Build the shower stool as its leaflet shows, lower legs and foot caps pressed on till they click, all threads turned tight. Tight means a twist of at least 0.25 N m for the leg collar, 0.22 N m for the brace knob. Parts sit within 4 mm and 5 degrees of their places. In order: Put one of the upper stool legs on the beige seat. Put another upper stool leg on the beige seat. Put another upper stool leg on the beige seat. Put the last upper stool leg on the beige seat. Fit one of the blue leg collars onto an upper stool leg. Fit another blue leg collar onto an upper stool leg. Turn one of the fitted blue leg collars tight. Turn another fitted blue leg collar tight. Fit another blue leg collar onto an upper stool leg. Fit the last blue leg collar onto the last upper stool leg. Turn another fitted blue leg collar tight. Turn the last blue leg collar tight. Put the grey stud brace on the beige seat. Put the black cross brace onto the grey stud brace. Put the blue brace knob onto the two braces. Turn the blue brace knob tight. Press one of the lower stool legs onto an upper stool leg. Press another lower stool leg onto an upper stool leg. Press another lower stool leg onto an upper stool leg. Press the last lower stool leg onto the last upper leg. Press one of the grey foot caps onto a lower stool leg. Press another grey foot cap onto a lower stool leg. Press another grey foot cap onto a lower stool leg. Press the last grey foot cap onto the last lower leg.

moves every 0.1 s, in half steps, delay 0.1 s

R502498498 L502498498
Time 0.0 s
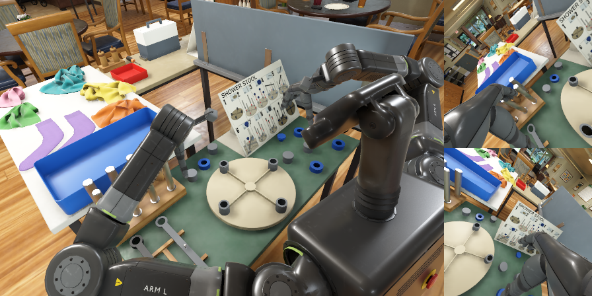C542 R548619419500600500446500584096t515488623i521606624m504606625r487607622l472604602e633596421 L455626380500600500554500416096t515512623i521394624m504394625r487393622l472396602e430610299

hold
Li501500500r500511501l500502501
Li502500500m501500500r500542494l502524507
Li502500500m502500500r502563467l506554496
Lr503549448l507560468
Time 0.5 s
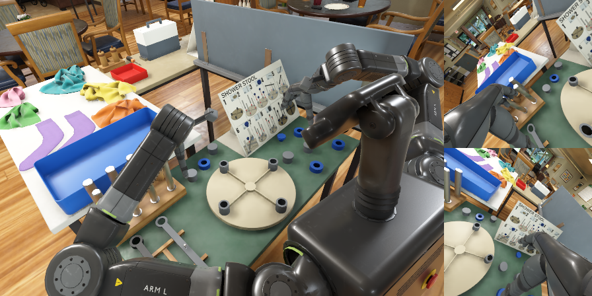C542 R548619419500600500446500584096t515488623i521606624m504606625r487607622l472604602e633596421 L455626380500600500554500416096t515512623i522395624m505394625r487425619l473412608e430610299

Ll505537455
Ll501510466
Ll500500486
Li501502501r500500495l500499494
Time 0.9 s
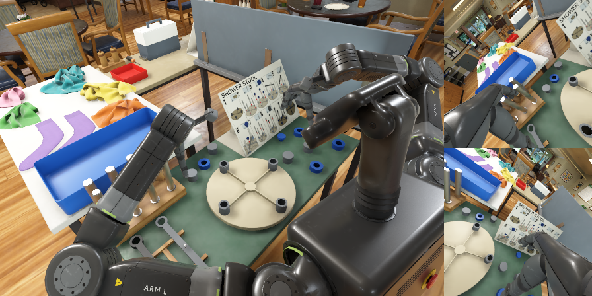C542 R548619419500600500446500584096t515488623i521606624m504606625r487607622l472604602e633596421 L455626380500600500554500416096t515512623i523394624m506394625r490460571l479462564e430610299

L496498506500504500500t500494501i500509501m500506500
L488498516500510500500t500489501i500514501m500512500
L473500537500524500500t500488501i500512500m500512500
L456502561502538500500t500487500i500510500m500512500
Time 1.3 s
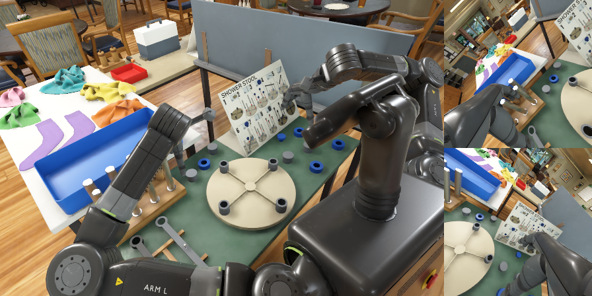C542 R548619419500600500446500584096t515488623i521606624m504606625r487607622l472604602e633596421 L454626383500600499550499413084t515504624i523407626m506403625r490460566l479461560e430611299

L440504582502552500500t500488500i500511500m500512500
L431506596502560500500t500487500i500510500m500512500
L436510588502556502500t500494500i500501500m500502500
L450518569502544502500t501480498i500508499m500508499r500499498l500499498
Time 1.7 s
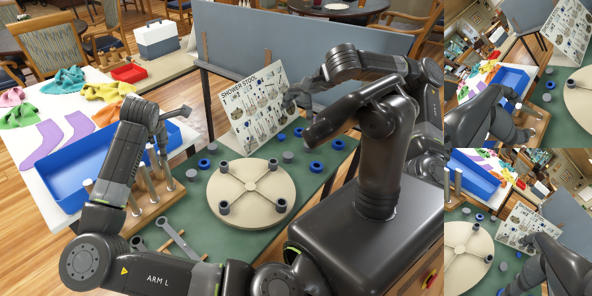C542 R548619420500600500446500584096t515488623i521606624m504606625r487607622l472604602e633596421 L440628401501600499513499401055t515488624i523419626m506417625r490460566l479461560e431615309

L469524543502528502500t500498500i500502500m500503500r500499500l500499500
L485526520502514500500t500490499i500508499m500508499r500500499l500500499e502510512
L494522506t499507500i500498500m501500500r500500501l500500501
Lt500506500
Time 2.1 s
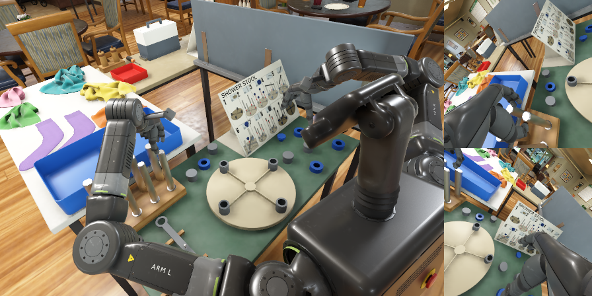C542 R548619419500600500446500584096t515488623i521606624m504606625r487607622l472604602e633596421 L436632407500600500500500400040t515479624i523425625m506423625r490460565l478461559e432617313

Lm500497501
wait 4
L502496498
hold
L502494498
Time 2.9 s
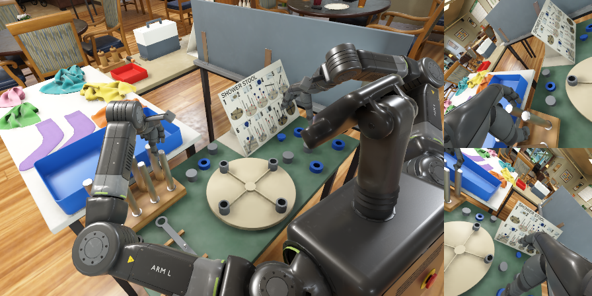C542 R548619419500600500446500584096t515488623i521606624m504606625r487607622l472604602e633596421 L436633407500600500500500400050t515486624i523421625m506420626r490460566l478461560e432617312

L502496498
hold
L502498498
L502500498t500496500i500503500m500504499
L502510498t500494500i500505500m500505499
L502526498m500505500
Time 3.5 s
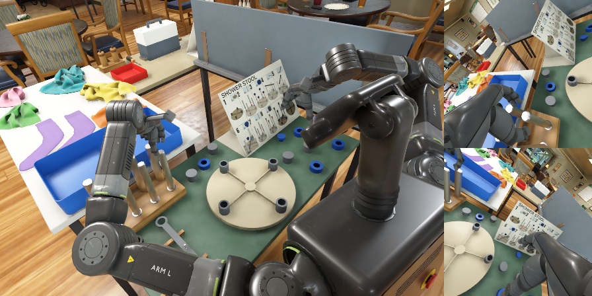C542 R548619419500600500446500584096t515488623i521606624m504606625r487607622l472604602e633596421 L436633407500600500500500400046t515484624i523423625m506423625r490460566l478461560e432617312

L502544498500502502500t500496500i500505500m500504500
L502554498t500497500i500504500m500504500
L500548498t500497500i500504500m500505500
L502536498t500497500i500504500m500504500
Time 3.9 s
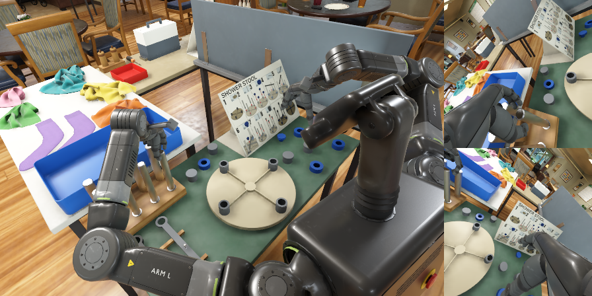C542 R548619419500600500446500584096t515488623i521606624m504606625r487607622l472604602e633596421 L436641407499600500499500400036t515479624i523428625m506428625r490460566l478461560e431621311

L502516500t500497500i500504500m500504500
Lt500497500i500504500m500504500
Lt500497500i500504500m500504500
Lt499496500i500504500m500504500
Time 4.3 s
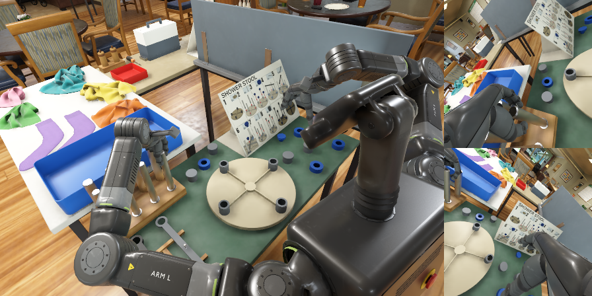C542 R548619419500600500446500584096t515488623i521606624m504606625r487607622l472604602e633596421 L436646407500600500499500400028t516476624i523433625m506433625r490460566l478461560e431623310

Li500504500m500504500
Lt500496500i500505500m500504500
Lt500501500i500505500m500505500
Lt500497499i500501499m500501499
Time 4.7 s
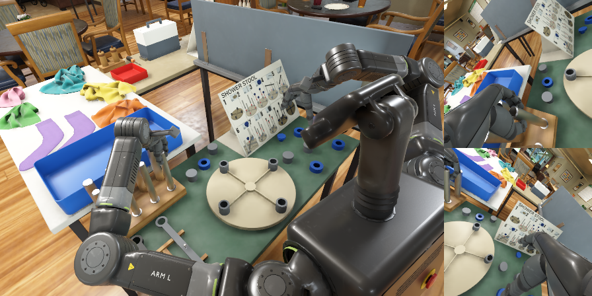C542 R548619419500600500446500584096t515488623i521606624m504606625r487607622l472604602e633596421 L436645407499600500499500400020t515473624i524438626m506438625r490460566l478461560e431623310

Lt501490498i499502499m500502499r500500498l501500498
Lt502484496i499504498m500503498r500500497
Li499506498m500505498l501500497
Lt501486496i499508497m500507497r500500497
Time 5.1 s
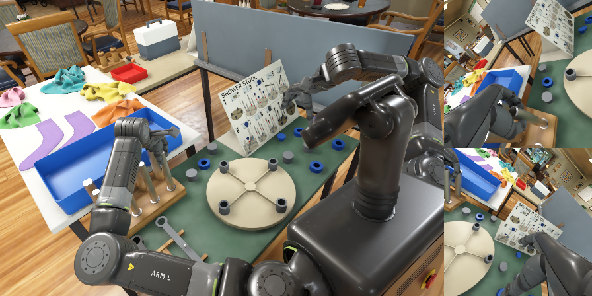C542 R548619419500600500446500584096t515488623i521606624m504606625r487607622l472604602e633596421 L436646407499600500499500400018t515471624i523438625m506438625r490460564l479460558e431623310

Li499508498r500500497l500500498
L500488498r500500497l500500498
L500474498r500500497l500499498
L504446500
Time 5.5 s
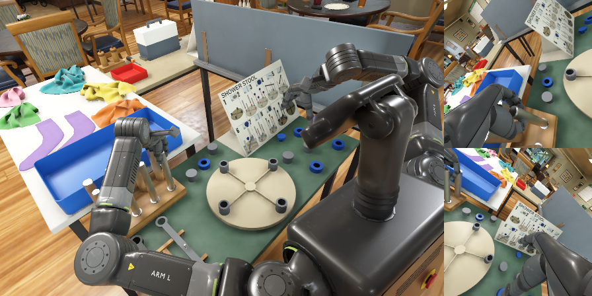C542 R548619419500600500446500584096t515488623i521606624m504606625r487607622l472604602e633596421 L436645407500600500499500400018t515471624i524438625m506438625r490460560l479460555e431622310

L508416500r500499497l500499498e507456520
L522398507500498500500
L540396515500494500500
L569412528500488500500r499499499l500499498
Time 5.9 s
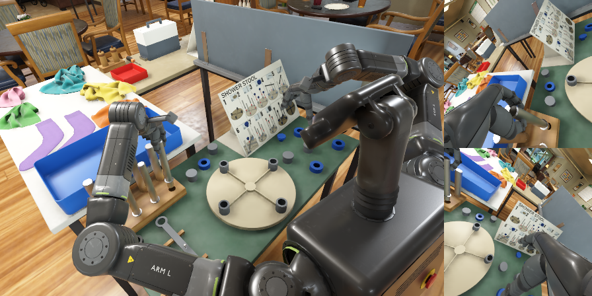C542 R548619419500600500446500584096t515488623i521606624m504606625r487607622l472604602e633596421 L438631408500600500500500400018t515471624i524438625m506438625r491459558l479459553e432616313

L591424540500480500500
L611448549500472500500
L623472555500464500500r500499499e550456575
L630500557500458502500e558466580
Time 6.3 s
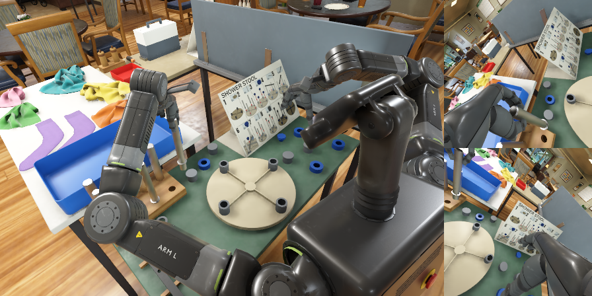C542 R548619419500600500446500584096t515488623i521606624m504606625r487607622l472604602e633596421 L454617415500600500512500401018t515471624i524438625m506438625r490458557l478458551e438606325

L630520557502454502500e566474584
L615536551502458500500e566488580
L589544540502466500500e556496563
L559542524500476498500
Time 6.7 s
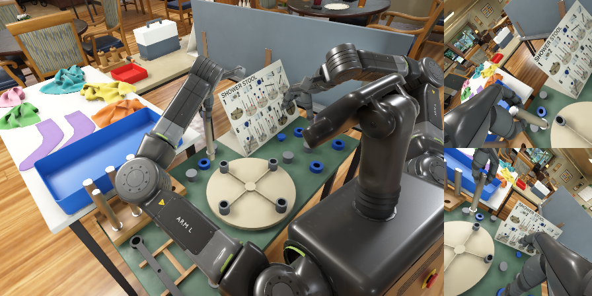C542 R549619420500600500446500584096t515488623i521606624m504606625r487607622l472604602e633596421 L478620426499600500539500408018t515471624i524438625m506438625r490458556l478458551e450601340

R498496496 L530534511
L510520502502496500500
L502512498
L500504496500500500500
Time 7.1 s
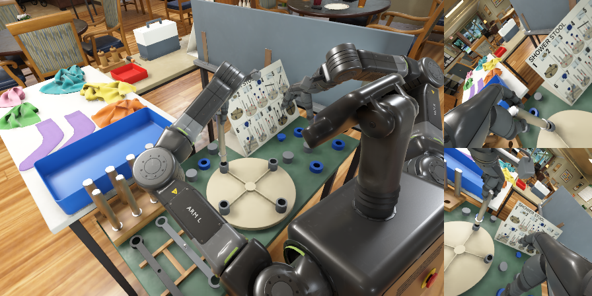C542 R548619420500600500446500584096t515488623i521606624m504606625r487607622l472604602e633596421 L486628430499600500549501413018t515471624i524438625m506438625r490458556l478458551e455603346

hold
L500500498
hold
hold
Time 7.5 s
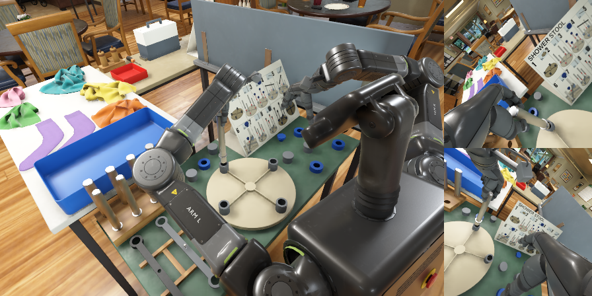C542 R549619420500600500446500584096t515488623i521606624m504606625r487607622l472604602e633596421 L487628430500600500549500413018t515471624i524438625m506438625r490458556l478458551e455603346

hold
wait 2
L498498496
hold
hold
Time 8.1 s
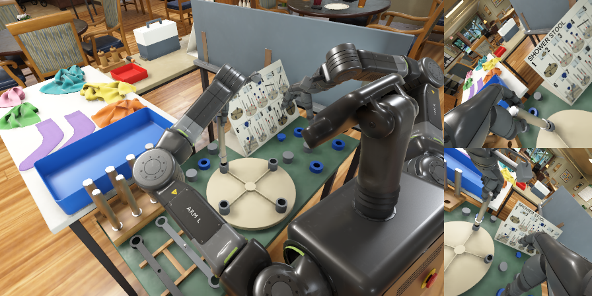C542 R549619420500600500446500584096t515488623i521606624m504606625r487607622l472604602e633596421 L486628430500600500549500413018t515471624i524438625m506438625r490458556l478458551e455603346

L500496496
hold
hold
L500506496502500500500
L500514494504500498500
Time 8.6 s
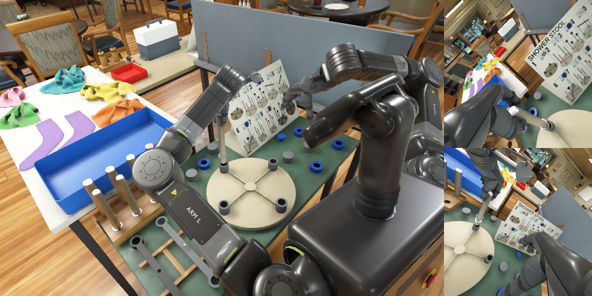C542 R549619420500600500446500584096t515488623i521606624m504606625r487607622l472604602e633596421 L486628430500600500549500413018t515471624i524438625m506438625r490458556l478458551e455603346

L500520494
L498518496
L500512498
hold
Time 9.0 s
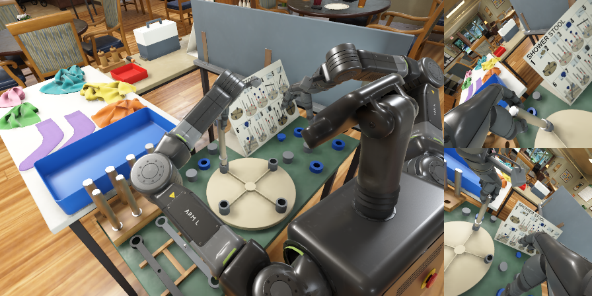C542 R548619420500600500446500584096t515488623i521606624m504606625r487607622l472604602e633596421 L486632430500600501549501413018t515471624i524438625m506438625r490458556l478458551e453606345

hold
hold
L498510496
L498524496
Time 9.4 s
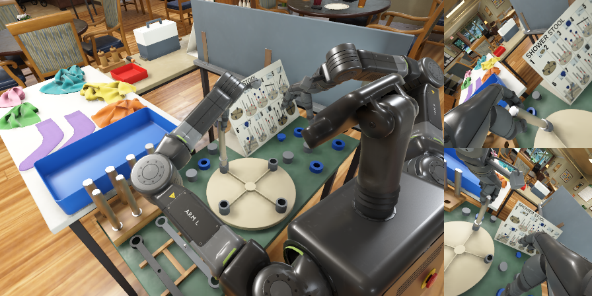C542 R549619420500600500446500584096t515488623i521606624m504606625r487607622l472604602e633596421 L487633430500600501549501413018t515471624i524438625m506438625r490458556l478458551e453606345

L498534496
L500532498
L500520498
L500508498
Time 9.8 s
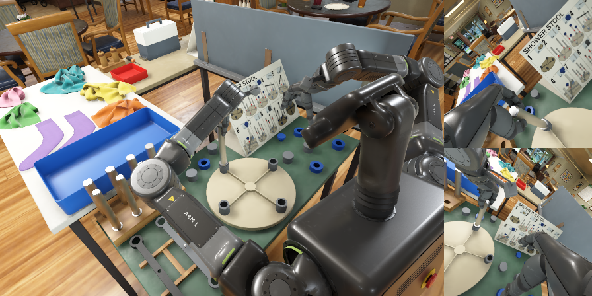C542 R548619420500600500446500584096t515488623i521606624m504606625r487607622l472604602e633596421 L486639430501600501549501413018t515471624i524438625m506438625r490458556l478458551e452609345

hold
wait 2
Ri501500500r500492501l500499501
Ri502500500m501500500r500462496l502480507
Rm502500500r502438471l505448498
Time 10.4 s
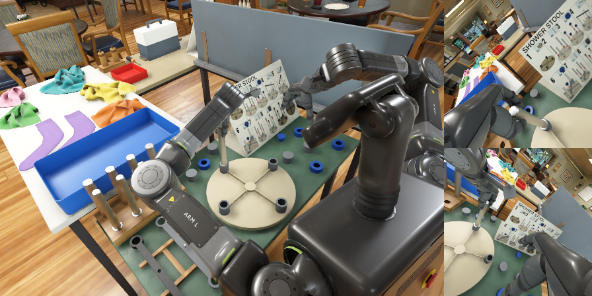C542 R549619420500600500446500584096t515488623i522605624m504606625r487600622l472603603e633596421 L486640430500600501549501413018t515471624i524438625m506438625r490458556l478458551e452610345

Rm502500500r503448450l507439471
Ri501500500r503476452l505461452
Rl502488465
Rl500500484
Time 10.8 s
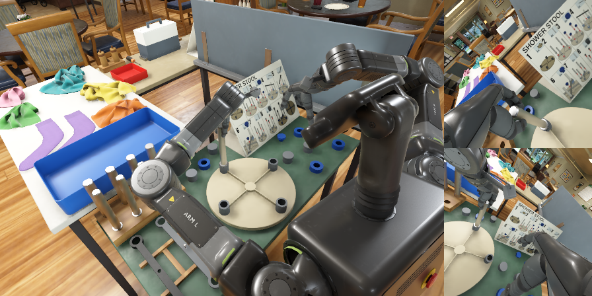C542 R549619420500600500446500584096t515488623i523605624m506606625r490540575l479538577e633596421 L486640430500600501549501413018t515471624i524438625m506438625r490458556l478458551e452610345

Rl500501495
R504504502500496500500t500505501i500491501m500494500 Lt500493499i499504499m500503499
R512516508500490500500t500511501i500486501m500489500 L498498498502500498500t501500500i500501500m500501500
R529536519500480500500t500511501i500487500m500488500 Lt500501500i500499500m500499500
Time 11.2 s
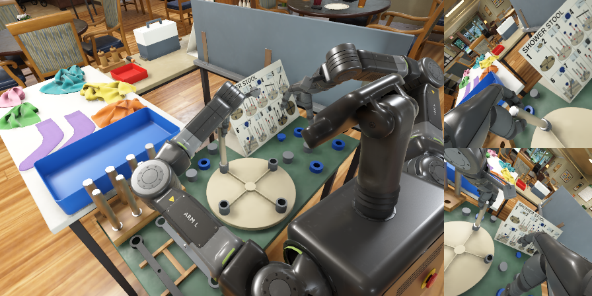C542 R549619420500600500446500584096t515489623i524602625m506605625r490540567l478539560e634596421 L486640430500600501549501413018t515471624i524438625m506438625r490458556l478458551e452610345

R547556533500466500500t500512500i500496500m500488500 L500498498500500500500t500501500i500498500m500498500
R563578544500452500500t500505500i500497500m500495500 L502490498t500501500i500497500m500497500
R575592554500444500500i500499500m501500500 L502474498t500502500i500497500m500497500
R582600556502440500500t500509501i500493500m500496500r500500499l501500499 L498448496500500502500t500508500i500491500m500491500r500500503l500501503e508466500
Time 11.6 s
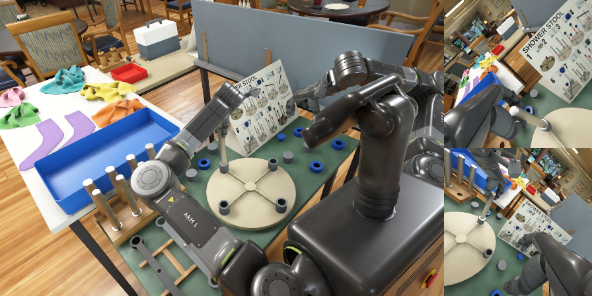C542 R558632427500600499426501567072t515503624i524590625m506590625r490540567l478539560e653612414 L486639430501600502549501413023t515473624i524435626m506435625r490458556l478458551e452610345

R584602560502436502500t500502500i500499500m500497500 L496420494t500513500i500486500m500486500r500501504
R580596556502440502500t500508500i500496500m500496500 L490416488t500510500r500503504l501502506
R571588552502446502500t500498500i500502500m500501500 L477434481r500501505l500501503
R555570541502456500500t500497500m500501500 L453464467r500501505l500500503
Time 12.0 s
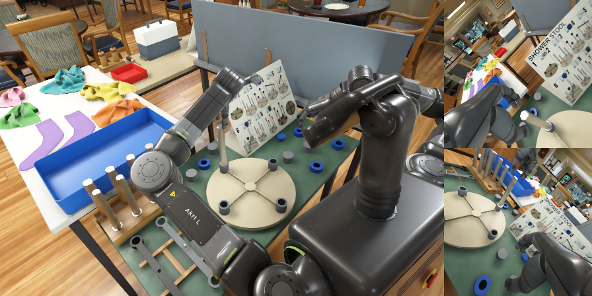C542 R573649438500600500407500536064t515508625i524587625m506588625r490540566l479539559e666619403 L486627429500600502549501413047t515484624i524423626m506423625r490459560l478460555e454603345

R537548527502468500500 L429484452500504500500r500500504l500500502
R520524513502482500500 L406494434500508500500
R510508504 L388498419500514500500r500500501e427518402
L378496411500518498500r500500501l501500501
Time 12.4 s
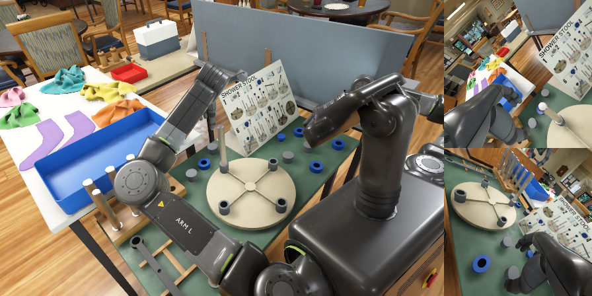C542 R581661444499600500401499514068t515505625i524588625m506588625r490540566l479539559e669621399 L471622419500600502546502411050t515486624i524421626m506421625r490460565l478460558e442604330

L374498409500522500500
L372500411498524500500
L372500411498526500500l500501501
L372500411498530500500
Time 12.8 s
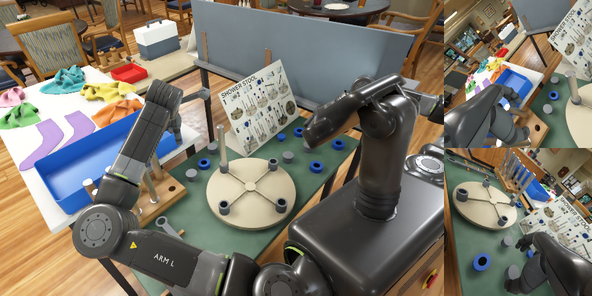C542 R582661444499600500401499514068t515505625i524588625m506588625r490540566l479539559e669621399 L447622402500600501532501405050t515486624i524421626m506421625r490460566l479460559e432610309

L372500409500532500500e480522407
L374504409500536500500e488516418
L374506409500540500500
L378510413500544502500
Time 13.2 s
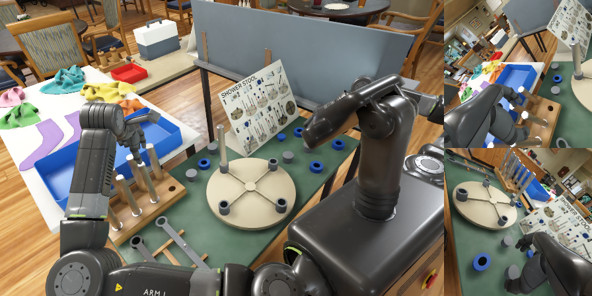C542 R581661444500600500401500514068t515505625i524588625m506588625r490540566l479539559e669621399 L425623387501600501514501401050t515486624i524421626m506421625r490460566l479461560e429614295

L384518419498546502500
L402522433498542502500
R500498500 L431524452500534502500
R500498500500498500500 L459528469500524502500
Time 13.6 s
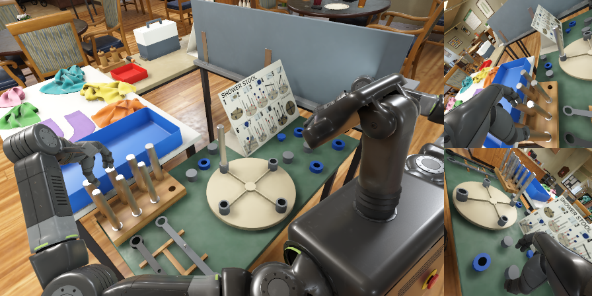C542 R581661444500600500401500514068t515505625i524588625m506588625r490540566l479539559e669620399 L402626372501600500485501401050t515486624i524421626m506421625r490460566l479461560e428616290

R502498498 L480532483
L492526492
L498514496
hold
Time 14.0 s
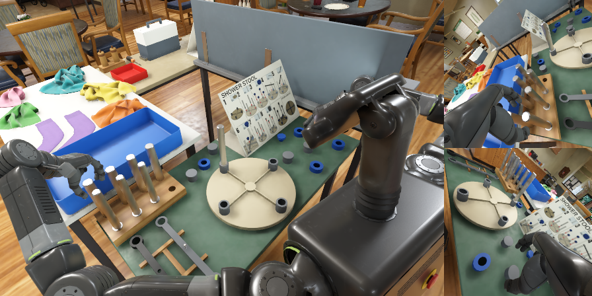C542 R581661444500600500401500513068t515505625i524588625m506588625r490540566l479539559e669620399 L396633367500600500474501403050t515486624i524421626m506421625r490460566l479461560e428618290

L502498500500502500500
hold
hold
L502496498
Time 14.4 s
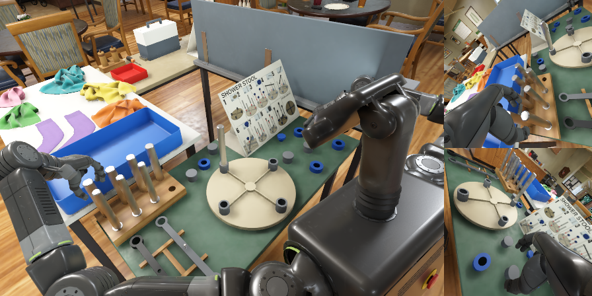C542 R581661444500600500401500513068t515505625i524588625m506588625r490540566l479539559e669620399 L396633368500600500474500404050t515486624i524421626m506421625r490460566l479461560e428618290

hold
R502496498
hold
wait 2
L502510498t500497500i500503500m500503500
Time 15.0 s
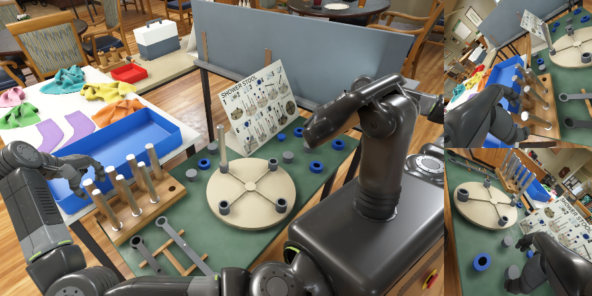C542 R581661444500600500401500513068t515505625i524588625m506588625r490540566l479539559e669620399 L396633368500600500474500404050t515486624i524421626m506421625r490460566l479461560e428618290

L502524498t500495500i500505500m500505500
L500542500t500495500i500506500m500505500e500514484
L500552500t500495500i500506500m500505500
L500550500t500496500i500506500m500505500
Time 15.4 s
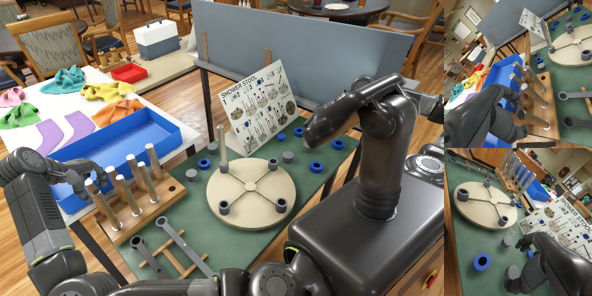C542 R581661444500600500401500513068t515505625i524588625m506588625r490540566l479539559e669621399 L396639368500600500474500404040t515481624i524426626m506426625r490460566l479461560e428620289

R500496498 L502536498t500496500i500506500m500505500
L502518498t500496500i500506500m500505500
Lt500496500i500507500m500505500
Lt500496500i500507500m500505500
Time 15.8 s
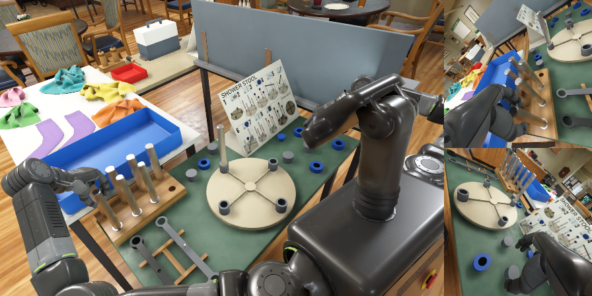C542 R581660444500600500401500513068t515505625i524588625m506588625r490540566l479539559e669621399 L396646368500600500474500404027t515476624i524435626m506433625r490460566l479461560e428623286

Lt500495500i500507500m500505500
Lt500495500i500507500m500505500
Lt499500500i499502499m500505500
Lm500505500
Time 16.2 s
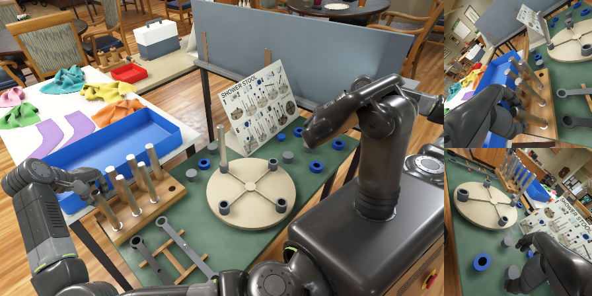C542 R581660444500600500401500513068t515505625i524588625m506588625r490540566l479539559e669621399 L396645368500600500474500404019t515474625i525440627m506438626r490460566l479461560e428623286

Lt501493498i499506498m500501499
Lt502486497i499508498m500502498r500500498l500499498
Lt502485497r500500497l501500497
Lt501487497m500504498r500500497l501499497
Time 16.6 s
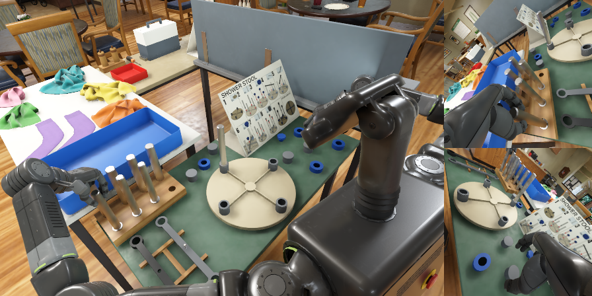C542 R581660444500600500401500513068t515505625i524588625m506588625r490540566l479539559e669621399 L396645368500600500474500404018t515473625i524441626m507439625r490460564l479461558e428623286

Li498508498r500500497l501499497
Lr500500497
Lt502487497m499505498r500500497l500500498
Lr500500497l500500498
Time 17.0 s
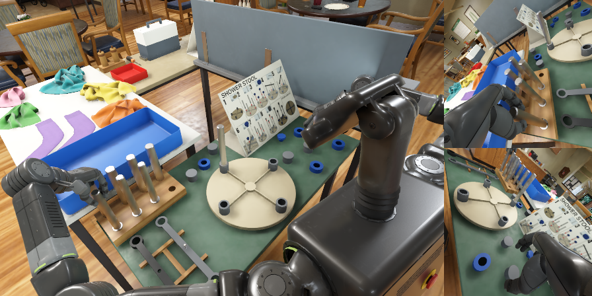C542 R581660444500600500401500513068t515505625i524588625m506588625r490540566l479539559e669621399 L396645368500600500474500404017t514473625i524441626m506439625r490460561l479460555e428623286

L502498500i498509497l500500498
Lt502486497r500499497l500499498
Ll500499498
Lt502486496m500506498
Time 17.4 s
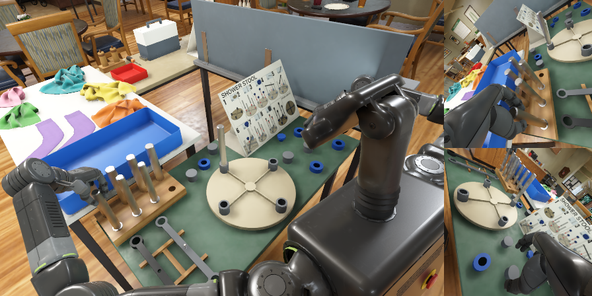C542 R581660444500600500401500513068t515505625i524588625m506588625r490540566l479539559e669621399 L396645368500600500474500404017t514472625i524441626m506439625r490460558l479459552e428623286

Lr499499499l500499499
Lt502485496
L500490498m500506497r500498499
L500476498
L506450500500500502500i498510497
R502498498 L512426500
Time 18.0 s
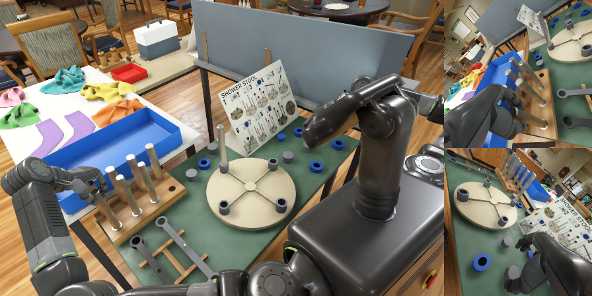C542 R581660444500600500401500513068t515505625i524588625m506588625r490540566l479539559e669621399 L396643368500600500474500404017t514472625i524441626m506439625r490457556l478458551e428621287

L532418501t502484496
L560430502500502500500
L594444506498504500500e502486484
L622452507498506500500e501488480
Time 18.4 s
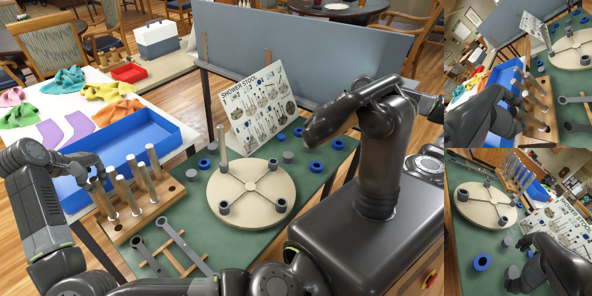C542 R581660444500600500401500513068t515505625i524588625m506588625r490540566l479539559e669621399 L402630369499600500473500404017t514472625i524442626m506439625r490457556l478458551e428618288

L642456512500508500500e502490486
L651462520500508498500e500492506
L651468530500508498500e501488524
L649474538500508498500
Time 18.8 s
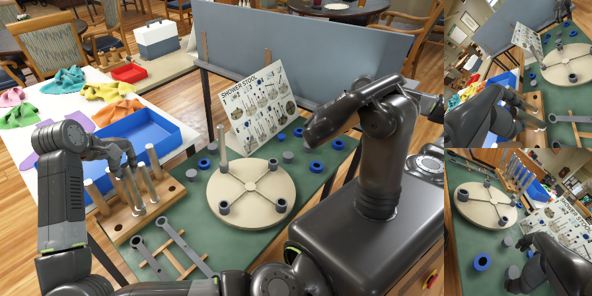C542 R581660444500600500401500513068t515505625i524588625m506588625r490540566l479539559e669620399 L427622371499600500469499405017t514472625i524442626m506439625r490457556l478458551e429616286

L647478548500508498500
L644486556500508498500
L640492564502508498500e512480586
L636500570502508500500e521478595
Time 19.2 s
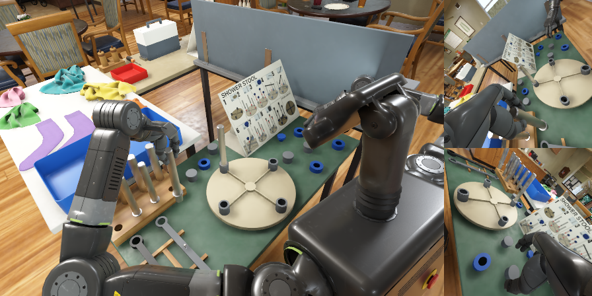C542 R581660444500600500401500513068t515505625i524588625m506588625r490540566l479539559e669620399 L456618380499600499464499407017t514472625i524442626m506439625r490457556l478458551e429613297

L634506576500508500500e529478603
L632508581500508500500e539480611
L628510583502506498500e549482613
L626508583502506498500e557482609
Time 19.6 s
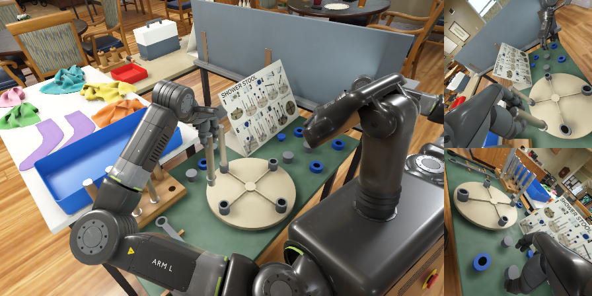C542 R582660444500600500401500513068t515505625i524588625m506588625r490540566l479539559e669620399 L483619396499600499459499409017t514472625i524442626m506439625r490457556l478458551e435608317

L628510583502508500500
L628508581502508500500
L628508581502508500500
L624508581502506500500e596486591
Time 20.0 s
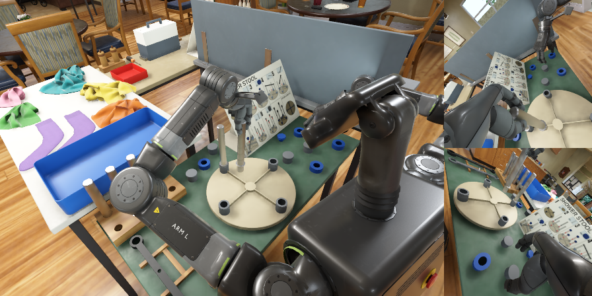C542 R582661444500600500401500513068t515505625i524588625m506588625r490540566l479539559e669621399 L511622414500600499454499411017t514472625i524442627m506439625r490457556l478458551e452604344

L614514575502506500500e594490578
L594518562e582496560
L563524540502504498500e557510543
L533522521e529512521
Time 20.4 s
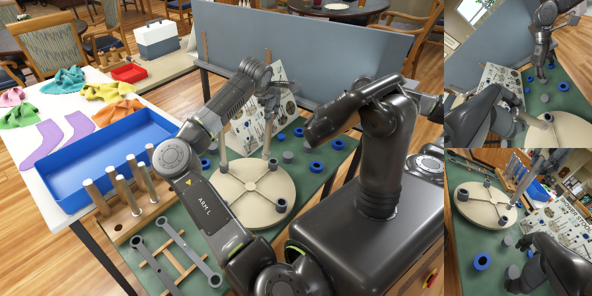C542 R582661444500600500401500513068t515505625i524588625m506588625r490540566l479539559e669621399 L533625428499600499451499413017t514472625i524442627m506439625r490457556l478458551e468603356

L510520508
L500512502
hold
L500502498
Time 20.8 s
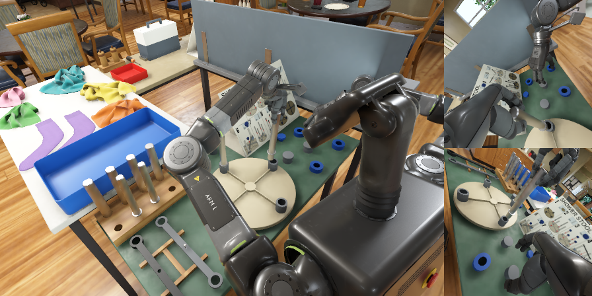C542 R581660444500600500401500513068t515505625i524588625m506588625r490540566l479539559e669621399 L535629430500600500450500413017t514472625i524442627m506439625r490457556l478458551e469605357

hold
hold
L498498496
hold
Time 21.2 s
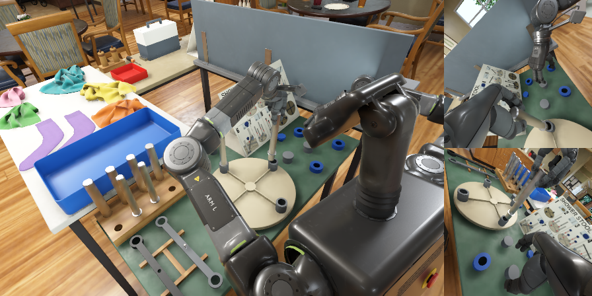C542 R582661444500600500401500513068t515505625i524588625m506588625r490540566l479539559e669621399 L535630431500600500450500413017t514472625i524442627m506439625r490457556l478458551e469605357

Lt503484496m500506498
hold
hold
hold
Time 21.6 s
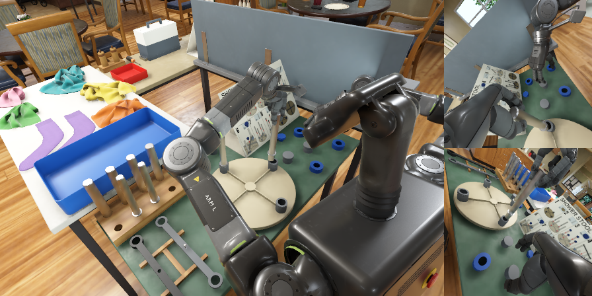C542 R582661444500600500401500513068t515505625i524588625m506588625r490540566l479539559e669621399 L535630431500600500450500413017t515472625i524441627m506439625r490457556l478458551e469605357

hold
hold
L498496496
hold
hold
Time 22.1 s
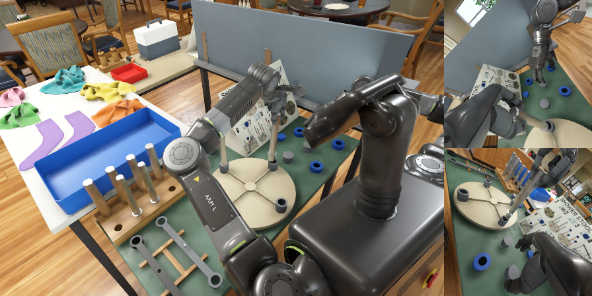C542 R582661444500600500401500513068t515505625i524588625m506588625r490540566l479539559e669621399 L535630431500600500450500413017t515472625i525441627m506439625r490457556l478458551e469605357

hold
L502500494500500498500
L504504492500500496500
L504510492500500496500
L500514494
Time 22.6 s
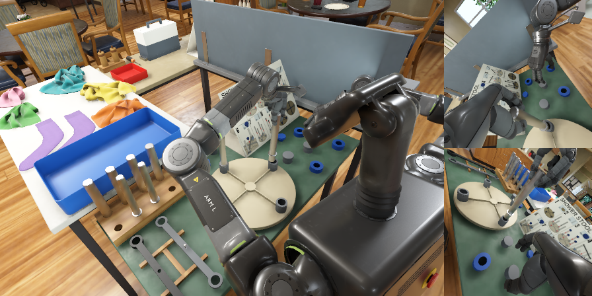C542 R582661444500600500401500513068t515505625i524588625m506588625r490540566l479539559e669621399 L536630430501600500450500413017t515472625i525441627m506439625r490457556l478458551e468606357

L500510496
hold
L500498498
hold
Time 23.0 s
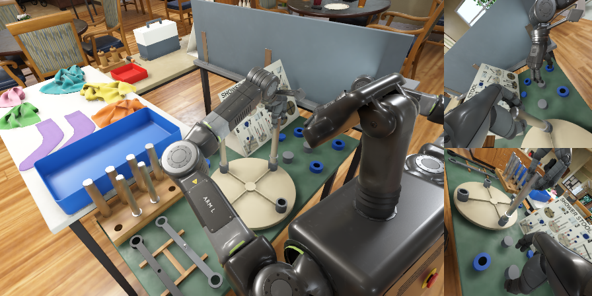C542 R582661444500600500401500513068t515505625i524588625m506588625r490540566l479539559e669621399 L536633430502600500450501413017t515472625i525441627m506439625r490457556l478458551e467607357

hold
L498512498
L498526498
L498536498
L498532498
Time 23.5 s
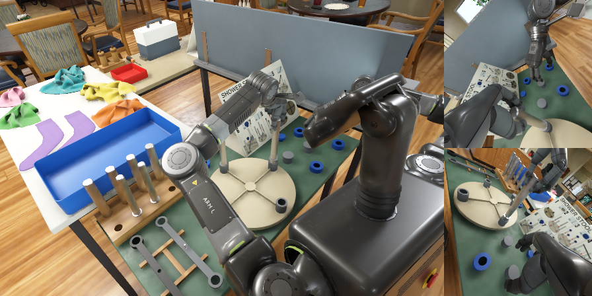C542 R582661444500600500401500513068t515505625i524588625m506588625r490540566l479539559e669621399 L536637430502600499450501413017t515472625i525441627m506439625r490457556l478458551e467610357

L498520498
hold
hold
L500498498498500498500t502488497i498508497m500505498
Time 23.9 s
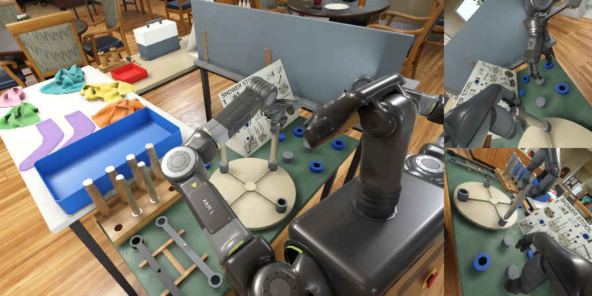C542 R582660444500600500401500513068t515505625i524588625m506588625r490540566l479539559e669621399 L535640430502600500450501413017t515472625i525441627m506439625r490457556l478458551e466612357

L498498498498500496500t501496499i499503499m500502499
L500496498500500498500t500501500i500499500m500499500
L500494496502500502500t500501500i500499500m500498500
L500482496t500501500i500498500m500498500
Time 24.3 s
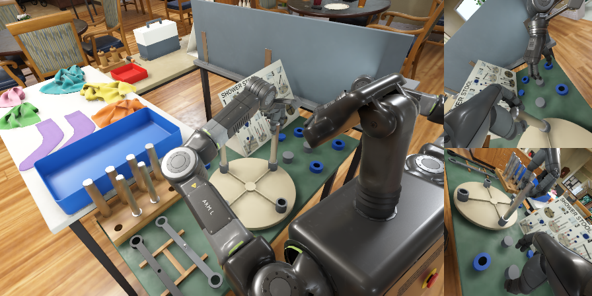C542 R582661444500600500401500513068t515505625i524588625m506588625r490540566l479539559e669621399 L535640430504600499450501413020t515474625i525440627m506438625r490457556l478458551e466612357

L498462496t500502500i500498500m500498500
L496434496t500505500i500494500m500495500r500501501l500501501
L490418494t500509500i499486499m500490500r500503503l500500503e510450496
L472426489500498500500t500513500i499483499m500486500r500502506l500501504e496454486
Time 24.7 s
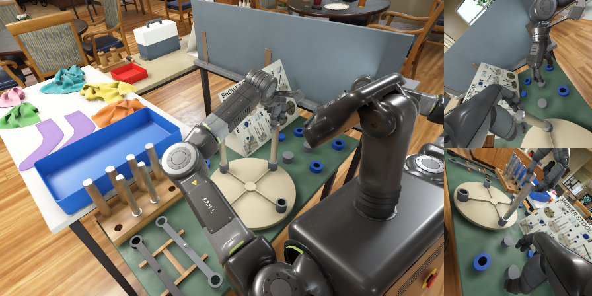C542 R582661444500600500401500513068t515505625i524588625m506588625r490540566l479539559e669621399 L535632430503600499450501413028t515478625i525435627m506434625r490458557l478459552e467609357

L449446479500496500500t500508500m500489500r500501504l501503504e475474477
L417474466500494500500t500503500r500500503l501502504e447502463
L391492455500494500500r500500502l501501504e427516448
L369502447500494500500r500500502e414520430
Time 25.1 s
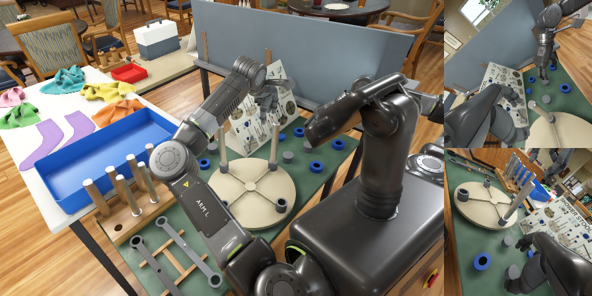C542 R582661444500600500401500513068t515505625i524588625m506588625r490540566l479539559e669621400 L520623424503600500453501412051t515487625i524420626m506421625r490460562l479461558e458604349

L360502444500492500500r500500502
L356504442500492502500r500500502l500500501
L358506440500492502500t501499500r500500502
L358504442498492502500e442520414
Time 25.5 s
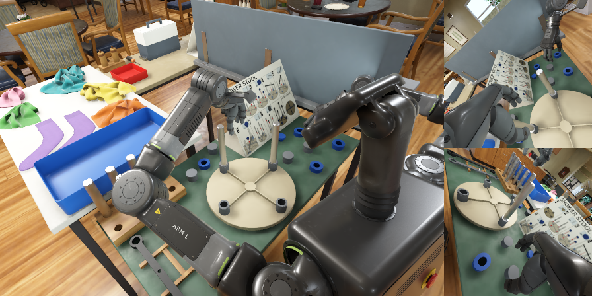C542 R581660444500600500401500513068t515505625i524588625m506588625r490540566l479539559e669621399 L496624415502600500457501410051t515486625i524420626m506421625r490460565l479461559e445608337

L354504442498492502500e450514411
L354502442498492500500
L356504442500492500500
L356504442500490502500
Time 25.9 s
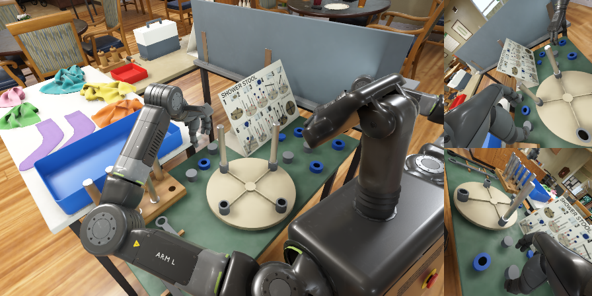C542 R582660444500600500401500513068t515505625i524588625m506588625r490540566l479539559e669621399 L465625402502600500463501407050t515486625i524420626m506421625r490460566l479461560e433613315

L354504442500490502500
L356504442498492502500e484508436
L356504442500492502500e489502444
L358504442500492502500e493502452
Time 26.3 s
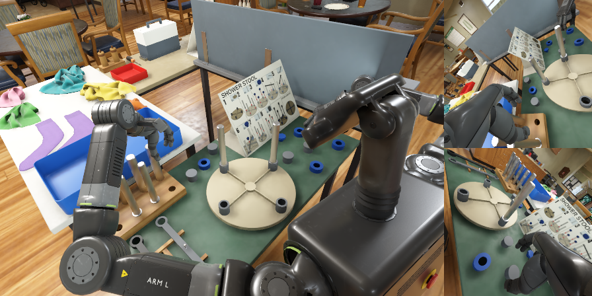C542 R582661444500600500401500513068t515505625i524588625m506588625r490540566l479539559e669621399 L440626393501600500468500405050t515486625i524420626m506421625r490460566l479461560e430615305

L364504444500492500500e495500466
L387512453498494500500
L411518464500494502500
L445526477
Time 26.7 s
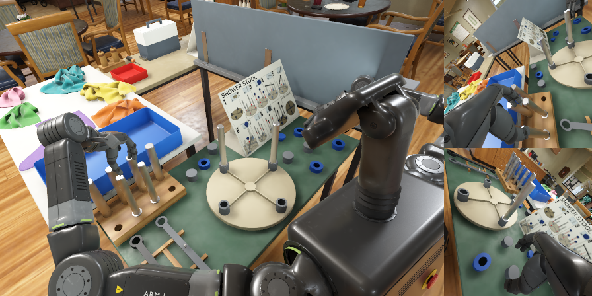C542 R581661444500600500401500513068t515505625i524588625m506588625r490540566l479539559e669621399 L415628383501600500472500404050t515486625i524420626m506421625r490460566l479461560e429616297

L474528487500498502500
L492520494
hold
hold
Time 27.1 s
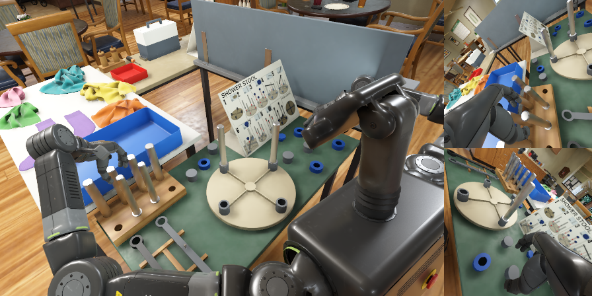C542 R581660444500600500401500513068t515505625i524588625m506588625r490540566l479539559e669621399 L409633381500600500473500404050t515486625i524420626m506421625r490460566l479461560e429618295

hold
hold
hold
L504498500
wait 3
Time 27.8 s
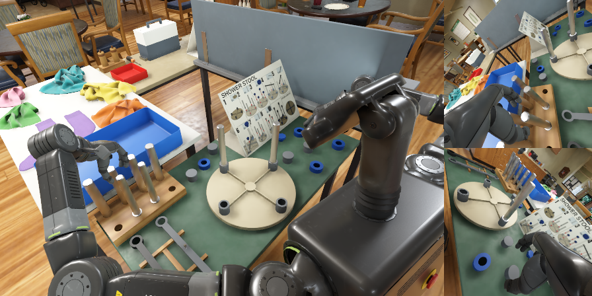C542 R581660444500600500401500513068t515505625i524588625m506588625r490540566l479539559e669621399 L410633381500600500473500404050t515486625i524420626m506421625r490460566l479461560e429618295

L500510498t500497500i500503500m500503500
L500524498t500495500i500505500m500505500
L500542498i500505500m500505500
L500550498t500495500i500506500m500505500
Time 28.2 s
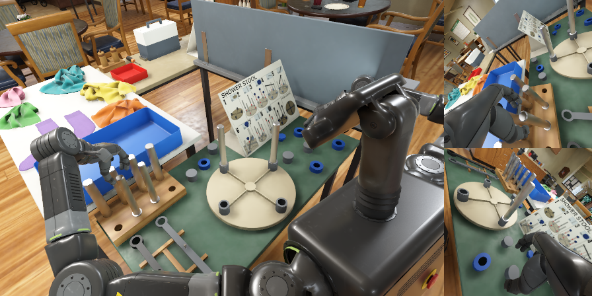C542 R581660444500600500401500513068t515505625i524588625m506588625r490540566l479539559e669621399 L410636381500600500473500404043t515482625i524424626m506425625r490460566l479461560e429619295

L500548498t500495500i500506500m500505500
L500536498t500495500i500506500m500505500
L502518498t500495500i500506500m500505500
Lt500495500i500506500m500505500
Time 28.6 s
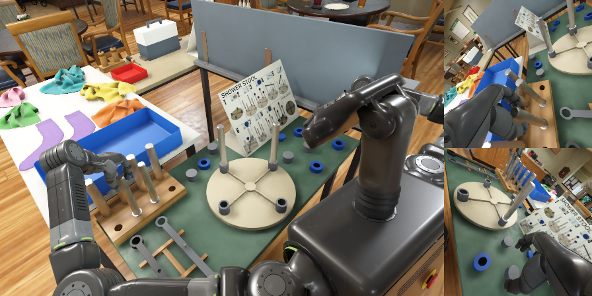C542 R581660444500600500401500513068t515505625i524588625m506588625r490540566l479539559e669621399 L410645381500600500473500404031t516477625i524431626m506431625r490460566l479461560e428623292

Lt499494500i500506500m500505500
Lt499494500i500506500m500506500
Lt500494500i500506500m500506500
Lt500496499i500502499m500501499
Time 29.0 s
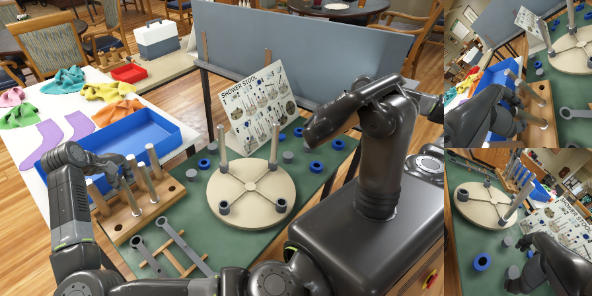C542 R581660444500600500401500513068t515505625i524588625m506588625r490540566l479539559e669621399 L410645381500600500473500404020t515472625i524438626m506437626r490460566l479461560e428623292

Lt501490497i499504498m500503498r500500499l500500499
Lt502484495i499506498m500505497r500500497l500500497
Lt502484495i499507498m499507497l501500497
Li499508498r500500497
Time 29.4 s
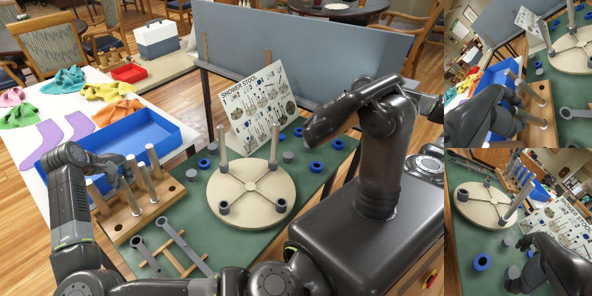C542 R581660444500600500401500513068t515505625i524588625m506588625r490540566l479539559e669621399 L410645381500600500473500404017t515470625i524438626m507436625r491460564l479461558e428623292

Lt501486496i498508497m500508497r500500497l501499498
Ll500500498
Lr500500497l500500498
L500490498l500500498
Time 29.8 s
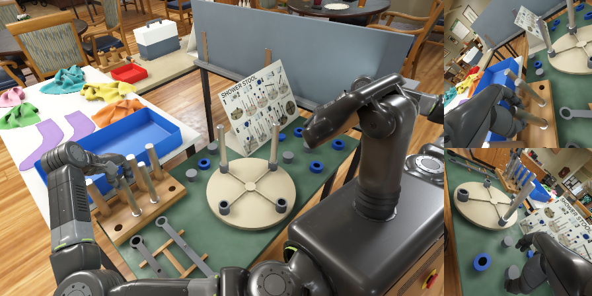C542 R581660444500600500401500513068t515505625i524588625m506588625r490540566l479539559e669621399 L410645381500600500473500404017t515470624i524439625m506437625r491460560l479461555e428623292

L500474498r499499497l500499498
L502448500
L502420500500502500500e503462522
L504408498500508500500r500499499l500499498
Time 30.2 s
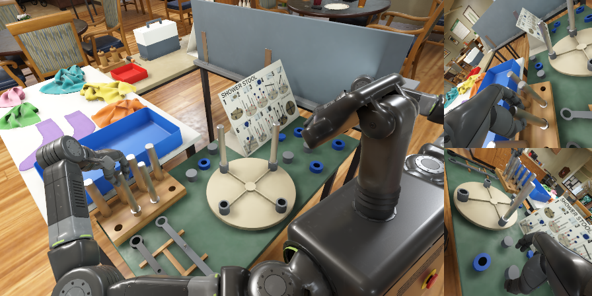C542 R581660444500600500401500513068t515505625i524588625m506588625r490540566l479539559e669621399 L410639381500600500473500404017t515470624i524439625m507437625r490459558l479460553e428622293

L506412498500518500500
L524428497500526500500
L546438499500532500500r500499499
L580452498500532500500
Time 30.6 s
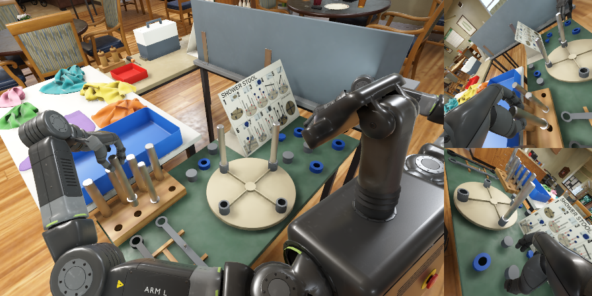C542 R581660444500600500401500513068t515505625i524588625m506588625r490540566l479539559e669621399 L412624381500600500462500408017t515470624i524439625m507437625r490458557l478459551e429614300

L616464499500532500500
L642484498500528500500e498502494
L650498500500522500500
L652506498500518500500
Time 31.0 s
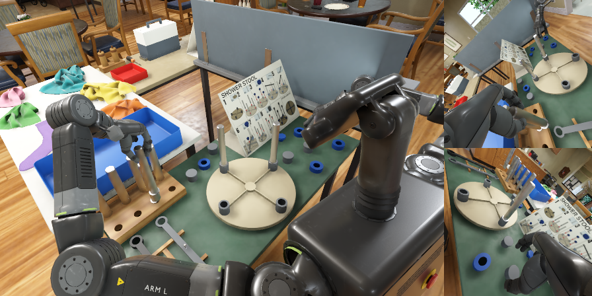C542 R581661444500600500401500513068t515505625i524588625m506588625r490540566l479539559e669621399 L435618381499600500443500418017t515470624i524439625m507437625r490458556l478459551e430613301

L652512498500516498500
L654514500500516498500
L652514500500514498500e505500528
L638516500500514498500
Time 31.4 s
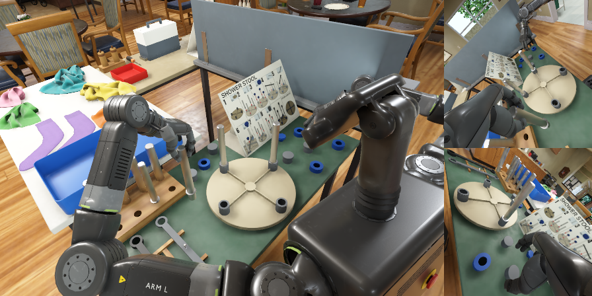C542 R581660444500600500401500513068t515505625i524588625m506588625r490540566l479539559e669621399 L465621382499600500435499424017t515470624i524439625m507437625r490458556l478459551e430614303

L614520499500510498500
L580526498500508498500
L544526497
L518522498
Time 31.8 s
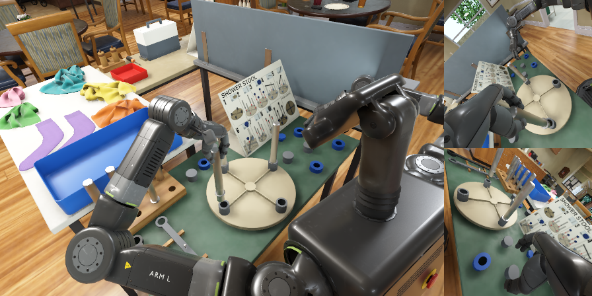C542 R582661444500600500401500513068t515505625i524588625m506588625r490540566l479539559e669621399 L486626382499600500429499429017t515470624i524439625m507437625r490458556l478459551e431615309

L504512498
L500506498
hold
L498502496
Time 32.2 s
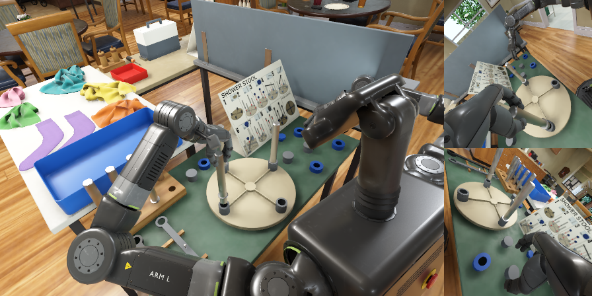C542 R582660444500600500401500513068t515505625i524588625m506588625r490540566l479539559e669621399 L486628382500600500429500429017t515470624i524439625m507437625r490458556l478459551e431616309

hold
hold
L500498498
hold
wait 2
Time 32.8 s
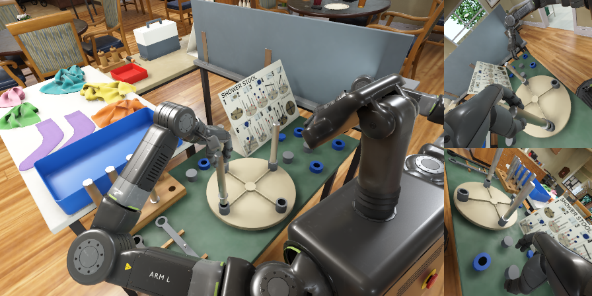C542 R582661444500600500401500513068t515505625i524588625m506588625r490540566l479539559e669621399 L486628382500600500429500429017t515470624i524439625m507437625r490458556l478459551e431616309

hold
L498498496
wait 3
L500504492504500500500
L500514490
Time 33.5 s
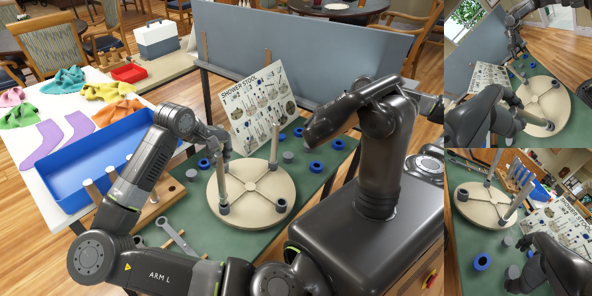C542 R582661444500600500401500513068t515505625i524588625m506588625r490540566l479539559e669621399 L486629382500600500429500429017t515470624i524439625m507437625r490458556l478459551e431617308

L500520490504500500500
L500518494
L500512496
hold
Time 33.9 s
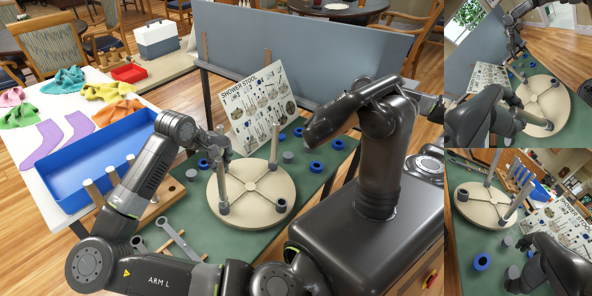C542 R582660444500600500401500513068t515505625i524588625m506588625r490540566l479539559e669621399 L486632381500600502429501429017t515470624i524439625m507437625r490458556l478459551e430619306

hold
hold
L498512498
L498526498
L500536498
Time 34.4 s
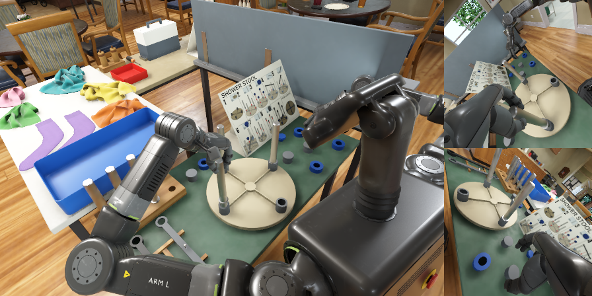C542 R582660444500600500401500513068t515505625i524588625m506588625r490540566l479539559e669621399 L486634381500600502429501429017t515470624i524439625m507437625r490458556l478459551e430620306

L500534498
L500522498
hold
L500498496500500502500
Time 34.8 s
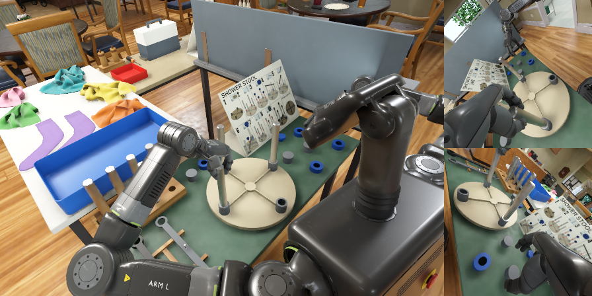C542 R582661444500600500401500513068t515505625i524588625m506588625r490540566l479539559e669621399 L486640381500600502429501429017t515470624i524439625m507437625r490458556l478459551e430623304

hold
L500500498
hold
Lt500493498i499503499m500504498
L498498496498500498500t500499500i500500501m500501500
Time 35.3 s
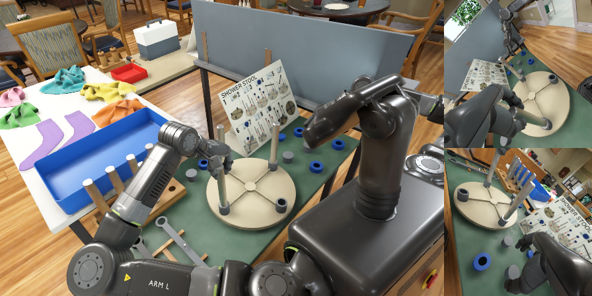C542 R582661444500600500401500513068t515505625i524588625m506588625r490540566l479539559e669621399 L486640381499600502429501429017t515470624i524439625m507437625r490458556l478459551e430623305

Lt500501500i500499500m500499500
L500498496500500500500t500501500i500499500m500498500e500494496
L500492496t500502500i500498499m500498500
L500478496t500502500i500497500m500497500
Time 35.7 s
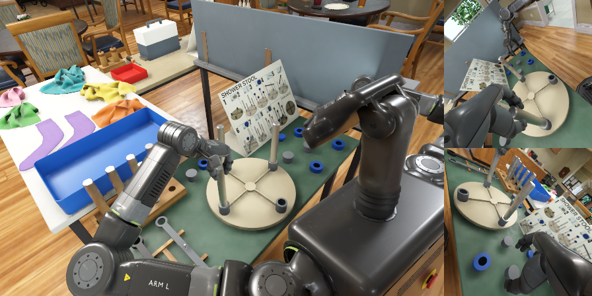C542 R581660444500600500401500513068t515505625i524588625m506588625r490540566l479539559e669621399 L486640381499600501429500429021t515472625i524437626m507435625r490458556l478459551e430623304

L500456496502500500500t500508500i500491500m500492500r500500503l500500502
L500428498t500512500i500487500m500488500r500501504l500501503
L500420498t500511500i500488500m500489500r500502507l501502506
L502428496m500494500l500501504
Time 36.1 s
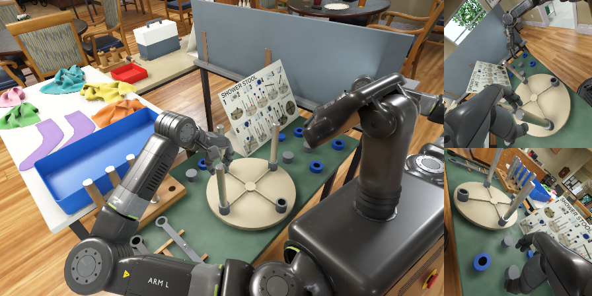C542 R581661444500600500401500513068t515505625i524588625m506588625r490540566l479539559e669620399 L486630380499600502429501429041t515481625i524426625m507424626r490459559l478459553e430619306

L492454498r500501504l500500503
L472478503500498500500l500500502
L444496509500494500500r500500502
L414506516500490500500l500500502e493504476
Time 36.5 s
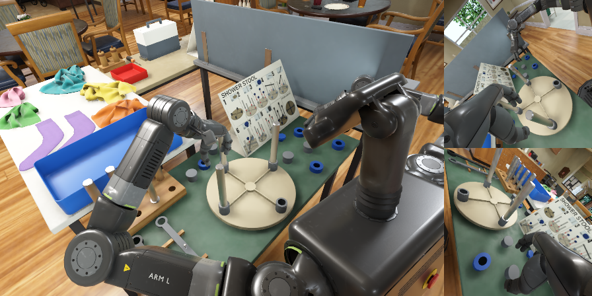C542 R582661444500600500401500513068t515505625i524588625m506588625r490540566l479539559e669620399 L483623381499600502430501429050t515486625i524421626m507421626r490460564l478460558e431614308

L389508521500486500500
L371508525498484500500l501500501
L365508528498484500500
L363510528498484500500
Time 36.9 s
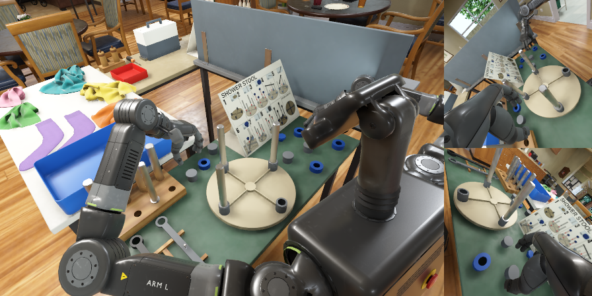C542 R581660444500600500401500513068t515505625i524588625m506588625r490540566l479539559e669621399 L458625387500600501438501422050t515486625i524421626m507421626r490460566l479460559e430616304

L363510528500484500500
L367510528500484500500
L383514523500486500500e507492524
L406520518500490502500e507492522
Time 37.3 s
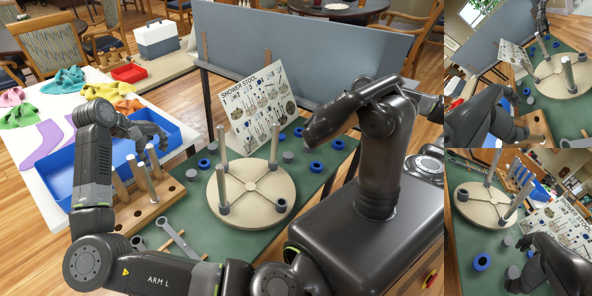C542 R581660444500600500401500513068t515505625i524588625m506588625r490540566l479539559e669621399 L432627392501600500447501416050t515486625i524421626m507421626r490460566l479460559e431616308

L436526512500494502500
L466530507500496502500
L488524502
hold
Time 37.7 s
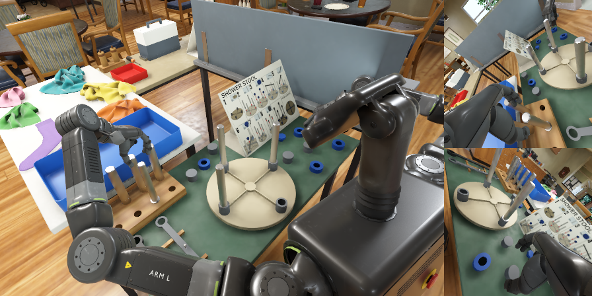C542 R581661444500600500401500513068t515505625i524588625m506588625r490540566l479539559e669620399 L423632394501600500449500414050t515486625i524421626m507421626r490460566l479460559e431616309

L500500498
hold
hold
L500510498t500495500i500505500m500505500
L500524498
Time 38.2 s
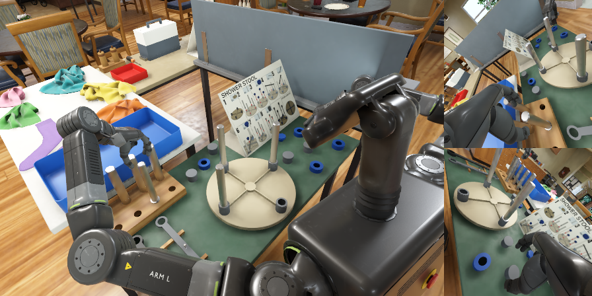C542 R581660444500600500401500513068t515505625i524588625m506588625r490540566l479539559e669620399 L423633394500600500449500414050t515486625i524421626m507421626r490460566l479460559e431617309

L500544498t500495500i500505500m500506500
L500554498t500495500i500506500m500506500
L500550498500498502500t500495500i500506500m500506500
L502536496t500495500i500506500m500506500
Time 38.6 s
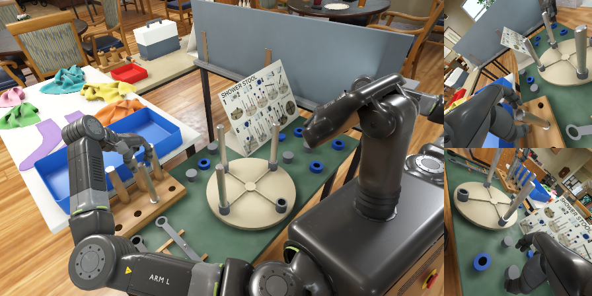C542 R581660444500600500401500513068t515505625i524588625m506588625r490540566l479539559e669621399 L423641394500600500449500414037t515480625i524428626m507428626r490460566l479460559e430621307

L502516496t500494500i500506500m500506500
Lt500494500i500506500m500506500
Lt500494500i500506500m500506500
Lt500494500i500506500m500506500
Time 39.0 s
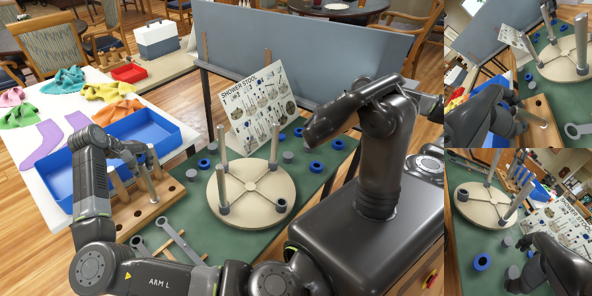C542 R581660444500600500401500513068t515505625i524588625m506588625r490540566l479539559e669620399 L423646394499600500450500413022t515473625i524436626m507436626r490460566l479460559e430624306

Lt500496499i499502499m500502499
L500500498t500491497i499503498m499503498r500500499l500500499
Lt501485495i499506498m499505497r500500497l500500497
Lt501484495i499507498m500507497
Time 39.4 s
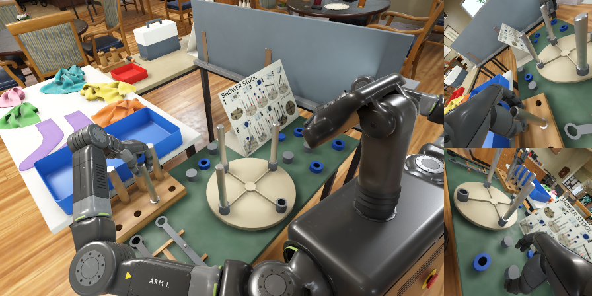C542 R581660444500600500401500513068t515505625i524588625m506588625r490540566l479539559e669621399 L423646394499600500450500413018t515471625i524438625m506438626r490460565l479460559e430624306

Li498508498r500500497l501500497
Li498509497m500507497r500500497
Lr500500497l500500498
hold
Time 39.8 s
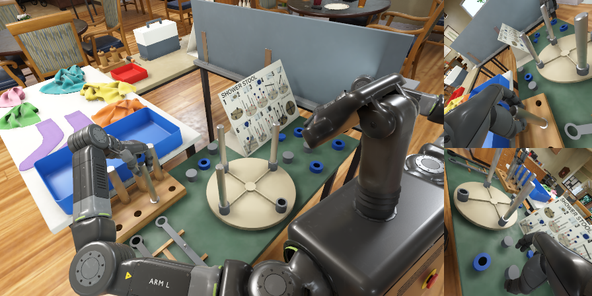C542 R581660444500600500401500513068t515505625i524588625m506588625r490540566l479539559e669621399 L423646394499600500450500413017t515470624i524438625m506438625r491460561l479460555e430624306

Lr500500497l500500498
L500490498
L500476498r500499498l500499498
L502450500
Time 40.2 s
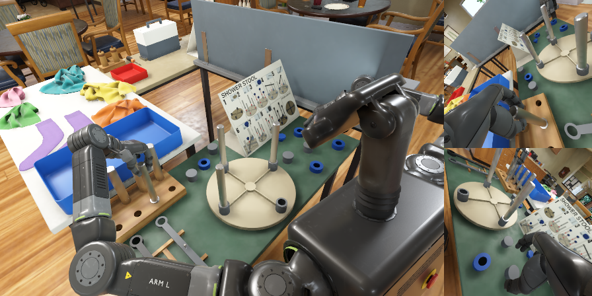C542 R581661444500600500401500513068t515505625i524588625m506588625r490540566l479539559e669621399 L423645394499600500450500413017t515470624i524438625m506438625r491460558l479460553e430623306

L502422504500502500500e507456526
L504410516500508500500r499499499l500499499
L509416532500514500500
L521432543500522500500
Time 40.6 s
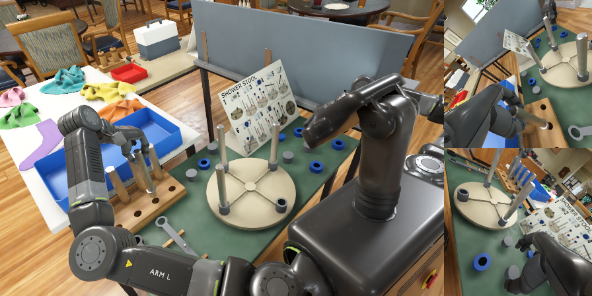C542 R581660444500600500401500513068t515505625i524588625m506588625r490540566l479539559e669621399 L423629397500600500446500416017t515470624i524438625m506438625r490459557l478459552e433614314

L539440547500530500500r500498499
L569448540500540500500
L601456523500546502500
L624472501500548502500e515500522
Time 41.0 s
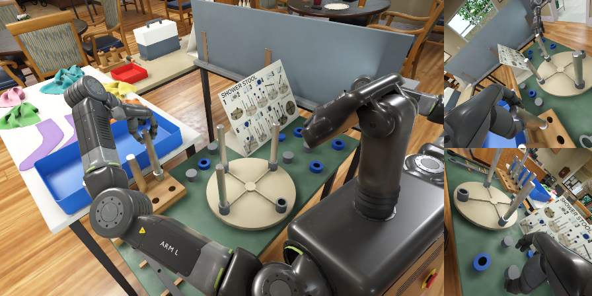C542 R581661444500600500401500513068t515505625i524588625m506588625r490540566l479539559e669621399 L433620405500600500430500429017t515470624i524438625m506438625r490457556l478458551e439607326

L638486480500546500500e500512504
L641498468500544498500e496524500
L643504460500544498500e496524500
L645508458500542498500
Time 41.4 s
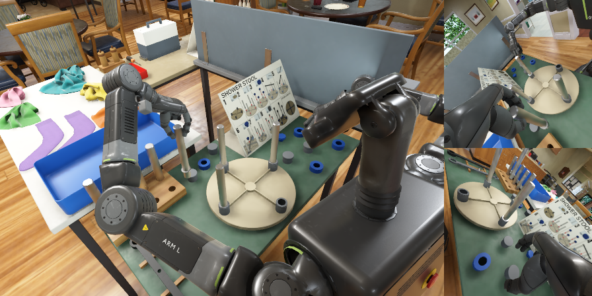C542 R582660444500600500401500513068t515505625i524588625m506588625r490540566l479539559e669620399 L459618402499600501411499454017t515470624i524438625m506438625r490457556l478458551e440609328

L645508456500540498500
L647508456500540498500
L643508456498540498500
L645510456498542498500e529508543
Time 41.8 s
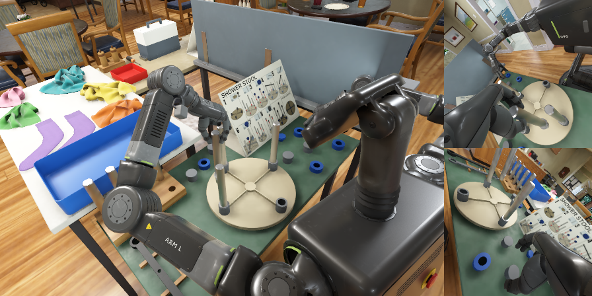C542 R582660444500600500401500513068t515505625i524588625m506588625r490540566l479539559e669621399 L488620394499600501402499480017t515470624i524438625m506438625r490457556l478458551e441613331

L645510456498542498500
L643508456500540498500
L641508456500540498500
L623512461500536498500
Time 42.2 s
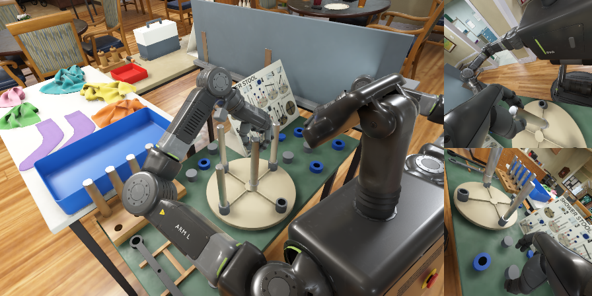C542 R582661444500600500401500513068t515505625i524588625m506588625r490540566l479539559e669621399 L516622386499600501400499508017t515470624i524438625m506438625r490457556l478458551e448614341

L599518469500528498500e547504545
L567522478500518498500
L536522485500510498500
L514520492
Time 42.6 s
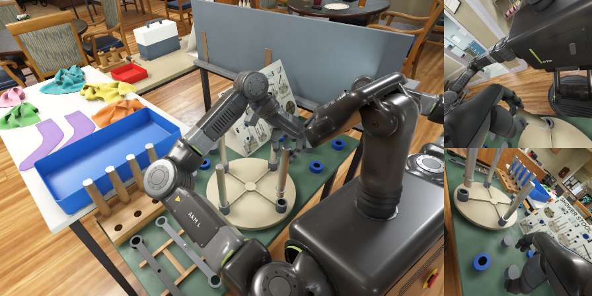C542 R582661444500600500401500513068t515505625i524588625m506588625r490540566l479539559e669620399 L534626381500600500403500526017t515470624i524438625m506438625r490457556l478458551e458615351

L502512496500502500500
L500504498
L500502498
hold
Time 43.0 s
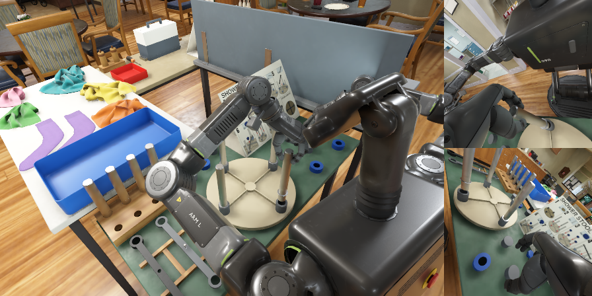C542 R582661444500600500401500513068t515505625i524588625m506588625r490540566l479539559e669620399 L535628381500600500404499527017t515470624i524438625m506438625r490457556l478458551e458616351

hold
L498498498
hold
hold
L498506496500500498500
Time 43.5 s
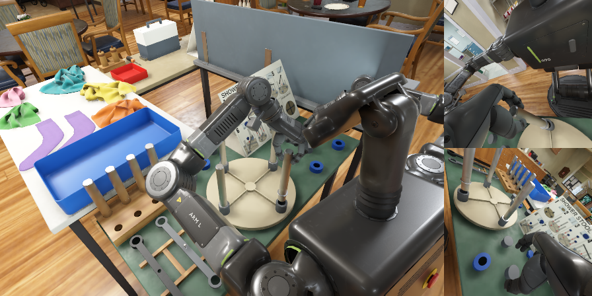C542 R582661444500600500401500513068t515505625i524588625m506588625r490540566l479539559e669620399 L535629381500600500404500527017t515470624i524438625m506438625r490457556l478458551e458617351

L498516496498500498500
L498522496
L500520496
L500512496
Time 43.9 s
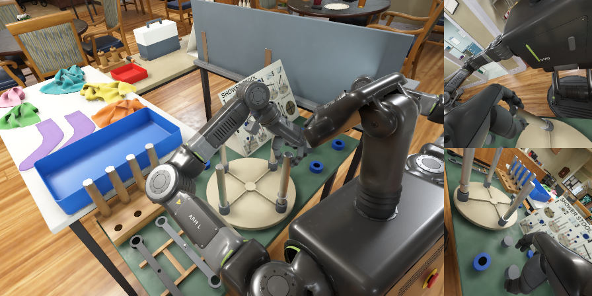C542 R582661444500600500401500513068t515505625i524588625m506588625r490540566l479539559e669620399 L535632381501600499404501527017t515470624i524438625m506438625r490457556l478458551e457619351

hold
hold
hold
L500510498
L500524498
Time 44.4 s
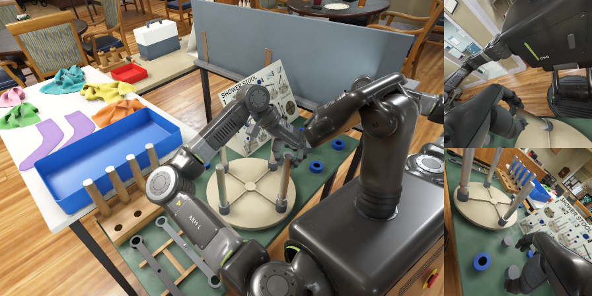C542 R582661444500600500401500513068t515505625i524588625m506588625r490540566l479539559e669620399 L535633381500600499404501527017t515470624i524438625m506438625r490457556l478458551e457620350

L500534498
L498532498
L500520498
L500506496
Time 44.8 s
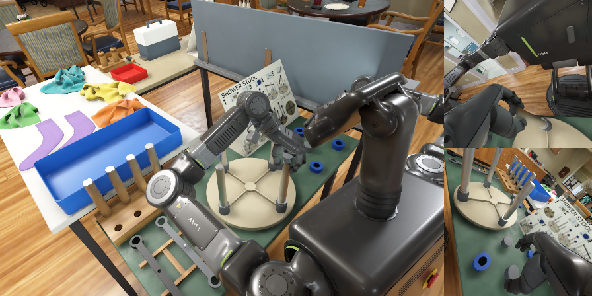C542 R582661444500600500401500513068t515505625i524588625m506588625r490540566l479539559e669620399 L535640381500600499404501527017t515470624i524438625m506438625r490457556l478458551e456625350

hold
hold
hold
R506500502498508500500t500502500i500499500m500499500 L500498498498500500500t501493499i499505499m500503499
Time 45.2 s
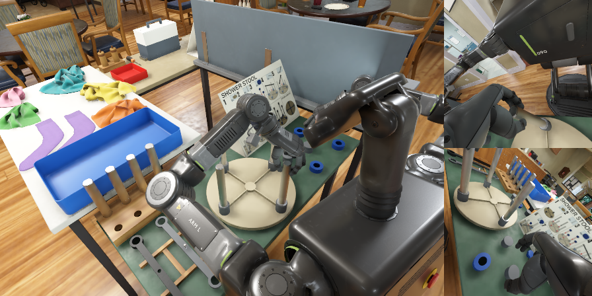C542 R582661444500600500401500513068t515505625i524588625m506588625r490540566l479539559e669620399 L535640381500600499404501527017t515470624i524438625m506438625r490457556l478458551e456625350

R512502506494518500500t500507500i500496500m500496500r500501499l500500499 Lt500499500i500501500m500501500
R524508511488536502500t500502500i500499500m500499500r500501500l500500501 Lt500501500i500499500m500499500
R532514517484552504500t500498500i500501500m500501500r500500501l500500501 L500496496502500500500t500501500i500498500m500498500
R543518523482566508500 L498484496t500502500i500498500m500497500
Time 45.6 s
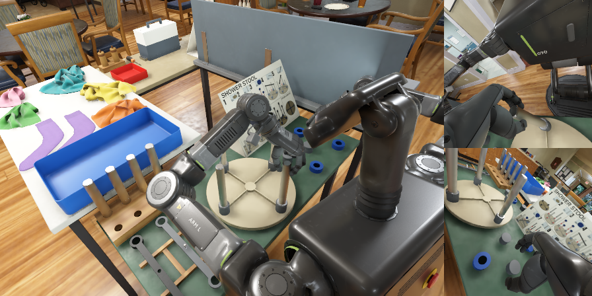C542 R586662447497600493406500534064t515508625i524587625m506587625r490540566l479539560e671620396 L535640381500600498404501527021t515472625i524436626m506437625r490457556l478458551e456625350

R549520527480572511500 L498466498t500502500i500497500m500497500e500474502
R553520527482574514500 L498440498t500508500i500491500m500492500r500500503l500501501
R553522527482576516500e529504453 L496422500500498500500t500512500i500487500m500487500r500501504l501502505
R553522525486578518500e525506453 L484426506498490500500t500516500i500484500m500483500r500503505l500501504
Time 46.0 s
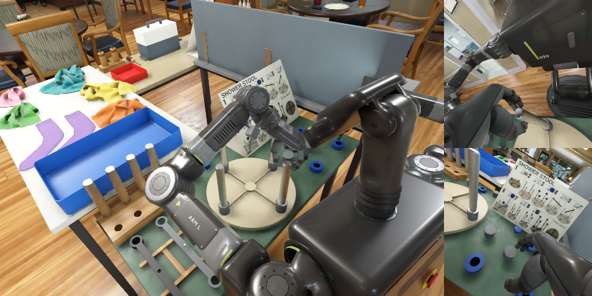C542 R594666451485598486429500570067t515506625i524588625m506588625r490540566l479539560e675620390 L535632381501600499404501526033t515478625i524430626m506430626r490457558l478459552e456621350

R553522525489578520500 L466444515496482502500t500515500i500485500m500485500r500502505l500501502
R551522523491576522500 L437468530492466502500r500500504l500500502
R551522523493576524500 L409484544488452500500r500499503
R549522521497574524500 L384494559486438500500r500500502
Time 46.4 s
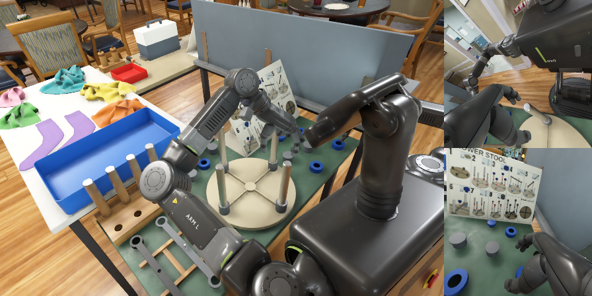C542 R604671457465593491473500596067t515506625i524588625m506588625r490540566l479539560e680621381 L526623385500600495401501510066t515494625i524413626m506413626r490459564l478460556e455614349

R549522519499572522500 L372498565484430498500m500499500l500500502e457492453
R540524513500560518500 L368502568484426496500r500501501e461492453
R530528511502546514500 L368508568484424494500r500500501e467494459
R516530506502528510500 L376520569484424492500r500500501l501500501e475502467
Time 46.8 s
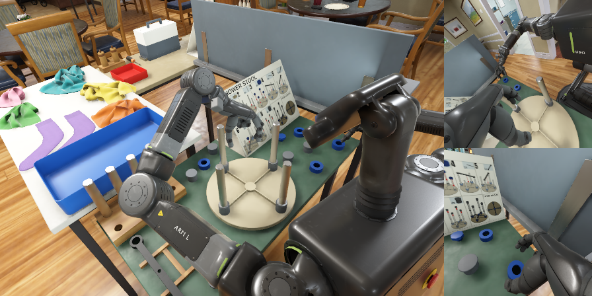C542 R612676461452587509517500598067t515506625i524588625m506588625r490540566l479539560e682620374 L502623398507599485407501464068t515495625i524412626m506412626r490460565l478460558e447613339

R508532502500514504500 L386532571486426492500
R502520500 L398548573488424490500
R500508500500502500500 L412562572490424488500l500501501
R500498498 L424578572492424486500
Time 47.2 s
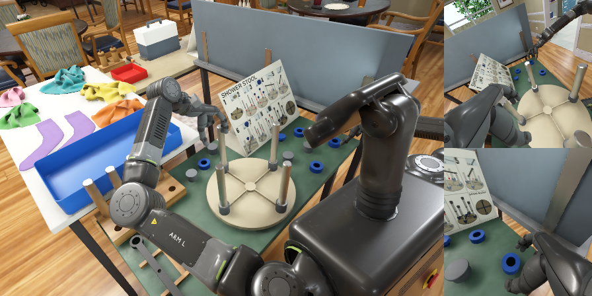C542 R613682462450586514527500596067t515506625i524588625m506588625r490540566l479539560e682621375 L479632414525595483442500419068t515495625i524412626m506412626r490460566l479461559e442616333

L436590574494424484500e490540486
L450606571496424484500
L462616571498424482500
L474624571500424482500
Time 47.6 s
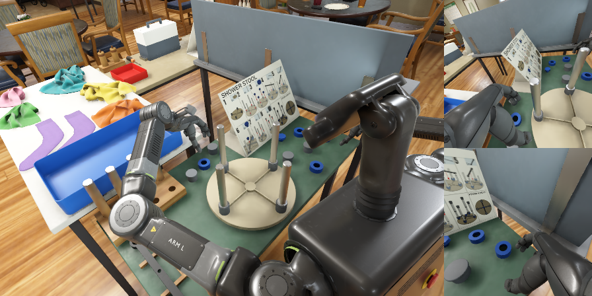C542 R613682462450586514527500596067t515506625i524588625m506588625r490540566l479539560e682621375 L469648427539592493483500401068t515495625i524412626m506412626r490460566l479461560e441622332

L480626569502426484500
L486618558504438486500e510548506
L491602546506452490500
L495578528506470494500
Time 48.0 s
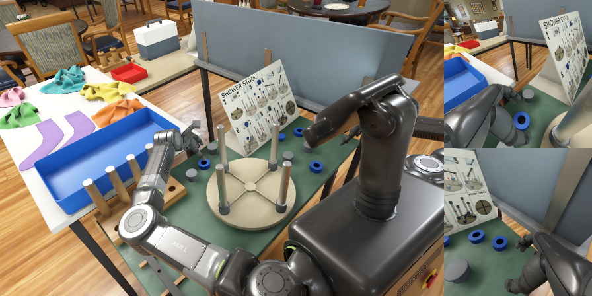C542 R613682462450586514527500596067t515506625i524588625m506588625r490540566l479539560e682621375 L464674441548586515531499405068t515495625i524412626m506412626r490460566l479461560e442635332

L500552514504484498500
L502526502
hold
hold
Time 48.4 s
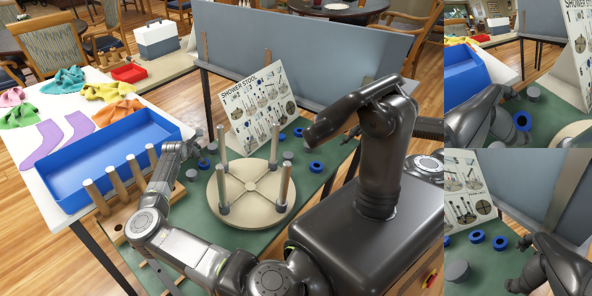C542 R613681462450586514527500596067t515506625i524588625m506588625r490540566l479539560e682621374 L464681443548586520538500407068t515495625i524412626m506412626r490460566l479461560e443639332

hold
R490494510500504500500
R479490527500510500500
R457482555502522500500
R442478576502530500500
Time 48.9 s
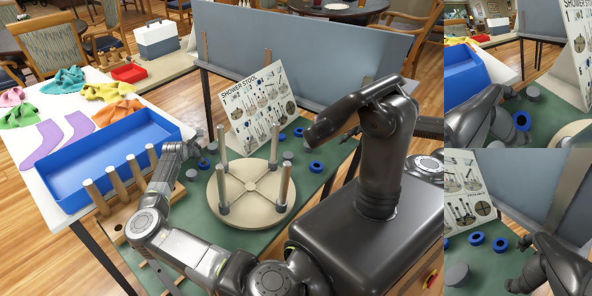C542 R611681466451586516531500595067t515506625i524588625m506588625r490540566l479539560e680622381 L464681443547586520538500407068t515495625i524412626m506412626r490460566l479461560e443639332

R438482578502530500500
R448494565500526500500
R467510541500518500500
R484520518
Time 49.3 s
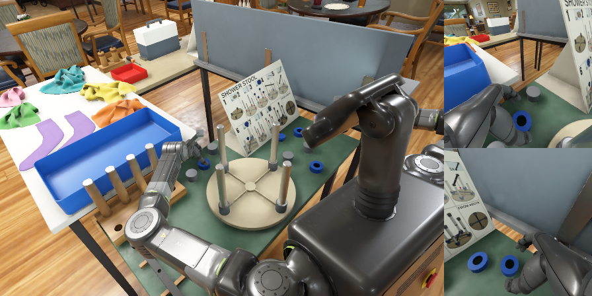C542 R600679481455586525548500588067t515506625i524588625m506588625r490540566l479539560e670623398 L464681444548586520538500407068t515495625i524412626m506412626r490460566l479461560e443638332

R496516504
hold
L500498498
hold
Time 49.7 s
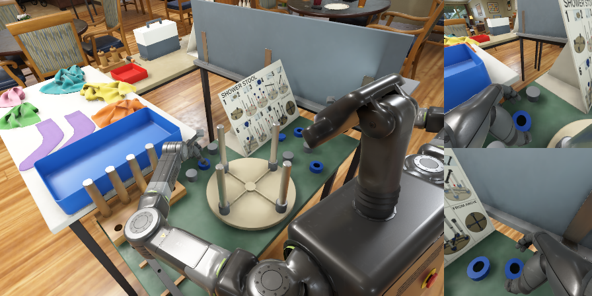C542 R599682482455586526550500587067t515506625i524588625m506588625r490540566l479539560e668623400 L464681443547586520538500407068t515495625i524412626m506412626r490460566l479461560e443638332

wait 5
R498504498t500504500i500495500m500495500
R498516496
R500534496i500495500m500495500
R500544498500502498500t500503500i500495500m500495500
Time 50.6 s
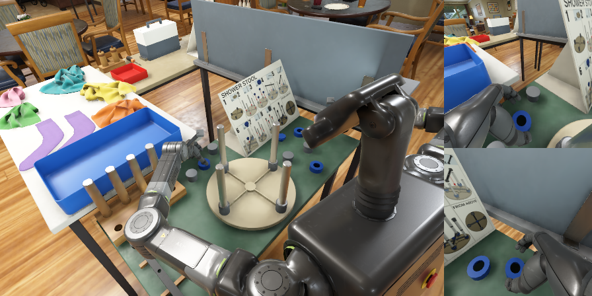C542 R599683482455586526550500587061t515509625i524584625m506584625r490540566l479539560e668623400 L464681443547586520538500407068t515495625i524412626m506412626r490460566l479461560e443638332

R500540498t500503500i500495500m500495500
R498526498t500504500i500495500m500495500
R500512498t500504500i500495500m500495500
Rt500504500i500495500m500495500
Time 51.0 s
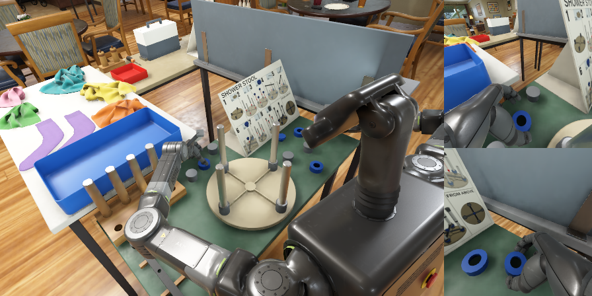C542 R599691482456586526551500586051t515512625i524578625m506578625r490540566l479539560e667624402 L464681444547586520538500407068t515495625i524412626m506412626r490460566l479461560e443639332

Rt500499500i500495500m500495500
R500500496t500504499i500498499m500498499
Rt500512498i499497499m499496498r500500498l500500498
Rt501519497i499494499m499494498r500500497
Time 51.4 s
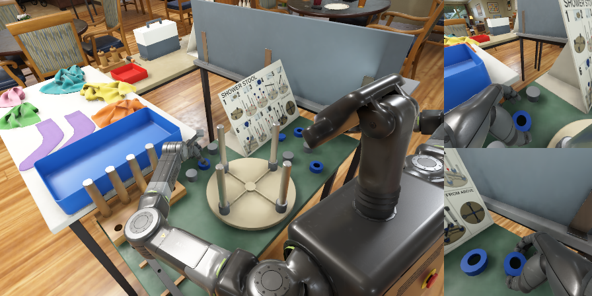C542 R599692482456586526551500586047t515513624i524574625m507576625r490540566l479539560e666624402 L464681443547586520538500407068t515495625i524412626m506412626r490460566l479461560e443639332

Ri499492499m499493499l501500497
Rt501518498i499490499m500491499r500500497
Rr500500497l501500497
Rm500491498
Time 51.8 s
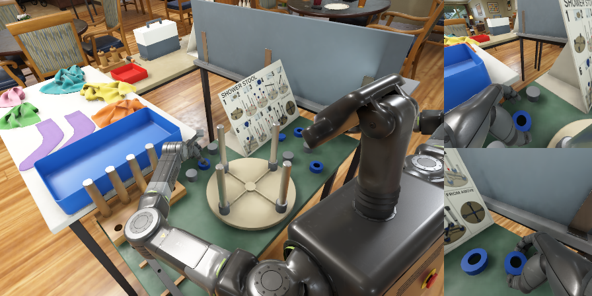C542 R599692482456586526551500586045t515515624i524575625m506576625r491540563l479539557e666624402 L464681443547586520538500407068t515495625i524412626m506412626r490460566l479461560e443639332

Rr500500497l500500498
R500490498t501518497l500500498
R500476498r499500497l500500498
R494450494500494500500
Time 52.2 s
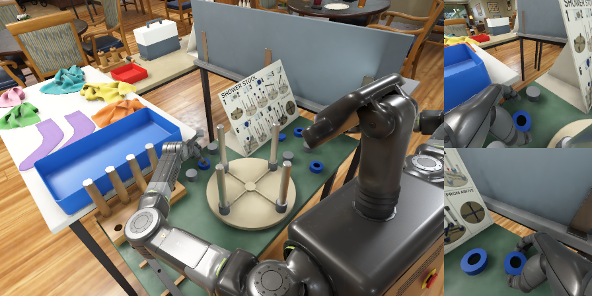C542 R599691482456586526551500586045t515515624i524574626m507575625r491540560l479539554e666624402 L464681443547586520538500407068t515495625i524412626m506412626r490460566l479461560e443639332

R486424488500482500500r500501498l500501498
R471402479500466500500
R459390467500448500500
R447382457500432502500r499502499l500501499
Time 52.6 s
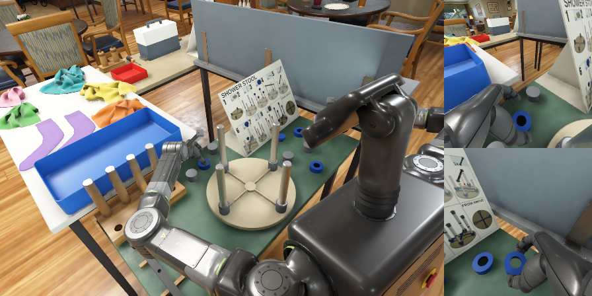C542 R595676479453586519537500593045t515515624i524574626m506575625r491541557l479540552e671622397 L464681443547586520538500407068t515495625i524412626m506412626r490460566l479461560e443638332

R441374454500424502500
R435370452502420502500
R431370452502420500500
R427376448500420500500e465482547
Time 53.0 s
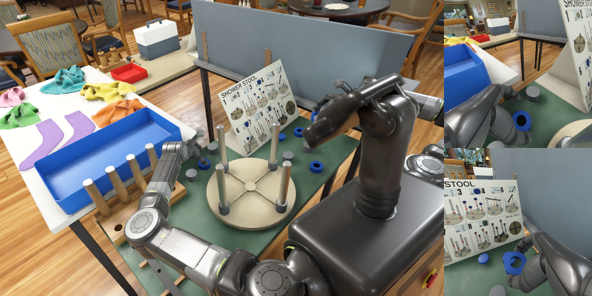C542 R584653469449586494488499599045t515515624i524574626m506575625r490542556l478541551e670621397 L464681443547586520538500407068t515495625i524412626m506412626r490460566l479461560e443639332

R422384444500418500500e453472557
R416396438500418502500e442464564
R410412434500418502500e430464570
R404430429498420500500e420466568
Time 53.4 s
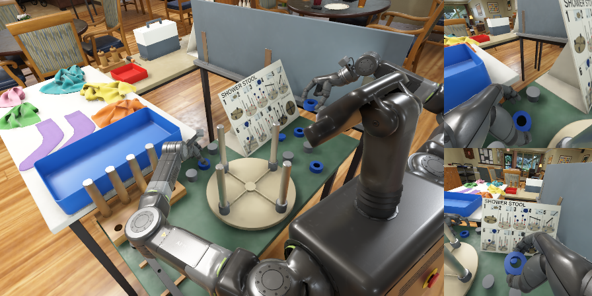C542 R569631458459586469438499579045t515515624i524574626m506575625r490542556l478541551e660615408 L464681443547586520538500407068t515495625i524412626m506412626r490460566l479461560e444638332

R398442423500418500500e404466571
R394454419500420500500e396468565
R390468413500422500500e388474559
R400488419500432500500
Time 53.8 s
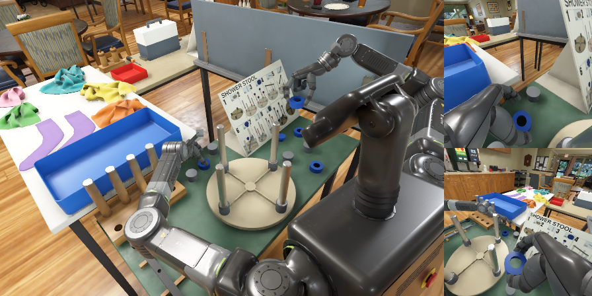C542 R552622445479586454409500541045t515515624i524574626m506575625r490542556l478541551e646610418 L464681444547586520538500407068t515495625i524412626m506412626r490460566l479461560e443638332

R416504434500446500500
R445516455498466500500
R471520475498482502500
R490518486500492502500
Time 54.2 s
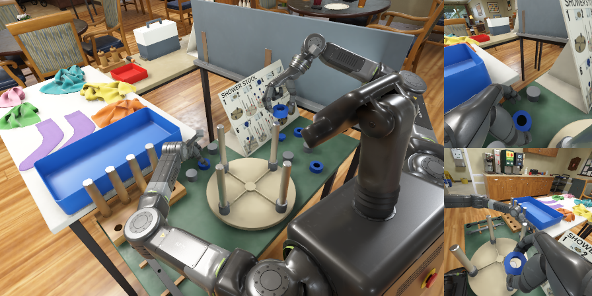C542 R536622432498586449400500504045t515515624i524574626m506575625r490542556l478541551e628608426 L464682443548586520538500407068t515495625i524412626m506412626r490460566l479461560e443638332

R498512496
R500506498
hold
R500500498
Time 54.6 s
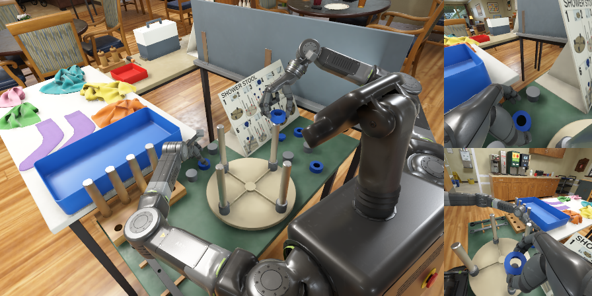C542 R535625430499586449400499500045t515515624i524574626m506575625r490542556l478541551e627610426 L464681443547586520538500407068t515495625i524412626m506412626r490460566l479461560e443638332

hold
hold
hold
R498508496
R498520496
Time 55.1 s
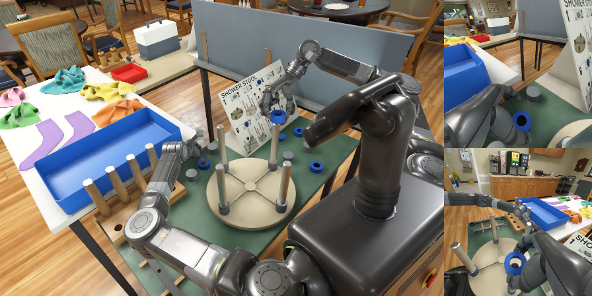C542 R535626430499586449400499501045t515515624i524574626m506575625r490542556l478541551e627610426 L464681443548586520538500407068t515495625i524412626m506412626r490460566l479461560e443638332

R498530496498500502500
R500532498e506510500
R500530496500500500500
R500526496
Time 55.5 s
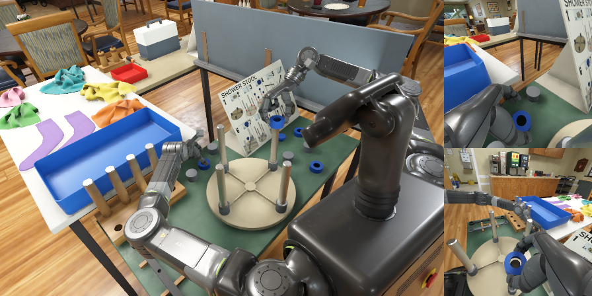C542 R535632430498585448400498501045t515515624i524574626m506575625r490542556l478541551e628612426 L464681443548586520538500407068t515495625i524412626m506412626r490460566l479461560e443638332

hold
R500506498
hold
hold
hold
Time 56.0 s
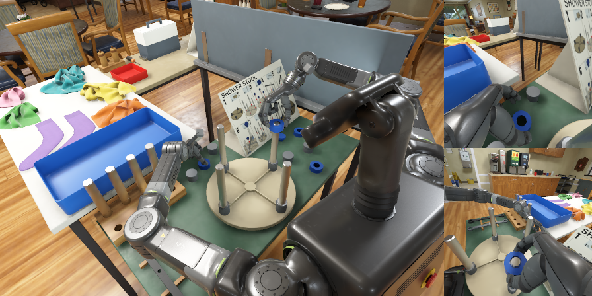C542 R535635430499586448400499501045t515515624i524574626m506575625r490542556l478541551e629613426 L464681443547586520538500407068t515495625i524412626m506412626r490460566l479461560e443638332

R500510498
R500528498
R500556498
R500578498
R500596498
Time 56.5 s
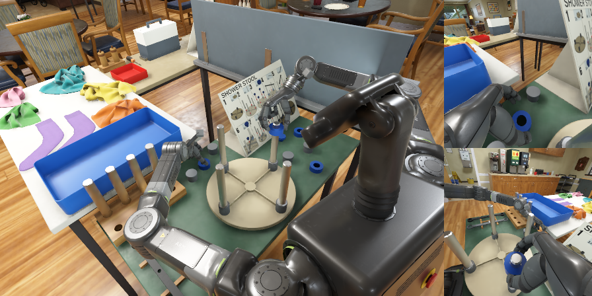C542 R535640430499586448400499501045t515515624i524574626m506575625r490542556l478541551e629615426 L464681443548586520538500407068t515495625i524412626m506412626r490460566l479461560e443638332

R500600496e508536498
R500602496e504534498
R500598498e502536498
R500588498e496536500
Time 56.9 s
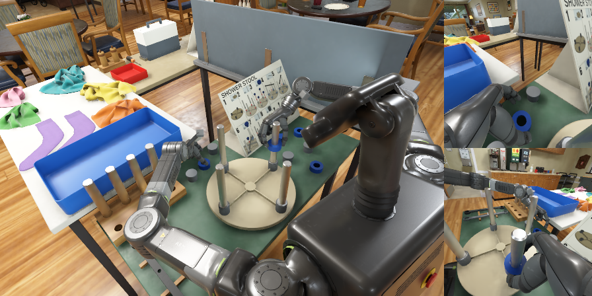C542 R535662430499585448400499500045t515515624i524574626m506575625r490542556l478541551e631624426 L464681443547586520538500407068t515495625i524412626m506412626r490460566l479461560e443638332

R500574498e496530500
R500548498
R502528498
R500510498
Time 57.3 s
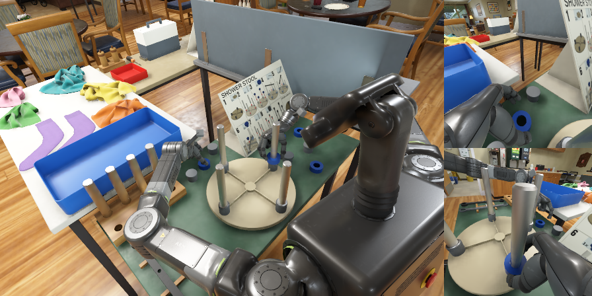C542 R535675430499585448400499501045t515515624i524574626m506575625r490542556l478541551e630628426 L464681444548586520538500407068t515495625i524412626m506412626r490460566l479461560e443638332

hold
hold
hold
hold
L500506498i500501500m500503500
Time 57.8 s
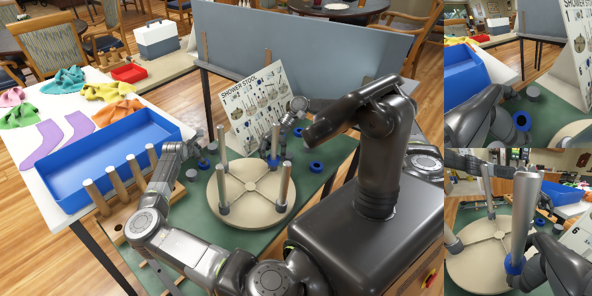C542 R535677430498585448400499501045t515515624i524574626m506575625r490542556l478541551e630629426 L464681443547586520538500407068t515495625i524412626m506412626r490460566l479461560e443638332

L500518498t500497500i500503500m500505500
L502534498m500505500
L502542498i500503500m500505500
L502540498t500497500i500503500m500505500
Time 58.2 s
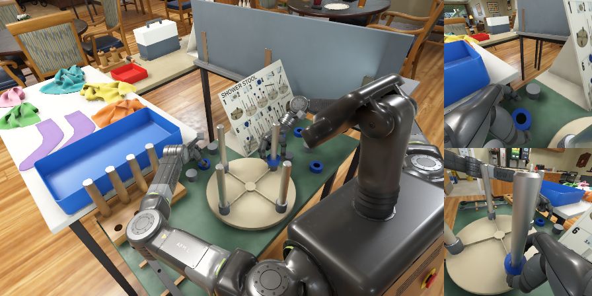C542 R535677430498586448400499501045t515515624i524574626m506575625r490542556l478541551e630629426 L464686443548586520538500407062t515493625i524415626m506417626r490460566l479461560e444640332

L500528498i500504500m500505500
L500512498t500497500i500504500m500505500
Lt500497500i500504500m500506500
Lt500497500i500505500m500506500
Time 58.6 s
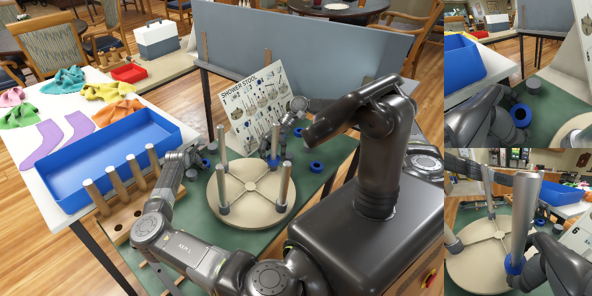C542 R535677430498586448400499501045t515515624i524574626m506575625r490542556l478541551e630629426 L464691443548586520538500407053t515490625i524420626m506423626r490460566l479461560e445644333

Lt500496500i500506500m500506500
Lt500501500i500506500m500500499
Li500507499
Li500507499
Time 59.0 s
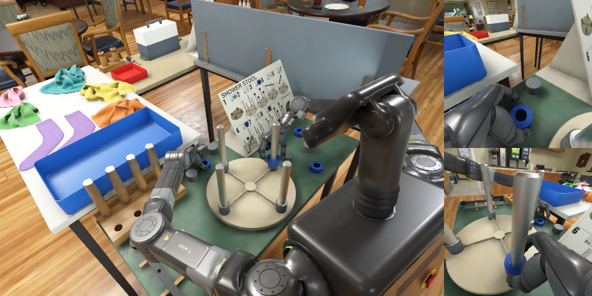C542 R535677430498586448400499501045t515515624i524574626m506575625r490542556l478541551e630629426 L464691443547586520538500407049t515490625i524426626m506426625r490460566l479461560e445644333

Lt500498500i499502500m500501500
Lt501490499i499502499m500504499r500500499l500499499
Lt501483498i499505499m500507499r500500497l501500497
Lt501481497i499509498m500508498l501500497
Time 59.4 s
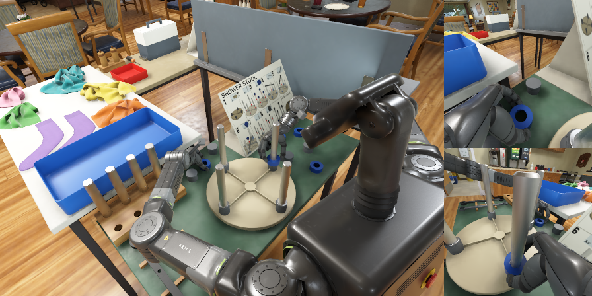C542 R535677430498585448400499501045t515515624i524574626m506575625r490542556l478541551e630629426 L464691443547586520538500407046t515489625i524428625m506427625r490460566l478461559e445644333

L500490498t501483498r500500497l501499497
L500476498t501482498i499512498m500510498r500500497l501500497
L504450490500502500500r500500497l500500498e490472496
L507422478500504500500r500500497l500500498e480458487
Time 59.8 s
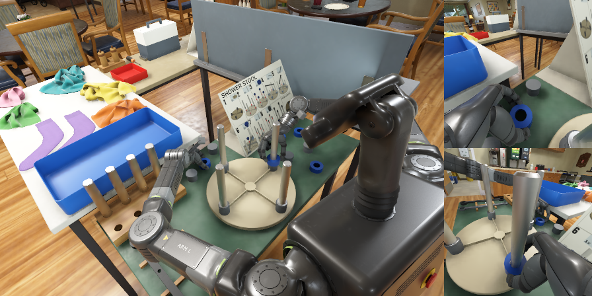C542 R535677430498585448400499501045t515515624i524574626m506575625r490542556l478541551e630629426 L464689443548586520538500407045t515488624i524429626m506428625r490460561l479461555e445643332

L513400458500510500500e469452471
L520388437500516500500i498510498r500499497l500499498e465452457
R500498498500500500500 L524380423500520500500
L528376417500520500500
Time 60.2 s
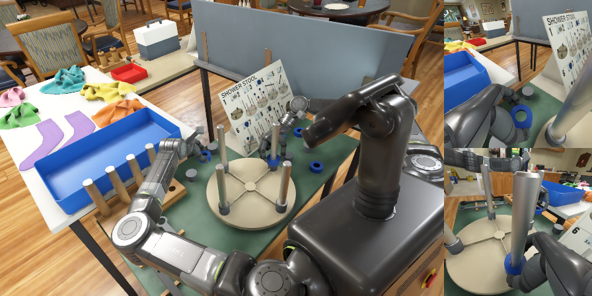C542 R535677430498585448400499501045t515515624i524574626m506575625r490542556l478541551e630629426 L468667433549586516529501404045t515488624i524429626m507428625r490459558l479460553e437632324

L528378415498522498500t501480497r499499498l500499499
L530378417498522498500
L530380415498524498500e483452460
L532382411500526500500m499509497r500498499l500499499e485452458
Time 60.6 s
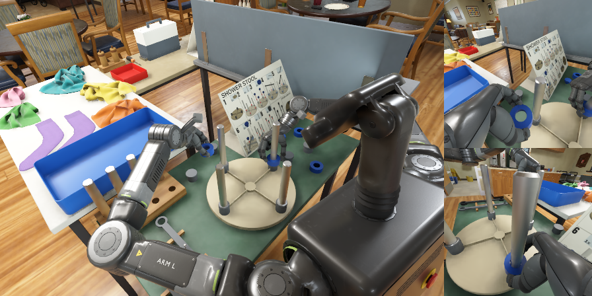C542 R535677430498585448400498501045t515515624i524574626m506575625r490542556l478541551e630629426 L473646419550586509518500402044t515488624i524429626m507428625r490458556l478459552e433625317

L532388405500530500500
L535396397500534500500
L537414395498536498500
L535438397498540498500
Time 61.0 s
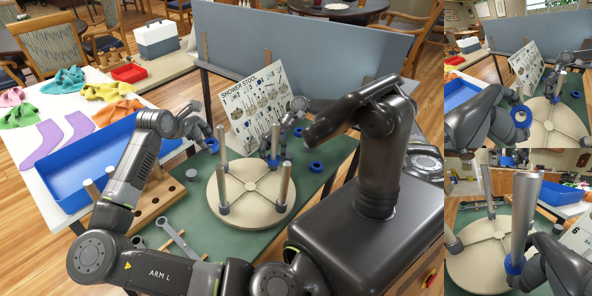C542 R535677430498585448400498501045t515515624i524574626m506575625r490542556l478541551e630629426 L479626399551586500498501400044t515488624i524429626m506428625r490457556l478458551e431617308

L530468411498536498500
L524494433500530498500
L515514458500520500500e495510478
L507522478
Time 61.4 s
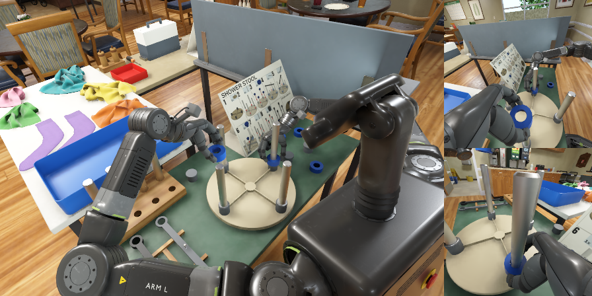C542 R535677430498585448400498501045t515515624i524574626m506575625r490542556l478541551e630629426 L485621384550586489477500403044t515488624i524429626m506428625r490457556l478458551e429617302

L504518490498504500500
L502512496
L502506498
L500504498
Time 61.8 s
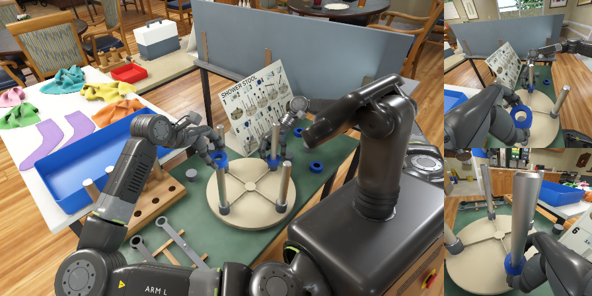C542 R535677430498585448400498501045t515515624i524574626m506575625r490542556l478541551e630629426 L485624382549586486474499403044t515488624i524429626m506428625r490457556l478458551e429618300

hold
Lt500481498i499510498
hold
hold
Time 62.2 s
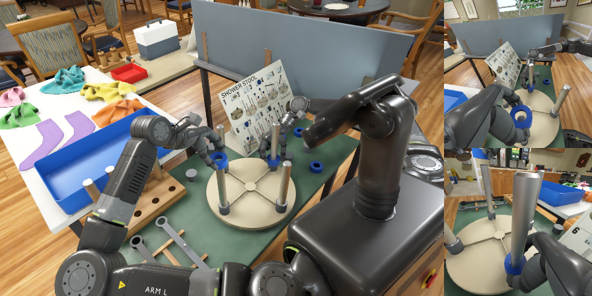C542 R535676430498585448400498501045t515515624i524574626m506575625r490542556l478541551e630629426 L485625382549586486474499403044t515488624i524429626m506428625r490457556l478458551e429619300

L502508500506500500500
L502520502508500502500
L502532502508500502500
L502534500
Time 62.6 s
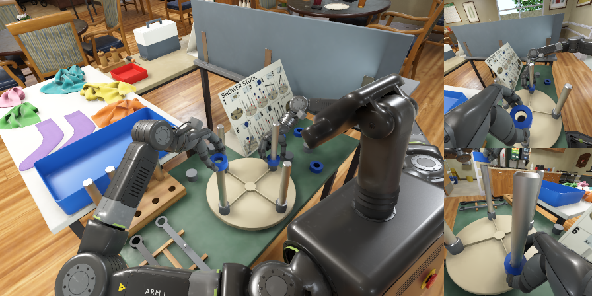C542 R535676430498585448400498501045t515515624i524574626m506575625r490542556l478541551e630629426 L485628382549587489474503403044t514488625i524429626m506428625r490457556l478458551e429620299

L502534500
L500528498
L500516498
hold
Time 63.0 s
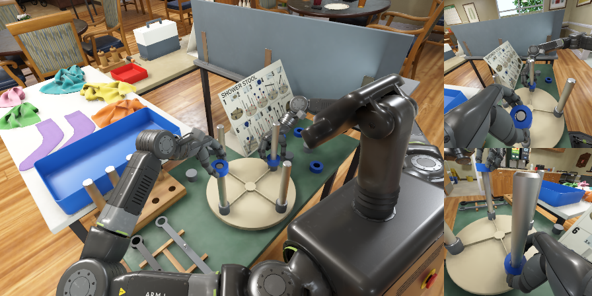C542 R535677430498585448400498501045t515515624i524574626m506575625r490542556l478541551e630629426 L485634383549587490474504403044t514488625i524429626m506428625r490457556l478458551e429623297

hold
hold
L500510498
L500528498
L500558498498500502500
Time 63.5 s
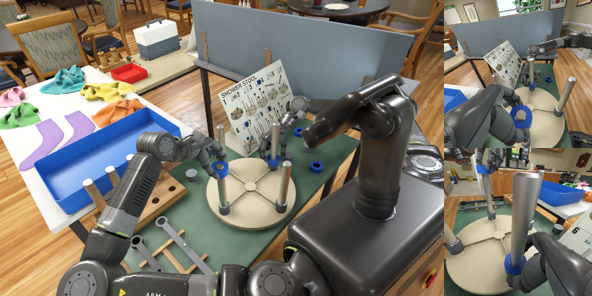C542 R535676430498585448400498501045t515515624i524574626m506575625r490542556l478541551e630629426 L485636383549587490474504403044t514488625i524429626m506428625r490457556l478458551e429624296

L500580498e502526486
L502594498e502530482
L502600498e502534482
L500602498e504538486
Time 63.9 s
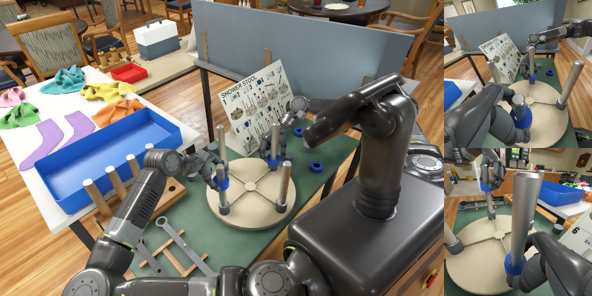C542 R535677430498585448400498501045t515515624i524574626m506575625r490542556l478541551e630629426 L486652383548587489474502403044t514488625i524429626m506428625r490457556l478458551e429629294

L500600498
L500588498500500502500
L502572496
L500548498
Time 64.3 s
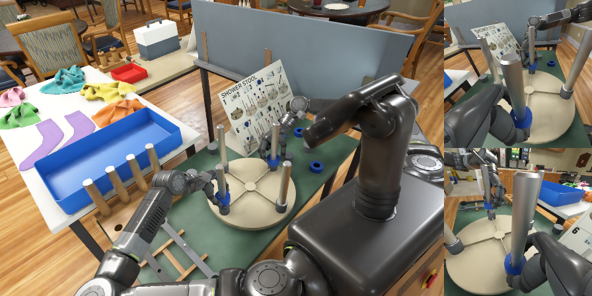C542 R535677430498585448400498501045t515515624i524574626m506575625r490542556l478541551e630629426 L485671382548587489474502404044t514488625i524429626m506428625r490457556l478458551e430636291

L500528498
L500512498500500500500
hold
Lt501483498i499509498
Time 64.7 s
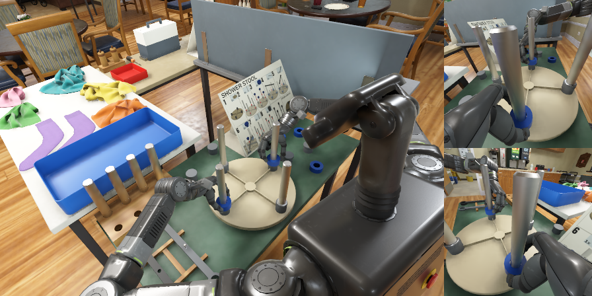C542 R535676430498585448400498501045t515515624i524574626m506575625r490542556l478541551e630629426 L486676382548587489474502404044t514488625i524429626m506428625r490457556l478458551e430639291

Lt501481497i499510497
hold
R502498498500510500500 L500500498500510500500m500509497
R502498498500528500500 L502498500500526500500
R506500498500552500500 L504500502500550500500
R508500498502574500500t503518498i499490498r500501499l500501500e569472472 L504500502498572500500
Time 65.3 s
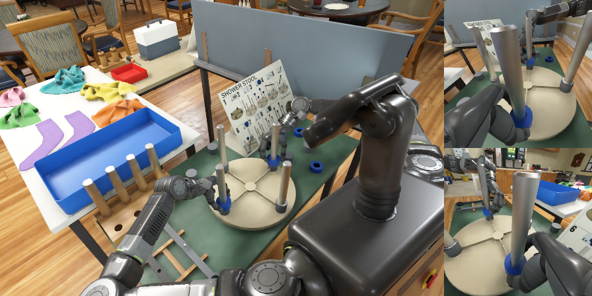C542 R535676430494585448400499508045t515515624i524574626m506575625r490542556l478541551e633629425 L486676382547587486467502406044t515488624i525429625m506428625r490457556l478458551e430639293

R508500498502578500500e565460472 L506498502500586500500e521510605
R506500496500570500500 L506498502500590500500
R506500494498560500500 L508498500500588500500
R504500492500556500500 L508500500500590500500
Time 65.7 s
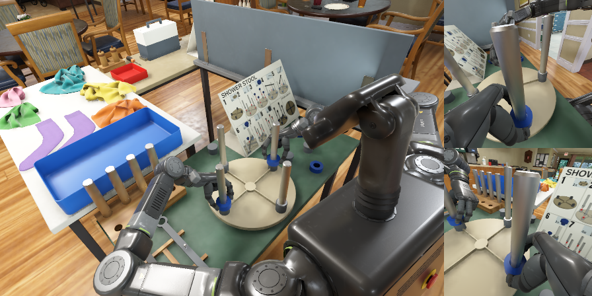C542 R535677430472586457415499553045t516515625i524574626m507575625r490543556l478542551e644623420 L486676382533587464425502434044t515487624i525429625m506428625r490457556l478458551e434642310

R504500492500554500500e516510490 L506498498500586500500
R504500492500560500500e508524494 L506498496500570500500
R502502490500568498500e494532504 L504498496500550500500
R502502490500582498500e468538517 L500498496500528500500
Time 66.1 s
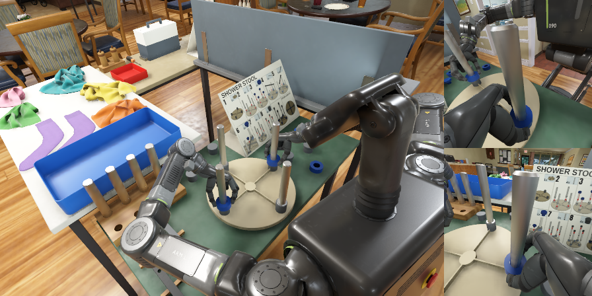C542 R536677430456585473445499584045t516515625i524574626m507575625r490543556l478542551e648625418 L487676382508587452401503488044t515487624i525429625m506428625r490457556l478458551e444641332

R500500490500594500500e437538534
R500500490500602500500 L498498498
R498500490502598500500
R498500490502580500500
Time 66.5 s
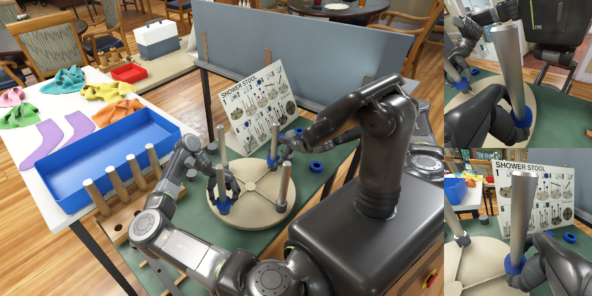C542 R536677430448585499496499600045t516515625i524574626m507575625r490543556l478542551e638630423 L487676382504587451400503497044t515487624i525429625m506428625r490457556l478458551e444641333

R498498492502558498500
R498498496500532498500e442510512
hold
hold
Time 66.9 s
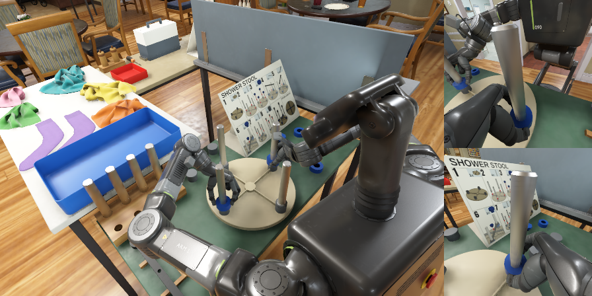C542 R536677430452585521537498593045t515515625i524574626m506575625r490543556l478542551e620635428 L487676382504587451400503497044t515487624i525429625m506428625r490457556l478458551e445641333

hold
R500498498500498498500t501512499i499494499m500494499 L500498498500498500500t500488499i499507499m501506498
Rt500503500i500499500m500499500 L500498498500496500500t500497500i500502500m500502500
R500498498500498500500t500499500i500501500m500501500 Lt500501500i500499500m500499500
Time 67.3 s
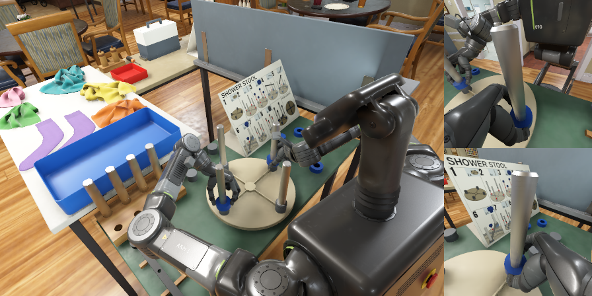C542 R536677430452585521537498593045t515515625i524574626m506576625r490543556l478542551e620635428 L487676382504587451400502496044t515488624i525429625m506428625r490457556l478458551e444641333

R500498498498496500500t500499500i500501500m500501500 L498500498498496502500t500501500i500499500m499499500
R500500500486480504500t500498500i500502500m500502500 L496500498492482514500t500502500i500498500m500498500
R502500502476460507500t500498500i500502500m500502500 L492502500487462524500t500502500i500498500m500498500e486482484
R502500506480430505500t500494500i500508500m500506500r500499502l500499501 L490500498489434520500t500505500i499491500m500491500r500501502l500501501e467486451
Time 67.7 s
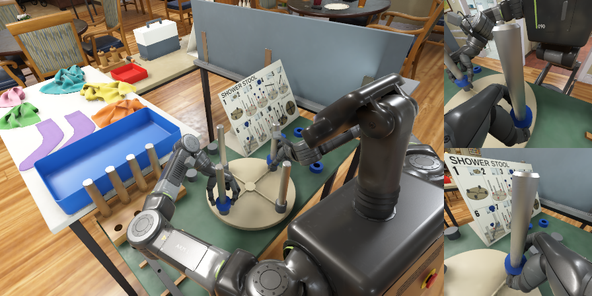C542 R535677429450586512529504596050t515512625i524577626m506578626r490543556l478542551e628633426 L486677382503586449401497488050t515490624i525425626m506425625r490457556l478458551e443640332

R502498506490408502500t500497500m500506500r500498506l501497503 L488500498494412510500t500503500i499489499m500490500r500504504l501502505e454496413
R500496506496402500500i500505500r500499504l500499503 L488498494500400502500t501500500i499492499r500501505l500501503e449504389
R498494506498408502500m500501500r500497504l500500504 L490498492502398500500t500497500i499498500m501498500r500501503l501501505e455502379
R496496506500418502500r500498504l501499505 L492498490502398500500r500499504l500500503e461496375
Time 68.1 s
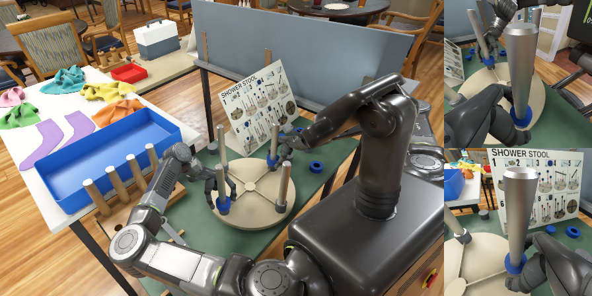C542 R536677429452585479479512597060t515509625i524584626m506584626r490541560l478540553e643629420 L485677382522584451419488443063t515493624i524415625m506415625r490459560l478460554e436639319

R496496508500426504500l501500503 L494498490502398498500m500502500e471488379
R496496506500430502500i500499500l500500502 L496498490502400498500i500501500m500501500r500499503l500500502
R494496506500430502500t500501500r500501502l500500502 L498498490502404500500r500500502
R494498502500426500500 L500498490500414500500
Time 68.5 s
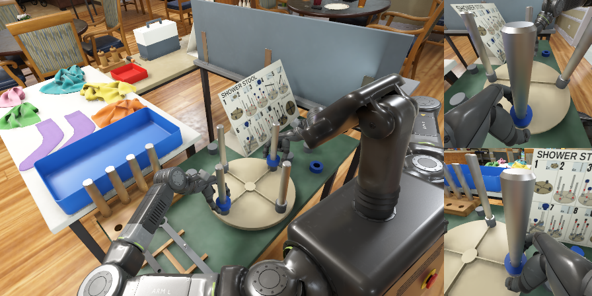C542 R535677430468585457434512574060t515509625i524584626m506584626r490539564l478540558e645626419 L485677382548585477474489404059t515490624i524416626m506416625r490459564l478460558e430637295

R492498500500420500500 L502498490500424498500r500501501l501501501
R492496500500408502500 L502498492502428498500r500501501
R490498498498400502500r500500501 L502498492502426500500
R490496496498406502500 L502496494502432500500
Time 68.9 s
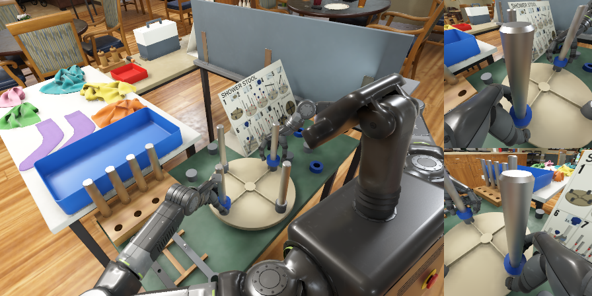C542 R535677430494584447405512530059t515510625i524583626m506584626r490540565l478540559e635629424 L485677381553585505526489404059t515490624i524416625m506416625r490459565l479461559e429635284

R492496494500424502500e407506522 L502496496502444500500
R498496496500454502500 L500496498500464500500
R502498498500480500500 L500496498500482500500
hold
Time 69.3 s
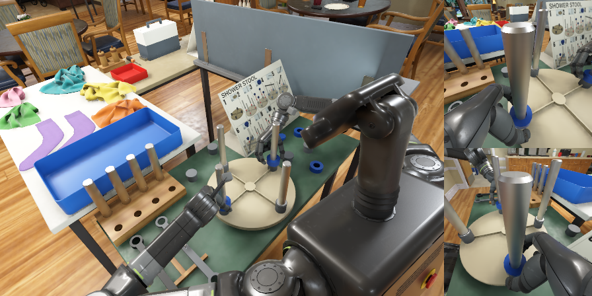C542 R534677430520584450403511479059t515510625i524583626m506584626r490540566l478540559e617631429 L485677381547584525560490421059t515490624i524416625m506416625r490460566l479461559e430638285

hold
hold
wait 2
L502500500
R502500500
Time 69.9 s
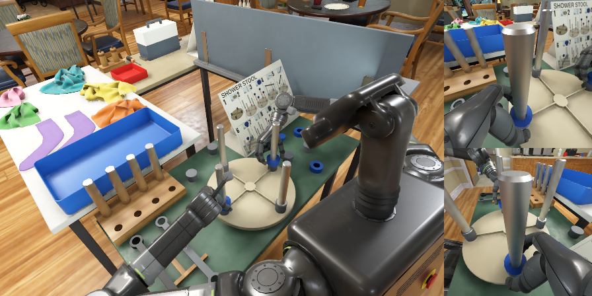C542 R535677430522584450403511477059t515510625i524583626m506584626r490540566l478540559e617631429 L485677381547585526562490422059t515490624i524416625m506416625r490460566l479461559e430638285

hold
hold
hold
R502498498502500500500t500502500i500497500m500496500 L502498498t500496500i500504500m500504500
R502498500502500502500t500503500i500496500m500495500 L502500498500500498500t500495500i500505500m500505500
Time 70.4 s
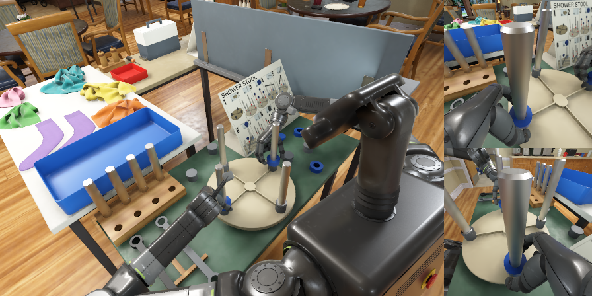C542 R535677430522584450403511477059t515510625i524583626m506584626r490540566l478540559e617632429 L485677381547585526562490422059t515490624i524416625m506416625r490460566l479461559e430638285

R502498500502502502500i500496500m500495500 L502500498500502498500i500505500m500505500
R500498498500504502500t500504500i500495500m500494500 L500498498500504500500t500496500i500505500m500505500
R502498498500506500500i500495500m500499500 L500498500500506500500t500501500i500505500m500505500
R502498498500510500500t500504499i500494499 L502498500500510500500i500505500m500501500
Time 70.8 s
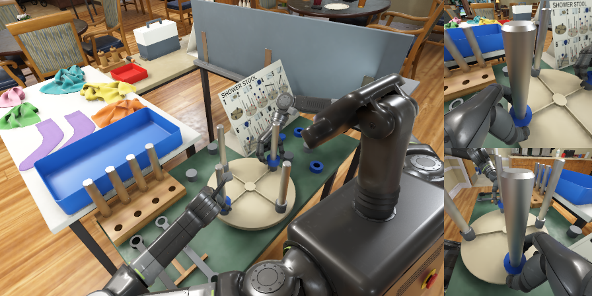C542 R535677430520584450403510479049t515514625i524577626m506579626r490540566l478540559e618632429 L485677381548584525560489421049t515486625i524423626m506422626r490460566l479461559e430638285

R504498500500522500500t500504499i500499499 L502498500500522500500t500496500i500501500m500502500
R506498500500540500500i499497499m500497499 L502498500500536500500t501489499i500504499m500504499r500500498l500500498
R510498500502564500500t501510499i499494499m500494498r500501498l501500498 L502498502500554500500t501483498i499507499m500508498r500500497e496476496
R510498500502582500500t503516498i499491499m500491498r500500497 L502498504500568500500t501483497i499509498m500509497r500500497l501500497
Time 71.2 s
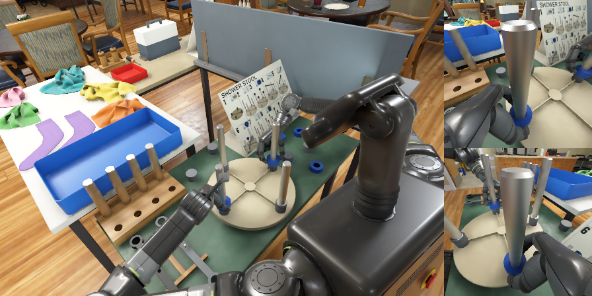C542 R535677430510584448401511498047t514515624i524577625m506578625r490540566l478540559e623632428 L485677381551584516546489412046t515485624i524424625m506423626r490460564l479461558e430636284

R512498498500590502500t503517497i499490499r500500497l501500497e593474468 L500498506500576500500t501483497i499511498m500511497r500500497
R510498498500588502500t503517497i499489499m500491498r500500497 L502498508500580500500r500500497l501499498
R510498496500580502500r500500497l500500498 L502498508500586500500r500500497l500500498
R506498494500572500500r500500497l500500498 L504498506500594498500r500500497l500500498
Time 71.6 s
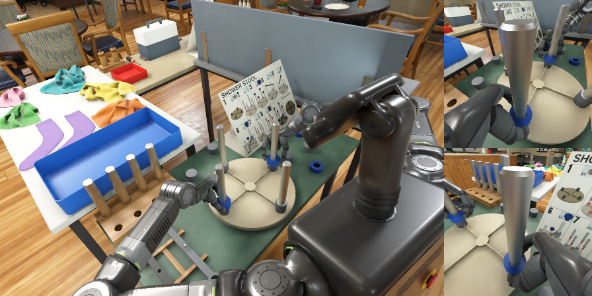C542 R536678430477585453419510558045t515517624i524576626m507577625r490540562l479540556e643626421 L485677382551584485490489401045t515485624i524425625m506424625r490460560l479460555e429634291

R506498494500568500500r500500497l500500498 L506498506502600498500
R506498494498566500500 L508496506502602498500t501482497i499509499m500509498r500499498l500499498
R504500492500568500500r500501497l500501498 L510496504502602500500
R504500492500574500500 L510496502500602500500e543500625
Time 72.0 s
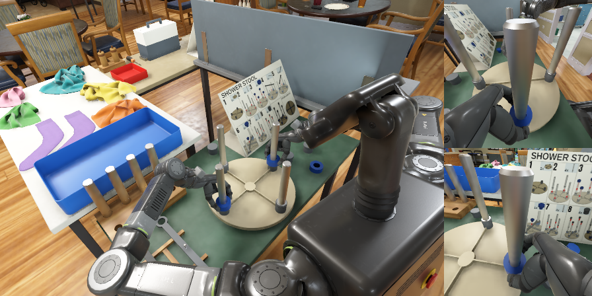C542 R536678430458585467452510587045t514517624i524576626m507577625r490540559l479540553e647626418 L485677382532584456430490429045t515485624i524425625m506424625r490459558l479460553e434639312

R504500490500584500500 L510498502500602500500r499499499l500499499e551492621
R502498490500592500500t503517497r500501499l500501498 L510496500500598500500e555488611
R500498490500596500500 L508496498502582500500
R498498490500594500500e381530543 L506496498502564502500r500499499l500499499
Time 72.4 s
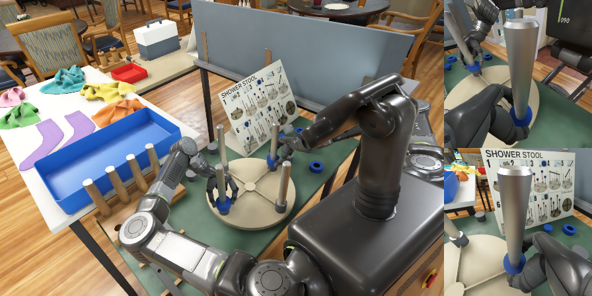C542 R536678430447584492501510599045t514516624i524575626m507577625r490541557l478541551e641629421 L486677382503584446403490479045t515485624i524425626m506424625r490458557l478459552e441638329

R498498490500578500500t504518497m499492498r499501499e387524533 L504496498500536502500
R496498492502560500500e405518523
R498498496500536498500e442512512
L500496498
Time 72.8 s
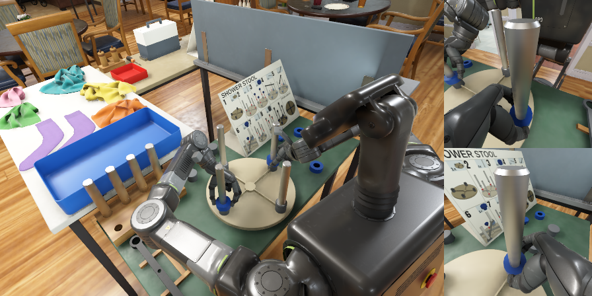C542 R536678429448584518547510588045t514516624i524575626m506576625r490542556l478542551e622634428 L486678382491584447401490501045t515485624i524425626m506424625r490458556l478458551e446637337

hold
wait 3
L500494498
hold
hold
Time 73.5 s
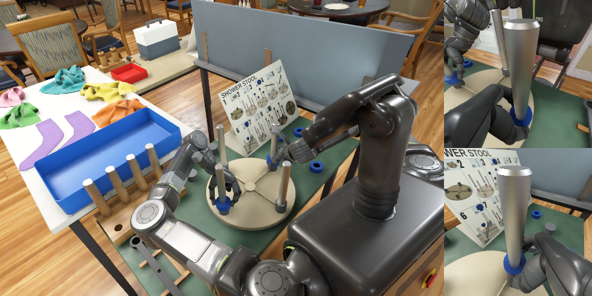C542 R536678429450584519550510586045t514516624i524575626m506576625r490542556l478542551e618634428 L486677382491584447401490501045t515485624i524425626m506424625r490458556l478458551e446637337

R500498500500498500500t503509499i499495499m500496499 L500496498500498500500t501491499i499505499m500505499
R502500500500496500500t500501500i500499500m500499500 L500496498500496500500t501500500i500501500m500501500
Rt500499500i500501500m500501500 Lt500501500i500499500m500499500
R500500498500496500500t500499500i500502500m500502500 L500496498500496500500t500501500i500498500m500499500
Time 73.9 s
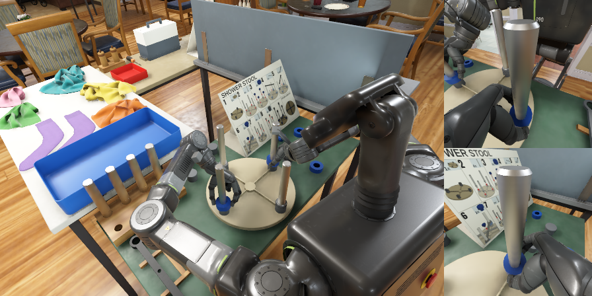C542 R536678429449584518549510587046t514515624i524575626m506576625r490542556l478542551e619634428 L486677382492584447401490500047t514485624i524424626m506423626r490458556l478458551e446637337

R498498498500482500500t500499500i500503500m500503500 L496496498502482500500t501502500i500498500m500498500
R498496502500460500500t500498500i500503500m500503500 L494496498502462500500t501502500i500497500m500497500
R500494504500430500500t500495500i500507500m500506500r500500503l500499503 L492498498502432500500t501505500i500493500m500494500r500500503l501502502
R500496506500408500500t501497500r500499504e619466461 L492498496500408500500t500503500m500496500r500501504l500501503e447504405
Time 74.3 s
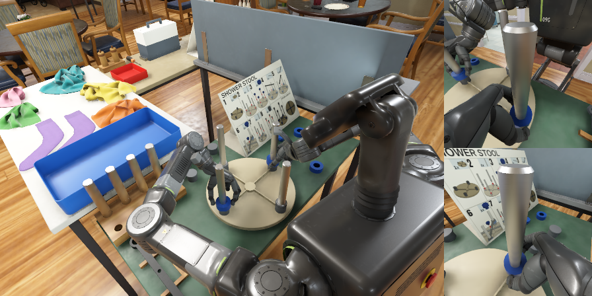C542 R536678429448584512538510592051t514513624i524578626m506579625r490542556l478542551e624634427 L486677382498584446401490488052t515488624i524422626m506420626r490458556l478458551e444637334

R500496506500398500500m500503500r501497504l501498506 L490498494500396500500i500497500r500503504l501502505
R500496506500402500500i500501500r500499505 L490498492500396500500r500501505l500501504
R498496508500410502500r500500504l500500503 L490500492500394500500r500501505
R496494508500420502500r500501503l500500502 L492500490502394500500r500500504l500500502e469484375
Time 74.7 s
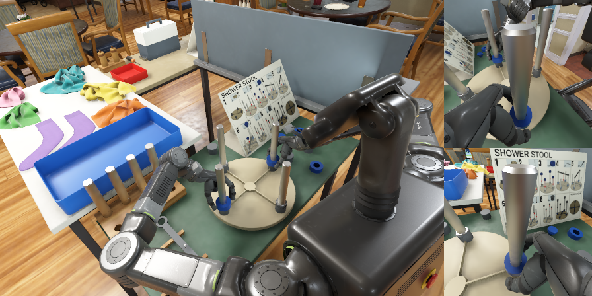C542 R536678429452585479476511597060t515510624i524584626m506584625r490540561l479539556e644628420 L485677382530584456428489431059t515491624i524416626m506417626r490460561l478460556e434638313

R496494506500428502500r500500502l500500502 L494498488502398500500
R496494504500434502500r500500502 L498498488502406498500t500499500l500500502
R496498504500434500500 L500498490500414498500r500500501
R494498504500430500500r500500501 L502498492500422498500l501500501
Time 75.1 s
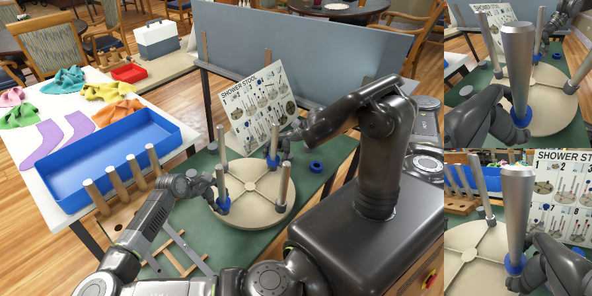C542 R536678430468585458433511573060t515510624i524584626m506584625r490540565l478539559e646625419 L485677381551585485488489401059t515491624i524416626m506417626r490460565l478460558e429634291

R492498502500418500500 L502496492500426500500
R490496498500404502500 L502498492500424500500l501501501
R490496496500410502500 L502498492502430500500
R494496496500426502500 L502496496502442500500
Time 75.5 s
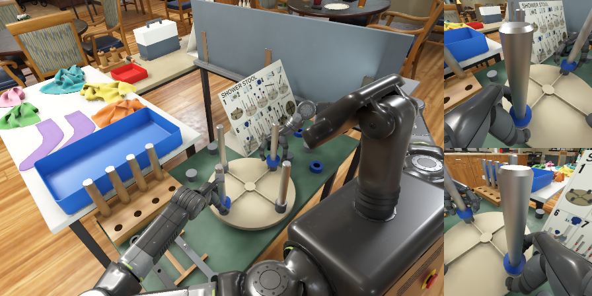C542 R535678431494585447405511529060t515510624i524584626m506584625r490540566l478539559e635629424 L485677381552585512538489408059t515490624i524416626m506417626r490460566l479461559e429633284

R498496496500454502500 L502496498502464500500
L500496498500484500500
R502498498500494500500 L500498498
hold
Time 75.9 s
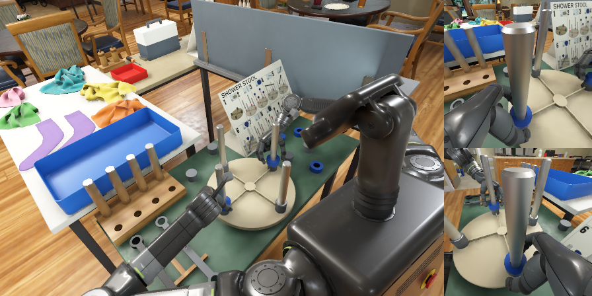C542 R535677430512584448401510493060t515510624i524584626m506584625r490540566l478539559e624631428 L485677381547584526562490422059t515490624i524416626m506417626r490460566l479461560e430636285

L502498500500500500500
hold
hold
hold
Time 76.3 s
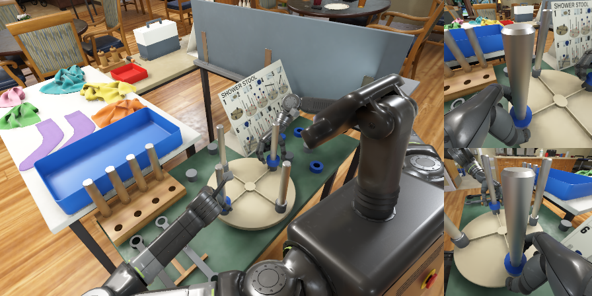C542 R535677430512584448401510493060t515510624i524584626m506584625r490540566l478539559e623631428 L485677381547584526562490422059t515490624i524416626m506417626r490460566l479461560e430636286

hold
L502500498
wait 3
Rt500505500i500497500m500496500 Lt500496500i500503500m500504500
R500498500t500506500i500496500m500495500 L500500498t500495500i500505500m500505500
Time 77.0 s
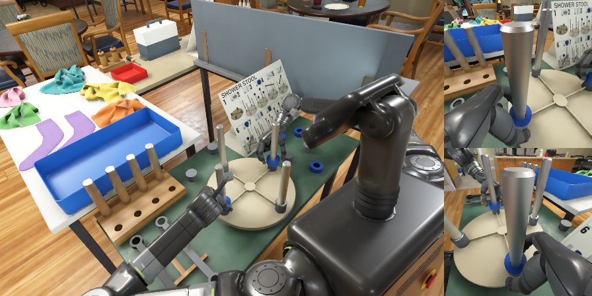C542 R535677430512584448401510493058t515511624i524584626m506583625r490540566l478539559e623631428 L485677381547584526562490422057t515489624i524417626m506417626r490460566l479461560e430636286

R500496500500502498500i500495500m500495500 L500500498500502500500t500495500m500505500
R500496498500504498500t500504500i500495500m500495500 L500500500500504500500t500496500i500505500m500506500
R500498498500506500500t500504500i500495500m500495500 L502498500500506500500t500496500i500505500m500506500
R502498498500510500500t500499500i500494500m501500500 L502498500500508500500t500501500i500506500m500500499
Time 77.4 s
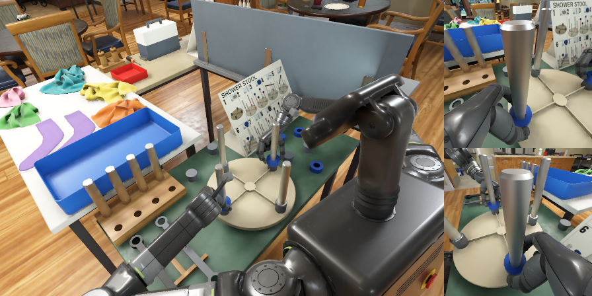C542 R535677430512584447401511495048t515515624i524578626m506579625r490540566l478539559e623631428 L485677381547584526561490421048t515486625i524423626m506422626r490460566l479461560e430636285

R504498500500524500500t501500500i500499500m500499500 L502498500500522500500t500500499i500501500m500502500
R506498500502544500500t501508499i499497499m500496499r500500499 L500500500500538500500t500493499i499503499m500505499r500500499l500500499e498480488
R510500500502568500500t501515498i499494499m500493498r500500497l501500497 L500500502498556500500t500485498i499506498m500508498r500500497l500500497
R510498498502586500500t502519497i499492499m500492498 L500498504498568500500t501481497i499509498m500510497l501500497
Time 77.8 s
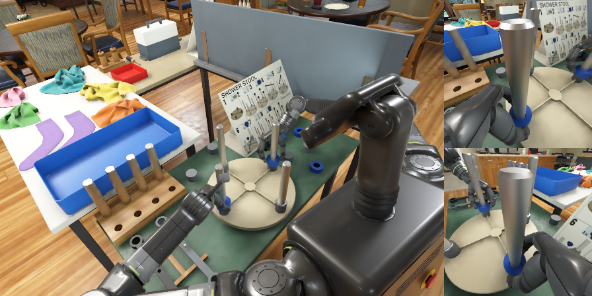C542 R535677431501585447402511515047t515515624i524576625m506577625r490540565l478539559e629631426 L485677381551584516546490412047t516485624i524424625m506423626r490460566l479461559e429635284

R510498496500588500500r500500497 L500498506500576500500t500483498r500500497
R508498494500580502500t502518497i499490498m500491498r500500497l501500498 L500498506500578498500i499509499m500511498r500500497l501499497
R506498494500572502500l501500498 L500498506500586498500r500500497
R506498494500568500500r500500497l500500498 L502498506500594498500r500500497l500500498
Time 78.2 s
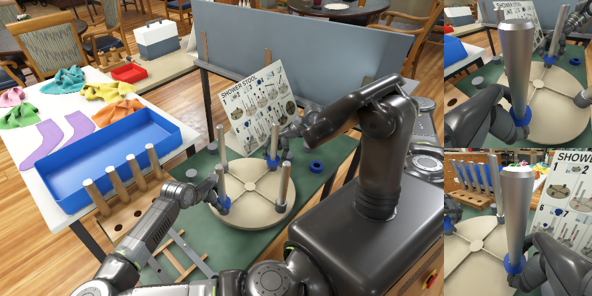C542 R536677430473585455425511565045t514517624i524576625m506577625r490540561l479540556e643627421 L485678381553584489498488401045t516484624i524425625m507423625r490460562l479461555e429632288

R504498492500568500500 L506498506502598500500t500483497m499510498r500500497l500500498
R504498492500572500500r500501497l500500498 L506498506502600500500
R502500490500580500500 L508498504502602500500e533508623
R502500490500590500500 L508498504500604500500r500499498l500499498e543500627
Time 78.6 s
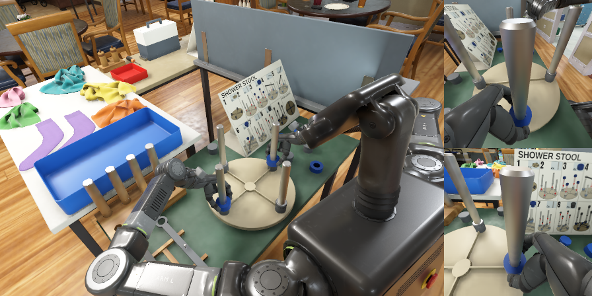C542 R536678430453585475469511594045t514517624i524576625m507577625r490541558l479540553e645628419 L485678382532584457431490428045t516485624i524425625m506424625r491460558l479460553e433637312

R500498490500600500500r499501498l500501499e415524538 L510498502500608500500e553494629
R498498490502604500500e383528545 L510498502500608500500e561494622
R498498490502590500500e377528539 L508498500500592500500r499498499l500499499e557492599
R496496492502570500500r500502499l500501499e395526527 L506498500500572502500
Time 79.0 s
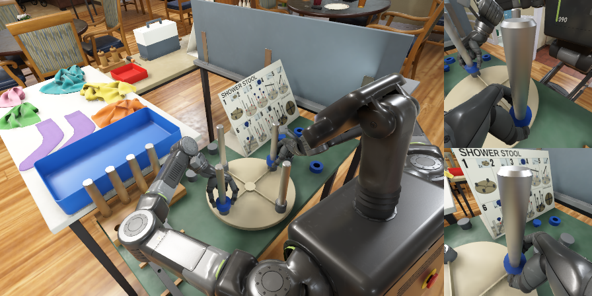C542 R536678429446584505526511596045t514516624i524576625m506577625r490542556l478541552e633631425 L486678382502584446402490482045t516485624i523425625m506424625r491459557l479459551e441636330

R498496496502544498500e430516514 L504498498500544502500
R498496498500522498500
hold
Lt498482497r500499499
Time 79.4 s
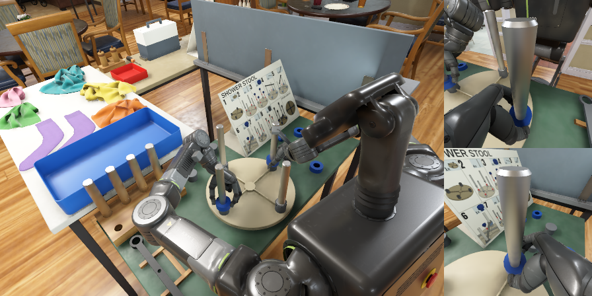C542 R536678429449584519549511586045t514517624i524576625m506577625r490543556l478541551e619635428 L486678382488584448401490508045t516485624i524425625m506424626r490458556l478459551e447635339

Rt504518497
hold
Rt504516498i499492499m499492498 Lt499484498i500507499m500508498
R500498500502498500500t502507499i499496499m500496499 Lt500493499i500503499m500504499
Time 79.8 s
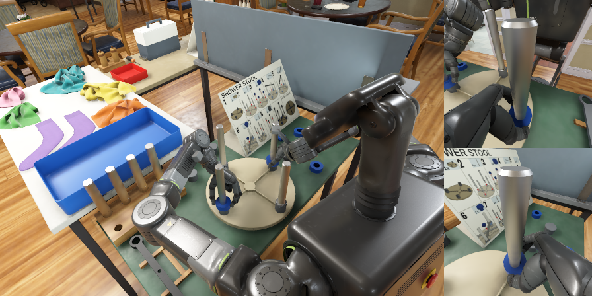C542 R536678429450584519550511586045t514516624i524576625m506577625r490543556l478541551e618635428 L486678382487584448401490508045t515485624i524425625m506424626r490457556l478459551e447635339

Rt499500500i500501500m501500500 L500498498500498500500t500501500i500499500m500499500
R502498500500498500500t500499500m501501500 Lt500501500
R502498498500498500500t500499500i500502500m500502500 L500498498500498500500t500501500i500498500m500498500
R500498500500486498500t500499500i500502500m500503500 L498498500500486500500t500502500i500498500m500498500
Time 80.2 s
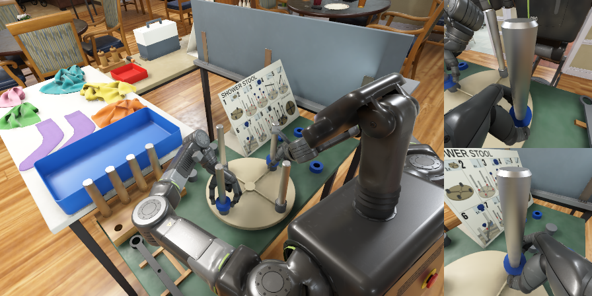C542 R536677429449584518548510587049t514514624i524577625m507578625r490543556l478541551e619635428 L486678382488584447401490507049t515487624i524423625m506422626r490457556l478459551e447635339

R500500502500468498500t500497500i500504500m500504500 L496496500502468502500t500504500i500496500m500496500
R500498506500440500500t500496500i500506500m500505500r500498504l500500503 L492496498502440502500t500505500i500494500m500495500r500502504l501502502
R502498506500412500500t501497500r500499503l500499503e617470465 L490498496502416500500t500502500r500501503l500502505
R500498506500400500500r500498507l501498506 L490498494500400500500i500497500r500502507l500501504
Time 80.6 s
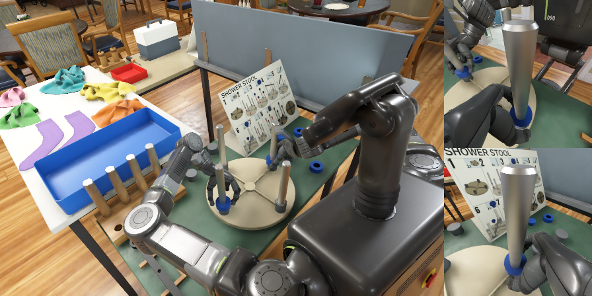C542 R535678430447585499515510598058t514510624i524583625m507583625r490542559l478541553e633632424 L485678382506585447405489472059t515491625i524418625m506417626r490459558l479460553e441636329

R500496506500400500500r500499504l501499503 L490498494500398500500r500501504l500501506e447500383
R498496506500408502500r500500504l500500503 L490498494502396500500e453492377
R498494506500418502500r500500502l500500502 L492498492502394498500r500500502e463488373
R496496504500426502500r500500502 L494498490502396498500r500500502l501500502e473484379
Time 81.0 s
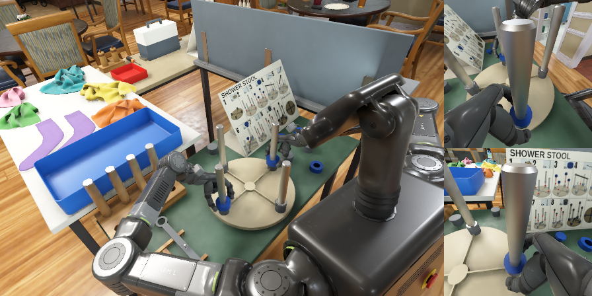C542 R536678430456585471460511591059t515510624i524584625m506584625r490541563l478540557e645627419 L485677382535585460438489422059t515491624i524417625m506416626r490460563l478461558e433636312

R494494506500430502500r500500502 L494498488502398500500r500500502
R494496504500432502500r500500502l501500501 L498500488502408500500r500500502
R494498504500430500500r500499501 L500498490502416498500
R494498502500422500500e447528525 L502496492500426498500
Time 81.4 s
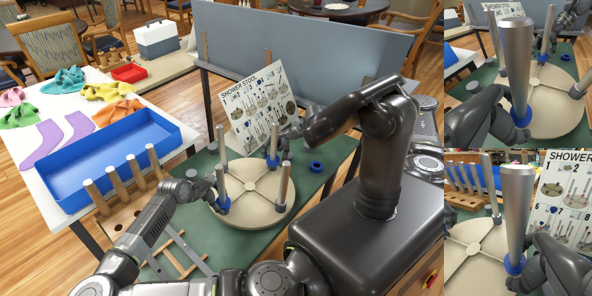C542 R535678431477585452420511559059t515510624i524584625m506584625r490541566l479540559e642626421 L485678381552585494505490401059t515491624i524417625m506416626r490460565l479461560e429632288

R490496500500408500500 L502496492500426498500
R492496496498410502500 L502498494500434500500
R492494496498424502500 L502498494502444500500
R496496496500448500500 L502496496502462500500
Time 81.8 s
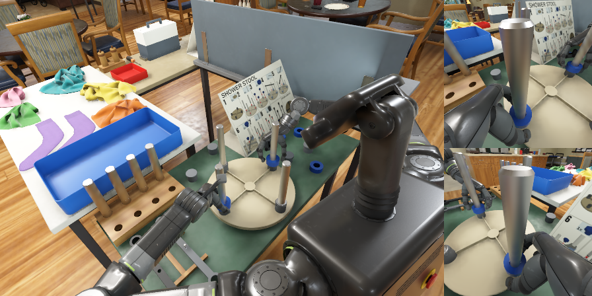C542 R535678431503584446401511512059t515510624i524584625m506584625r490540566l479540559e631631426 L485678381551585515543490411059t515491624i524417625m506416626r490460566l479461560e429632284

R498496498502474500500 L502496498
L500498500500494500500
hold
hold
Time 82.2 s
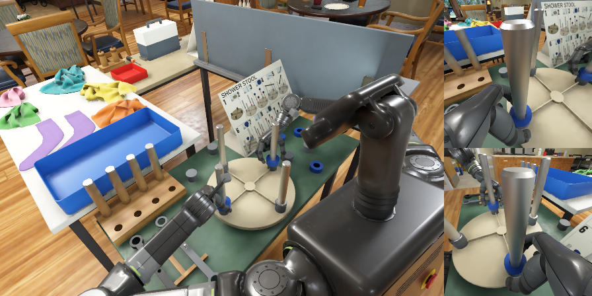C542 R535677431512585448401511495059t515510624i524584625m506584625r490540566l479540559e623632428 L485677381549584522554490417059t515491624i524417625m506416626r490460566l479461560e429634284

Rt500503500i500497500m500497500 Lt500497500i500503500m500503500
R502500498498500500500t500506500i500495500m500495500 L500498500498500498500t500495500i500505500m500505500
R502500498498502500500i500495500m500495500 L500498500498502498500i500505500m500505500
R502498500500504500500t500505500i500495500m500495500 L500498500500504500500t500496500i500505500m501505500
R502498500500506500500t500504500i500495500m500498500 L500498498502506500500t500496500i500505500m501506500
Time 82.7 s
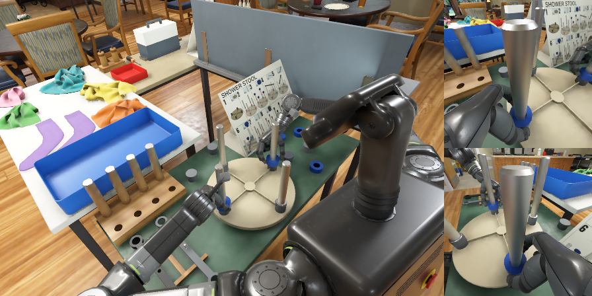C542 R535678430512584447401511495050t515515624i524579625m506579625r490540566l479540559e623632428 L485677381550584521554489416050t515487625i524422625m506421626r490460566l479461560e429634285

R502498498500510502500t500499500i500495500m500501500 L500498498500510500500t500501500i500505500m500506500
R504498498500524500500t501505500i499498500m500497499 L502498500500520500500t499500500i500501500m500501499
R506498498500542500500t501512498i499495499m500494498r500500497l500500498 L502498502500532500500t499493499i499503499m500504498l500500499
R510498500502568500500t502519497i499493499m500491498 L502498502500548500500t500485498i499505499m500506498r500500497l500500497e498482506
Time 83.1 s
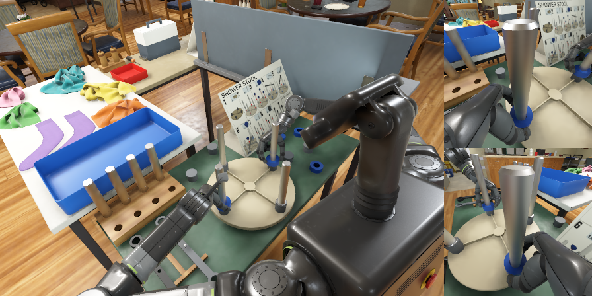C542 R535678431506584446401511507048t515515624i524577625m507578625r490540566l479540559e626632427 L484677381551584516545489412048t516487625i524424626m506424626r490460566l479461560e429633284

R510500500502584500500t502517497r500500497l501500497 L500498504500562500500t500481497i499508499m500509498l501500497
R510498498500588500500t502518497i499491499m499491499r500500497 L500498506500570500500r500500497
R508498496500580500500l501500498 L500498506500574500500i499510499m500511498r500500497l501499497
R508498496500574500500t501517497r500500497l500500498 L502498508500582500500
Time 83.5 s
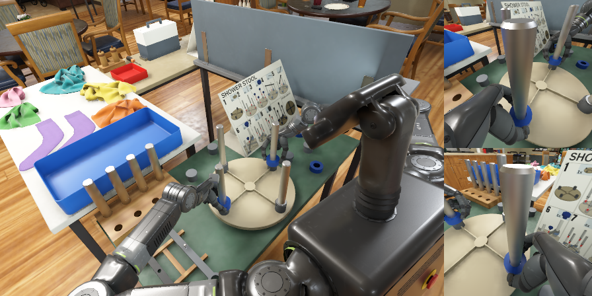C542 R535678430478585451418511556045t515517624i524577625m506578625r490540562l479540556e641629422 L485678382554584494507489401045t516485624i524425625m507424625r490460562l479461557e429631287

R506498494500570500500 L504498506502590500500r500500497l500500498
R506500494498572500500m500491498r500501497l500500498 L504498506502596500500t500482497r500499497l500500498
R506500492498576500500 L506498504500600500500
R506500492500586500500r500501498l500501498 L508498504500600500500e533508621
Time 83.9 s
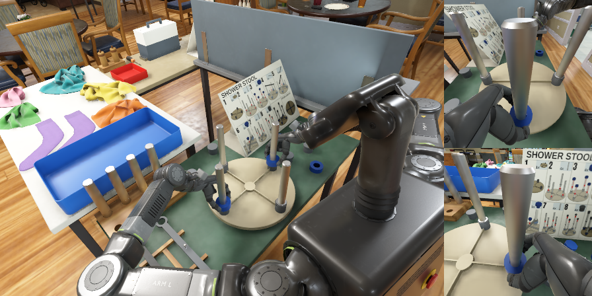C542 R536678430458584467453511588045t515517624i524576625m506578625r490540559l479540553e647627419 L485678382541584465449490414045t516485624i524425626m507424626r490459559l479461554e430634302

R504498490500596500500 L508498504500600500500i499509498r499499498l500499498e543500623
R502498490500602500500 L508498502500600500500e551496617
R500498490500600500500r499501499l500501499 L508498500500598502500e557494609
R500498492500586500500e383542533 L506498498500584502500m499510497r500499499l500499499e552492589
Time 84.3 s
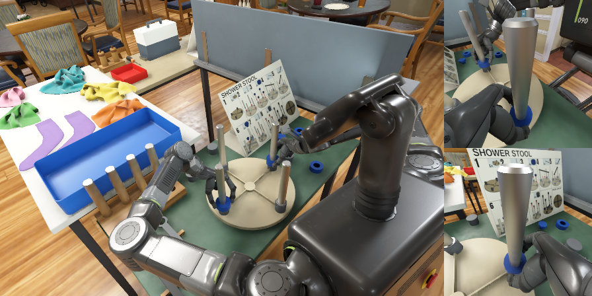C542 R536678430446584498514511598045t515517624i524576625m506577625r490541557l479541552e637632423 L486678382511584447407490464045t516485624i524425625m507424626r490458557l478459552e438635324

R498496494500568500500 L504498498500564500500
R500496496500540498500r500502499 L502496498500536500500
hold
hold
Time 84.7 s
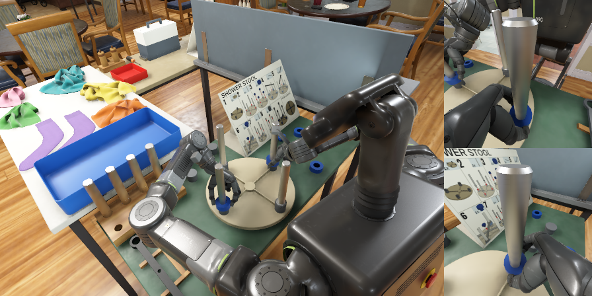C542 R536678429450584519551511586045t514516624i524575625m506577625r490543556l478542551e619639427 L486678382491584447400490501045t516485624i524425625m506424625r490458556l478459551e446634337

R500498498500500500500
L500498498
hold
Rt501510499i499496499m500496499 Lt500490499i500505499m500506499
R500498500500498500500t500501500i500499500m500499500 L500498498500496500500t500499500i500501500m500501500
R500498500500496500500t500499500i500501500m500501500 Lt500501500i500499500m500499500
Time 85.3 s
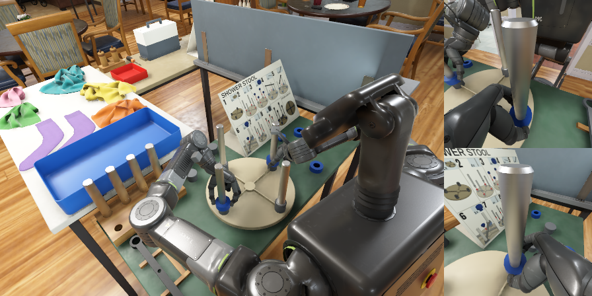C542 R536678429450584519551510585046t514516624i524576625m506577625r490543556l478542551e618639427 L486678382491584447401490501046t515485624i524425625m506424626r490458556l478459551e446634338

Rt500499500i500502500m500502500 Lt500501500i500498500m500499500
R500498498500490500500t500499500i500503500m500503500 L500498498500492502500t500502500i500498500m500498500
R500498500500474500500t500498500i500503500m500503500 L496498500500474502500t500502500i500497500m500497500
R502498504500450500500t500495500i500506500m500505500r500499502l500499502 L494498500502450502500t500505500i500494500m500494500r500502502l500501502
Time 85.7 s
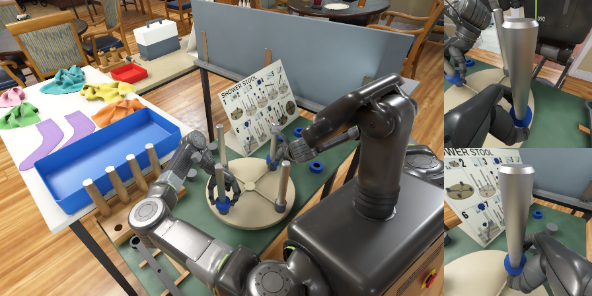C542 R535678430449584517546511588051t514513624i524578625m506580625r490543556l478542551e619639427 L486678383493584446401489497051t515487624i524422626m506421626r490458556l478459551e445634337

R502498506500422500500t501496500r500498506l501497503e609466471 L490498498502422500500t500503500r500502506l501502505e452504421
R500496506500404500500t501498500r500499504l501498505 L490498494502402500500r500501506l500501504e443502393
R500496506500398500500r500497504l500499503 L490498492500394500500e445500377
R498496506500404502500r500498504l500500502 L490498490502394500500r500500502l500500502e455496373
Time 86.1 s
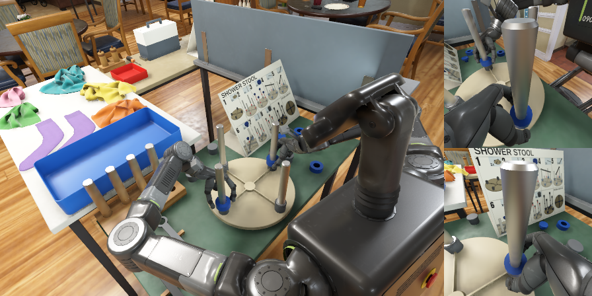C542 R535678430450585484488511599060t515509624i524584625m506584625r490541561l479539556e641631421 L485678382524585453421488439059t515491624i524417625m506416626r490460562l478460555e435635318

R498496508500412502500l500500502 L490498492502392498500r500500502e463490371
R496494506500422504500 L494498490502394498500r500500502e473482379
R496494506500430502500r500500502l501500502 L496500488502402500500r500500502l501500502
R494496506500434502500 L498496490502410500500r500500502
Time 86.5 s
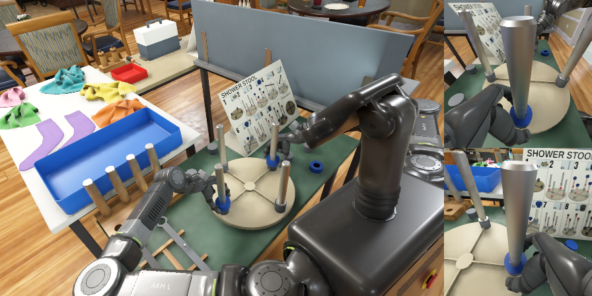C542 R535678430462585462443511581060t515509624i524584625m506584625r490540564l478539557e646628419 L484678382547585476472489405059t515491624i524417625m506416626r490460564l478460557e430633299

R494496504500430502500r500501501l500500502 L500496490502420498500r500500502
R494498502500424500500r500501501l500500501 L502498492500426498500l500500501
R492498500500414500500 L502498492500428500500
R490496498500412502500 L502498494500432500500
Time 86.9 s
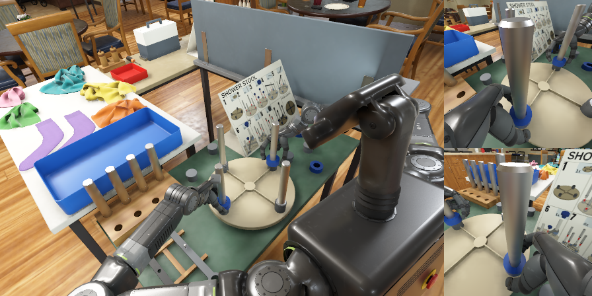C542 R535678431484585449412511546060t515509624i524584625m506584625r490540566l478539559e641629422 L484678382553585504524489404059t515491624i524417625m506416626r490460566l479460559e429630286

R492494496500422504500 L502496496502442500500
R496496496500442502500 L502496496502456500500
R498498498500468500500 L502496498502476500500
R500498498
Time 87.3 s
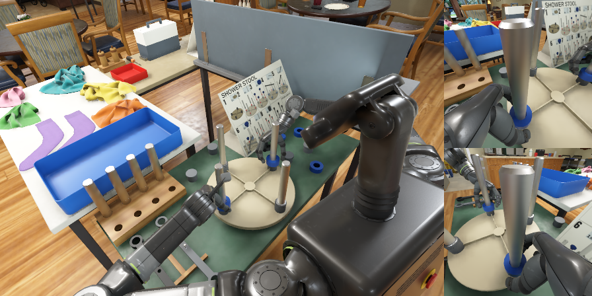C542 R535678431508584447401510500060t515509624i524584625m506584625r490540566l479539559e627633427 L485677381548585523556490418059t515491624i524417625m506416626r490460566l478460559e429632285

hold
L500498498500500500500
Rt500501500i500499500m500499500 Lt500499500i500501500m500502500
Rt500505500i500495500m500495500 Lt500495500i500505500m500505500
R502498498502500500500 L500498500498500498500m500505500
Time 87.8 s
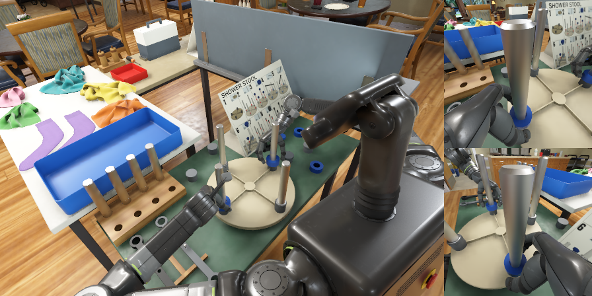C542 R535678430510584447401510498059t515510624i524584625m506584625r490540566l479539559e625633427 L484677382548585524558490419059t515491624i524417625m506416626r490460566l478460559e429633285

Rt500505500i500495500m500495500 L500498500498502498500t500495500i500505500m500506500
R502498498500504500500t500504500i500495500m500495500 L502498500500504498500t500496500i500505500m500506500
R500498498500506500500t500504500i500495500m500498500 L500498498500506500500t500501500i500505500m500506500
R502498498500508500500t501500500i500499500m500499500 L500498498500506500500i500505500m500500499
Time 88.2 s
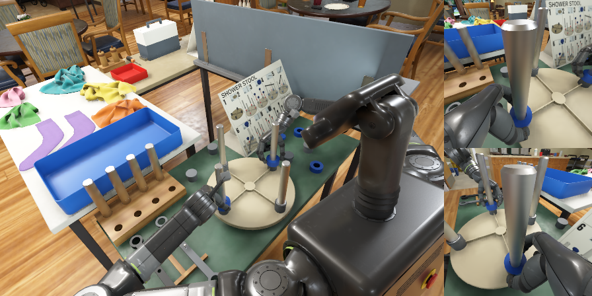C542 R535678430509584447401510499049t515514624i524577626m506579625r490540566l479539559e625633427 L484677382549584523557489418048t515486624i524423626m506423626r490460566l478460559e429633285

R504498498500518500500t501507499i499497499m500496499r500500499 L502498500500516500500t500495500i499502500m500503499
R506498498500536500500t502514498i499494499m500493498r500500497l501500497e540488489 L502500500500530500500t501487498i499504499m500506498r500500497l500500498
R508498498500560500500t502518497i499492499m500491498 L502500500500546500500t501481497i499508498m500510497
R510500498502580500500r500500497 L500500502500560500500i499509498r500500497l501500497
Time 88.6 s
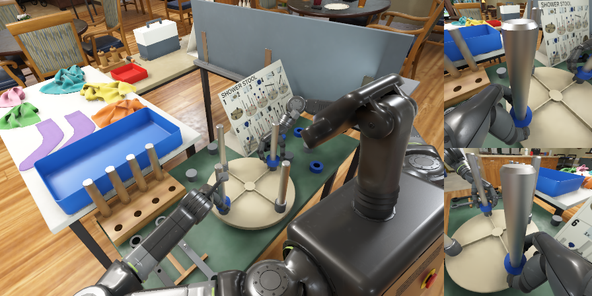C542 R535678430503584446401511511047t515516624i524576625m506578625r490540565l479539559e629632426 L484678382551584517548489413046t515485624i524425626m506424625r490460565l478460559e429632285

R510500498502586500500t502518497i499491499m500490498r500500497l501500497 L500498506500568500500t500484498r500500497
R508498496500580500500r500500497 L500498506500574500500t499485498r500500497l501499498
R508498494498574500500r500500497 L500498506500580500500m500510498r500500497l500499498
R506498494498570500500r500500497l500500498 L502498508500590500500
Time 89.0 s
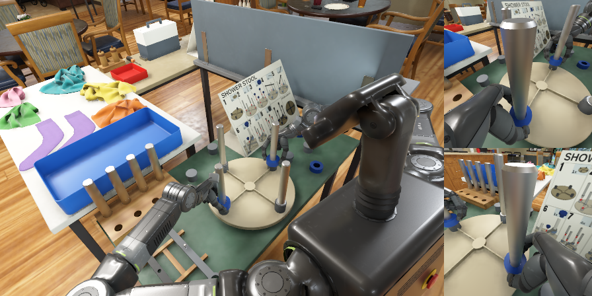C542 R535678430476585453421510560045t515516624i524576626m507577625r490540561l479539555e643628420 L484678382553584494507489401045t516484624i524425625m506424625r490460561l479460555e429630288

R506500492500572500500 L504498506500598498500r500499497l500500498
R506500492500576500500 L506498506500604498500
R504500490500586500500i499490498r500501498l500501499 L506498504500606498500m500509498r500499497l500499498
R502500490500594500500 L508498504500606500500e543506629
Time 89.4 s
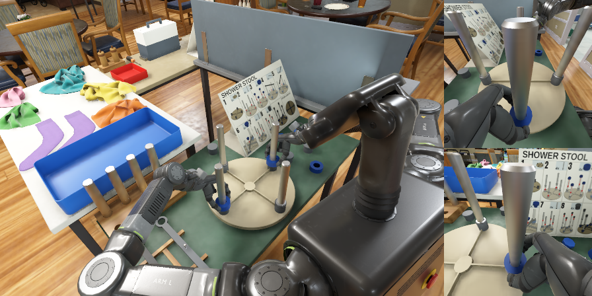C542 R536678430454585473464510593045t515517624i524576626m507577625r491540558l479539553e645630419 L485678383537584460440489421045t516485624i524425625m506424625r490459558l479459553e433635312

R502498490500600500500 L508498502500604500500e551496625
R500498490500602500500t502517497r499501499l500501499 L510498500500604500500t498484497r499499499l500499499e559492616
R498498490500592500500 L508498500500592500500e559492598
R498498492500574498500 L506498498500574500500
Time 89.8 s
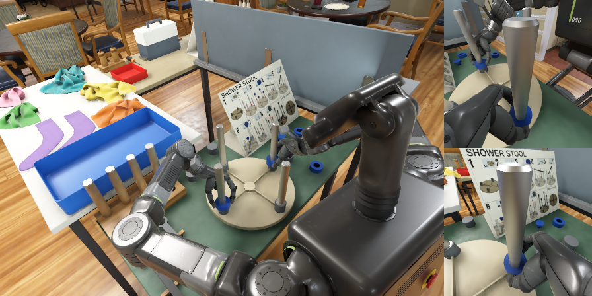C542 R536678429446584506528511595045t514516624i525575625m507577625r490541557l479541551e626636426 L485678383503584446403490478045t516484624i524425625m506424625r490458556l478458551e443634334

R498496494500548498500t503518497i498491499m499491498r500502499l500501500 L504498498500546500500
R500498496500524498500 L502498498500522500500
R500498498
hold
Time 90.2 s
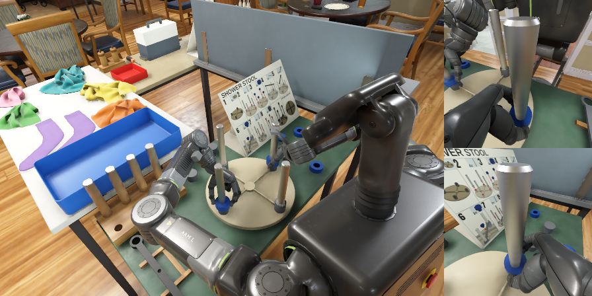C542 R536678429450584521553510584045t514516624i524576626m506577625r490543556l478542551e617639427 L485678383489584447401490506045t516484624i524425625m506424625r490458556l478458551e447634339

hold
R500498500500498500500t502513499i499494499m500494499 L500498498502498500500t499489498i500506499m500507498r500499500
R502498500500496500500t501504500i500498500m500498500 L500498498502496500500t500497500i500502500m500502500r500499500
Rt500499500i500501500m500501500 Lt500501500i500499500m500499500r500501500
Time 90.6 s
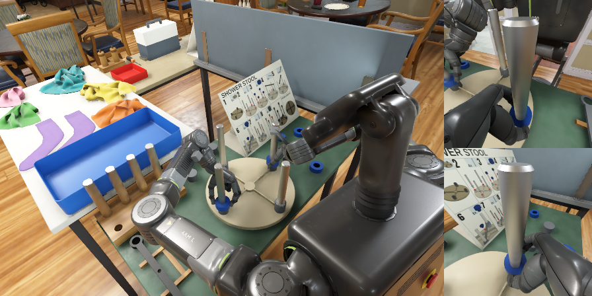C542 R536678429450584521553510584046t515515624i524575626m506577625r490543556l478542551e617639427 L485678383489584447401490505045t515485624i524425625m506424625r490457556l478458551e447634339

R502500498500496500500i500502500m500502500 L500498500500494500500t500501500i500498500m500499500r500501500
R500498500500482500500t500499500i500502500m500503500e526486499 L498498498500482500500t500501500i500498500m500498500
R500498502500462498500t500499500i500503500m500503500 L496498496500462500500t500502500i500498500m500498500
R502496506500432498500t500495500i500507500m500505500r500499502l500499501 L494498496500432500500t500505500i499494500m500494500r500500502l500501501
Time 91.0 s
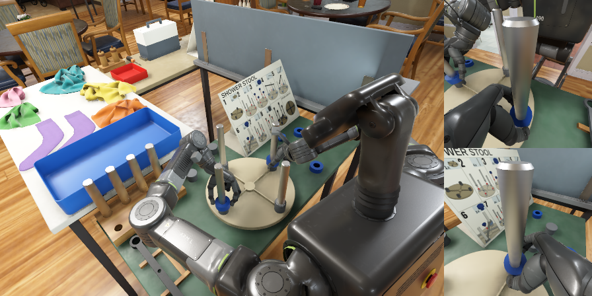C542 R536678430449584517546510588051t515513624i524578626m506579626r490543556l478542551e619638427 L485678383493584447401490497050t515487624i524422625m506421626r490458556l478458551e446634337

R502496508498410500500r500498504l501498503 L492498496500410500500t500504500r500500504l500501502e446502407
R502496508498398500500t500498500r500497505l501497504 L490498494502396500500t500502500i500496500r500501503l501502505
R500496506500400500500i500501500r500499506l501499505 L490498492502394500500r500501506l501501503
R498496506500408502500e555468475 L490498490500392500500l501501505
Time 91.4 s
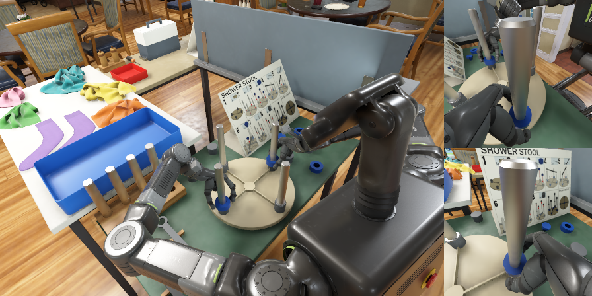C542 R536679430450585485490511599060t515509624i524584626m506584625r490540561l479539555e639632422 L485678382524585452420489441059t515491624i523417625m506416625r490459560l478460555e436635321

R496494506500416504500r500501503l500500502 L492498490500392500500r500500504l500501504
R494494508500426504500r500500502l500500502 L494500490502398500500r500500502l501501503e477476387
R494496506500434502500r500500502 L498500490502406500500r500500502l500500501e485472402
R496498504500434500500l500500502 L498496490502414498500l500500501
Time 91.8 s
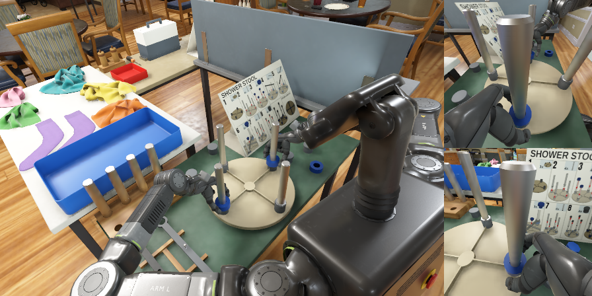C542 R535678430466585459436511576059t515510624i524584626m506584625r490541565l479539559e646627419 L484678382550585482484489402059t515490624i524417625m506416625r490460565l479461559e429631293

R494496504500430500500 L502496490500420498500
R492496502500420500500r500499501e447532523 L502498492500426498500
R490496500498412502500 L502498492500430500500
R492498496498418502500 L500498494502438500500
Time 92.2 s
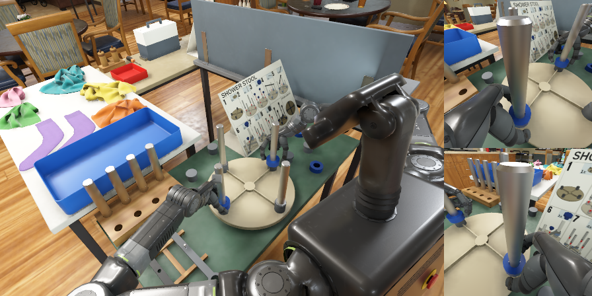C542 R535678431487585448410512541059t515510624i524584626m506584625r490540566l478539560e640629422 L485678381553585506528489405059t515491624i524417625m506416625r490459566l478461560e429629285

R494496496500434502500 L502496496502450500500
R498496496500460502500 L502496498502470500500
hold
hold
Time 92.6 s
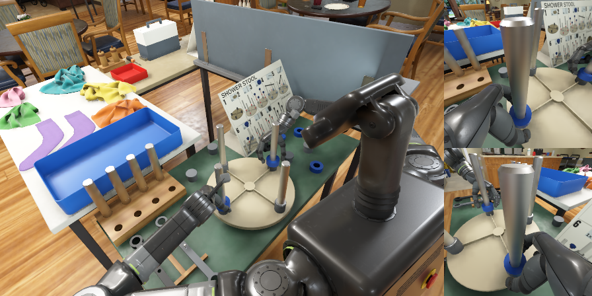C542 R535678430507584446401510504059t515510624i524584626m506584625r490540566l478539560e627634426 L484678381549584522554490417059t515491624i524417625m506416625r490459566l478461560e429632285

hold
hold
R502498500502500498500t500505500i500496500m500495500 L498498500t500495500i500505500m500505500
R502498498 L498498502498500498500
R500498498502502500500t500505500i500496500m500495500 L498498502498502498500t500495500i500505500m500505500
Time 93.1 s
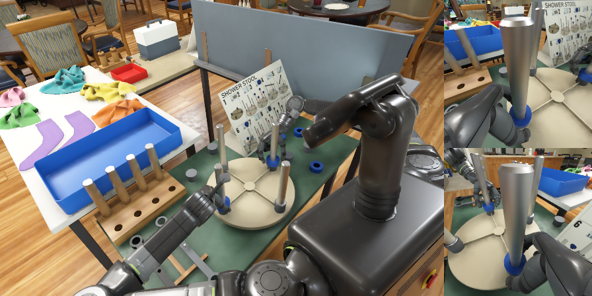C542 R535678431507584447401511504055t515512624i524582626m506581626r490540566l478539560e627634426 L484678381549584522554490417054t515488624i524419625m506419626r490459566l478461560e429632285

R500498498500504500500t500504500i500495500m500495500 L500498500500504500500t500496500i500505500m500505500
R502498498500506500500t500504500i500495500m501500500 L500498500500506500500t500501500i500505500m500505500
R504498498500510500500t500499500i500495500 L500498500500508500500i500502500m500501500
R504498498500524500500t501502499i500498499m500497499 L500498500500520500500t500493500i500502500m500503499r500500499l501500499
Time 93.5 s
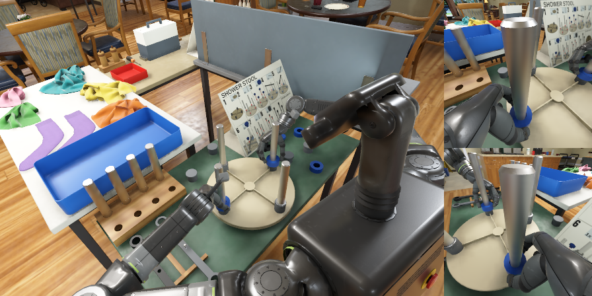C542 R535678430505584447401511508049t514515625i524577626m507579626r490540566l478539560e628634426 L484678382550584519551489415049t515488624i524424626m506423626r490459566l478461560e429631285

R506498498502540500500t501509499i499495499m500493498r500501498l501500498 L500498500500534500500t500485498i499504499m500505498r500500497l501500497
R508498498502562500500t502516498i499493499m500491498r500500497l501500497 L500498502500550500500t501481497i499507499m500508498
R510500498502578500500t502518497i499491499m500491498r500500497e573476472 L500498504500562500500i499508498r500500497l501500497
R510498498500582502500i499490499m499490498r500500497l501500497e561470474 L500498506500570500500t500483497i499510498m500510498r500500497
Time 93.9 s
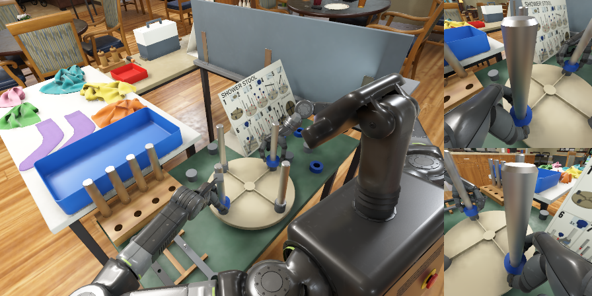C542 R535678430490585448408511537046t514516624i524577625m507578625r490540564l479539558e635632424 L484678382553584506529489405045t516484624i524424625m506423625r490460563l479461557e429630285

R508498496500574502500t502517497r500500497e547478479 L500498506500574500500l501500498
R508498496500570500500r500500497l500500498 L502498508500584500500i499510499r500500497l500500498
R506498494500568500500m500491498r500500497l500500498 L504498508502594500500
R506500494500572500500 L506498506502602498500t499483497r500499497l500500498
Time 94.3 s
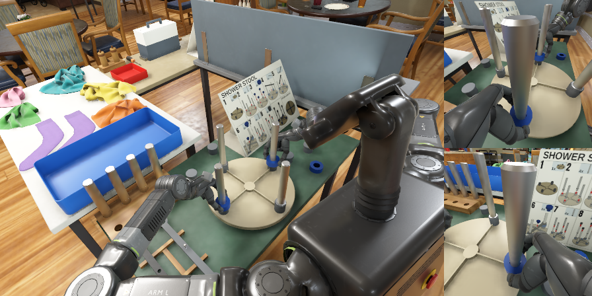C542 R536678430466585460437511577045t515517624i524576626m506577625r490540561l479539555e645628419 L484678382549584479478488403045t516484624i524425625m506424625r490460560l479461554e429630293

R506500492500576500500t501517497r500501497l500501498 L508498506500606498500e529516621
R504500492500584500500 L508498504500604500500e539506627
R502498490500592500500 L508498502500604500500r500499498l500499499e547500625
R502498490500598502500r499501499l500501499 L510498500500604500500e557498621
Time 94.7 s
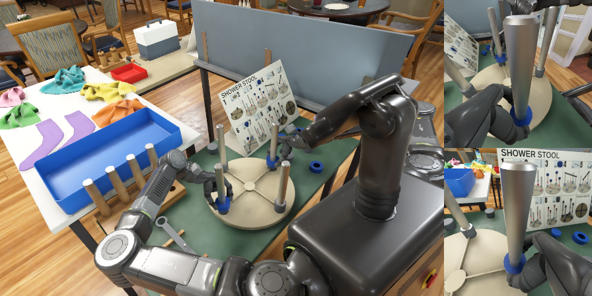C542 R536678430449585487491510599045t515516624i524576626m507577625r491541558l479540552e641632421 L485678383521584450416490447045t516484624i524424626m506423625r490459557l479460552e436634321

R500498490502598502500 L510498500500604500500e563494612
R498498492502584500500 L508498498500588500500r499499499l500499499
R498498492500564498500i499492498r500501499l500501499 L506498498500566500500
R498498496500536498500 L502496498500536502500
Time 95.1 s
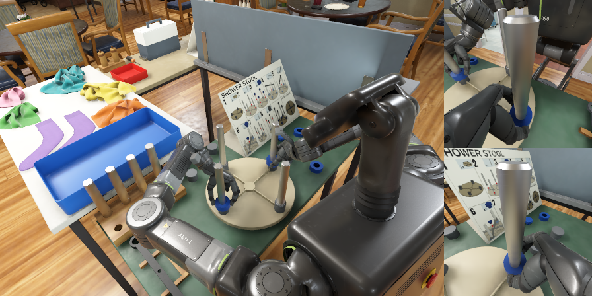C542 R536678429448584515541510590045t514516624i524575626m506576625r490541557l478541552e625637426 L485678383492584446400490499045t516484624i524424626m506423625r490458556l478459551e445633336

R500498498500516498500 L500496498500516502500
hold
hold
R500498500500498500500t501514498i499493499m500494499r500501500 L500498498502496500500t500486498i499508499m500508498
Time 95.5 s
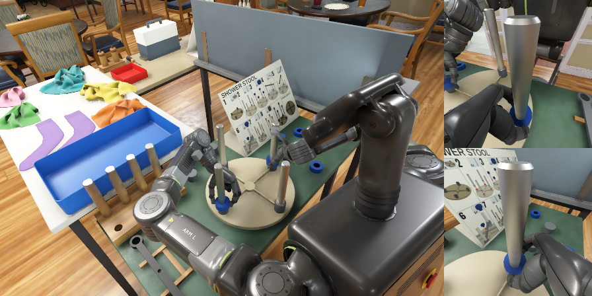C542 R536678429450584520551510585045t515516624i524575625m506576625r490542556l478542551e618639427 L485678383486584448401490511045t515484624i524424626m506423625r490458556l478459551e448633340

R500498500500496500500t500506500i500498500m500498500 L502498498502494500500t500495500i500503500m500503500
Rt500499500i500501500m500501500r500499500 Lt500501500i500499500m500499500
R500498500500496500500t500499500i500501500r500499500 L500498500500496500500i500499500m500499500
R500498500500482500500t500499500i500502500m500502500 L498500500500482500500t501501500i500498500m500498500
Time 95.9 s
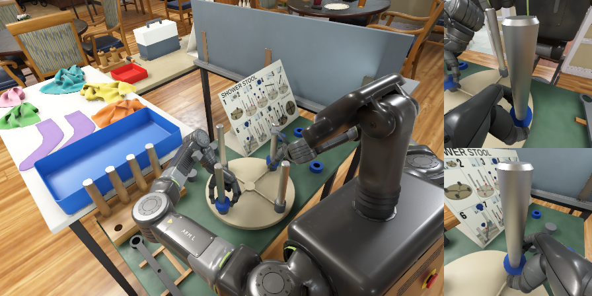C542 R536678429450584519550510586048t515514624i524576625m506577625r490542556l478542551e619639427 L485678383487584448401490508048t515486624i524423626m506422626r490458556l478459551e447633340

R500498502500462500500t500499500i500503500m500503500 L496500498502462500500t500502500i500498500m500498500
R500498506498434500500t500496500i500506500m500505500r500500501l500500501 L492498496502434500500t500505500i500494500m500495500r500500501l500500501e456504437
R500498506498410500500i500506500m500505500r500500503l500498504 L490498496502410500500t500505500i500494500r500500503l500500503e444502409
R500496506500398500500r500499504l500499503 L490498494500398498500t500502500r500501504l500501503e441502390
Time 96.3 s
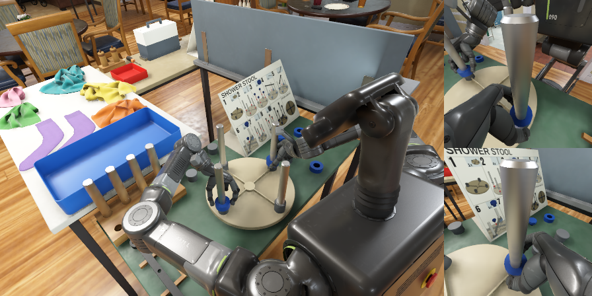C542 R535679430447585502522511597056t514511624i524581625m506581625r490542557l478542552e628637425 L485678383503585447403489478056t515489624i524419626m506418626r490458557l478459552e443634334

R500496506500398500500r500499507l501498505 L490498492500394498500r500502506l501502505e445502379
R498496506500410502500t501500500r500499505l500500503 L490498492500394498500r500501504l501501503e455496375
R496496506500420502500r500499504l500500503 L492500492500394500500r500500504l500499503e465490375
R496494506500426502500r500500502l500500502 L494498490502396500500r500500502l500500502e475482383
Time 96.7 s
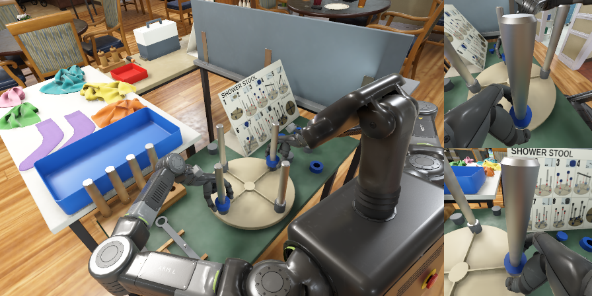C542 R535679430459585467453511588060t515509624i524584625m506584625r490540564l478540557e646629419 L484678383540584465449489415059t515490624i524416626m506417626r490459563l478460557e431633305

R496494506500432502500r500500502 L496498488502402500500r500500502e483476398
R494496504500432502500 L498498490502410498500r500500502e490474418
R494498504500428502500l501500501 L500498490500420498500l501500501
R492498502500418500500 L502496492500428498500r500501501
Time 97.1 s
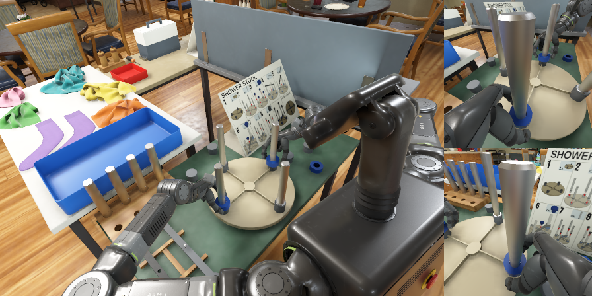C542 R535678431478585452419511557059t515509624i524584625m506584625r490540566l478540559e642628421 L484679382553585495507490401059t515490624i524416626m506417626r490459566l478460559e428628288

R492498500498412502500l501499501 L502496492500432500500l501500501
R492494496498420502500 L502498494502442500500
R494496496500438502500 L500498496502456500500
R498496496502464502500 L500496498500476500500
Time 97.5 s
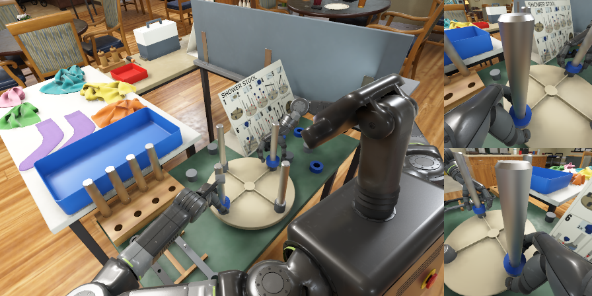C542 R535678431502584446402511514059t515509624i524584625m506584625r490540566l479539560e631632425 L484678382552584514541490409059t515490624i524416626m506417626r490460566l479461559e429628285

R500498498500484500500 L502496498500490500500
L502498500
hold
hold
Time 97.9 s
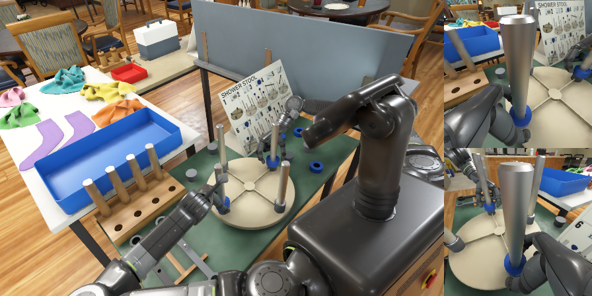C542 R535678430508584446401511502059t515509624i524584625m506584625r490540566l479539560e626633427 L484678382551584518548490413059t515490624i524416626m506417626r490460566l479461559e429629285

hold
R502498498502500500500t500503500i500497500m500497500 Lt500497500i500502500m500503500
Rt500505500i500495500m500495500 Lt500495500i500504500m500505500
R502500500502502502500t500505500i500495500m500495500 L500498498500502498500t500495500m500505500
R502500500500504502500t500505500i500495500m500495500 L500498498500504498500t500496500i500505500m500506500
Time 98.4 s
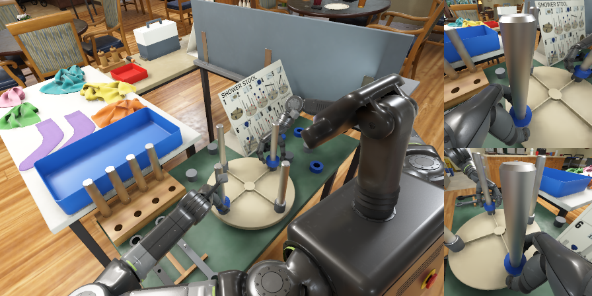C542 R535678430508584447401511502052t515513624i524580625m506580625r490540566l479539560e626633427 L484678382551584518548490413053t515487624i524419626m506420626r490460566l479461559e429629285

R502498498500506500500t500504500i500495500m500495500 L500498498500506500500t500496500i500505500m500506500
R502498498500510500500t500499500i500495500m500499500 L500498500500508500500t500501500i500506500m500501500
R502498498500524500500t500505499i499498499m500497499r500500499e526488493 L500498500498518500500i500506500m500500499
R506498498500540500500t501513498i499496499m500494498r500500497l500500498 L502498500498530500500t500495499i499502499m500504498
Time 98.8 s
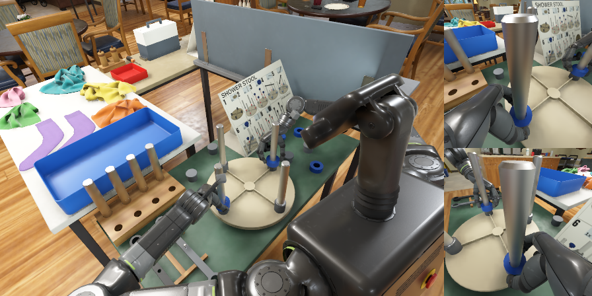C542 R535678431504585447401510508049t515514624i524576626m506578626r490540566l479539560e628633426 L484678382552584515543489410048t515486625i524424626m506422626r490460566l479461559e429629284

R508498498500564500500t502519497i499494499m500492498 L502498502500546500500t500488499i499505499m500507499r500499498l500500498
R510498498502580500500i499493499r500500497l501500497 L502498504500558500500t501482497i499509498m500510498r500500497
R510498498502582500500t502518497i499492499m500491498r500500497 L502498506500568500500r500500497l501500497
R508498496500574502500r500500497l501501497 L502498506502574500500t501483497i499510498m500511497r500500497
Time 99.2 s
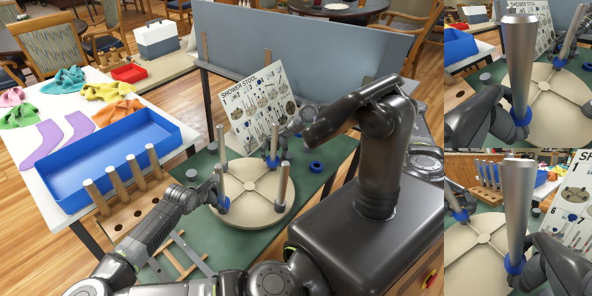C542 R535679430479585452417510555046t515516624i524576625m507577625r490540562l480539556e642629421 L484678382554584494507489401045t515484624i524424625m506423625r490460563l479460557e428628289

R506498496498568502500i499491499r500500497 L502498506502584500500r500500497l501500498
R506498494498568500500 L504498506502592500500m500510498r500500497l500500498
R506498494500570500500r500500497l500500498 L508498506500598500500t500483497r500500497l500500498e519518606
R504498492500576500500 L508498504500600500500e529512617
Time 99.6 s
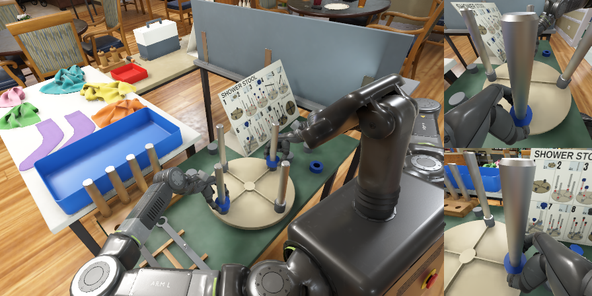C542 R535679430461585464445510583046t515516624i524576625m507577625r491540560l480540554e646628419 L484678383544584469458489410045t516484624i524425625m506424625r490460560l479460555e429631299

R504498492500586500500 L510496504502602500500t499483497i499509499r500499497l500499498e539506621
R502498492500592500500t502517498r499501499l500501499 L510498502502600500500e547504619
R502498490500598502500 L510498500500600500500e555500615
R500498490500598502500 L510498500500598500500t500482497r500499499l500499498e561496606
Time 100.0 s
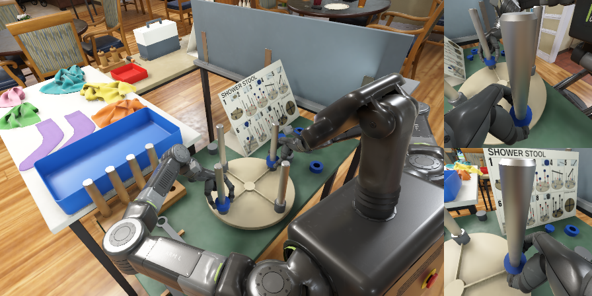C542 R536679430447585491498510599046t515516624i524576625m507577625r490540558l479540552e641631421 L485678383516585449411490456045t515484624i524425625m506424625r490459558l478459552e436633321

R498496492500584500500t503518497i499492499m499491498r500501499l500501499 L508498498500584500500e554494585
R498496494500564500500 L506496498500564500500
R498496496500538498500 L502496498500536502500r500499499
Rr500502499
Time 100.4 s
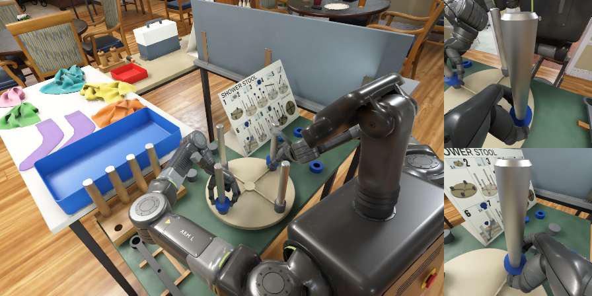C542 R536679429448584518547510588046t515515624i524576625m506576625r490541557l478541551e622637427 L485678383489584448401491506045t515484624i524425626m506424625r490459557l478459551e446632338

hold
L500498496500500500500
hold
Rt502510499i500496499m500495499 L500498498t500490499i500505499m500506499
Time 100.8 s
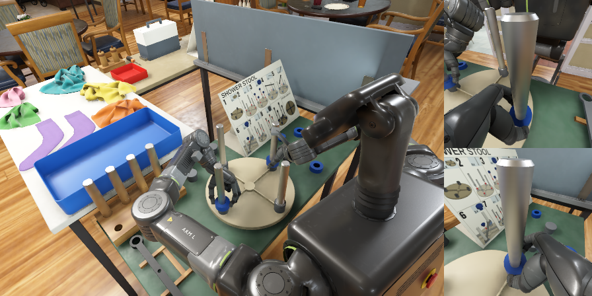C542 R536679429450584519550510586046t515515624i524575625m506576625r490543556l478542551e618638427 L485678383487584448401490509045t514484624i524425626m506424626r490458556l478458551e447632340

R502498500500498500500t500501500i500499500m500499500 L502498498500498500500t500499500i500501500m500501500
R502498500500496500500t500499500i500501500m500501500 Lt500501500i500499500m500499500
Rt500499500i500502500m500502500 L500498498500498500500t500501500i500498500m500498500
R500498498500490500500t500499500i500503500m500503500 L500498498500490500500t500501500i500497500m500498500
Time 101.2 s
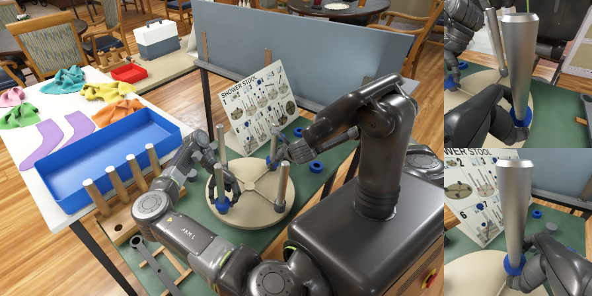C542 R536679430450584519549510587049t514513624i524576625m506577625r490543556l478542551e619638427 L485678383487584448401490508048t514486624i524424626m506422626r490458556l478458551e447632340

R500498500500476500500t500498500i500503500m500503500 L496498498500474500500t500502500i500497500m500497500
R500496504500452500500t500496500i500506500m500505500r500499502l500499502e572474488 L494498496500452500500t501506500i500494500m500494500r500501502l500501501
R500496506500424500500t501497500r500498506l500499503 L492498496500424500500t501504500m500495500r500502506l501502505
R502498506500406500500t501499500r500499505l501497504 L490498494500406500500t500501500l500501504e441502402
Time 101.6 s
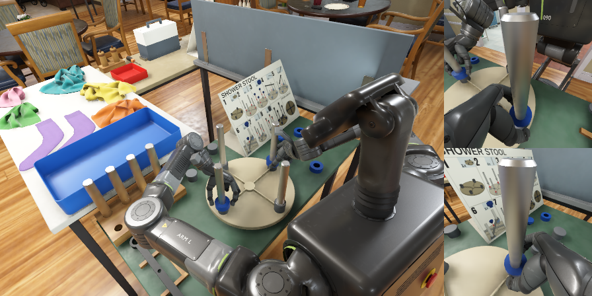C542 R535679430447584503522510597058t515510625i524583625m506583625r490542558l478541553e631634425 L485679383503584446403489478059t515491624i524417626m506416626r490459559l478460552e441633332

R502498504500400500500r500499503l501499505 L490498494500398500500l501502504e443498385
R498496506500404500500r500500502 L490498494502396500500t500499500r500500502l500501504e449494377
R496494506500412502500r500500502l500500503 L490498492502394500500r500500502e459492373
R496496506500422502500r500500502 L492498490502396500500r500500502l500499503e469484377
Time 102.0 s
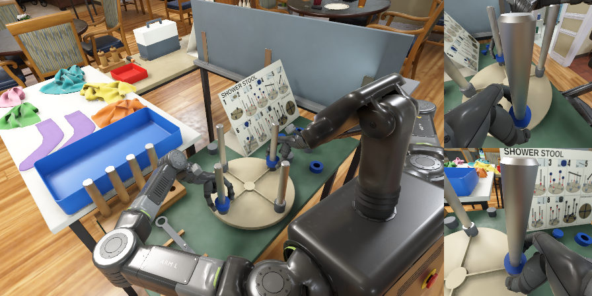C542 R535679430454585474466511593059t515510624i524584625m506583625r490541562l479539558e644629420 L484678383533584457433489427059t515490624i524416626m506416626r490460563l479461557e433632315

R496494506500430502500r500500502l500500502 L494498490500398500500r500500502l501500502e479476389
R496496504500434502500r500500502 L498498490500406500500r500500502e488474408
R494498504500434502500 L498498490500416498500e492476426
R494498504500428500500r500499501 L500496492502426498500
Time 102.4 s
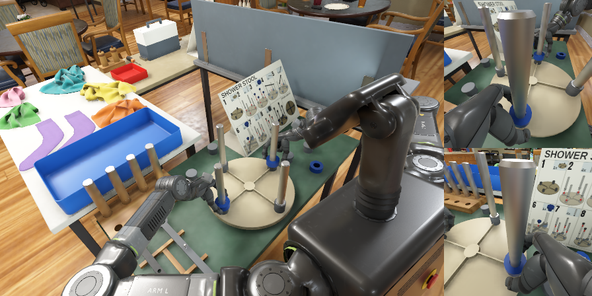C542 R535679430471585455427511568059t515510624i524584625m506583625r490541565l479539560e645626419 L484679382551585486492489401059t515490624i524416626m506416626r490460565l479461560e429628293

R492498500500418500500r500499501 L502498492500432500500
R492496498500416502500 L502496494500440500500
R492496496500426502500 L502498494500450500500
R496496496500446502500 L500498496502464500500
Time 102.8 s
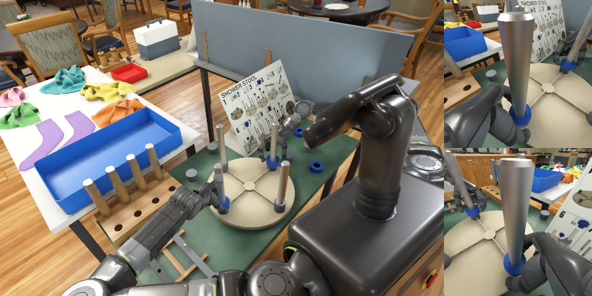C542 R535679431497584446403510522059t515510624i524584625m506583625r490540566l479539560e634630424 L484678382553584510535489407059t515490624i524416626m506416626r490460566l479461560e428626285

R498496498500472500500 L502496498502480500500
hold
hold
R502498498
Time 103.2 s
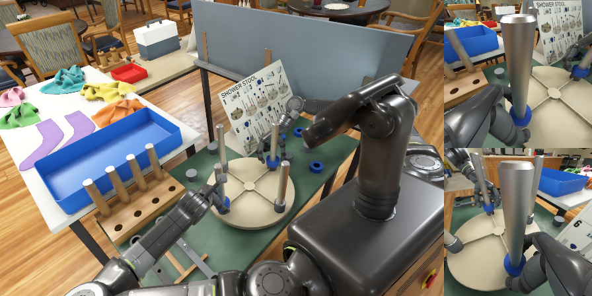C542 R535678431507584447401510504059t515510624i524584625m506583625r490540566l479539560e627632427 L484678382551584517546490412059t515490624i524416626m506416626r490460566l479461560e429628285

Rt500502500i500498500m500498500 Lt500498500i500501500m500502500
Rt500505500i500495500m500495500 Lt500495500i500505500m500505500
R502498498i500495500 L498498500t500495500m500505500
R502498498502502500500t500504500i500495500m500495500 L498498502498502500500t500495500i500505500m500506500
R502498498502504500500t500504500i500495500m500495500 L500498500498504500500t500496500i500505500m500506500
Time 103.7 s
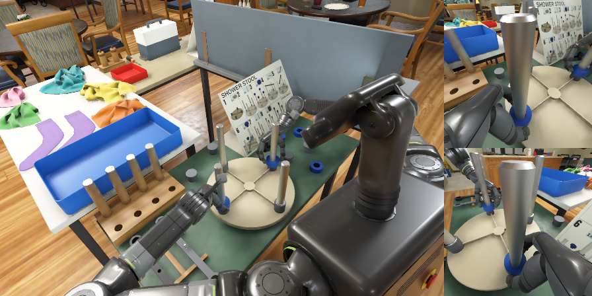C542 R535678430506584447401510504050t515514625i524579625m506579625r490540566l479539560e627631427 L484678382551584517546490412050t515486624i524421626m506420626r490460566l479461560e429628285

R502498498500506500500t500504500i500495500m501500500 L502498500500506500500t500501500i500506500m500506500
R502498498500508500500t500502500i500499500m500499500 L502498498500508500500i499502500m500500499
R504498498500520500500t500508499i499497500m500495499r500500498l500500498 L502498498500516500500t500494499i499503499m500504498l500500499
R506498498500536500500t501515498i499493499m500492498r500500497 L502498500500526500500t500486498i499505499m500506498r500500498l500500498
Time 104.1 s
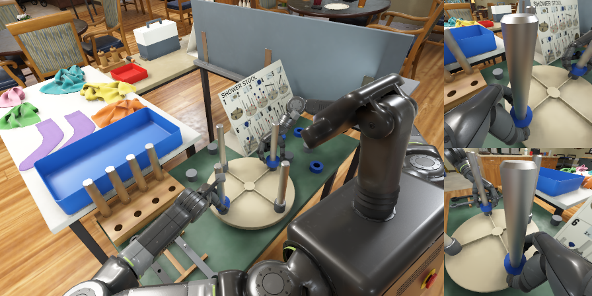C542 R535678430504585447401511509048t515515625i524577626m506578626r490540566l479539560e628631426 L484678382552584514542489410049t515487624i524424626m506422626r490460566l479461560e429627285

R510500500500560500500t502517497i499492498m500491497l501500497e559482478 L500500502500542500500t501482497i499510498m500510497r500500497l501500497
R510500500500576500500t502518497i499490498m500489497r500500497e567472474 L500498504500558500500m500510498
R510500498500578500500r500500497l501501497 L500498506500568500500m500511498r500500497l501500497
R510498496500572500500r500500497 L502498506500572500500r500500497
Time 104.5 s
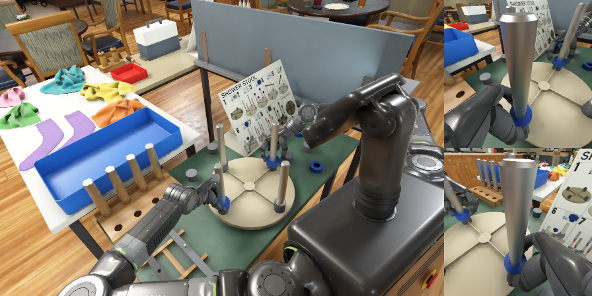C542 R535679430480585451416511553045t516517624i524576625m507577625r491540562l479540556e641627421 L484678382553584494506489401045t516484624i524424625m506423625r491460562l480461556e428626289

R508498496500566500500r500500497l500500498 L502498506500582500500t500483498m500510498l500500497
R508498494500566500500r500500497l500500498 L504498506500594498500r500500497
R508500494500570500500 L506498506500602498500
R506500492500574500500r499501498l500501498 L508498504502604498500t499483497r499499498l500499498e531516619
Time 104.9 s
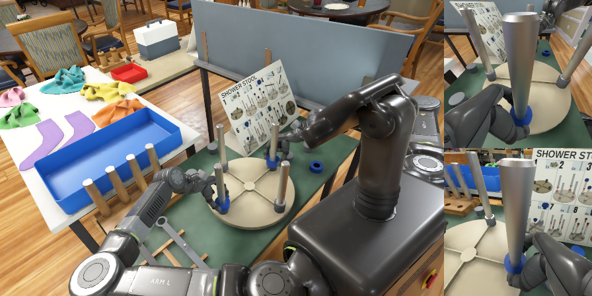C542 R535679430462584462443511581045t516517624i524576625m507577625r491540558l479540553e646625419 L484678383544584468457489410045t516484625i524424625m506423625r491460559l479461554e429629300

R506500492502582500500 L510498504502604500500e541506625
R504500490500590500500 L510498502500604500500e551500625
R504498490500598500500m499490498r500501499l500501499 L510498500500604500500r500499499l500499499e559500620
R502498490500600500500 L510498498500604500500e565498610
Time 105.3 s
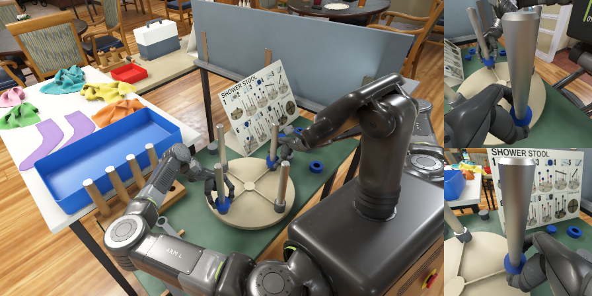C542 R536679430448584488495510599045t516517624i524576625m507577625r490541557l478541552e642629421 L485679383514584448410490459045t516484624i524424625m506423625r490460558l479460552e437631323

R500498490502590500500 L508498496500594500500e560496588
R500498492502572500500r500502499 L506498496500574500500r500499499l500499499e550494565
R500498494500546500500 L504498496500546500500
hold
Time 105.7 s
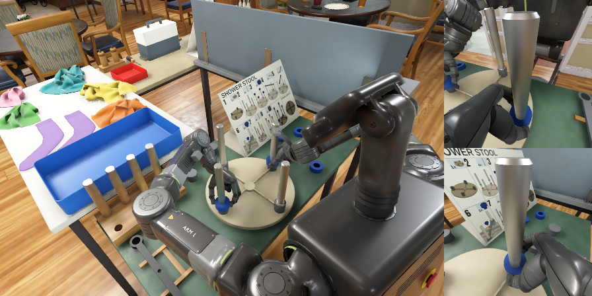C542 R536679429449584520550510586045t516516625i524575625m506576625r490543556l478542551e618635428 L485679383482584449402490517045t516484624i524424625m506423625r490458556l478459551e449630342

Lr499499499
L498498498500500500500
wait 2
Rt501513498i499494499m500494499 L500498498500498500500t499489498i500507499m500507498
R500498500500496500500t500504500i500498500m500498500 L502498498500496500500t500497500i500502500m500502500
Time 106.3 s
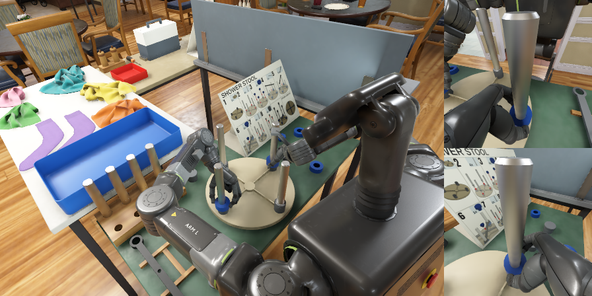C542 R536679429450584521552510585045t516516625i524575625m506576625r490543556l478542551e617636428 L485679383481584449402490520045t515484624i524424625m506423625r489457556l478458551e449630342

Rt500499500i500501500m500501500 Lt500501500i500499500m500499500
R500498498500494500500t500499500i500502500m500502500 L502498498500494500500t500501500i500498500m500499500
R500498498498482498500t500499500i500502500m500502500 L498498498500480500500t500501500i500498500m500498500
R500496500498462498500t500498500i500503500m500503500 L496498500502460500500t500502500i500497500m500497500
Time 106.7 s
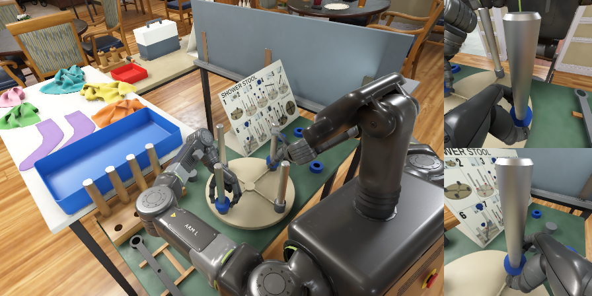C542 R536679430449584519549510586049t516513625i524577625m506578625r490543556l478542551e618635428 L485679383483584449402490516049t515486624i524422625m506422626r489457556l478458551e449630342

R500496504498434498500t500495500i500506500m500505500r500499502l500499501 L492498498502430500500t500505500i500494500m500494500r500501502l500501501
R500496506500412500500t499496500m500505500r500498504l501498503e615468467 L490498496502406500500t500504500r500501504l500501504e438504410
R500498508500402500500t499498500i500504500l501497504 L488498494500390500500r500502507l501502506e433500386
R500496506498402502500r500499506l500499505 L490498494500386500500e439496374
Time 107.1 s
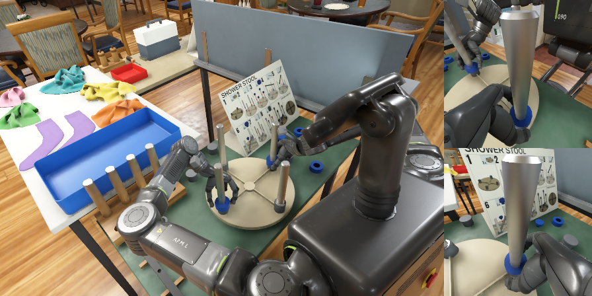C542 R535679430448585494506511599059t515509625i524583625m506583625r490541558l479540553e633632424 L485679383509584447406489467059t515490625i524417625m506416626r490459559l478460553e441631331

R498494506498410502500t500501500 L490498492500386500500r500500504l500500503e448494365
R498494506500420504500r500499504l500500503 L492500490502388498500m501500500r500500502l500500502e458488367
R496494506500430504500r500500502 L492498490502394500500r500500502
R496496506500438502500r500500502l501500502 L494498490502400500500r500500502l501500501
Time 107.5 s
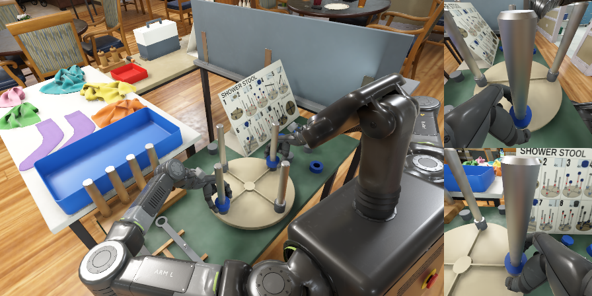C542 R536679430462585463445512583059t515510625i524584625m506584625r490540564l478539558e646626419 L484679382545585471462489408060t515491625i524416625m507416626r490460564l478461558e429629301

R494496504500442502500 L498496490502412500500l501500501
R496498504500440500500 L502498490502420498500
R494498502500432500500r500500501 L502498492502438498500l500500501
R492496500500424502500 L502496494500454498500
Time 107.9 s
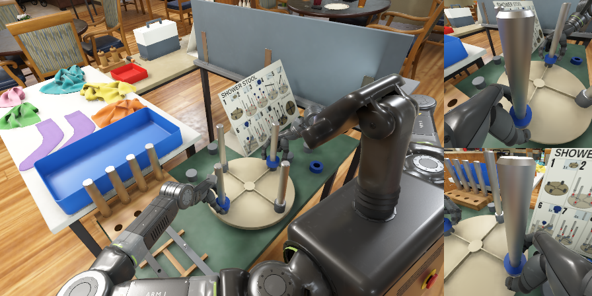C542 R535679431480585451417512554059t515510625i524584625m506584625r490540566l479539560e641626422 L484679382553585499514490401060t515491625i524416625m507416626r490459566l479461559e428625287

R492496498500424502500 L500498498500472500500
R494498498500434502500 L500498498500486500500
R496498498500456502500
R500496498500478502500
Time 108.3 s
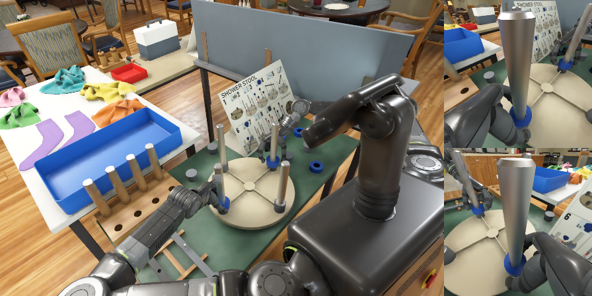C542 R535679430500584446402511517059t515510625i524584625m506584625r490540566l479539560e632629425 L484679382553584506526490404060t515491625i524416625m507416626r490459566l478461560e428625286

R502496498500494500500 L502498498
R502498498
hold
Rt500502500i500496500m500497500 Lt500497500i500504500m500504500
Rt500504500i500495500m500495500 Lt500495500i500505500m500505500
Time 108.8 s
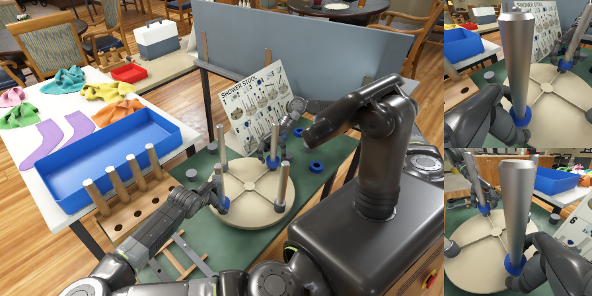C542 R535679430503584446401511512059t515510625i524584625m506584625r490540566l479539560e629630426 L484679382553584506526490404060t515491625i524416625m507416626r490459566l478461560e428625286

R500498500t500504500i500495500m500495500 L500498498498500500500i500505500m500505500
R500498500502502500500t500504500i500495500m500495500 L500498498498502500500t500496500i500505500m500505500
R502498500502504500500t500504500i500495500m500495500 L500498498500504500500t500496500i500505500m500505500e500492504
R502498500500506500500t500499500i500495500m500498500 L500498498500506500500t500496500i500505500m500501500
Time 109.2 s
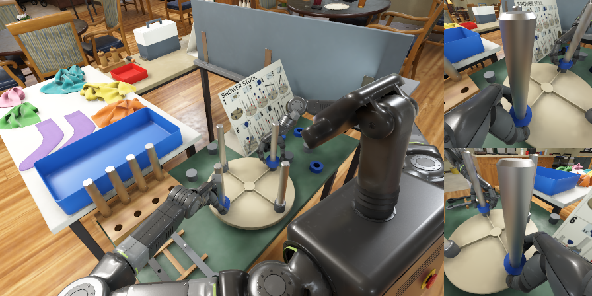C542 R535679430503584446401511512050t515514625i524578625m506578625r490540566l479539560e629630426 L484679382553584505526489404049t515486625i524422625m507421626r490459566l478461560e428625286

R504498498500510500500t500504499i499498499m500498499 L502498498500508500500i499502500m499502499
R504498498500524500500t500511498i499496499m500495498r500500497l500500498e522488493 L502498500500518500500t500490498i499505499m499506498r500500498l501500498
R506498498500540500500t501518497i499493499m500492498 L502498500500530500500t500484497i499508498m500509497r500500497
R508498500500560500500i499492499r500500497l501500497 L500500502500548500500t500484497m500509498l501500497
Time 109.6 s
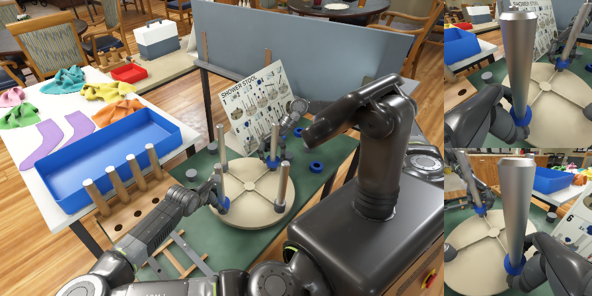C542 R535679430497584446403511523047t515515624i524576625m506577625r490540565l479539558e634628425 L484679382554584500517489402046t516484624i524423625m506422625r490459565l479461558e428624288

R510498498502570500500t502517497i499490499m500490498r500500497 L502500504500564500500t500483497i499510499m500510498r500500497
R508498498502572500500l501500498 L502498506500582500500r500500497l501500498
R508498496500568500500m499490498r500500497l500500498 L504498508500594500500l500500498
R506498496500564500500l500500498 L506498508500602498500r500499497l500500498
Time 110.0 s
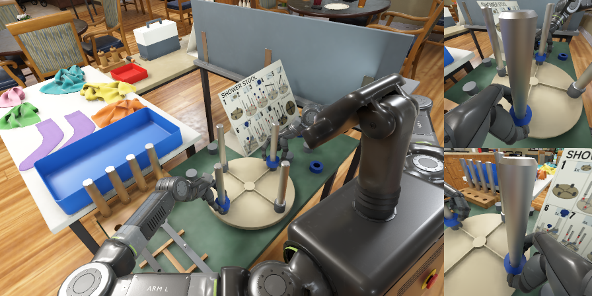C542 R535679430476585452420511559046t515516624i525576625m507577625r491540562l479539556e642626421 L484679382550584480480489403045t516483624i524423625m506422625r490460562l479461556e429626295

R506500494500564500500r500500497l500500498 L508498506500604498500e531518621
R506500494500568500500 L510498504502604500500r500499497l500499498e541508623
R506500492500574500500r499501498l500501498 L510498502502604500500e551502623
R504500490500584500500 L510498500500606500500e559500618
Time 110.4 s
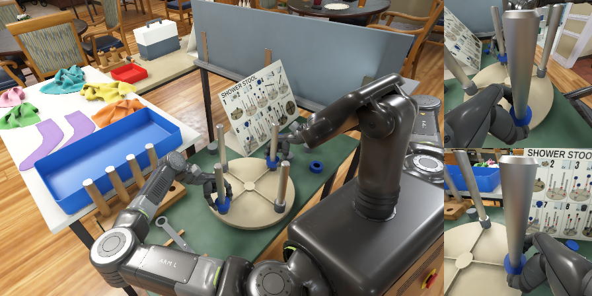C542 R535679430458585467452510587046t515516624i525576625m506577625r491540559l479540553e646625419 L484679383527584453423489437045t516484624i524424626m506423625r490459559l479460553e434630317

R502498490500592500500 L510498498500602500500t499483497r500499498l500499498e563496608
R502498490500596500500r500501499l500501499 L510498498500586502500
R500498490500596500500e381524541 L506498496500566502500
R498498490500580500500e385522533 L504498496500538500500
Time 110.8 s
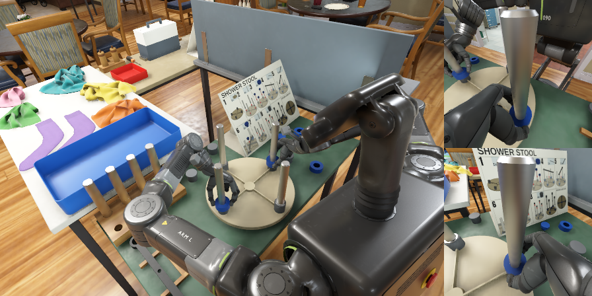C542 R536679430446584500517510598046t515515624i524575625m506576625r490541557l478541552e630631426 L485679383490584447401490503045t515484624i524425626m506423625r490458556l478459551e447630340

R498498492500562498500i498492499r500501499e405516523 L502498498500516500500
R498498494500536498500 L500498498
hold
hold
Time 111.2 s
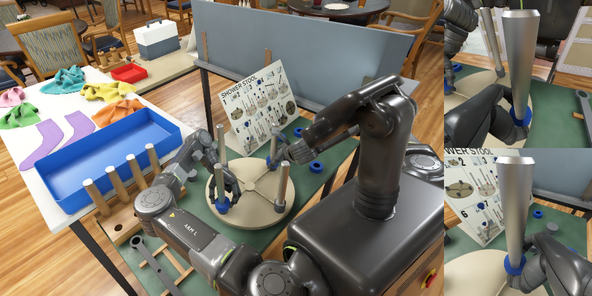C542 R536679430450584519550510586046t515515624i524575626m506576625r490542556l478541551e618633428 L485679383483584448402490515045t515484624i524424626m506423625r490458556l478459551e448630342

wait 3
R498498498
hold
hold
Rt502510499i500495499m500495499 L500498498500498500500t500490499i500505499m500505499
R500498500500498500500t500501500i500499500m500499500 Lt500499500i500501500m500501500
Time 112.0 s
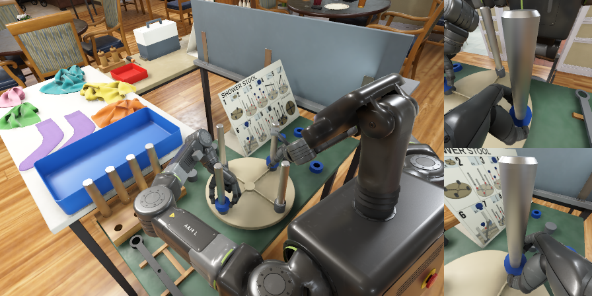C542 R536679430451585520551510586046t515515624i523575626m506576625r490542556l478541551e617633429 L485679383483584448402490515045t515484624i524424626m506423625r490458556l478459551e448630341

Rt500499500i500501500m500501500 L500498498500498500500t500501500i500499500m500499500
R500498500500494500500t500499500i500502500m500502500 L500498500500496500500t500501500i500498500m500498500
R500498498500480502500t500499500i500503500m500502500 L498498500502482500500t500502500i500498500m500498500
R502496500498460502500t500498500i500503500m500503500 L496498500502464500500t500502500i500497500m500498500
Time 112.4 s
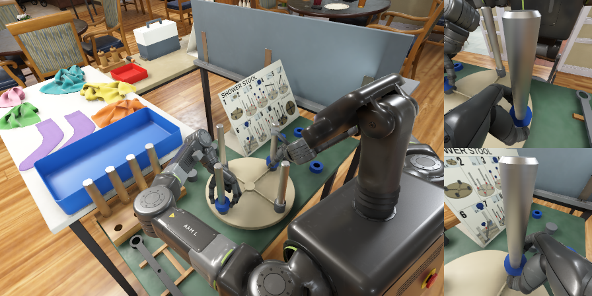C542 R535679430450585519549510587049t514513624i524577626m506578625r490542556l478541551e618633429 L485679383484584448401489513049t515486624i524423626m506421625r490458556l478459551e448630341

R502496504498430502500t500495500i500506500m500505500r500498502l500499502 L492498498502438500500t500505500i500494500m500495500r500502502l501501502
R502498506498406500500t501497500r500498506l500499503e623468461 L492498498502418500500t500503500m500496500r500502506l501502505e448502421
R502498506500398500500 L490498496502406500500r500501506l500501504e441498402
R500496506500402502500l501499506 L490496494500404498500e447496395
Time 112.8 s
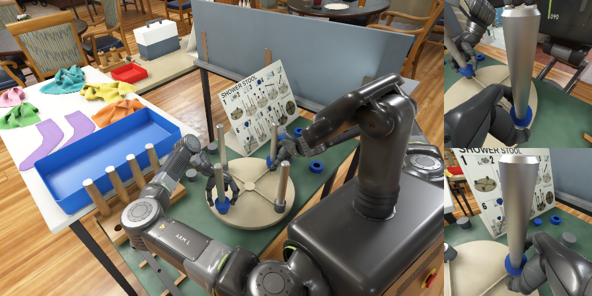C542 R535679430448585490501512599059t515510624i524583626m506583625r490540560l478540554e640628422 L485679383508585447406489469059t515490624i524417626m506417625r490460560l479460554e438630327

R498496508500410502500r500500502 L490498494500404498500r500500502l500500502e453498387
R496494508500420504500m501500500r500500502 L492498494502402498500r500500502e459492381
R496496506500430504500r500500502 L494500490502402500500r500500502e469486387
R496496504500434502500r500500502 L494498488500404500500r500500502l500500502e477478393
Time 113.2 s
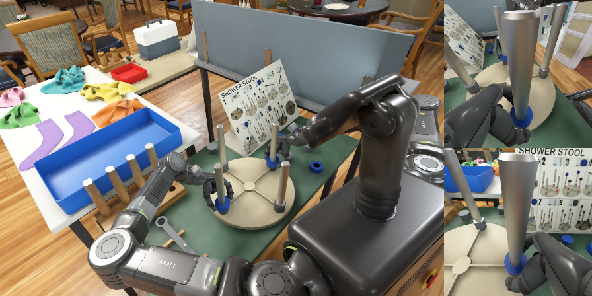C542 R535679430459584465451512586059t515509624i524583626m506583625r490540563l479539559e646624419 L484679383535585460438489423059t515490624i524416626m506416625r490460563l478460557e432629310

R494494504502434502500r500500502 L496496490500412500500r500500502e488476414
R494496504502434502500 L498498492502424498500r500500502e492474432
R494496502500436502500 L500496494502440498500l501500501e497478454
R494498498500442502500 L502496494500456498500
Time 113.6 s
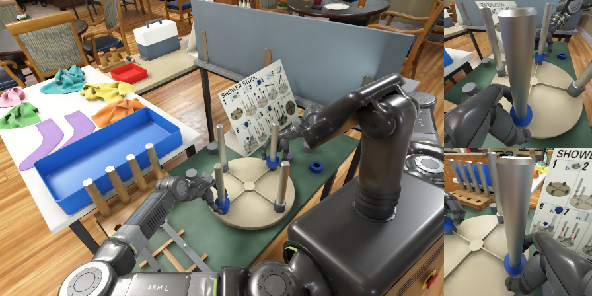C542 R535679431480584450416511552059t515509624i524583626m507583625r490540566l479539559e640625422 L484679382552585490497490401059t515490624i524416626m506416625r490460566l478460558e428624290

R496496496500460502500 L502496496500474500500
L502498498500488500500
hold
hold
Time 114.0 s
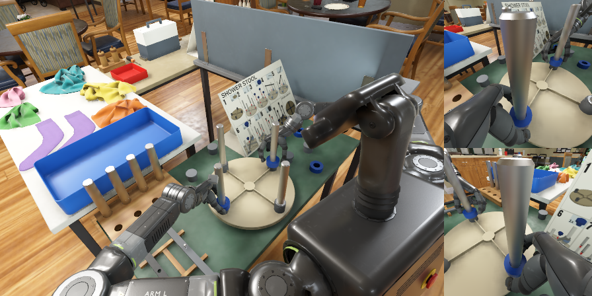C542 R535679430491584446406510532059t515509624i524583626m507583625r490540566l479539559e635626424 L484679382554584499513490401059t515490624i524416626m506416625r490460566l479460559e428623288

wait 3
R502498500
hold
R502498500
hold
hold
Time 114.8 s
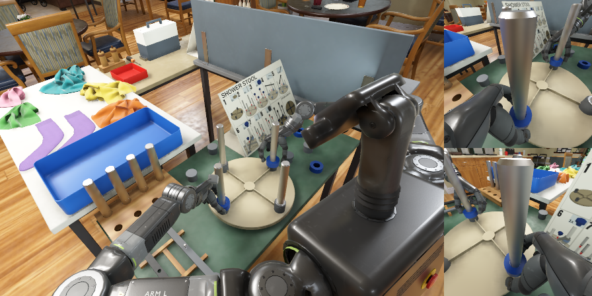C542 R535679430491584447406510532059t515509624i524583626m507583625r490540566l479539559e636626424 L484679382554584498513490401059t515490624i524416626m506416625r490460566l479460559e428623288

Rt500505500i500496500m500496500 L500498498t500496500i500504500m500504500
R500498500502500498500t500506500i500495500m500495500 Lt500495500i500505500m500505500
R500498498502502498500t500506500i500495500m500495500 L500498498500502500500t500495500i500505500m500505500
R500498498500504500500t500504500i500495500m500495500 L500498498500504500500t500496500i500505500m500505500
R502498498500506500500t500499500i500495500m500495500 L500498498500506500500t500501500i500505500m500505500
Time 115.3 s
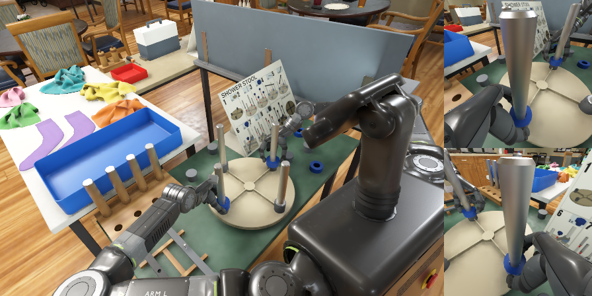C542 R535679431491584447406511533050t515514624i524578626m507578625r490540566l479539559e635626424 L484679382554584498512490401050t515486624i524421626m506421626r490460566l479460559e428623288

R502498498500508500500i500495500m499500500 L502498498500508500500i500506500m500500499
R502498498500518500500t500506499i500498499m500497499 L502498500500516500500t500495499i499502499m500502499
R504500498500530500500t501513499i499495499m500494498r500500497l500500498 L502498500500528502500t501488499i499505499m500505499r500500497l500500498
R508498498502544500500t501519498i499492499m500491498 L502500502500548502500t501482497i499509498m500509498
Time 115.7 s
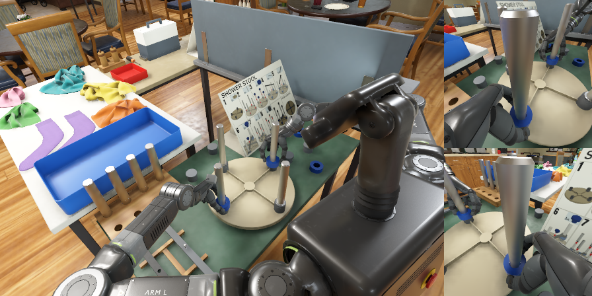C542 R535679431486584448409511541048t515514624i524576625m506577625r490540566l479539559e637626424 L484679382553584493504490401048t515486624i524423625m506422625r490460566l479460559e428623289

R508498498502552500500t501517498i499492499r500500497l501500497 L504498504500568500500t501483498r500500497l501500497
R506498496500554500500t501517497i499490498m499490498r500500497 L506498506500582498500i499511499m500510498r500500497
R504498496500554500500r500500497l501501498 L508498506500588500500r500500497l501499498
R506498496500552500500r500500497l500500498 L508498504500576500500r500500497l500500498e518512586
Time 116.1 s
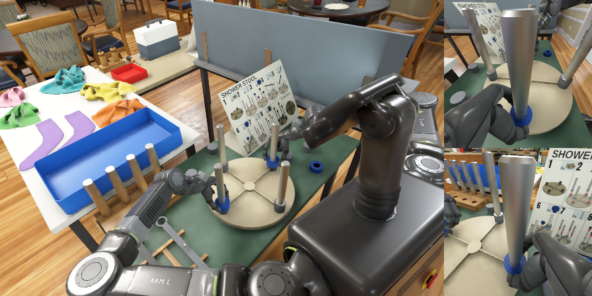C542 R535679430470585456428511569045t515516624i524575625m506576625r490540561l479540556e643623420 L484679383545584471460490409046t515484624i524424625m506423625r490460562l479460556e429627299

R506498494500552500500 L506498500500558500500t501483497i499510498r500500497l500500498
R504498496500544500500m500491498r500501497l500500498 L504498498500532500500
R502498496500534500500 L502498496m500508498r500499497l500499498
R502498498500520500500
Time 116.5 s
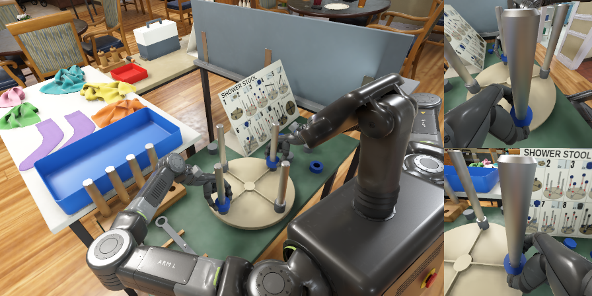C542 R535679430458585467453510588045t515515624i524575625m506576625r491540558l479540553e646623419 L484679383533584457432490428046t516485624i524424625m506424625r490460559l479460553e432629312

Rr499501499l500501498
Lt500483497r499499499l500499499
hold
Rt503518498r500501499l500501499
R502498498500508500500t504524496i498488498m499488497 L500498498500506502500t500477496i499512498m500511497r500498499
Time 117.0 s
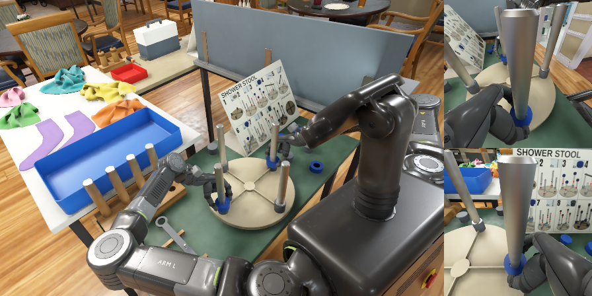C542 R535679430456585470458511590045t514515624i524575625m506576625r490542557l478541551e646624419 L484679383533584457432490428045t515484624i524424625m506424625r490458557l478458551e432629313

R502498498500518500500t504525495r500501499 L502498498500518502500t500476495i499513498m500512497
R502498496500528500500 L502498498500526500500
R502498496500532500500m500487496r500501500 L502498498500530500500
R502498496500526500500e486500508 L502498498500526500500
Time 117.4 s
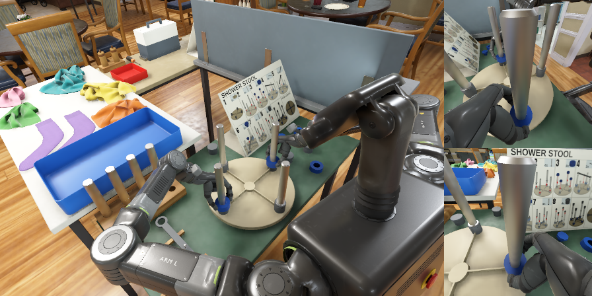C542 R535679430453585474467511594045t513516624i524575625m506576625r490543556l478542551e645625420 L484679383528585455425490434045t516484624i524424625m505424625r490457556l478458551e433630316

R502498498 L502498498
R502498500500506500500 Lt497476494
Rt508524495i498487497
hold
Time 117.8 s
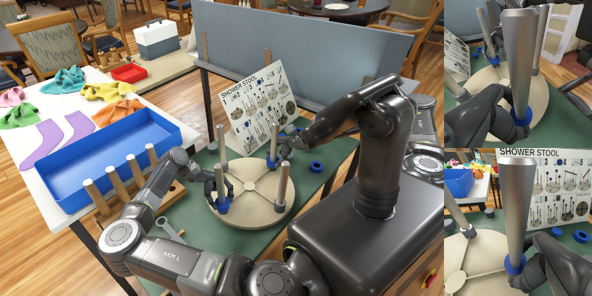C542 R535679430451584479477511597044t512516624i525575626m507577626r490543556l478542551e643625421 L485679383524584452418490443044t517484624i524425625m505424625r490457556l478458551e435630320

hold
R502498498502508500500 L500498498500510502500
R502498498502514500500t509525495m498486496 L502498498500516502500t496476495
L502498498498516500500
L500498498498508500500
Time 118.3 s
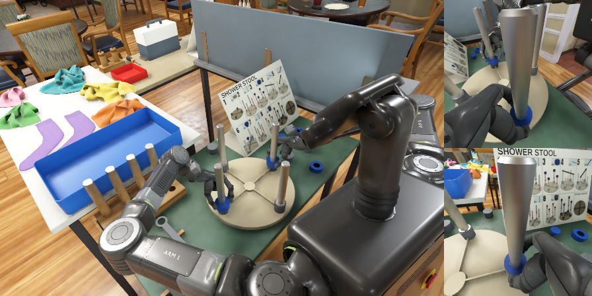C542 R535679430450584481481511597044t512516624i525574625m507577626r490543556l478542551e643625421 L485679383521585451416490446044t517484624i524425625m505424625r490457556l478458551e435630321

R502498500500504500500 L500498498t495476495
hold
Rt510525495i497488497 Lt494476494
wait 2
L500498498500510500500
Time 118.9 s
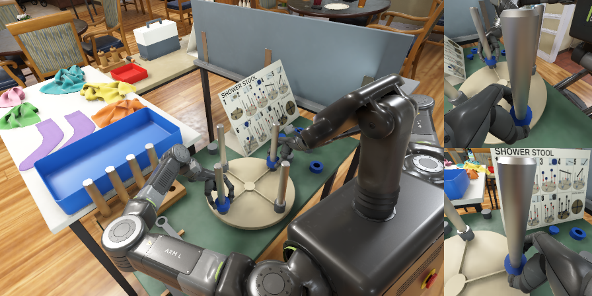C542 R535679430450584481482511598044t513516624i525574625m506576626r490543556l478542551e643625421 L485679383520584450415490449044t517484625i524425625m505424625r490457556l478458551e436630322

Rt511525495 L502498498500516500500e508494518
L502498496500514500500t493476494m502511497
hold
hold
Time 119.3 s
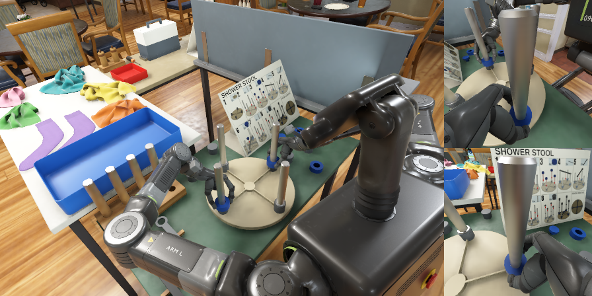C542 R536679430450584481482511598044t513516624i524574625m506576626r490543556l478542551e643625421 L485679383517585449412490453044t517484625i524425625m505424624r490457556l478458551e437630324

R500498500500504502500t509519496i498491498m499490497 L500498498498504500500t494482496i499509498m501508498
R502500500t503507499i499497499m500497499 L500498498496504498500t498494500i500503500m500503500
Rt500499500i500501500m500501500 L500498498498504500500t500501500i500499500m499500500
R502496500500502498500t500499500i500502500m500502500 L500496500t500501500i500499500m500499500
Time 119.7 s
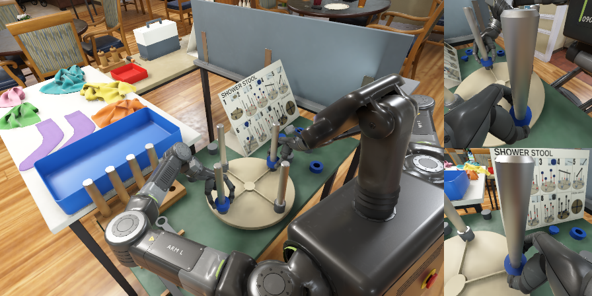C542 R536679430449584482483511598047t514514624i524575625m506577625r490543556l478542551e643626421 L485679383517584448412490454046t517485625i524424626m506423625r490457556l478458551e437630325

R508486502t500499500i500502500m500502500 L498486504502502502500t500502500i500498500m500499500
R514470504t500499500i500502500m500503500 L496472514t500502500i500498500m500498500
R528450507t500496500i500506500m500505500r500499501l500499501 L491450528t500505500i500494500m500495500r500501501l500501501
R534440511t501492500i500511500m500509500r500500503 L483438542t499508500i500490500m500490501r500500503l500500503
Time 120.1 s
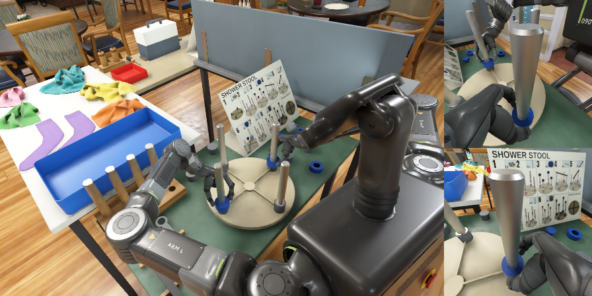C542 R538676431449584482483511598052t514511624i525577625m506580625r490543556l478542551e644625420 L484676385516584449411489455051t517487625i524422626m506421625r490457556l478458551e437629326

R532454515502502500500t501494500i499509500r500499504l501498505 L471446551502500500500i500492500m501493501r500501504l500501503
R527476521502504500500t501497500r500497505l501499504 L461464555t499503499r500503505l501503504e531478549
R533496543502510500500r500498506l501499506 L440476566504498502500r500502506l501502504e540480557
R546504569504516500500r500499505 L424476572508496504500l500500502e550480567
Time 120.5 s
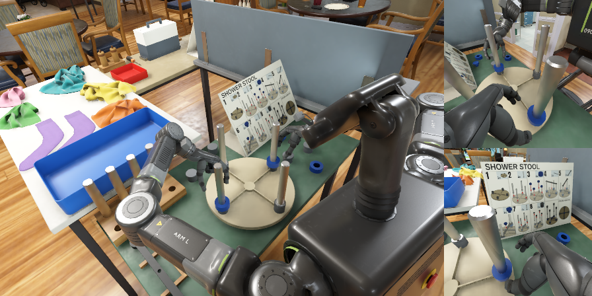C542 R544669435449584484485510598067t514505624i524587625m506587625r490540561l479540555e651622416 L478667395516585449411490455066t516494624i524413626m506413626r490459561l479461556e442625333

R567512594506524498500l500499503 L420476562510496504500t499500500r500500502l500500502e550484561
R577514610506528500500r500500502 L427476542512494504500r500500502l500500502e539482545
R581516618508530500500l500500501 L430480506518492508500
R579514618508528498500 L431482474524488511500
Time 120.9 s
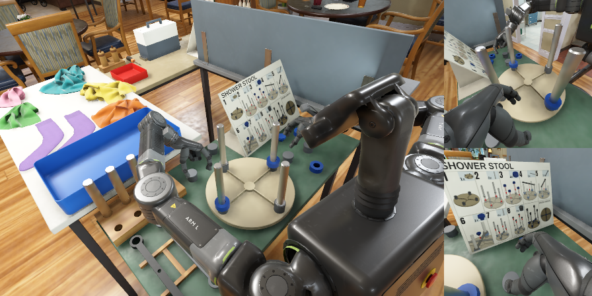C542 R559672458447585497504506600067t515505624i524587625m506588625r490540566l479539559e658622410 L461662407516589458414492450066t515494624i524413626m507413626r490460566l478461559e449620343

R571512602508526498500 L434488442530482513500
R560508590506524498500 L442490424534480515500
R556510581506522498500 L448492411536478517500e424496334
R550516575506520498500 L451492405537478519500
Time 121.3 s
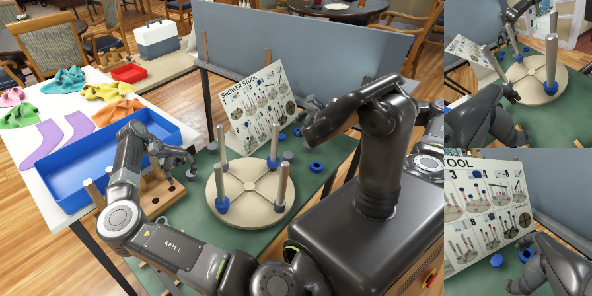C542 R570674476449586507518503598067t515505624i524587625m506588625r490540566l479539560e659623409 L450661397511597477420494440066t515494624i524413626m507413626r490460566l478461559e437619324

R544526563504516498500 L457494405535478519500
R529530541502510498500 L470496425526482515500
R513528520502506500500 L481498450516488510500
R504520506 L491500476
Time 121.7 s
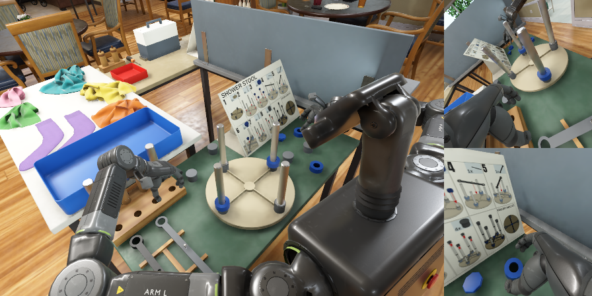C542 R578680487451586513527501596067t515505624i524587625m506588625r490540566l479539560e658624410 L443660382501600498430499429066t515494624i524413626m507413626r490460566l478461559e428620293

hold
L502498498500500500500
R500496498
hold
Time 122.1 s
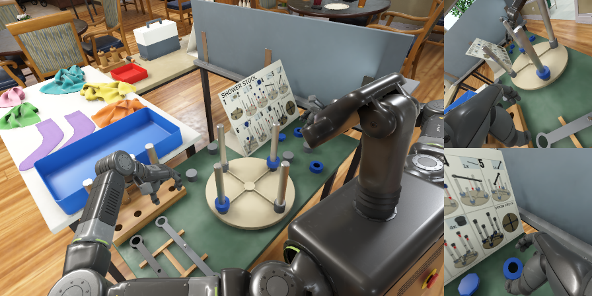C542 R578682487451586514528500596067t515505624i524587625m506588625r490540566l479539560e658625411 L442661380500600499431500428066t515494624i524413626m507413626r490460566l478461559e428620289

hold
hold
R498496498
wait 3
R498504498500498500500t500505500i500496500m500497500
R496516498t500506500i500494500m500495500e496498504
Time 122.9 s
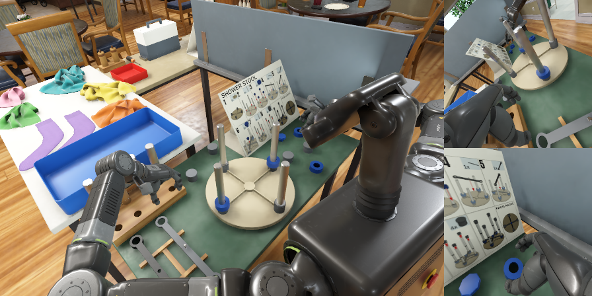C542 R577681487451586514528500596067t515505624i524587625m506588625r490540566l479539560e657625411 L442660380500600499431499428066t515494624i524413626m507413626r490460566l478461559e428620289

R496532500500498500500t500506500m500495500e490502508
R496540500500498500500t500505500i500495500m500495500e490506508
R498538500t500505500i500495500m500495500
R500528498t500504500i500495500m500495500 L500498498
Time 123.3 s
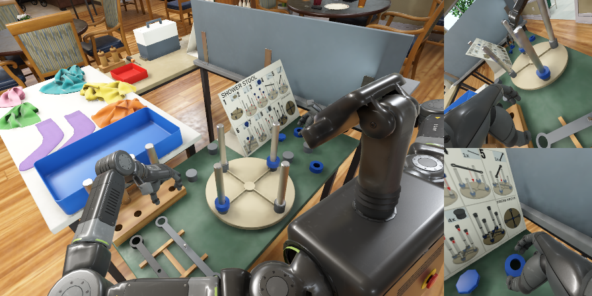C542 R576688488450586513527500596053t515513624i524580625m506581625r490540566l479539560e656625412 L442660380500600499431499428066t515494624i524413626m507413626r490460566l478461559e428620289

R502512498t500504500i500495500m500495500
Rt500504500i500495500m500495500
Rt500501500i500499500m500499500
R500500498t500507500i500498500m500497499r500500499l500500499
Rt501514498i499495499m500494498r500500497l501500497
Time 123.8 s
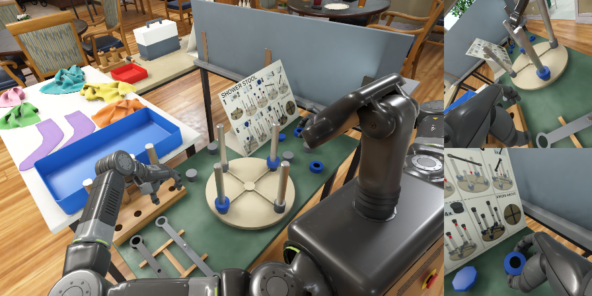C542 R577691487450586513526500596047t515515624i524576625m506577626r490540566l479539560e655626412 L442660380500600500431500428066t515494624i524413626m507413626r490460566l478461559e428620289

Rt501518497i499493499m500492498
Rr500500497l501501497
Rt501518497i499491499m500490498r500500497
Rr500500497l500500498
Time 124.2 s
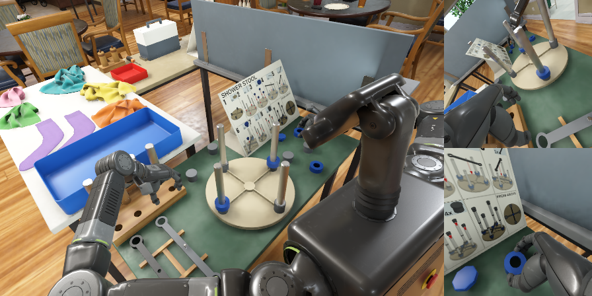C542 R577691487450586513526500596045t515517624i524575625m506577625r490540563l479540556e655626412 L442660380500600499431500428066t515494624i524413626m507413626r490460566l478461559e428620289

R500490500r500500497l500500498
R500476500502498500500t500518497r500500497l500500498
R492452496502492500500
R484428488500484500500r500501498l500501498
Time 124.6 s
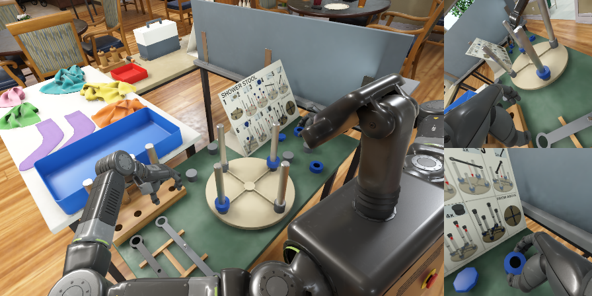C542 R576687488450586513525500597044t515516624i523574626m507577625r490540559l479540553e656626412 L442661380500600499431499428066t515494624i524413626m507413626r490460566l478461559e428620289

R465410479500468500500
R447400469500448500500
R431394460500432500500t502518497r499501499l500501499 L500498498
R421386456500424500500
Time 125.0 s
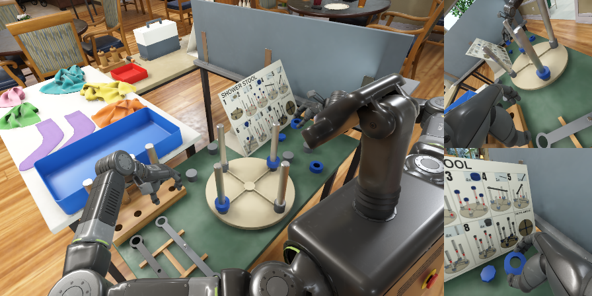C542 R569672483449586500501500600044t514516624i523574626m507577625r490541557l479541552e657623411 L442660380500600499431499428066t515494624i524413626m507413626r490460566l478461559e428620289

R417382454500420500500e463470529
R415382452500420500500r500501499 Le500494500
R411382450500420500500
R407386446500422500500
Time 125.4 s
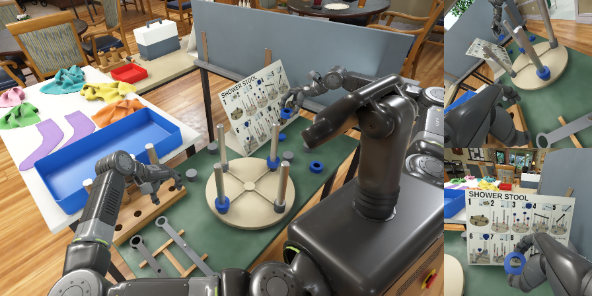C542 R553650473456586475450500587044t515516624i523574626m507576625r490542556l478542551e651617416 L442660380500600499431499428066t515494624i524413626m507413626r490460566l478461559e428620289

R400394443500424500500
R394404437500428500500
R386418431500432500500
R382432427500440500500e363466528
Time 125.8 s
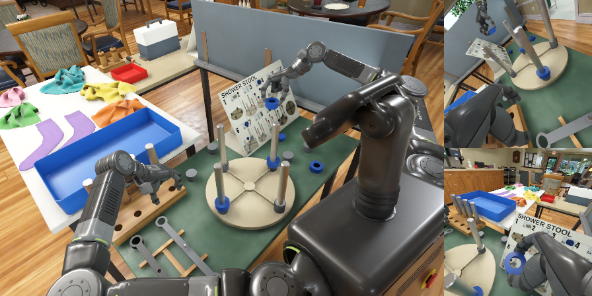C542 R531628460476586455412501547044t515516624i523574626m507576625r490542556l478542551e625610427 L442660380500600499431499428066t515494624i524413626m507413626r490460566l478461559e428619288

R376446425500446500500e358466514
R372460421500454500500e358468502
R370476419500462502500
R372488419500468500500
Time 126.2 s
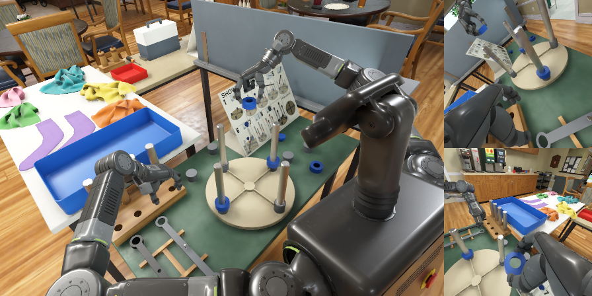C542 R507620445492586450401500516044t515516624i523574626m507576625r490542556l478542551e597604428 L442660380500600499431500428066t515494624i524413626m507413626r490460566l478461559e428619288

R388500429500474500500
R408510440500480500500
R441518462500488502500
R469522479e466506493
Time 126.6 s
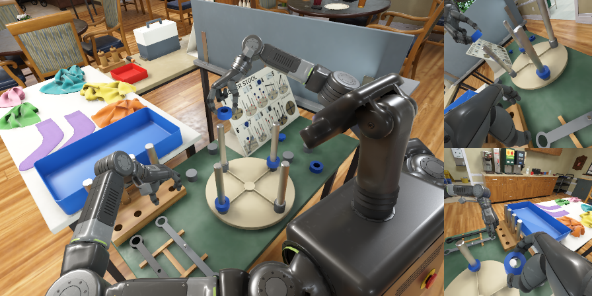C542 R489621433500586449400501502044t515516624i523574626m507576625r490542556l478542551e580604425 L441661380500600499431500428066t515494624i524413626m507413626r490460566l478461559e428619288

R490518492
R500512498500500500500
hold
R504502498
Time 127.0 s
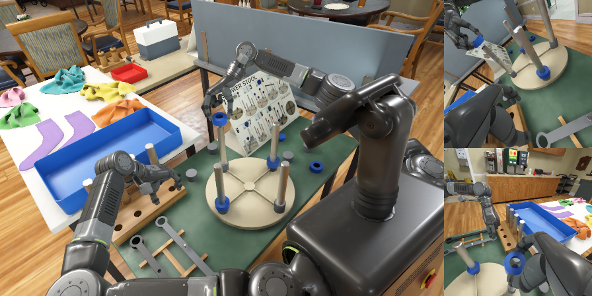C542 R486625432500586449400501500044t515516624i523574626m507576625r490542556l478542551e577605424 L442660380500600500431500428066t515494624i524413626m507413626r490460566l478461559e428619288

R504500498
R504500500
hold
hold
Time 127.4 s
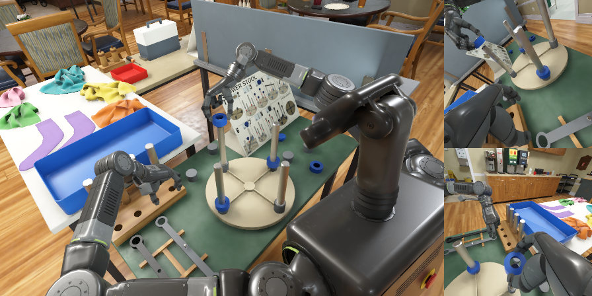C542 R486625432500586449400501500044t515516624i523574626m507576625r490542556l478542551e577605424 L442660380500600500431500428066t515494624i524413626m507413626r490460566l478461559e428619288

R502498498
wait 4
R506498500
R508498500
hold
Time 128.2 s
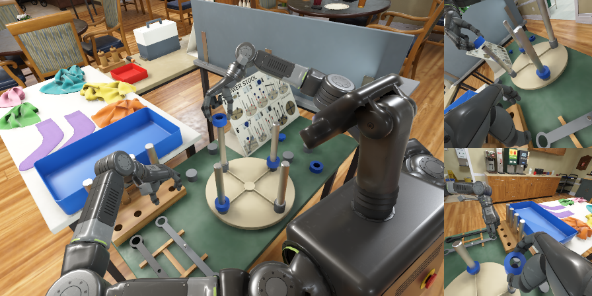C542 R486625432500586449400501500044t515516624i523574626m507576625r490542556l478542551e577606424 L442660380500600500431500428066t515494624i524413626m507413626r490460566l478461559e428619288

hold
hold
R502508498
R500518498
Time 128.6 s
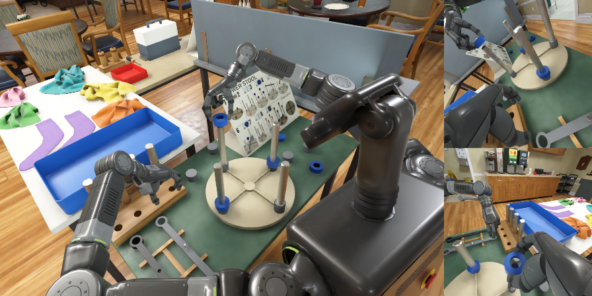C542 R487625432500586449400501500044t515516624i523574626m507576625r490542556l478542551e577606424 L442660380500600500431500428066t515494624i524413626m507413626r490460566l478461559e428619288

R500528498
R502530498
R504530498
R504524500500500500500
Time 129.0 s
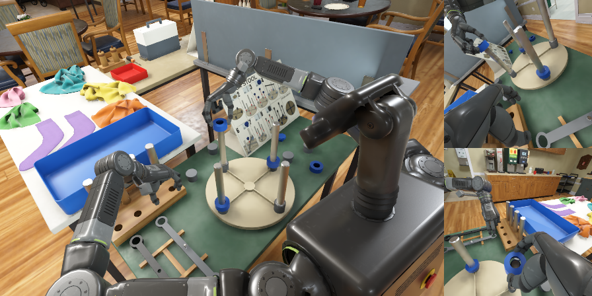C542 R486631432500586449400501500044t515516624i523574626m507576625r490542556l478542551e578609425 L442660380500600500431500428066t515494624i524413626m507413626r490460566l478461559e428619288

hold
R502504500
R502498498500500500500
hold
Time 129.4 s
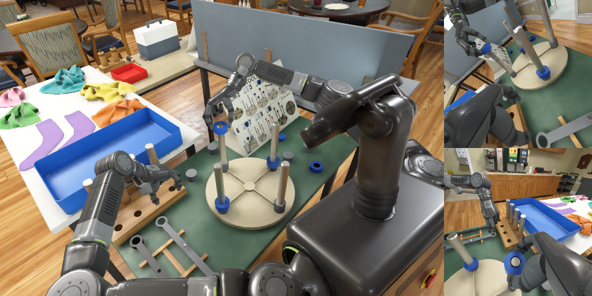C542 R486634432501586449400501500044t515516624i523574626m507576625r490542556l478542551e578611426 L442660380500600500431500428066t515494624i524413626m507413626r490460566l478461559e428619288

hold
R504510500
R504528500
R504556500
R504578500e506538506
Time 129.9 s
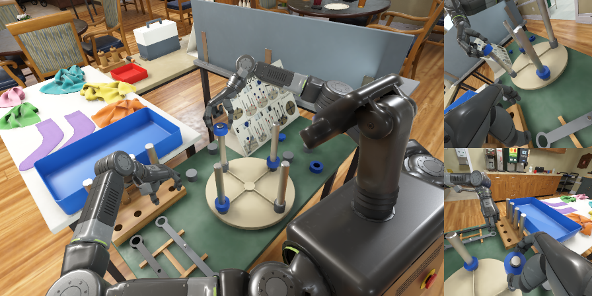C542 R486636432501586449400501500044t515516624i523574626m507576625r490542556l478542551e579612426 L442660380500600500431500428066t515494624i524413626m507413626r490460566l478461559e428619288

R502596500e506546504
R502602500e504550502
R504604498e502556502
R504602498e500554500
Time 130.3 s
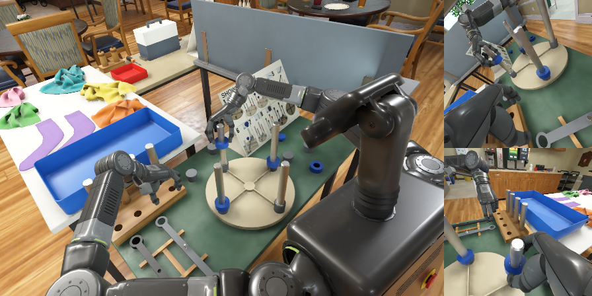C542 R486654432501586449400501500044t515516624i523574626m507576625r490542556l478542551e580620427 L442660380500600500431500428066t515494624i524413626m507413626r490460566l478461559e428619288

R504588500
R502572498
R502546498500500500500
R502528498
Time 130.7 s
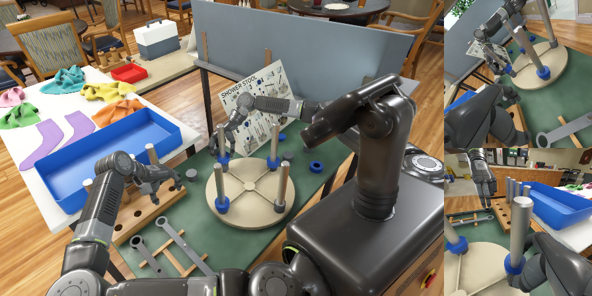C542 R486672432501586449400501500044t515516624i523574626m507576625r490542556l478542551e581630427 L442660380500600499431500428066t515494624i524413626m507413626r490460566l478461559e428619288

R504510500
hold
hold
R504500500498500500500t501509499i500496499m500495499 L498494490500492500500
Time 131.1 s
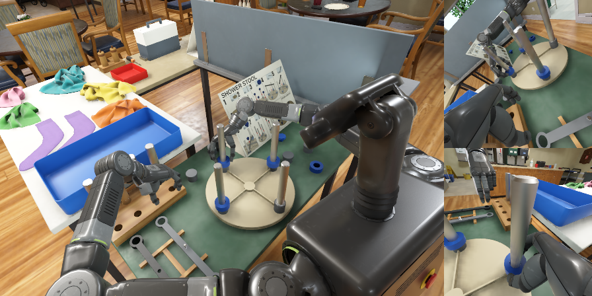C542 R486676432501586448400501500044t515516624i524574626m507577626r490542556l478542551e580632426 L442660380500600500431500428066t515494624i524413626m507413626r490460566l478461559e428619288

R504498500496500500500t500499500i500499500m500499500 L489490480500482500500
R504498498498500500500i500501500m500501500 L477480461500466500500
R504496500502500500500t500498500i500501500m500501500 L465470445500450500500
R504484506504500500500t500498500i500502500m500502500 L456462427502436500500
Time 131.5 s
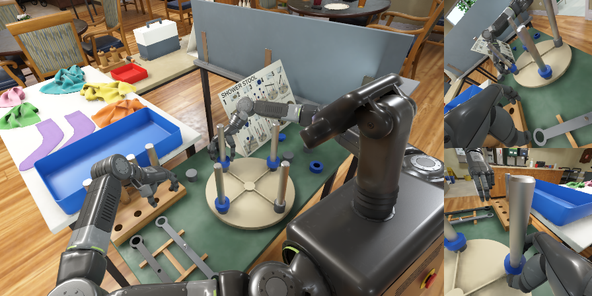C542 R486676432501585447400501500047t515515624i524576626m507578626r490542556l478542551e580632426 L439659376500600499439500420066t515494624i524413626m507413626r490460566l478461559e428619283

R502468516t500497500i500503500m500503500 L450458419502428500500
R503440530504506500500t500493500i499510500m500508500r500500503l501498502 L448458415500424500500
R505418540506512500500t500493500i500510500r500499504l501497503e500450504 L448458415498422500500
R513398544514526500500r500497504l500498505e536430511 L448458415498422500500
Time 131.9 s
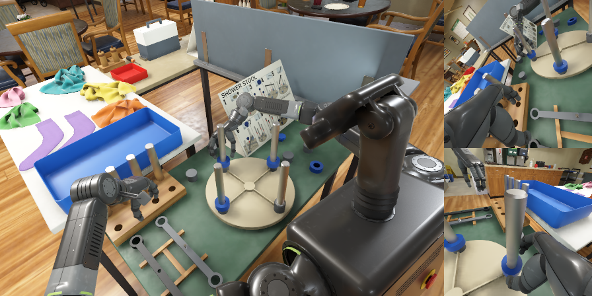C542 R486671435501586449400502501056t515511624i524581626m507582626r490542557l478541552e579629426 L429652361500600500482501402066t515494624i524413626m507413626r490460566l478461559e432618263

R521390539524542497500t500498500i500502500r500499505 L448456417500424500500
R529378533532558493500r500500504 L452460423500430500500
R535372523534566491500r500501503l501500502 L460466433500438500500
R542372507534568487500r500500502e560364480 L471474451498454500500
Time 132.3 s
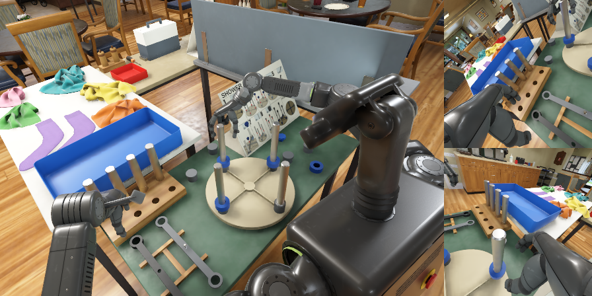C542 R489650443492592463404502527066t515506624i524587626m507587626r490540563l478539556e590613429 L419644346500600501532500405066t515494624i524413626m507413626r490460566l478461559e439619249

R552382485532568483500r500500502l501500502 L481482468498470500500
R563402458528562481500l500500502 L492490486
R570424436524556481500
R574450420518546482500 L502498500500500502500
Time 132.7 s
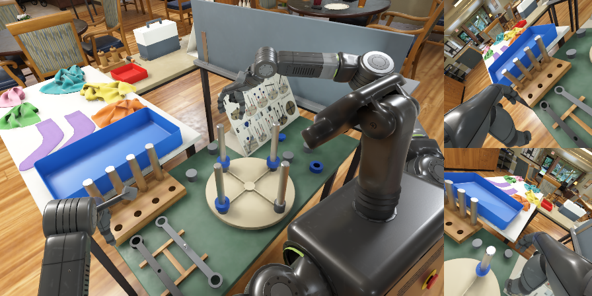C542 R500626441491599491428500570066t515506624i524587626m507587626r490541566l479539559e602584421 L414641338501600500553500415066t515494624i524413626m507413626r490460566l478461559e441620245

R570468414512536484500e521432459
R556486426506524488500e515452468
R537494449502514492500
R519500473
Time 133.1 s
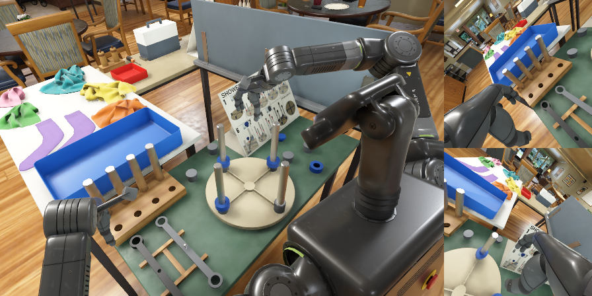C542 R512620428498600500445499583066t515506624i524587626m507587626r490541566l479539559e606574416 L414641338500600500553500415066t515494624i524413626m507413626r490460566l478461559e441620245

hold
R504498496500500498500
R502498498
L504496498
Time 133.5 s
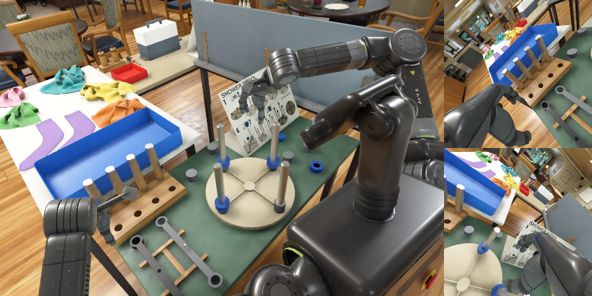C542 R514621425500600500447500585066t515506624i524587626m507587626r490541566l479539559e607573415 L414641338500600500553500415066t515494624i524413626m507413626r490460566l478461559e440620245

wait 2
L504496500
hold
L504496500
hold
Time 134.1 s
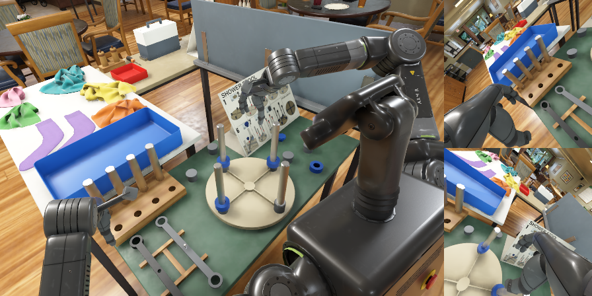C542 R514621425500600500447500585066t515506624i524587626m507587626r490541566l479539559e606573415 L414641338500600500553500415066t515494624i524413626m507413626r490460566l478461559e441620245

hold
B500500497
B499501488
B497502476
B495504463
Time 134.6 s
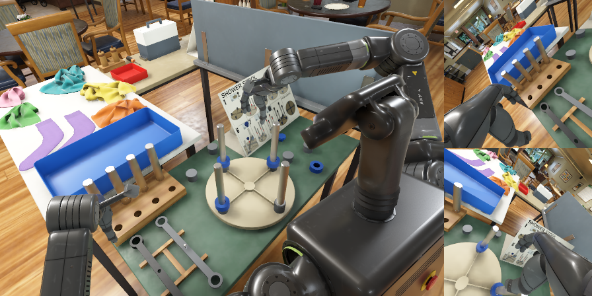C542 R516621426500600500449500586066t515506624i524587626m507587626r490541566l479539559e608573414 L415641341500600500551500414066t515494624i524413626m507413626r490460566l478461559e440620247

B493505451
B492506441
B492507433
B491507426
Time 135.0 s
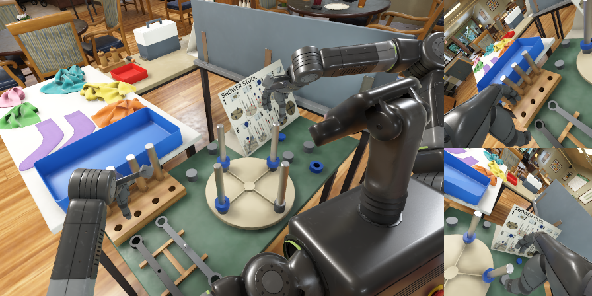C542 R535621428500600500462500593066t515506624i524587626m507587626r490541566l479539559e622573404 L422640360500600500538500407066t515494624i524413626m507413626r490460566l478461559e433620261

B491508423
B491508422
B491508423
B491507425
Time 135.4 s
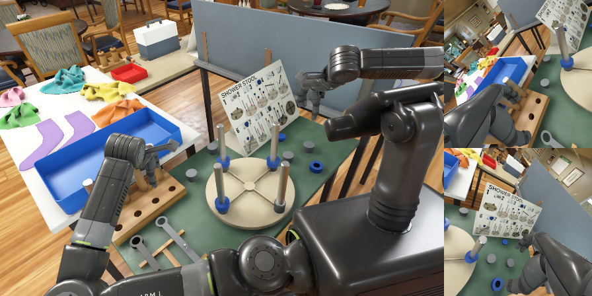C542 R566621426500600500487500599066t515506624i524587626m507587626r490541566l479539559e646573379 L440641389500600500513500401066t515494624i524413626m507413626r490460566l478461559e425620294

B491507431
B492506440
B494505449
B495504460
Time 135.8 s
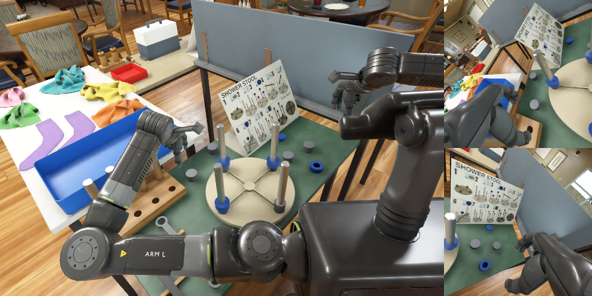C542 R586621421500600500504500600066t515506624i524587626m507587626r490541566l479539559e656573363 L456640405500600500497500400066t515494624i524413626m507413626r490460566l478461559e425620312

B496503472
B498501486
hold
hold
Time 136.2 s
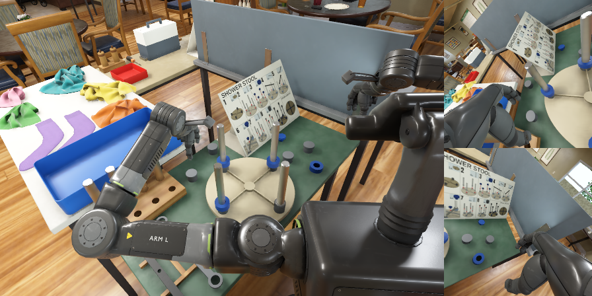C542 R594621418500600500511500599066t515506624i524587626m507587626r490541566l479539559e661573353 L463641411500600500490500401066t515494624i524413626m507413626r490460566l478461559e426620322

hold
hold
R502500498m500501500
R498514500500500504500
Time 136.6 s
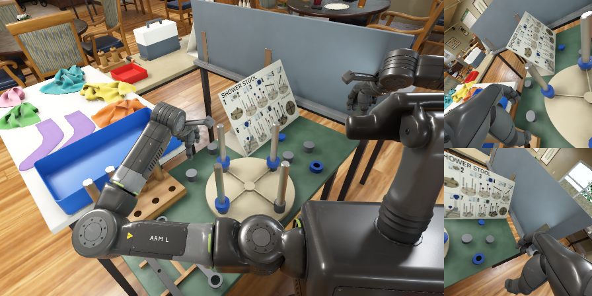C542 R594621418500600500510500599066t515506624i524587626m507587626r490541566l479539559e661573353 L463641411500600500490500401066t515494624i524413626m507413626r490460566l478461559e426620322

R494534506500500510500
R488568514503502520500
R483598522505502530500e523556525
R477626529505502536500e525574533
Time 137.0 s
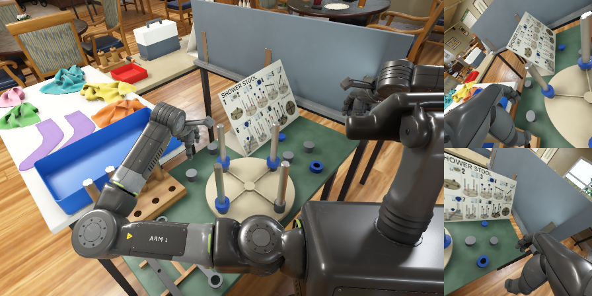C542 R592630420492600501511500599066t515506624i524587626m507588626r490541566l479539559e662577355 L463641411500600500490500401066t515494624i524413626m507413626r490460566l478461559e426620322

R473640531505502540500e521586537
R471648531505502542500
R471646531505502544500
R473638527505502540500e513618530
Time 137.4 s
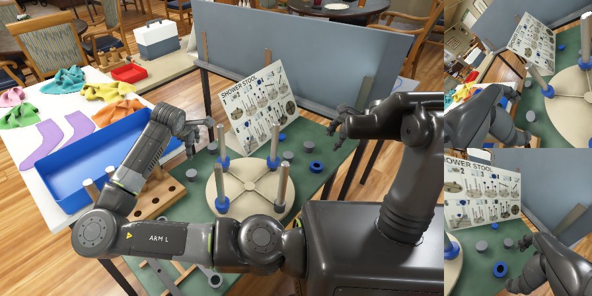C542 R585657426466594504512500599066t515506624i524587626m507588626r490541566l479539559e667593362 L463641411500600500490500401066t515494624i524413626m507413626r490460566l478461559e426620322

R479624523505502532500e503606524
R486594512505502520500
R494558506504502510500
R500526502
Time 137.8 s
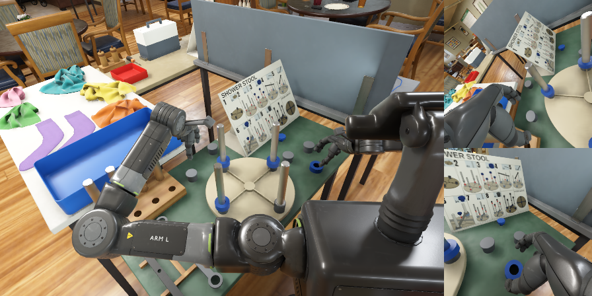C542 R580679431450586506513501599066t515506624i524587626m507588626r490541566l479539559e668613367 L463641411500600500490500401066t515494624i524413626m507413626r490460566l478461559e426620322

hold
hold
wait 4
R502498500
hold
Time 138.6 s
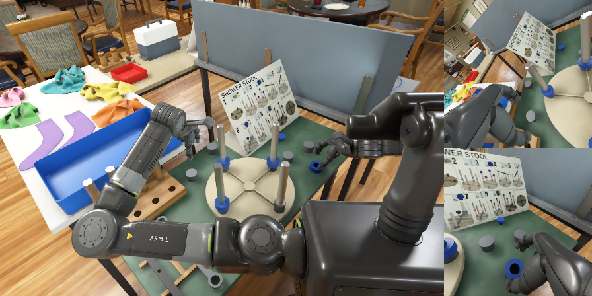C542 R580681431449586507513500599066t515506624i524587626m507588626r490541566l479539559e668617367 L463641411500600500490500401066t515494624i524413626m507413626r490460566l478461559e426620322

hold
hold
R500506498t500505500i500497500m500495500
R500516498
R502534496i500497500m500495500
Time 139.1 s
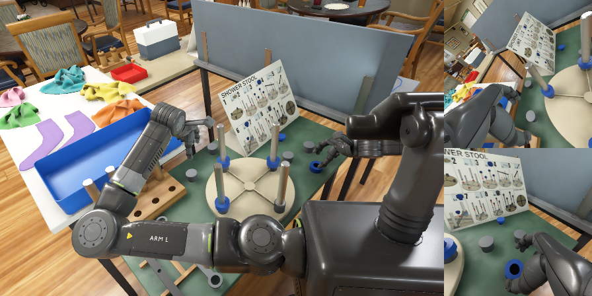C542 R580682431449586507513500599065t515507624i524587626m507587626r490541566l479539559e668617367 L463641411500600500490500401066t515494624i524413626m507413626r490460566l478461559e426620322

R502544496t500504500i500496500m500495500
R502540496t500504500i500496500m500494500
R502526498t500504500i500496500m500494500e494514504
R502512498t500504500i500495500m500494500
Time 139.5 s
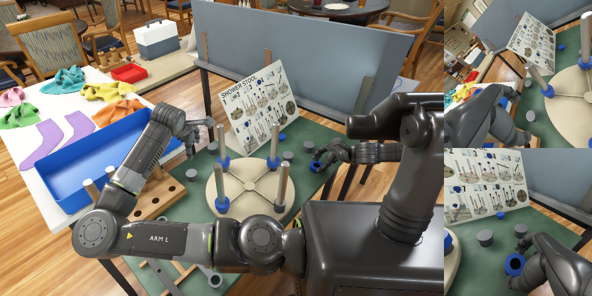C542 R580689431449586507513500599053t515513624i523582626m507579626r490541566l479539559e668623367 L463641411500600500490500401066t515494624i524413626m507413626r490460566l478461559e426620322

Rt500499500i500495500m500499500
R500500498i500495500
Ri500494500
Ri500494500
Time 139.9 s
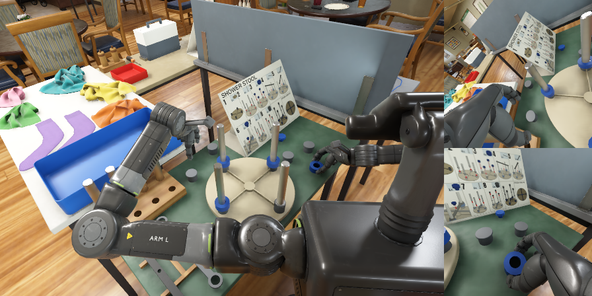C542 R580691431449586507513500599049t515513625i524576626m507577626r490541566l479539559e667624368 L463641411500600500490500401066t515494624i524413626m507413626r490460566l478461559e426620322

Rt500506499i500498499m500497499
Rt501513499i500496499m500494498r500500498l500501498
Rt501520497i499493498m499491497r500500497l501500497
Rr500500497l501501497
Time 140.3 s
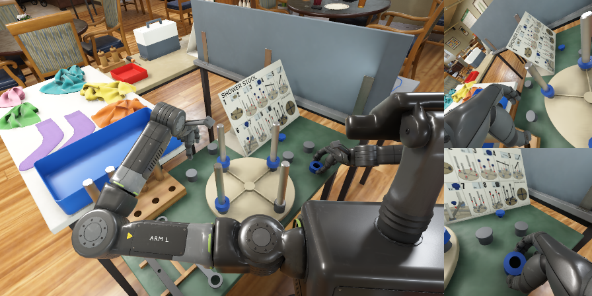C542 R580691431449586507513500599046t515514624i524574626m507575625r490541565l478539558e667624368 L463641411500600500490500401066t515494624i524413626m507413626r490460566l478461559e426620322

Rt501518497i499490498m500491498r500500497l501501498
Rr500500497l501500498
R502490498r500500497l500500498
R502474498r500500497l500500498
R496450494500494500500
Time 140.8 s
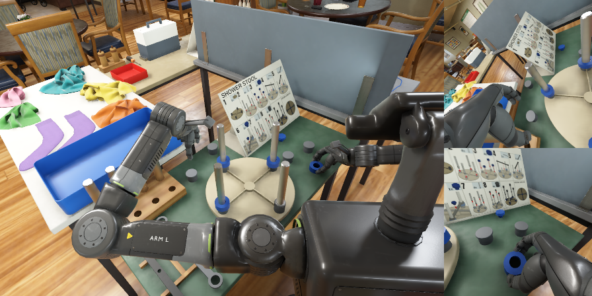C542 R580691431449586507513500599045t515515624i524574625m507575625r490541560l479540555e667623368 L463641411500600500490500401066t515494624i524413626m507413626r490460566l478461559e426620322

R488426486500482500500r500501497l500501498
R475410473500468500500e502420492
R465402461500454500500e494402490
R457402453500446500500t502518497r499501499l500501499e484400490
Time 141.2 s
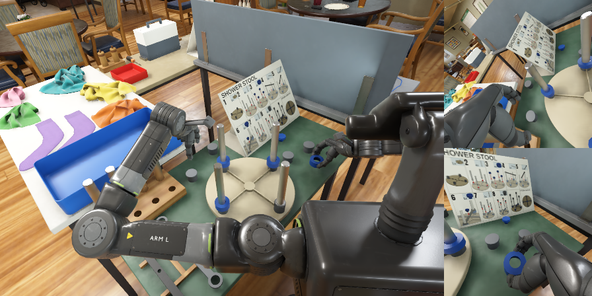C542 R578679428449586502503500600045t515515624i524574625m507575625r490541557l479541552e668614367 L463641411500600500490500401066t515494624i524413626m507413626r490460566l478461559e426620322

R453402453500442500500e490432490
R453406453500442500500e498480496
R449400449498438502500e496518508
R442390441498432502500
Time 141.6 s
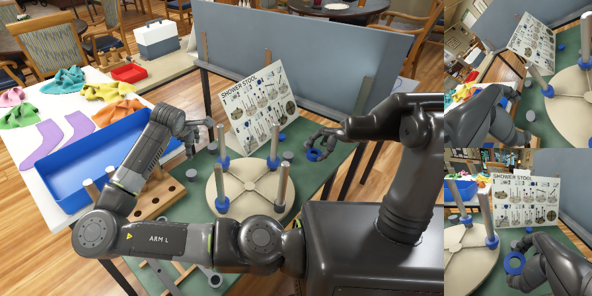C542 R569660419452586483467500594045t515515624i524574625m507575625r490542556l478542551e667600365 L463641411500600500490500401066t515494624i524413626m507413626r490460566l478461559e426620322

R436380434500424502500
R430380428500420502500
R424386422500418502500
R420398418498420500500e397486549
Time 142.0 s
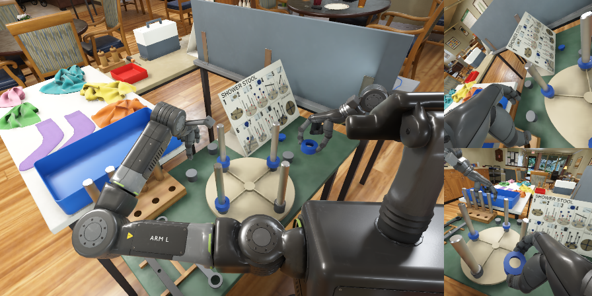C542 R555636404468586460422500563045t515515624i524574625m507575625r490542556l478542551e657604372 L463641411500600500490500401066t515494624i524413626m507413626r490460566l478461559e426620322

R418416414500422500500e385484545
R418436414500428500500e379482537
R430466424500440502500
R448492441498458500500
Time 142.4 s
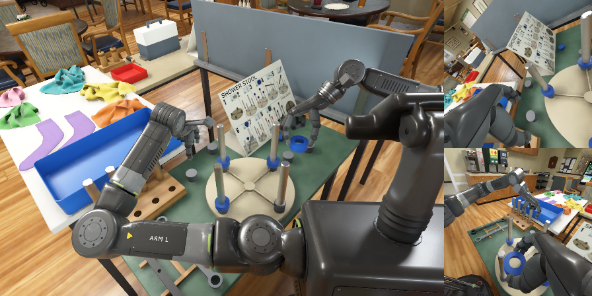C542 R542622390489586450402500522045t515515624i524574625m507575625r490542556l478542551e640601378 L463641411500600500490500401066t515494624i524413626m507413626r490460566l478461559e426620322

R469512463498476500500
R485520480500488500500
R496520492
R500514496
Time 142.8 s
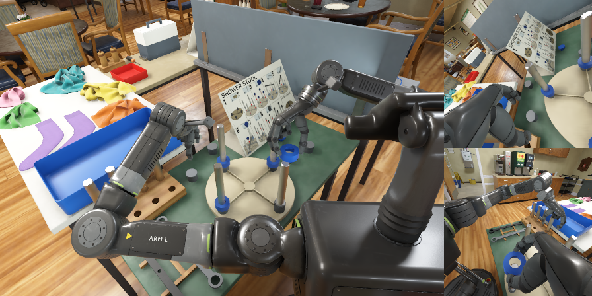C542 R535622382500586448400500501045t515515624i524574625m507575625r490542556l478542551e629603381 L463641411500600500490500401066t515494624i524413626m507413626r490460566l478461559e426620322

R500506498
R502502498
R502500498
R502500498
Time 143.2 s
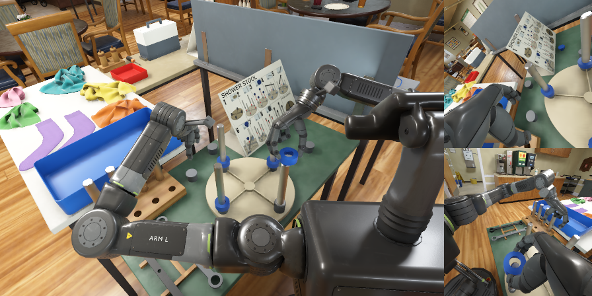C542 R534625381500586449400500500045t515515624i524574625m507575625r490542556l478542551e629604381 L463641411500600500490500401066t515494624i524413626m507413626r490460566l478461559e426620322

R502500498
hold
hold
hold
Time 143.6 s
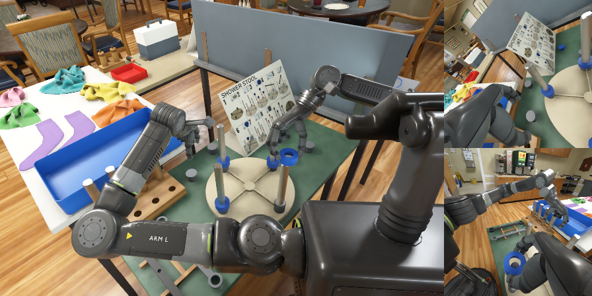C542 R534625381500586449400500500045t515515624i524574625m507575625r490542556l478542551e629604381 L463641411500600500490500401066t515494624i524413626m507413626r490460566l478461559e426620322

R498508498502500502500
R494518498
R494528498
R498532498e500512502
R500534498
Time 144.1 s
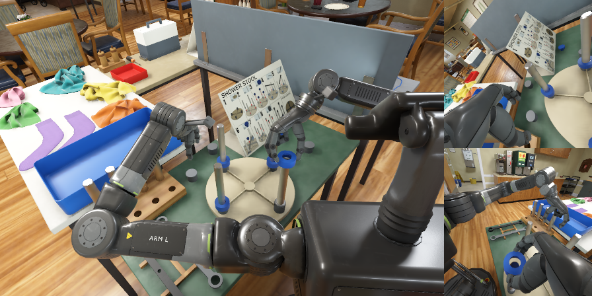C542 R533628381499586449400499500045t515515624i524574625m507575625r490542556l478542551e629606382 L463641411500600500490500401066t515494624i524413626m507413626r490460566l478461559e426620322

R502528498
R502516498
hold
hold
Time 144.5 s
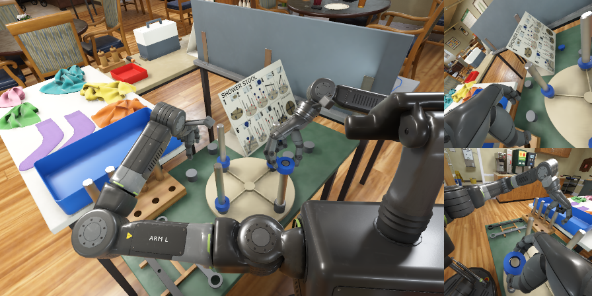C542 R533634381499586449400499500045t515515624i524574625m507575625r490542556l478542551e629609382 L463641411500600500490500401066t515494624i524413626m507413626r490460566l478461559e426620322

hold
R502512498
R502528498
R502558498
R502578498502500500500e504538504
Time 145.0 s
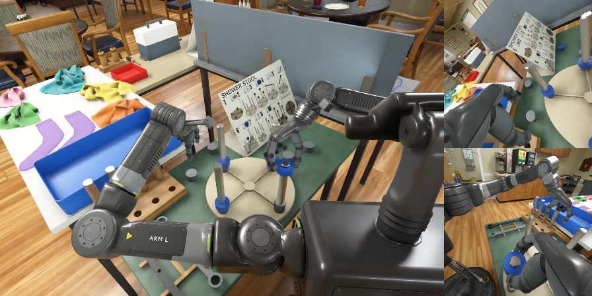C542 R533638381499586449400499500045t515515624i524574625m507575625r490542556l478542551e630612383 L463641411500600500490500401066t515494624i524413626m507413626r490460566l478461559e426620322

R502596498e504546504
R502600498e502550502
R502604500e500556502
R500600500e498554500
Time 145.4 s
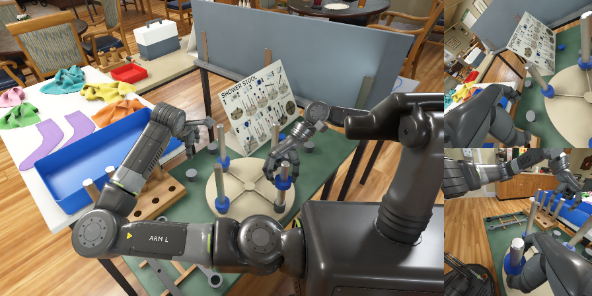C542 R533655382499586450400499500045t515515624i524574625m507575625r490542556l478542551e631619383 L463641411500600500490500401066t515494624i524413626m507413626r490460566l478461559e426620322

R500588498e496550498
R500570498e494540498
R502548498
R502530498
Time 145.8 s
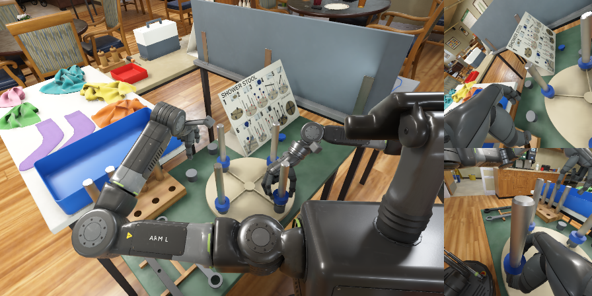C542 R533672382499586450400499500045t515515624i524574625m507575625r490542556l478542551e631628383 L463640411500600500490500401066t515494624i524413626m507413626r490460566l478461559e426620322

R502510498
R502502498
hold
hold
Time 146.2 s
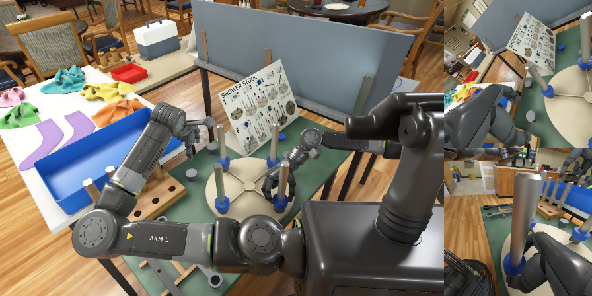C542 R533676382499587450400499500044t516515624i524574625m507574625r490542556l478542551e631631383 L463640411500600500490500401066t515494624i524413626m507413626r490460566l478461559e426620322

L506504504498496496500t500502500i500498500m500498500
L510512510498490490500
L519526520495478480500t500501500i500499500
L525540529495468472500
L533554539495458462500
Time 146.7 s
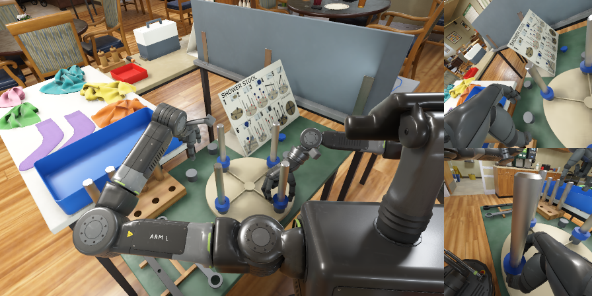C542 R533676382499587450400499500044t516515624i524574625m507574625r490542556l478542551e631631383 L464643413507600499497499400069t515495624i524411626m507412626r490460566l478461559e426620323

L537564543499450456500
L539566545501448454500
L539566543505450456500
L537560535507458464500
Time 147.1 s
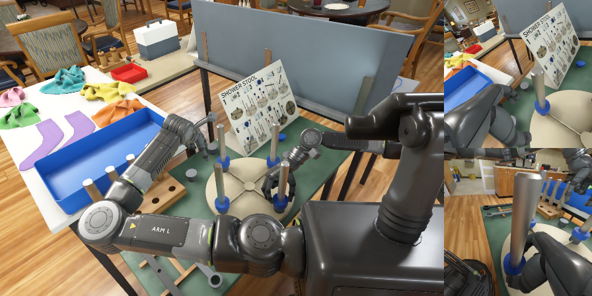C542 R533676382499587450400499500044t516515624i524574625m507574625r490542556l478542551e631631383 L473657423537593505530493405069t515495624i524411626m507411626r490460566l478461559e427621328

L535554527507466472500
L528542517506480482500
L520530509504490492500
L512516502502496498500
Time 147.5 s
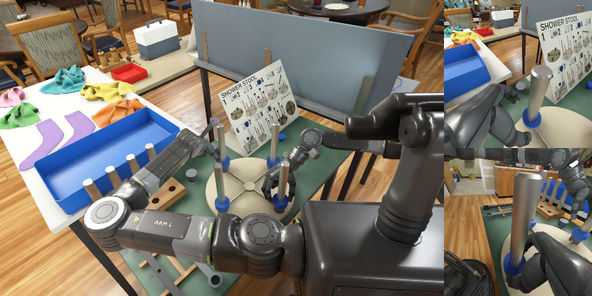C542 R533676382499587450400499500044t516515624i524574625m507574625r490542556l478542551e631631383 L479666429550585516546489412069t515495624i524411626m507411626r490460566l478461559e427622330

hold
hold
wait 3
L500496500
hold
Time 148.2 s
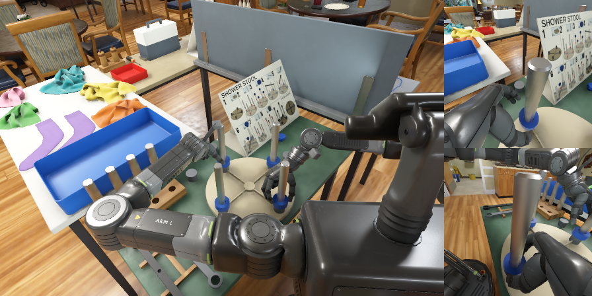C542 R533676382499587450400499500044t516515624i524574625m507574625r490542556l478542551e631631383 L481668429551584518548490413069t515495624i524411626m507411626r490460566l478461559e427622331

hold
hold
R504498498500520500500 L506504500t500494500i500504500m500505500
R506498500500540500500t500519497i498490498r500501499 L512514502
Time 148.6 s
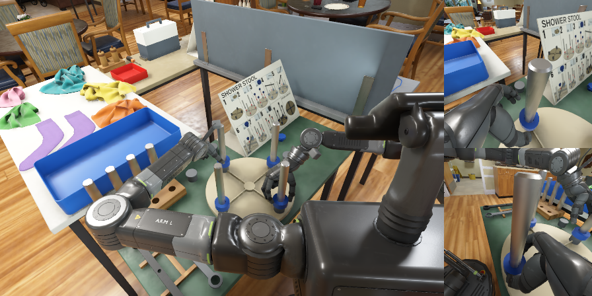C542 R533676382499587450400499500044t516515624i524574625m507574625r490542556l478542551e631631383 L480668429551584518548490413069t515495624i524411626m507411626r490460566l478461559e427622331

R508500500502564500500e560450490 L520528503t500494500i500504500m500505500
R508500500502574498500e550406491 L524534505t500495500i500504500m500505500
R508500498502570500500e526382489 L522530505t500496500i500505500m500505500
R508500498500556502500e496376488 L516522504t500496500i500505500m500506500
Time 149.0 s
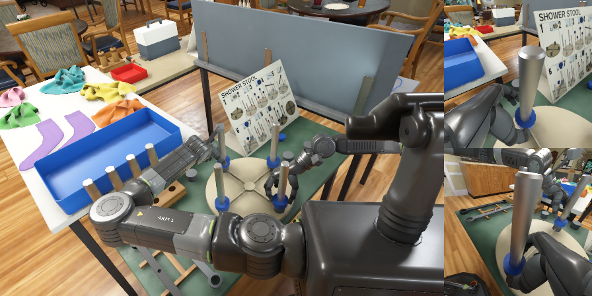C542 R533676382479587455409500542044t516514624i524573625m507574625r490543556l478542551e641616381 L484674430551584518548490413054t515487624i524417626m507419626r490460566l478461559e428623335

R506500498500544502500e480392489 L508512502500500500500t500496500i500505500m500506500
R506500496500536500500e486442492 L504504500500502500500t500501500i500505500m500506500
R506500496500532498500 L502500500i500505500m500500499
R506502494500542498500 L502498500500504500500i500506500
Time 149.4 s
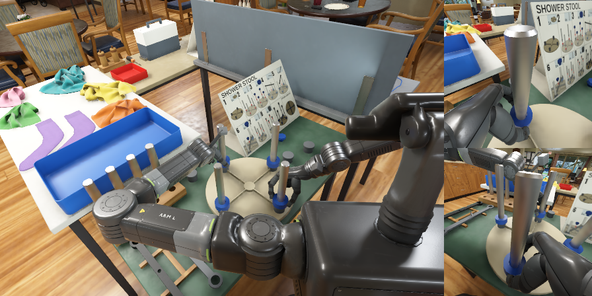C542 R533676382468587462423499564044t515514624i524573625m507574625r490543556l478542551e639602379 L485676431551584517547489413048t515486624i524423626m507423626r490460566l478461559e429624336

R506502494500558500500 L504498498500506500500t500497500i500501500m500502500
R508502494500574500500 L502498498500510500500t501490499i499503499m500506499r500500499l501500499
R506502494500588500500 L502496498500520502500t501484498i499506498m499509498r500500497l501500497
R506502492500598500500e427570520 L500498500500534500500t501482497i499509498m499510497
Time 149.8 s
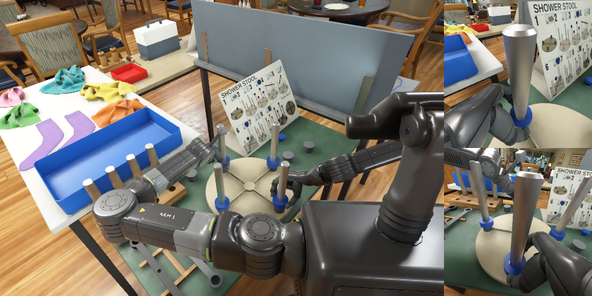C542 R534677381457587475450500587044t515515624i524574625m507574625r490543556l478542551e644617380 L485677431552584515544489411047t515486624i524424626m507424625r490460566l479461559e428623336

R504500490502604500500e391552525 L500498502500550500500r500500497l501500497
R504500490502596500500e372540517 L500498504500560500500m500510498r500500497
R502498492502578498500e388550507 L502498506500566500500t499484498l500499498
R502498494500556498500e420560496 L502498506500570500500r500500497l500500498
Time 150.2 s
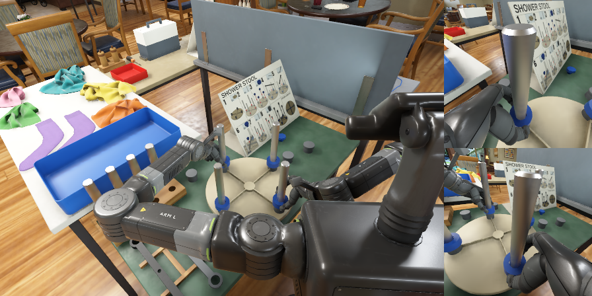C542 R534677381450586507512499599044t515515624i524574625m507574625r490543556l478542551e627628383 L485677431553585499516489402045t516484624i524425625m506424625r490460562l479461555e429624337

R502500496500530498500 L504498506500576500500
L504498504500584500500t498483497r500499497l500499498e534510575
L506498504500594500500
Rt503519497 L508498504500602500500
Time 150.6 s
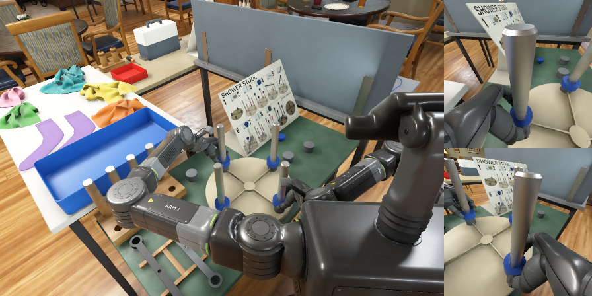C542 R534677381454587519537499593044t514515624i524574625m507574625r490543556l478542551e617636383 L486677432544584470459489409045t516485624i524425625m506424625r490459558l479460552e436626353

L508498504500604500500r500499498l500499499
R502498500500502500500 L508498502500602500500e601508617
L508496500500586500500e597500597
L506496500500564500500t498484497r499499499e582498572
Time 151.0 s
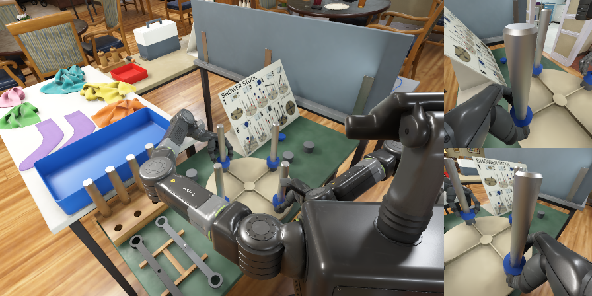C542 R534677381454587519537499593044t515514624i524574625m507574625r490543556l478542551e617636383 L486677432520584450415490448045t516484624i524425625m506424625r490458556l478459551e448628370

L502496498500536500500
hold
hold
hold
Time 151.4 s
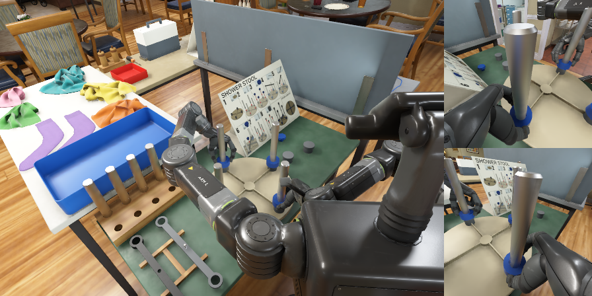C542 R534677381454587519537499593044t515514624i524573625m507574625r490543556l478542551e616636383 L486677432505584446403490476045t515484624i524425625m506424625r490457556l478459551e459628379

R502498498500498500500t501514498i499493499m500495499e506510498 L500496498500496502500t499488498i499506499m500508498
R502498500500496500500t500505500i499498500m500498500e508516498 Lt499496500i500502500m500503500
Rt500499500i500501500m500501500e508512498 Lt500501500i500499500m500499500
R502498500498496502500t500499500i500501500m500501500 L502498498500494500500i500499500m500499500
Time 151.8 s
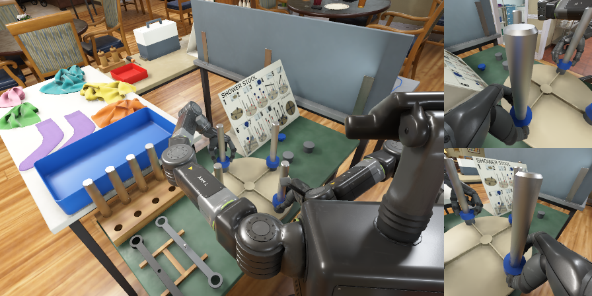C542 R534677381454587519536499593046t515513624i523574625m506574625r490543556l478542551e617638382 L486677432505584446404489475047t515485624i524424625m506423626r490457556l478459551e459628378

R500500500488482508500t500499500i500502500m500502500 L498498498500478500500t500502500i500498500m500498500
R500502502480464513500t500498500i500502500m500503500e580518492 L496500496502458502500t500502500i500498500m500498500
R500500504482438510500t500495500i500507500m500507500r500499501l500499501 L492498494502428502500t500505500i500494500m500494500r500501501l500501501
R500500506490416504500t500497500i500507500m500508500r500499502l500500503 L492496492502402502500t500504500i500494500m500494499r501503503l500501504e397490389
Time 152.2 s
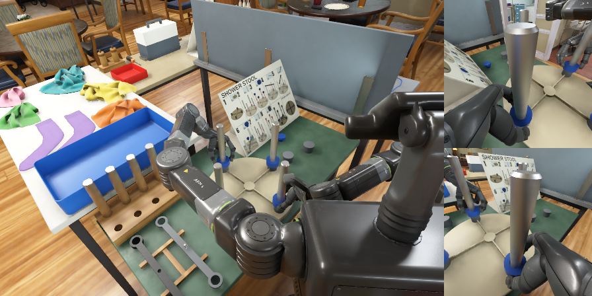C542 R534677381449586507525507597050t515512624i524576625m506577625r490543556l478542551e625639382 L486677432512584447408489462051t515487624i524421625m506421626r490457556l478459551e454628374

R500496506498404502500t500499500r500498506l500499504 L492494490502386500500t500502500i500496500m500497499r500502506l500501503e398482369
R500494506500404502500t500501500m500502500r500499504 L494496488502386498500l501501506e419480374
R500496506500418502500r500497504l501498505 L496498490502398498500r500500503l501501504
R498496508500430502500r500498503l501498503 L498496492502408498500r500500502l501501504
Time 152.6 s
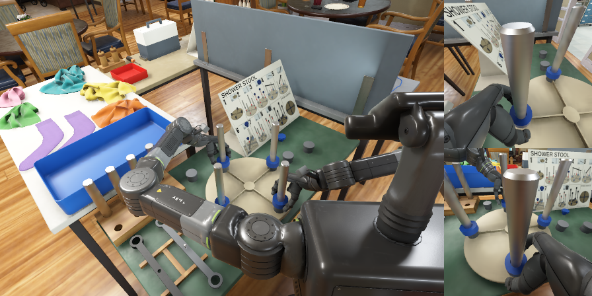C542 R534677381454585473467512594060t515509624i524583625m506585625r490541561l478541555e643634379 L485677432541585467453488412060t515491624i524416625m506416625r490460561l478460555e435626352

R498496506500438502500r500499503l501499503 L502496492502422500500r500500502
R498496504500440502500 L502496490502428500500r500500502
R496496502500440502500 L504496490502432500500r500500502
R494498502500436502500r500501501l500500501 L504496492502432498500r500500502
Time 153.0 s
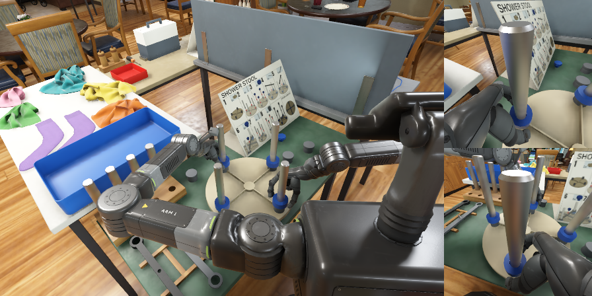C542 R534677382472584454426511567059t515509624i524583625m506584625r490539564l479539559e644629379 L485677431552585497513489401059t515490624i524416625m506416625r490460564l479461559e429623337

R494498500500426500500r500501501 L504496494502440498500
R494498500500416500500r500501501 L502498496500450500500
R492496498500418502500 L502496498500466500500
R494496496500430502500
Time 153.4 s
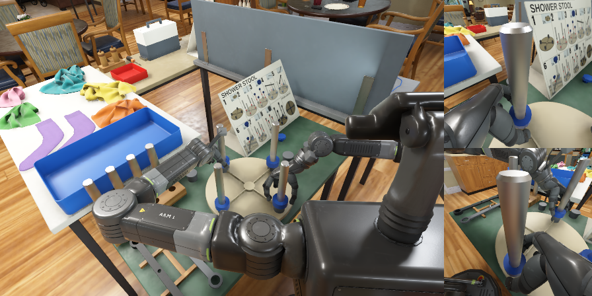C542 R533677382493584446405512530059t515509624i524583625m506584625r490540565l478539560e636634381 L485677431551585516545490411059t515490624i524416625m506416625r490460566l479461559e428623335

R498496496502456502500
R500496496502478502500
hold
R504500498500500500500
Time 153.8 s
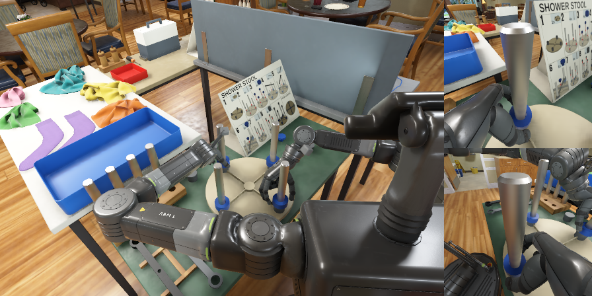C542 R533677382510584447401510497059t515509624i524583625m506584625r490540566l478539560e625637382 L485677431549585520551490415059t515490624i524416625m506416625r490460566l479461559e429623336

hold
Rt500503500i500497500m500497500 L500498498t500496500i500503500m500503500
R500498496t500505500i500495500m500495500 L500496496t500495500i500505500m500505500
R500498494i500495500m500495500 Lt500495500i500505500
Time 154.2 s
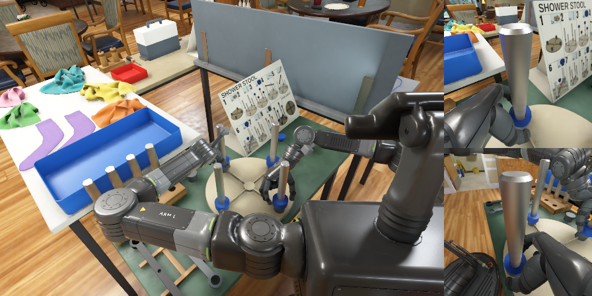C542 R533677382511584447401510496058t515510624i524583625m506584625r490540566l478539560e625637382 L485677431549585520551490415058t515490624i524417625m506417625r490460566l479461559e429623336

R500498496500502498500t500504500i500495500m500495500 L502496496500502498500t500496500i500505500m500505500
R502498498500504498500t500499500i500495500m500495500 L502496498500504498500t500496500i500505500m500504500
R502498498500506500500t500499500i500495500m500495500 L500498498500506500500t500496500i500505500m500499500
R502498498502510500500t500501500i500499500m500499500 L502498498502510500500i499502500m500501500
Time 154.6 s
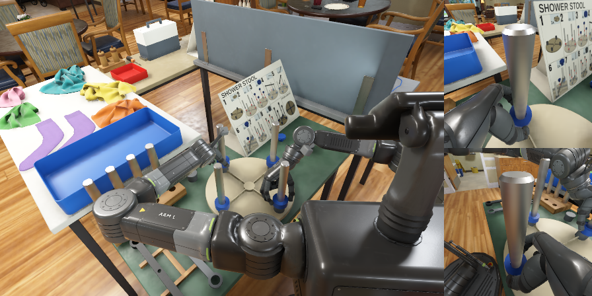C542 R533677381511584447401511498049t515513625i524576626m507578626r490540566l478539560e625637382 L485677431550584519550489414048t515485624i524423625m506422625r490460566l479461559e429623336

R506498498500524500500t500508499i500497499m500497499l501500499e530492499 L502498498500518500500t500489498i499504499m500505499r500499498l500499498
R508498498500542500500t501515498i499494499m500494498r500500497l501500497 L502498500500528500500t501483497i499508498m500508498r500500497l501500497
R510498500502564500500t501518497i499492498m499491497 L500498502500542502500t500484497m500508498r500500497l501500497
R510498500502580500500t501516498r500500497l501500497 L500498504500552500500t500483497i499510499m500509498r500500497l501500498
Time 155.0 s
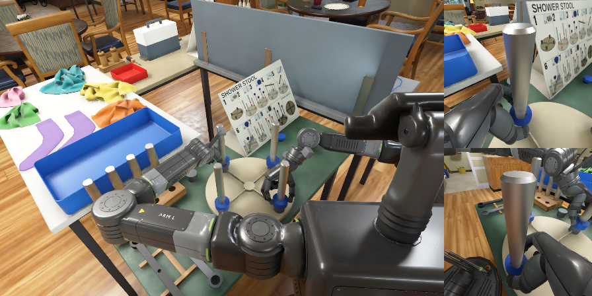C542 R533677381502584446401511513046t515515624i524575625m507577625r490540565l479539559e630636382 L485677431552584513540489409046t516483624i524423625m506422625r490460564l479461558e428623335

R510498498502582500500t501516498i499490499m499489498r500500497l501500497 L500498504500558500500r500500497l500500498
R510498496500576500500i499490499 L502498504500560500500r500500497l500500498
R510498496500572500500r500500497l500500498 L502498504500566500500r500500497l500500498e515502544
R510500492500570500500m500489497r500501497l500500498e518490496 L504498506500574500500
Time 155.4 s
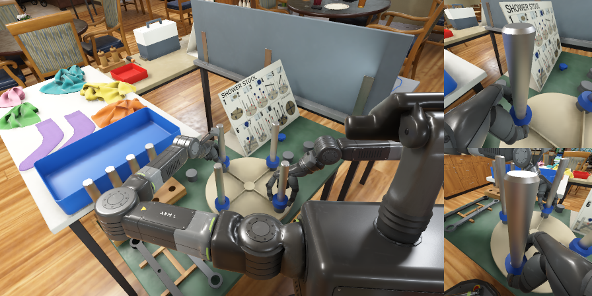C542 R533677381476585453421511560045t515516624i524574626m506577626r490540561l479539555e643628380 L485677431553584493505489401045t515483624i524423625m506422625r490460560l479461555e429624338

R508500490500576500500e504540496 L504498506502582500500r500499498l500499498
R508500490500584500500r500501498l500501498e484562498 L506498506502590500500
R506500488500592500500e456558505 L508496504500594500500
R506498488500590500500e432542512 L510496502500590500500t499483497m500508499r500499498l500499499
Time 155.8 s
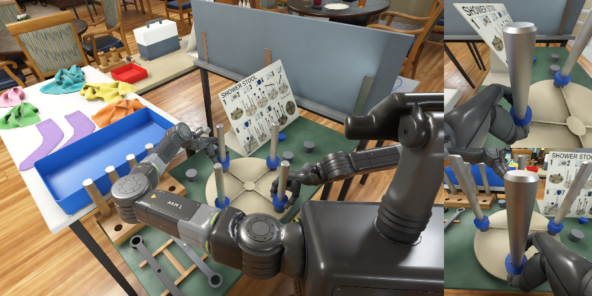C542 R534677381456585470460511591045t515517624i524575626m507577626r490541558l479540553e645632379 L485677432543584468454490412045t516483624i524424625m506423625r490459558l479460552e435626351

R504498490500570502500r499501499l500501499e432530512 L508496500500568500500
R502498490502548500500 L506496500500548502500
R502498492502536500500 L506496498500536502500r499498499l500499499
R502498492500532498500r500502499l500501499 L504496498500532502500
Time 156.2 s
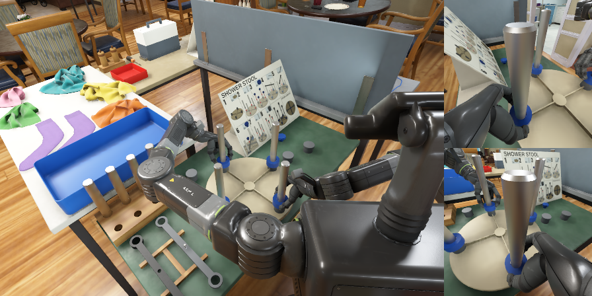C542 R534677381446584495506511599045t515516624i524575626m507577626r490542557l478541551e634638381 L486677432524584451418490443045t515483624i524424625m506422625r490459556l478459551e446628367

R502498492500532500500 L504498498500532500500
R502498492500534500500 L504498498500532500500
R500498492500538500500e442512502 L506498498500538500500
R500498490500540498500e440510500 L506496498500540502500
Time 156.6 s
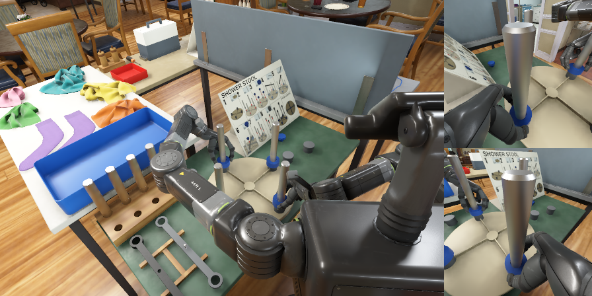C542 R534677381446584507528510595045t515516624i524575626m507577626r490543556l478542550e625641381 L486677432512584448408490462045t515483624i524423626m506422625r490457556l478458551e453628374

R500498492500528498500 L504496498500528502500
hold
hold
Lt500484497
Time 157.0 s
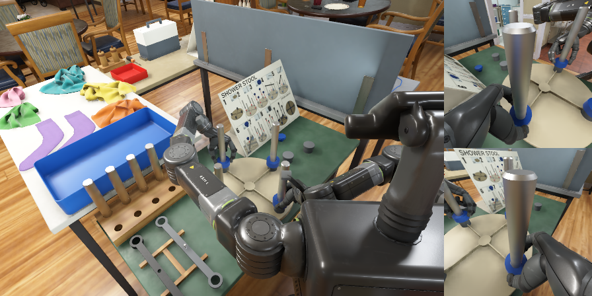C542 R534677381449584516545510589045t515516624i524575626m507577626r490543556l478542550e617643381 L486677432502584446403490480045t515483624i524423626m506422625r490457556l478458551e460628379

R502498496500498500500t500507499i499495499m500495499 L502498498500498500500t500492499i500504499m500504499
R502498498500496500500t500499500i500501500m500501500 L502498498500496500500t500501500i500499500m500500501
Lm500499500
R502498500500494500500t500499500i500501500m500501500 L502496498500494500500t500501500i500498500m500498500
R502498500500480500500t500498500i500502500m500502500 L500498498500480500500t500502500i500498500m500498500
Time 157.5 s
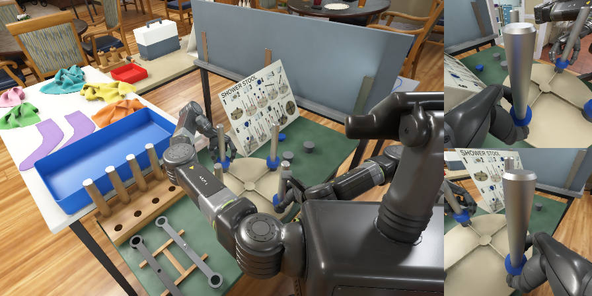C542 R534677381449584516544510589048t516515624i524576626m507579626r490543556l478542550e618643381 L486677432503584446403490478048t515485624i524422626m506421626r490457556l478458551e460628379

R504498502498458500500t500497500i500503500m500503500 L498498496500458500500t500503500i500497500m500497500e447496457
R504498504498428500500t499494500i500508500m500506500r500499502l500499501e602472497 L494500494500428502500t500506500i500495500m500496500r500501502l500501501
R504498508500404500500t499496500i500506500m500504500r500498506l501498505 L492498492500404502500t501504500r500502506l501502505
R502496508500392502500t500498500r500498504l501498504e614456483 L492496490502390500500r500501504l500502504
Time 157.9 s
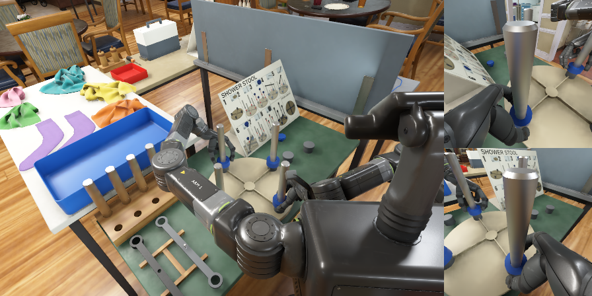C542 R534677381447585496512511599058t515510624i524582626m507583626r490543557l478541551e634638381 L486677432520584450416488447057t514489624i524417626m506417626r490458557l478459551e445627366

R500496508500392502500r500497504l501499506e584450486 L494496490502388498500r500503504l501502505
R498494508500406504500t500501500r500498504e548446493 L496496490502398498500i499500500r500502504l501501504
R496494506500422504500l500500504e516448500 L498496490502408500500l501500504
R496496506500430502500 L500496490502420500500l500500502
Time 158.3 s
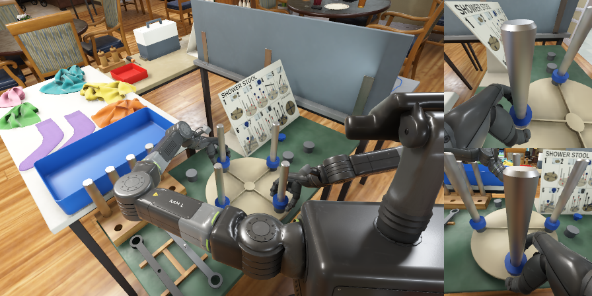C542 R534678381459585466453512587060t515509624i524584626m507584626r490539562l479539557e645631379 L485677431545585472464489407059t515490624i524416626m506416626r490461562l479461557e433625348

R496496506500432502500r500500502 L502496490502428498500r500500502l500500501
R494496506500428502500r500501501e468532509 L502496492500432498500r500499502
R494496502500422502500r500501501e450562509 L502496492500436500500
R494496498500420502500r500501501 L502496494500442500500
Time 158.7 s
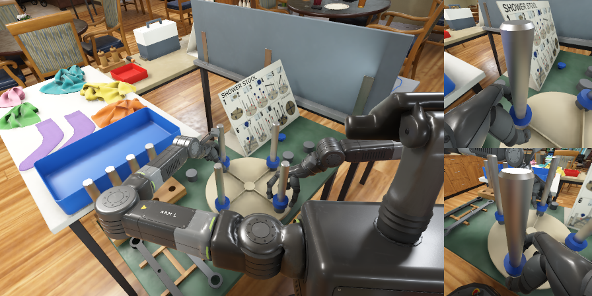C542 R534677382478584451418511557059t515510624i524584626m507584626r490539565l478539559e643628380 L485677431553585498513489401059t515491624i523416625m506416626r490460565l478461559e429623337

R494496496500428502500 L502496496502452500500
R496496496500444502500 L502496496502464500500
R498498498500468502500 L502496498500480500500
R502498498 L502496498500492500500
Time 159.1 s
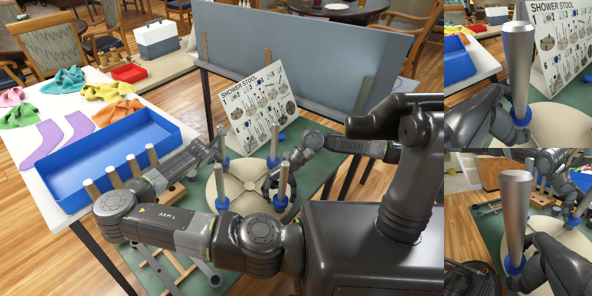C542 R533677381502584446401511513059t515510624i524584626m507584626r490540566l478540559e631637382 L485677431551585516545490411059t515491624i523416625m506416626r490460566l478461559e428623335

hold
L502498498
Rt500502500i500499500m500498500 Lt500498500i500501500m500502500
R500498498502500498500t500505500i500496500m500495500 Lt500495500i500505500m500505500
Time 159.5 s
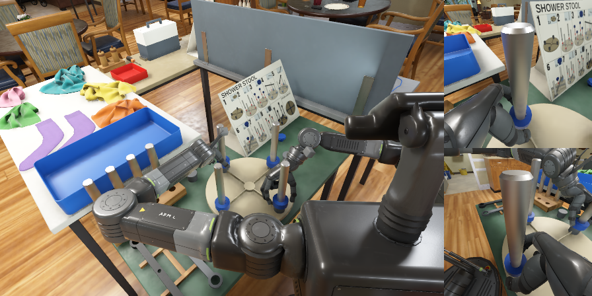C542 R533677381504584446401510508059t515510624i524584626m507584626r490540566l478540559e629637382 L486677431550584518548490413059t515491624i523416625m506416626r490460566l478461559e428623336

Rm500495500 L502498500500500498500t500495500m500505500
R502498498502502498500t500504500i500495500m500494500 L504496500500502498500t500495500i500505500m500506500
R502498498502504500500t500504500i500495500m500494500 L502496498500504500500t500496500i500505500m500506500
R502498498500506500500i500494500m500499500 L502496498500506500500t500501500i500505500m500502500
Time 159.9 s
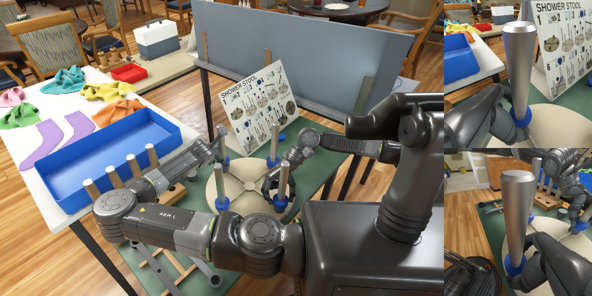C542 R533677381505584447401511508050t515514624i524580626m507579626r490540566l478540559e629637382 L486677431551584517547489413050t515486624i523421626m506421626r490460566l478461559e429623336

R504498498500508500500t500499500i500494500 L502496498500506500500i500505500m500500499
R504498498500520500500t500504499i499497499m499496498 L502496500500514500500t500494500i500502500m500504499r500500499
R506498498500538500500t501511499i499495499m499492498r500500497l501500498 L502496500500524500500t500487499i500505499m500507498r500500497l501500498
R510498498500558500500t502518497i499492498m499490497e558474492 L502498500500536500500t501481497i499508498m500510497
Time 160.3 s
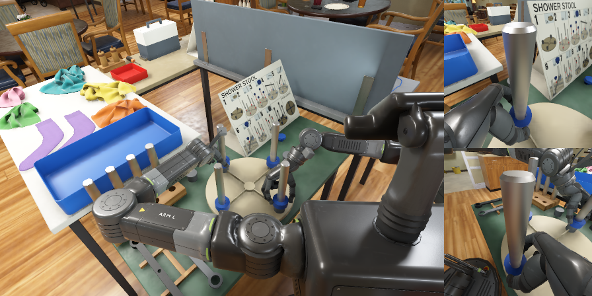C542 R533677381500584446402511518047t515515624i524576626m506578625r490540566l478540559e633636381 L485677431552584513541489409047t516485625i524424626m506423625r490460566l478461559e428623335

R512498498502570500500t502518497m500490498r500500497l501500497e562456490 L502498502500544500500t500483497i499509498r500500497l501500497
R510498498502576500500t501518497i499491499r500500497 L502498504500552500500t500483497i499510499m500511498r500500497
R510498494500576502500m500489498r500500497l500500498e540468491 L500498504500558500500r500500497l501500498
R510498492500576502500t500517497r500500497l500500498e528506491 L502498504502564500500r500500497l500500498
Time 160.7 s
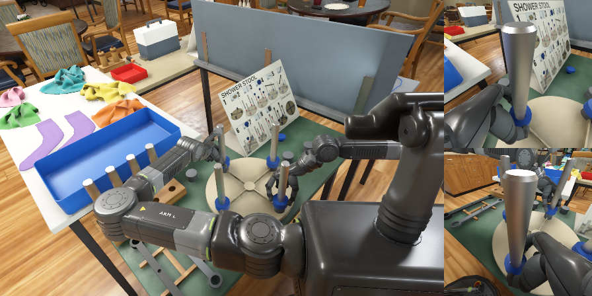C542 R534677381480585451417511554045t516517624i525576625m506577625r490540562l479540556e642629380 L486677431554584499516489402045t516484624i523425625m506423625r490460562l479461556e429623337

R508500492500576500500r500500497l500500498e510534494 L502498504502568500500
R508500490500584500500 L504498504502576500500t499482497r500499497l500500498
R506500490500592500500i498490498r500501497l500501498 L506498504502586500500e542508587
R506500488500600500500 L508498504502592500500r500499498l500499498
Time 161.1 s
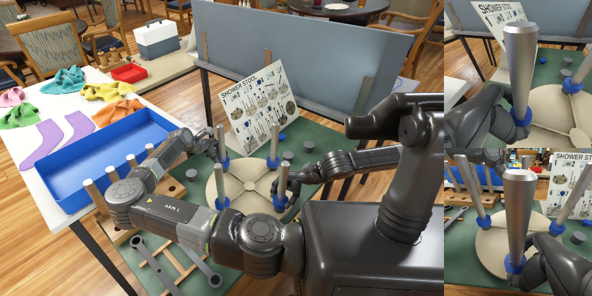C542 R534677381455585472462511592045t516517624i525576626m507578626r490540559l479540554e644635379 L486677432547584472465489407045t516484625i524425626m506424625r490460559l479461553e435625350

R504498488502604500500 L508496504502594500500
R502498488502594500500r499501499l500501498e384524517 L508498502500594500500
R502498490502574500500e396508513 L510498502500594500500r500499499l500499499
R502498492500548500500e428502506 L510496500502584502500
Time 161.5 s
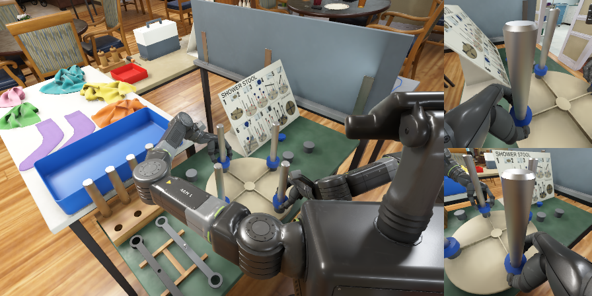C542 R534677381446584505525510596045t515517624i524576626m506577626r490541557l478541551e625640382 L486677432522584450417490446045t516484625i524425626m506424626r490459557l478460552e450627371

R502498494500524498500r500502499 L508496500502566502500
R502496496500508498500 L506496498500544502500i499508498r499499499l500499499
L502496498500522500500
hold
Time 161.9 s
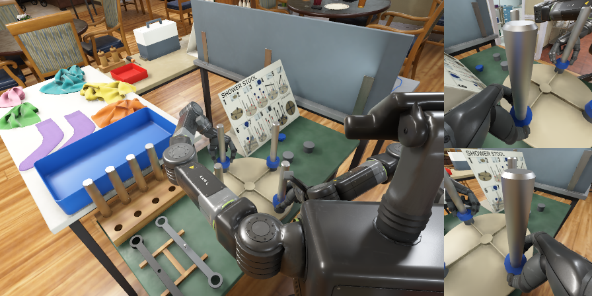C542 R534677381448584514540510591045t516517624i524576626m506577626r490543556l478542551e620641382 L487677432502584446402490481045t517485625i524425626m506424626r490458556l478459551e461628380

hold
hold
R502498498500498500500t500508499i499495499m500494499 L500496498500498502500t499491499i500504500m500505499
R502498498500496500500t500501500i500499500m500499500 L500496498500496502500t500499500i501500500m500501500
Rt500499500i500501500m500501500 Lt500501500i500499500m500499500
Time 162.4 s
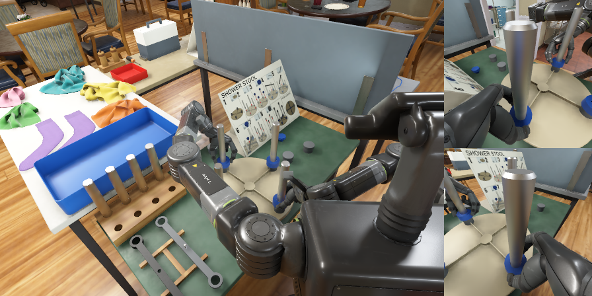C542 R534677381448585513540510591045t516516624i524576626m506577626r490543556l478542551e620641382 L487677432501584446402490484045t517485625i524425626m506424626r490458556l478458551e462628381

R502496498500494500500t500499500i500502500m500502500 L500498496502494500500t500502500i499499500m500499500
R502498500500480500500t500498500i500502500m500502500 L498498496502482502500t500502500i499498500m500498500
R502498502500458500500t500497500i500502500m500503500 L496498496500462504500t500503500i500497500m500498500e453494465
R502500506500428500500t499495500i500506500m500505500r500498504l500499503 L494498496500436502500t499505500i500492500m500493500r500500503l501501503
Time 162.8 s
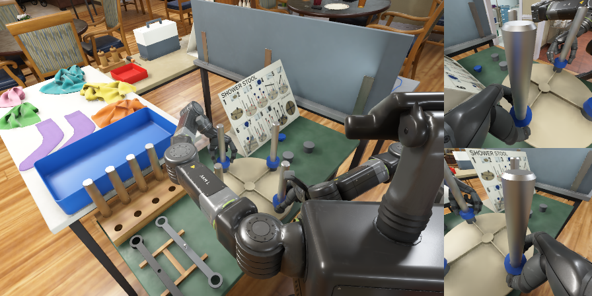C542 R534677381448585510534510593050t516514624i524578626m506580626r490543556l478542551e622641382 L486677432503584447403490479050t517487625i523423626m506422626r490458556l478458551e459628379

R502498508498404500500i500505500e616462485 L492496494502414500500t499503500i500493499m500493499r500501503l500501503
R500498508498396500500m500502499r500498507l501498506e604454483 L492496492502404500500i500496499m500496499r500502507l501502506
R498496506500398502500r500500504l501499503e572446488 L494496490502402500500t499500500i501500500m500500499r500500504l500501504
R498496506500408504500r500500504 L496498490502404500500i500501500r500500503l500500503
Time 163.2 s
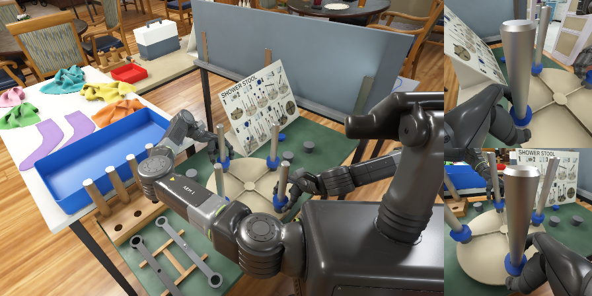C542 R534678381452585479479512597059t515510624i524584626m506584626r490541560l478540554e641634380 L486677432527585455426488434061t516491625i523415625m506415625r490459560l478460554e443626363

R498494508500418504500l500500502e510444502 L496498490502404500500m500501500r500500502l500500502
R498494508500426502500r500500502e488458506 L498496490502412498500
R496494506500432502500r500500502 L500496490502422498500r500500502
R494496504500428502500l500500502e462550507 L500496492502434498500r500500502l501500501
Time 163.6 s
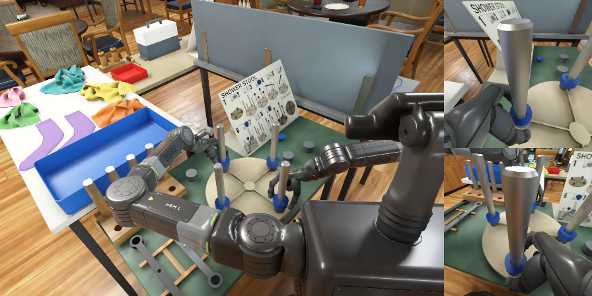C542 R534677381470585456430511570060t515509624i524584626m506584625r490541564l478539558e645624380 L485677431548585480479489403060t515491625i524416625m506416625r490459564l478460558e431624344

R492498502500420502500r500499501e442584508 L502496494502442500500
R494498498500416502500l501500501e424574508 L502498494500444500500r500501501
R494496496500424502500 L504498492500442500500l500501501
R496494496500444502500 L502494492502444500500
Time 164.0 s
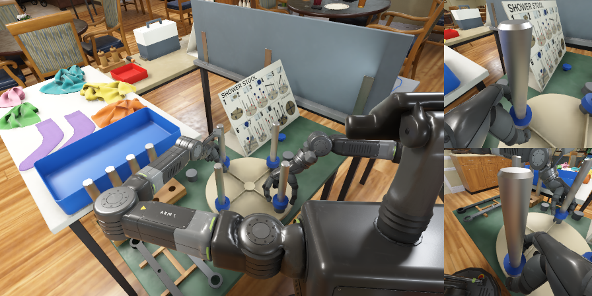C542 R534678382495584446404511527060t515509624i524584626m506584625r490540566l478539559e635636381 L485678431552585501520490402060t515491625i523416625m506416625r490459566l479460559e429623336

R500498496500472500500 L502496494502452500500
L502496498502466500500
hold
hold
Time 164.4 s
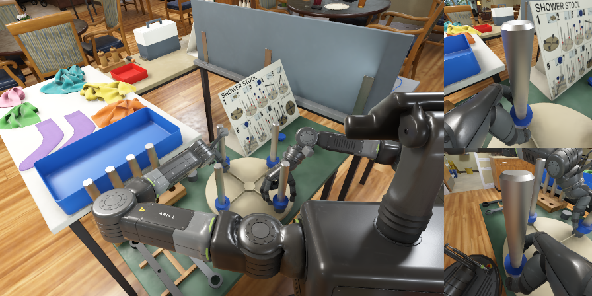C542 R533677381508584446401511502060t515509624i524584626m506584625r490540566l479539559e627638382 L485677431549585520551491414060t515491625i523416625m506416625r490460566l478461560e429623336

hold
R500498498
hold
L502496498
hold
R500498498
hold
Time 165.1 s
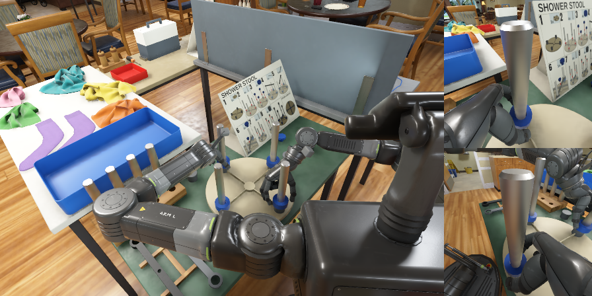C542 R533677381508584447401511503060t515509624i524584626m506584625r490540566l479539559e627637382 L485677431549585520551491414060t515491625i523416625m506416625r490460566l478461560e429623336

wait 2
Rt500505500i500495500m500495500 L502498498498498498500t500496499i500505500m500505500
R502498498502500502500 L502498498498498496500
R502498498502502502500t500505500i500495500m500495500 L502498500500502498500t500495500i500505500m500505500
R502498498502504500500t500504500i500495500m500495500 L502498500500504500500t500495500i500505500m500505500
R502498498500506500500t500499500i500494500m500495500 L502496498500506500500i500505500m500505500
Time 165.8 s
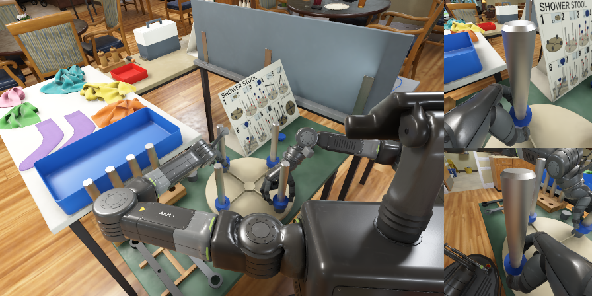C542 R533677381507585447401510503051t515514624i524579626m506579625r490540566l479539559e627638382 L486677431550584519551489415051t515487624i523421625m506421625r490460566l478461560e429623336

R502498498500510500500i500494500m500501500 L502496498500508500500t500501500i500504500m500499500
R504498498500524500500t500503500i500498500m500499500 L502498500500518500500t500496500i500501500m500502500
R508498498500542500500t501512499i499497499m500496499r500500498l500500499 L502498500500528500500t500489499i500504500m500505499r500499498l501499498
R510500500500564500500t502519497i499494498m500492498r500500497l500500497e566476492 L502498500500538500500t501482497i499507499m500508498r500500497
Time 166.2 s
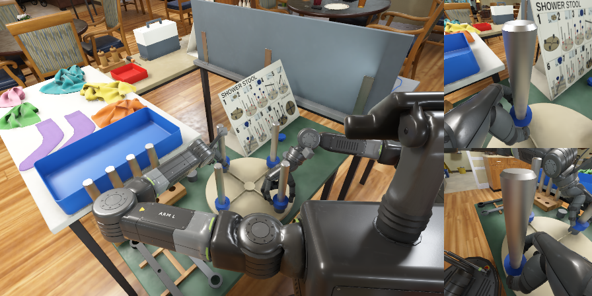C542 R533677381503585447401510511049t514512624i524575626m506578625r490540566l479539559e630637382 L485677431551584516545489412048t515486624i524424625m506422625r490460566l478461560e429623336

R510500498500578500500t502519497i499492498m500492498r500500497e570460490 L502498502500546500500i499508499m500508498r500500497l501499497
R510498496500580502500i499490498m500491498r500500497l501500497 L502498504500554500500t501483497i499510498m500511497r500500497
R508498494500576502500t501518497r500500497e542472491 L502498504500556500500m500511498r500500497l501500498
R508498494500574500500r500500497l501501498e524496493 L502498504500558500500r500500497l500500498
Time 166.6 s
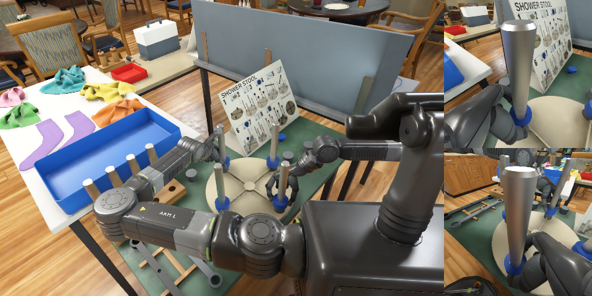C542 R534678381475585453420510560045t515516624i525575625m506577625r490540562l479539556e645630379 L485677431554584497513489402045t515483624i524424625m506423625r490460562l479460556e429623338

R506498492500576500500r500500497l500500498e508518496 L504498504502562500500i499509499m500510498l500500498
R506500490500582500500e490536498 L504498504502568498500r500499497l500500498e524502557
R506500490498592502500r500501497l500500498e462550503 L506496504502580498500
R504498488498602502500e428552512 L508496504500590500500t500482497m500509498r500499497l500499498
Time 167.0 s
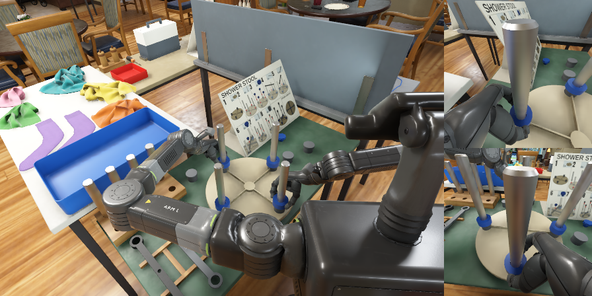C542 R534678381457585468454510588045t515516624i525575625m507577625r490540559l479540554e646633378 L485678431550584479477489403045t516484624i524424625m506423625r490460559l479460554e432624345

R502498488500606502500e392548517 L510496504500594500500
R502498488500600500500r499501499l500501499e376540513 L510496502502596500500
R500498490500582500500e386532505 L510496502502596500500r500499499l500499499
R500498492500556498500 L510496500500586500500
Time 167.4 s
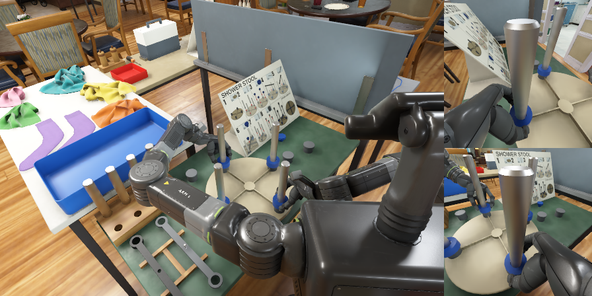C542 R534678381446584506526511596045t514516624i525575625m506577625r490541557l479541552e624643381 L486677432525584452420490440045t516484624i524424625m506423625r490459557l478459552e448626369

R500498494500528498500t504517498r500502499l500501499 L510496498500570500500
L508496496500548500500
L504496496
L502496496500508502500
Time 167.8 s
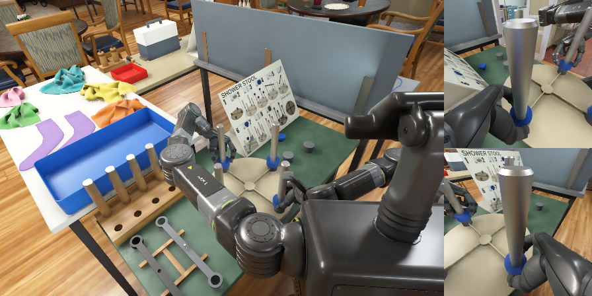C542 R534678381448584515543510590045t514516624i525575625m506577625r490543556l478542551e619645381 L486678432505584446403490476045t516484624i523424625m506424625r490458556l478458551e459627379

hold
hold
R500498498500498500500t502510499i499494499m500495499 L500496498500498500500t500490499i500505499m500505499
R500498500500496500500t500501500i500499500m500499500 L500496498500496500500t500499500i500501500m500501500
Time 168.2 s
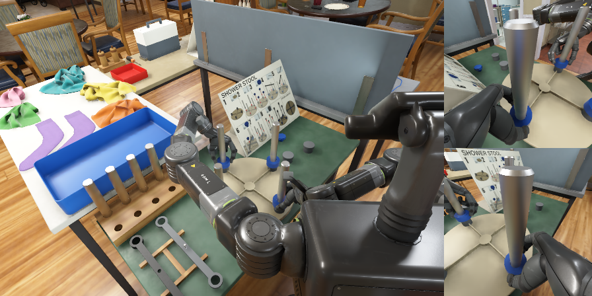C542 R534678380448584515543510590045t515516624i524575625m506577625r490543556l478542551e619645381 L486677432502584446403490480045t515484624i523424625m506424625r490458556l478458551e460627380

Rt500499500i500501500m500501500 Lt500501500i500499500m500499500
R500498500500496500500t500499500i500502500m500502500 L500496498500494500500t500501500i500498500m500499500
R502498500500480498500t500498500i500502500m500502500 L498496496502480500500t501502500i500498500m500498500
R504498502500460498500t500498500i500503500m500502500 L496498496502458502500t501502500i500498500m500498500
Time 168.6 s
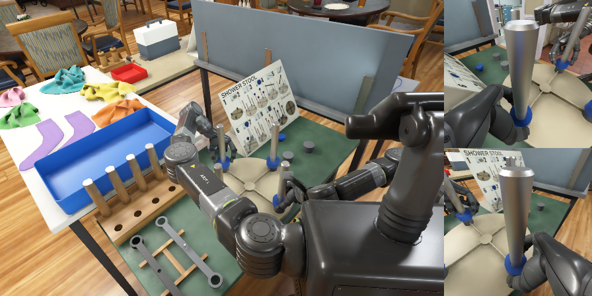C542 R534678381447584513540511591050t514514625i524577625m506579625r490543556l478542551e621644381 L486677432504584446403490476049t515486624i524422626m506422626r490458556l478458551e458627378

R502498504500430498500t500495500i500506500m500506500r500499502l500499501e594468498 L492498494502428502500t500505500i500494500m500495500r500501502l500501501e412492422
R502500506498406498500t500497500m500504500r500500504l501498505 L492498492500402500500t500504500r500502506l501502505e397488393
R502498508500394500500i499503500r500499504l500499504 L492496490500390500500l500501503e399484377
R500498508500396502500t501500500r500498506l500499503 L494496490502388500500l501502503
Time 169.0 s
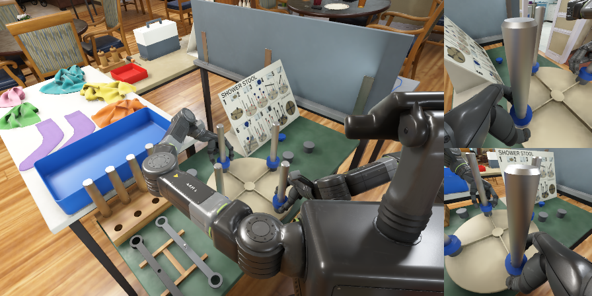C542 R534678381448585491501511599058t514510625i525583625m506584625r490542558l478540553e635639380 L485678432524585452421489440058t515490624i524417626m506417626r490459559l478459553e445626366

R498496508500410502500l501498503 L496496490502398500500t499500500r500500502l501502503
R498494508498422502500r500500503 L496496490502408498500t500499500r500500502
R498494506498430502500r500500502l501499502 L500496490502420498500r500500502l500500502
R496496506500432502500r500500502 L502498490502428500500r500500502
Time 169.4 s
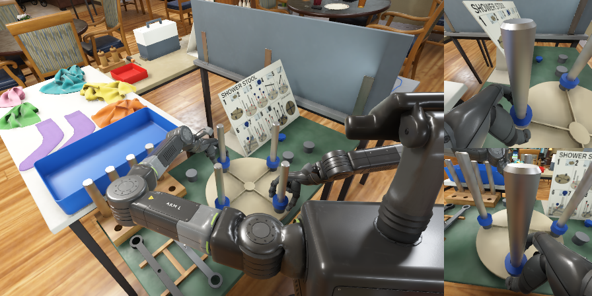C542 R534678381463585462442511581059t515510625i524583625m506584625r490541564l479538557e645630379 L485677431549585479478489403059t515491624i524416626m506417626r490460563l479462557e432623344

R494496504500428502500l500500501 L504496492502434500500r500500502l500500501
R494498502500424500500l500501501e448546509 L502496494500440498500l500500501
R494498498500422502500 L502496494500444498500
R494498496500428502500l500501501 L502496494500452500500l500499501
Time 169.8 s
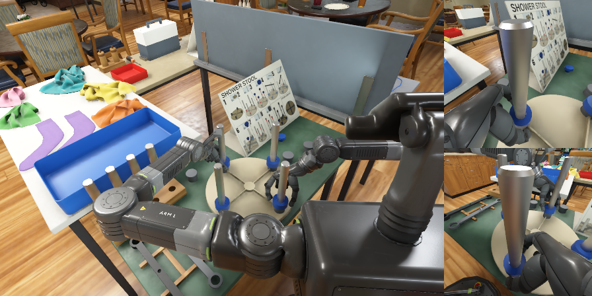C542 R534678382485585449411512545059t515510625i524583625m506584625r490541566l479538559e640632380 L485677431553585503523490403059t515490624i524416626m506417626r490460565l479462559e429622336

R496496496500442502500 L502496496502462500500
R498496498500468500500 L502496498500478500500
R502496498500488500500 L502498498500492500500
R502498498
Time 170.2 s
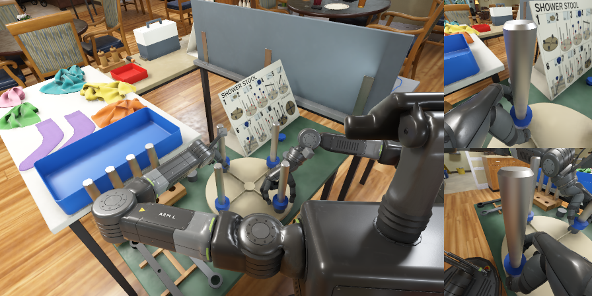C542 R533677381505584446401511508059t515510625i524583625m506584625r490541566l479539559e629638382 L485677431551584517547490412059t515490624i524416626m506417626r490460566l478461560e428623335

hold
Rt500501500i500499500m500499500 Lt500499500i500501500m500501500
Rt500505500i500495500m500495500 Lt500495500i500505500m500505500
R502498496502500502500
R502498496502502502500t500504500i500495500m500495500 L502498500500502500500t500495500i500505500m500505500
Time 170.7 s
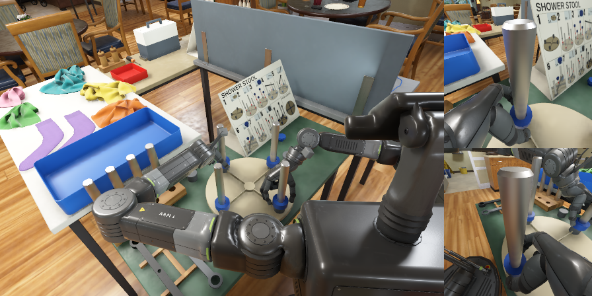C542 R533678381505584446401511507053t515513625i524580625m506581625r490541566l479539559e628638382 L485677431551584518547490413053t515487624i524419626m506419626r490460566l478461560e428623335

R502498498502504500500t500504500i500495500m500495500 L502496500500504500500t500496500i500505500m500505500
R502498498500506500500t500499500i500495500m500495500 L502496500500506500500t500501500i500505500m500506500
R502498498500508500500i500498500m501500500 L502496498500506500500t499500500i500501500m500501500
R504498498500520500500t500506499m500498499 L502498498500512500500t500492499i500503499m500503498r500500499l501500499
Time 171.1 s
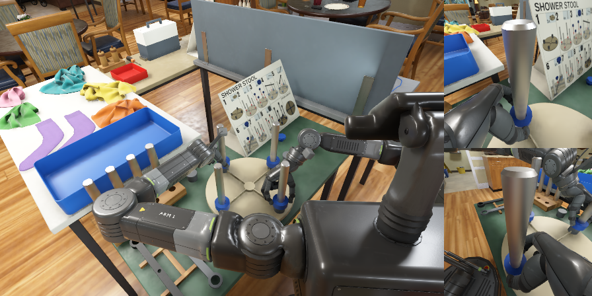C542 R533678381503585447401510510048t515513625i524576626m506577626r490541566l479539559e630638382 L485677431551584516545490411048t515487625i524424626m506423626r490460566l478461560e428623335

R506498498500536500500t501514498i500496499m500495498r500500497l500500498e538486495 L502498498500522500500t500484498i499505499m500506498r500500497l501500497
R508498498500554500500t502519497i499492498m499492498l501500497 L502498500500536500500t501481497i499508499m500509498
R508498498500570500500r500500497 L500498502500544500500t501483497r500500497l501500497
R510498498500576500500i499490499m499490498r500500497l501501497 L500498504500552500500t500483497i499510499m500511498r500500497
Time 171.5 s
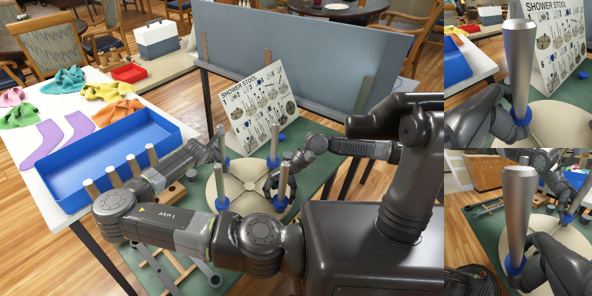C542 R533678381493585447405511530046t514516624i524575625m507577625r490541564l479539558e636635381 L485677431553584509533489406045t516484624i524423625m506423625r490460563l479461557e428622335

R510498496500576500500i499491499e544468491 L500498504500556502500r500500497l500500498
R508498494500574500500r500500497l500500498e528502491 L502498504500562502500r500500497l500500498
R508500492500578500500r500500497l500500498e512530492 L502498504500568500500e519500550
R508500492498584500500 L504498504500574500500m500509498r500499497l500499498
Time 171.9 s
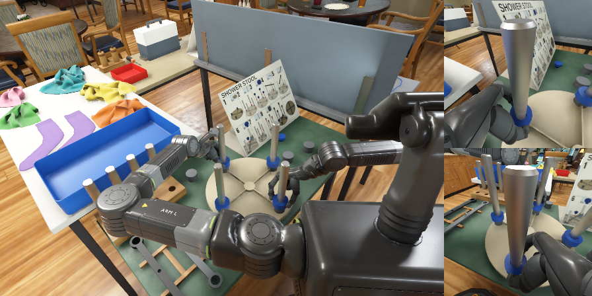C542 R534678381468585458432510572045t515516624i524575625m506577625r490541560l479540555e645630379 L485678431552585489497489401045t516484624i524424626m506423625r491460560l479461555e430623340

R506500490498592500500m500490498r500501497l500501498 L506498504500584500500
R506500488500600500500 L506498504500592500500
R504498488500604500500e398542517 L508498504500594500500r499499499l500499498
R502498488500596500500r499501499l500501499e384520519 L508498502500594500500e583510610
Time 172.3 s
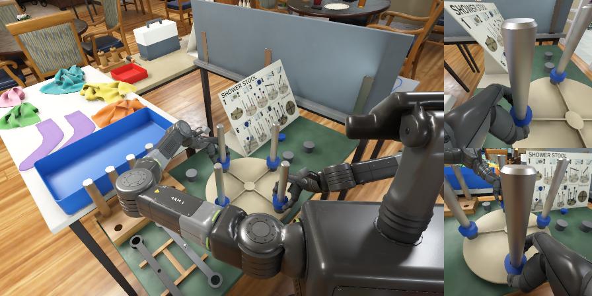C542 R534678381447584488493510599045t515516624i524575625m506577625r490541557l479541552e635642379 L486678432536584461439489421045t516484624i524424626m507423625r491459557l479460552e440625360

R500498490500578500500e394512513 L510498502500594500500e599506611
R500496492500552498500e422512504 L510496500500588500500r500498499e603504599
R502496494500528498500e456510499 L508496498500572502500
L506496498500548502500
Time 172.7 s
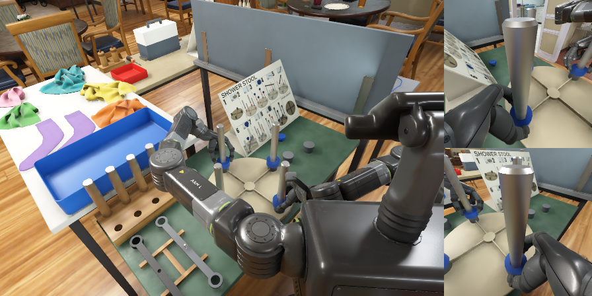C542 R534678381447584512536510593045t514516624i524575625m506577625r490542556l478542551e622643381 L486678432512584448408490463045t516484624i524424626m507423625r490458556l478459551e454626375

L502496496500524502500
hold
L500496496
hold
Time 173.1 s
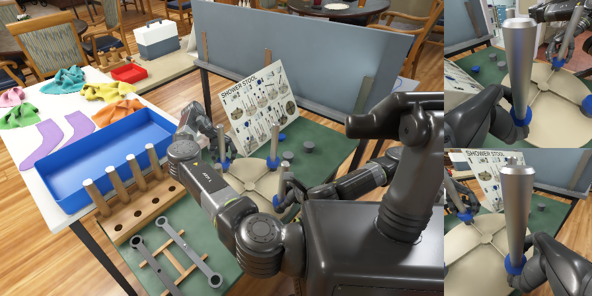C542 R534678381448584514540510591045t514516624i524575625m506577625r490542556l478542551e620644381 L486678432500584446402490484045t515484624i524424626m506423626r490457556l478459551e462626381

Rt502514498i499492498m500492498r500501500 Lt500486498i499507499m500508498
R502498498500498500500t501505500i500497500m500497500 L500496498500498502500t500495499i500503499m500503499
R502498500500496500500t500499500i500501500m500501500r500499500 L500496498500496502500t500501500i500499500m500499500
Rt500499500i500501500m500501500r500499500 Lt500501500i500499500m500499500
R500498498498496500500t500499500i500502500m500502500 L502496498500496500500t500502500i500499500m500499500
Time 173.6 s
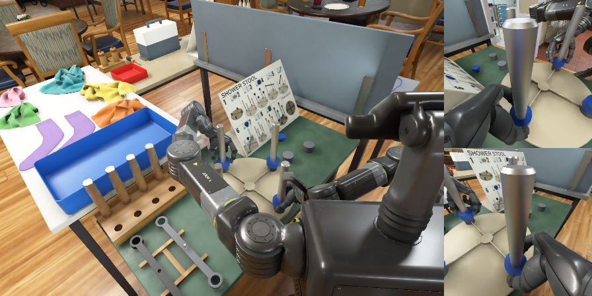C542 R534678381448584513538510592048t515514624i524576626m506578626r490542556l478542551e620644381 L486678432500584446402489483048t515485624i524422626m507421626r490457556l478459551e462626381

R502498500498482500500t500498500i500502500m500502500 L500498498500484500500t500502500i500498500m500498500
R504500502498462500500t500495500i500506500m500505500r500500501l500500501 L498498496500466500500t500505500i500495500m500496500r500500501l500500501
R504500504498432500500t500496500i500506500m500505500r500500503l501498503e594472496 L494498494502436502500i500494500m500495500r500502504l500501503
R502500506500408500500r500499503l501497503 L494498494502414502500i500496500m500497500r500501503
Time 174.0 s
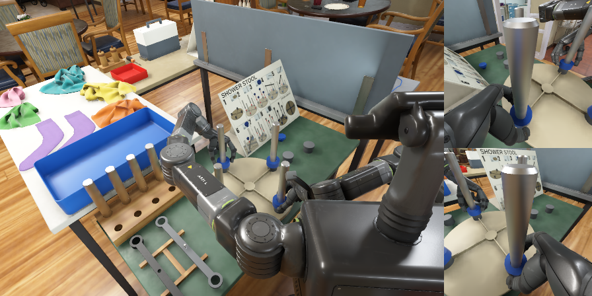C542 R534678381447585503522511597056t514511624i524581626m506582626r490542557l478542552e625643381 L486678432508584447406489468055t515488624i524418626m507418626r490457557l478459551e458626378

R500498506500396500500m500501500r500499507l500499502e604450487 L492496492502400500500r500502506l501502505
R500496506500398502500l501498503 L494496492502400498500l500500504
R498494508500406502500t501500500l500500505 L494496490502402498500r500500504l500500503e429482394
R498494508500418504500r500500502 L496498490502404500500i500501500r500500502l500500502
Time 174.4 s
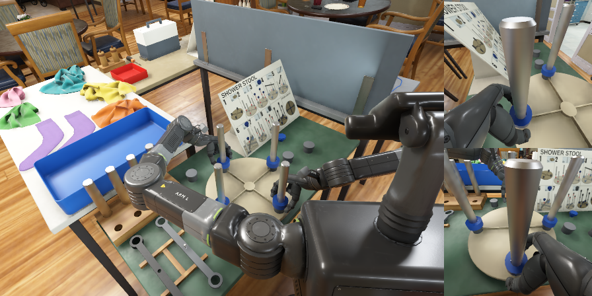C542 R534679380457585469457512590059t514509624i524584626m506584626r490540564l479538556e643634379 L485678431537585462444488418059t515490624i524416626m507416626r490460563l478460557e439625358

R496494506500426504500r500500502 L498496490502412500500r500500502
R496496506500428502500 L500496490502422498500r500500502l501500501
R494496504500424502500e456546507 L502496492502432498500l501500501
R492498502500416500500 L502498492500438500500r500500501
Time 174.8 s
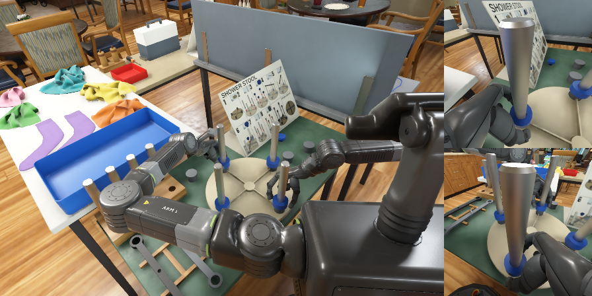C542 R534678381477585452419511558059t515509624i524584626m506584626r490540566l478539559e644628380 L485678431552585489497490401059t515490624i524417626m507416626r490460565l479460558e430622341

R494498498498416502500 L502496494500442500500
R494496496500428502500 L502496494500442500500
R498496496500452502500 L502496494502446500500
R500496496500476502500 L504496494502454500500
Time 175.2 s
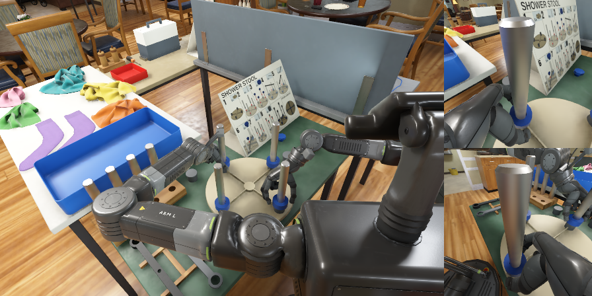C542 R533678381503584446401511511059t515509624i524584626m506584626r490540566l478539559e631637381 L485678431552585510535489407059t515490624i524417626m507416626r490460566l479461559e429622336

R502498498 L504496496500470500500
L502496498500486500500
hold
L500498500
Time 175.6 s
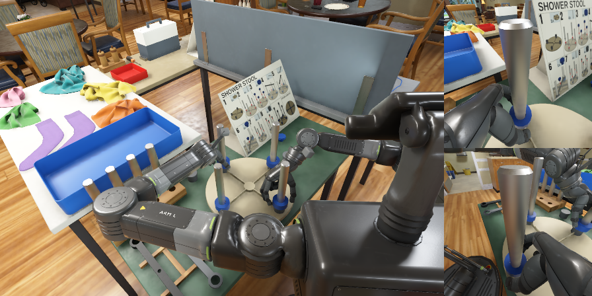C542 R533678381506584446401510504059t515509624i524584626m506584626r490540566l478539559e628638382 L486677431549585520551490415059t515490624i524417626m507416626r490460566l479461559e429622336

hold
R502498498502500500500t500504500i500497500m500496500 Lt500496500i500503500m500504500
Rt500505500i500495500m500495500 L502498498500500498500t500495500i500505500m500505500
R502498500504500498500t500505500m500495500 Lt500495500m500505500
R502498500502502498500t500504500i500495500m500495500 L500498498500502498500t500496500i500505500m500506500
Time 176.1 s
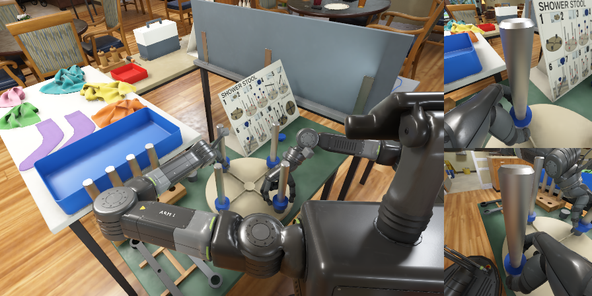C542 R533678381506584446401510505054t515512624i524581626m506581626r490540566l478539559e628638382 L486678431550585519551490415053t515488624i524419626m507419626r490460566l479461559e429622336

R502498498502504500500t500504500i500495500m500495500 L500498498500504500500t500501500i500506500m500506500
R502498498500506500500t500499500i500494500m500500499 L500498500500506500500i500506500m500501500
R504498498500512500500t500503500i499498500m500498499l501500500 L502498498500510500500t499499500i500501500m500502499
R504498498500526500500t501510499i499496499m500494498r500500498l501500499 L502498498500518500500t500491499i499503499m500504498r500500499
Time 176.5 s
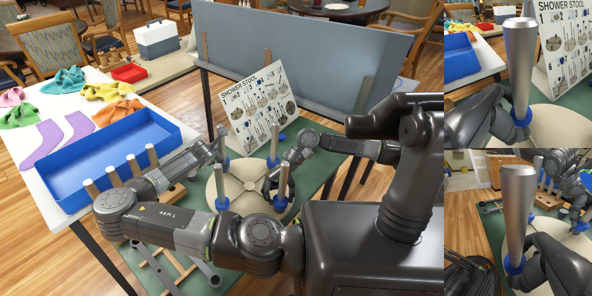C542 R533678381506585447401511507048t515514624i524576626m506578626r490540566l478539559e628638382 L485678431551584518549489414049t516488624i524425626m507423626r490460566l479461559e429622336

R508498498500546502500t501517497i499493498m500492498r500500497l501500497 L502498500500528500500t500485498i499507498m499508498r500500497l500500497
R510498498502564500500t502518497i499492498m500492498r500500497 L502496502500540500500t501482497i499510498m499510498
R510498498502578500500t502518497i499491499m500491499r500500497l501500497 L502496502500548500500r500500497
R508498496500578500500m500491498r500500497 L502498502500552500500i499510499m500510498r500500497l501499498
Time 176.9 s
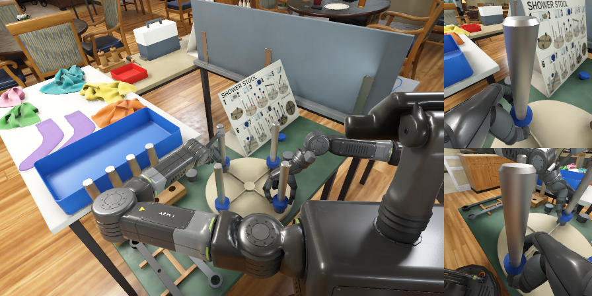C542 R534678381491585448407511534045t515516624i524576625m506577625r490540564l479539557e637636380 L485678431553584509533489406045t515485624i524425625m506424625r490460564l479461557e428622336

R508498494500576502500r500500497l500500498e538478491 L502498502502554500500r500500497l501499498
R508500492500574502500r500500497l500500498e522500493 L502498504500558500500r500500497l500499498
R506500492500576500500e506522496 L504498504500562500500e517498546
R506500490498584500500r500501497l500501498e482540500 L504498504500570500500t500483498i499510498r500499497l500500498
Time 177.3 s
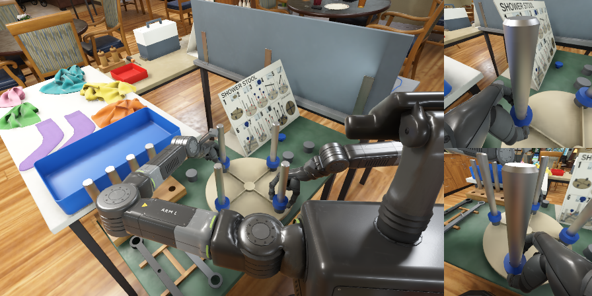C542 R534678381466585460435510576045t515516624i524576626m506577625r490540560l479539554e646631379 L485678431553584490498489401045t516485624i524425626m506424625r490460560l479459554e430622340

R504500490500596500500e452550507 L506496504502580500500
R504498488500604502500e418550512 L508498504502590500500l500499498
R502498488500606502500r500501499l500501499e386546515 L508496502500596500500t500483497r499499498
R500498488500598500500e376540509 L508498502500598500500
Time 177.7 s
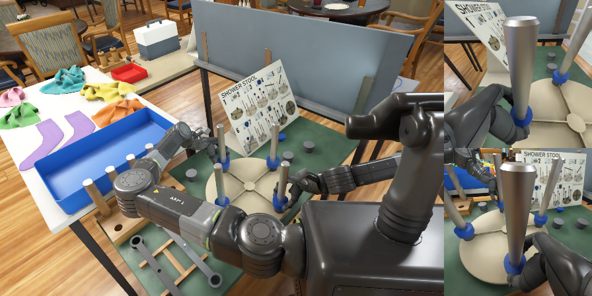C542 R534678381449585486490510599045t515516624i524576626m507577625r490541557l479540552e639640379 L486678432541584465450490414045t515485625i524425625m506424625r491459557l479459552e436623354

R498498490502578500500e388534501 L510498500500596500500
R498498494502552498500t504517497r499501499l500501499e420522496 L510496498502586500500
R500498496500526498500 L508496498500568502500
L504496496500546502500
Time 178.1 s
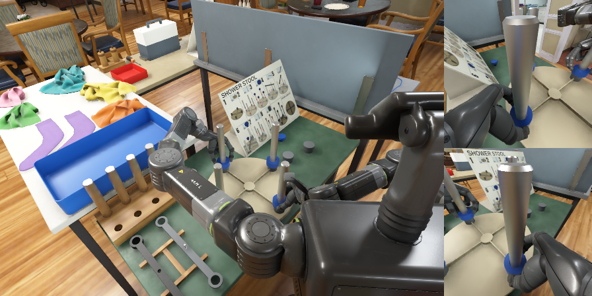C542 R534678380448584515541510590045t514516624i524576626m506577625r490542557l478542551e620646380 L486678432513584448409490461045t515485624i524425625m506425625r490458556l478458551e453625374

L502496496
hold
hold
L500496496500500500500
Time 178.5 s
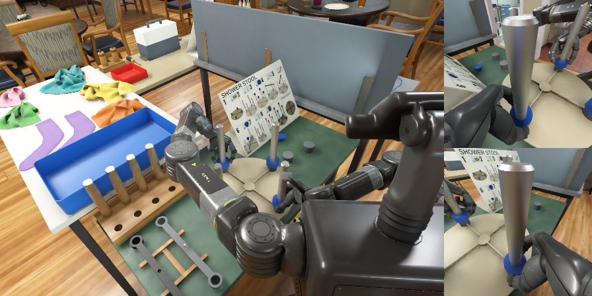C542 R534678380449584516545510589045t515516624i524576626m506577625r490542556l478542551e618647380 L486678432502584446403490480045t515485624i524425625m506424625r490458556l478458551e460626380

hold
Rt503513499i499493499m500493499r500501500 L502496498t500487498i499507499m500507498r500499500
R502498498500498500500t501504500i500498500m500498500r500501500 L502496498500498500500t500496500i500502500m500502500
R502498498500496500500t500499500i500501500m500501500r500499500 L502496498500496500500t500501500i500499500m500499500r500501500
Rt500499500i500501500m500501500r500499500 Lt500501500i500499500m500499500r500501500
R500498498500496500500t500499500i500502500m500502500 L500498498500496500500t500501500i500498500m500498500
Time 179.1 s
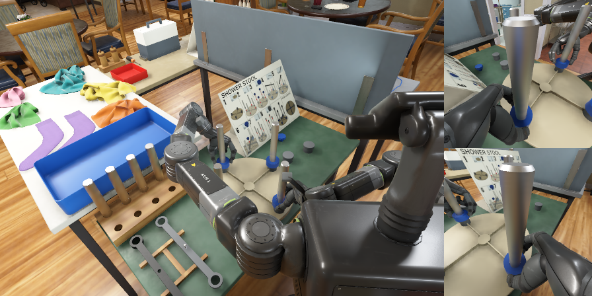C542 R534678380449585515544510589048t515514624i524577626m506578625r490542556l478542551e618647380 L486678432503584446403490478048t515486624i524424626m506423626r490458556l478458551e460626380

R500498500500482500500t500498500i500502500m500502500 L498498498500484500500t500502500i500498500m500498500
R500498502500460500500t500495500i500507500m500506500r500500501l500499501 L496498496500464500500t500505500i500494500m500494500r500500501l500501501
R500498506500432500500t500496500i500506500m500506500r500498503l501497503e594470502 L494496494500438502500i500494500r500501502l500502504
R500498508498408500500i500504500m500503500r500499506l500499504 L492496492500416502500t500502500r500501506l500501503
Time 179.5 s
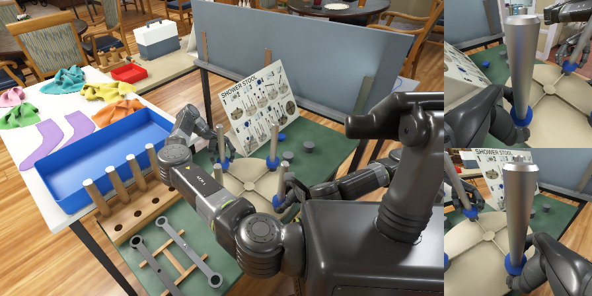C542 R534678380447585506527510596056t515511624i524582626m506582625r490542557l478541551e623645380 L486678432511584447408489463056t515490624i524419626m506419626r490459557l478459552e456626377

R502498508498396500500l500499503e616452489 L492496492502402500500r500501504l501502504e403486391
R502496506498394502500r500500503l501499505e590446488 L494496492502398498500r500500503l501502503
R500496506500402502500r500500502 L496496492502402498500r500500502l501501503
R498496506500412502500r500500502l501500504 L496496490502406500500r500500502
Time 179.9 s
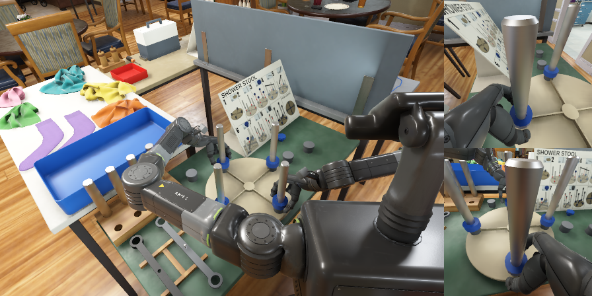C542 R534679380456585471461511591060t515510624i524584626m506584625r490540562l478539557e643637379 L485678431540584464448489415059t515491624i524417626m506416626r490460562l479462557e438623357

R496496508500422502500r500500502l500500502 L498496490502416500500r500500502
R496496508500426502500i500499500r500500502 L500496490502426500500r500500502l500500501
R494496506498426502500r500500502 L502496492500438498500r500500502l500500501
R492496502498424502500 L502496494500444498500
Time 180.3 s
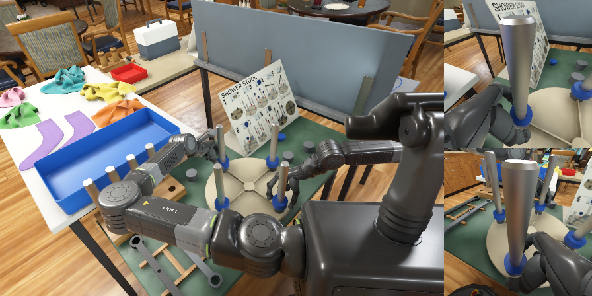C542 R534678381477585452420511559060t515510624i524584626m506584625r490540565l478539559e644629380 L485678431552585491499490401059t515491624i524417626m506416626r490460565l479461559e430622340

R494496498500428502500 L502498494500446500500
R496496496500438502500 L502496494500446500500
R498496496500458502500 L502496494500452500500
L502496496500460500500
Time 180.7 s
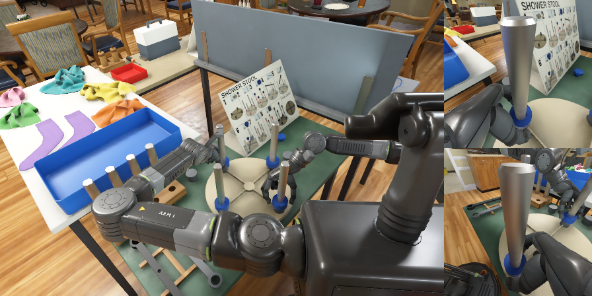C542 R533678381499584446402511518059t515510624i524583626m506584625r490540566l478539560e633636381 L485678431553584510534489407059t515491624i524417626m506416626r490460566l479461559e428622335

L502496498500476500500
hold
L502498498500498500500
hold
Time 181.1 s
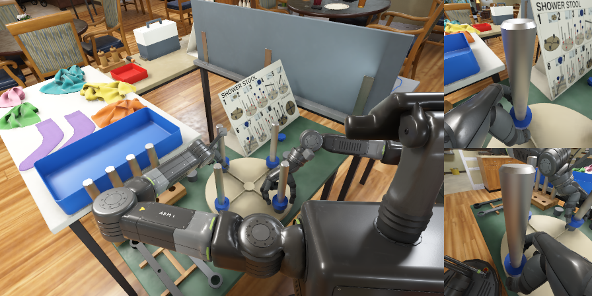C542 R533678381501584446402510514059t515510624i524583626m506584625r490540566l478539560e631637382 L485678431551584517547489412059t515491624i524417626m506416626r490460566l479461559e428622336

hold
Rt500505500i500497500m500496500 L502498498t500495500i500504500m500505500
R502498500502500500500i500496500m500495500 L504498498i500505500
R502498500502502500500t500505500i500496500m500495500 L504498498502502500500t500495500m500506500
R502498500502504500500t500504500i500495500m500495500 L502498500502504500500t500496500i500505500m500506500
R502498498500506500500t500499500i500494500m500495500 L502496500500506500500t500501500i500505500m500501500
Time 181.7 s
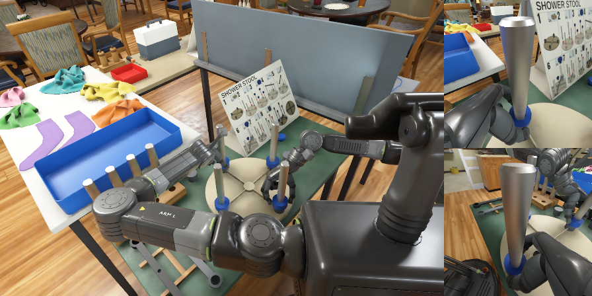C542 R533678381501585447402510514051t515513624i524580626m506580625r490540566l478539560e631636382 L485678431551584517547490412050t515486624i524421626m506421626r490460566l479461559e428622336

R502498498500510500500i500494500m500495500 L502496500500508500500i500506500
R504498498500524500500t500501500i500498500m500499500 L502496500500516500500t500499500i500501500m500502499
R508498498500540500500t501510499i499497499m500497499r500500499l501500499 L502498498500526500500t501492499i499504499m500505498r500500499
R510498498500558500500t501516498i499493498m500494498r500500497l501500497e554468493 L502498500500536500500t501485498i499506498m500508498r500500497l501499498
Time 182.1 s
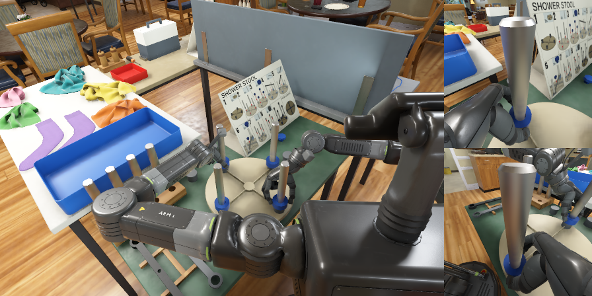C542 R533678381495585447404511526048t515513624i524575626m506577626r490540566l478539560e636635381 L485678431552584513539490409048t515487625i524425626m506423625r490460566l479461559e428622335

R510498498502568500500t501518497i499491498m500491497e552452493 L502498502500546502500t501482497i499509498m500510498
R510498496502572500500i499490498r500500497l501500497e544458493 L500498502500552502500t500484498r500500497l501499497
R510498494500574502500t501516498r500500497l501501497e532484491 L500498504500558500500t500483498i499510499m500510498r500500497e509494530
R508498492500576502500e518522492 L502498504500562500500l500500498
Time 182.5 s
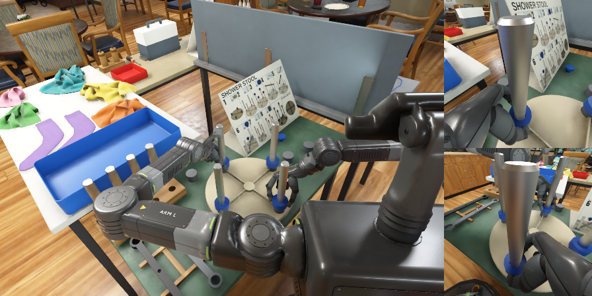C542 R533678381473585455425510565045t515516624i524575625m507577625r490540562l479539556e645629379 L485678431553585496510489401045t516485624i524425625m506424625r490460562l479460556e429622339

R508500492500580500500r500500497l500500498e500544494 L502496504500568500500r500500497l500500498
R506500490500590500500t501515498l500500498e474554501 L504498504500578500500
R506498490500598500500r500501497l500500498e442552508 L506498504500588500500t499482497r500499497l500499498
R504498490500604502500e410550512 L508498504502594500500
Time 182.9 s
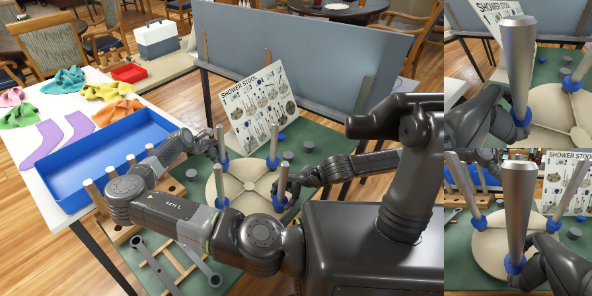C542 R534678381455585472463510592045t515516624i525575625m507577625r490540559l479540553e644635379 L485678431548584475470489405045t516485625i524426626m506425625r490460559l479460554e433622347

R502498488502604502500e384544513 L508496504502594500500
R502496488502590500500r500501498l500501499e380538507 L508496504500596500500r500499499l500499498
R500496490502572498500e396530501 L508498502500596500500
R500496494500544498500e432520498 L508496502500582502500
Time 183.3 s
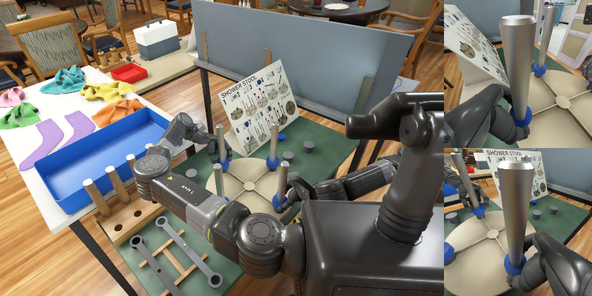C542 R534678381446584507527510596045t514516624i524575625m506576625r490541557l479540552e626644381 L486678432524584452420490441045t516485625i524426626m506424625r490459557l478459552e446624367

Rr499501499l500501499 L508496500500564502500t498482497i499509498r499499499
R502496496500506500500 L506496498500540502500
hold
hold
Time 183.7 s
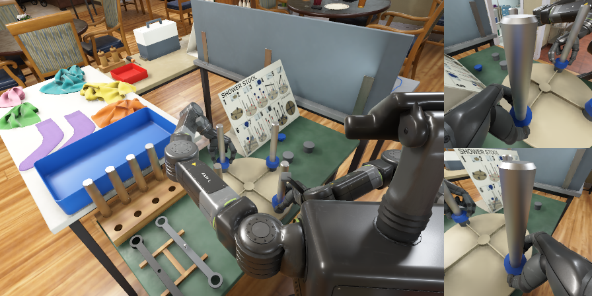C542 R534678381449584517546510588045t514515624i524575625m506576625r490542556l478541551e617646380 L486678432501584446402490482045t516485625i524426625m506425625r490458556l478458551e461625380

L500496498
hold
Rt501510499i499494499m500494499 Lt498488498i499506499m500506499
R500498498500496500500t500502500i500499500m500499500 Lt500497500i500501500m500501500
Rt500499500i500501500m500501500 L502498498500496500500t500501500i500499500m500499500
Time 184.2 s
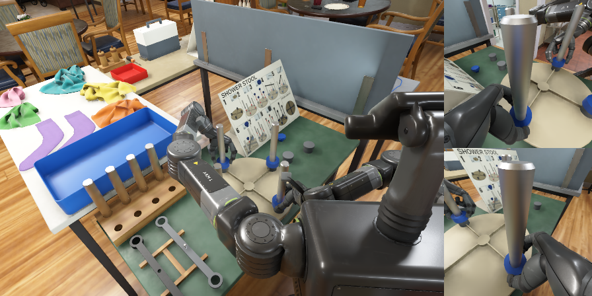C542 R534678381449584516545510589046t514515624i524576625m506577625r490542556l478542551e617646380 L486678432500584446402490484046t516486625i524425626m506424626r490458556l478458551e462625381

Rt500499500i500501500m500501500 Lt500501500i500499500m500499500
R500498498502494500500t500498500i500502500m500502500 L500498498500492502500t500501500i500498500m500498500
R500498500500478498500t500498500i500502500m500502500 L498496498500480502500t500502500i500497500m500497500
R502498502500454498500t500495500i500507500m500506500r500499502l500499501e562476504 L494496496500458502500t500506500i500492500m500494500r500501502l500501501
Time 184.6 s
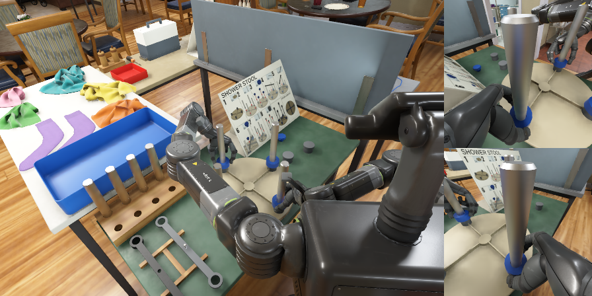C542 R533678380448584515542510590050t514513624i524578625m506579625r490542556l478542551e618646380 L486678432502584446403489480050t516488625i524424626m506422626r490458556l478458551e461625380

R502496506500426500500t500496500m500505500r500498506l501498505 L490498494502428502500t499504500r501503503l501503503
R502498508500404500500t501498500m500503500r500499505l500499504e620458493 L490498492502408500500t499501500r500501506l501502505
R502498508498394500500i499501500l501498504e612452487 L492496492502398500500i499499500r500500504e401488385
R500496506498394500500r500500502l501499504e584444488 L494494492502394498500r500500503l500500502e415484382
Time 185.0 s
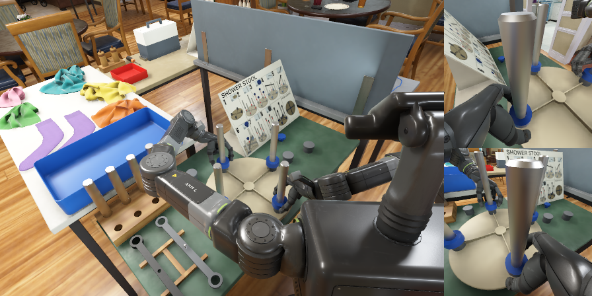C542 R533679381449585487493510599060t515509624i524584625m506584625r490541561l478540555e634641380 L485678432526585453423489437060t515491625i524416626m506417626r490460561l479461555e446625368

R500494506498404502500l501500504 L494496490502396500500r500500502l500500503e431484386
R498494506500414502500r500500502 L496498488502402498500r500500502e449488403
R496496508500424502500r500500502 L500498490502416498500r500500502
R494494508500428502500r500500502l500500501 L502494492502428498500r500500502l500500502
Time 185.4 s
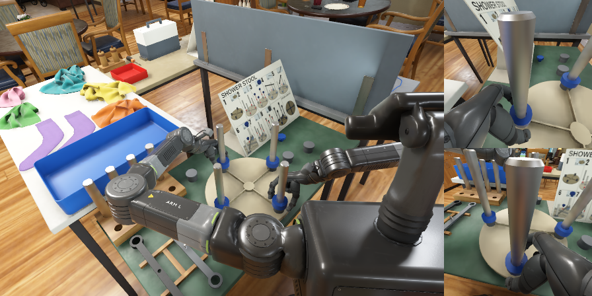C542 R533679381467585459436512576060t515510624i523584625m506584625r490541563l479539559e645630379 L485679431549585480480489403059t515491625i523417626m506417626r490460564l478461558e432622346

R494496504500428502500r500500502 L502496492500438500500r500500502
R494496502500426502500 L502496492500442500500
R496496498498432502500r500499501 L502496494500442500500
R496496496498442502500 L502498494502444500500
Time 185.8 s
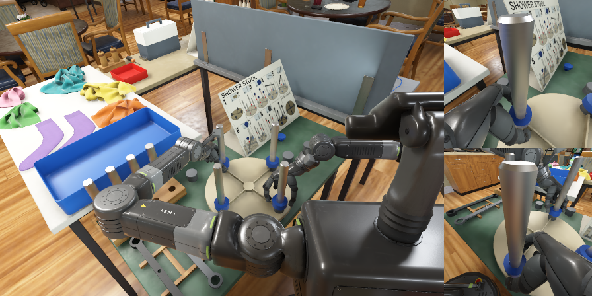C542 R533678382489585448408511537060t515510624i523584625m506584625r490541565l478539560e639631381 L485678431553585502521489403059t515491625i523417626m506417626r490460566l478461560e429621337

R498496496500464502500 L502496494502450500500
R500498498 L502496496502460500500
L502496498500476500500
hold
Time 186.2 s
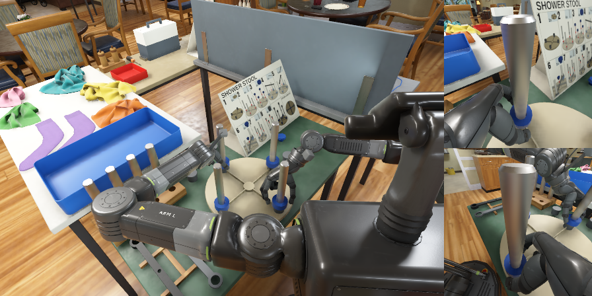C542 R533678381500584446402511517060t515510624i523584625m506584625r490540566l478539560e632636382 L485678431550585519549490414059t515491625i523417626m506417626r490460566l478461560e428621336

L502498498
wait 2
Rt500505500i500495500m500495500 L502496498t500496500i500504500m500505500
R502498500 L502496500500500498500
R502498500500502500500t500505500i500495500m500495500 L502496500500502498500i500504500m500505500
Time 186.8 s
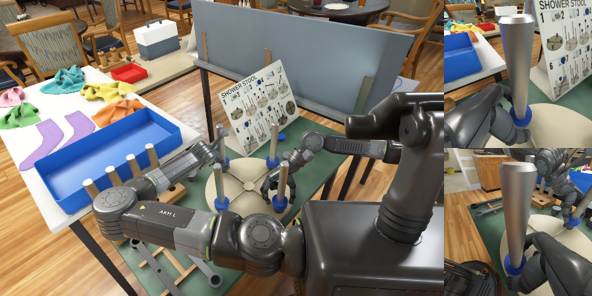C542 R533678381500584446402511517057t515511624i523583625m506583625r490540566l478539560e632636382 L485678431550585519551490414057t515490625i523417626m506418626r490460566l478461560e429621336

R502498498500504500500t500504500i500495500m500495500 L502496500500504498500t500496500i500505500m500506500
R502498498500506500500t500499500i500495500m500495500 L502496498500506500500t500496500i500505500m500506500
R504498498500510500500i500495500m500499500 L502496498502508500500i500506500m500500499
R506498498500522500500t500504500i500499500m500498500 L502498498500516500500t500499499i500501499m500502499
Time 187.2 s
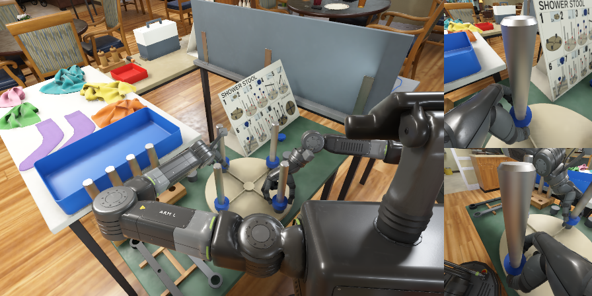C542 R533678381498584446403511520049t515513625i524576626m506577626r490540566l478539560e633635381 L485678431551584518548489413048t515486625i523424626m506423626r490460566l478461560e429621336

R508498498502540500500t501512499i500497500m500496499r500501498l501500498 L502498500500526500500t500493499i500504499m500505499r500500499l501500499
R508498498502556500500t501517498i499493499m500492498r500500497 L502498500500540500500t500486498i499507499m500509498r500500497l501500497
R508498498502568500500t502517497i499491498m500491497r500500497l501500497 L502498502500548500500t500482498i499509499m500511498
R508498496500570500500t501518497i499489498m499489497r500500497 L502498502500554500500r500500497l501500497
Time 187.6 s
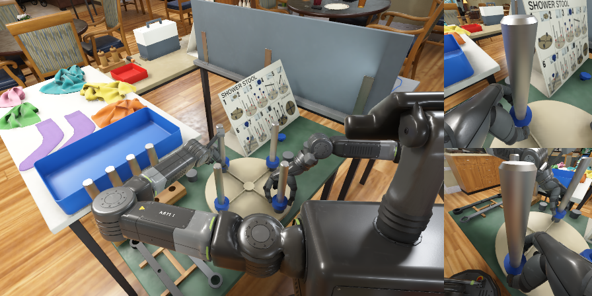C542 R533678381483585450412511547046t515516625i524576626m507577625r490540564l479539558e641630380 L485678431553584507530489405046t515484624i524424625m506423625r490460564l479461558e429621336

R508498494500570500500r500500497l501500497 L502498504500558500500t501484497i499510498r500500497l501499497
R508500492498574500500r500500497e514518494 L502498504500564500500m500511497
R508500492500580500500r500501497l500500498e500552496 L504498504500570500500r500500497l500500498e519498554
R506500490500588500500t502518497r500501497l500500498 L506498504502578500500i499508499m500510497l500500498
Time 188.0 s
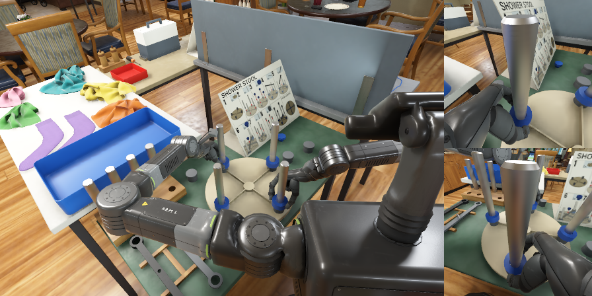C542 R533678381465585461439511578045t514516624i524575626m506577625r490540560l479539555e645627379 L485678431553584489497489401045t516484624i524425625m506424625r490460561l479460555e430621340

R506500490500596500500 L506496504502588500500t500483497m500509498r500499497l500500498
R504498488500602500500r500501498l500501498 L508496504502596500500
R502498488502600502500e388542513 L510496504502598500500l500499498
R500498490502584500500e390522511 L510496502500596500500r499499498
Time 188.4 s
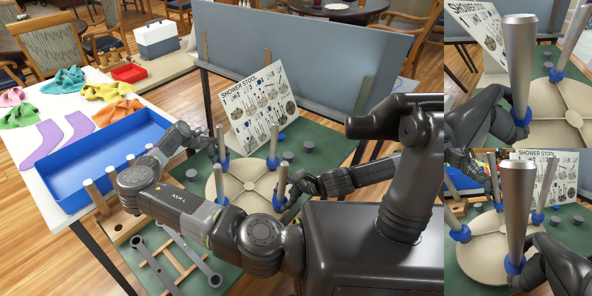C542 R534679381448585489496511599045t515516624i524575626m506576625r490541558l479540553e637639380 L485678432539584463444489418045t516484624i523425625m506424625r490459558l479460553e437623356

R500498492500564500500m500490498r500501499l500501499e408506506 L510496502500594500500
R500498494500538498500 L510496500500580500500
L508496498500562500500r500498499l500499500
R500498498500504498500 L504496498500536502500
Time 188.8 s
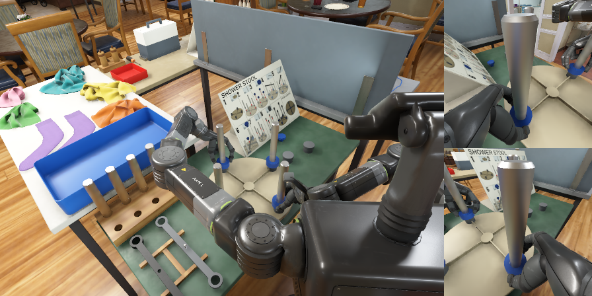C542 R534678381448584513540510591045t514516624i524575626m506576625r490542556l478541551e620642382 L486678432511584447407490465045t516485624i523425625m506424625r490458556l478459551e455625376

hold
hold
hold
Lt499483498
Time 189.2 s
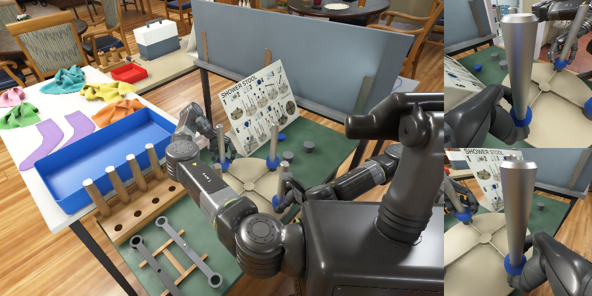C542 R534678381449585514541510591045t514516624i524575626m506576625r490542556l478541551e619642382 L486678432502584446402490480045t516484624i523425625m506424625r490457556l478458551e461626380

Rt503515498i499492498m500492498r499501500 Lt499487498i500507499m500507498
R500498498500498500500t501506500i500497500m500497500r500501500 L502496498500498500500t500495500i500503500m500503500
R502498498500496500500t500499500i500501500m500501500r500499500 L502496498500496500500t500501500i500499500m500499500
Rt500499500i500501500m500501500r500499500 Lt500501500m500499500
R502498500500496500500t500498500i500502500m500502500 L500498498500496500500t500501500i500498500m500498500
R502498500500484500500t500498500i500502500m500502500 L498498498502484502500t500502500i500498500m500498500e482492486
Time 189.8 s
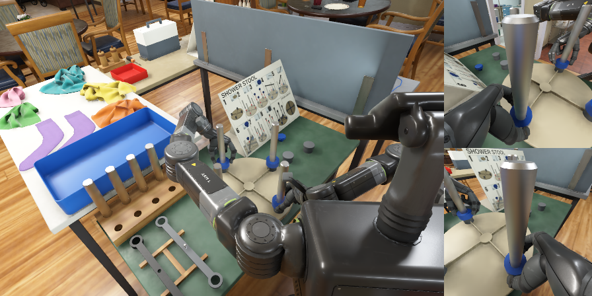C542 R534678381448585513539510592049t514513625i524577626m506578626r490542556l478541551e620642382 L486678432503584446403490478049t515487625i524423626m506422626r490457556l478458551e460626380

R502498502500464500500t500495500i500506500m500505500r500500501l500500501 L496498496502466502500t500505500i499494500m500495500r500501501l500500501
R502498504498434500500i500506500m500505500r500500503l500500503 L494496496502440502500i500494500m500495500r500502504l500502504
R502500506498408500500t501498500r500499504l500499503e614464489 L492498494500418500500t500502500r500501503l500501503
R502498508500396502500r500499507l501498505 L492496494500404498500r500501506l501502505
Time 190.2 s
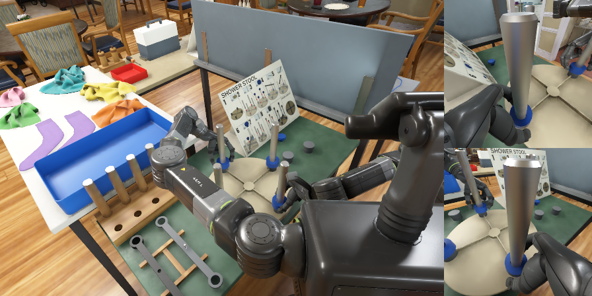C542 R533679381448585491501511599059t514509625i524583626m506584626r490541559l478541554e634638381 L485679432520585451417489446059t515491625i524417626m506417626r490458559l478460554e447624369

R500496506500398502500l501499504e580444488 L494496492502402498500l501500503e415486388
R498496506500406502500r500500504l500500503 L496496490502404500500l500500503e431484394
R496494508500416502500r500500502l500500502 L496496490502406500500r500500502l500500502e445486401
R496494508500426502500 L498496490502414500500r500500502e460492415
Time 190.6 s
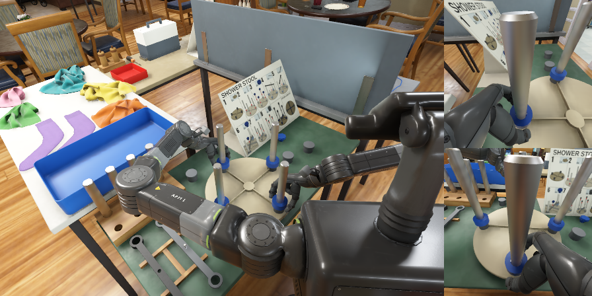C542 R533679381461585464447512584059t515509625i524584626m506584626r490541565l478540558e644629379 L485679432543585470459489409059t515490625i524416626m506416626r490459563l478460557e436622353

R496494506500432502500r500500501e482500506 L500496492502424498500e474496437
R494494506500430502500l501500501e470554505 L502496492502436498500r500501501l501500501e483496454
R494498502498422502500 L502496492500442498500r500501501
R494496498498426502500 L502496494500446500500
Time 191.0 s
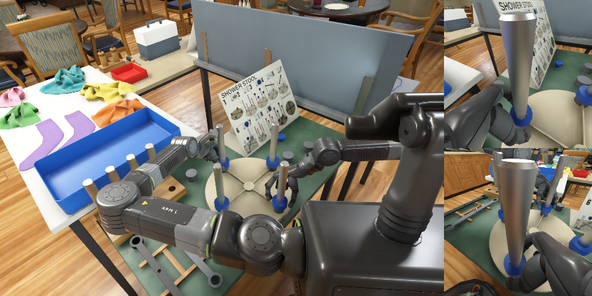C542 R533679382482585450414511550059t515509625i524584626m506584626r490541566l479539559e642628380 L485679431553585495507490401059t515490625i524416626m506416626r490459565l479461559e430620339

R496496496500434502500 L502496494500444500500
R498498496500456502500 L502496494502450500500
L502496494502458500500
L502498498500474500500
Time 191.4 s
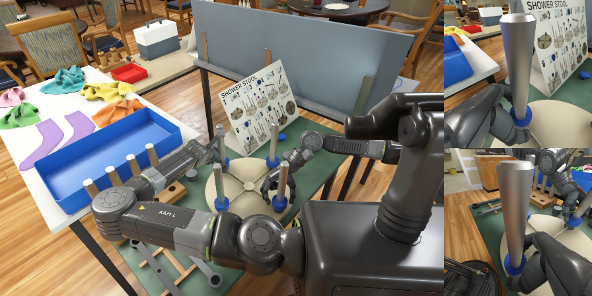C542 R533678381501584446402511514059t515509625i524584626m506584626r490541566l479539559e631636382 L485678431552585514540490409059t515490625i524416626m506416626r490460566l479460559e428621335

hold
L502498500
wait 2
R502498498502500500500t500504500i500496500m500496500 L502496498t500497500i500504500m501504500
R502498500t500505500i500495500m500495500 Lt500496500i500505500m501505500
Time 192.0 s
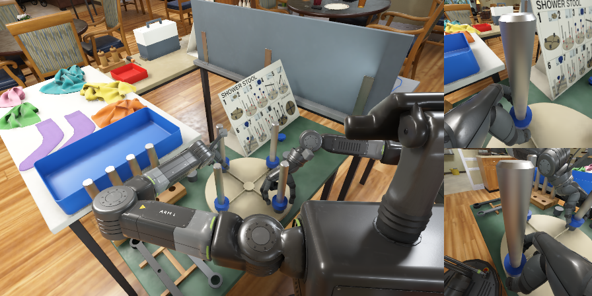C542 R533678381501584446402511514059t515509625i524584626m506584626r490541566l479539559e631637382 L485678431551585517547490412059t515490625i524416626m506416626r490460566l479460559e429621336

R502498500502502500500m500495500 L502496498500502498500t500495500i500505500m500506500
R502498500502504500500t500504500i500495500m500494500 L502498498500504498500t500496500i500505500m500506500
R502498498502506500500t500504500i500495500m500494500 L502498500502506500500t500496500i500505500m500506500
R502498498500510500500t500499500i500498500m500499500 L502498498500508502500t499501500i500506500m500501500
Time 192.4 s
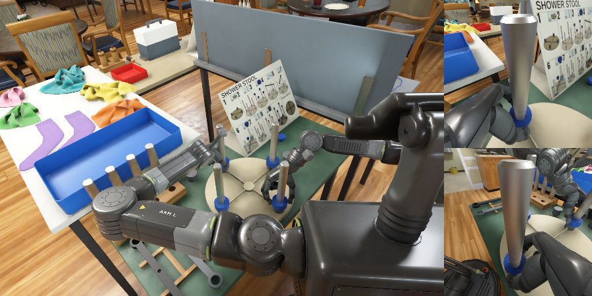C542 R533679382501585447402510515049t515514625i524578626m506578626r490541566l479539559e631636382 L485678431552584517546489412049t516486625i524422626m506422626r490460566l479460559e429621336

R504498498500524500500t501506499i499497499m500497498 L502498498500516500500i500506500m500500499
R506498498500540500500t501513498i499495499m500494498r500500497l500500498 L502498500500526500500t499494499i500503499m500505498
R508498498502558500500t502519497i499492499m500491498 L502498500500536500500t500486498i499506498m500508498r500500497l500500498
R510498498500568500500t501517497r500500497l501500497e552452493 L502498502500546500500t501481497i499509498m500510498
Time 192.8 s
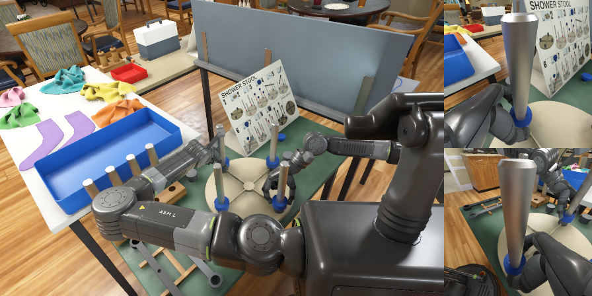C542 R533679382493585447405511530047t515515624i524576625m506577625r490541565l479539559e635635381 L485678431553584512537490408047t515487625i524425626m506423625r490460566l479460559e428621336

R510498496500574502500t502518497i499491499m500490498r500500497e544456491 L502498502500552500500r500500497l501500497
R508498494500574502500r500500497l501500498e532482491 L502498504500556500500r500500497
R508500492500574500500r500500497l500500498e518524492 L502498504500562502500l501500498
R506500492498580500500 L502496504500568502500r500500497l500500498
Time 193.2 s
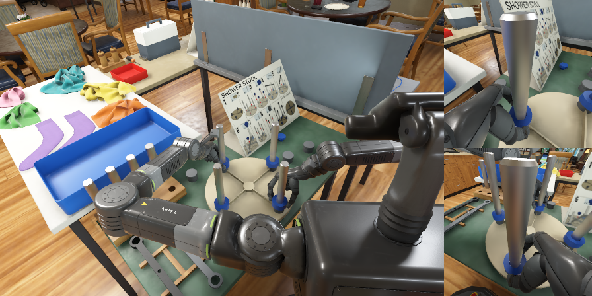C542 R533679381467585459433510574046t515516624i524576626m506577625r490540561l480539555e645630379 L485679431553584491500489401045t516485624i524425625m507424625r490460561l479460556e430620341

R506500490498590500500r500500497l500500498 L504496504502576500500
R504500490500598500500 L506496504502586498500r500499497l500500498
R502498488500602500500r500501498l500501498e410550512 L506496506500594500500e559508602
R502498488500604502500e382544513 L508496504500598500500t499483497r500499498l500499498
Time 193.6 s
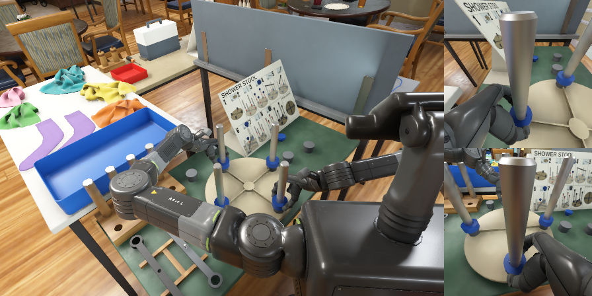C542 R534679381449585484487510599045t515516624i524576626m506577625r491540558l479540553e637640380 L485679432541584466450490414045t516485624i524425625m507424625r490460558l479460553e438622356

R500498490502592500500e380538507 L510496504502596500500
R500498492502572500500r499501499l500501499e396532499 L510496502502596500500
R498496494500546498500e432520496 L508496500500584502500r499499499l500499499
R500498496 L508496498500566502500
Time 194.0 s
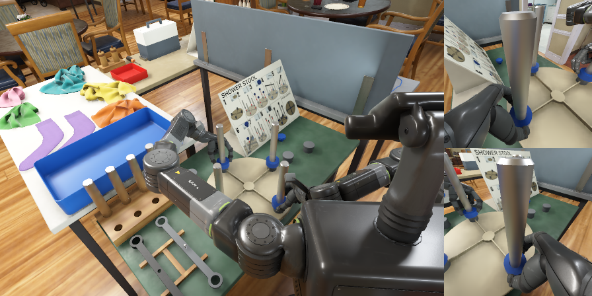C542 R534679381447584513537510592045t514516624i524576626m506577626r490541557l479541552e621646380 L486679432517585450412491454045t516485624i524425625m507424625r490459557l479459552e451624372

Rr500501499 L506496498500540502500
Lr500498499
hold
hold
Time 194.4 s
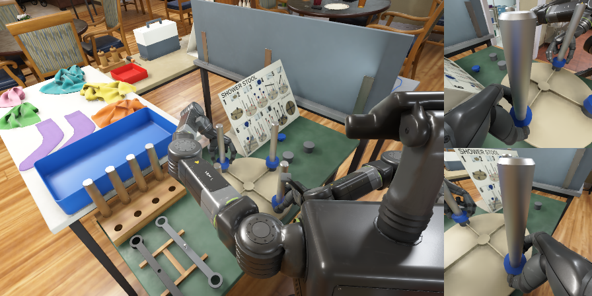C542 R534679381449584517545510589045t514516624i524576626m506577626r490542556l478541551e617647380 L486679432500585447402490484045t515485624i524426625m507424625r490458556l478459551e462625381

R500498498500498500500t502512499i499494499m500493499 Lt500489498i499506499m499506498
R500498500t500503500i500499500m500498500 L502498498500498500500t500497500i500501500m500502500r500501500
R500500500500498500500t500499500i500501500m500501500 L502498498500496500500t500501500i500499500m500499500
R500500500500496500500t500499500i500502500m500502500 L500498498500494500500t500501500i500498500m500498500
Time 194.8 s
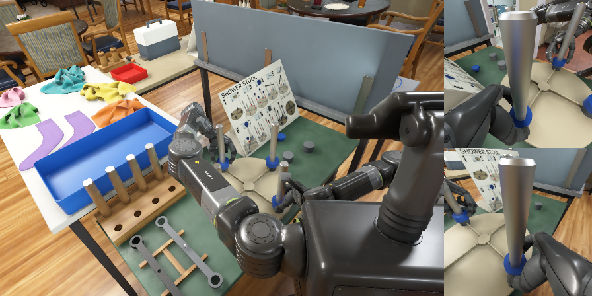C542 R533679381449584516545510589047t514515624i524576626m506577626r490543556l478541551e617647380 L486679432501585447402490483047t515486624i524425625m507424626r490457556l478458551e462625381

R500498500500482500500t500499500i500502500m500502500 L496496498500482502500t500501500i500498500m500498500
R502496502498462500500t500498500i500503500m500502500 L494496496498462502500t500502500i500497500m500497500
R502498504498434500500t500494500i500507500m500505500r500499502l500499502e592470504 L492496496500434502500t500505500i500492500m500493500r500501502l500501501
R502498506498410500500t501496500i500505500r500497503l501497503 L492498494500410500500t500503500i499492500r500501504l501503503e397486405
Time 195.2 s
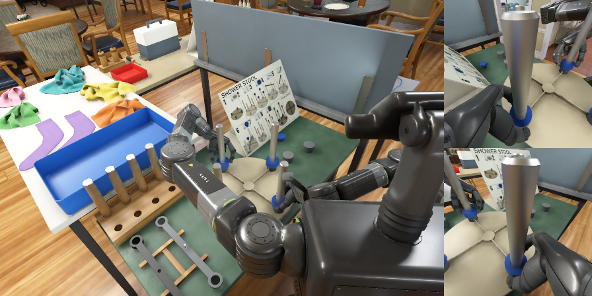C542 R533679381447585507529511595052t514512624i524579626m506580626r490542556l478541551e622645380 L485679432509584447406489467053t515488624i524421625m507420626r490458556l478459551e458624378

R502498506500398500500t501498500r500498506l500498505 L492496492502398500500i499495500l501502505
R500496506500398502500r500499504 L494494490502394500500i500499500m500499500r500501506l500501503
R500496506500404502500r500500503l500500502e556448493 L494496490502396500500i500501500m500501500l500500502
R498496506500414502500r500500502l501500502 L496498490502402500500t500499500r500501504l500500502
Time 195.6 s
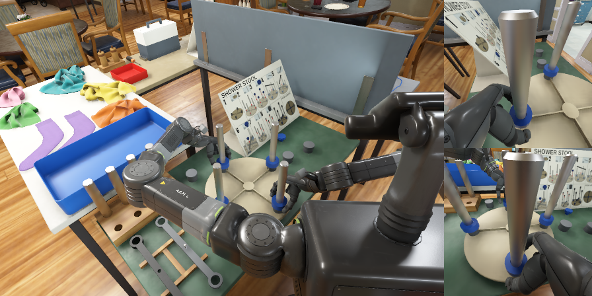C542 R533679381455585472465511593059t515509624i524584626m506584626r490540562l478539556e642637379 L485679432539585464447488416061t515491624i524415626m507415626r490460562l478461556e439622358

R498494508500424502500r500500502 L498496490502412498500
R496496506498432502500r500500502l501500502 L502494490502424498500r500500502l501500502
R496496504498432502500r500500502 L502494492502436498500
R494496502500430502500r500500502l500500501 L504496492500442500500l500500502
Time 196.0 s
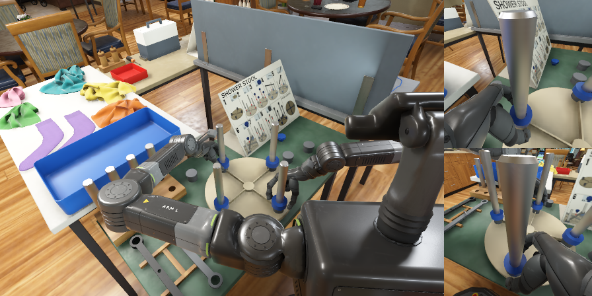C542 R533679381474584453424512564059t515509624i524584626m506584626r490540564l479539558e644629380 L485679431552585491501489401059t515490624i524416626m507416626r490460565l479461558e430620341

R494496500500434504500l500500501 L502498492500442500500
R496496496500446502500 L502496494500442500500l500500501
R500496496500466502500 L502496494502450500500
L504496496502460500500
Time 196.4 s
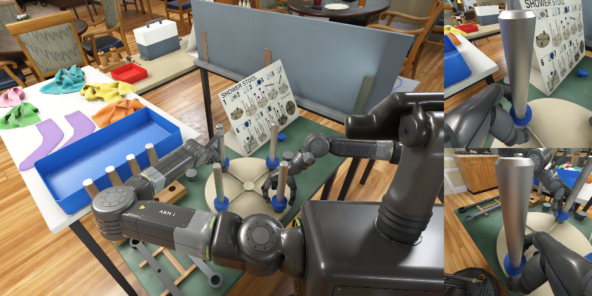C542 R533679381493584446405511529059t515509624i524584626m506584626r490540566l479539559e636635381 L485679431552585511538489408059t515490624i524416626m507416626r490460566l478461559e429621336

L502496498500476500500
hold
R500500498
hold
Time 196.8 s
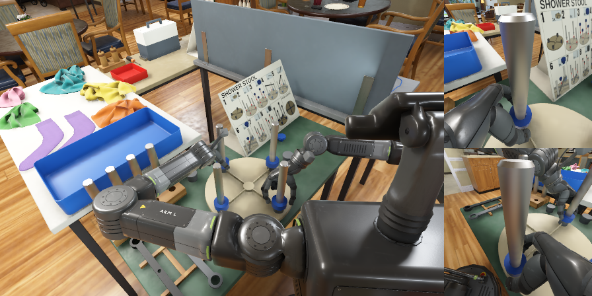C542 R533679381495584446404510526059t515509624i524584626m506584626r490540566l479539559e634636381 L485678431550585519551489414059t515490624i524416626m507416626r490460566l479461559e429621336

L502498498
Rt500505500i500495499m500494499 Lt500495500i500505500m500505500
L502498498502500500500
Rt500505500i500495500m500495500 L500496500t500495500i500505500m500505500
R502496498502502500500t500504500i500495500m500495500 L500496500502502500500t500496500i500505500m500506500
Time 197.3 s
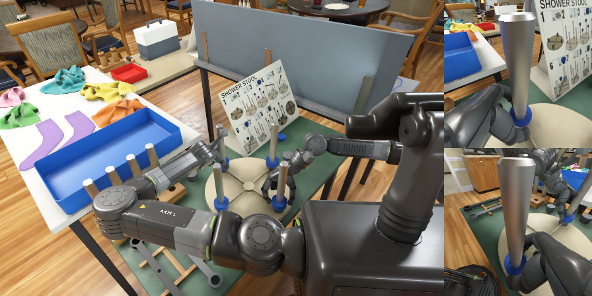C542 R532679381495584446404510526051t515513624i524579625m506579625r490540566l479539559e634636381 L485679431550584519551490414051t515486624i524420626m507421626r490460566l479461559e429621336

R502496498502506500500t500499500i500495500m500495500 L500496500500504500500t500501500i500505500
R502498498500506500500i500499500m500501500 L500498498500506500500i500505500m500500499
R502498498500514500500t501507499i499498500m500498499 L502498498500512500500t500499500i500501500m500502499
R504498498500526500500t501514498i499495499m500494498r500500497l500501498 L502498498500520500500t500492499i500502499m500504499
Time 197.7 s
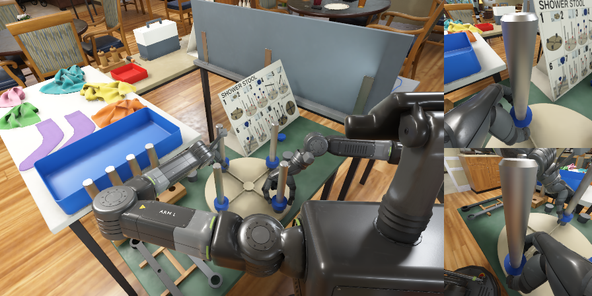C542 R532679381493584447405510528050t515512624i524576625m506577626r490540566l479539559e635635381 L485678431551584518549490413049t515488624i524424626m506423626r490460566l479461559e429621336

R506498498500542500500t501519498i499492499m500491498l501500497 L502498500500532500500t500486499i499506499m500508499r500500497l501500498
R508498498500558500500r500500497l501500497e540456495 L502496502500544500500t501482498i499510499m500510498e502492508
R508498498502566500500t502518498i499491499m500490498r500500497l501501497e534446497 L502498504500552500500i499510499r500500497l501500497
R508498496500568500500t502518497i499492499r500500497l501500498e524460497 L502498504500556502500i499511498m499511497r500500497l501500497
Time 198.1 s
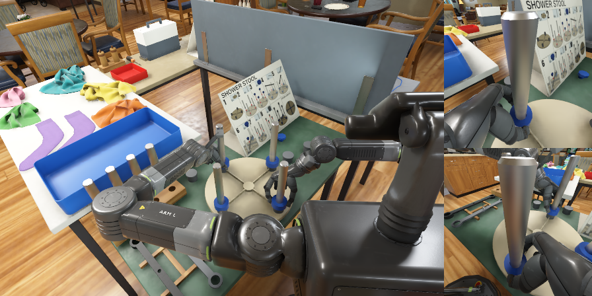C542 R533679381480584450415511552046t514515624i524575625m507576625r490540563l479539557e641631380 L485679431553584508531489405045t516484624i524424625m507424625r490460564l479461558e429621336

R508500492498568500500r500500497l500500498e514510494 L502498504500560502500t501483497r500500497
R506500492500576500500r500500497l500500498e504552492 L504498504500566502500t500483497i499510498r500500497l500500498
R506500492500584500500e482566496 L504498504500574500500r500500497l500500498
R504498490500590500500i499491498r500501498l500501498 L506498504500584500500
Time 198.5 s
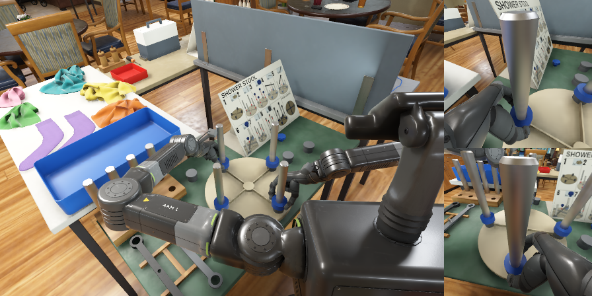C542 R533679381458585468454510588045t515516624i524575625m507577625r490540559l479540553e644633379 L485679432550585483486489402045t516485625i524425625m506425625r490460560l479461554e432619345

R504498490500594500500 L506496504500592498500m500509498r500499498l500499498
R502498488500598500500e398544513 L508496502500596498500
R500498488500590500500r499501499l500501499e388536511 L508496502500598500500
R500496490500572500500e402526505 L510496500502598500500t499483497r499499499l500499499
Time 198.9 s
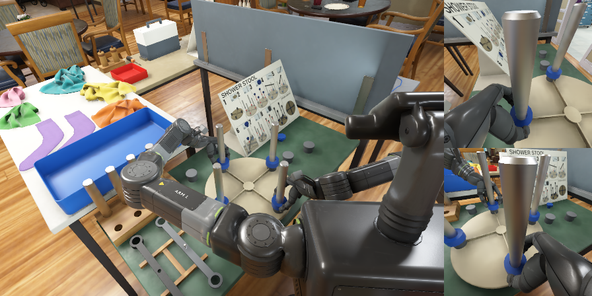C542 R533679381447584494506511599045t514516624i524575625m507576625r491541557l479540552e633641380 L485679432536584460438489422045t516485625i524425625m506425625r491459558l479460552e439621359

R500496494500548500500 L510496500500590500500
R500498496500524498500r500502499 L508496498500572502500
L506496498500548502500r500499499l500499499
L502496496500524500500
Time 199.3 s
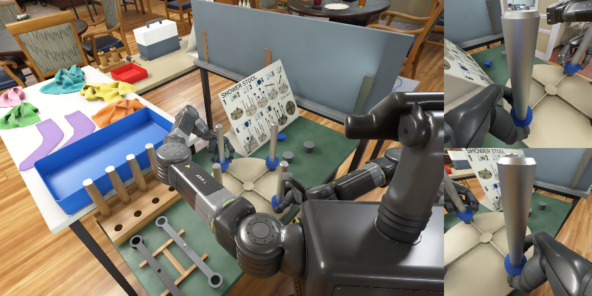C542 R533679381448584513541511591045t514516624i524575625m507576625r490542556l478541551e619645381 L486679432507585447405490470045t516485625i524425625m506425625r490459557l478459551e457624378

hold
L500496498
hold
hold
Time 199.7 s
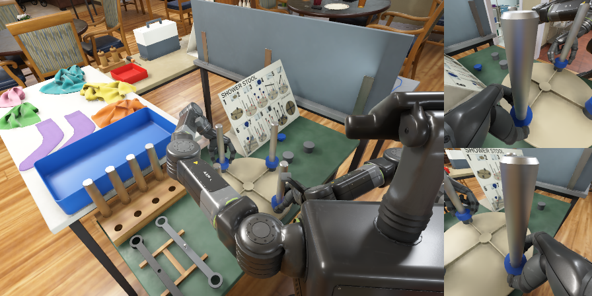C542 R533679381448585514541510591045t514516624i524575625m507576625r490543556l478541551e619645381 L486679432502584447402490481045t515485624i524425625m506425625r490458556l478458551e461625381

Rt503514498i499493499m499492498 L502496498500498502500t500486498i499508499m500508498r500499500
R502498500500498500500t501505500i500497500m500497500 L502496498500496502500t500495500i500503500m500503500
Rt500499500i500501500m500501500 Lt500501500i500499500m500499500r500501500
R500498500502494502500t500499500i500501500 L500498498500494500500t500501500i500499500m500499500r500501500
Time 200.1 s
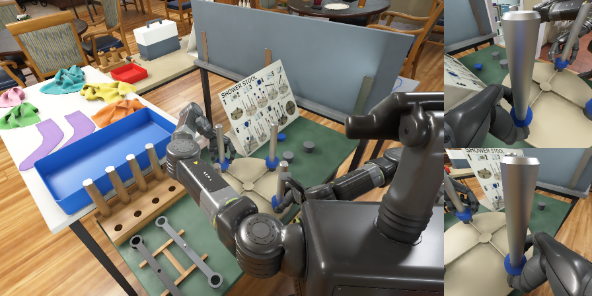C542 R533679381448585513540511591047t514514624i524575625m506577626r490543556l478541551e619645381 L486679432502584446403489479046t515486625i524425626m506424626r490457556l478458551e461625380

R500498500502480502500t500499500i500502500m500502500 L498498498500482500500t500501500i500498500m500498500
R502496500500458502500t500498500i500502500m500502500 L494498496500464500500t500502500i500498500m500498500e455490465
R502496504500428500500t500495500i500506500m500505500r500500501l500500501 L492498494502436502500t500505500i500494500m500495500r500500501l500500501
R502498506500402500500i500506500m500505500r500497503l500500503e616456491 L492496492502414502500i500494500m500494500r500500503l501502503
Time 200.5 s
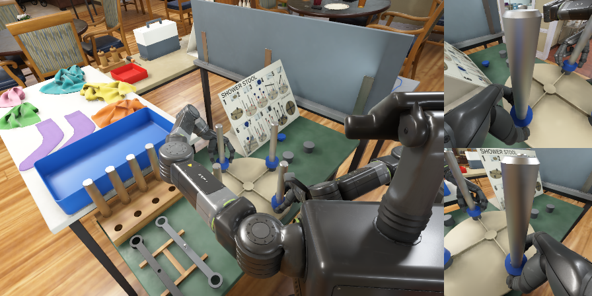C542 R533679381446584503522511597052t514512624i524578625m506580626r490543556l478541551e624643381 L485679432510584447407489464051t515488625i524422626m506421626r490458556l478458551e457624377

R502498506500394500500t501498500r500498506l500499503 L492496492502404500500t500502500r500501503l501502505
R500496506500398500500i500502500r500499504l501498505 L494496492502404498500r500501507l500501503
R498496506500408502500r500500503l500499503e538442497 L496498492502406498500r500501505e435488398
R496496506500416502500t500501500r500500502l500500503e508434504 L496496490502408500500r500500504l500500502e447486405
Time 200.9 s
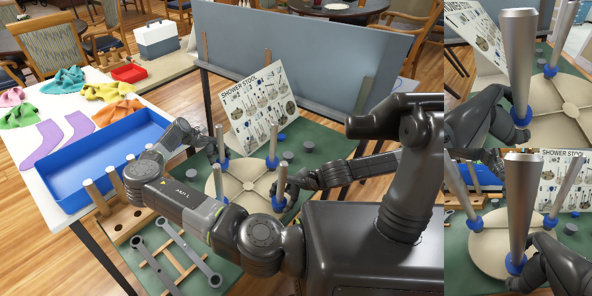C542 R533679381460585466450511586060t515509624i524583625m507584625r490541562l478540556e644632379 L484679432541585467453489412059t515491625i524417626m506416626r490460563l478460555e436621353

R496494508500426502500r500500502l500500502 L498496490502418500500r500500502e462490419
R496494506500430502500r500500502 L500496490502428498500r500500502e474496441
R496496504500438502500r500500502l501500501 L502496492500438498500l500500502
R496496500500446502500r500500502l501500501 L504496494500442498500
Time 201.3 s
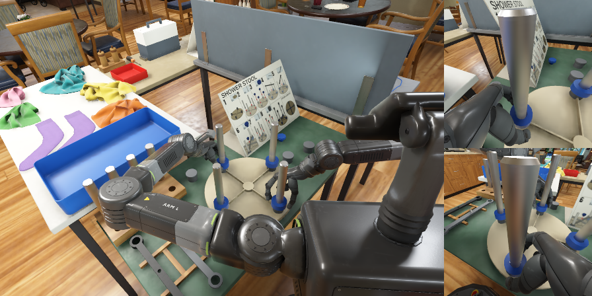C542 R533679381477585452419511558059t515510624i524584625m507584625r490541564l478540558e642626380 L484679431552585489496490401059t515491625i524417626m506416626r490460565l478460557e431619342

R498496498500462502500 L504496494500444500500l500500502
R500498496500480502500l500499501 L502496492500444500500
L502496494502450500500
R502498498 L502496496502458500500
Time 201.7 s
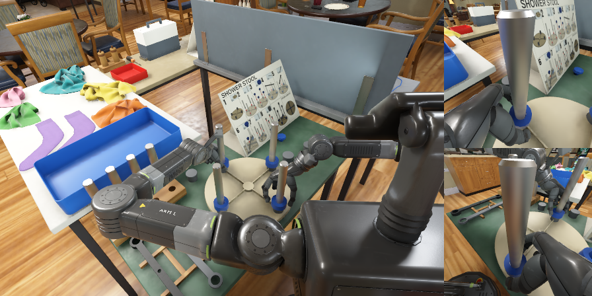C542 R532679381487584448408510538059t515510624i524584625m507584625r490541566l479539559e638631381 L485679431553585509532489406059t515491625i524417626m506416626r490460566l478460559e429620336

L502498498500472500500
hold
hold
hold
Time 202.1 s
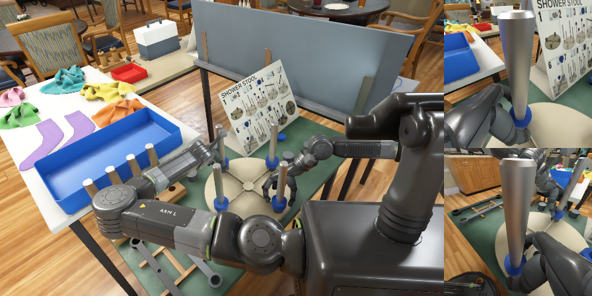C542 R532679381487584448408510539059t515510624i524584625m507584625r490541566l479539560e638631381 L485679431551585517547490412059t515491625i524417626m506416626r490460566l478460559e429620336

Rt500503500i500497500m500496500 Lt500497500i500503500m500504500
R502498500500500498500t500505500i500495500m500495500 L500496496502500500500t500496500i500505500m500505500
R502498500500502498500t500505500i500495500m500495500 L502496496502502500500t500496500m500505500
R502498498500504498500t500504500i500495500m500495500 L502496498500504500500t500496500i500505500m501505500
R502498498500506500500t500499500i500495500m500495500 L502498500500506500500t500496500i500505500m501506500
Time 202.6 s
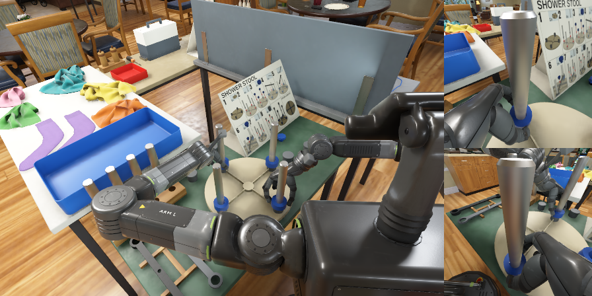C542 R532679382488584448409511539050t515514624i524579625m506579626r490541566l479539560e638631381 L484679431551584517546490412051t515487625i524421626m506421626r490460566l478460559e429620336

R502498498500508500500i500495500m500499500 L502498500500508500500t500496500i500506500m500501500
R504498498500518500500t500503500i500499500m500498499 L502498498500516500500t500500499i500501500m500501500
R506500496500528500500t501510499i499497499m500495498r500500499l500501498e516472498 L502498498500526500500t500493499i500503499m500504499l501500500
R506500498502540500500t501517498i499494499m499492498r500500497l501500497 L502498500500538500500t500487498i499507499m500508498r500500497l501500498
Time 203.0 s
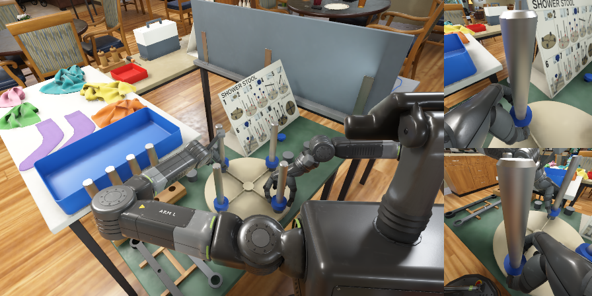C542 R532679382483584449412511547048t515514624i524576626m507577625r490541566l479539560e639630381 L484679431552584513539490409048t515486624i524424626m506422626r490460566l478460559e429620336

R506498496502548500500t501517498i499492499m499491498l501501497 L502498502500548500500t501482497i499510498m500510497
R508498496500552500500t501518497i499491499m500490498r500500497l501501497 L500498504500554500500r500500497l501500497
R508498494500554500500r500500497 L500498504500558500500m500510497r500500497
R506498496500548500500i499491498m500490498l500500498 L502498504500564502500t500484498l500500498
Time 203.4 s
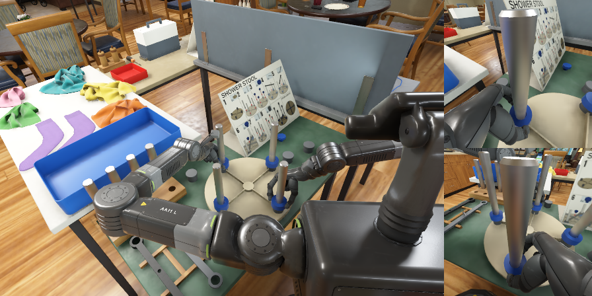C542 R533679381467585459435511575045t515516624i524575625m507577625r490541561l479540555e643621380 L484679431553584493504490401045t516484624i524425625m507424625r490460562l479460556e430620339

R504498496500538500500i499490498r500500497l500500498 L504496504500568500500r500500497l500500498
R502498498500522502500 L504496504500562500500l500500498e523498553
Rr500501497l500501498 L504496502500552498500t499484497r500500497l500499498
R502498498500502500500 L504494500502530500500
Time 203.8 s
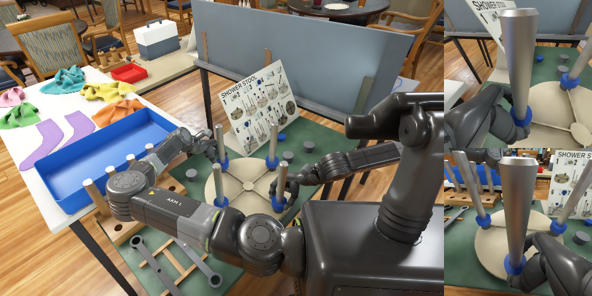C542 R533679381459584465449510585045t515515624i524575625m507576625r490540559l479540553e644624380 L485679432547584474468489406045t516484624i524425625m507424625r491460559l479460554e433620347

Lm500509498r499499498l500499498
Rr499501499l500501499
L502496496500502500500
Lt498483497i499508499r500499499l500499499
Rr500501499l500500499
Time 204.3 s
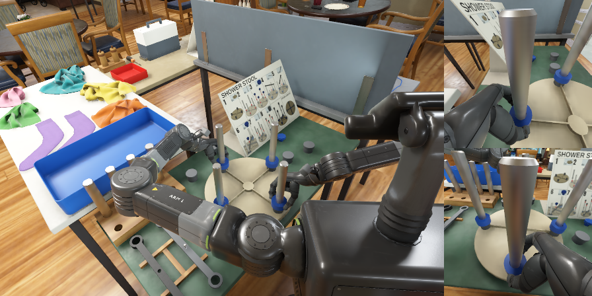C542 R533679381460585465449511585045t515515624i525575625m507576625r490542557l478542552e644624380 L485679432545585471460490409045t516484624i524425625m506424625r490459557l478459552e434620350

hold
Lt497484497r500498499
hold
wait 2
R504498496500512500500t502523496i498489498m499488497 L502496498500512500500t498478495i499511498m500511497
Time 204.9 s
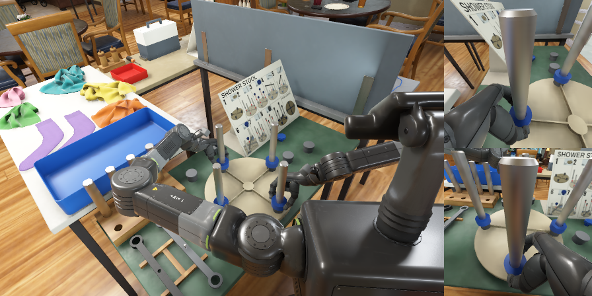C542 R533679381460585465449511585045t515515624i525575625m507576625r490543556l478542551e644624380 L485679432545584471459490409045t516484624i524425625m506424625r490457556l478458551e434620350

R506498496500524500500t503525495i498488498m499487496 L502496500500524500500t498477495i499512498m500512497
R506498494500532500500 L504496500500532500500
R504498496500530500500 L504496500500530500500
R504498496500520500500 L502496498500520500500
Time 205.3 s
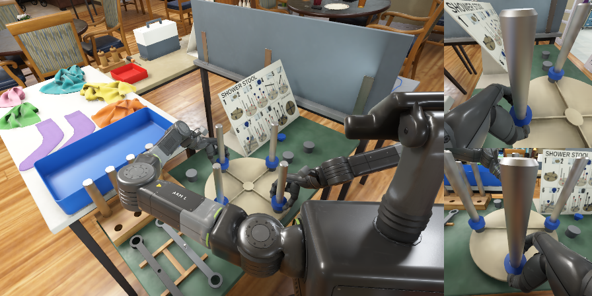C542 R533679381455585472462511592045t514516624i524575625m506577626r490543556l478542551e643626380 L485679432540584464447490416045t517484624i523425625m506424625r490457556l478458551e436620354

hold
R504498498500504500500 Lt495476495
hold
Lt494477495
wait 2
R504498498500512500500t506523495i498487497m499485496e492500502 Lt493477495
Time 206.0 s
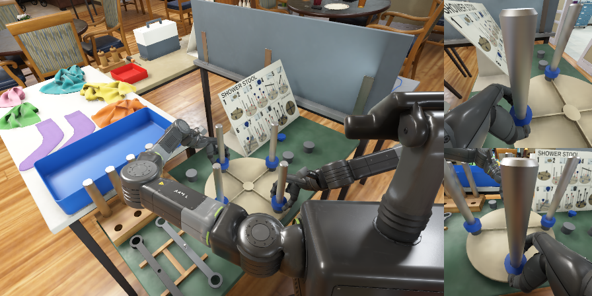C542 R533679381453584474467511594045t513517624i525575626m507577626r490543556l478542551e642628380 L485679432538584463442490419044t518484625i523425625m506424625r490457556l478458551e438621356

R504498498500522500500
R504498498500520500500
R504498498 Lt492477495
hold
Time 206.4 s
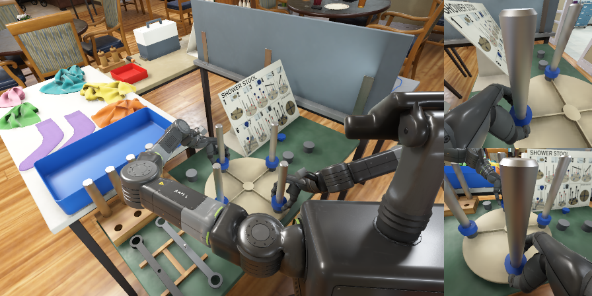C542 R533679381451584478476511596044t512517624i525575625m507577626r490543556l478542551e641629380 L485679432538584463442490419045t517484625i523425625m506424625r490457556l478458551e438621356

Rt508523495i497487497
L502496498
hold
Lt492476494i500512498
R504498498500506500500t509523495
R504498498500512500500 L502496498500504500500
R504498498500514500500
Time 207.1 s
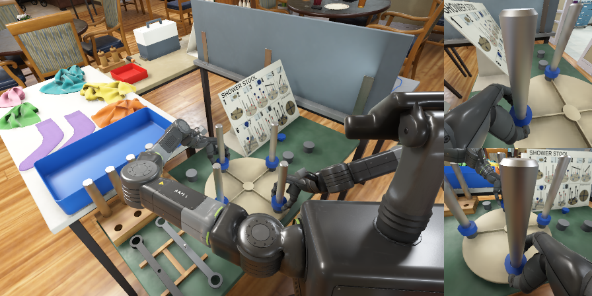C542 R533679381451584479477511597044t513517624i524575625m507577626r490543556l478542551e640630381 L485679432538584463443490419045t516484625i524425625m506424625r490457556l478458551e438621356

hold
hold
Rt510524495 Lt491476494m501511498
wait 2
R504498498500504502500t506512499i499493499m499492498 Lt496488498i499506499m500506499
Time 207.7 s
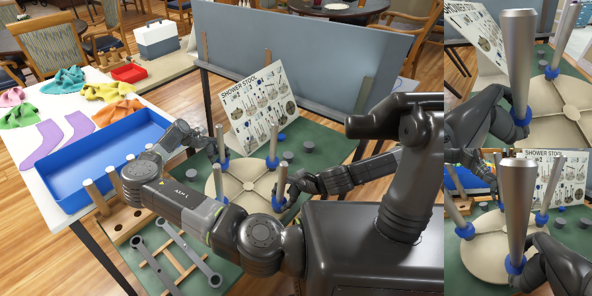C542 R533679381450584481481511597044t513517624i524575625m507577626r490543556l478542551e640630381 L485679432538584462442490419045t515484625i524425625m506424625r490457556l478458551e438621357

R502498498t499500500i500501500m500499500 L500498498498504498500t502500500i500501500m500501500
Rt500499500m500501500 Lt505502501i500499500m500499500
R502496498500504498500t500499500i500502500m500502500 L502496498500502502500t504502500i500499500m500498500
R508486500t501499500i500502500m500502500 L498486500t502502500i500498500m500498500
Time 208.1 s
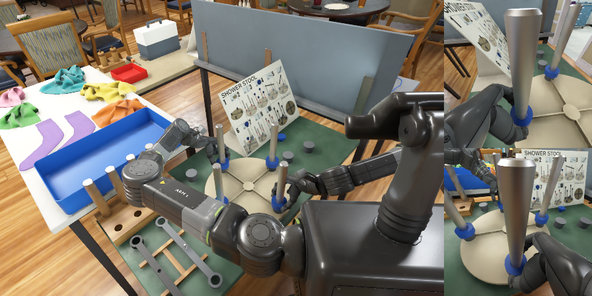C542 R533679381449584481482511598048t512514624i525577626m507579626r490543556l478542551e640631381 L484679432538584461441490420048t514486625i525423626m506423625r490457556l478458551e439621358

R516472504t501498500i500503500m500503500 L492472506t501503500i500498500m500497500
R534452509502498498500t501493500i499509500m500507500r500500503l500499503e534456493 L478450519t501507500i499492500m500492500r500502504l500501503
R552442513502494496500t502493500m500507499r500499504e554442485 L467436525504502502500t500507500i499491500
R574448512504484492500r500498507l501498506e577442472 L457438521508508506500i499494500m500495500r500502507l501502506
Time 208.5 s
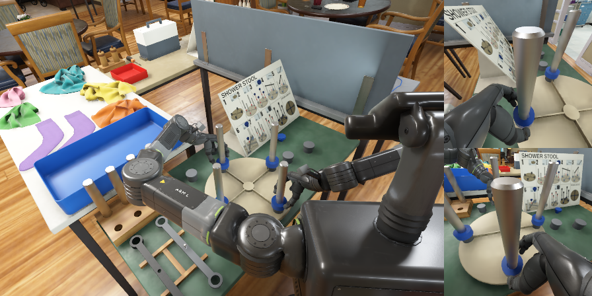C542 R536674382450585482482511598055t513512624i524581626m507583626r490543557l478541551e643627380 L482675434537585462441489420055t515489625i525419626m506418625r490457557l478458552e439620358

R592464510506474490500l501499503e595450457 L450452511512512512500m500498500l500501503
R614476511510466484500r500501503l500500503e612452439 L442462492520520517500r500500504l500500503e494480488
R632482513512458482500r500500502l500500502e620456419 L435464472529524523500r500500502l500500502
R640484510513454480500r500500502 L442468438537530527500t500499500r500500502
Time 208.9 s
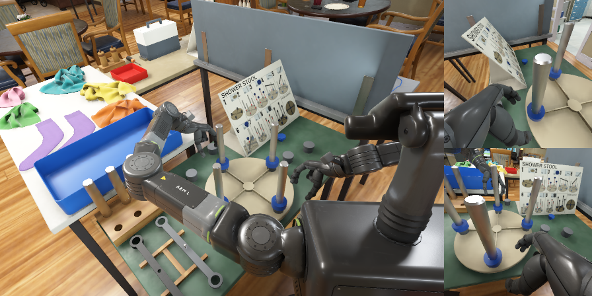C542 R553667385459589478468509594065t515507624i524587626m507587625r490541563l478540557e661616372 L472665437528590466436492424066t515494625i524413626m506413625r490459563l478460557e440616359

R644486508514454482500 L456476411541532527500
R642484508516454482500r500499501l501500501 L473482397539530523500r500500501l501500501
R642486510518454482500r500499501 L487488396535526519500
R642486510520452483500 L498494418524520513500l500501501
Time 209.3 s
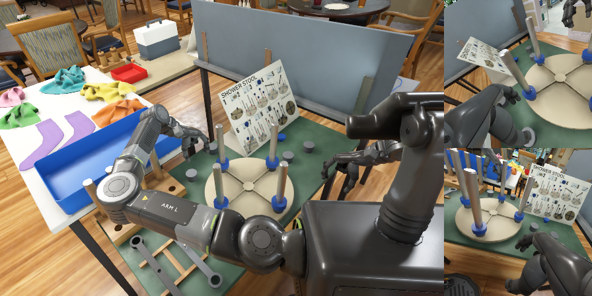C542 R582664387477595477443506582066t515507624i524587626m507587625r490541565l478540558e682612353 L462661422507599487422498437065t515493625i524413626m506413625r490459565l478460558e430617339

R644488510522454485500l500499501 L501498446516512508500l500501501
R644488508522454487500e547514403 L501498476506506504500
R642488506522454487500 L502498490
R632488507522458489500
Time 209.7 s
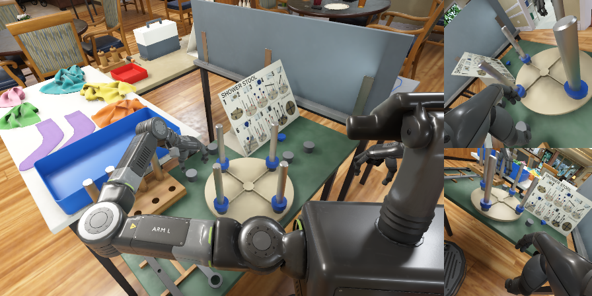C542 R610662389492599487421502562066t515507624i524587626m507587625r490540566l479539560e694615333 L461660411500600500417500445065t515493625i524413626m506413625r490459566l479461560e426621325

R616490505520464491500
R586492504514472494500
R554494501508482496500
R524496501504490498500
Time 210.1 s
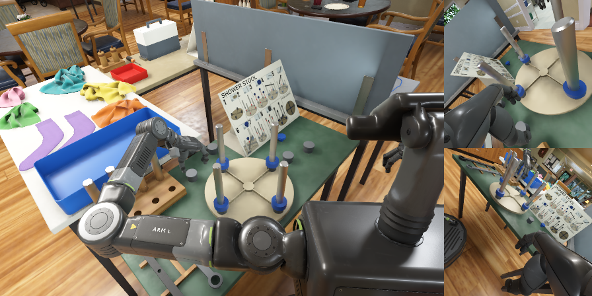C542 R634660391499600499408500539066t515507624i524587626m507587625r490540566l478539560e698618319 L461660411499600500417499445065t515493625i524413626m506413625r490459566l479461560e426621325

R510498500
hold
hold
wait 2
R498498498
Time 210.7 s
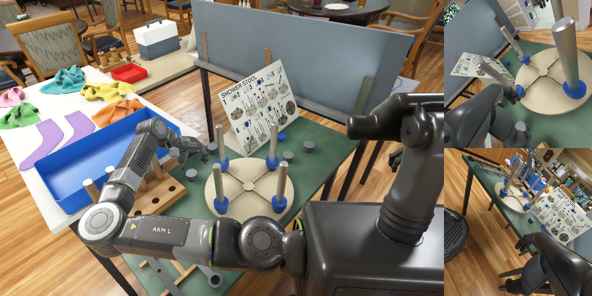C542 R636660391500600500407500537066t515507624i524587626m507587625r490540566l478539560e699618319 L461660411499600500417499445065t515493625i524413626m506413625r490459566l479461560e426621325

hold
hold
hold
B500500503
B500500513
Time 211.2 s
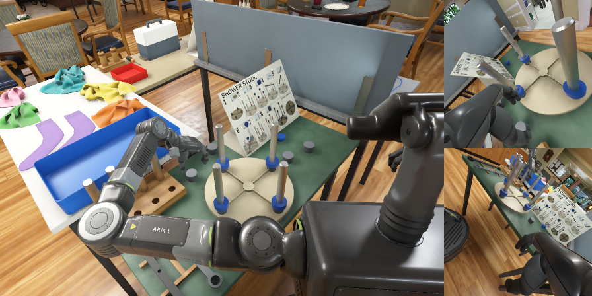C542 R636660391500600500407500537066t515507624i524587626m507587625r490540566l478539560e698618319 L461660411499600500417499445065t515493625i524413626m506413625r490459566l479461560e426621325

B500500528
B500500542
B500499554
B500499564
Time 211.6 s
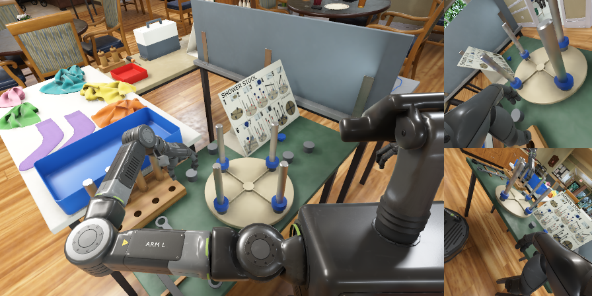C542 R626660398500600500404500528066t515507624i524587626m507587625r490540566l478539560e696618329 L451660401499600500422499437065t515493625i524413626m506413625r490459566l479461560e424621315

B500499571
B500500573
B500500574
B500499573
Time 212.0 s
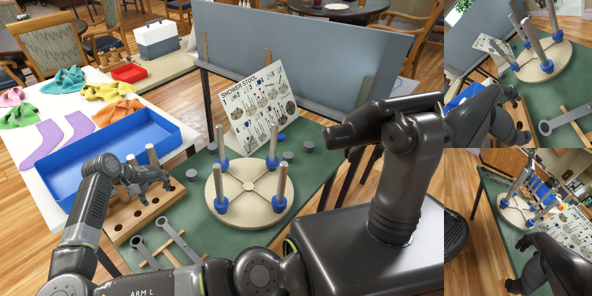C542 R603660409500600500400500508066t515507624i524587626m507587625r490540566l478539560e686618355 L430660376499600500437499423065t515493625i524413626m506413625r490459566l479461560e422621288

B500499567
B501499558
B501500546
B500500532
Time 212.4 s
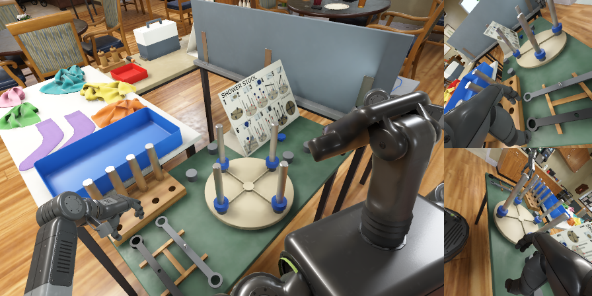C542 R580660415500600500401500489066t515507624i524587626m507587625r490540566l478539560e671618378 L417660350500600500452500412065t515493625i524413626m506413625r490459566l479461560e425621260

B500500518
R502498498
hold
hold
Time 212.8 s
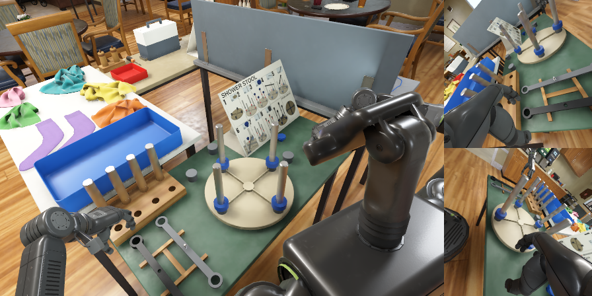C542 R574660416500600500401500484066t515507624i524587626m507587625r490540566l478539560e665618385 L414660344500600500456499410065t515493625i524413626m506413625r490459566l479461560e428621252

hold
hold
L516502502498504496500t500495500i500505500m500506500
L536508505496510492500t500489500i500510500m500510500
L570520514494518486500t500495500i500502500m500503500l500500499
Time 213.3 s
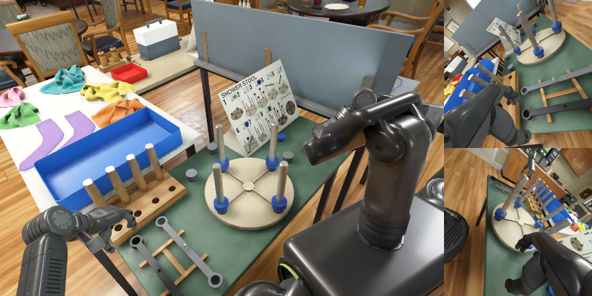C542 R575660416500600500401500484066t515507624i524587626m507587625r490540566l478539560e665618385 L416661344501600499455499411059t515491625i524416626m506417625r490459566l479461560e428621252

L599530519489526480500t500501500i500501500m500501500l501500500
L623538525485532476500t500498500i500504500m500503500
L635542528481536474500t500494499i500505499m500504499
L621544527481532476500t501483498i499508499m500508498r500500497l500500498
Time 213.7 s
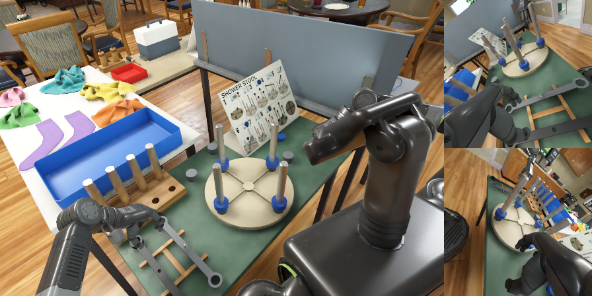C542 R575660416500600500401500484066t515507624i524587626m507587625r490540566l478539560e665618385 L439668349515598487437499423047t515485624i524423625m506422625r490459566l479461560e424620262

L597544519486526482500t500498500i500501500m500501500r500500501l499500500e486492568
L560542510492516488500r500500501e493498542
L530534503l500500501
L510522500
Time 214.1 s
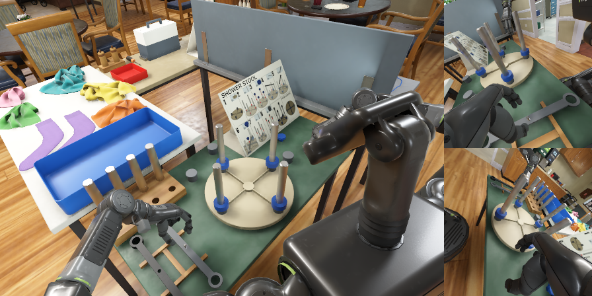C542 R575660416500600500401500484066t515507624i524587626m507587625r490540566l478539560e665618385 L453676351521595478427500431042t515481624i523424625m506424625r490460566l478461559e423619271

L502510498500500500500
L500500500
hold
hold
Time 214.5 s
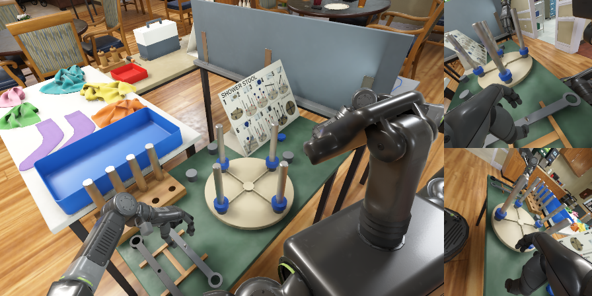C542 R575660416500600500401500484066t515507624i524587626m507587625r490540566l478539560e665618385 L454678351521595477427500431043t515482624i524424625m506424625r490460566l479461560e422620272

hold
hold
L498498498
hold
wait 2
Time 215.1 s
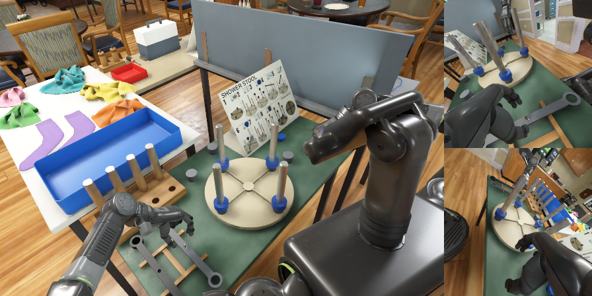C542 R575660416500600500401500484066t515507624i524587626m507587625r490540566l478539560e665618385 L453678351521595478427500431043t515482624i524424625m506424625r490460566l479461560e422620272

L502510498t500494500i500505500m500505500
L502524498
L500544498t500494500i500505500m500505500
L498552498t500495500i500505500m500505500
L500550498t500496500i500505500m500505500
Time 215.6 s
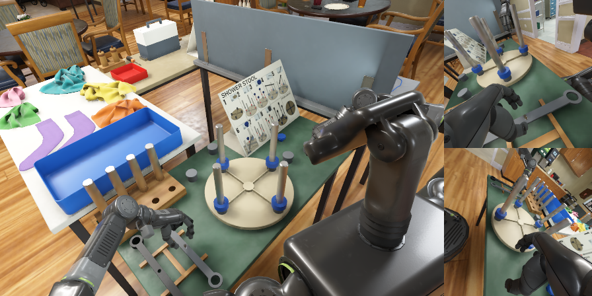C542 R575660416500600500401500484066t515507624i524587626m507587625r490540566l478539560e665618385 L453683351521595478427500431033t515477624i524429625m506429625r490460566l479461560e422621273

L502536496t500496500i500505500m500505500
L502520498t500496500i500505500m500505500
L500506498t500495500i500505500m500505500
Lt500496500i500505500m500505500
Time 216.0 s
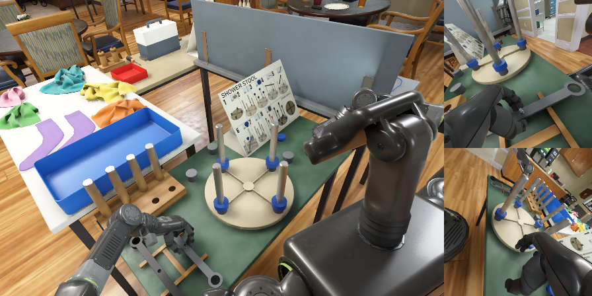C542 R575660416500600500401500484066t515507624i524587626m507587625r490540566l478539560e665618385 L453691351521595477427500431021t515471625i524436626m506436625r490460566l479461560e422623274

Lt500497499i500502499m500501499
Lt501488496i499506498m500505498r500500498l500500498
Lt502479493i498509497m500508496r500500497l501500497
Lt502477492i498511497m499510496
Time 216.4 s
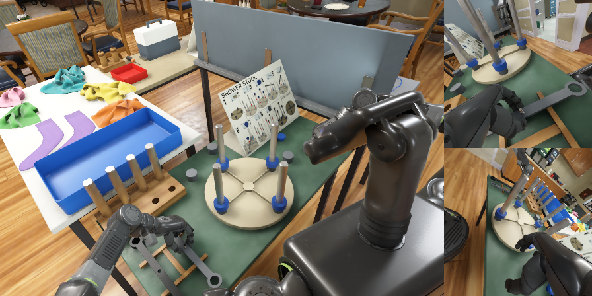C542 R575660416500600500401500484066t515507624i524587626m507587625r490540566l478539560e665618385 L453691351521595477427500431018t516470624i524437625m506437625r490460565l478461558e422623274

Li498512496m499511495r500500497l501499497
Lr500500497
Ll500500498
Lm500510496r500500497l500500498
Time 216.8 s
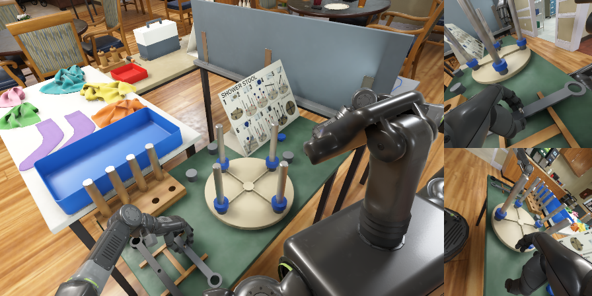C542 R575660416500600500401500484066t515507624i524587626m507587625r490540566l478539560e665618385 L453691351521595478427500431017t515469624i523438625m506437625r490460561l479460555e422623274

L502490500
L502476500r500499497l500499498
L504452500500496500500
L512424502500492500500
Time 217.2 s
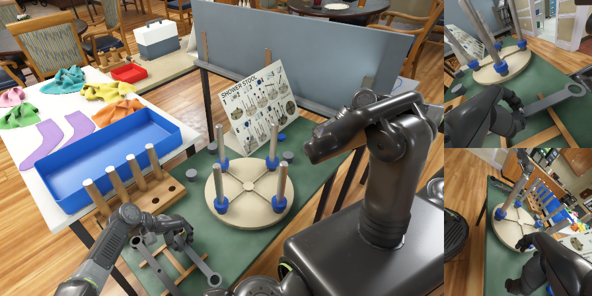C542 R575660416500600500401500484066t515507624i524587626m507587625r490540566l478539560e665618385 L453688351521595478428500431017t515469624i523438625m507437625r491459558l479460553e422623274

L526402507500480500500r499499499l500499499e503478474
L546390515500468500500e503472472
L561382518500456500500
L571378522500448500500r500499499
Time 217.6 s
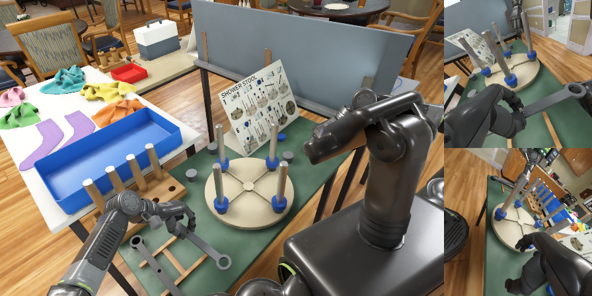C542 R575660416500600500401500484066t515507624i524587626m507587625r490540566l478539560e665618385 L461667354525595482442500418017t515469624i523438625m507437625r490458557l478459551e423618268

L573374524500444500500
L575374524500444498500
L577376528500444498500
L579380534500442498500e503432556
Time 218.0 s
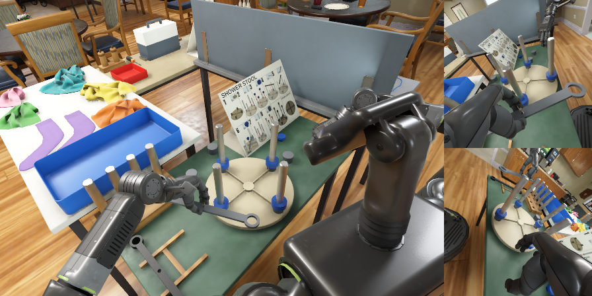C542 R575660416500600500401500484066t515507624i524587626m507587625r490540566l478539560e665618385 L474646359529595491472500404017t515469624i523438625m507437625r490457556l478459551e423614268

L581390548500438498500e510408576
L584402566500434498500
L582422586500430498500
L581442604500430498500
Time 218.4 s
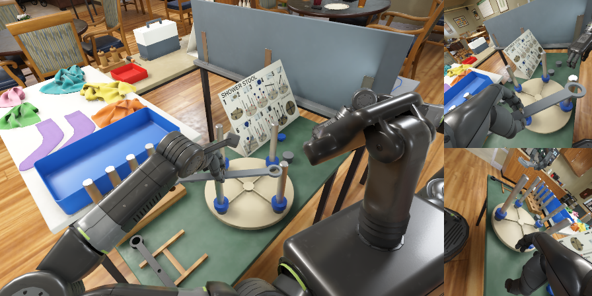C542 R575660416500600500401500484066t515507624i524587626m507587625r490540566l478539560e665618385 L491624372530595505519500402017t515469624i523438625m507437625r490457556l478459551e428592288

L575466614500432500500
L567488620502436500500e602408639
L555506611502446500500e599438621
L540522591502458498500e583466598
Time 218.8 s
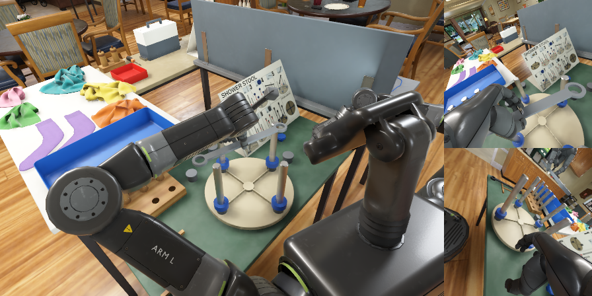C542 R575660416500600500401500484066t515507624i524587626m507587625r490540566l478539560e665618385 L505620396525595517557500418017t515469624i523438625m507437625r490457556l478459551e446573315

L524532559502472498500
L509530532502484498500
L500522510
L498512500500498500500
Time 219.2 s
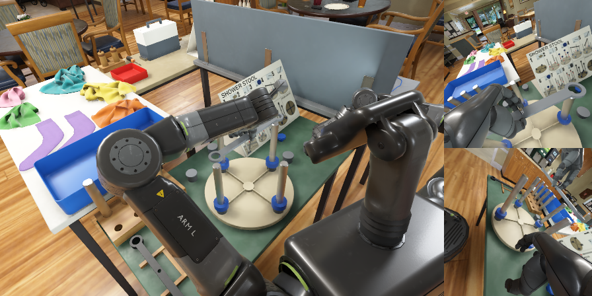C542 R575660416500600500401500484066t515507624i524587626m507587625r490540566l478539560e665618385 L508626405523595521568500426017t515469624i523438625m507437625r490457556l478459551e453572324

hold
L500502498
L498502498
hold
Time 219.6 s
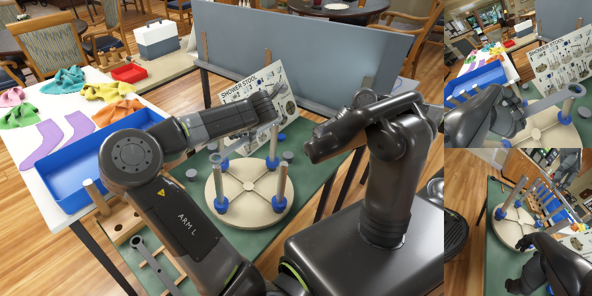C542 R575660416500600500401500484066t515507624i524587626m507587625r490540566l478539560e665618385 L508627405523595521568500427017t515469624i523438625m507437625r490457556l478459551e453573325

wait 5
L498498496
hold
hold
hold
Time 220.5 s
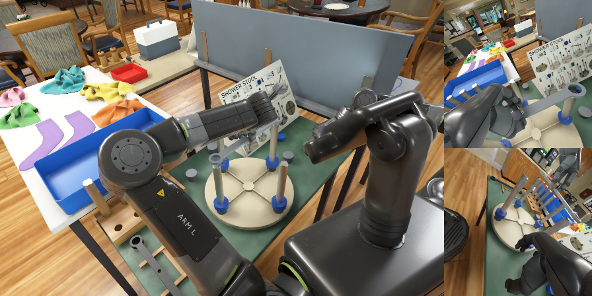C542 R575660416500600500401500484066t515507624i524587626m507587625r490540566l478539560e665618385 L507627405523595521568500427017t515469624i523438625m507437625r490457556l478459551e453573325

L498504496502500498500
L498512496504498498500
L498518496504498498500
L498520496
L498520496
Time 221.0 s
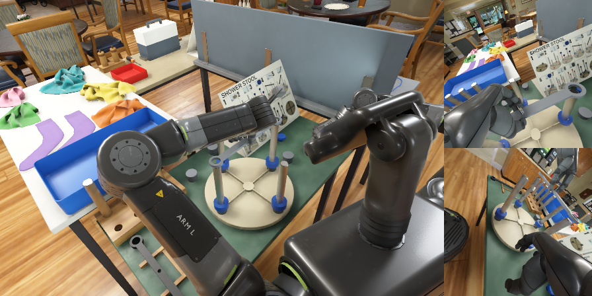C542 R575660416500600500401500484066t515507624i524587626m507587625r490540566l478539560e665618385 L507630404523594523569501427017t515469624i523438625m507437625r490457556l478459551e452574325

L498518496502500500500
hold
hold
hold
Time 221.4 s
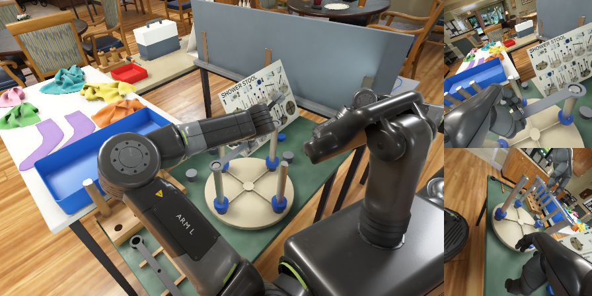C542 R575660416500600500401500484066t515507624i524587626m507587625r490540566l478539560e665618385 L507633404523594524569501427017t515469624i523438625m507437625r490457556l478459551e451576326

L500512498
L500528498e502508510
L500550498e500516516
L500564496e499522520
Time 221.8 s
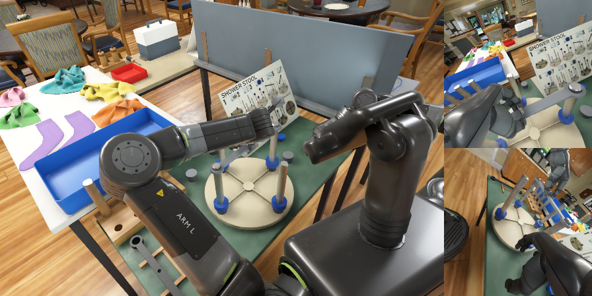C542 R575660416500600500401500484066t515507624i524587626m507587625r490540566l478539560e665618385 L507637404523594524569501427017t515469624i523438625m507437625r490457556l478459551e451576327

L500574496e499530526
L500576496500500498500e501534528
L498576498
L500574498
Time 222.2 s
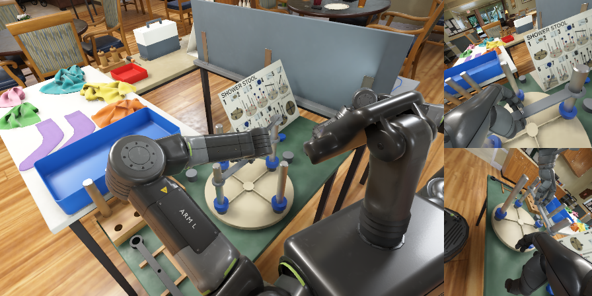C542 R575660416500600500401500484066t515507624i524587626m507587625r490540566l478539560e665618385 L507652404524594523569501427017t515469624i523438625m507437625r490457556l478459551e451581331

L500574498
L500574496e505542530
L500570496e507536528
L500564496
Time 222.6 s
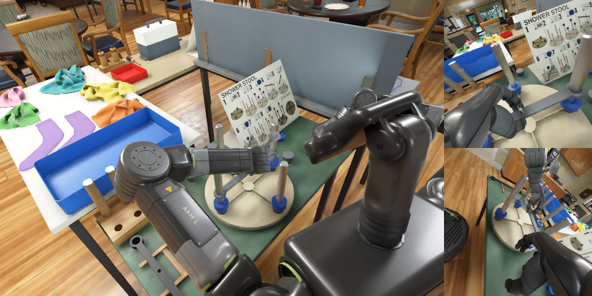C542 R575660416500600500401500484066t515507624i524587626m507587625r490540566l478539560e665618385 L508667404524594523569500427017t515469624i523438625m507437625r490457556l478459551e451590337

L500546498
L500528498
L500512498
hold
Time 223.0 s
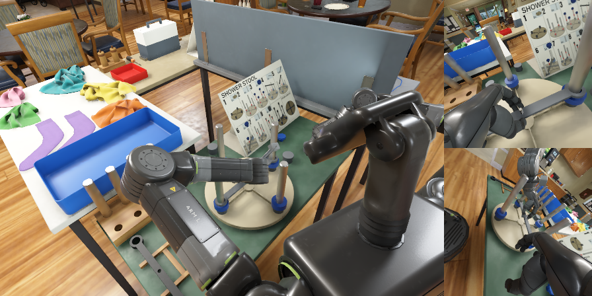C542 R575660416500600500401500484066t515507624i524587626m507587625r490540566l478539560e665618385 L508676404524594523569501427017t515469624i523438625m507437625r490457556l478459551e451596340

hold
hold
L498498498500500498500t501489497i500506498m499505498
L500498498502500498500t500499500i500501500m500501500
Lt500501500i500499500m500499500
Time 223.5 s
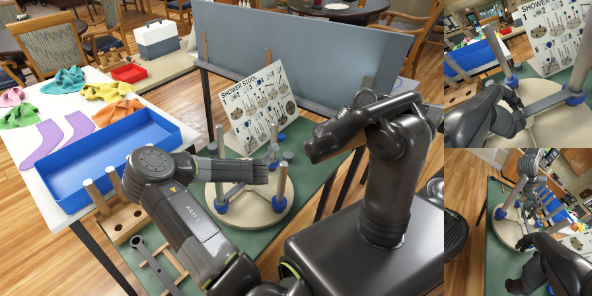C542 R575660416500600500401500484066t515507624i524587626m507587625r490540566l478539560e665618385 L508676404525594524569500427018t515470624i524437625m506437625r490457556l478459551e451596340

L500494496498500502500t500501500i499498500m500498500
L496484494t500502500i500498500m500498500
L494468490t500502500i500498500m500498500
Re500498500 L491446480500506500500t500508500i500492500m500492500r500500503l500501502e487464468
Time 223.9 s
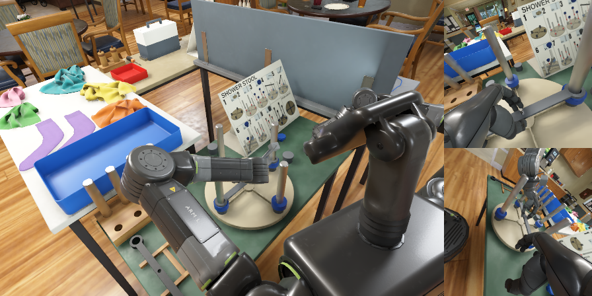C542 R575660416500600500401500484066t515507624i524587626m507587625r490540566l478539560e665618385 L507673404524594523569500427023t515472624i523434626m507434625r490457556l478459551e451595339

L497426472500514500500t500510500i500489500m500490500r500501504l500502505e481452454
L515416460500530500500m500492500r500503504e479448445
L535414447500544500500m500496500r500502505e474456439
L548404435500562500500t500502500r500501505l501500502e474454427
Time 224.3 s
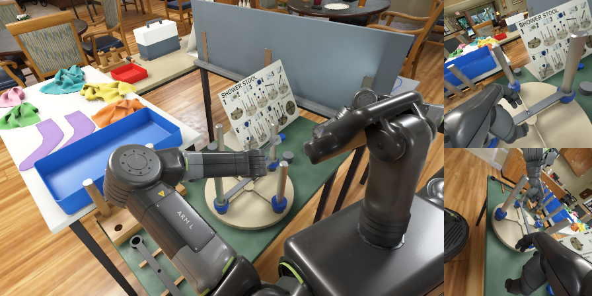C542 R575660416500600500401500484066t515507624i524587626m507587625r490540566l478539560e665618385 L509661398527594519558500419042t515481624i523424626m507425625r490460561l478461556e448588332

L554400423498572500500r500499503
L546396411498578500500r500500502l501500502
L529402399500576500500r500500502l500500502
L501414394500572500500
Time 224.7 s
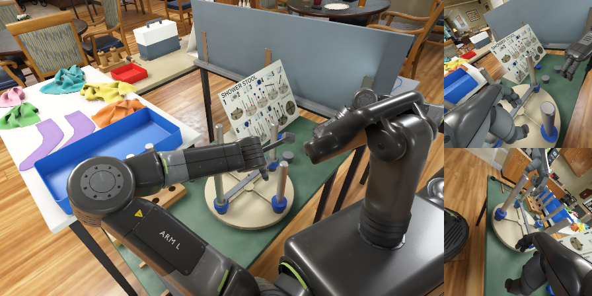C542 R575660416500600500401500484066t515507624i524587626m507587625r490540566l478539560e665618385 L519639380532595503509500400044t515483624i523423626m507424625r490460565l479461558e439579311

L475430393500564500500
L447448389498556500500
L423466388498546500500
L403484393498538498500
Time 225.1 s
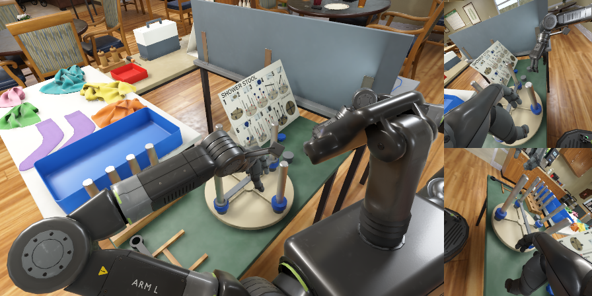C542 R575660416500600500401500484066t515507624i524587626m507587625r490540566l478539560e665618385 L513629361530595493475501403044t515483624i523423626m507424625r490460566l478461559e431586295

L391498401498530500500
L382512409498526500500
L376526419498526500500
L372542433496526500500
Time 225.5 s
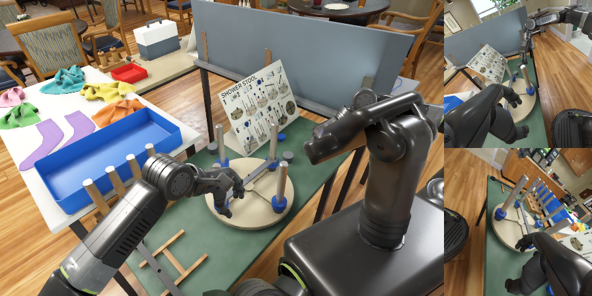C542 R575660416500600500401500484066t515507624i524587626m507587625r490540566l478539560e665618385 L491629342528595487456501410044t515483624i523423626m507424625r490460566l478461559e424606269

L373556449496524502500
L375570467498522502500
L377582481498522502500
L380592495498520500500
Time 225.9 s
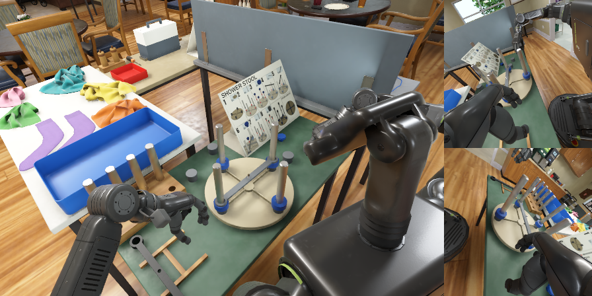C542 R575660416500600500401500484066t515507624i524587626m507587625r490540566l478539560e665618385 L467641333526595483442501418044t515483624i523423626m507424625r490460566l478461559e428619252

L386598507498518502500
L390602515498516502500
L394602517498516502500
L406598516500514502500
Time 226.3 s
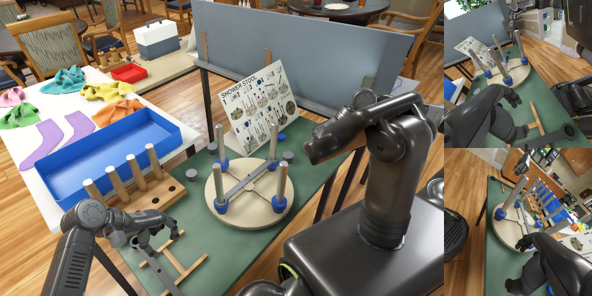C542 R575660416500600500401500484066t515507624i524587626m507587625r490540566l478539560e665618385 L445660335524595479433501426044t515483624i523423626m507424625r490460566l478461559e427621252

L426590512500512502500e485492546
Re500502502 L456570507500508502500e489492532
L480548503
L494524500
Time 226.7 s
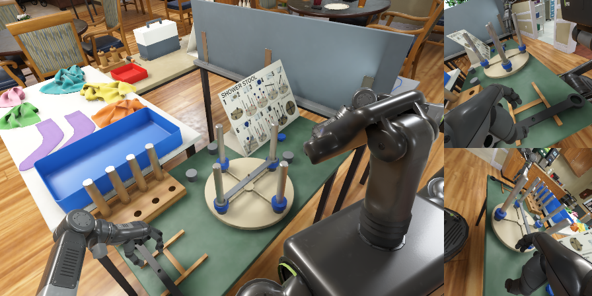C542 R575661416500600500401500484066t515507624i524587626m507587625r490540566l478539560e665618385 L432677337522595477428500431044t515483624i523423626m507424625r490460566l478461559e424620262

hold
L502498498500500502500
hold
hold
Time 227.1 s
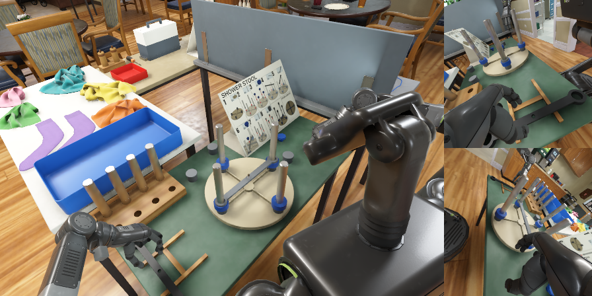C542 R575660416500600500401500484066t515507624i524587626m507587625r490540566l478539560e665618385 L432678337522595477428500431044t515483624i523423626m507424625r490460566l478461559e424620262

L500510500t500495500i500506500m500505500
L500524500
L500544500t500495500i500506500m500505500
L500554502502502502500t500496500i500506500m500505500
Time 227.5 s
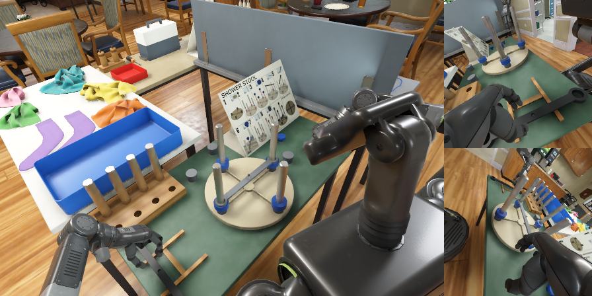C542 R575660416500600500401500484066t515507624i524587626m507587625r490540566l478539560e665618385 L431681337522595477428500431035t515479624i523429626m507428625r490460566l478461559e424620263

L500550500t500496500i500506500m500505500
L500536500t500496500i500506500m500505500
L502518500t500495500i500506500m500505500
Lt500495500i500506500m500505500
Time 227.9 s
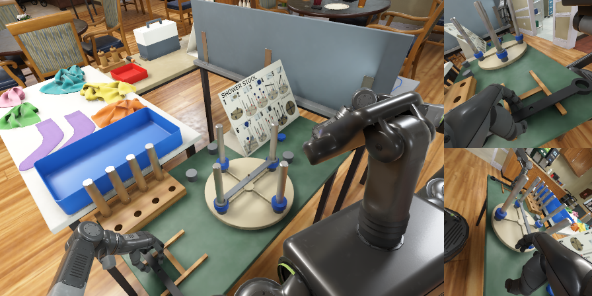C542 R575660416500600500401500484066t515507624i524587626m507587625r490540566l478539560e665618385 L431691338521595477427500432022t515473625i523437626m507435625r490460566l478461559e424621265

Lt500495500i500507500m500505500
Lt500500499i500501499m500505500
Lt500497499i500504499m500501500
Lt501487497i499507498m499503498r500500499l501500499
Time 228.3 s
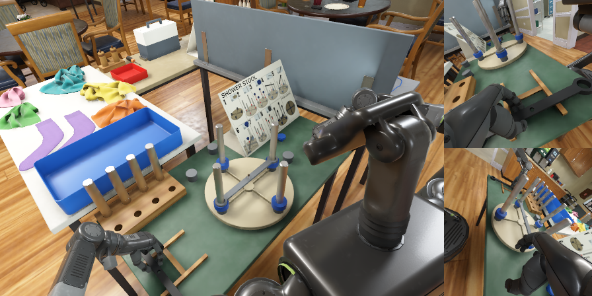C542 R575660416500600500401500484066t515507624i524587626m507587625r490540566l478539560e665618385 L431691338521595478427500431020t515474625i524439626m507439626r490460566l478461559e424621265

Lt502478494i498511497m499507496r500500497l501500497
Lt502474491i498513495m499510495
Li498514495r500500497l500500497
Lt503476492r500500497
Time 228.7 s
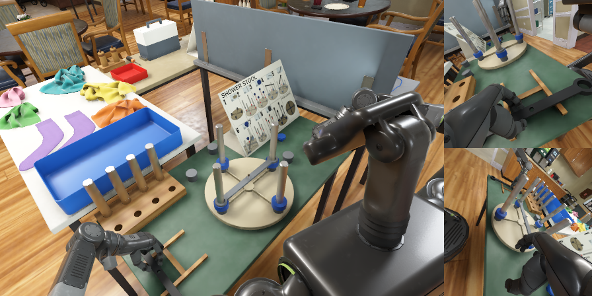C542 R575660416500600500401500484066t515507624i524587626m507587625r490540566l478539560e665618385 L431691338521595478427500431016t514471624i525440626m506439625r490460563l479461556e424621265

Li497514495r500500497l501499498
Lr500500497l501499498
hold
Lr500499497l500500498
hold
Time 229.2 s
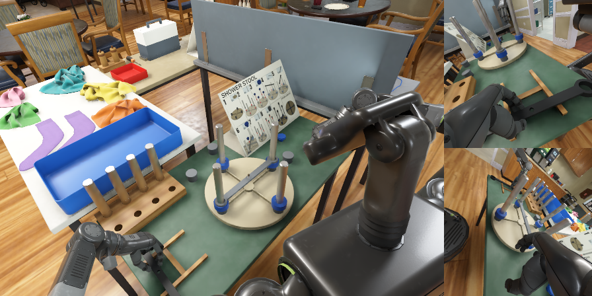C542 R575660416500600500401500484066t515507624i524587626m507587625r490540566l478539560e665618385 L431691338521595478427500431016t514471624i524440626m506439625r490460559l479460553e424621265

L502498500
Lr499499498l500499499
hold
L502498500
Lr500498499l500499499
hold
L502490498
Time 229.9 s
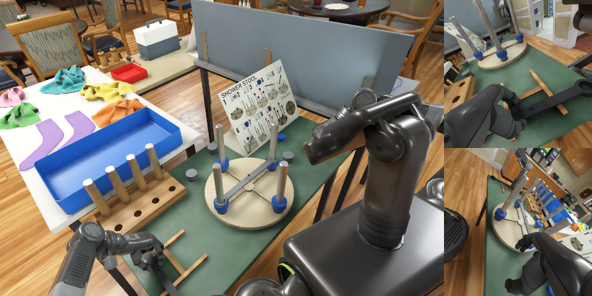C542 R575660416500600500401500484066t515507624i524587626m507587625r490540566l478539560e665618385 L432691338521595478427500432016t514471624i524440626m506439625r490458556l478458551e424621265

L502476498
L506450504
L512422512
L529402527
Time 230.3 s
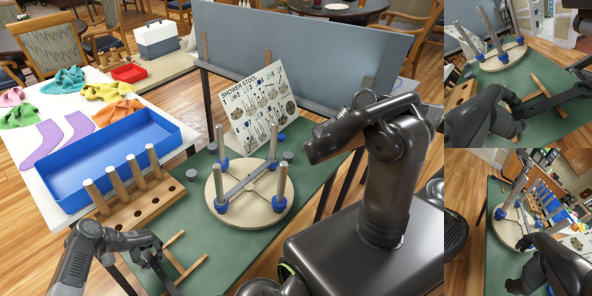C542 R575660416500600500401500484066t515507624i524587626m507587625r490540566l478539560e665618385 L432683339521595478427500431016t514471624i524440626m506439625r490457556l478458551e424620264

L547392545e495474522
L562388558
L566386566
L570386566
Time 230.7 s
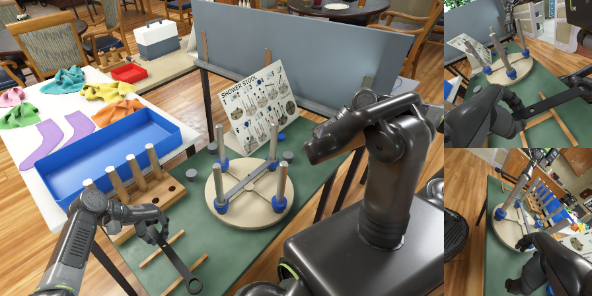C542 R575660416500600500401500484066t515507624i524587626m507587625r490540566l478539560e665618385 L443662350520595478427499432016t515471624i524440626m506439625r490457556l478458551e423615270

L570386566e498454566
L570388568e506444570
L574392572
L578402576
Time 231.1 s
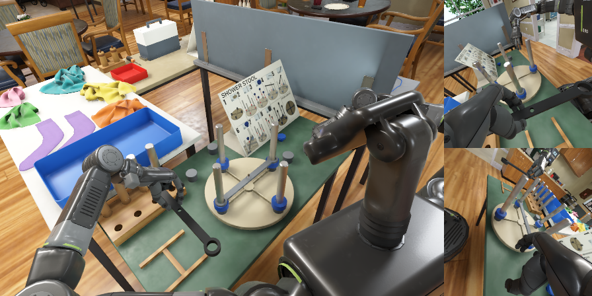C542 R575660416500600500401500484066t515507624i524587626m507587625r490540566l478539560e665618385 L456641363520595477427499432016t514471624i524440626m506439625r490457556l478458551e423605283

L584410584
L588424588e531446599
L594436592e541446605
L599450593t505475492i497515495m500510496e551448607
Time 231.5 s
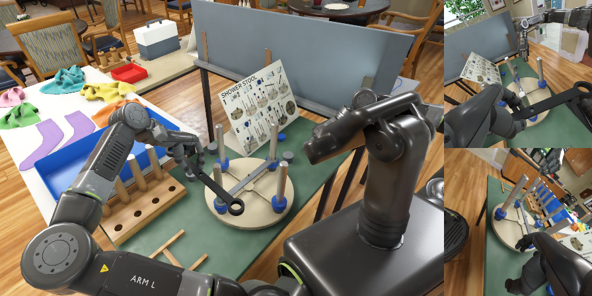C542 R575660416500600500401500484066t515507624i524587626m507587625r490540566l478539560e665618385 L473625380520595477427499432016t514471624i524440626m506439625r490457556l478458551e429594303

L601464599e559460610
L601476601e565474612
L601488599e567496612
L590500588
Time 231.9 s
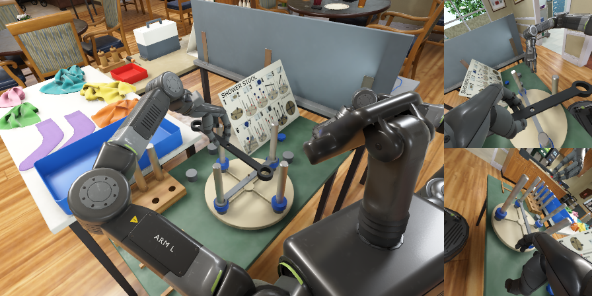C542 R575660416500600500401500484066t515507624i524587626m507587625r490540566l478539560e665618385 L490620398520595477427499432016t516471625i524440626m506439625r490457556l478458551e438589319

L572512570502500500500
L547518547
L523522521
L508518506t502476492i497516494
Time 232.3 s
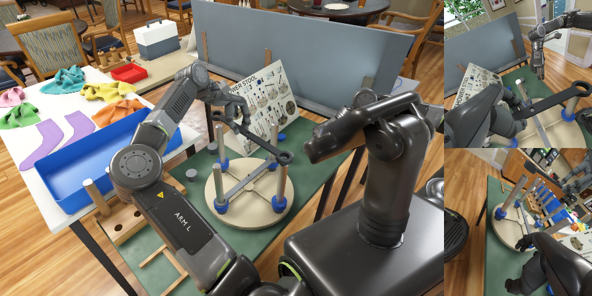C542 R575660416500600500401500484066t515507624i524587626m507587625r490540566l478539560e665618385 L504623411520595477427499432016t516471625i524440626m506439625r490457556l478458551e449590335

L500512500
hold
L498502498
hold
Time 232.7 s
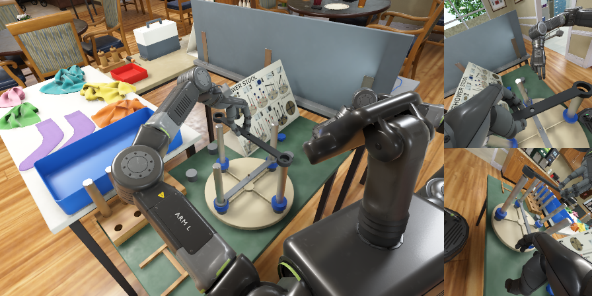C542 R575660416500600500401500484066t515507624i524587626m507587625r490540566l478539560e665618385 L504625412520595478427499432016t515471625i524440626m506439625r490457556l478458551e449592336

hold
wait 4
L498498496
hold
L498498496
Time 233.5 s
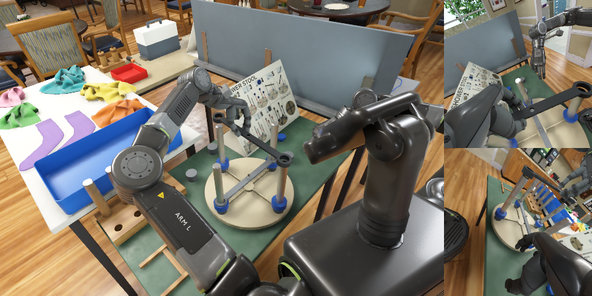C542 R575660416500600500401500484066t515507624i524587626m507587625r490540566l478539560e665618385 L504626412520595478427500432016t515471625i524440626m506439625r490457556l478458551e449592336

hold
hold
L498502496496500496500
L498508498494500494500
L498516498494500492500
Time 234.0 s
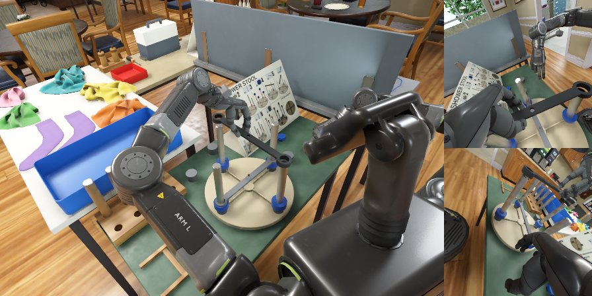C542 R575660416500600500401500484066t515507624i524587626m507587625r490540566l478539560e665618385 L504626412521595476427499432016t515471625i524440626m506439625r490457556l478458551e449592336

L498518498494498492500
L498520498
L498518498
hold
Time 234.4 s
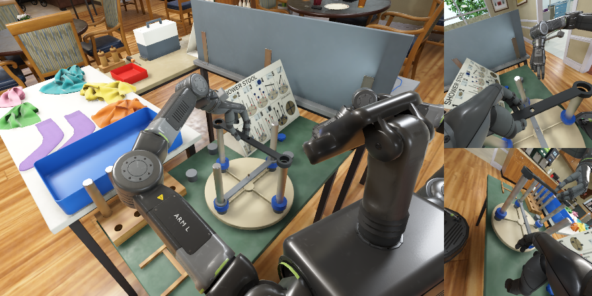C542 R575660416500600500401500484066t515507624i524587626m507587625r490540566l478539560e665618385 L504630412525593473427500431016t515471625i524440626m506439625r490457556l478458551e448596337

L500502496
hold
hold
hold
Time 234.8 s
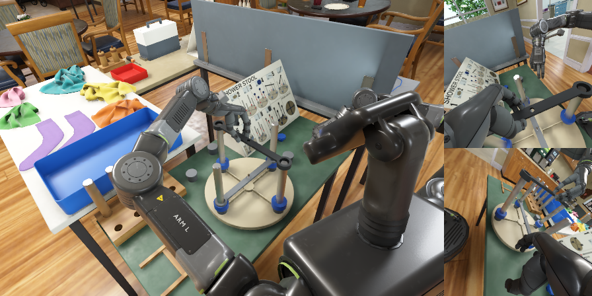C542 R575660416500600500401500484066t515507624i524587626m507587625r490540566l478539560e665618385 L504631412525593473427500431016t515471625i524440626m506439625r490457556l478458551e447597337

L498512498e500502500
L498528498e498508502
L498550498e494520502
L500564498e492530504
L500574498e490536502
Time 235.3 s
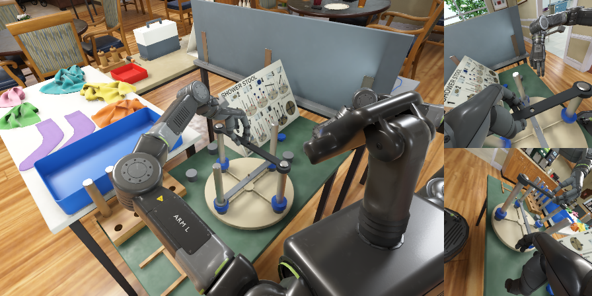C542 R575660416500600500401500484066t515507624i524587626m507587625r490540566l478539560e665618385 L504638412525593473427500431016t515471625i524440626m506439625r490457556l478458551e446600337

L500574496e490540504
L498576496e492538504
L498574496e494538504
L498576498e496538504
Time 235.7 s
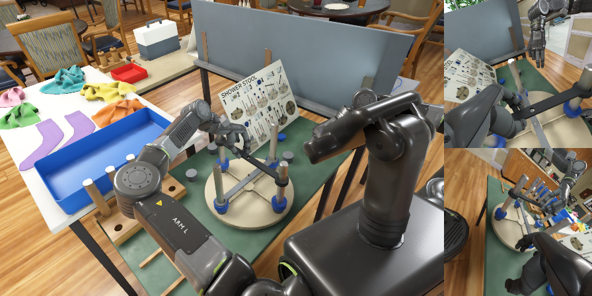C542 R575660416500600500401500484066t515507624i524587626m507587625r490540566l478539560e665618385 L504651412525593473427500431016t515471625i524440626m506439625r490457556l478458551e445605337

L500574498e498540508
L500570498e500538508
L500564498e500536506
L500546498e502526504
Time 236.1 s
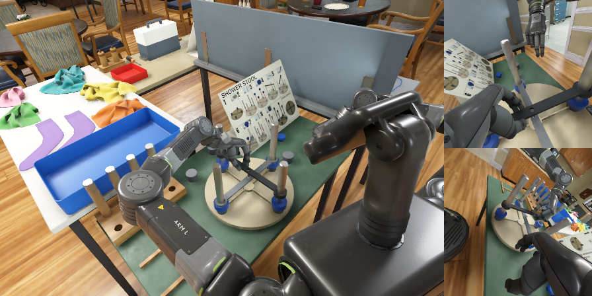C542 R575660416500600500401500484066t515507624i524587626m507587625r490540566l478539560e665618385 L504667412525593473427500431016t515471625i524440626m506439625r490457556l478458551e444612338

L500530498e502518504
L500512498
hold
hold
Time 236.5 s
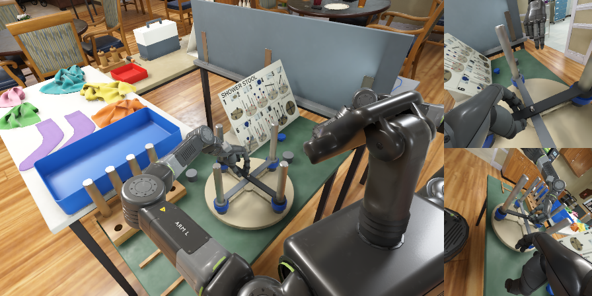C542 R575660416500600500401500484066t515507624i524587626m507587625r490540566l478539560e665618385 L504674412525593473428500431016t515471625i524440626m506439625r490457556l478458551e444616339

R494500512500506500500t500505501i500498500m500497501 L498498496498500498500t502481494i498512495m500507497
R489504530500512500500i500496500m500495501 L498498496498500496500t501494499i499504499m500502499
R480512561500524500500t500502500i500501500m499500500 L500498498500500498500t500501500i500499500m500499500
R468518589500534500500t501507500i500498500m499497499r500500499l500500499 L500496498502500500500t500501500i500499500
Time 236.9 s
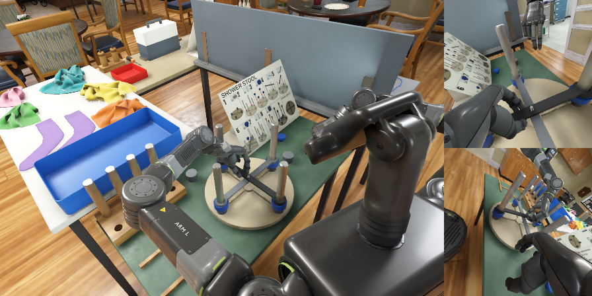C542 R574661419500600500401500488060t515510625i524585626m507585626r490540566l478539560e664618386 L504674412526592473427500431017t515472625i524439626m507439625r490457556l478458551e444617339

R459522613500546500500t500501500r500501500l501500500 L500484498502500502500t500501500i500498500m500498500
R453524629502552500500t500506500i500496500m500496500e435494554 L500466496t500502500i500498500m500498500
R452526635502554500500t500498500i500499500m501500500r500500501e427494554 L502438492t500505500i500494500m500495500r500501501l500501501
R452526637502554500500e417494554 L502416482t500508499i500489499m500491500r500501502
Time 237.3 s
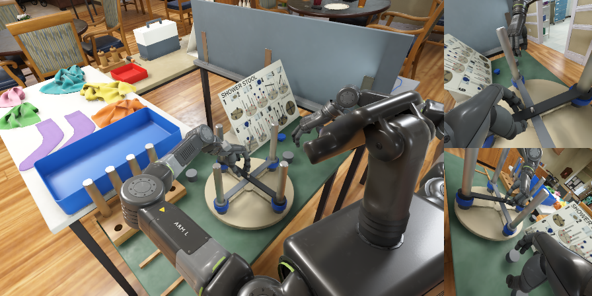C542 R566666443500600499402500520052t515515625i524582626m506581625r490541566l479539560e651618397 L504670412526593473427500431023t515474625i524437626m507436625r490457556l478458551e444614338

R452526635502554500500m500501500e405500555 L501408468502498500500t500504499i500491499r500502506l501502505
R455526629502552500500t500498500e403502549 L495414456502496502500i500496499r500501504l500501504
R461528609504544500500 L477422457502492502500t500499500r500503504l501501506
R470532585504534500500 L451430469502488504500r500502503e475458449
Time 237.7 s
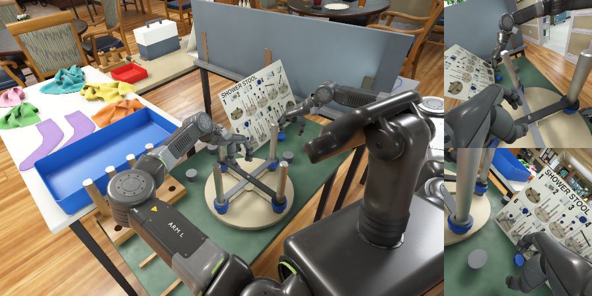C542 R557672469500600498415501553056t515512625i524582626m506582625r490540567l479539560e634618407 L504653406525593475429501430037t515479624i524427625m507428625r490459561l478460555e440604330

R481534551504522500500 L418440488504484506500r500501503l501501503
R491532524 L390450505506480508500
R498520506502504500500 L372466515506476508500r500500502l500500501
L368476515508472510500r500499501l500500501e481494462
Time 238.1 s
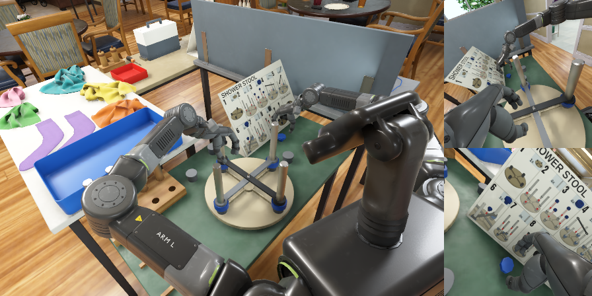C542 R554678478500600500422500563056t515512625i524582626m506582625r490540567l479539560e627620409 L490644404524595480436500423036t515479624i524428625m507428625r490461564l479461559e436600323

R500498500 L376486497508466514500r500499501e477486447
L385488471508460518500r500499501e472482423
L398494437509450522500e467480391
L410496410509444524500e471478369
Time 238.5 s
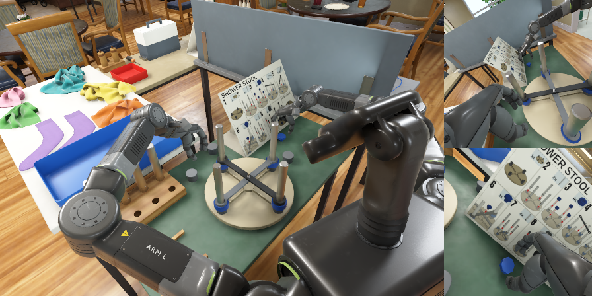C542 R553679479500600500423500563056t515512625i524582626m506582625r490540567l479539560e627621409 L465641405520598490455500411036t515479624i524428625m507428625r490460565l479461560e431598312

L431498398509446524500
L451500401505452524500
L472502423500464518500
L485502448498476512500
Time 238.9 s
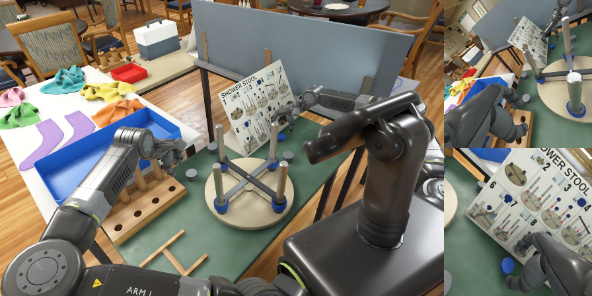C542 R553679478500600500423500563056t515512625i524582626m506582625r490540567l479539560e627621409 L450640387506600501489501401036t515479624i524428625m507428625r490460566l479461560e426595286

L493500476
hold
L502496498500500502500
hold
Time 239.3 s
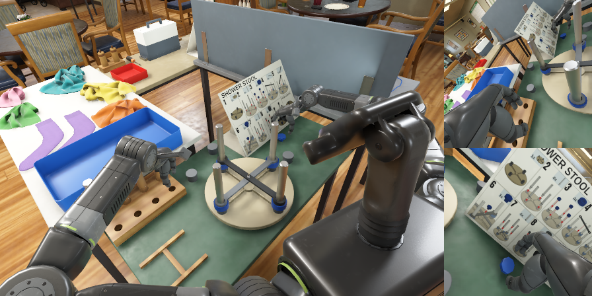C542 R553679479500600500423500563056t515512625i524582626m506582625r490540567l479539560e627621409 L447641380501600500500500400036t515479624i524428625m507428625r490460566l479461560e426596280

L502498498500500500500
hold
Rt500503500i500498500m500497500
R502506498t500505500i500495500m500495500
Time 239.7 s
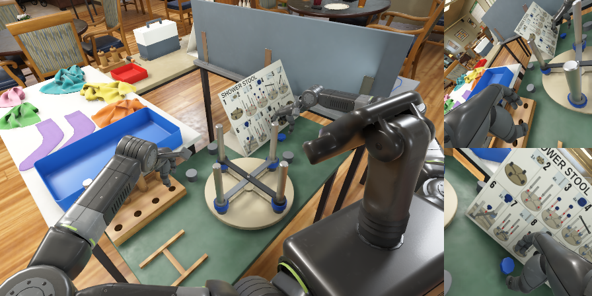C542 R553679479500600500423500563056t515512625i524582626m506582625r490540567l479539560e627621409 L447641380501600500500500400036t515479624i524428625m507428625r490460566l479461560e426596280

R500516498m500495500 L502496498
R500532498t500504500i500495500m500495500
R500542498t500504500i500494500m500495500
R500538496t500504500i500494500m500495500
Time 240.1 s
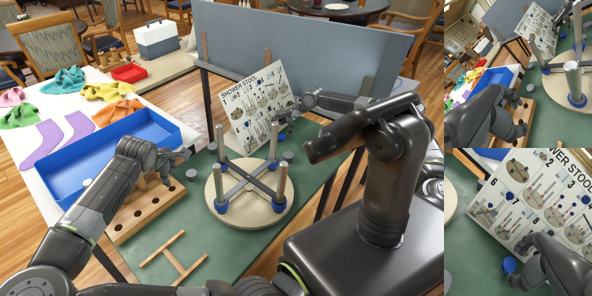C542 R553682479500600500423500563046t515516625i524577626m506577625r490540567l479539560e626622409 L447641380501600500500500400036t515479624i524428625m507428625r490460566l479461560e426596280

R500528498t500504500i500494500m500495500
R500512498t500504500i500494500m500495500
Rt500505500i500494500m500495500
Rt500503499i500498499m500499499r500500499
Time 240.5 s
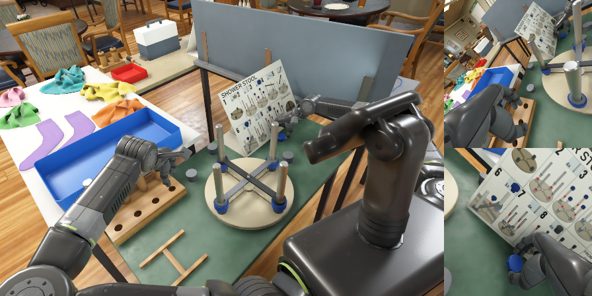C542 R553689478500600500423500563035t515520625i524569626m506570625r490540567l479539560e626625409 L448641380501600500500500400036t515479624i524428625m507428625r490460566l479461560e426596280

Rt501510498i499496499m500497499r500500498l500501498
Rt501517496i499493498m500494498r500500497l500500497
Rt501518496i499491498m500493498r500500497
Rt501518496i499490498m500492498r500500497l501500497
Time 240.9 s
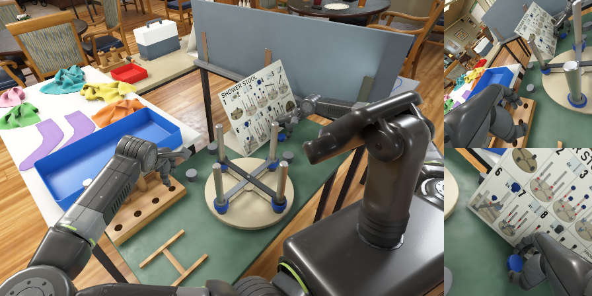C542 R553689478500600500423500563032t515522624i524569626m506570625r490540564l479539557e626626409 L448641380501600500500500400036t515479624i524428625m507428625r490460566l479461560e426596280

Rr500500497
Rr500500497l501501498
Rt502518496r500500497l500500498
hold
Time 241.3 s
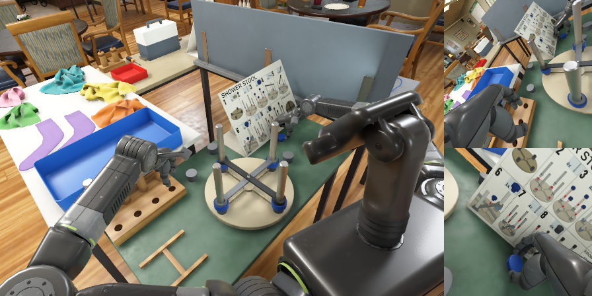C542 R553689478500600500423500563032t515522624i524568626m506569625r490540560l479540554e626626409 L447641380501600500500500400036t515479624i524428625m507428625r490460566l479461560e426596280

R500490498r500501497l500500498
R500476498
R494454492500496500500
R481434480500488500500r499501499l500501499e500470500
R461422463500474500500e492466502
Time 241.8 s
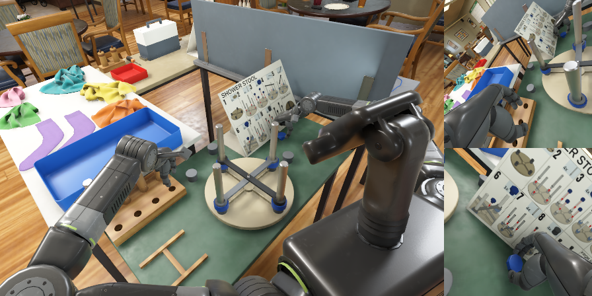C542 R552684478500600500422500562032t515522624i524569626m506569625r490541557l479540552e626622409 L448641380501600500500500400036t515479624i524428625m507428625r490460566l479461560e426596280

R440420444500460500500e482470504
R422418428500450500500r500501499l500501499e470476507
R412416418500444500500e460476507
R410414414500442500500e446474509
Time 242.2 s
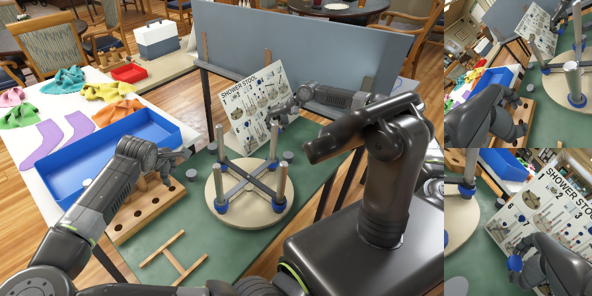C542 R542670468500600500410500543032t515522624i524569626m506569625r490542557l478541551e624618410 L448641380501600500500500400036t515479624i524428625m507428625r490460566l479461560e426596280

R412414412500440500500e438476508
R412418408500440500500e432476506
R415428398498440500500e430478504
R423444386498442500500e438482502
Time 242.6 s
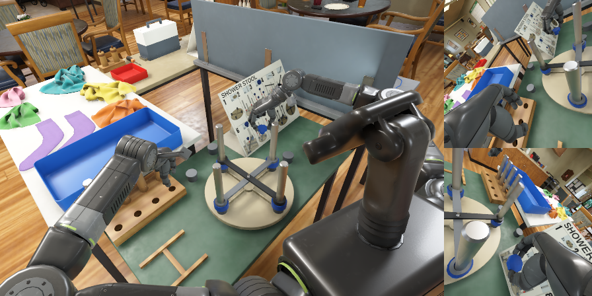C542 R522652449500600501400500499032t515522624i524569626m506569625r490542556l478541551e610612411 L447641380501600500500500400036t515479624i524428625m507428625r490460566l479461560e426596280

R433458374498444500500e448488499
R450484365500450500500e468498499
R468510361500458500500e488508500
R487534374498468502500e502516502
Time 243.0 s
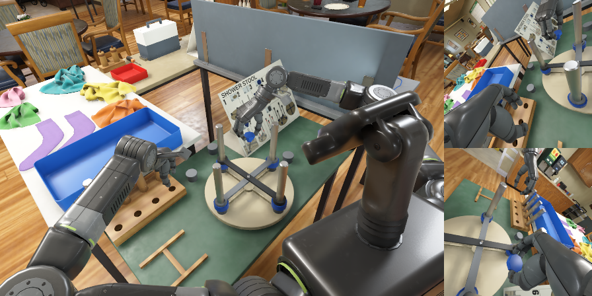C542 R511646428500600501406501467032t515522624i524569626m506569625r490542556l478541551e603610411 L447641380501600500500500400036t515479624i524428625m507428625r490460566l479461560e426596280

R499548398498478500500
R504548434498488500500
R505540464
R504526484
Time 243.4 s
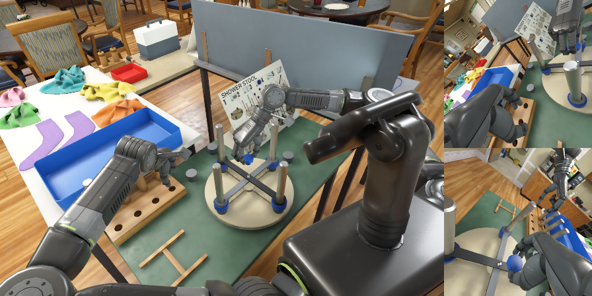C542 R509654407500600501413501451032t515522624i524569626m506569625r490542556l478541551e604613411 L447641380501600500500500400036t515479624i524428625m507428625r490460566l479461560e426596280

R502512496
R502506500
hold
hold
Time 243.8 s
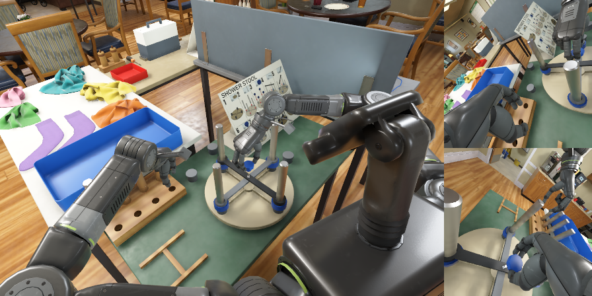C542 R509658406500600500413500451032t515522624i524569626m506569625r490542556l478541551e605615412 L447641380501600500500500400036t515479624i524428625m507428625r490460566l479461560e426596280

R502500498
hold
hold
hold
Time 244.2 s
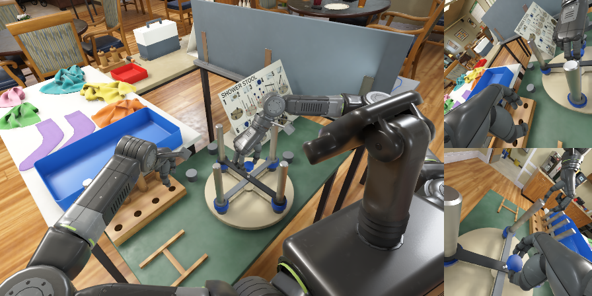C542 R509658405500600500413500451032t515522624i524569626m506569625r490542556l478541551e605615412 L447641380501600500500500400036t515479624i524428625m507428625r490460566l479461560e426596280

hold
R504502500
R504506500500500502500
R504510500
R502510498t503517496i498490497m500492497r500501500
R502510498
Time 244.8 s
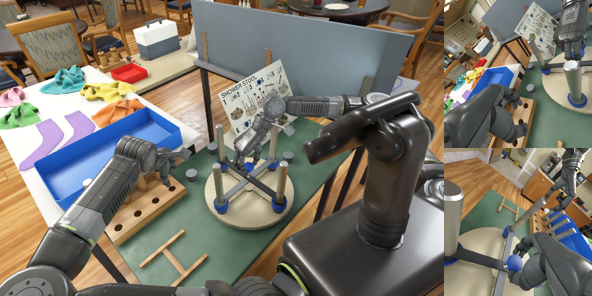C542 R509660406500600500413500451032t515522624i524569626m506569625r490542556l478541551e605616412 L447641380501600500500500400036t515479624i524428625m507428625r490460566l479461560e426596280

R502510498
R502512498
R502512500
R504512500
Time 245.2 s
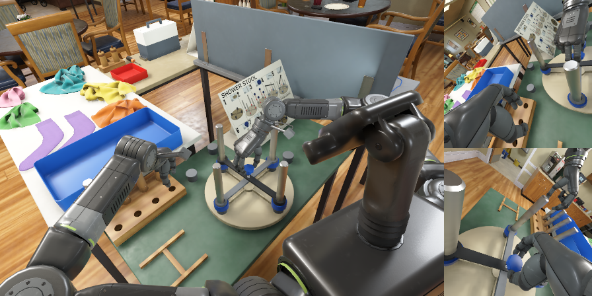C542 R509663405500600500413500451032t517522624i523569625m506569625r490543556l478541551e605618412 L447641380501600500500500400036t515479624i524428625m507428625r490460566l479461560e426596280

R502510500
R502510498
R502510498t500518496
hold
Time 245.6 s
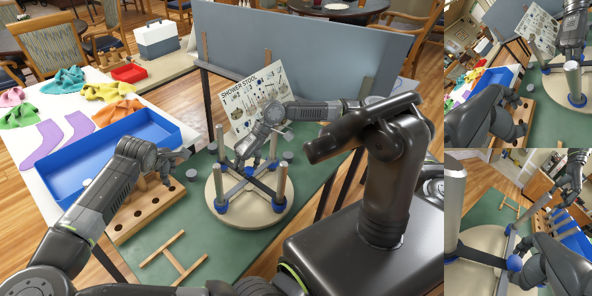C542 R509665405500600500413500451032t517522624i523569625m506569625r490543556l478541551e605619412 L447641380501600500500500400036t515479624i524428625m507428625r490460566l479461560e426596280

R502498500
hold
hold
hold
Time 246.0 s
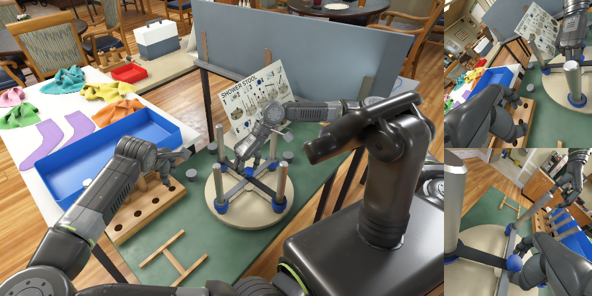C542 R509665405500600500413500451032t516522624i523569625m506569625r490543556l478541551e605620412 L447641380501600500500500400036t515479624i524428625m507428625r490460566l479461560e426596280

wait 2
R502498498500518502500
R502498498500540500500t500520495i499489497m500492497
R504498498500564500500
R504498500500580500500m499491497
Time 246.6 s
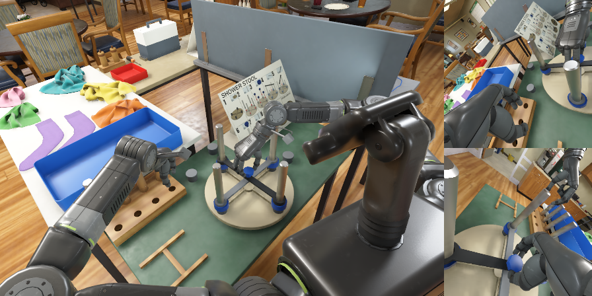C542 R509665405500600500408500461032t515522624i524568625m506569625r490543556l478541551e607618412 L447641380501600500500500400036t515479624i524428625m507428625r490460566l479461560e426596280

R502498500500584502500
R502498498500586502500
R502498498500588500500
R502498498500596500500t504520495
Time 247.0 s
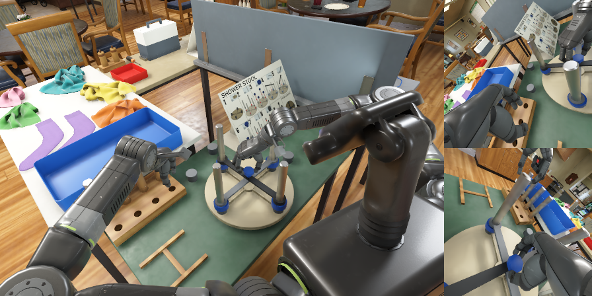C542 R509665405500600500401500514032t514522624i524568625m506569625r490543556l478541551e611610411 L447641380501600500500500400036t515479624i524428625m507428625r490460566l479461560e426596280

R500498500500604500500
R500498500500612500500
R500498498500620500500e400486491
R500498498500620500500
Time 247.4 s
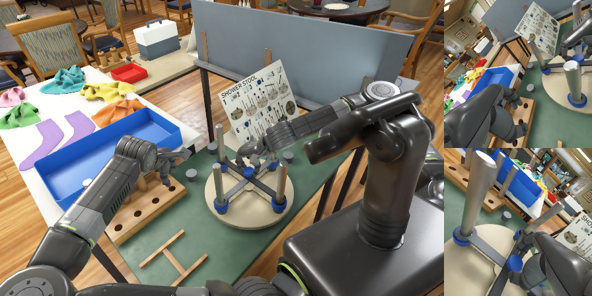C542 R509665406500600500432500573032t514522624i524568625m506569625r490543556l478541551e602606410 L447641380501600500500500400036t515479624i524428625m507428625r490460566l479461560e426596280

R502498498500622500500e387494477
R502498498500618498500
R504498498500600498500e411488470
R504498498500574498500e433474470
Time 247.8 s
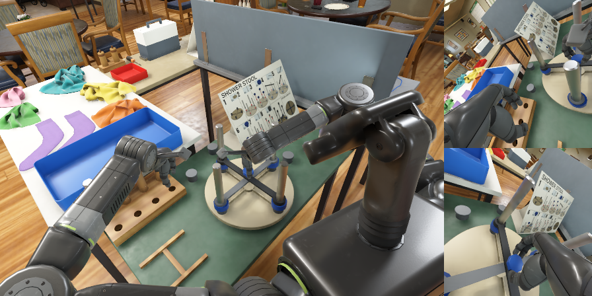C542 R508665406499600500506500600032t515522624i524568625m506569625r490543556l478541551e581605407 L447641380501600500500500400036t515479624i524428625m507428625r490460566l479461560e426596280

R504498498500542498500
hold
hold
hold
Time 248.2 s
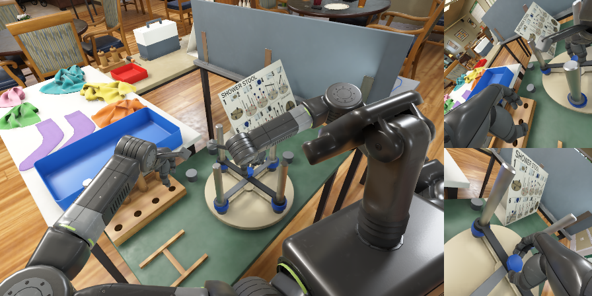C542 R509665406500600501539499592032t515522624i524568625m506569625r490543556l478541551e573602403 L447641380501600500500500400036t515479624i524428625m507428625r490460566l479461560e426596280

hold
R502498498t501510498i499495499m500495499
R500498498500498500500t500499500i500499500m500499500
Ri500501500m500501500
R502498500498494502500t500499500i500501500m500502500
R502500502482478506500t500498500i500502500m500502500
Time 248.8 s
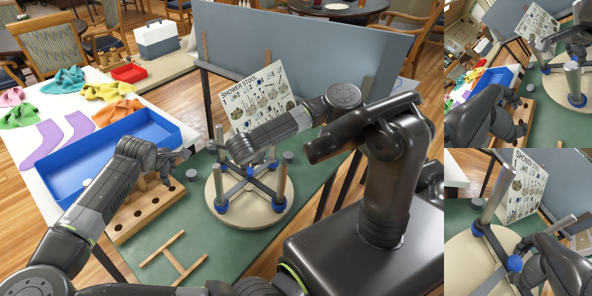C542 R508665406501600500538499593035t515520624i524570626m506570625r490543556l478541551e573602403 L447641380501600500500500400036t515479624i524428625m507428625r490460566l479461560e426596280

R504502504468454509500t500497500i500502500m500502500e561508524
R504502504472422505500t500495500i500508500m500506500r500498503l500500502
R502500502486394502500i500506500m500507500r500497504l500499503
R498498498496380502500t500498500m501504500r500498506l501498506e579512520
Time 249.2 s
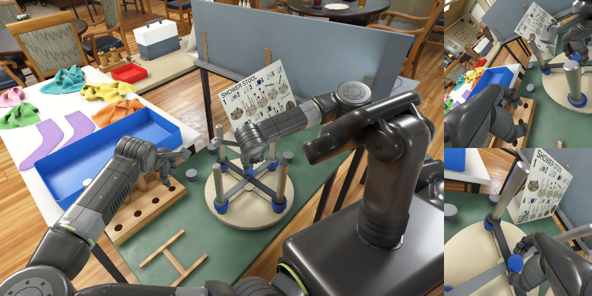C542 R509666406501599484501516599044t515517624i524576626m506576625r490542558l478541552e587604408 L447641380501600500500500400036t515479624i524428625m507428625r490460566l479461560e426596280

R498498498500374502500l500499504
R500498498502376502500l500500503e566518512
R502498498500380502500r500500502l500500502
R502496496500388502500r500500502
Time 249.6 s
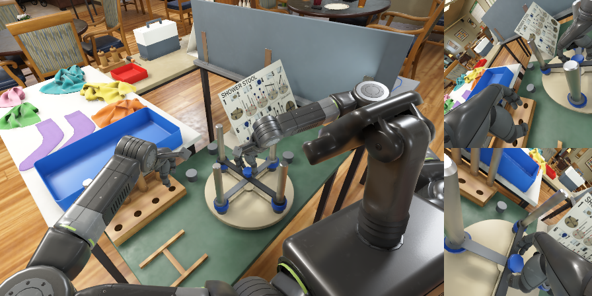C542 R508666406511599488435517574048t515515624i524578626m507578625r490540563l478540557e597606410 L447641380501600500500500400036t515479624i524428625m507428625r490460566l479461560e426596280

R500498498500394502500r500500502l500500502
R500498498500398502500r500500502l501500501
R502498498500398500500e494532502
R504498496500394500500l501499501
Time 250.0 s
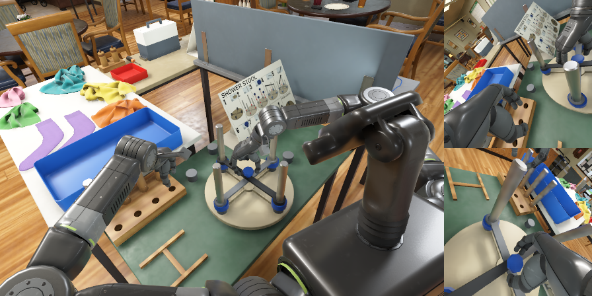C542 R508666406516599499401516504048t515515624i524578626m507578625r490540565l479540559e602614411 L447641380501600500500500400036t515479624i524428625m507428625r490460566l479461560e426596280

R504498496500390500500
R504500496498384502500
R504498496498384502500e436524494
R504498496500398502500
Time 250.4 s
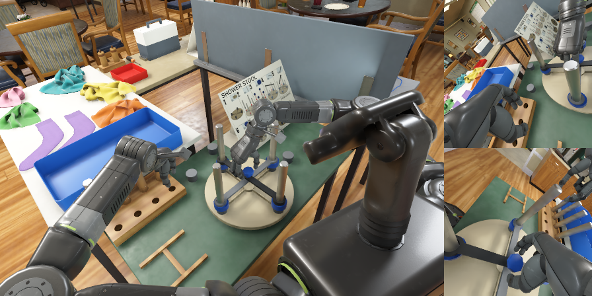C542 R508666406513599509419516444048t515515624i524578626m507578625r490540566l479539560e597619411 L447641380501600500500500400036t515479624i524428625m507428625r490460566l479461560e426596280

R504498498502424500500
R504498498500458500500
R502498500500484500500
R502498500
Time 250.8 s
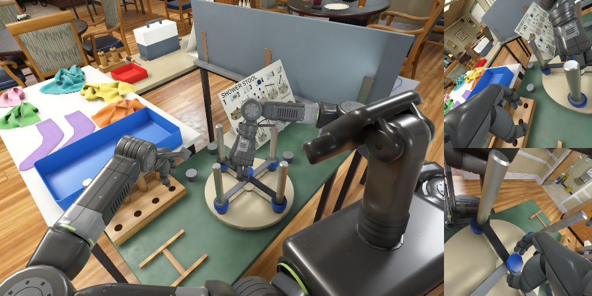C542 R508666405506599514460515410048t515515624i524578626m507578625r490540566l479539560e587621410 L447641380501600500500500400036t515479624i524428625m507428625r490460566l479461560e426596280

hold
hold
R502498500502500500500t500505500i500494500m500495500
hold
R504498500502502500500t500505500i500494500m500495500
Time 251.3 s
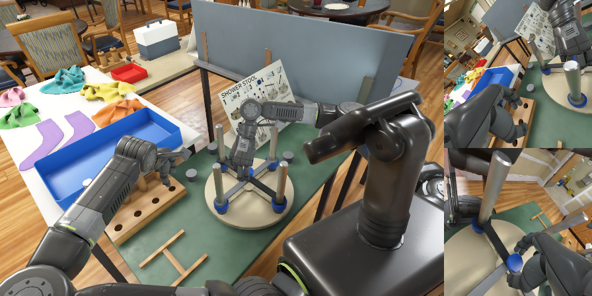C542 R508666405506599514461515409045t515516624i524577626m507577625r490540566l479539560e587621410 L447641380501600500500500400036t515479624i524428625m507428625r490460566l479461560e426596280

R504498500500504500500t500504500i500494500m500495500
R504498500500506500500t500504500i500498500m500495500
R502498500500510500500t500499500m500495500
R500498500500526500500t501505499i499495499m500498499
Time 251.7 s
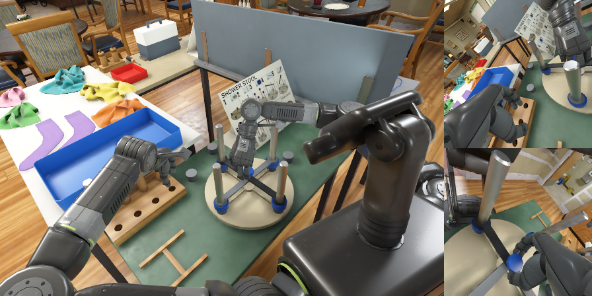C542 R508666406507599514459516410036t515520625i524571626m507571626r490540566l479539560e587621410 L447641380501600500500500400036t515479624i524428625m507428625r490460566l479461560e426596280

R500498500500548500500t501513497i499491498m499495498r500500498l500500498e530492505
R502498502500578502500t502516497r500500497
R502498502502600502500r500500497l501500497
R502498502502612502500t503516497i498490498m500494498r500500497e558472506
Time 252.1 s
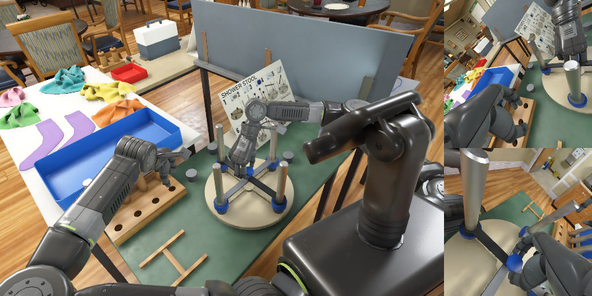C542 R508666406511599512434516426034t514521624i525570626m506570625r490540564l479539558e593620411 L447641380501600500500500400036t515479624i524428625m507428625r490460566l479461560e426596280

R500498500500612502500t503518496i498489497m500493498r500500497l501501497
R500498500500608502500t503520495i498488497m500492497r500500497
R502498500500604500500t504521495i498488497r500500497l500500498
R502498502500602500500r500500497l500500498e500458494
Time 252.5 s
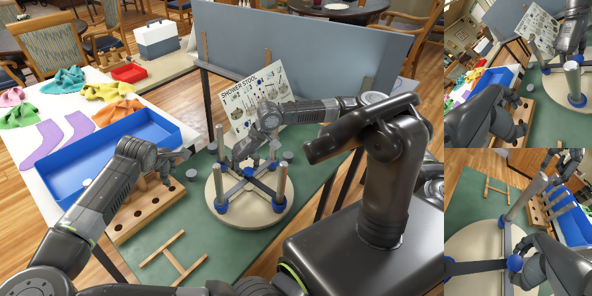C542 R508666406516599502402516490033t513522624i524570625m506569625r490540561l479540555e602614411 L447641380501600500500500400036t515479624i524428625m507428625r490460566l479461560e426596280

R502498502500602500500l500500498
R504498500500606502500
R504498500500612500500r500501499l500501499e456468491
R504498500500616500500
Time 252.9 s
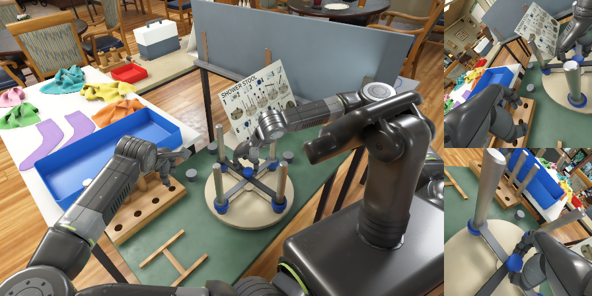C542 R508666406512599490424516563033t514522624i524570625m506569625r491540558l479540553e598605410 L447641380501600500500500400036t515479624i524428625m507428625r490460566l479461560e426596280

R504498500502618500500
R504498500502620500500t505521495r499501499l500501499e421484482
R504498500500618498500
R504498498500618498500
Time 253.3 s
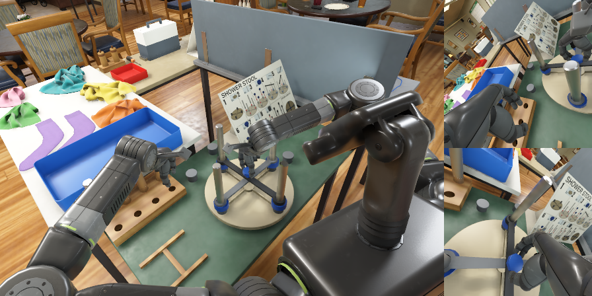C542 R509666406501599485491515598033t514522624i524570625m506569625r490541557l478541552e585602407 L447641380501600500500500400036t515479624i524428625m507428625r490460566l479461560e426596280

R504498496500616500500i498488497r500502499e429508480
R504498496500598500500
R502498498500574498500e460498483
R502498498498542498500
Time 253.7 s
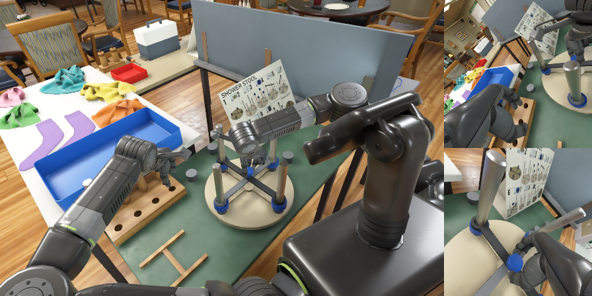C542 R509666406490599488557515581033t514522624i524570626m506569625r490543556l478541551e575603404 L447641380501600500500500400036t515479624i524428625m507428625r490460566l479461560e426596280

hold
hold
hold
R502498498500498500500t502511498i499494499m500496499
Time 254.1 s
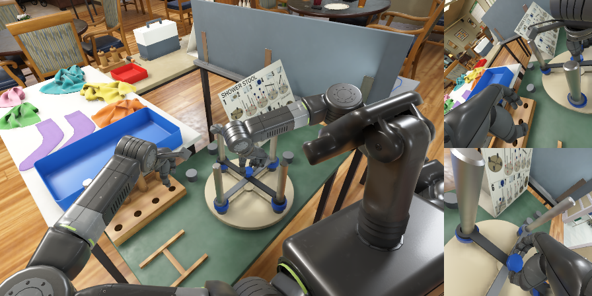C542 R509666406490599489567515573033t514522624i524570626m506569625r490543556l478541551e573602403 L447641380501600500500500400036t515479624i524428625m507428625r490460566l479461560e426596280

R502498498500496500500t499500500i500499500m500499500
Rt500499500i500501500m500501500
R500498498500494500500t500498500i500501500m500502500
R500498498500478500500t500498500i500502500m500502500
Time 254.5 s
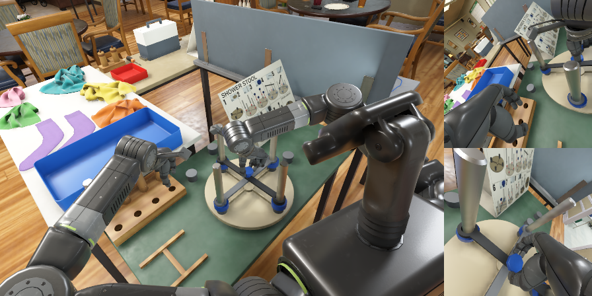C542 R509666406490599489565515574036t514520624i524572626m506570625r490543556l478541551e574602403 L447641380501600500500500400036t515479624i524428625m507428625r490460566l479461560e426596280

R500498498498452500500t500498500i500502500m500502500
R500496500498418500500t501496500i500507500m500506500r500499504l500500502e542488513
R500496500498392502500i500505500m501507500l500499503
R500498500500374502500m501505500r500498507l501498506e573496520
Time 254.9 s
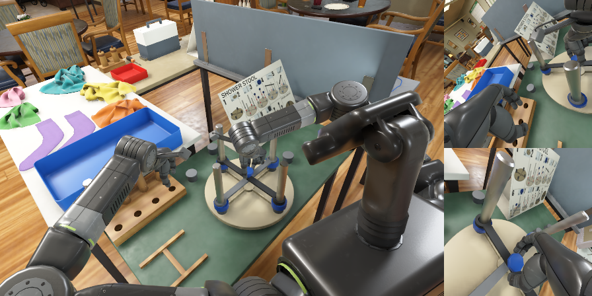C542 R508666406495599485532516593045t514517624i524577626m506576625r490542558l478541552e578601404 L447641380501600500500500400036t515479624i524428625m507428625r490460566l479461560e426596280

R500498498500370502500m500501500
R500498498500370500500m500499500r500500503l500500503e577512518
R500498496500374500500i500500499r500500502l500500502
R500498498500376502500r500500502
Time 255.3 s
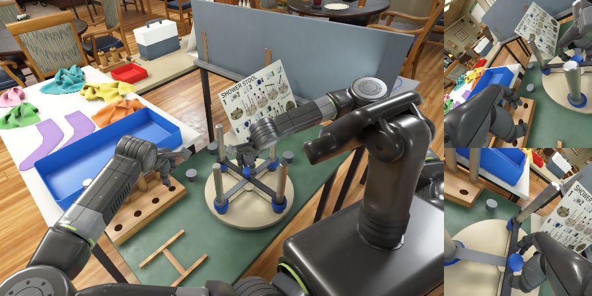C542 R508666406509599486450517585048t515516624i524578626m506578625r490541564l479540558e592602408 L447641380501600500500500400036t515479624i524428625m507428625r490460566l479461560e426596280

R500498498498382502500e548532511
R502498498498388502500r500499501l500500501
R500498498498394502500
R502500496498396502500
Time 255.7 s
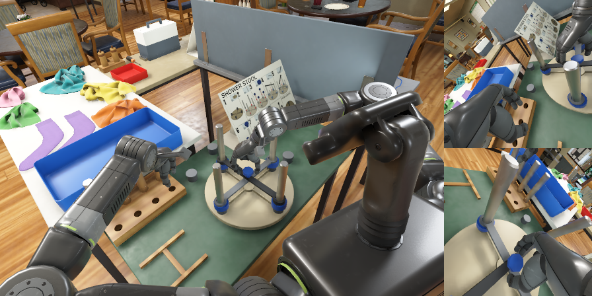C542 R508666406516599497403517516048t515515624i524578625m506578625r490540566l478539559e602609411 L447641380501600500500500400036t515479624i524428625m507428625r490460566l479461560e426596280

R502500496500396502500
R504498496500390502500e468538501
R504498498500384500500
R504498496500376500500
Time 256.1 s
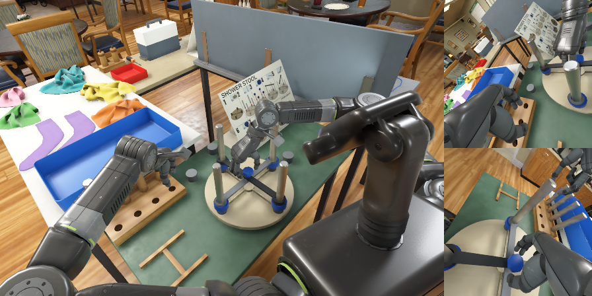C542 R508666406514599507412516455048t515515624i524578625m506578625r490540566l478539559e600616411 L447641380501600500500500400036t515479624i524428625m507428625r490460566l479461560e426596280

R504500496500372500500e420522488
R504498498500372502500
R506496498500374500500
R506498498500394500500e427496478
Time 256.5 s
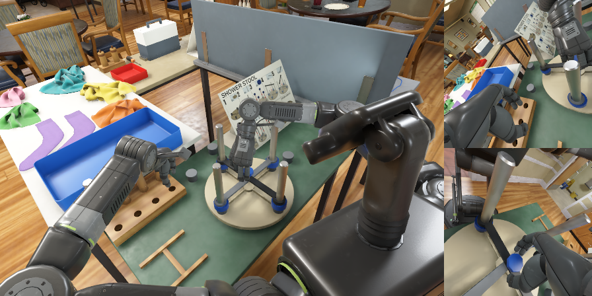C542 R508666405504599515475515404048t515515624i524578625m506578625r490540566l478539559e586620409 L447641380501600500500500400036t515479624i524428625m507428625r490460566l479461560e426596280

R504498500500420500500
R504498500500456500500
R504498500502482498500
hold
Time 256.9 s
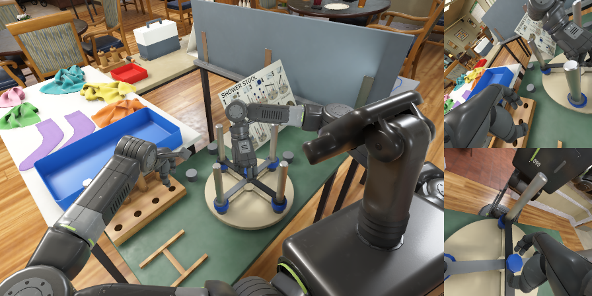C542 R508666405496599514521515403048t515515624i524578625m506578625r490540566l478539559e575620406 L447641380501600500500500400036t515479624i524428625m507428625r490460566l479461560e426596280

hold
R502498498
Rt500505500i500495500m500495500
R502496500
R504496502t500505500m500495500
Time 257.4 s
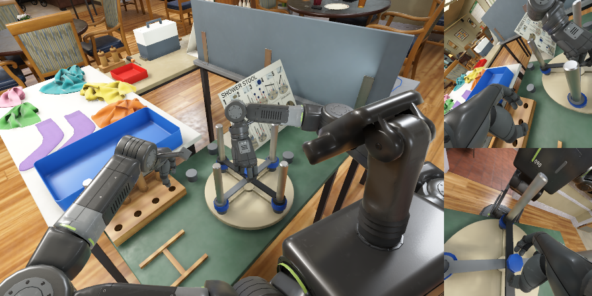C542 R508666405497599515522515404043t515518624i524576625m506575625r490540566l478539559e575619406 L447641380501600500500500400036t515479624i524428625m507428625r490460566l479461560e426596280

R504496502500504502500t500504500i500496500m500495500
R504498500500506502500t500504500i500496500m500495500
R502498500500506500500t500501500m500501500
R502498500500518500500t501504499i499500500m500498499
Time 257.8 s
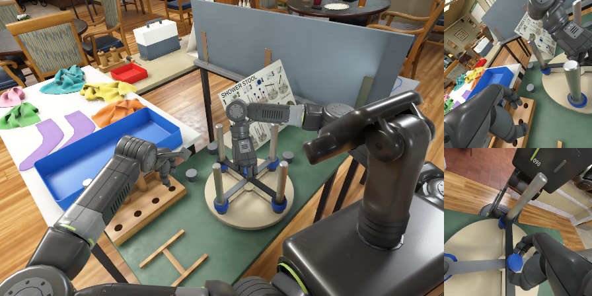C542 R509666406497599515519516403036t515521625i524572625m506571626r490540566l478539559e576620406 L447641380501600500500500400036t515479624i524428625m507428625r490460566l479461560e426596280

R500498500502538500500t502512497i499496499m500494498r500501498l501500498
R500498500502564502500t502514497i499495499m500492498r500500497e540500515
R500498500500592502500i499494499r500500497l501500497
R500498500500612502500t501513497i499493499r500500497e575496520
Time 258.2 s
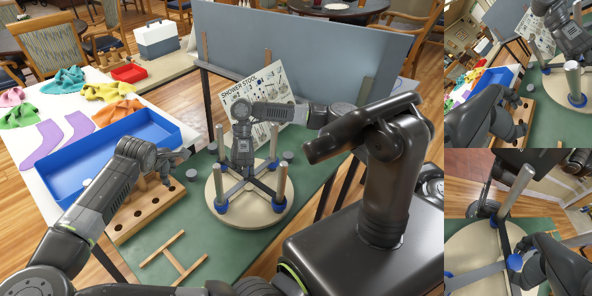C542 R508666406502599516489516402034t515523624i524572625m507571625r490540564l479539558e579620408 L447641380501600500500500400036t515479624i524428625m507428625r490460566l479461560e426596280

R500498500500620500500t501515497i499492499m499492498r500500497l500500498
R500498500500618500500t501517496m499491497r500500497l500500498
R500498502500618502500t502519495i499491498m499490497r500500497l500500498e568474506
R500498502500616502500t503520495l500501498
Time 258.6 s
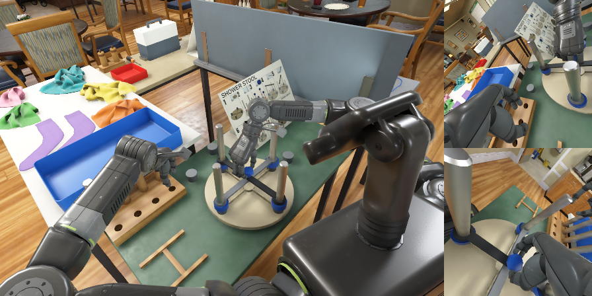C542 R508666406513599510423517439033t514523624i524571625m506570625r490540560l479540555e594619411 L447641380501600500500500400036t515479624i524428625m507428625r490460566l479461560e426596280

R502498502502612502500t502514498i499495499m500494499r500501497l500501498
R502498502500608502500t502513497l500501498
R502498502500602502500t502516497i499494499m500493498l500501498e506452494
R502498502500604500500t502514497i499494499m500493498r499501499
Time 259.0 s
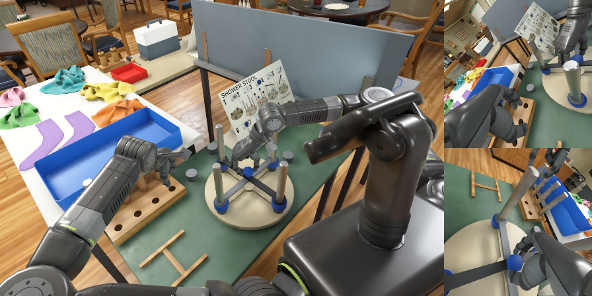C542 R508666406516599498402516515033t514523624i524571625m506571625r491541557l478541552e603609411 L447641380501600500500500400036t515479624i524428625m507428625r490460566l479461560e426596280

R502498500500606500500l500501499
R502500502500612500500r499502499
R504498502500616502500t503516496i499493498e450472489
R504498500500618500500t503518496i499492498m500492497
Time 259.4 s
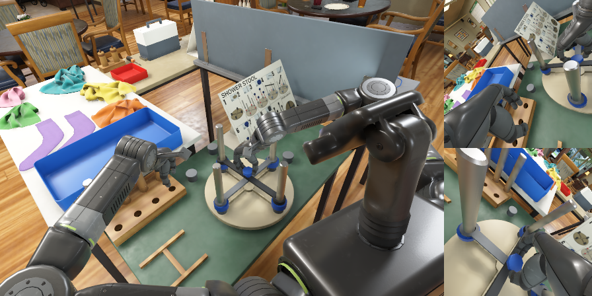C542 R508666406511599489431516570033t514522624i524571625m506570625r490542556l478542551e599603409 L447641380501600500500500400036t515479624i524428625m507428625r490460566l479461560e426596280

R504498500500620500500t503520495i499492498m500491497e425476482
R504498500500622500500
R504498500500622500500
R506498498500622500500t504520495e423504478
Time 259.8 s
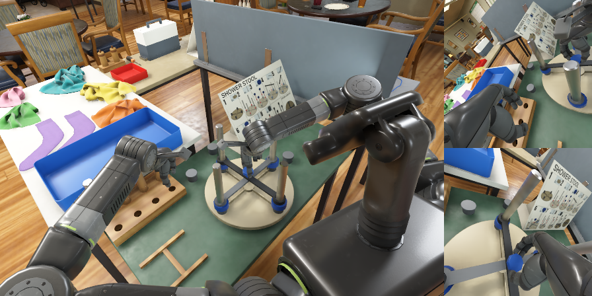C542 R508666406499599485502515599033t513523624i524570625m506570625r490543556l478542551e586599406 L447641380501600500500500400036t515479624i524428625m507428625r490460566l479461560e426596280

R506500498498622498500
R504498498498610498500
R504498496498586498500e455502481
R504498496500556500500e470488483
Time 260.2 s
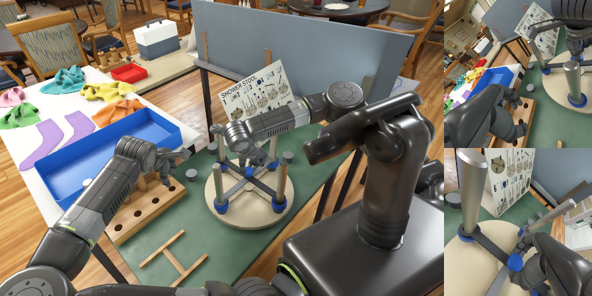C542 R508666406489599490570515570033t514523624i524571625m506570625r490543556l478542551e574601403 L447641380501600500500500400036t515479624i524428625m507428625r490460566l479461560e426596280

R504498498500528500500
R502498498
R502498500498502500500t504516496i499493499m500492498
Rt504513497i499495499m500494498
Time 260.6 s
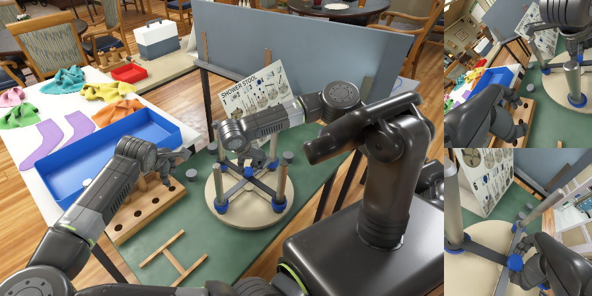C542 R509666406487599492581515556033t514523624i524571625m506570625r490543556l478542551e570599401 L447641380501600500500500400036t515479624i524428625m507428625r490460566l479461560e426596280

Rt503510498i499496499m500495499
R502498498500498500500t501504500i500498500m500498500
R500498498500496500500t499500500i501500500m500501500
Rt500499500i500501500
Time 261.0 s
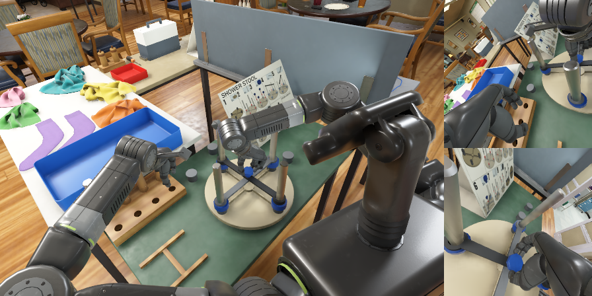C542 R509666406488599492581515557035t514522624i524571625m506571626r490543556l478542551e570599401 L447641380501600500500500400036t515479624i524428625m507428625r490460566l479461560e426596280

R500500498500496502500t500499500i500502500m500502500
R502500498498478502500t500498500i500502500m500502500
R502500498498454502500t500495500i500505500m500505500r500499501l500499501
R502498500498420500500i500505500m500506500r500499502l500500503e534482509
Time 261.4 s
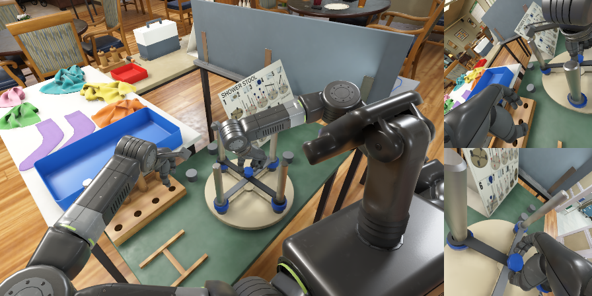C542 R508666406488599490575516564039t514520624i524574625m506574626r490543556l478542551e571599401 L447641380501600500500500400036t515479624i524428625m507428625r490460566l479461560e426596280

R500498500500392500500t501497500i500503500m500504500r500498506l500499503
R500496500500378500500m500501500r500499504l501498506
R500498498500374502500l501499503e571500522
R500498498500374502500r501499503l500500503
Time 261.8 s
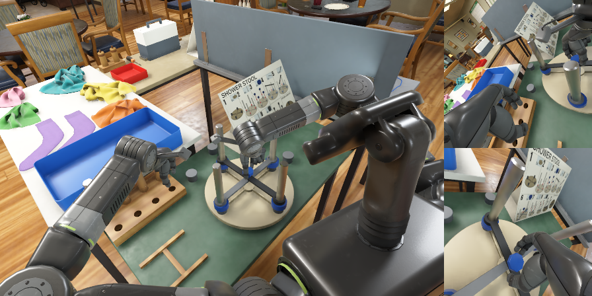C542 R508666406498599484515516598047t515516624i524578625m506579626r490541561l478540556e580597404 L447641380501600500500500400036t515479624i524428625m507428625r490460566l479461560e426596280

R500498498500374502500l500500502
R500498498500376502500r500499503e571522518
R500498498500380502500r500500503l501499502
R500498496500386502500r500500502
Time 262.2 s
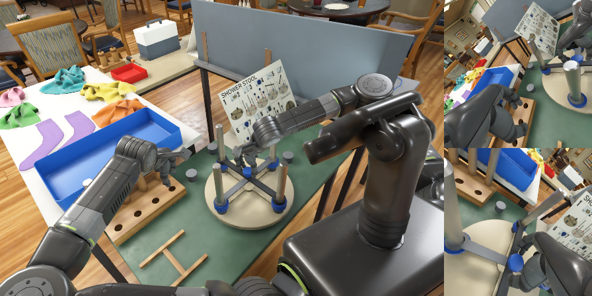C542 R508666406510599487437516576047t515516624i524578625m506578626r490539564l478540558e595599408 L447641380501600500500500400036t515479624i524428625m507428625r490460566l479461560e426596280

R500498496500392502500r500501501
R502498498500398502500
R502498498500400502500e506542508
R502498498500398502500
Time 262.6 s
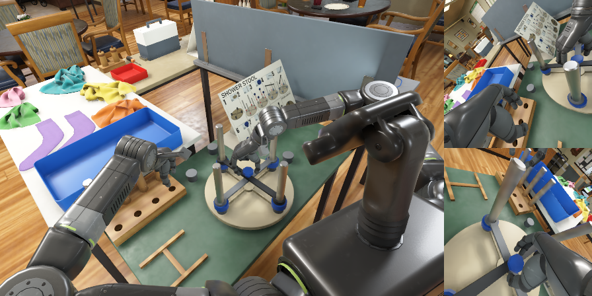C542 R508666406516599499401516506047t515516624i524578625m506578626r490540566l479539560e602608411 L447641380501600500500500400036t515479624i524428625m507428625r490460566l479461560e426596280

R502498496500396502500
R504500496500388500500e460544501
R504498496500382500500
R504498496500378500500
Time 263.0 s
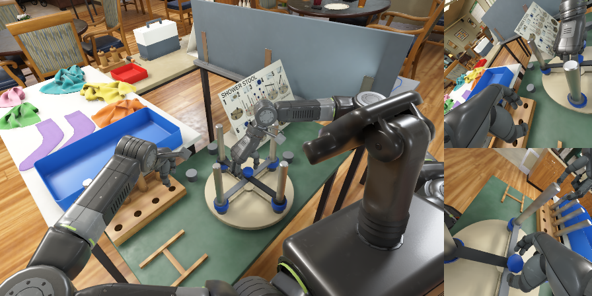C542 R508666406513599508417516447047t515516624i524578625m506578626r490540566l479539560e599615411 L447641380501600500500500400036t515479624i524428625m507428625r490460566l479461560e426596280

R506500496500378502500e422520488
R504498498500396502500
R504496500500422500500
R504498500500458500500
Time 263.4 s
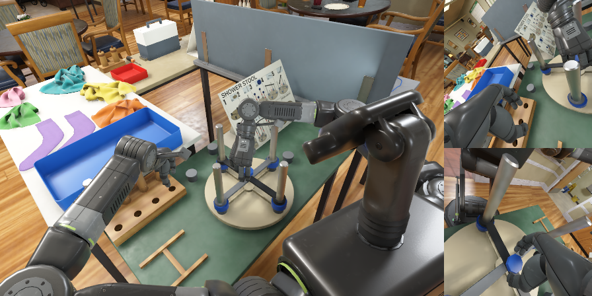C542 R508666405503599514475515404047t515516624i524578625m506578626r490540566l479539560e586619409 L447641380501600500500500400036t515479624i524428625m507428625r490460566l479461560e426596280

R504498500500484500500
hold
R502498498502500500500
hold
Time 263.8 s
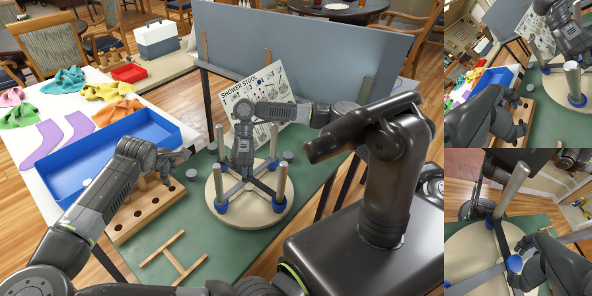C542 R508666405501599514487514402047t515516624i524578625m506578626r490540566l479539560e582619408 L447641380501600500500500400036t515479624i524428625m507428625r490460566l479461560e426596280

hold
R504498502t500505500i500495500m500494500
R504498502502500498500
R504498502502502498500t500505500i500495500m500494500
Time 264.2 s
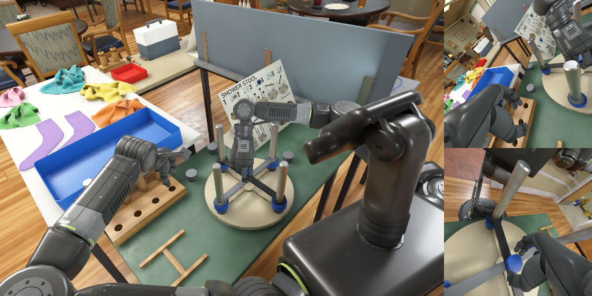C542 R508666405502599515487515402042t515518625i524575625m506575626r490540566l479539560e582619408 L447641380501600500500500400036t515479624i524428625m507428625r490460566l479461560e426596280

R502498500502504500500t500504500i500495500m500494500
R502498500500506500500t500499500i500495500m500494500
R502498500500510500500t500501500i500499500m500499500
R502498500500526500500t501509498i499497499m500496498r500500499l500500499e516496506
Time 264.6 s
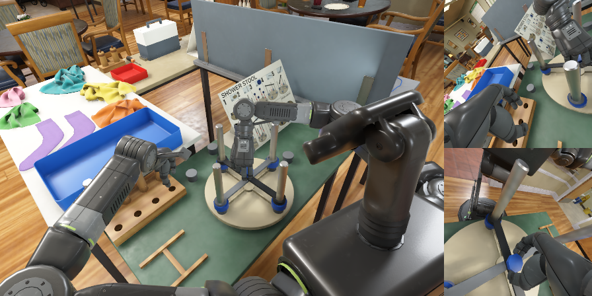C542 R508666406503599516485516402036t515520625i524571626m506571626r490540566l479539560e582619408 L447641380501600500500500400036t515479624i524428625m507428625r490460566l479461560e426596280

R502498500500548502500t501517496i499494498m500493497r500500497l500500497
R500498502502578502500t502521495i499491498m500490496l501500497
R500498502502600502500r500500497e564488512
R500498500500612502500i498490498m500489496r500500497l501501498
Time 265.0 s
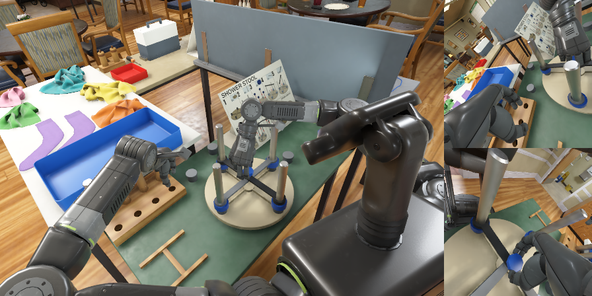C542 R508666406510599514441517421033t515523624i524571625m506570625r490540563l479539557e591618411 L447641380501600500500500400036t515479624i524428625m507428625r490460566l479461560e426596280

R500498500500614502500l500500498e560468504
R500498502500610502500t503520495r500500497l500500498
R502498502500606502500m499490497l500500498
R502498502500600502500r500501497l500501498e518450494
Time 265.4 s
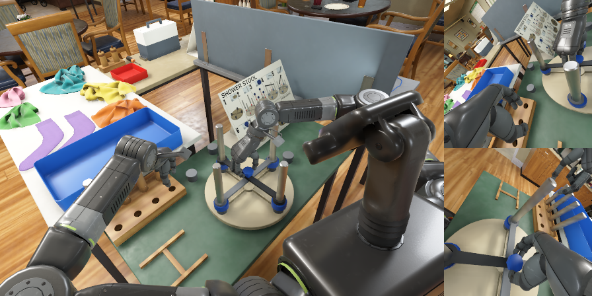C542 R508666406515599505405516473033t515522624i524570625m507570625r491540560l479540554e600613411 L447641380501600500500500400036t515479624i524428625m507428625r490460566l479461560e426596280

R502498500500598500500
R502498500500598500500l500501498
R502498500500600502500r499501498
R504498502500606502500
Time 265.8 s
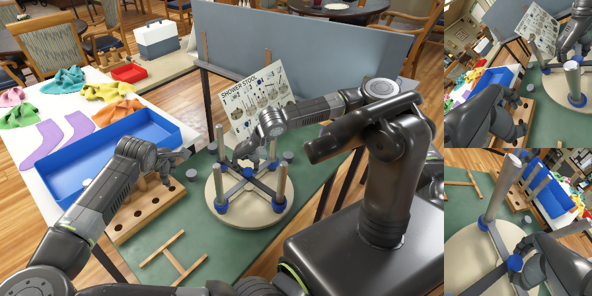C542 R508666406515599495408516537033t515522624i524570625m506570625r491541557l479541552e602604410 L447641380501600500500500400036t515479624i524428625m507428625r490460566l479461560e426596280

R504498502500610500500e450468487
R504498502500616500500r500502499l500501499
R504498500500616500500e427472480
R504498500500616500500
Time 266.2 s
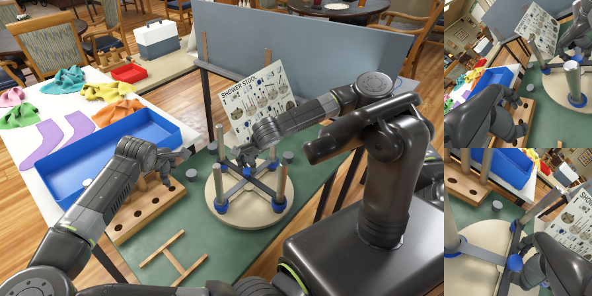C542 R508666406506599486457515589033t515522624i524570625m506570625r490543556l478542551e594598408 L447641380501600500500500400036t515479624i524428625m507428625r490460566l479461560e426596280

R504498500500616500500
R504498498500618500500e423502478
R504498498500618498500
R504498496500616498500
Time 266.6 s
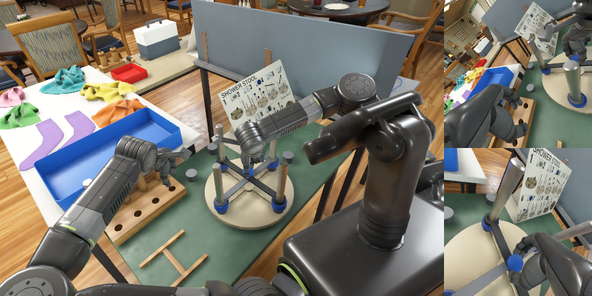C542 R508666406494599486532515593033t514522624i523570625m505570625r490543555l478542551e581596404 L447641380501600500500500400036t515479624i524428625m507428625r490460566l479461560e426596280

R504498496498614500500e444522483
R504498496498596500500
R504498496498572500500e468502485
R504498496498540500500
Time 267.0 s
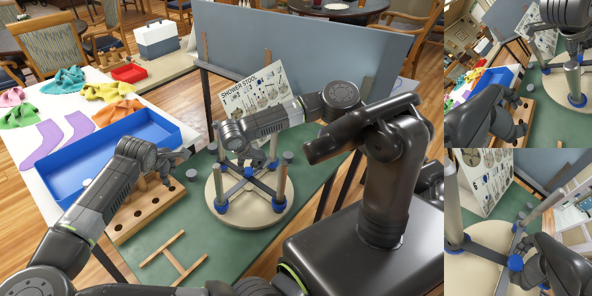C542 R509666406487599493585515551033t514522624i523570625m505570625r490543555l478542551e570599400 L447641380501600500500500400036t515479624i524428625m507428625r490460566l479461560e426596280

hold
hold
hold
R500498498500498500500t503515497i499493499m500492498
R500498498500496500500t501505499i500498499m500497499
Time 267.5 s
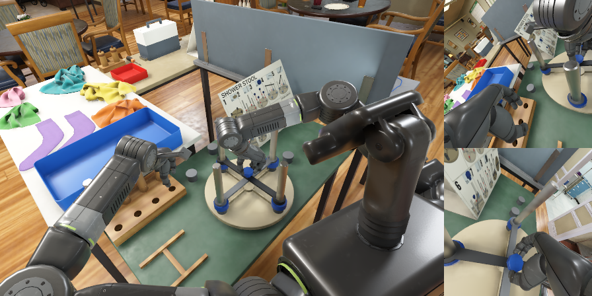C542 R509666406486599494590515541033t514522624i523570625m505570625r490543555l478542551e568598399 L447641380501600500500500400036t515479624i524428625m507428625r490460566l479461560e426596280

Rt500499500i500501500m500501500
R502498498500494500500t500498500i500501500
R502498498498478500500t500498500i500501500m500501500
R502498500498454500500t500498500i500502500m500502500
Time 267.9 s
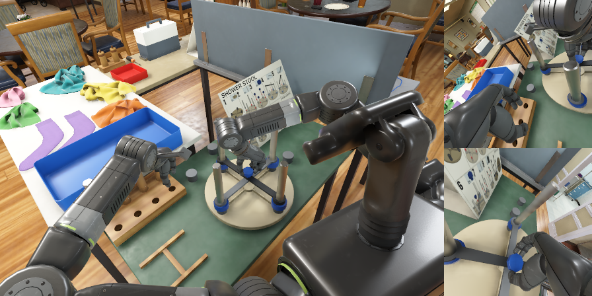C542 R509666406487599494588515544037t515521624i524572625m505572626r490543555l478542551e569598399 L447641380501600500500500400036t515479624i524428625m507428625r490460566l479461560e426596280

R500498500498418502500t500495500i500505500m500506500r500499501l500499501e532482509
R500496500498390502500i500505500m501506500r500499502
R502496500500376500500i500503500m501503500r500498506l501498505
R500498500500372500500r500499504l501499504e569492522
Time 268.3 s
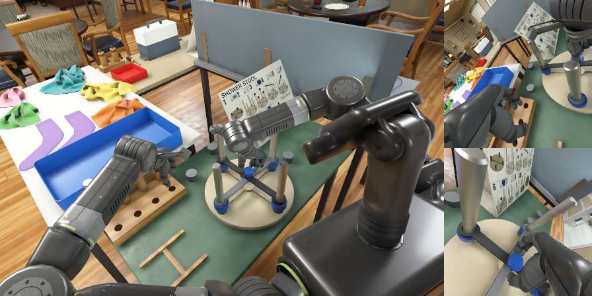C542 R508666406492599486549516585047t514516624i524578625m506578626r490542557l478541552e577595402 L447641380501600500500500400036t515479624i524428625m507428625r490460566l479461560e426596280

R500498500500372502500r500499507l501499506
R498498500500370502500
R500498498500372502500r500499504l500499503e579518522
R500498496500374500500
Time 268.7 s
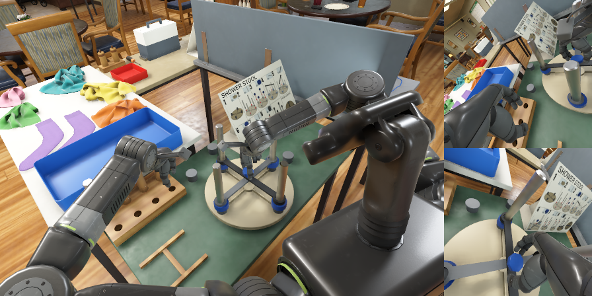C542 R508666406504599484477516596047t514516624i524578625m506578626r490541564l479539558e588595406 L447641380501600500500500400036t515479624i524428625m507428625r490460566l479461560e426596280

R500496496500380502500l500500501
R500498496498386502500
R500498498498394502500e534542513
R502500498498398502500
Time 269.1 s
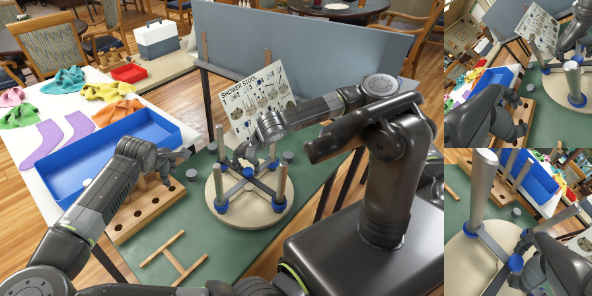C542 R508666405514599492414516549047t514516624i524578625m506578626r490540566l479539559e600601409 L447641380501600500500500400036t515479624i524428625m507428625r490460566l479461560e426596280

R502498498500400502500
R502496498500398502500
R504498496500392500500e470548505
R504500496500384500500
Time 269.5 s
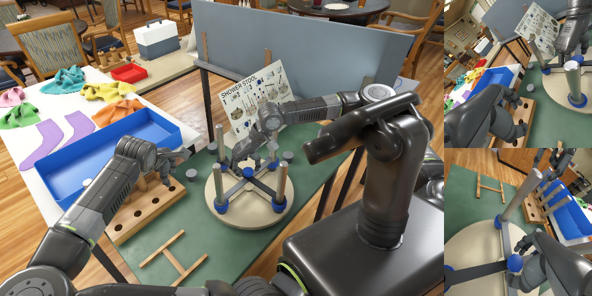C542 R508666406516599502403516484047t514516624i524578625m506578626r490540566l479539559e602610411 L447641380501600500500500400036t515479624i524428625m507428625r490460566l479461560e426596280

R504498496500378502500e436534496
R504498496498378502500
R504498496498396502500
R504500498500422500500e444506487
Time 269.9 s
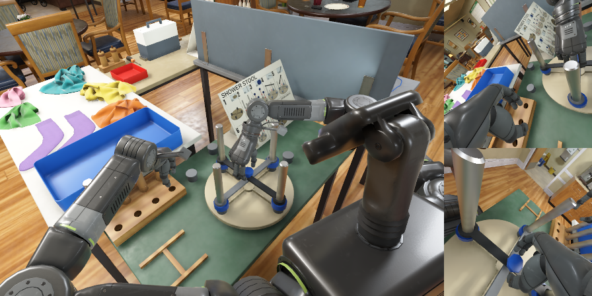C542 R508666406509599512444515419047t514516624i524578625m506578626r490540566l479539559e591617410 L447641380501600500500500400036t515479624i524428625m507428625r490460566l479461560e426596280

R504498500502456500500
hold
hold
R502498500500500500500
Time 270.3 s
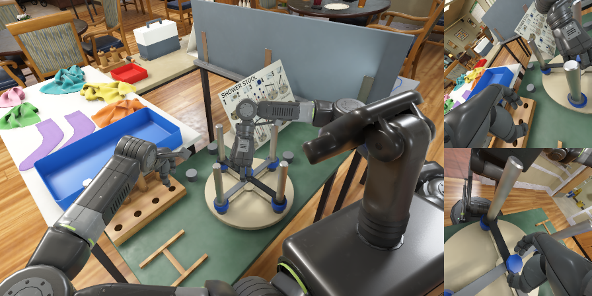C542 R508666405504599515476515404047t514516624i524578625m506578626r490540566l479539559e584618409 L447641380501600500500500400036t515479624i524428625m507428625r490460566l479461560e426596280

hold
hold
R502498500t501505500i500495500m500494500
R504500502502500500500
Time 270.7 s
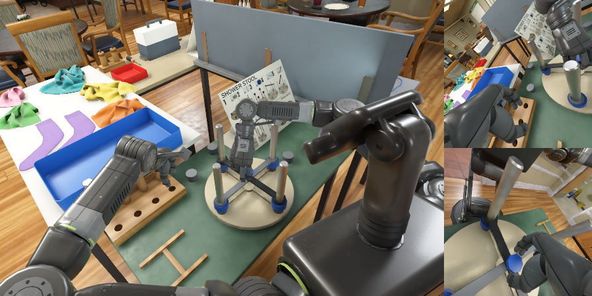C542 R508666405504599514477515404047t514516624i524578625m506578626r490540566l479539559e584618409 L447641380501600500500500400036t515479624i524428625m507428625r490460566l479461560e426596280

R504500502502502500500t500505500i500495500m500494500
R502498500502504500500t500504500i500495500m500494500
R502498500500506500500t500504500i500495500m500499499
R502498500500510500500t500502500i500498500m500497499
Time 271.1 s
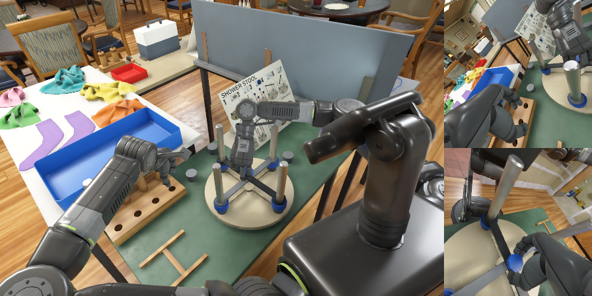C542 R508666406504599515476516404037t515520624i524572626m506571626r490540566l479539559e584618409 L447641380501600500500500400036t515479624i524428625m507428625r490460566l479461560e426596280

R502498500500526500500t501510498i499496499m500494498r500501498l500500498
R502498500500548500500t501514497i499493498m500492498r500500497l501500497
R502498500502576500500r500500497e550490511
R500498502502598502500t502515497i499492499m499491498r500500497l501501497
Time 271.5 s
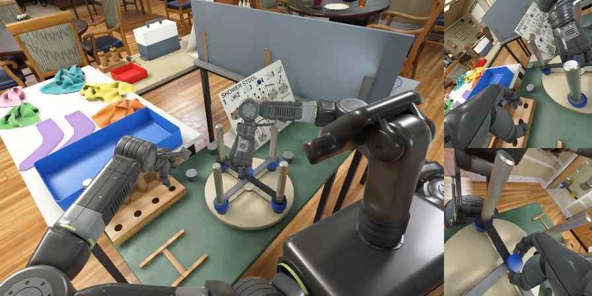C542 R508667406507599514460516410034t515522624i524571625m507570625r490540564l479539558e587618410 L447641380501600500500500400036t515479624i524428625m507428625r490460566l479461560e426596280

R500498502500610502500t503516496i499491498m499490497r500500497e566468506
R500498502500612502500t503519496r500500497l500500498
R502498502500606500500t502521495i498490498m500489497r500500497l500500498
R502498500500600500500t502518496i498491498m500491497l500500498
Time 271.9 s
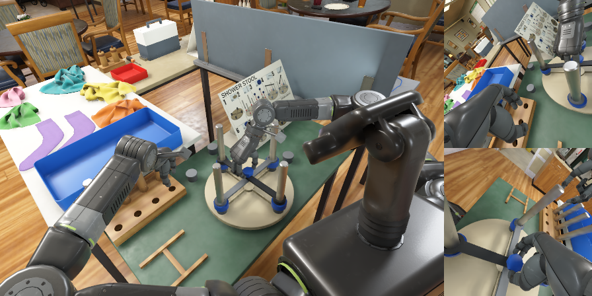C542 R508667406515599506408516465033t515522624i524570625m506569625r490540560l479540554e600611411 L447641380501600500500500400036t515479624i524428625m507428625r490460566l479461560e426596280

R502498500500596502500t502516496i499493498m500492497r500501498l500501498
R502498500500594502500t502515497m500493498l500501498e500448490
R502498502500596500500r499501498
R502498502500598500500r499501499l500501499
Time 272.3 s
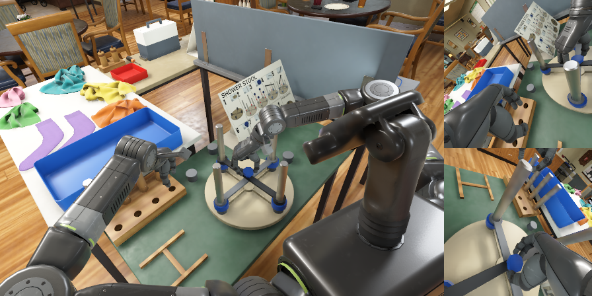C542 R508667406515599497403516520033t515522624i524570625m506569625r491541558l479541552e602604410 L447641380501600500500500400036t515479624i524428625m507428625r490460566l479461560e426596280

R502498500500604500500
R504498500500610500500t502517496i498492498m500492497r500502499e450468485
R504498500500612500500t502519495i498491498m500491497
R504498500502616500500t503521495i498490498m500490497e429476480
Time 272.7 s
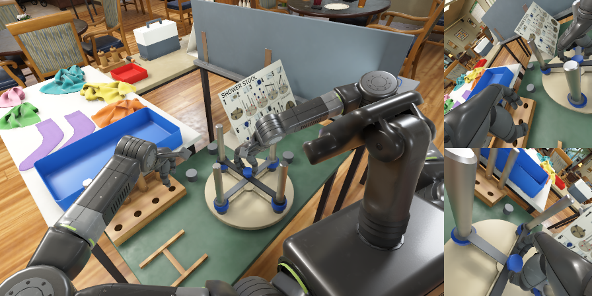C542 R508667406510599488437516576033t515522624i524570625m506570625r490542556l478542551e596597407 L447641380501600500500500400036t515479624i524428625m507428625r490460566l479461560e426596280

R504498500500616500500i499490498
R504498500500616500500e421492476
R506498498500616498500
R506498498500614498500
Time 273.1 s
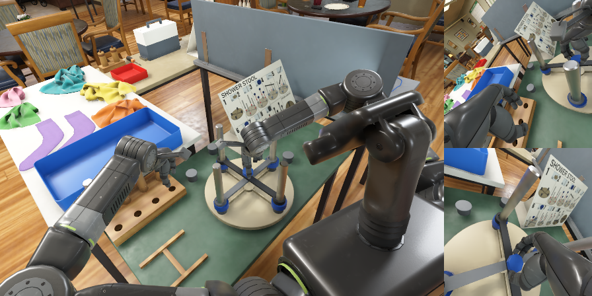C542 R508667406498599485509515598033t514522624i524570625m506570626r490543556l478542551e583593404 L447641380501600500500500400036t515479624i524428625m507428625r490460566l479461560e426596280

R504498496498614500500e439516482
R504498496498612500500
R504498496498594500500
R502498496498572500500
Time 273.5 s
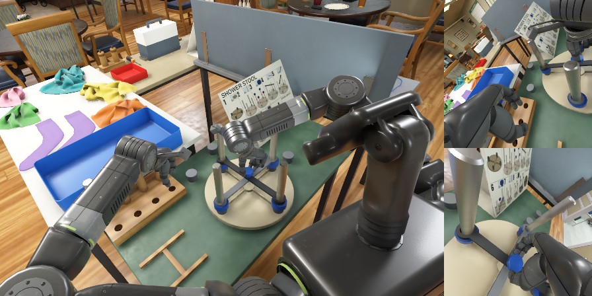C542 R509667406488599490574515566033t514522624i524570625m506570626r490543556l478542551e571595400 L447641380501600500500500400036t515479624i524428625m507428625r490460566l479461560e426596280

R502498496498540500500
R502498496498516500500
Rt504518496i498492498m500491497
Rt504515497i498493499m500492498
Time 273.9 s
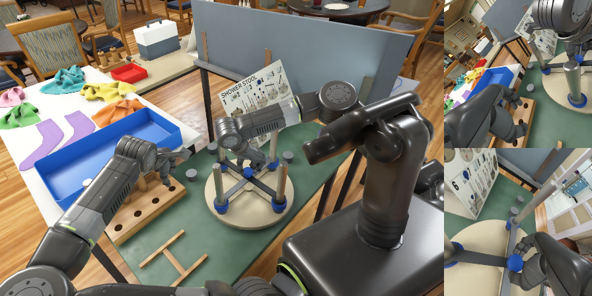C542 R509667406486599495591515538033t514522624i524570625m506570626r490543556l478542551e568598399 L447641380501600500500500400036t515479624i524428625m507428625r490460566l479461560e426596280

hold
Rt501508499i500496499m500496499
R502498500500498500500t499500500i501499500m500499500
R502498500500496500500t499499500i500500499m500501500
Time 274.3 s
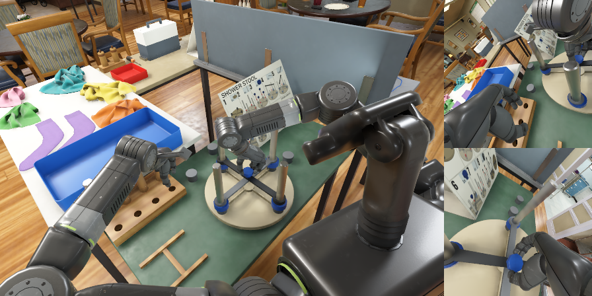C542 R509667406486599494591515538034t515522624i524571626m506570626r490543556l478542551e568598399 L447641380501600500500500400036t515479624i524428625m507428625r490460566l479461560e426596280

Rt499499500i500501500m500501500
R502500500500488502500t500498500i500502500m500502500
R500500500498468502500t500497500i500503500m500503500e508488500
R500498502498438502500t500495500i500506500m500507499r500498503l501498502
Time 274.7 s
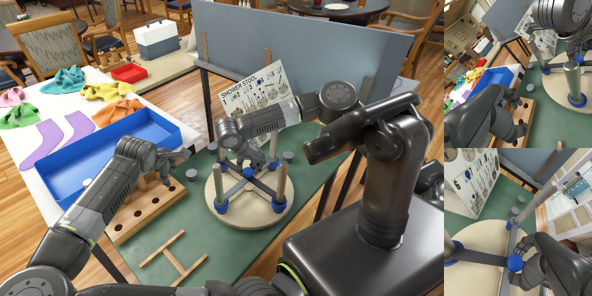C542 R509667406486599493589515544039t515519625i524573626m506573626r490543556l478542551e569597399 L447641380501600500500500400036t515479624i524428625m507428625r490460566l479461560e426596280

R500496502500406502500t500497500m500507499r500497504l501497503
R502498500500386500500m500503500r500498506l500499504
R500498500500378500500l500499504e559486518
R500498500500376500500m500499500
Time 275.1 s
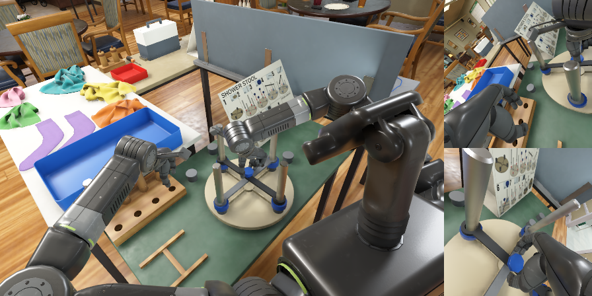C542 R508667406491599486554516583048t514516625i524578626m506579625r490540560l479539554e575595401 L447641380501600500500500400036t515479624i524428625m507428625r490460566l479461560e426596280

R500498500500376502500r500500502
R500498498500376502500r500500502l500500502e577512524
R500498498500378502500r500500502
R500498498500380502500r500500502l501500502e569524518
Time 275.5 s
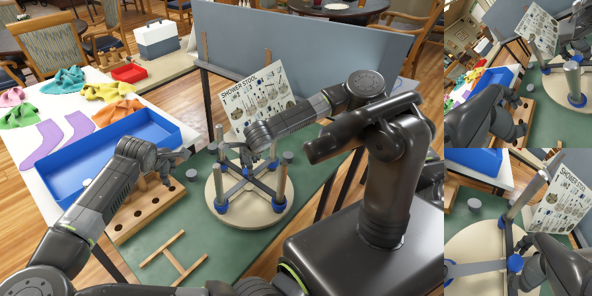C542 R508667406504599484475516595048t514516625i524578626m506578625r490540564l478539557e589595406 L447641380501600500500500400036t515479624i524428625m507428625r490460566l479461560e426596280

R500498498500384502500
R500498496500390502500r500500501
R500500496500398502500
R500498498500404502500e516538510
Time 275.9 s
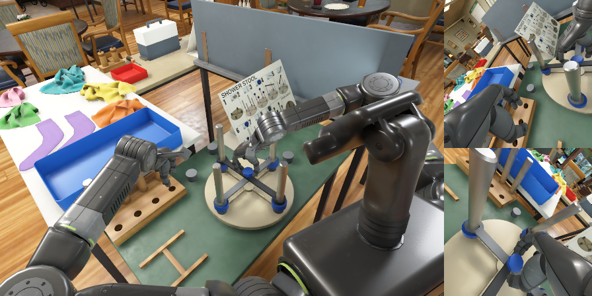C542 R508667406514599492414516549048t515516625i524578626m506578625r490540566l479539559e600600409 L447641380501600500500500400036t515479624i524428625m507428625r490460566l479461560e426596280

R502498498500406500500
R504498498500404500500
R504500498498398500500
R504500498498390500500
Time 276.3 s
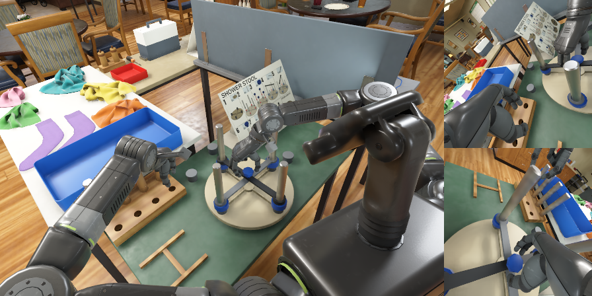C542 R508667406516599502402516488048t515516625i524578626m506578625r490540566l479539559e602608411 L447641380501600500500500400036t515479624i524428625m507428625r490460566l479461560e426596280

R504498496500384502500e444538499
R504498496500380502500
R504498496500376502500
R504498498500374500500e413510478
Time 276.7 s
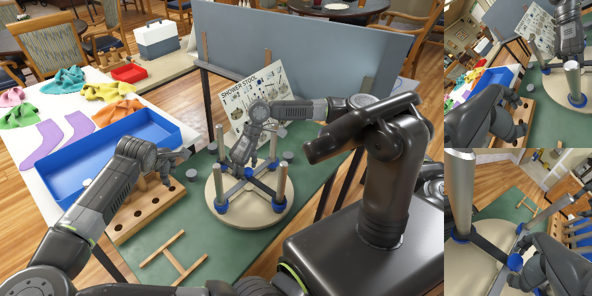C542 R508667406510599512437515424048t515516625i524578626m506578625r490540566l479539559e592617411 L447641380501600500500500400036t515479624i524428625m507428625r490460566l479461560e426596280

R506498498502376500500
R506496498502388500500
R506500500502412500500e443496481
R504498502502442500500
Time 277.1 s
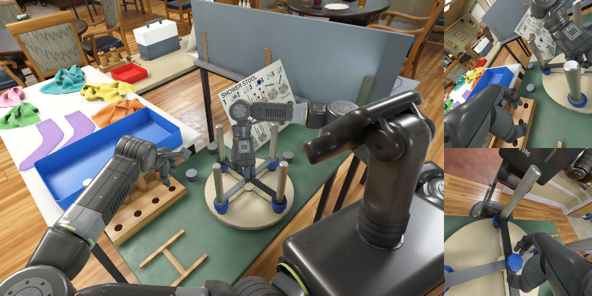C542 R508667406497599515513515402048t515516625i524578626m506578625r490540566l479539559e577618407 L447641380501600500500500400036t515479624i524428625m507428625r490460566l479461560e426596280

hold
R504496500500492498500
hold
R502498498500500500500
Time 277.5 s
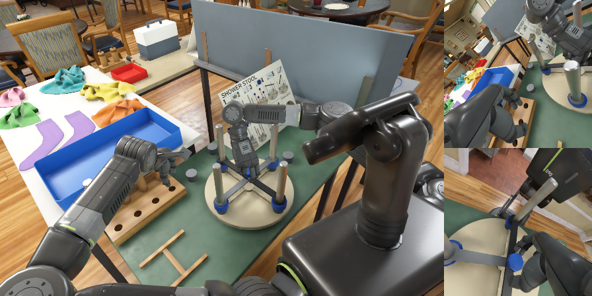C542 R509667406494599514538515409048t515516625i524578626m506578625r490540566l479539559e573617405 L447641380501600500500500400036t515479624i524428625m507428625r490460566l479461560e426596280

Rt500503500i500497500m500497500
R502498498502500500500t500505500i500494500m500495500
R504496498t500505500m500495500
R504496498502502500500t500505500i499494500m500495500
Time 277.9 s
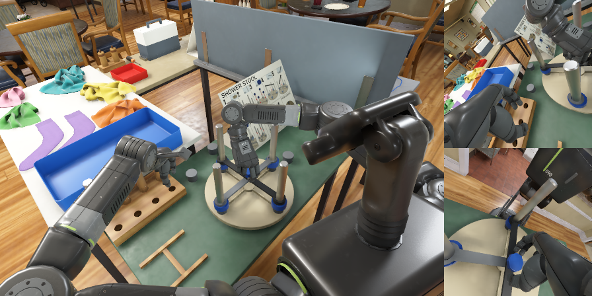C542 R508667406494599514538515409043t515518625i524575626m506575625r490540566l479539559e573617405 L447641380501600500500500400036t515479624i524428625m507428625r490460566l479461560e426596280

R504496500502504500500t500504500i500494500m500495500
R504498500500506500500t501500500i500499500m500495500
R502498500500510500500t501504499i500497499m500498499
R502498500500528502500t501513497i499493498m500495498r500500498l500501498
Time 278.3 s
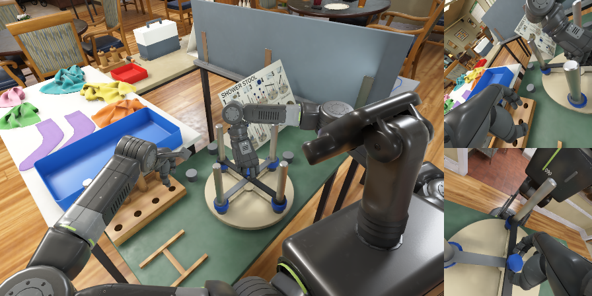C542 R509666406495599515536516408036t514520625i524571626m506571626r490540566l479539559e573617405 L447641380501600500500500400036t515479624i524428625m507428625r490460566l479461560e426596280

R502498500500550502500t502520495i498490498m500492497r500500497l500500497
R500498500500580502500t502521495i498489498m500490497r500500497e546500517
R500498500500602500500t503520495i498488497r500500497l501500497
R500498500500614500500r500500497
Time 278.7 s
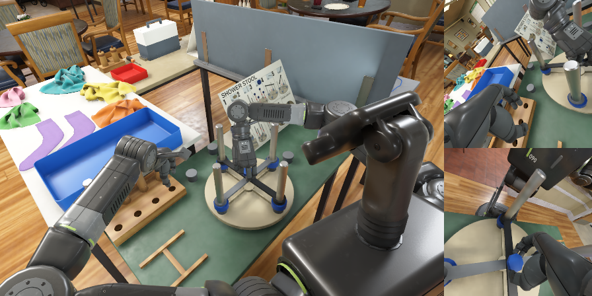C542 R509667406499599516506516401033t514523624i524570626m507571625r490540563l479539557e578618407 L447641380501600500500500400036t515479624i524428625m507428625r490460566l479461560e426596280

R500498500500618502500m499490497r500500497l501501498e578490516
R500498500502620502500r500500497l500500498
R500498502502620502500
R500498502500616502500r500501497l500501498e556462503
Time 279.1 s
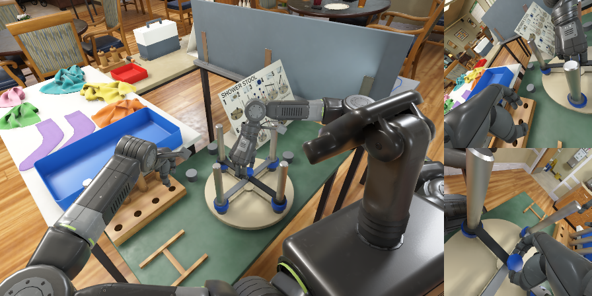C542 R508667406511599512434516426033t514523624i524570625m506570625r490540560l479540554e593616411 L447641380501600500500500400036t515479624i524428625m507428625r490460566l479461560e426595280

R500498502500610502500
R502498502500604502500
R502498502500600502500
R502498502500600500500t504520495i499489498r499501499l500501499e494444488
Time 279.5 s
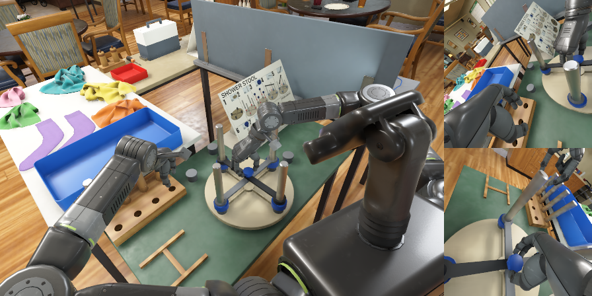C542 R508667406516599502402516491033t514522624i524570625m506570625r490541557l479540552e602608410 L447641380501600500500500400036t515479624i524428625m507428625r490460566l479461560e426596280

R502498502500600500500
R504498502500606500500
R504498500500610500500
R504498500500616500500e435466482
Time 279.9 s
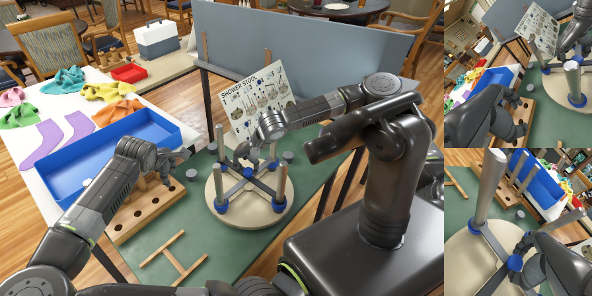C542 R508667406513599491418516555033t514523624i524570626m506570625r490542556l478541551e600598408 L447641380501600500500500400036t515479624i524428625m507428625r490460566l479461560e426596280

R504498500500618500500
R504498500500620500500e421476476
R504498500500620500500
R506498498500620500500
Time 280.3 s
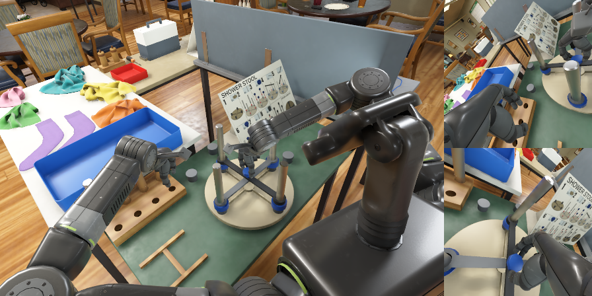C542 R509667406503599485480515597033t515522624i524570626m506570625r490542556l478541551e588593405 L447641380501600500500500400036t515479624i524428625m507428625r490460566l479461560e426596280

R506498498500620498500e425510478
R506498496498622498500
R504498496498618500500e439516480
R504500494498598500500
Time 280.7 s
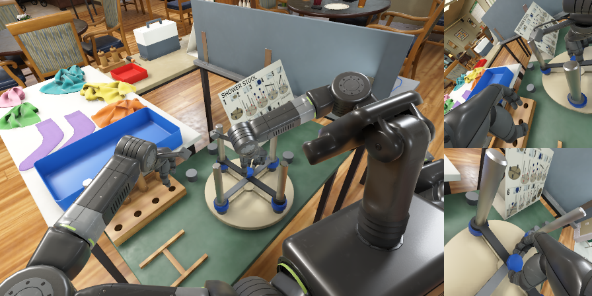C542 R509667406491599488556515581033t515522624i524570626m506570625r490542556l478541551e574593400 L447641380501600500500500400036t515479624i524428625m507428625r490460566l479461560e426596280

R504498496500572500500
R504498496498540500500
R502498498498516500500
hold
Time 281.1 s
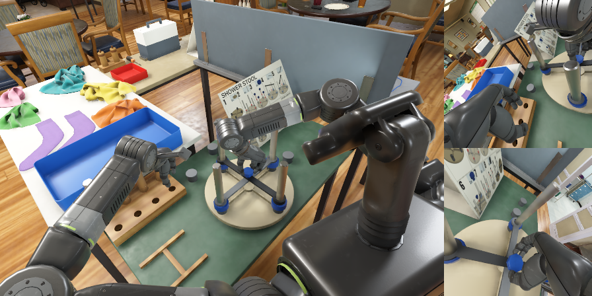C542 R509667406486599494590515542033t515522624i524570626m506570625r490542556l478541551e568596399 L447641380501600500500500400036t515479624i524428625m507428625r490460566l479461560e426596280

hold
Rt502515497i498491498m500493498r500501500
R502498500500496502500t501505499i499497499m500498499
Rt500499500i500501500m500501500r500499500
R502498500500494500500t500499500m500501500r500499500
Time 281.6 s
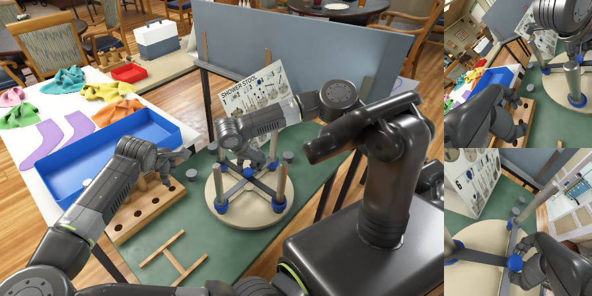C542 R509667406486599494589515543034t514521624i524571626m506571625r490542556l478541551e568596399 L447641380501600500500500400036t515479624i524428625m507428625r490460566l479461560e426596280

R500498500500478500500t500499500i500502500m500502500
R500500502498454500500t500498500i500502500m500502500
R500500502498420502500t500495500i500507500m500506500r500500501l500499501e530484509
R502498502500394502500m500506500r500499502l501497503
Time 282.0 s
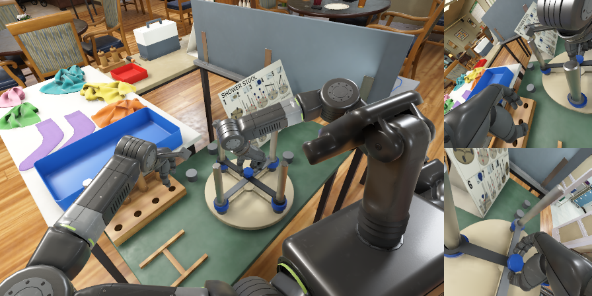C542 R508667406487599491582516555038t514520624i524573626m506573625r490541556l478541551e569596399 L447641380501600500500500400036t515479624i524428625m507428625r490460566l479461560e426596280

R500496500500378502500i500504500m500504500r500499506l500498505
R500496500500374500500e567494522
R500498500502374500500l500500502
R500498498502372500500t501500500i500499500r500500502l501500502e577504522
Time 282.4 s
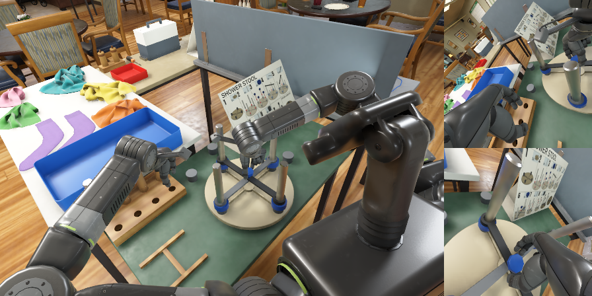C542 R508667406498599484510516598048t514515624i524578626m506578625r490540562l478539556e584593404 L447641380501600500500500400036t515479624i524428625m507428625r490460566l479461560e426596280

R500498496500374502500r500500502
R500498498500376502500r500500502e571526520
R500498498500382502500r500500502l500500502
R500498496500388502500r500500502
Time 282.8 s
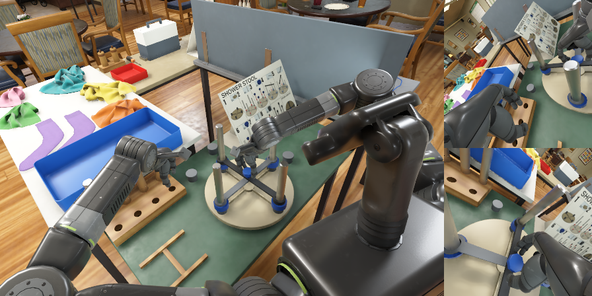C542 R508667406510599487441516579048t515515624i524578626m506578625r490540564l479539557e595596407 L447641380501600500500500400036t515479624i524428625m507428625r490460566l479461560e426596280

R500498498500394500500e532540513
R500498498500400500500l500500501
R502498498498402502500
R502498496498402502500
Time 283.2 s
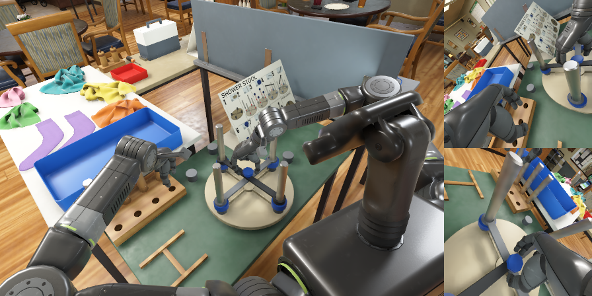C542 R508667406516599498402516512048t515515624i524578626m506578625r490540566l478539559e602606410 L447641380501600500500500400036t515479624i524428625m507428625r490460566l479461560e426596280

R504498498500396500500e478550507
R504498496500390500500
R504498496500382500500
R504500496500380502500e432530494
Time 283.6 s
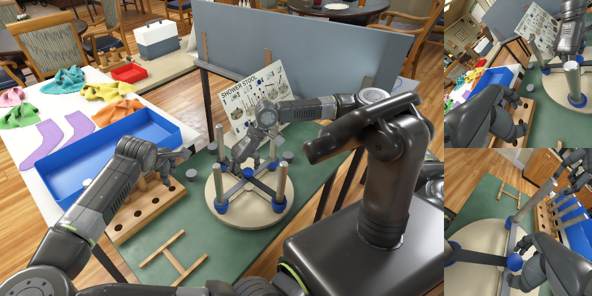C542 R508667406514599507413516454048t515515624i524578626m506578625r490540566l478539560e598613411 L447641380501600500500500400036t515479624i524428625m507428625r490460566l479461560e426596280

R504498496500396502500
R504498498500422500500
R504498498500456500500
hold
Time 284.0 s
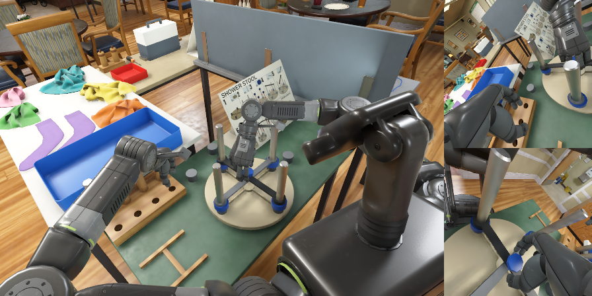C542 R508667406506599514462515409048t515515624i524578626m506578625r490540566l478539560e587617410 L447641380501600500500500400036t515479624i524428625m507428625r490460566l479461560e426596280

hold
R502498500
hold
Rt500505500i499493500m500495500
R504498498502500500500
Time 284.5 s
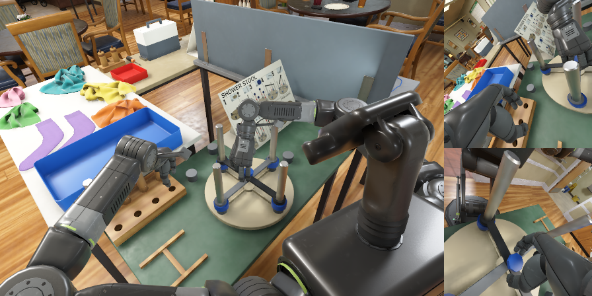C542 R508667406505599514469515406047t515516624i524577626m506578625r490540566l478539560e585618409 L447641380501600500500500400036t515479624i524428625m507428625r490460566l479461560e426596280

Rt500505500i500493500m501495500
R504498500502504500500t500504500i500498499m501495500
R504498500500506500500t500504500m500495500
R504498500500506500500t500499500m500498500
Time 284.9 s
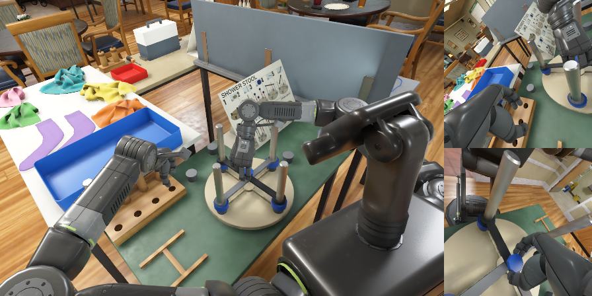C542 R508667406505599515468516407036t515521625i524572626m507572626r490540566l478539560e586618409 L447641380501600500500500400036t515479624i524428625m507428625r490460566l479461560e426596280

R502498500500516500500t500507498i499494499m500497498r500500499l501500499
R502498500500536500500t501514497i499491499m500493498r500500497l501500497
R502498502500562500500t502514497m499493498e538488507
R500498502502588500500t502514497i499491498r500500497l501500497
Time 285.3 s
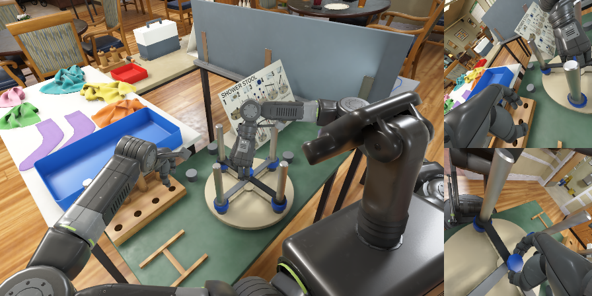C542 R508667406507599514458516411034t515522624i524570625m507571625r490540565l479539558e588618410 L447641380501600500500500400036t515479624i524428625m507428625r490460566l479461560e426596280

R500498502502606500500t502515497i499491498m500493498r500500497l501501497
R500498502502612502500t502517496i499490497m500492497e556460501
R502498504500608502500t502519496i499489498m500491497r500500497l500500498
R502498502500602502500t503520495l500500498
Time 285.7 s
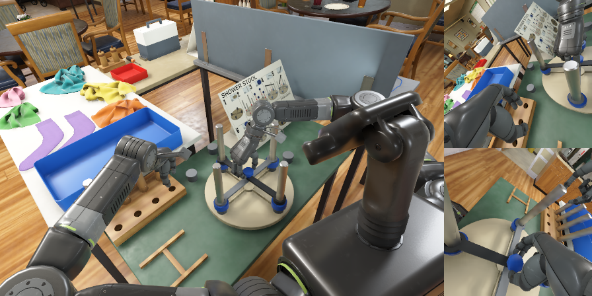C542 R508667406515599508412517455033t515522624i524570625m506570625r490540561l479540555e598613411 L447641380501600500500500400036t515479624i524428625m507428625r490460566l479461560e426596280

R502498502500598502500r500501497e514448492
R502498502502594502500i498489497l500501498
R502498502502594500500
R504498500500598500500r499501499l500501499
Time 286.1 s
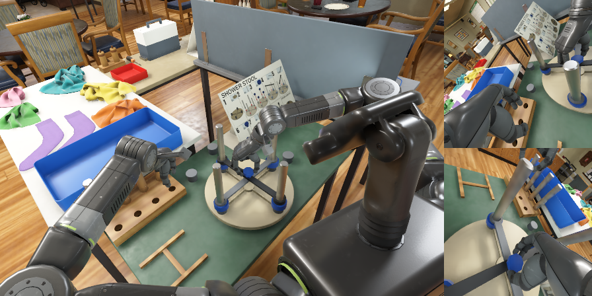C542 R508667406515599497403516519033t515522624i524570626m506570625r490541558l479540552e602602409 L447641380501600500500500400036t515479624i524428625m507428625r490460566l479461560e426596280

R504498500500604500500e462458485
R504498500500608502500
R504498502500614500500r500501499l500501499e433466480
R504498500500614500500
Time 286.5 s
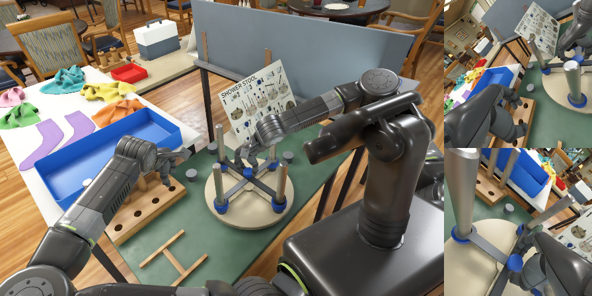C542 R509667406510599488437515576033t515522624i524570625m506570625r490542557l479541551e596595407 L447641380501600500500500400036t515479624i524428625m507428625r490460566l479461560e426596280

R504498500500604500500
R504498500500582500500
R504498500500554500500
R502498498500528500500
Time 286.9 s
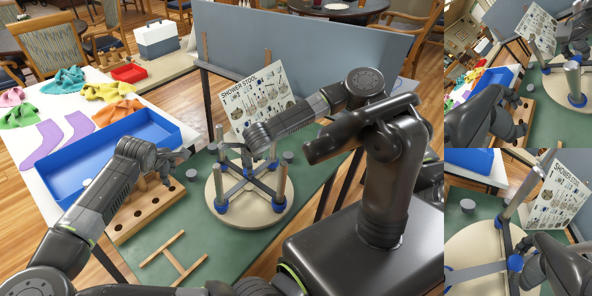C542 R509667406499599485503515599033t514522624i524569625m506570625r490542556l478542551e583592403 L447641380501600500500500400036t515479624i524428625m507428625r490460566l479461560e426596280

hold
hold
Rt506520495r500501500
Rt506523494i498488497m499489496
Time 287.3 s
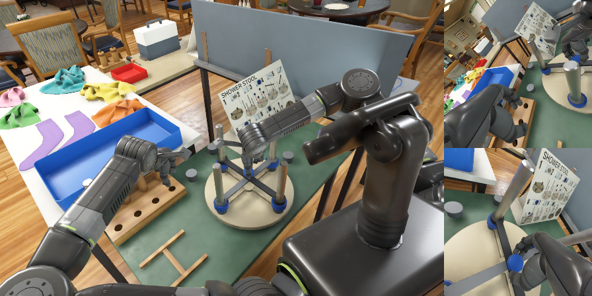C542 R509667406498599485510515598033t513522624i524569625m506570625r490542556l478542551e582592403 L447641380501600500500500400036t515479624i524428625m507428625r490460566l479461560e426596280

R502498498500510500500t506526493i498486497m499488496
R502498500500520500500t506526492i498486496e484494492
R504498500500526500500
R504498500500526500500
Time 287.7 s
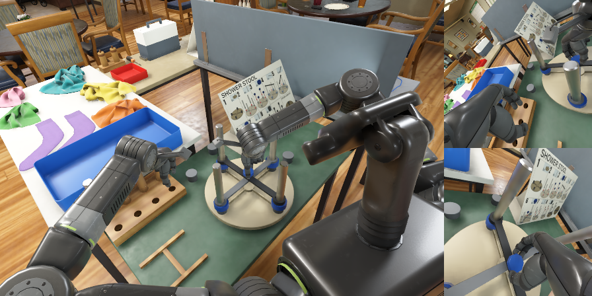C542 R509667406497599485518515597032t514522624i524569625m506570625r490543556l478542550e580591402 L447641380501600500500500400036t515479624i524428625m507428625r490460566l479461560e426596280

R504498498500526500500
R504498498500526500500
R502498498500526500500
R502498498500526500500t508526492
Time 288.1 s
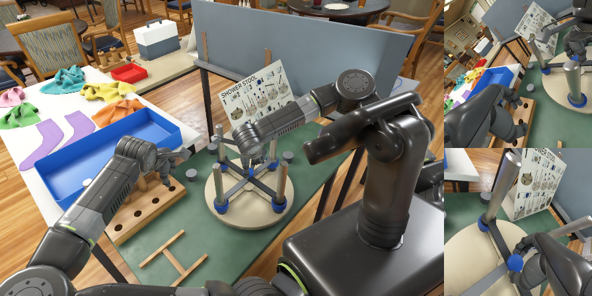C542 R509667406495599486532515593032t513523624i524569625m506570625r490543556l478542550e578592401 L447641380501600500500500400036t515479624i524428625m507428625r490460566l479461560e426596280

hold
R504498500498508500500
hold
hold
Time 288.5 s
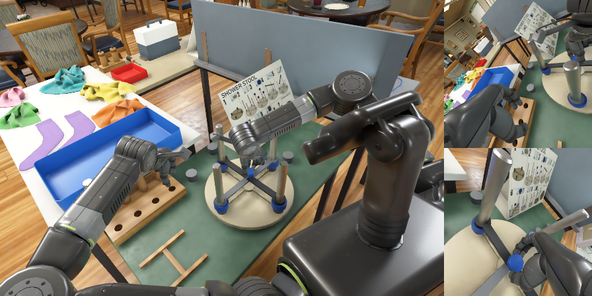C542 R509667406493599486543515589032t513523624i524569625m506570625r490543556l478542550e576592401 L447641380501600500500500400036t515479624i524428625m507428625r490460566l479461560e426596280

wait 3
Rt509527492i497485496
R504498500
hold
hold
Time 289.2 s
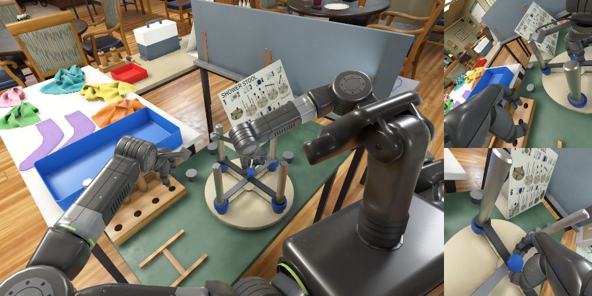C542 R509667406493599486543515589032t514522624i524569625m506570625r490543556l478542550e576592401 L447641380501600500500500400036t515479624i524428625m507428625r490460566l479461560e426596280

R504498500500512500500
R504498500500522500500
R504498500500530500500
R504498500500528500500
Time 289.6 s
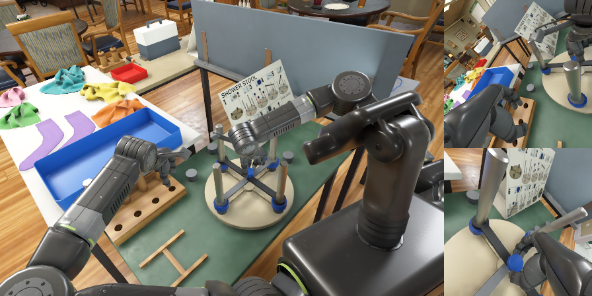C542 R509667406492599487548515586032t514522624i524569625m506570625r490543556l478542550e575593401 L447641380501600500500500400036t515479624i524428625m507428625r490460566l479461560e426596280

R504498500500520500500t510527492
hold
hold
hold
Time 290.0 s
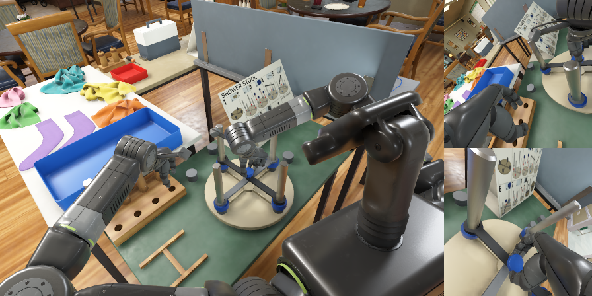C542 R509667406491599488559515580032t513522624i524569625m506570625r490543556l478542550e574593400 L447641380501600500500500400036t515479624i524428625m507428625r490460566l479461560e426596280

R502498500500502502500t506514497i498493498m500494498 L490494506500502500500t500506500i500494500m500494500
Rt499500500i500499500m500499500 L474492515500504500500t500509500i500491500m500491500
Rt500499500i500501500m500501500 L449486533500510500500
R502496500498500498500t500499500i500502500m500502500 L427482550500514502500
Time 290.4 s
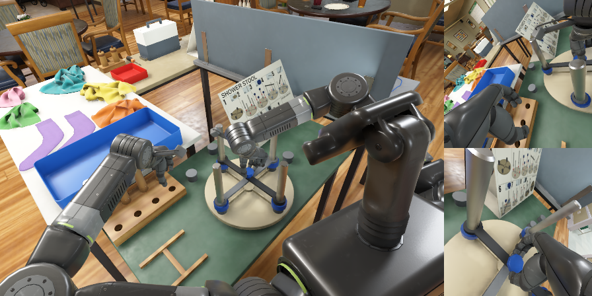C542 R509667406490599489559515579035t513520624i524569625m506570625r490543556l478542550e574593400 L444640382501600500498500400049t515485624i524421625m507421625r490460566l479461560e426596281

R504484500t501499500i500503500m500502500 L408476568500518502500
R506468502t501499500i500503500m500503500e504480494 L398474577500520502500e510496586
R514444502t501493500i500508500m500508500r500498503l500499503 L400474575500522500500e517498598
R524424501502496500500t501494500i499508500r500499503 L406474569500520502500
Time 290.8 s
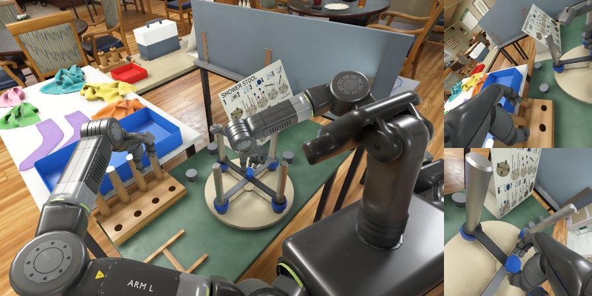C542 R509664407491599488559515579040t513519624i525573626m506574625r490543556l478542551e574592400 L425636396501600499486500401054t515488624i524419625m507419625r490460566l479461560e427596293

R544408495502490500500t501496500i499505500r500498506l501498506 L422484558500516502500
R566400486502482500500r500499505l500499503 L437496548502512502500
R586400486502472498500t501500500r500500504 L459512529502508502500
R596406493502462498500r500500502l500500502e614452493 L478520515
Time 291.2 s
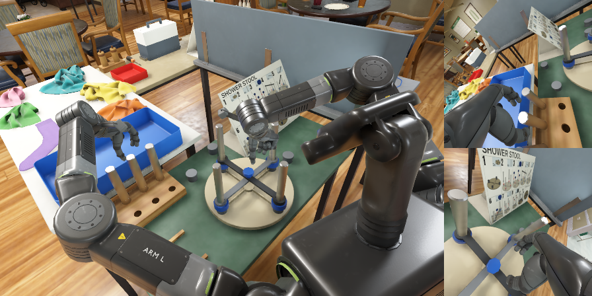C542 R521644405493599488550514586051t515513624i524579626m506580625r490541563l478540556e589580399 L410635407501600500474500403054t515488624i524419625m507419625r490460566l479461560e432599315

R598424507504452498500r500500502 L492518504
R599442521504442498500
R593468538506432498500r500500502l501500502
R585486550506428498500r500499501
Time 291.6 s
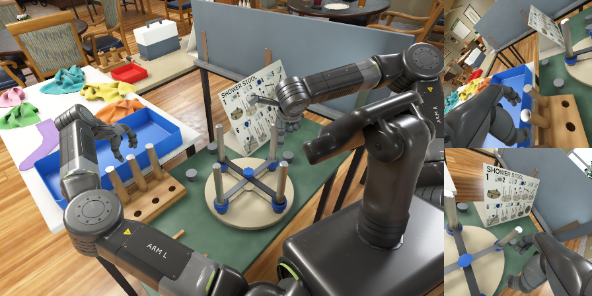C542 R540632409498599490515511598051t515513624i524579626m506580625r490541565l478540558e616578398 L408638408500600500474500403054t515488624i524419625m507419625r490460566l479461560e432600316

R578506560508426500500e634558494
R570518564508424500500
R568526564508424502500
R566528566508424504500
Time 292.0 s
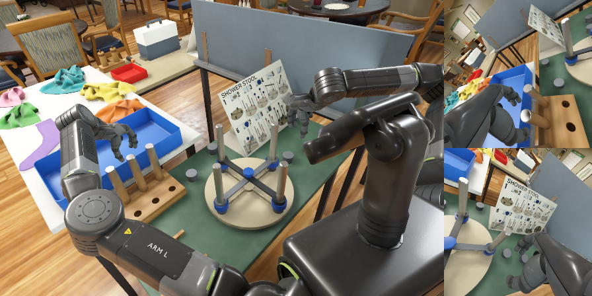C542 R554635422502600494465506593051t515513624i524579626m506580625r490540566l479540559e641591397 L408638408500600500474500403054t515488624i524419625m507419625r490460566l479461560e432600316

R562526562506430504500
R556524557506436504500
R543518541504450504500e541536479
R529512527504468502500
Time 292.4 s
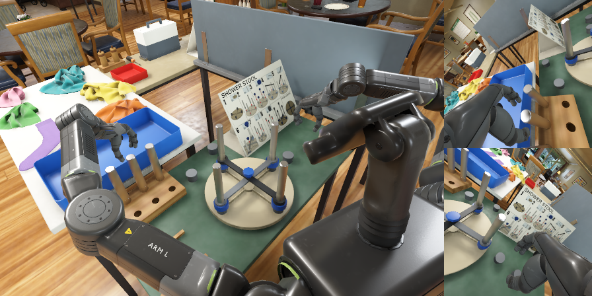C542 R563640432501600498431502573051t515513624i524579626m506580625r490540566l479540559e653602393 L409638408500600500474500403054t515488624i524419625m507419625r490460566l479461560e432600316

R514502514504482502500
hold
R502498500500498500500
hold
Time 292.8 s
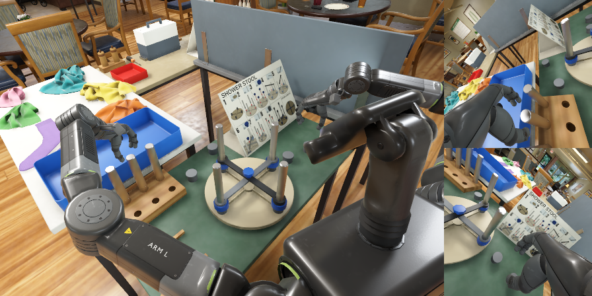C542 R566641435500600500424500564051t515513624i524579626m506580625r490540566l479540559e657605391 L409638408500600500474500403054t515488624i524419625m507419625r490460566l479461560e432600316

hold
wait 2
R498498496 L504496498
hold
R498498496
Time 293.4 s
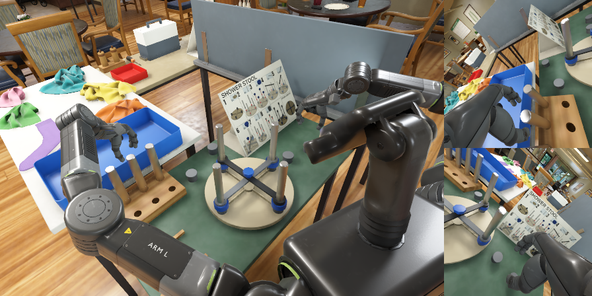C542 R566641435500600500424500565051t515513624i524579626m506580625r490540566l479540559e657604391 L409637408500600500474500403054t515488624i524419625m507419625r490460566l479461560e432600316

hold
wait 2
L502510498t500495500i500504500m500504500
L502526498500502500500t500494500i500505500m500505500
L500546498t500494500i500505500m500505500
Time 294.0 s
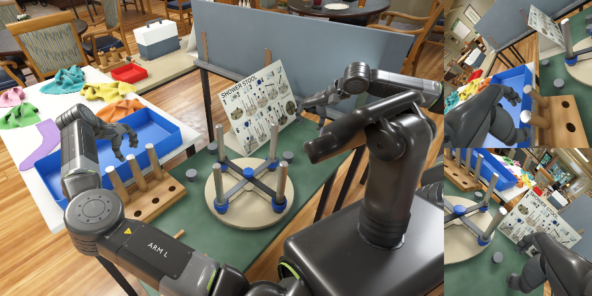C542 R566641435500600500424500565051t515513624i524579626m506580625r490540566l479540559e657604391 L409638408500600500474500403052t515487624i524420625m507420625r490460566l479461560e432600316

L500554498t500496500i500505500m500505500
L500550498t500496500i500505500m500505500
L502536498i500505500m500505500
L502518498t500496500i500505500m500505500
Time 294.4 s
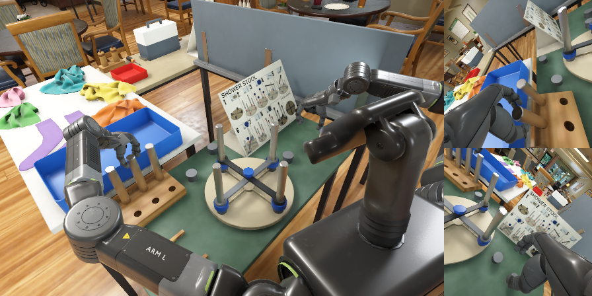C542 R566641435500600499424501565051t515513624i524579626m506580625r490540566l479540559e657604391 L409648408500600500473500404039t515480624i524427625m507427625r490460566l479461560e430605315

Lt500496500i500505500m500505500
Lt500496500i500505500m500505500
Lt500496500i500505500m500505500
Lt500501500i500505500m500505500
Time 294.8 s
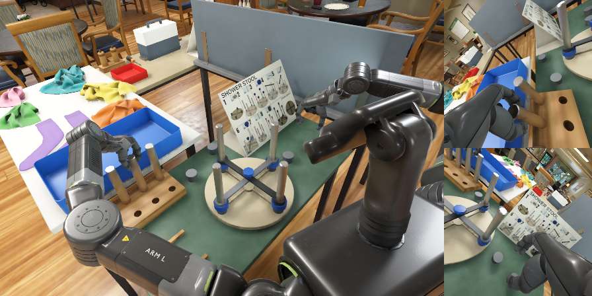C542 R566641435500600500424500565051t515513624i524579626m506580625r490540566l479540559e657604391 L409650408500600500473500404028t515476624i524433625m507433625r490460566l479461560e430606315

Lt500497499i500501499m500501499
Lt501490498i499502499m499502498r500500498l500500498
Lt501484497i499503499m499504498r500500497
Lt501485497i499506499m500506498l501500497
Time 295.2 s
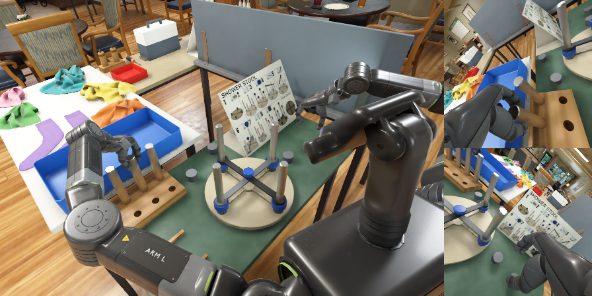C542 R566641435500600499424500565051t515513624i524579626m506580625r490540566l479540559e657604391 L409651408500600500473500404026t515476624i524435625m506434625r490460565l479461559e430606315

Li499508498m500507498r500500497
Lm500508498r500500497l501499497
L500490498r500500497
L500476498r500500497l500500498e506484508
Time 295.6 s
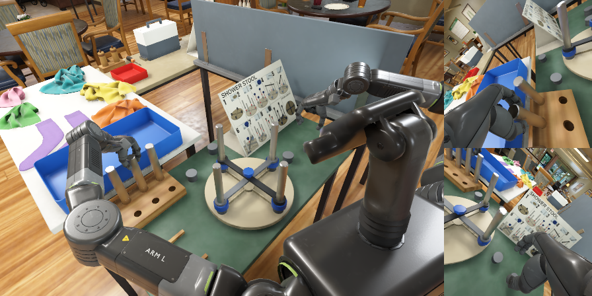C542 R566641435500600499424500565051t515513624i524579626m506580625r490540566l479540559e657604391 L409651408500600500473500404024t515474624i524434625m506434625r490460561l479461556e430606315

L504448498t501486496r500499497l500500498
L510418498500502500500
L526392497500506500500r499499498l500499498
L548382497500510500500
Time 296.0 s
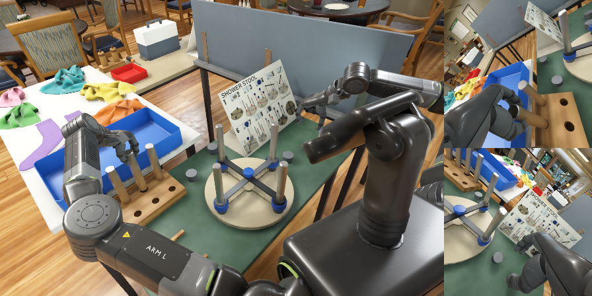C542 R566641435500600499424501565051t515513624i524579626m506580625r490540566l479540559e657605391 L409642408500600500473500404024t515474624i524435625m506435626r491459558l479460553e431602315

L570380496500512500500e522446505
L582380496500514500500r500499499l500499499e526442507
L588378496500516500500e534438511
L588378496500516500500e540440517
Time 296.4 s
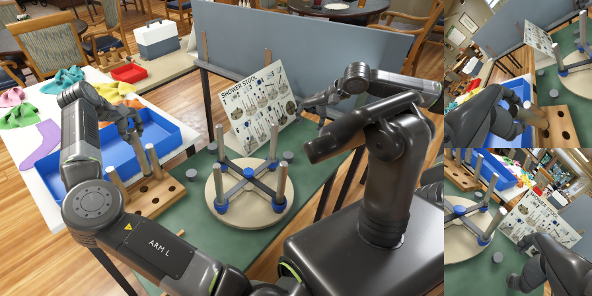C542 R566641435500600499424501565051t515513624i524579626m506580625r490540566l479540559e657605391 L421620408500600500466500406024t515474624i524435625m506435626r490459557l478459552e435592316

L588378494500516498500
L588376494500516498500
L588380494500516500500
L590382494500518500500
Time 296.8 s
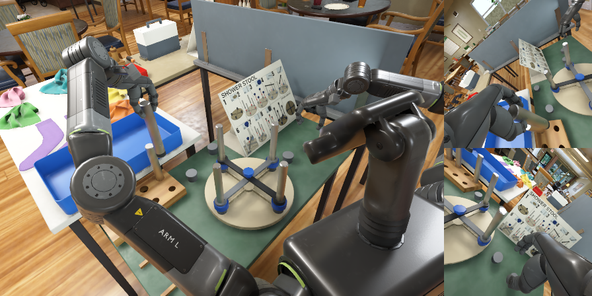C542 R566641435500600499424500565051t515513624i524579626m506580625r490540566l479540559e657605391 L438596407500600500456500410024t515474624i524435625m506435626r490458556l478458551e443580320

L594388486500518500500
L599400475500520500500
L599426459500520500500e534458489
L597458445500520498500e495470458
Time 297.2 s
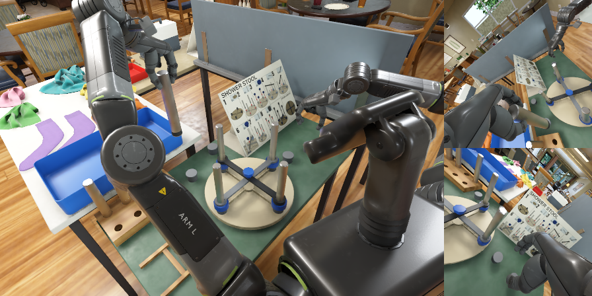C542 R566641435500600499424501565051t515513624i524579626m506580625r490540566l479540559e657605391 L459572405500600500444500417024t515474624i524435625m506435626r490458556l478458551e458569325

L584492434500520498500e462488435
L574526424500518498500e438510430
L566548422500516498500e428532436
L556566426500514498500
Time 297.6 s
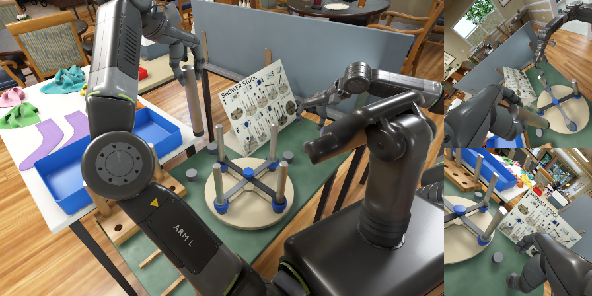C542 R566641435500600499424500565051t515513624i524579626m506580625r490540566l479540559e657605391 L475572392500600500433500425024t515474624i524435625m506435626r490458556l478458551e448569312

L542572439500512498500
L523560459t500486497m500508497r500499499
L511540480
L504518494
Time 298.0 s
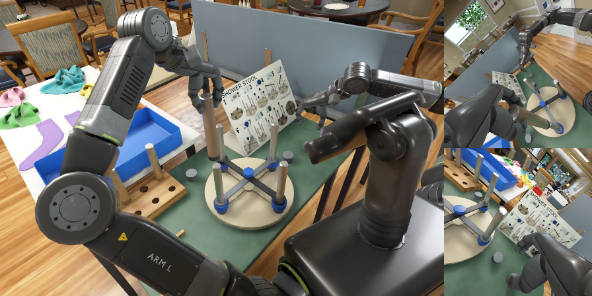C542 R566641435500600499424500565051t515513624i524579626m506580625r490540566l479540559e657605391 L483584382500600500429500430024t515474624i524435625m506435626r490458556l478458551e440575305

L502510498
hold
L498502496
hold
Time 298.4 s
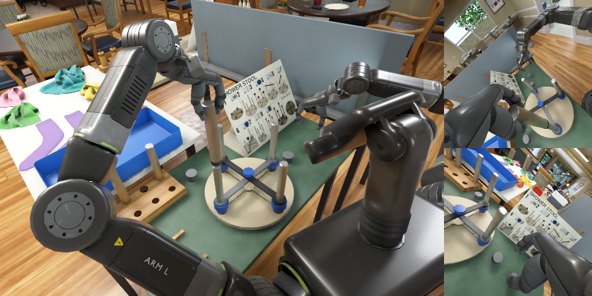C542 R566641435500600499424500565051t515513624i524579626m506580625r490540566l479540559e657605391 L483587382501600500429500430024t514474624i524435625m507435626r490457556l478458551e439576305

hold
L500498498
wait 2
L502506498502500502500
L504514500502500504500
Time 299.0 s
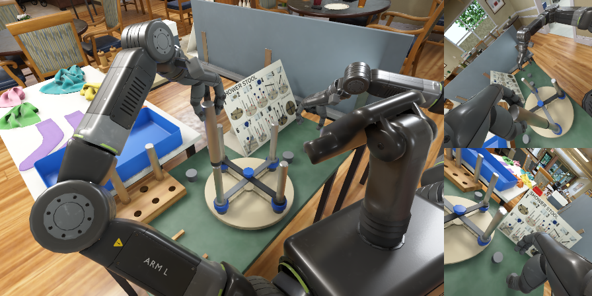C542 R566641435500600499424500565051t515513624i524579626m506580625r490540566l479540559e657605391 L483587382501600500429501430024t514474624i524435625m507435626r490457556l478458551e439577304

L504520500
L502520498e496504494
hold
L500504496
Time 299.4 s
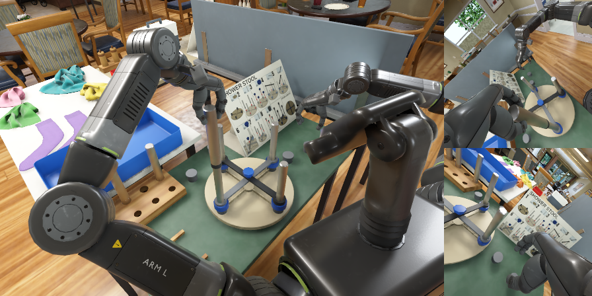C542 R566641435500600499424501565051t515513624i524579626m506580625r490540566l479540559e657605391 L484591382499600501429500430024t514474624i524435625m507435626r490457556l478458551e438577303

hold
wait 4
L498498498
hold
Lt502486496
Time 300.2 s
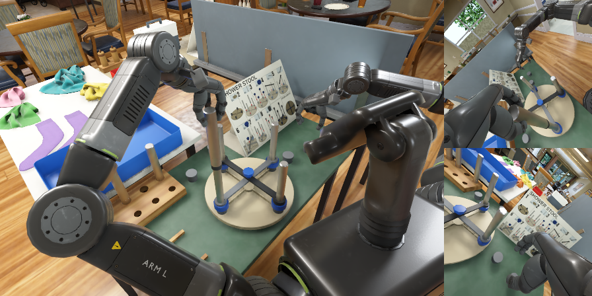C542 R566641435500600499424500565051t515513624i524579626m506580625r490540566l479540559e657605391 L484592382499600501429500430024t514474624i524435625m507435626r490457556l478458551e438578303

hold
hold
L500512496
L500528496t502479494i499510497m499511495r500500501
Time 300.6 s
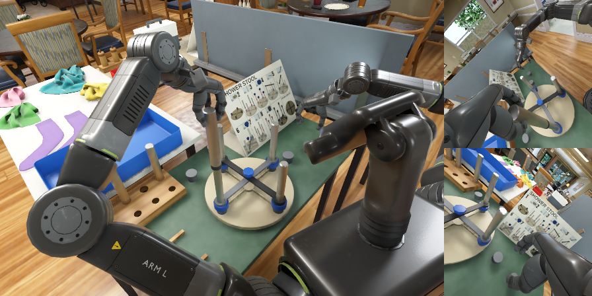C542 R566641435500600499424500565051t515513624i524579626m506580625r490540566l479540559e657605391 L483592382499600501429500430024t515474624i524435625m507435625r490457556l478458551e438578303

L500546496502500500500t502475492i498512496m499513494
L500550498i498513496r500499500
L500544498t503474492
L500532498e492512494
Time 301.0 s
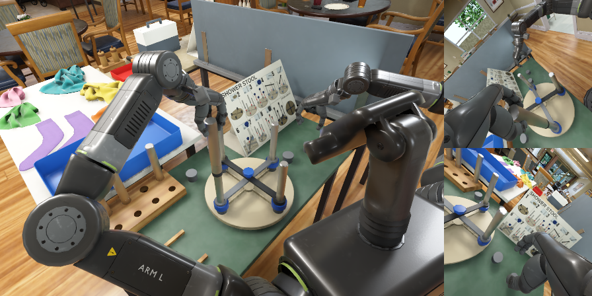C542 R566641435500600499424500565051t515513624i524579626m506580625r490540566l479540559e657605391 L483602382499600501429500430023t515474624i524435625m506435625r490457556l478458551e434582302

L500524498e496506494
L500526496
L498526498
hold
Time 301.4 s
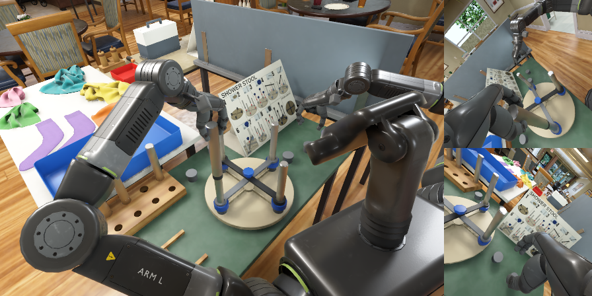C542 R566641435500600500424500565051t515513624i524579626m506580625r490540566l479540559e657605391 L484603382499600503429502430023t515474624i524436625m506436624r490457556l478458551e434583301

hold
L498520498
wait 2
L498512498t502476493i499511497m500511497
L498504498t502478493i499510497m500510497
L500496498t502479494
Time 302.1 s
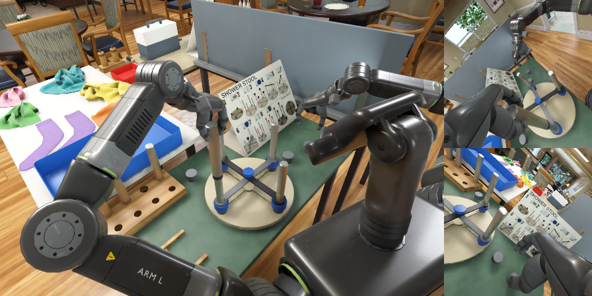C542 R566641435500600499424500565051t515513624i524579626m506580625r490540566l479540559e656605391 L484603382499600503429501430023t515474624i524436625m506436624r490457556l478458551e434583301

R500496498 L500492496t501480494i498509497m500509497
L500490496i498509498
Lt501481495
hold
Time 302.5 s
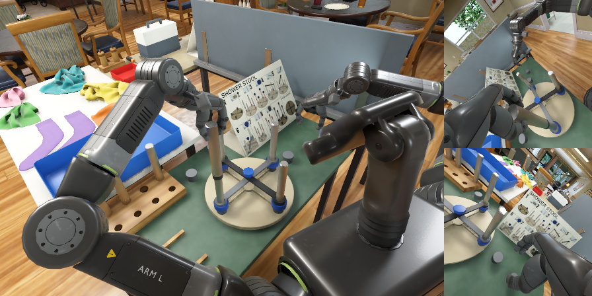C542 R566641435500600499424501565051t515513624i524579626m506580625r490540566l479540559e657605391 L484603382499600501429500430024t516474624i524435625m506435625r490457556l478458551e434583301

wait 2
L500496498498500498500t500491498i499505499m500505499
L500498498t500500499i500501500m500501500
Lt500501500i500499500m500499500
L500496498500500502500t500501500i500498500m500498500
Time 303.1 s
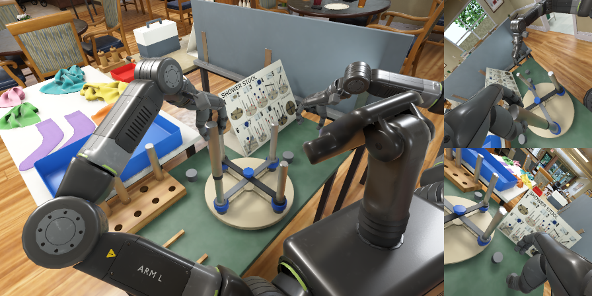C542 R566641435500600500424500565051t515513624i524579626m506580625r490540566l479540559e657605391 L484603382500600501429501430026t515475625i524435626m507435625r490457556l478458551e434583302

L500484498t500501500i500498499m500498499
L500464496502500502500t500502500i500497500m500497500
L498432496t500507500i500491500m500492500r500502503l501502502e520470507
L494406496t500507500i500490500m500491500r500501503l501503503e530456511
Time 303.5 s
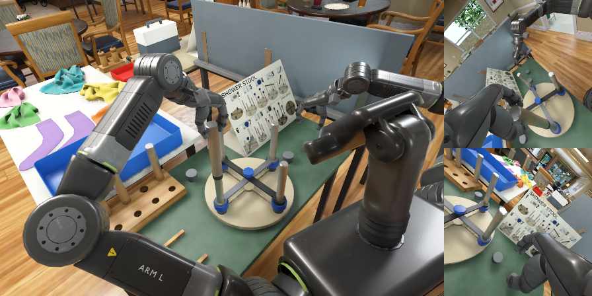C542 R566641435500600499424500565051t515513624i524579626m506580625r490540566l479540559e657605391 L484598382499600502429501430032t515478625i524431626m507431625r490457556l478458551e436580302

L478404495500496500500i500493500r500502506l500502505
L460422495498490500500t500502500m500497500
L430450494498482500500l500500503
L410476494500476500500r500500502
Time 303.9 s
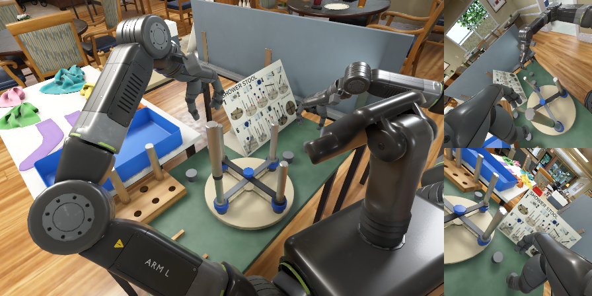C542 R566641435500600499424500565051t515513624i524579626m506580625r490540566l479540559e657605391 L480583382499600501431500428046t515484625i524423626m507423625r490459562l478461556e440575303

L394518493500472500500t500499500r500500502l501500502e477520467
L392554493498470500500r500500502e467534457
L402582493498470500500r500500502l500500502e461546455
L420588494500474500500e463550457
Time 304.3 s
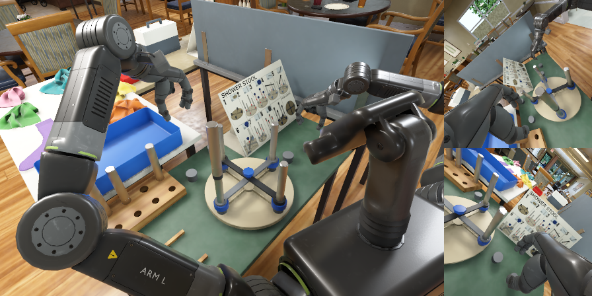C542 R566641435500600499424500565051t515513624i524579626m506580625r490540566l479540559e657604391 L458587381499600500447500415046t515484625i524423626m507423625r490459565l479461559e434580296

L444574495500480500500r500501501
L466548497500488500500
L486522496
hold
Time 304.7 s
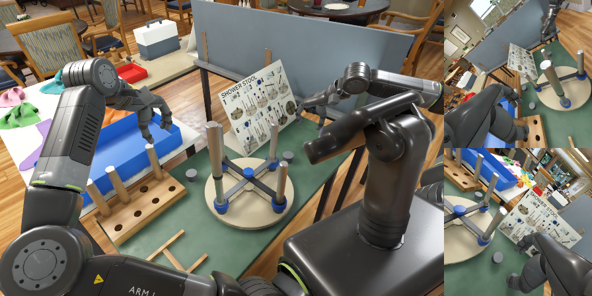C542 R566641435500600499424501565051t515513624i524579626m506580625r490540566l479540559e657605391 L448599380500600500457500410045t515483625i524423626m507423625r490460566l478461560e430586291

L502498498
hold
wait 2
B500500499
B500500491
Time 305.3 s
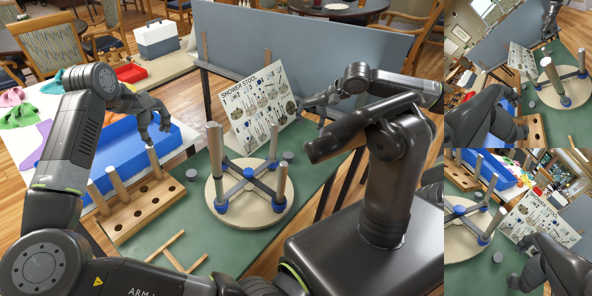C542 R566641435500600499424500565051t515513624i524579626m506580625r490540566l479540559e657605391 L448600380500600500457500409045t515483625i524423626m507423625r490460566l478461560e430586291

B500500476
B501501458
B501501445
B501501436
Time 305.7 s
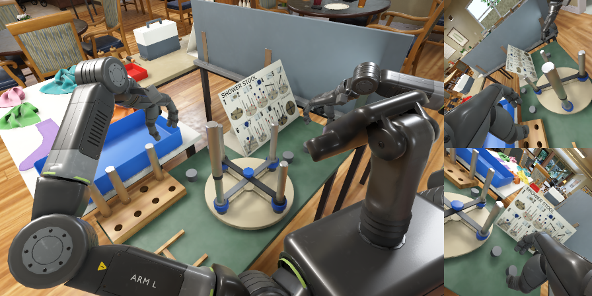C542 R575641434500600500428501569051t515513624i524579626m506580625r490540566l479540559e663605385 L454600387500600500452500412045t515483625i524423626m507423625r490460566l478461560e430587299

B501501433
B501502433
B500501442
B500501454
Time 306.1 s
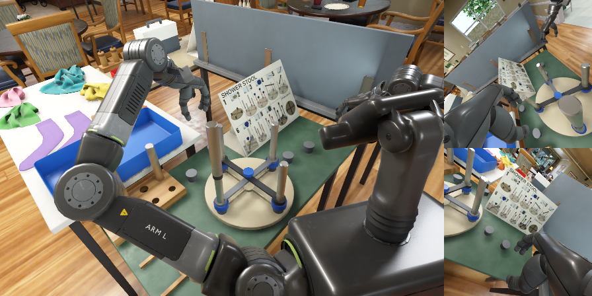C542 R602641429500600499443500582051t515513624i524579626m506580625r490540566l479540559e679605364 L474600407500600500436500423045t515483625i524423626m507423625r490460566l478461560e434586325

B500500469
B500500486
hold
hold
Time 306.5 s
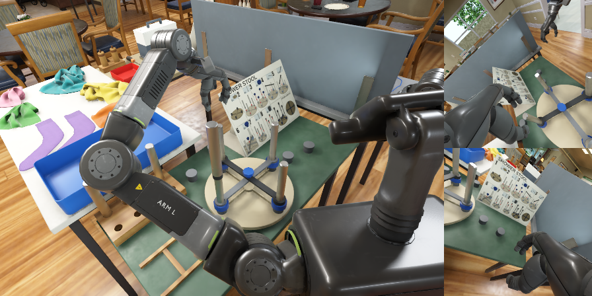C542 R615641425500600500451500587051t515513624i524579626m506580625r490540566l479540559e685605352 L486600415500600500428500430045t515483625i524423626m507423625r490460566l478461560e438586337

hold
hold
hold
L486504498500498500500t500504500i499496500m500495500
L468514501500496500500
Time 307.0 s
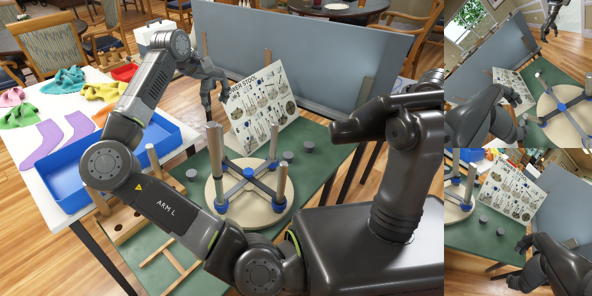C542 R615641425500600499451500587051t515513624i524579626m506580625r490540566l479540559e685605352 L485600415500600500429500430045t515483625i524423626m507423625r490460566l478461560e437586337

L436530506500492500500m500497500
L410546508500490500500
L386558511500486500500t500501500e471540473
L370564513500484500500e473540471
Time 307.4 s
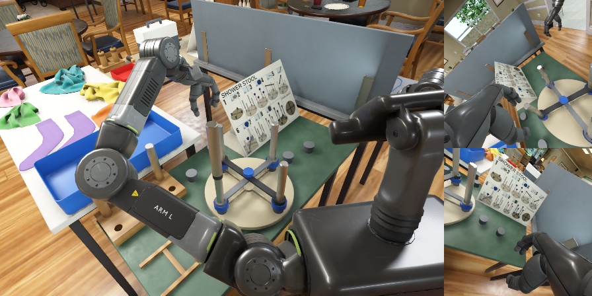C542 R615641425500600499451500587051t515513624i524579626m506580625r490540566l479540559e685605352 L475606416500600500432500427053t515487625i523419626m507419625r490460566l478461560e434591334

L366566514502484500500e477536477
L364568514500484500500
L366568514500484500500
L370566513500484500500
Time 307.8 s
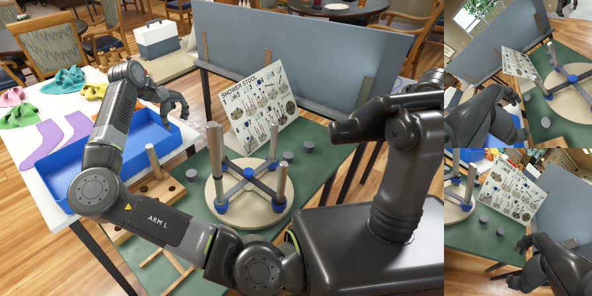C542 R615641425500600499451501587051t515513624i524579626m506580625r490540566l479540559e685605352 L449619419500600500440500420054t515487625i523419626m507419625r490460566l478461560e429599330

L386566511502486500500
L408562506502488502500
L444552503e498512502
L474540501500496502500
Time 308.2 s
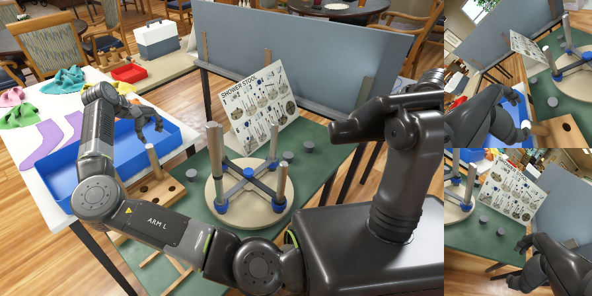C542 R615641425500600499451500587051t515513624i524579626m506580625r490540566l479540559e685605352 L426633421501600500448501414054t515487625i523419626m507419625r490460566l478461560e428605330

L496522500
hold
hold
hold
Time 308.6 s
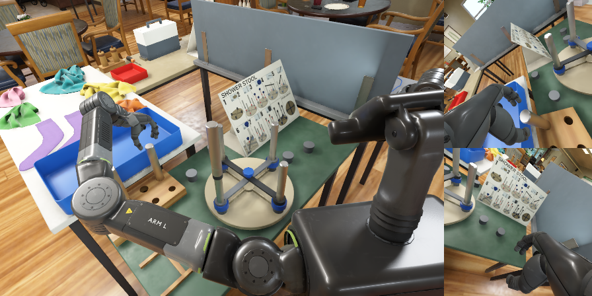C542 R615641425500600499451500587051t515513624i524579626m506580625r490540566l479540559e685605352 L422639422500600500450500414054t515488625i523419626m507419625r490460566l478461560e428606330

hold
L500496498
L500502498t500495500i500505500m500505500
L502512498
L502530498t500495500i500505500m500505500
L502546498t500496500i500506500m500505500
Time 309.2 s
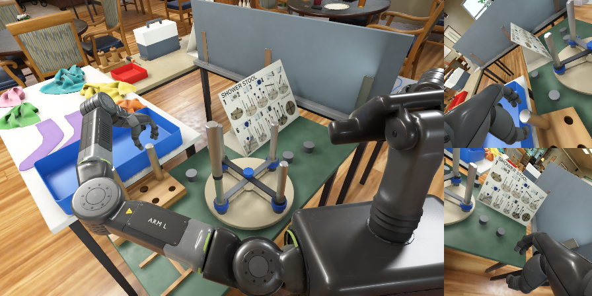C542 R615641425500600499451501587051t515513624i524579626m506580625r490540566l479540559e685605352 L422640422500600500450500414047t515484625i523422626m507423625r490460566l478461560e427606330

L502550498t500496500i500506500m500505501
L502540498t500496500i500506500m500505500
L502524496t500496500i500506500m500505500
Lt500495500i500506500m500506500
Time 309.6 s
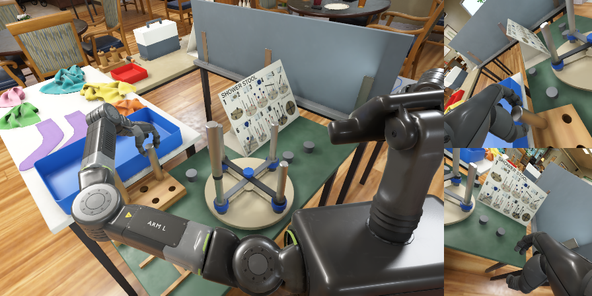C542 R615641425500600499451501587051t515513624i524579626m506580625r490540566l479540559e685605352 L422649422500600500450500414034t515479625i523430626m507429625r490460566l478461560e426610328

Lt500495500i500506500m500505500
Lt500495500i500507500m500505500
Lt500500499i500501500m500506500
Lt500494499i500504499m500502499
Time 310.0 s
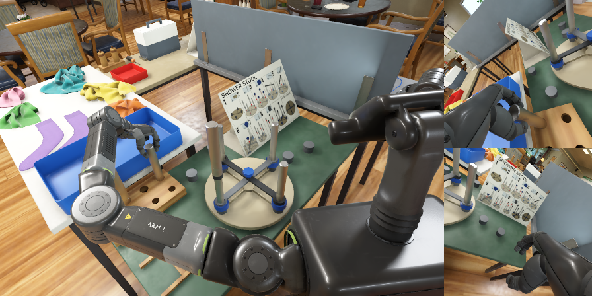C542 R615641425500600499451500587051t515513624i524579626m506580625r490540566l479540559e685605352 L422650421500600500450500414026t515477625i524435627m507435626r490460566l478461560e426610328

Lt501488497i499506498m500503498r500499498l501499498
Lt501483496i499507497m499504497r500500497
Lt501487497i499506498m499504498l501500497
Lr500500497l500500498
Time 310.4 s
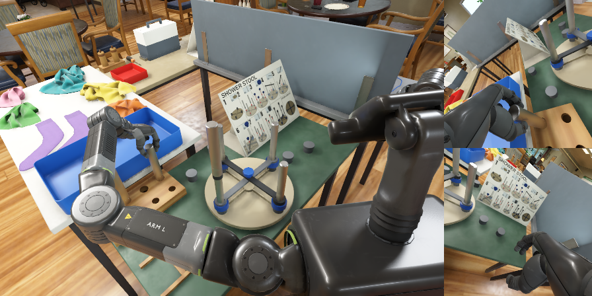C542 R615641425500600499451501587051t515513624i524579626m506580625r490540566l479540559e685605352 L422650421500600500450500414025t515475624i524436626m506435625r490460564l479460558e426610328

Li499507498r500500497l500500498
Lr500500497l500500498
hold
Lr500500497l500499498
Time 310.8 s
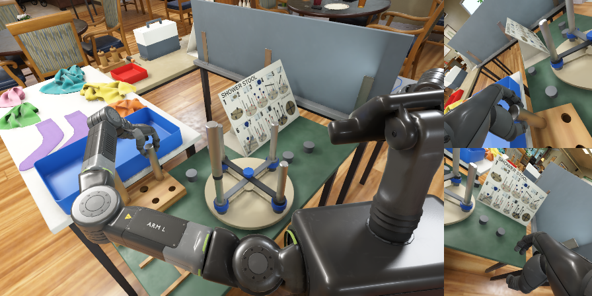C542 R615641425500600499451501587051t515513624i524579626m506580625r490540566l479540559e685605352 L422650421500600500450500414025t515475624i524436626m506435625r491460560l479461555e426610328

hold
L502496500r499499498l500499498
L504494500m500505498l500499498
Lt501487497i499508498r500499499
Lr500499499
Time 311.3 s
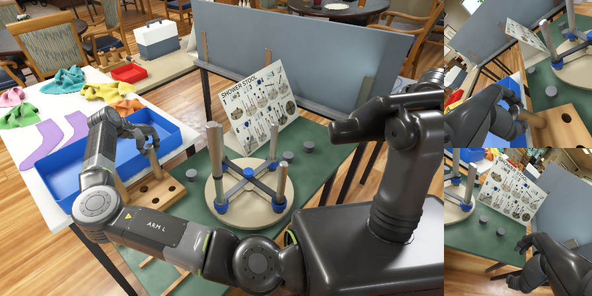C542 R615641425500600499451501587051t515513624i524579626m506580625r490540566l479540559e685605352 L422650422500600500450500414025t515475624i524436626m506435625r490459558l478459552e426610328

hold
hold
L502482498r500499499
L502464498t501486497
L506432500r500499499
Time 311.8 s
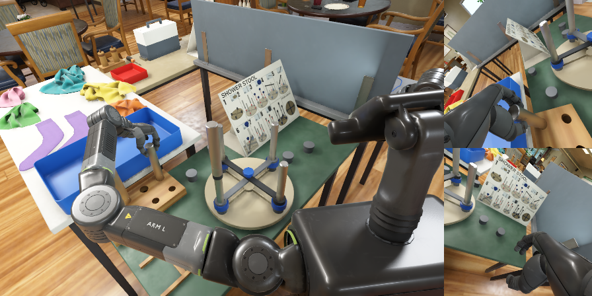C542 R615641425500600499451501587051t515513624i524579626m506580625r490540566l479540559e685605352 L423649422500600500450500414025t515475624i524436626m506435625r490458556l478459551e426610328

L514410500i499509498m500506498e512466512
L538390503500496500500t501485496i499509497e514452512
L562386506500492502500
L582384510500490502500i498509497
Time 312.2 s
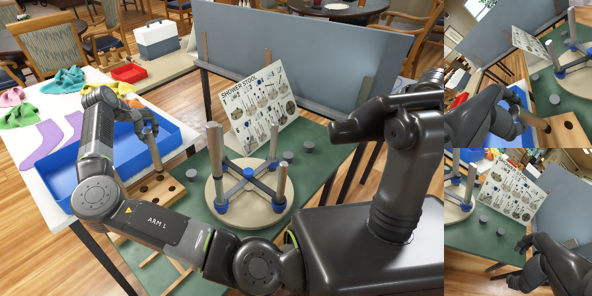C542 R615641425500600499451501587051t515513624i524579626m506580625r490540566l479540559e685605352 L427632422500600500451500413024t515475624i524436626m506435625r490458556l478459551e428604330

L588386510500488500500
L594382512500488500500
L594384512500488500500e537438529
L598386513500488500500e547428531
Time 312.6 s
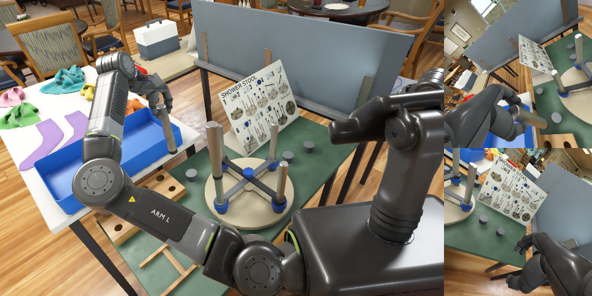C542 R615641425500600499451501587051t515513624i524579626m506580625r490540566l479540559e685605352 L444609425500600500458500409024t515475624i524436626m506435625r490458556l478459551e432595333

L602392511500488500500
L610400513500488500500
L612410513500488500500
L610432515500488500500
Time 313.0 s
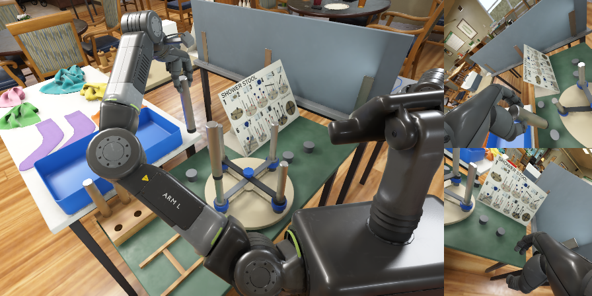C542 R615641425500600499451501587051t515513624i524579626m506580625r490540566l479540559e685605352 L464589428500600500466500406024t515475624i524436626m506435625r490458556l478459551e442582339

L604454513500488500500e553458525
L582482510e536472515
L558502504502494500500e518486508
L530520501e500502502
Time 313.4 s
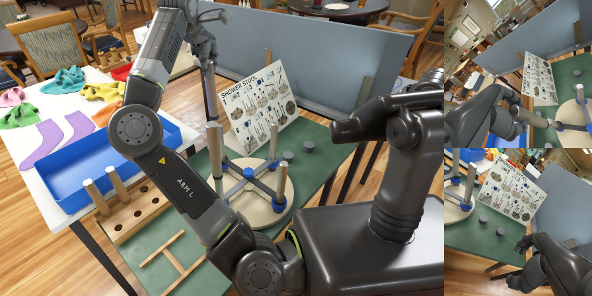C542 R615641425500600499451500587051t515513624i524579626m506580625r490540566l479540559e685605352 L483582430499600500472500404024t515475624i524436626m506435625r490458556l478459551e452573344

L512522500
L500516498500500498500
L500508498
L500504498
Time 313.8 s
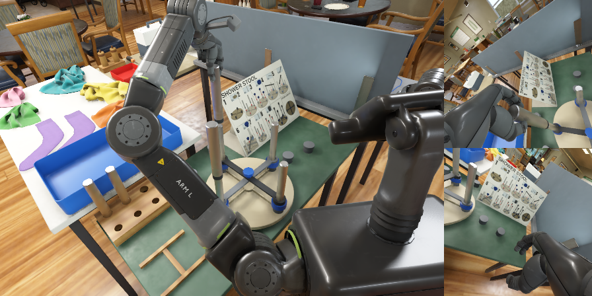C542 R615641425500600499451500587051t515513624i524579626m506580625r490540566l479540559e685605352 L486586431500600500473500404024t515475624i524436626m506435625r490458556l478459551e451574344

hold
hold
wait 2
L500498498
hold
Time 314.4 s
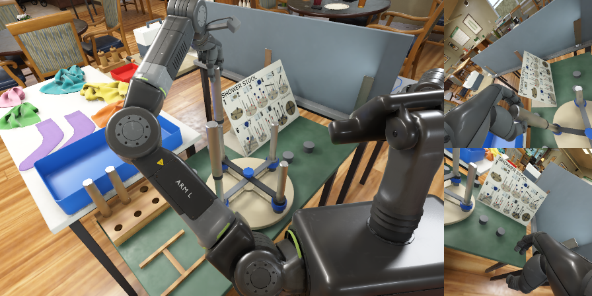C542 R615641425500600499451500587051t515513624i524579626m506580625r490540566l479540559e685605352 L486587431500600500473500404024t515475624i524436626m506435625r490458556l478459551e451574344

L498500496
L498500496
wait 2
L498506500
L496516502498500500500
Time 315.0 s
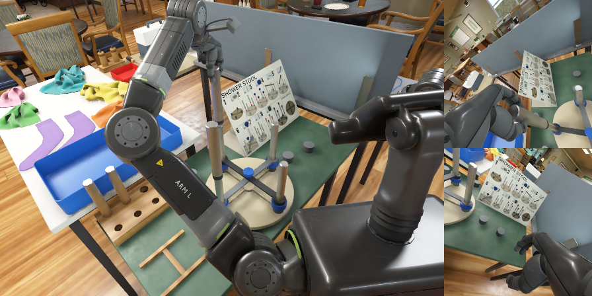C542 R615641425500600499451500587051t515513624i524579626m506580625r490540566l479540559e685605352 L486587431500600500473500404024t515475624i524436626m506435625r490458556l478459551e450574344

L496522502
L498520500
L500514498t502484497
hold
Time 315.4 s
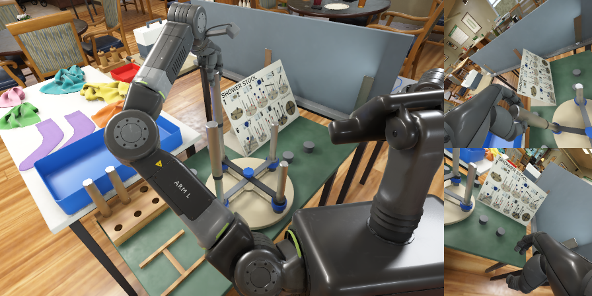C542 R615641425500600499451501587051t515513624i524579626m506580625r490540566l479540559e685605352 L485591432500600499473499404024t515475624i524436626m506435625r490458556l478459551e449576344

hold
hold
L498512498t503482495i498511497m500508497
L498528498500500502500t503474492i498514496m500511496
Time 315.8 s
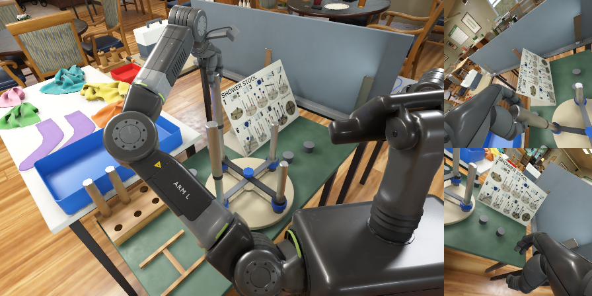C542 R615641425500600499451500587051t515513624i524579626m506580625r490540566l479540559e685605352 L485592432500600499473499404024t515475625i524436626m506435625r490458556l478459551e449577344

L498544496t503474491i498515495e484514492
L500548496t502473491i498517495m499512496e484514492
L500542496m499512495
L498534498
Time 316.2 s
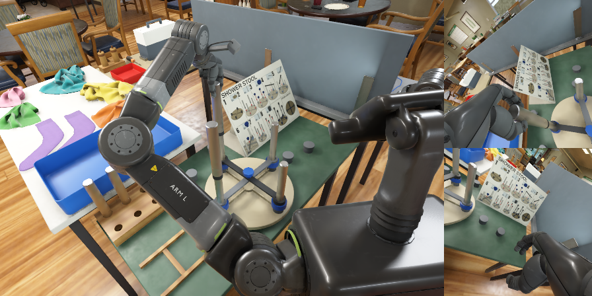C542 R615641425500600499451500587051t515513624i524579626m506580625r490540566l479540559e685605352 L485602431499600499473499404023t516474625i524436626m506436625r490458556l478459551e445580343

L498524498
L498528498
L498528500
hold
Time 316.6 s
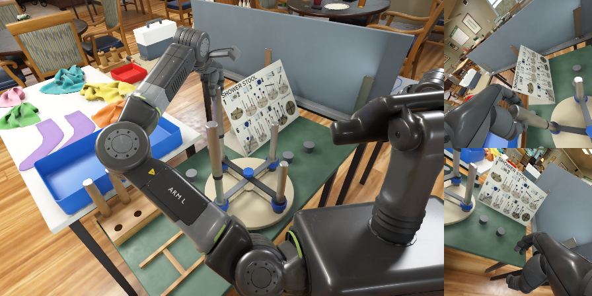C542 R615641424500600500451500587051t515513624i524579626m506580625r490540566l479540559e685605352 L485603431500600501473501404023t515474624i524437626m506436625r490458556l478459551e444581343

Li498515495
hold
hold
L496514498t502475492i497513495
L498506498t502476493i497512496m500510497
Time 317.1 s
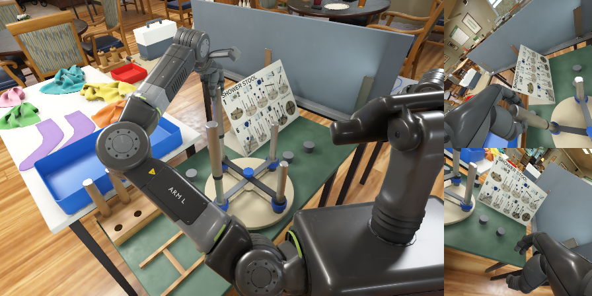C542 R615641425500600499451500587051t515513624i524579626m506580625r490540566l479540559e685605352 L485603431500600500473500404023t515475624i525437626m506437624r490458556l478459551e444581343

L500498498t502478493m500509497
L500492498t502478494i498511497
L500492498t502479494
Lm499508497
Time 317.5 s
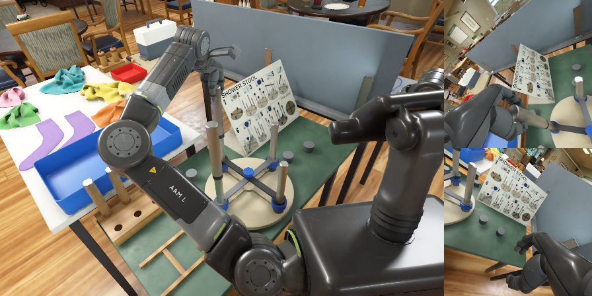C542 R615641425500600499451501587051t515513624i524579626m506580625r490540566l479540559e685605352 L485603432499600499473499404024t515475625i524437626m506436625r490458556l478459551e445581343

Lt501479494
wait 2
L500496498500500498500t501490498i499505499m500504499
L500498498t501500500i501500500m501500500
L500500498t500501500i500499500m500499500
L500498498500500502500t500501500i500498500m500498500
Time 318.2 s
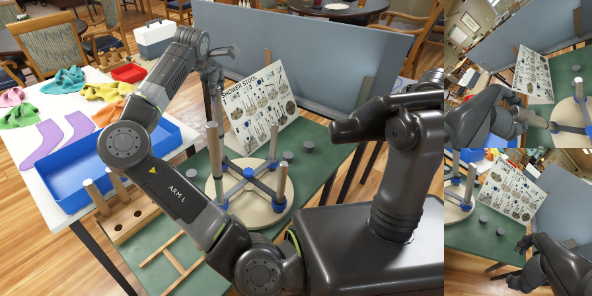C542 R615641425500600500451500587051t515513624i524579626m506580625r490540566l479540559e685605352 L485603432500600499473499404026t515477625i525436626m506436625r490458556l478459551e444581343

L500486498t500501500i499498500m500498500
L500466498t500502500i500497500m500497500
L500438498t500507499i499490499m500492500r500500503l500501502e526472507
L498420494t500511499i499486499m500487500r500501504l500502505e532464507
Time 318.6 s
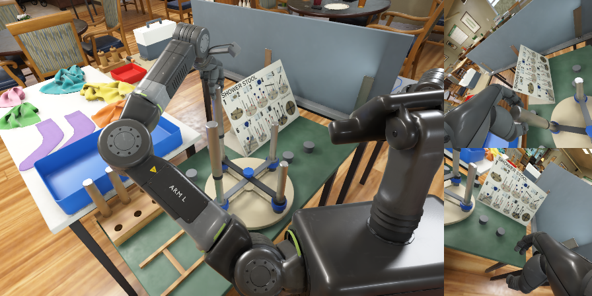C542 R615641425500600499451500587051t515513624i524579626m506580625r490540566l479540559e685605352 L485600432499600499473499404030t515478625i525434626m506433625r490458556l478459551e446580344

L490424482500502500500t500508499i499488499m500488500r500502507e522470497
L477444467t500504500
L454474443500504500500r500500503l501500502
L432496424500506500500r500500502
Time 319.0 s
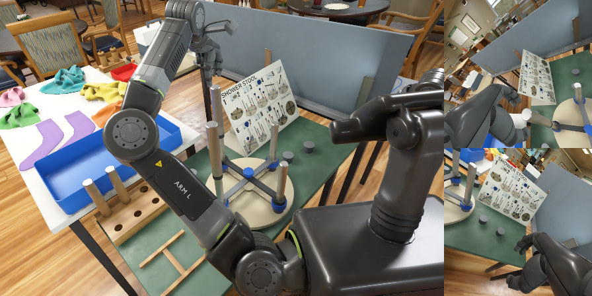C542 R615641425500600499451500587051t515513624i524579626m506580625r490540566l479540559e685605352 L483586428499600499472499404054t515488624i524419625m506419625r490460563l478461556e447575341

L410514412500508500500r500500502l500500502
L394526411500510500500l500500502
L384540421500510500500r500500502
L378552433498510500500
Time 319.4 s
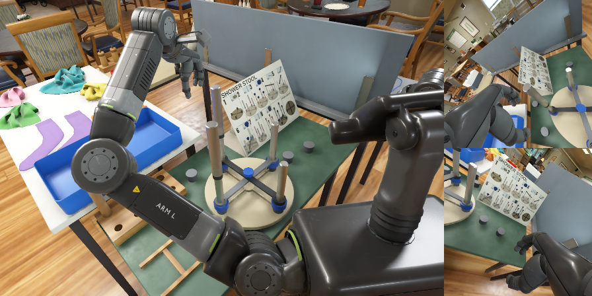C542 R615641425500600499451500587051t515513624i524579626m506580625r490540566l479540559e685605352 L468588413499600500467500405054t515488624i524419625m506419625r490459565l478461558e437582330

L377562447498510500500
L377570459500510500500
L377574471500510500500
L377578477500510500500
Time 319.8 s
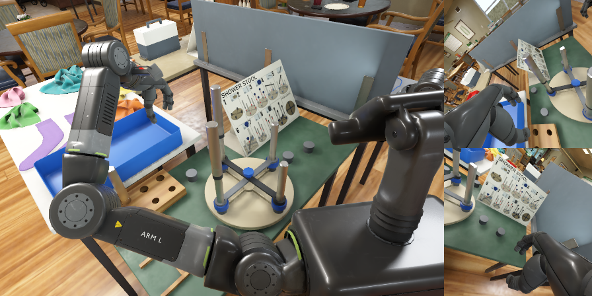C542 R615641425500600499451500587051t515513624i524579626m506580625r490540566l479540559e685605352 L444600403500600500461500408054t515488624i524419625m506419625r490459566l479461559e427597319

L377580481500510500500
L379580481500510500500
L380580483500510502500e496518494
L382580483500508502500e498510506
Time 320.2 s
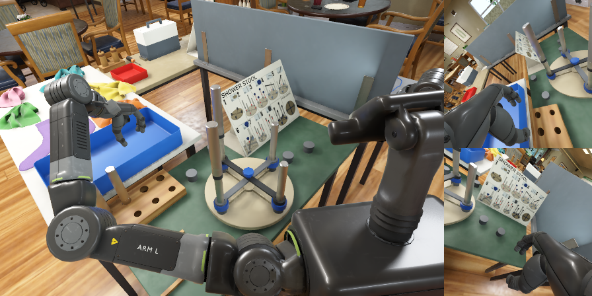C542 R615641425500600499451500587051t515513624i524579626m506580625r490540566l479540559e685605352 L419616399500600500455500411054t515488624i524419625m506419625r490459566l479461559e424606315

L398576485500508502500e502506510
L418572486500506502500
L450556491
L476542495
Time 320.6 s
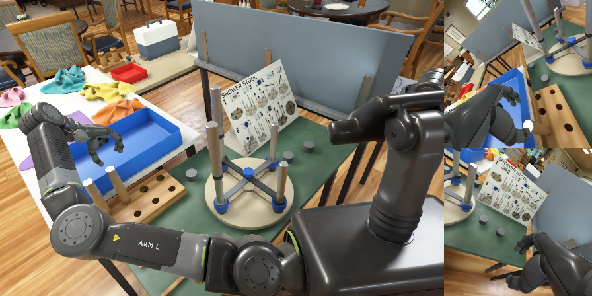C542 R614641425500600499451501587051t515513624i524579626m506580625r490540566l479540559e685605352 L399632396500600500450500413054t515488624i524419625m506419625r490459566l479461559e424608317

L496520498
L500506498
hold
hold
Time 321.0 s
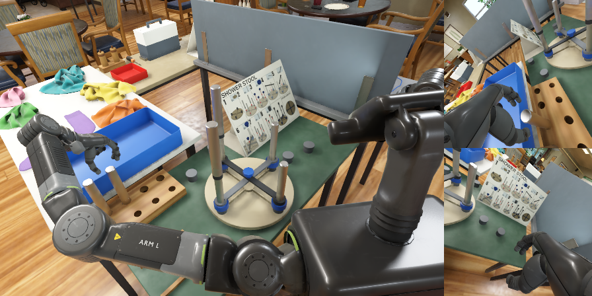C542 R615641425500600499451500587051t515513624i524579626m506580625r490540566l479540559e685605352 L395638395500600500450500413054t515488624i524419625m506419625r490459566l479461559e424610317

hold
L504496498
L506494500
hold
L504494500500502500500
L502496498
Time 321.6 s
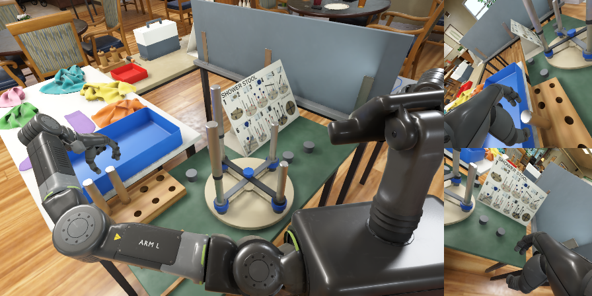C542 R615641425500600499451501587051t515513624i524579626m506580625r490540566l479540559e685605352 L395638396500600500450500414054t515488624i524419625m506419625r490459566l479461559e424610317

hold
hold
L502510498t500495500i500505500m500505500
L502524498
L502542496t500495500i500505500m500505500
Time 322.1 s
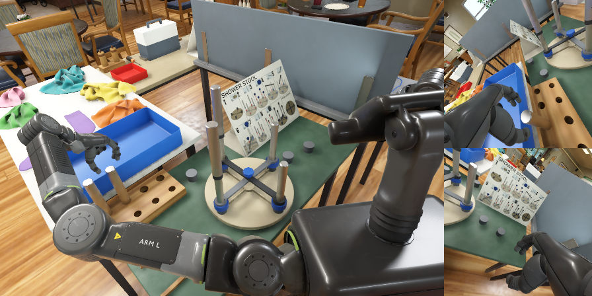C542 R615641425500600499451501587051t515513624i524579626m506580625r490540566l479540559e685605352 L395638396500600500449500414052t515487624i524420625m506420625r490459566l479461559e424610317

L504550496t500496500i500504500m500504500
L502548496502498498500t500496500i500505500m500504500
L502534498t500496500i500504500m500504500
L502518498t500496500i500504500m501504500
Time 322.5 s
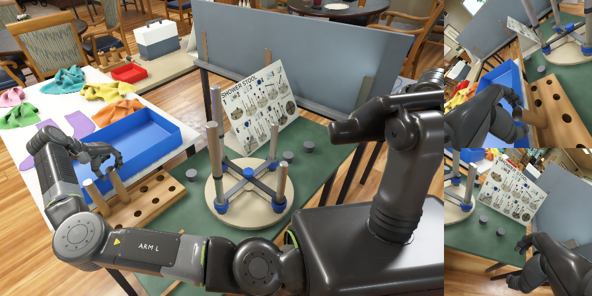C542 R614641425500600499451501587051t515513624i524579626m506580625r490540566l479540559e685605352 L396648395500600500450500414040t515481624i524427625m506426625r490459566l479461559e423614314

Lt500496500i500504500m501504500
Lt500496500i500504500m500504500
Lt500496500i500504500m500504500
Lt500496500i500504500m500504500
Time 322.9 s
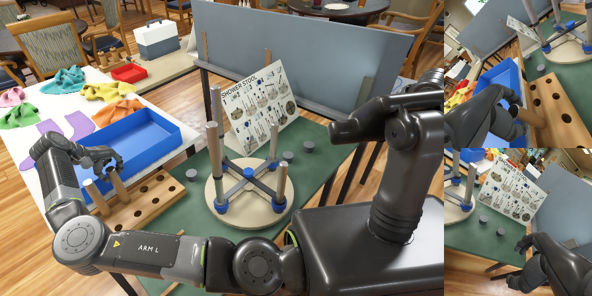C542 R615641425500600499451501587051t515513624i524579626m506580625r490540566l479540559e685605352 L396651395501600500450501413030t515477624i524432625m507431625r490459566l479461559e423615313

L502496498t500501500i500502500m500504500
Lt500498500i500501500m500501500
Lt500491498i500503499m500502499r500500498l500500499
Lt501485496i499505498m500504498r500500497l501500497
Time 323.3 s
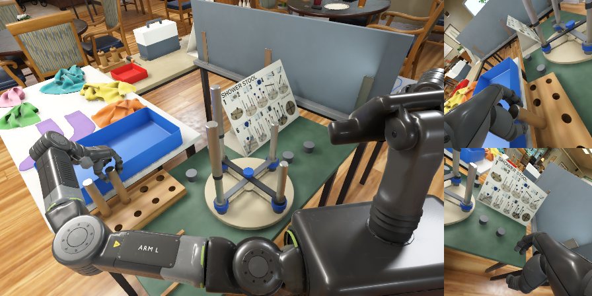C542 R615641425500600499451501587051t515513624i524579626m506580625r490540566l479540559e685605352 L396651395501600500450501413027t515476625i524434625m507434625r490459566l479461559e423615313

Lt501484496i499506498m499506498
Li499507498m499507497r500500497l501499497
Lt501487497r500500497
Ll500500498
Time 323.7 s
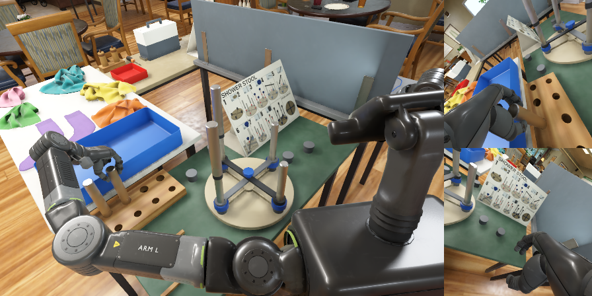C542 R615641425500600499451501587051t515513624i524579626m506580625r490540566l479540559e685605352 L396651395501600500450501413024t515473624i524434625m506434625r490459562l479460556e423615313

L502488498r500500497l500500498
L502472498
L506446500m500506498r500500497l500499498
L514422500
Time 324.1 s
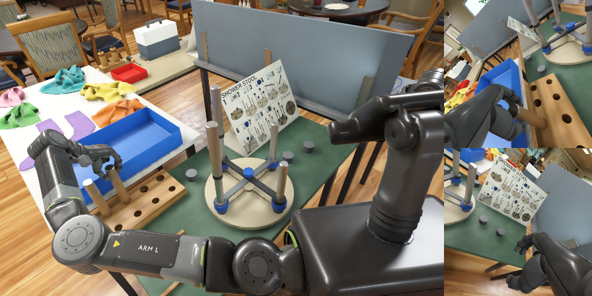C542 R614641425500600499451501587051t515513624i524579626m506580625r490540566l479540559e685605352 L396648395501600501450501413024t515474624i524434625m506434625r491460559l479460553e423614313

L534412501
L562416502500498500500r499499499l500499499
L594422504498496500500e501492478
L620424505500494500500e499490476
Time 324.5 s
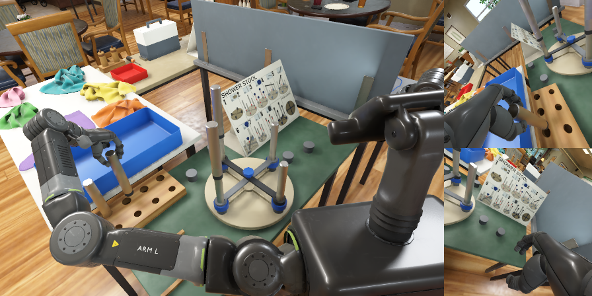C542 R615641425500600499451501587051t515513624i524579626m506580625r490540566l479540559e685605352 L404632396501600501451501413024t515474624i524434625m506434625r490459557l478458552e423611314

L634424506500492500500r500499499l500500499
L638426506500492500500
L638424506500492500500
L638424506500494498500r500499499
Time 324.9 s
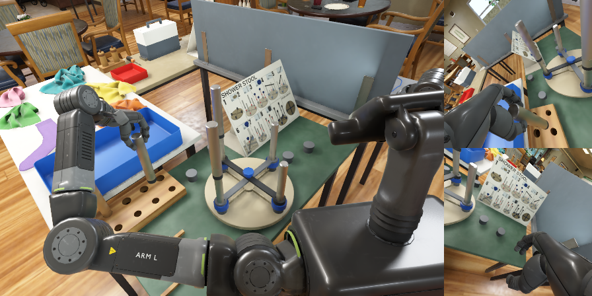C542 R615641425500600499451501587051t515513624i524579626m506580625r490540566l479540559e685605352 L429618398500600500455500411024t515474624i524434625m506434625r490458556l478458551e423609311

L638424506500494498500
L638424506500494498500e519442536
L638424506500492500500e525436541
L638426508500492498500e531436553
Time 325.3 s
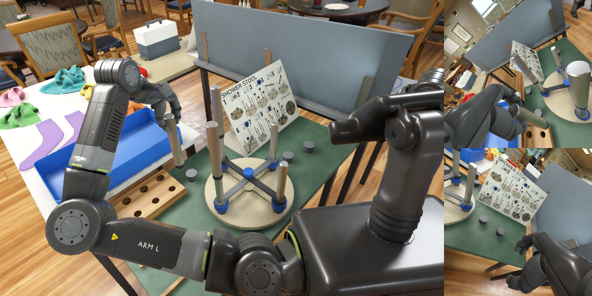C542 R615641425500600499451501587051t515513624i524579626m506580625r490540566l479540559e685605352 L459602399500600500460500408024t515474624i524434625m506434625r490457556l478458551e427598318

L640430512500492498500
L639436520500494498500
L641442528500494500500
L643448538500492500500e576420568
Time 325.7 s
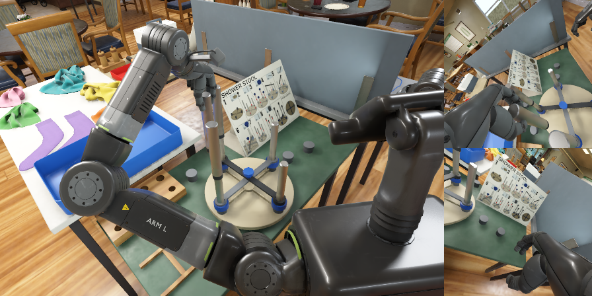C542 R615641425500600499451501587051t515513624i524579626m506580625r490540566l479540559e685605352 L486590404500600500464500407024t515474624i524434625m506434625r490457556l478458551e436584331

L641458550500492500500e586424568
L638466558502492498500e594432568
L634476566502492498500e602446571
L628486573e610458573
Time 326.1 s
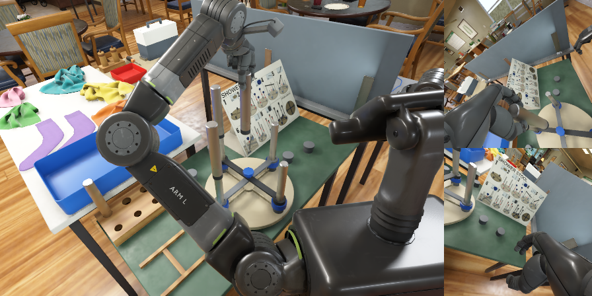C542 R615641425500600499451500587051t515513624i524579626m506580625r490540566l479540559e685605352 L514583415500600500469500405024t515474624i524434625m506434625r490457556l478458551e454571345

L614496571500494500500e606472565
L592508562502494500500e587486554
L561516542e557496537
L531520523
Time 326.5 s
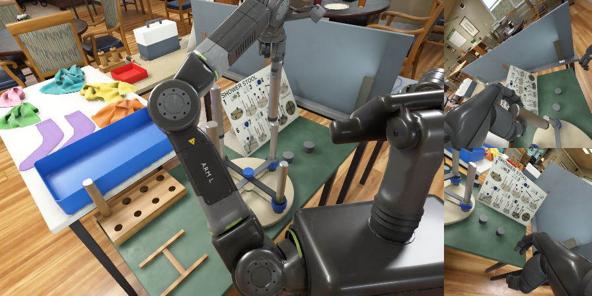C542 R615641425500600499451501587051t515513624i524579626m506580625r490540566l479540559e685605352 L532584427500600500473500404024t515474624i524434625m506434625r490457556l478458551e469567354

L508516508
L498512500
L496506498
L498502498
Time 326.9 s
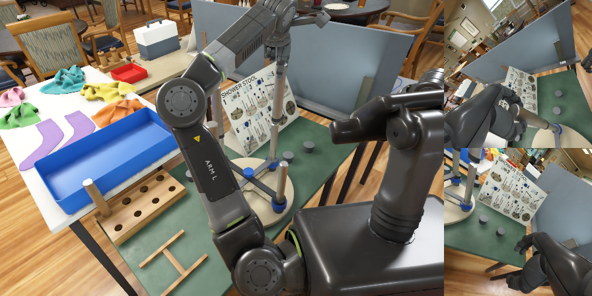C542 R615641425500600499451500587051t515513624i524579626m506580625r490540566l479540559e685605352 L535587429500600500473500404024t515474624i524434625m506434625r490457556l478458551e472567357

hold
L498500498
hold
hold
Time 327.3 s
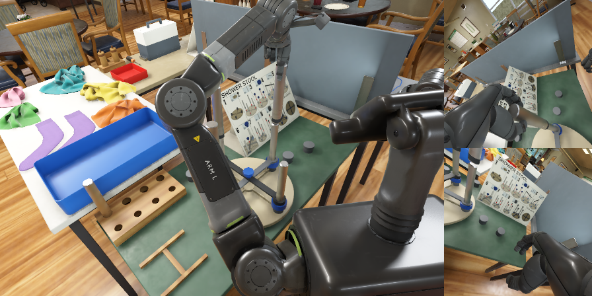C542 R615641425500600499451500587051t515513624i524579626m506580625r490540566l479540559e685605352 L535588429500600500473500404024t515474624i524434625m506434625r490457556l478458551e472568357

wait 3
L496498496
L494498494
hold
hold
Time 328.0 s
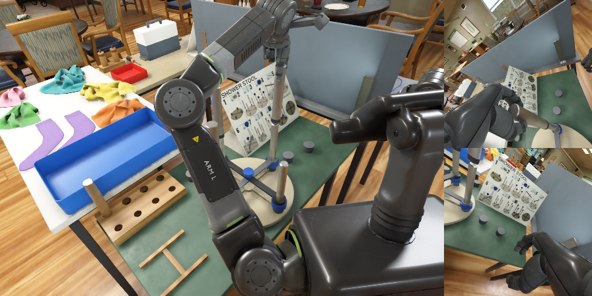C542 R615641425500600499451500587051t515513624i524579626m506580625r490540566l479540559e685605352 L534588429500600500473500404024t515474624i524434625m506434625r490457556l478458551e471568357

hold
L496506500500500498500
L494514502
L492520502
L494518498t500487497i499508498
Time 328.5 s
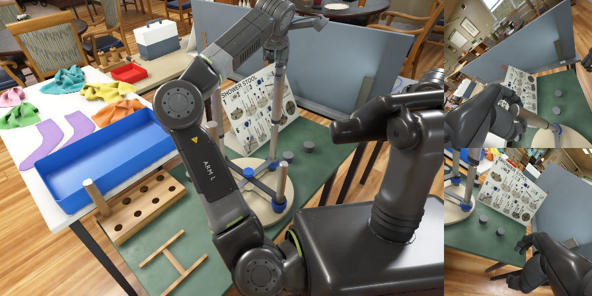C542 R615641425500600499451500587051t515513624i524579626m506580625r490540566l479540559e685605352 L534589429501600500473501404024t515474624i524434625m506434625r490457556l478458551e470569357

L498512496
hold
hold
hold
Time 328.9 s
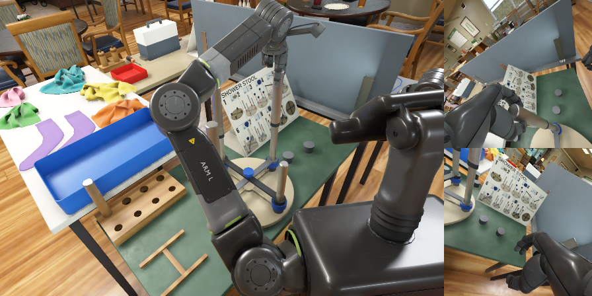C542 R615641425500600499451500587051t515513624i524579626m506580625r490540566l479540559e685605352 L533592429501600500473501404024t515474624i524434625m506434625r490457556l478458551e469570357

hold
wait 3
L498512498
L496528498t502479494i498511497m500510496
L496546498t502475492i498512496m500512495e486514504
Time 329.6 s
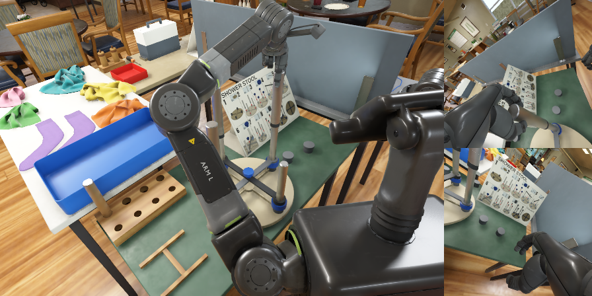C542 R615641425500600499451500587051t515513624i524579626m506580625r490540566l479540559e685605352 L534594429501600500473501404024t515474624i524434625m506434625r490457556l478458551e469570357

L496550498i498513497e486514504
L498542498t503475492e488512502
L498532498
L498524496
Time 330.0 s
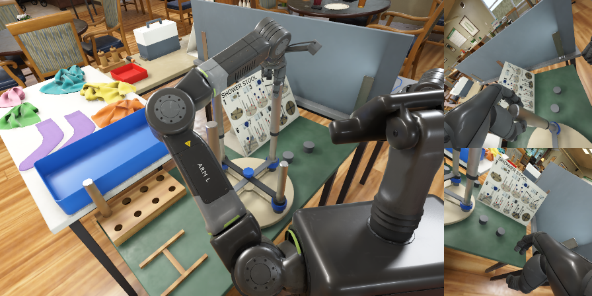C542 R615641425500600499451500587051t515513624i524579626m506580625r490540566l479540559e685605352 L533603430501600501473501404023t515473624i524435625m506435625r490457556l478458551e466573358

L498530498
L496530500
hold
hold
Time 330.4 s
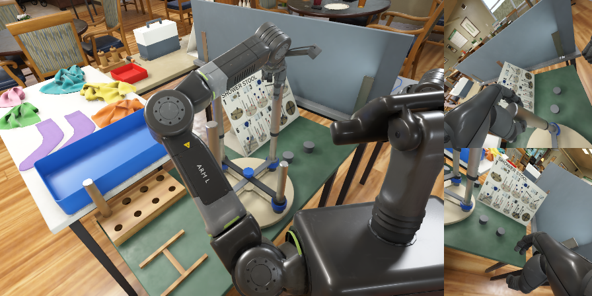C542 R615641425500600499451500587051t515513624i524579626m506580625r490540566l479540559e685605352 L534605429502600501473502404023t515473624i524435626m506435624r490457556l478458551e465574358

hold
L496508498t503476492i498512496m500510497
L498502498t502478493i498511496m500509498
L498494498t502479494i498510497
L498490496t502480494m499508498
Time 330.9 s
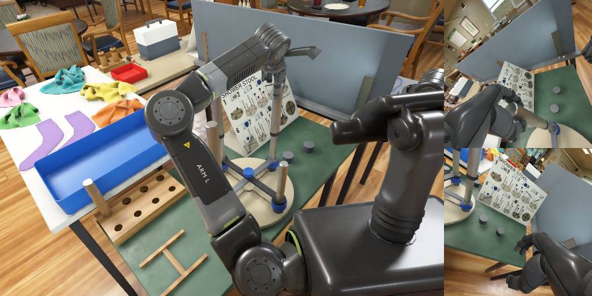C542 R615641425500600499451501587051t515513624i524579626m506580625r490540566l479540559e685605352 L534605429501600501473501404023t515473624i524435625m506435624r490457556l478458551e465574358

L498490496t502481494i498509497
hold
Lt502482495
hold
hold
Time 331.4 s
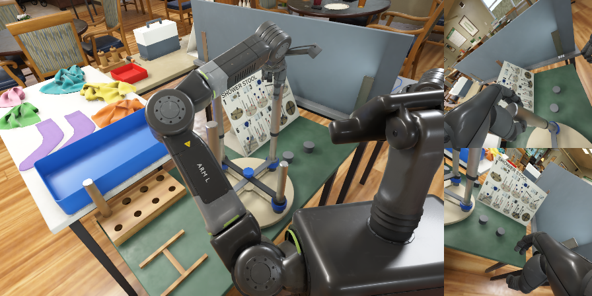C542 R615641425500600499451500587051t515513624i524579626m506580625r490540566l479540559e685605352 L534604429501600500473501404024t515473624i524434625m505435625r490457556l478458551e465574358

L498494498498498498500t501491498i499505499m500504499
L498496496498498496500t500499500i500499500m500501500
L498498496500500498500t500501500m500499500
L498498496500500502500t500501500i500498500m500498500
L500486498t500502500i500498500m500498500
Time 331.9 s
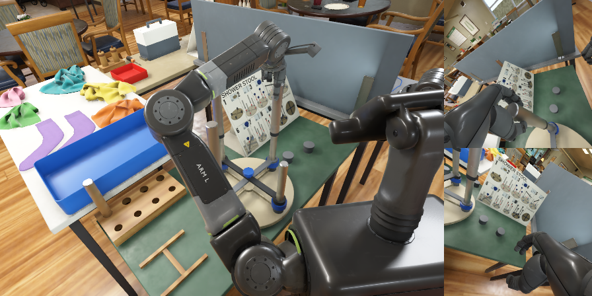C542 R615641425500600500451500587051t515513624i524579626m506580625r490540566l479540559e685605352 L534604429502600500473501404027t514475624i524432626m505433625r490457556l478458551e465574358

L500466498500500502500t500503500i500498500m500498500
L498434498t500508500i500493500m500492500r500500503l500501503e522476493
L496406496t501512500i500488500m500487500r500501504e534466491
L494382496t501509500m501489500r500502507l501502506e546462491
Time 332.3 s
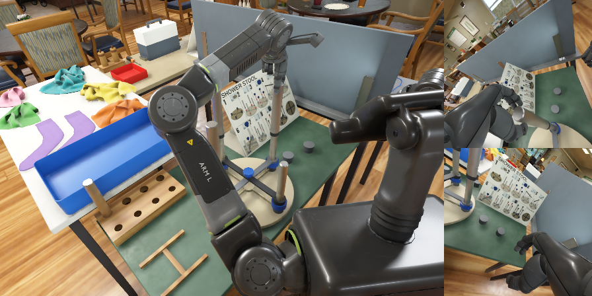C542 R615641425500600499451500587051t515513624i524579626m506580625r490540566l479540559e685605352 L534596429501600500473500404039t514481625i524427626m505427625r490458557l478459552e467572358

L490376494l500501503e552464493
L474394491r500500503l500500502e536470489
L452424483r500500502l500500502
L419462472r500500502
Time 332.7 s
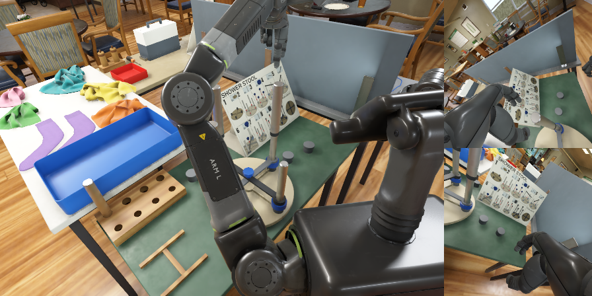C542 R615641425500600499451500587051t515513624i524579626m506580625r490540566l479540559e685604352 L529573428501600500473500404054t515488624i524419626m506419625r490459564l478460557e475564355

L393488465r500500502
L375516459r500500502l501500501e403528457
L369536457l501500501e397538449
L369550457e395550445
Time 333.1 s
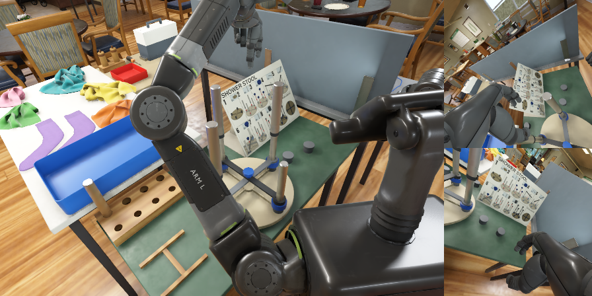C542 R615641425500600499451501587051t515513624i524579626m506580625r490540566l479540559e685605352 L507574421501600500473501404054t515488624i524419626m506419625r490459566l479460559e458569346

L371556457l500501501e403558445
L371558457
L369560455
L369558457
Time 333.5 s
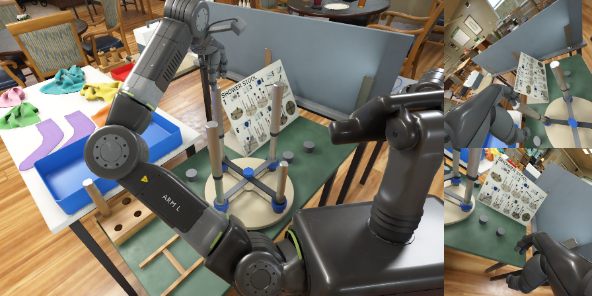C542 R615641425500600499451500587051t515513624i524579626m506580625r490540566l479540559e685605352 L485584414501600500473501404054t515488624i524419626m506419625r490459566l479461560e443577338

L371558457e440564440
L373558457498498502500
L373556457
L373558457
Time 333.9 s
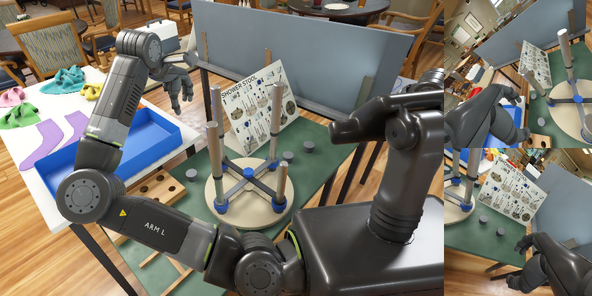C542 R615641425500600500451500587051t515513624i524579626m506580625r490540566l479540559e685605352 L460596406501600500474500403054t515488624i524419626m506419625r490459566l479461560e430591325

L373558459
L373558457
L375556457
L373556457
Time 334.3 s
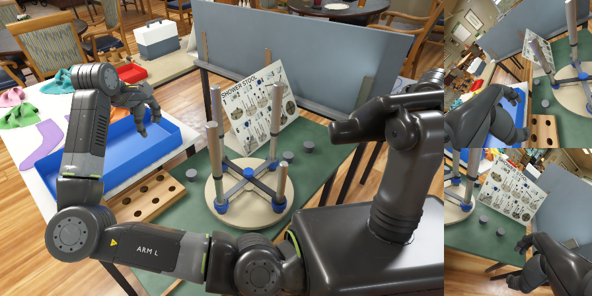C542 R615641425500600499451500587051t515513624i524579626m506580625r490540566l479540559e685605352 L431610397501600500474500403054t515488624i524419626m506419625r490459566l479461560e423607312

L373556457
L373558459
L375556457
L377556459
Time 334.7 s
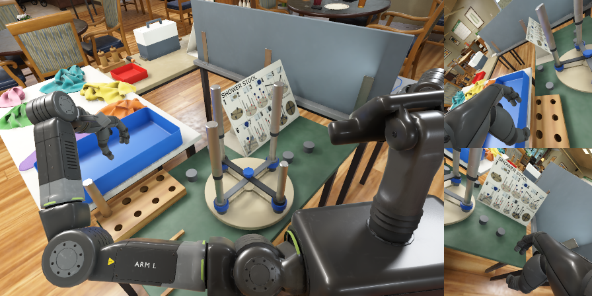C542 R615641425500600499451500587051t515513624i524579626m506580625r490540566l479540559e685605352 L409620390501600500474500403054t515488624i524419626m506419625r490459566l479461560e422612308

L383554459
L399554467
L419554472
L452546483
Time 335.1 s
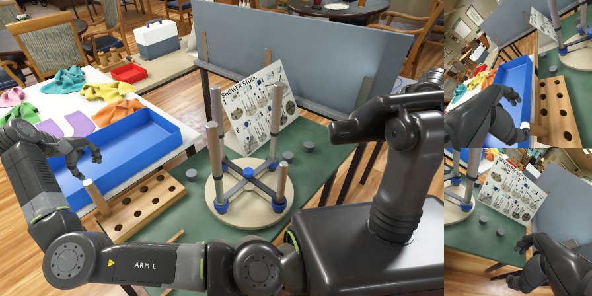C542 R614641425500600499451500587051t515513624i524579626m506580625r490540566l479540559e685605352 L387631383501600500474500403054t515488624i524419626m506419625r490459566l479461560e422614307

L478536491
L494518496
L500506498
hold
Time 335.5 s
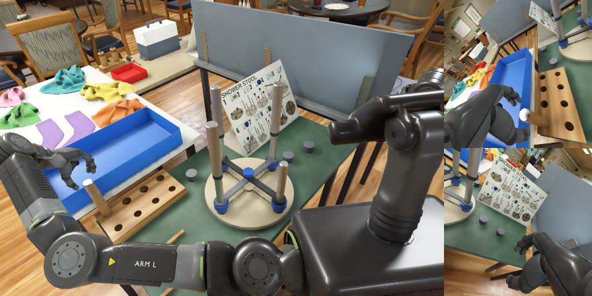C542 R615641425500600499451501587051t515513624i524579626m506580625r490540566l479540559e685605352 L382638381501600500474500403054t515488624i524419626m506419625r490459566l479461560e422616307

hold
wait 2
L506494500
hold
hold
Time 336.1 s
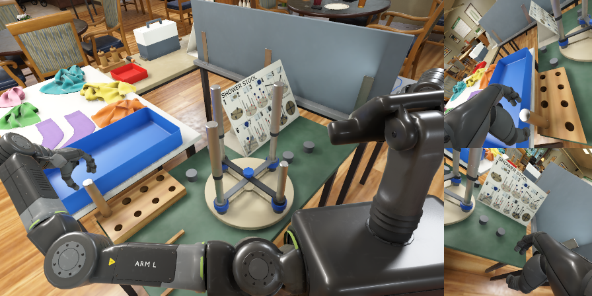C542 R614641425500600499451501587051t515513624i524579626m506580625r490540566l479540559e685605352 L382638381500600499474500403054t515488624i524419626m506419625r490459566l479461560e422616307

hold
L504508500t500498500i500502500m500502500
L504522504502500502500t500495500i500505500m500505500
L504542504m500505500
L502552502t500495500i500505500m500505500
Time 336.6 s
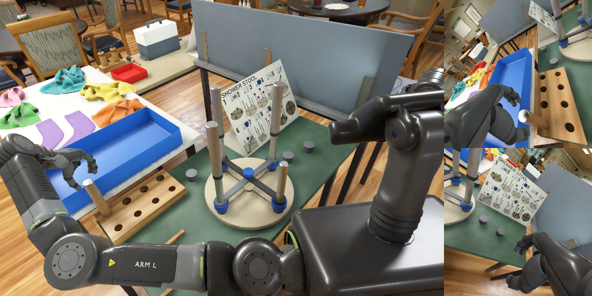C542 R615641425500600499451501587051t515513624i524579626m506580625r490540566l479540559e685605352 L382640382500600500474500403050t515486625i524421626m506421625r490459566l479461560e422616306

L502548500500502500500t500496500i500506500m500505500
L502536498t500496500i500506500m500505500
L504516498t500496500i500506500m500505500
L504504498t500496500i500506500m500505500
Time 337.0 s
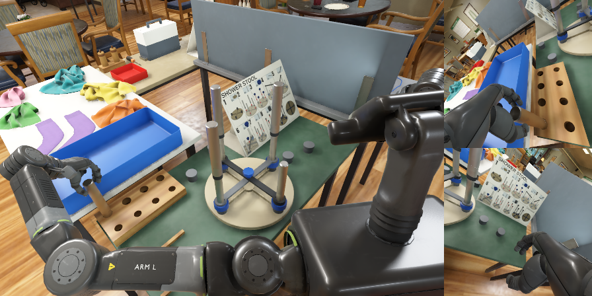C542 R614641425500600499451501587051t515513624i524579626m506580625r490540566l479540559e685605352 L382649382500600500473500404038t515480625i524428626m506427625r490459566l479461560e422619304

Lt500496500i500506500m500505500
Lt499495500i500506500m500505500
Lt499495500i500506500m500505500
Lt500499500i499502500m500501500
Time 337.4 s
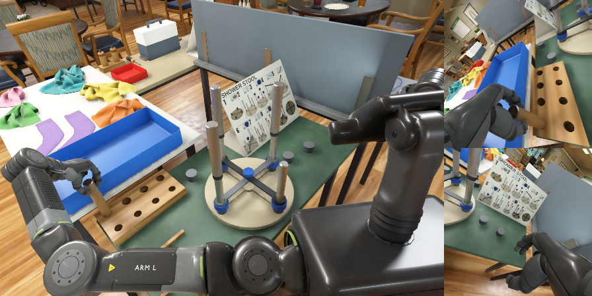C542 R615641425500600499451500587051t515513624i524579626m506580625r490540566l479540559e685605352 L383650382500600500473500404027t515476625i524435626m506433626r490459566l479461560e422619303

Lt501493499i499503499m500502499r500500499
Lt501487497i499505498m500504498r500500497l501499498
Lt502483495i499507497m500507497
Lr500500497l501500497
Lt501484496i498509498m499508497r500500497l500500497
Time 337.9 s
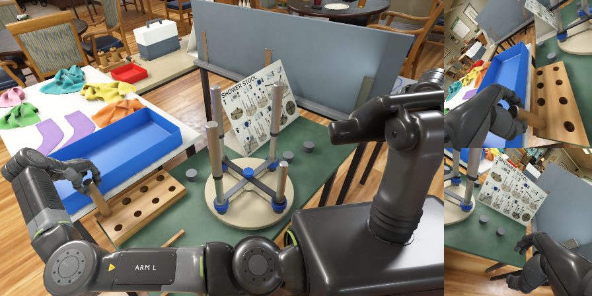C542 R614641425500600499451501587051t515513624i524579626m506580625r490540566l479540559e685605352 L383651382500600500473500404024t515475624i524436625m507434625r490459564l479461558e422619303

L502496498r500500497
Lr500500497l500500498
L502488498r500500497l501499498
L502474498
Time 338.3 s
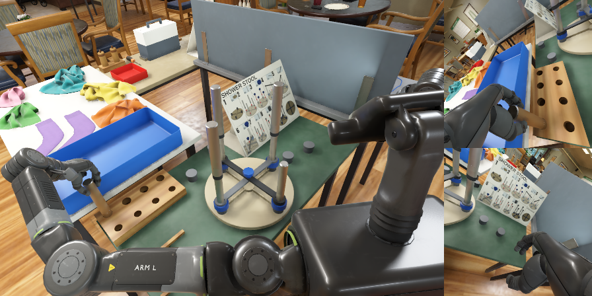C542 R615641425500600499451501587051t515513624i524579626m506580625r490540566l479540559e685605352 L383650382500600500473500404024t515475624i524436626m506435625r490460561l479461555e422619303

L506450498i499509497r500499497l500499498
L512426498
L528414493500502500500
L554418489500504500500r499499499l500499499
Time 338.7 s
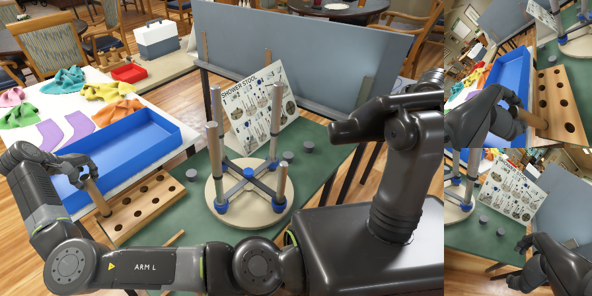C542 R614641425500600499451501587051t515513624i524579626m506580625r490540566l479540559e685605352 L384640382500600500473500404024t515475624i524437626m506435625r490459557l479459552e422617305

L584426484500508500500
L609430477500510500500
L627430475500512500500
L633430474500512500500
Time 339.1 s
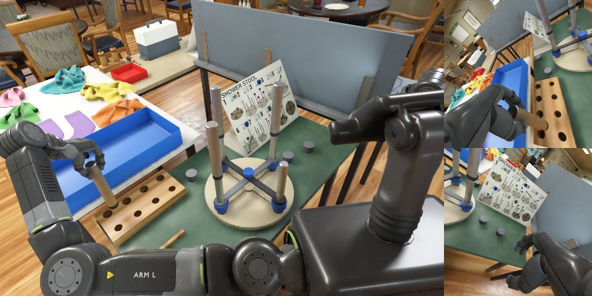C542 R615641425500600499451501587051t515513624i524579626m506580625r490540566l479540559e685605352 L397628380500600501469500405024t515475624i524437626m506435625r490458556l478458551e422618301

L635428474500512498500
L633430474498512498500
L635430474498514498500
L637430476500514498500
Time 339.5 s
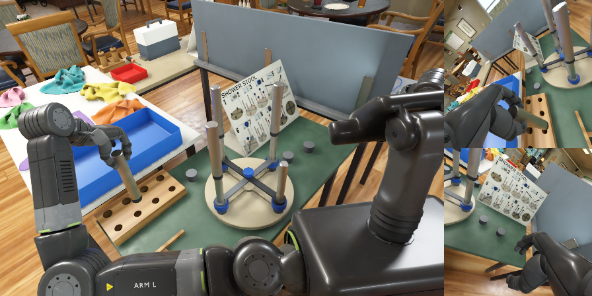C542 R615641425500600499451501587051t515513624i524579626m506580625r490540566l479540559e685605352 L423615375499600501462500408024t515475624i524437626m506435625r490458556l478458551e422619299

L635428474500512498500
L635428474500512498500e505458536
L637428476498514498500e509442542
L637432478498516498500
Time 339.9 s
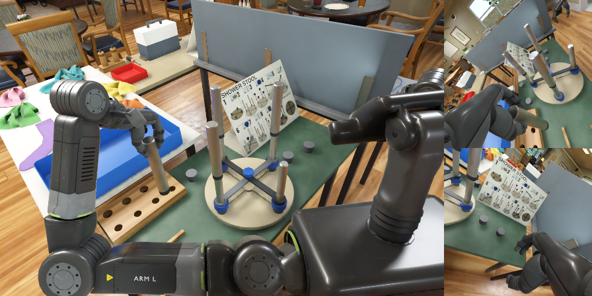C542 R615641425500600499451501587051t515513624i524579626m506580625r490540566l479540559e685604352 L449602370499600501454500411024t515475624i524437626m506435625r490458556l478458551e422613304

L640438484500516500500
L642442492500520498500
L644450500500524498500
L646458508498526498500e540422565
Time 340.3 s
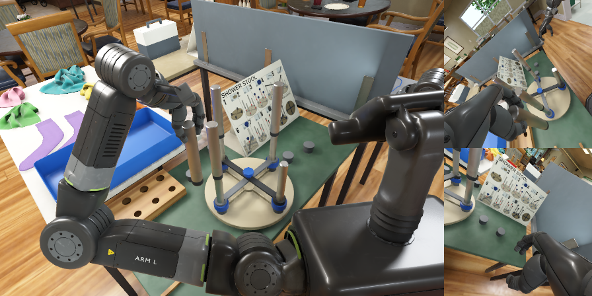C542 R615641425500600499451501587051t515513624i524579626m506580625r490540566l479540559e685605352 L475589368499600501445500417024t515475624i524437626m506435625r490458556l478458551e425600314

L647466518500528498500e548424569
L647472526500532498500e556430575
L643482534500536498500e564438580
L639490540500536498500
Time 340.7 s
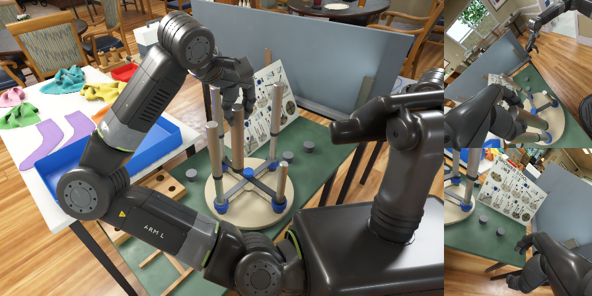C542 R615641425500600500451500587051t515513624i524579626m506580625r490540566l479540559e685604352 L504583371499600500430500429024t515475624i524437626m506435625r490458556l478458551e434585328

L625498541500534498500
L599508533500528498500
L567518524500520498500
L534522513502512498500
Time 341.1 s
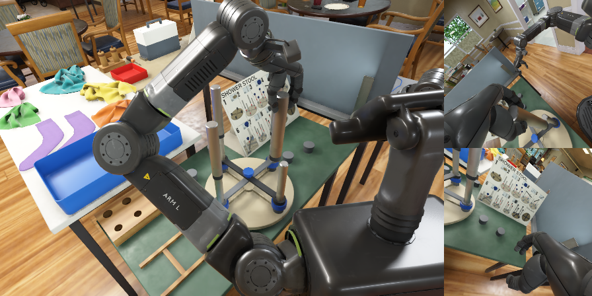C542 R615641425500600499451501587051t515513624i524579626m506580625r490540566l479540559e685605352 L530583379499600500415499447024t515475624i524437626m506435625r490458556l478458551e449577346

L512518504e500504504
L502510498
L498504498
L498502498
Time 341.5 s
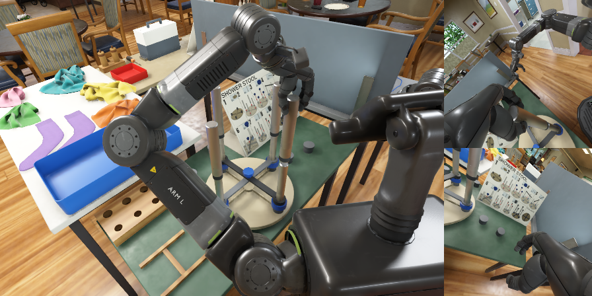C542 R615641425500600499451500587051t515513624i524579626m506580625r490540566l479540559e685605352 L533586381500600500413500451024t515475624i524437626m506435625r490458556l478458551e449578346

hold
L498500498
hold
hold
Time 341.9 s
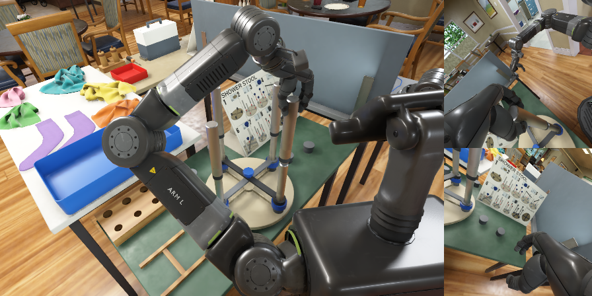C542 R615641425500600499451500587051t515513624i524579626m506580625r490540566l479540559e685605352 L533587381500600500413500450024t515475624i524437626m506435625r490458556l478458551e449578346

hold
hold
hold
L496500496
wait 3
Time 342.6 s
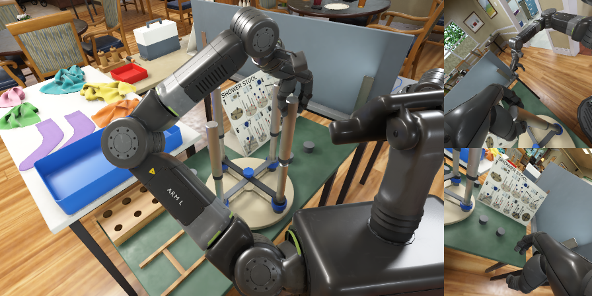C542 R615641425500600499451500587051t515513624i524579626m506580625r490540566l479540559e685605352 L533587380500600500413500450024t515475624i524437626m506435625r490458556l478458551e448578346

L498506496
L498516496500500498500
L498522496
L498520498
L498512496
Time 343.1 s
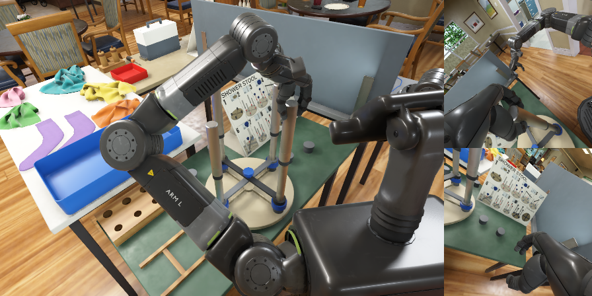C542 R615641425500600499451500587051t515513624i524579626m506580625r490540566l479540559e685605352 L533590380501600500413501450024t515475624i524437626m506435625r490458556l478458551e447580346

hold
hold
L500498498
hold
hold
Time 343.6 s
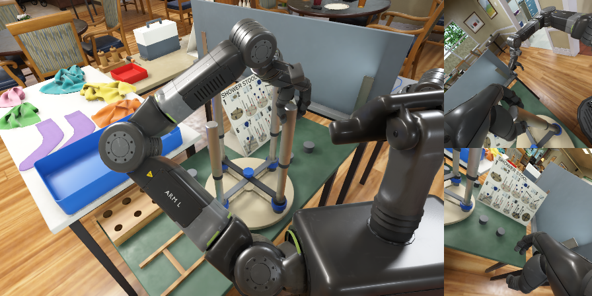C542 R615641425500600499451500587051t515513624i524579626m506580625r490540566l479540559e685605352 L533592380501600500413501450024t515475624i524437626m506435625r490458556l478458551e446581346

L498512498t503481495i498510497m500509497r500499499
L500530498t503474492i498514496m500512496
L498546498498500502500t503473491i498514495m500512495
L500552498i498515495
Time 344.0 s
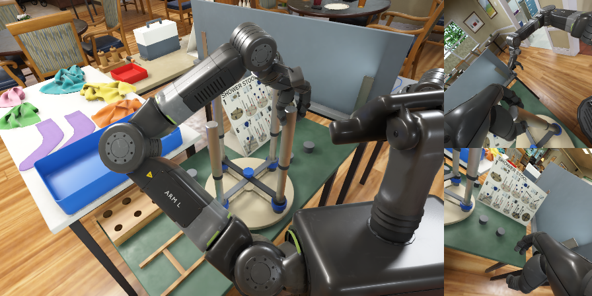C542 R615641425500600499451500587051t515513624i524579626m506580625r490540566l479540559e685605352 L533595380501600500413501450023t515475624i524437626m506435625r490457556l478458551e446582346

L498544496t503473491m500512495e488516496
L498534496e490510494
L498524498
L500530498
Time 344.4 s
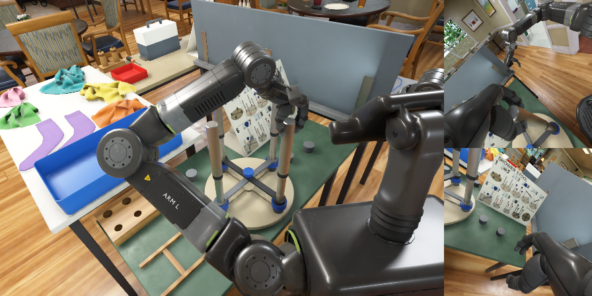C542 R615641425500600499451500587051t515513624i524579626m506580625r490540566l479540559e685605352 L533603380500600500413500450022t515474624i525438625m506436625r490457556l478458551e443585346

L498530500
Lt502473491i497512495
hold
hold
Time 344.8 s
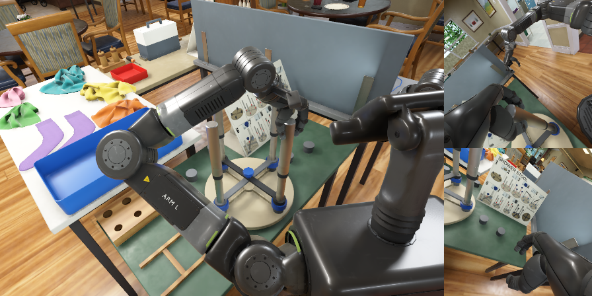C542 R615641425500600499451500587051t515513624i524579626m506580625r490540566l479540559e685604352 L533605380501600500413501450022t515474624i525439625m506435625r490457556l478458551e443586346

L498508498t502476493i497510497m500512496
L498502498t502477493m500511496
L498496498t502479494i497509498
L498492498i498509497m500510497
Lt501480495
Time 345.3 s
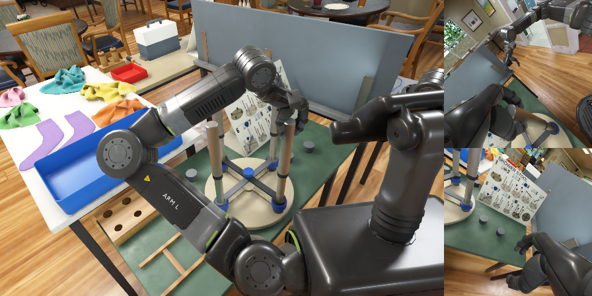C542 R615641425500600499451501587051t515513624i524579626m506580625r490540566l479540559e685605352 L533604380500600500413500451022t515474624i524438625m506435625r490457556l478458551e443586346

hold
Lt501481494
L500494498
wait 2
L498496498t501490498i499504499m500505498
L498498498498500498500t500499500i500499500m500500501
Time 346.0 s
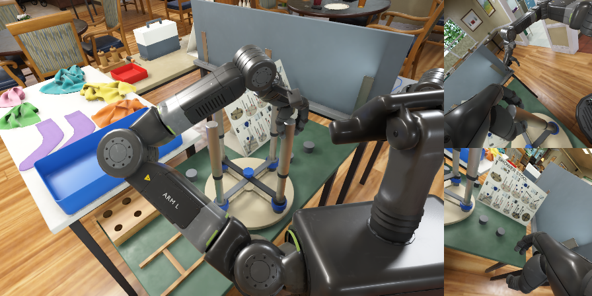C542 R615641425500600499451500587051t515513624i524579626m506580625r490540566l479540559e685604352 L533604380500600500413500450023t515475624i525439625m506435625r490457556l478458551e443586346

Lt500501500m500499500
L498496498500500500500t500501500i500498500m500498500
L498484498502500502500t500502500i500498500m500498500
L498466498t500502500i500498500m500497500
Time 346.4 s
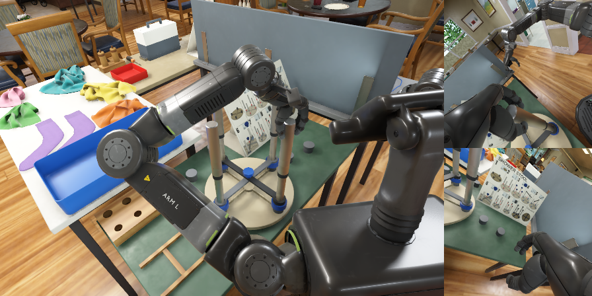C542 R615641425500600499451500587051t515513624i524579626m506580625r490540566l479540559e685604352 L533604380501600499413500450028t516477625i525436626m506432626r490457556l478458551e443586346

L498438496t500507500i500489500m500493500r500500503l500501502
L492418496t500511500i499484500m500488500r500501504l501502505e522464495
L474420495t500515500i499482500m500485500r500502507l500501504
L450436493502500502500i499487499m500488499
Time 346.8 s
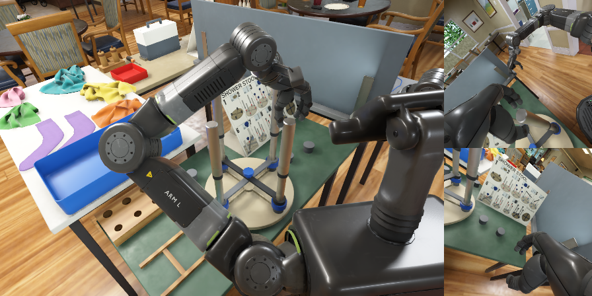C542 R615641425500600499451500587051t515513624i524579626m506580625r490540566l479540559e685605352 L532592380500600500413500450048t515485625i525422626m506422626r490458559l479460555e446582346

L412456492504500502500r500499503l500500502
L382468493506500504500i500498500r500500502e453526453
L360476502506500504500r500500502l500500502e451534451
L356478514506500504500l500500502e459532457
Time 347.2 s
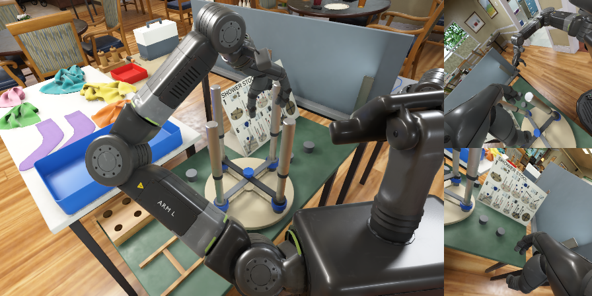C542 R615641425500600499451500587051t515513624i524579626m506580625r490540566l479540559e685605352 L514583379499600503413500450066t515494625i524413625m506413625r490459564l478460557e441583340

L357482536506500504500r500501501
L365484556506500506500r500501501
L376488577506500506500l501501501
L386492595506500506500
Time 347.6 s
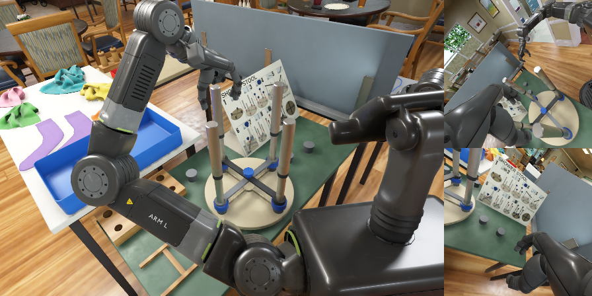C542 R615641425500600499451500587051t515513624i524579626m506580625r490540566l479540559e685605352 L487580387497600507413501451066t515494625i524413625m506413625r490460566l478460559e435589334

L401498611506500506500e525490535
L413508618506500506500e537482551
L427528622508500506500e537488553
L441552624508500506500
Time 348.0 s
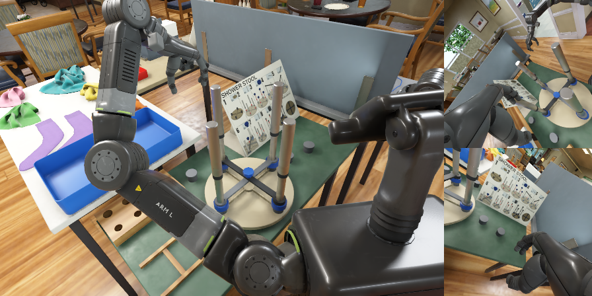C542 R615641425500600499451500587051t515513624i524579626m506580625r490540566l479540559e685604352 L467580409495599511413501451066t515494625i524413625m506413625r490460566l479461560e439587341

L461576617508498506500
L477598607508498506500
L494616592508500506500
L510626578510500506500e489562520
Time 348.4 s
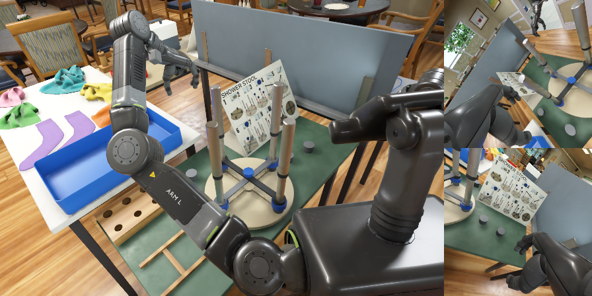C542 R615641425500600499451501587051t515513624i524579626m506580625r490540566l479540559e685604352 L459599433492598515413500450066t515494625i524413625m506413625r490460566l479461560e445593353

L524634565510500506500e484566514
L528638559508500506500e488562512
L529640555506500504500e494562512
L531640555506500504500e500562516
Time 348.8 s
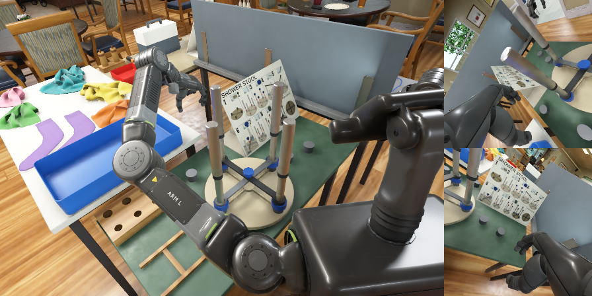C542 R615641425500600499451501587051t515513624i524579626m506580625r490540566l479540559e685605352 L464626445488597520413499451066t515494625i524413625m506413625r490460566l479461560e442605355

L531638555508500502500e507560522
L531638555508500502500
L531636555508500504500
L531636553506500504500
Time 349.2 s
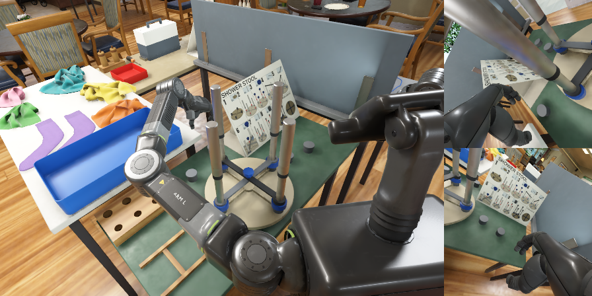C542 R615641425500600500451500587051t515513624i524579626m506580625r490540566l479540559e685605352 L469653457486596524413500450066t515494625i524413625m506413625r490460566l479461560e445617360

L527628547506500502500
L521614537506500502500e533550529
L513584522
L506554510
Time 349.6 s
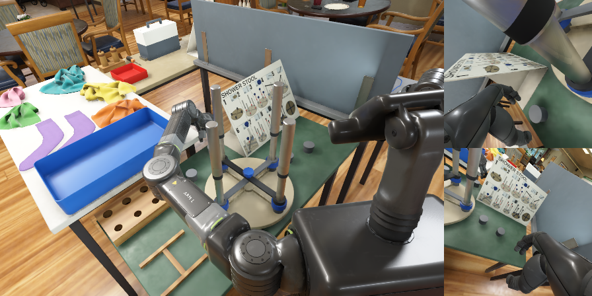C542 R615641425500600499451501587051t515513624i524579626m506580625r490540566l479540559e685605352 L473674464485595526413500450066t515494625i524413625m506413625r490460566l479461560e450625365

L504524500
L502506498
hold
hold
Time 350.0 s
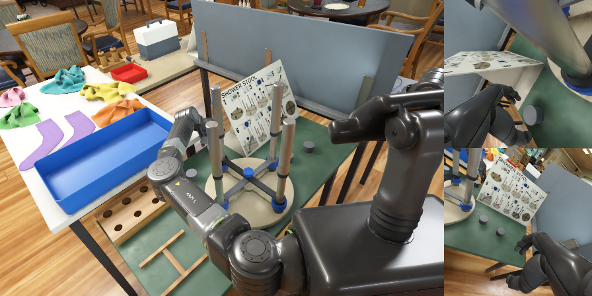C542 R615641425500600499451500587051t515513624i524579626m506580625r490540566l479540559e685605352 L474679465485595527413500450066t515494625i524413625m506413625r490460566l479461560e451629366

hold
L500498498
hold
L502498500
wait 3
L500506496t500498500i500503500m500503500
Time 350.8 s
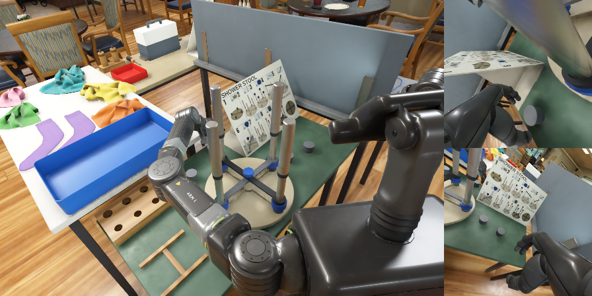C542 R615641425500600499451500587051t515513624i524579626m506580625r490540566l479540559e685605352 L474679465485595527413500450066t515494625i524413625m506413625r490460566l479461560e451629366

L500518496t500496500i500505500m500505500
L500538496
L500548496t500496500i500505500m500505500
L502546496t500497500i500505500m501505500
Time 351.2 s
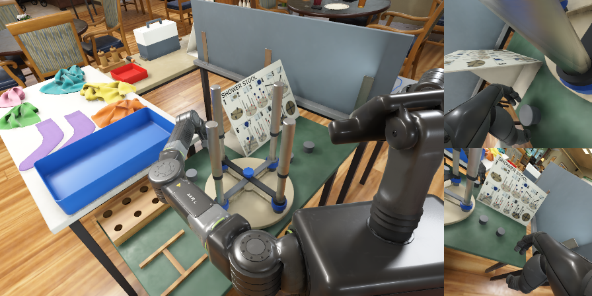C542 R615641425500600499451500587051t515513624i524579626m506580625r490540566l479540559e685605352 L474686465485595527413500450057t516490625i524419625m506418625r490460566l479461560e452632366

L502532498t499496500i500505500m501505500
L500514498t499496500i500505500m500505500
Lt500496500i500505500m500505500
Lt500496500i500505500m500505500
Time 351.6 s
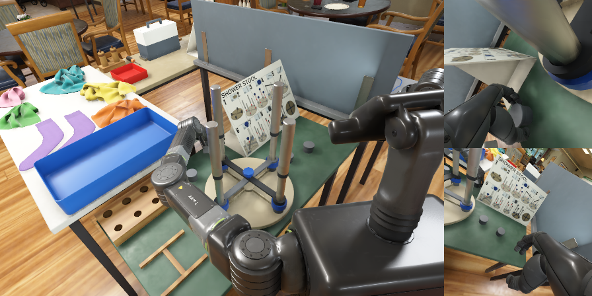C542 R615641425500600499451500587051t515513624i524579626m506580625r490540566l479540559e685605352 L474690465485595527413500450047t515486625i524424626m506424625r490460566l479461560e453634366

Lt500495500i500505500m500505500
Lt500495500i500505500m500505500
Lt500495500i500506500m500505500
Lt500499500i500501500m500502500
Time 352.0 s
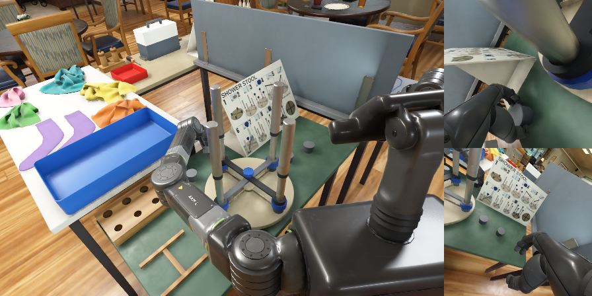C542 R615641425500600499451500587051t515513624i524579626m506580625r490540566l479540559e685605352 L474690465485595527413500450036t515482625i524431626m506431626r490460566l479461560e452634366

Lt500493499i499503499m500502499r500500499
Lt501485497i499506498m500504498r500500497l500500498
Lt502480496i499508498m499507498l501500497
Lt502482496i499509498m499507498r500500497
Lt502482496i499511498m500509497r500500497l501499497
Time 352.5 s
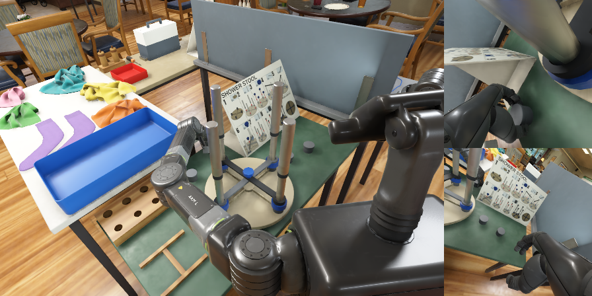C542 R615641425500600499451500587051t515513624i524579626m506580625r490540566l479540559e685605352 L474690465485595527413500450034t515480624i524431625m506431625r490460563l479461557e452634366

Lr500500497
L500490498r500500497l500500498
L500474496t501482496r500500497l500500498
L496444494
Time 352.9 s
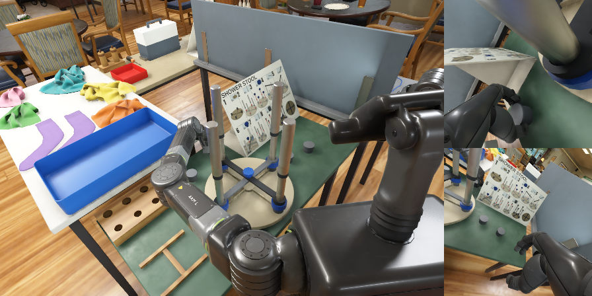C542 R615641425500600499451500587051t515513624i524579626m506580625r490540566l479540559e685605352 L474690465485595527413500450033t515480624i525431626m507431625r490460560l479460555e452634366

L490410490r500499498l500499498e484454492
L482380482e478440487
L471360475e473434481
L465352471t502482496r499499499l500499499e477436479
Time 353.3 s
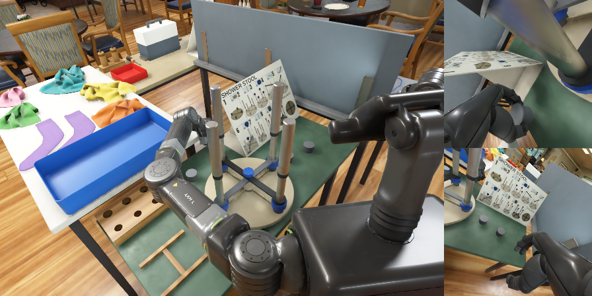C542 R615641425500600499451500587051t515513624i524579626m506580625r490540566l479540559e685604352 L472671463485595527413500450033t515480624i525431626m507431625r490459558l479459552e447623363

L463350469e486436484
L465350471e496436490
L465350469r500498499e502436492
L465352469e510434498
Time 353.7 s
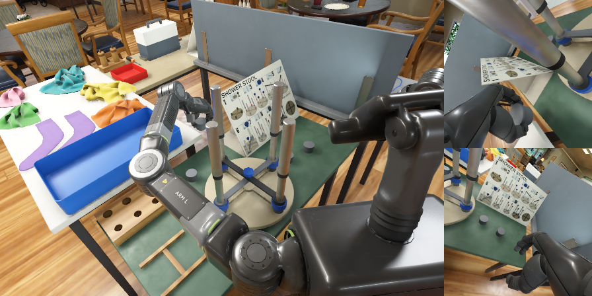C542 R615641425500600500451500587051t515513624i524579626m506580625r490540566l479540559e685604352 L465646458485595527413500450033t515480624i525431626m507431625r490459557l478459551e445614360

L467348469e520430501
L475350467e528426503
L483348462
L499354460
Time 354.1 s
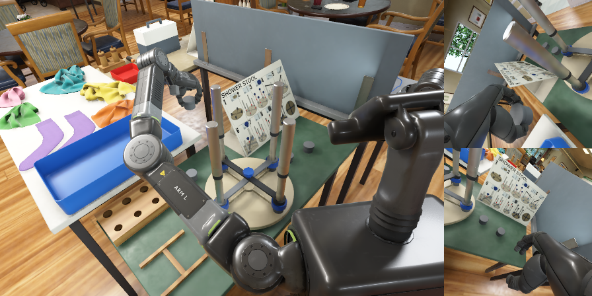C542 R615641425500600499451501587051t515513624i524579626m506580625r490540566l479540559e685605352 L459614451485595527413501450033t515480624i525431626m507431625r490457556l478458551e449597359

L521364457
L549388455
L577410450e508458482
L597434443e489472472
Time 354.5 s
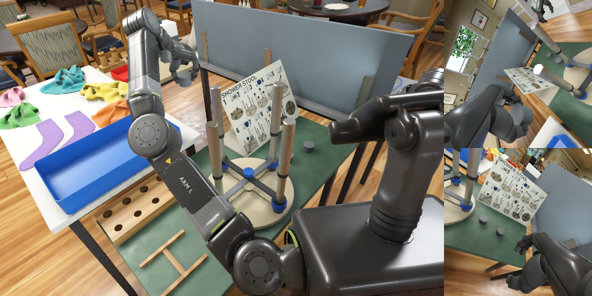C542 R615641425500600499451500587051t515513624i524579626m506580625r490540566l479540559e685605352 L462591444485595527413501450033t515480624i525431626m507431625r490457556l478458551e454587359

L600456439
L587478446
L565496458
L539512475
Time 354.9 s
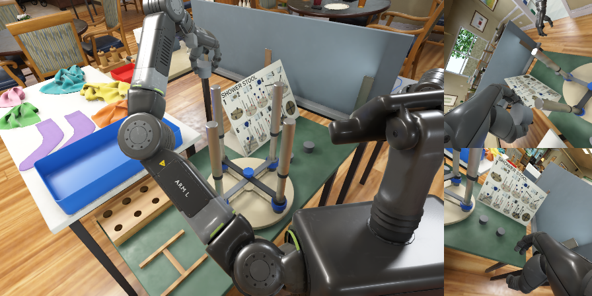C542 R615641425500600499451500587051t515513624i524579626m506580625r490540566l479540559e685605352 L482582433484595527413500450033t515480624i525431626m507431625r490457556l478458551e451584353

L518522486
L506522494
L500514496
L500506498
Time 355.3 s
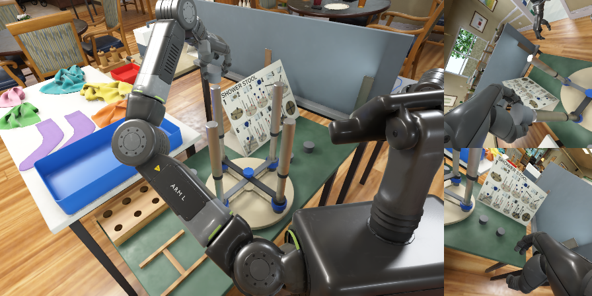C542 R615641425500600499451501587051t515513624i524579626m506580625r490540566l479540559e685605352 L486585431485595527413500450033t515480624i525431626m507431625r490457556l478458551e448586352

L500502498
L500502498
Lt503482496i498511497
hold
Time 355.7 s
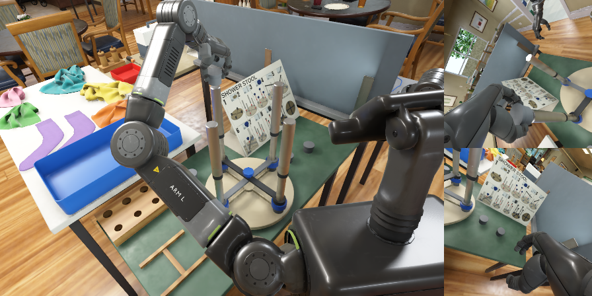C542 R615641425500600499451500587051t515513624i524579626m506580625r490540566l479540559e685605352 L486587431485595527413500450033t515480624i525431626m507431625r490457556l478458551e448587352

hold
L498502498498500498500
L498508500496500496500
L496514502496500494500
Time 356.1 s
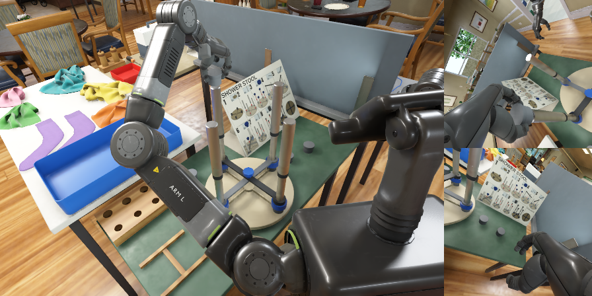C542 R615641425500600499451500587051t515513624i524579626m506580625r490540566l479540559e685605352 L486587431485595527413500450033t516480624i524431626m507432625r490457556l478458551e448587352

L498516502496500494500
L498516500
L500514498
hold
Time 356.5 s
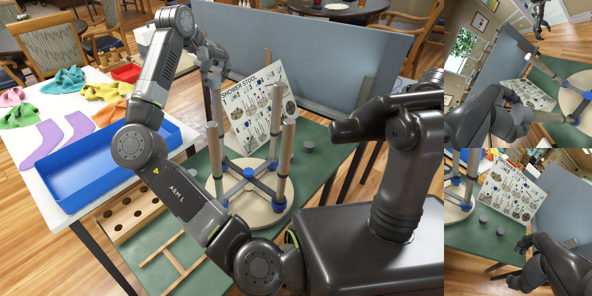C542 R615641425500600499451500587051t515513624i524579626m506580625r490540566l479540559e685605352 L485591431488596524413502450033t516480624i524431626m507432625r490457556l478458551e446590353

hold
hold
L500504498t501478495i498512496m499509497
L500512498t502471492i498516495m499513496
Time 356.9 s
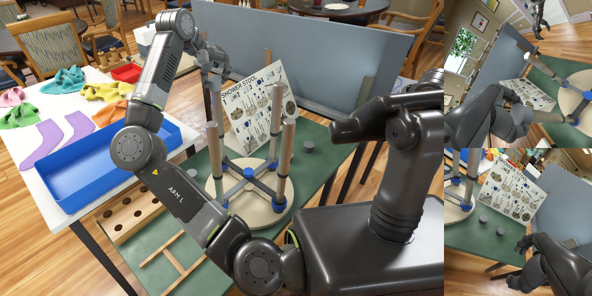C542 R615641425500600499451500587051t515513624i524579626m506580625r490540566l479540559e685605352 L486592431488596524413502450033t516480624i524431626m507432625r490457556l478458551e446590353

L500518498498500500500t502470491i498517495
L500520498t503469490m500513495e494506496
L500522498
L500520498
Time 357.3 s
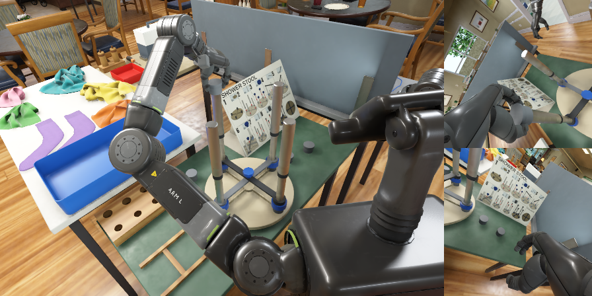C542 R615641425500600499451500587051t515513624i524579626m506580625r490540566l479540559e685605352 L486595431488597523413501450032t515479624i524431625m507432625r490457556l478458551e445591352

L500524498498500500500
L498528500
L498528502
hold
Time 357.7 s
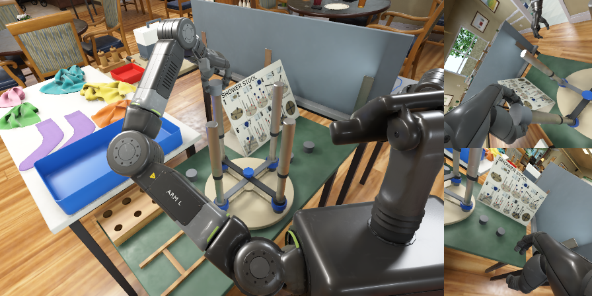C542 R615641425500600499451500587051t515513624i524579626m506580625r490540566l479540559e685605352 L486596431489596524413502450032t513479624i524432625m507432624r490457556l478458551e444592352

hold
hold
L498514500t505472493i498513497m499512497
L498506500t504474494i498512497m499510497
L500498498t504476494i498511497
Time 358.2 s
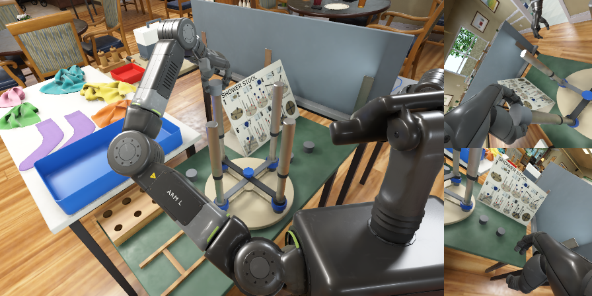C542 R615641425500600499451500587051t515513624i524579626m506580625r490540566l479540559e685605352 L486596431489597523413502450032t513480624i524432625m506433624r490457556l478458551e444592352

L500492498t504477495m500509497
L500490498t503478495i499510497
Lt503479496i499510498m500508498
hold
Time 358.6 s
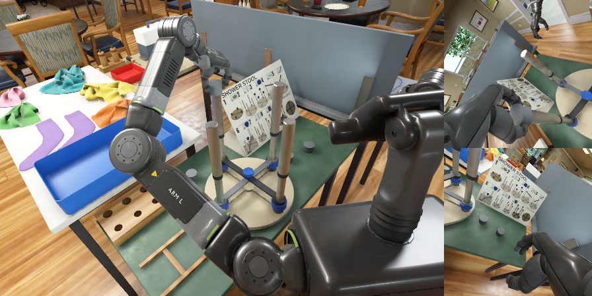C542 R615641425500600499451501587051t515513624i524579626m506580625r490540566l479540559e685605352 L486596431489597522413501450033t514480624i524432625m506432625r490457556l478458551e445592352

Lt502480496
hold
L502494496500500500500t501480495
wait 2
R486506502500492500500t500498500i500503500m500503500 L500496498498500500500t501485497i499508498m500506498
R468514507500480500500t500493500i500508500m500508500 L500496500498500498500t500495499i500503499m500502499
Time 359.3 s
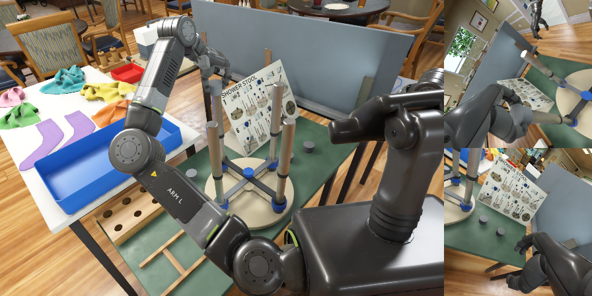C542 R615641425500600499451500587051t515513624i524579626m506580625r490540566l479540559e685605352 L486596431489597522413501451033t514480625i524432626m506432625r490457556l478458551e445592352

R436532518500460500500 Lt500501500i500499500m500499500
R409546528500444500500 L500498498502500502500t500501500m500499500
R385560537500430500500 Lt500501500i500498500m500498500
R373566539502424502500e413526602 L500496498t500501500i500497500m500498500
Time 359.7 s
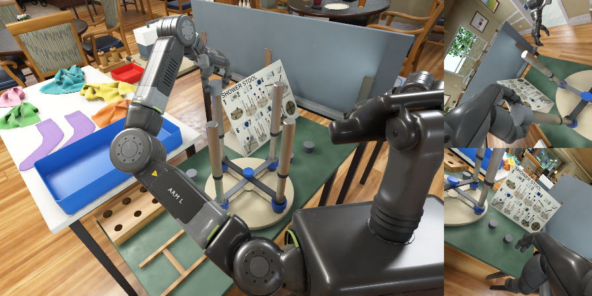C542 R601648429501600499428501569066t515507624i524587626m506588625r490540566l479540559e676606365 L486595431489597522413501451037t514483625i524430626m506430625r490457556l478458551e445592352

R369568541502420502500e395536605 L502484494t500504500i500493500m500494500r500501501l500501501
R367568542502418502500e375548603 L504466490t501509500i500489500m500489500r500502504l500501504
R367568542502418502500e356558596 L502444482t501509499l500501503
R371568539502420502500e338562582 L495430476500498500500t501504500r500501507l501501506
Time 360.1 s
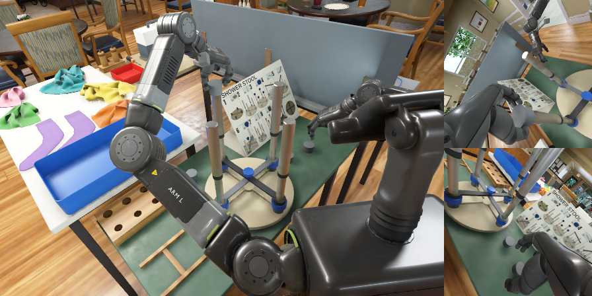C542 R579660437501600499404501528066t515507624i524587626m506588625r490540566l479540559e660612380 L486593431489597522413501451049t514487625i524423626m506424625r490458558l478459553e446590353

R389566533502432502500e342558560 L473442471498496500500t500498500l501501504
R413560524502446502500 L447464467498494498500r500500504l501501504
R448552513502466502500 L413496462496488498500r500500502
R476540507502484500500 L389520457494480496500t500499500i499500500e451522453
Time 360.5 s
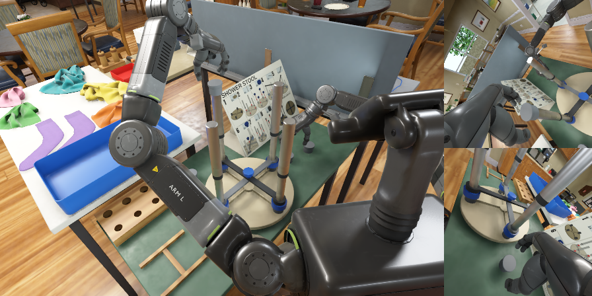C542 R556673444500600499402500482066t515507624i524587626m506588625r490540566l479540559e630622393 L481582426489597521414501449056t515489625i524418626m506418625r490459564l479461558e447585351

R496522502 L379548455490468494500e438540438
L385570457488458490500e436552434
L399598463486450488500e438566432
L411614468486446486500e444572427
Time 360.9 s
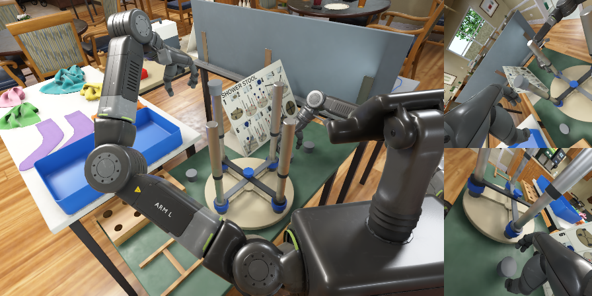C542 R553679444500600500403500475066t515507624i524587626m506588625r490540566l479540559e624626394 L456593417490599512429501430055t515489625i523418626m506418625r490460566l479461559e433596336

R502498500500498500500 L429616478488446486500e456564433
L447606481490450484500
L468582487492462488500
L482552490496474492500
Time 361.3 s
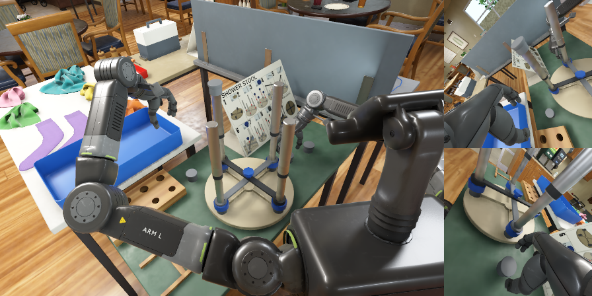C542 R553679445500600500403500474066t515507624i524587626m506588625r490540566l479540559e623626394 L443616412498600501457500410055t515489625i523418626m506418625r490460566l479461559e426607324

L494522494
L498506496
L502498498500500500500
hold
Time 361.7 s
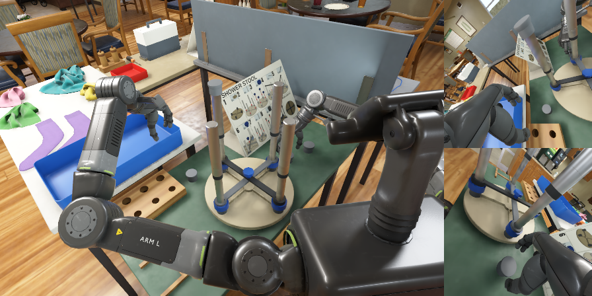C542 R553679445500600500403500474066t515507624i524587626m506588625r490540566l479540559e623626394 L441621411500600500465500406055t515489625i523418626m506418625r490460566l479461559e425609322

hold
hold
hold
R504498498 L504496498
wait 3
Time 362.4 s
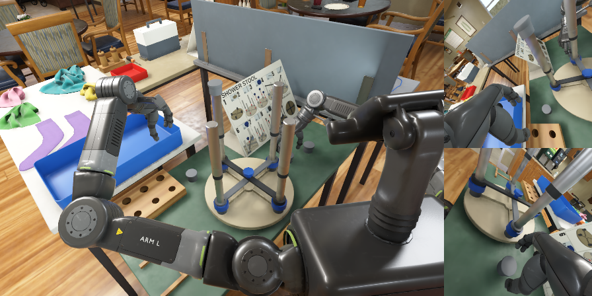C542 R553679445500600500403500474066t515507624i524587626m506588625r490540566l479540559e624626394 L441621411500600500465500406055t515489625i523418626m506418625r490460566l479461559e425609322

R502508498t500504500i500498500m500497500
R502520498t500506500i500496500m500495500
R502538498500502500500t500506500i500496500
R504548498t500505500i500495500m500495500
R504546498t500504500i500496500m500495500
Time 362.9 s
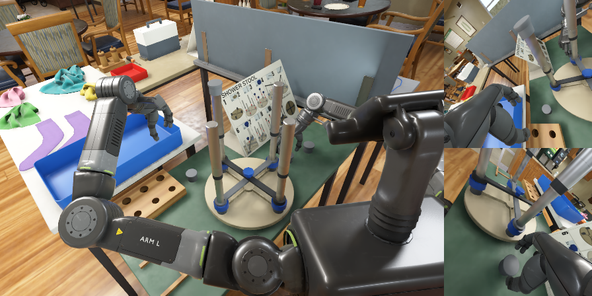C542 R553683445500600500403500474057t515512624i524584626m506583625r490540566l479540559e623628394 L441621411500600500465500406055t515489625i523418626m506418625r490460566l479461559e425609322

R504532498t500504500i500495500m500495500
R502514498t500504500i500495500m500495500
R502504498t500504500i500495500m500495500
Rt500504500i500495500m500495500
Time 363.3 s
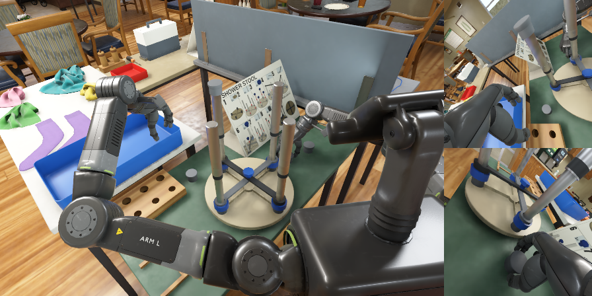C542 R554690445500600500403500475045t515517624i524577626m506576625r490540566l479540559e623633393 L441621411500600500465500406055t515489625i523418626m506418625r490460566l479461559e425609322

Rt500504500i500494500m500495500
Rt500504500i500494500m501495500
Rt500504500i500494500m501500500
Rt500501500i500499500m500499500
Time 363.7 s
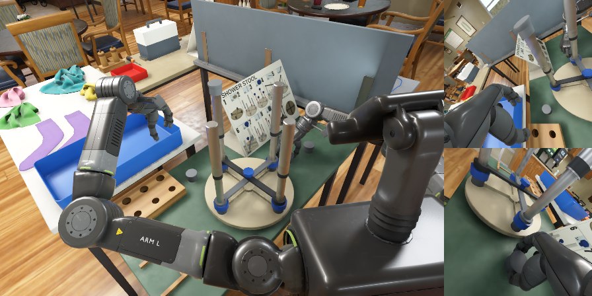C542 R554690445500600500403500475037t515520625i524571626m506572625r490540566l479540559e623633393 L441621411500600500465500406055t515489625i523418626m506418625r490460566l479461559e425609322

Rt500508499i500497499m500496499r500500499l500500499
Rt501514497i499494498m499493498r500500497l500500497
Rt502518496i499491498m500492497
Rm500492497r500500497l501500497
Rt501517496i499490498m500491497r500500497
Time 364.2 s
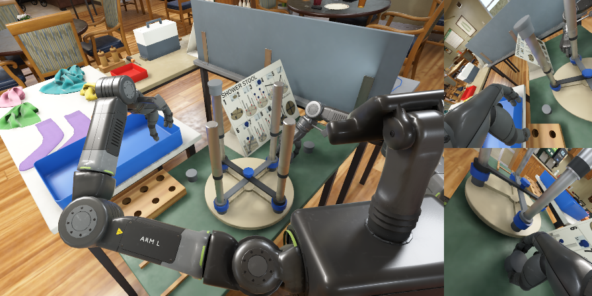C542 R554690445500600500403500475034t515522624i524570625m506571625r490540564l479540557e623633393 L441621411500600500465500406055t515489625i523418626m506418625r490460566l479461559e425609322

Rr500500497l501501498
R502490498r500500497l500500498
R502476498e500482502
R502446498502504502500t502517496r500501497l500500498e510466504
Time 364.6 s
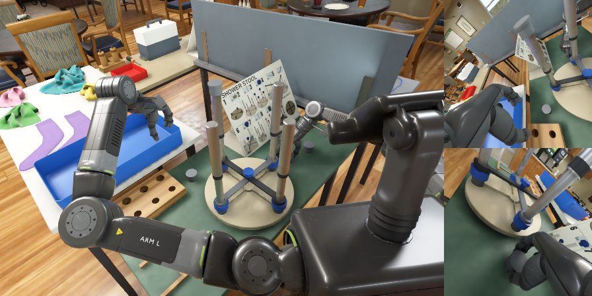C542 R554690445500600500403500475033t515522624i524570625m506571625r490540560l479540554e623633393 L441621411500600500465500406055t515489625i523418626m506418625r490460566l479461559e425609322

R502412498500508502500
R504380498500512500500
R504362498500518500500r499501499l500501499
R502350498500522500500e516420496
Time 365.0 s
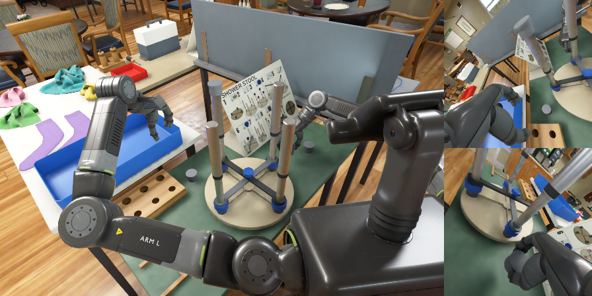C542 R554675445500600500402500479033t515522624i524570625m506571625r490541557l479540552e626624394 L441620411500600500465500406055t515489625i523418626m506418625r490460566l479461559e425608322

R502348496500524500500e512416492
R502346496500524500500r500501499l500501499e502414490
R502348496500524500500e494418486
R504350498500524500500e484418484
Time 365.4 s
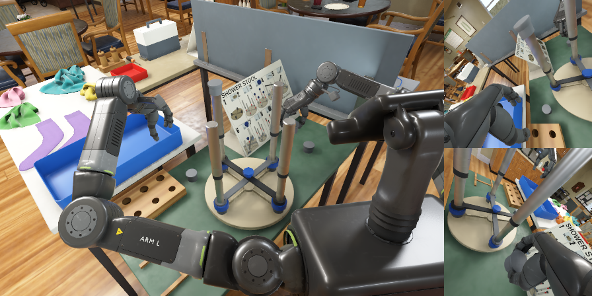C542 R554646444500600500400500495033t515522624i524570625m506571625r490541557l478541551e630608392 L441621411500600500465500406055t515489625i523418626m506418625r490460566l479461559e425609322

R502348498500524500500
R502348496498524500500
R502348496500526500500
R498350492500528500500e445420467
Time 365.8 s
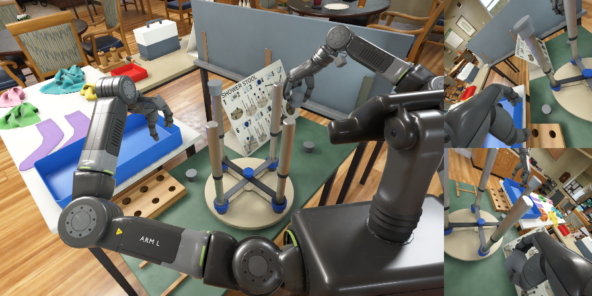C542 R554617444500600500401500511033t515522624i524570625m506571625r490542556l478542551e626593389 L441621411500600500465500406055t515489625i523418626m506418625r490460566l479461559e425608322

R490354486500534500500
R475368475500538500500
R463394465500544500500 L502496498
R449428457500548500500
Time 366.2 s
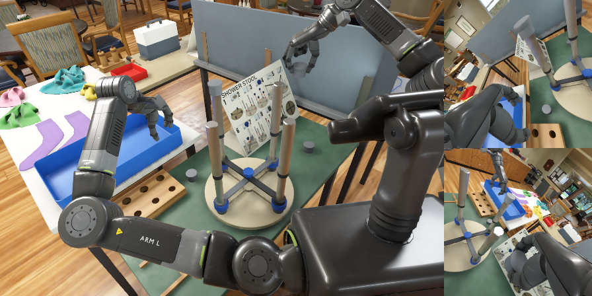C542 R552589442500600499406500533033t515522624i524570625m506571625r490542556l478542551e615578382 L441621411500600500465500406055t515489625i523418626m506418625r490460566l479461559e425608322

R439462450500552500500e493454462
R437494448500548500500
R447516453500540500500
R463528467500526502500
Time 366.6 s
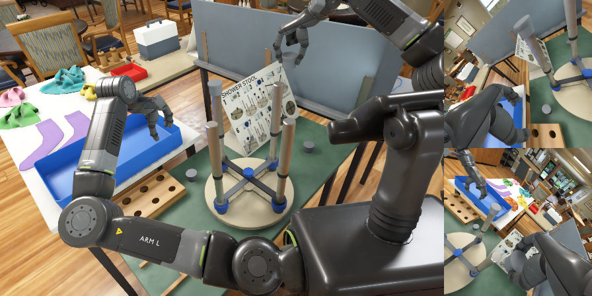C542 R540580433500600499421500562033t515522624i524570625m506571625r490542556l478542551e612568375 L441621412500600500465500406055t515489625i523418626m506418625r490460566l479461559e425608322

R479530481500514502500
R494522492
R500512496
R504504498
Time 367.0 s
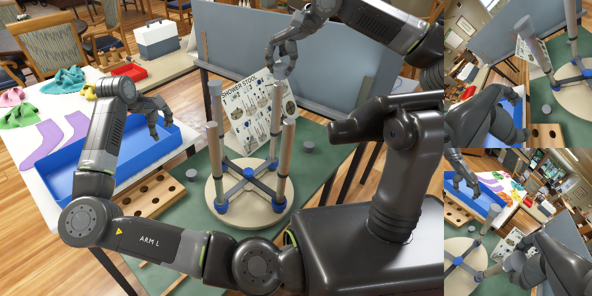C542 R534586429499600499430500571033t515522624i524570625m506571625r490542556l478542551e614567374 L441621412500600500465500406055t515489625i523418626m506418625r490460566l479461559e425608322

R504502498
hold
R502500498
hold
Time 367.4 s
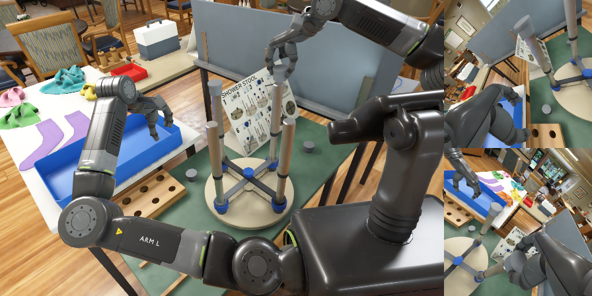C542 R535586429499600499430500571033t515522624i524570625m506571625r490542556l478542551e615567374 L441620411500600500465500406055t515489625i523418626m506418625r490460566l479461559e425608322

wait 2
R500508496502500502500
R500516496504500502500
R500524498
R502520498
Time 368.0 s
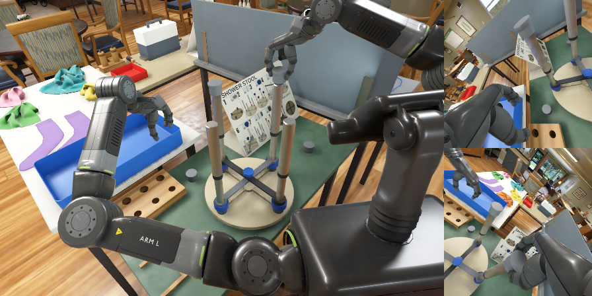C542 R534588429499600501430499571033t515522624i524570625m506571625r490542556l478542551e616568375 L441621411500600500465500406055t515489625i523418626m506418625r490460566l479461559e425608322

R502514498
hold
hold
hold
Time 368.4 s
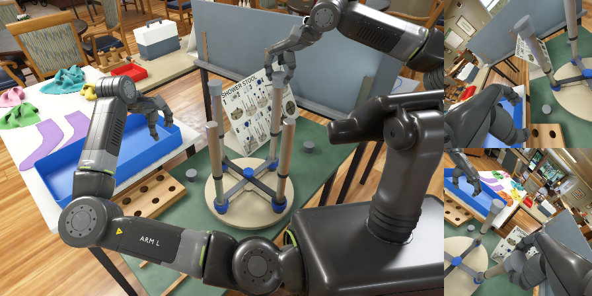C542 R534592429499600501430498571033t515522624i524570625m506571625r490542556l478542551e618568375 L441621412500600500465500406055t515489625i523418626m506418625r490460566l479461559e425608322

R502504498t503521495i498488497m500490497r500501500
R502510498t503528492i497485496m500486496
R504518498t503529490i497484495m500486495e504502502
R504520498500500502500t503530490i498483495m500485495e508500500
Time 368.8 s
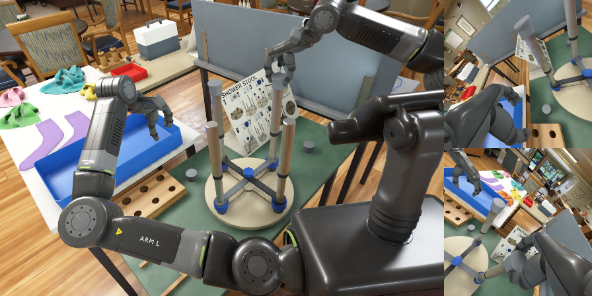C542 R534593429499600501430498571033t516522624i524570625m506570625r490543556l478542551e618569376 L441621412500600500465500406055t515489625i523418626m506418625r490460566l479461559e425608322

R504520498e506504504
R502520498e504508506
R502522498
R502526500
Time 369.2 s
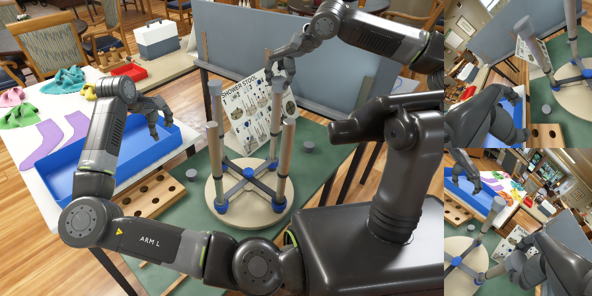C542 R534596429497600502430497571032t516523624i524570625m507571625r490543556l478542551e620569376 L441620411500600500465500406055t515489625i523418626m506418625r490460566l479461559e425608322

R502528500
hold
hold
R502516498t502528491i498485496m499486495
R502506498t501525493i498487497m499488496
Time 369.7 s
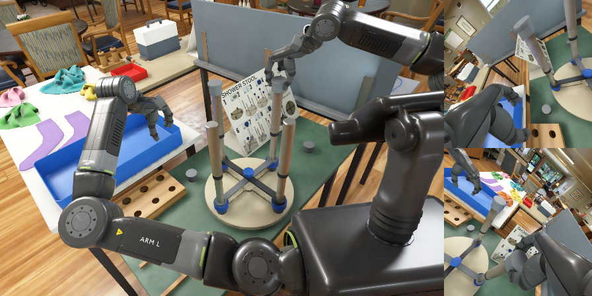C542 R534596429496600502430496571032t516523624i524569625m507570625r490543556l478542551e620570376 L441621411500600500465500406055t515489625i523418626m506418625r490460566l479461559e425608322

R502498498t501523494i498488497
R502490498t501521494i498489497m500489497
Rt501520495m500490497
Rm500491497
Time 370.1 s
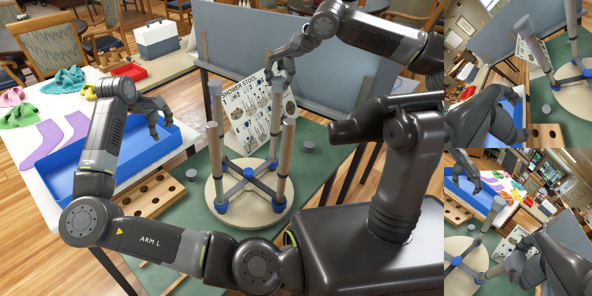C542 R534596429498600501430498571033t516522624i524569625m506570625r490543556l478542551e619570376 L441621412500600500465500406055t515489625i523418626m506418625r490460566l479461559e425609322

Rt501519495i498490498
hold
Rt501519496
hold
Ri499491498m500491498
hold
Rm500491497
Rt500509498i499495499m500495498
R502496498498500502500t500499500i499500500m500500499
Ri500501500m500501500
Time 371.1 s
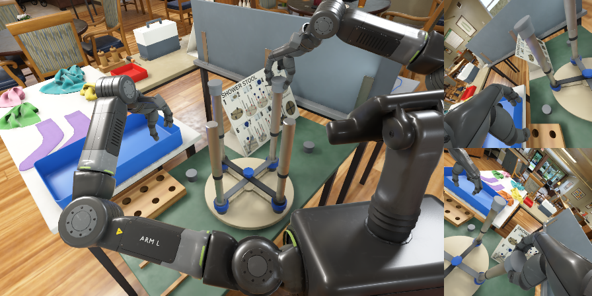C542 R534596429498600501430498571034t516521625i524570626m506571626r490543556l478542551e619569376 L441620412500600500465500406055t515489625i523418626m506418625r490460566l479461559e425609322

R502496498500500500500t500499500i500502500m500502500
Rt500499500i500502500m500502500
Rt500498500i500503500m500503500
R502492498t500492500i500508500m500507500r500499502l500499503
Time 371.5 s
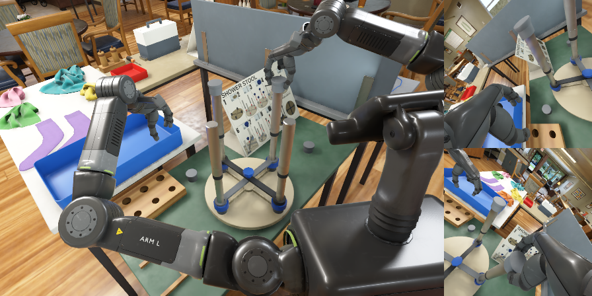C542 R534595429497600501430498571038t515519625i524572626m506573626r490543556l478542551e619569376 L441620411500600500465500406055t515489625i523418626m506418625r490460566l479461559e425609322

R504478498t500488500i500513500m500512500r500498506
R506454500t500489500i500512500m500511500l501498506
R508430502l500499503e468480485
R514430508r500500502l500500503e466482485
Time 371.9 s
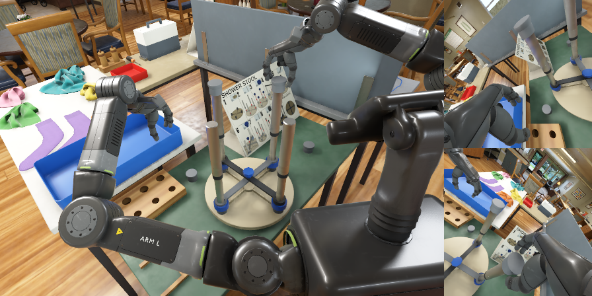C542 R534591429498600501430498571061t515508625i524585626m506584626r490541561l478540555e618569375 L441621412500600500465500406055t515489625i523418626m506418625r490460566l479461559e425609322

R524450517r500500502l500500502e478492493
R545490533500504500500r500500502
R567522546500508500500r500500502
R583560548500512500500r500500502l501500501
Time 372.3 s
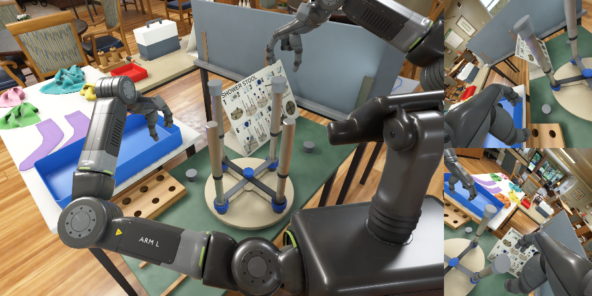C542 R538582433498600501430498571066t515506625i524587626m506587626r490541564l478540558e614567374 L441621411500600500465500406055t515489625i523418626m506418625r490460566l479461559e425608322

R591590540500516500500
R589612528500518500500e598534507
R582622516500520500500l500499501e592532500
R576628508500522498500e582532496
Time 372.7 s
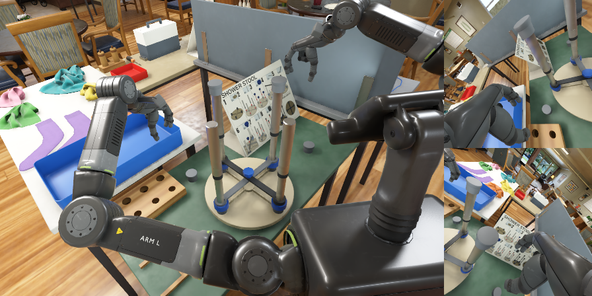C542 R557601442498600501439498579067t515506625i524587626m506587626r490541566l479540559e636574376 L442620412500600500465500406055t515489625i523418626m506418625r490460566l479461559e425608322

R572632506500524498500e572536496
R568634508500524500500e558536498
R564638512500528500500e542536503
R555636519500532500500e522536511
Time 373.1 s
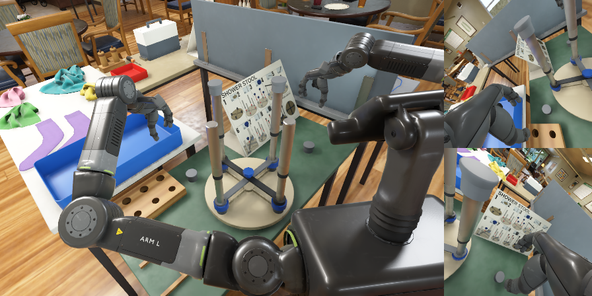C542 R570627444499600501452498588067t515506625i524587626m506587626r490541566l479539560e648581376 L441621411500600500465500406055t515489625i523418626m506418625r490460566l479461559e425609322

R547636527500536498500e504534518
R535638537498540498500e479540533
R523638547498544498500e457546543
R511628550500544500500e451560547 Le500500502
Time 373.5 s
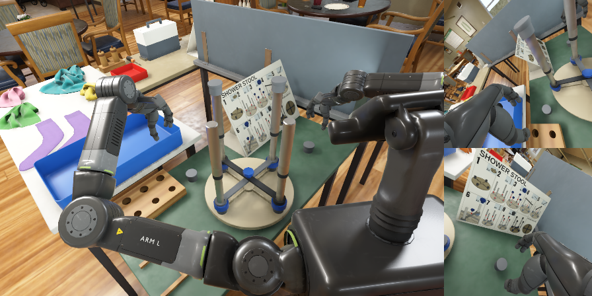C542 R578655450500600500476500597067t515506625i524587626m506587626r490541566l479539560e646589381 L441620411500600500465500406055t515489625i523418626m506418625r490460566l479461559e425608322

R505612546502540500500e455572545
R501586532502530500500e461560535
R498558518500516500500
R500534506
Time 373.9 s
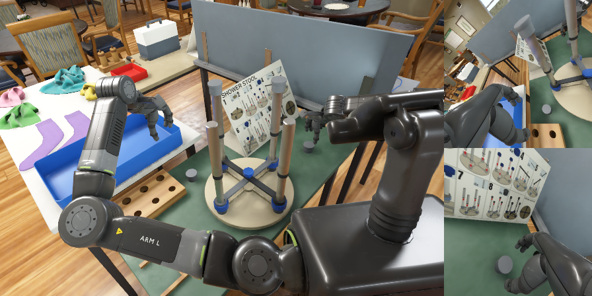C542 R579676458500600500500500600067t515506625i524587626m506587626r490541566l479539560e638600388 L441621412500600500465500406055t515489625i523418626m506418625r490460566l479461559e425609322

hold
hold
hold
hold
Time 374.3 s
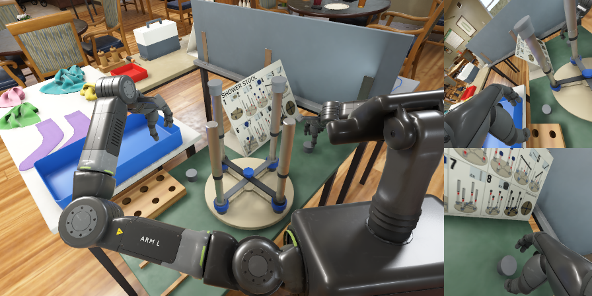C542 R579679459500600500500500600067t515506625i524587626m506587626r490541566l479539560e638601389 L441620411500600500465500406055t515489625i523418626m506418625r490460566l479461559e425609322

R500510498t500504500i500497500m500495500
R500522498
R502540498m501495500
R502548500t500503500i500497500m501495500
R502546498t500503500m500495500
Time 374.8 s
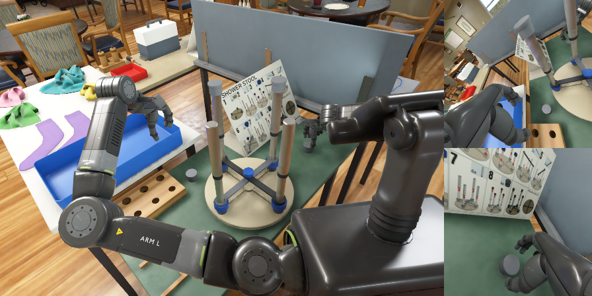C542 R579683459500600500500500600059t515509625i524585626m506582626r490541566l479539560e637604389 L441621412500600500465500406055t515489625i523418626m506418625r490460566l479461559e425609322

R502534498502502500500t500503500i500496500m500494500
R502516498t499504500i500496500m500494500
Ri500495500m500494500
Rt500504500i500494500m500494500
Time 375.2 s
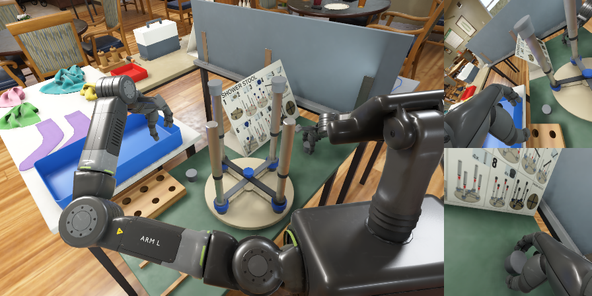C542 R579690459500600500501500600050t515513625i524580626m506575626r490541566l479539560e636608391 L441621412500600500465500406055t515489625i523418626m506418625r490460566l479461559e425609322

Rt500504500i500494500m500494500
Rt500505500i500493500m500494500
Rt500505500i500493500m500494500
Rt500500499i500492499m500499499
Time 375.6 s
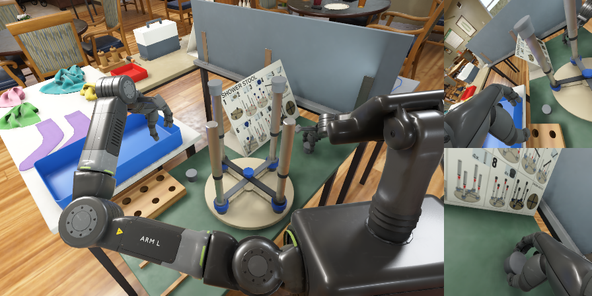C542 R579690459500600500501500600039t515517625i524573626m506568626r490541566l479539560e636608391 L441620412500600500465500406055t515489625i523418626m506418625r490460566l479461559e425609322

Ri500492499
Rt500504500i499498500m500497499
Rt501512499i499497499m500494499r500500499l500500499
Rt502519497i499495498m500492498r500500497l501500497
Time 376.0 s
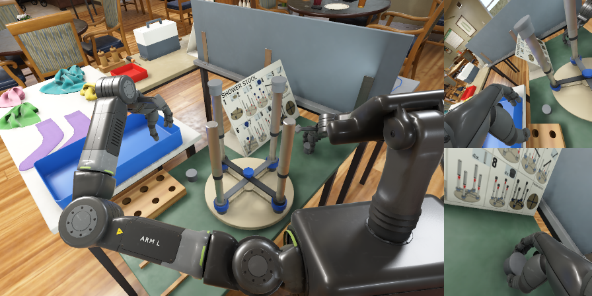C542 R579690459500600500501500600037t515515624i524566626m506567625r490541566l479539560e636608391 L441621412500600500465500406055t515489625i523418626m506418625r490460566l479461559e425609322

Rt502521496i499492498m499490497
Rt501520496i499491498m499490496r500500497l501501497
Rt501519496r500500497l501501497
hold
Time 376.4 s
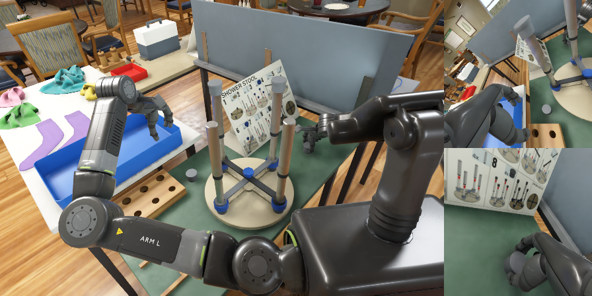C542 R579690459500600500501500600033t515518624i524567626m506566626r490540563l479539557e636608390 L441621412500600500465500406055t515489625i523418626m506418625r490460566l479461559e425609322

R502490498m500490496r500500497l500500498
R502476498500498500500
R504450496500492500500r500501497l500500498
R508420492500484500500
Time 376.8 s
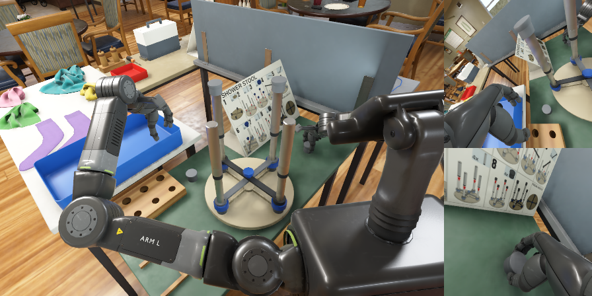C542 R579688459500600500500500600033t515518624i524567626m506566626r490540559l479540553e638606390 L441621412500600500465500406055t515489625i523418626m506418625r490460566l479461559e425609322

R514394482500468500500
R521376473500452500500r499501499l500501499e569450458
R527366467500438502500e575454452
R527358463500432502500
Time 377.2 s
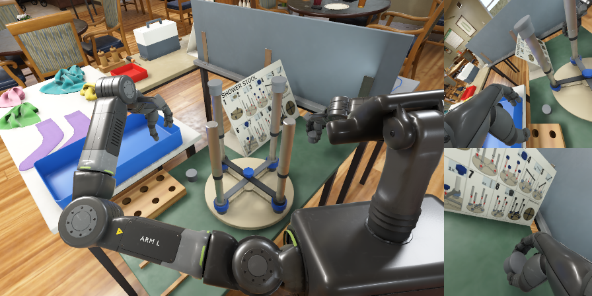C542 R582667455500600501476500597033t515518624i524567626m506566626r490542557l479540552e650597382 L441620412500600500465500406055t515489625i523418626m506418625r490460566l479461559e425608322

R525354461498430500500t500519496r500501499l500501499
R517354458498430500500
R507354454498432500500
R493356446500436502500e502476488
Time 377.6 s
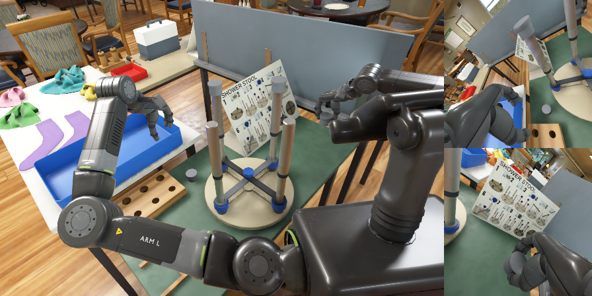C542 R585640448500600500436500576033t515518624i524567626m506566626r490543556l478542551e659593376 L441621411500600500465500406055t515489625i523418626m506418625r490460566l479461559e425608322

R476360439500440502500e484468496
R460368431498446500500e468460501
R442376428498454500500e454454505
R428386424498462500500
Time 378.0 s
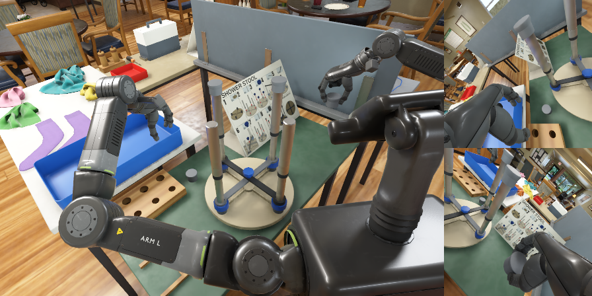C542 R582616438499600501413499550033t515518624i524567626m506566626r490543556l478542551e657588375 L441620412500600500465500406055t515489625i523418626m506418625r490460566l479461559e425608322

R418396422500468500500
R412404418500474500500
R408414414498476500500e432452500
R408422410498478500500e432450494
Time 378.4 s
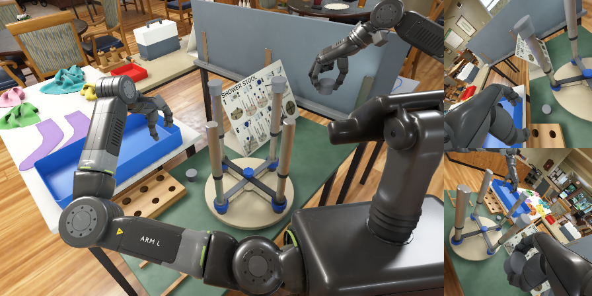C542 R566596423500600501404499529033t515518624i524567626m506566626r490543556l478542551e646579375 L441621412500600500465500406055t515489625i523418626m506418625r490460566l479461559e425609322

R407432402500478500500e434454490
R409444392500478500500e440460488
R415462384500478500500e448466487
R423480382500480502500e460472487
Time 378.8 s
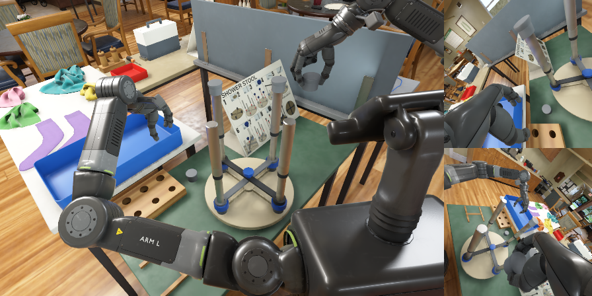C542 R547583405500600500401500514033t515518624i524567626m506566626r490543556l478542551e634570374 L441621411500600500465500406055t515489625i523418626m506418625r490460566l479461559e425609322

R439500394500484502500e472482491
R458516415498488502500e484490494
R475524445498492500500
R489526470
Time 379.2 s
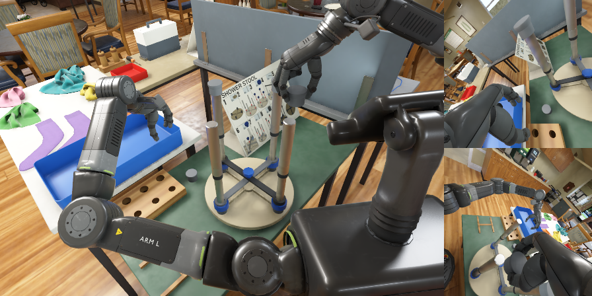C542 R534582384500600500400500502033t515518624i524567626m506566626r490543556l478542551e628565371 L441621411500600500465500406055t515489625i523418626m506418625r490460566l479461559e425608322

R498522486
R502512496500500502500
R502506498t502518496m500489495
R502502498
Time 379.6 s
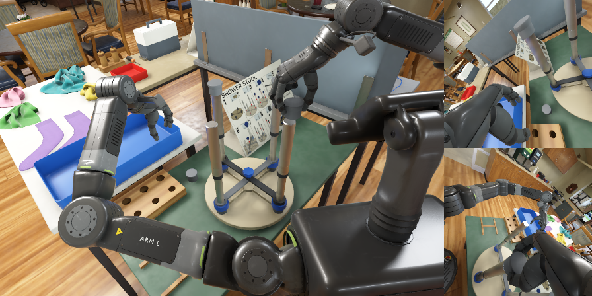C542 R532586380500600500400500501033t515518624i524567626m506566626r490543556l478542551e628566372 L441621412500600500465500406055t515489625i523418626m506418625r490460566l479461559e425608322

R502502498
hold
hold
R504498498
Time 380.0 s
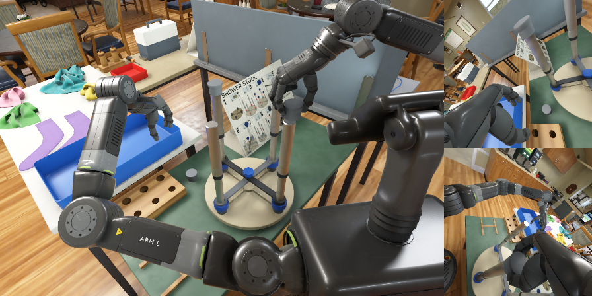C542 R532587380500600500400500501033t516518624i524566626m507566625r490543556l478542551e629567372 L441621412500600500465500406055t515489625i523418626m506418625r490460566l479461559e425608322

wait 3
R498506498500500502500
R496516498500500504500
R498522500
R500522500
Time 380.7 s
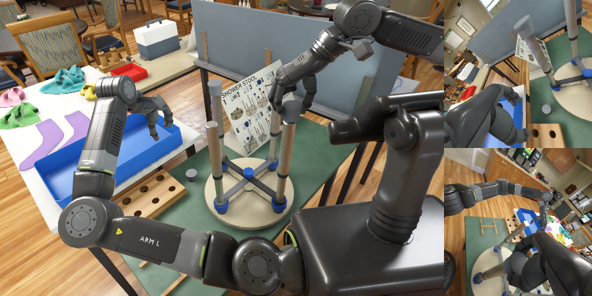C542 R532588380498600500400498501033t516518624i524566626m507566625r490543556l478542551e629567373 L441620411500600500465500406055t515489625i523418626m506418625r490460566l479461559e425608322

R502512498
hold
hold
R502498498t500519497
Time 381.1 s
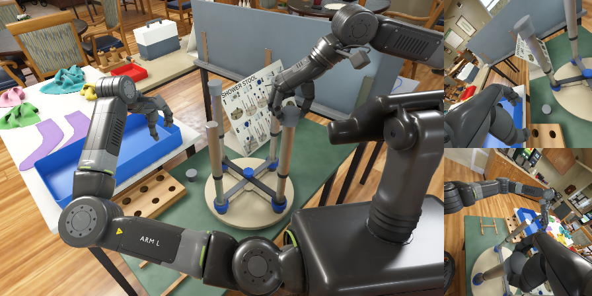C542 R531592381498600500400498501033t516518624i524566626m507566625r490543556l478542551e630569374 L441621412500600500465500406055t515489625i523418626m506418625r490460566l479461559e425608322

hold
hold
R502504498t501523495i498490497m499488495
R502512498t502531492i497487496m499485494
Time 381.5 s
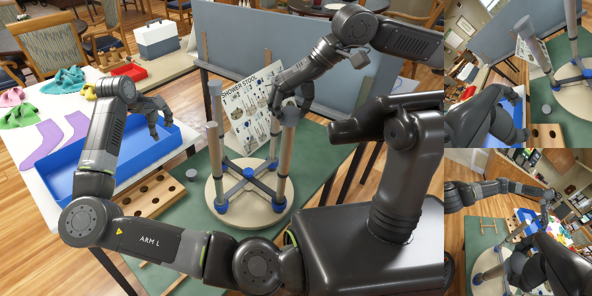C542 R531592381498600500400498501033t515518624i524566626m507566625r490543556l478542551e630569374 L441621412500600500465500406055t515489625i523418626m506418625r490460566l479461559e425608322

R504518498t502532491i497486495m499484493e504504502
R504520498498500500500t502532491i498485495m499483493e506504502
R504522498
R502522498
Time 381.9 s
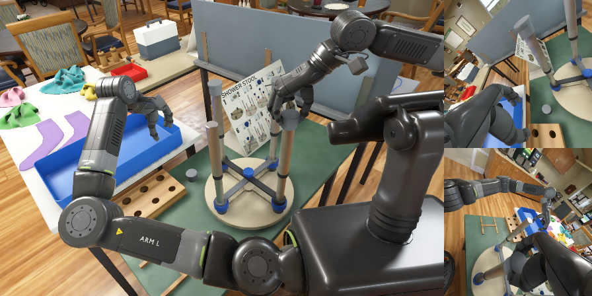C542 R531595381498600499400498501032t515519624i523566625m505566625r490543556l478542551e631569374 L441621412500600500465500406055t515489625i523418626m506418625r490460566l479461559e425608322

R502522498
R502528500
Rt503532490m501485494
hold
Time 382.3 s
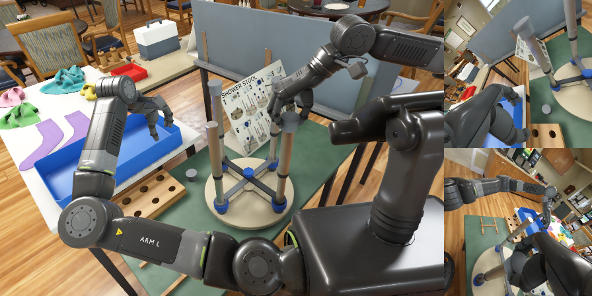C542 R531597380497600499400497501032t514518624i524565625m505565625r490543556l478542551e631570375 L441620411500600500465500406055t515489625i523418626m506418625r490460566l479461559e425608322

hold
hold
R504514498t503531492m499486495
R502506498t502528494i498488497m500487496
R502498498t502526494i498489497m500488496
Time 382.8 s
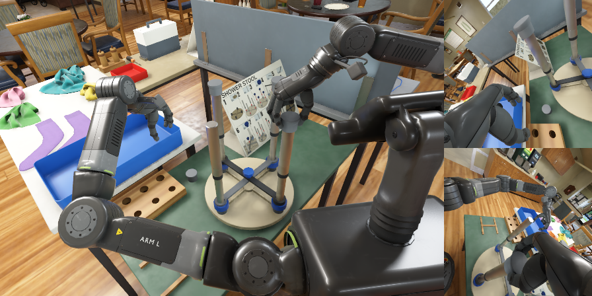C542 R531597380497600499400497501032t515518624i524565625m506565624r490543556l478542551e631570375 L441621411500600500465500406055t515489625i523418626m506418625r490460566l479461559e425608322

R502492498t502524495i498490497m500489497
R502492496t501524495
Rt501523496i498491498m500490497
Rt501522496
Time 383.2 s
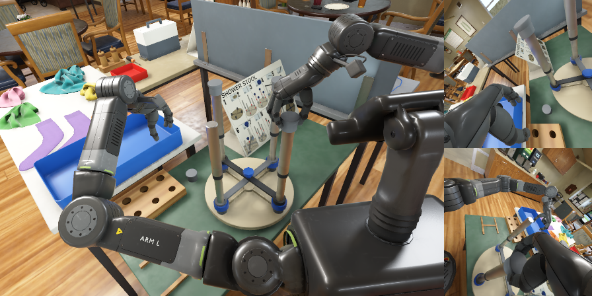C542 R531596381498600499400498501033t515517624i524565625m506565625r490543556l478542551e631570375 L441621412500600500465500406055t515489625i523418626m506418625r490460566l479461559e425608322

hold
hold
R502496498498500500500t500511498i499495498m500495498 L506512502502508502500t500505500i500495500m500494500
R502498498496500500500t500501500i500501500m500499500 L510532506502518506500
R502498498498500500500t500499500m500501500 L518566516504534512500
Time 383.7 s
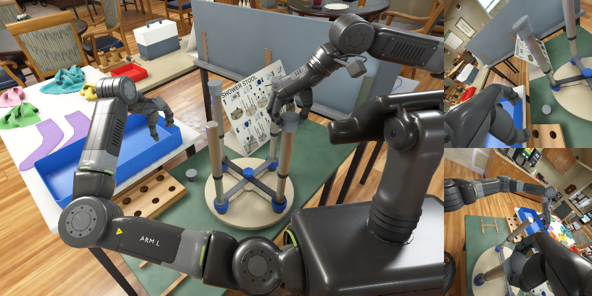C542 R531596380497600498400497501035t515516625i524566625m506566625r490543556l478542551e631570375 L442623412499600501460500408063t515492625i523414626m506414625r490460566l479461559e425609322

R502498498502500500500t500499500i500502500m500502500 L527594523508550516500
Rt500499500i500502500m500502500 L533622529512564518500i500499500
R504496498t500498500i500503500m500503500 L533636533516572516500
R504484498t500494499i500511500m500511500r500500503l500499503 L535642533518574516500e505532526
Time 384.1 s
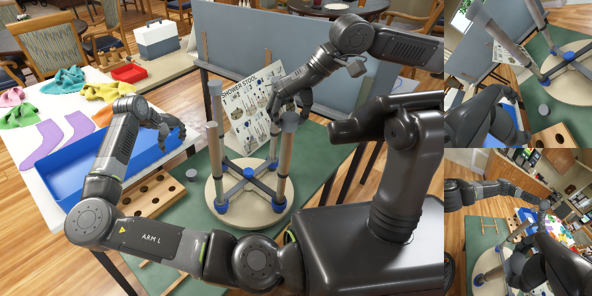C542 R531596380497600499400497501039t515514625i524568626m506568626r490543556l478542551e631570375 L446642417490599508432500427066t515494625i523413626m506413625r490460566l479461559e425613323

R504466500t500493500i500513500m500514500r500499504 L533640533520574513500e509532534
R510442500t500497500r500497504l501498506 L529628527520564509500e509532532
R520430499t500502500r500498505e494478482 L523614521518552506500
R544442501i499501500r500499505l500500503e516486484 L512584514512530504500
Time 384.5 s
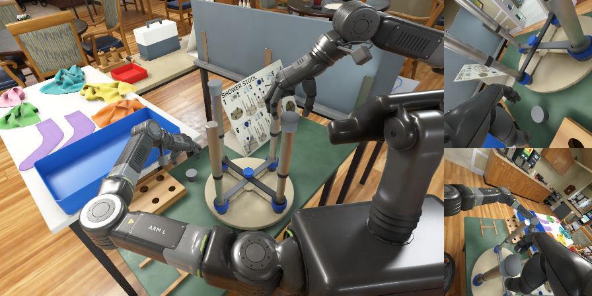C542 R533587381497600499400497501058t515509625i524581626m506582626r490540561l479539557e630568373 L452672425491596527405500468066t515494625i523413626m506413625r490460566l479461559e426621331

R572458502r500501503l500500502e544496485 L506550506506514502500
R608480505r500500502l500500502e578518488 L504526500502506502500
R632490509r500500502e596528483
R636496510e596534481
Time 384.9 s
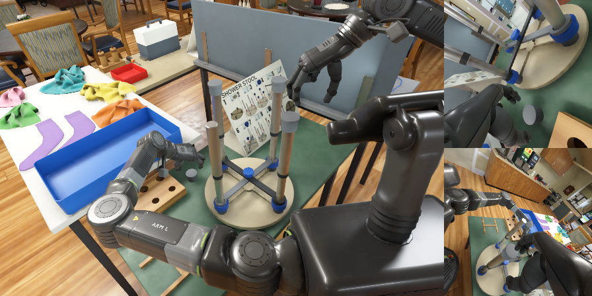C542 R551581382497600499400497501056t515511624i523582626m506582626r490540565l478539559e643569369 L453679426492595530403500475066t515494625i523413626m506413625r490460566l479461559e427623333

R624498507e585536480
R592498504e560526482
R558498502 L500498498
R528498501
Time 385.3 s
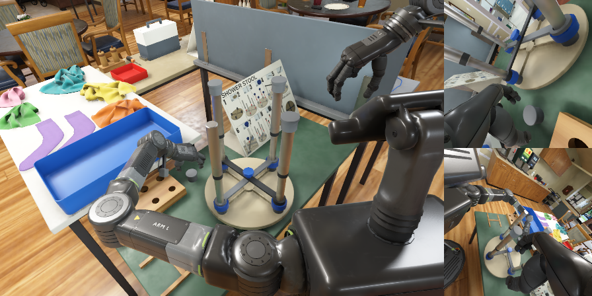C542 R569581384497600499400497501056t515511624i523582626m506582626r490540566l478539559e656574366 L453679426492595530403500475066t515494625i523413626m506413625r490460566l479461559e427623333

hold
hold
hold
hold
L502506498t500495500i500503500m500505500
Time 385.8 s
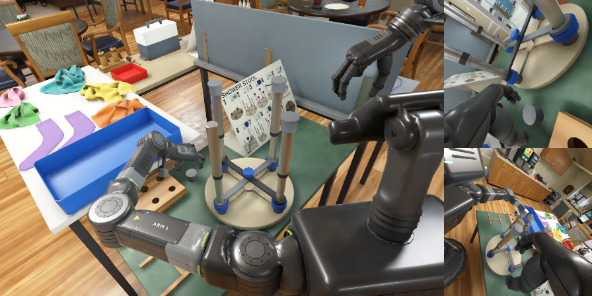C542 R571581384497600499400497501056t515511624i523582626m506582626r490540566l478539559e658575365 L453679426492595530403500475066t515494625i523413626m506413625r490460566l479461559e427623333

L502520498
L502538498i500504500m500505500
L502546498500498500500t500496500i500504500m500505500
L502544498t500496500i500504500m500505500
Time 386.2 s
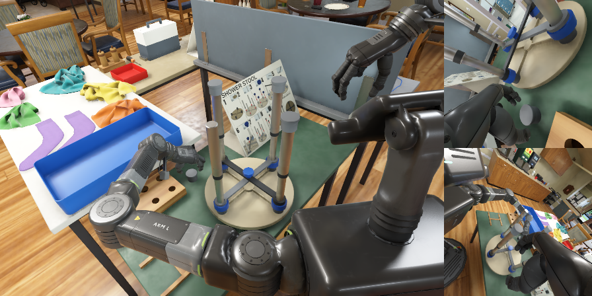C542 R571581384497600499400497501056t515511624i523582626m506582626r490540566l478539559e657575365 L453684426492595530403500475057t515489625i523417626m506418625r490460566l479461559e427626333

L502532498t500496500i500504500m500505500
L504514498t500496500i500505500m500505500
Lt500496500i500505500m500505500
Lt500496500i500506500m500505500
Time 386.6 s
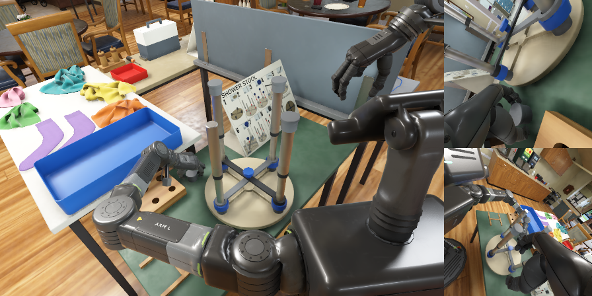C542 R571581384497600499400497501056t515511624i523582626m506582626r490540566l478539559e657575365 L453690426492595530403500474046t515484625i523422626m506425625r490460566l479461559e428627333

Lt500496500i500506500m500505500
Lt500496500i500506500m500505500
Lt500495500i500506500m500505500
Lt500500499i500504500m500500499
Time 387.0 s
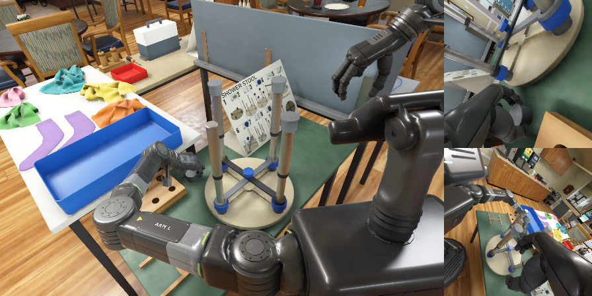C542 R571581384497600499400497501056t515511624i523582626m506582626r490540566l478539559e657575365 L453690426492595530403500474037t515481625i523429626m506429626r490460566l479461559e428627333

Lt501493499i500504499m500503499
Lt501485497i499506498m500506498r500500497l500500498
Lt501480496i499508497m500509497l501500497
Lt501482496r500500497
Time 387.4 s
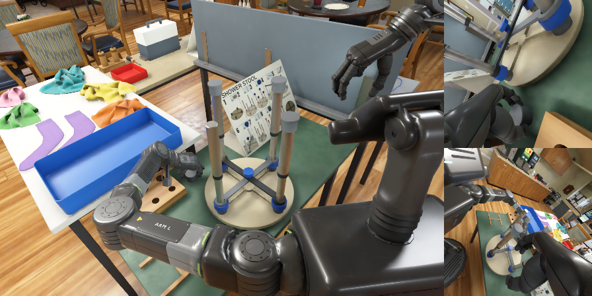C542 R571581384497600499400497501056t515511624i523582626m506582626r490540566l478539559e657575365 L453690426492595530403500474034t515480624i524430626m506431625r490460564l479461558e428627333

Lt501482496i499509498m500509497r500500497l501499497
hold
L502490500r500500497l500500498
L502476498r500499497l500500498
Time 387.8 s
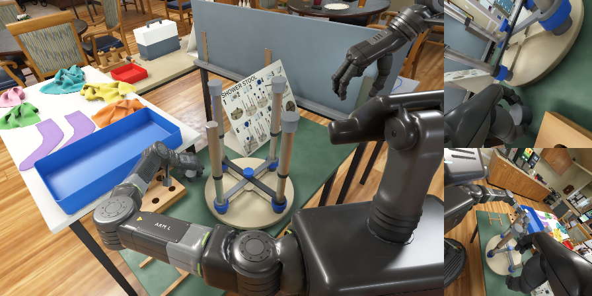C542 R571581384497600499400497501056t515511624i523582626m506582626r490540566l478539559e657575365 L453690426492595530403500474034t515479624i524431625m507431625r490460561l479460555e428627333

L504450496
L508420488502498500500t502482496r500499498l500499498
L513394478500496500500
L523374467500494500500r499499498
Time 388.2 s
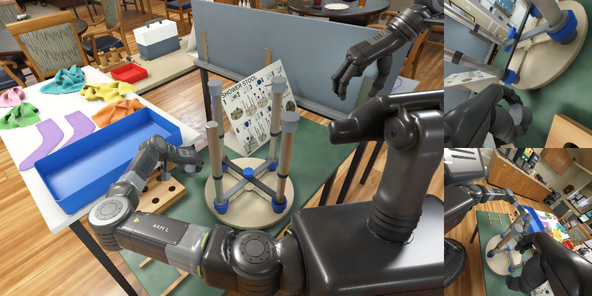C542 R571581384497600499400498501056t515511624i523582626m506582626r490540566l478539559e657575365 L454679425492595530404500473034t515479624i524430625m507431625r490459558l479460552e427625332

L529364459500492500500
L531362457500492500500r500499499l500499499e491464468
L529362457500490500500e495464478
L529364457498490500500e498468484
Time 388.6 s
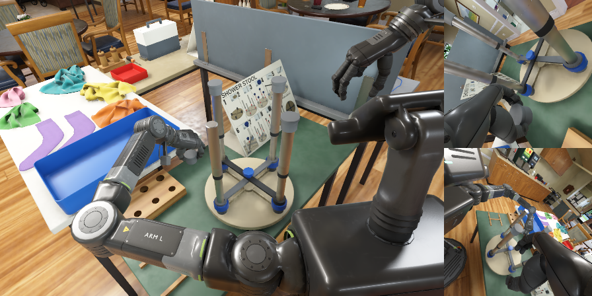C542 R571581384497600499400497501056t515511624i523582626m506582626r490540566l478539559e657575365 L460650416490595530405500468034t515479624i524430625m507431625r490458556l478459551e424617323

L531364457498492500500e500470494
L531364457500492500500e502468502
L531362457500492500500e508462508
L531362455500492500500
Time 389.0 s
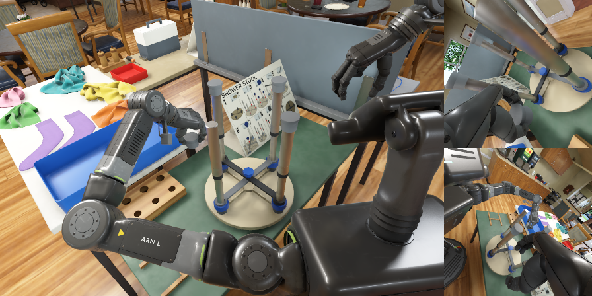C542 R571581384497600499400498501056t515511624i523582626m506582626r490540566l478539559e657575366 L465624408488595529407500462034t515479624i524430625m507431625r490458556l478459551e425611322

L533362453498492500500
L535366451498492500500
L539370447500490500500
L544376439500490500500e520440511
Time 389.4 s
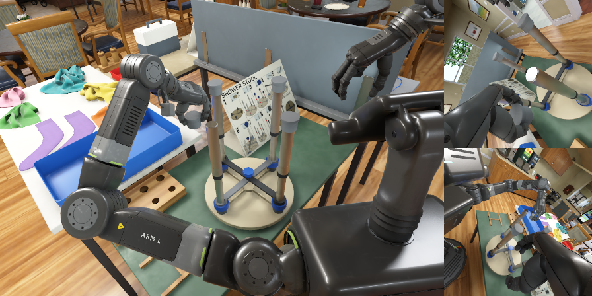C542 R571581384497600499400498501056t515511624i523582626m506582626r490540566l478539559e657575366 L471598399487595528410500457034t515479624i524430625m507431625r490458556l478459551e428601327

L548394431500490500500
L552420427500492500500
L546456435500494500500
L535488449
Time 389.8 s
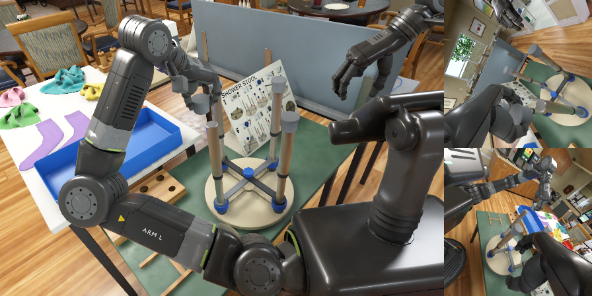C542 R571581384497600499400497501056t515511624i523582626m506582626r490540566l478539559e657575366 L480583387485595528412500452034t515479624i524430625m507431625r490458556l478459551e430594327

L521510467498498500500
L512520484
L506520492
L504512496
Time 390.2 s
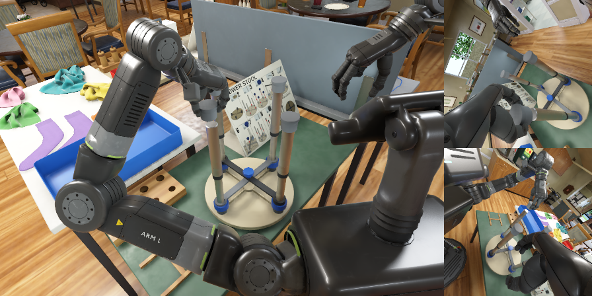C542 R571581384497600499400497501056t515511624i523582626m506582626r490540566l478539559e657575366 L483585382485595527413500451034t515479624i524430625m507431625r490458556l478459551e430594325

L502506498
L502502498
hold
hold
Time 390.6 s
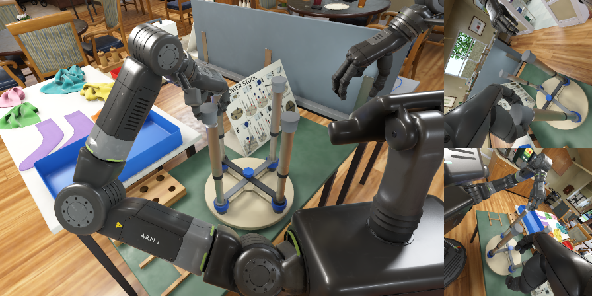C542 R571581384497600499400497501056t515511624i523582626m506582626r490540566l478539559e657575366 L483587381485595527413500451034t515479624i524430625m507431625r490458556l478459551e429595324

L502498498
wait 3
L504508500500500498500
L506516502498500496500
L506522502
L504522502498500498500
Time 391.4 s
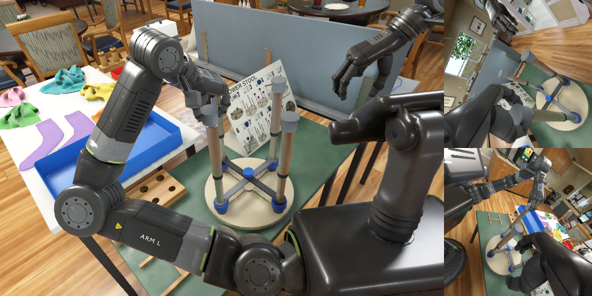C542 R571581384497600499400497501056t515511624i523582626m506582626r490540566l478539559e657575366 L484588382486595526413501451034t515479624i524430625m507431625r490458556l478459551e428596324

L504516500
hold
hold
hold
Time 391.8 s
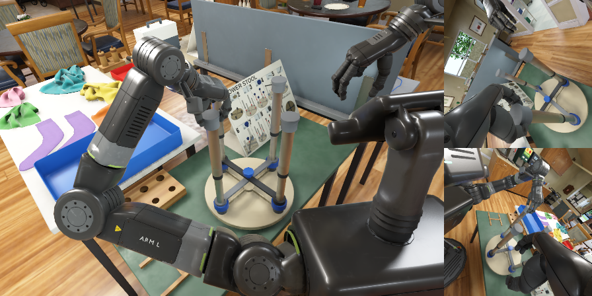C542 R571581384497600499400497501056t515511624i523582626m506582626r490540566l478539559e657575366 L484592382487596525413501451034t515479624i524430625m507431625r490458556l478459551e428598323

L502502498t502474493i498514497m499513496
L502510498t503471491i498516496m499514495
L500516498t503470491m499515495
L502520496
L502520496500500498500t503470491
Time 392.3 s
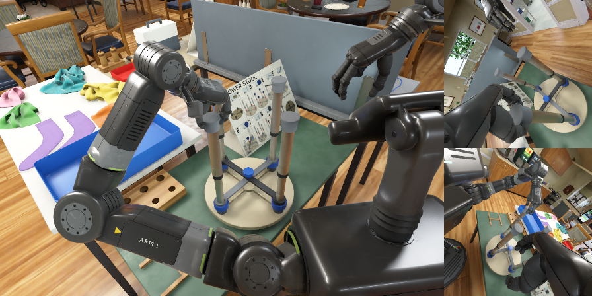C542 R571581384497600499400497501056t515511624i523582626m506582626r490540566l478539559e657575366 L484595382487596525413501451032t515479624i524431626m506431625r490458556l478459551e427600322

L502520498
L502522498
L500526500500500500500
L500524500
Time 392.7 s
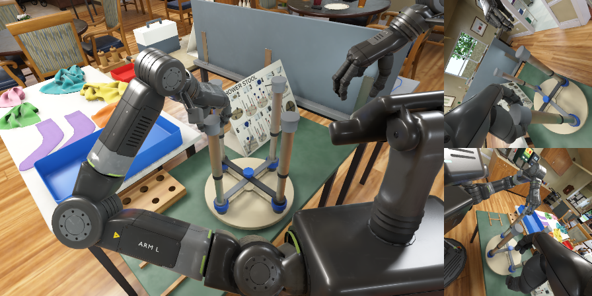C542 R571581384497600499400497501056t515511624i523582626m506582626r490540566l478539559e657575366 L484596382488596526413503451032t513479624i524432625m505431625r490458556l478459551e426601321

hold
hold
L500512500t504472492i498514496m501514495
L500504500t504474493i499512497m501512496
L502496498t504477494i499511497m501511496e502492500
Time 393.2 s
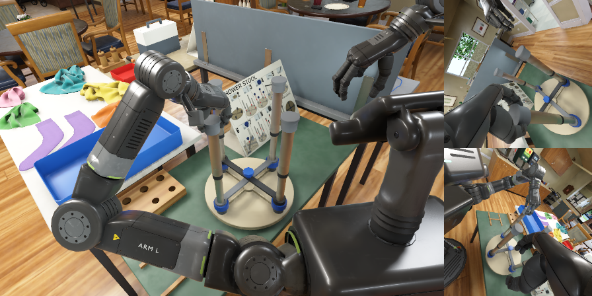C542 R571581384497600499400497501056t515511624i523582626m506582626r490540566l478539559e657576366 L484596382488596527413503450032t513479624i524432625m505431625r490458556l478459551e426602321

L502490496t503478495e504488502
L504490496t502479495i498510498m500510497e502492500
hold
Lt501480496i498509498
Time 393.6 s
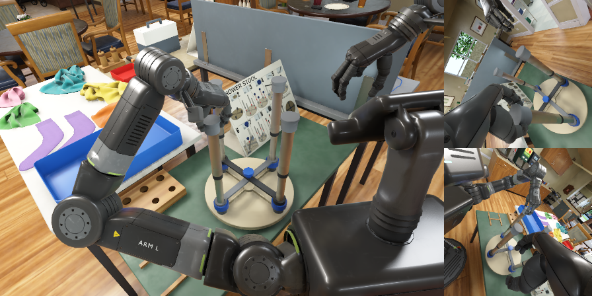C542 R571581384497600499400498501056t515511624i523582626m506582626r490540566l478539559e657575366 L484596382488596526413502451033t514479624i525432625m506431625r490458556l478459551e426601321

Lm500510497
Lt501481496
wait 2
L502494498498500500500t501490498i499505499m500505498
L502496498t500499500i500500501m500501500
Lt500501500i500499500m500499500
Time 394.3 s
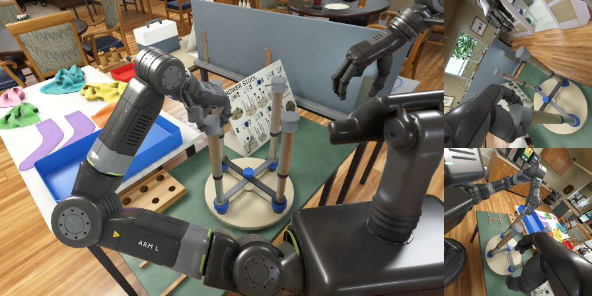C542 R571581384497600499400497501056t515511624i523582626m506582626r490540566l478539559e657575365 L484596382488596525413502451034t514480625i524431626m506431626r490458556l478459551e426600321

L504496498502500502500t500501500i500499500m500498500
L502498498t500502499i500498499
L502496498t500502500i500497500m500498500
L504484494t500507500i500491500m500492500r500500503l500501501
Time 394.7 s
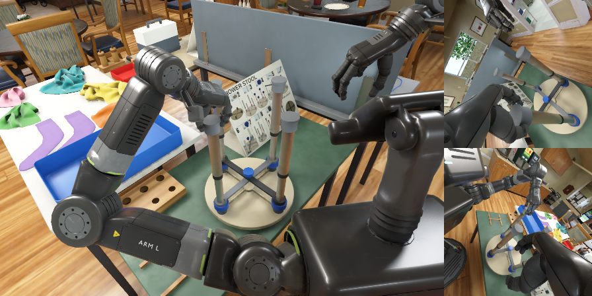C542 R571581384497600499400497501056t515511624i523582626m506582626r490540566l478539559e657575366 L484595382488596526413502451039t514482624i524429626m506428626r490458556l478459551e426600321

L506468490t501511500i499487499m500487499r500501504l501502505
L506444486t501514500i499484499m501484499r500503504l500501504
L500428488500498500500t501514500i500485500m501485500r500502505
L482430504498496500500t500508500i500490500m500490500r500501505l500500502
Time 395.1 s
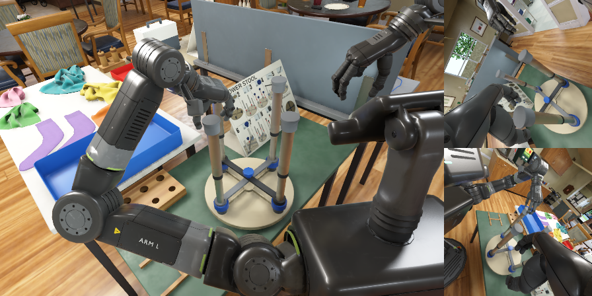C542 R571581384497600499400497501056t515511624i523582626m506582626r490540566l478539559e657575366 L485590380488596526413502451062t515493625i524415625m506415625r490459560l478460555e428597323

L459440527498492498500
L427454554494486498500e514478518
L404466571492480496500r500500501l500500502e517476522
L392488581490470494500r500500501e513486520
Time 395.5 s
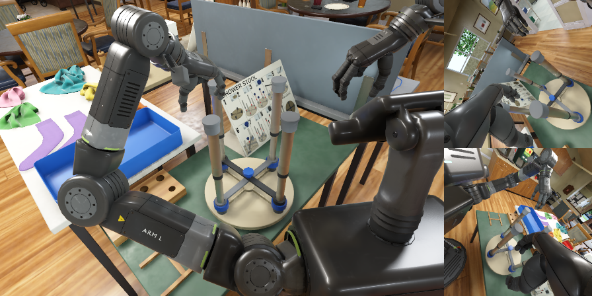C542 R571581384497600499400497501056t515511624i523582626m506582626r490540566l478539559e657575366 L475577387488597522417502445080t515501625i524406625m506405626r490460565l478460557e432590328

L390514583488460492500e509498520
L394546581486450488500l501500501e500510516
L404572575486444486500l501501501e492526508
L420590562486442484500e484538496
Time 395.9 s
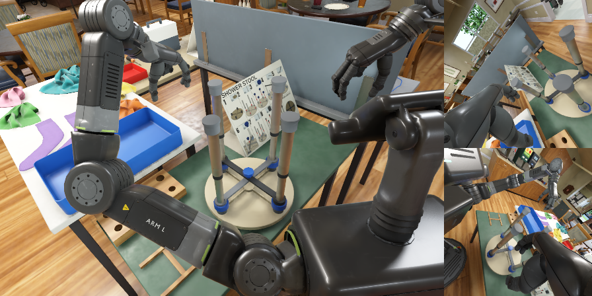C542 R571581384497600499400497501056t515511624i523582626m506582626r490540566l478539559e657575366 L456580401490599512431502427080t515501625i524405625m506405626r490460566l478460559e433590331

L437592546488448484500
L459572529494460488500
L476550517498474492500
L492522506500488498500
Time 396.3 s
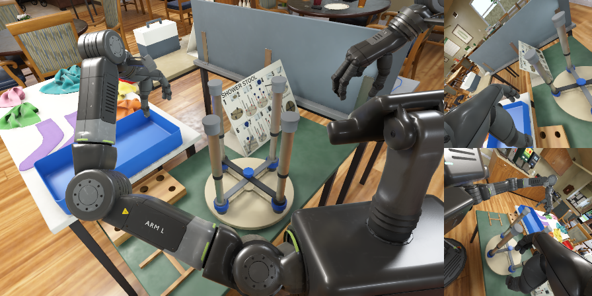C542 R571581384498600499400498501056t515511624i523582626m506582626r490540566l478539559e657575366 L442598411499600500462500408080t515501625i524405625m506405626r490460566l479461559e429598329

hold
hold
L504496498500500500500
hold
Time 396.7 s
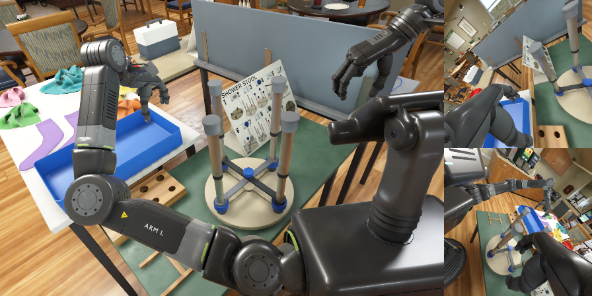C542 R571581384497600499400497501056t515511624i523582626m506582626r490540566l478539559e657575366 L441600411499600500465500406080t515501625i524405625m506405626r490460566l479461559e429599329

hold
hold
L502498498
hold
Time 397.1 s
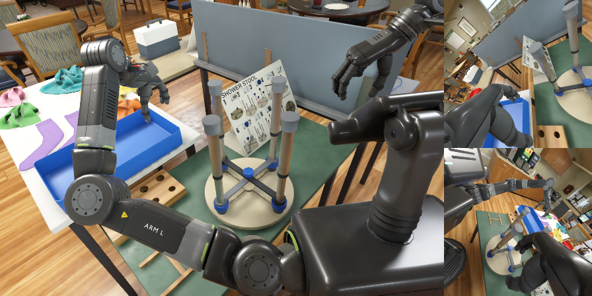C542 R571581384497600499400497501056t515511624i523582626m506582626r490540566l478539559e657575366 L442600411500600500465500406080t515501625i524405625m506405626r490460566l479461559e429599329

hold
hold
hold
hold
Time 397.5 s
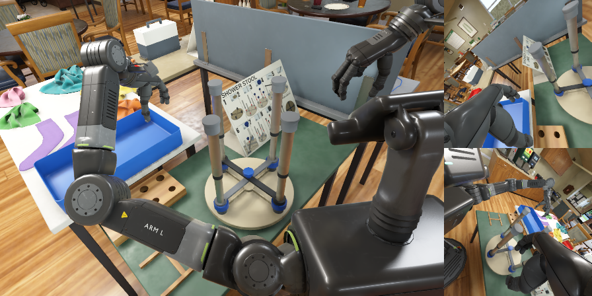C542 R571581384497600499400497501056t515511624i523582626m506582626r490540566l478539559e657575366 L441600411500600500465500406080t515501625i524405625m506405626r490460566l479461559e429599329

done
